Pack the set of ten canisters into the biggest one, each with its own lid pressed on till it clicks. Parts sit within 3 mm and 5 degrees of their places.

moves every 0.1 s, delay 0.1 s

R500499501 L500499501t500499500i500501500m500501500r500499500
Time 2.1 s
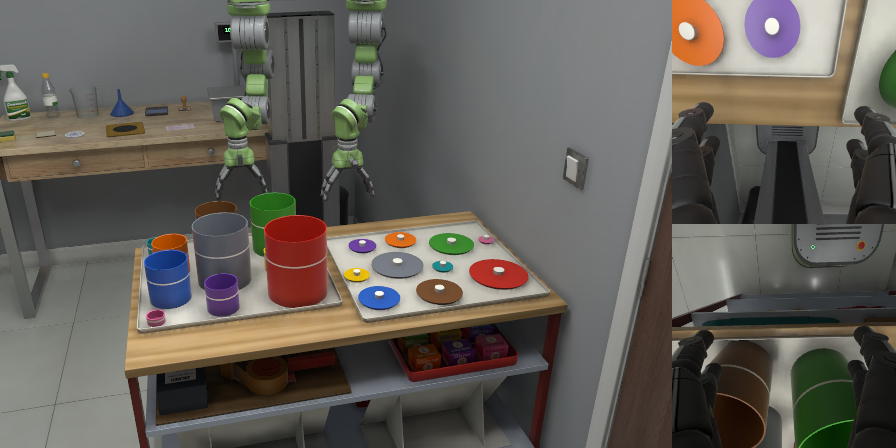C524 R421686724500600500597500522126t518426647i518574647m482574647r482426647e428641798 L505686718500600500403500478126t518574647i518426647m482426647r482574647e519639792

L500496501t500494500i500506500m500506500r500494500
L500490501t500488500i500512500m500512500r500488500
L500478501t500489500i500511500m500511500r500489500
L501464501t500491500i500511500m500511500r500489500
L500454501t500494500i500511500m500511500r500489500
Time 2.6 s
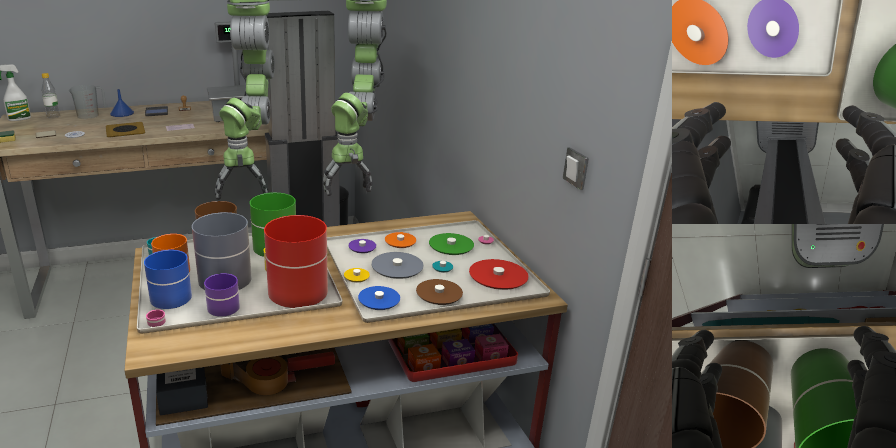C524 R421686724500600500597500522126t518426647i518574647m482574647r482426647e428641798 L505680717500600500403500478107t518562647i518438647m482438647r482562647e519637791

L500451502t500495500i500511500m500511500r500489500e499463496
L500458502t500495500i500511500m500511500r500489500e499464497
L501471501t500493500i500511500m500511500r500489500
L500486501t500492500i500511500m500511500r500489500
L500494501t500492500i500512500m500512500r500489500
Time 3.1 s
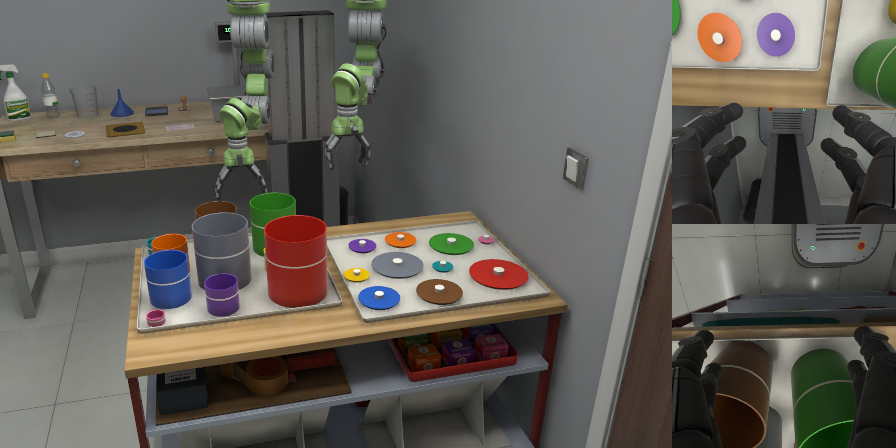C524 R421686724500600500597500522126t518426647i518574647m482574647r482426647e428641798 L505660718500600500403500478081t518552647i518455647m482455647r482545647e519622790

Lt500492500i500512500m500512500r500488500
Lt500491500i500512500m500512500r500488500
Lt500491500i500512500m500512500r500488500
Lt500489500i500511500m500511500r500489500
Lt500488500i500506500m500506500r500494500
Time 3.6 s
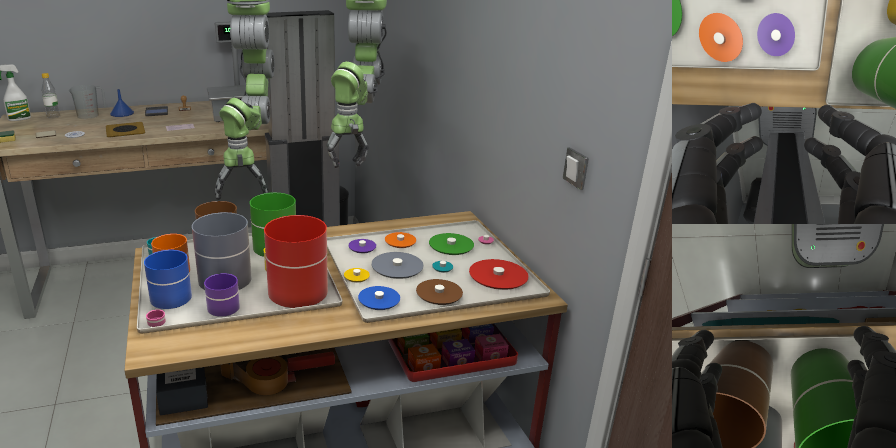C524 R421686724500600500597500522126t518426647i518574647m482574647r482426647e428641798 L505659718500600500403500478049t518538647i518473647m482473647r482528647e518621790

L501499502t500487500i500504500m500504500r500496500
Lt500496499i500506498m500506498r500494498
Lt500489496i500519493m500519493r500481493
Lt500498500i500501500m500501500r500499500
Lt500491498i500507498m500507498r500492498
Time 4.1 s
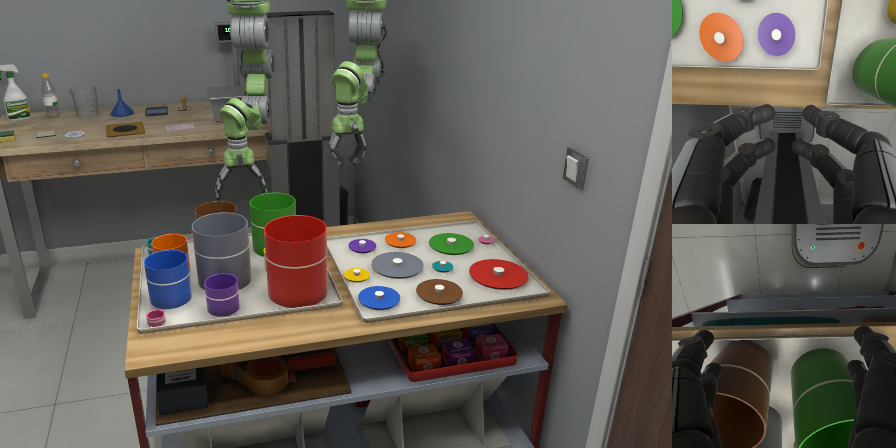C524 R421686724500600500597500522126t518426647i518574647m482574647r482426647e428641798 L505659718500600500403500478018t518522645i518488643m482488643r482513643e519621790

Lt500501502i500490503m500490503r500510503
Re500505499
Re500509498 Le500500499
hold
hold
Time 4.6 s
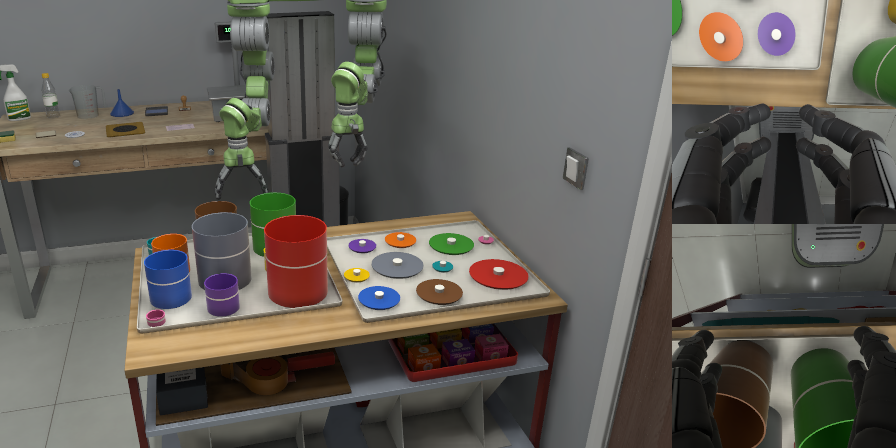C524 R421686724500600500597500523126t518426647i518574647m482574647r482426647e428643798 L505659718500600500403500478027t518522647i518479646m482479646r482521646e518621790

hold
hold
B500500499
B499501490
B496501474
B494502457
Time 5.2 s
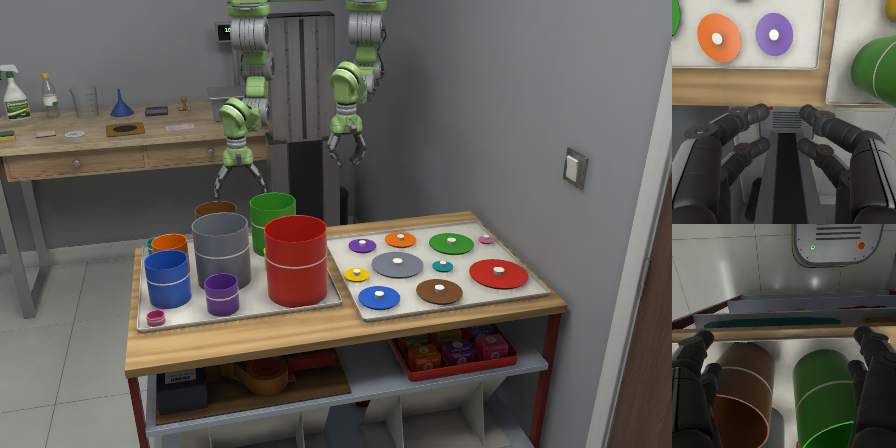C524 R420686725500600500598500521126t518426647i518574647m482574647r482426647e427643798 L504659717500600500402500480027t518522647i518478646m482478646r482522646e518621789

B492503444
B491504435
B491504433
B491504435
B492503443
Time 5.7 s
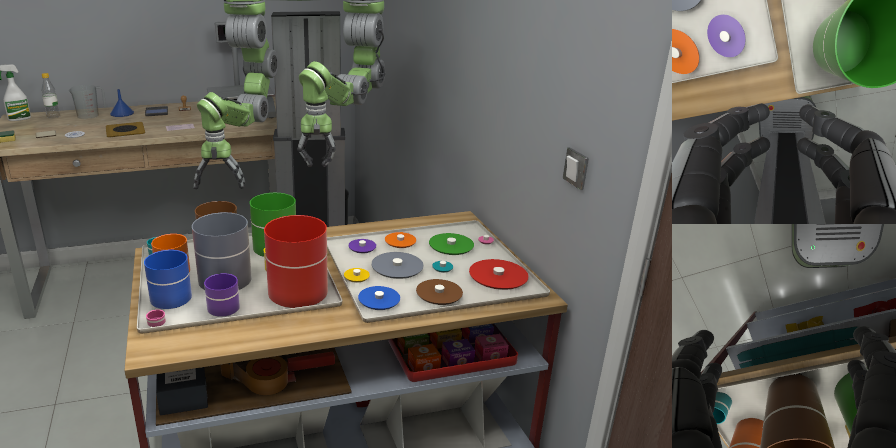C524 R399686744500600500600500499126t518426647i518574647m482574647r482426647e423643812 L479659718500600500400500501027t518522647i518478646m482478646r482522646e510621785

B494502456
B496501472
R501500500 B498501488
hold
hold
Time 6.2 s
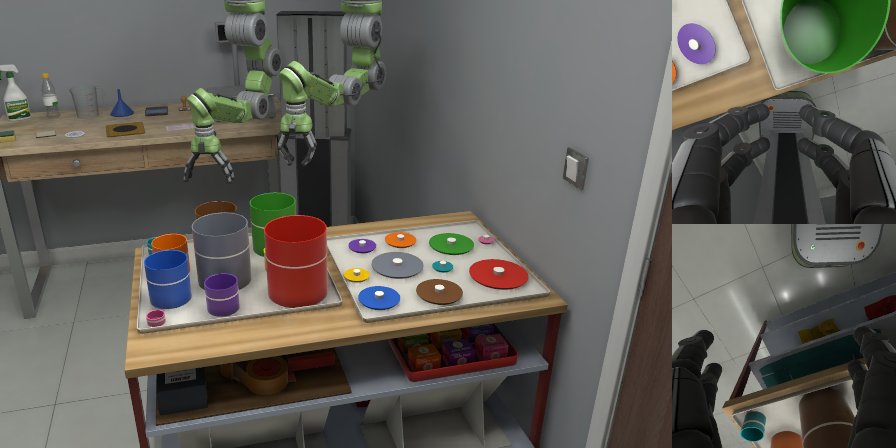C524 R390686755500600500599500487126t518426647i518574647m482574647r482426647e422643822 L467659720500600500401500513027t518522647i518478646m482478646r482522646e505621783

hold
hold
hold
hold
R500502501 L501502501
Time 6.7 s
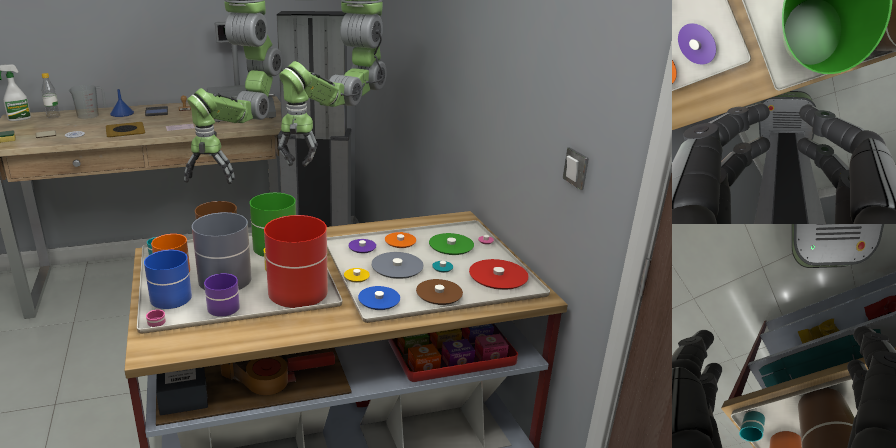C524 R391686755500600500599500487126t518426647i518574647m482574647r482426647e422643822 L468659720500600500401500513027t518522647i518478646m482478646r482522646e505621783

R501509501e500509499 L501509501e500509499
R501517500e500517500 L501517501e500517500
R501524500e500522500 L500524501e500523500
R500524501e500523500 L500524500e500524500
R501524502e500524500 L501524501e500524500
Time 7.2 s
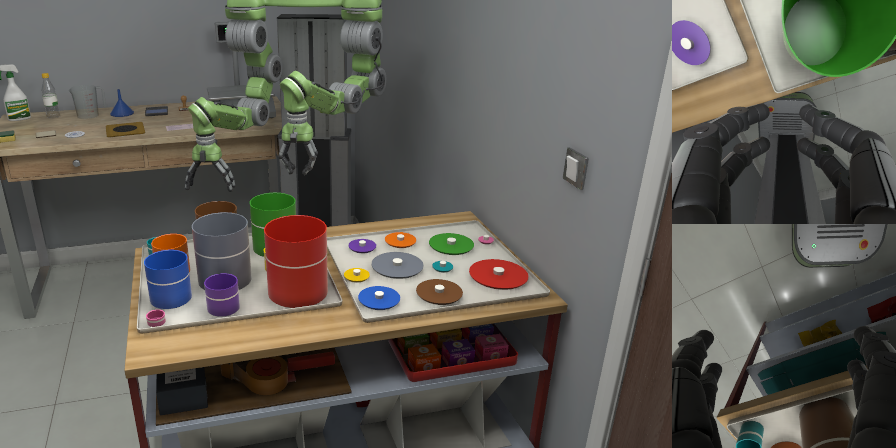C524 R391695754500600500599500487126t518426647i518574647m482574647r482426647e422649822 L468667720500600500401500513027t518522647i518478646m482478646r482522646e505627783

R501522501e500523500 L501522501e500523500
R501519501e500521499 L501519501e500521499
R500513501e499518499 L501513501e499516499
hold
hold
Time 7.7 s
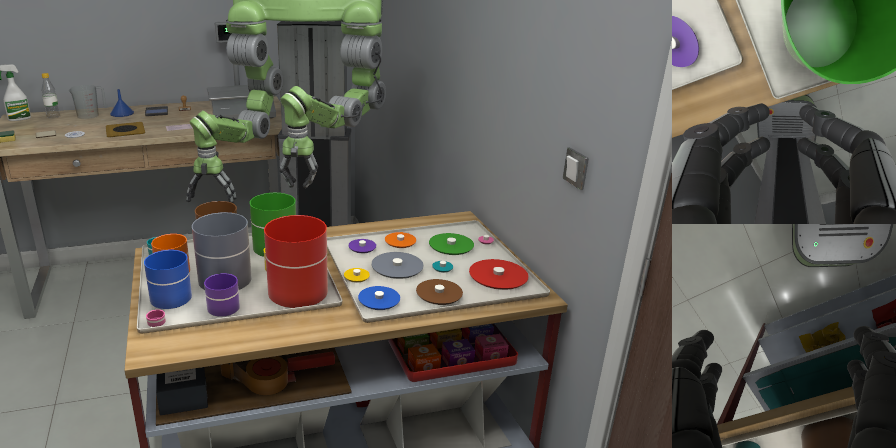C524 R391705755500600500599500487126t518426647i518574647m482574647r482426647e422661822 L468677720500600500401500513027t518522647i518478646m482478646r482522646e505639783

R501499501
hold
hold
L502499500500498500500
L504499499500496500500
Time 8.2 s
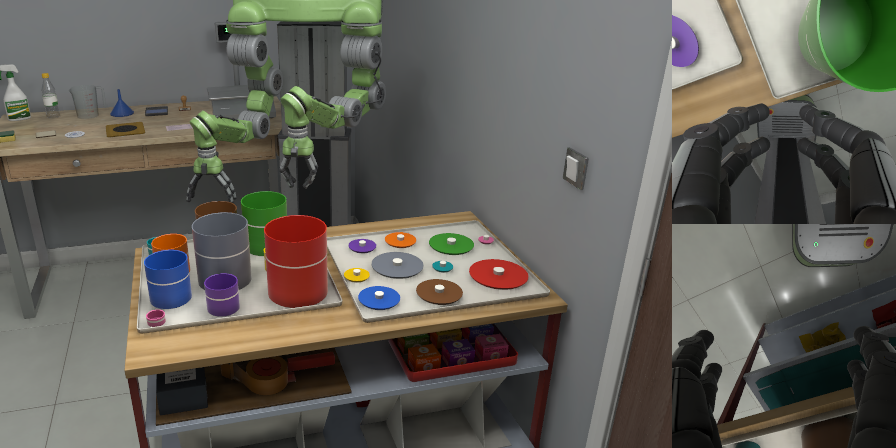C524 R391704755500600500599500487126t518426647i518574647m482574647r482426647e422661822 L468677720500600500401500513027t518522647i518478646m482478646r482522646e505639783

L508499497501490500500
L514500494502483500500
L521500490503475500500
L525499488504470501500
L528498487504467501500
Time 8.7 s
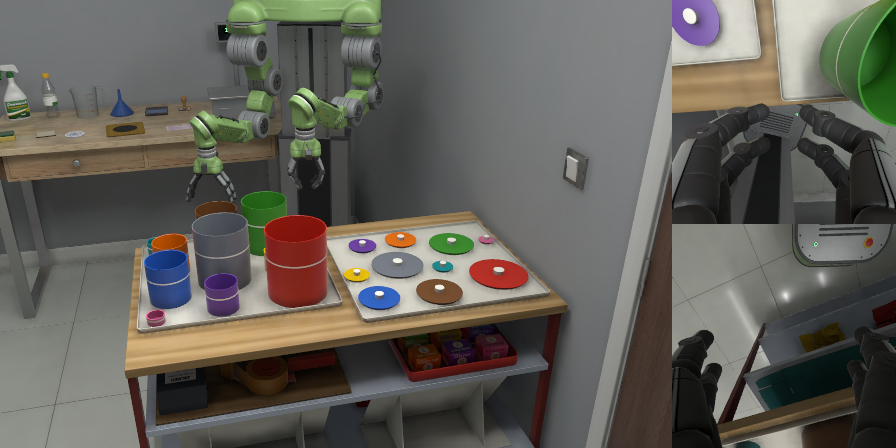C524 R391704755500600500599500487126t518426647i518574647m482574647r482426647e422661822 L475677716499600504402500482027t518522647i518478646m482478646r482522646e506639781

L530499486504466502500
L531499486504465502500
L532499486503465502500
L532499487503466503500
L533499487502466503500
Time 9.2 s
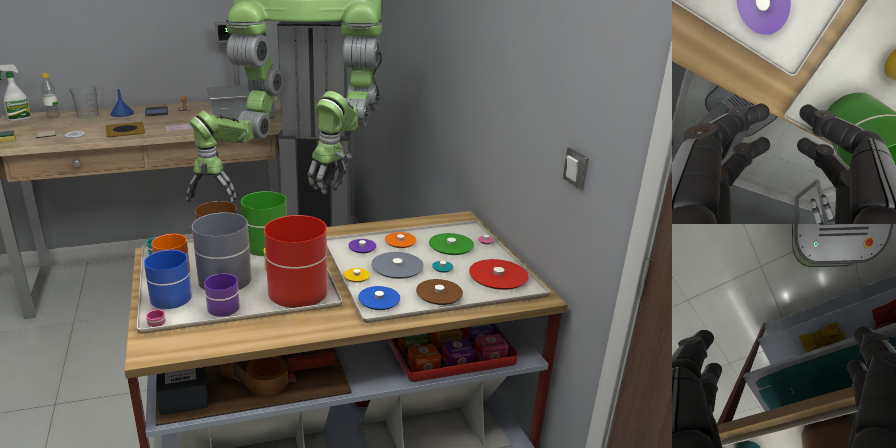C524 R391704755500600500599500487126t518426647i518574647m482574647r482426647e422661822 L490677708491599509432500427027t518522647i518478646m482478646r482522646e511638775

L533498487502465503500
L534499488501465504500e515504496
L535499489501465504500e515503498
L535499490500466504500e515503500
L536498490499466504500e514502502
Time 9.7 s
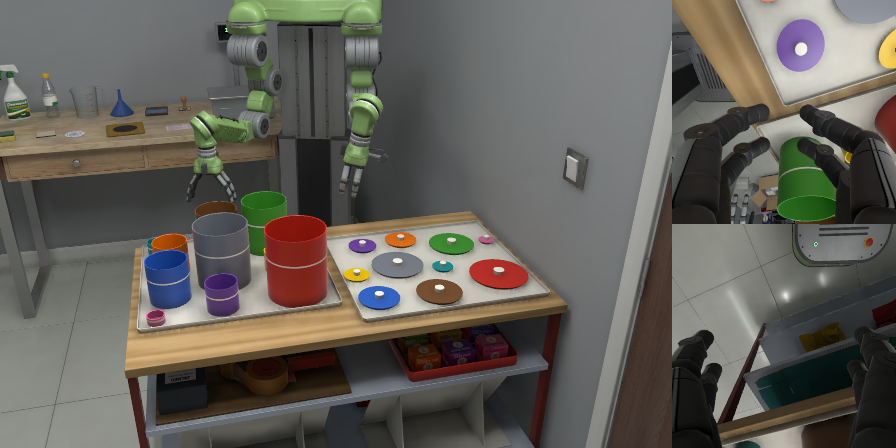C524 R391704755500600500599500487126t518426647i518574647m482574647r482426647e422661822 L508676701479598503490501400027t518522647i518478646m482478646r482522646e519640773

L537499490499465504500e514503504
Re500499499 L537499491499464504500e513510502
L537499493498465504500
L538499494497465503500
L539499494497465503500
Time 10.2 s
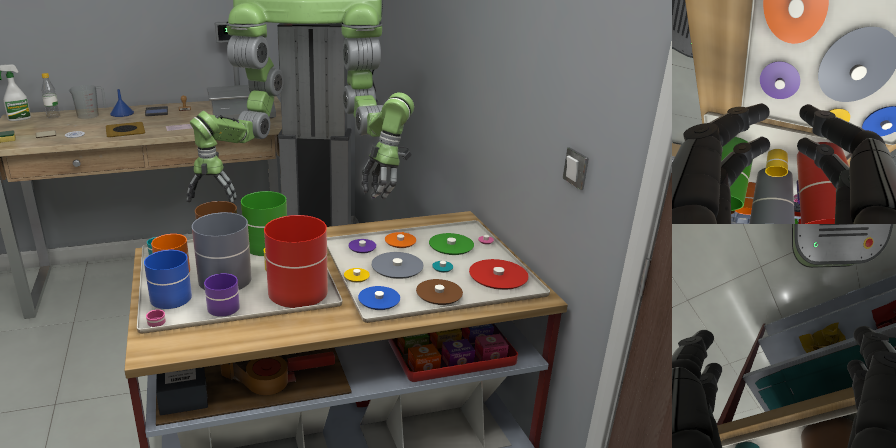C524 R391704755500600500599500487126t518426647i518574647m482574647r482426647e422661822 L528676695475596485552500415027t518522647i518478646m482478646r482522646e527644774

L538499496497465503500
L539499497497465503500
L539499498496465502500
L539499499496465501500
L538499500496465500500
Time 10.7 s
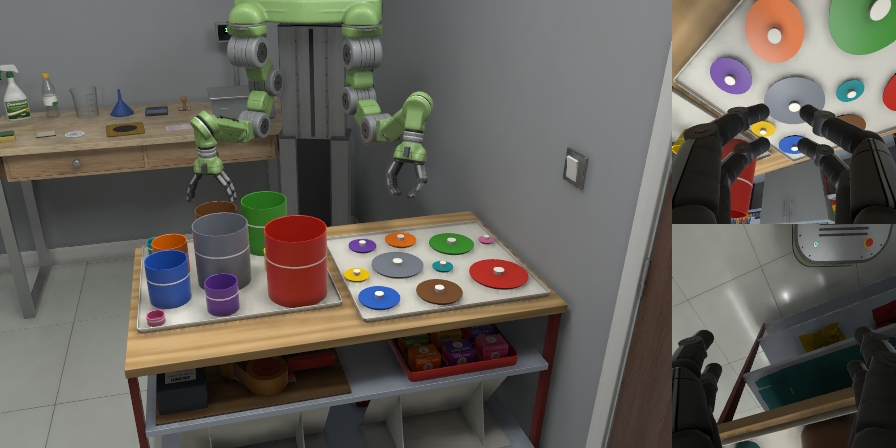C524 R391704755500600500599500487126t518426647i518574647m482574647r482426647e422661822 L549675692486593466593500464027t518522647i518478646m482478646r482522646e532652776

L538499501495465500500
L538499502495465500500
L538499503496465499500
L538499504496465498500
L537499504496465498500
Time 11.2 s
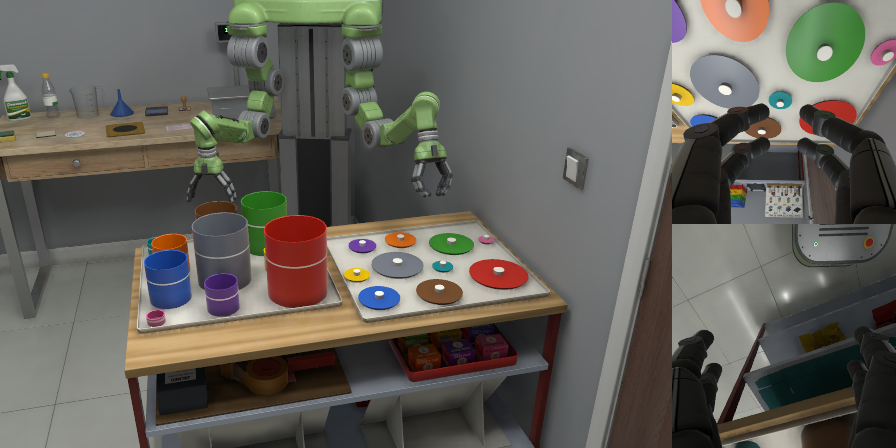C524 R391704755500600500599500487126t518426647i518574647m482574647r482426647e422661822 L571675692512590458596500527027t518522647i518478646m482478646r482522646e534657778

L537499505496465497500
L537498506496465496500
L536499507496465496500
L535500508497464496500
L535503509498464496500
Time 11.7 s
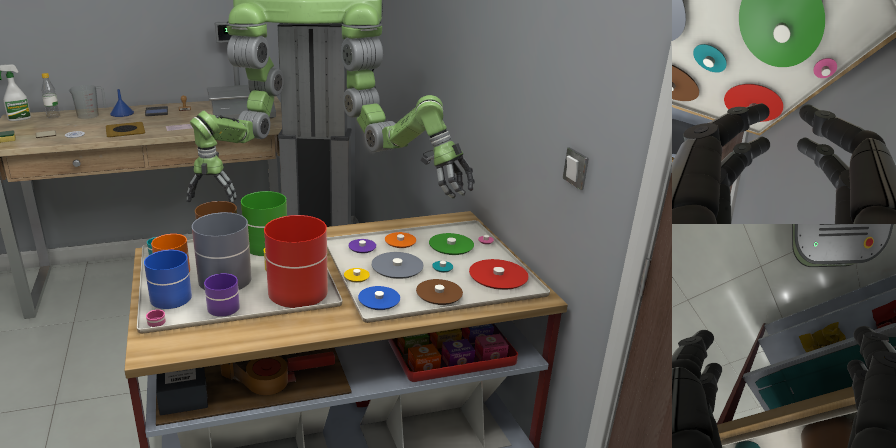C524 R391704755500600500599500487126t518426647i518574647m482574647r482426647e422661822 L592675694540586469561500580027t518522647i518478646m482478646r482522646e536659775

L535508509498465495500
L534519509499465495500
L532531509500466495500
L529540509500470496500
L524544508500475496500
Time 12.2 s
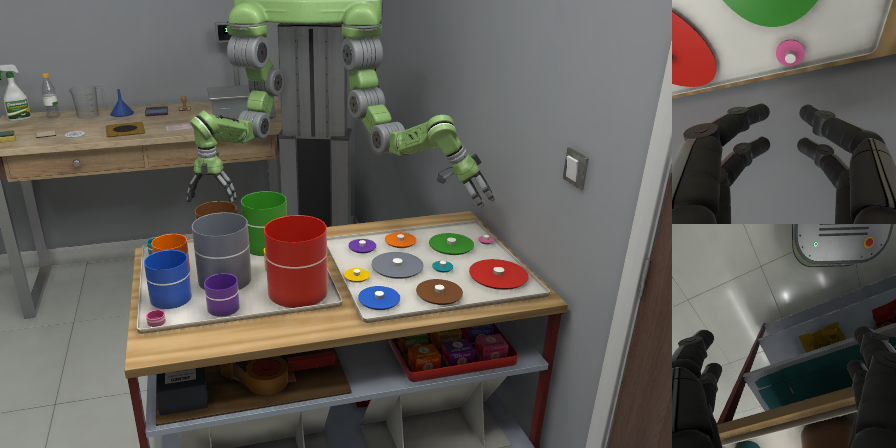C524 R391704755500600500599500487126t518426647i518574647m482574647r482426647e422661822 L611685699558582500501500600027t518522647i518478646m482478646r482522646e541657766

L516537506500482497500
L508528504500489498500
L502516503
L499507502
hold
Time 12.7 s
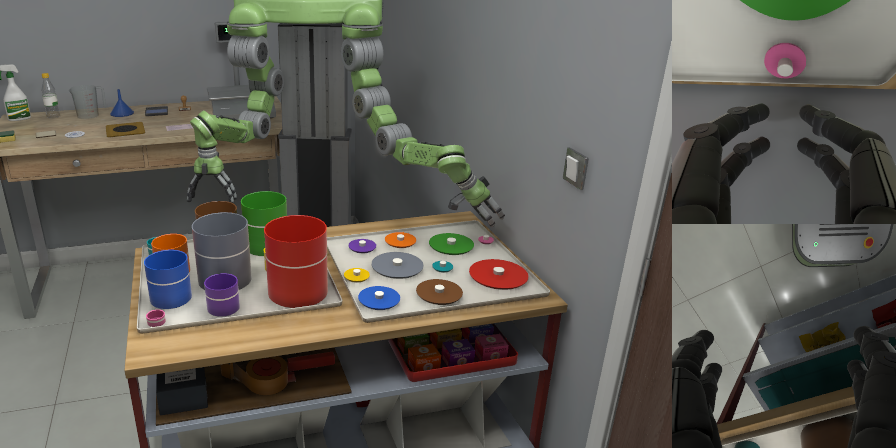C524 R391704754500600500599500487126t518426647i518574647m482574647r482426647e422661822 L617701701559580514477500597027t518522647i518478646m482478646r482522646e544656761

hold
hold
L500499501
hold
hold
L498498501
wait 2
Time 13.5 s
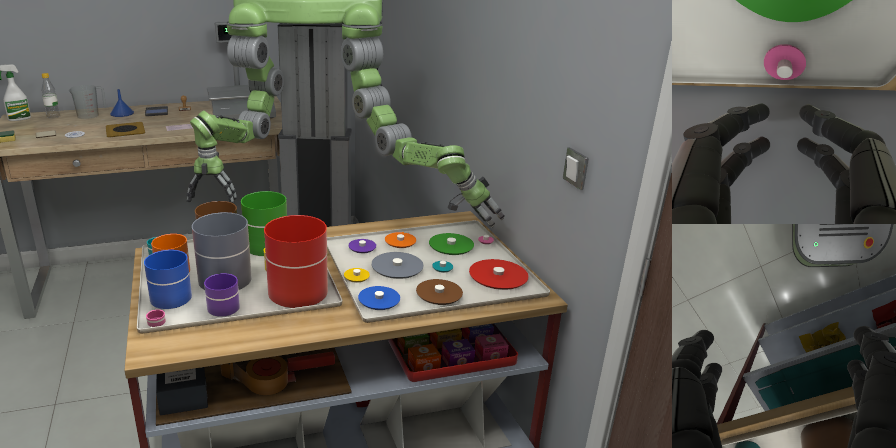C524 R391704755500600500599500487126t518426647i518574647m482574647r482426647e422661822 L617701702559580513478500598027t518522647i518478646m482478646r482522646e544657761

hold
L500502501
L500505501
L499511500
L499516500
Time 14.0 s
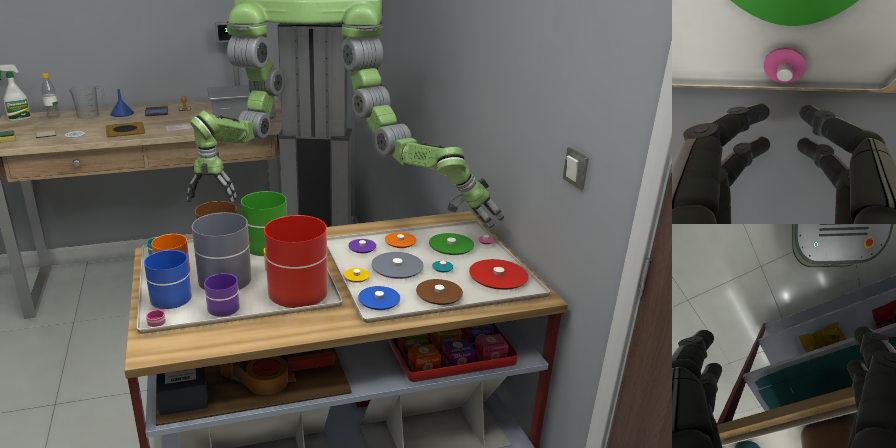C524 R391704755500600500599500487126t518426647i518574647m482574647r482426647e422661822 L617702701559580513478500597027t518522647i518478646m482478646r482522646e544657761

L498518501
L499515500
L499509501
L499503501
hold
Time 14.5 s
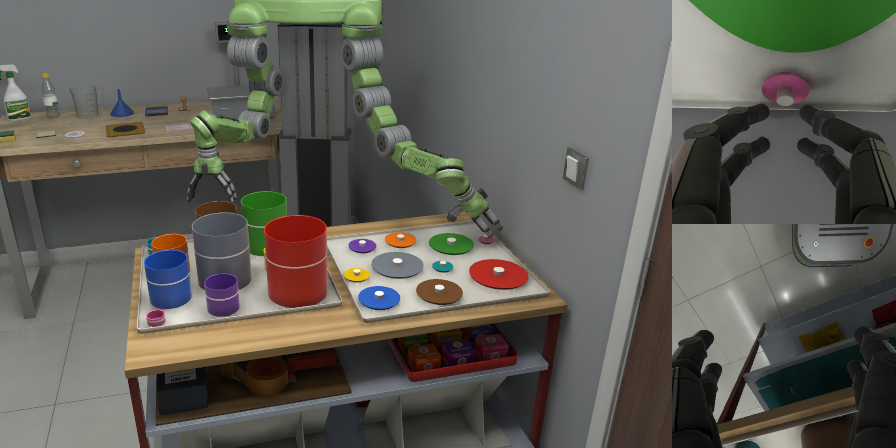C524 R391704755500600500599500487126t518426647i518574647m482574647r482426647e422661822 L617710701559580514478500597027t518522647i518478646m482478646r482522646e544658761

hold
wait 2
L500503501
L499506501t500497499i500502500m500502500r500498500
L499508502t500494499i500504500m500504500r500496500
L499507501t500495500i500504500m500504500r500496500
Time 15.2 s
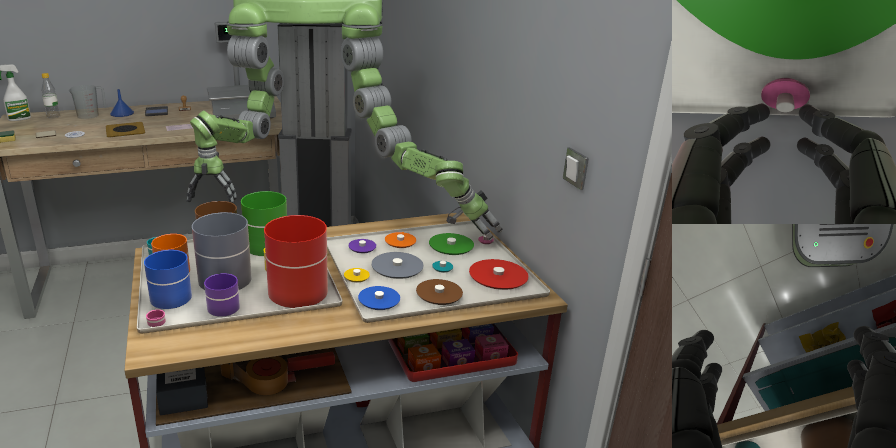C524 R391704755500600500599500487126t518426647i518574647m482574647r482426647e422661822 L617712701559580513478500597025t518520646i518479646m482479646r482521646e544658761

L500504501t500496500i500504500m500504500r500496500
Lt500496500i500504500m500504500r500496500
Lt500501500i500504500m500504500r500496500
Li500505500m500504500r500496500
Li500504500m500504500r500496500
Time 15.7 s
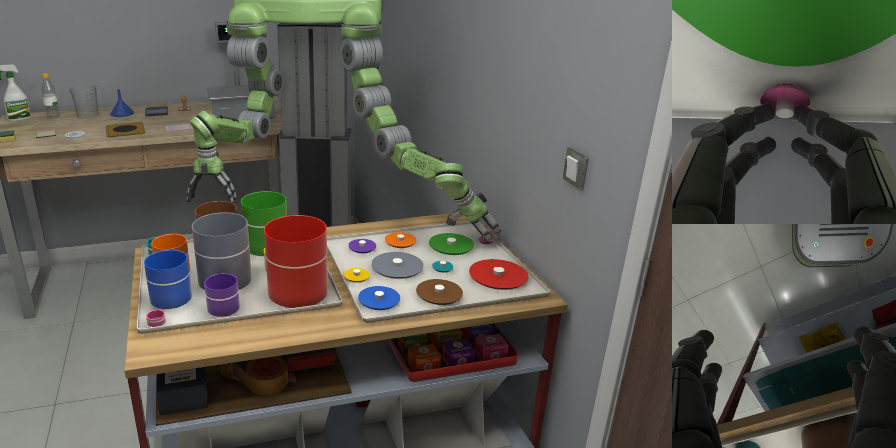C524 R391704755500600500599500487126t518426647i518574647m482574647r482426647e422661822 L617713701559580513478500598016t518517646i518484646m482485646r482515646e544658761

Li500505500m500504500r500496500
Li500505500m500504500r500496500
Li500505500m500504500r500496500
Li500501500m500504500r500496500
Lm500505500r500495500
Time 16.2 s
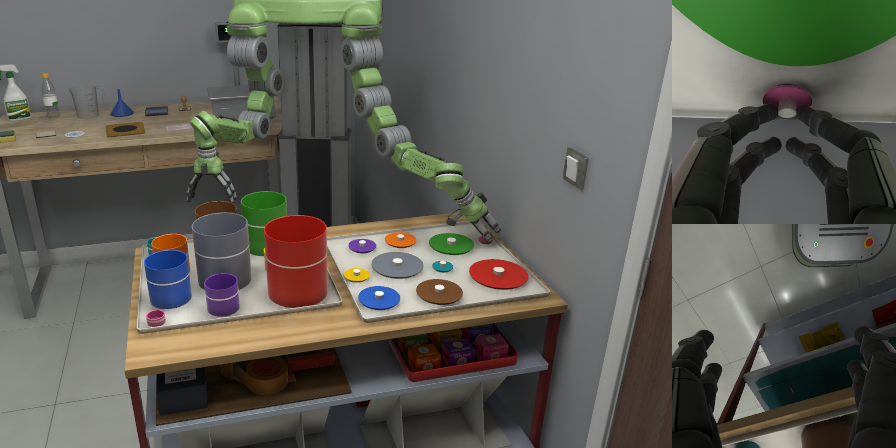C524 R391704755500600500599500487126t518426647i518574647m482574647r482426647e422661822 L617713701559580513478501598015t518519647i518487647m482491646r482509646e544658761

Lm500505500r500495500
Lt500495498i500509497m500506497r500494497
Lt500486495i500521491m500517490r500483490
Lt500479491i500531483m500527482r500473482
L499500502t500478490i500532482m500528482r500472482
L499495502i500532481m500528482r500472482
L499487502
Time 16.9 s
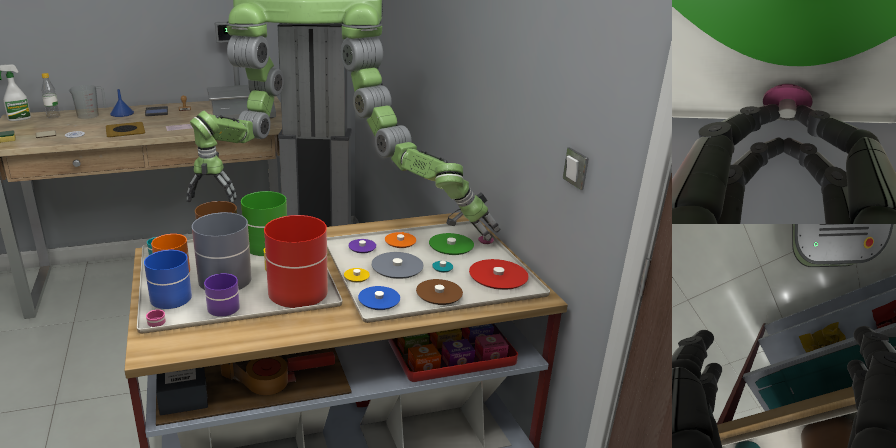C524 R391704755500600500599500487126t518426647i518574647m482574647r482426647e422661822 L617714701559580513478500597011t518516646i518489646m482495645r482505645e544658761

L500471501t500484493i500524488m500520489r500480489
L499457502t500490496i500515493m500512494r500488494
L499448501t500489496i500517493m500514494r500486494
L499444501t500486494i500520490m500517491r500483491
L500442501t500484493i500523489m500520489r500480489
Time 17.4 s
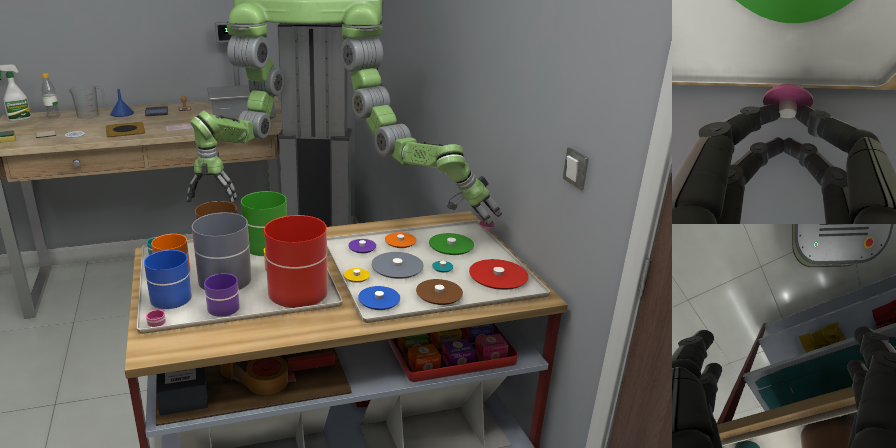C524 R391704755500600500599500487126t518426647i518574647m482574647r482426647e422661822 L617697701559580513478500598012t518517646i518489646m482495645r482506645e544656761

L500442501t500482492i500526486m500523486r500477486
L500443501t500480491i500529484m500526484r500474484
L500446501t500478489i500531481m500528482r500472482e506473488
Re500498500 L500456501e505475491
L499469501i500531482
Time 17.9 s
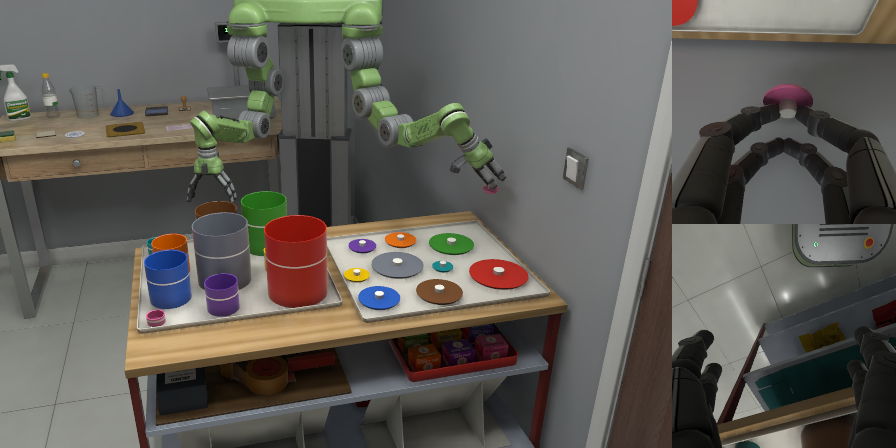C524 R391704755500600500599500487126t518426647i518574647m482574647r482426647e422661822 L617668701559580513478500598011t518517646i518489646m482495645r482505645e547646757

L499484501t500484493i500524488m500520488r500480488
L499493501500499500500t500491497i500515494m500512495r500488495
hold
L500499501m500512494r500488494
Lt500489496
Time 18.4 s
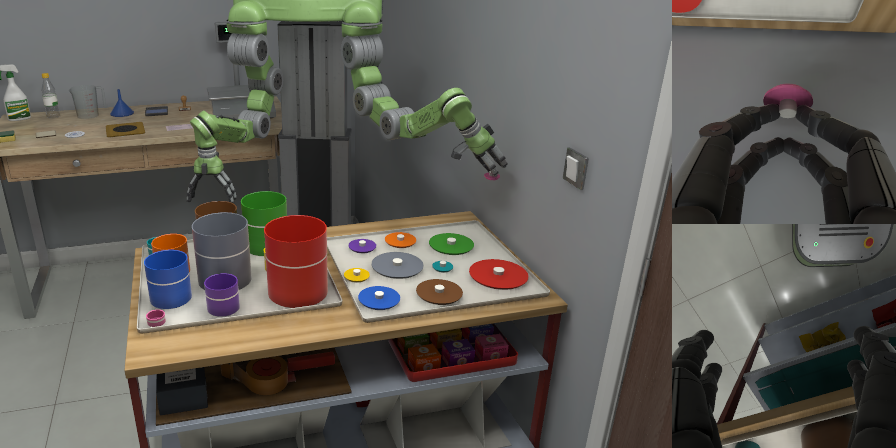C524 R391704754500600500599500487126t518426647i518574647m482574647r482426647e422661822 L617660701559580514477500597012t518517646i518489647m482495646r482506646e547641755

hold
hold
hold
L498499501
hold
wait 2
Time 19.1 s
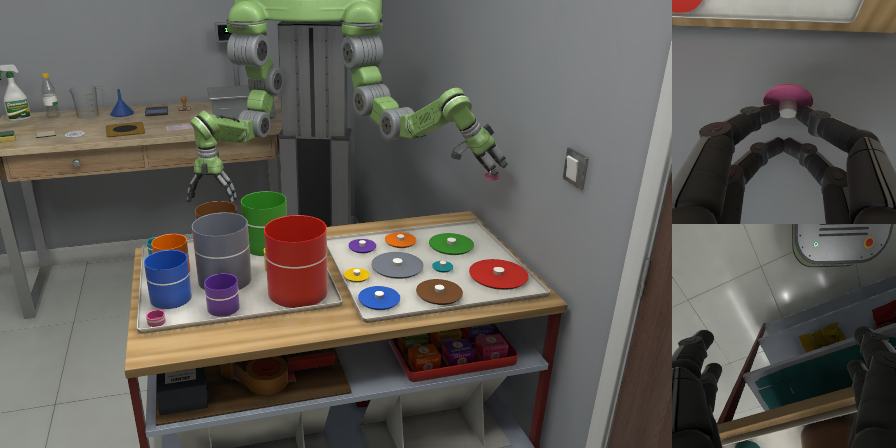C524 R391704755500600500599500487126t518426647i518574647m482574647r482426647e422661822 L617660701559580514477500597012t518517646i518489647m482495646r482506646e547641755

B501499499
B505495496
B510490491
B516484486
B521479481
B526473477
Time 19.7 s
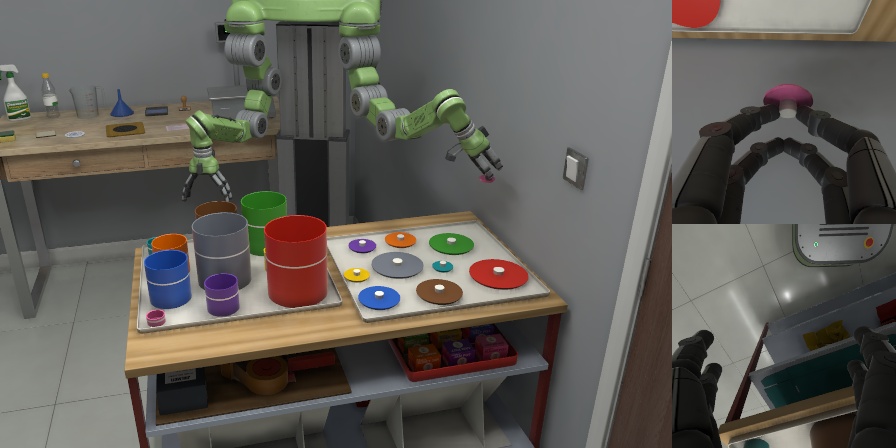C524 R386704754500600500599500485126t518426647i518574647m482574647r482426647e418661820 L610660695559580512480500598012t518517646i518489647m482495646r482506646e541641750

B531469473
B535464469
B538461465
B541457462
B544454460
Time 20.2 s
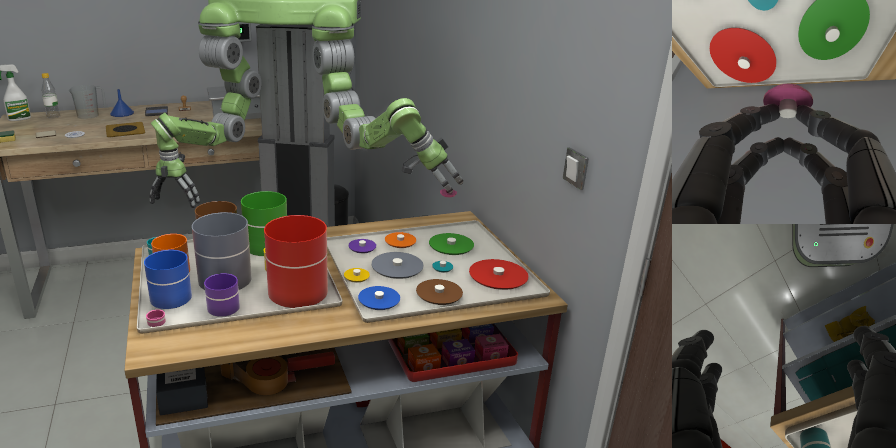C524 R357704749500600500597500475126t518426647i518574647m482574647r482426647e397661812 L574660667560580506490500600012t518517646i518489647m482495646r482506646e512641729

B547451458
B548449456
B550447455
B550447454
B550447454
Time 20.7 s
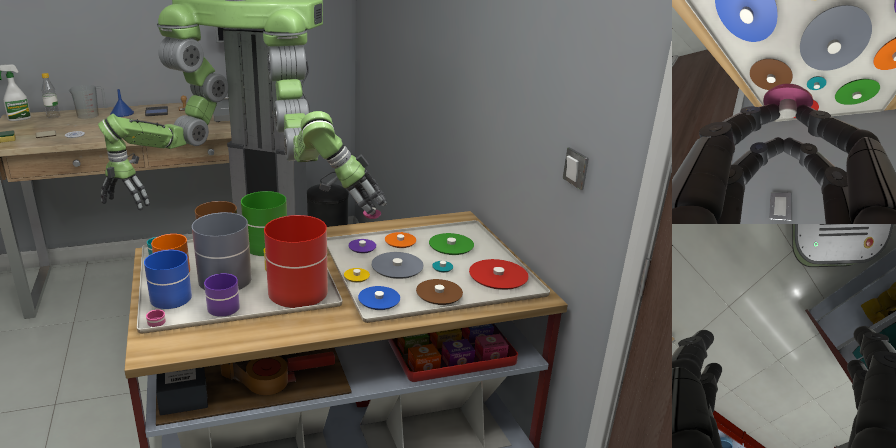C524 R315704748500600500591500460126t518426647i518574647m482574647r482426647e364661804 L516660633560580497506500600012t518517646i518489647m482495646r482506646e465641704

B549447454
B548449456
B547451457
B545453459
B543456462
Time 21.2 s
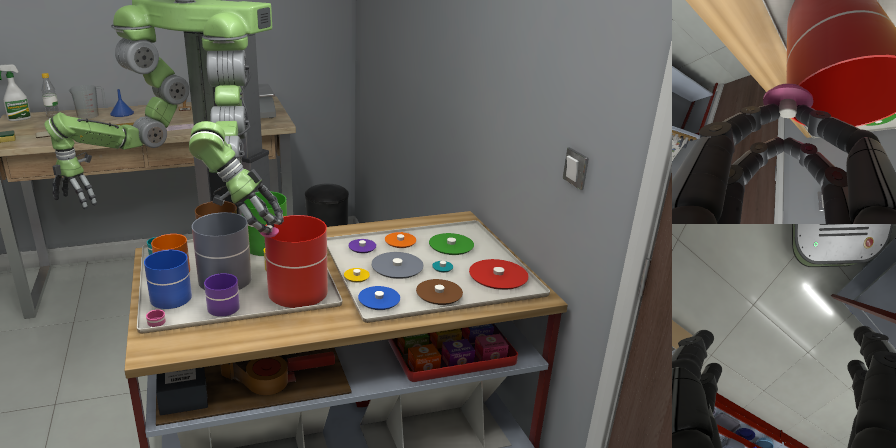C524 R271704755500600500583500445126t518426647i518574647m482574647r482426647e329661802 L450660607559580486522500597012t518517646i518489647m482495646r482506646e412641687

B540459465
B535463468
B531468472
B527473476
B522478480
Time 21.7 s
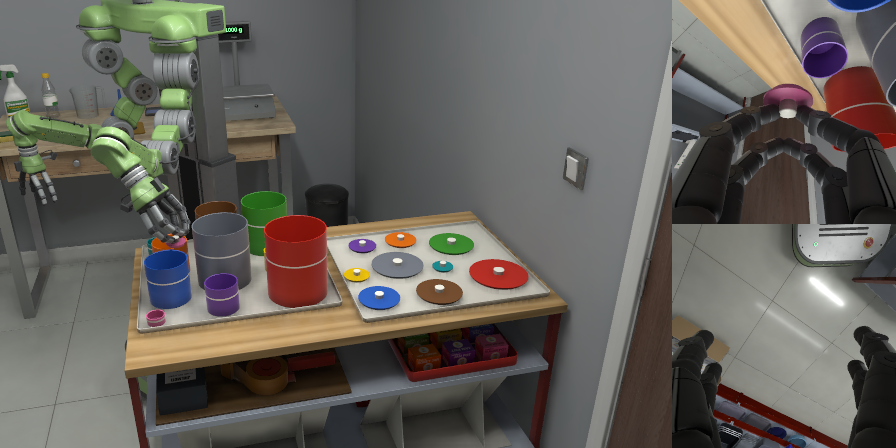C524 R238705764500600500576500435126t518426647i518574647m482574647r482426647e303661804 L397660596557580479535500594012t518517646i518489647m482495646r482506646e370641679

B517482484
B512488489
B506494495
hold
hold
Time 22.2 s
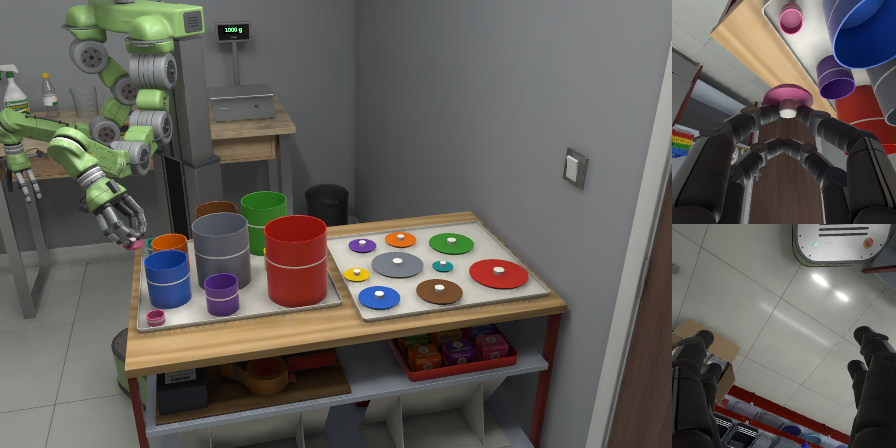C524 R226705770501600500572500431126t518426647i518574647m482574647r482426647e292661805 L376660593556580476539500592012t518517646i518489647m482495646r482506646e353641678

L503500501
hold
hold
hold
hold
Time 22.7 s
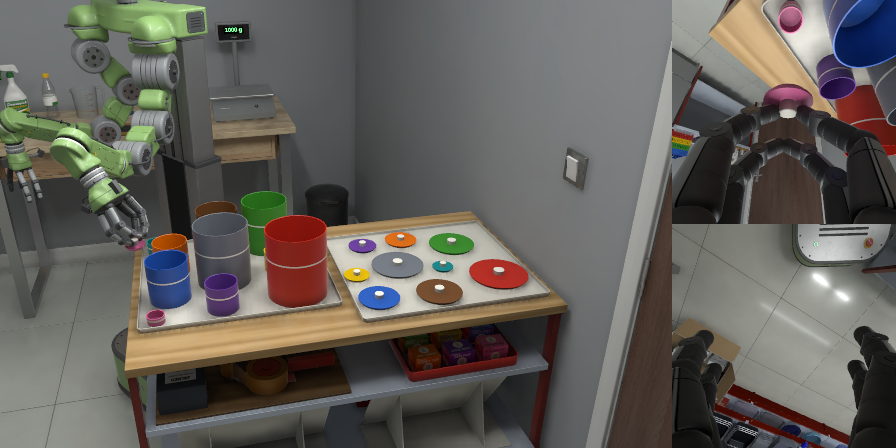C524 R227704769500600500572500431126t518426647i518574647m482574647r482426647e292661805 L377660593555580476539500592012t518517646i518489647m482495646r482506646e353641677

hold
hold
L503502501500498500500
L504506501500496500500
L508515501500492500500
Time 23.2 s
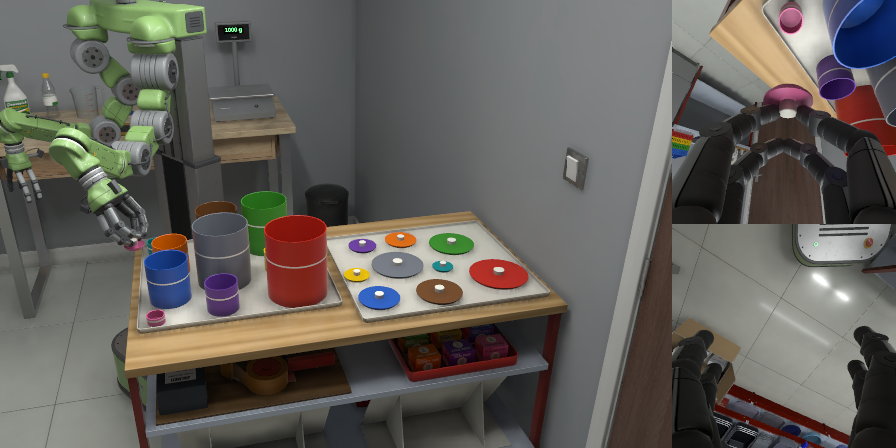C524 R227704769500600500572500431126t518426647i518574647m482574647r482426647e292661805 L377660593556580477538500592012t518517646i518489647m482495646r482506646e353641677

L512526501500488500500
L514538501500487500500
L513548501499488500500t500488495i499516493m500514493r500486493
L509553501499492500500t500486494i499520491m500517491r500483491
L504553501t500483493i499523489m500520489r500480489
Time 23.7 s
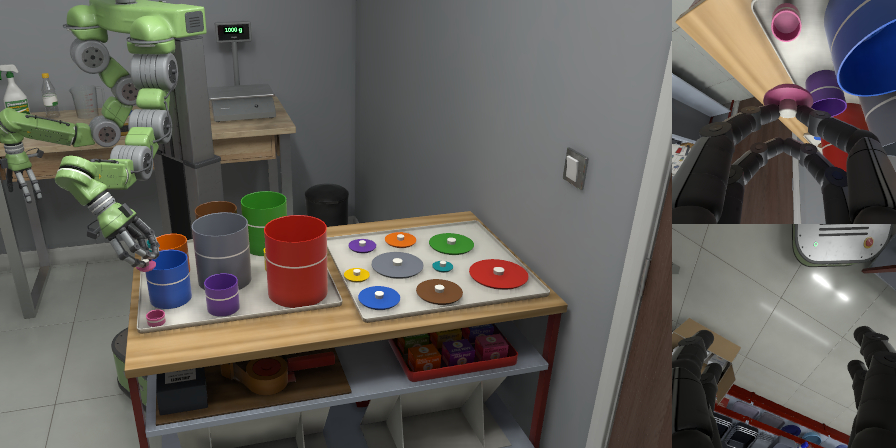C524 R226704769500600500572500431126t518426647i518574647m482574647r482426647e292661805 L383677593559580489519500598012t518517646i518489647m482495646r482506646e355644675

L501550502499499500500t500481492i499526487m500523487r500477487
L499545502t500479490i499528484m500526484r500474484
L499535502t500478489i499531482m500528482r500472482
L500523501
L500511501
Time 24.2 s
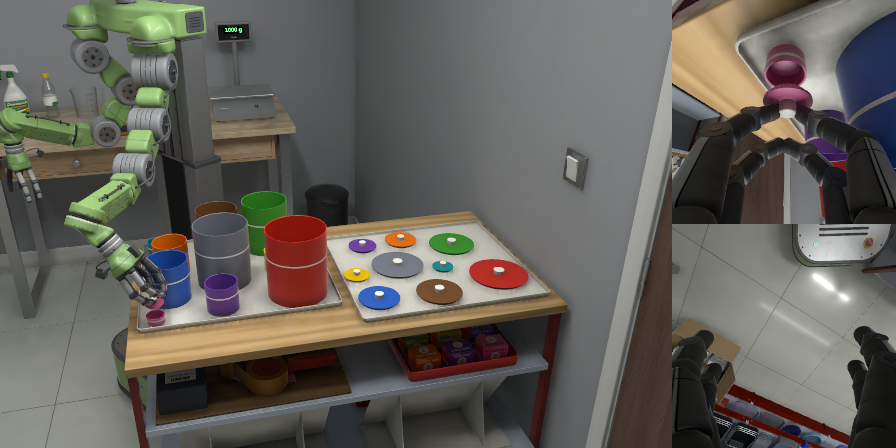C524 R226704769500600500572500431126t518426647i518574647m482574647r482426647e292661805 L384702593560580491515500599011t518516646i518489647m482495645r482505645e355650675

L500504501
Lt500484494i499524488m500520489r500480489
Lt500491496i499515493m500512494r500488494
Li499515493
Li499515493
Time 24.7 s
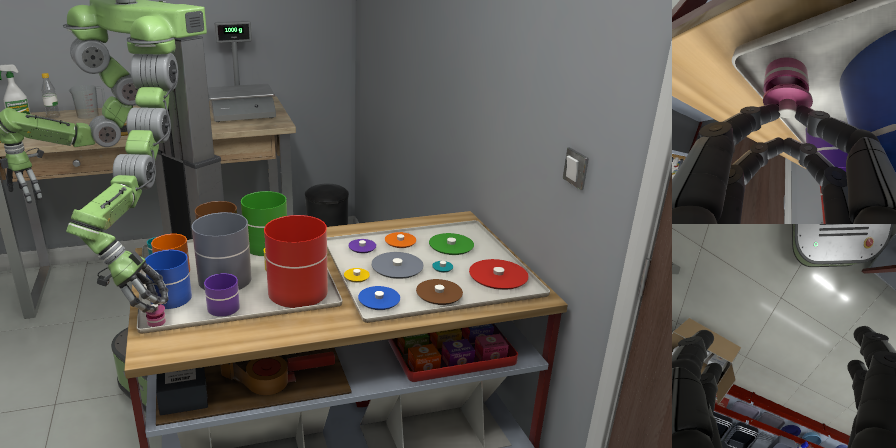C524 R226704769500600500572500431126t518426647i518574647m482574647r482426647e292661805 L384706593560580490516500599012t518517646i518489647m482495645r482505645e355650676

Lt500489496i499515494
L499500501
L499502500
L499503500
L499505501
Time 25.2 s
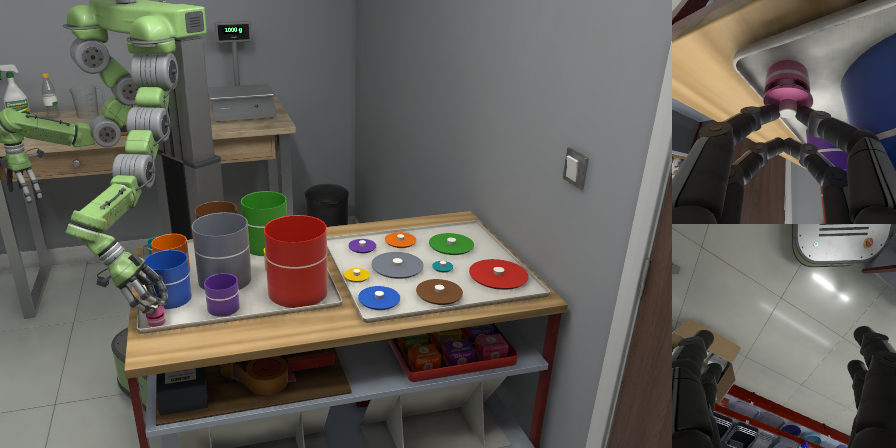C524 R226704769500600500572500431126t518426647i518574647m482574647r482426647e292661805 L384707593560580490516500599012t518517646i518489647m482495645r482506645e355650675

L500506501
L500507501
L500507502
L500510503t501487495i499518492m500516492r500484492
L500513502t501484494i499521490m500519490r500481490
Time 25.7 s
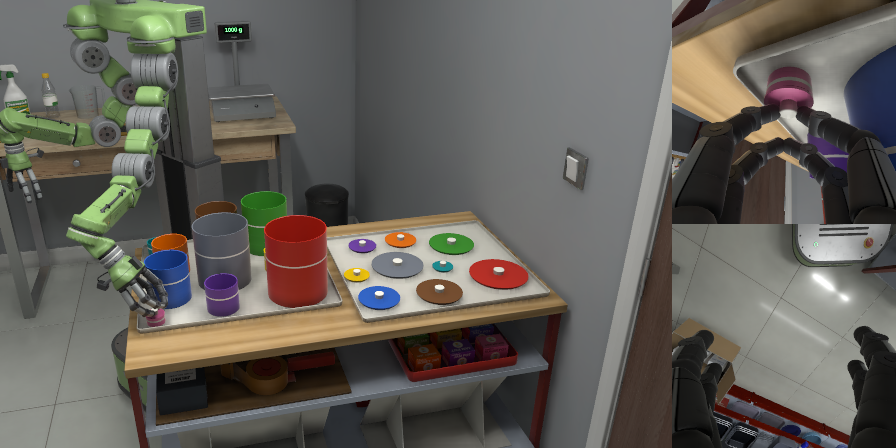C524 R226704770500600500572500431126t518426647i518574647m482574647r482426647e292661805 L384709592560579489516501599012t518518646i518489647m482495645r482506645e355649675

L500515502t501482493i499524488m500522488r500478488
Lt501480491i500527485m500524485r500476485
Lt501478490i500529483m500527483r500473483
L501511503t501477489i500531482m500528482r500472482
L501506503i500530482
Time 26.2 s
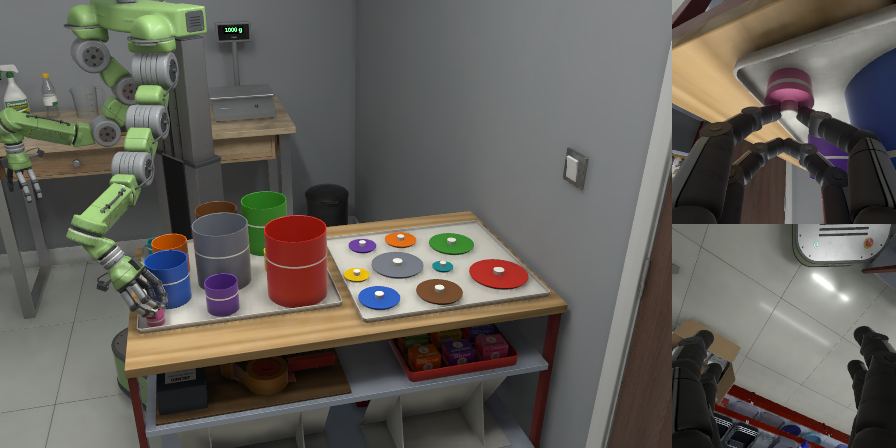C524 R226704770500600500572500431126t518426647i518574647m482574647r482426647e292661805 L383709592560579489516501599011t517518646i518490646m482495645r482505645e355649674

L501502503
L501499503
hold
L500499503500500500500
hold
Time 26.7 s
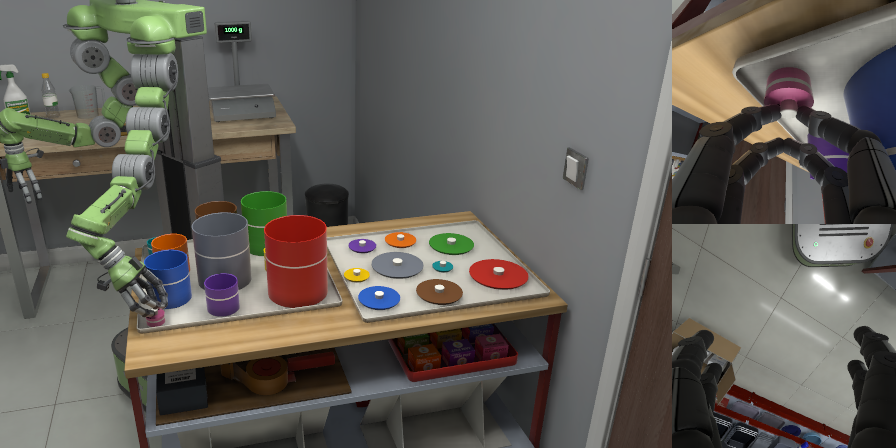C524 R226704769500600500572500431126t518426647i518574647m482574647r482426647e292661805 L383709592559580490516500599011t518517646i518490646m482495645r482505645e355650675

L500499502
Lt500481492i500526486m500524486r500476486
Lt500487495i500517492m500515492r500485492
L500496501t500489497i500514494m500512495r500488495
L501494501m500512494
L501492501
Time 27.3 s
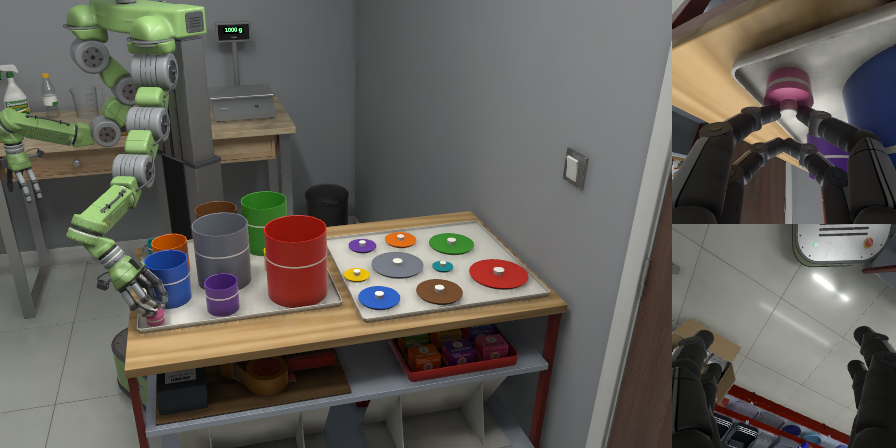C524 R226704769500600500572500431126t518426647i518574647m482574647r482426647e292661805 L383709593559580490516500599012t518518646i518490646m482495645r482506645e355650675

L500491502
L499485502
L500478502
L500468501
L500461501t500487495i501517493m500514493r500486493
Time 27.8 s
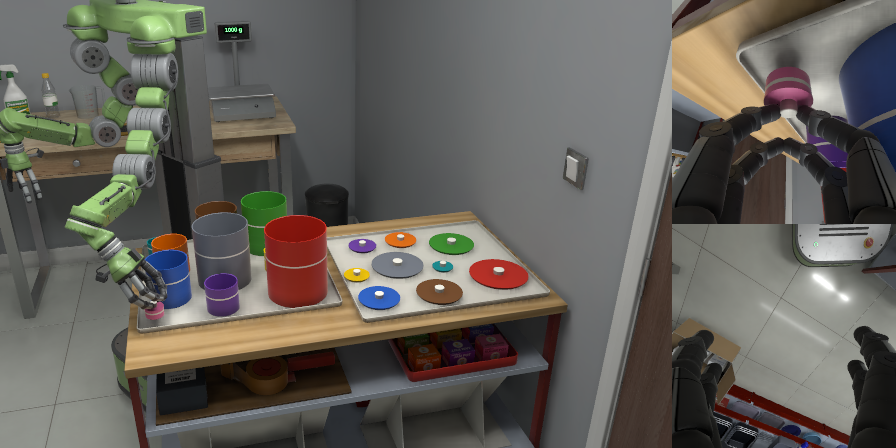C524 R226704769500600500572500431126t518426647i518574647m482574647r482426647e292661805 L384702593559580490516500599012t518518647i518490646m482495646r482506646e355650676

L500457502t500485494i501520491m500517491r500483491
L500456504t500483493i501523489m500520489r500480489
L498461510501501500500t500481492i501526486m500523487r500477487
L496466518501502500500t500479490i501529483m500526484r500474484
L493475529501504499500t500477489i501531481m500528482r500472482
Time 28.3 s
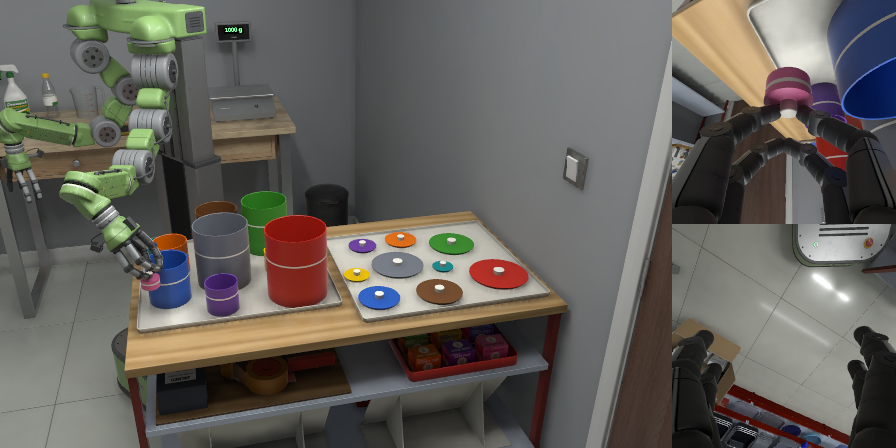C524 R226704769500600500572500431126t518426647i518574647m482574647r482426647e292661805 L383681594559580489517501598012t518517647i518490646m482495645r482505645e355647676

L491483538500506499500i501531481
L490491545500506499500i501531481
L490496547501506500500i501531481
L489499547501506500500i502531481
Re499501500 L489500546501507499500i502531481e501510544
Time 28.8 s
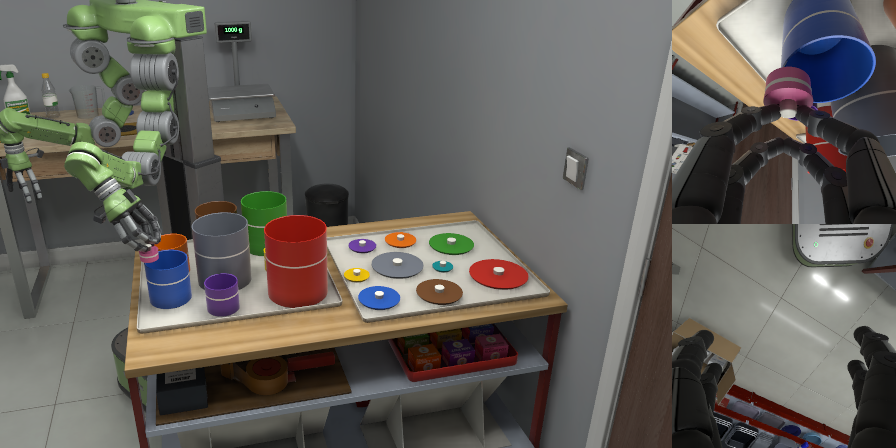C524 R226704769500600500572500431126t518426647i518574647m482574647r482426647e292661805 L379673613557580482528501596011t518517646i518490646m482495645r482505645e355655694

L489501545501507499500i502531481
L490501543501506500500i502531481
L492501535502504500500i502531481
L495500525502503500500i502531481
L497501514i502531481
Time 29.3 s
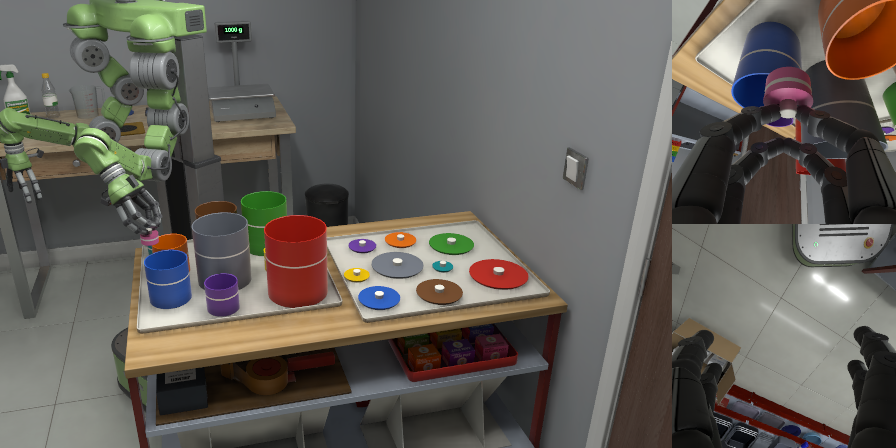C524 R226704769500600500572500431126t518426647i518574647m482574647r482426647e291661805 L373673635555580475540501592011t518517646i518490646m482495645r482505645e356660716

L499501507i502531481
L500500502500500500500t500483493i502524488m500520489r500480489
L501500501t500490496i502515493m500512494r500488494
Li503515493
Li503515493
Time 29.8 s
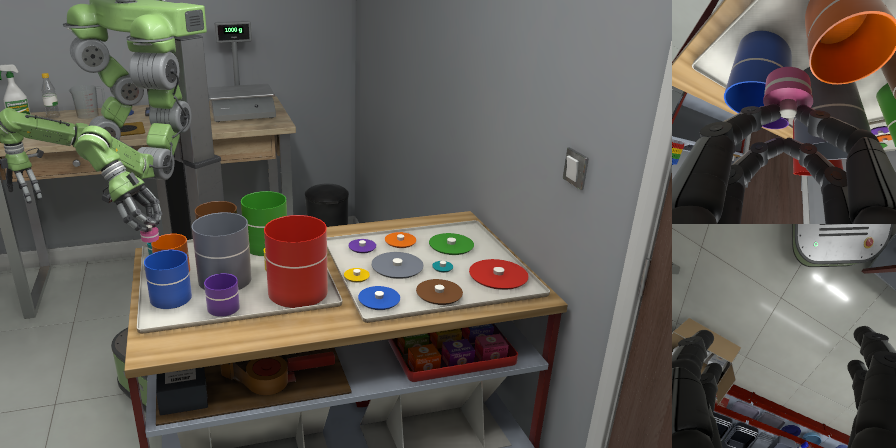C524 R226704769500600500572500431126t518426647i518574647m482574647r482426647e291661805 L372673639555580475541500591012t518518647i518490646m482495646r482506645e357660719

Li503515493
Li503515493
L500500500i503515493
Li503515493 B499500500
L499499499i503515493 B498499500
L499499498i503515493 B496498500
L499499497i503515493 B495498500
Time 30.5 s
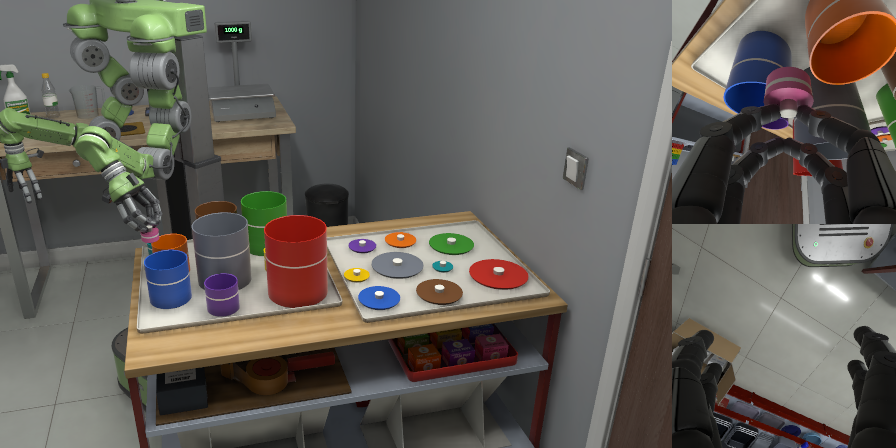C524 R226704769500600500572500431126t518426647i518574647m482574647r482426647e292661805 L372674639555580475541500591012t518518647i518490646m482495646r482506645e357660719

L498499496i503515493 B495498500
L497499495i503515493 B494498501
L497500493i503515493 B493497501
L497500492i503515493 B492497500
L496499492i504515493 B491496500
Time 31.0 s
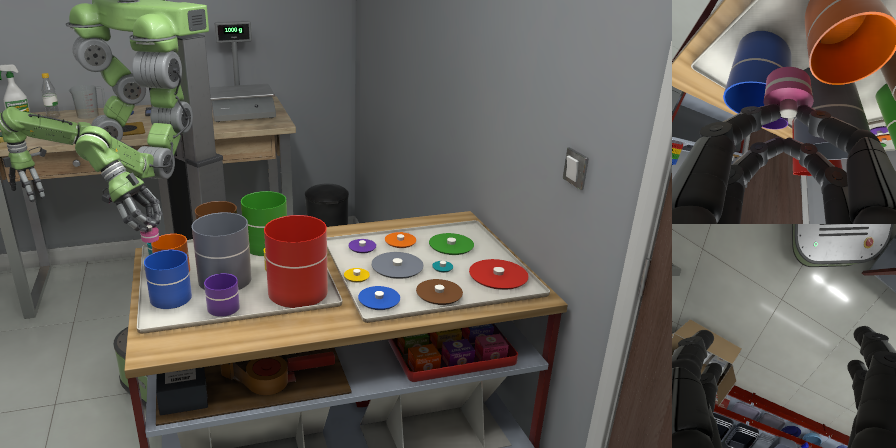C524 R228704772500600500573500431126t518426647i518574647m482574647r482426647e293661808 L372674639555580475541500591012t518518647i518490646m482495646r482506645e357660719

L496499492i504515493 B489496501
L496498491i504515493 B489496501
L496499490500501500500i504515493 B488495501
L495499488i504515493 B488495501
L494499488i504515493 B487495501
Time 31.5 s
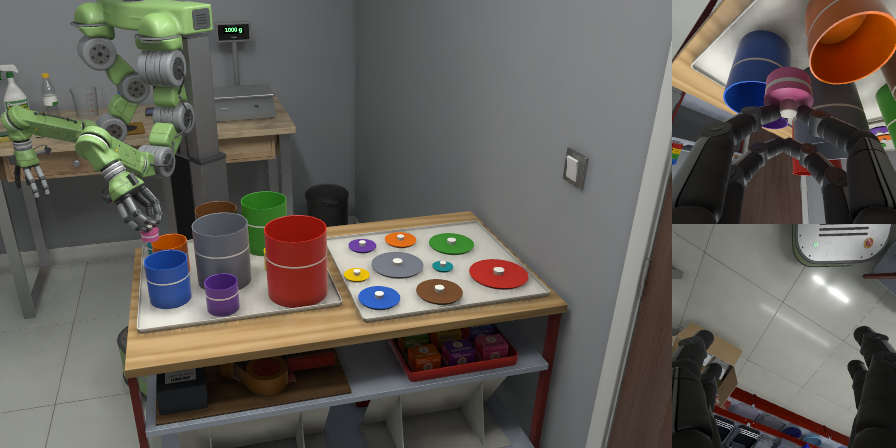C524 R230704778500600500573500431126t518426647i518574647m482574647r482426647e295661814 L373674639555580475541500591012t518518647i518490646m482495646r482506645e358659720

L493499487i504515493 B486495500
L494500487i504515493 B486494500
L494498487i504515493 B486494501
L493499487i504515493 B485494501
L493499486499501500500i504515493 B484494501
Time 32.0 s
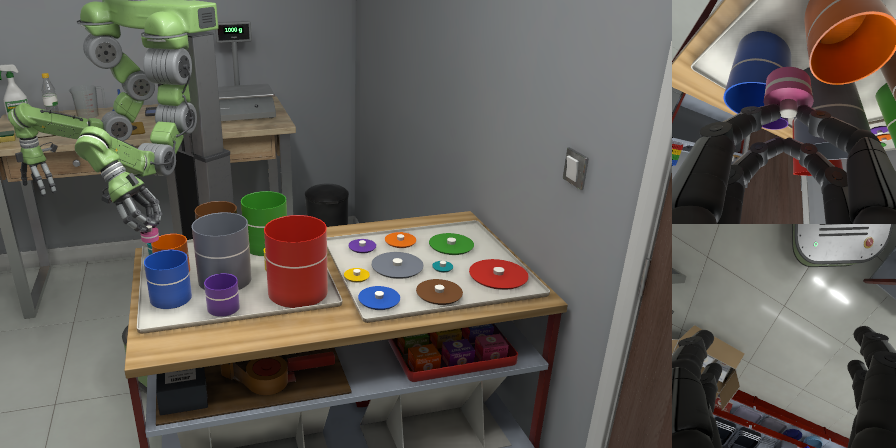C524 R233704785500600500573500432126t518426647i518574647m482574647r482426647e298661821 L372674639555580476541500591012t518518647i518490646m482495646r482506645e358657720

L493499486i504515493 B484494501
L493499485i505515493 B484493501
L493499485i505515493 B484493501
L493499485t500488496i505516493 B484493501
L493498485t499489496i505515493 B484494501
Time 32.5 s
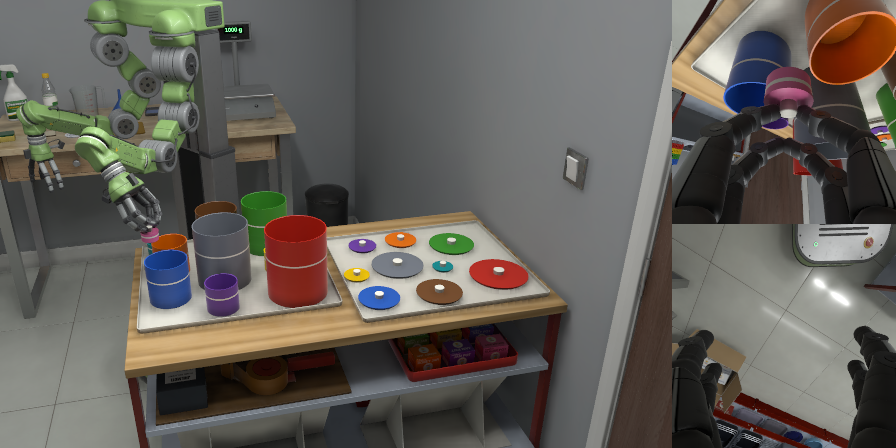C524 R236704793500600500573500432126t518426647i518574647m482574647r482426647e301661830 L372674639555580475541500591012t518518647i518490646m482495646r482506645e359655722

L493499485i505516493 B484494501
L493499485i505515493 B484494501
L494499486i505515493 B484494501
L493499486t501487495i505517492m500515493r500485493 B484494501
L493499486500501500500t501489496i505515493m500513494r500488494 B485494501
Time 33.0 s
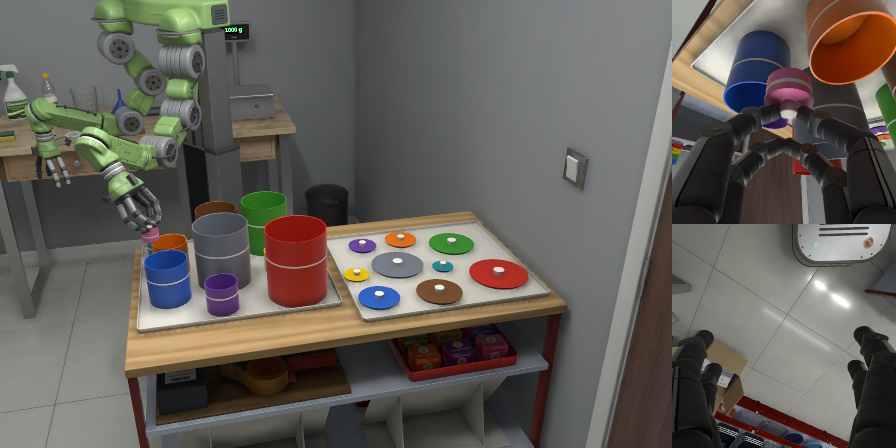C524 R240704801500600500573500432126t518426647i518574647m482574647r482426647e305661838 L372674639555580475541500591012t517518647i518490646m482495646r482506645e360651723

L494498487t500487495i505517492m500515493r500485493 B485494500
L493499487t500486494i505519491m500516491r500484491 B485494500
L494499488t500489496i505515493m500513494r500488494 B486494501
L494498488499501501500t500488496i505515493r500487494 B487494501
L494499489t500489496i505515493 B488495501
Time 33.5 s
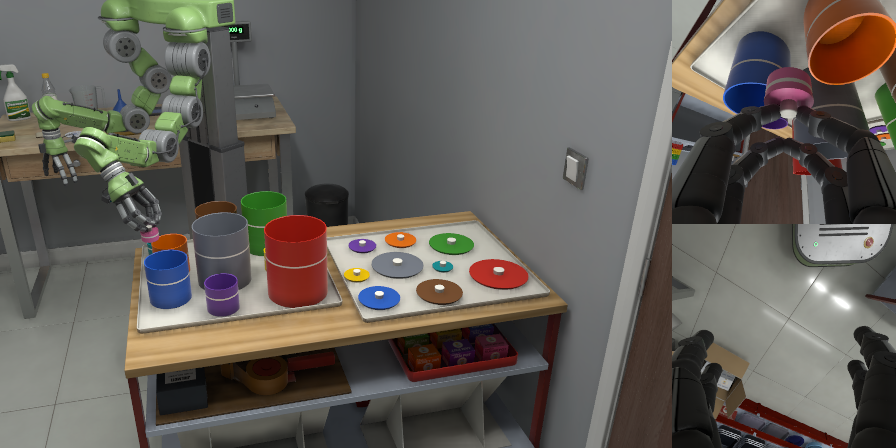C524 R243704809500600500574500432126t518426647i518574647m482574647r482426647e308661846 L372674639555580476541499591012t518518647i518490646m482495646r482506645e361647724

L495499490i505515493 B488495501
L495499490i505515494 B489496501
L496499491i505515494 B490496500
L496498492i505515494 B491496500
L496499492i505515493 B491496501
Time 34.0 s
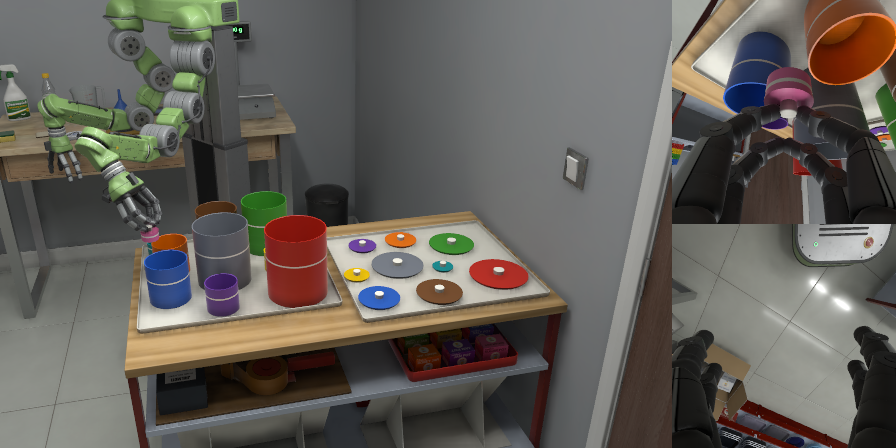C524 R245704815500600500574500432126t518426647i518574647m482574647r482426647e310661852 L372673639555580475541500591012t518518647i518489647m482495646r482506646e362644725

L496499493i505515493 B492497501
L497499495i505515493 B493498500
L498499496i505515493 B494498500
L499499496i505515493 B495498500
L499499498i505515493 B497498500
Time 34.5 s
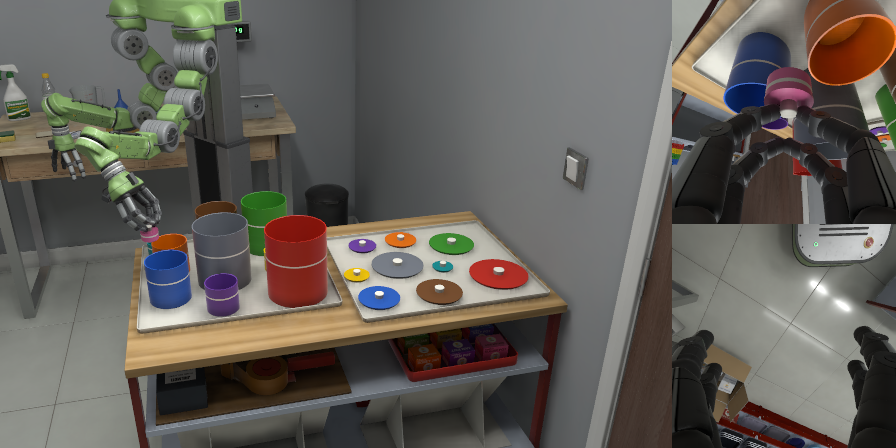C524 R247704819500600500574500433126t518426647i518574647m482574647r482426647e311661856 L372674639555580475541500591012t518518647i518490647m482495646r482506646e362640726

L499499499i505515493 B498499500
L499499500i505515493
Li505515493
L500499501i505515493
Li505515493
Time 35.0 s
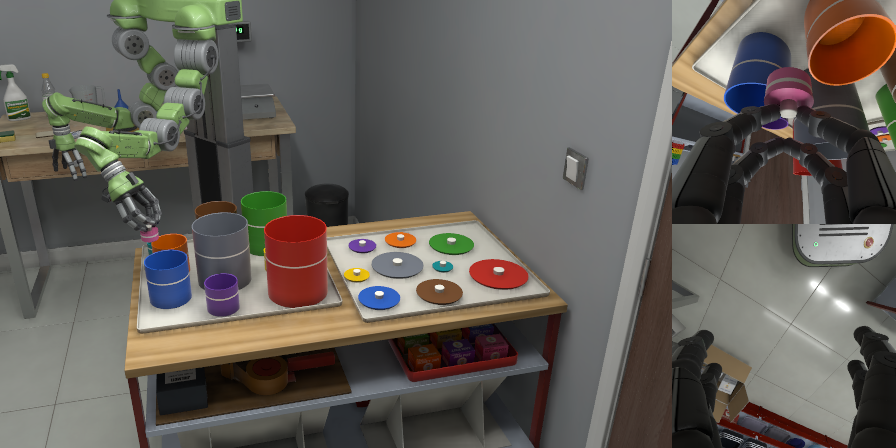C524 R247704820500600500574500433126t518426647i518574647m482574647r482426647e312661857 L372673639555580475541500591012t518518647i518490647m482495646r482506646e362640727

Li505515493
Li505515493
Li505515493
Li505515493
Li505515493
Li505515493
Li505515493
Li505515493
L500499504i505515493
L499499507500501500500i505515493
L497499516500503500500i505515493
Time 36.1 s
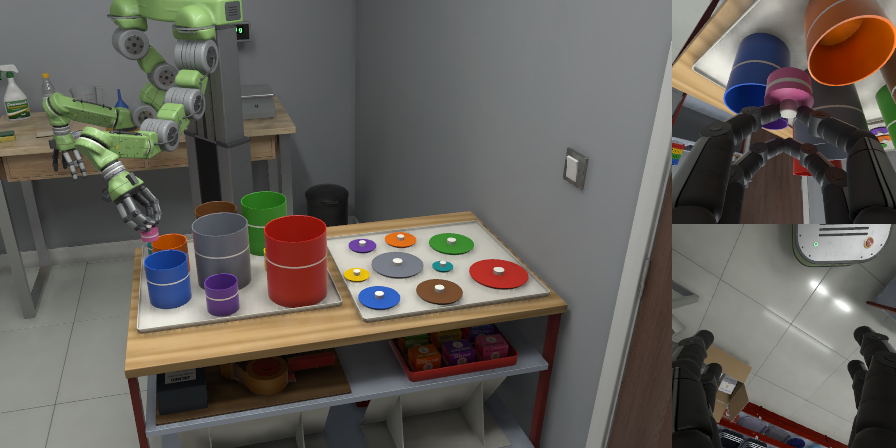C524 R247704820500600500574500433126t518426647i518574647m482574647r482426647e312661857 L372674640554580475542500591012t518518647i518490647m482495646r482506646e362640727

L495498526500504500500i505515493
L493499536500505500500t500487495i505517492m500515493r500485493
L491499543500506500500t500485493i505520489m500518490r500482490
L490502547500507499500t500482492i505524487m500521488r500479488
L491505548500507499500t500480491i505526486m500524486r500476486
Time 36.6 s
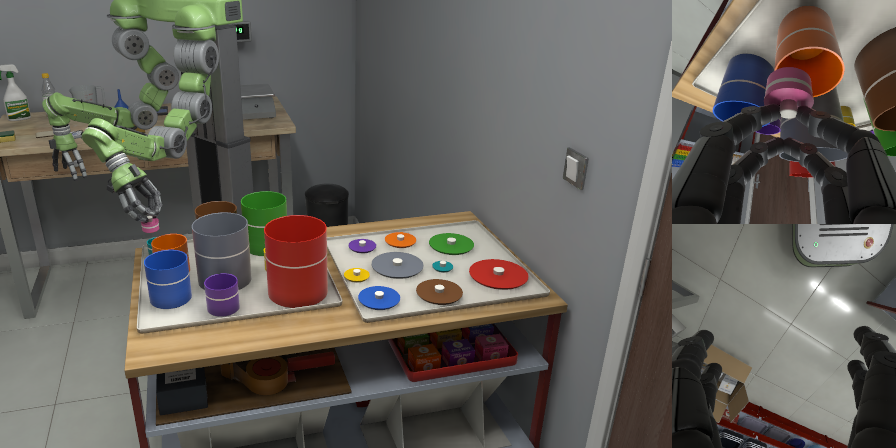C524 R247704820500600500574500433126t518426647i518574647m482574647r482426647e312661857 L368674656551580469551501586012t518517646i518490646m482495646r482505645e363650740

L491513547501507499500t500478490i505529483m500526483r500474484
L490522546501507500500t500477489i505531482m500528482r500472482
L491532542501506500500i505531482
L493537536501505500500i505531481
L495535526501503499500t501478489i505530482m500527483r500473483
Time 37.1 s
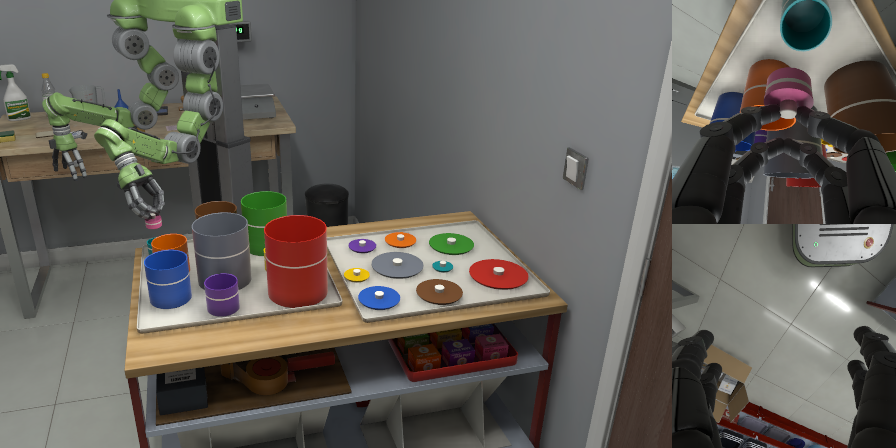C524 R247704820500600500574500433126t518426647i518574647m482574647r482426647e312661857 L363685679547580462562501579011t517517646i518490646m482495645r482505645e368663763

L497529516500502500500t501485494i505522489m500519490r500481490
L499519507500501500500t500490496i505515493m500512494r500488494
L501510503i505515493
L501503501i505515493
Li505515493
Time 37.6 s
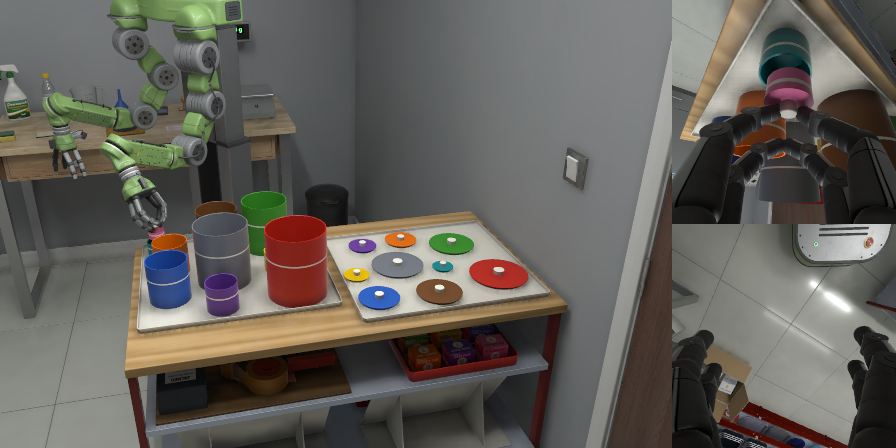C524 R247704820500600500574500433126t518426647i518574647m482574647r482426647e312661857 L362696685546580461564500577012t517518646i518490646m482495645r482506645e372668772

L500500501i505515493
Li505515493
Li505515493
L501499500i505515493
Li505515493
L500501499i505515493
L499502498i505515493
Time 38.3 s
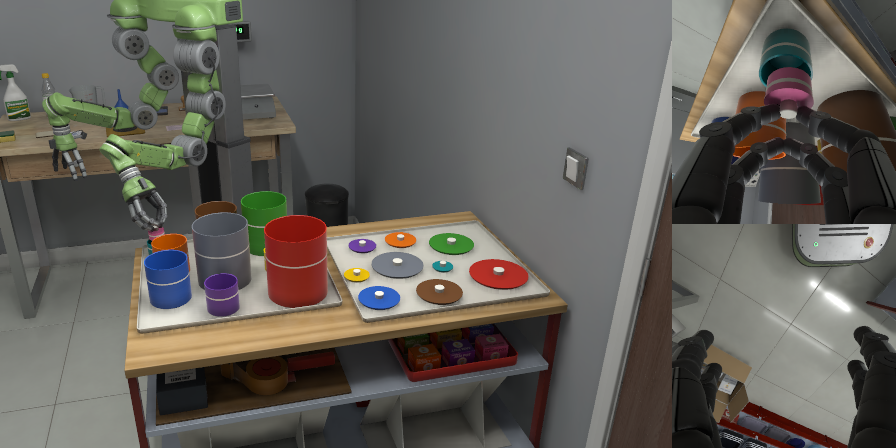C524 R247704820500600500574500433126t518426647i518574647m482574647r482426647e312661857 L362696685546580461564500577012t517518646i518490646m482495646r482506645e372668772

L500502499i505515493
L500502500i505515493
L501505500i505515493
L501507500i505515493
L501507501i505515493
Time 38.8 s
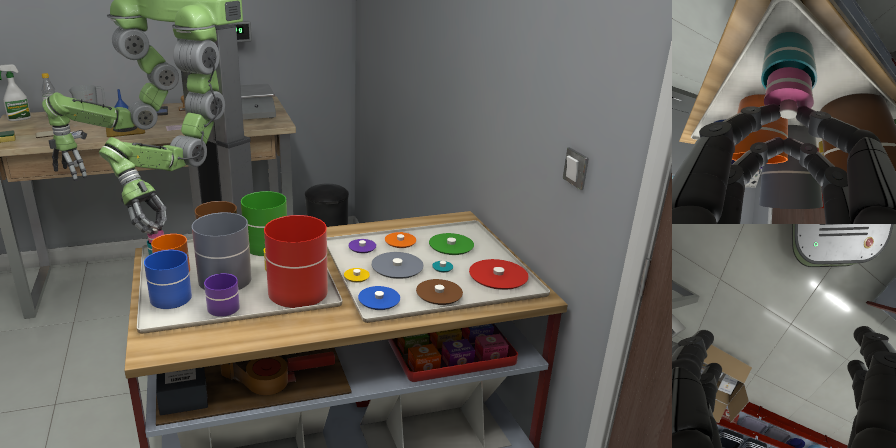C524 R247704820500600500574500433126t518426647i518574647m482574647r482426647e312661857 L362699684547580461564500577012t517518646i518490646m482495646r482506645e372669771

L500507501i505515493
L501510501i505515493
L501512501i505515493
L501512502i505515493
L501509502i505515493
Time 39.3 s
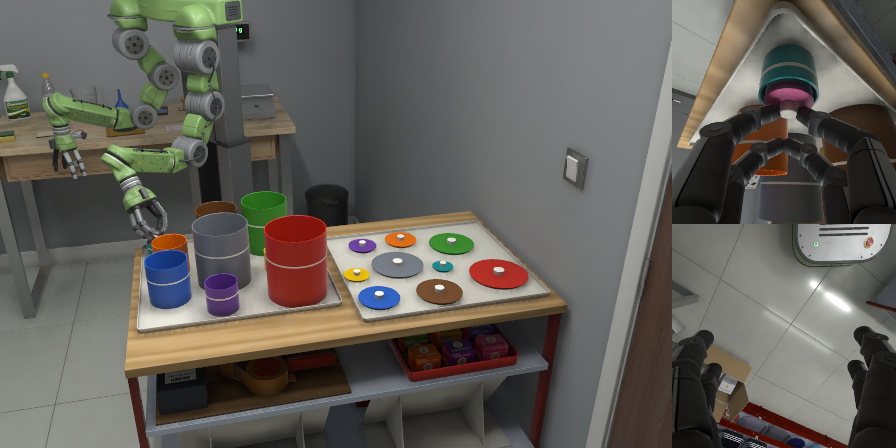C524 R247704820500600500574500433126t518426647i518574647m482574647r482426647e312661857 L362704684546580461564500577012t517518646i518490646m482495646r482506645e373670772

L501506501i505515493
L500504501t500493498i503510496m500508496r500492496
Lt500498499i501502499m500502499r500498499
Lt500501500i500499500m500499500r500501500
Lt500501500i500499500m500499500r500501500
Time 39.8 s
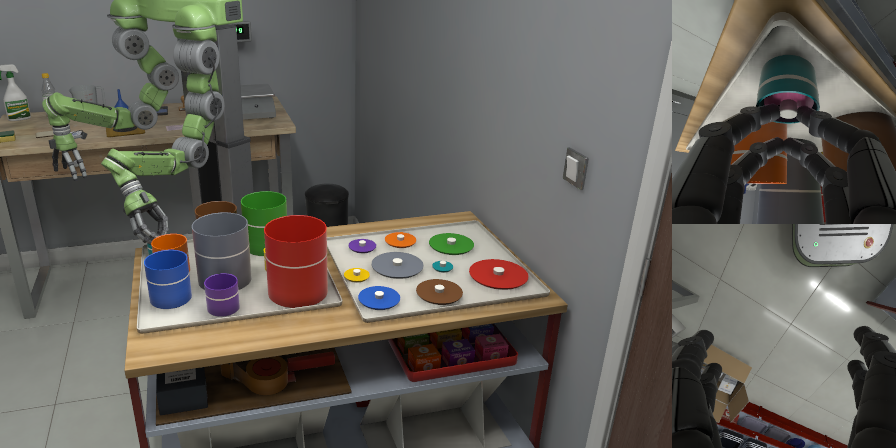C524 R247704820500600500574500433126t518426647i518574647m482574647r482426647e312661857 L362707684546580461564500577014t517519647i518488647m482494646r482507646e373670773

Lt500502500i500499500m500498500r500502500
Lt500502500i500498500m500498500r500502500
Lt500502500
Lt500501500i500496500m500495500r500505500
Lt501499500i500496500m500492501r500508501
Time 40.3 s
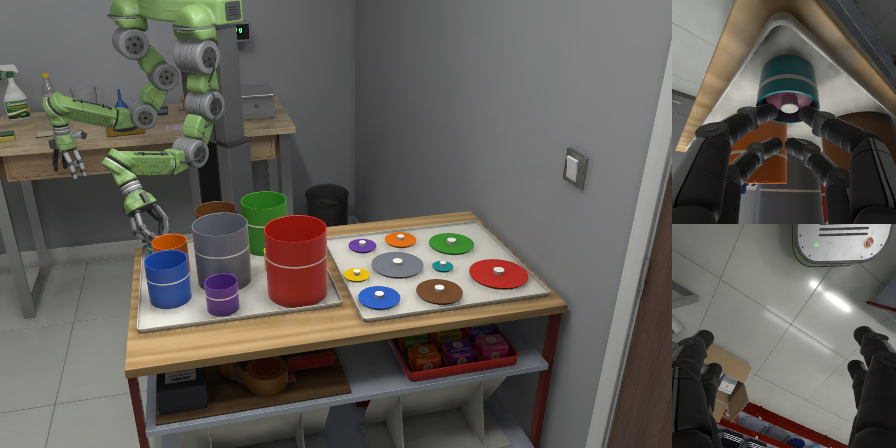C524 R247704820500600500574500433126t518426647i518574647m482574647r482426647e312661857 L362707684546580461564500577020t517522647i518486647m482491646r482509646e373670773

Lt501497500
Lt501497500i500497500m500495500
Lt500498500r500502500
Lt500499500
Lt500499500
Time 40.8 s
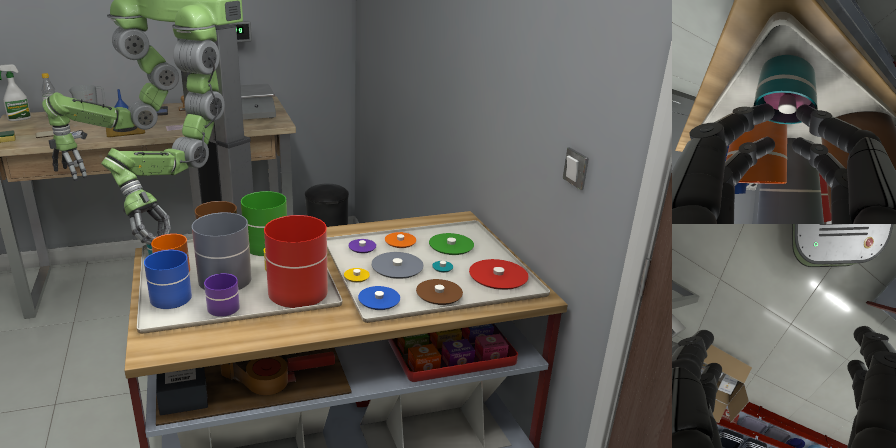C524 R247704820500600500574500433126t518426647i518574647m482574647r482426647e312661857 L362707685546580461564500577020t518518647i518483646m482483646r482517647e373670773

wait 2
Li500499500
hold
L501500500
L502500500
hold
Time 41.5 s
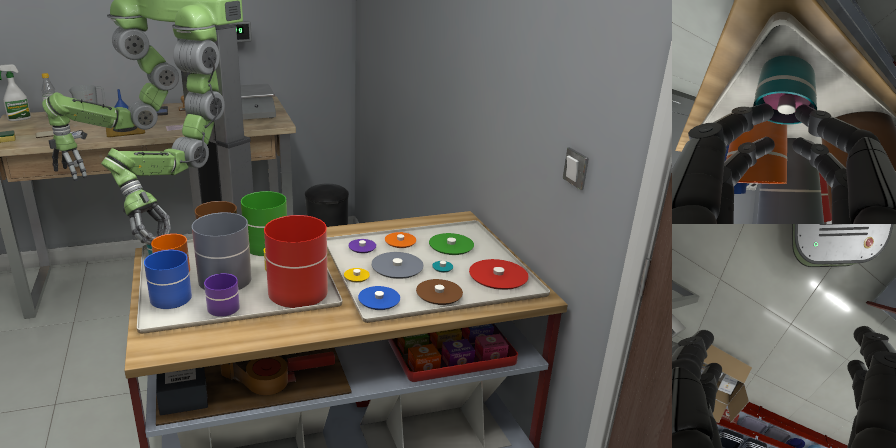C524 R247704820500600500574500433126t518426647i518574647m482574647r482426647e312661857 L362707684546580461564500577019t518518647i518482646m482483646r482517647e373670773

Li500499501
hold
hold
L502495500
L506489499501500501500
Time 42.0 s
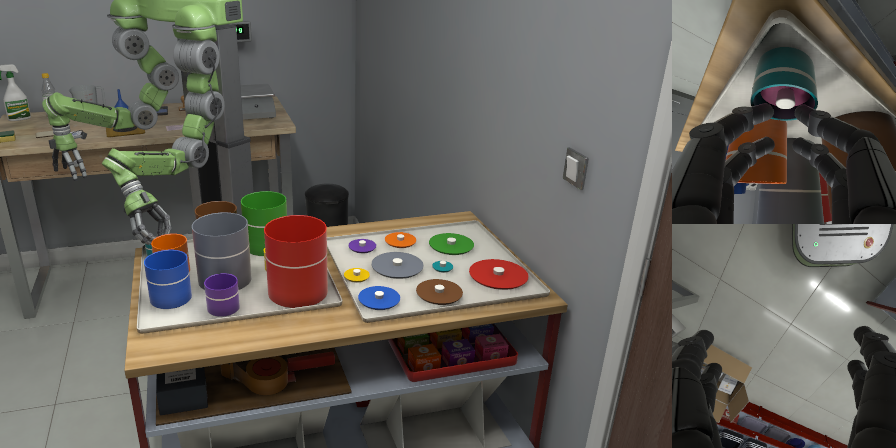C524 R247704820500600500574500433126t518426647i518574647m482574647r482426647e312661857 L362707684546580461564500577019t518517647i518482647m482483646r482517646e373670773

L516476497i500500499
L528463494502501502500t500501500m500499500r500501500
L542452491503501504500t500505500i500496500m500495500r500505500
L554447488504502504500r500505500
L561445486504502504500
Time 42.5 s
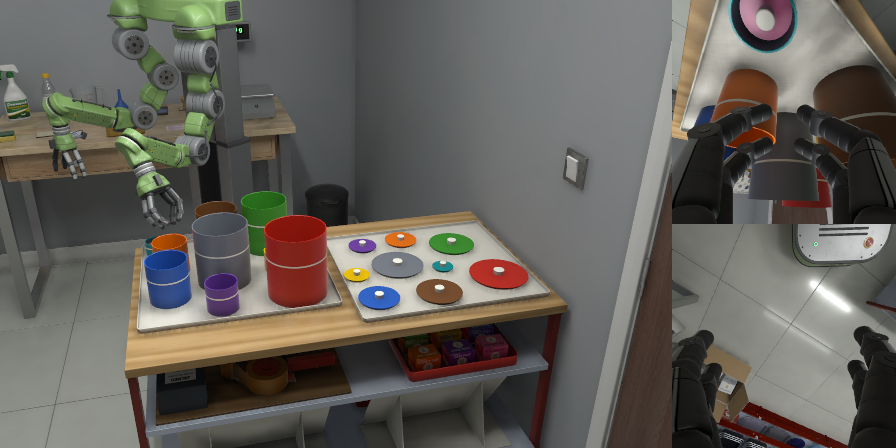C524 R247704820500600500574500433126t518426647i518574647m482574647r482426647e312661857 L376689681542583463565501576024t518520647i518480646m482480646r482519647e375668771

L564446486504502505500r500502500
L563455486505502505500
L561467486505502504500
L552480489504501503500
L541491492502501502500
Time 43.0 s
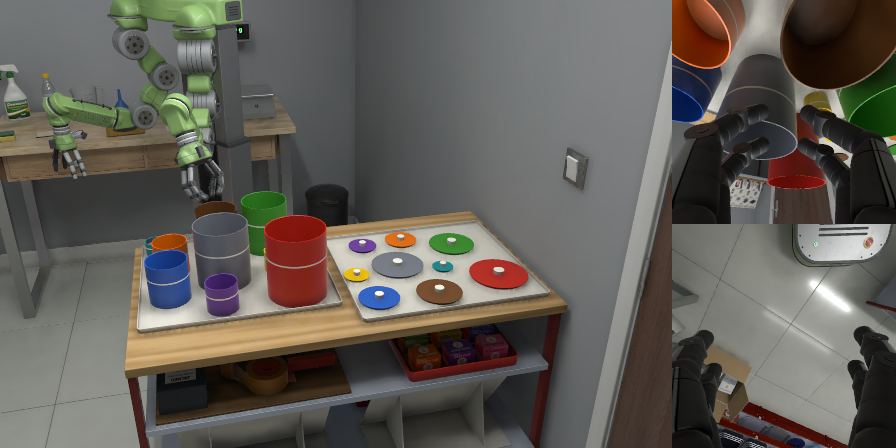C524 R247704820500600500574500433126t518426647i518574647m482574647r482426647e311661857 L408667673532589469568500573028t518522647i518478647m482478646r482522647e384657756

L526498496501501501500
L513499499
L504498500500500500500
L500499501
hold
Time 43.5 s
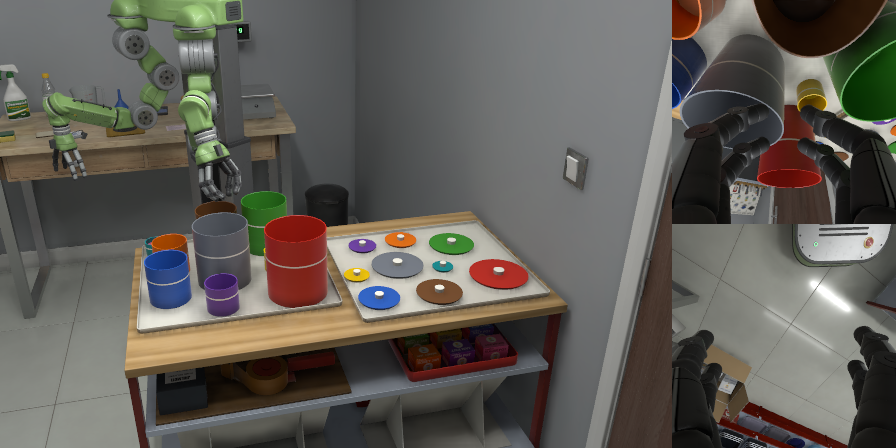C524 R247704820500600500574500433126t518426647i518574647m482574647r482426647e311661857 L418666671530591471569500572028t518522647i518478647m482478646r482522647e389653751

hold
hold
hold
B499501500
B496505500
B490511500
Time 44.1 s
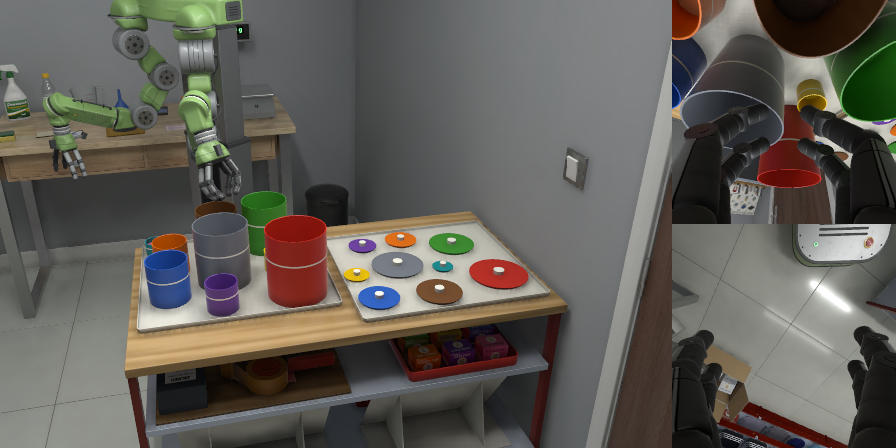C524 R247704820500600500574500433126t518426647i518574647m482574647r482426647e312661857 L418666671530591471569500572028t518522647i518478647m482478646r482522647e389654751

B483519500
B477527501
B471533501
B466539501
B462543500
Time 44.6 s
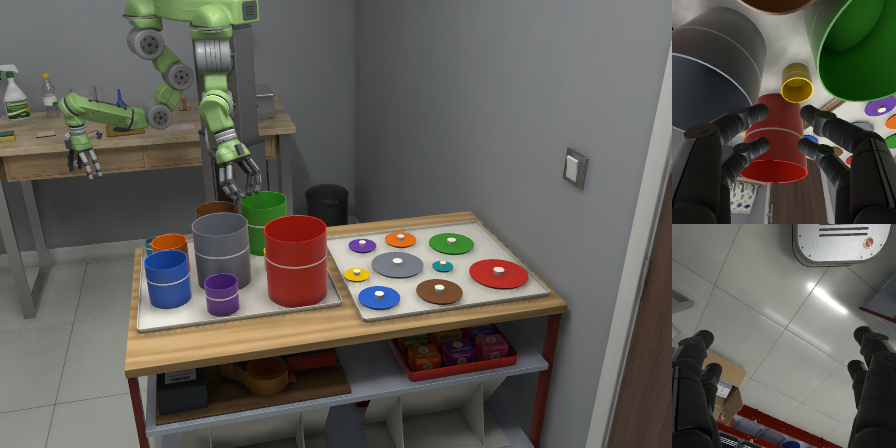C524 R265704819500600500574500433126t518426647i518574647m482574647r482426647e327661857 L435666671531591471569500573028t518522647i518478647m482478646r482522647e404654751

B459547500
B456550501
B455552501
B454552501
B454552501
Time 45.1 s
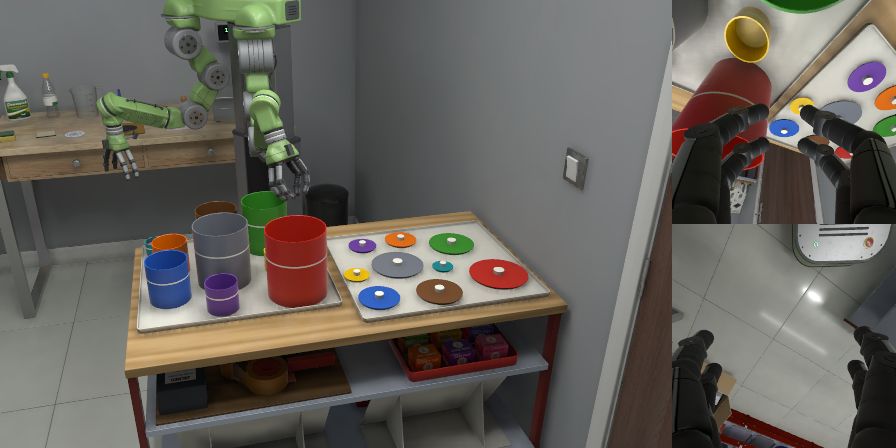C524 R300704818500600500574500433126t518426647i518574647m482574647r482426647e360661856 L471666670530591471569500573028t518522647i518478647m482478646r482522647e438654750

B455551501
B458549501
B462544501
B465540501
B469535500
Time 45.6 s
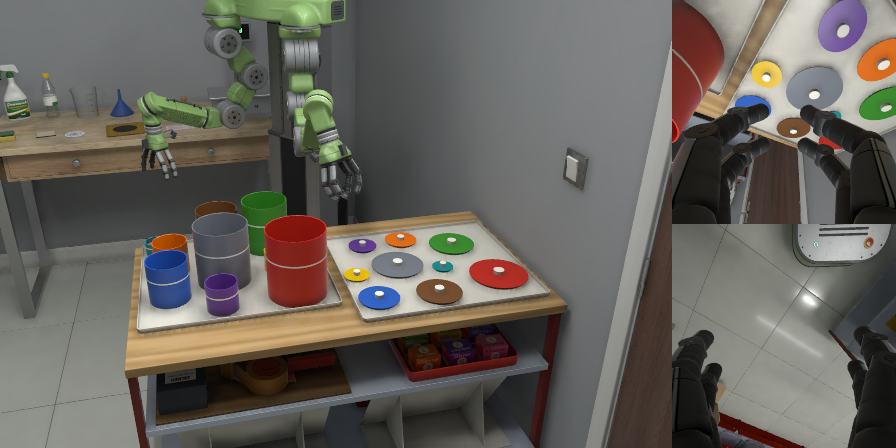C524 R335704817500600500574500433126t518426647i518574647m482574647r482426647e395661855 L506666670530591471568501573028t518522647i518478647m482478646r482522647e474654750

B475529500
B481521500
L498499501 B488514501
B494507500
hold
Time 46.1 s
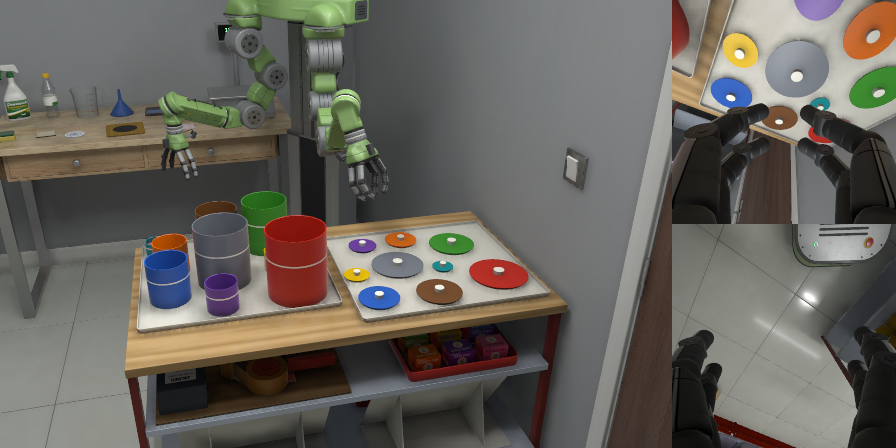C524 R351704817500600500574500433126t518426647i518574647m482574647r482426647e414661855 L523666670530591471568501573028t518522647i518478647m482478646r482522647e492654750

hold
hold
hold
hold
hold
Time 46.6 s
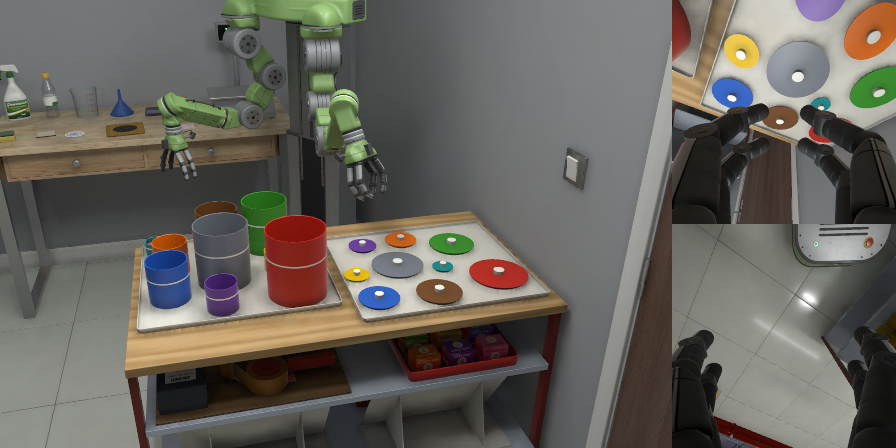C524 R350704817500600500574500433126t518426647i518574647m482574647r482426647e414661855 L522666669531591471568500573028t518522647i518478647m482478646r482522647e493654750

hold
hold
hold
hold
L503499501
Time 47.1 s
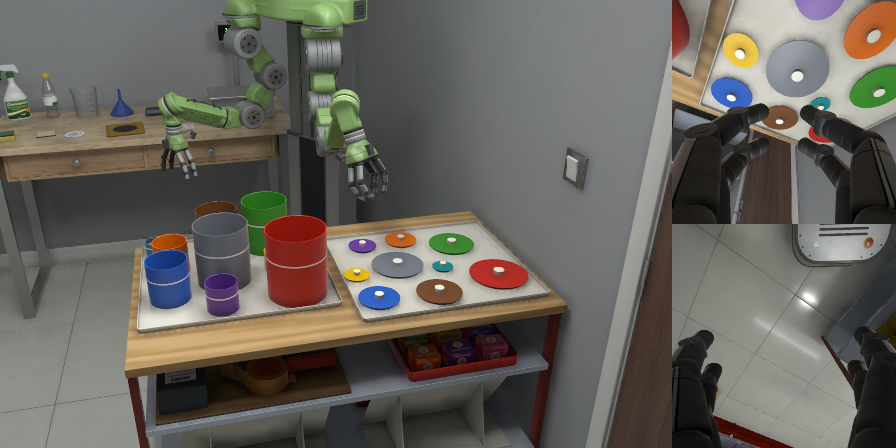C524 R350704817500600500574500433126t518426647i518574647m482574647r482426647e414661855 L522666669531591471568500573028t518522647i518478647m482478646r482522647e493654750

L509500500
L520504497500501500500
L531511494
L544523491500502500500
L555533489
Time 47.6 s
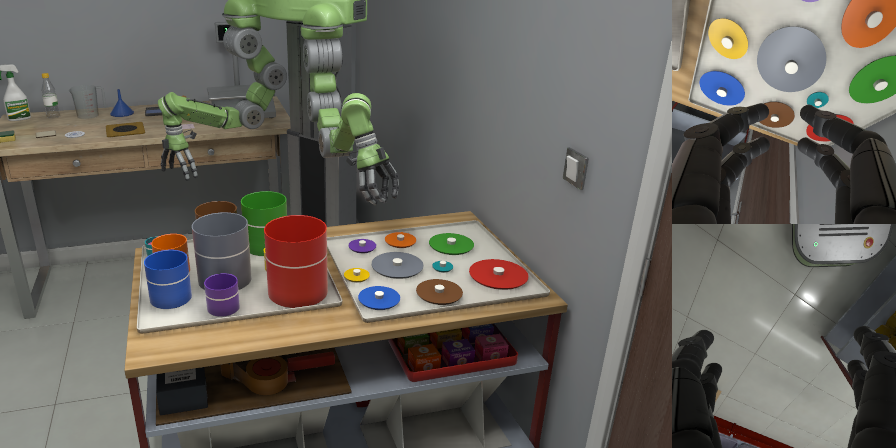C524 R350704817500600500574500433126t518426647i518574647m482574647r482426647e414661855 L532670667530591471569500572028t518522647i518478647m482478646r482522647e496654748

L561543487499502500500
L563550487499503500500
L561554488
L556553489498502499500
L544547492498502499500
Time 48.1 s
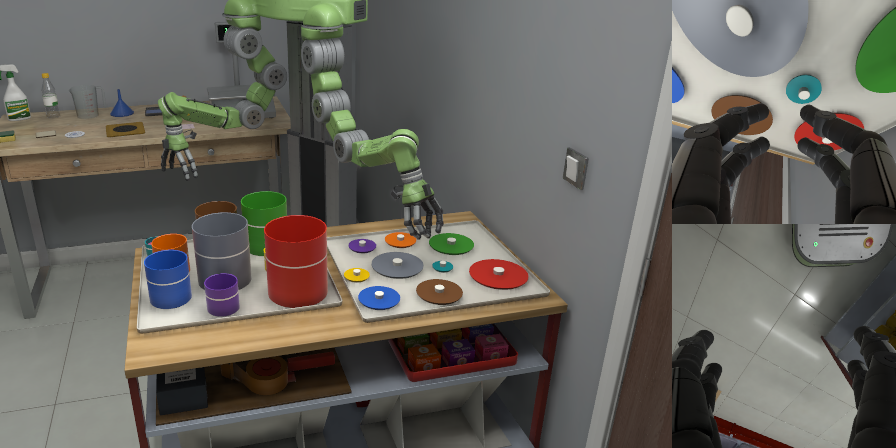C524 R350704817500600500574500433126t518426647i518574647m482574647r482426647e414661855 L564695659528592471572500569028t518522647i518478647m482478646r482522647e509656744

L532538495
L518526498498501499500
L508515500
L502507501
hold
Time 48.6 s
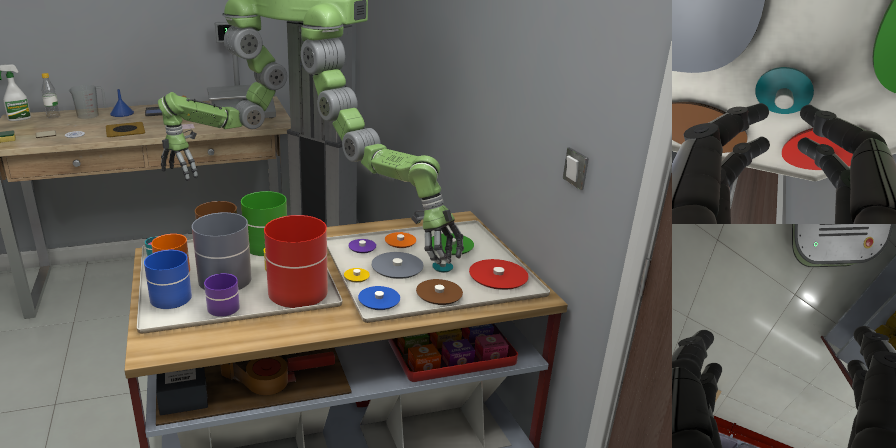C524 R350704817500600500574500433126t518426647i518574647m482574647r482426647e414661855 L576711656528591469573501568028t518522647i518478647m482478646r482522647e517654741

hold
hold
L499502501
L498505501t500497500i500503500m500502500r500497500
L498507501t500495500i500505500m500504500r500495500
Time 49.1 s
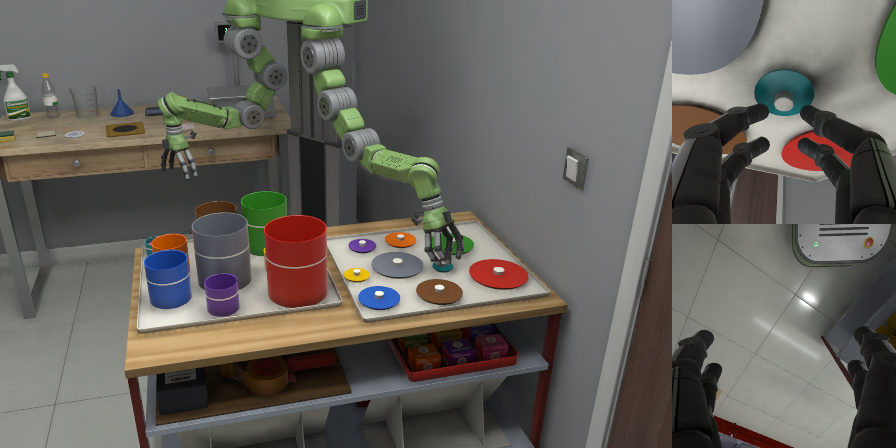C524 R350704817500600500574500433126t518426647i518574647m482574647r482426647e414661855 L576712656528591469573501568028t518522647i518478647m482478646r482522647e517654741

L499507501t500495500i500505500r500495500
Lt500495500i500506500m500504501r500495500
Lt500498500i500505500m500504500r500495500
Lt500500499i500506500m500505500r500495500
Li500506500m500505500r500495500
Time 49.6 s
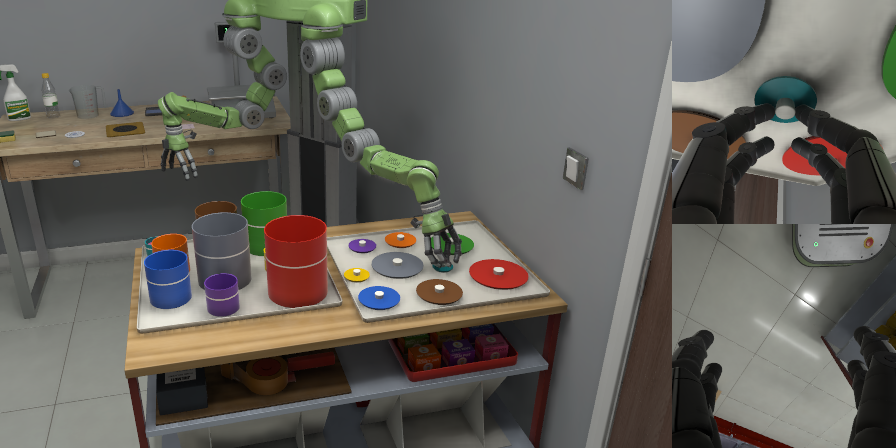C524 R350704817500600500574500433126t518426647i518574647m482574647r482426647e414661855 L576714656528591469573501568017t518517647i518484647m482484647r482515647e517655741

Li500506500m500505500r500495500
Li500501499m500505500r500495500
Lt500501500m500505500r500495500
Lm500505500r500495500
L500501502m500505500r500495500
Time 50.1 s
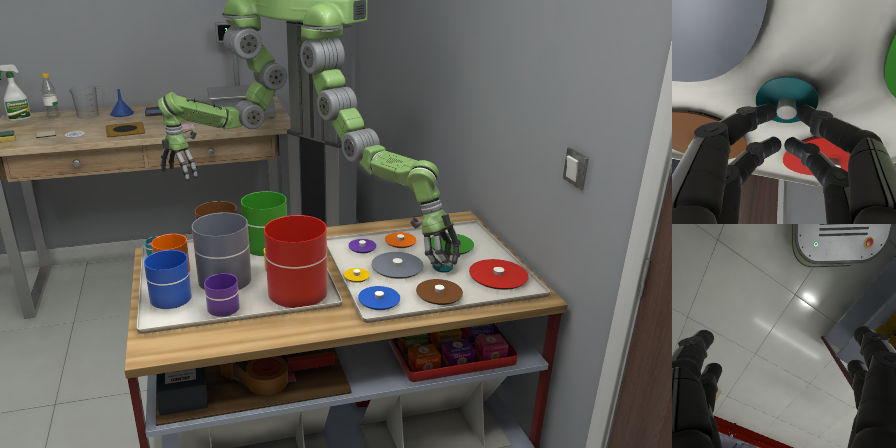C524 R350704817500600500574500433126t518426647i518574647m482574647r482426647e414661855 L575714656528591469573501568018t518519646i518485647m482491647r482508647e517655741

Lt500496499i500506498m500506497r500494497
Lt500488496i500518493m500517491r500483491
Lt500480491i500529485m500527483r500473482
Lt500479490i500531483m500529481r500471481
Li500531483r500471481
L500499502
L500494502
L498486502t500482492i500527486m500525485r500475484
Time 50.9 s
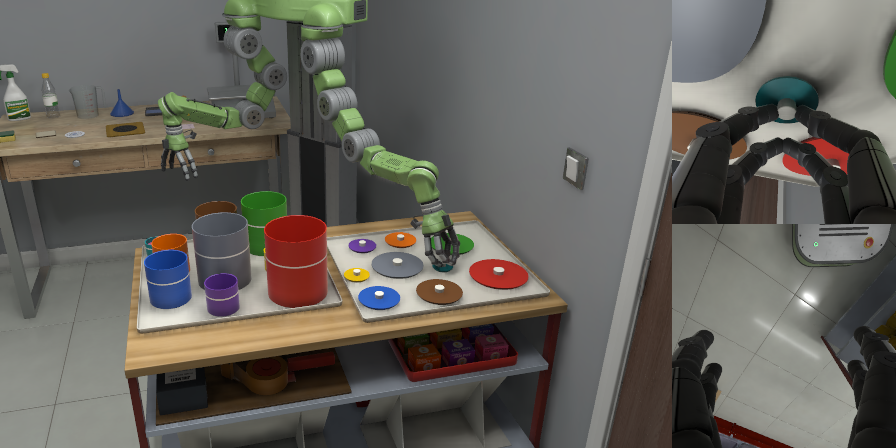C524 R350704817500600500574500433126t518426647i518574647m482574647r482426647e414661855 L575714656528591469573501568013t518517645i518488646m482494645r482504645e517655741

L492470503500502500500t500488496i500518493m500517492r500483492
L482457507500504500500t500491497i500514495m500513494r500487494
L468447511500507500500t500490497i500516494m500514493r500486493
L455443514500509500500t500487495i500519491m500518491r500482490
L446442516501511500500t500485494i500522489m500521489r500479488
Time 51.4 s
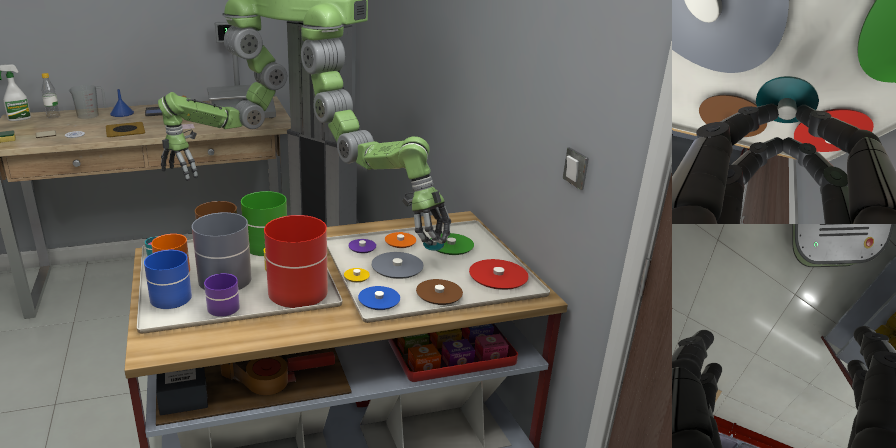C524 R350704817500600500574500433126t518426647i518574647m482574647r482426647e414661855 L566695659526590466578501562014t518517646i518488646m482494646r482505646e513657745

L439444518501513500500t500482492i500525487m500524486r500476486
L436451519501514501500t500480491i500527485m500526484r500474484
L436461518501514501500t500478490i500530483m500529482r500471481
L436476517501514501500
L436489517501514501500
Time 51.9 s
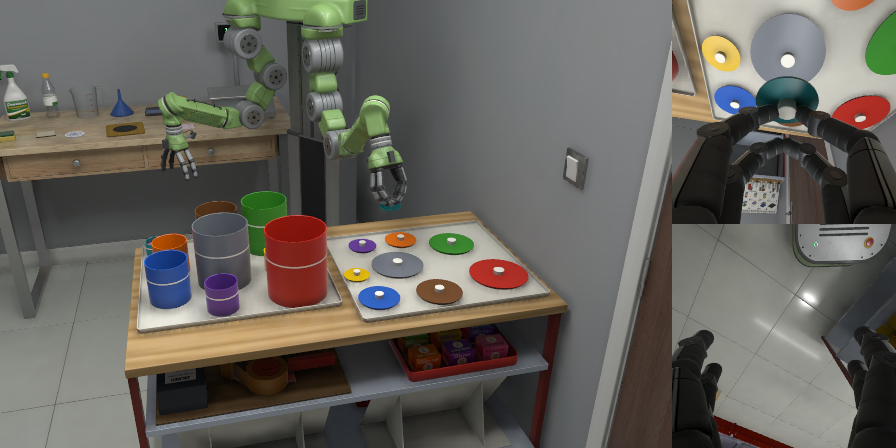C524 R350704817500600500574500433126t518426647i518574647m482574647r482426647e414661855 L533670669518590461591500542013t518517646i518488646m482495645r482504646e501658752

L434496517501514501500
L434498516501514501500
L435499515501514501500
L434499514500514501500
L434500513500514501500
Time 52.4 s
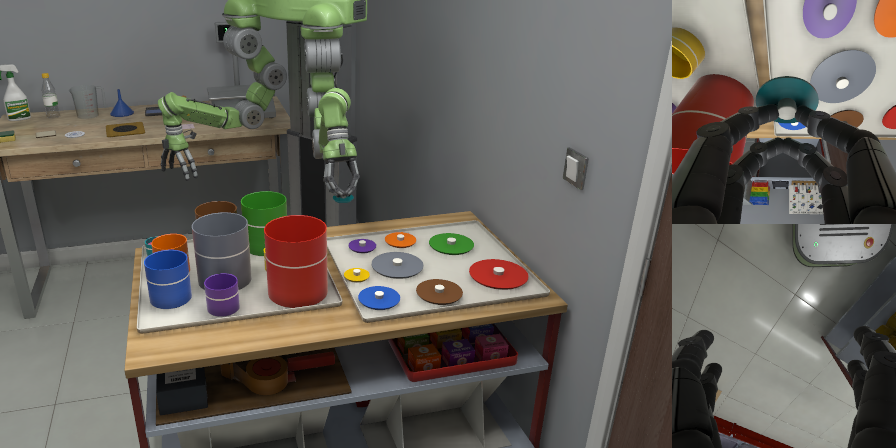C524 R350704817500600500574500433126t518426647i518574647m482574647r482426647e414661855 L498668677508590458598500518013t518517646i518488646m482495645r482504646e490660762

L434500512501514500500
L434500511501514501500
L434500510500514501500
L434499508500514501500
L433499507500515501500e483496495
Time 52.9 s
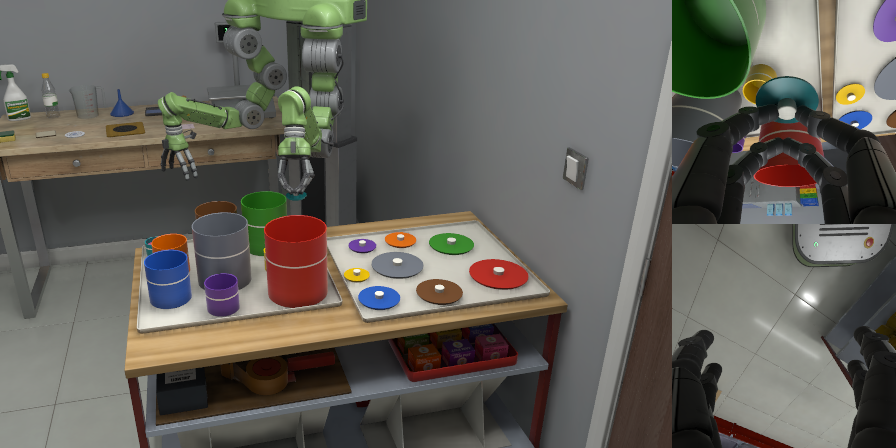C524 R350704817500600500574500433126t518426647i518574647m482574647r482426647e414661855 L463668683498590457600499494013t518517646i518488646m482495645r482504646e481661766

L433499506500515501500e482496493
L433499506500514501500e479495491
L433499505500514501500
L433499503500514501500
L434499502500514501500
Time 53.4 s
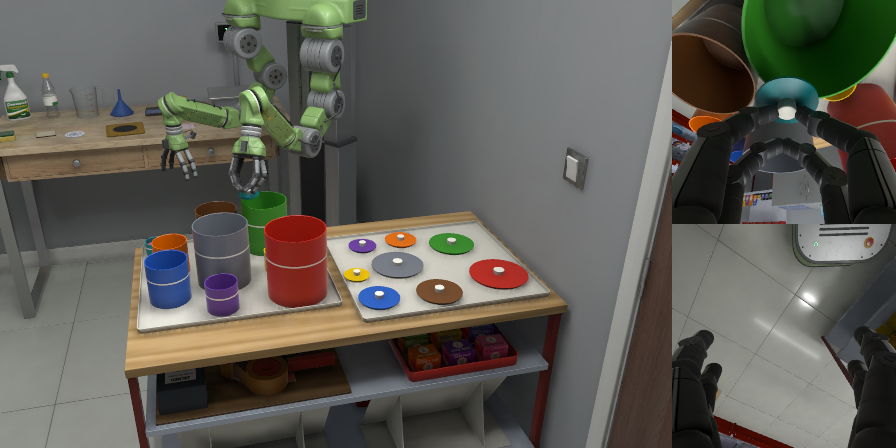C524 R350704817500600500574500433126t518426647i518574647m482574647r482426647e414661855 L427668685488591460595499469013t518517646i518488646m482495645r482504646e470658762

L433499501500514501500
L433499500499514501500
L433501500499515502500
L434509500500515502500
L434518499500514501500
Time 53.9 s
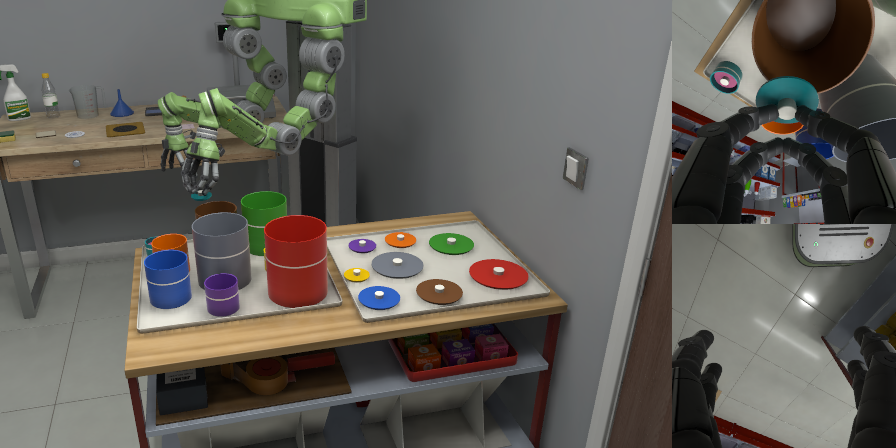C524 R350704817500600500574500433126t518426647i518574647m482574647r482426647e414661855 L391669686478591465584499446013t518517646i518488646m482495645r482504646e454653755

L436530498499513501500
L440540498499513502500
L451547499499511502500
L463547500499508502500
L478540500499505502500
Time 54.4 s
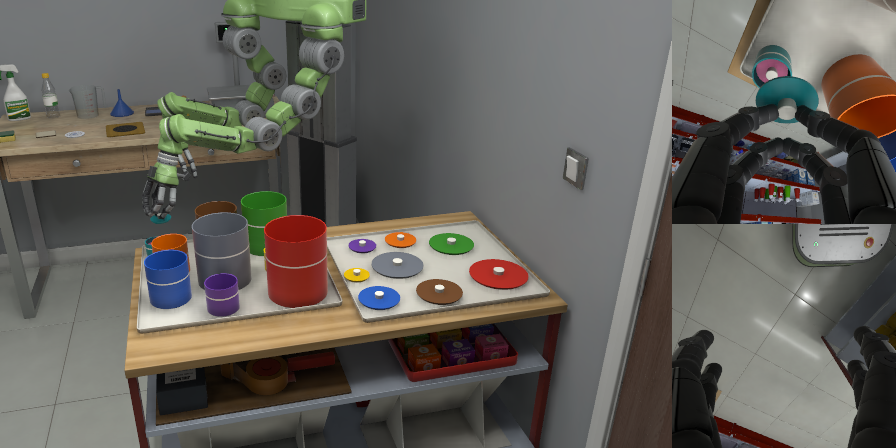C524 R350704817500600500574500433126t518426647i518574647m482574647r482426647e415661855 L360689685472591471571499429013t518517646i518488646m482495645r482504646e439647750

L490529501
L498518500
L501509500
Lt501481491i499526486m500525485r500474484
L501500500500501501500t501488495i499517492m500517491r500483491
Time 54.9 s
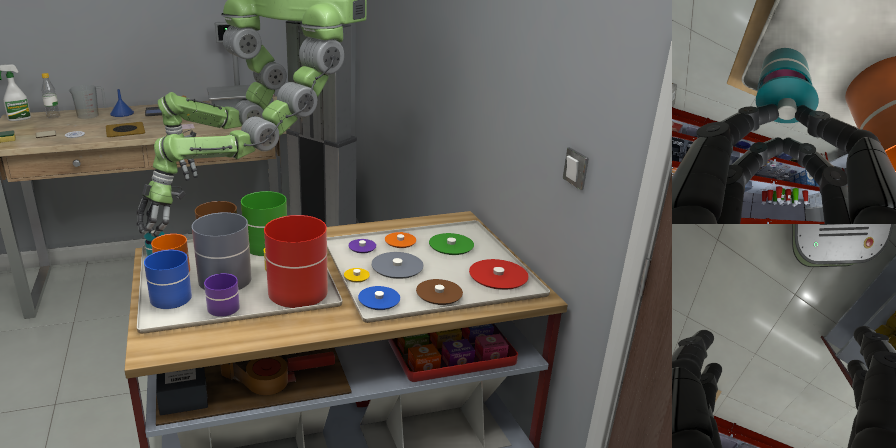C524 R350704817500600500574500433126t518426647i518574647m482574647r482426647e415661855 L356701685469591471568500427013t518517646i518488646m482495645r482504646e436647750

Lt500491497i499513495m500513494r500487494
Li499513495
L501500501i499514494
L501501502t500490496i499514494
L500503502
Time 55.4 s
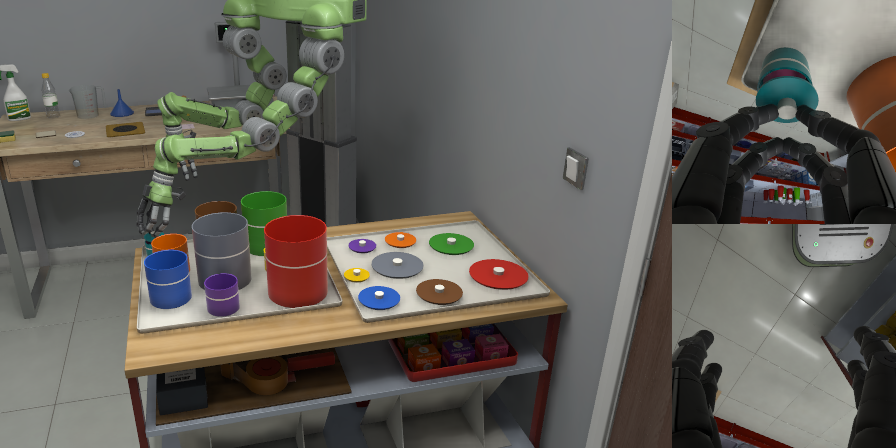C524 R350704817500600500574500433126t518426647i518574647m482574647r482426647e415661855 L355701685469590471568500427014t518517646i518487646m482494646r482505646e437647750

L500506501
L501508500
L501509500
L501507500
L502508501t500489495i499515493m500515492r500485492
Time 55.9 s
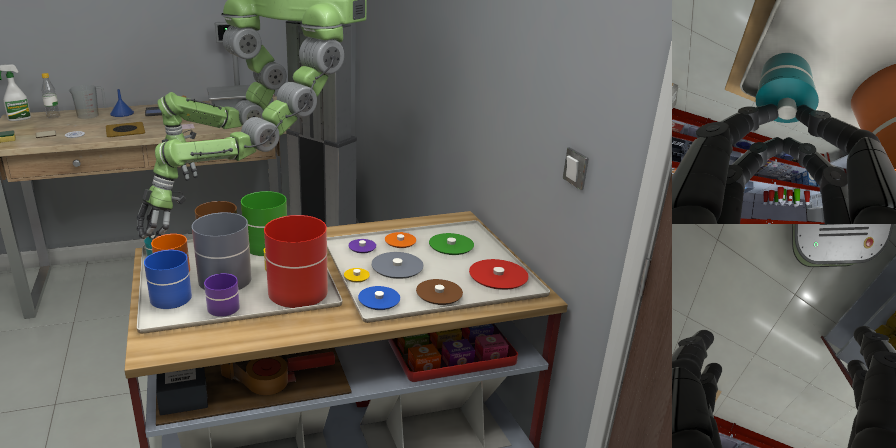C524 R350704817500600500574500433126t518426647i518574647m482574647r482426647e415661855 L355705685469590471568500427014t518517646i518488646m482494646r482505646e437648750

L502511501t500487495i499518492m500518491r500482490
L502514501t500484494i499521491m500521489r500479488
L502517501t501482493i499524489m500524487r500476486
Lt500481492i500528486m500526484r500474484
L502516501t500479490i500530483m500529481r500471481
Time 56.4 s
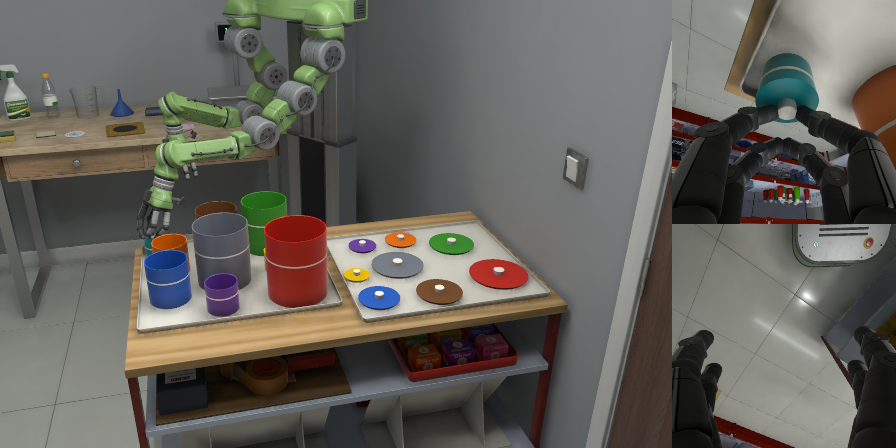C524 R351704818500600500574500433126t518426647i518574647m482574647r482426647e414661855 L355705685468590470568500427013t518517646i518488645m482494646r482505646e436647750

L502512501i500530484
L502508501m500528482
L502504501
L502500501
hold
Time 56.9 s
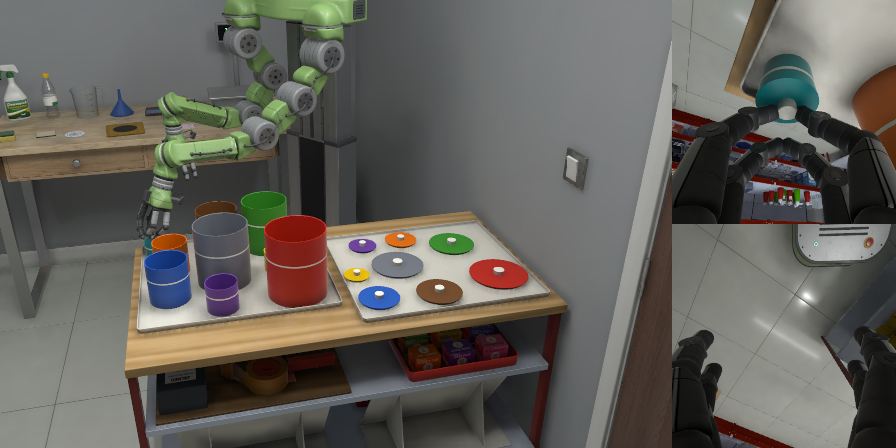C524 R350704817500600500574500433126t518426647i518574647m482574647r482426647e414661855 L355705685469591471568500427013t518517645i518488645m482495645r482504646e436647750

L502500501
hold
L502500501
hold
L502498501
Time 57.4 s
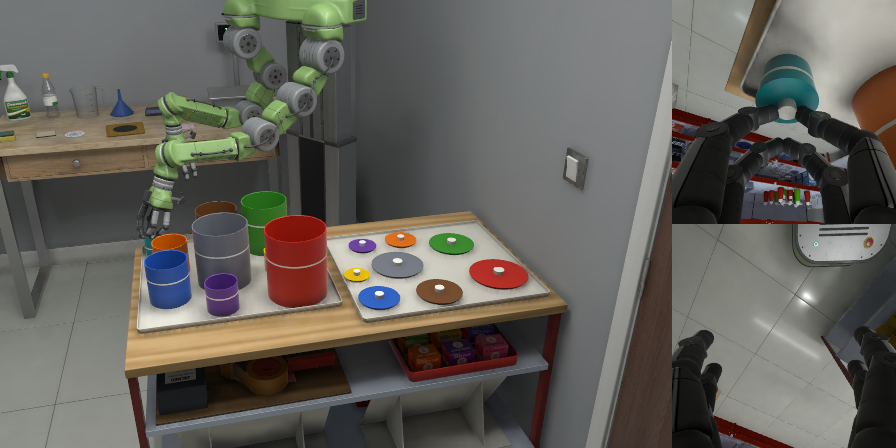C524 R350704817500600500574500433126t518426647i518574647m482574647r482426647e415661855 L355705685469590471568500426013t518517645i518488645m482495645r482504646e436648750

L502495501
L501492500t501482492i500527486m500525485r500474484
L500490500t501488496i500518492m500516491r500483491
L501485501t500491498i500514495m500512494r500487494
L503478501t500491497
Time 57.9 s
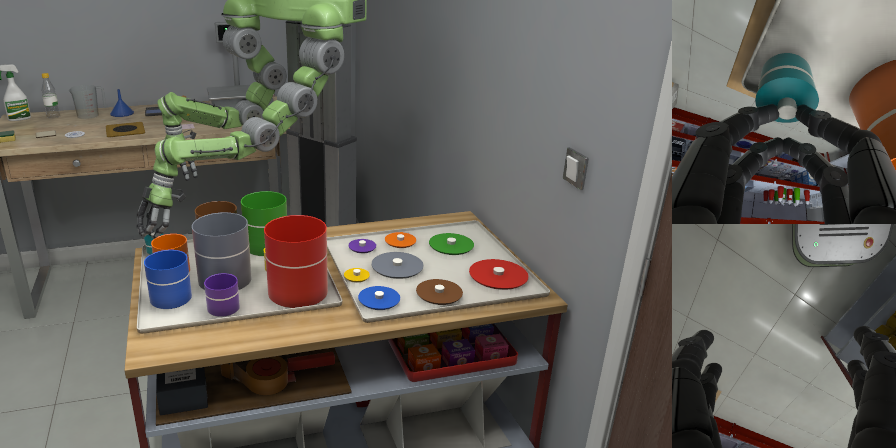C524 R350704817500600500574500433126t518426647i518574647m482574647r482426647e415661855 L355702685469590471568500427013t519517646i518488645m482494646r482505646e437648750

L508469499500499500500
L515461496500498500500t500489495i500515493m500515492r500485492
L526457493500497499500t500486494i500519491m500518490r500482490
L535456491500496499500t500484493i500522489m500521488r500479488
L542455489501495500500t500482492i500525487m500524486r500476485
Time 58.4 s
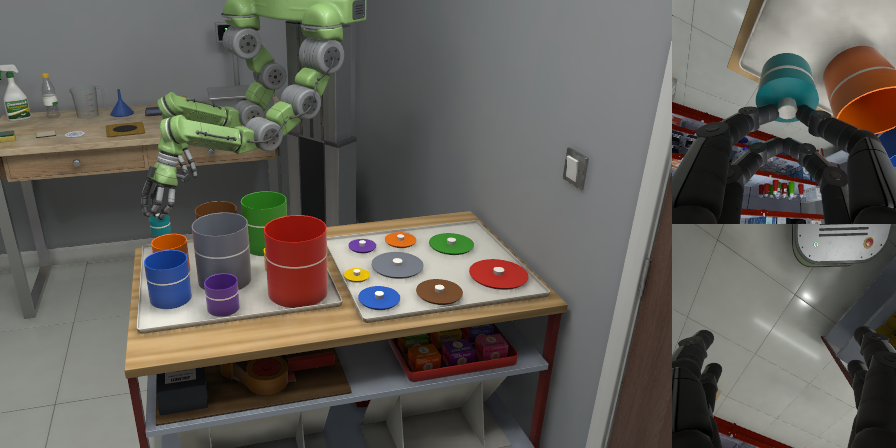C524 R350704817500600500574500433126t518426647i518574647m482574647r482426647e415661855 L363684683470590470570500429013t519517646i518488646m482494645r482505646e439647750

L546455489501494500500t500480491i501528485m500526484r500474483
L547457488500494499500t500479490i501530483m500529482r500471481
L546459488500495499500i501530483
L546464488501495499500i501530483
L547471488501494499500i501530483
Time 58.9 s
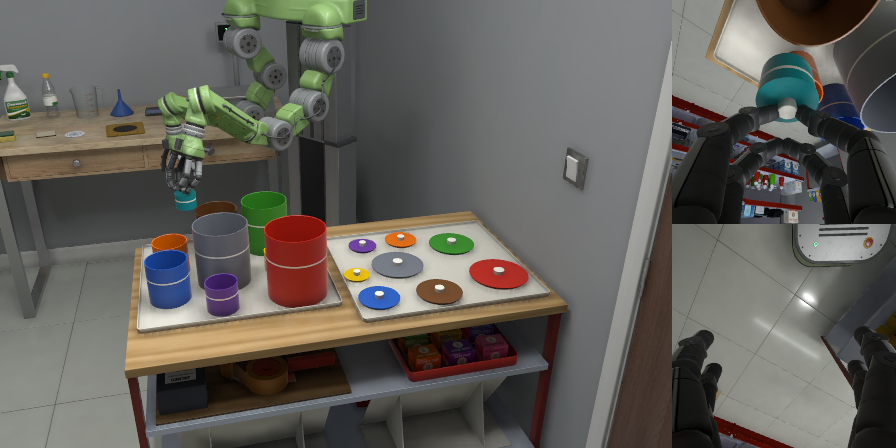C524 R350704817500600500574500433126t518426647i518574647m482574647r482426647e415661855 L387661677472590467577500436012t519517646i518488646m482494645r482504645e448646746

L547481488500494499500
L547489488500494499500
L547494488501495499500
L546498488501495499500
L546499488500494499500
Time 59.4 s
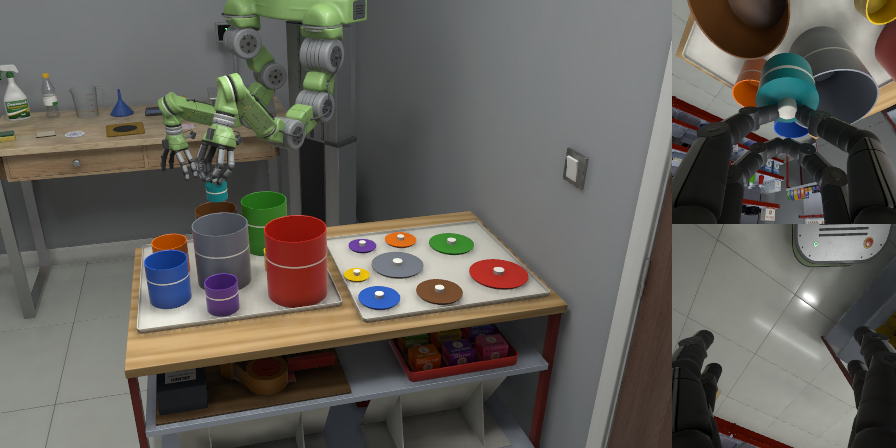C524 R350704817500600500574500433126t518426647i518574647m482574647r482426647e414661855 L411654670475590465583501444012t519517646i518488646m482494645r482504645e458645743

L547500488500494499500
L547504489500494499500t500481491i501527485m500526484r500474484
L546509489500494500500t500483492i501525487m500524486r500476486
L545518489500495500500t500485494i502522489m500521488r500479488
L543526489500495500500t500491497i502514494m500513494r500487494
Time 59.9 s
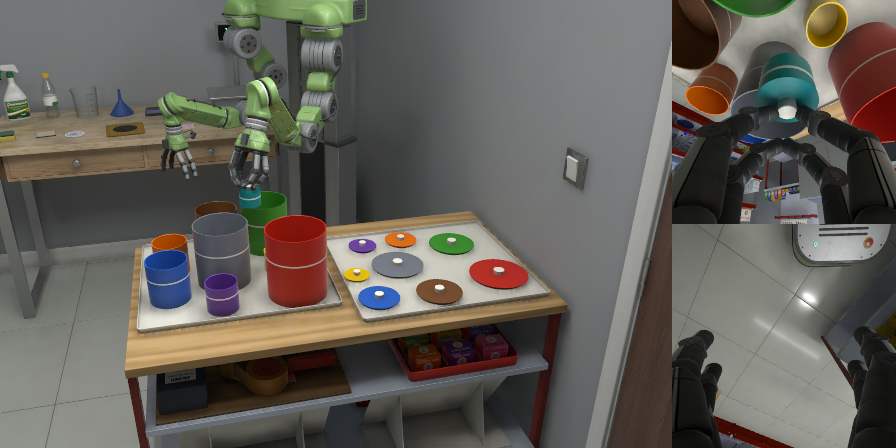C524 R350704817500600500574500433126t518426647i518574647m482574647r482426647e414661855 L436657663479590463588501453013t519517646i518488646m482494645r482504645e469648743

L537535491500495499500i502514494
L529540493500496499500i502514494
L519541497t500489495i502515493m500515492r500485492
L510539499499499500500t500486494i502518491m500518490r500482490
L504533500t500484493i502521489m500521488r500479488
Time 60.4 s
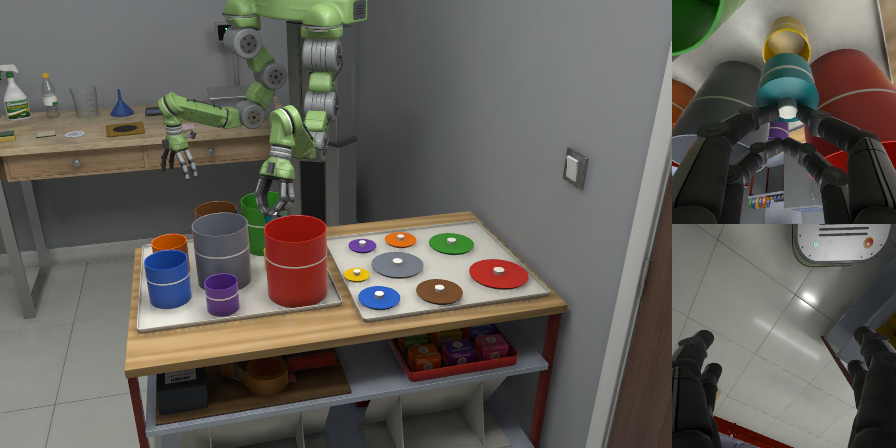C524 R350704817500600500574500433126t518426647i518574647m482574647r482426647e414661855 L451677658482591462591500458013t519518646i518488646m482494646r482505646e477657747

L501525501t500482493i502524488m500524487r500476486
L500515502t500480491i502527485m500526484r500474483
L500508502500500500500t500482492i502525487m500524486r500476485
Lt500489496i502516493m500515493r500484492
Lt500491497i502513495m500513494r500487494
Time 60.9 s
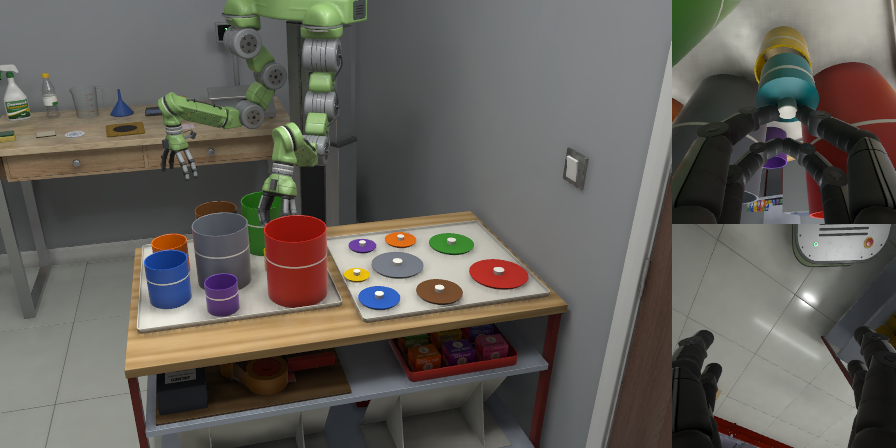C524 R350704817500600500574500433126t518426647i518574647m482574647r482426647e414661855 L452687658482591462591500458013t519517646i518488646m482494645r482504645e478662751

Li503513495
Li503514494
Li503514494
L499500501i503514494
L497502501i503514494
L497502501i503514494
L498501500i503514494
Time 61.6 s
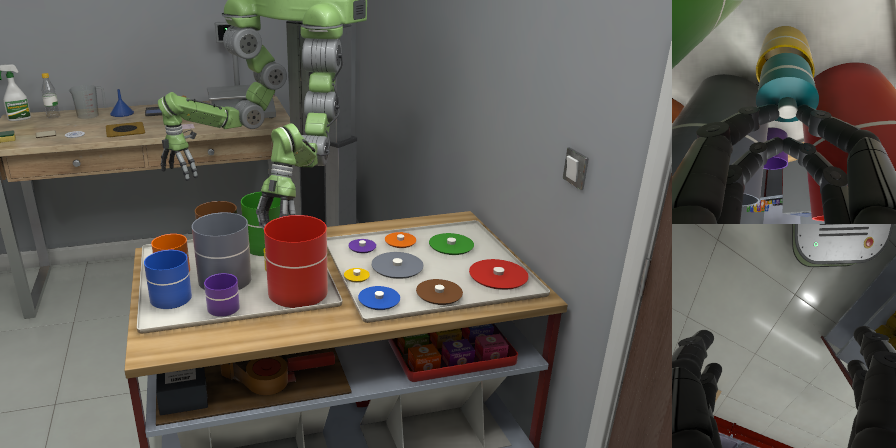C524 R350704817500600500574500433126t518426647i518574647m482574647r482426647e414661855 L451688658482591462591500458014t519518646i518488646m482494646r482505646e478662751

L500503500i503514494
L500506501i503514494
L501507502i503514494
L500507502t499490496i503514494
L500512501i503514494
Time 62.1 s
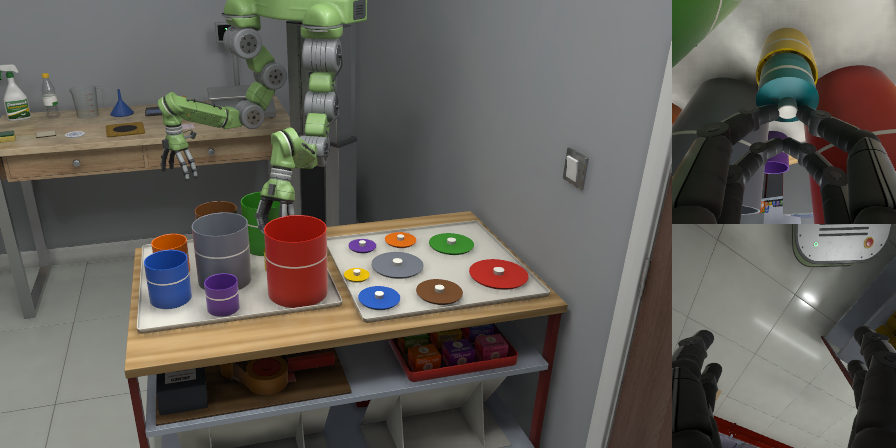C524 R350704817500600500574500433126t518426647i518574647m482574647r482426647e414661855 L451691658482591462591500458014t519518646i518488646m482494646r482505646e478663752

L500518501i504514494
L500522501t500490496i504514494
L499523501i504514494
L499517501i503514494
L500510501i503514494
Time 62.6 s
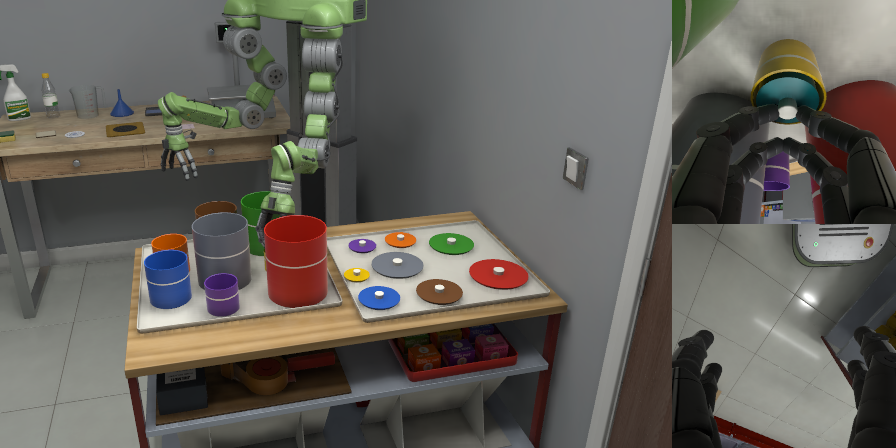C524 R350704817500600500574500433126t518426647i518574647m482574647r482426647e414661855 L450702658482591462591500458014t518518646i518488646m482494646r482505646e479665754

L501505501i503514494
L501503501i503514494
Li503514494
L500500501i503514494
Li503514494
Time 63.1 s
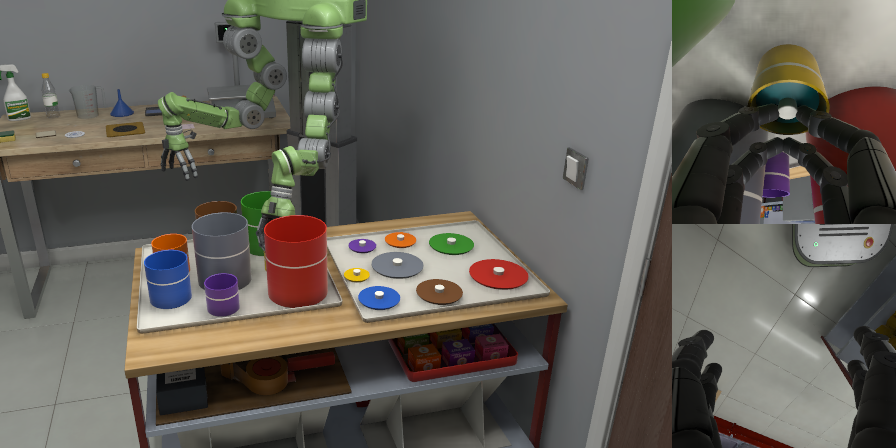C524 R350704817500600500574500433126t518426647i518574647m482574647r482426647e414661855 L450704658482591461591500458014t518518646i518488646m482494646r482505646e479666755

Li503514494
Lt500492497i503511496m500510495r500490495
L500499501t500497500i501504499m500504499r500496499
L500498501t500501500i500499500m500499500r500501500
Lt500501500i500499500m500499500r500501500
Lt500502499i500498499m500498499r500502499
Lt500502500i500498500m500498500r500502500
L501497501t500504500i500495500m500494500r500506500
L501493501m500489500r500512500
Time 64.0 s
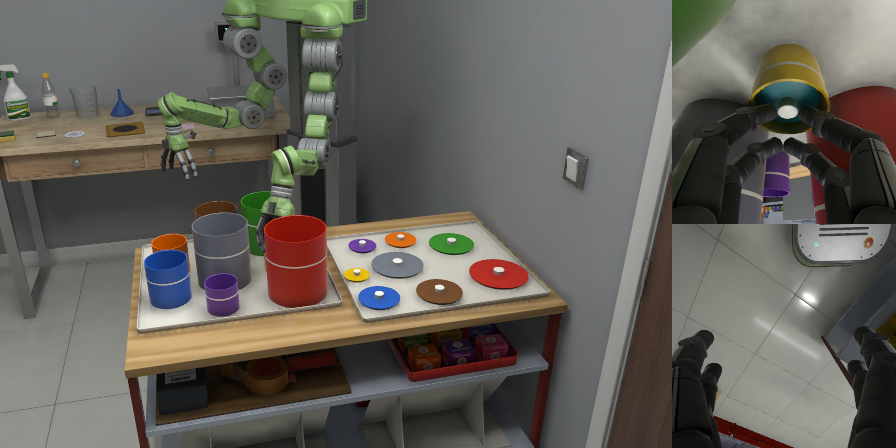C524 R350704817500600500574500433126t518426647i518574647m482574647r482426647e414661855 L450704658482591462591500458020t518521646i518485646m482491646r482508646e479666755

L501486501t501501500i500496500m500490500r500511500
L500472501t501498500
L500458501t500497500m500497501
L500449501t500497500
L501448501
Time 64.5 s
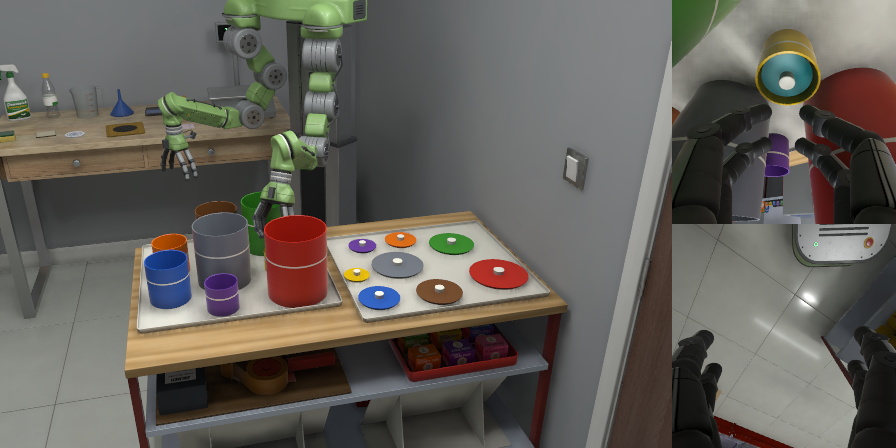C524 R350704817500600500574500433126t518426647i518574647m482574647r482426647e414661855 L450690658482590461591500458024t518521647i518481646m482480646r482520646e478664753

L503457502500499500500
L507470504501498500500t500503500i500497500m500497500r500503500
L518484507501495499500i500496500
L531494511501491499500r500503500
L546501514502487500500
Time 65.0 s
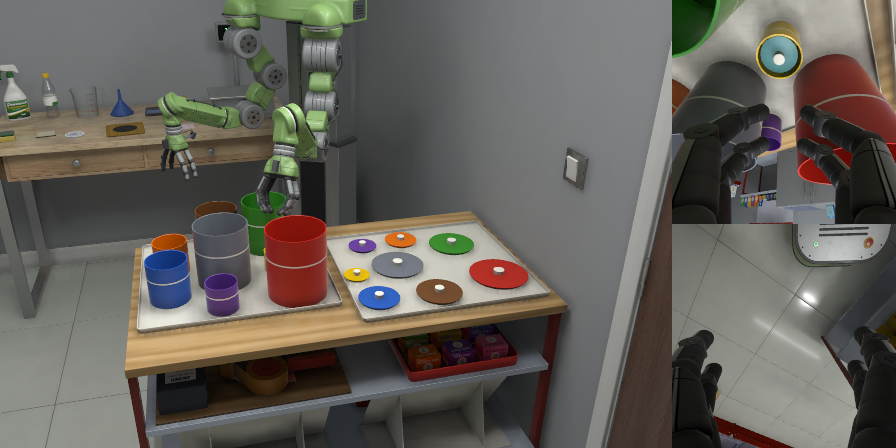C524 R350704817500600500574500433126t518426647i518574647m482574647r482426647e414661855 L456674660485591461593500463029t518523647i518478646m482478647r482522646e478658748

L557505513502484500500
L564514506502482499500
L566524496502481499500
L564537483503481499500
L559547472502481499500
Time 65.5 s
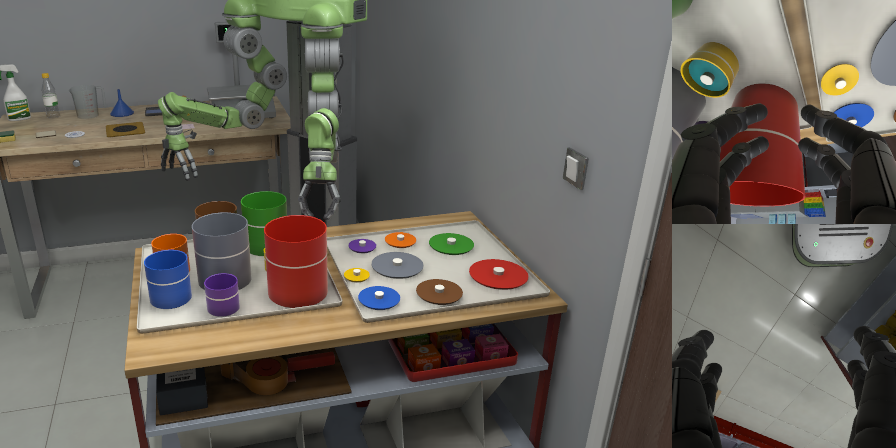C524 R350704817500600500574500433126t518426647i518574647m482574647r482426647e414661855 L487682662497592461600500493030t518523647i518477646m482477647r482523646e487661753

L551551467501482500500
L543551467501484500500
L531542475500488499500
L519532484499493499500
L509519493499496500500
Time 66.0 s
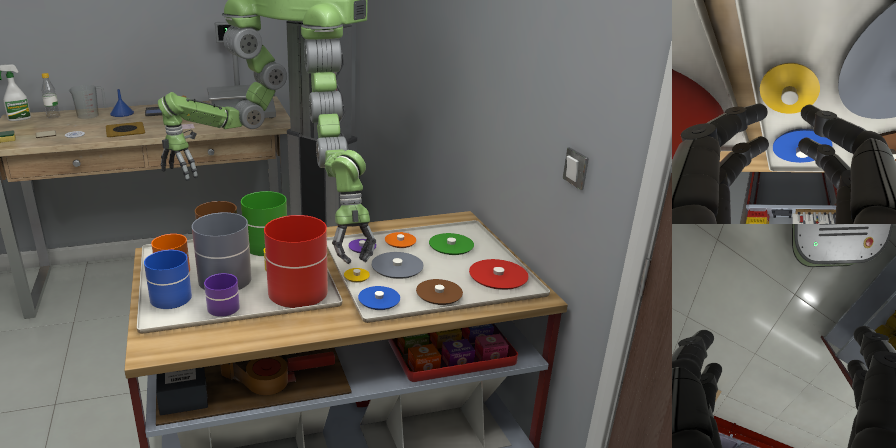C524 R350704817500600500574500433126t518426647i518574647m482574647r482426647e414661855 L510707646507594466598500520030t518523647i518477646m482477647r482523646e493661743

L503509498
hold
hold
hold
hold
L499503501
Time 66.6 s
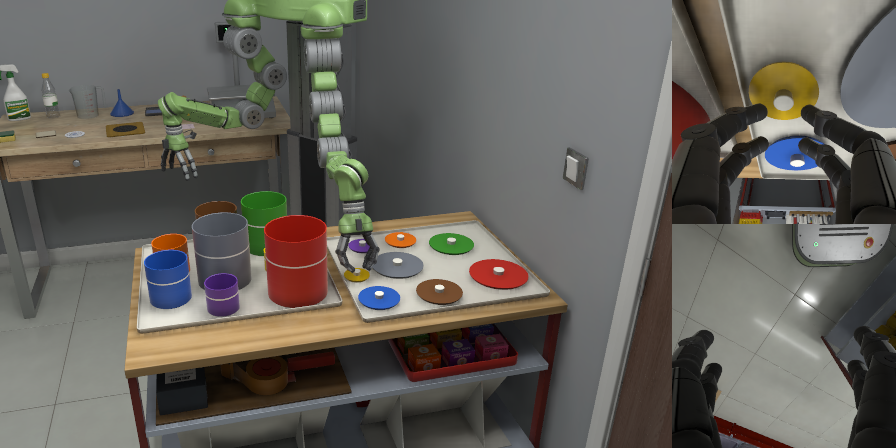C524 R350704817500600500574500433126t518426647i518574647m482574647r482426647e414661855 L511711645508593465597500523030t518523647i518477646m482477647r482523646e494661742

L499507501t500497500i500502500m500503500r500498500
L499509501t500495500i500504500m500506500r500496500
L499507501t500495500r500496500
L499504501t500495500i500504500m500506500r500496500
L500501501t500495500i500504500m500506500r500496500
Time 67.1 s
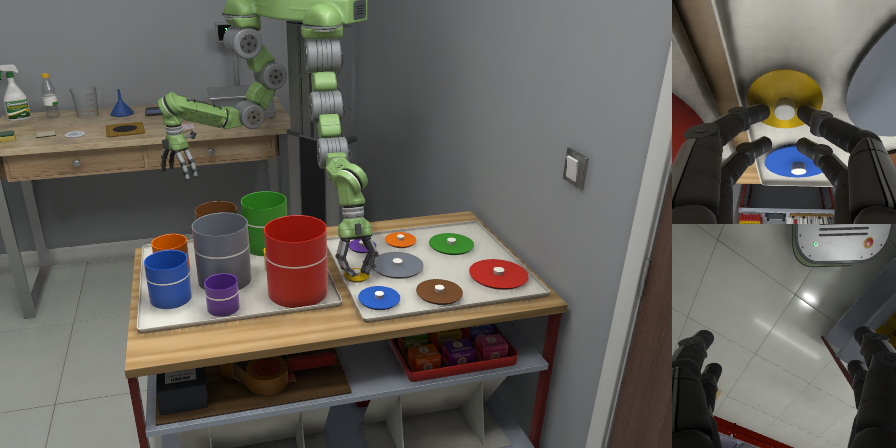C524 R350704817500600500574500433126t518426647i518574647m482574647r482426647e414661855 L511714644508593465597500523023t518519647i518479646m482481647r482520646e494661742

Lt500495500i500504500m500506500r500496500
Lt500494499i500504500m500506499r500496500
Lt500500499i500499500m500506499r500496500
Li500499500m500505500r500495500
Lm500504500r500495500
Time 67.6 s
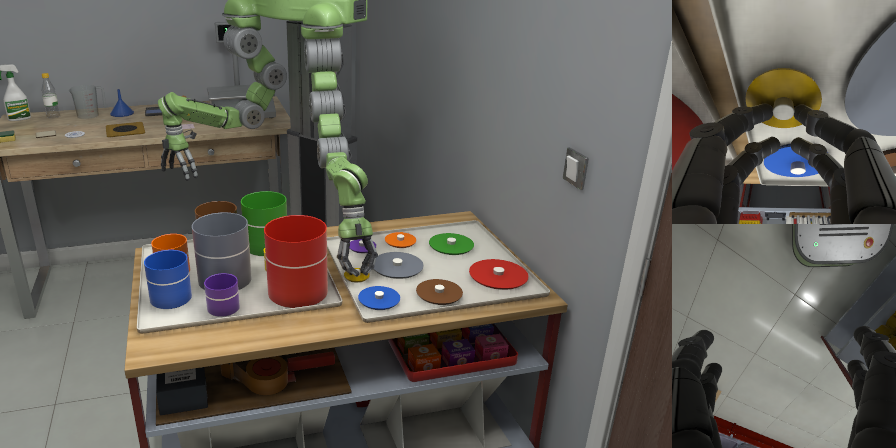C524 R350704817500600500574500433126t518426647i518574647m482574647r482426647e414661855 L511714644508593465597500523018t518516647i518482647m482490646r482515646e494661742

Lm500504500r500495500
Lt500501500m500504500r500495500
Lr500495500
Lr500495500
Lt500493498i500510497m500511495r500489495
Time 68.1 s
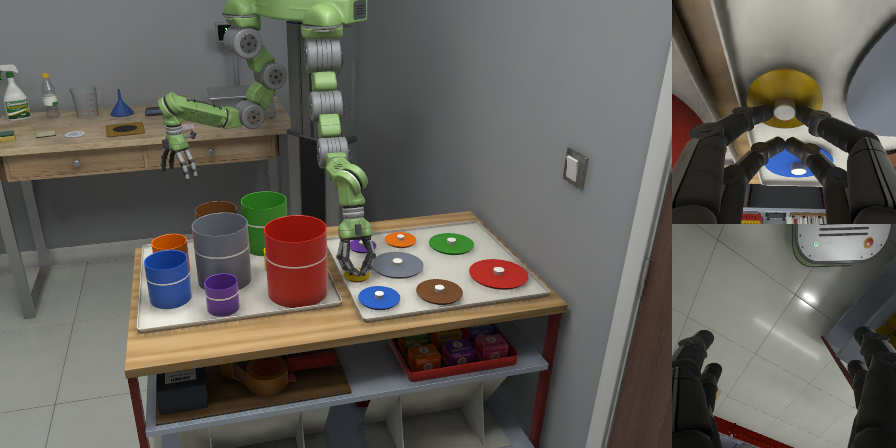C524 R350704817500600500574500433126t518426647i518574647m482574647r482426647e414661855 L511714644508593465597500523019t518517646i518483646m482494647r482509647e494661742

Lt500484494i500522491m500523487r500478487
Lt500477490i500531484m500531479r500470480
L499499502t500479490
L499495502t500479489i500530484m500531479r500471481
L498486503499501500500t500481491i500526487m500528483r500474484
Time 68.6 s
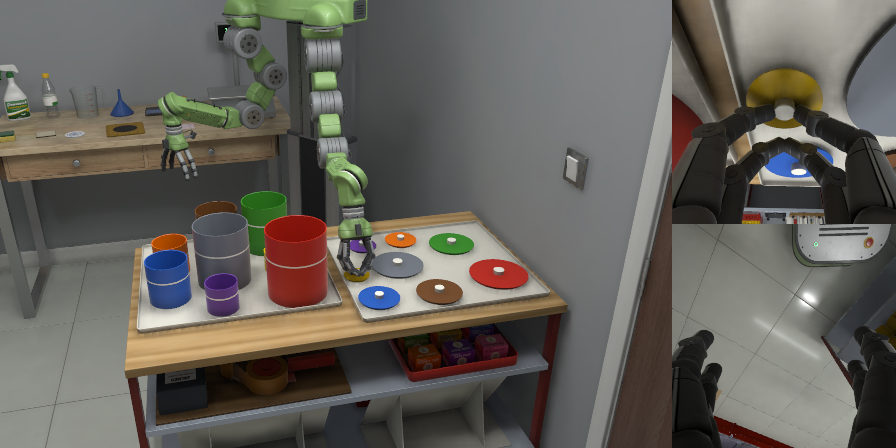C524 R350704817500600500574500433126t518426647i518574647m482574647r482426647e414661855 L511715644508593465597500523014t518515646i518485646m482496646r482506646e494661742

L494470507499503500500t500488495i500518493m500519490r500483491
L487457514500505500500t500491497i500514495m500515493r500487494
L476447524500509500500t500489496i500517493m500518490r500483491
L465443532501513500500t500486494i500520491m500521488r500480489
L454443535501516500500t500484493i500523489m500524486r500477487
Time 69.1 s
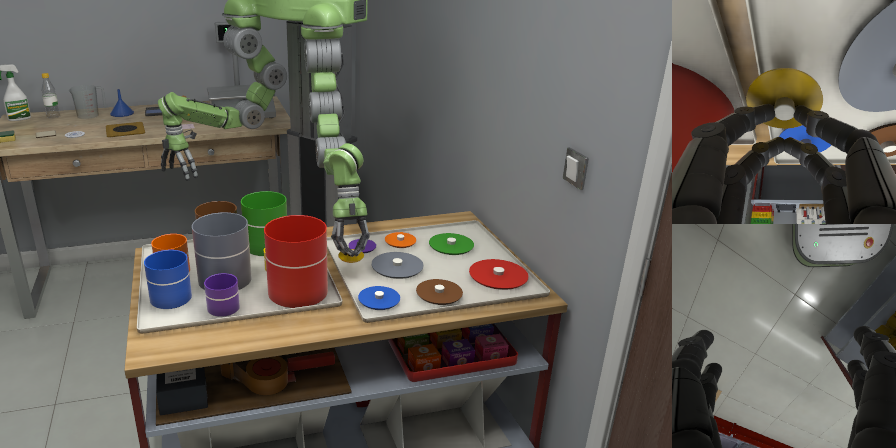C524 R350704817500600500574500433126t518426647i518574647m482574647r482426647e414661855 L505698650505593464599500515015t518516646i518485646m482496646r482506646e492662746

L446447533501518500500t501481491i500526487m500527483r500474484
L439458523501519500500t501479490i500529485m500530481r500472482
L435470512501519500500i500530484m500531479r500470481
L436484499501519500500m500531480
L439493491501518501500
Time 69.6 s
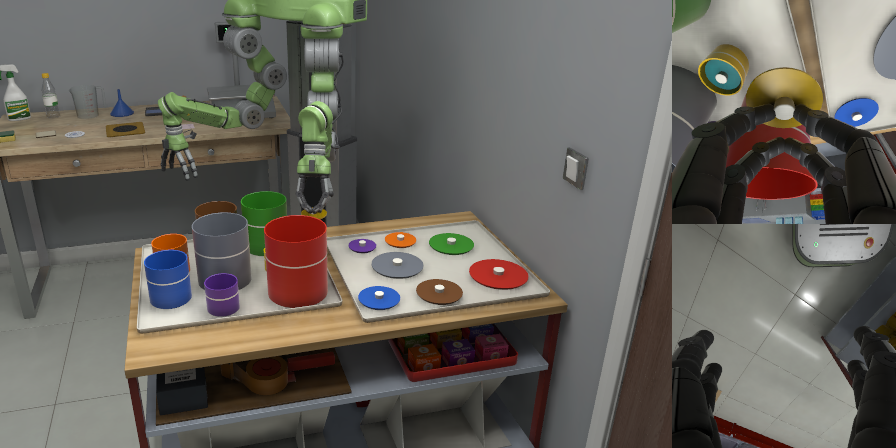C524 R350704817500600500574500433126t518426647i518574647m482574647r482426647e414661855 L476674664495593464599499483014t519515646i518485646m482496646r482506646e484658750

L450500488501515501500
L462503490500512501500
L477511494500508501500
L488521498500504501500
L496533500
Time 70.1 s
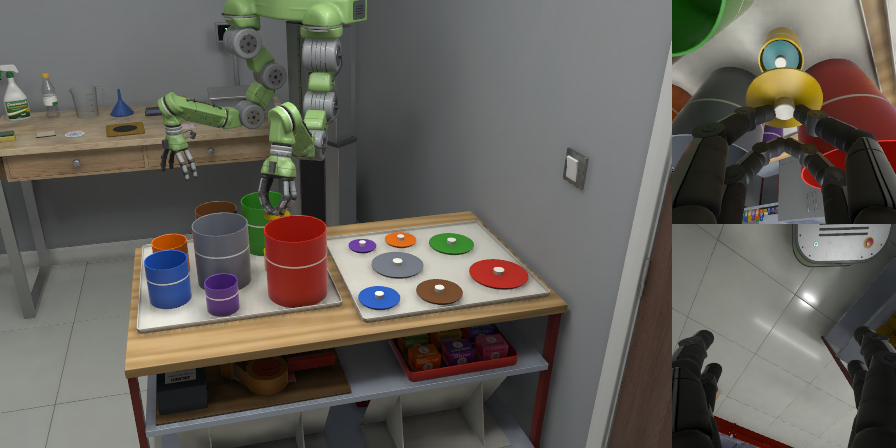C524 R350704817500600500574500433126t518426647i518574647m482574647r482426647e414661855 L452675659486593467592500460014t519515646i518485646m482496646r482506646e476655744

L500540500
L501539501499500500500
L501533501
L501521501
L501510501
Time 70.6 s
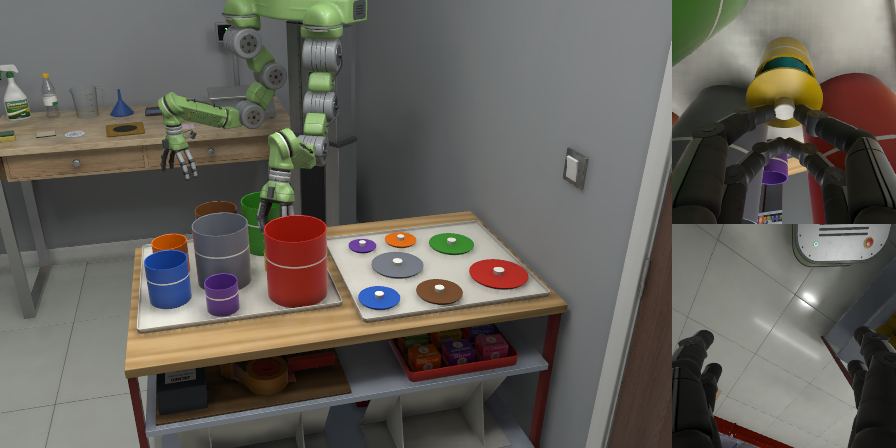C524 R350704817500600500574500433126t518426647i518574647m482574647r482426647e414661855 L451693658485593467591500459014t519515646i518485646m482496646r482506646e477662749

Lt499481491i501526487m500527483r500474484
Lt499488495i501517493m500519490r500482491
L500499501t500491497i501513496m500515493r500486494
Lt500491496i501513495
L500500501i501514495r500486493
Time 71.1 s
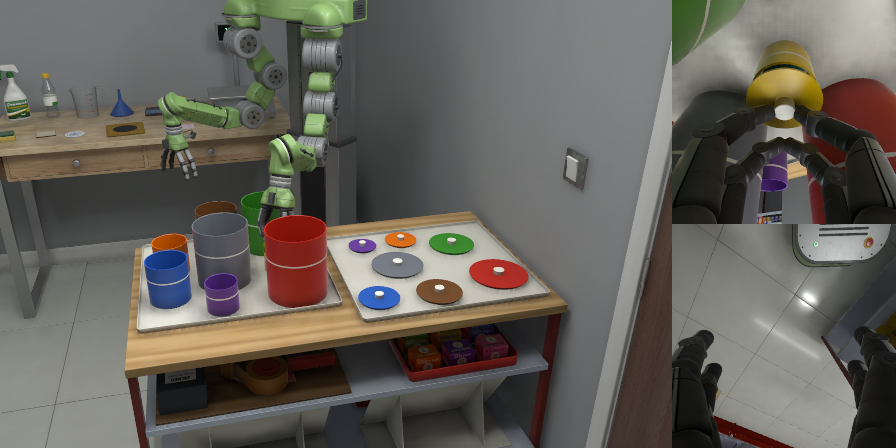C524 R350704817500600500574500433126t518426647i518574647m482574647r482426647e414661855 L451696658485593467591500459015t518515646i518485646m482496646r482506646e477663750

L500501500i501514495
L500503500
L500506500
L500509501
L500509501
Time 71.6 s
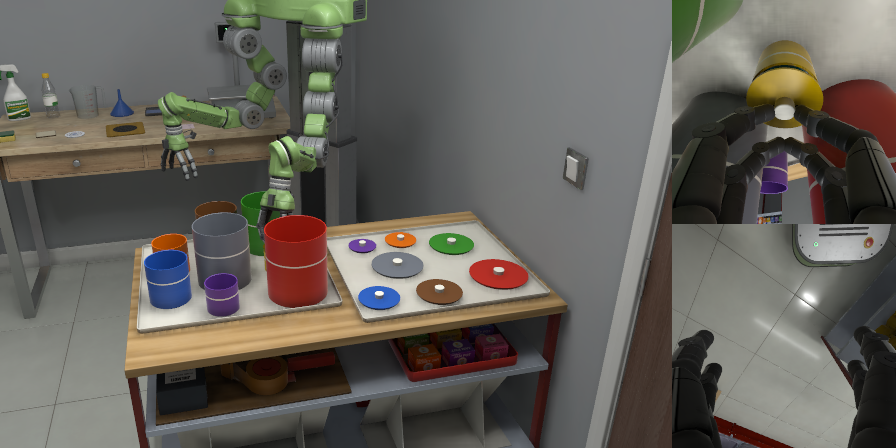C524 R350704817500600500574500433126t518426647i518574647m482574647r482426647e414661855 L451698658485593467591500459015t518516646i518484646m482496647r482507646e477663750

L500508501
L501508501
L501511501t500488495i501517493m500518490r500483491
L501514501t500485494i501520492m500521488r500480489
L500516501t500483493i501522490m500524485r500477486
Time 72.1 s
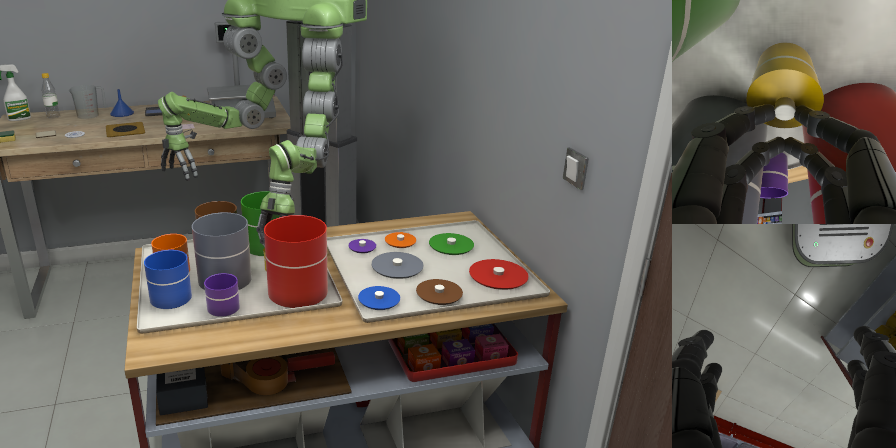C524 R350704817500600500574500433126t518426647i518574647m482574647r482426647e414661855 L451701658485593466591500459015t518516646i518485646m482496647r482506646e478664750

L500517501t500481492i500526488m500527483r500474484
L501516501t500479491i500528486m500529481r500472482
L501512501t500478490i500530485m500531479r500470481
L500508501m500531480
L500504501
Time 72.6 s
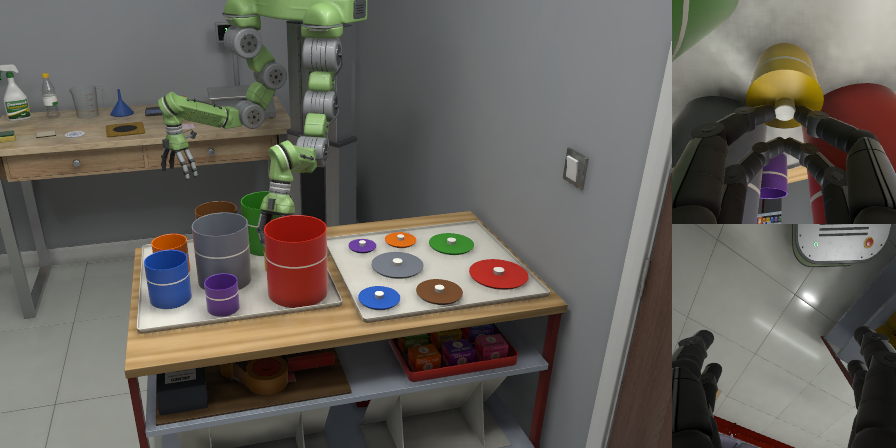C524 R350704818500600500574500433126t518426647i518574647m482574647r482426647e414661855 L451701658486593466591499459014t518515645i518485645m482496646r482506646e477664750

L500500501
hold
hold
L501500502
hold
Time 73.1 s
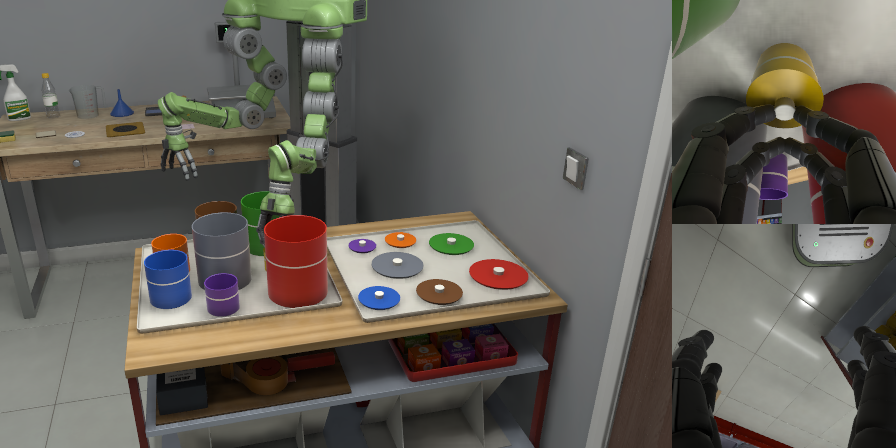C524 R350704817500600500574500433126t518426647i518574647m482574647r482426647e414661855 L451701658486593467591500459014t518515645i518485645m482496646r482506646e477663750

Lt501482492i500525488m500527483r500475485
L500498501t501489496i500516494m500518491r500483492
L500495501
L500493501t500486494i500520491m500521488r500480489
L500490501t500490496i500514495m500515492r500486493
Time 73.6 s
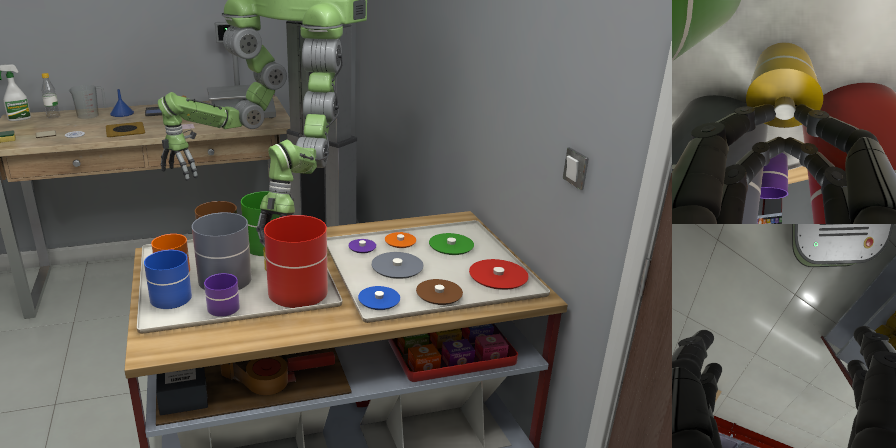C524 R350704817500600500574500433126t518426647i518574647m482574647r482426647e414661855 L451700658485593467591500459015t519516646i518485646m482496647r482506646e477663750

L500484501
L501477501
L501468501
L500461501t500488496i501518493m500518490r500483491
L500457501t499486494i501521491m500521488r500480489
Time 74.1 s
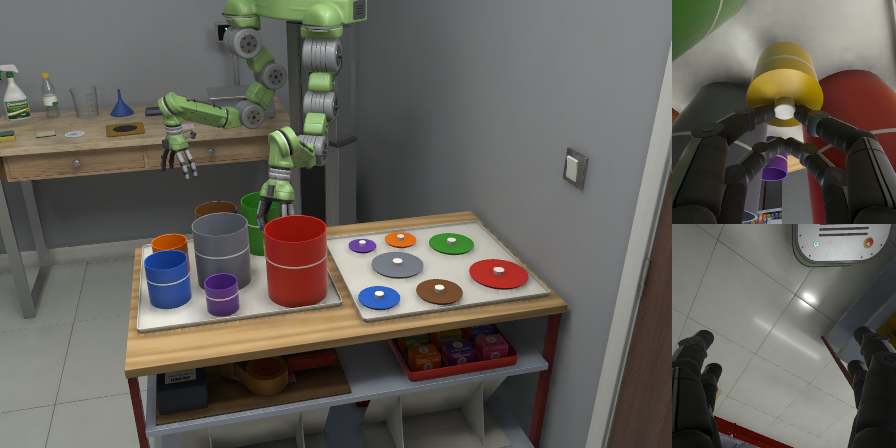C524 R350704817500600500574500433126t518426647i518574647m482574647r482426647e414661855 L451688658485593467591500459015t519516646i518484646m482496647r482507646e477661748

L500456501t499484493i501524489m500524486r500477487
L500455501t500481491i501526487m500527483r500474484
L499455500t500479490i501529485m500529481r500471482
L497454496501501500500t500478489i501530484m500531479r500470481
L494454491501502500500i501530484
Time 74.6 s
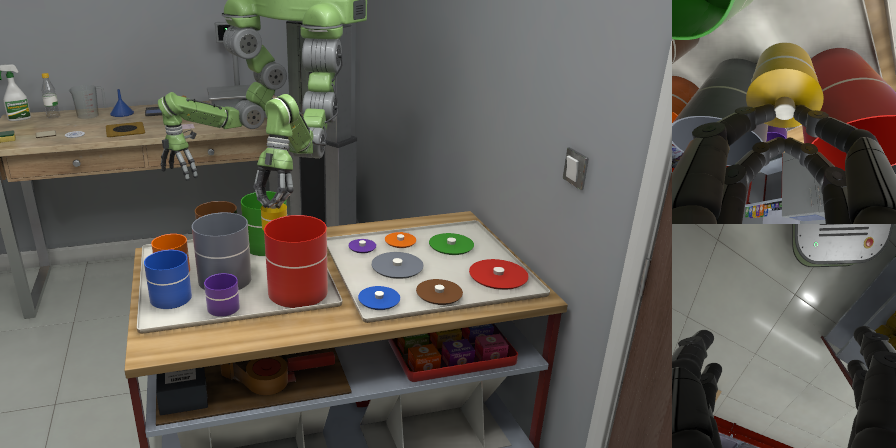C524 R350704817500600500574500433126t518426647i518574647m482574647r482426647e414661855 L451665657485593467591500459014t518515646i518485646m482496646r482506646e475652741

L489455482500503500500i501530484
Re499501500 L484459475500504500500e490459472
L480466469500505500500
L478473465499505500500
L479487467499505500500
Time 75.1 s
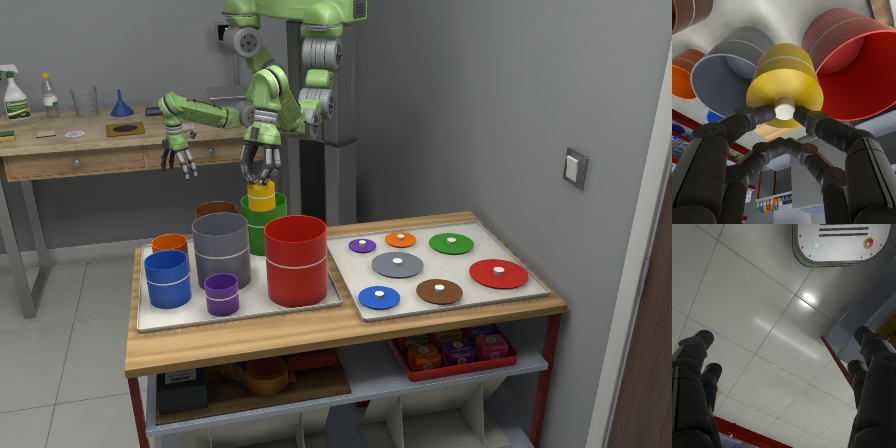C524 R350704817500600500574500433126t518426647i518574647m482574647r482426647e414661855 L443645645483594469588500452014t518515646i518485646m482496646r482506646e470632727

L482498472499504500500
L487507480499503501500
L492511487
L496510495498501501500
L498506500
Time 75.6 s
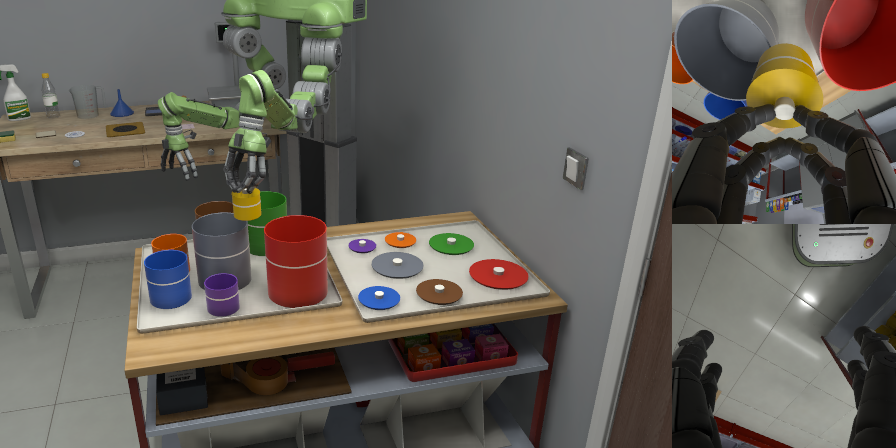C524 R350704817500600500574500433126t518426647i518574647m482574647r482426647e415661855 L435646632481594470585500447014t518515646i518485646m482496646r482506646e466623717

hold
hold
hold
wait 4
L501498503
L501499504 B501500500
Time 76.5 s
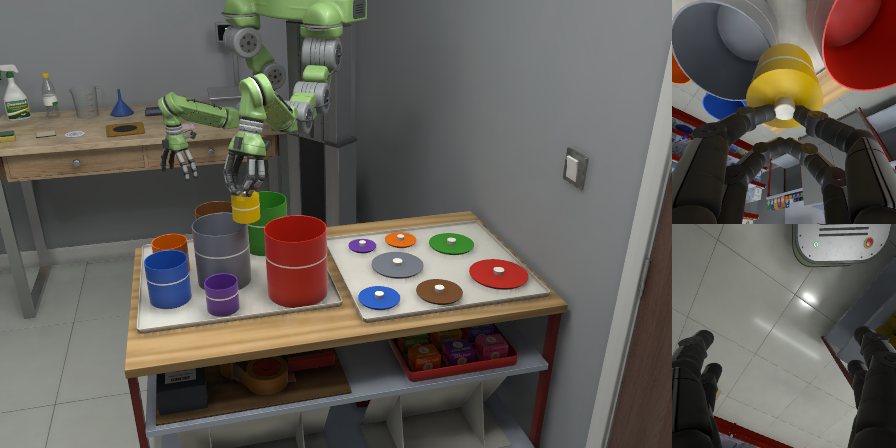C524 R350704817500600500574500433126t518426647i518574647m482574647r482426647e414661855 L435648632481593469585500447014t518515646i518485646m482496646r482506646e466624718

L502499504 B503500500
L503499505 B505500500
L504499506 B506501500
L504499507 B507501500
L506498508 B509501500
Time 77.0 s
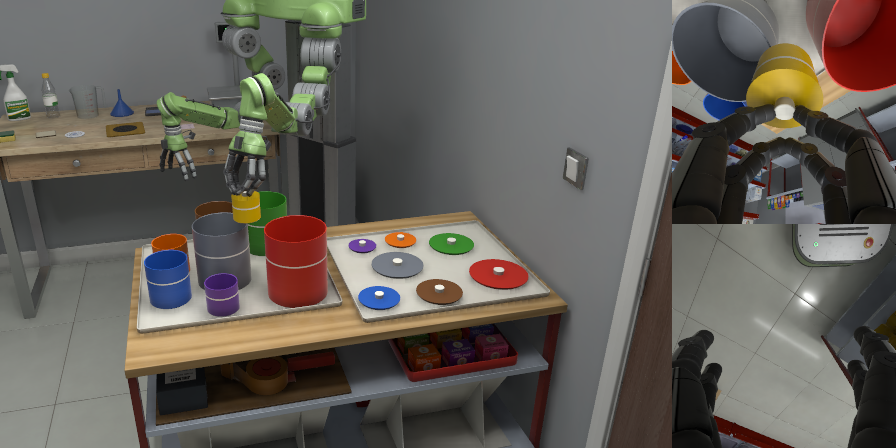C524 R349704816500600500574500433126t518426647i518574647m482574647r482426647e413661853 L435648633481593469585500447014t518515646i518485646m482496646r482506646e466626717

L507499510t500480490i501530483 B510501500
L507498510 B511501500
L508499511 B512501499
L508499512 B514501499
L508499513 B514501500
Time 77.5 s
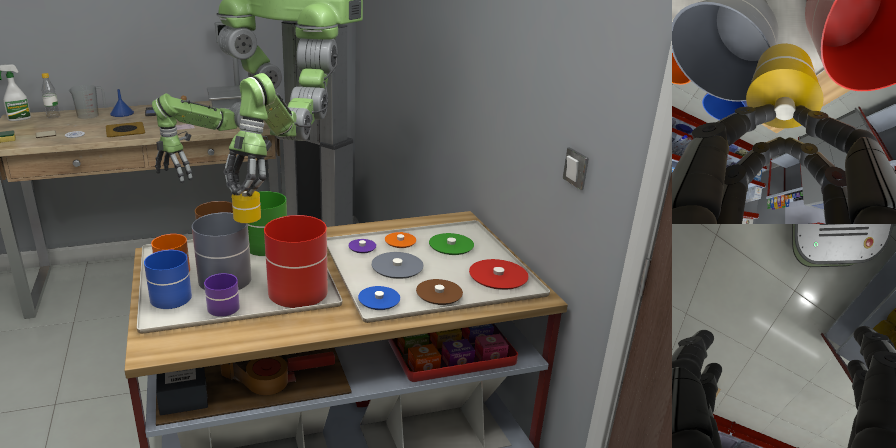C524 R346704811500600500574500433126t518426647i518574647m482574647r482426647e410661849 L435648633480593469585500447014t518515646i518485645m482496646r482506646e464629716

L509499513 B515501500
L510499514501500499500 B516501500
L510499515 B516501500
L510499514 B517501500
L510499514 B517501499
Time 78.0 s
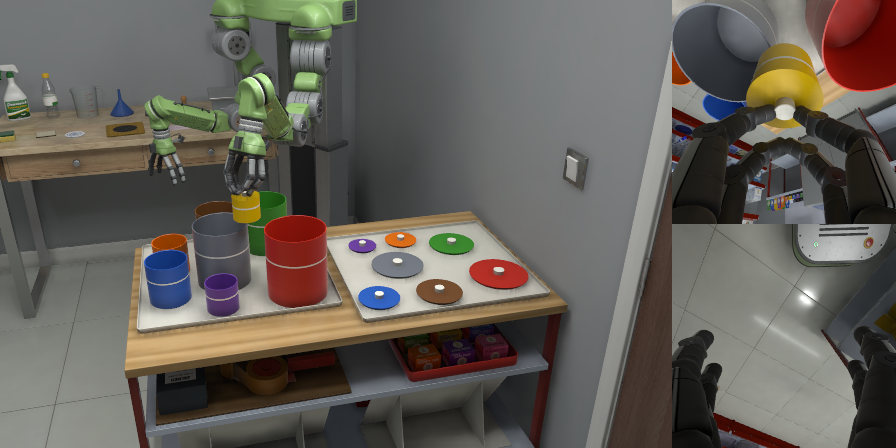C524 R341704805500600500574500433126t518426647i518574647m482574647r482426647e405661842 L435648633481593469585500447014t518515646i518485645m482496646r482506646e462633714

L511498515 B517501499
L510499515 B517502500
L510499515 B517502500
L511499514 B516501500
L510499514 B516501500
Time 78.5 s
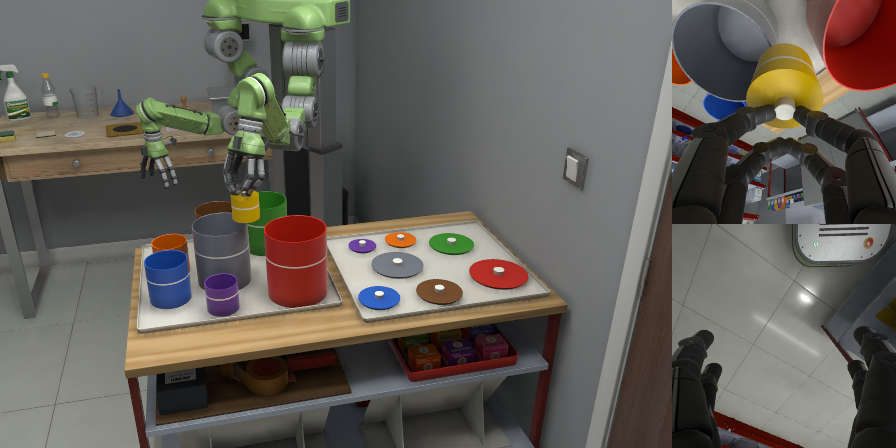C524 R335704798500600500574500433126t518426647i518574647m482574647r482426647e400661835 L434648632481593469585500447014t518515646i518485645m482496646r482506646e459636712

L509498514 B515501500
L509499513 B515501499
L509499513 B514501499
L508499512 B513501500
L507499510 B512501500
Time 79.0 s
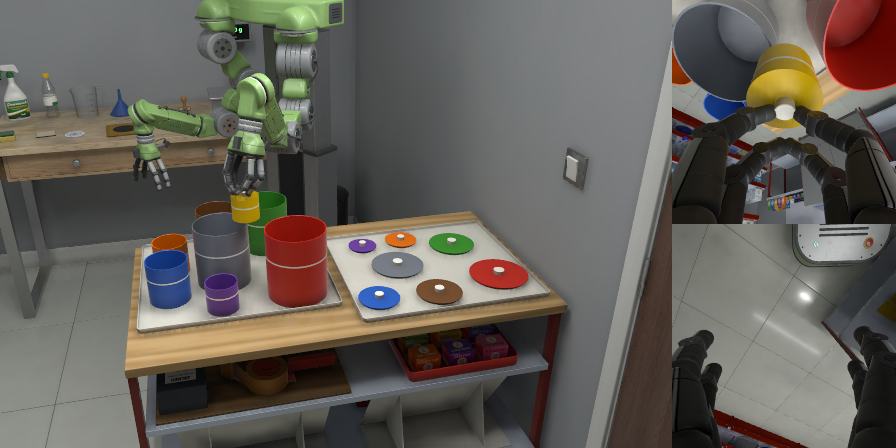C524 R330704792500600500574500433126t518426647i518574647m482574647r482426647e395661829 L434648633481593469585500447014t518515646i518485645m482496646r482506646e457638711

L507499510 B511501500
L506499509 B509501500
L505499508 B508501500
L505498507 B507501500
L503498506 B505500500
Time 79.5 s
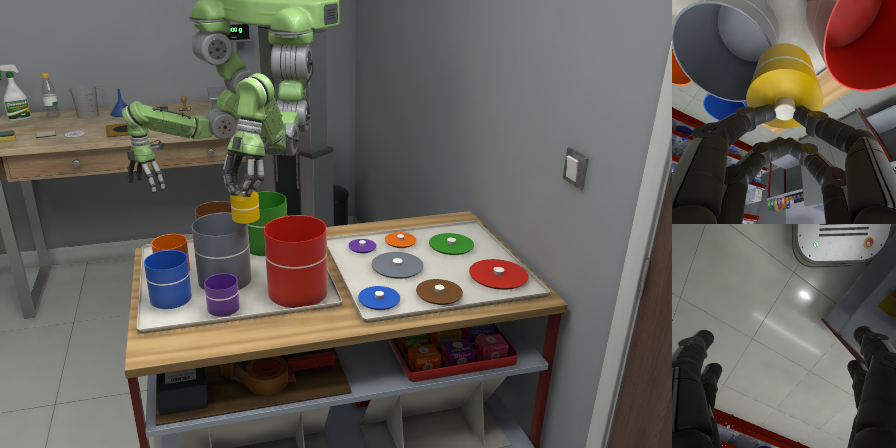C524 R327704787500600500574500433126t518426647i518574647m482574647r482426647e391661825 L434648632481593469585500447014t518515646i518485645m482496646r482506646e456638710

L502499504 B503500500
hold
B501500500
L501499502
hold
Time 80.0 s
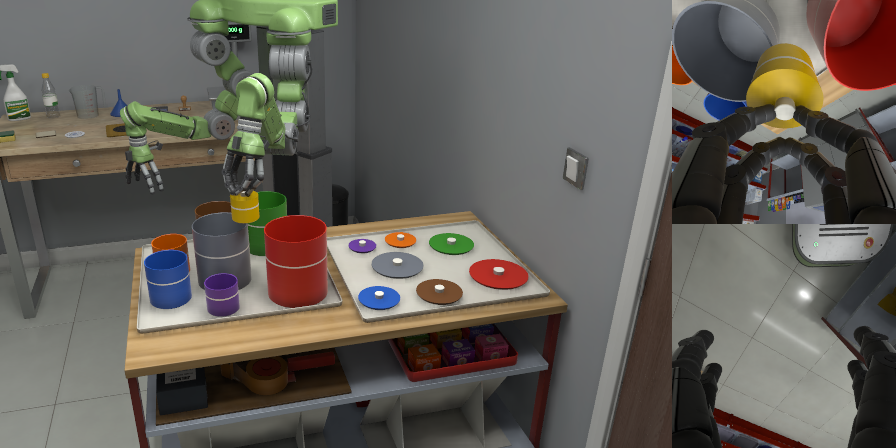C524 R326704786500600500574500433126t518426647i518574647m482574647r482426647e390661823 L434648632481593470585500447014t518515646i518485645m482496646r482506646e455638710

hold
L499499499
L498499497500501500500
L494498491500502500500
L490499483500502500500
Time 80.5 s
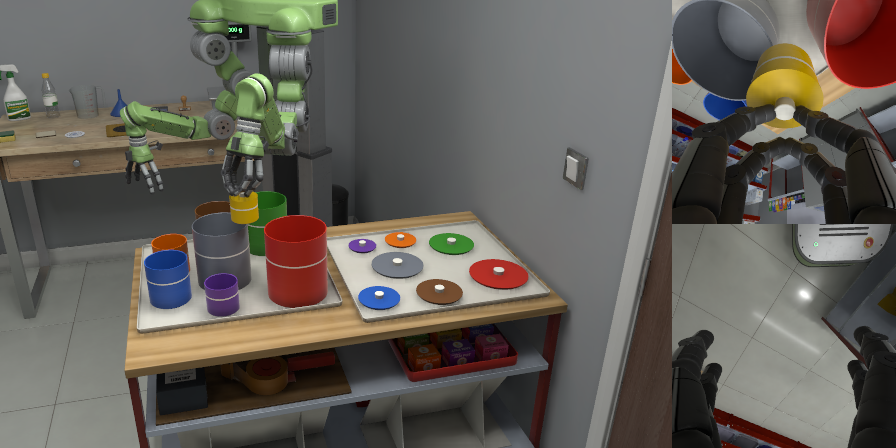C524 R326704786500600500574500433126t518426647i518574647m482574647r482426647e390661823 L433648631481593470584500446014t518515646i518485645m482496646r482506646e455638709

L485500474500504500500
L481503468499505500500
L480510465499505500500
L481519466499505500500
L484528472499504501500
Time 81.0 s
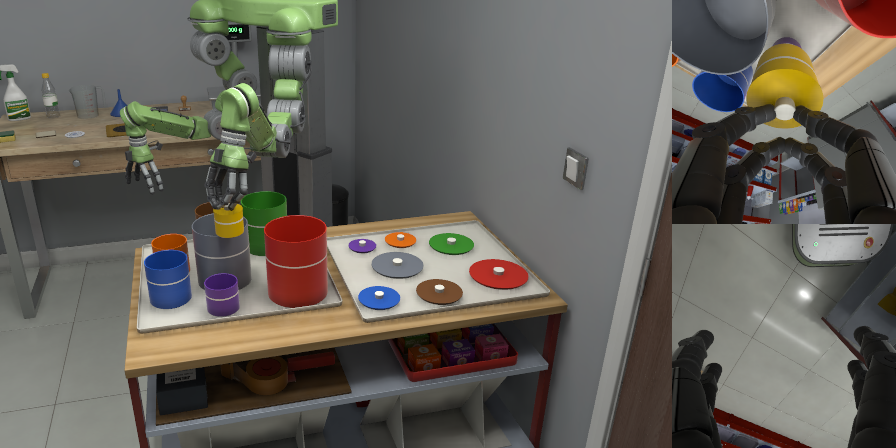C524 R326704786500600500574500433126t518426647i518574647m482574647r482426647e390661823 L424651615479594473580500440014t518515646i518485645m482496646r482506646e450635697

L487535480498503501500
L492539489
L496540495
L499534499499500500500
L500527501
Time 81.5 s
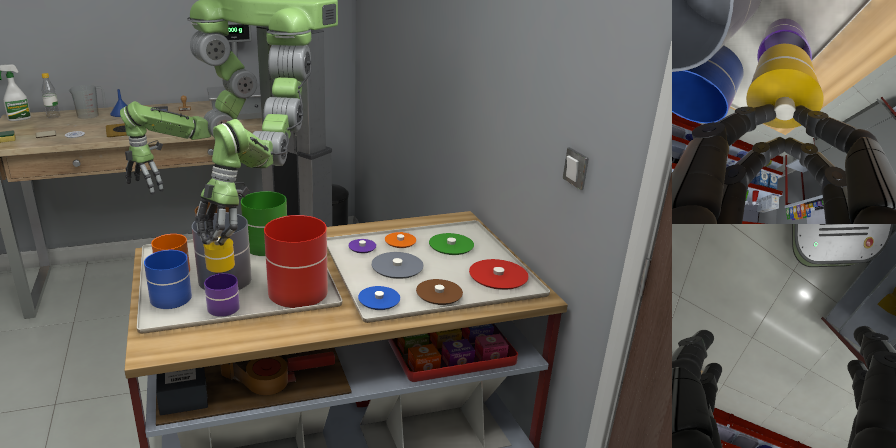C524 R326704786500600500574500433126t518426647i518574647m482574647r482426647e390661823 L419671607478594473577500436014t518515646i518485645m482496646r482506646e448640693

L501516502
L501508502
hold
hold
hold
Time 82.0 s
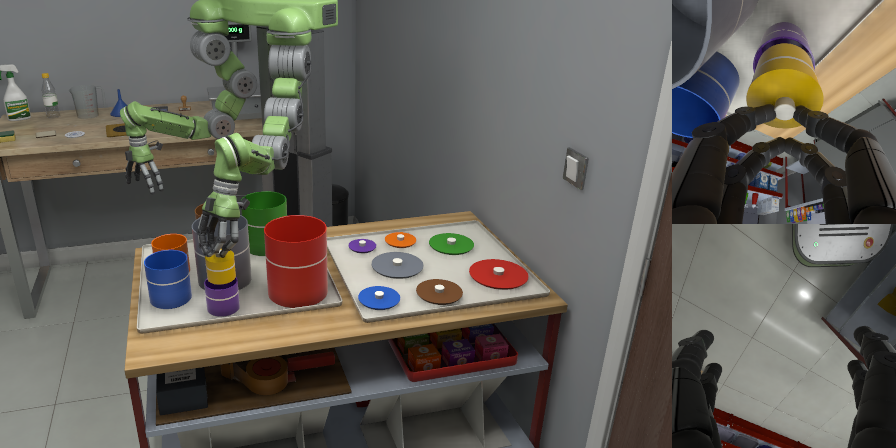C524 R326704786500600500574500433126t518426647i518574647m482574647r482426647e390661823 L419678606478594472577500436014t518515646i518485645m482496646r482506646e449644695

hold
L499501501
L499503501
L499502501
L499501501
L499504501
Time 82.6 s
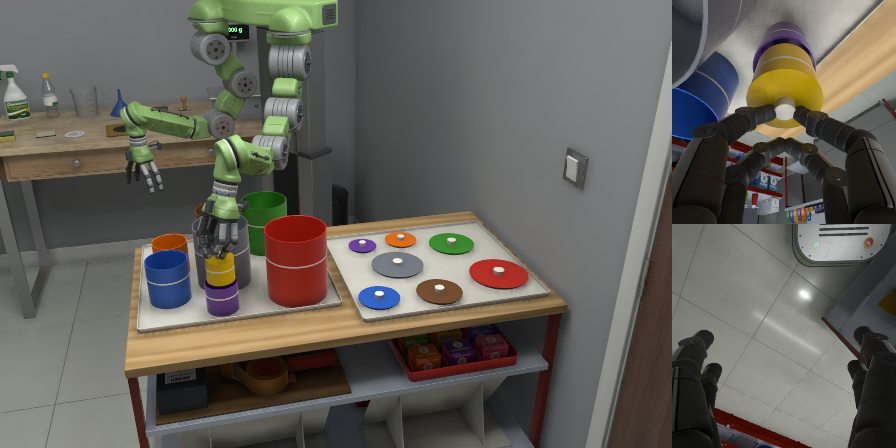C524 R326704786500600500574500433126t518426647i518574647m482574647r482426647e390661823 L419679606478594472577499436014t518515646i518485645m482496646r482506646e449644695

L500506502
L500506502
L500506501
L500513501
L501519502
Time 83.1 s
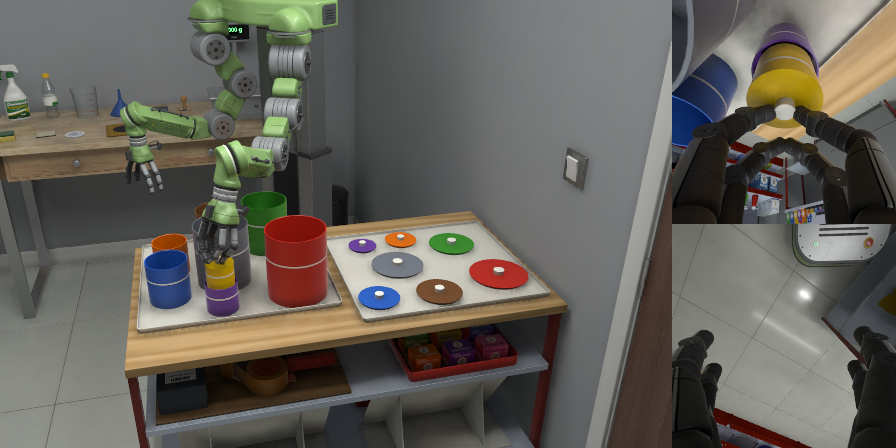C524 R326704786500600500574500433126t518426647i518574647m482574647r482426647e390661823 L418683606478594472577499436014t518515646i518485645m482496646r482506646e449645696

L501526502
L501528502
L500525502
L500519502
L500510502
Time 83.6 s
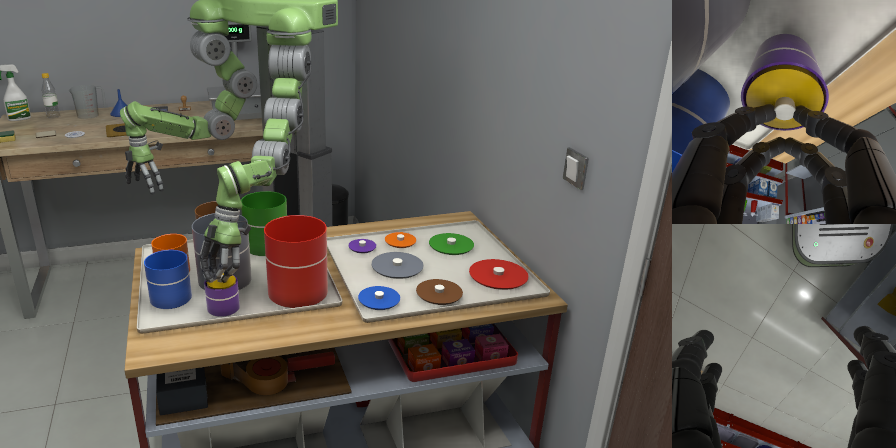C524 R326704786500600500574500433126t518426647i518574647m482574647r482426647e390661823 L418697606478594473577500436014t518515646i518485645m482496646r482506646e449649698

L500505502
L500502501
L500502501
hold
hold
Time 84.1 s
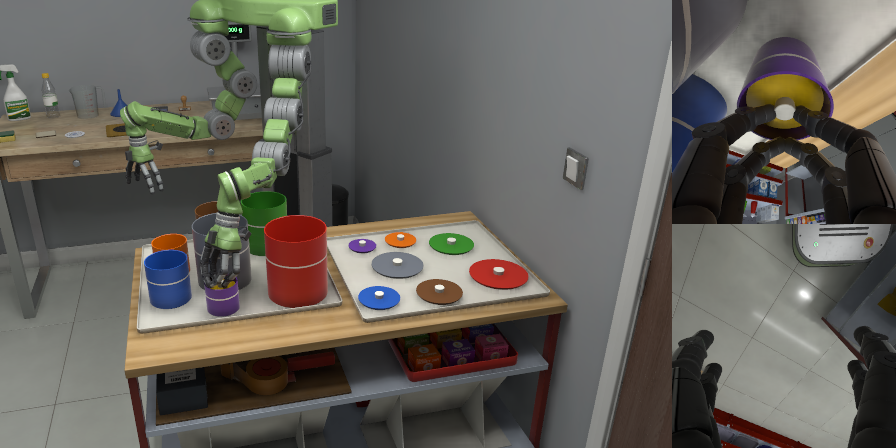C524 R326704786500600500574500433126t518426647i518574647m482574647r482426647e390661823 L418700606478594472577499436014t518515646i518485645m482496646r482506646e449650699

Lt501484493i500524489m500524486r500477487
L501498502t500495498i500508497m500509496r500492496
Lt500501500i500499500m500499500r500501500
L500498501t500501500i500499500m500499500r500501500
Lt500501500i500499500m500498500r500501500
L500498501t500502500i500499500m500498500r500501500
L500493501t500505500i500495500m500494500r500506500
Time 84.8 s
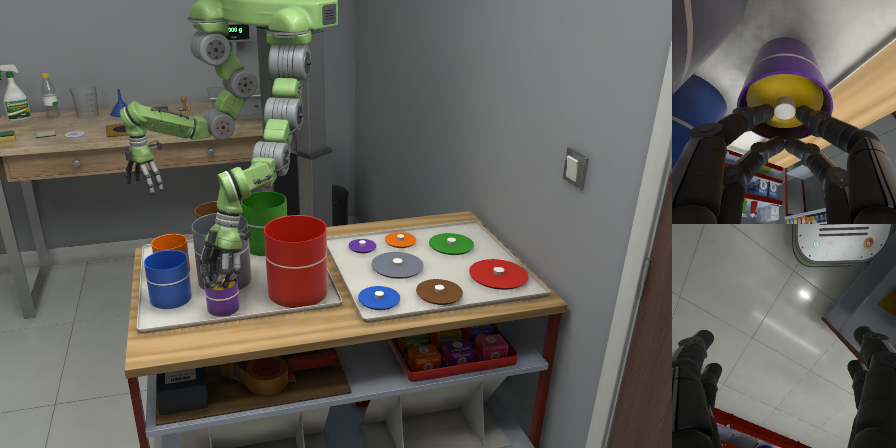C524 R326704786500600500574500433126t518426647i518574647m482574647r482426647e390661823 L419700606478594472577499436019t518518646i518483646m482494647r482509646e449650699

L500485502t500506500i500493500m500488500r500511500
L500471502t500503500i500495500m500487500
L502459503i500498500r500507500
L507449506500498500500t500502500i500498501m500492500r500507500
L514445513500494500500t500501500i500499501
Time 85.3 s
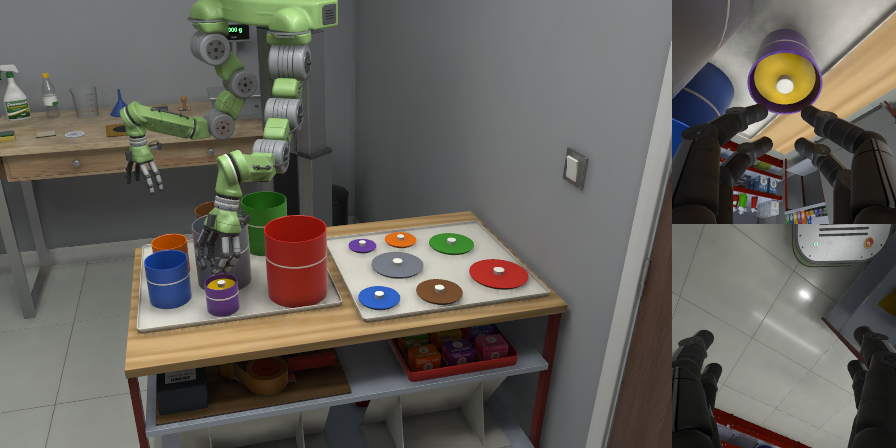C524 R326704786500600500574500433126t518426647i518574647m482574647r482426647e390661823 L419686607478593472577499437030t518523646i518477646m482480647r482520646e449648698

L526445522501489500500
L536450531501485500500
L544463538502482500500
L549477542502480500500
L551489543502479499500
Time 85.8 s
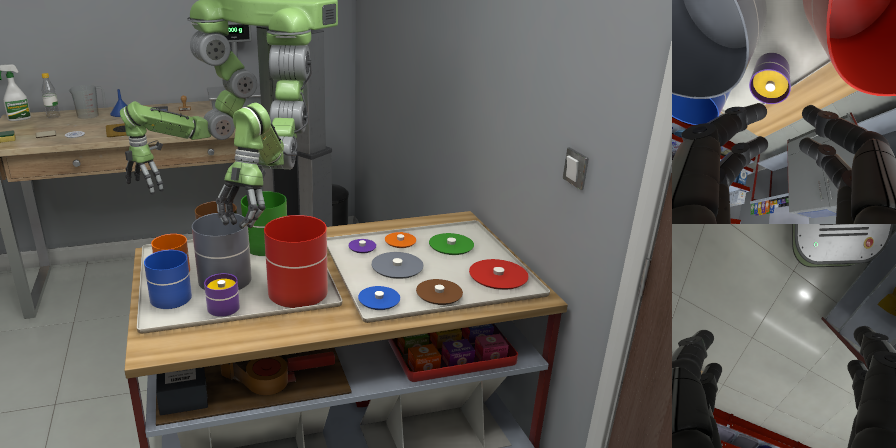C524 R326704786500600500574500433126t518426647i518574647m482574647r482426647e390661823 L437662621485593467591500458032t518524646i518476647m482476647r482524646e454647703

L551496543502479499500
L551500544502478499500
L551501544502478499500
L552504544503478500500
L552508544503478500500
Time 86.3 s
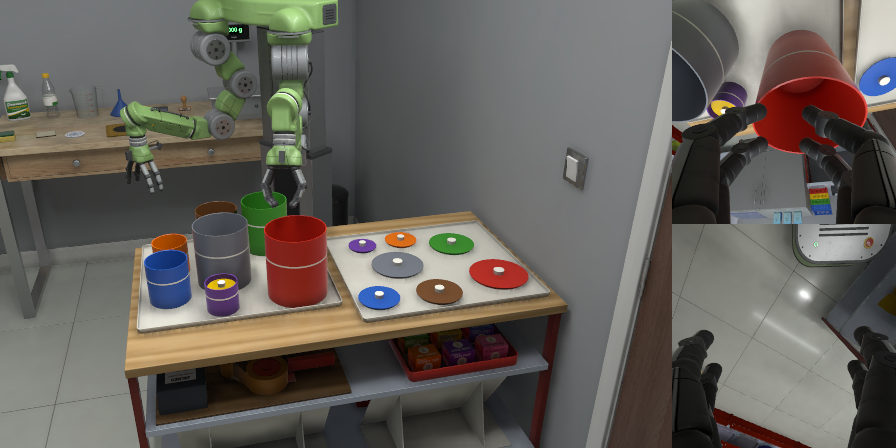C524 R326704786500600500574500433126t518426647i518574647m482574647r482426647e390661823 L464660644498594465600500496032t518524646i518476647m482476647r482524646e463652722

L552519545502478499500
L552530545502478499500
L553542545502478500500
L553551545502478500500
L552555545502479500500
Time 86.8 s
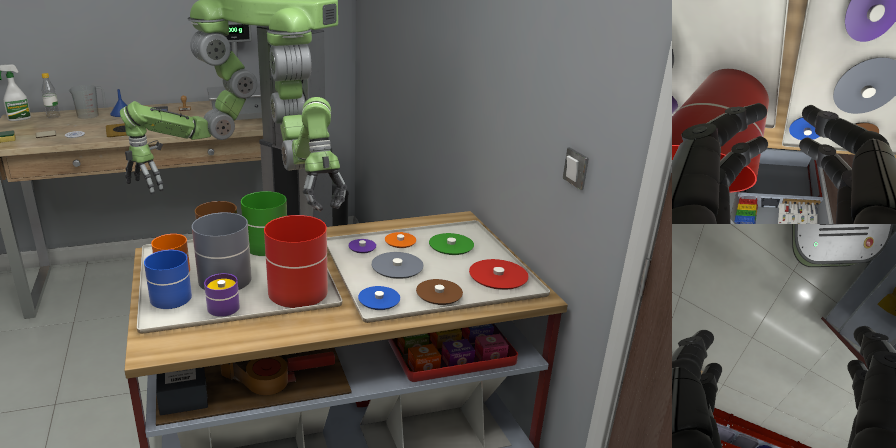C524 R326704786500600500574500433126t518426647i518574647m482574647r482426647e390661823 L492675667511594469594501535032t518524646i518476647m482476647r482524646e467662741

L551556545502479499500
L546555542502480499500
L539552536501483500500
L528543526500488499500
L518532517500492499500
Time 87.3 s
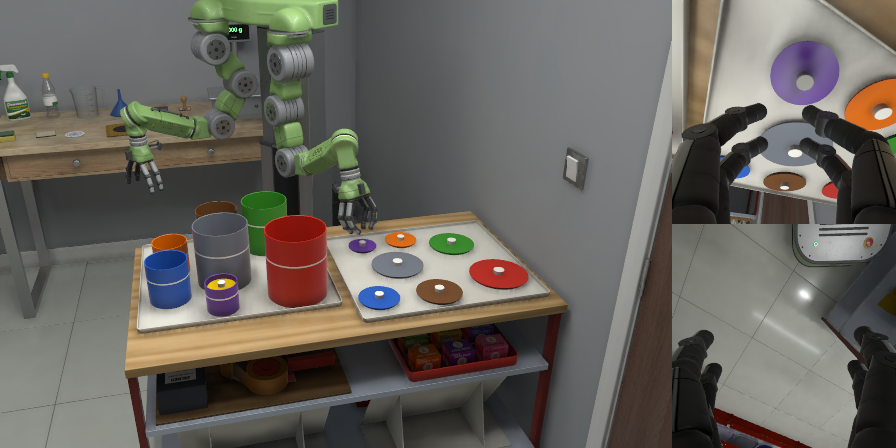C524 R326704786500600500574500433126t518426647i518574647m482574647r482426647e390661823 L516703687519595476577501564032t518524646i518476647m482476647r482524646e461673757

L509519509501495499500
L504510504
hold
hold
hold
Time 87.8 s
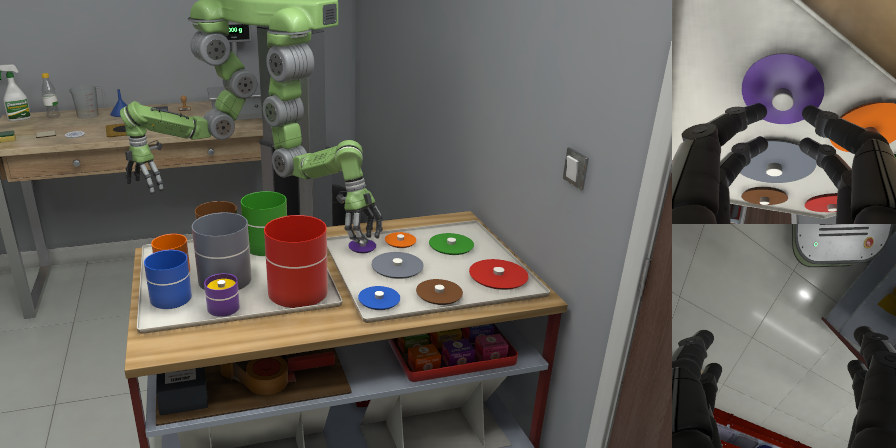C524 R326704786500600500574500433126t518426647i518574647m482574647r482426647e390661823 L519711690521595477573500568032t518524646i518476647m482476647r482524646e459674760

hold
hold
L500500500
hold
L500500500
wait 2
L499504500
L498508500t500498500i500504500m500503500r500498500
L499509501t500495500i500506500m500505500r500495500
L500508501i500506500m500505500
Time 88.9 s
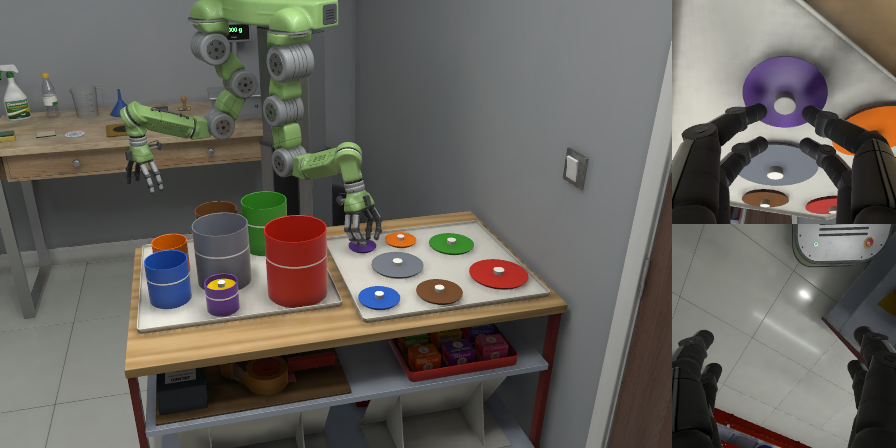C524 R326704786500600500574500433126t518426647i518574647m482574647r482426647e390661823 L519713690521595478573500568031t518524646i518477647m482477647r482524646e458674761

Lt500495500i500506500m500506500r500495500
Lt500495500i500506500m500506500r500495500
Lt501500500i500506500m500506500r500495500
Li500507499m500506500r500495500
Li500502499m500506500r500495500
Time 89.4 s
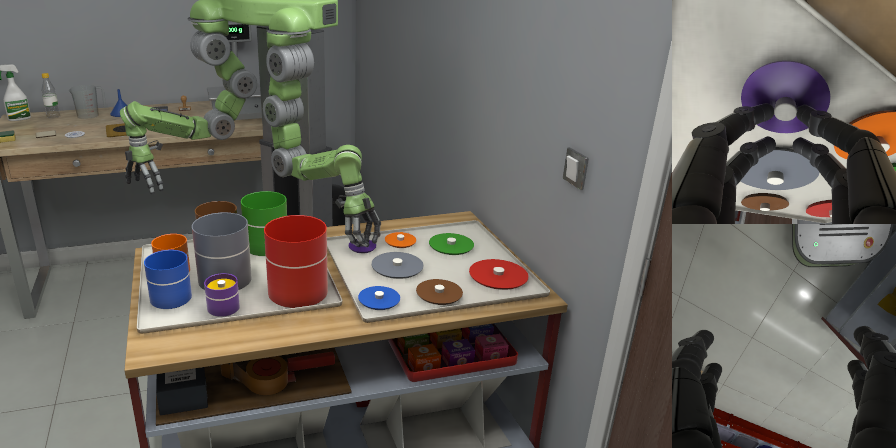C524 R326704786500600500574500433126t518426647i518574647m482574647r482426647e390661823 L519714690521595477573500568020t518519647i518483647m482485647r482516646e458674761

Lm500506500r500495500
Lm500506500r500495500
Lm500506500r500495500
Li500501500r500495500
Lr500495500
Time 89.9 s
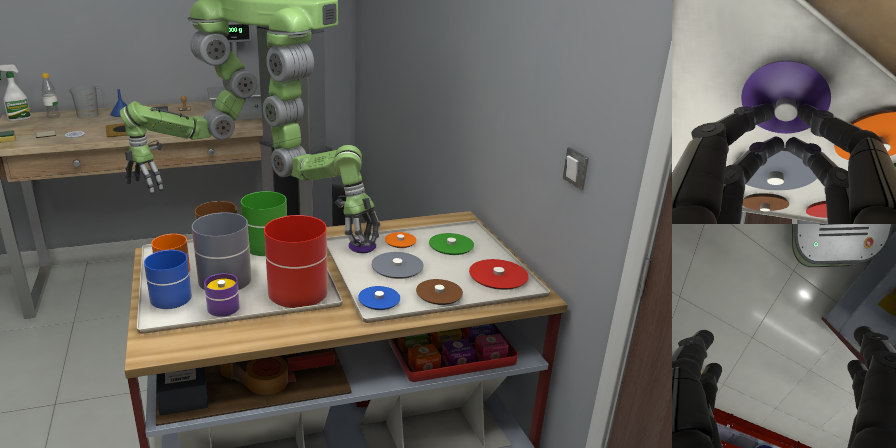C524 R326704786500600500574500433126t518426647i518574647m482574647r482426647e390661823 L519715690521595477573500568020t519520647i518483647m482494647r482509647e458674761

Lt500494498i500509497m500510495r500492496
Lt500483493i500525489m500525485r500477487
Lt500473487i500537478m500536473r500466475
hold
Lt500481492i500527486m500527483r500475485
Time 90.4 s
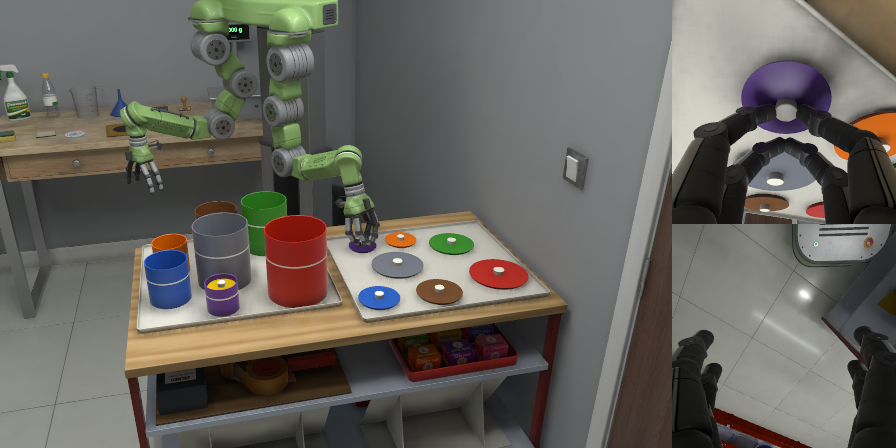C524 R326704786500600500574500433126t518426647i518574647m482574647r482426647e390661823 L519715690521595477573500568015t519517646i518486646m482496646r482506645e458674761

L500494501t500488495i500518492m500518490r500484491
L500486500
L498471498500501500500r500483491
L494458495500503500500
L485449488500506500500t499486495i500520491m500520489r500481490
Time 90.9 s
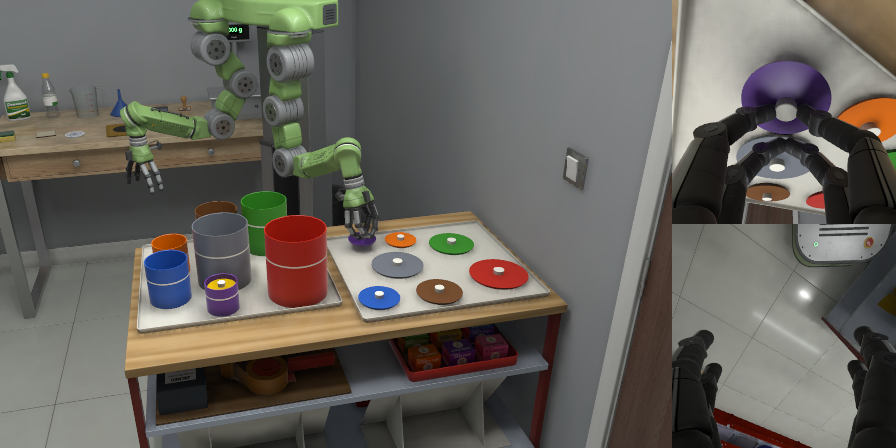C524 R326704786500600500574500433126t518426647i518574647m482574647r482426647e390661823 L518706689521595477574500567016t519518646i518485646m482496646r482507646e459674760

L476445479500510501500t499483493i500524488m500524486r500477487
L465443468500515501500t500480491i500528485m500527482r500473484
L456443461500519501500t500478489i500531483m500531479r500470481
L452444458500520500500t500475488i500534480m500534476r500467478
L451446457500521500500t500473485i500538476m500536472r500464474
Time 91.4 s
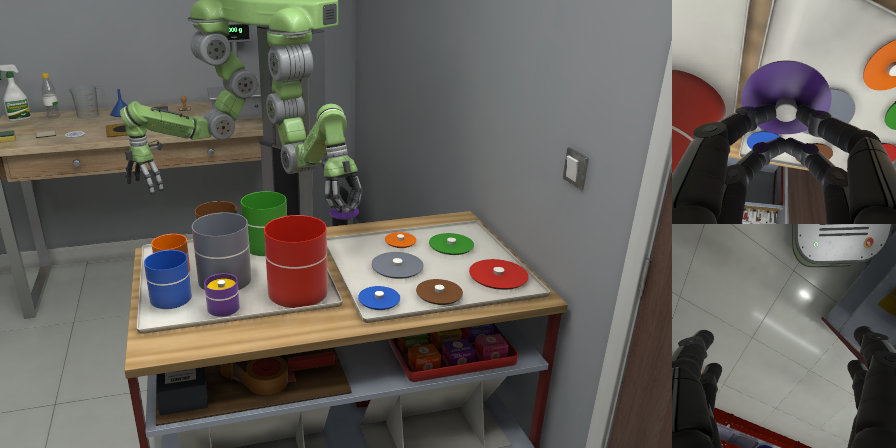C524 R326704786500600500574500433126t518426647i518574647m482574647r482426647e390661823 L501677675515595473588499547015t518517646i518486646m482497646r482507645e466667748

L450454457500522501500t500473486
L449465457499522501500
L448479457499522501500
L448490457499522501500
L448497457499522501500
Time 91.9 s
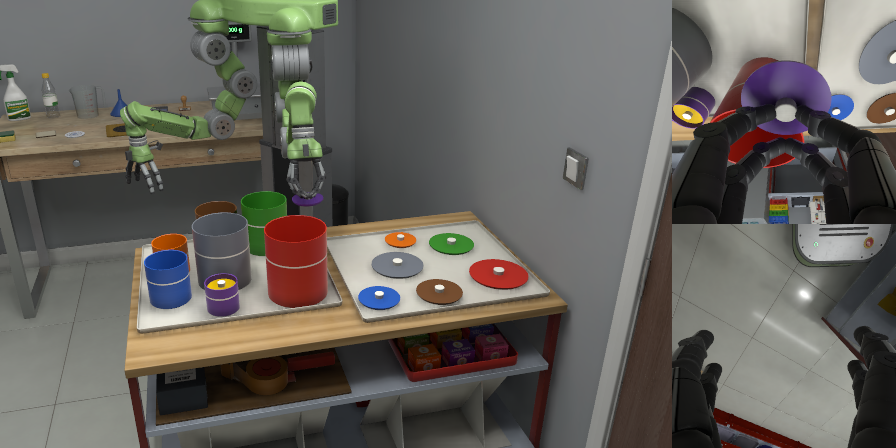C524 R326704786500600500574500433126t518426647i518574647m482574647r482426647e390661823 L474659652504595470599499511015t518517645i518486646m482497645r482506645e465649732

L448499456499522501500
L448499457499522501500
L448498458499522501500
L449498459498522501500
L449500459498522501500
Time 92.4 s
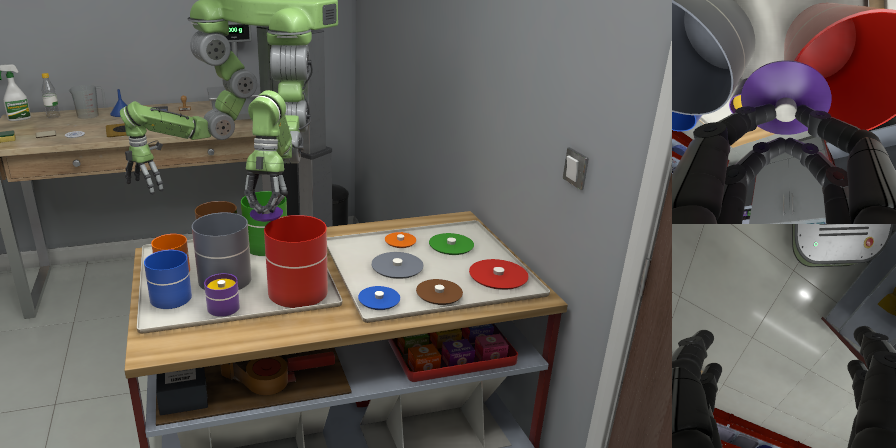C524 R326704786500600500574500433126t518426647i518574647m482574647r482426647e390661823 L446660628492596472596500471015t518517645i518486646m482497645r482506645e458645710

L450508460498521501500
L452517462499520501500
L460529469499517501500
L470539477498513501500
L482547487498508501500
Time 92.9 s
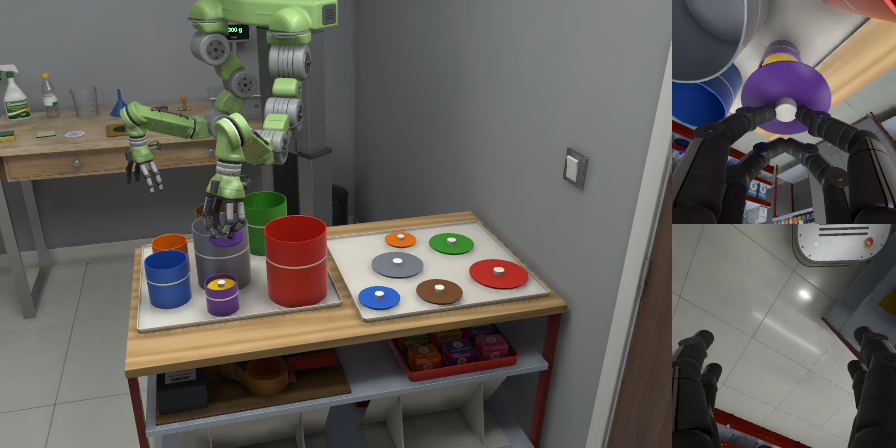C524 R326704786500600500574500433126t518426647i518574647m482574647r482426647e390661823 L422670609483596477580500440015t518517645i518486646m482497645r482506645e449639694

L491547495
L497541499498501501500
L499531501
L500520501
L500510502t500476488i499536479m500534475r500466477
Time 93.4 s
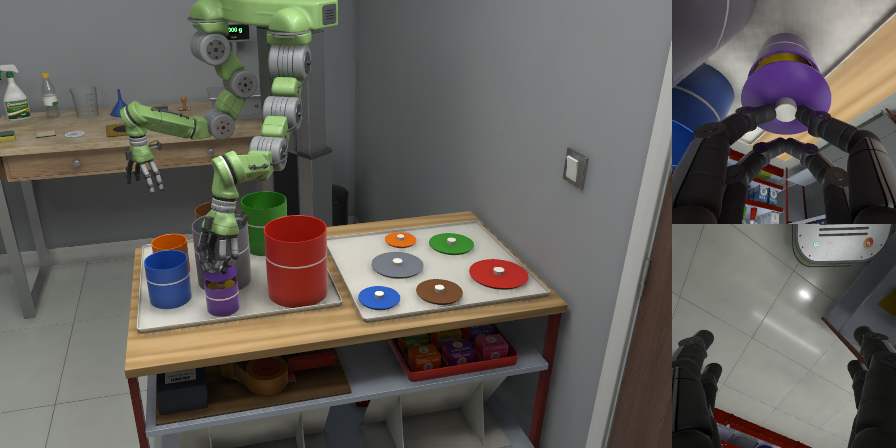C524 R326704786500600500574500433126t518426647i518574647m482574647r482426647e390661823 L418691606481595477577500436015t518517645i518486646m482497645r482506645e448644694

Lt500482492i499528486m500527483r500474485
L500500501t500488496i499519492m500518490r500482491
L500499501t500489496i499518492r500483492
Li499518492m500518490
Li499518492
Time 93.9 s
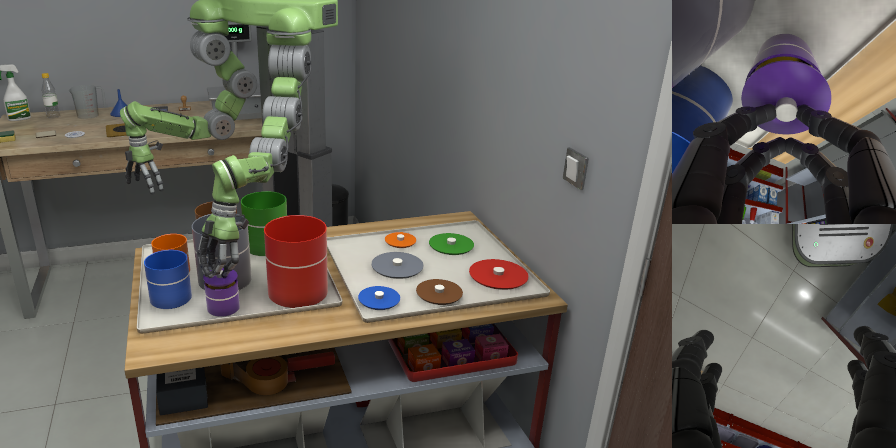C524 R326704786500600500574500433126t518426647i518574647m482574647r482426647e390661823 L418692606481595476577500436016t518518646i518486646m482497646r482507646e448646695

hold
Le501485503
L500498502t500487495i499518492r500482491
Li499518492
Li499518492e501486503
Li499518492
Li499518492
L500500501i499518492
L500502502i498518492
L500504502i498518492
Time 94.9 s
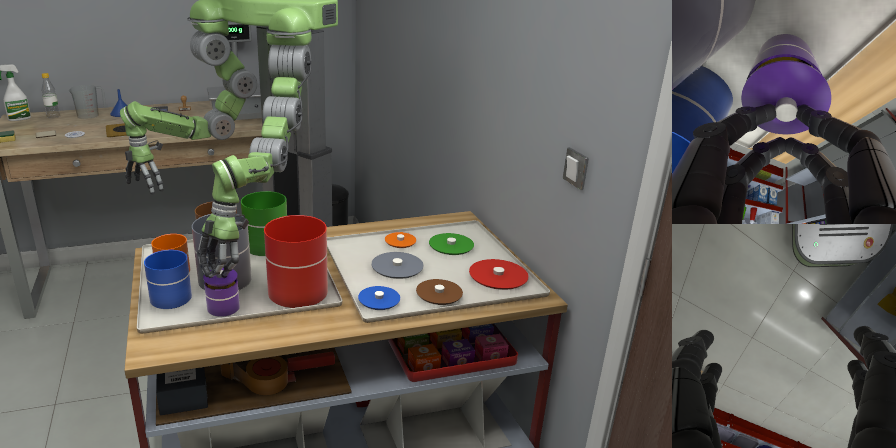C524 R326704786500600500574500433126t518426647i518574647m482574647r482426647e390661823 L418692606481595476577500436016t519518646i518486646m482497646r482507646e448646695

L500507502i498518492
L500508502i498518492
L500508501i498518492
L500507501i498518492
L500509502t500486494i498520491m500520488r500480489
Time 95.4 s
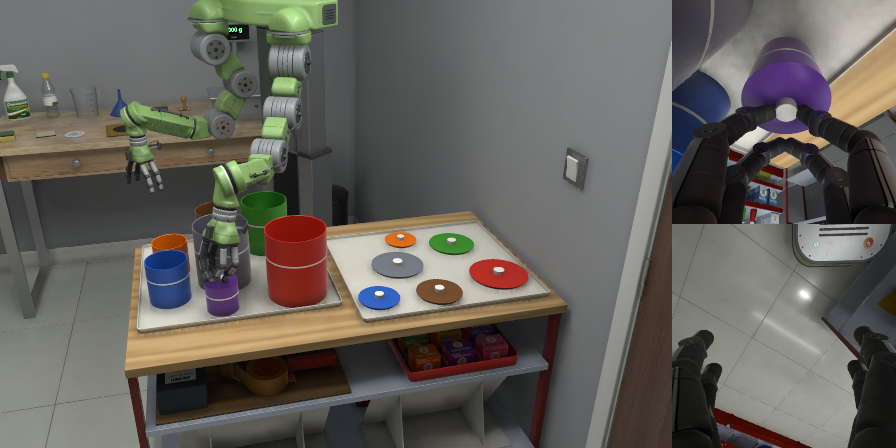C524 R326704786500600500574500433126t518426647i518574647m482574647r482426647e390661823 L418696606481595476577500436016t519518646i518485646m482497646r482507646e448647696

L500512502t500483493i498524489m500524486r500476487
L500516502t500480491i498528486m500527483r500473484
L501516501t500478490i498531484m500530480r500470481
L501516501t500475488i500534480m500534476r500467477
L501514501t500473486i500537477m500536472r500464474
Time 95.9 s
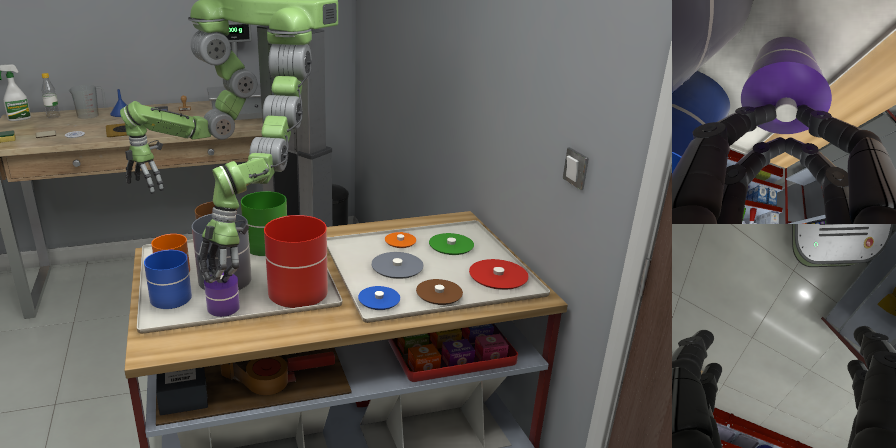C524 R326704787500600500574500433126t518426647i518574647m482574647r482426647e390661823 L418696606481595475577499436015t518517646i518486645m482497646r482507645e448646695

L501510501
L501506502
L501502502
L501500502
hold
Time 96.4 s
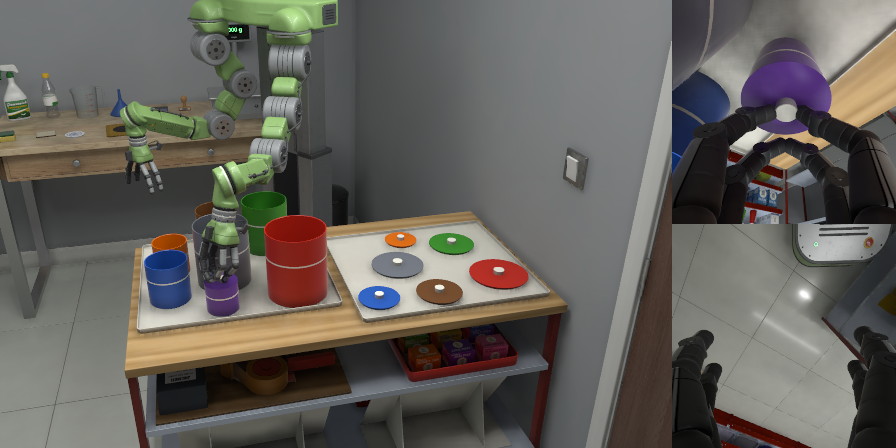C524 R326704786500600500574500433126t518426647i518574647m482574647r482426647e390661823 L418696606481595476577499436015t518517645i518486645m482497646r482506645e448647696

hold
L500497502
L500495502
L500493501
L501491500t500479490i500531484m500530480r500471482
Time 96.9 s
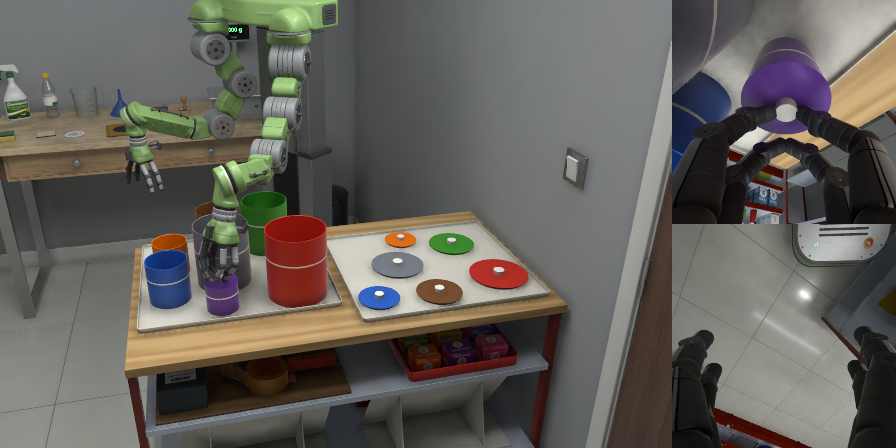C524 R326704786500600500574500433126t518426647i518574647m482574647r482426647e390661823 L418696607481595476577500436015t519517645i518486645m482497646r482506645e448647696

L500490501t500485494i500522490m500522487r500479488
L500489501t500488496i500518493m500518491r500483492
L500485502
L500477502t500486495i500520491m500520489r500481490
L500467502t500483493i500524488m500524485r500477487
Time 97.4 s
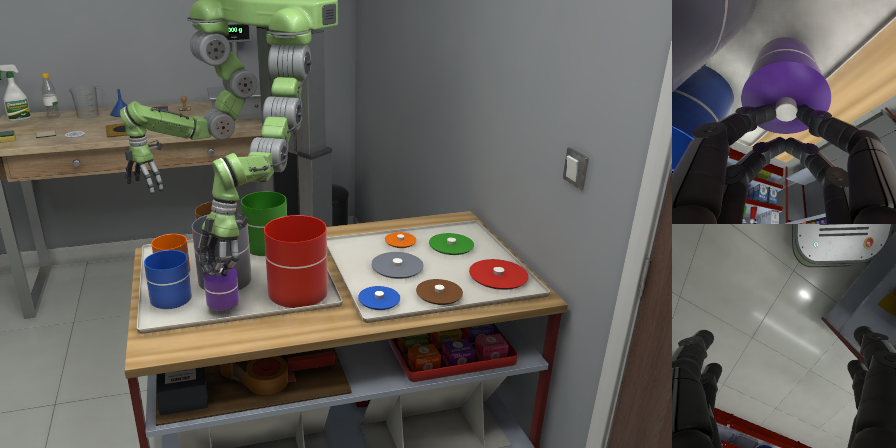C524 R326704786500600500574500433126t518426647i518574647m482574647r482426647e390661823 L418690607481595476577500436016t519518646i518486646m482497646r482507646e448646695

L500460501t500480491i500528485m500527482r500473484
L500456501t500478489i500532482m500531479r500470481
L500454501t500475487i500535479m500533475r500466477
L500454502t500473485i500538476m500536472r500464474
L499454503t500473486
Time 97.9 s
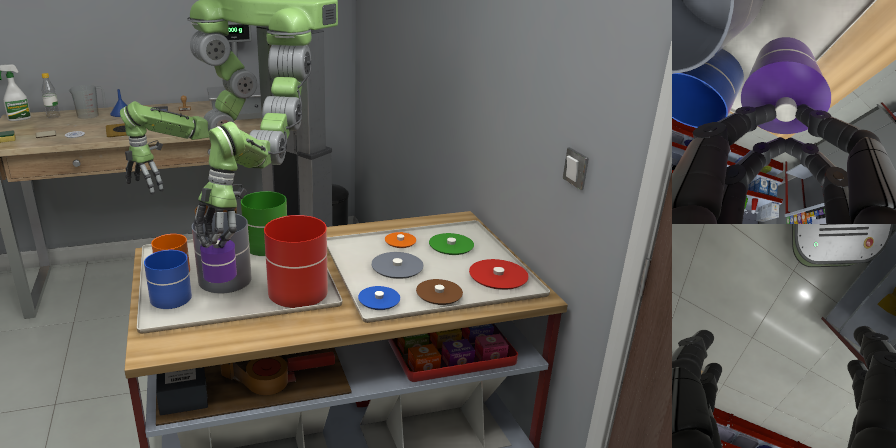C524 R326704786500600500574500433126t518426647i518574647m482574647r482426647e390661823 L418669606480595476577500436015t519517646i518486646m482497646r482507645e447639692

L496455505m500536473
L493458509
L488465516
L482472522
L475481529
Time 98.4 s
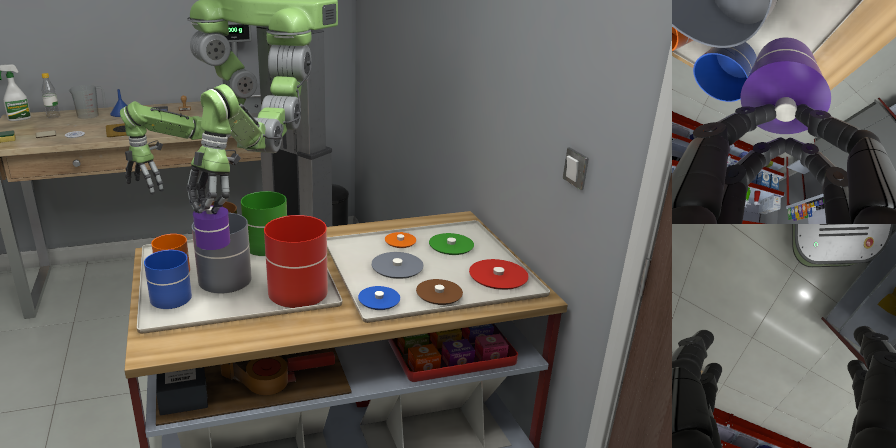C524 R326704786500600500574500433126t518426647i518574647m482574647r482426647e390661823 L414648611480595476577500436015t519517645i518486646m482497645r482507645e445629690

L471489533
Re499501499 L469496535e486501523
L469498536
L469500537
L468500537
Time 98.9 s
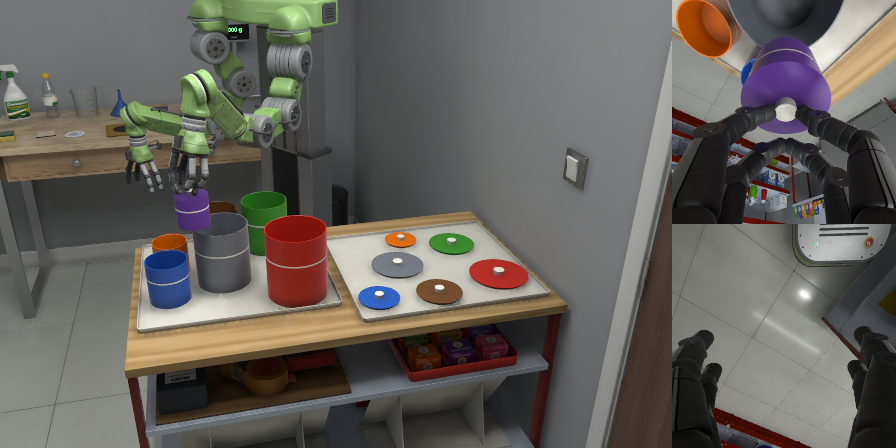C524 R326704786500600500574500433126t518426647i518574647m482574647r482426647e390661823 L399644628481595476577499436015t519517645i518486646m482497645r482507645e438629699

L468501536
L469505536
L470513535
L472521533
L477530528
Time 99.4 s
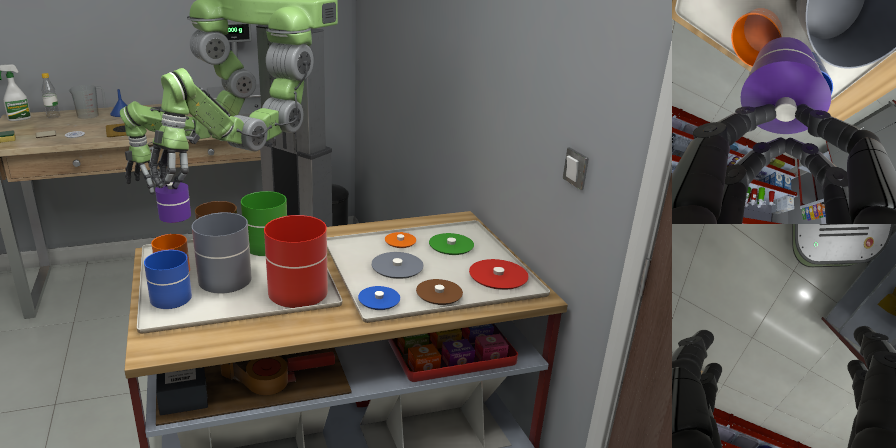C524 R326704786500600500574500433126t518426647i518574647m482574647r482426647e390661823 L382648647481595476577499436015t519517645i518486646m482497645r482507645e431634711

L482536522
L489536514
L494531508
L498521504
L500512502t499474487i501538476
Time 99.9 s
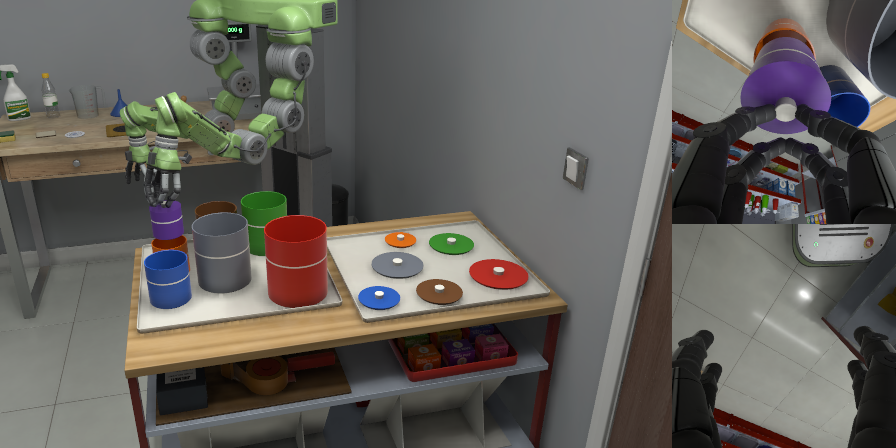C524 R326704786500600500574500433126t518426647i518574647m482574647r482426647e390661823 L375666655481595476577500436015t519517645i518486646m482497645r482507645e429647719

L501505502i501539476
Li501538476
Li501538476
Li501538476
Li501538476
Li501538476
Li501538476
Li501539476
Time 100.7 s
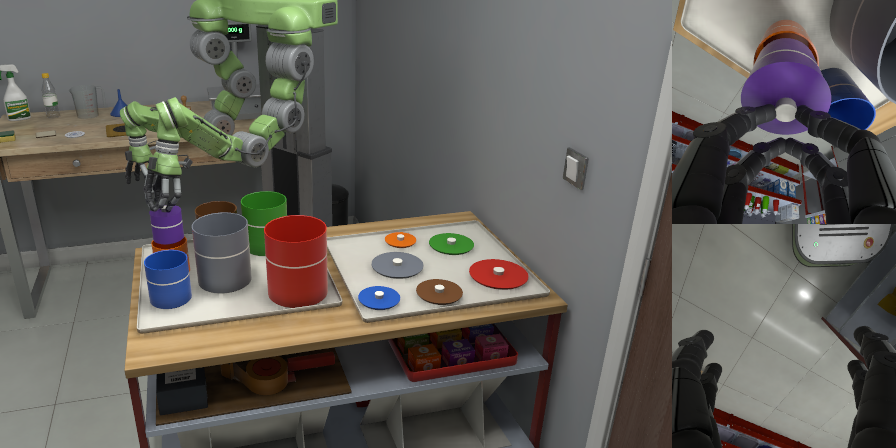C524 R326704786500600500574500433126t518426647i518574647m482574647r482426647e390661823 L375668655481595476577500436015t518517646i518486646m482497645r482507645e430650720

Li501539476
L502499500i501539476
Li501538476
Li501538476
Li501538476
Li501539476
L500500501i501539476
L500502502i501539476
L500505502i501539476
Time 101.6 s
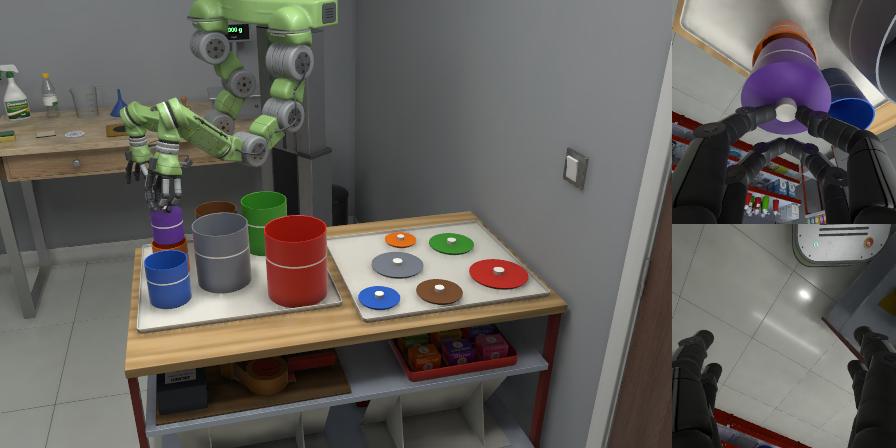C524 R326704786500600500574500433126t518426647i518574647m482574647r482426647e390661823 L375669655481595476577500436015t518517646i518486646m482497645r482507645e430650720

L500507501i501539475
L501507501
L501506501
L501509501
L501516501
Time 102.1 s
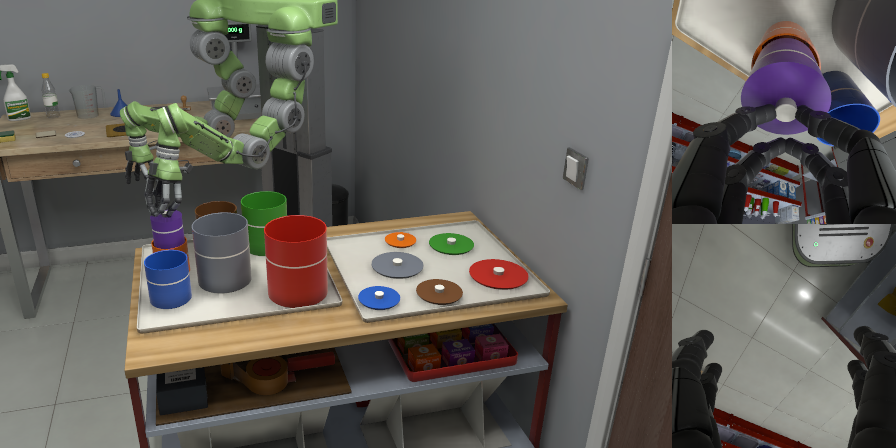C524 R326704786500600500574500433126t518426647i518574647m482574647r482426647e390661823 L375673655481595476577500436015t518517646i518486646m482497645r482507645e431652720

L501524501
L501529500
L501531500
L501530501
L501524501
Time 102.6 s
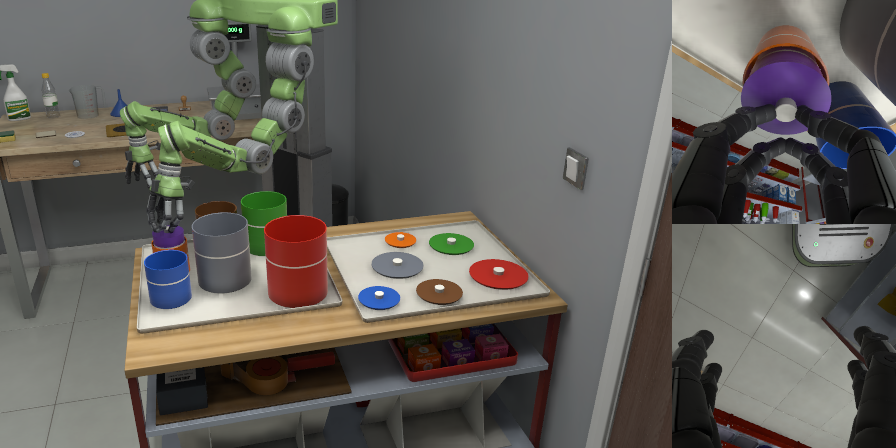C524 R326704786500600500574500433126t518426647i518574647m482574647r482426647e390661823 L375686655481595476577500436015t518517646i518486646m482497645r482507645e433657723

L501516501
L501509501
hold
L501501501
L501503501
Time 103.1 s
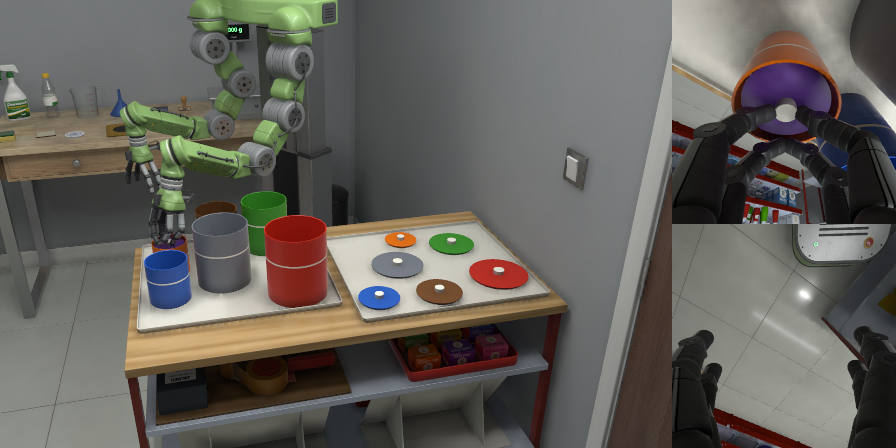C524 R326704786500600500574500433126t518426647i518574647m482574647r482426647e390661823 L375695655481595476577500436015t518517646i518486646m482497645r482507645e435660725

L501503501
L501501501
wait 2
Lt500486494i500522490m500520488r500480489
L501500501t500500501i500501500m500501500r500499500
Lt500501500i500499500m500499500r500501500
L501500501t500501500i500499500m500499500r500501500
Lt500501499i500499499m500499499r500501499
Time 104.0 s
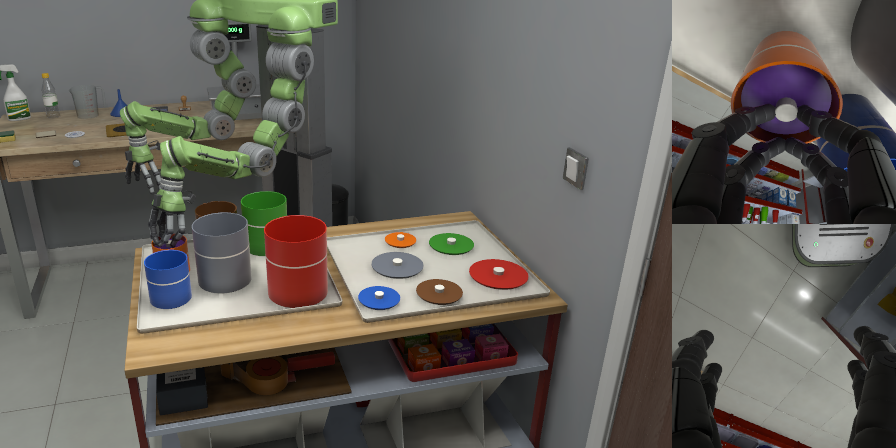C524 R326704786500600500574500433126t518426647i518574647m482574647r482426647e390661823 L375695655481595476577500436019t518519646i518484646m482495646r482509646e435660725

L501499500t500502499i500498500m500498499r500502499
L501494500t500506500i500494500m500491500r500509500
L501485500t500507501i500493501m500485501r500511501
L503470500500499500500t500503501i500496501
L508457498500497500500t500502501i500497501m500489501r500508501
L519448493500494500500i500498500m500493500r500506500
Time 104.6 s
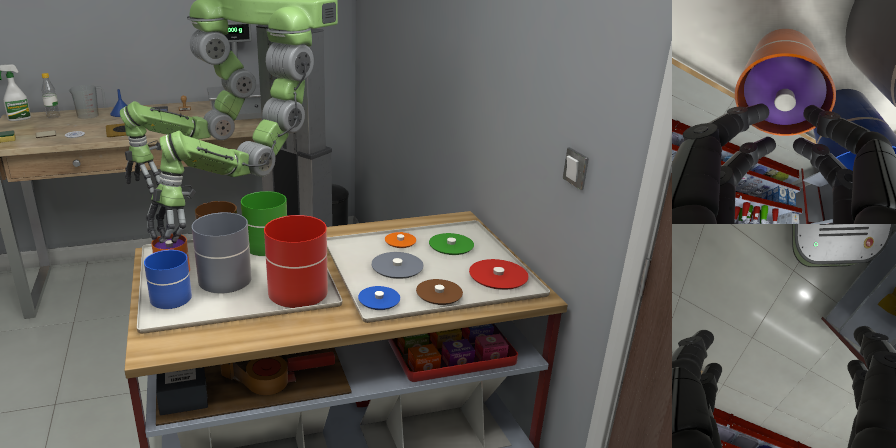C524 R326704786500600500574500433126t518426647i518574647m482574647r482426647e390661823 L375689655481595476577500437032t518526646i518478646m482482647r482519646e434658724

L531446488500490500500t500499500r500504500
L545452485500484500500
L557463483501480500500i500499500
L564478484501479499500
L567491487501478499500
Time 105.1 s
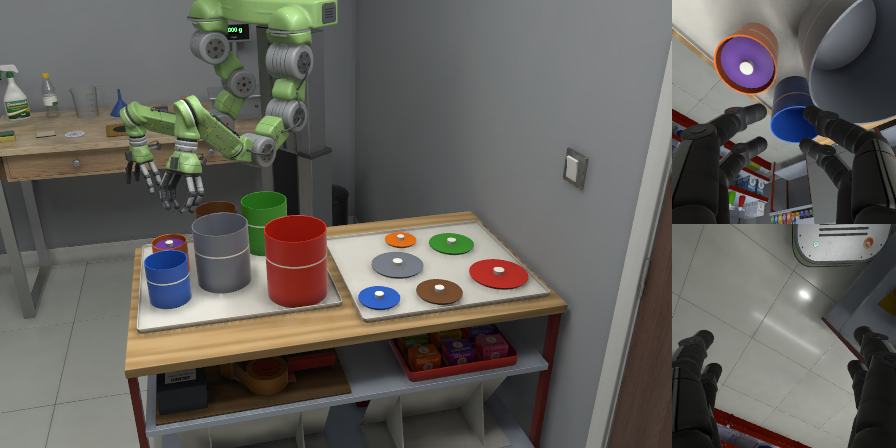C524 R326704786500600500574500433126t518426647i518574647m482574647r482426647e390661823 L394665648486595472590500456033t518525647i518476646m482476647r482524646e437650718

L568498492501477499500
L569499495501477499500
L569499499501477499500
L569500502501477499500
L569500506501477499500
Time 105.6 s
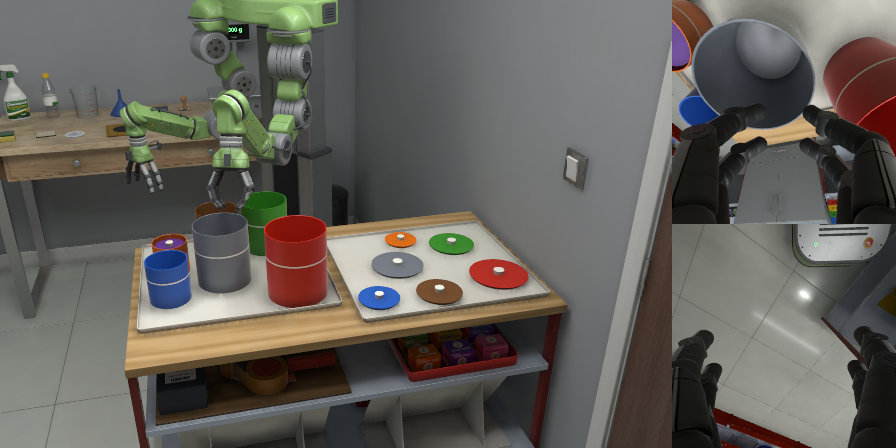C524 R326704786500600500574500433126t518426647i518574647m482574647r482426647e390661823 L430662643498595470600501495033t518525647i518476646m482475647r482524646e450649720

L569500509501477499500
L568500512501477499500
L568500515501477499500
L568499518501477499500
L566499520501478499500
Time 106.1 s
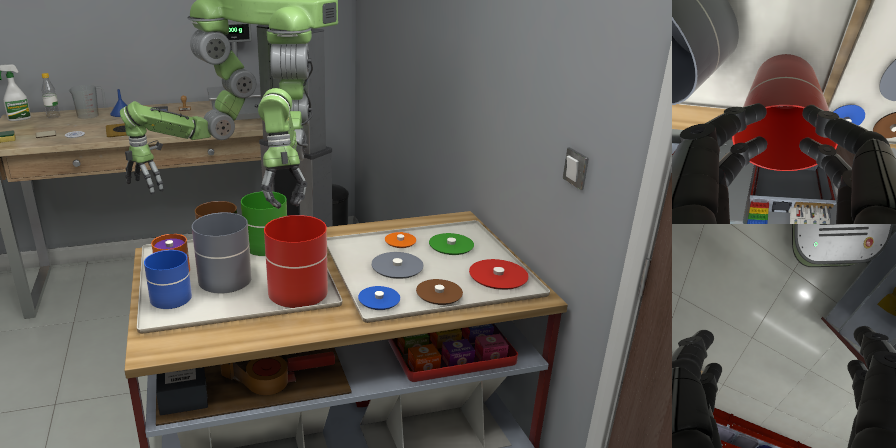C524 R326704786500600500574500433126t518426647i518574647m482574647r482426647e390661823 L466662648509596473594501535033t518525647i518475646m482475647r482524646e461649726

L565500523501477500500
L564501526500477500500
L563503529500477499500
L562506531501477499500
L561516534501477500500
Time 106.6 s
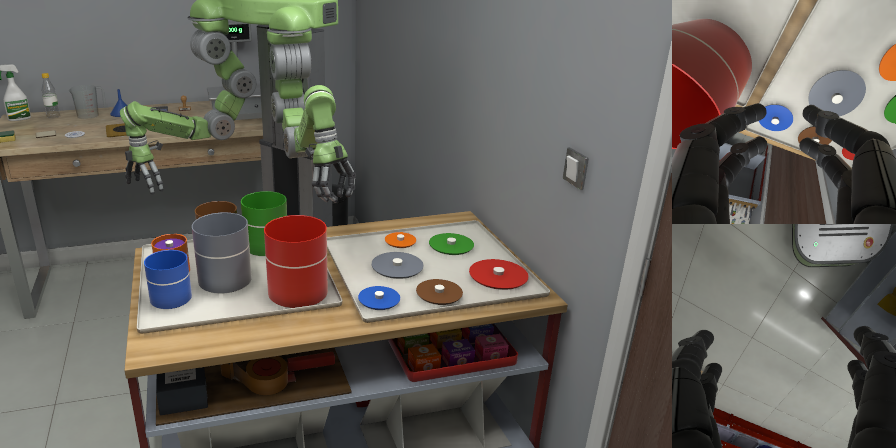C524 R326704786500600500574500433126t518426647i518574647m482574647r482426647e390661823 L500663660518596479572501570033t518525647i518475646m482475647r482524646e470648732

L559527537501477500500
L557540540501477499500
L555549543501477499500
L551554546501478500500
L547556548500478500500
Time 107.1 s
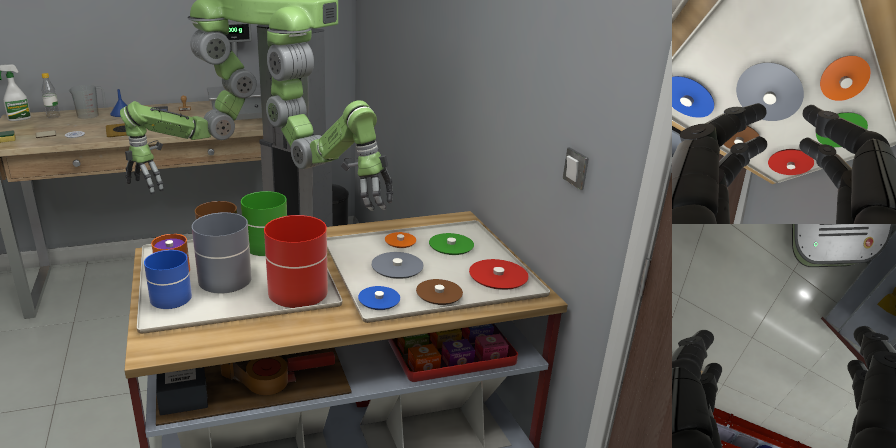C524 R326704786500600500574500433126t518426647i518574647m482574647r482426647e390661823 L531679679524596490538501593033t518525647i518475646m482475647r482524646e477660737

L539554546500480499500
L531550540500483499500
L520540529500489499500
L511529518500493499500
L504517509
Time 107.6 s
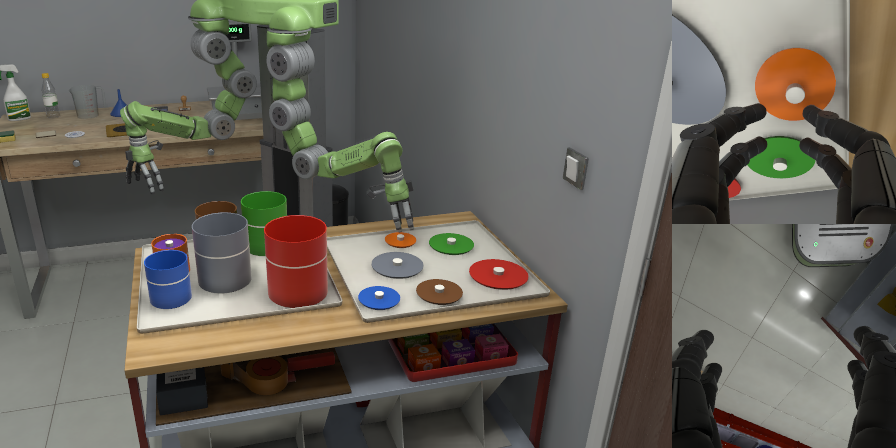C524 R326704786500600500574500433126t518426647i518574647m482574647r482426647e390661823 L550706700525597498507500600033t518525647i518475646m482475647r482524646e476670745

L501508504
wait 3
Le498485501
hold
L499500500
hold
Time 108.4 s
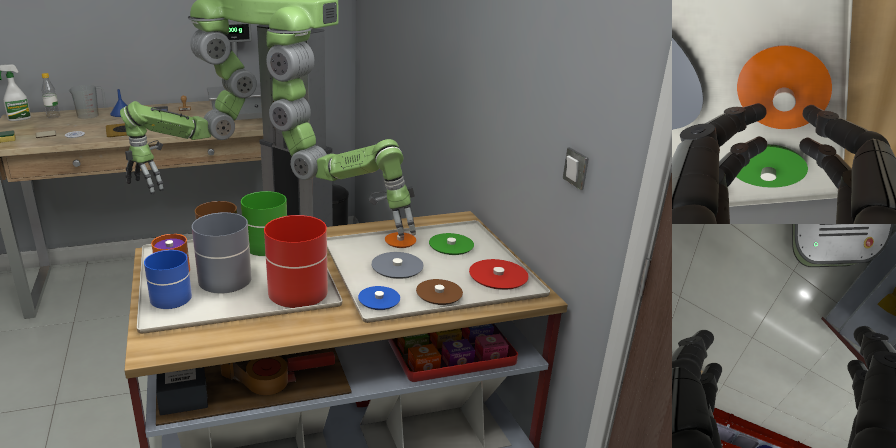C524 R326704786500600500574500433126t518426647i518574647m482574647r482426647e390661823 L551711702526597499504500600033t518525647i518475646m482475647r482524646e475671747

L499500501
hold
Le498485501
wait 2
L500504500
L499508500t500497500i500502500m500503500r500498500
L499509500t500495500i500505500m500505500r500495500
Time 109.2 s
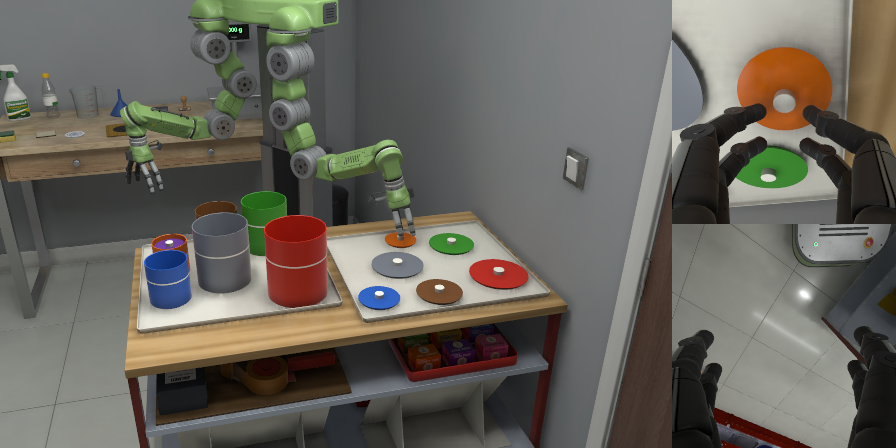C524 R326704786500600500574500433126t518426647i518574647m482574647r482426647e390661823 L551712702526597499504500600033t518525647i518475646m482475647r482524646e475671747

L500507500t500495500m500505500
L500504501t500495500i500505500m500505500r500495500
Lt500495500i500505500m500505500r500495500
Lt501500500m500505500
Lt500501500i500501500m500505500r500495500
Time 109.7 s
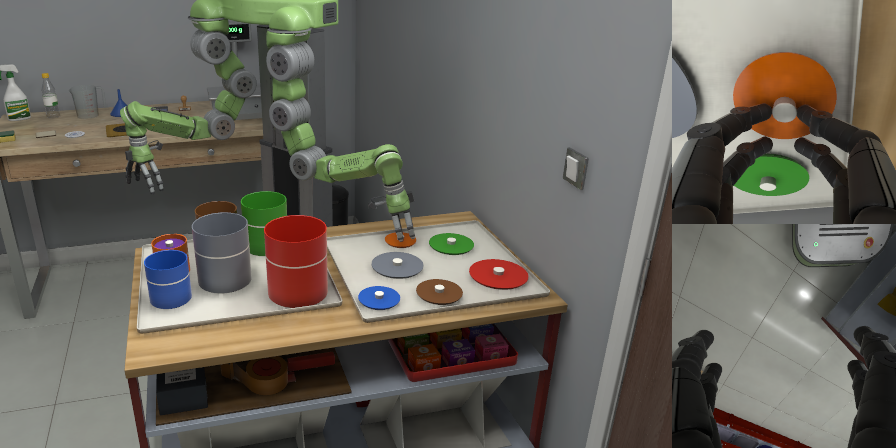C524 R326704786500600500574500433126t518426647i518574647m482574647r482426647e390661823 L551715702526597499504500600021t518519647i518481647m482482647r482518646e474672747

Li500500499m500505500r500495500
Lm500505500r500495500
Lm500505500r500495500
Li500499500m500505500r500495500
Lm500505500r500495500
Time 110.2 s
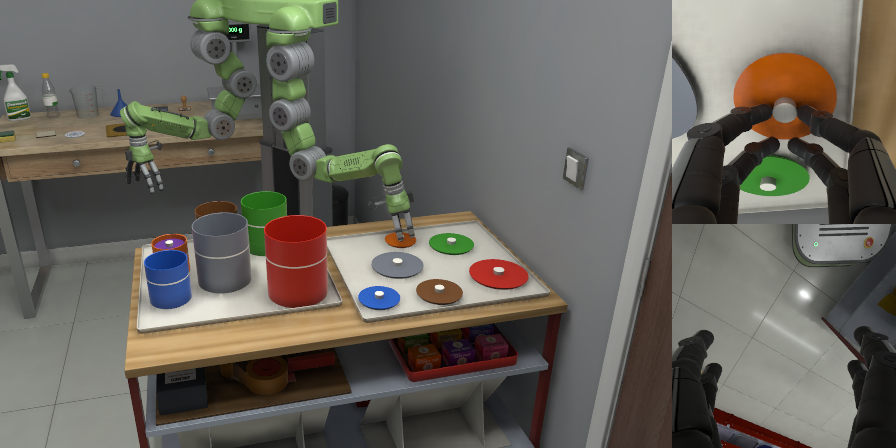C524 R326704786500600500574500433126t518426647i518574647m482574647r482426647e390661823 L551715702526597499504500600022t518519647i518481646m482489647r482511647e474672747

Lm500505500r500495500
Lt500495498i500506498m500506497r500494497
Lt500484494i500521492m500521488r500480489
Lt500474488i500534482m500533477r500468477
Lt500475487i500534481m500533476r500467477
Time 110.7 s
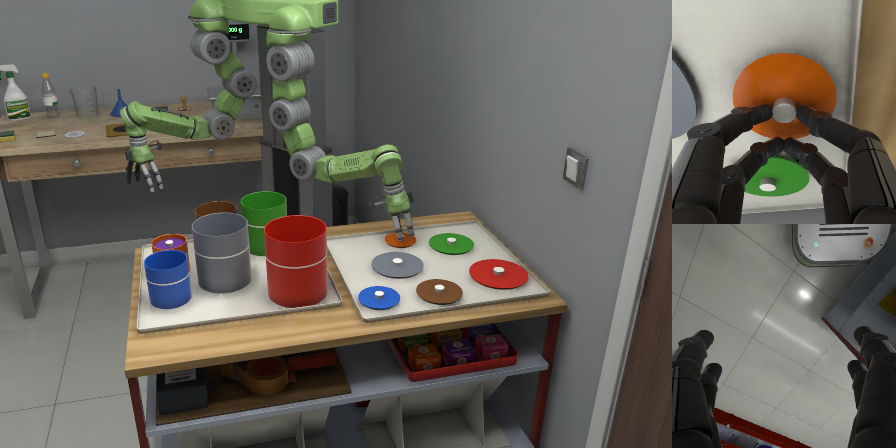C524 R326704786500600500574500433126t518426647i518574647m482574647r482426647e390661823 L551715702526597499504500600018t518517646i518483645m482495646r482506646e474672747

L500499500t500482492i500526488m500525485r500476485
L500494500t501489496i500517494m500516492r500485492
L499486498
L495472493500503500500r500484492
L489459485500506500500
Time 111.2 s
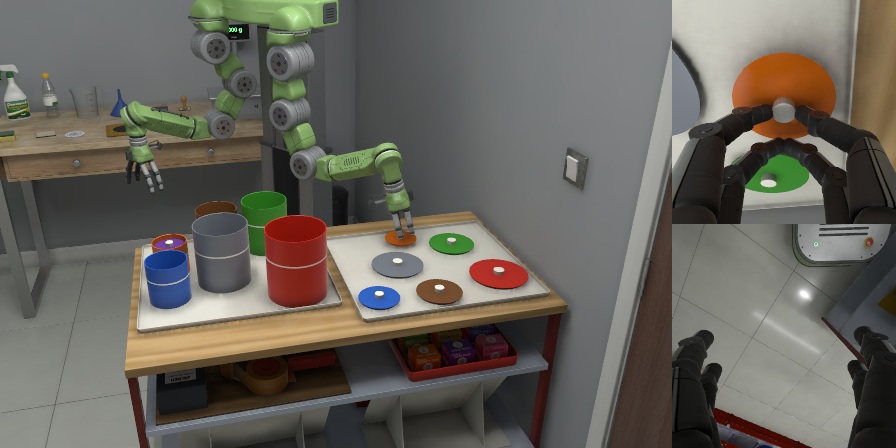C524 R326704786500600500574500433126t518426647i518574647m482574647r482426647e390661823 L551712702526597499504500600018t519516646i518483646m482495645r482506645e475671747

L480449474500511500500t500487494i500519492m500518490r500482490
L471445464500515500500t499484493i500523490m500522487r500478488
L462443457500519501500t499481491i500527487m500525484r500474485
L455444454500521501500t500479490i500531484m500529481r500471482
L450446456500522501500t500476488i500534481m500532478r500468478
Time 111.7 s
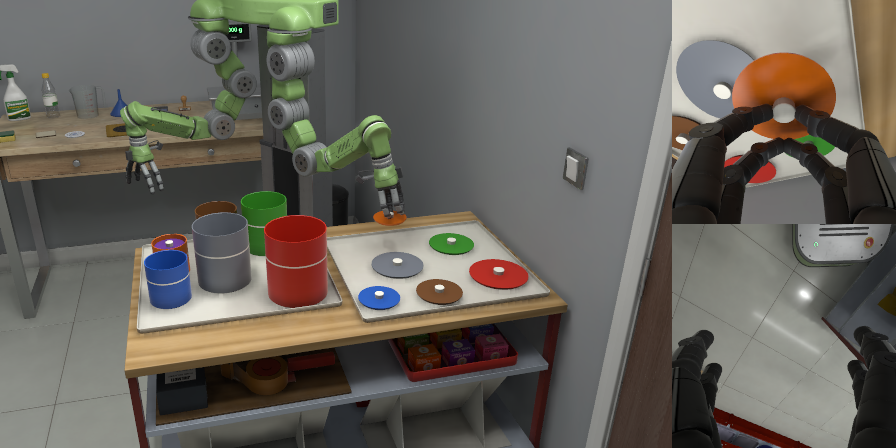C524 R326704786500600500574500433126t518426647i518574647m482574647r482426647e390661823 L538687687526596493526500597017t518516646i518483646m482495645r482505645e477665740

L448447459500522501500t500474486i500537478m500535474r500465475
L445455463500522501500
L443465466500523500500
L441480468500523500500
Re500501500 L439492470500523501500e485484497
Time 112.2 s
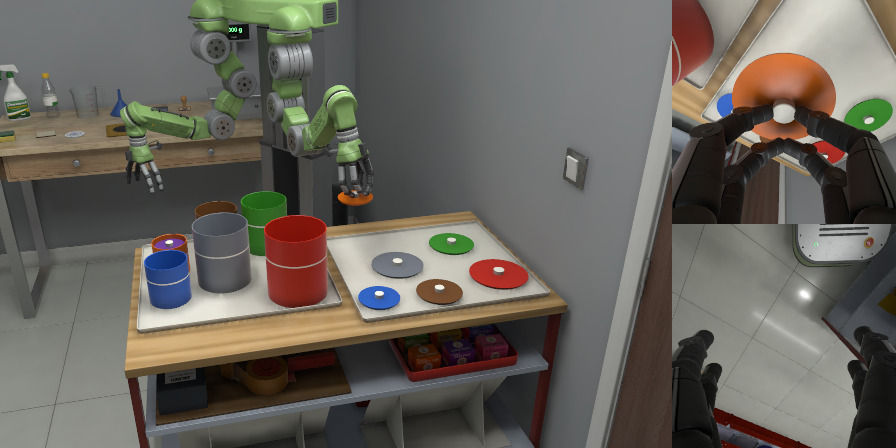C524 R326704786500600500574500433126t518426647i518574647m482574647r482426647e390661823 L510662665521596484562499579016t518516646i518483645m482496645r482505645e472646733

L438497472499523501500e485490496
Re500502500 L437499475499523501500e485493495
L436500478499523501500e485497492
L434499481499523501500e485499490
L434499484499522501500e484500489
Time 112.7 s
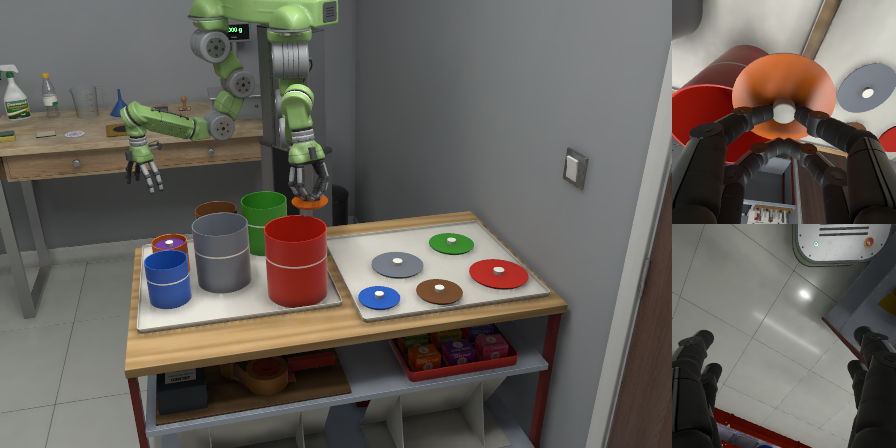C524 R326704786500600500574500433126t518426647i518574647m482574647r482426647e390662823 L477661651513597478588499547016t518516646i518483645m482496645r482505645e464641730

L433499487500523501500e483499488
L432499490500523501500e482498489
L432499492500523501500e481498489
Re501497501 L433499496499523501500e480499490
L432499499499523501500e479499490
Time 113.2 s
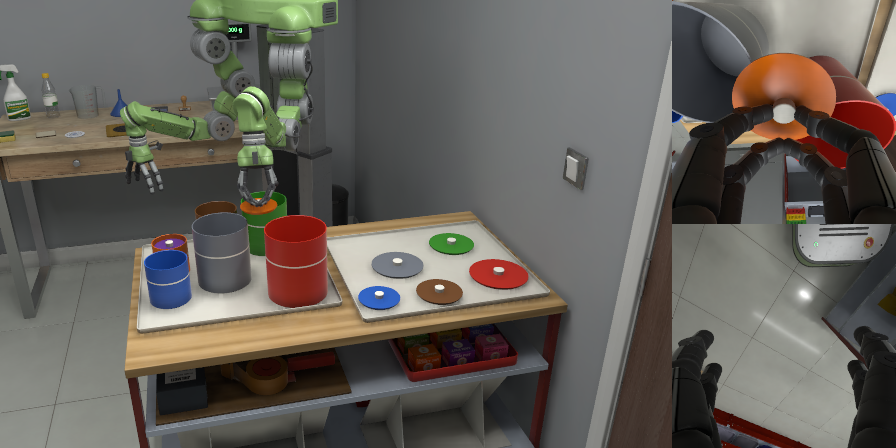C524 R326704786500600500574500433126t518426647i518574647m482574647r482426647e390662823 L441661644503597475600499508016t518516646i518483645m482496645r482505645e454640724

L432499502500523501500e477498490
L431499506500523501500e476497491
L432500510499523501500e476496495
L433502513499523501500
L437509516500522501500
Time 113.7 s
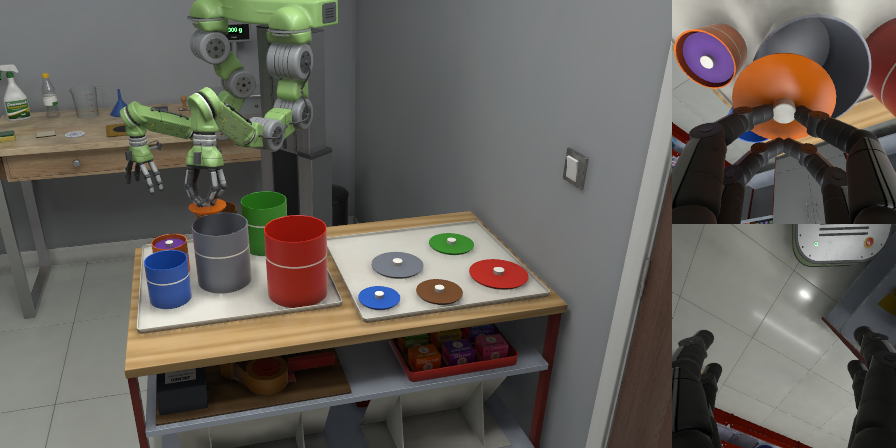C524 R326704786500600500574500433126t518426647i518574647m482574647r482426647e390662823 L404661645493597476595499467016t518516646i518483645m482496645r482505645e442638720

L442518518500520502500
L454531517500516502500
L466541515500513501500
L481543510499508501500
L491540505
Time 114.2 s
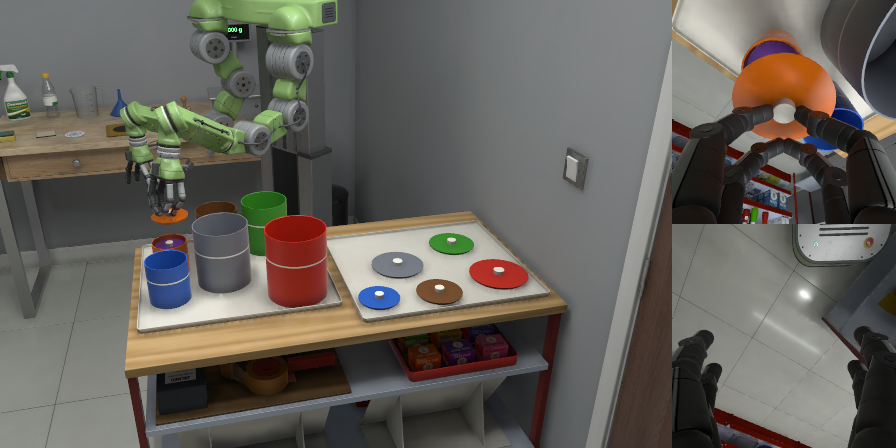C524 R326704786500600500574500433126t518426647i518574647m482574647r482426647e390662823 L377673654485597480579499439016t518516646i518483645m482496645r482505645e432642721

L498530502
L500519501500501501500
L501508501t501476488i500535480m500532477r500468478
L501502500t501483492i500527487m500525485r500475485
Lt500489496i500518493m500516492r500484492
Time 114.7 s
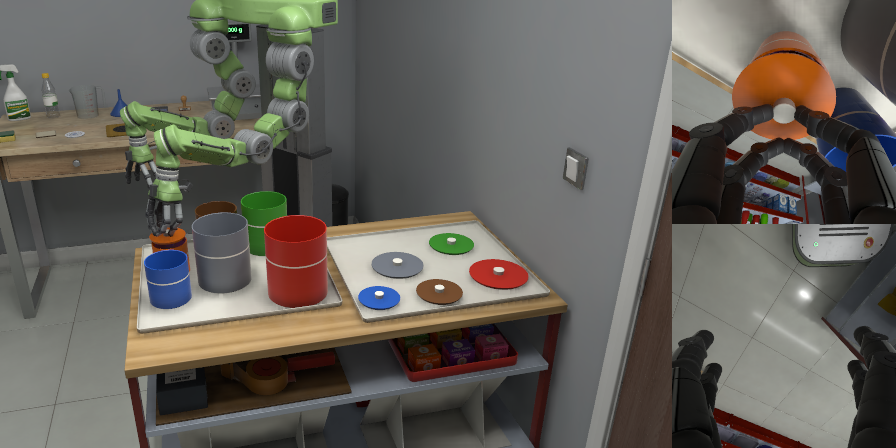C524 R326704786500600500574500433126t518426647i518574647m482574647r482426647e390662823 L374687655484597480577500436016t518516646i518483645m482496645r482505645e433649723

Lt500490496i500517493
Lt500489496r500484492
hold
hold
hold
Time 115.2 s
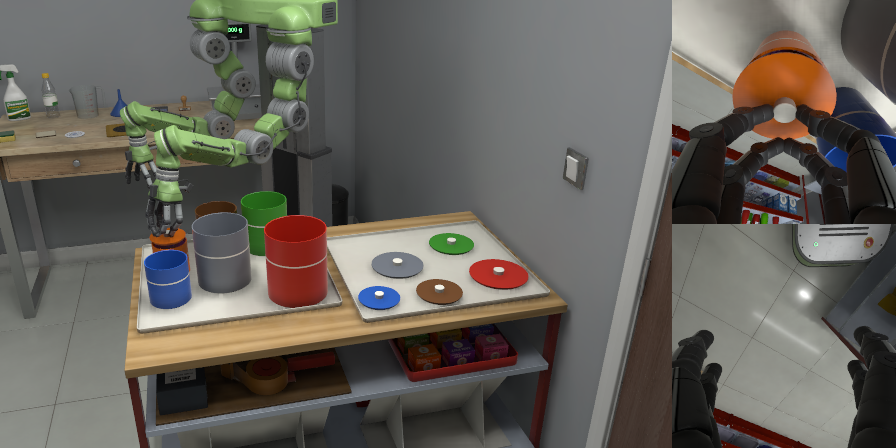C524 R326704786500600500574500433126t518426647i518574647m482574647r482426647e390662823 L374687655484597480577500436018t519517646i518483646m482495646r482505645e433649723

hold
L502499501
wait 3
L501501501
L501504501
L501507501
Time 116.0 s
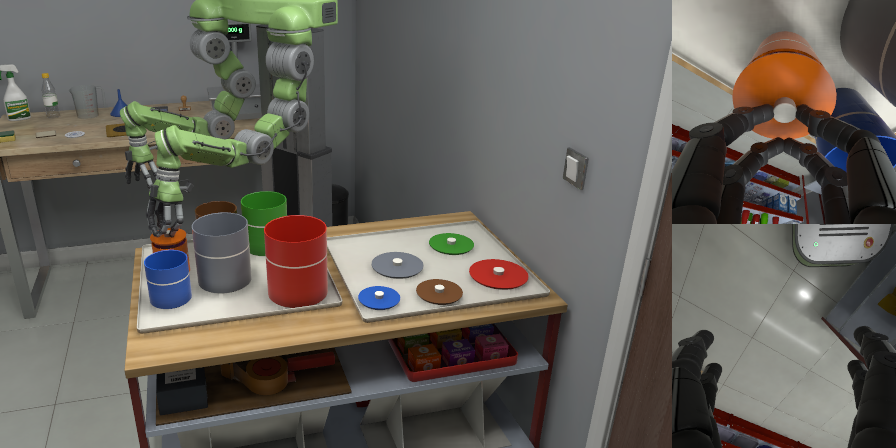C524 R326704786500600500574500433126t518426647i518574647m482574647r482426647e390662823 L375688655484597480577500436018t519517646i518483646m482495646r482505645e434649723

L501509500
L501509500
L501508501
L501508501
L501511501t500485494i501521491m500520489r500480489
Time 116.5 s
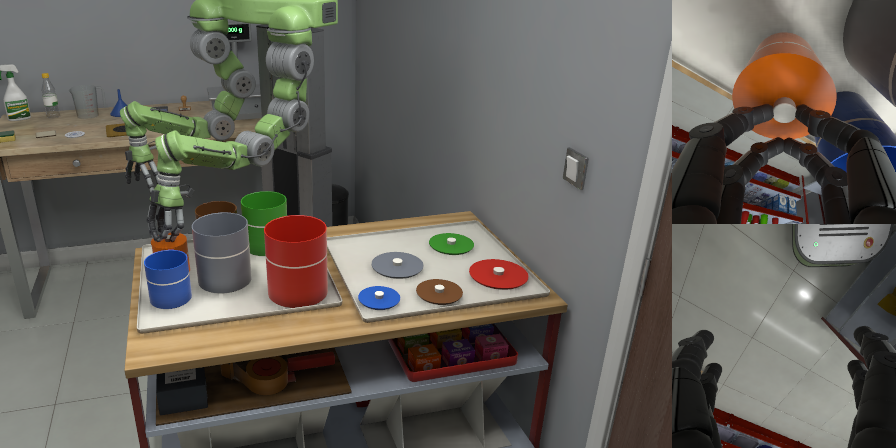C524 R326704786500600500574500433126t518426647i518574647m482574647r482426647e390662823 L375691655484596479577499436018t519517646i518483645m482495646r482505645e434651724

L501514501t500482492i501525488m500524485r500476486
L501516501t500480491i501528486m500527482r500473483
L501517501t500477489i500532483m500531479r500470480
L501516501t500475487i500535481m500533476r500467476
L501512501t500474487i500536480m500535475r500465475
L501508501
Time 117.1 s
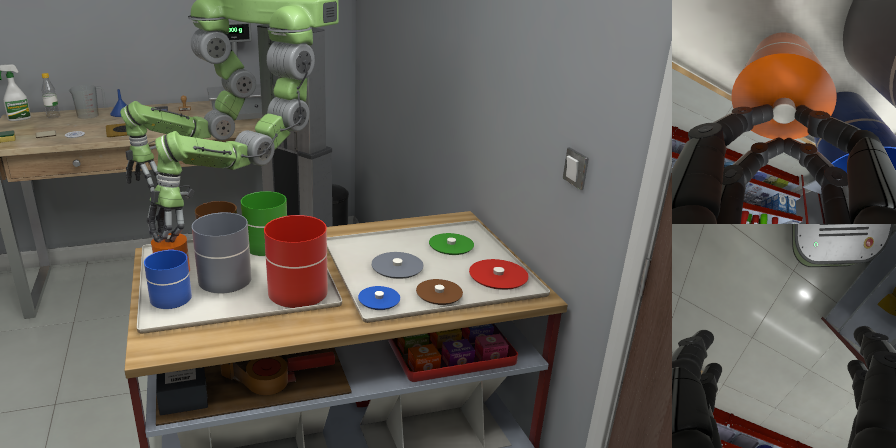C524 R326704787500600500574500433126t518426647i518574647m482574647r482426647e390662823 L375692655484596479577499436017t518516645i518483645m482496645r482505645e434651723

L501504501t500474487
L501500501
hold
hold
hold
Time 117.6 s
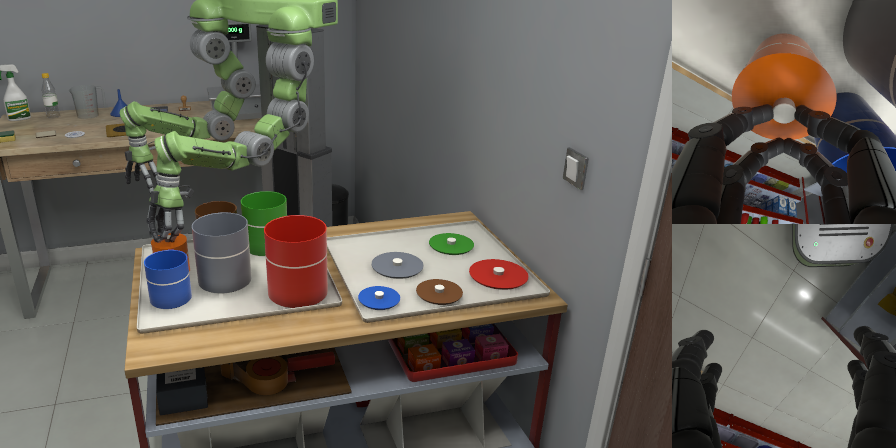C524 R326704786500600500574500433126t518426647i518574647m482574647r482426647e390662823 L375692655484597480577499436016t518516645i518483645m482496645r482505645e434651723

L501497501
L501495501
L500493501t500477488i500533482m500532478r500468478
L500491501t500475488i500535481m500533477r500467477
L501491501t500474486i500536479m500535474r500466475
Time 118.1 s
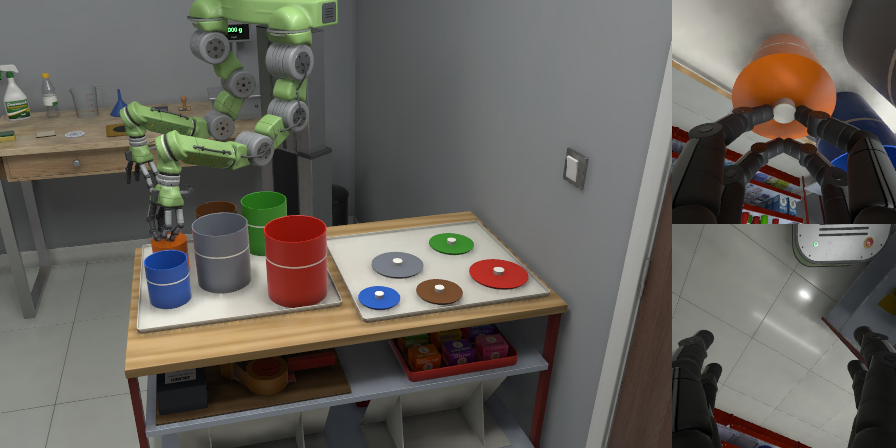C524 R326704786500600500574500433126t518426647i518574647m482574647r482426647e390662823 L375691655484597480577500436016t518516645i518483645m482496645r482505645e434651724

L501490501
L501484501
L501476501
L501467500
L501461500
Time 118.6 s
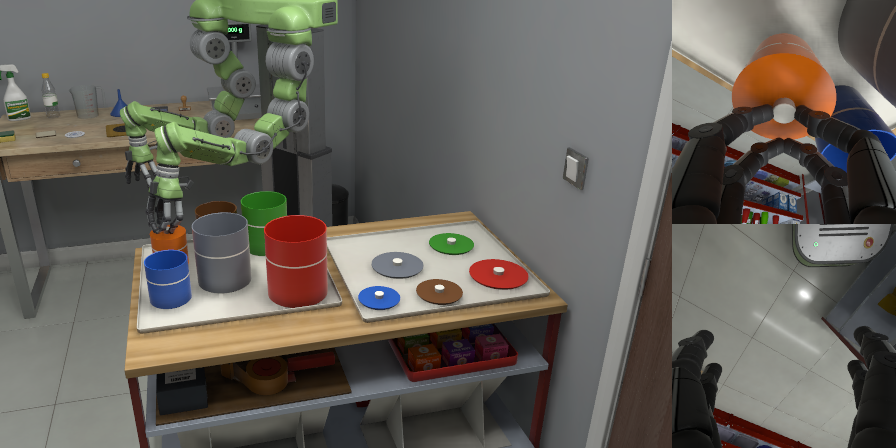C524 R326704786500600500574500433126t518426647i518574647m482574647r482426647e390662823 L375684655483597480577500436016t518516645i518483645m482496645r482505645e433648723

L501457497500499500500
L502455492
L504457484500498500500
L505461476501497500500
L507469468501497499500
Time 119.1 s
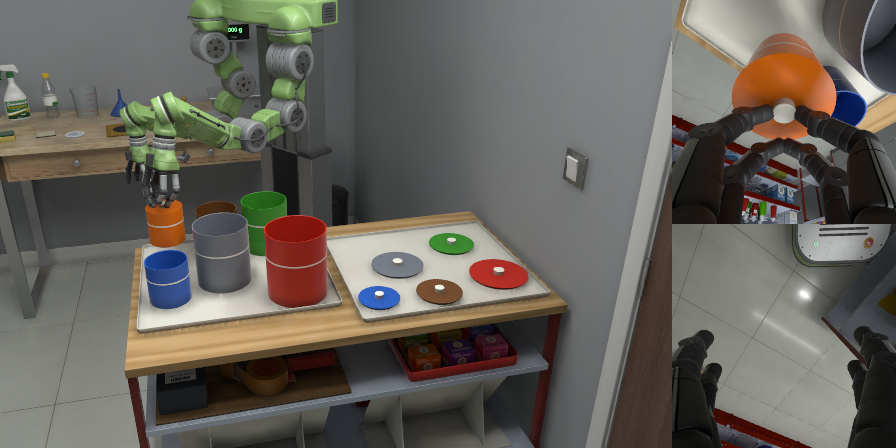C524 R326704786500600500574500433126t518426647i518574647m482574647r482426647e390662823 L375662651483596479578500437016t518516645i518483645m482496645r482505645e430637717

L509477461500496499500
L510486458499495500500
L510493458499495501500
L509500464499496501500
L507505470499497500500
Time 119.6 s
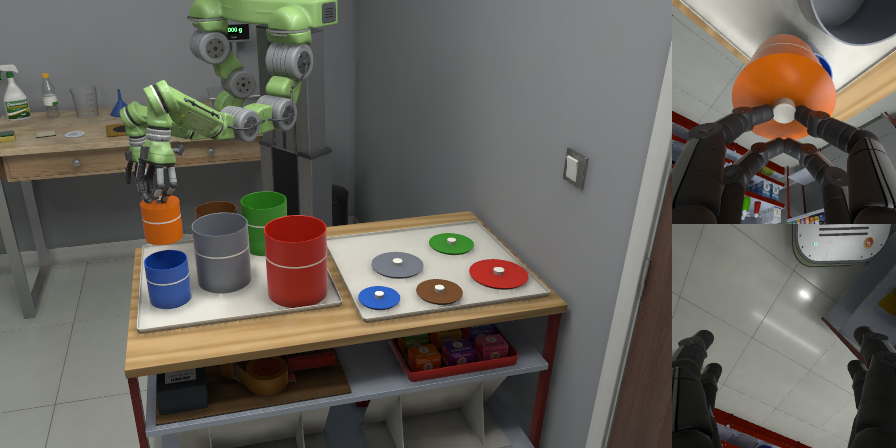C524 R326704786500600500574500433126t518426647i518574647m482574647r482426647e390662823 L379652630486597479583500444016t518516645i518483645m482496645r482505645e427624702

L505510478499498500500
L504512486499498501500
L502511494
L501507499
L501503501
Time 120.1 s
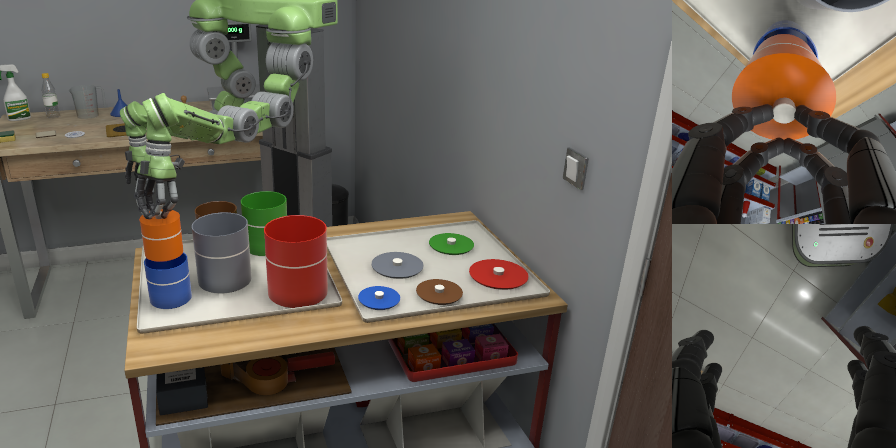C524 R326704786500600500574500433126t518426647i518574647m482574647r482426647e390662823 L382658619486597478585500447016t518516645i518483645m482496645r482505645e427623696

hold
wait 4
L500498502
hold
hold
L501498502
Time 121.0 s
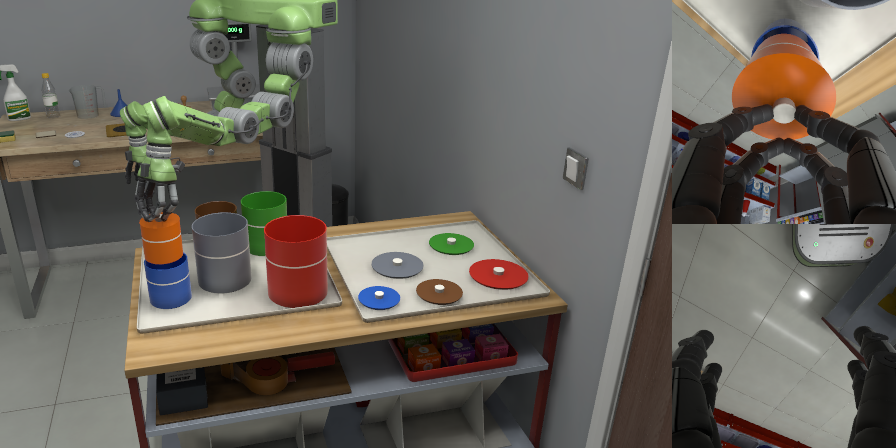C524 R326704786500600500574500433126t518426647i518574647m482574647r482426647e390662823 L381659619486596478585500447016t518516645i518483645m482496645r482505645e427624696

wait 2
L501499502
L501501502
L502501502
L502501502
L502501502
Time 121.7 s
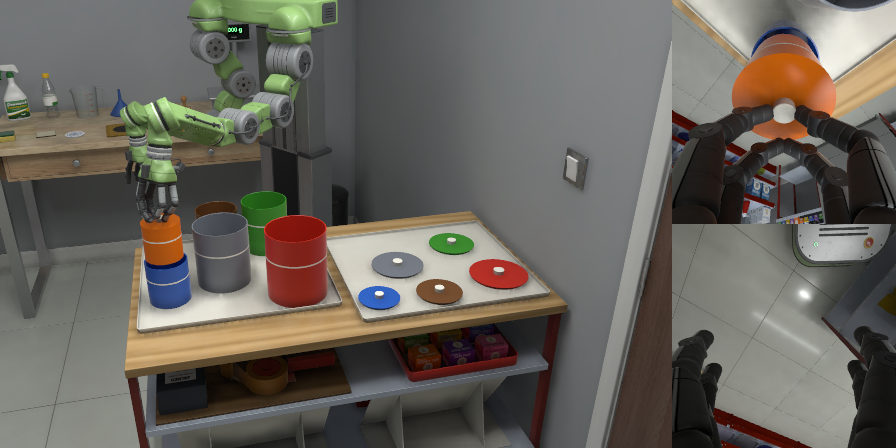C524 R326704786500600500574500433126t518426647i518574647m482574647r482426647e390662823 L382660619486597478585500447016t518516645i518483645m482496645r482505645e427624696

L501501502
L501503502
L501506501
L501506501
L501506501
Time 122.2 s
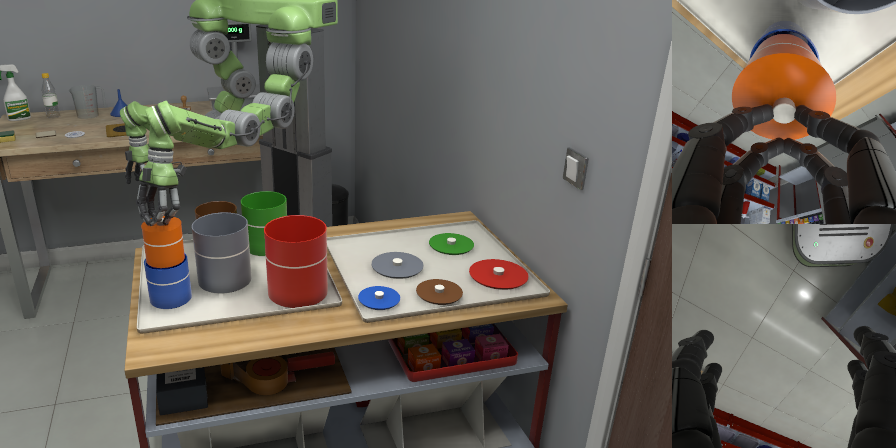C524 R326704786500600500574500433126t518426647i518574647m482574647r482426647e390662823 L382662619486597478585500447016t518516645i518483645m482496645r482505645e428626697

L500512502
L500519502
L501525502
L501530501
L501532501
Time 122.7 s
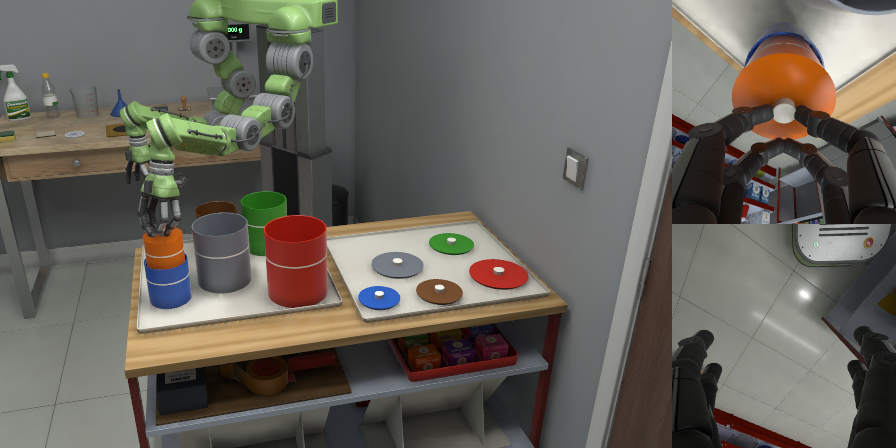C524 R326704786500600500574500433126t518426647i518574647m482574647r482426647e390662823 L382671619486597478585500447016t518516645i518483645m482496645r482505645e428630698

L500531501
L500528501500500500500
L501523501
L501514502
L501507502
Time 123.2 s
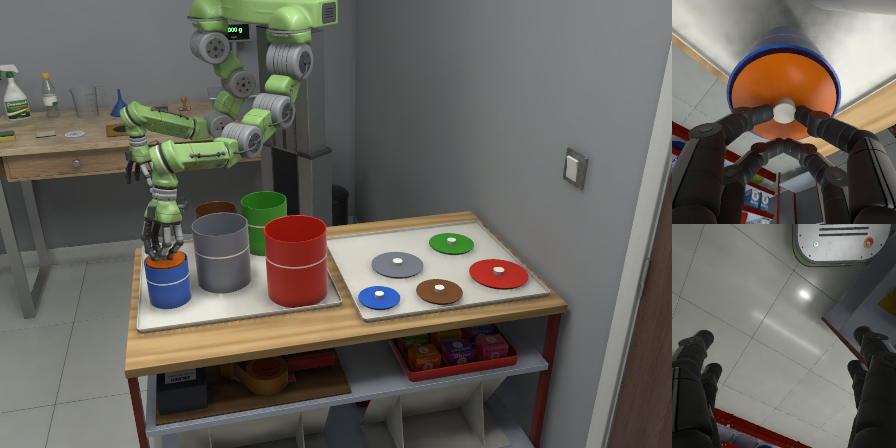C524 R326704786500600500574500433126t518426647i518574647m482574647r482426647e390662823 L382688619486597478585500447016t518516645i518483645m482496645r482505645e429636699

L500504502
L501504502
L501502501
hold
hold
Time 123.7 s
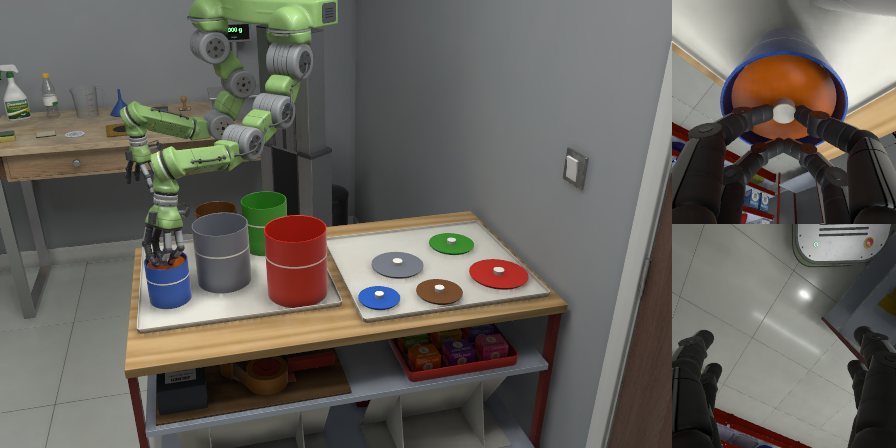C524 R326704786500600500574500433126t518426647i518574647m482574647r482426647e390662823 L382691619486597478585500447016t518516645i518483645m482496645r482505645e429638699

hold
Lt500487495i500520492m500519490r500481490
L501500501t500500501i500501500m500501500r500499500
Lt500501500i500499500m500499500r500501500
L501500501t500501500i500499500m500499500r500501500
Lt500502499i500499499m500499499r500501499
L501499501t500503500i500498500m500498499r500502499
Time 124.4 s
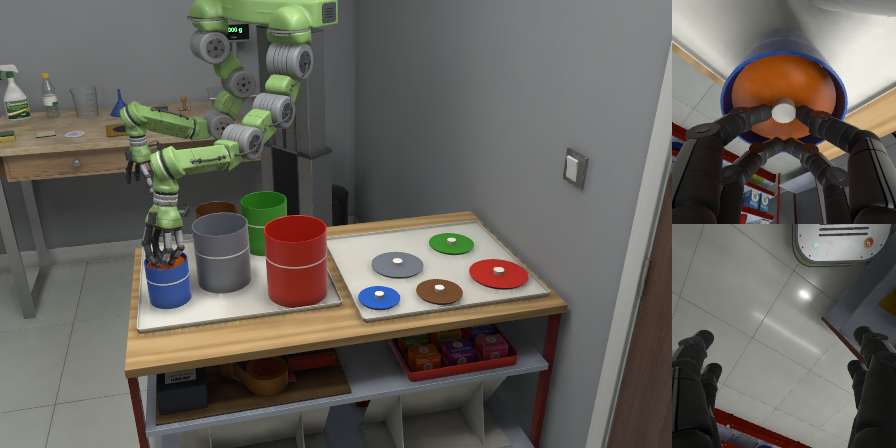C524 R326704786500600500574500433126t518426647i518574647m482574647r482426647e390662823 L382691619486597478585500447021t518518645i518481645m482493646r482507646e429637699

L501495501t500507500i500494500m500491500r500509500
L501490501t500508501i500493501m500486501r500513501
L500485501t500504501i500495501
L500484501t500499501i500500501r500507501
L500489502t500497501i500503501
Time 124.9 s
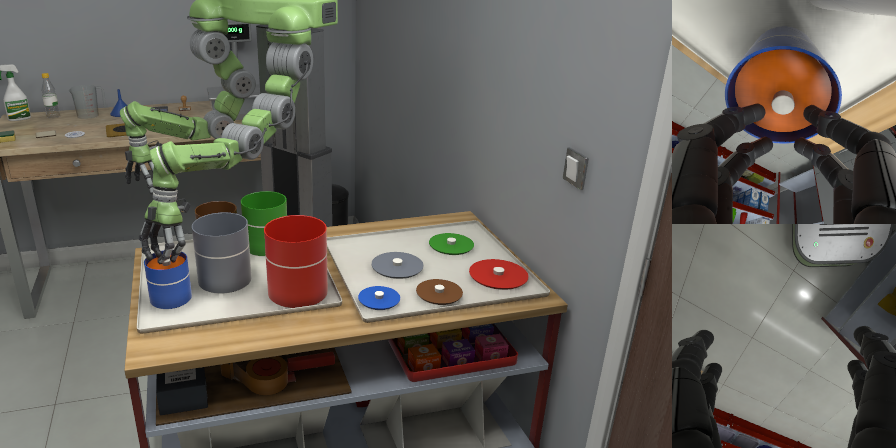C524 R326704786500600500574500433126t518426647i518574647m482574647r482426647e390662823 L382687619486597478585500447035t518525646i518474646m482480646r482520646e429637699

L501495501
L501498501m500499500r500501500
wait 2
Lt500502501i500498501m500497501r500503501
Lt500515504i500486504m500485504r500515504
Lt500532504i500467504m500467504r500534504
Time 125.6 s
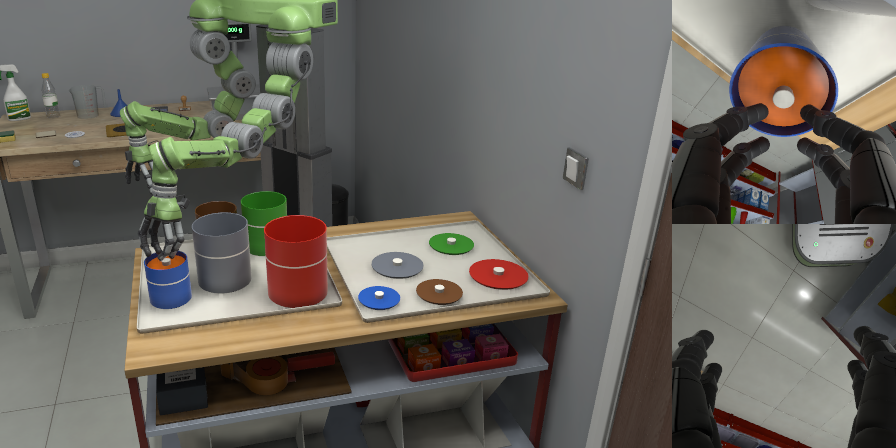C524 R326704786500600500574500433126t518426647i518574647m482574647r482426647e390662823 L382685619486597478585500447030t518523647i518477647m482478647r482522647e429636699

Lt500540500i500456499m500459500r500541500
Lt500533497i500463496m500463496r500537496
Lt500520495
Lt500511496
Lt500506498
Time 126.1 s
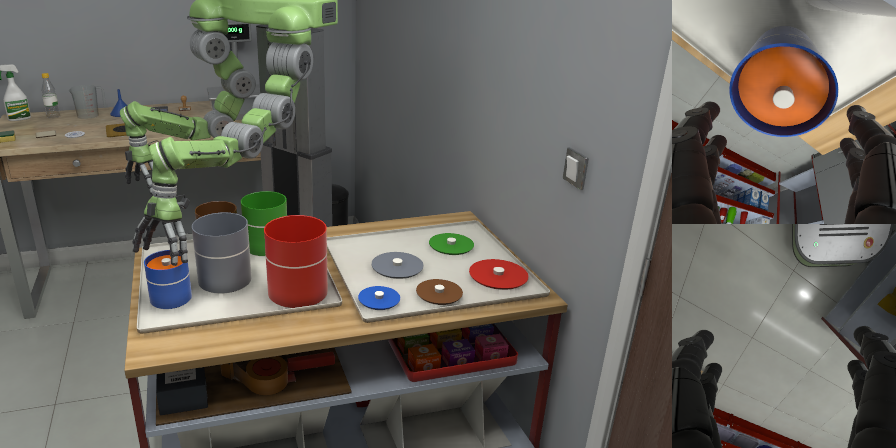C524 R326704786500600500574500433126t518426647i518574647m482574647r482426647e390662823 L382685619486597478585500447125t518570648i518429648m482430648r482571648e429636699

Lt500502500
hold
L502496501t500488501i500505500m500505500r500495500
L505491501500499500500t500487500i500511500m500511500r500489500
L514479500499497500500t500489500i500510500m500511500r500489500
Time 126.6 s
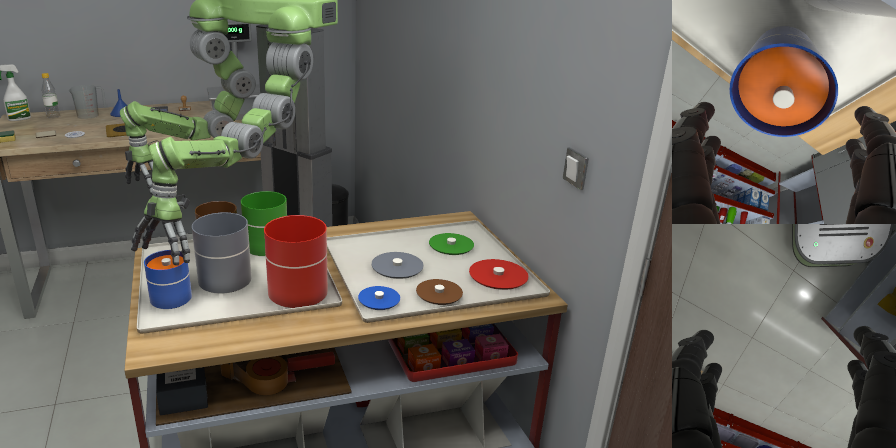C524 R326704786500600500574500433126t518426647i518574647m482574647r482426647e390662823 L382684619486597478585500447126t518572647i518428647m482428647r482572647e429636699

L526465500499494500500t500493499i500509499m500511499r500490499
L541458500500490500500t500495499i500510499m500511499r500490499
L555460499500487501500t500495500i500510500m500511500r500489500
L563470498499485500500t500494500i500511500m500512500r500488500
L567483498500485500500t500493500i500512499m500513496r500487497
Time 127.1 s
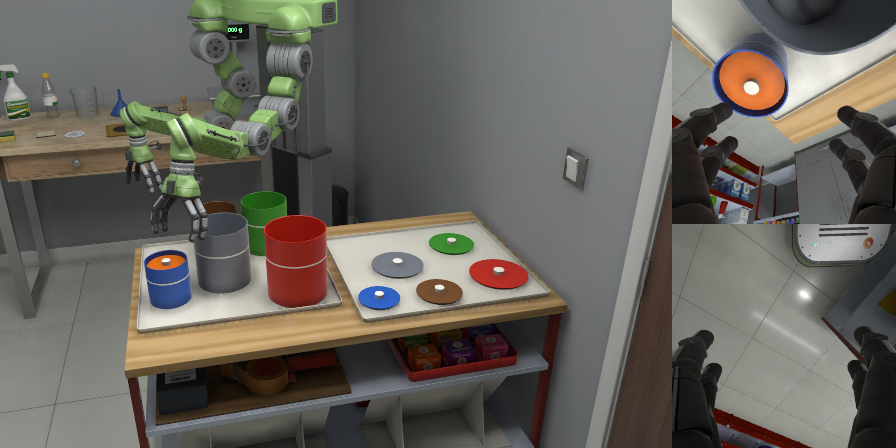C524 R326704786500600500574500433126t518426647i518574647m482574647r482426647e390662823 L399668618489596475591500459096t518557647i518445647m482447646r482554646e436635700

Re499501499 L569493498500484500500t500493500i500511496m500512492r500488493e528502505
L569498498499484500500t500492500i500512490m500513486r500487487
L568499499499484499500t500492498i500513485m500512488r500488487
L568499499500484499500t500491494i500511488m500511492r500489491
L569499499499484499500t500491490i500509493m500503497r500497496
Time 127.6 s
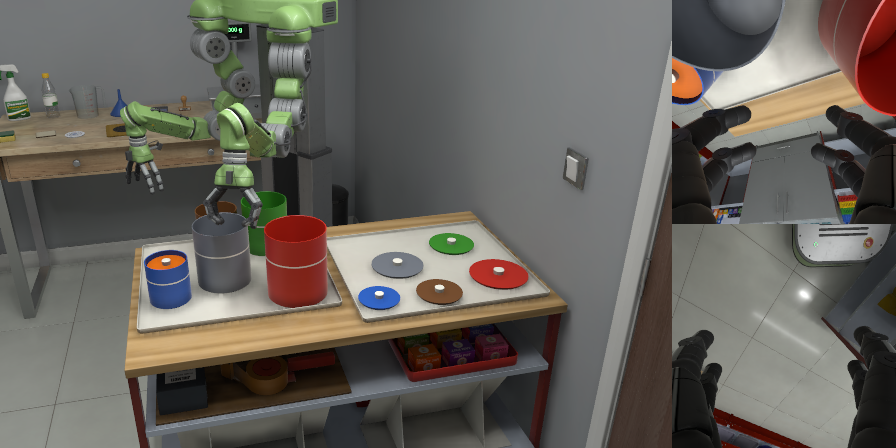C524 R326704786500600500574500433126t518426647i518574647m482574647r482426647e390662823 L435664616495595471599501487064t518545646i518465637m482468634r482533634e451637703

L569499499499483499500t500489487i500502498m500503499r500497499
L569499500499483499500t500489490i500504500m500502500r500497500
L568499500499484500500t500491494
L567499500499484499500t500501502i500505499m500505499r500496499
L568498500499484499500t500495499i500513495m500513495r500487495
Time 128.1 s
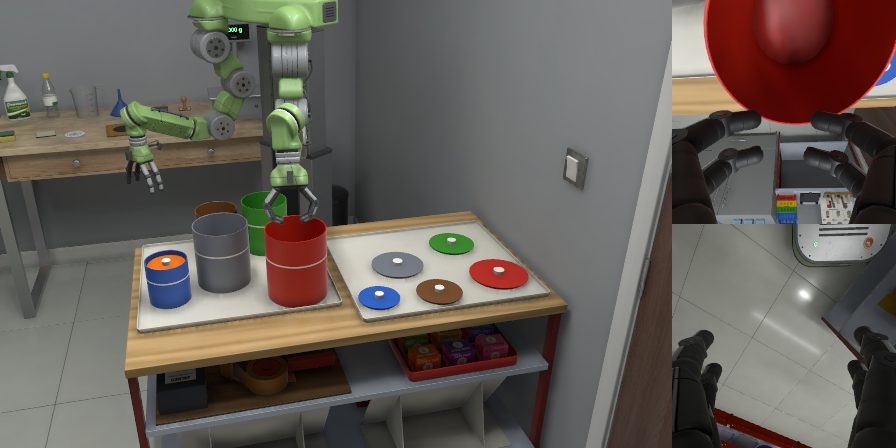C524 R326704786500600500574500433126t518426647i518574647m482574647r482426647e390662823 L471664615504595469599501516038t518528631i518474631m482474631r482526631e465639703

L567499500499484499500t500497499i500499500m500500501r500501500
L567498500498484499500i500496501m500496501r500503501
L566499501498485499500
L562500501499485499500
L553505501499487498500
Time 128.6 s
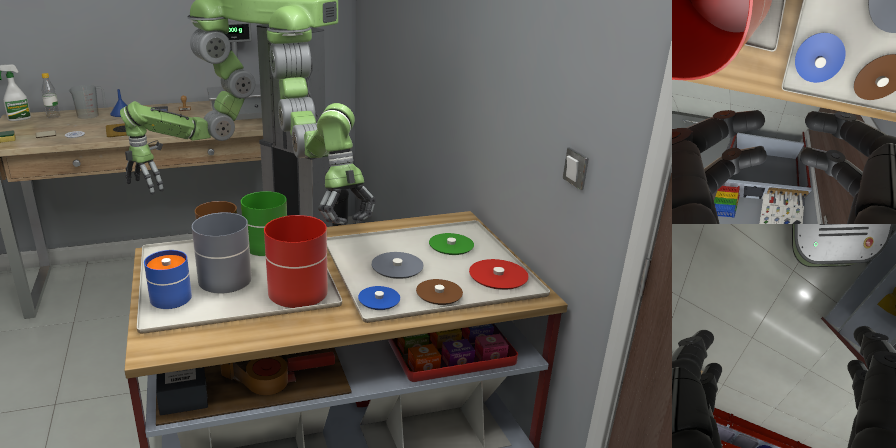C524 R326704786500600500574500433126t518426647i518574647m482574647r482426647e390662823 L508664614514594470590501544033t518525631i518476630m482476630r482524630e479636700

L541513501499490498500
L526525501499494499500
L512538501499497499500
L504547501
L499552501
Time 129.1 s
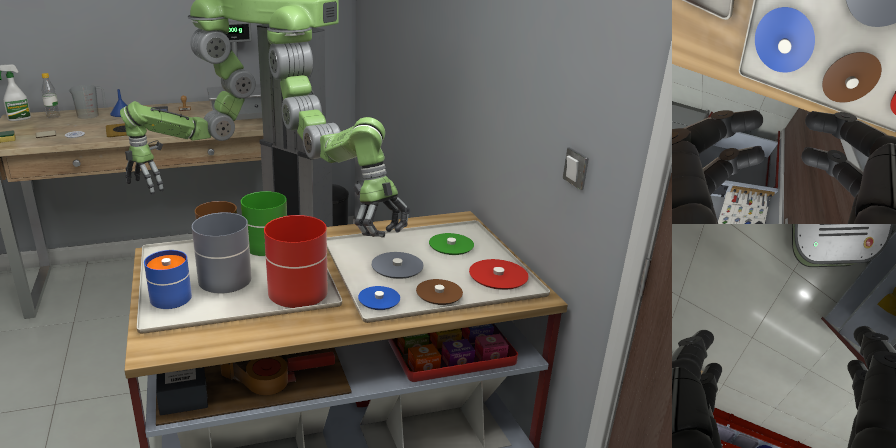C524 R326704786500600500574500433126t518426647i518574647m482574647r482426647e390662823 L528674613519594473582500558034t518525631i518475630m482475630r482525630e487638699

L498555501499500500500
L498556501
L498553501
L498546501
L497536501
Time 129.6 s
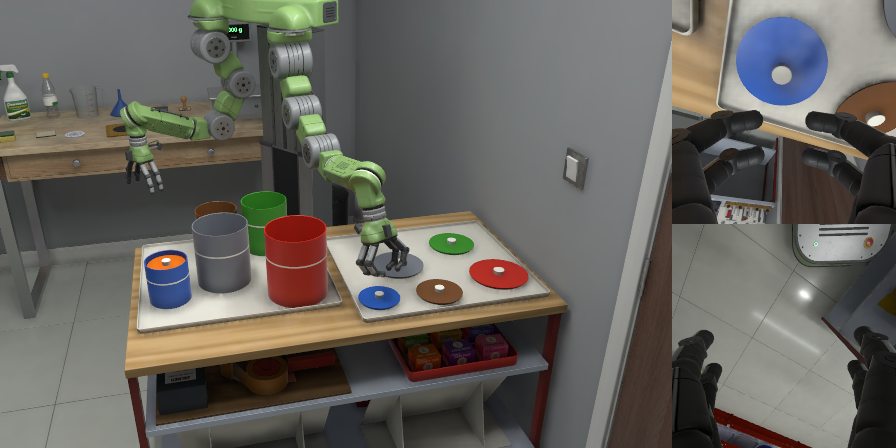C524 R326704786500600500574500433126t518426647i518574647m482574647r482426647e390662823 L528703614520594473581500558034t518525631i518475630m482475630r482525630e486646702

L497524501
L497513501
hold
L499500501
hold
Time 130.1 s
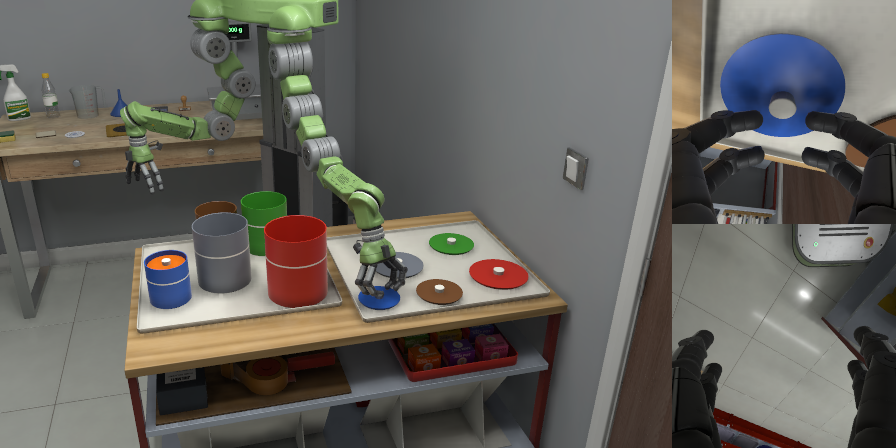C524 R326704786500600500574500433126t518426647i518574647m482574647r482426647e390662823 L528715614520594472581500558034t518525631i518475630m482475630r482525630e485648702

L500499501
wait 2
L499503501
L498507501t500496500i500502501m500502501r500498501
L498508501t500494500i500504501m500505501r500496501
L499507501i500505500m500505500r500495500
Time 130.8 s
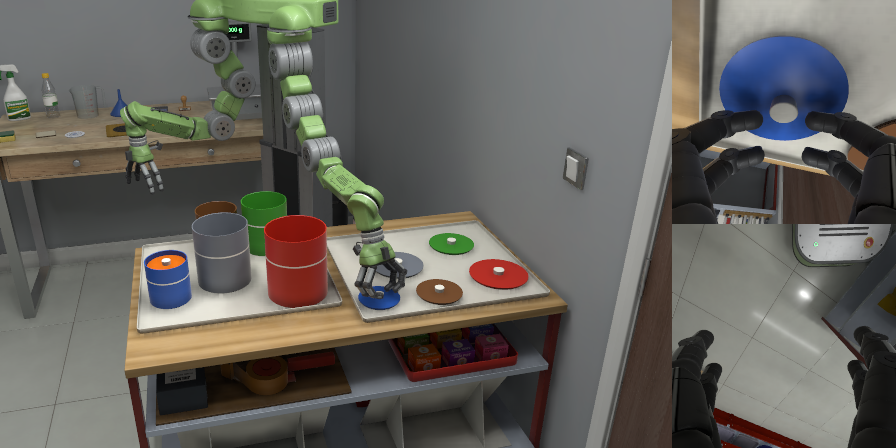C524 R326704786500600500574500433126t518426647i518574647m482574647r482426647e390662823 L527717613520594472581500558033t518524631i518475630m482475630r482524630e485648702

Li500505500m500505500r500495500
L500501502t500503500i500505500m500506500r500495500
Li500505500r500495500
Li500505500m500505500r500495500
Li500500501m500506500r500495500
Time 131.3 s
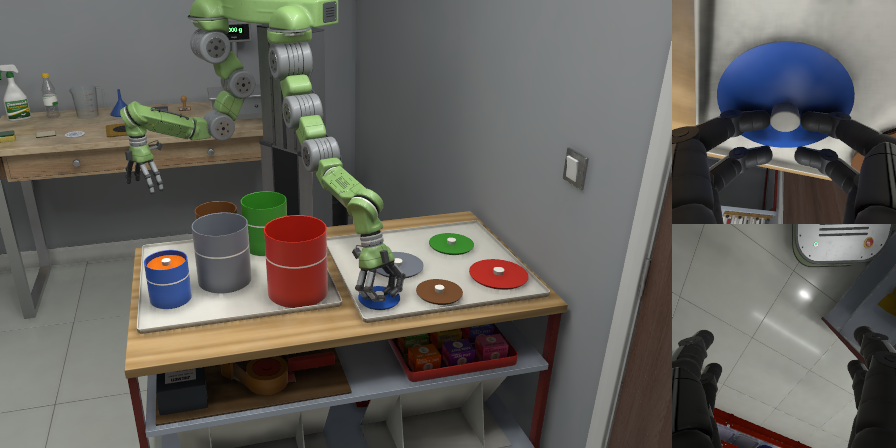C524 R326704786500600500574500433126t518426647i518574647m482574647r482426647e390662823 L527719613520594472581500558024t518521630i518481631m482483631r482517631e485648701

Li500499500m500506500r500495500
Lm500506500r500495500
Lm500506499r500495499
Lm500506500r500495500
Lm500505500r500495500
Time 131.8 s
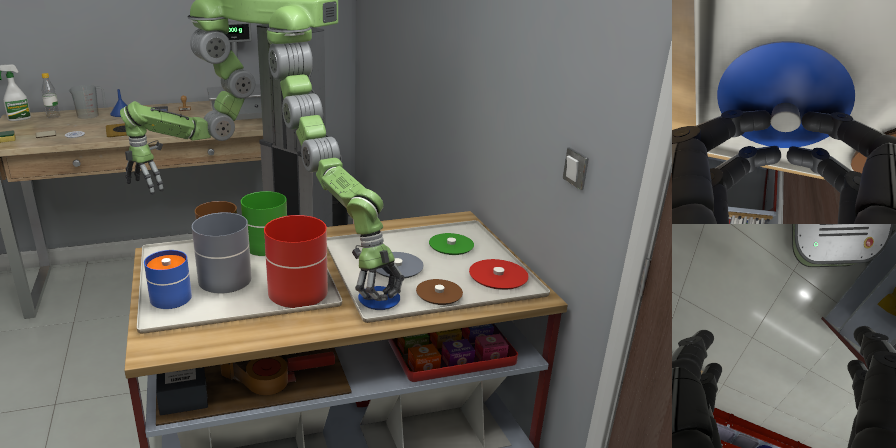C524 R326704786500600500574500433126t518426647i518574647m482574647r482426647e390662823 L527719613520594472581500558024t518522630i518482630m482491631r482510631e485648701

Lt500497500m500500499r500500499
Lt500491497i500510495m500509493r500491493
Lt500485493i500519489m500518486r500483487
Lt500483490i500525484m500523482r500478483
Lt500488494i500519490m500517488r500483489
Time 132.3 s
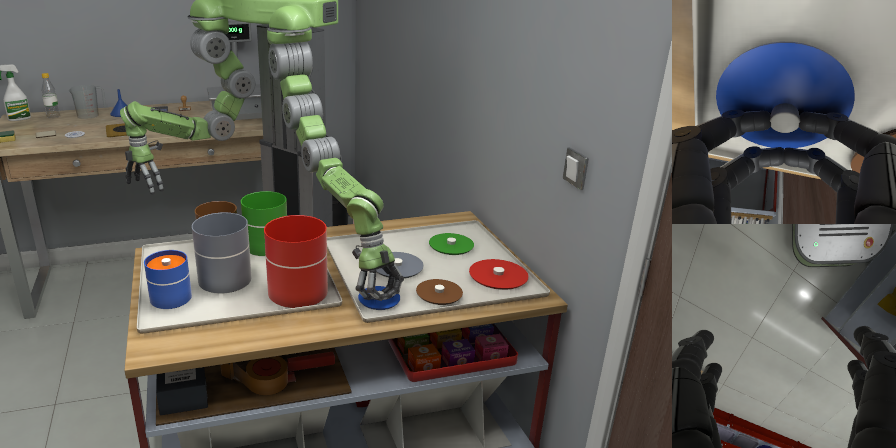C524 R326704786500600500574500433126t518426647i518574647m482574647r482426647e390662823 L527719613520594472581500558019t518518629i518483629m482495629r482506629e485648701

Lt500492497i500514494m500512493r500488494
Lt500494498i500511496m500509495r500491495
L499499501i500511495
Lt500493497i500513494m500510493r500490494
Lt500491495i500515492m500513491r500487492
Lt500492497i500512494m500511493r500490494
Lt500491495i500515492m500513491r500487492
L499496501t500488494i500519490m500516488r500484489
L499491501t500489494i500518490m500515489r500485490
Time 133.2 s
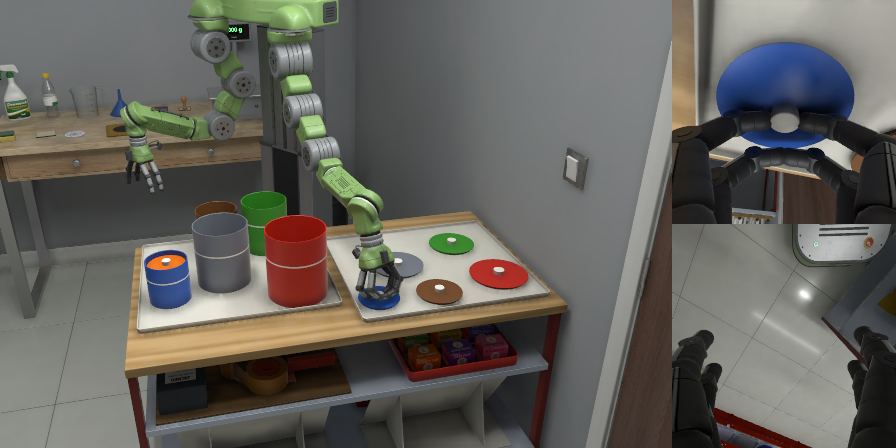C524 R326704786500600500574500433126t518426647i518574647m482574647r482426647e390662823 L527719613520594472581500558018t518517629i518483630m482495629r482506629e485648701

L500478501t501493497i500512495m500510494r500490495
L501463501i500511495m500509494r500491495
L501451502i500512494m500510493r500490494
L500445501t500490495i500515492m500513491r500487492
L500443501t500489494i500517490m500515489r500485490
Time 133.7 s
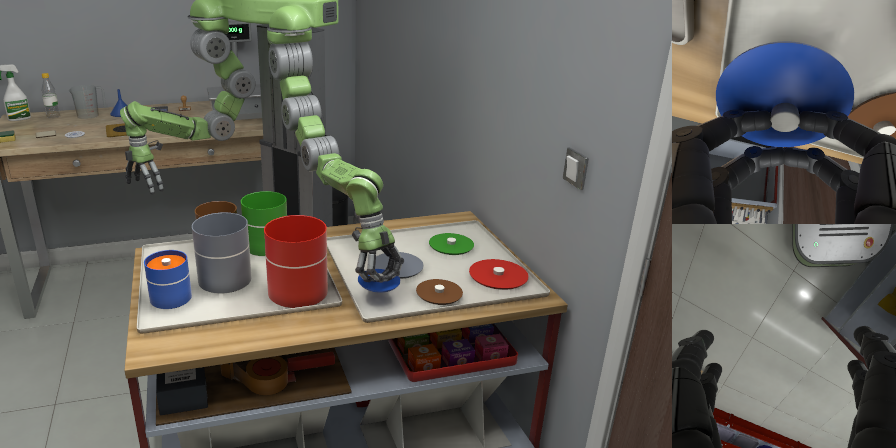C524 R326704786500600500574500433126t518426647i518574647m482574647r482426647e390662823 L527702614520594471581500558019t519518630i518483630m482495629r482506629e485648703

L500442501t500487492i500520488m500517487r500483488
L500447501t499486492i500522487m500519485r500481486
L500455501t499484491i500524485m500521483r500479484
L500468501
L501481501
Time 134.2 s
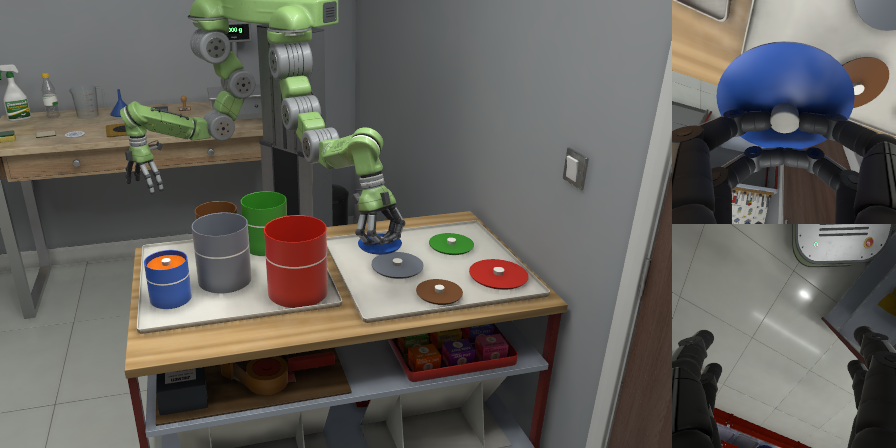C524 R326704786500600500574500433126t518426647i518574647m482574647r482426647e390662823 L527676613520594471581500558018t518517629i518483630m482495629r482506629e486641700

Lt501486492i500522487m500520485r500481486
L500497501t501490495i500517491m500515490r500486491
Lt500494497i500511495m500509494r500491495
hold
hold
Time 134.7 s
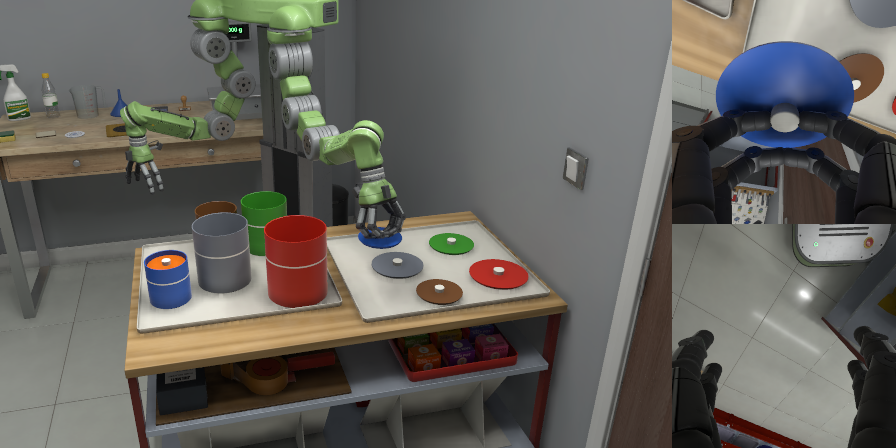C524 R326704786500600500574500433126t518426647i518574647m482574647r482426647e390662823 L527674613520594472581500558018t519518630i518483630m482495629r482506629e486638699

R500497502e500501500 L500496502e500494500
R500491501 L500490502e500488500
R500483501e501478500 L500482502e500481500
R500478502e501472501 L500477502e500477500
R500478502e501476500 L500477502e500478499
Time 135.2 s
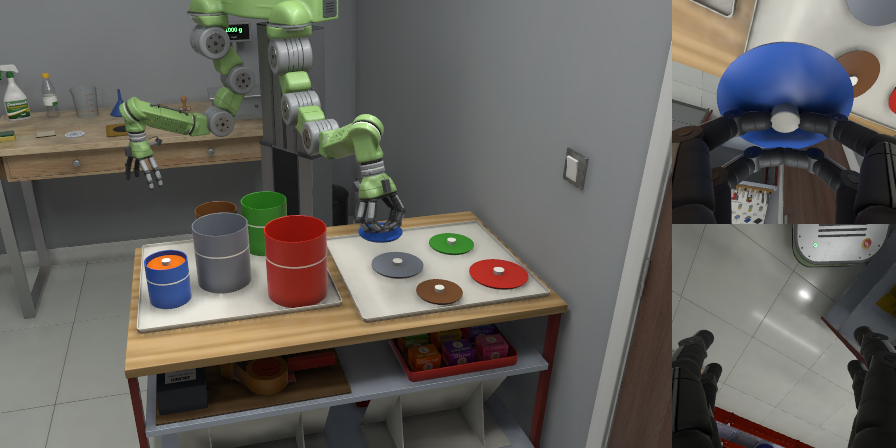C524 R326699786500600500574500433126t518426647i518574647m482574647r482426647e390658823 L527668613520594472581500558019t518518630i518483630m482495629r482506629e486634699

R500484501e500483500 L500483502e500484499
R500493501 L500491501e500492498
Le500498498
hold
hold
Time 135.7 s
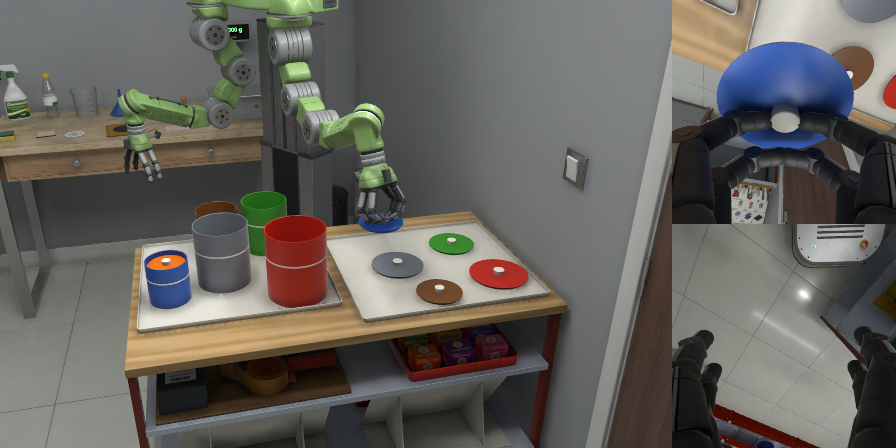C524 R326694786500600500574500433126t518426647i518574647m482574647r482426647e390651823 L527663613520594472581500558019t518518630i518483630m482495629r482506629e486627699

hold
R500499502
B503496497
B507488493
B513477487
B518468482
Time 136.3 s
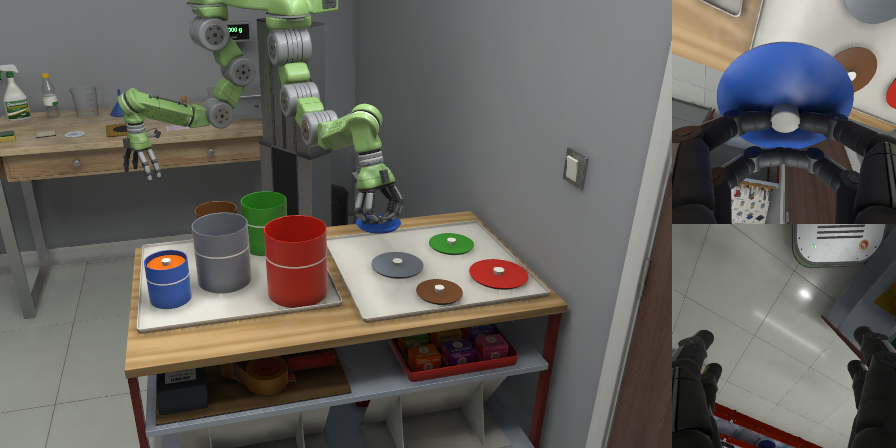C524 R325693787500600500573501432126t518426647i518574647m482574647r482426647e388651824 L524663613519594472582501557019t518518630i518483630m482495629r482506629e483627699

B523459476
B527452472
B530447469
B532444468
B533441466
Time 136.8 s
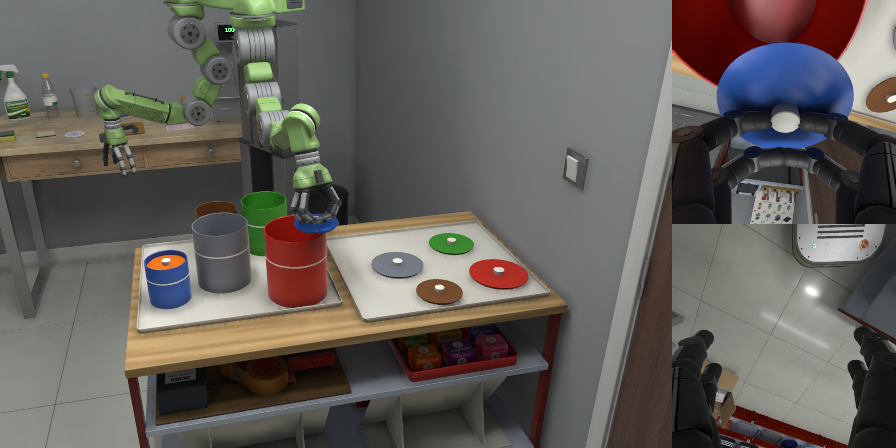C524 R297694804500600500567500426126t518426647i518574647m482574647r482426647e365651835 L480662613517594470587500550019t518518630i518483630m482495629r482506629e448627702

B532441466
B531443466
B530446468
B528451471
B524457475
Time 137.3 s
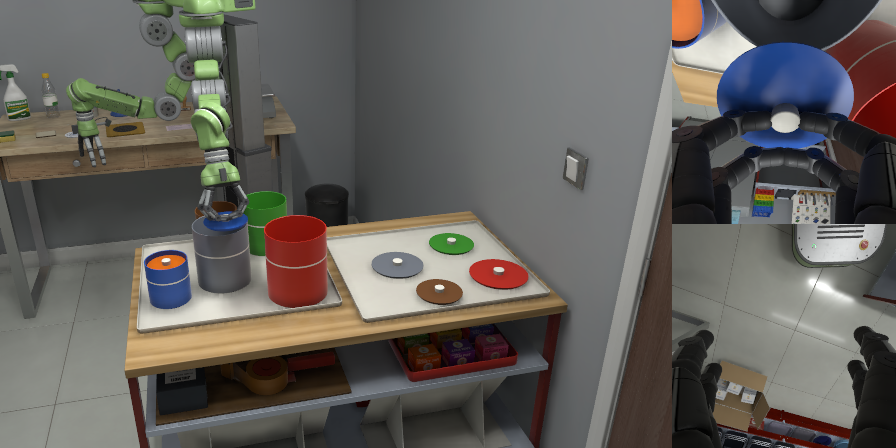C524 R265694831500600500557500418126t518426647i518574647m482574647r482426647e336651853 L422663618513594468592500538019t518518630i518483630m482495629r482506629e402627710

B520465479
B515474485
B509484491
B504493496
hold
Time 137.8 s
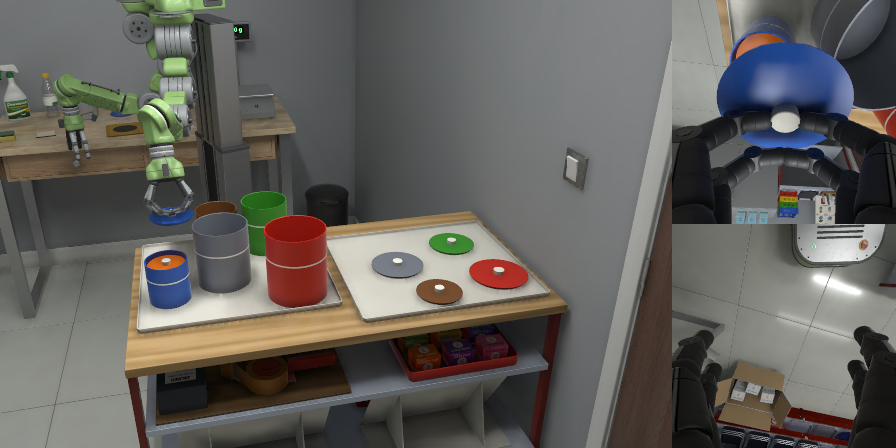C524 R247694848501600500552500414126t518426647i518574647m482574647r482426647e321651864 L390662625511594467595500532019t518518630i518483630m482495629r482506629e377627718

hold
hold
hold
hold
hold
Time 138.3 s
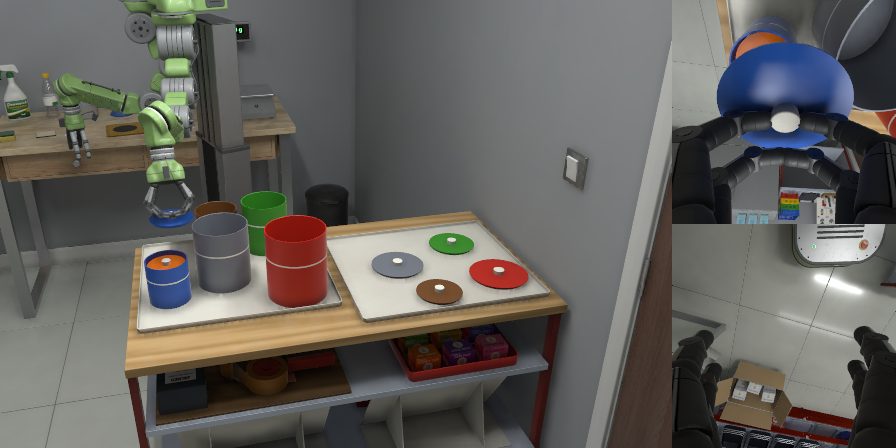C524 R248693847500600500552500414126t518426647i518574647m482574647r482426647e320651865 L391663624511594468595500532019t518518630i518483630m482495629r482506629e376627718

hold
hold
hold
hold
L498501500500502500500
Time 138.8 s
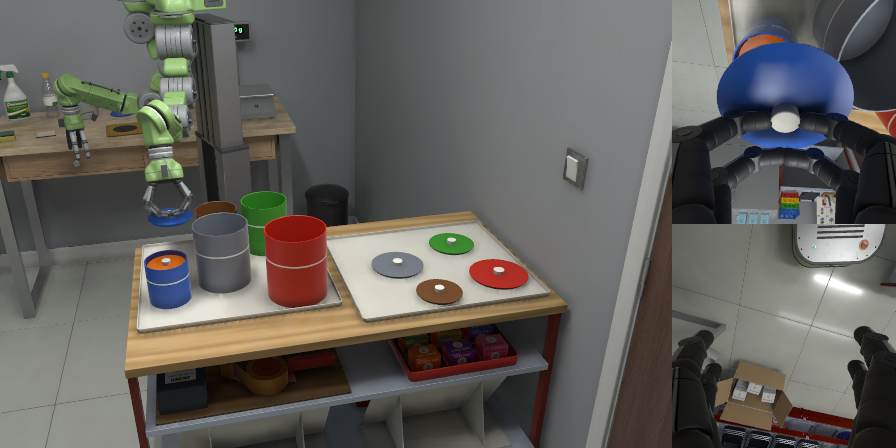C524 R248693847500600500551500414126t518426647i518574647m482574647r482426647e320651865 L390663624511594467595500532019t518518630i518483630m482495629r482506629e376627718

L496505498500504500500
L493514493500508500500
L491524489499511500500
L490535488499513500500t500492495i500512494m500511493r500490494
L491540489499512500500t500490494i500514493m500513491r500488492
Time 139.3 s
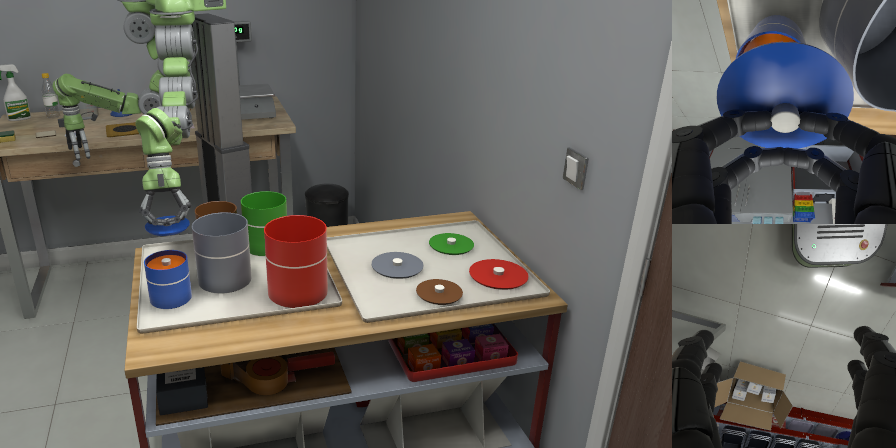C524 R248694848500600500551500414126t518426647i518574647m482574647r482426647e320651865 L387669621507594467598500522019t518518630i518483630m482495629r482506629e376628716

L494536494500508500500t500488493i500517491m500516489r500485490
L497527499t500487492i500519489m500518487r500483488
L499514501t500485491i500521487m500520485r500481486
L500506502t501484490i500523485m500522483r500479484
Lt501488493i500519489m500517487r500483488
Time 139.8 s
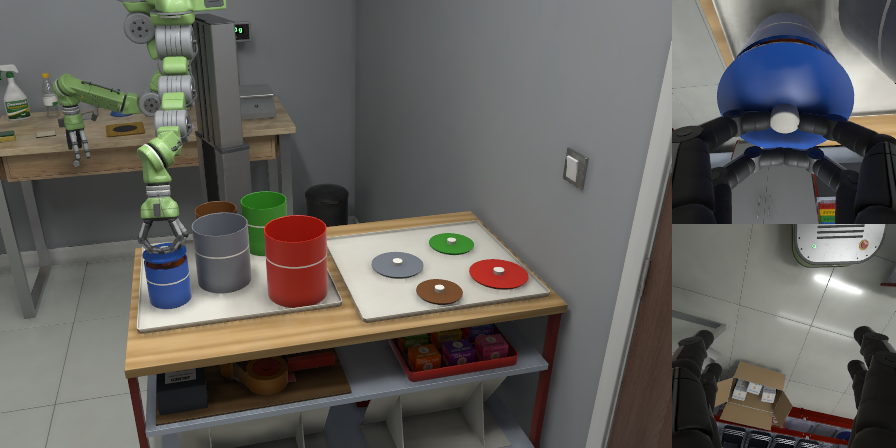C524 R248694847500600500551500414126t518426647i518574647m482574647r482426647e320651865 L384686617504594467600500510018t518517629i518483630m482495629r482506629e375630715

Lt500492496i499514494m500512492r500489493
Lt499494497i499510496m500509494r500491495
hold
L501499501
L501500501
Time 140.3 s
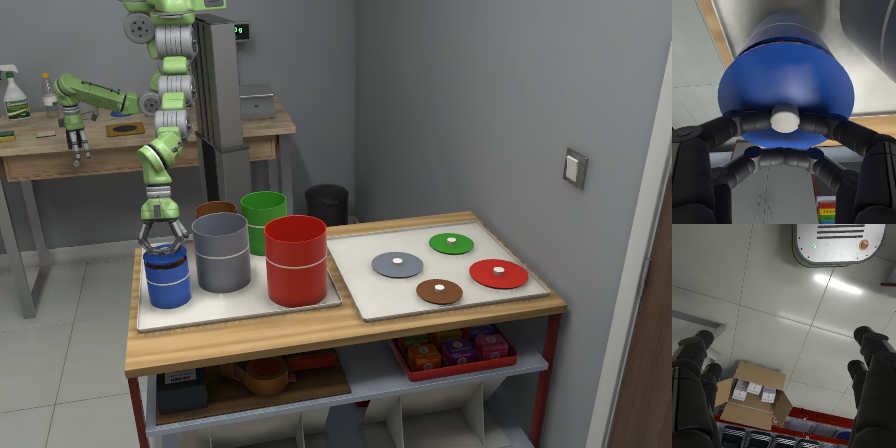C524 R248694847500600500551500414126t518426647i518574647m482574647r482426647e320651865 L384686617503594466600500510019t518518630i518483630m482495629r482506629e375630715

L501503501
L500506501
L500509502
L500509502i499511495
L501508502
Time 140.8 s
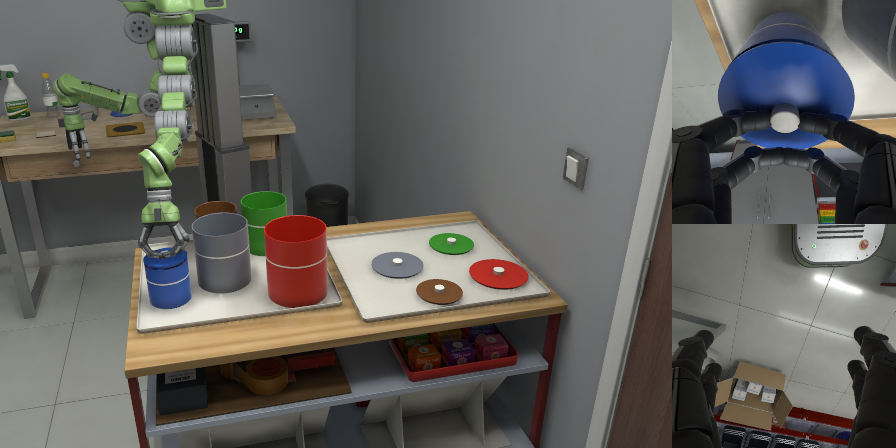C524 R248694847500600500551500414126t518426647i518574647m482574647r482426647e320651865 L384689617503594466600500510019t518518630i518483630m482495629r482506629e375630715

L501508502t501492496i499512494m500511493r500490494
L501511502t501490495i499514493m500513491r500488492
L500514502t500489495i499517492m500516489r500485490
L500516502t500488494i499519491m500518487r500483488
L500516502500500500500t500486494i500521489m500520485r500481486
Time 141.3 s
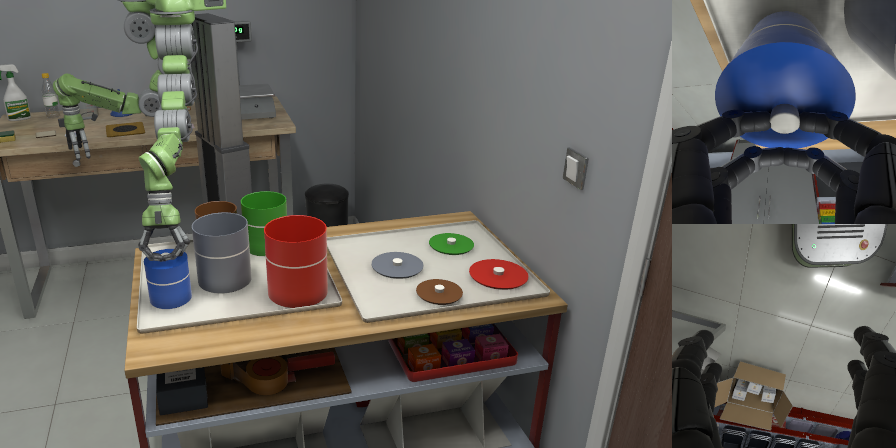C524 R248694848500600500551500414126t518426647i518574647m482574647r482426647e320651865 L384691617503594466600500510018t519517628i518483628m482495629r482506629e375630714

L501515502t500485493i500523487m500521483r500479484
L501511502
L500507502
L500503502
L500500502
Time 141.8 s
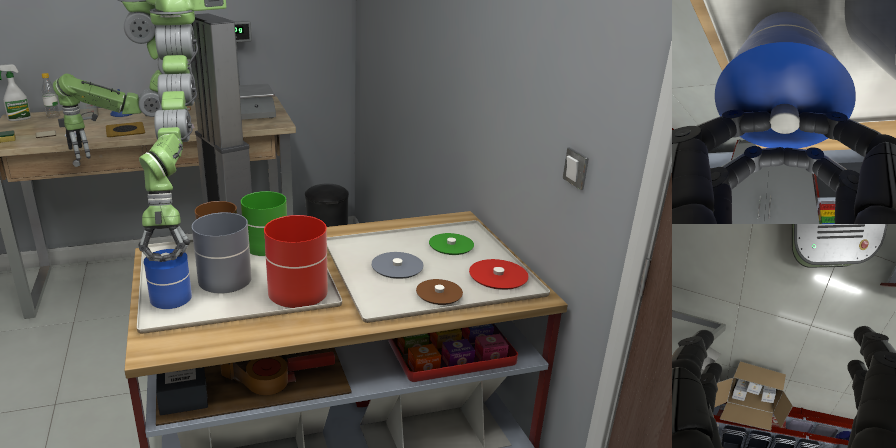C524 R248694848500600500551500414126t518426647i518574647m482574647r482426647e320651865 L384691617503594466600500509018t519517628i518483628m482495629r482506629e376630714

L501499502
hold
L500499502
hold
Lt500488494i500520489m500517487r500483488
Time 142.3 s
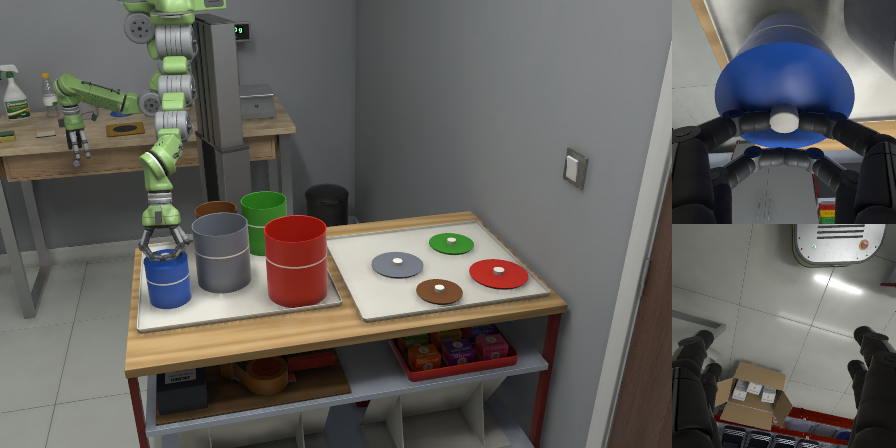C524 R248694847500600500551500414126t518426647i518574647m482574647r482426647e320651865 L384691617503594466600500510018t519517629i518483629m482495629r482506629e375631715

L500497502t500491495i500516492m500514490r500487491
L500495502t500489494i500519490m500516488r500484489
L500493501t499487493i500521488m500518486r500482487
L500490501t499485492i500523486m500520484r500480485
L501489501t499484491i500524485m500521483r500479484
L501488502
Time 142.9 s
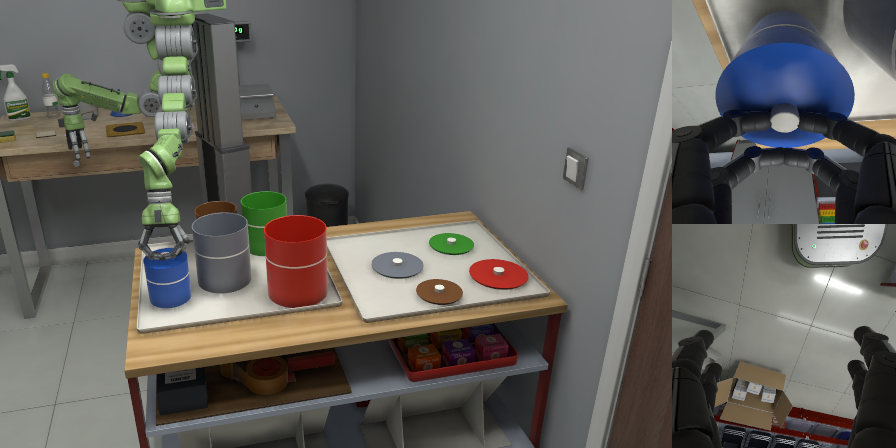C524 R248693847500600500551500414126t518426647i518574647m482574647r482426647e320651865 L384689617503594466600500510018t518517629i518483629m482495629r482506629e375631716

L501483502
L500476502
L500465502
L500458502
L500454502
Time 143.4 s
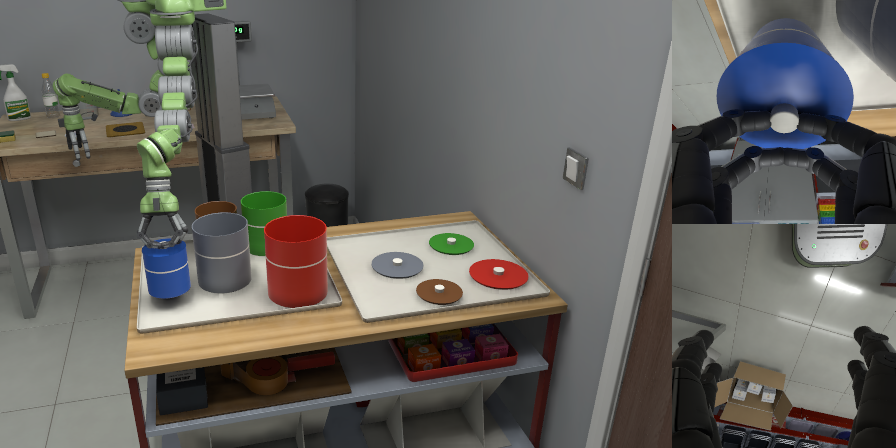C524 R248693847500600500551500414126t518426647i518574647m482574647r482426647e320651865 L384680617503594465600500510018t517517630i518483630m482495629r482506629e375629716

L501454502
L501453503
L502452505
L502453509
L504455512501499500500
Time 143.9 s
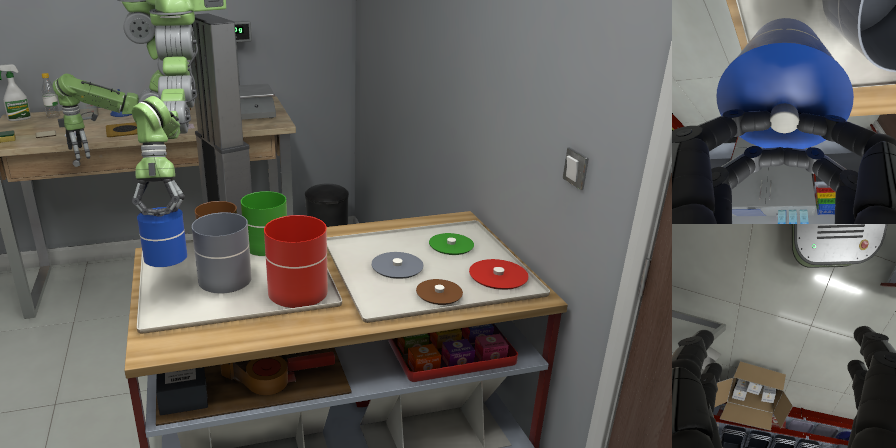C524 R248693847500600500551500414126t518426647i518574647m482574647r482426647e320651865 L385656618503594465600500510018t517517630i518483630m482495629r482506629e376621713

L506461518501498500500
L508467524501497500500
L509477531501497500500i499524484
L511485536501496500500i499524484
L513492541501496500500i499524484
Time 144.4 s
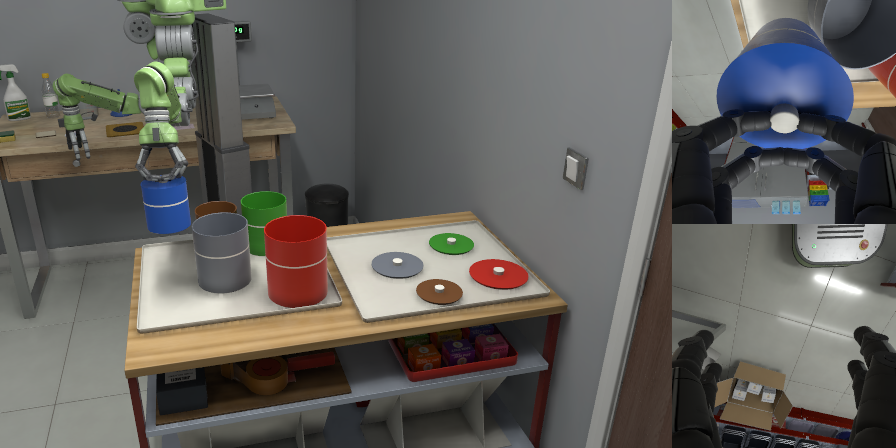C524 R248693847500600500551500414126t518426647i518574647m482574647r482426647e320651865 L388639627505594465599500513018t517517630i518483630m482495629r482506629e377618716

L514496544501496501500i498524484
L514499546501495501500i498524484
L515499546502495500500i498524484
L515499547502495500500i498524484e501504534
L515499547501495500500i498524484
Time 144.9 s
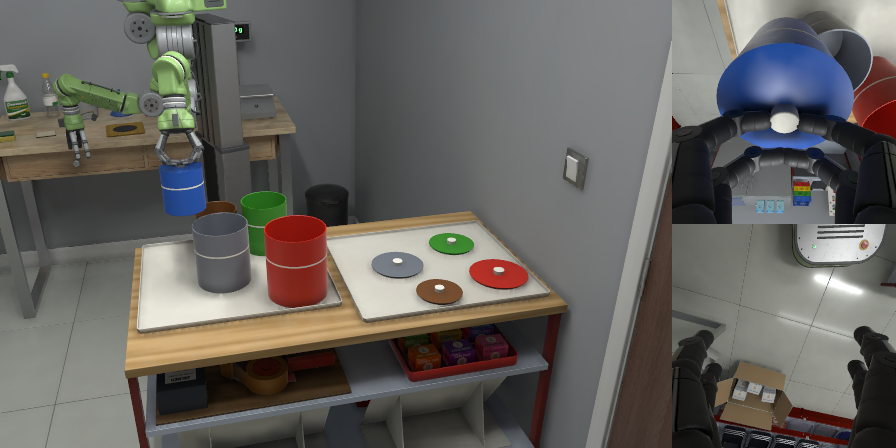C524 R248693847500600500551500414126t518426647i518574647m482574647r482426647e320651865 L395637650507593465598501521018t517517630i518483630m482495629r482506629e379625732

L515499546501495500500i498524484
L514499545502495500500i498524484
L514499542502495500500i498524484
L513501539502496500500i498524484
L511504534502497500500i497524484
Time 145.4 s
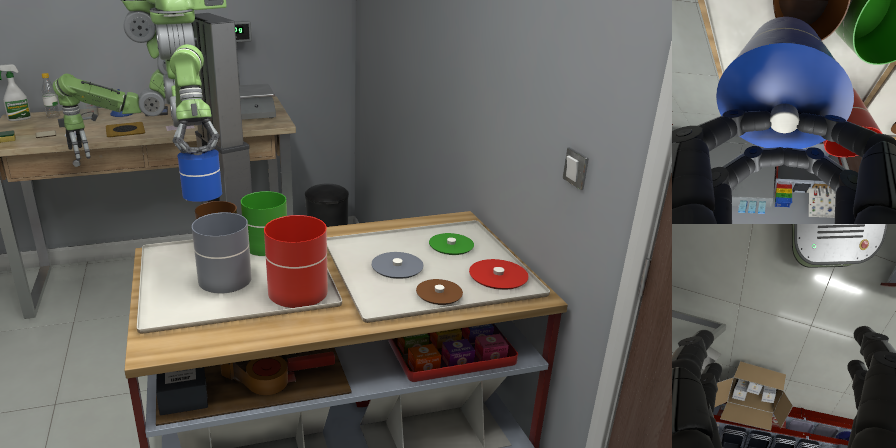C524 R248694847500600500551500414126t518426647i518574647m482574647r482426647e320650865 L403637673510593466595501530018t517517630i518483630m482495629r482506629e379628751

L508509529502497500500t502485490i497524484
L507518522501497500500i497524484e495511520
L505526516i497524484e495514520
L503528511501499500500t499484491i497524485
L502524507i497524485
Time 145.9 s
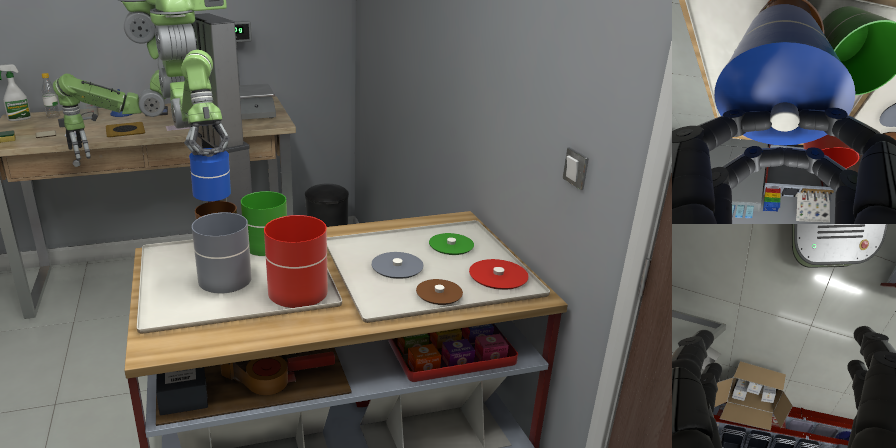C524 R248694847500600500552500414126t518426647i518574647m482574647r482426647e320651865 L407645686512594467594500534018t520517629i518483630m482495629r482506629e377633763

L501516504i497524485
L501508502i497524484
L500502501t499485490i498524484
Li498524484
Li498524484
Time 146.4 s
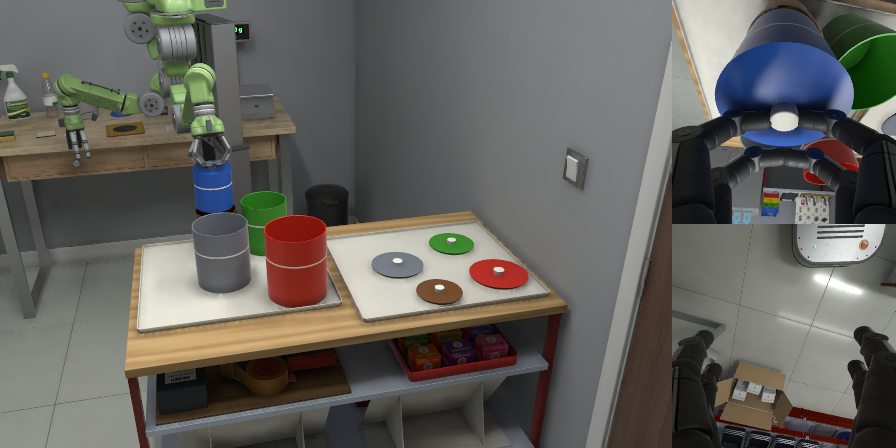C524 R248694847500600500551500414126t518426647i518574647m482574647r482426647e320651865 L408653687512594467594500535018t520517630i518483630m482495629r482506629e376638766

Li498524484
Li498524484
Li498524484
Li498524484
L500499502i498524484
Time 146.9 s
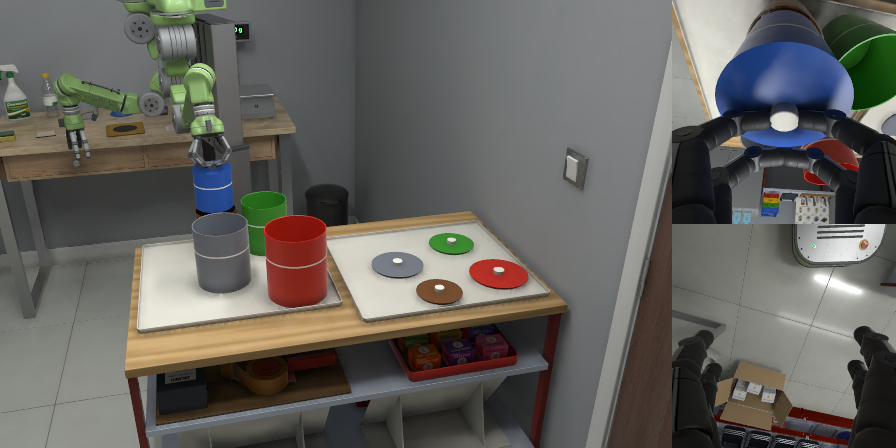C524 R248694847500600500551500414126t518426647i518574647m482574647r482426647e320651865 L408653687512594467594500535018t520517630i518483630m482495629r482506629e375638766

L501502501i498524484
L501505501i498524484
L501506501i498524484
L501507501i498524484
L500507501i498524484
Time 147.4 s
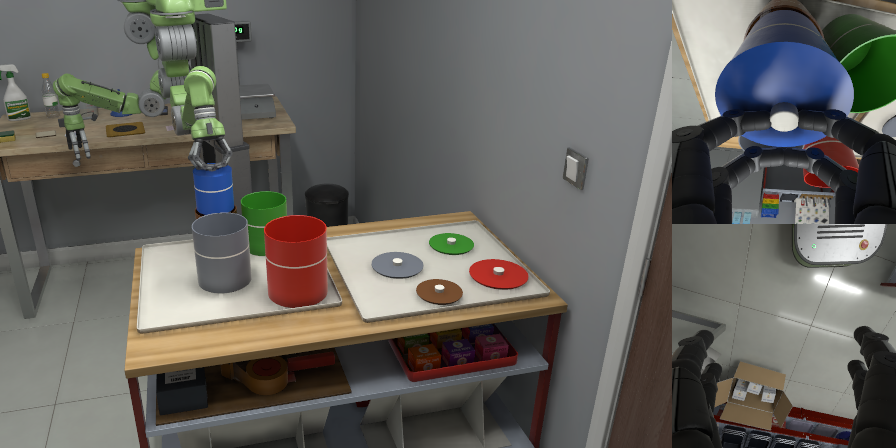C524 R248694847500600500551500414126t518426647i518574647m482574647r482426647e320651865 L408655687512594467594500535018t520517630i518483630m482495629r482506629e375640766

L500505502i498524484
Li498524484
Li498524484
Li498524484
L500499501i498524484
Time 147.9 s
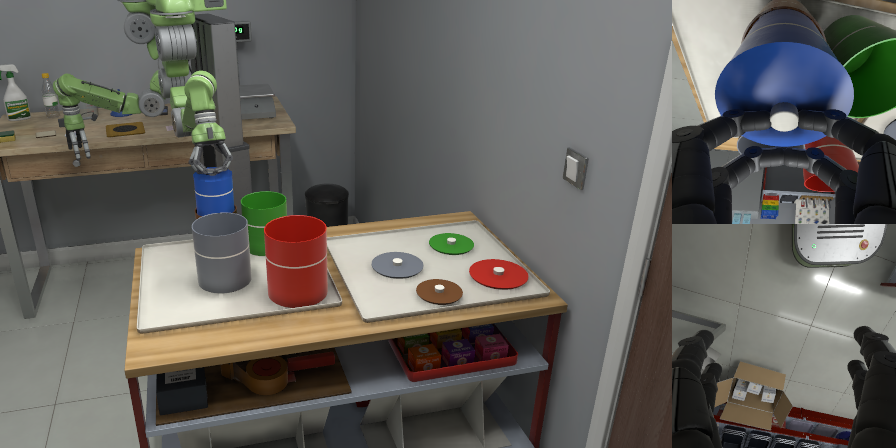C524 R248694847500600500551500414126t518426647i518574647m482574647r482426647e320651865 L408658687512594467594500535018t520517630i518483630m482495629r482506629e375641767

Li498524484
Li499524484
Li499524484
Li499524484
Li499524484
L500500502i499524484
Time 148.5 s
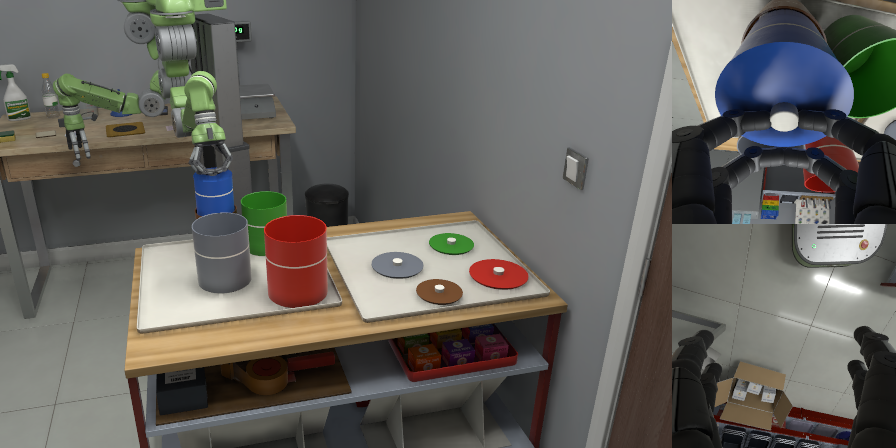C524 R248694847500600500551500414126t518426647i518574647m482574647r482426647e320651865 L408659687512594467594500535018t520517630i518483630m482495629r482506629e375642767

L500504502
L500512502
L500519501
L500526501
L500530501
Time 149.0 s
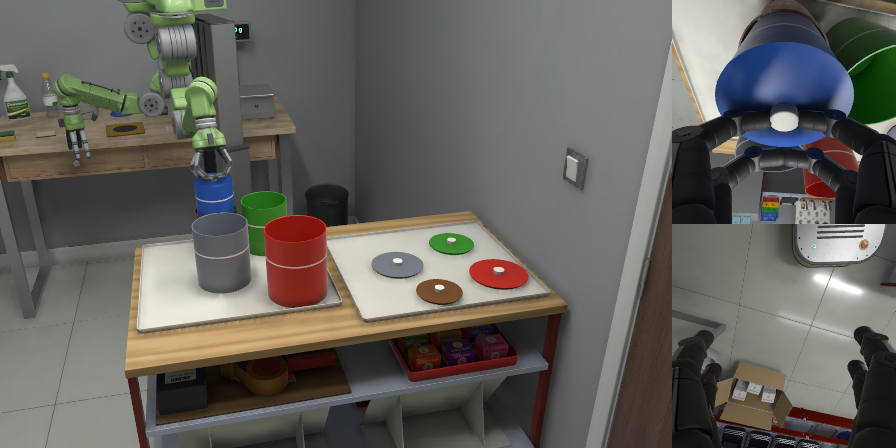C524 R248694847500600500551500414126t518426647i518574647m482574647r482426647e320651865 L408664687512594467594500535018t520517630i518483630m482495629r482506629e374644768

L500532502
L500532502
L500530501
L499527501
L499521502
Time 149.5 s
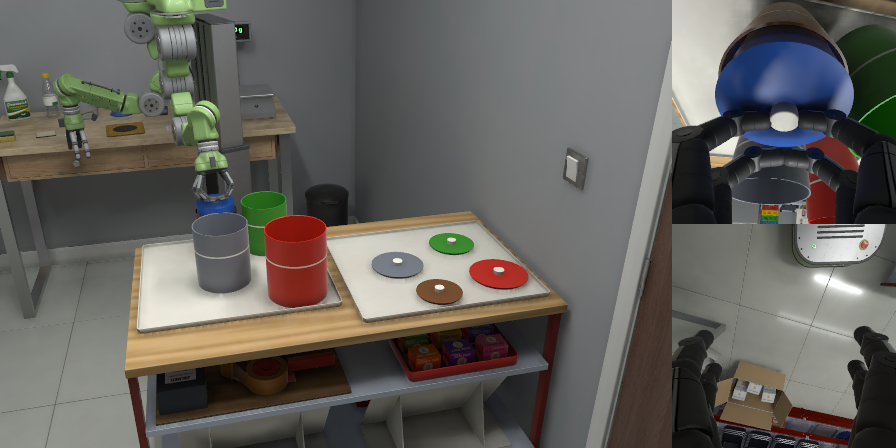C524 R248694847500600500551500414126t518426647i518574647m482574647r482426647e320651865 L408681687512594468594500535018t520517630i518483630m482495629r482506629e372651773

L500514502
L500506502
L500501501
L500500501
L500502501
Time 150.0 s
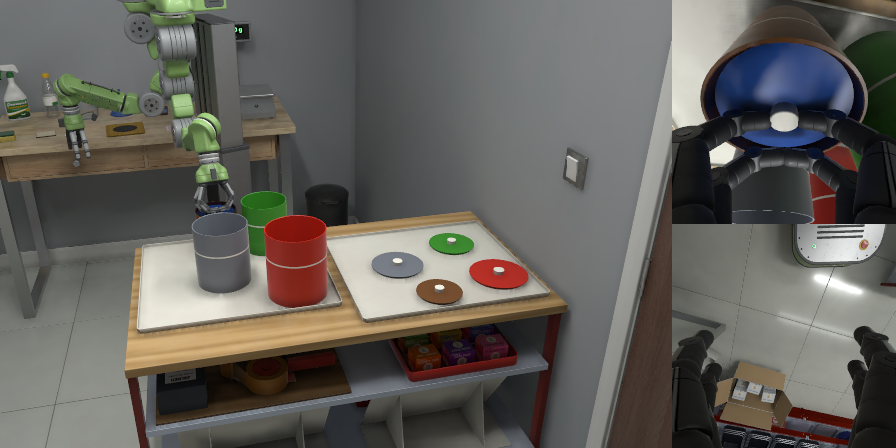C524 R248694847500600500551500414126t518426647i518574647m482574647r482426647e320651865 L408689687512594467594500535018t520517630i518483630m482495629r482506629e372653775

L500502502
L500502502
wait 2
L500501501
L500499501
L500498501
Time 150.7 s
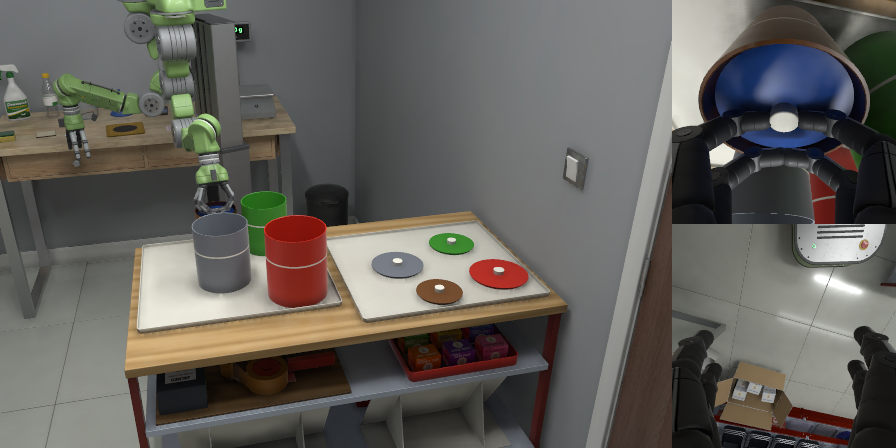C524 R248694848500600500551500414126t518426647i518574647m482574647r482426647e320651865 L408690687512594467594500535018t520516630i518483630m482495629r482506629e372654775

L500497501
L501496500
hold
hold
L500499501
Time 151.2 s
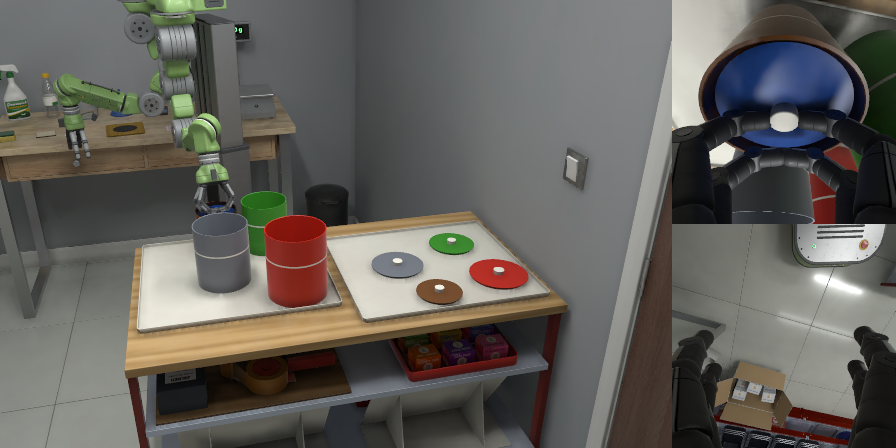C524 R248694847500600500551500414126t518426647i518574647m482574647r482426647e320651865 L408689686512594467594500535018t520516630i518483630m482495629r482506629e372653775

L500500501
L500501501
L500501501
L500502501
hold
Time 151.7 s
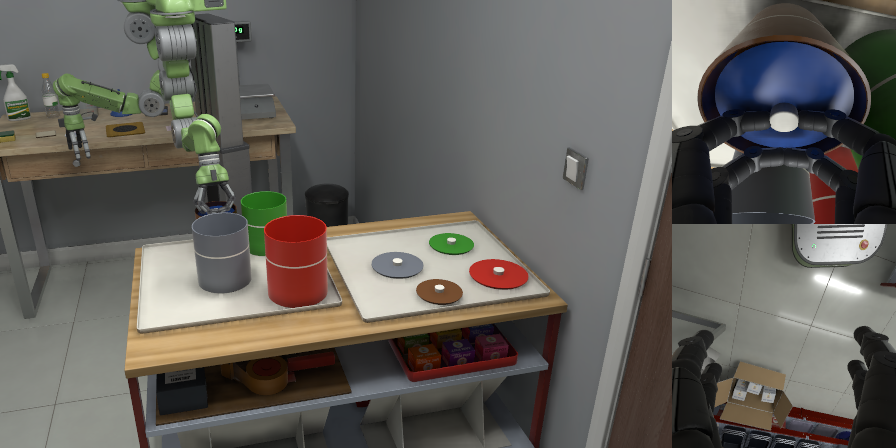C524 R248694848500600500551500414126t518426647i518574647m482574647r482426647e320651865 L408690686512594467594500535018t520516630i518483630m482495629r482506629e372654775

hold
Lt499492496i500514494m500512493r500488493
L500501501t500499500i500501500m500501500r500499500
L500500501t500501500i500499500m500499500r500501500
Lt500501500i500499500r500501500
Lt500502500i500499500m500499499r500501499
L501499501t500503500i500498500m500498499r500502499
L501494501t500509501i500492500m500488500r500512500
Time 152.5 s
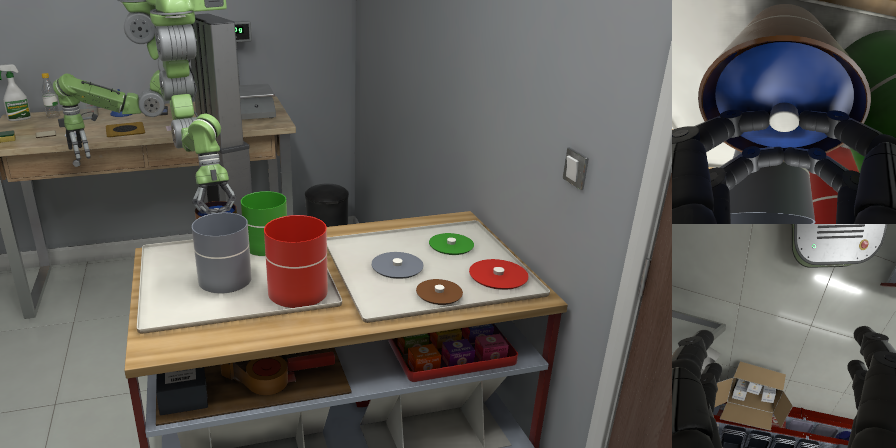C524 R248694848500600500551500414126t518426647i518574647m482574647r482426647e320651865 L408690686512594468594500535022t519519630i518481630m482493630r482508630e372654774

L500487500i500491500m500485501r500514501
L500473500t499502500i500494500
L500463501t499496500i500501500m500495501r500505501
L501465501t499500500i500499500m500494500r500506500
L501475501t500501500i500500501r500505500
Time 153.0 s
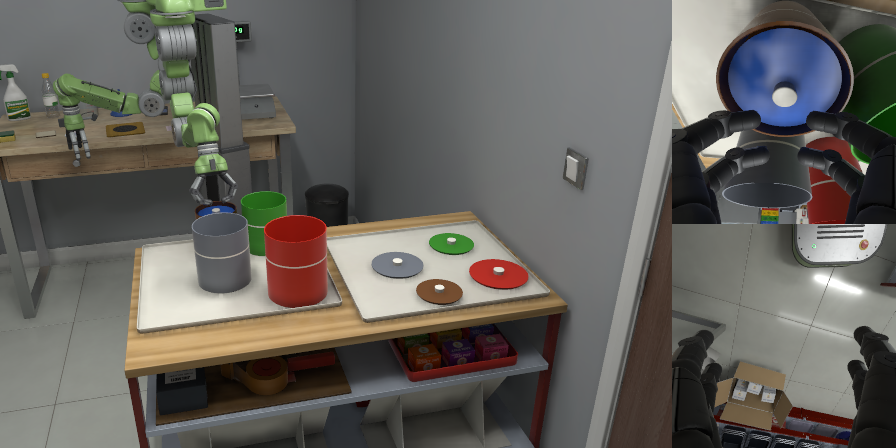C524 R248694848500600500551500414126t518426647i518574647m482574647r482426647e320651865 L408679686512594467594500535035t519525630i518473630m482479630r482521630e373651772

L500486500t500502500i500500501
Li500501500
hold
L501500501
hold
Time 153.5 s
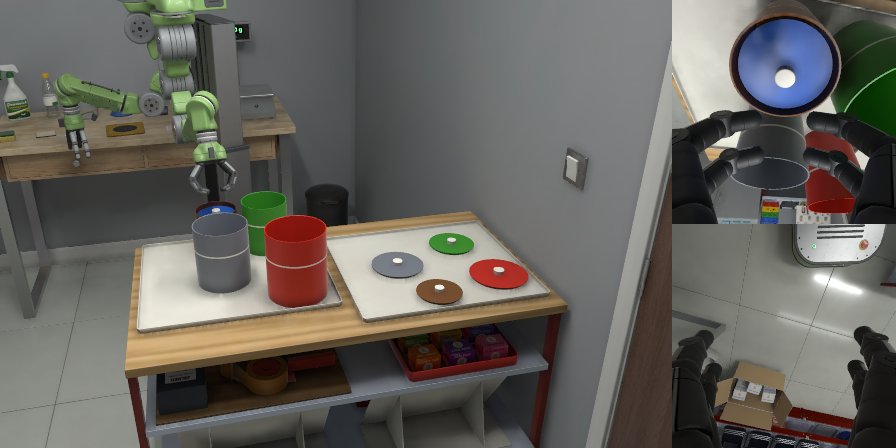C524 R248694848500600500551500414126t518426647i518574647m482574647r482426647e320651865 L408673686512594468594500535036t518526631i518474631m482474630r482526630e374649770

B497502500
B492506500
B486510500
B480514500
B474518500
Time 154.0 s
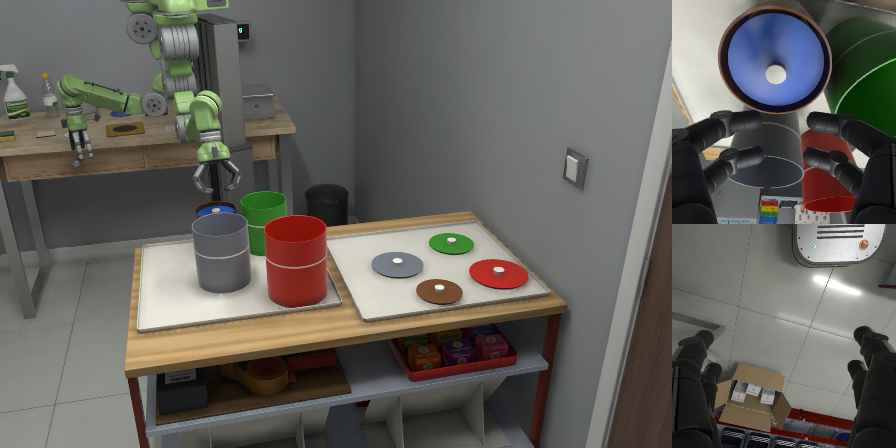C524 R252694847501600500551500414126t518426647i518574647m482574647r482426647e324651864 L412672686512594467594500535036t518526631i518474631m482474630r482526630e377649770

B469523500
B464526500
B459529500
B455532501
B452535501
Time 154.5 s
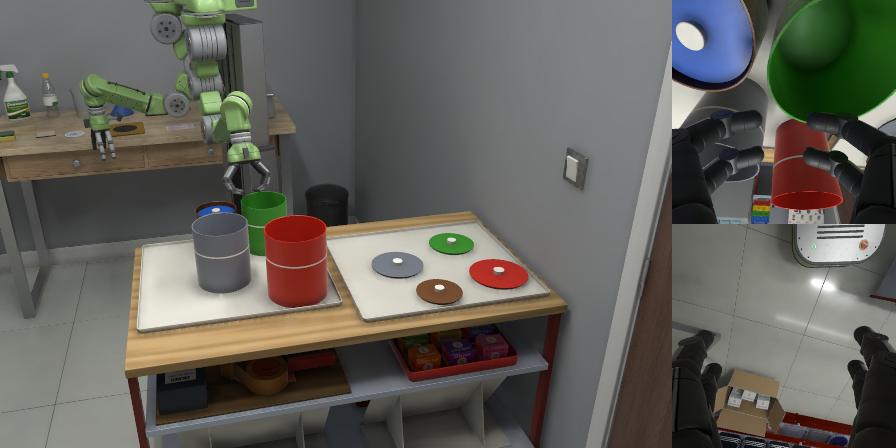C524 R275694845500600500551500414126t518426647i518574647m482574647r482426647e345651863 L436673684512594468594500535036t518526631i518474631m482474630r482526630e399649768

B448537500
B445539500
B443541500
B442542500
B441543500
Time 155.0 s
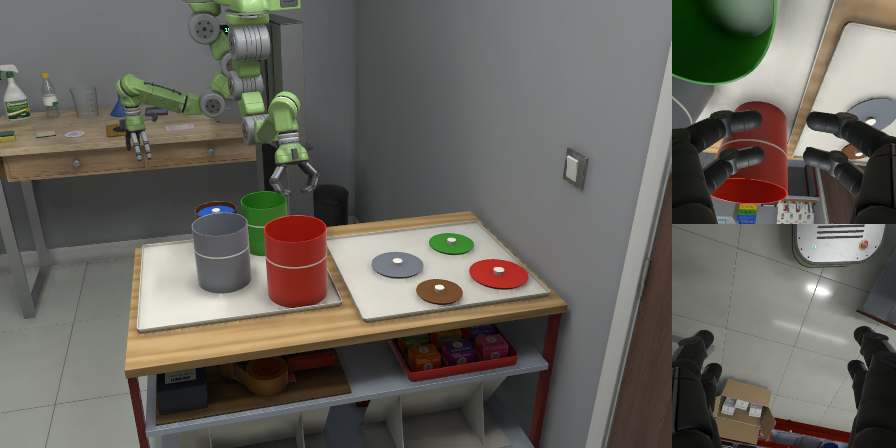C524 R311694842500600500552500414126t518426647i518574647m482574647r482426647e379651860 L471673682512594467594500535036t518526631i518474631m482474630r482526630e433649765

B440543501
B440543501
B441542500
B443541500
B444540501
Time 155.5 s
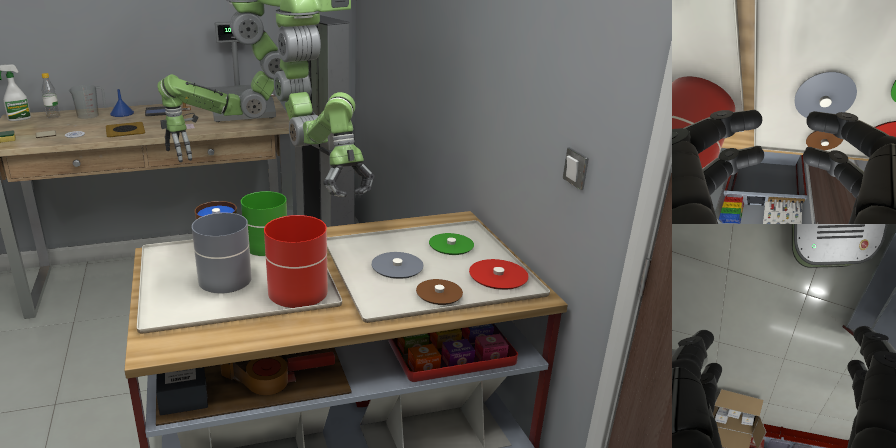C524 R350693839500600500552500414126t518426647i518574647m482574647r482426647e418651856 L511673678512594468594500535036t518526631i518474631m482474630r482526630e472649762

B446538501
B450536500
B454533500
B458530500
B462528500
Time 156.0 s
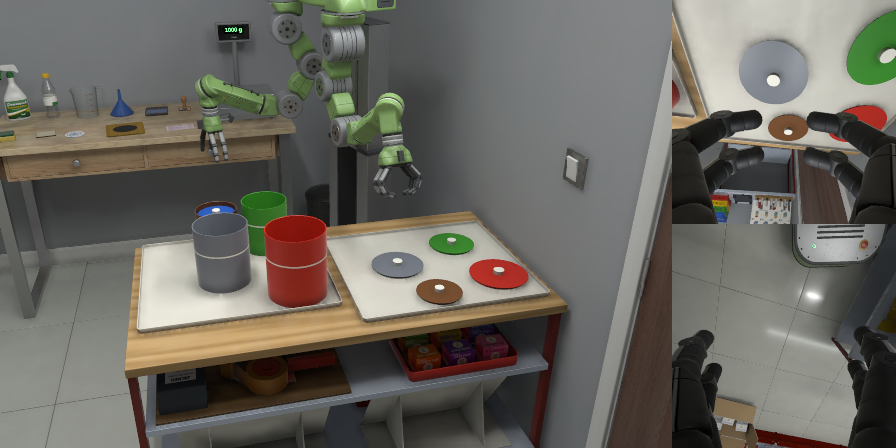C524 R384693836500600500552500414126t518426647i518574647m482574647r482426647e452651854 L545673676512594468594500535036t518526631i518474631m482474630r482526630e506649759

B467524500
B472520500
B477516500
B483512500
B489508500
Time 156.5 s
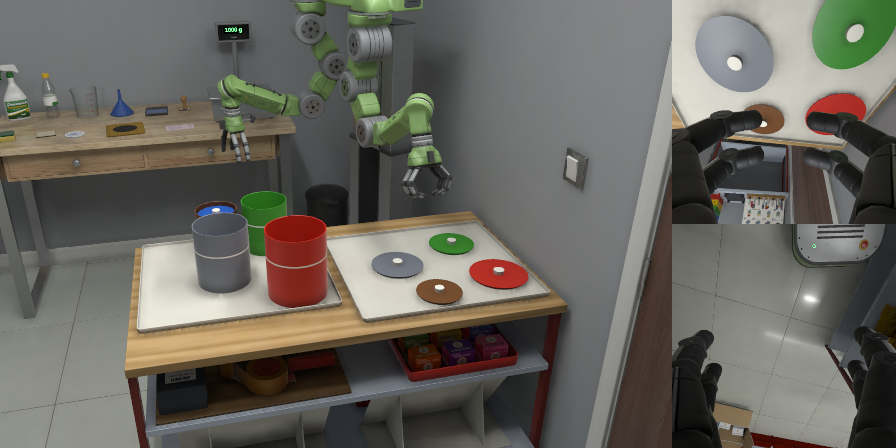C524 R403693835500600500552500414126t518426647i518574647m482574647r482426647e473651852 L564673674512594468594500535036t518526631i518474631m482474630r482526630e527649758

B495504500
hold
hold
hold
hold
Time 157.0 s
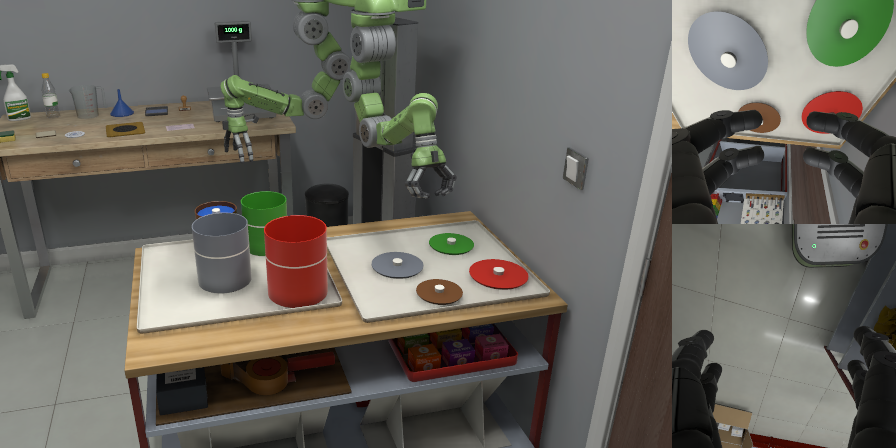C524 R404694835500600500552500414126t518426647i518574647m482574647r482426647e476651852 L565673674512594468594500535036t518526631i518474631m482474630r482526630e531649758

hold
L502500498
L501500493
L501503481500499500500
L502507469500497500500
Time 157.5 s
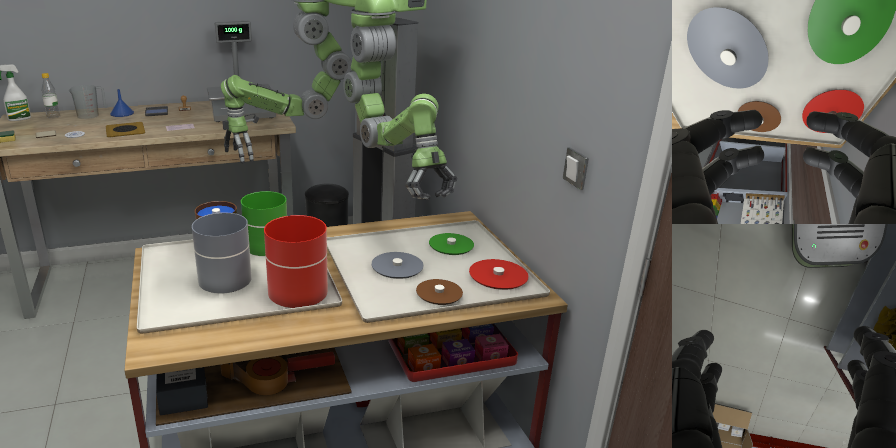C524 R405693835500600500552500414126t518426647i518574647m482574647r482426647e476651852 L566673672512594468594500535036t518526631i518474631m482474630r482526630e531649756

L502517455500497500500
L504529444499496500500
L504541437499496500500
L504548436499496500500
L503552439498496500500
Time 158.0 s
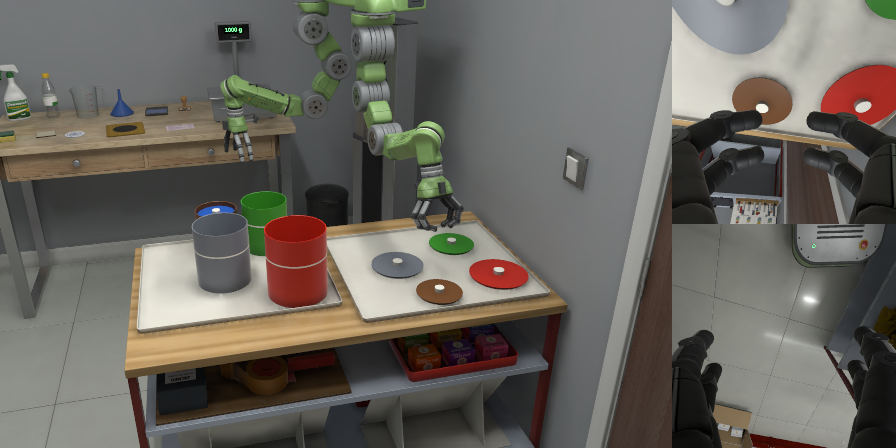C524 R404694834500600500552500414126t518426647i518574647m482574647r482426647e476651852 L567688644514594470591500542036t518526631i518474631m482474630r482526630e536649737

L503551445498496500500
L502545458498497500500
L501535471
L500524485498499499500
L500513495
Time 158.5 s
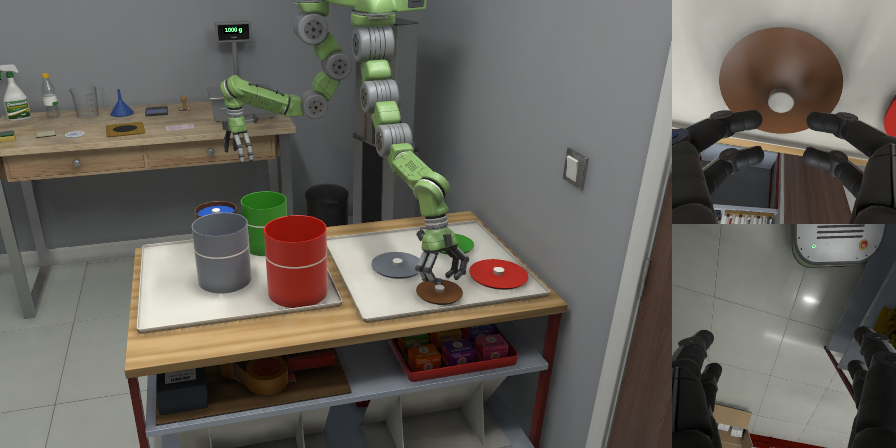C524 R404694834500600500552500414126t518426647i518574647m482574647r482426647e476651852 L568712621516594471589500546036t518526631i518474631m482474630r482526630e540642714

L500506500498500500500
hold
hold
hold
hold
hold
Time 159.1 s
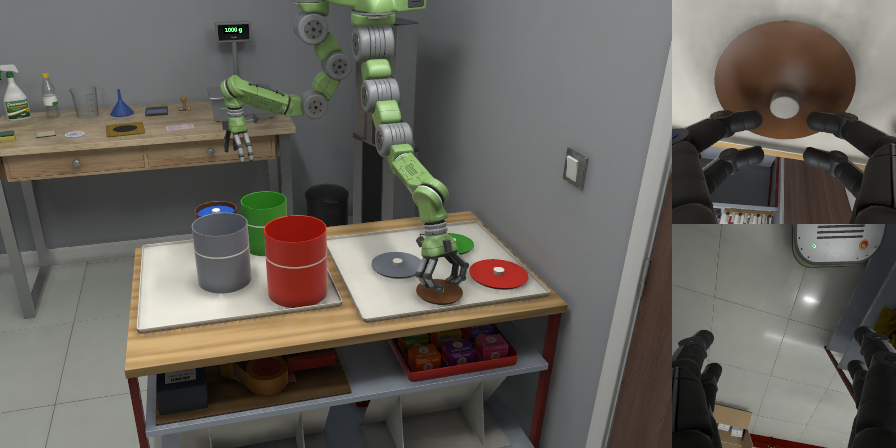C524 R404694834500600500552500414126t518426647i518574647m482574647r482426647e476651852 L568715620516594469588500547036t518526631i518474631m482474630r482526630e540641712

L500503502
L499507503t500497500i500503500m500503500r500498500
L499509503t500494500i500505500m500505500r500495500
L500507501t500495500i500505500
L500504501t500497500i500505500m500505500r500496500
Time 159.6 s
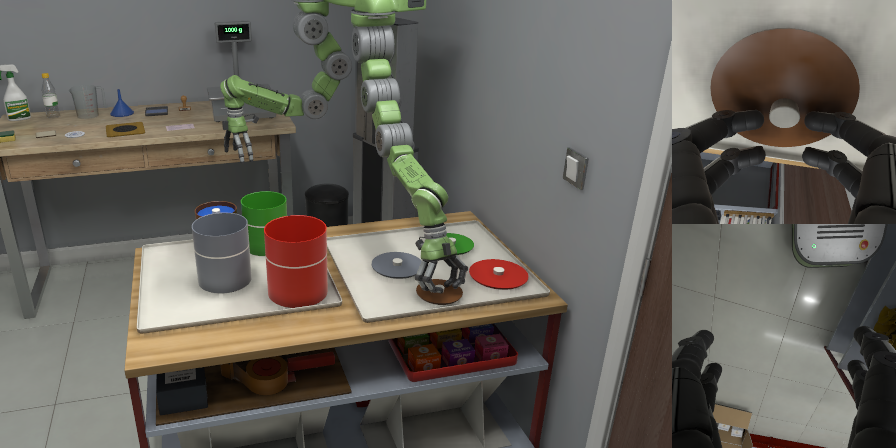C524 R404694834500600500552500414126t518426647i518574647m482574647r482426647e476651852 L568718620516594470588500547031t518523631i518476630m482477630r482524630e540641712

Lt500498500i500505500m500505500r500496500
Lt500503500m500505500r500496500
Li500500501m500505500r500496500
Li500499500m500505500r500496500
Lm500505500r500496500
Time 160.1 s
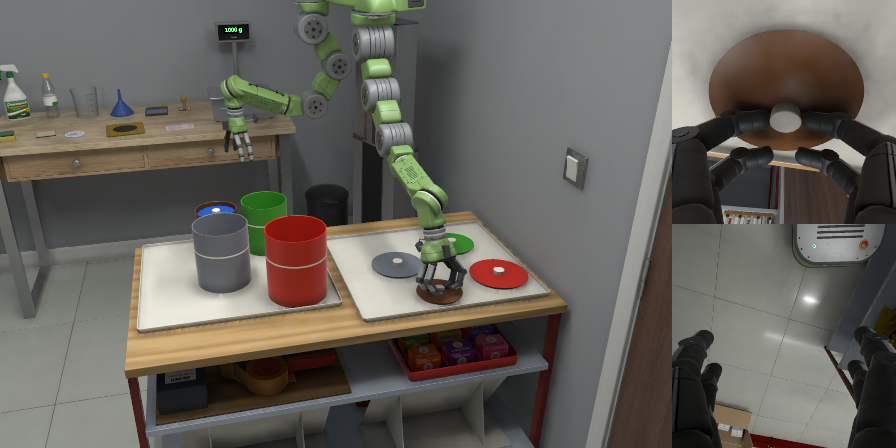C524 R404694834500600500552500414126t518426647i518574647m482574647r482426647e476651852 L568719620516594469588500547025t518522630i518481630m482484630r482518630e540641712

Lm500505500r500496500
Lm500505500r500496500
Lm500505501r500496501
Lm500505501r500496501
Lm500505500r500495500
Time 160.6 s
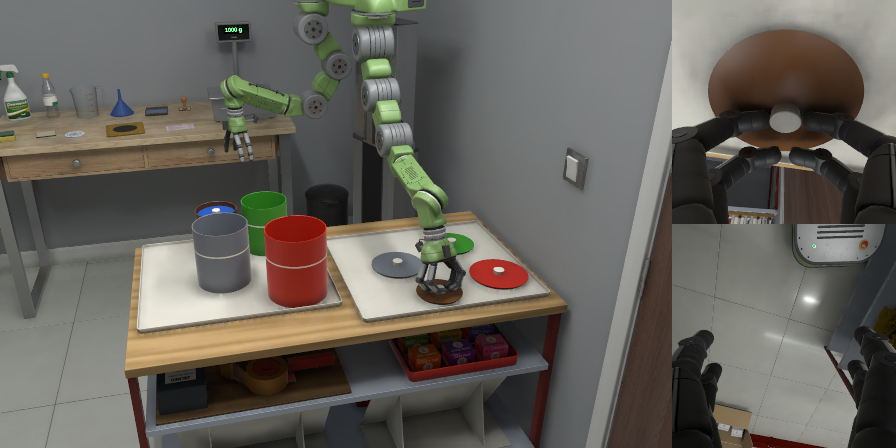C524 R404694834500600500552500414126t518426647i518574647m482574647r482426647e476651852 L568719620516594469588500547026t518523630i518481630m482491631r482512630e540641712

Lr500495500
Lr500495500
Lt500493499i500505498m500506496r500495497
L501499501t500487496i500515493m500515489r500486490
L500494502t500482491i500523486m500523481r500479482
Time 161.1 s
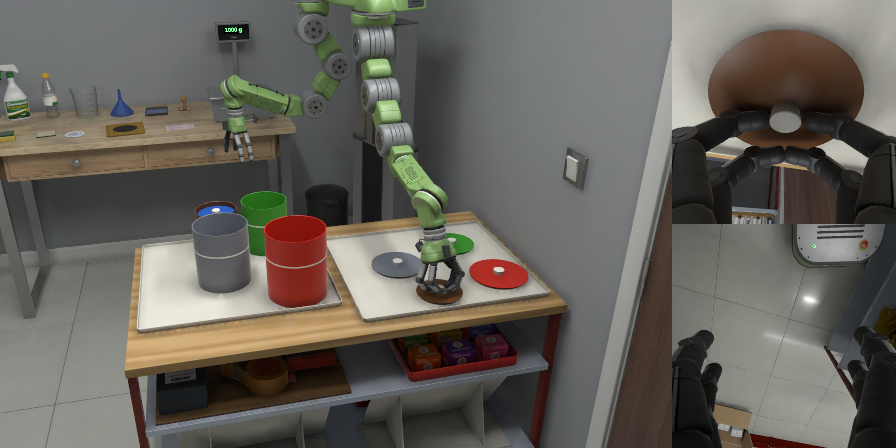C524 R404694834500600500552500414126t518426647i518574647m482574647r482426647e476651852 L568719620516594469588500547025t518521630i518481630m482495631r482507631e540641712

L498486502t500485492
L493471506500502500500t500490495i500517492m500517488r500484489
L485456511500505500500t500493497i500512494m500512492r500489493
L472447520500508500500m500512493
L461443527500512500500t500491495i500515492m500514490r500487491
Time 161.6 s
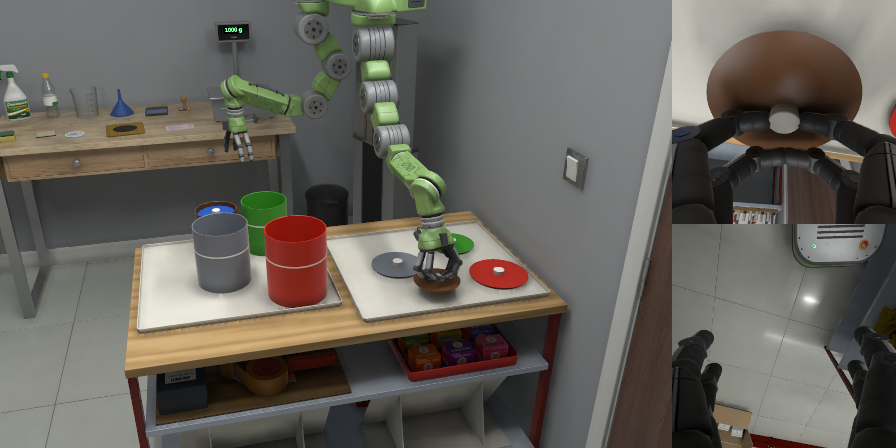C524 R405693834500600500552500414126t518426647i518574647m482574647r482426647e476651852 L565708622515594469590500544020t518518630i518482629m482497629r482507629e538644717

L452443533500515500500t500489494i500517491m500516489r500484489
L446444535501516500500t500487493i500520489m500518486r500482487
L443449536502517500500t500486492i500522487m500520484r500480485
L442456536501517501500t501484490i500524485m500522482r500478482
L441471535501517501500r500478483
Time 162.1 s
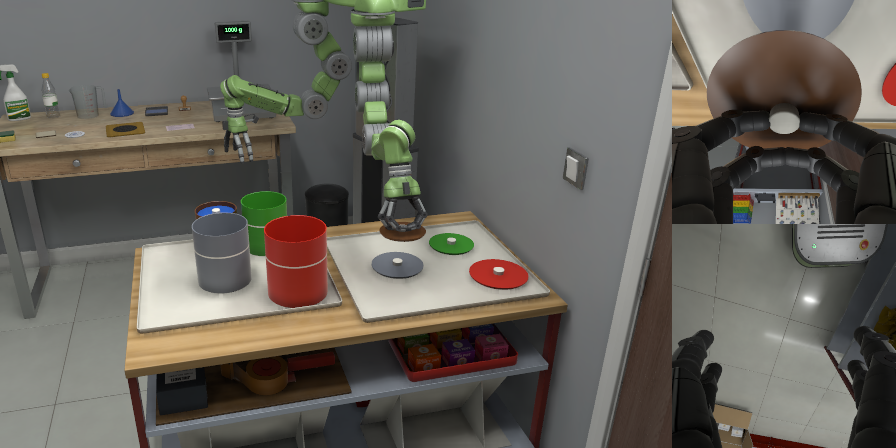C524 R404694834500600500552500414126t518426647i518574647m482574647r482426647e476651852 L539679639507593465598499519019t518518630i518482629m482497629r482507629e529647733

L441484534502517501500t500485491
L440493533502518500500t499485492
L439498532501518500500e490501521
L438500531501517501500e491501519
L437500529501517501500e491500514
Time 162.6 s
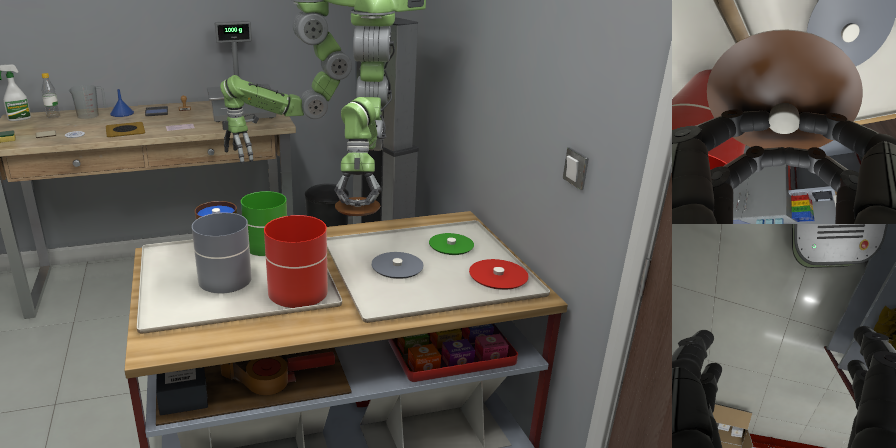C524 R404694834500600500552500414126t518426647i518574647m482574647r482426647e476651852 L507670657497594465599499488019t518517629i518482629m482497629r482507629e522647745

L437500527500518501500e490500508
L437500526500518501500e489500504
L436500525501518501500e487499499
L435499523501518501500e483498495
L434499521500517501500e480497492
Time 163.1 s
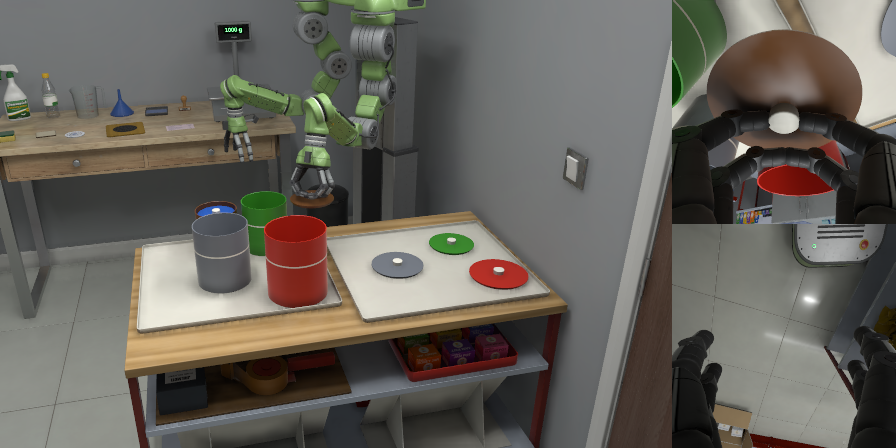C524 R404694835500600500552500414126t518426647i518574647m482574647r482426647e477651852 L474671671486594468591499458019t518517629i518482630m482497629r482507629e516647750

L434499520500517501500e477496491
L434499519500518501500e474494489
L434499518500518501500e471491489
L434499516500517501500
L434499515500517501500
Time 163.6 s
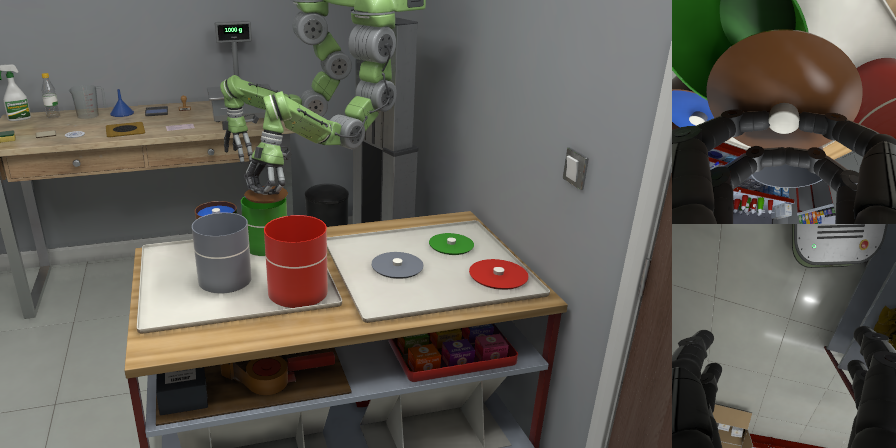C524 R404694835500600500552500414126t518426647i518574647m482574647r482426647e477651852 L438671681478594474573499432019t518517629i518482630m482497629r482507629e503644745

L437500514500517501500
L442502513500516502500
L453508511500513502500
L466514508500509501500
L481518505500505501500
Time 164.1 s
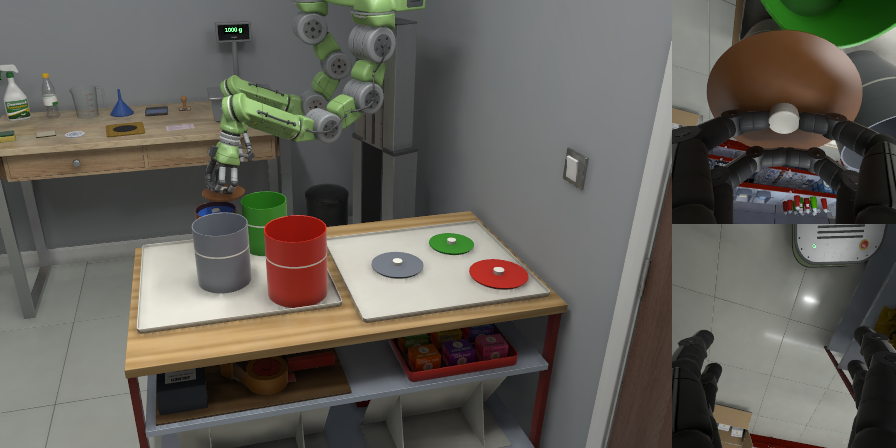C524 R404694835500600500552500414126t518426647i518574647m482574647r482426647e477651852 L407673688472594482551499414019t518517629i518482630m482497629r482507629e486638740

L492517502500503502500
L498512501
L500505500
L501502501t500489493i500520489m500518487r500482487
Lt500493496i500514493m500513492r500487492
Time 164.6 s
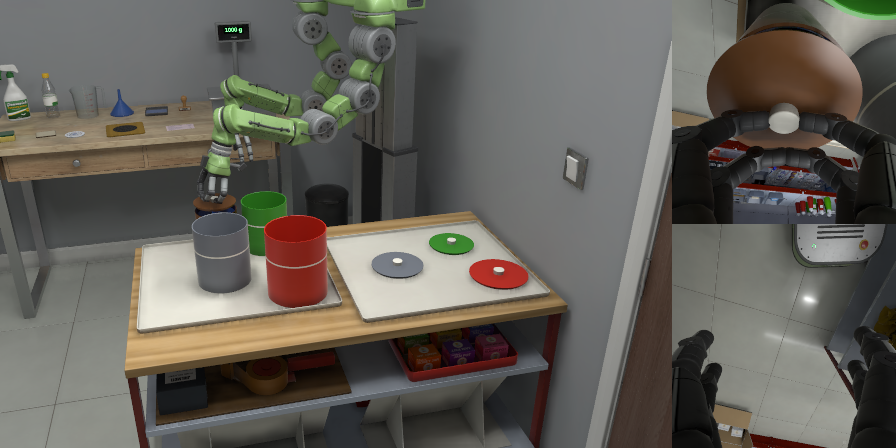C524 R404694835500600500552500414126t518426647i518574647m482574647r482426647e477651852 L401680690470594484547500412019t518517629i518482630m482497629r482507629e484639740

Lt500495497i500511495m500510494r500490494
L501499500
Lt500493497
hold
L502499500
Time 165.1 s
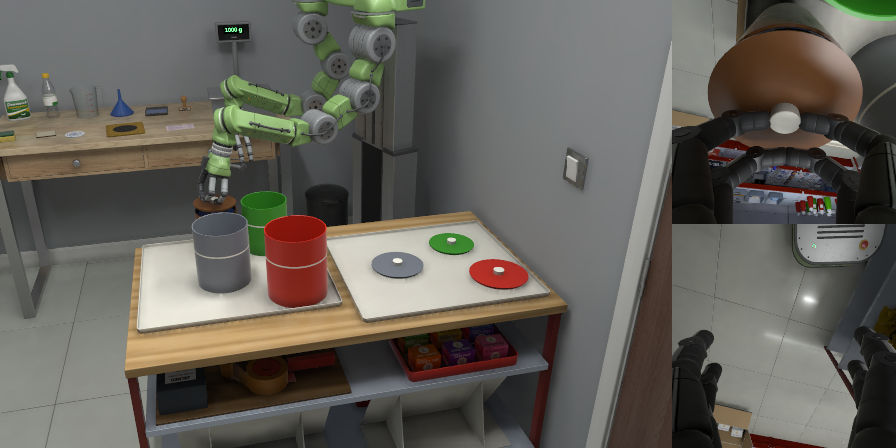C524 R404694835500600500552500414126t518426647i518574647m482574647r482426647e477651852 L401681690470594484547500412020t518518630i518482630m482497629r482507630e484639740

L502499499
hold
hold
hold
L501501501
L501503501
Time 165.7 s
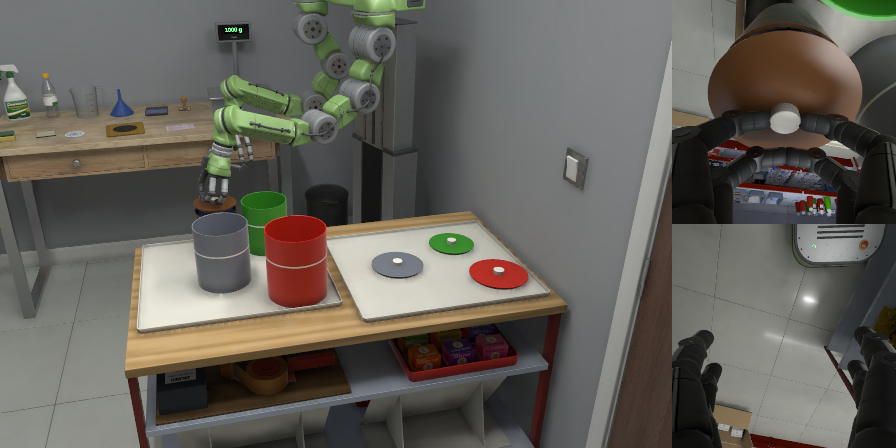C524 R404694835500600500552500414126t518426647i518574647m482574647r482426647e477651852 L401681689469594484547500412020t518518630i518482630m482497629r482507630e484639740

L501506501
L501507500
L502507500
L502507501
L501507501
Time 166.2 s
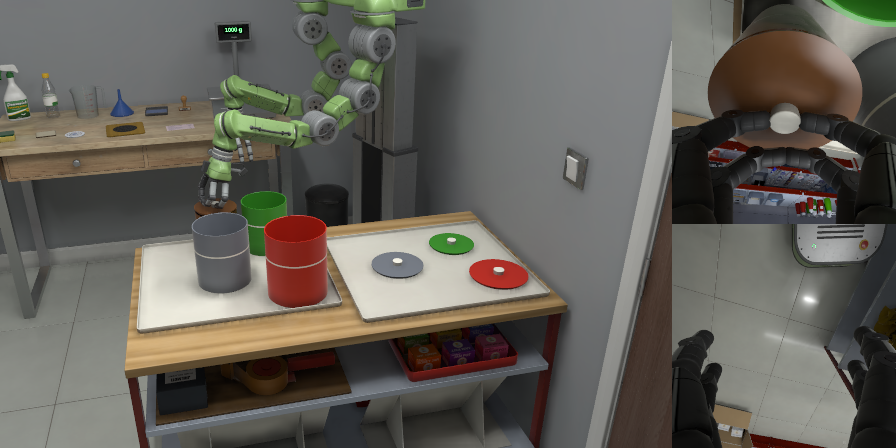C524 R404694835500600500552500414126t518426647i518574647m482574647r482426647e477651852 L401684689470594484547500412020t518518630i518482630m482497629r482507630e484640740

L501507501
L501508500
L501511501t501491496i499513494m500513492r500487492
L502514501t501490496i499516493m500515490r500485490
L502517501t500488495i499518492m500517488r500482488
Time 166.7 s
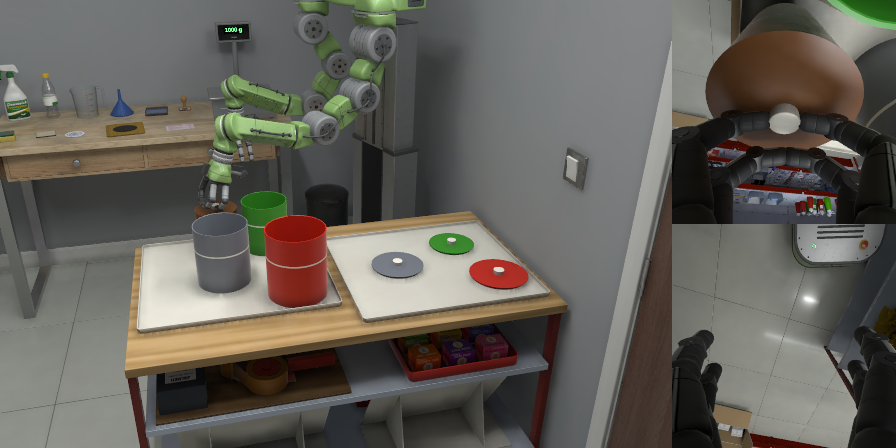C524 R405693835500600500552500414126t518426647i518574647m482574647r482426647e477651852 L401686689469594483547500412020t518518628i518482628m482497629r482507630e484640740

Lt500487494i500520490m500519485r500480486
Lt500485493i500522488m500521483r500478483
L502511501i500523488m500522482
L502507501
L502503501
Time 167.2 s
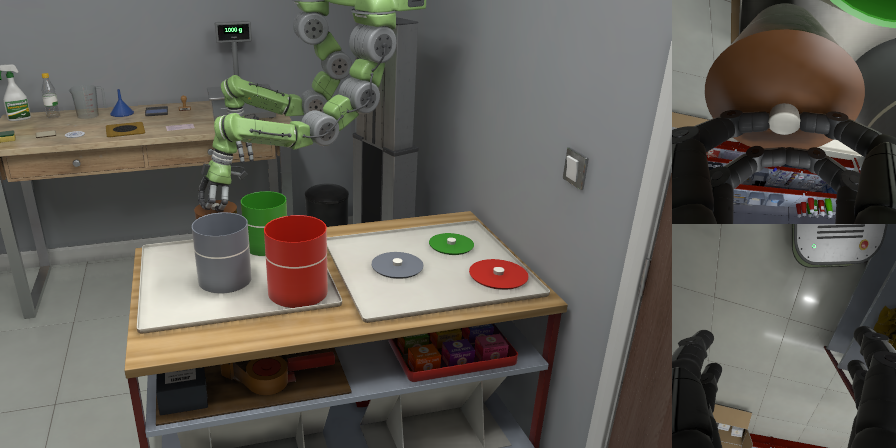C524 R404694835500600500552500414126t518426647i518574647m482574647r482426647e476651852 L401686689469594484546500411020t519517628i518482628m482497629r482507630e484640740

L502499501
hold
L502499501
hold
Li500524486
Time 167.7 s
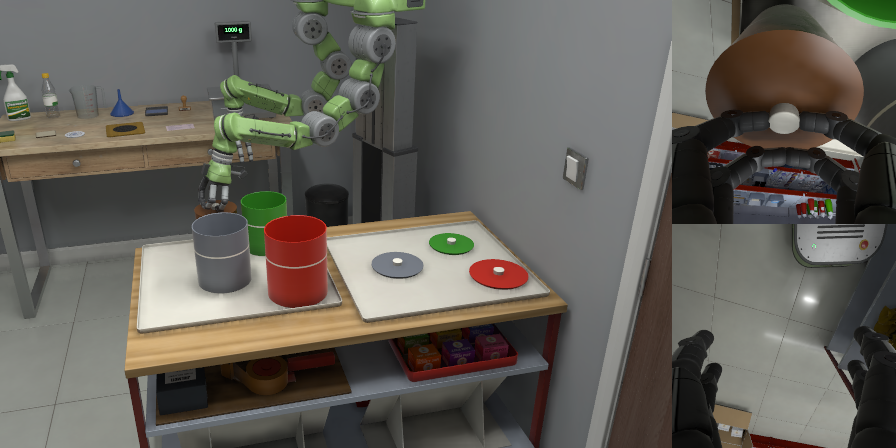C524 R404694835500600500552500414126t518426647i518574647m482574647r482426647e477651852 L401686689470594484546500411019t519517629i518482629m482497629r482507630e485641740

hold
L502497501
L502495501
L501493501
L500491501
L500489501t499484490
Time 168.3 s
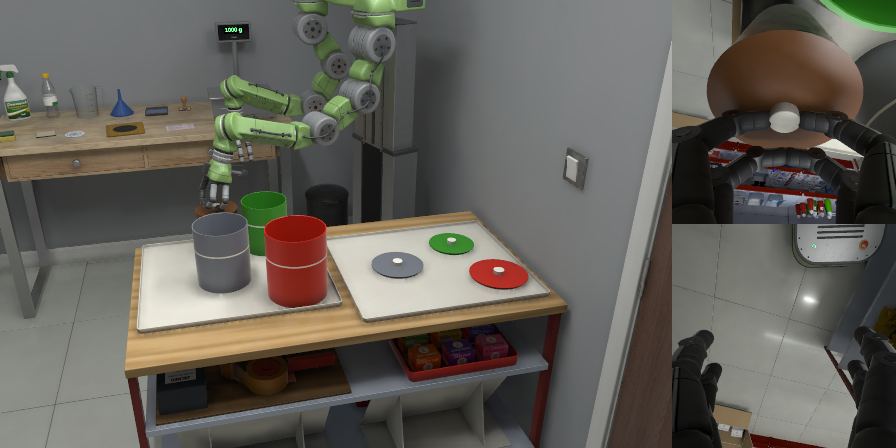C524 R404694834500600500552500414126t518426647i518574647m482574647r482426647e477651852 L402685689470594484547500412019t519518630i518482630m482497629r482507630e485641741

L501487501
L501482501
L501475500
L501464500
L502458501
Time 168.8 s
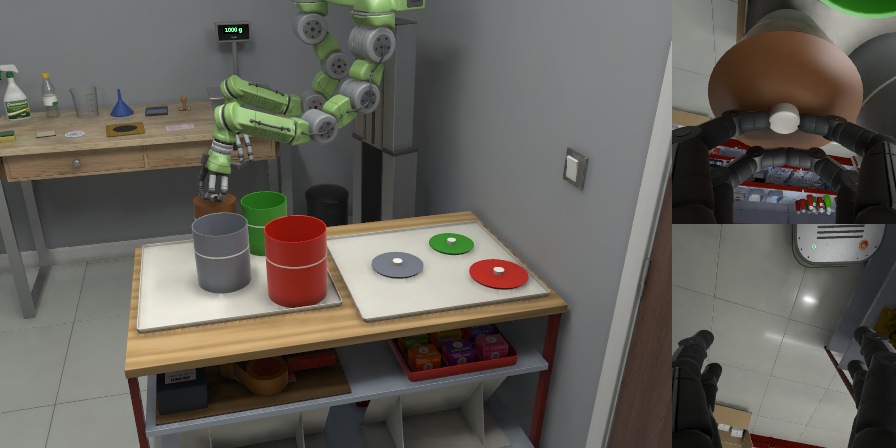C524 R404694835500600500552500414126t518426647i518574647m482574647r482426647e477651852 L401677689469594484547500412019t517517629i518482630m482497629r482507630e484639740

L502454502
L501453501500500499500
L501452501
L501454501
L502460501
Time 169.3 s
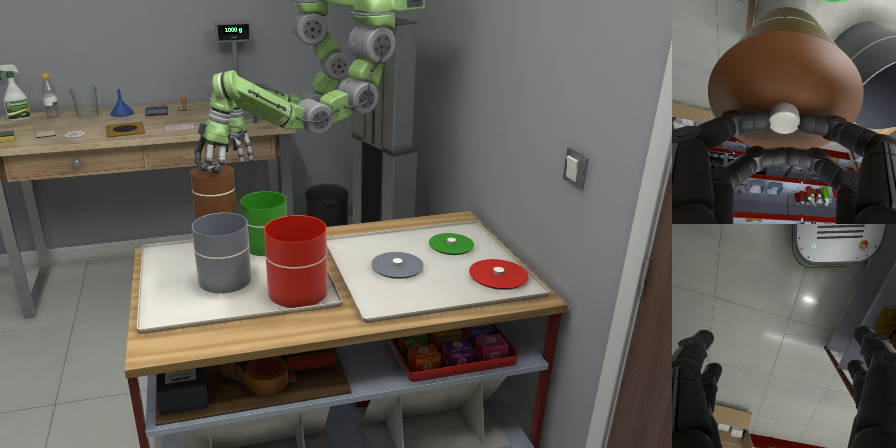C524 R404694835500600500552500414126t518426647i518574647m482574647r482426647e477651852 L402654690469594483547500412019t517517629i518482630m482497629r482507630e480630738

L504465501500499499500
L508475502500498499500
L511483503500498500500
L516491504501497500500t501485491i499524484
L522495504501496499500
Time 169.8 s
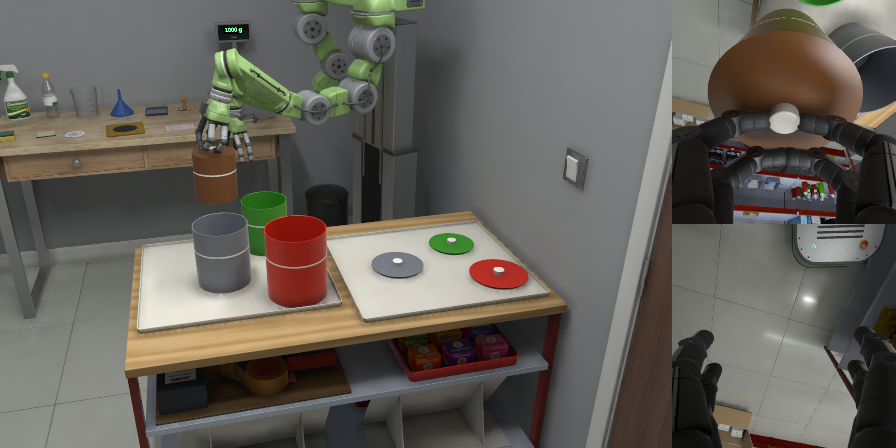C524 R404694835500600500552500414126t518426647i518574647m482574647r482426647e477651852 L405641690469594482549500413019t517517629i518482630m482497629r482507630e479623736

L528497504500494499500
L533497505500493499500i499524484
L537498506500493499500i499524484
L538498506500493499500t501484490i499524484
L537498506501493499500i498524484
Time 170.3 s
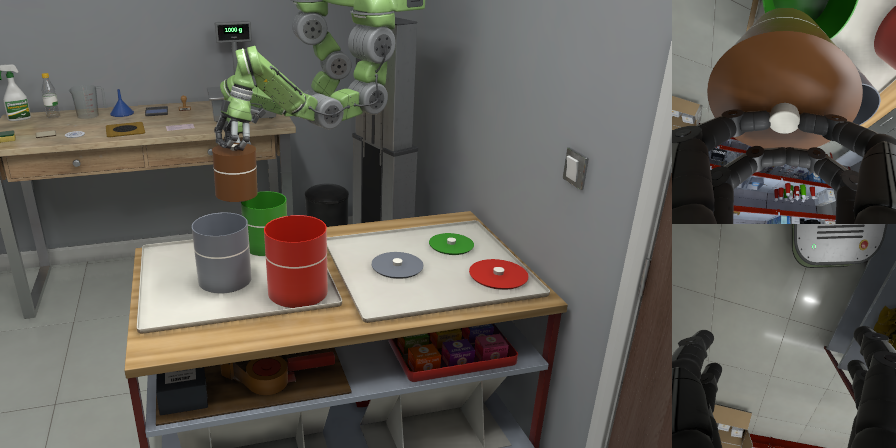C524 R404694835500600500552500414126t518426647i518574647m482574647r482426647e477651852 L421640692472594479559499419019t517517630i518482630m482497629r482507630e488627740

Re499501500 L534498505501493499500i498524484e523499511
Re499502500 L528499504500494499500i498524484e520496511
Re499502500 L522499504500495499500i498524484e516497509
L516501503501497499500i498524484
L511502502501498499500i498524484
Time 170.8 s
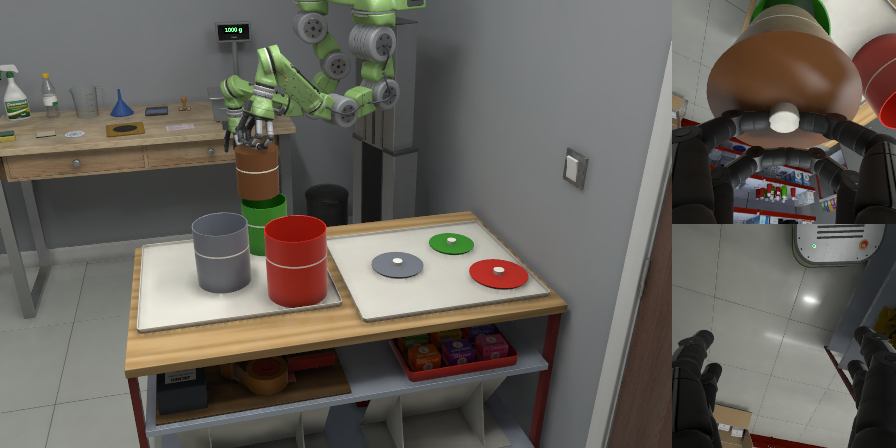C524 R404694835500600500552500414126t518426647i518574647m482574647r482426647e477651852 L435640694474594476567500426019t518517630i518482630m482497629r482507630e500628746

L507504502i498524484
L505504502500499499500i498524484
L503503502i498524484
L502501502i498524484
L501499501i498524484
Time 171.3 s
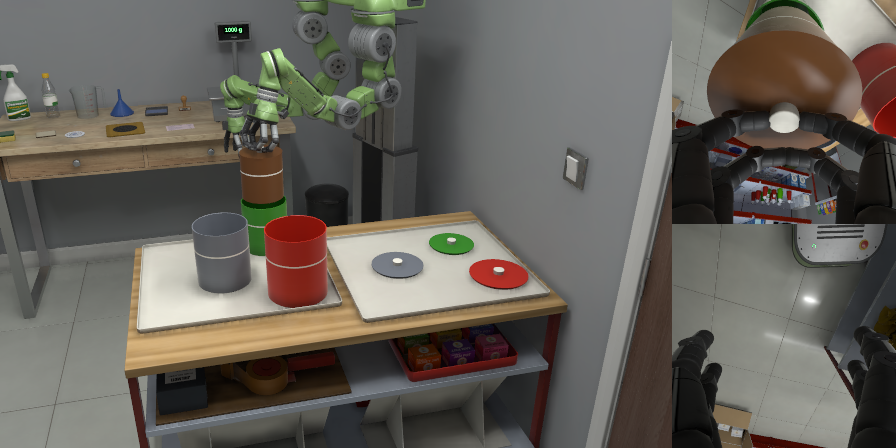C524 R404694834500600500552500414126t518426647i518574647m482574647r482426647e476651852 L438643694475594476568499427019t518517630i518482630m482497629r482507630e502630748

L501498501i498524484
Li498524484
Li498524484
Li498524484
Li498524484
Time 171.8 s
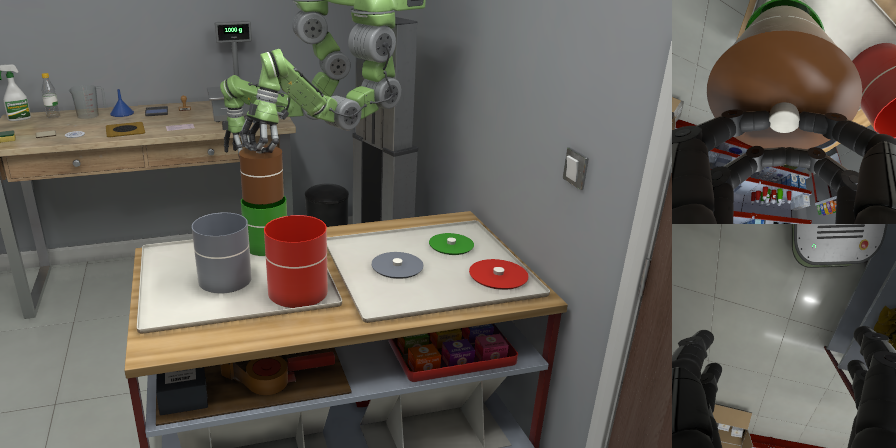C524 R404694834500600500552500414126t518426647i518574647m482574647r482426647e476651852 L438643694475594476568499427019t518517630i518482630m482497629r482507630e502630748

Li498524484
L501498503i498524484
Li498524484
Li498524484
Li498524484
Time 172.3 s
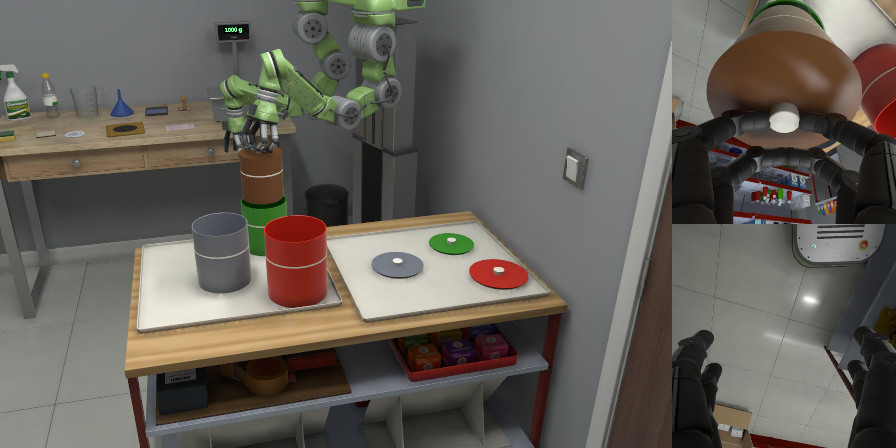C524 R404694834500600500552500414126t518426647i518574647m482574647r482426647e477651852 L438644694475594476568499427019t518517630i518482630m482497629r482507630e502630748

Li498524484
Li498524484
Li498524484
Li497524484
Li497524484
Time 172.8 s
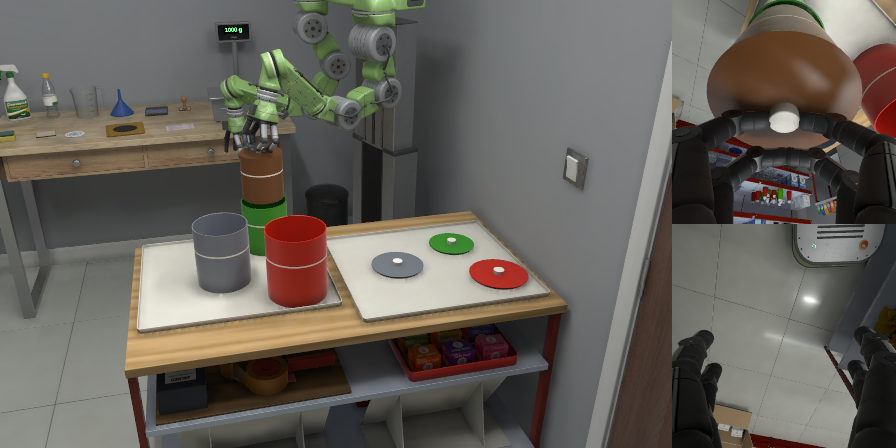C524 R404694834500600500552500414126t518426647i518574647m482574647r482426647e476651852 L438644694475594476568499427019t518517630i518482630m482497629r482507630e502630748

L502499500i497524484
L502503500i497524484
L502505500i497524484
L502506501i497524484
L501506501i497524484
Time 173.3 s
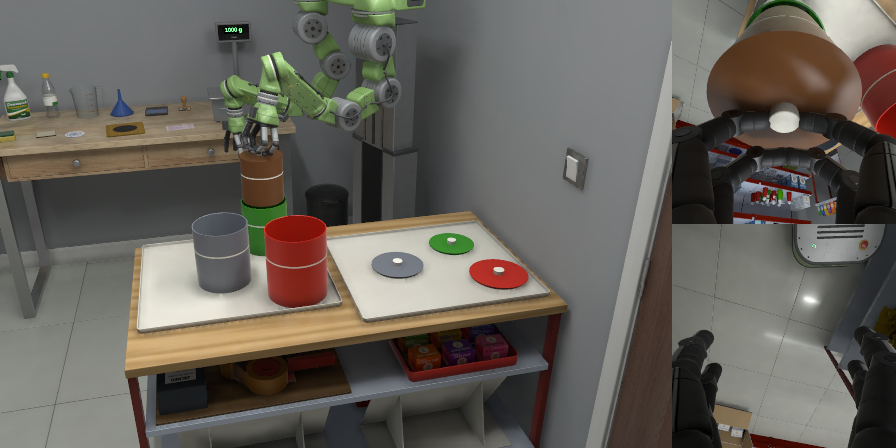C524 R404694834500600500552500414126t518426647i518574647m482574647r482426647e476651852 L438646694475594476568499427019t518517630i518482630m482497629r482507630e503631748

L501506502i497524484
L501503502i497524484
Li497524484
Li497524484
Li497524484
Li497524484
L501499501i497524484
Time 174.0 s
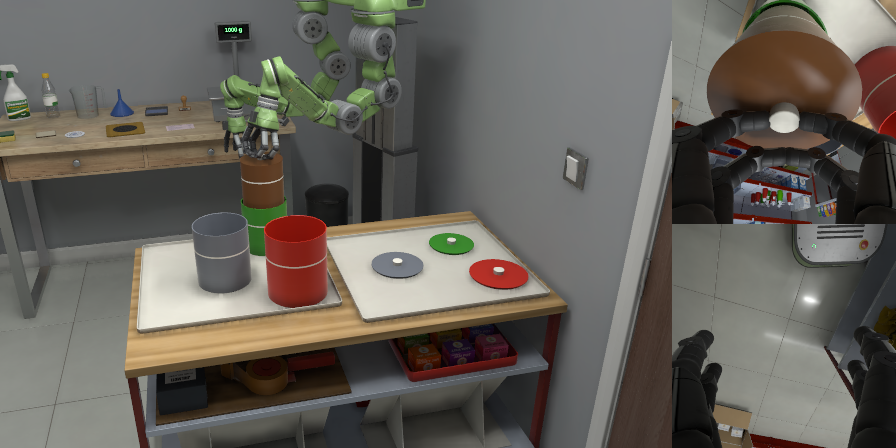C524 R404694835500600500552500414126t518426647i518574647m482574647r482426647e477651852 L438649694475594476568499427019t518517630i518482630m482497629r482507630e503634749

L501502501i497524484
L501509501i497524484
L502517501i497524484
L502524501i497524484
L501529500i497524484
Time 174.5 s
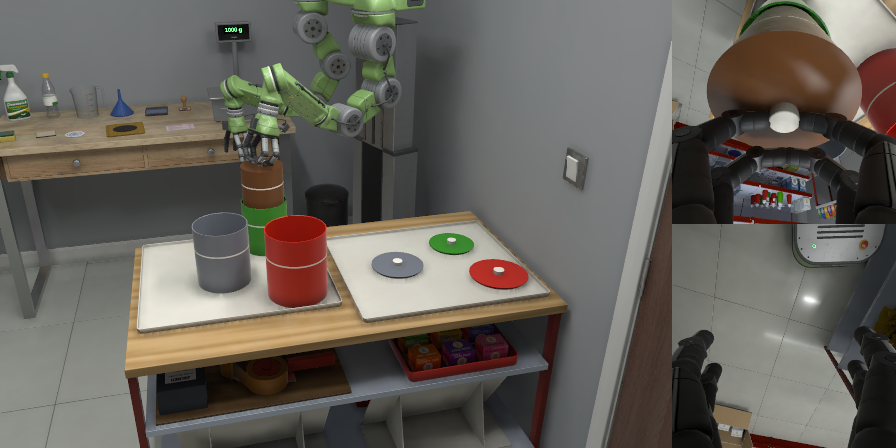C524 R404694835500600500552500414126t518426647i518574647m482574647r482426647e476651852 L438655694475594476568499427019t518517630i518482630m482497629r482507630e504637749

L501532500i497524484
L501533501i497524484
L501532501i497524484
L501532501i497524484
L502528501i497524484
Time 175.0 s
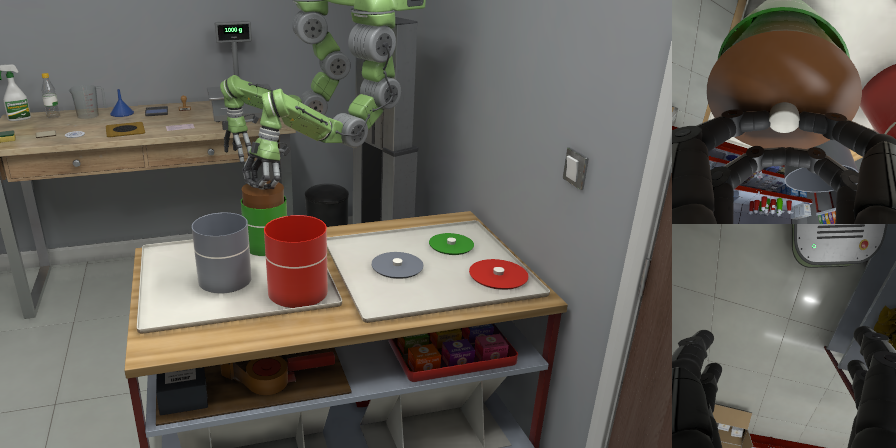C524 R404694834500600500552500414126t518426647i518574647m482574647r482426647e476651852 L438673693475594476568499427019t518517630i518482630m482497629r482507630e508646752

L502524501i497524484
L501516501i497524484
L501509501i497524484
L501504501i497524484
L501503501i496524484
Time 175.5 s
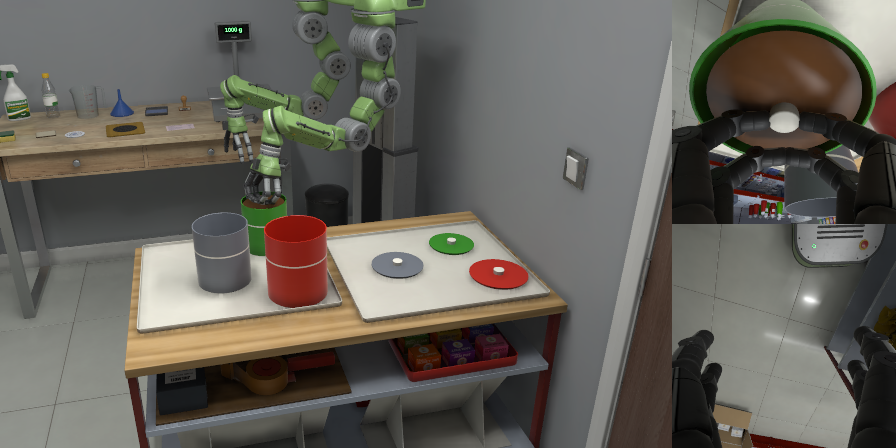C524 R404694834500600500552500414126t518426647i518574647m482574647r482426647e476651852 L438684693475594476568499427019t518517630i518482630m482497629r482507630e510650754

L501502502i496524484
L502502502i496524484
L501503502501500500500i496524484
Li496524485
Li496524485
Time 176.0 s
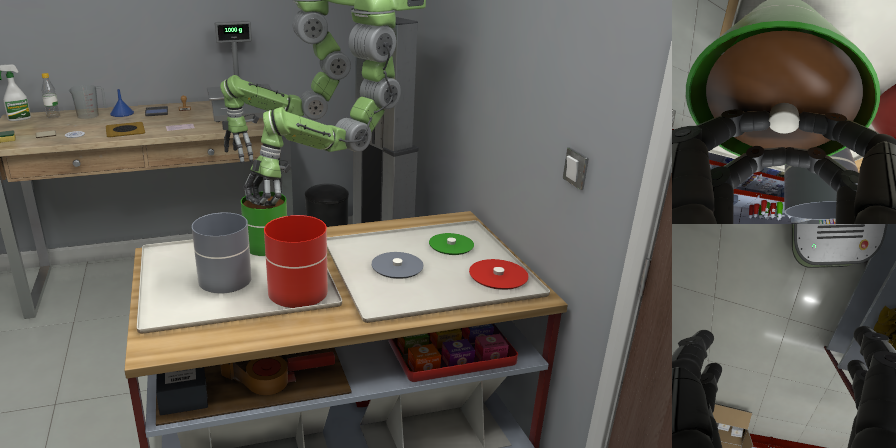C524 R404694835500600500552500414126t518426647i518574647m482574647r482426647e476651852 L438685693475594476568500427019t518517630i518482630m482497629r482507630e510650754

Li496524485
L501504501t500486491i498522487m500520484r500479485
L501503501t500493497i498511495m500510494r500490494
L502501501t500500501i500501500m500501500r500499500
Lt500501500i500499500m500499500r500501500
L501500501t500502500i500499500m500498500r500501500
Lt500502500i500498500m500498499r500502499
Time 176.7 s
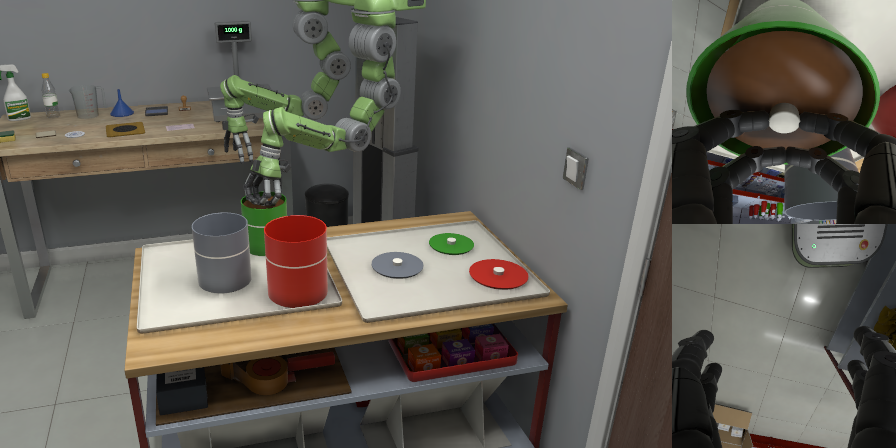C524 R404694835500600500552500414126t518426647i518574647m482574647r482426647e476651852 L438685693475594477568500427022t518519630i518481630m482496630r482509630e510650754

Lt500503500i500497500m500497499r500503499
L502496501t500508501i500490501m500486500r500513500
L502491500t500509502i500489501m500483501r500513501
L507484497499497500500t500504501i500494501
L514478492500494500500t500503502i500499500m500490500r500508500
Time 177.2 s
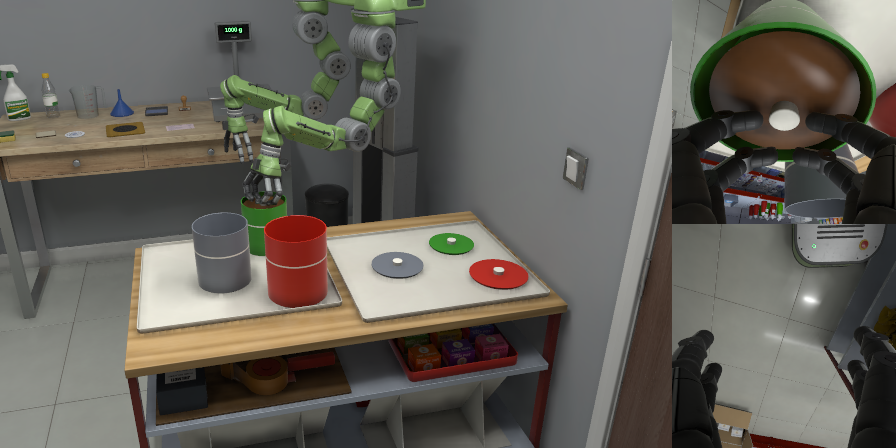C524 R404694835500600500552500414126t518426647i518574647m482574647r482426647e476651852 L438683693475594477568500427038t518527631i518473630m482484630r482519630e510650754

L527480486500490500500t500503503i500506499m500498499r500501499
L540489480500485500500t500503500i500502500m500496500r500503500
L552496477500480500500t500499498i500501500
L560498476500477500500
L565500479500475499500t500498499
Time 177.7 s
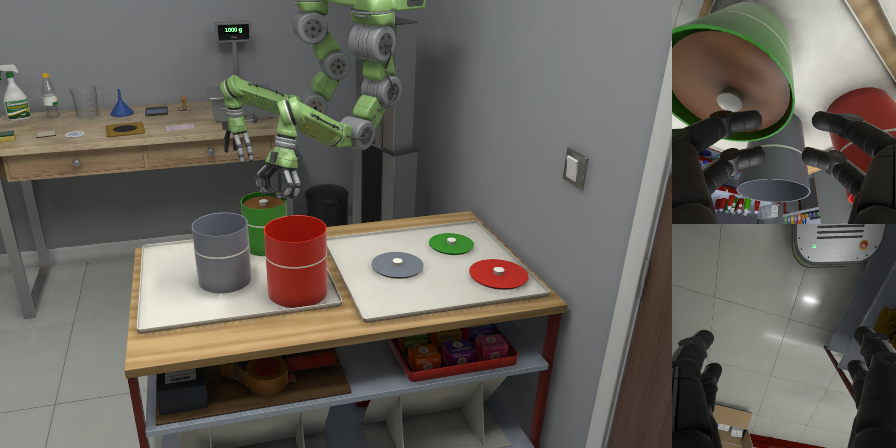C524 R404694835500600500552500414126t518426647i518574647m482574647r482426647e476651852 L454676685480594471583500444041t518530632i518474630m482475630r482525630e515649754

L567500482500475499500t500497499r500501500
L567500486500475499500t500498500
L568500489500475499500
L570500492500475499500
L570500495500475499500
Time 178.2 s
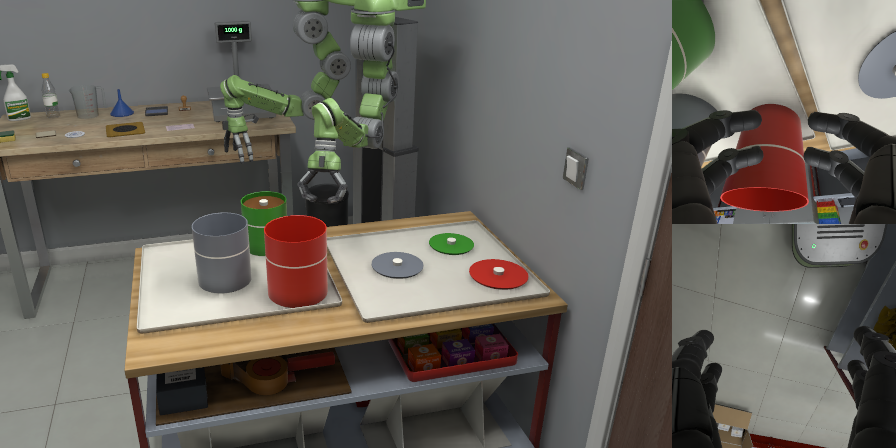C524 R404694835500600500552500414126t518426647i518574647m482574647r482426647e476651852 L490676675494594466599501486038t518527631i518473630m482474630r482527630e523650759

L570500498500475499500
L570499501500475499500
L570500504500475498500
L569500506500475498500
L569504509500474499500
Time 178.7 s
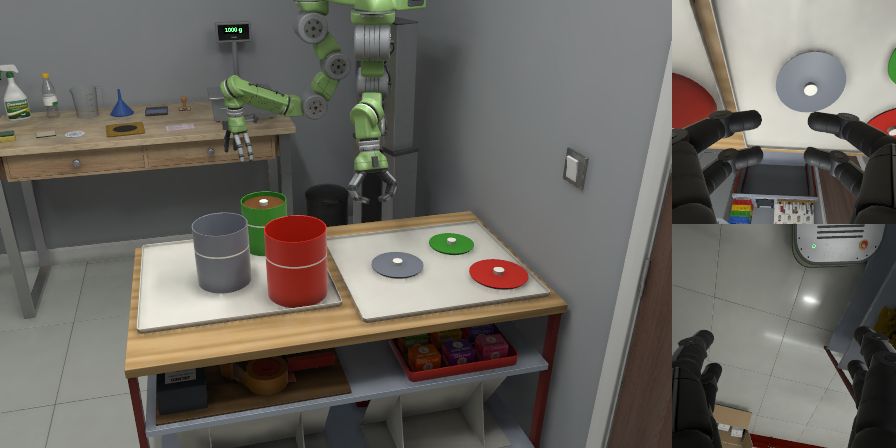C524 R404694835500600500552500414126t518426647i518574647m482574647r482426647e476651852 L527676674509594467595501530037t518527631i518473630m482474630r482527630e526651763

L569511511500474499500
L568523515500475499500
L567534518500475499500
Re500501500 L565545521500475499500e500507506
L562552524500476498500
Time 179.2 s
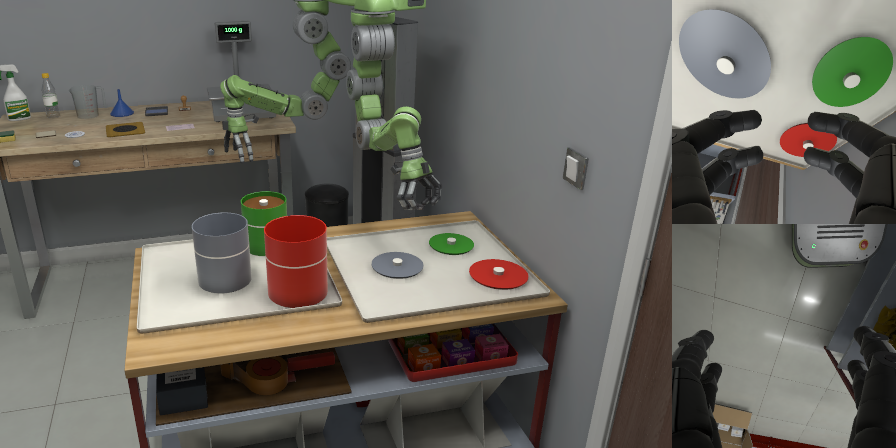C524 R404694835500600500552500414126t518426647i518574647m482574647r482426647e476651852 L563685680522594475572501569037t518527631i518473630m482474630r482527630e527654764

L554553525500479498500
L543549523500482499500
L529539518500488499500
L516528511500493499500
L507516505
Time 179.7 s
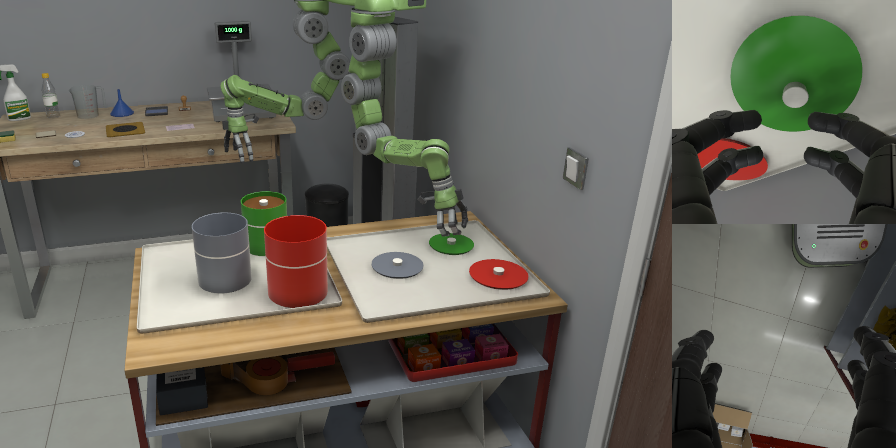C524 R404693835500600500552500414126t518426647i518574647m482574647r482426647e476652852 L589710692530594485544500590037t518527631i518473630m482474630r482527630e528657765

L502507502
L500503501
hold
hold
hold
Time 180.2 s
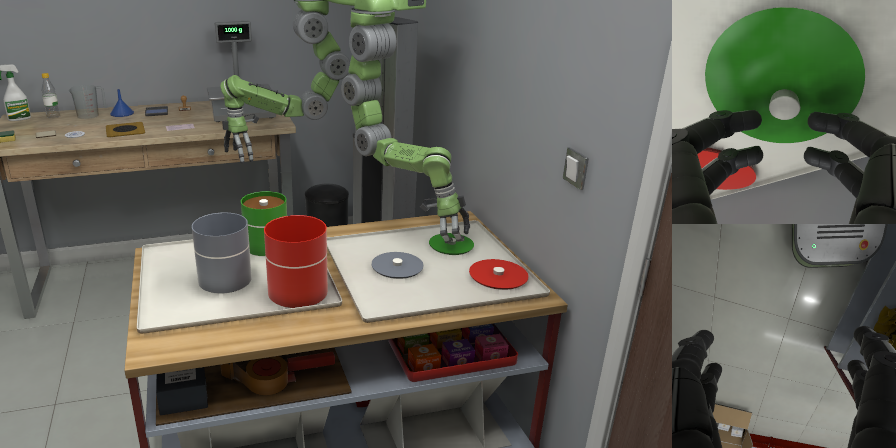C524 R404694835500600500552500414126t518426647i518574647m482574647r482426647e476652852 L591715693531594486542500591037t518527631i518473630m482474630r482527630e528658765

hold
hold
L499500500
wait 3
L500503501
L499507502t500497500i500502500m500502500r500497500
L499508502t500495500i500505500m500505500r500495500
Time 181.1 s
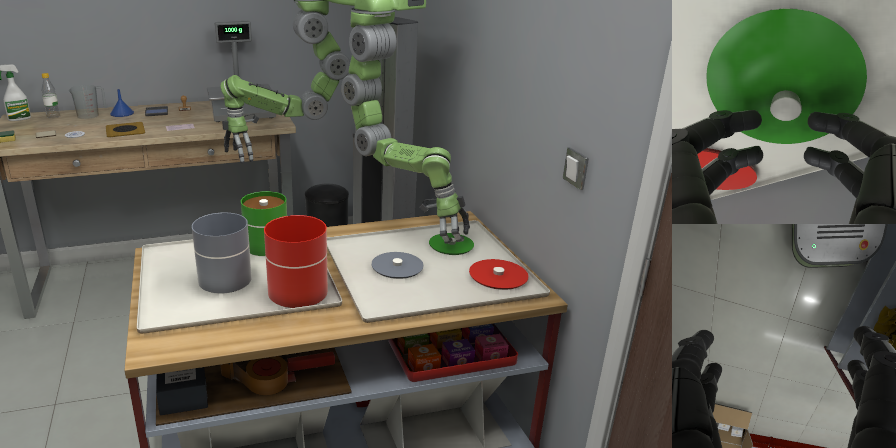C524 R404694835500600500552500414126t518426647i518574647m482574647r482426647e476652852 L591716693531594486542500591037t518527631i518473630m482474630r482527630e528658765

L500508501
Lt500497500i500505500m500505500r500495500
Lt500498500i500505500m500505500r500495500
Lt500498500m500505500r500495500
Lt500497500i500500501m500505500r500495500
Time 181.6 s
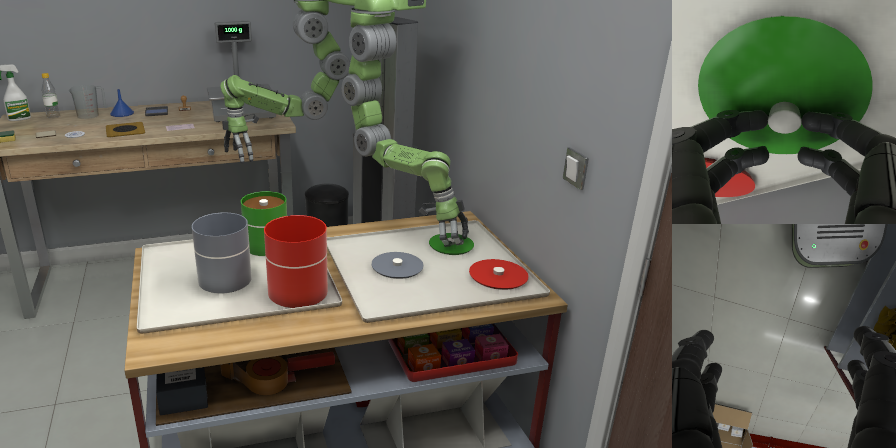C524 R404694835500600500552500414126t518426647i518574647m482574647r482426647e476652852 L590719693531594486542500591026t518522631i518479630m482480630r482520630e528659765

Lt500501500i500499500m500505500r500495500
Lm500505500r500495500
Lm500505500r500495500
Lm500505500r500495500
Lm500505500r500495500
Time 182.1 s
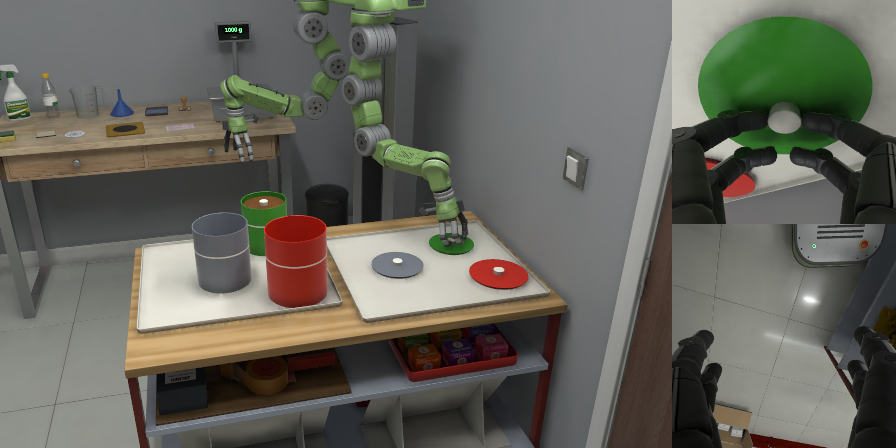C524 R404694835500600500552500414126t518426647i518574647m482574647r482426647e476652852 L590719693531594486542500591026t518521630i518479630m482487630r482513630e528659765

Lm500505500r500495500
Lm500505500r500495500
Lt500498500m500502500r500498500
Lt500491497i500510496m500508494r500492494
Lt500485493i500519490m500516487r500483487
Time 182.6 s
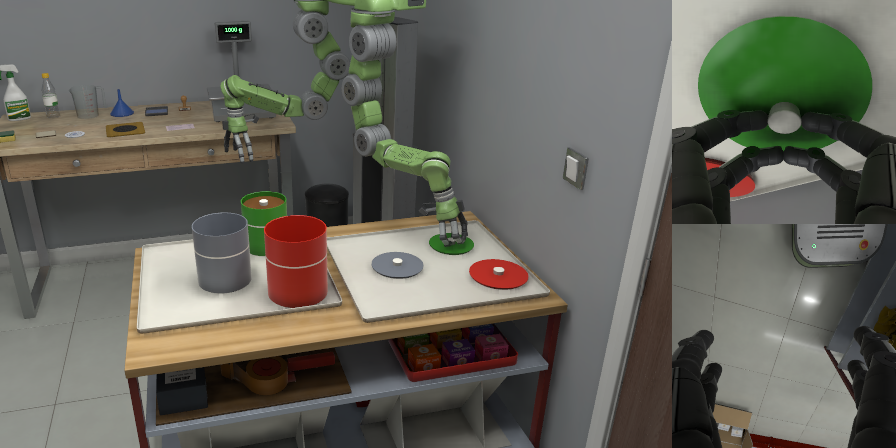C524 R404694835500600500552500414126t518426647i518574647m482574647r482426647e476652852 L590719693531594486542500591025t518521630i518479630m482493631r482507631e528659765

Lt500485492i500522488m500519485r500481485
L500494500t501490495i500516492m500513491r500487491
L498486499t501494497i500511495m500508495r500492495
L492471495500503500500
L484459490500507500500t500493497
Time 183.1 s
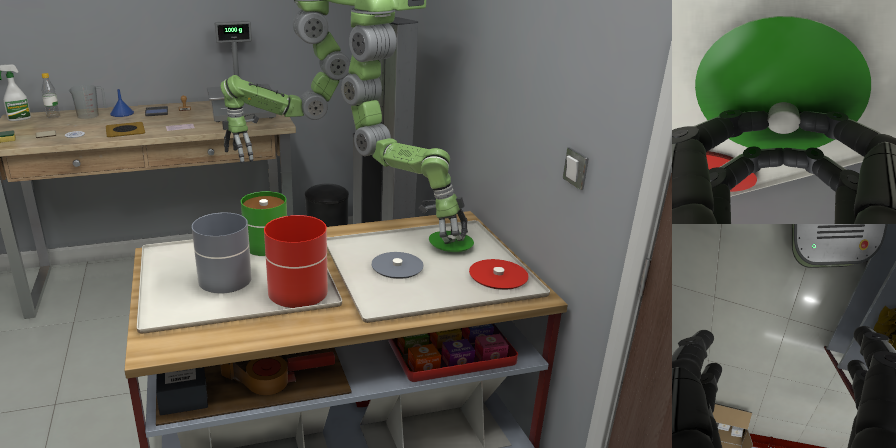C524 R405693834500600500552500414126t518426647i518574647m482574647r482426647e476652852 L590715693531594486542500591022t519519630i518481629m482495628r482505629e528658765

L471449484500512500500t500491496i500512495m500510495r500490494
L458445479500517500500t500490495i500515493m500512493r500488492
L447443476500521500500t500488493i500517491m500514491r500485490
L439445476500523501500t499487492i500520489m500516489r500483488
L435451479500525501500t499485491i500522487m500518486r500481486
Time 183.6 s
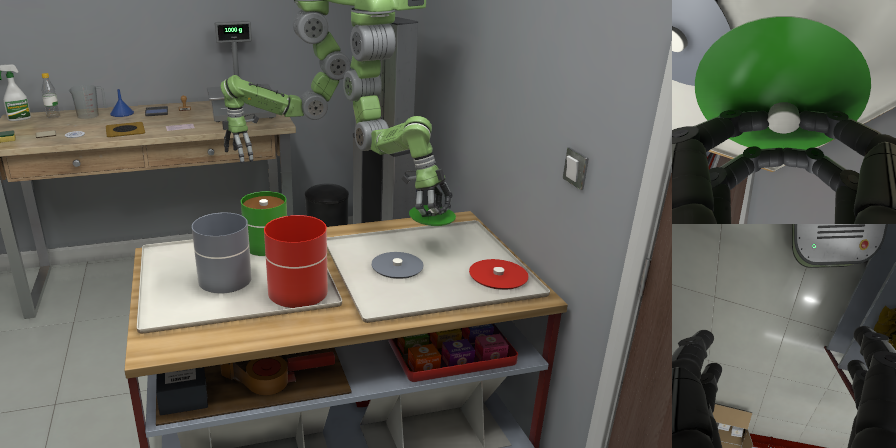C524 R404694835500600500552500414126t518426647i518574647m482574647r482426647e476652852 L569687682527594477566500575021t519518630i518481630m482495628r482505629e527654765

L433459483501525501500t500484491i500524486m500520485r500479484
L432473486501525501500
L432487489500525501500
L432496492500525501500
L432499495500525501500
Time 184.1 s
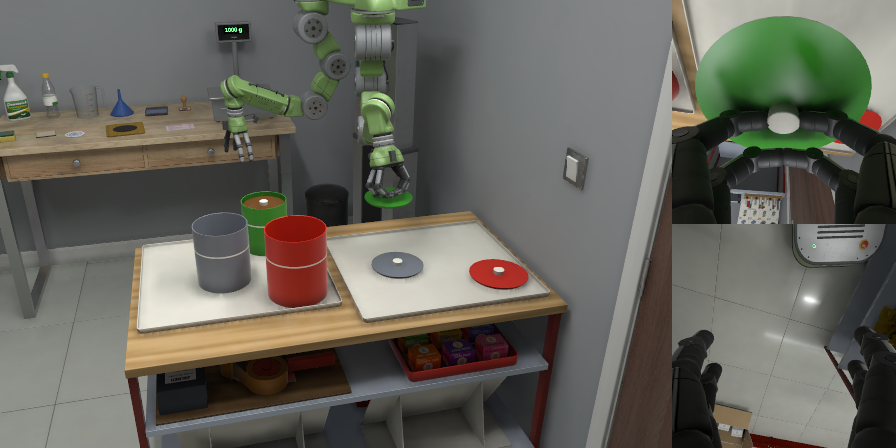C524 R404694835500600500552500414126t518426647i518574647m482574647r482426647e476652852 L533672674515594468592499539021t519517630i518481629m482495628r482505629e526649762

L431500498500526501500
L430499500500526502500
L430499503500525502500
L431500506500525501500
L431500509500526501500
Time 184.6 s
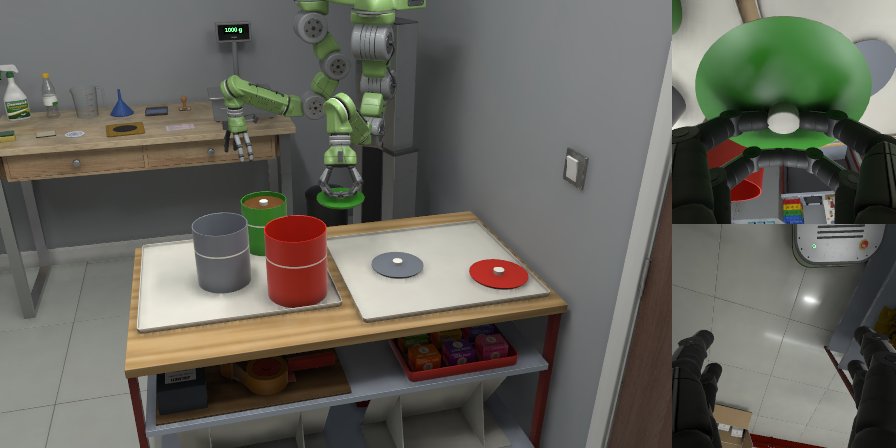C524 R404694835500600500552500414126t518426647i518574647m482574647r482426647e476652852 L496672674499594465600499495021t519517629i518481629m482495628r482505629e523649759

L431499512500526501500
L433499516501525501500
L434499520501525501500
L436500523500525502500
L439500525500524502500i501524486
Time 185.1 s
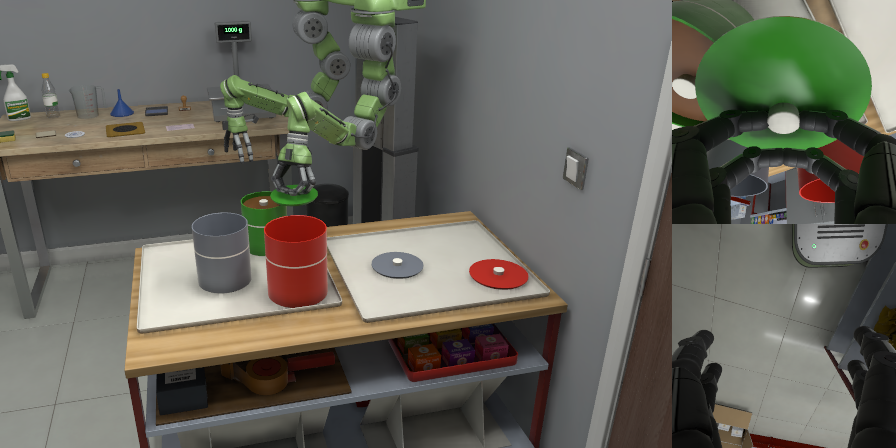C524 R404694834500600500552500414126t518426647i518574647m482574647r482426647e476652852 L460672682485594470587499452021t519517629i518481629m482495628r482505629e515648753

L449502525500521501500i501524486
L461504523500517501500i501524486
L475505516500511501500i502524486
L487505509501506501500i502524486
L495503504t499486492i502522487m500519487r500481486
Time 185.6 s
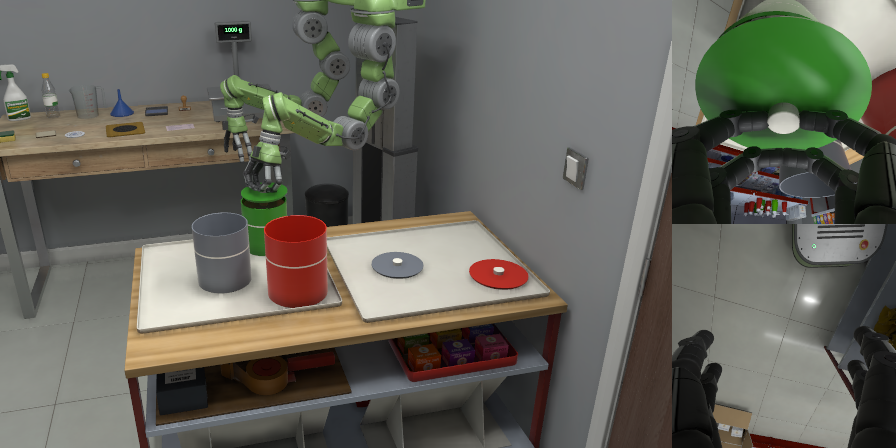C524 R404694835500600500552500414126t518426647i518574647m482574647r482426647e476652852 L438674693476594476570499428021t519517629i518481629m482495628r482505629e508648752

L500502502500501501500t499490495i502517492m500514492r500486491
L501500501t499494497i502511495m500508495r500492495
Li502511495
Lt500493496i502511495
Li502511495
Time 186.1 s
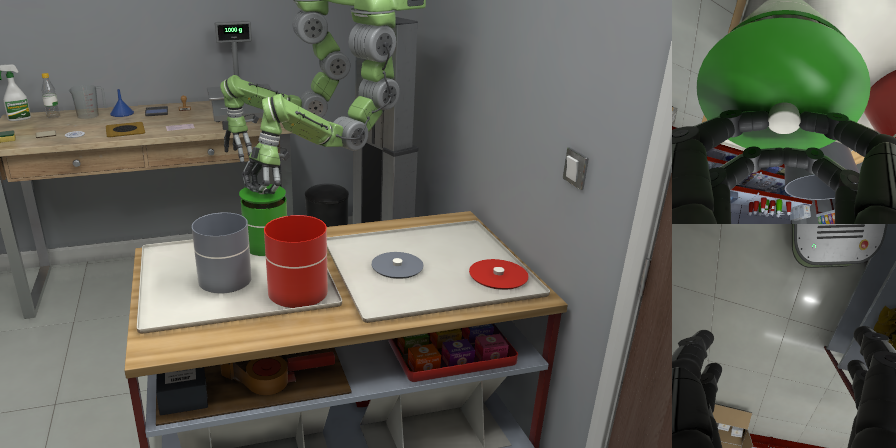C524 R404694835500600500552500414126t518426647i518574647m482574647r482426647e476652852 L438675694475594476569500427022t518519630i518481630m482494629r482505629e508649752

Li502511495
L502501501i502511495
L503504501i502511495
L503506501i502511495
L501508501i502511495
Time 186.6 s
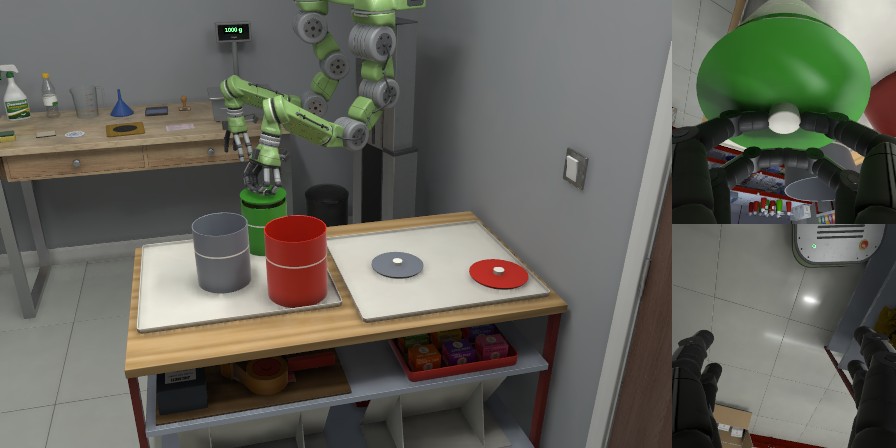C524 R404694835500600500552500414126t518426647i518574647m482574647r482426647e476652852 L438677694475594476569500427022t519519630i518481630m482494629r482505629e508649753

L501509501i503511495
L501508500i503511495
L501507500i503511495
L501507501i503511495
L501508501i503511495
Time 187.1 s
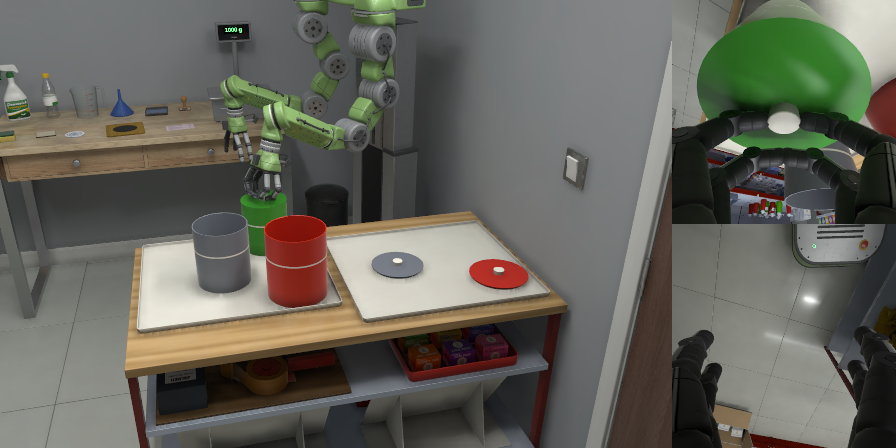C524 R404694835500600500552500414126t518426647i518574647m482574647r482426647e476652852 L438681694475594476568500427022t519518630i518481630m482494629r482505629e509650753

L501511501t500491496i503513494m500511493r500489493
L502514501t500489495i503516493m500513491r500487490
L502516501t500488495i503518492m500516489r500484489
Lt500487495i500520491m500518488r500482487
Lt500485494i500522489m500520486r500480485
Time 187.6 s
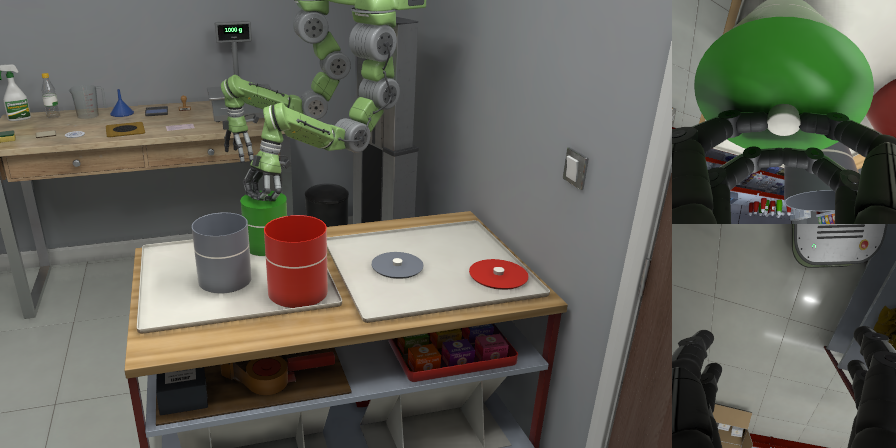C524 R405694835500600500552500414126t518426647i518574647m482574647r482426647e476651852 L438682693475594476568500427021t519518628i518481627m482495628r482505629e509651753

L501511501t500484493i500524488m500520484r500479484
L501506502t500483493i500525488m500521484r500478483
L502502502
L501499501
L501499501
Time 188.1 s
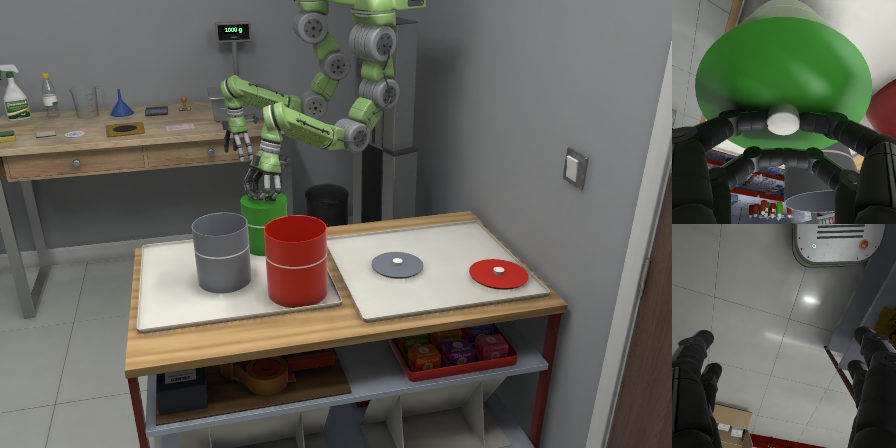C524 R404694835500600500552500414126t518426647i518574647m482574647r482426647e476652852 L438681693475594477568500427021t519517629i518480629m482495628r482505629e509651753

hold
Lt500484491i500526485
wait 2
L501498501
L501496501
L501494501
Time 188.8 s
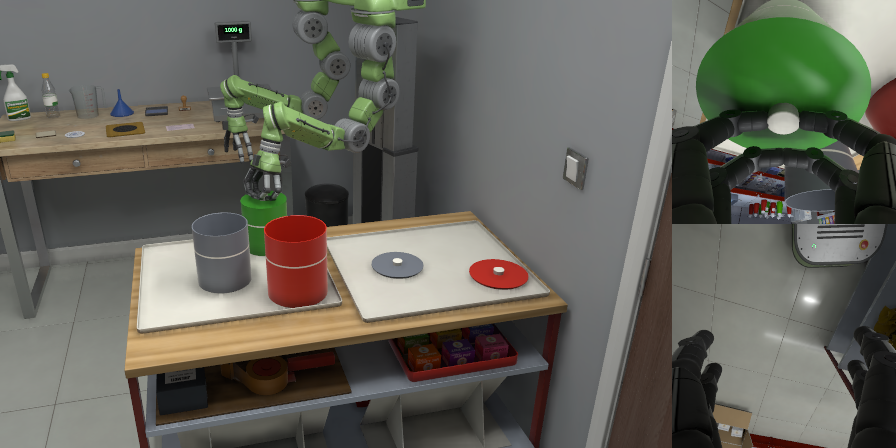C524 R404694835500600500552500414126t518426647i518574647m482574647r482426647e476652852 L438681694475594477568500427020t519517630i518481630m482495628r482505629e509651753

L501492501
L501491501
L501490501t499483488i500525483
L501490501
L501488501
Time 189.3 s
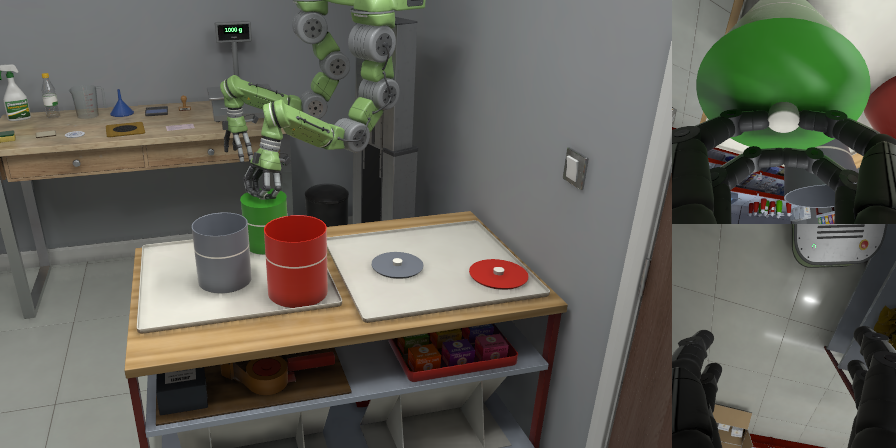C524 R404694834500600500552500414126t518426647i518574647m482574647r482426647e476651852 L438679694475594476569500427021t519518631i518481630m482495628r482505629e509650753

L501483501
L501473501
L501464501
L501458501
L500455499
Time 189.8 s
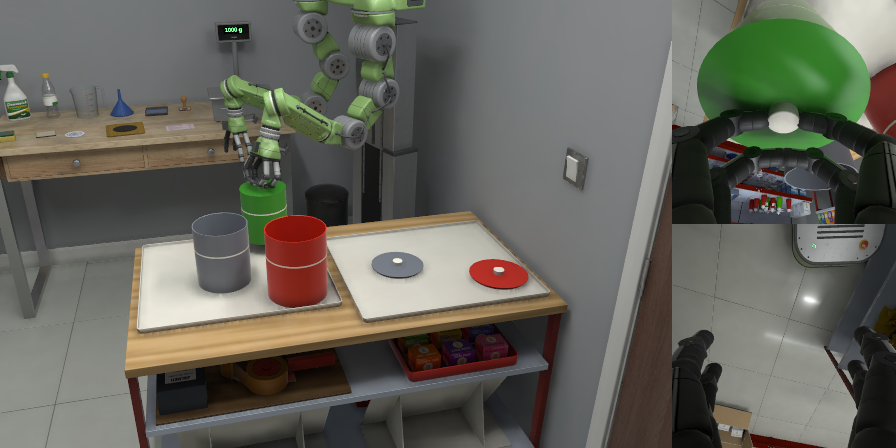C524 R404694834500600500552500414126t518426647i518574647m482574647r482426647e476651852 L438669693475594476569500427020t518517631i518481630m482495628r482505629e507647751

L498453497
L497453493
L496453489501499499500
Re499501500 L493455484e484462483
L491459479500498500500
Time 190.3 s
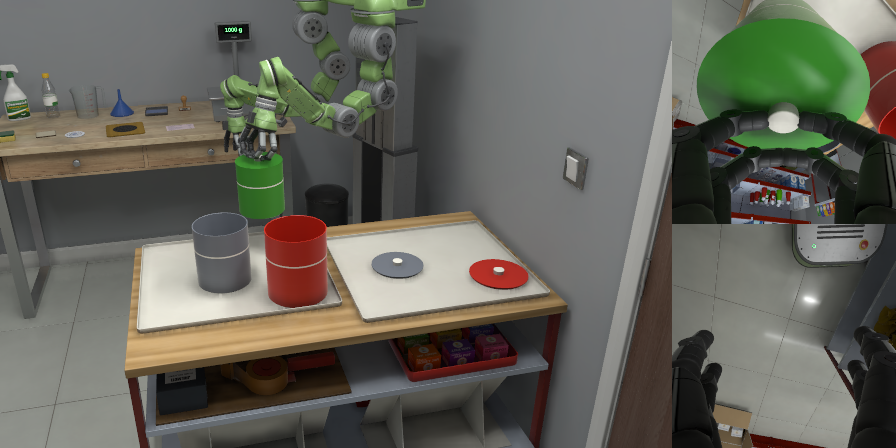C524 R404694834500600500552500414126t518426647i518574647m482574647r482426647e476652852 L436646690475594476569500427020t518517631i518481630m482495628r482505629e499633745

L489467474500498500500
L487474470500498500500
L485483466500497500500
L483490463500497500500
L483494462499497500500
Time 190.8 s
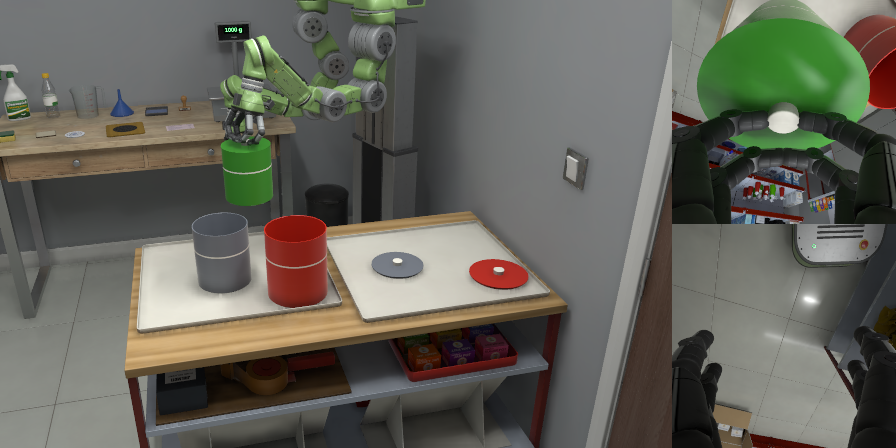C524 R404694834500600500552500414126t518426647i518574647m482574647r482426647e476652852 L429631675477594476572500430020t518517630i518481630m482495628r482505629e489618732

L483495462499497501500
L484496463499497501500
L485496466499497501500
L487497470
L488496475499498501500
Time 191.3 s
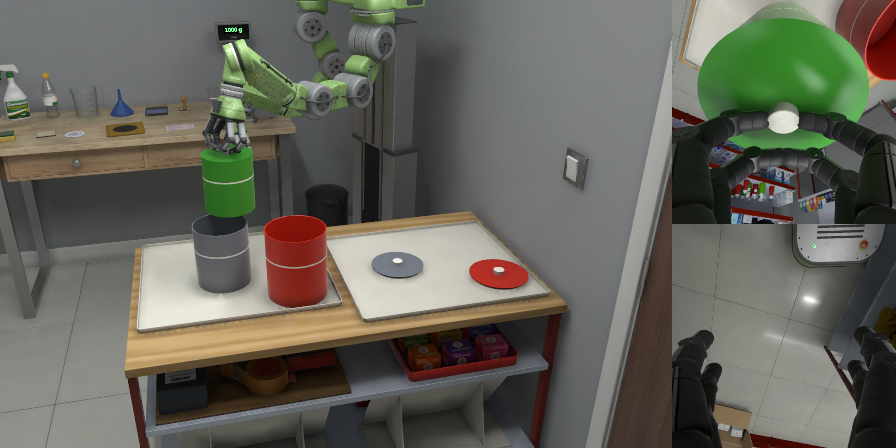C524 R404694834500600500552500414126t518426647i518574647m482574647r482426647e477652852 L419631654479594475575500434020t518517631i518481630m482495628r482505629e480610718

L491496481
L493496486499499501500
L496499490499499501500
L498500494
L499502498
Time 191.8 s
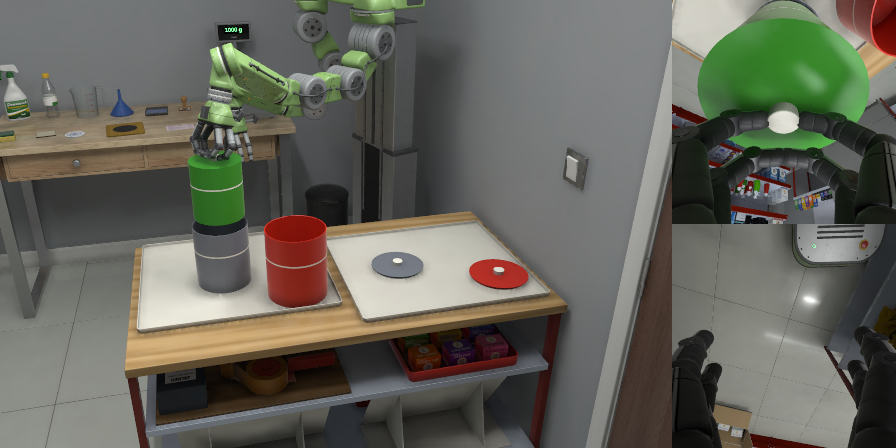C524 R404694834500600500552500414126t518426647i518574647m482574647r482426647e477652852 L414631643479594474577500436020t518517631i518481630m482495628r482505629e476603712

L500503500
hold
L501499503
L501497503
hold
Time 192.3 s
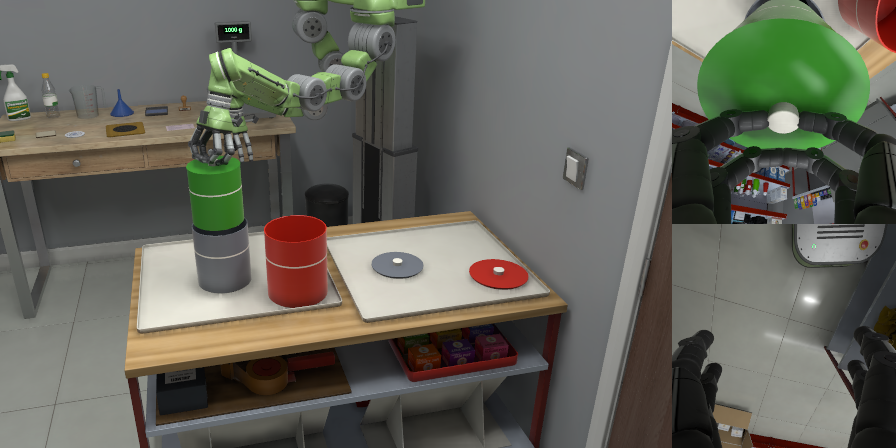C524 R404694834500600500552500414126t518426647i518574647m482574647r482426647e477652852 L413634642478594473577500436020t518517630i518481630m482495628r482505629e476604711

hold
hold
hold
L502495503
L502494504
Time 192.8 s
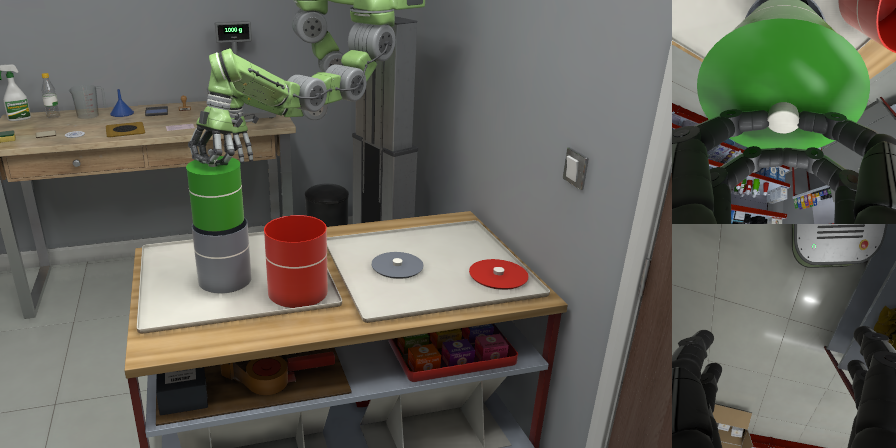C524 R404694834500600500552500414126t518426647i518574647m482574647r482426647e477652852 L413634642478594473577500436020t518517630i518481630m482495628r482505629e476605711

hold
hold
hold
L502496503
L502497503
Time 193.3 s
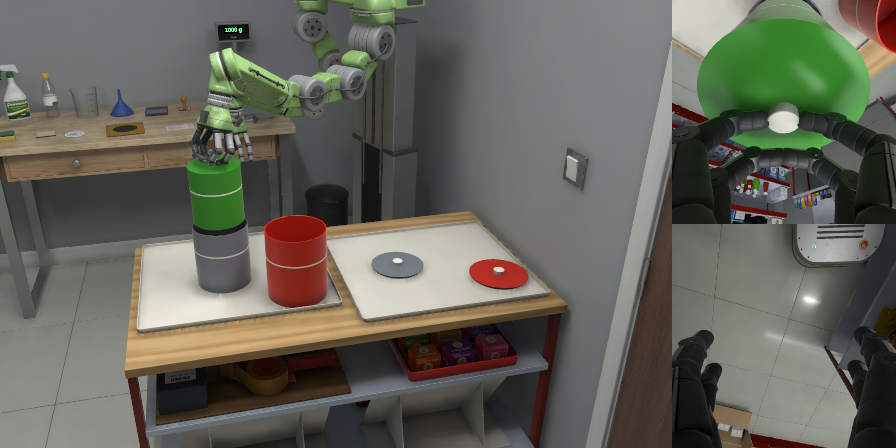C524 R404694834500600500552500414126t518426647i518574647m482574647r482426647e477652852 L414633642478594473577500436020t518517630i518481630m482495628r482505629e476605712

L502501502
L502504502
L502506502
L502504502
L502504502
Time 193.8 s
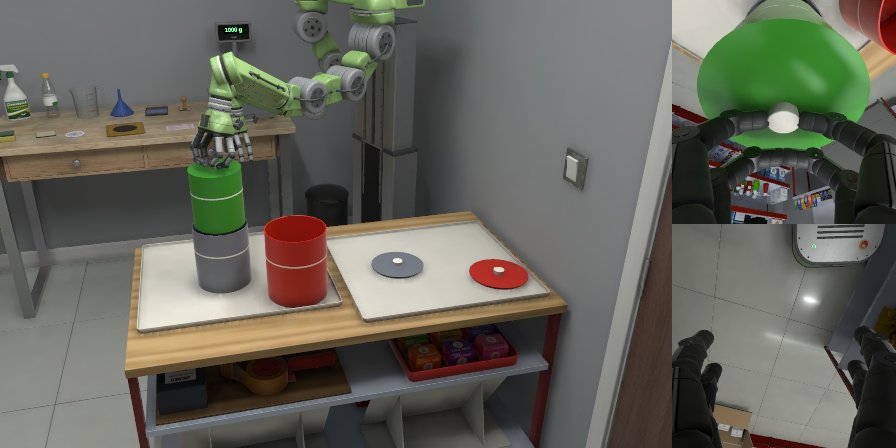C524 R404694834500600500552500414126t518426647i518574647m482574647r482426647e477652852 L414636642478594473577500436020t518517631i518481630m482495628r482505629e476606712

L501502503
L501499503
hold
hold
hold
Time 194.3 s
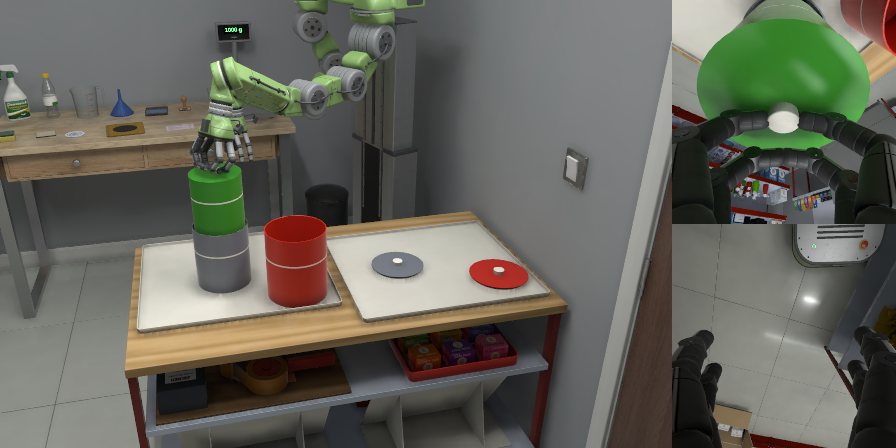C524 R404694834500600500552500414126t518426647i518574647m482574647r482426647e477652852 L414639642478594473577500436020t518517631i518481630m482495628r482505629e477608712

hold
hold
hold
hold
hold
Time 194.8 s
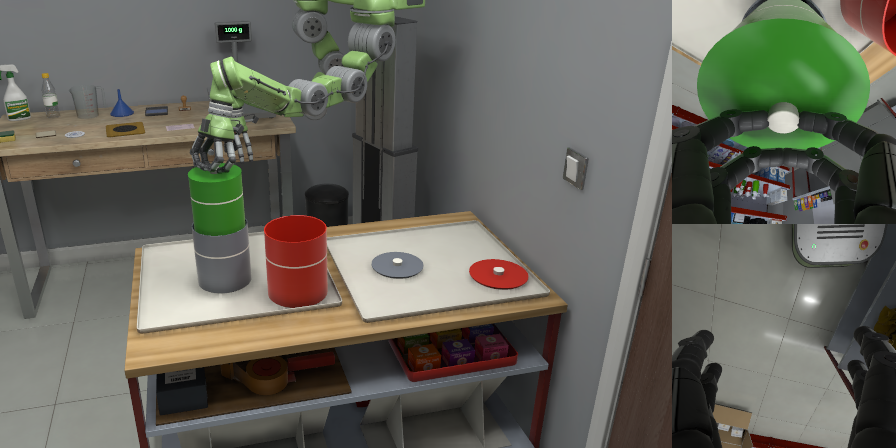C524 R404694834500600500552500414126t518426647i518574647m482574647r482426647e477652852 L414639642478594473577500436020t518517631i518481630m482495628r482505629e477608712

L501499503
L501503503
L502510503
L502516503
L502524503
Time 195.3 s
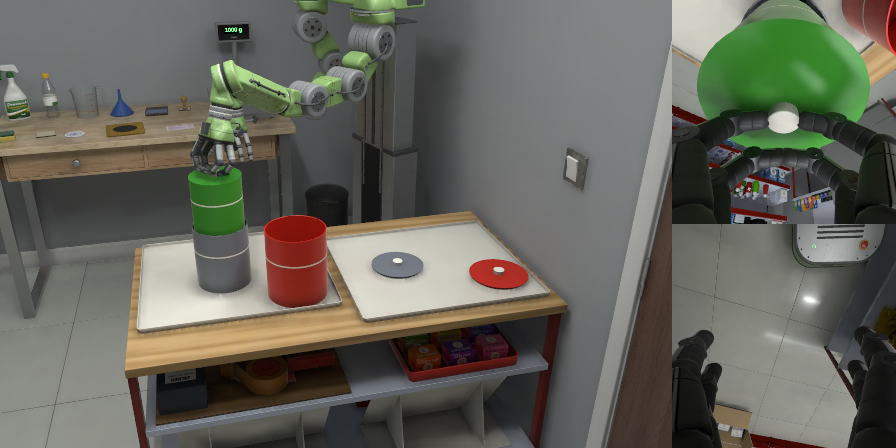C524 R404694834500600500552500414126t518426647i518574647m482574647r482426647e477652852 L414642642478594473577500436020t518517630i518481630m482495628r482505629e477610713

L501528503
L501530503
L501530503
L501531503
L501530503
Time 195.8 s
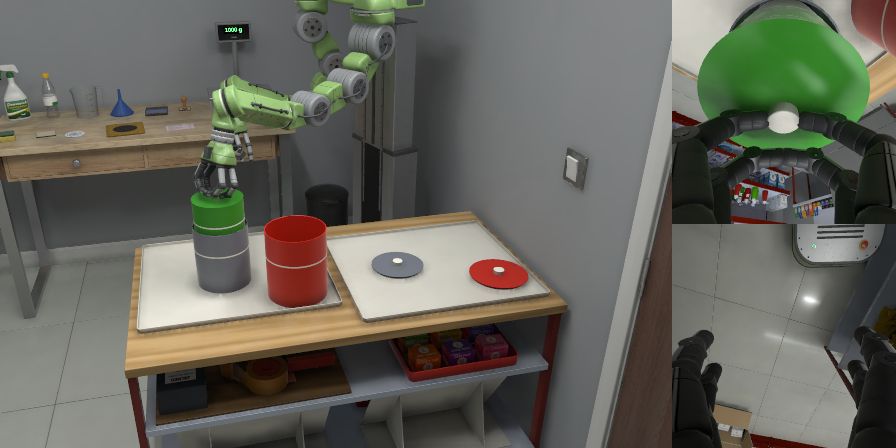C524 R404694834500600500552500414126t518426647i518574647m482574647r482426647e477652852 L414659642478594474577500436020t518517630i518481630m482495628r482505629e479618715

L502529503
L502528503
L502523502
L501516503
L501507502
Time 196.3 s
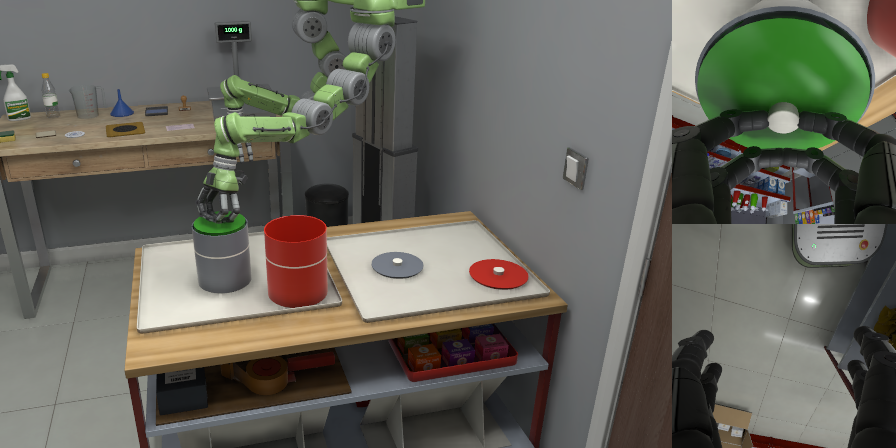C524 R404694834500600500552500414126t518426647i518574647m482574647r482426647e477652852 L414676642478594474577500436020t518517631i518481630m482495628r482505629e480624716

L501501503
L501499502
L502501503
L502502502
L502502502
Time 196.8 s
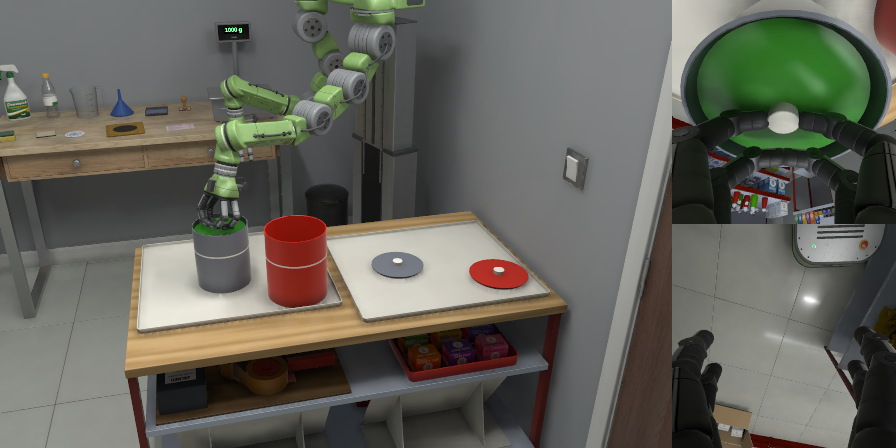C524 R404694834500600500552500414126t518426647i518574647m482574647r482426647e477652852 L414680642478594473577500436020t518517630i518481630m482495628r482505629e480625717

hold
hold
L501503502t500487493i500520489m500517489r500483489
L501502502t500495498i500508497m500506497r500493497
L502500502t500501500i500500501m500500501r500499500
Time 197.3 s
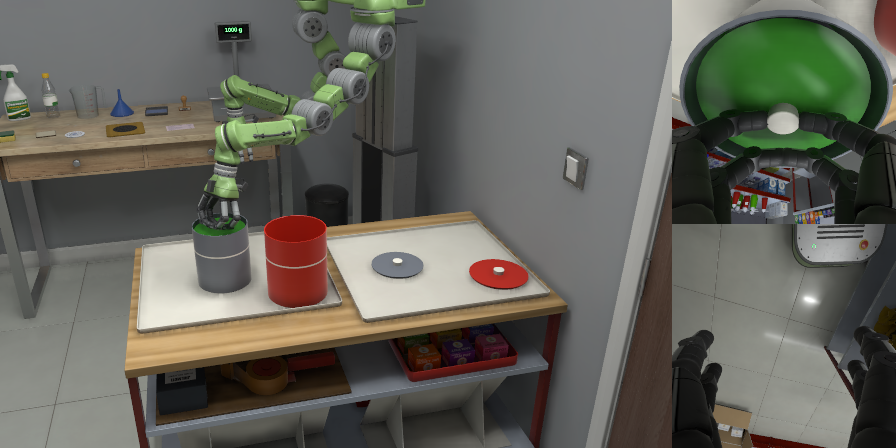C524 R404694835500600500552500414126t518426647i518574647m482574647r482426647e477652852 L414680642478594473577500436021t518517630i518481630m482495629r482505629e480624716

Lt500501500i500499501m500499500r500501500
L501500501t500502499i500499500m500499499r500502499
L501499502t500502500i500498500m500498499r500502499
L502494502t500505500i500495500m500493500r500507500
L504487502500499500500t500508501i500489500m500485501r500516501
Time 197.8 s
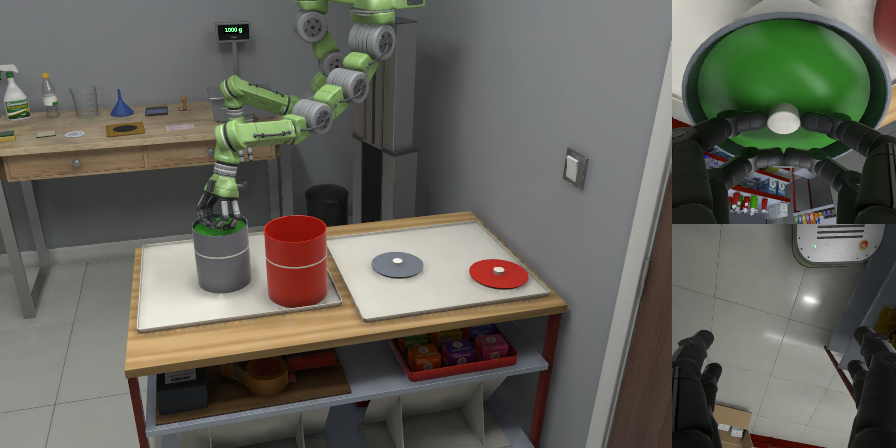C524 R404694834500600500552500414126t518426647i518574647m482574647r482426647e476652852 L414680643478594474577500436027t518521630i518478630m482492629r482508629e480624716

L510474502500498500500t500505500i500492500m500486501
L519466503500496500500t500496500i500501500m500494501r500506501
L534469505500493500500t500499500i500499500m500493501r500506500
L548479507500490500500t500502500m500494500r500506500
L559489508500488499500i500498500m500494500
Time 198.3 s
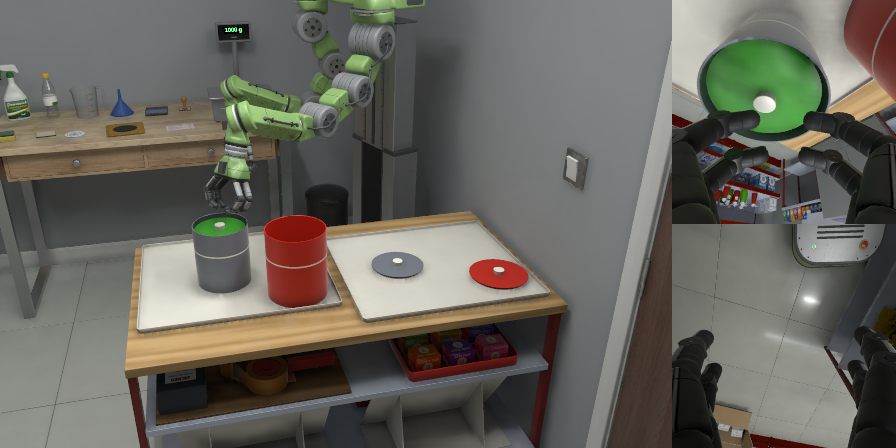C524 R404694835500600500552500414126t518426647i518574647m482574647r482426647e477652852 L425667644480594472582500443036t518524631i518472631m482477631r482523630e484627718

L565496508501487499500i500501500
L567499508501486499500i500502500
L567500509501486499500i500502500
L568500509501486499500
L568501509500485499500
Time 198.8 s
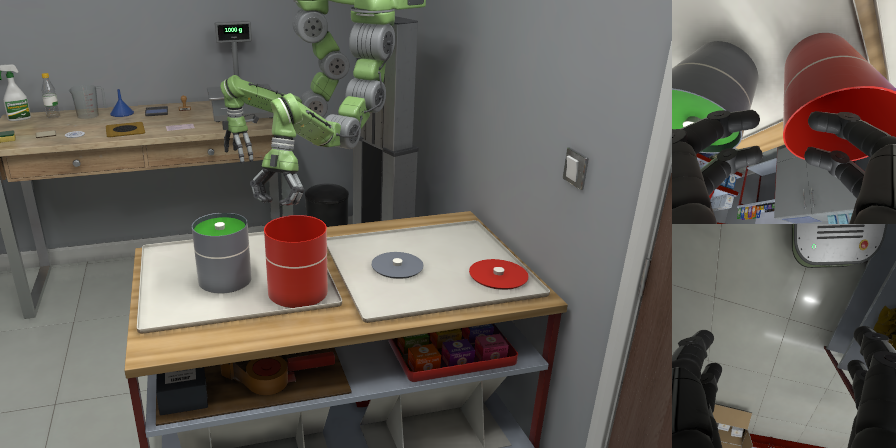C524 R404694834500600500552500414126t518426647i518574647m482574647r482426647e476652852 L459665648487594468593500464039t518527631i518472631m482473630r482527630e501639727

L568504509500485499500
L569510510501486499500
L569521509501486499500
L569533509501486499500
L568544510500486499500
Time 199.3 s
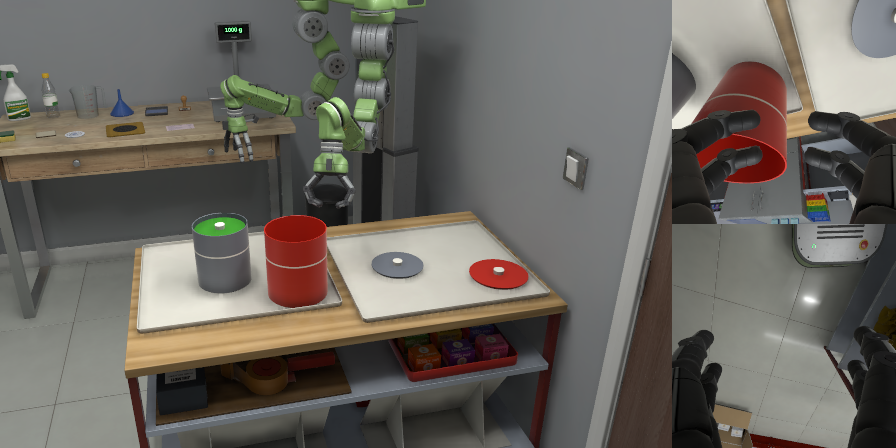C524 R404694835500600500552500414126t518426647i518574647m482574647r482426647e476652852 L495671652495594466599501489039t518527631i518472631m482473630r482527630e517647737

L568551510500485499500
L567555510500485499500
L565556510500486499500
L557553510500488499500
L547549508499490499500
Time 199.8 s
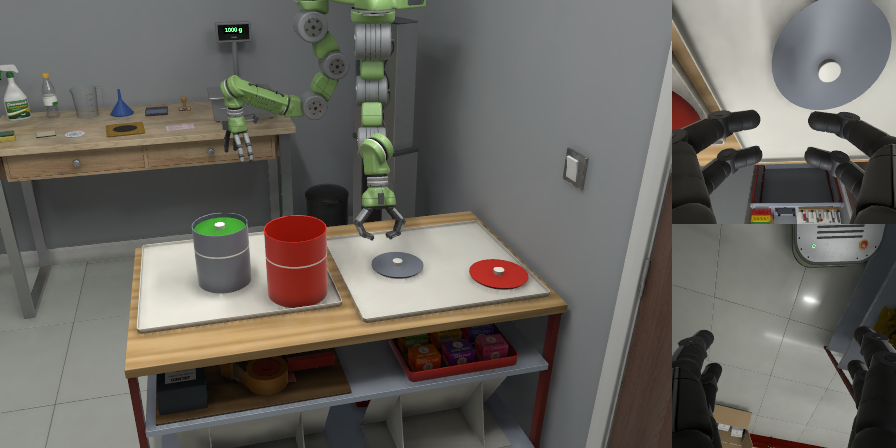C524 R404694834500600500552500414126t518426647i518574647m482574647r482426647e476652852 L530699656504594467599500514039t518527631i518472631m482473630r482527630e526656751

L532538505499493499500
L519527504
L508514502499498500500
L502505501
L500501501
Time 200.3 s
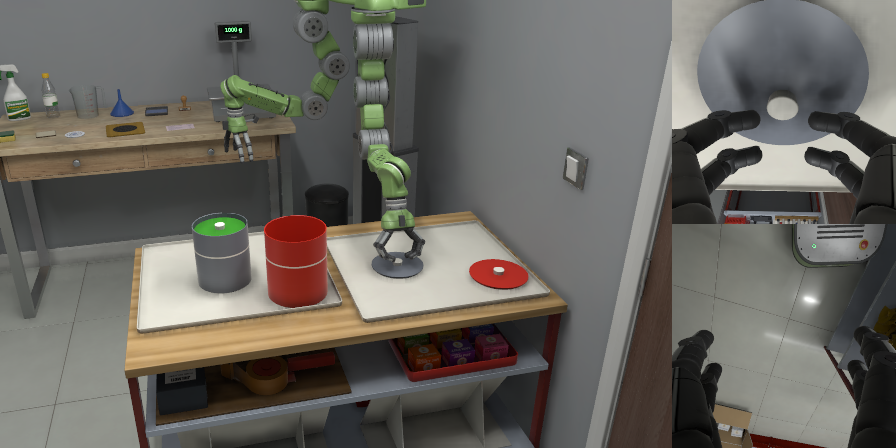C524 R404694834500600500552500414126t518426647i518574647m482574647r482426647e476652852 L542714658507594466597500523039t518527631i518472631m482473630r482527630e528659755

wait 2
L501499501
hold
L500502500
L499506500
L499509500t500495500i500505500m500505500r500495500
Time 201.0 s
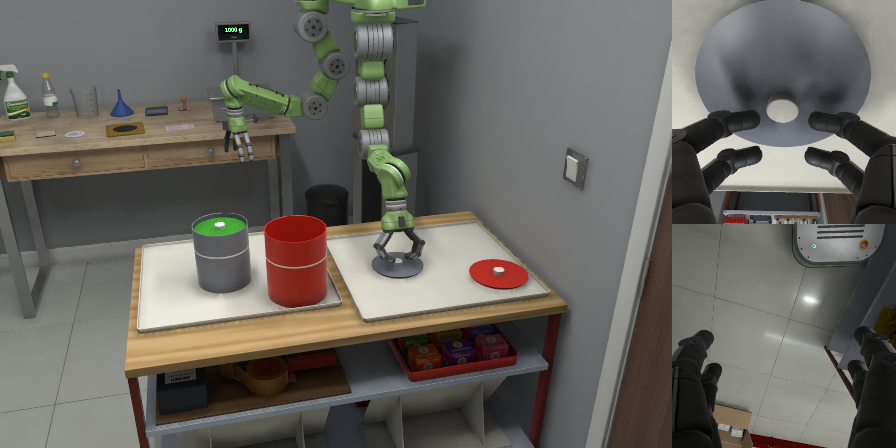C524 R404694835500600500552500414126t518426647i518574647m482574647r482426647e476652852 L542716658508594466597500523039t518527631i518472631m482473630r482527630e528659755

L500508500
L500506500i500505500m500505500r500495500
Lt500498500i500505500m500505500r500495500
Li500505500m500505500r500495500
Lt500498500m500505500r500495500
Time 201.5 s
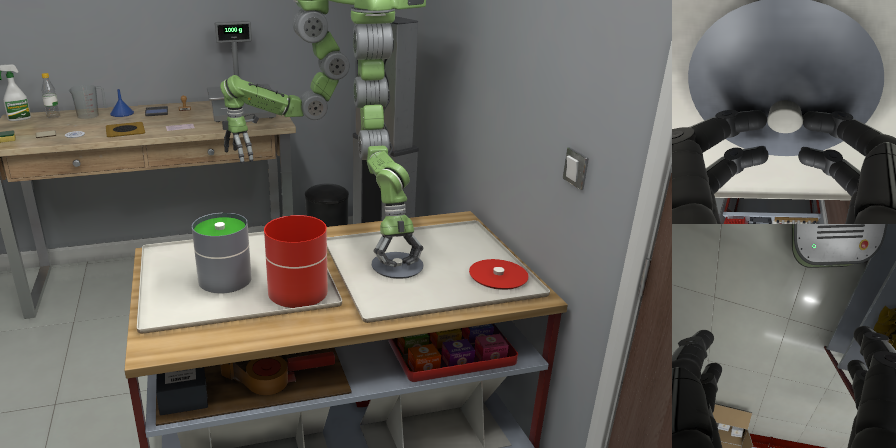C524 R404694835500600500552500414126t518426647i518574647m482574647r482426647e476652852 L542719657508594466597500523028t518522630i518479630m482479630r482521630e528659755

Lt500502500i500500501m500505500r500495500
Li500499500m500505500r500495500
Lm500505500r500495500
Lm500505500r500495500
Lm500505500r500495500
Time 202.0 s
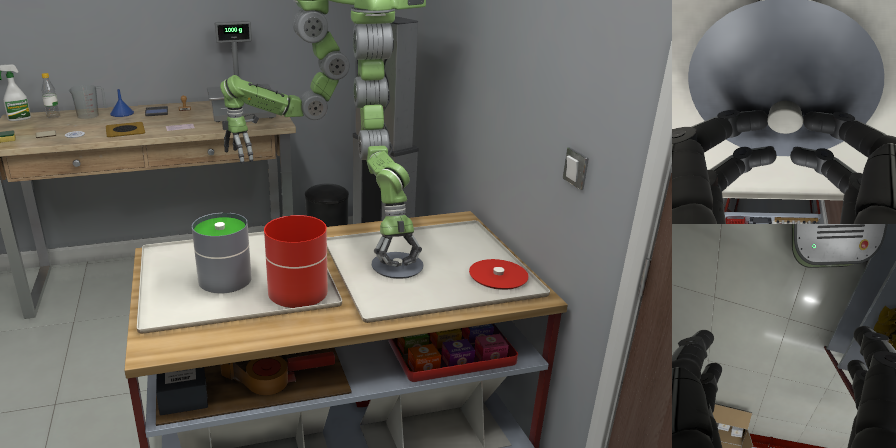C524 R404694835500600500552500414126t518426647i518574647m482574647r482426647e476652852 L542719657508594466597500523028t518523630i518479630m482487630r482513630e528659755

Lm500505500r500495500
Lm500505500r500495500
Lm500505500r500495500
Lt500497500i500501500m500500499r500499499
Lt500490497i500510496m500508494r500491494
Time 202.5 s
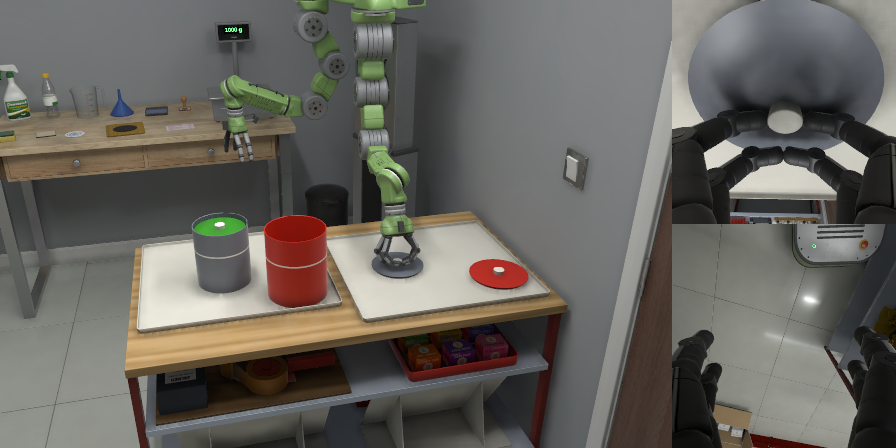C524 R404694835500600500552500414126t518426647i518574647m482574647r482426647e476652852 L542719657508594466597500523028t518523630i518479630m482493631r482507631e528659755

Lt500484493i500519490m500517487r500483487
L501497501t500484492i500522488m500519486r500481486
L500491501t500487494i500520489m500518488r500483488
L499479500500501500500t500491496i500515493m500511493r500489493
L496464500t500493497i500511495m500508495r500492495
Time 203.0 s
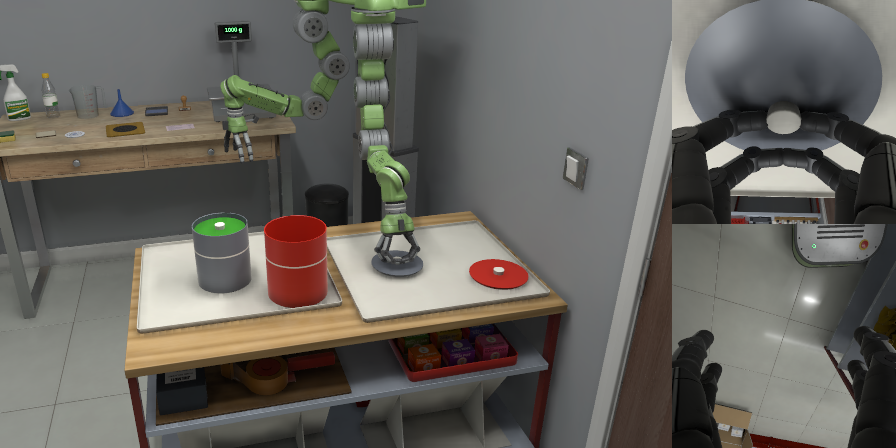C524 R404694834500600500552500414126t518426647i518574647m482574647r482426647e476652852 L542717658508594466597500523022t518519630i518480629m482495628r482505628e528659755

L487452499500503500500t500492496i500513494m500510494r500491494
L475446497500505500500t500490495i500515493m500512493r500488493
L460443494500508500500t500488494i500518491m500514491r500486490
L446443492501511500500t500487492i500520489m500516488r500484488
L438443491501513500500t500485491i500522487m500518486r500481486
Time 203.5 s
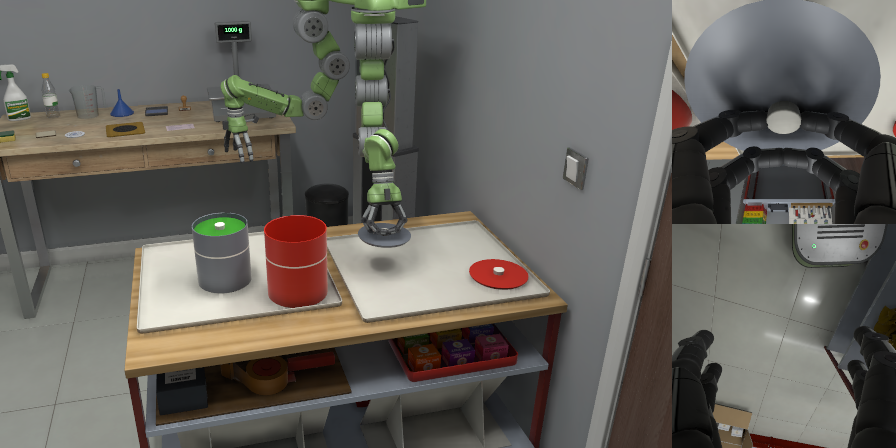C524 R405694835500600500552500414126t518426647i518574647m482574647r482426647e476652852 L528690656505594465599500513022t518519630i518480629m482495628r482505629e527656752

L434443491501514500500t500484490i500524486m500520485r500479484
L432447491500514501500
L432453492500514501500
L432464492500515501500
L432479492500515501500
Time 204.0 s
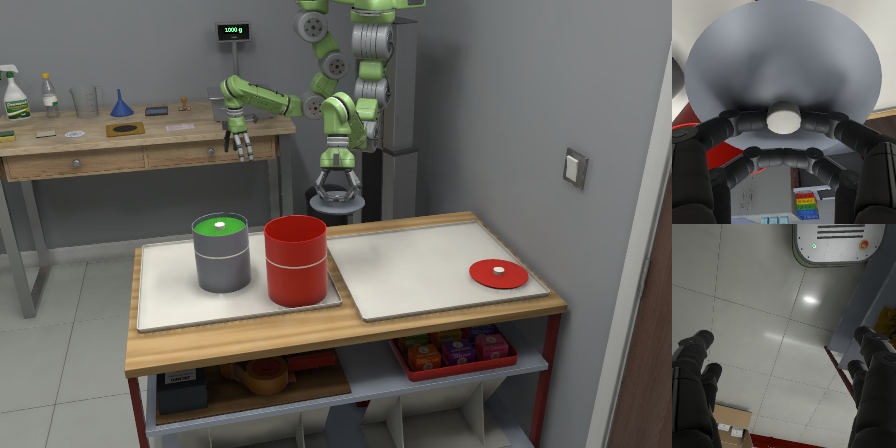C524 R404694834500600500552500414126t518426647i518574647m482574647r482426647e476652852 L493664651497594465599499489022t519518630i518480629m482495628r482505629e517646737

L433491492501514501500
L433496492500514501500
L433498493500514501500
L433499493499514501500
L434498493499515501500
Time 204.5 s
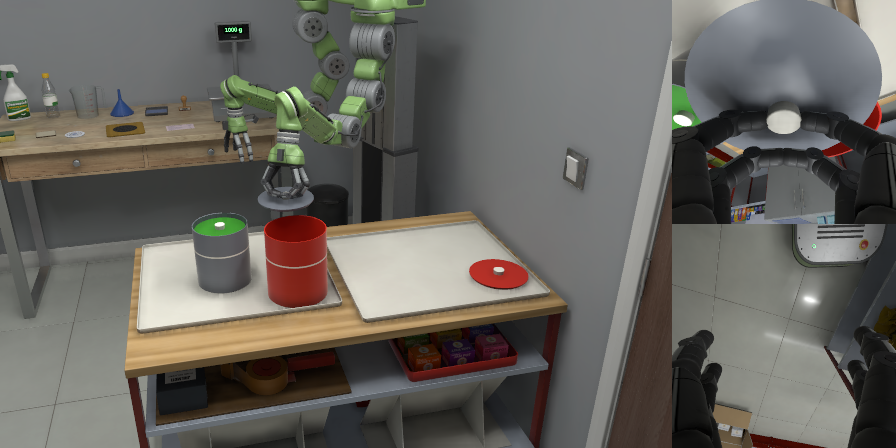C524 R404694834500600500552500414126t518426647i518574647m482574647r482426647e476652852 L457661647489594469593499464022t519518630i518480629m482495628r482505629e502638726

L434498493499515501500
L435501494499514501500
L439507494499513502500
L449513495499511502500
L462517496499508502500
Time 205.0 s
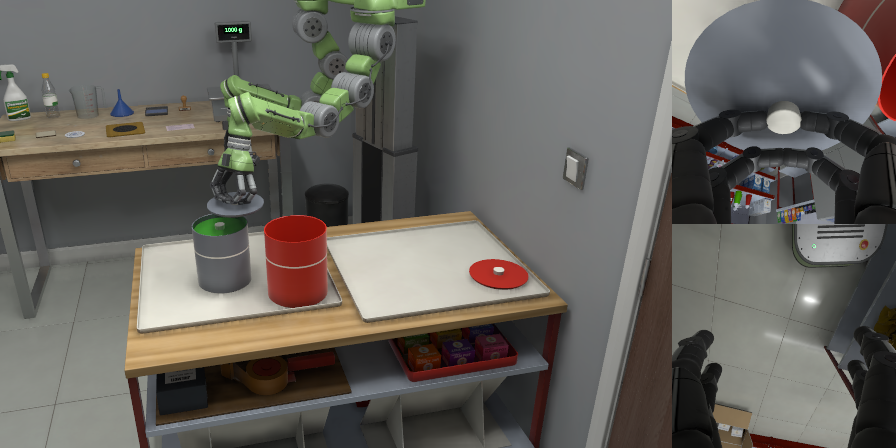C524 R404694834500600500552500414126t518426647i518574647m482574647r482426647e476652852 L423663643481594473581499442022t519518630i518480629m482495628r482505629e484626717

L477517498499505502500
L489513500499503501500
L497507501
Lt500486492i500522488m500519487r500482486
L501500501500500501500t500490494i500517492m500514491r500487491
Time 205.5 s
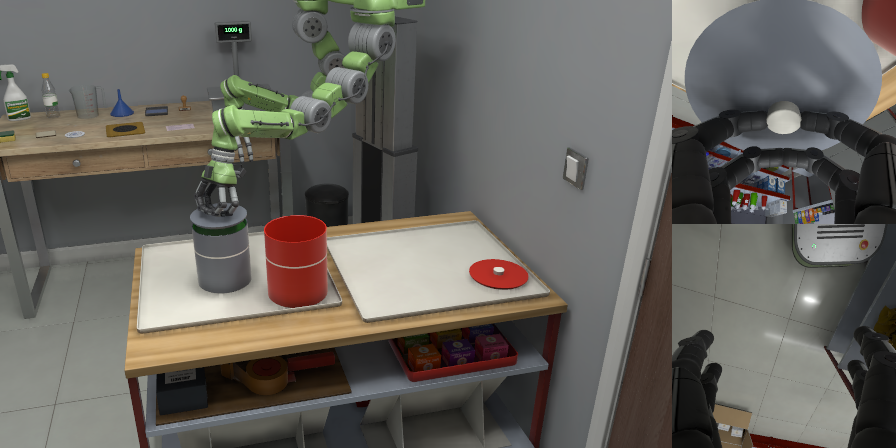C524 R404694835500600500552500414126t518426647i518574647m482574647r482426647e477652852 L413670642479594473577499436022t519518630i518480629m482495628r482505629e479622715

Lt499493497i501511496m500508496r500492495
hold
Li501511496
Li501511495m500508495
L501499500
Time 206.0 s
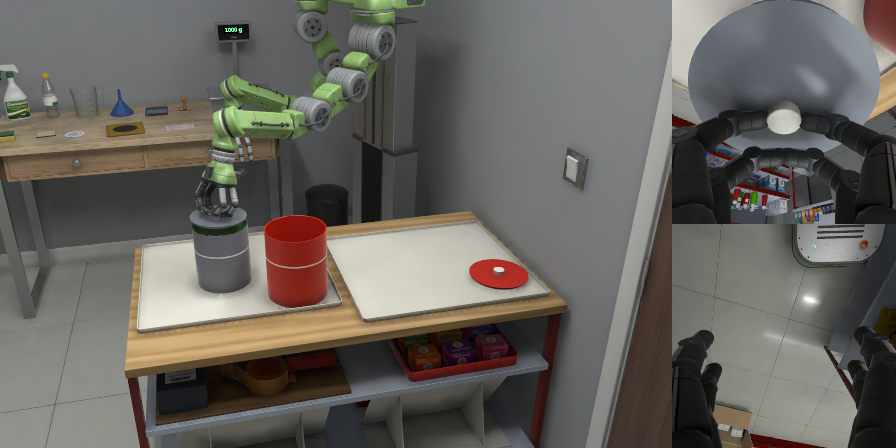C524 R404694834500600500552500414126t518426647i518574647m482574647r482426647e477652852 L413671642478594474577500436023t518519630i518480630m482495628r482506629e479622715

hold
hold
L501499501
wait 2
L501501502
L502503502
L502506502
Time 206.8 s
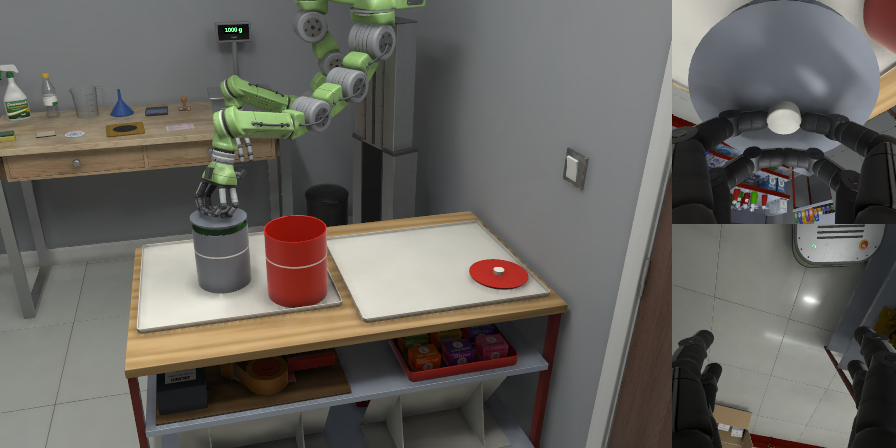C524 R404694834500600500552500414126t518426647i518574647m482574647r482426647e477652852 L413671642478594473577500436023t518519630i518480630m482495628r482506629e479622715

L501507501
L501508502
L501507501
L501507501
L501506501
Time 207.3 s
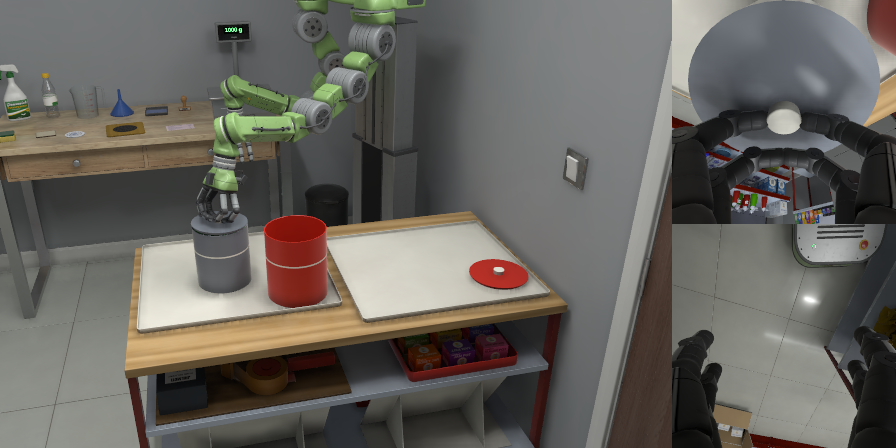C524 R404694834500600500552500414126t518426647i518574647m482574647r482426647e477652852 L414675642478594474577500436023t518519630i518480630m482495628r482506629e479623716

L501508502t501492495i500513494m500509494r500490494
L501511502t501490495i500515493m500512493r500488492
L501514502t500489494i500518492m500514491r500485490
L502516502t500487494i500519491m500516489r500483488
L502516502t500486493i500521490m500518486r500481486
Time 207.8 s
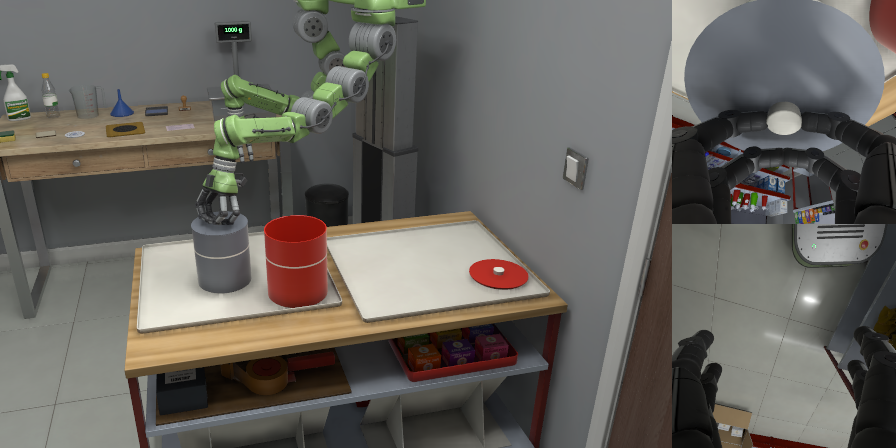C524 R405694835500600500552500414126t518426647i518574647m482574647r482426647e476652852 L413676642478594473577500436022t519519628i518480628m482495628r482506629e479623715

L502514502t500484493i500523488m500520485r500479484
L502511502
L502506502
L502502502
L501499502
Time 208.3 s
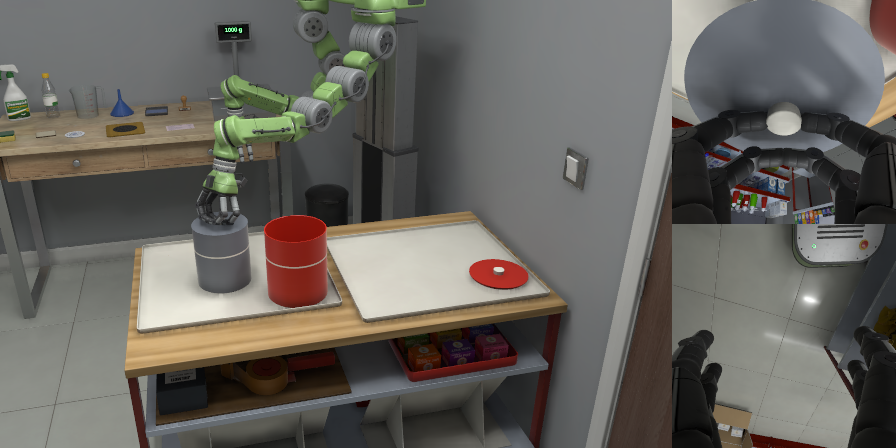C524 R404694835500600500552500414126t518426647i518574647m482574647r482426647e476652852 L413677642478594474577500436022t518518628i518480628m482495628r482505629e479622715

L501499502
L501499502
Lt500485492i500524486
L501499502t500486493i500522488m500518487r500481486
Lt500488494i500520490m500516489r500484489
L501497502t500490495i500518492m500514491r500486490
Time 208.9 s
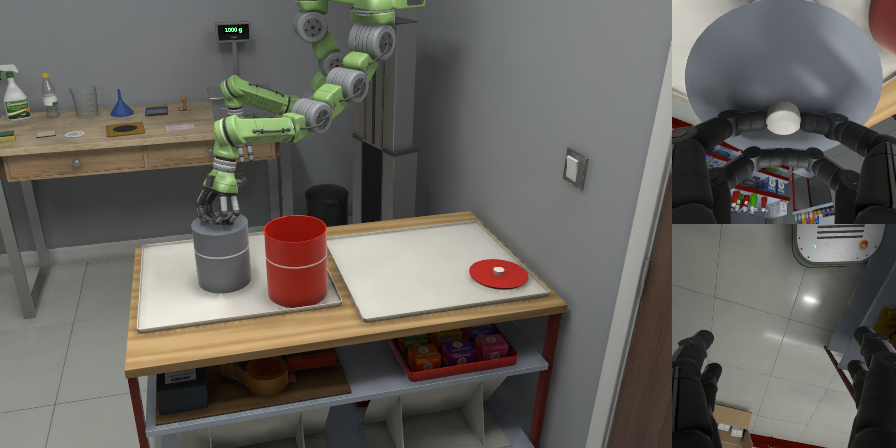C524 R404694834500600500552500414126t518426647i518574647m482574647r482426647e477652852 L414676642478594474577500436022t518518629i518480629m482495628r482505629e479623715

L501495502t500488494i500520490m500516489r500484488
L501493501t500489494i500518491m500514490r500486490
L501492501t500487493i500520489m500516489r500484488
L501490501t501485491i500522487m500518487r500482486
L501488501t501484490i500525485m500520485r500480484
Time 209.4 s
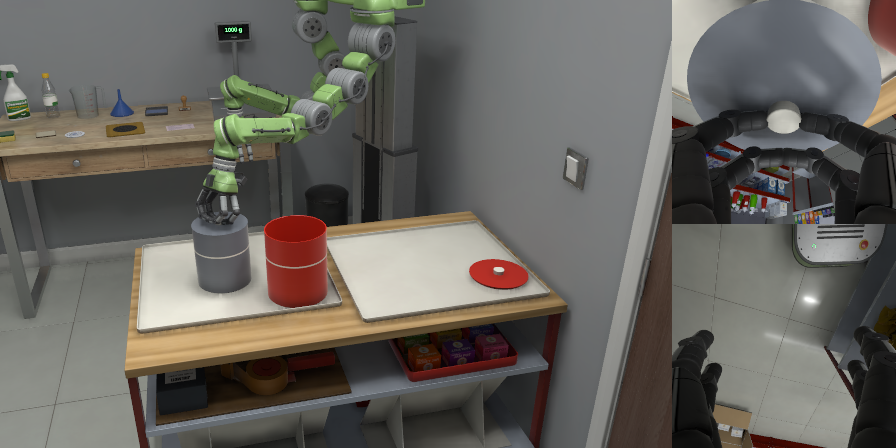C524 R404694834500600500552500414126t518426647i518574647m482574647r482426647e477652852 L414676642479594474577500436022t518519630i518480630m482495628r482505629e479624716

L501486502
L501485502t499481488i500527483m500523484r500477483
L501480502
L501472502
L501460503
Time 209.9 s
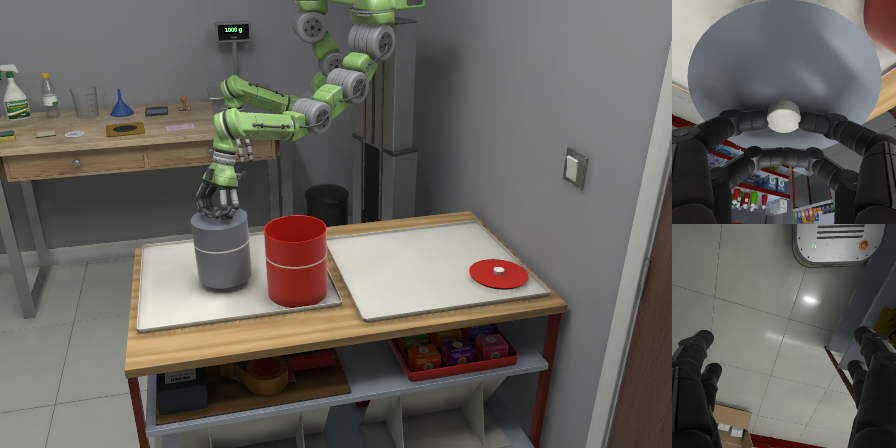C524 R404694834500600500552500414126t518426647i518574647m482574647r482426647e477652852 L414670642478594473577500436022t518518631i518480631m482495629r482505629e480623716

L502453503
L503450502
L505451501501499499500
L509450500
L512451499501498500500
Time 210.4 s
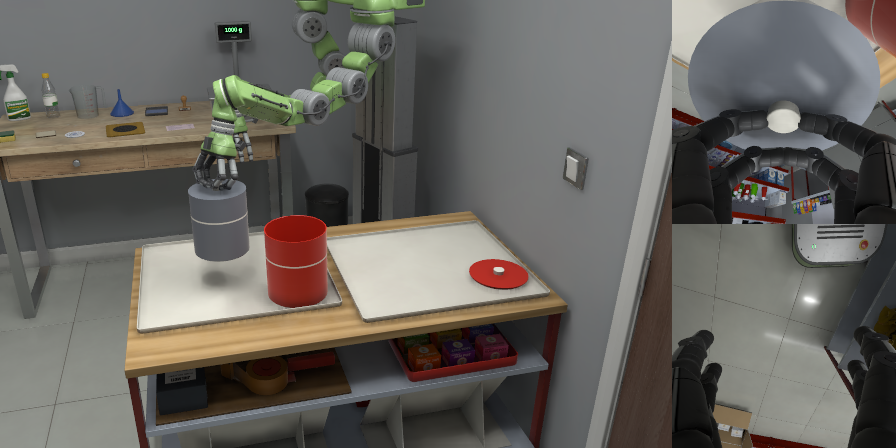C524 R404694834500600500552500414126t518426647i518574647m482574647r482426647e477652852 L415648641478594473578500437022t517518631i518480631m482495629r482505630e478615713

L517451498500497500500
L522451496500497499500
L528451494501497499500
L533453492501496499500
L537458491501495499500
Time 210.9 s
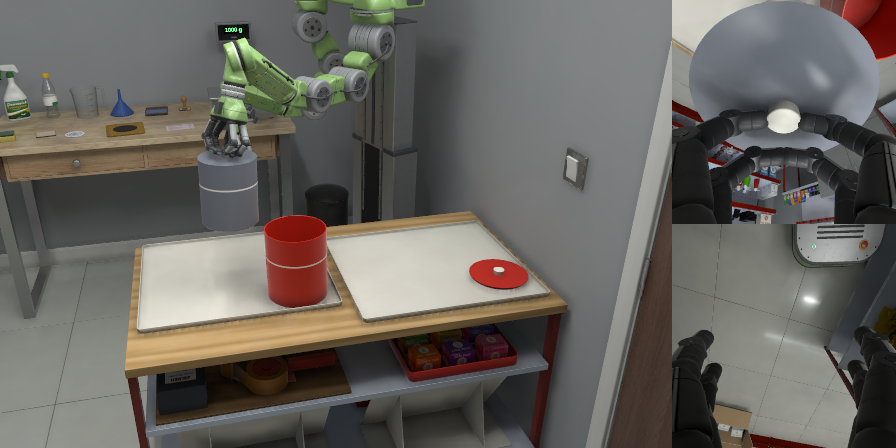C524 R404694834500600500552500414126t518426647i518574647m482574647r482426647e477652852 L425625638479594472581500441022t517518631i518480631m482495629r482505630e480605709

L540466490501494499500
L543475489501494499500
L544483489501494499500
L542490489501494499500
L540494490501494499500i499527483
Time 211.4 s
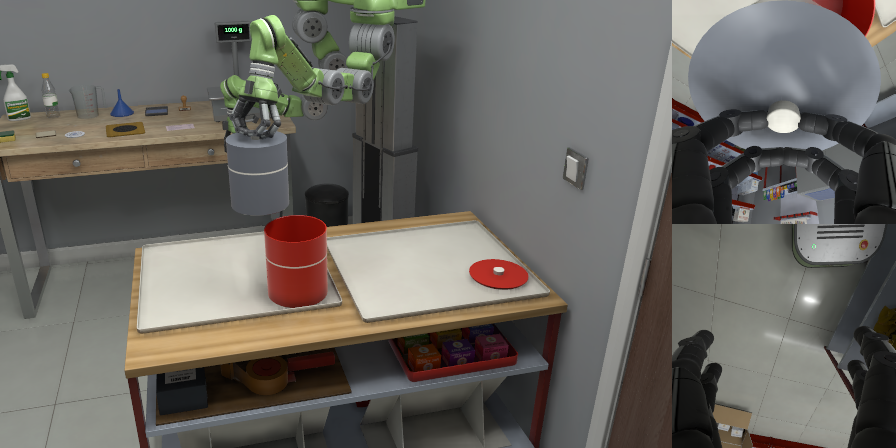C524 R404694834500600500552500414126t518426647i518574647m482574647r482426647e477652852 L446612630482594470586500449022t517518631i518480631m482495629r482505630e489598705

L536496492501495499500i499527483
L532495493500496499500i498527483
L526496495500496499500i498527482
L521498497i498527482
L515504499501498500500i498527482
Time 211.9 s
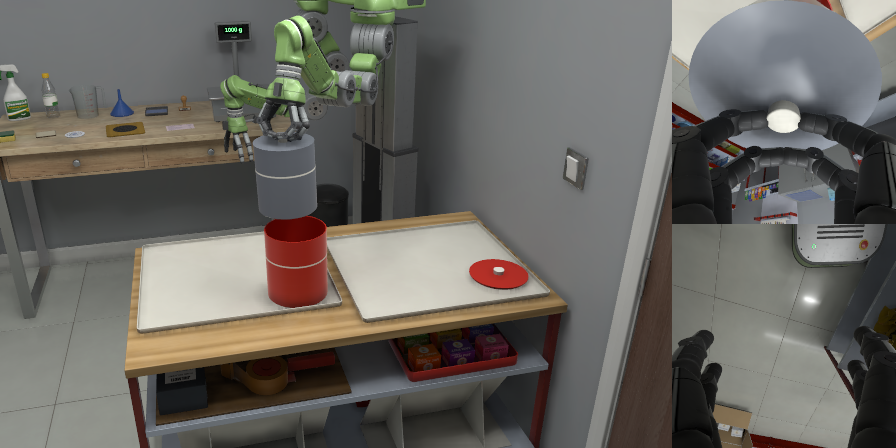C524 R404694834500600500552500414126t518426647i518574647m482574647r482426647e477652852 L463613625485594469590500457022t517518631i518480631m482495629r482505630e497599702

L511511500501498500500i498527482
L507517501i498527482
L504518502i498527482
L503514503i498527482
L502506503i498527482
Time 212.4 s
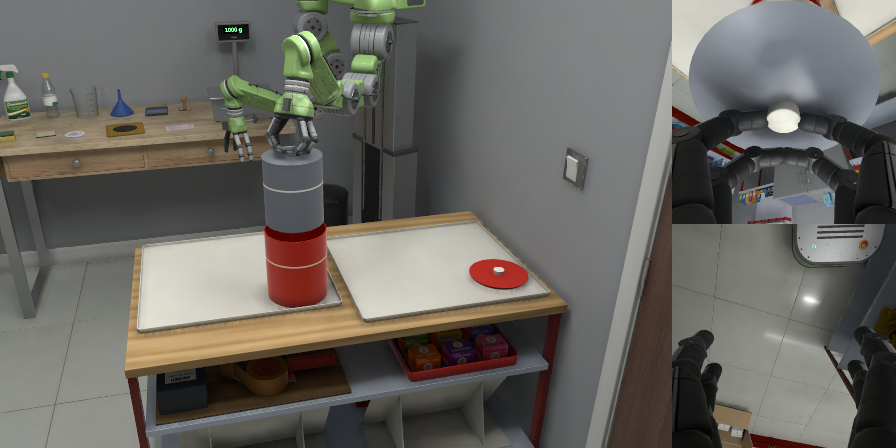C524 R404694834500600500552500414126t518426647i518574647m482574647r482426647e476652852 L467622623485594469591500458022t517518631i518480631m482495629r482505630e500606702

Li498527482
Li498527482
Li498527482
Li498527482
Li497527482
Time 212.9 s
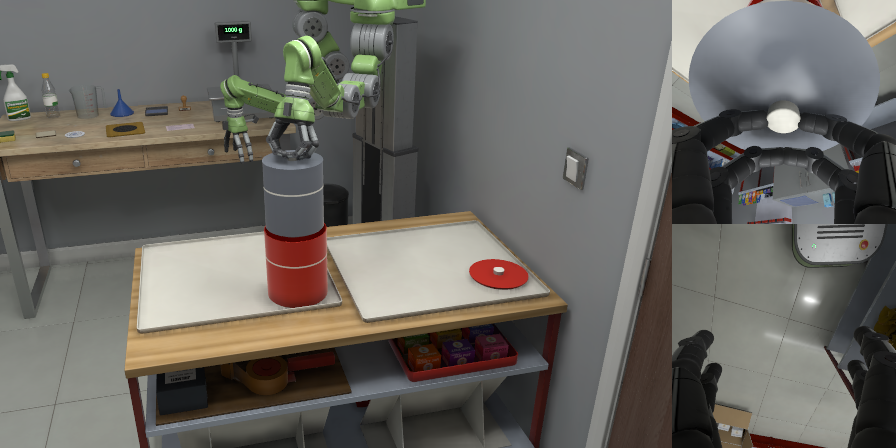C524 R404694834500600500552500414126t518426647i518574647m482574647r482426647e477652852 L467624623485594469591500458022t517518631i518480631m482495629r482505630e501608703

Li497527482
L501495504i497527482
L501494505i497527482
Li497527482
Li497527482
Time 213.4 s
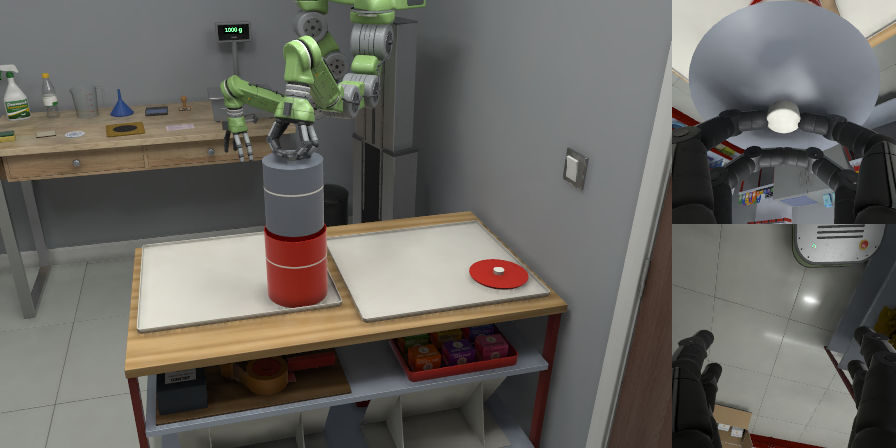C524 R404694834500600500552500414126t518426647i518574647m482574647r482426647e477652852 L467624623485594469591500458022t517518631i518480631m482495629r482505630e501608703

Li497527482
Li497527482
Li497527482
Li497527482
L500496504i497527482
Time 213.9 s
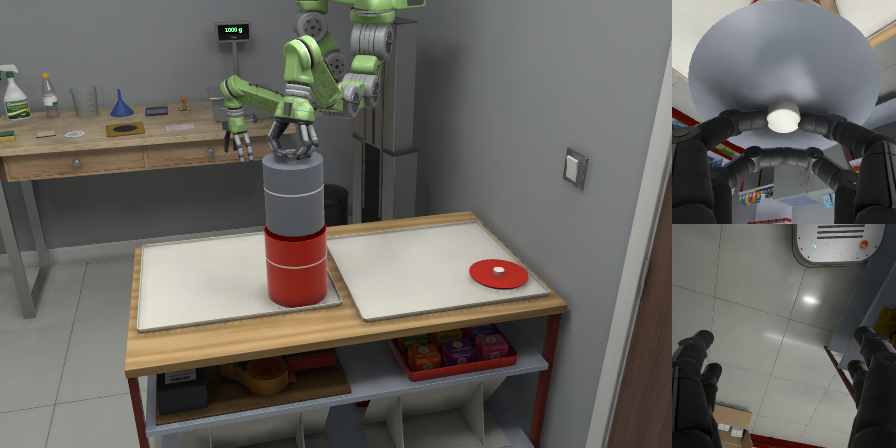C524 R404694834500600500552500414126t518426647i518574647m482574647r482426647e477652852 L467624624485594469591500458022t517518631i518480631m482495629r482505630e501608703

L500500504i497527482
L501503504i496527482
L501505504i496527482
L501504503i496527482
L501503503i496527482
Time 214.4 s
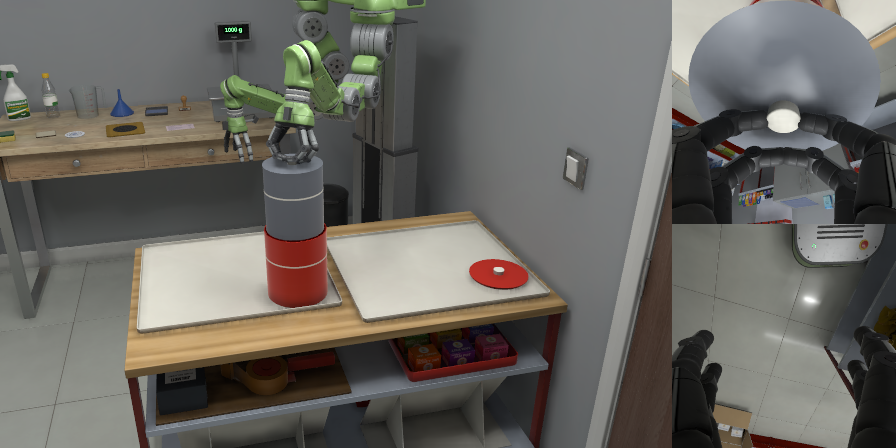C524 R404694834500600500552500414126t518426647i518574647m482574647r482426647e477652852 L467628624485594469591500458022t517518631i518480631m482495629r482505630e501610704

L501500503i496527482
Li496527482
Li496527482
Li496527482
Li496527482
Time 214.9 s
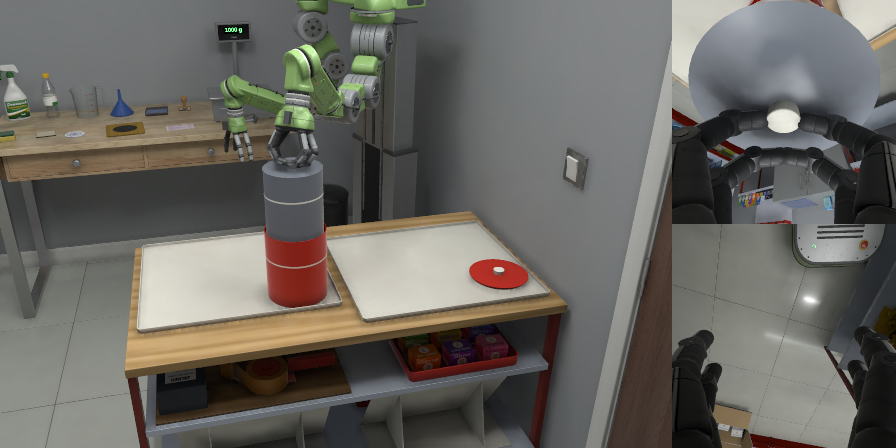C524 R404694834500600500552500414126t518426647i518574647m482574647r482426647e477652852 L467629624485594469591500458022t517518631i518480631m482495629r482505630e501612704

Li496527482
L501496503i496527482
L501498503i496527482
L501502503i496527482
L501509503i495527482e501506503
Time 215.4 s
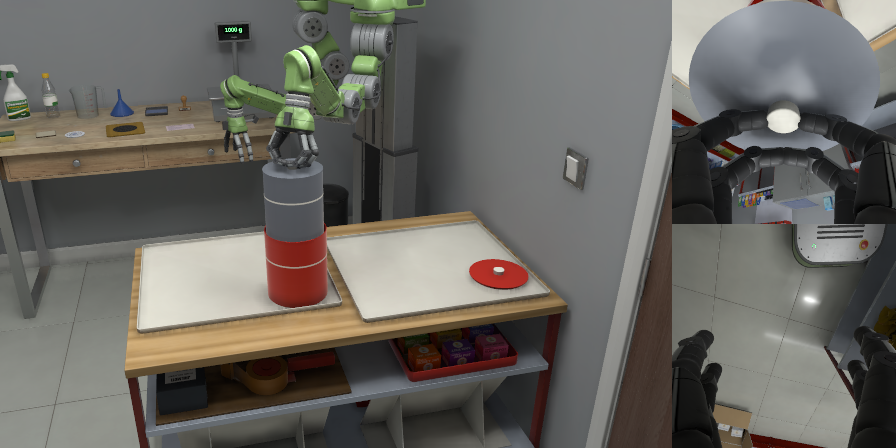C524 R404694834500600500552500414126t518426647i518574647m482574647r482426647e477652852 L467630624486594469591500458022t517518631i518480631m482495629r482505630e501612704

L501517503i495527482e501510505
L501524503i495527482e502513507
L501527503i495527482
L501529503i495527482
L501530503i495527482
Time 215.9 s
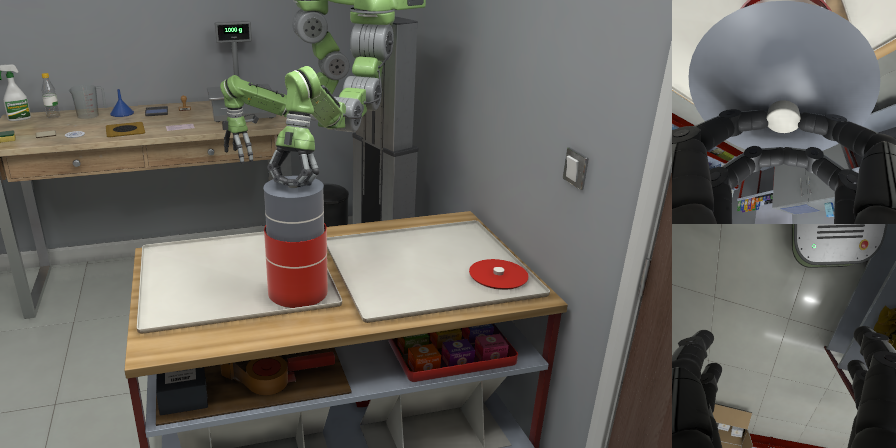C524 R404694834500600500552500414126t518426647i518574647m482574647r482426647e476652852 L467644624486594469591500458022t517518631i518480631m482495629r482505630e502619707

L501530503i495527482
L502530503i495527482
L502529503i495527482
L502529503i495527482
L501527503i495527482
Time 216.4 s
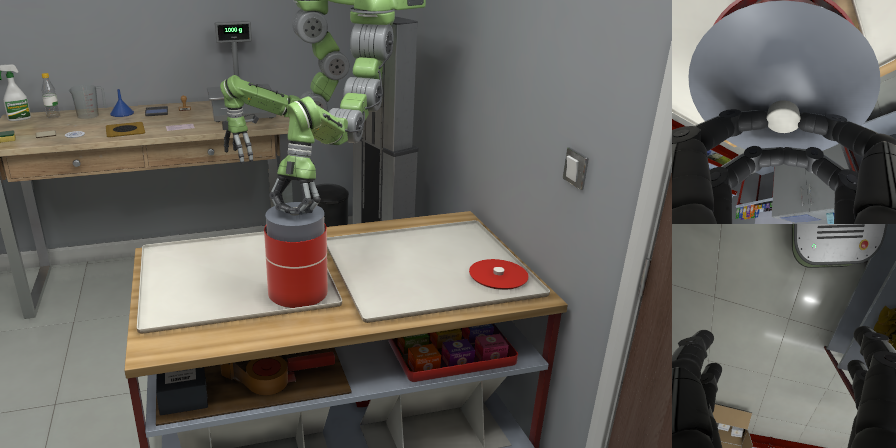C524 R404694834500600500552500414126t518426647i518574647m482574647r482426647e476652852 L467663624486594469591500458022t517518631i518480631m482495629r482505630e504629711

L501522502i495527482
L501515502i495527482
L501507503i494527482
L501501503i494527482
L501497503i494527482
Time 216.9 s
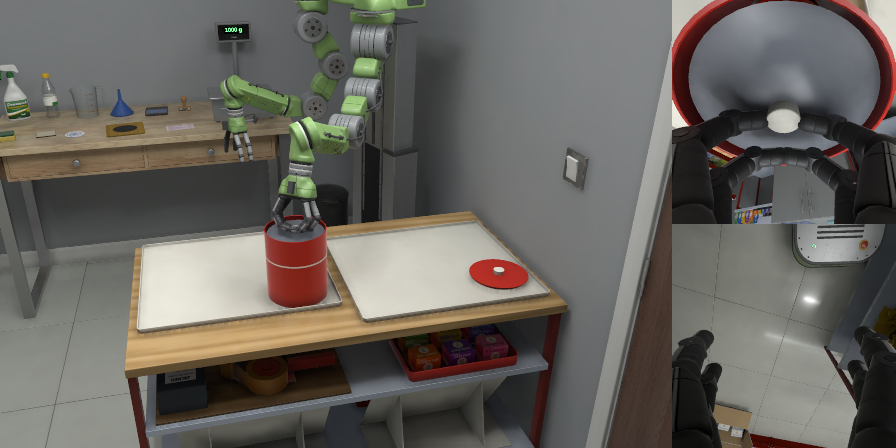C524 R404694834500600500552500414126t518426647i518574647m482574647r482426647e476652852 L468674623486594469591500458022t517518631i518480631m482495629r482505630e505634713

L501498503i494527482
L501501503i494527482
L501502503i494527482m500523482
L501502503i494527482
Li494527483
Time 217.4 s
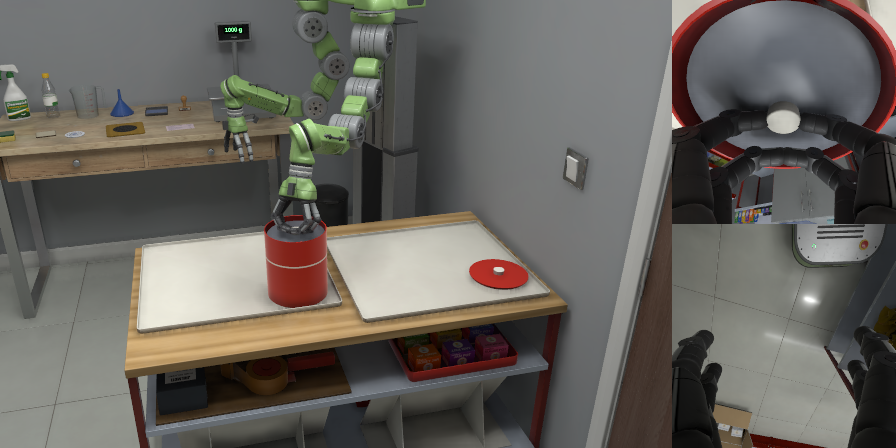C524 R404694834500600500552500414126t518426647i518574647m482574647r482426647e476652852 L468675623485594468591500458022t517518631i518480630m482495629r482505630e505634713

Li494527483
Li494527483
Li494527483
L500505502t501486492i496521489m500517488r500483488
L500504502t500496498i498507498m500506497r500494497
L501502503t500501500i500500501m500500501r500500501
L501501502t500501500i500499500m500499500r500501500
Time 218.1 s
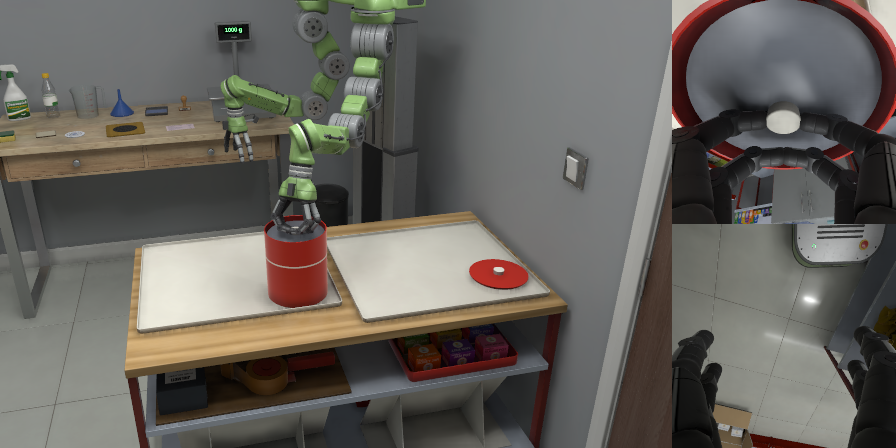C524 R404694835500600500552500414126t518426647i518574647m482574647r482426647e476652852 L468675623486594469591500458022t518518630i518480630m482495629r482505630e505634713

L501500502t500501500i500499500m500498499r500501499
Lt500502500i500498500m500498499r500502499
L501499502t500506500i500494500m500492499r500508499
L501494502t500510500i500490500m500483500r500517500
L503488502499499500500t500510501i500489500m500485501
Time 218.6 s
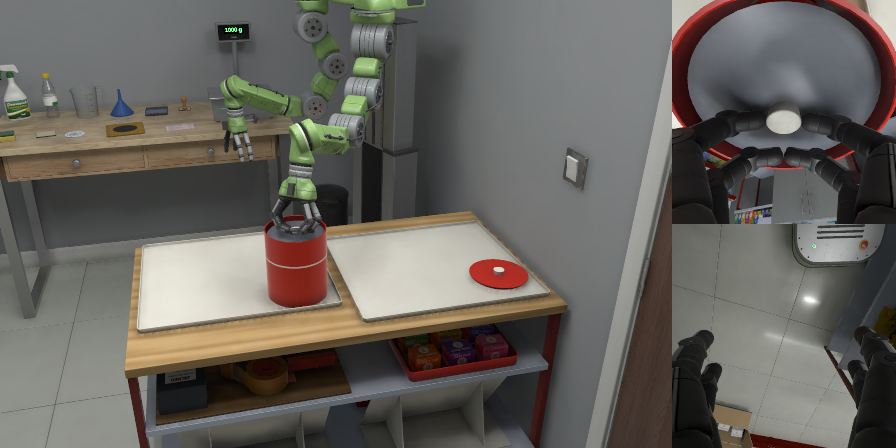C524 R404694834500600500552500414126t518426647i518574647m482574647r482426647e476652852 L468675624486594469591500458029t517522630i518477630m482491629r482509630e505634713

L510480503499497500500t501503500i500496500r500510501
L521477504500495500500t501500501i500499500m500492501r500507501
L536483506500491500500t501498500i500502500
L549491508500487500500i500503500
L560497509500485500500t500499499i500503500r500502500
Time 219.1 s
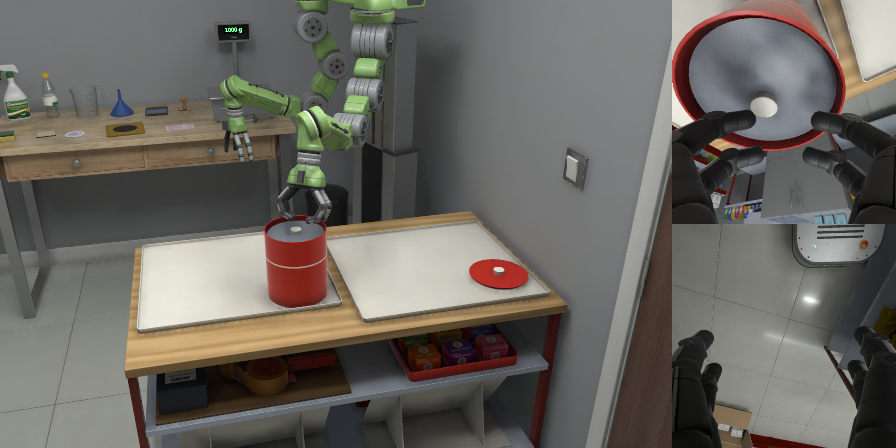C524 R404694834500600500552500414126t518426647i518574647m482574647r482426647e476652852 L476667625488594467594500466045t518529631i518469631m482473631r482526631e508634714

L566498510500484500500
L568499510500483499500
L568499510500482499500
L568500511500482499500
L568499511500482500500
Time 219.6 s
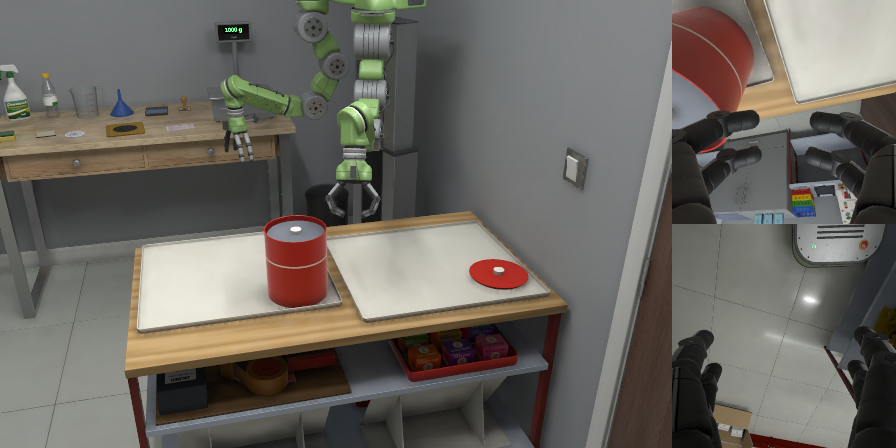C524 R405694834500600500552500414126t518426647i518574647m482574647r482426647e476652852 L510666629498593464600500495041t518529630i518472631m482472631r482528631e521640721

L569499511500482500500
L569499511500482499500
L569501512500482499500
L568504512500483499500
L567513512500483499500
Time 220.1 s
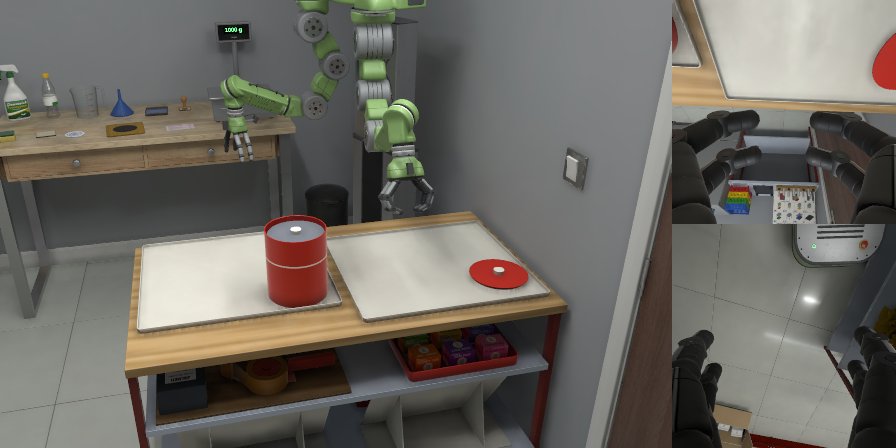C524 R404694834500600500552500414126t518426647i518574647m482574647r482426647e476652852 L547667634509593465596501527041t518529630i518472631m482472631r482528631e532642724

L567523512499483499500
L567536512499482499500
L567545512499482499500
L567552513500482499500
L566555513499483499500
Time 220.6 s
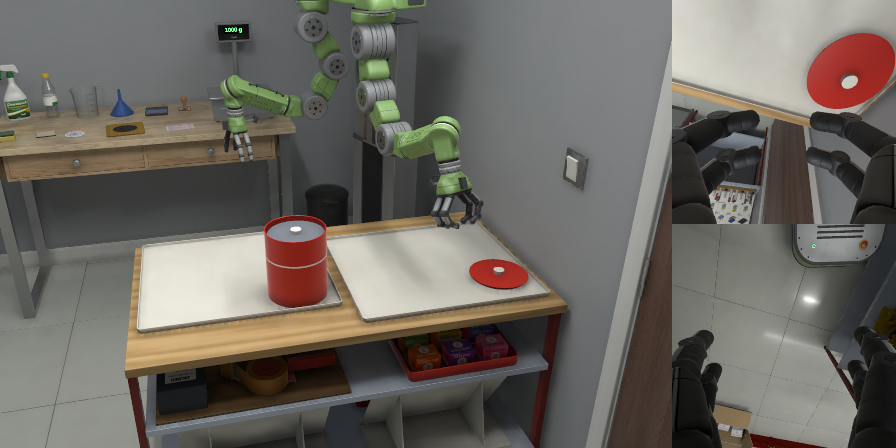C524 R404694834500600500552500414126t518426647i518574647m482574647r482426647e476652852 L583681639520593470583501556041t518529630i518472631m482472631r482528631e543645727

L560554511499485498500
L551551510499487498500
L537542508499490499500
L523532506499493499500
L511519503
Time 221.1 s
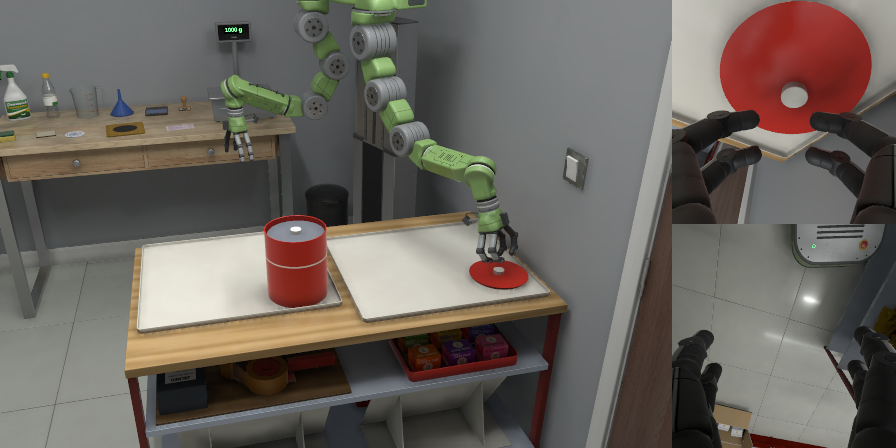C524 R405693834500600500552500414126t518426647i518574647m482574647r482426647e476652852 L613709644527593476566500575041t518529630i518472631m482472631r482528631e554644724

L503510501499499499500
hold
hold
hold
hold
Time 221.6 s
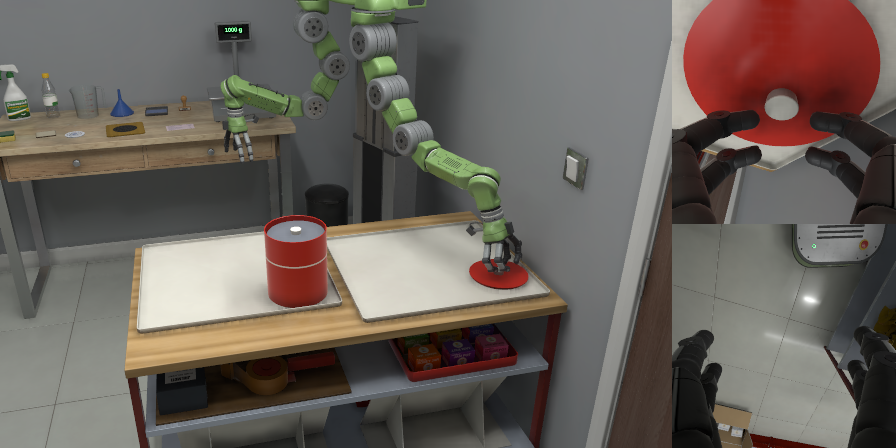C524 R404694834500600500552500414126t518426647i518574647m482574647r482426647e476652852 L616715645529593476563500577041t518529630i518472631m482472631r482528631e556643723

hold
hold
L499500500
hold
L499500500
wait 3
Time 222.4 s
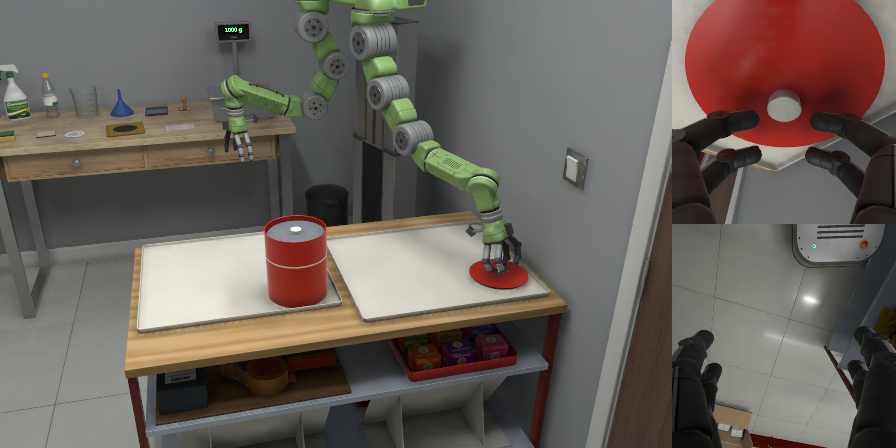C524 R405693834500600500552500414126t518426647i518574647m482574647r482426647e476652852 L615715644529593476564500577041t518529630i518472631m482472631r482528631e556643723

L499502501
L499506501t500497500i500503500m500503500r500497500
L499508501t500495500i500505500m500505500r500495500
L500506501i500505500m500505500r500495500
L500504502t500497500i500505500m500505500r500495500
Lt500498500i500505500m500505500r500495500
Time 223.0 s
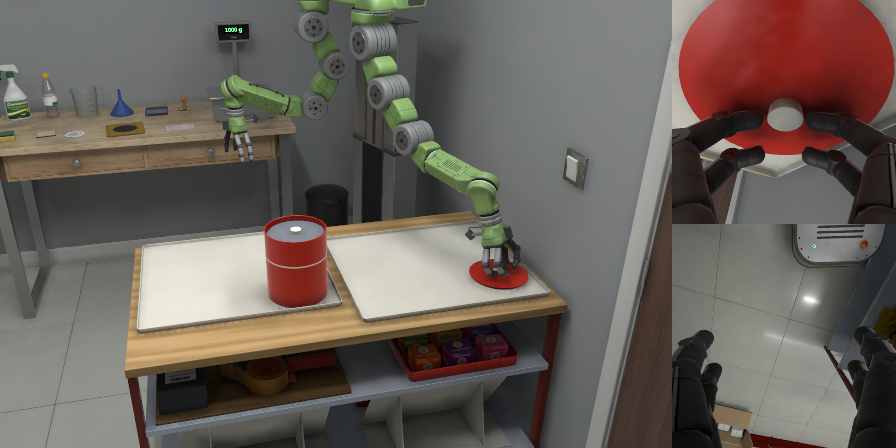C524 R405693834500600500552500414126t518426647i518574647m482574647r482426647e476652852 L615718644529593476563500577033t518524630i518476630m482476631r482524631e556643722

Lt500498500i500505500m500505500r500495500
Lt500497500i500502500m500505500r500495500
Lt500501500i500499500m500505500r500495500
Lm500505500r500495500
Lm500505500r500495500
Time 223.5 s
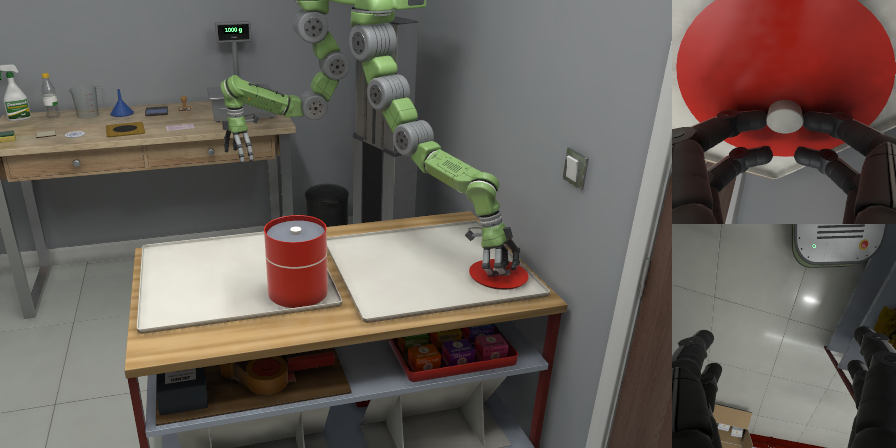C524 R404694834500600500552500414126t518426647i518574647m482574647r482426647e476652852 L615718644529593476563500577028t518522631i518478630m482483631r482517631e556643722

L499500501m500505500r500495500
Lm500505500r500495500
Lm500505500r500495500
Lm500505500r500495500
Lm500505500r500495500
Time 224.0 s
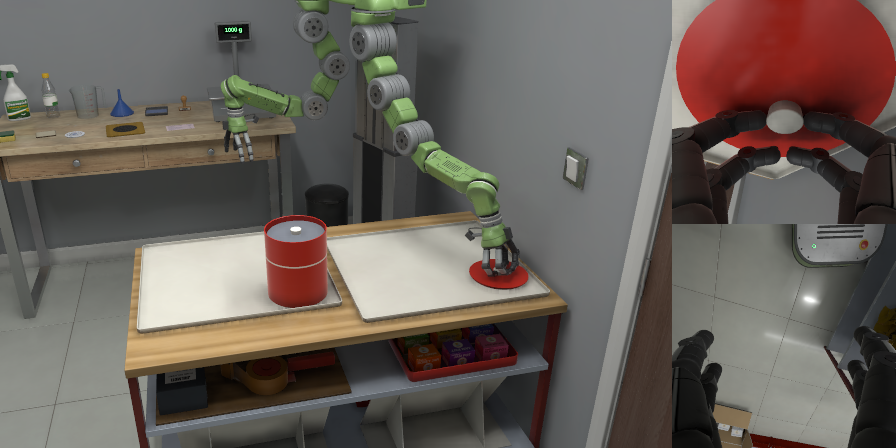C524 R405693834500600500552500414126t518426647i518574647m482574647r482426647e476652852 L615718644529593476563500577029t518523630i518478630m482490631r482510631e556643722

Lt500494499i500505499m500504497r500496497
Lt500487495i500515493m500513490r500487490
L500499501t500482491i500523487m500520483r500480483
L499494501t500482490i500525485m500521483r500479483
L498486500t500485493i500522489m500518488r500482488
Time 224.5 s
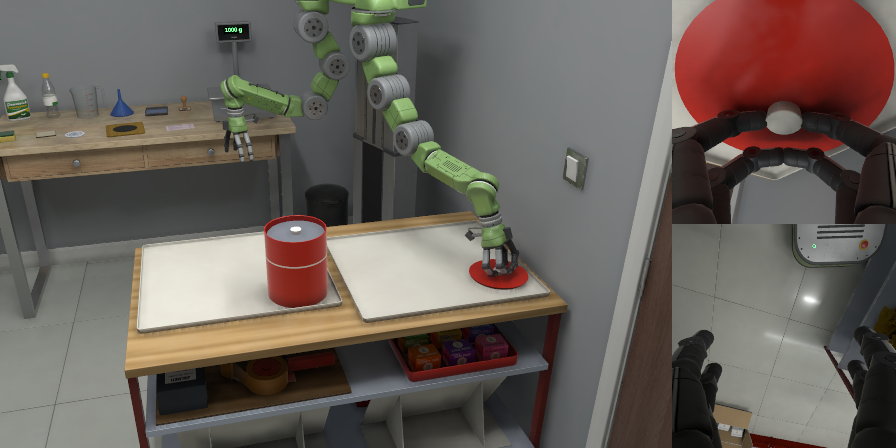C524 R405693834500600500552500414126t518426647i518574647m482574647r482426647e476652852 L615719645529593476564500577024t518519629i518479629m482495628r482505629e556643722

L491470499499502500500t500490496i500516493m500513493r500487493
L482456497499505500500t500492497i500514495m500510495r500490495
L467447495500509500500t500490496i500516493m500512493r500487493
L454443493501512500500t500487494i500519491m500515491r500485490
L442442491501515500500t500486492i500521488m500517488r500482488
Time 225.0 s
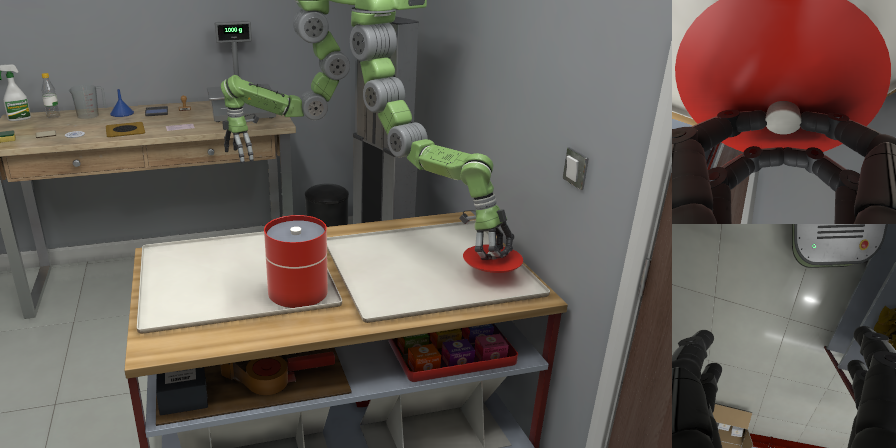C524 R405693834500600500552500414126t518426647i518574647m482574647r482426647e476652852 L607702643527592473569500572024t518519631i518479630m482495629r482505629e551646726

L436443489500517500500t500484491i500524487m500519486r500480486
L433443489500517501500t500483490i500526485m500521484r500478484
L433445489501517501500t500482489i500527484m500522483r500478482
L432452489501518500500
L432463490501518501500
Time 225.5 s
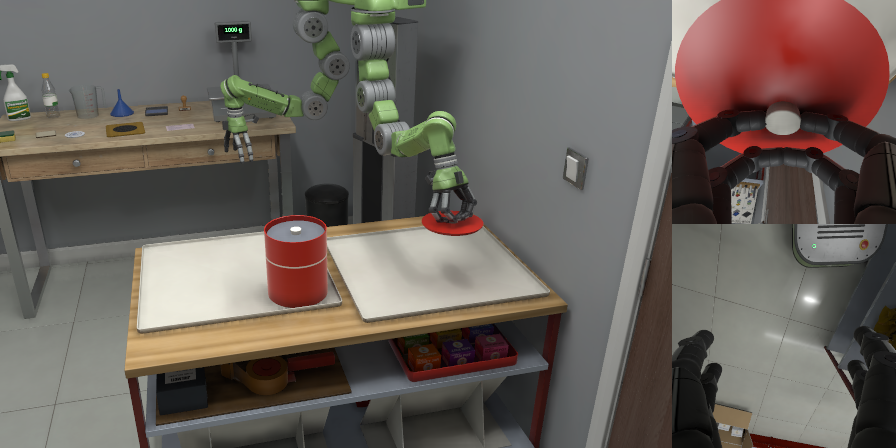C524 R404694834500600500552500414126t518426647i518574647m482574647r482426647e476652852 L573672638519592467587500549023t518518630i518479630m482495629r482505629e540644727

L432478490501518501500
L432490490500517501500
L432496491500517501500
L433498491500518501500
L433499491500518500500
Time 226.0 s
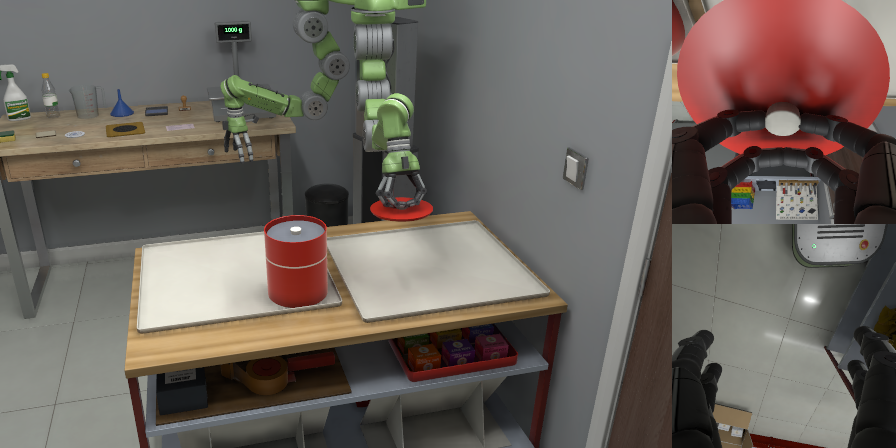C524 R404694834500600500552500414126t518426647i518574647m482574647r482426647e476652852 L537662632508593463598499519023t517518630i518479630m482495629r482505629e529641723

L433499492500518500500
L433498492500517501500
L434498492500517501500
L433498492499518501500
L434499492499517501500
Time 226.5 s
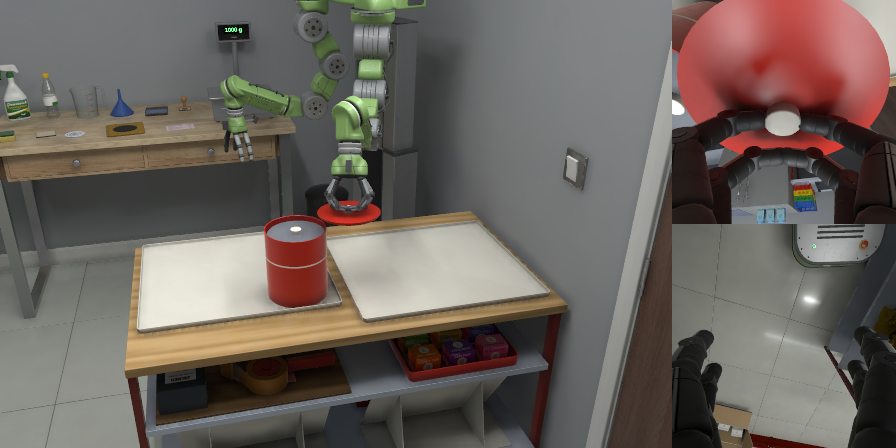C524 R404694834500600500552500414126t518426647i518574647m482574647r482426647e476652852 L500662627496593463599499487023t517518630i518479630m482495629r482505629e517638718

L439500493499516501500
L447501495499514501500
L461503497500511501500
L476504498500507501500i499527484
L489503499i499527484
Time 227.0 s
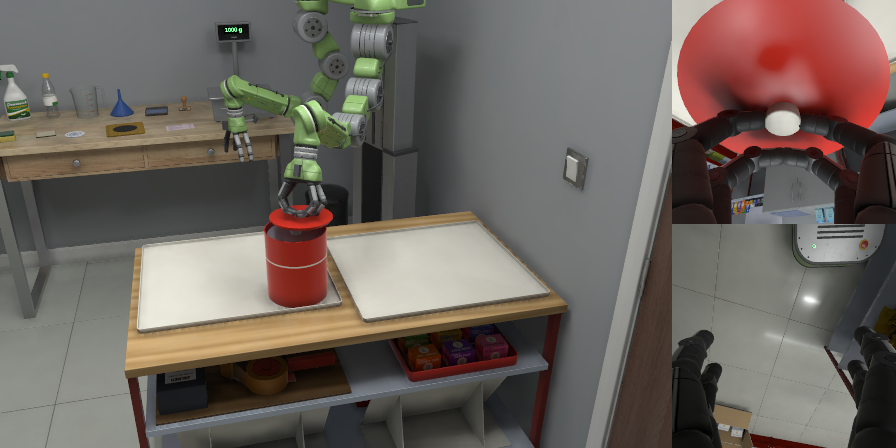C524 R404694834500600500552500414126t518426647i518574647m482574647r482426647e476652852 L470664624487593466592499461023t517518630i518479630m482495629r482505629e505633713

L497502501499501501500t502483490i498527484
L500500501t502484491i498525486m500520485r500480485
Lt501488494i498520491m500515490r500484490
Lt499492496i498514494m500510494r500490493
Li498514494r500490494
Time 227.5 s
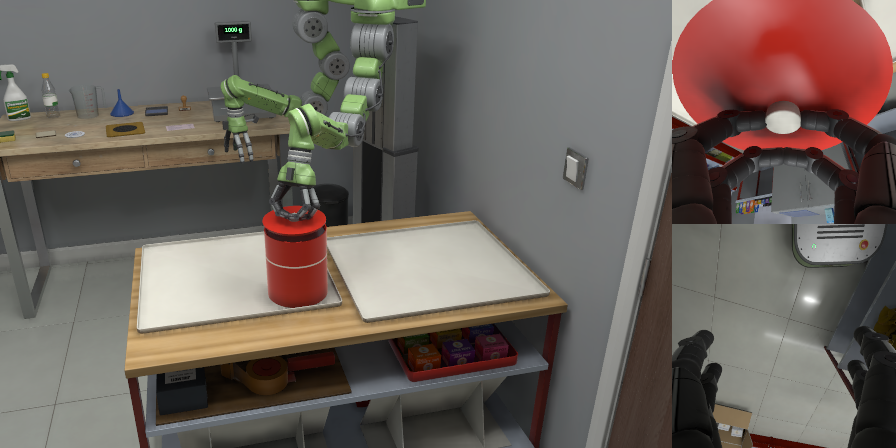C524 R405693834500600500552500414126t518426647i518574647m482574647r482426647e476652852 L467665623485593466591500459023t520519630i518479630m482495629r482505629e504632712

Li498514494
Li498514494
L501498502i498514494
Li498514494
L501498502i498514494
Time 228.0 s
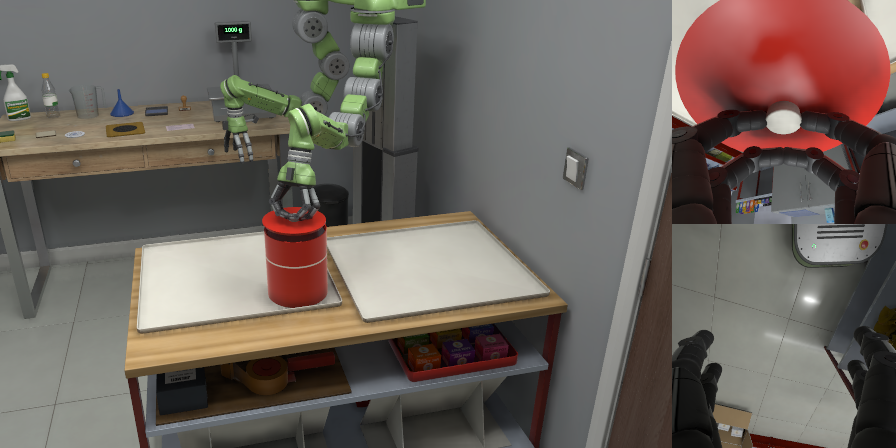C524 R404694834500600500552500414126t518426647i518574647m482574647r482426647e476652852 L467665623485593466591500459024t518519631i518479630m482495629r482505630e504632712

Li498514494
Li498514494
Li498514494
L501500502i498514494
L502501503i498514494
L502504503i498514494
L501508502i498514494
L501510502i498514494
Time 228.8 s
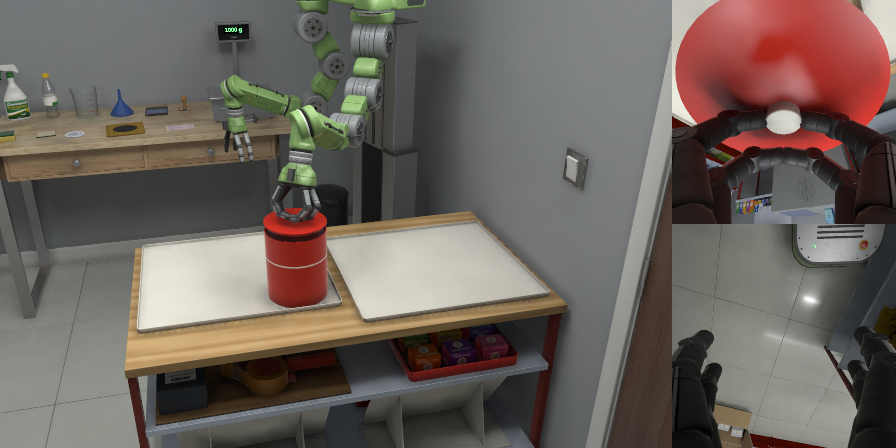C524 R404694834500600500552500414126t518426647i518574647m482574647r482426647e476652852 L467667624485593466591500459024t518519631i518479630m482495629r482505630e505633713

L500508501i498514494
L500507501t500490494i498515493m500512493r500488492
L500507502t500488493i498518491m500514491r500486490
L501507502t500486492i498520489m500516489r500484488
L501509502t500485492i498522488m500518487r500482487
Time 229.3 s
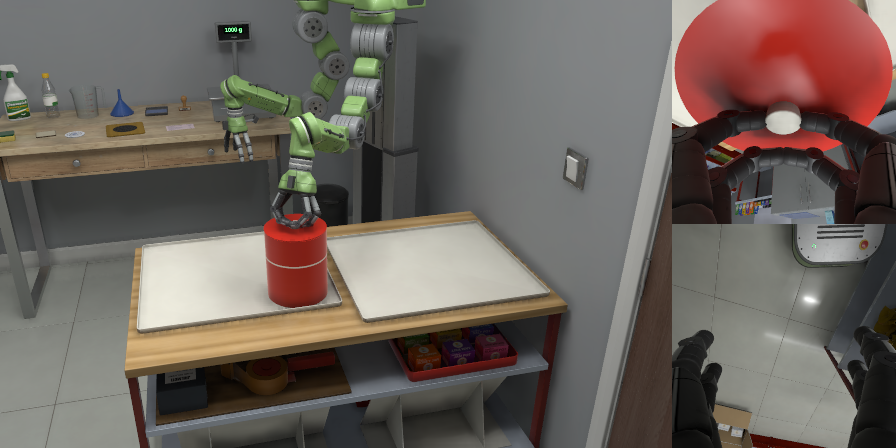C524 R404694834500600500552500414126t518426647i518574647m482574647r482426647e476652852 L467671624485593465591500459024t518519630i518479630m482495629r482505630e505635714

L501512502t500484491i498525486m500520485r500479484
L501515502t500483490i499527485m500522483r500478482
L501516502i499526486
Li500526486
L501513502
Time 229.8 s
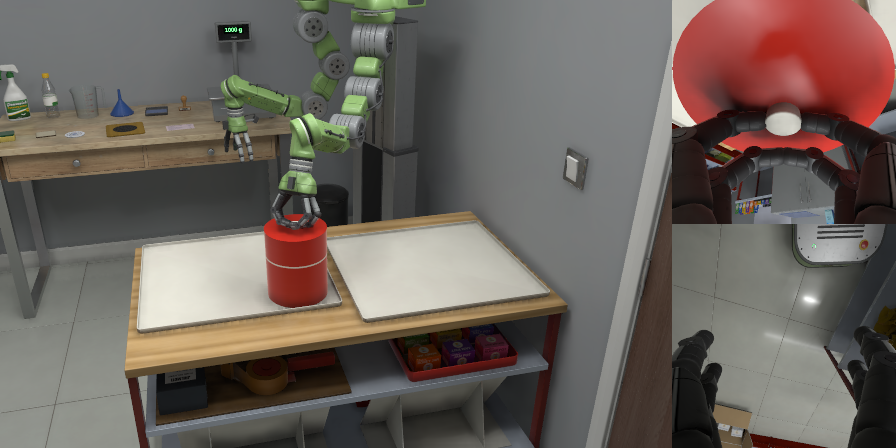C524 R404694835500600500552500414126t518426647i518574647m482574647r482426647e476652852 L467672624484592465591500459023t518519629i518479629m482495629r482505629e505635714

L501508502
L501504503
L501500502
L501497502
L501495503
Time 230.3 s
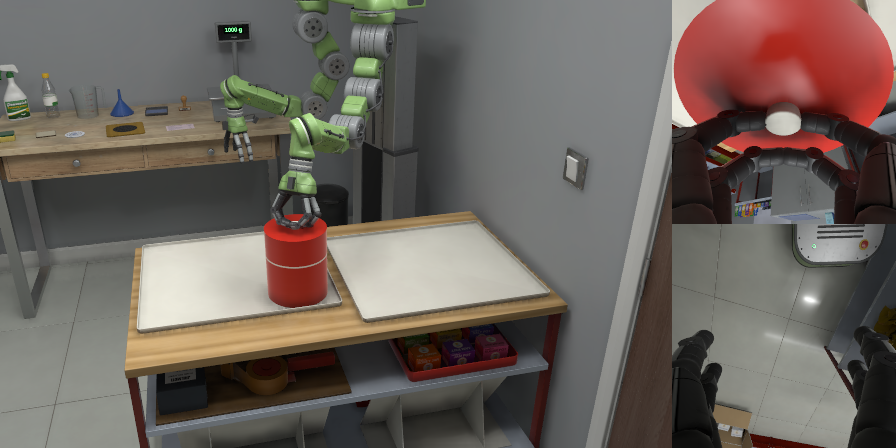C524 R404694834500600500552500414126t518426647i518574647m482574647r482426647e476652852 L467671624485593466591500459023t518518629i518479629m482495629r482505629e505635713

L501494502
hold
hold
L500496502t500491495i500515493m500512492r500487492
L500498502t500500499i500501500m500501500r500499500
Lt500501499i500499500m500499500r500501500
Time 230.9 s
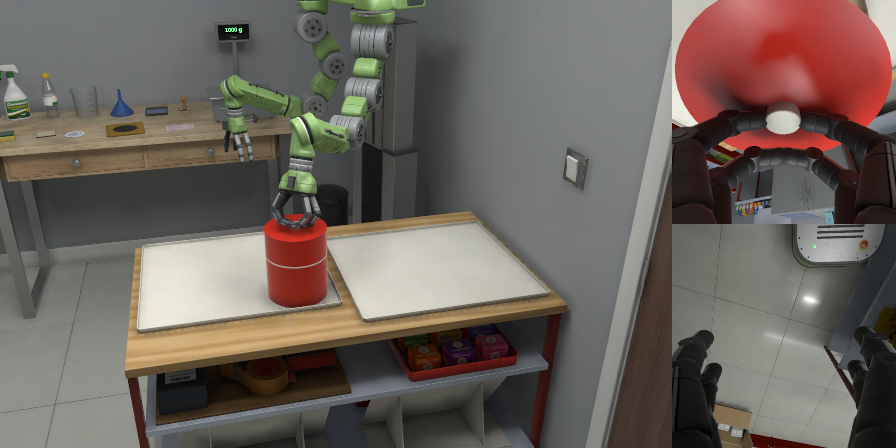C524 R404693834500600500552500414126t518426647i518574647m482574647r482426647e476652852 L467671624485593466591500459024t518519630i518479630m482495629r482505629e505635714

Lt500501499m500499500r500501500
Lt500501499i500499499m500499499r500501499
Lt500502499i500498499m500498499r500502499
L501496502t500507500i500492499m500488500r500512500
L501491503t500511500i500486505m500479501r500521501
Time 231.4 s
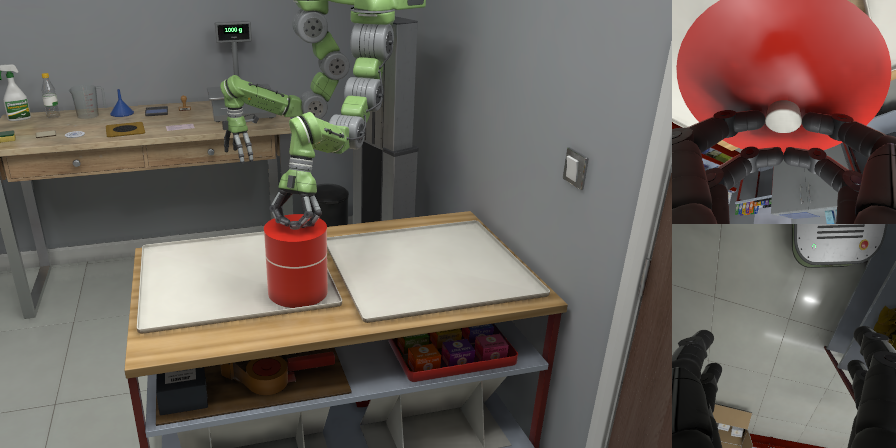C524 R404694834500600500552500414126t518426647i518574647m482574647r482426647e476652852 L467671624485593466591500459031t518523630i518476630m482492629r482508630e505635714

L502481504t500513506i500486512m500476505r500524505
L503471507t500512512i500485515m500477512r500523511
L506462514t500516515i500484510m500483514r500517514
L509459520t500517510i500482505m500482511r500518511
L510463523t500518505i500482502m500482506r500518506
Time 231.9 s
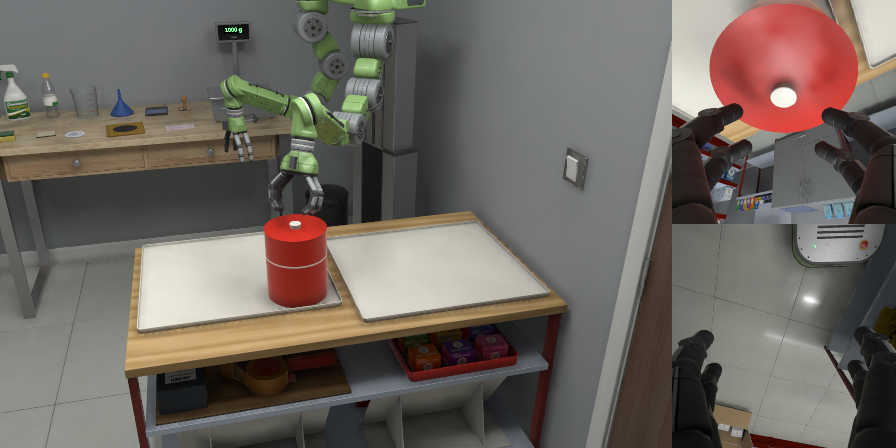C524 R404694834500600500552500414126t518426647i518574647m482574647r482426647e476652852 L469657628484592465591500459077t518545644i518451646m482459643r482541643e505632714

L509470522t500517501i500482500m500481502r500519502
L506481516t501517500i500484500m500482500r500518500
L504490508t501511501m500482500r500518500
L502496503i500495500
Lt500505500m500494500
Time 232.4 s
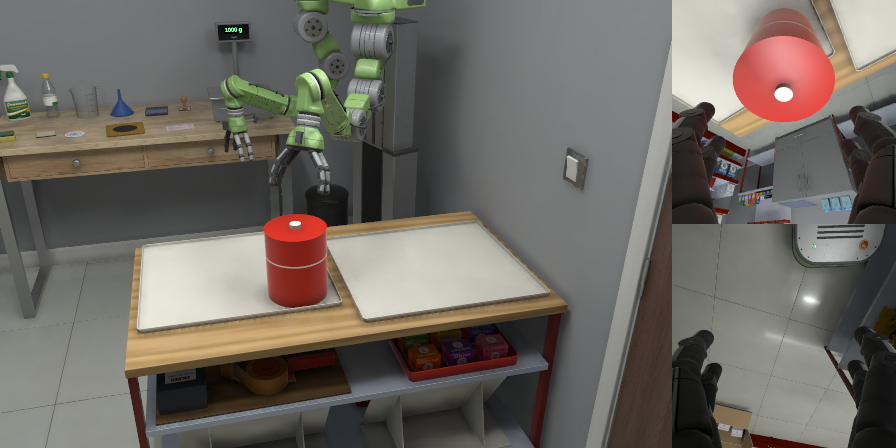C524 R404694835500600500552500414126t518426647i518574647m482574647r482426647e476652852 L473646635485592465591500459126t519570647i518426647m482429647r482571647e506630717

Lr500501500
hold
hold
hold
hold
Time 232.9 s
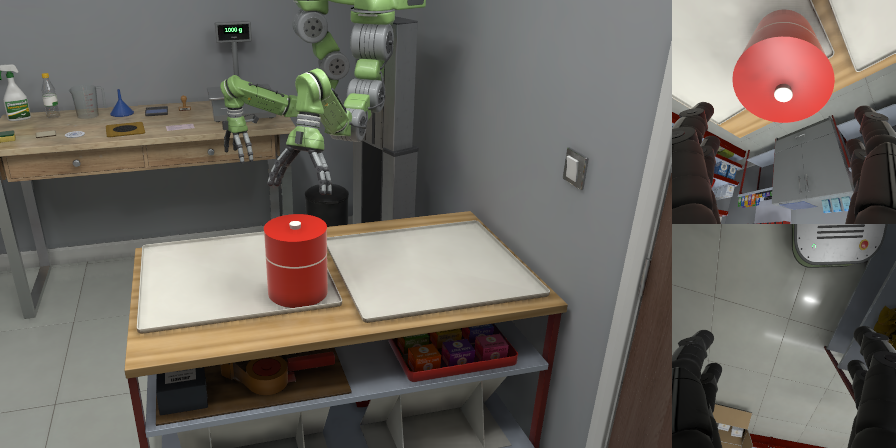C524 R404694834500600500552500414126t518426647i518574647m482574647r482426647e476652852 L473646635485593466591500459126t519574647i518426647m482426647r482574647e506630716

hold
hold
hold
hold
hold
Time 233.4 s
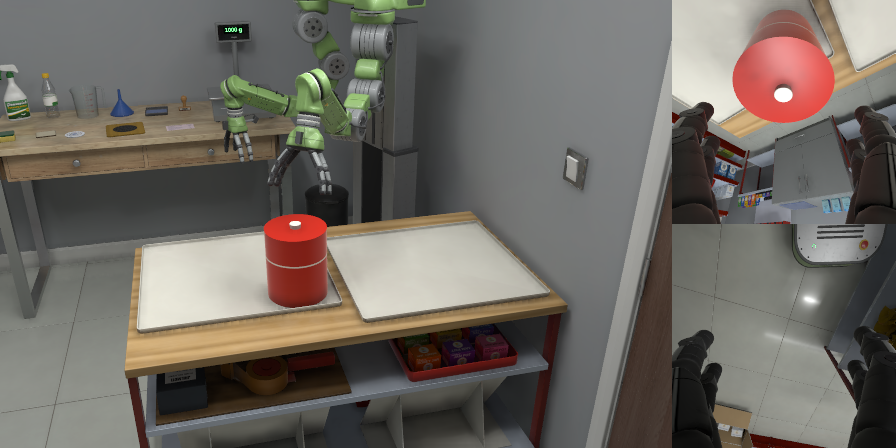C524 R404694834500600500552500414126t518426647i518574647m482574647r482426647e476652852 L473646635485593466591500459126t519574647i518426647m482426647r482574647e506630716

done
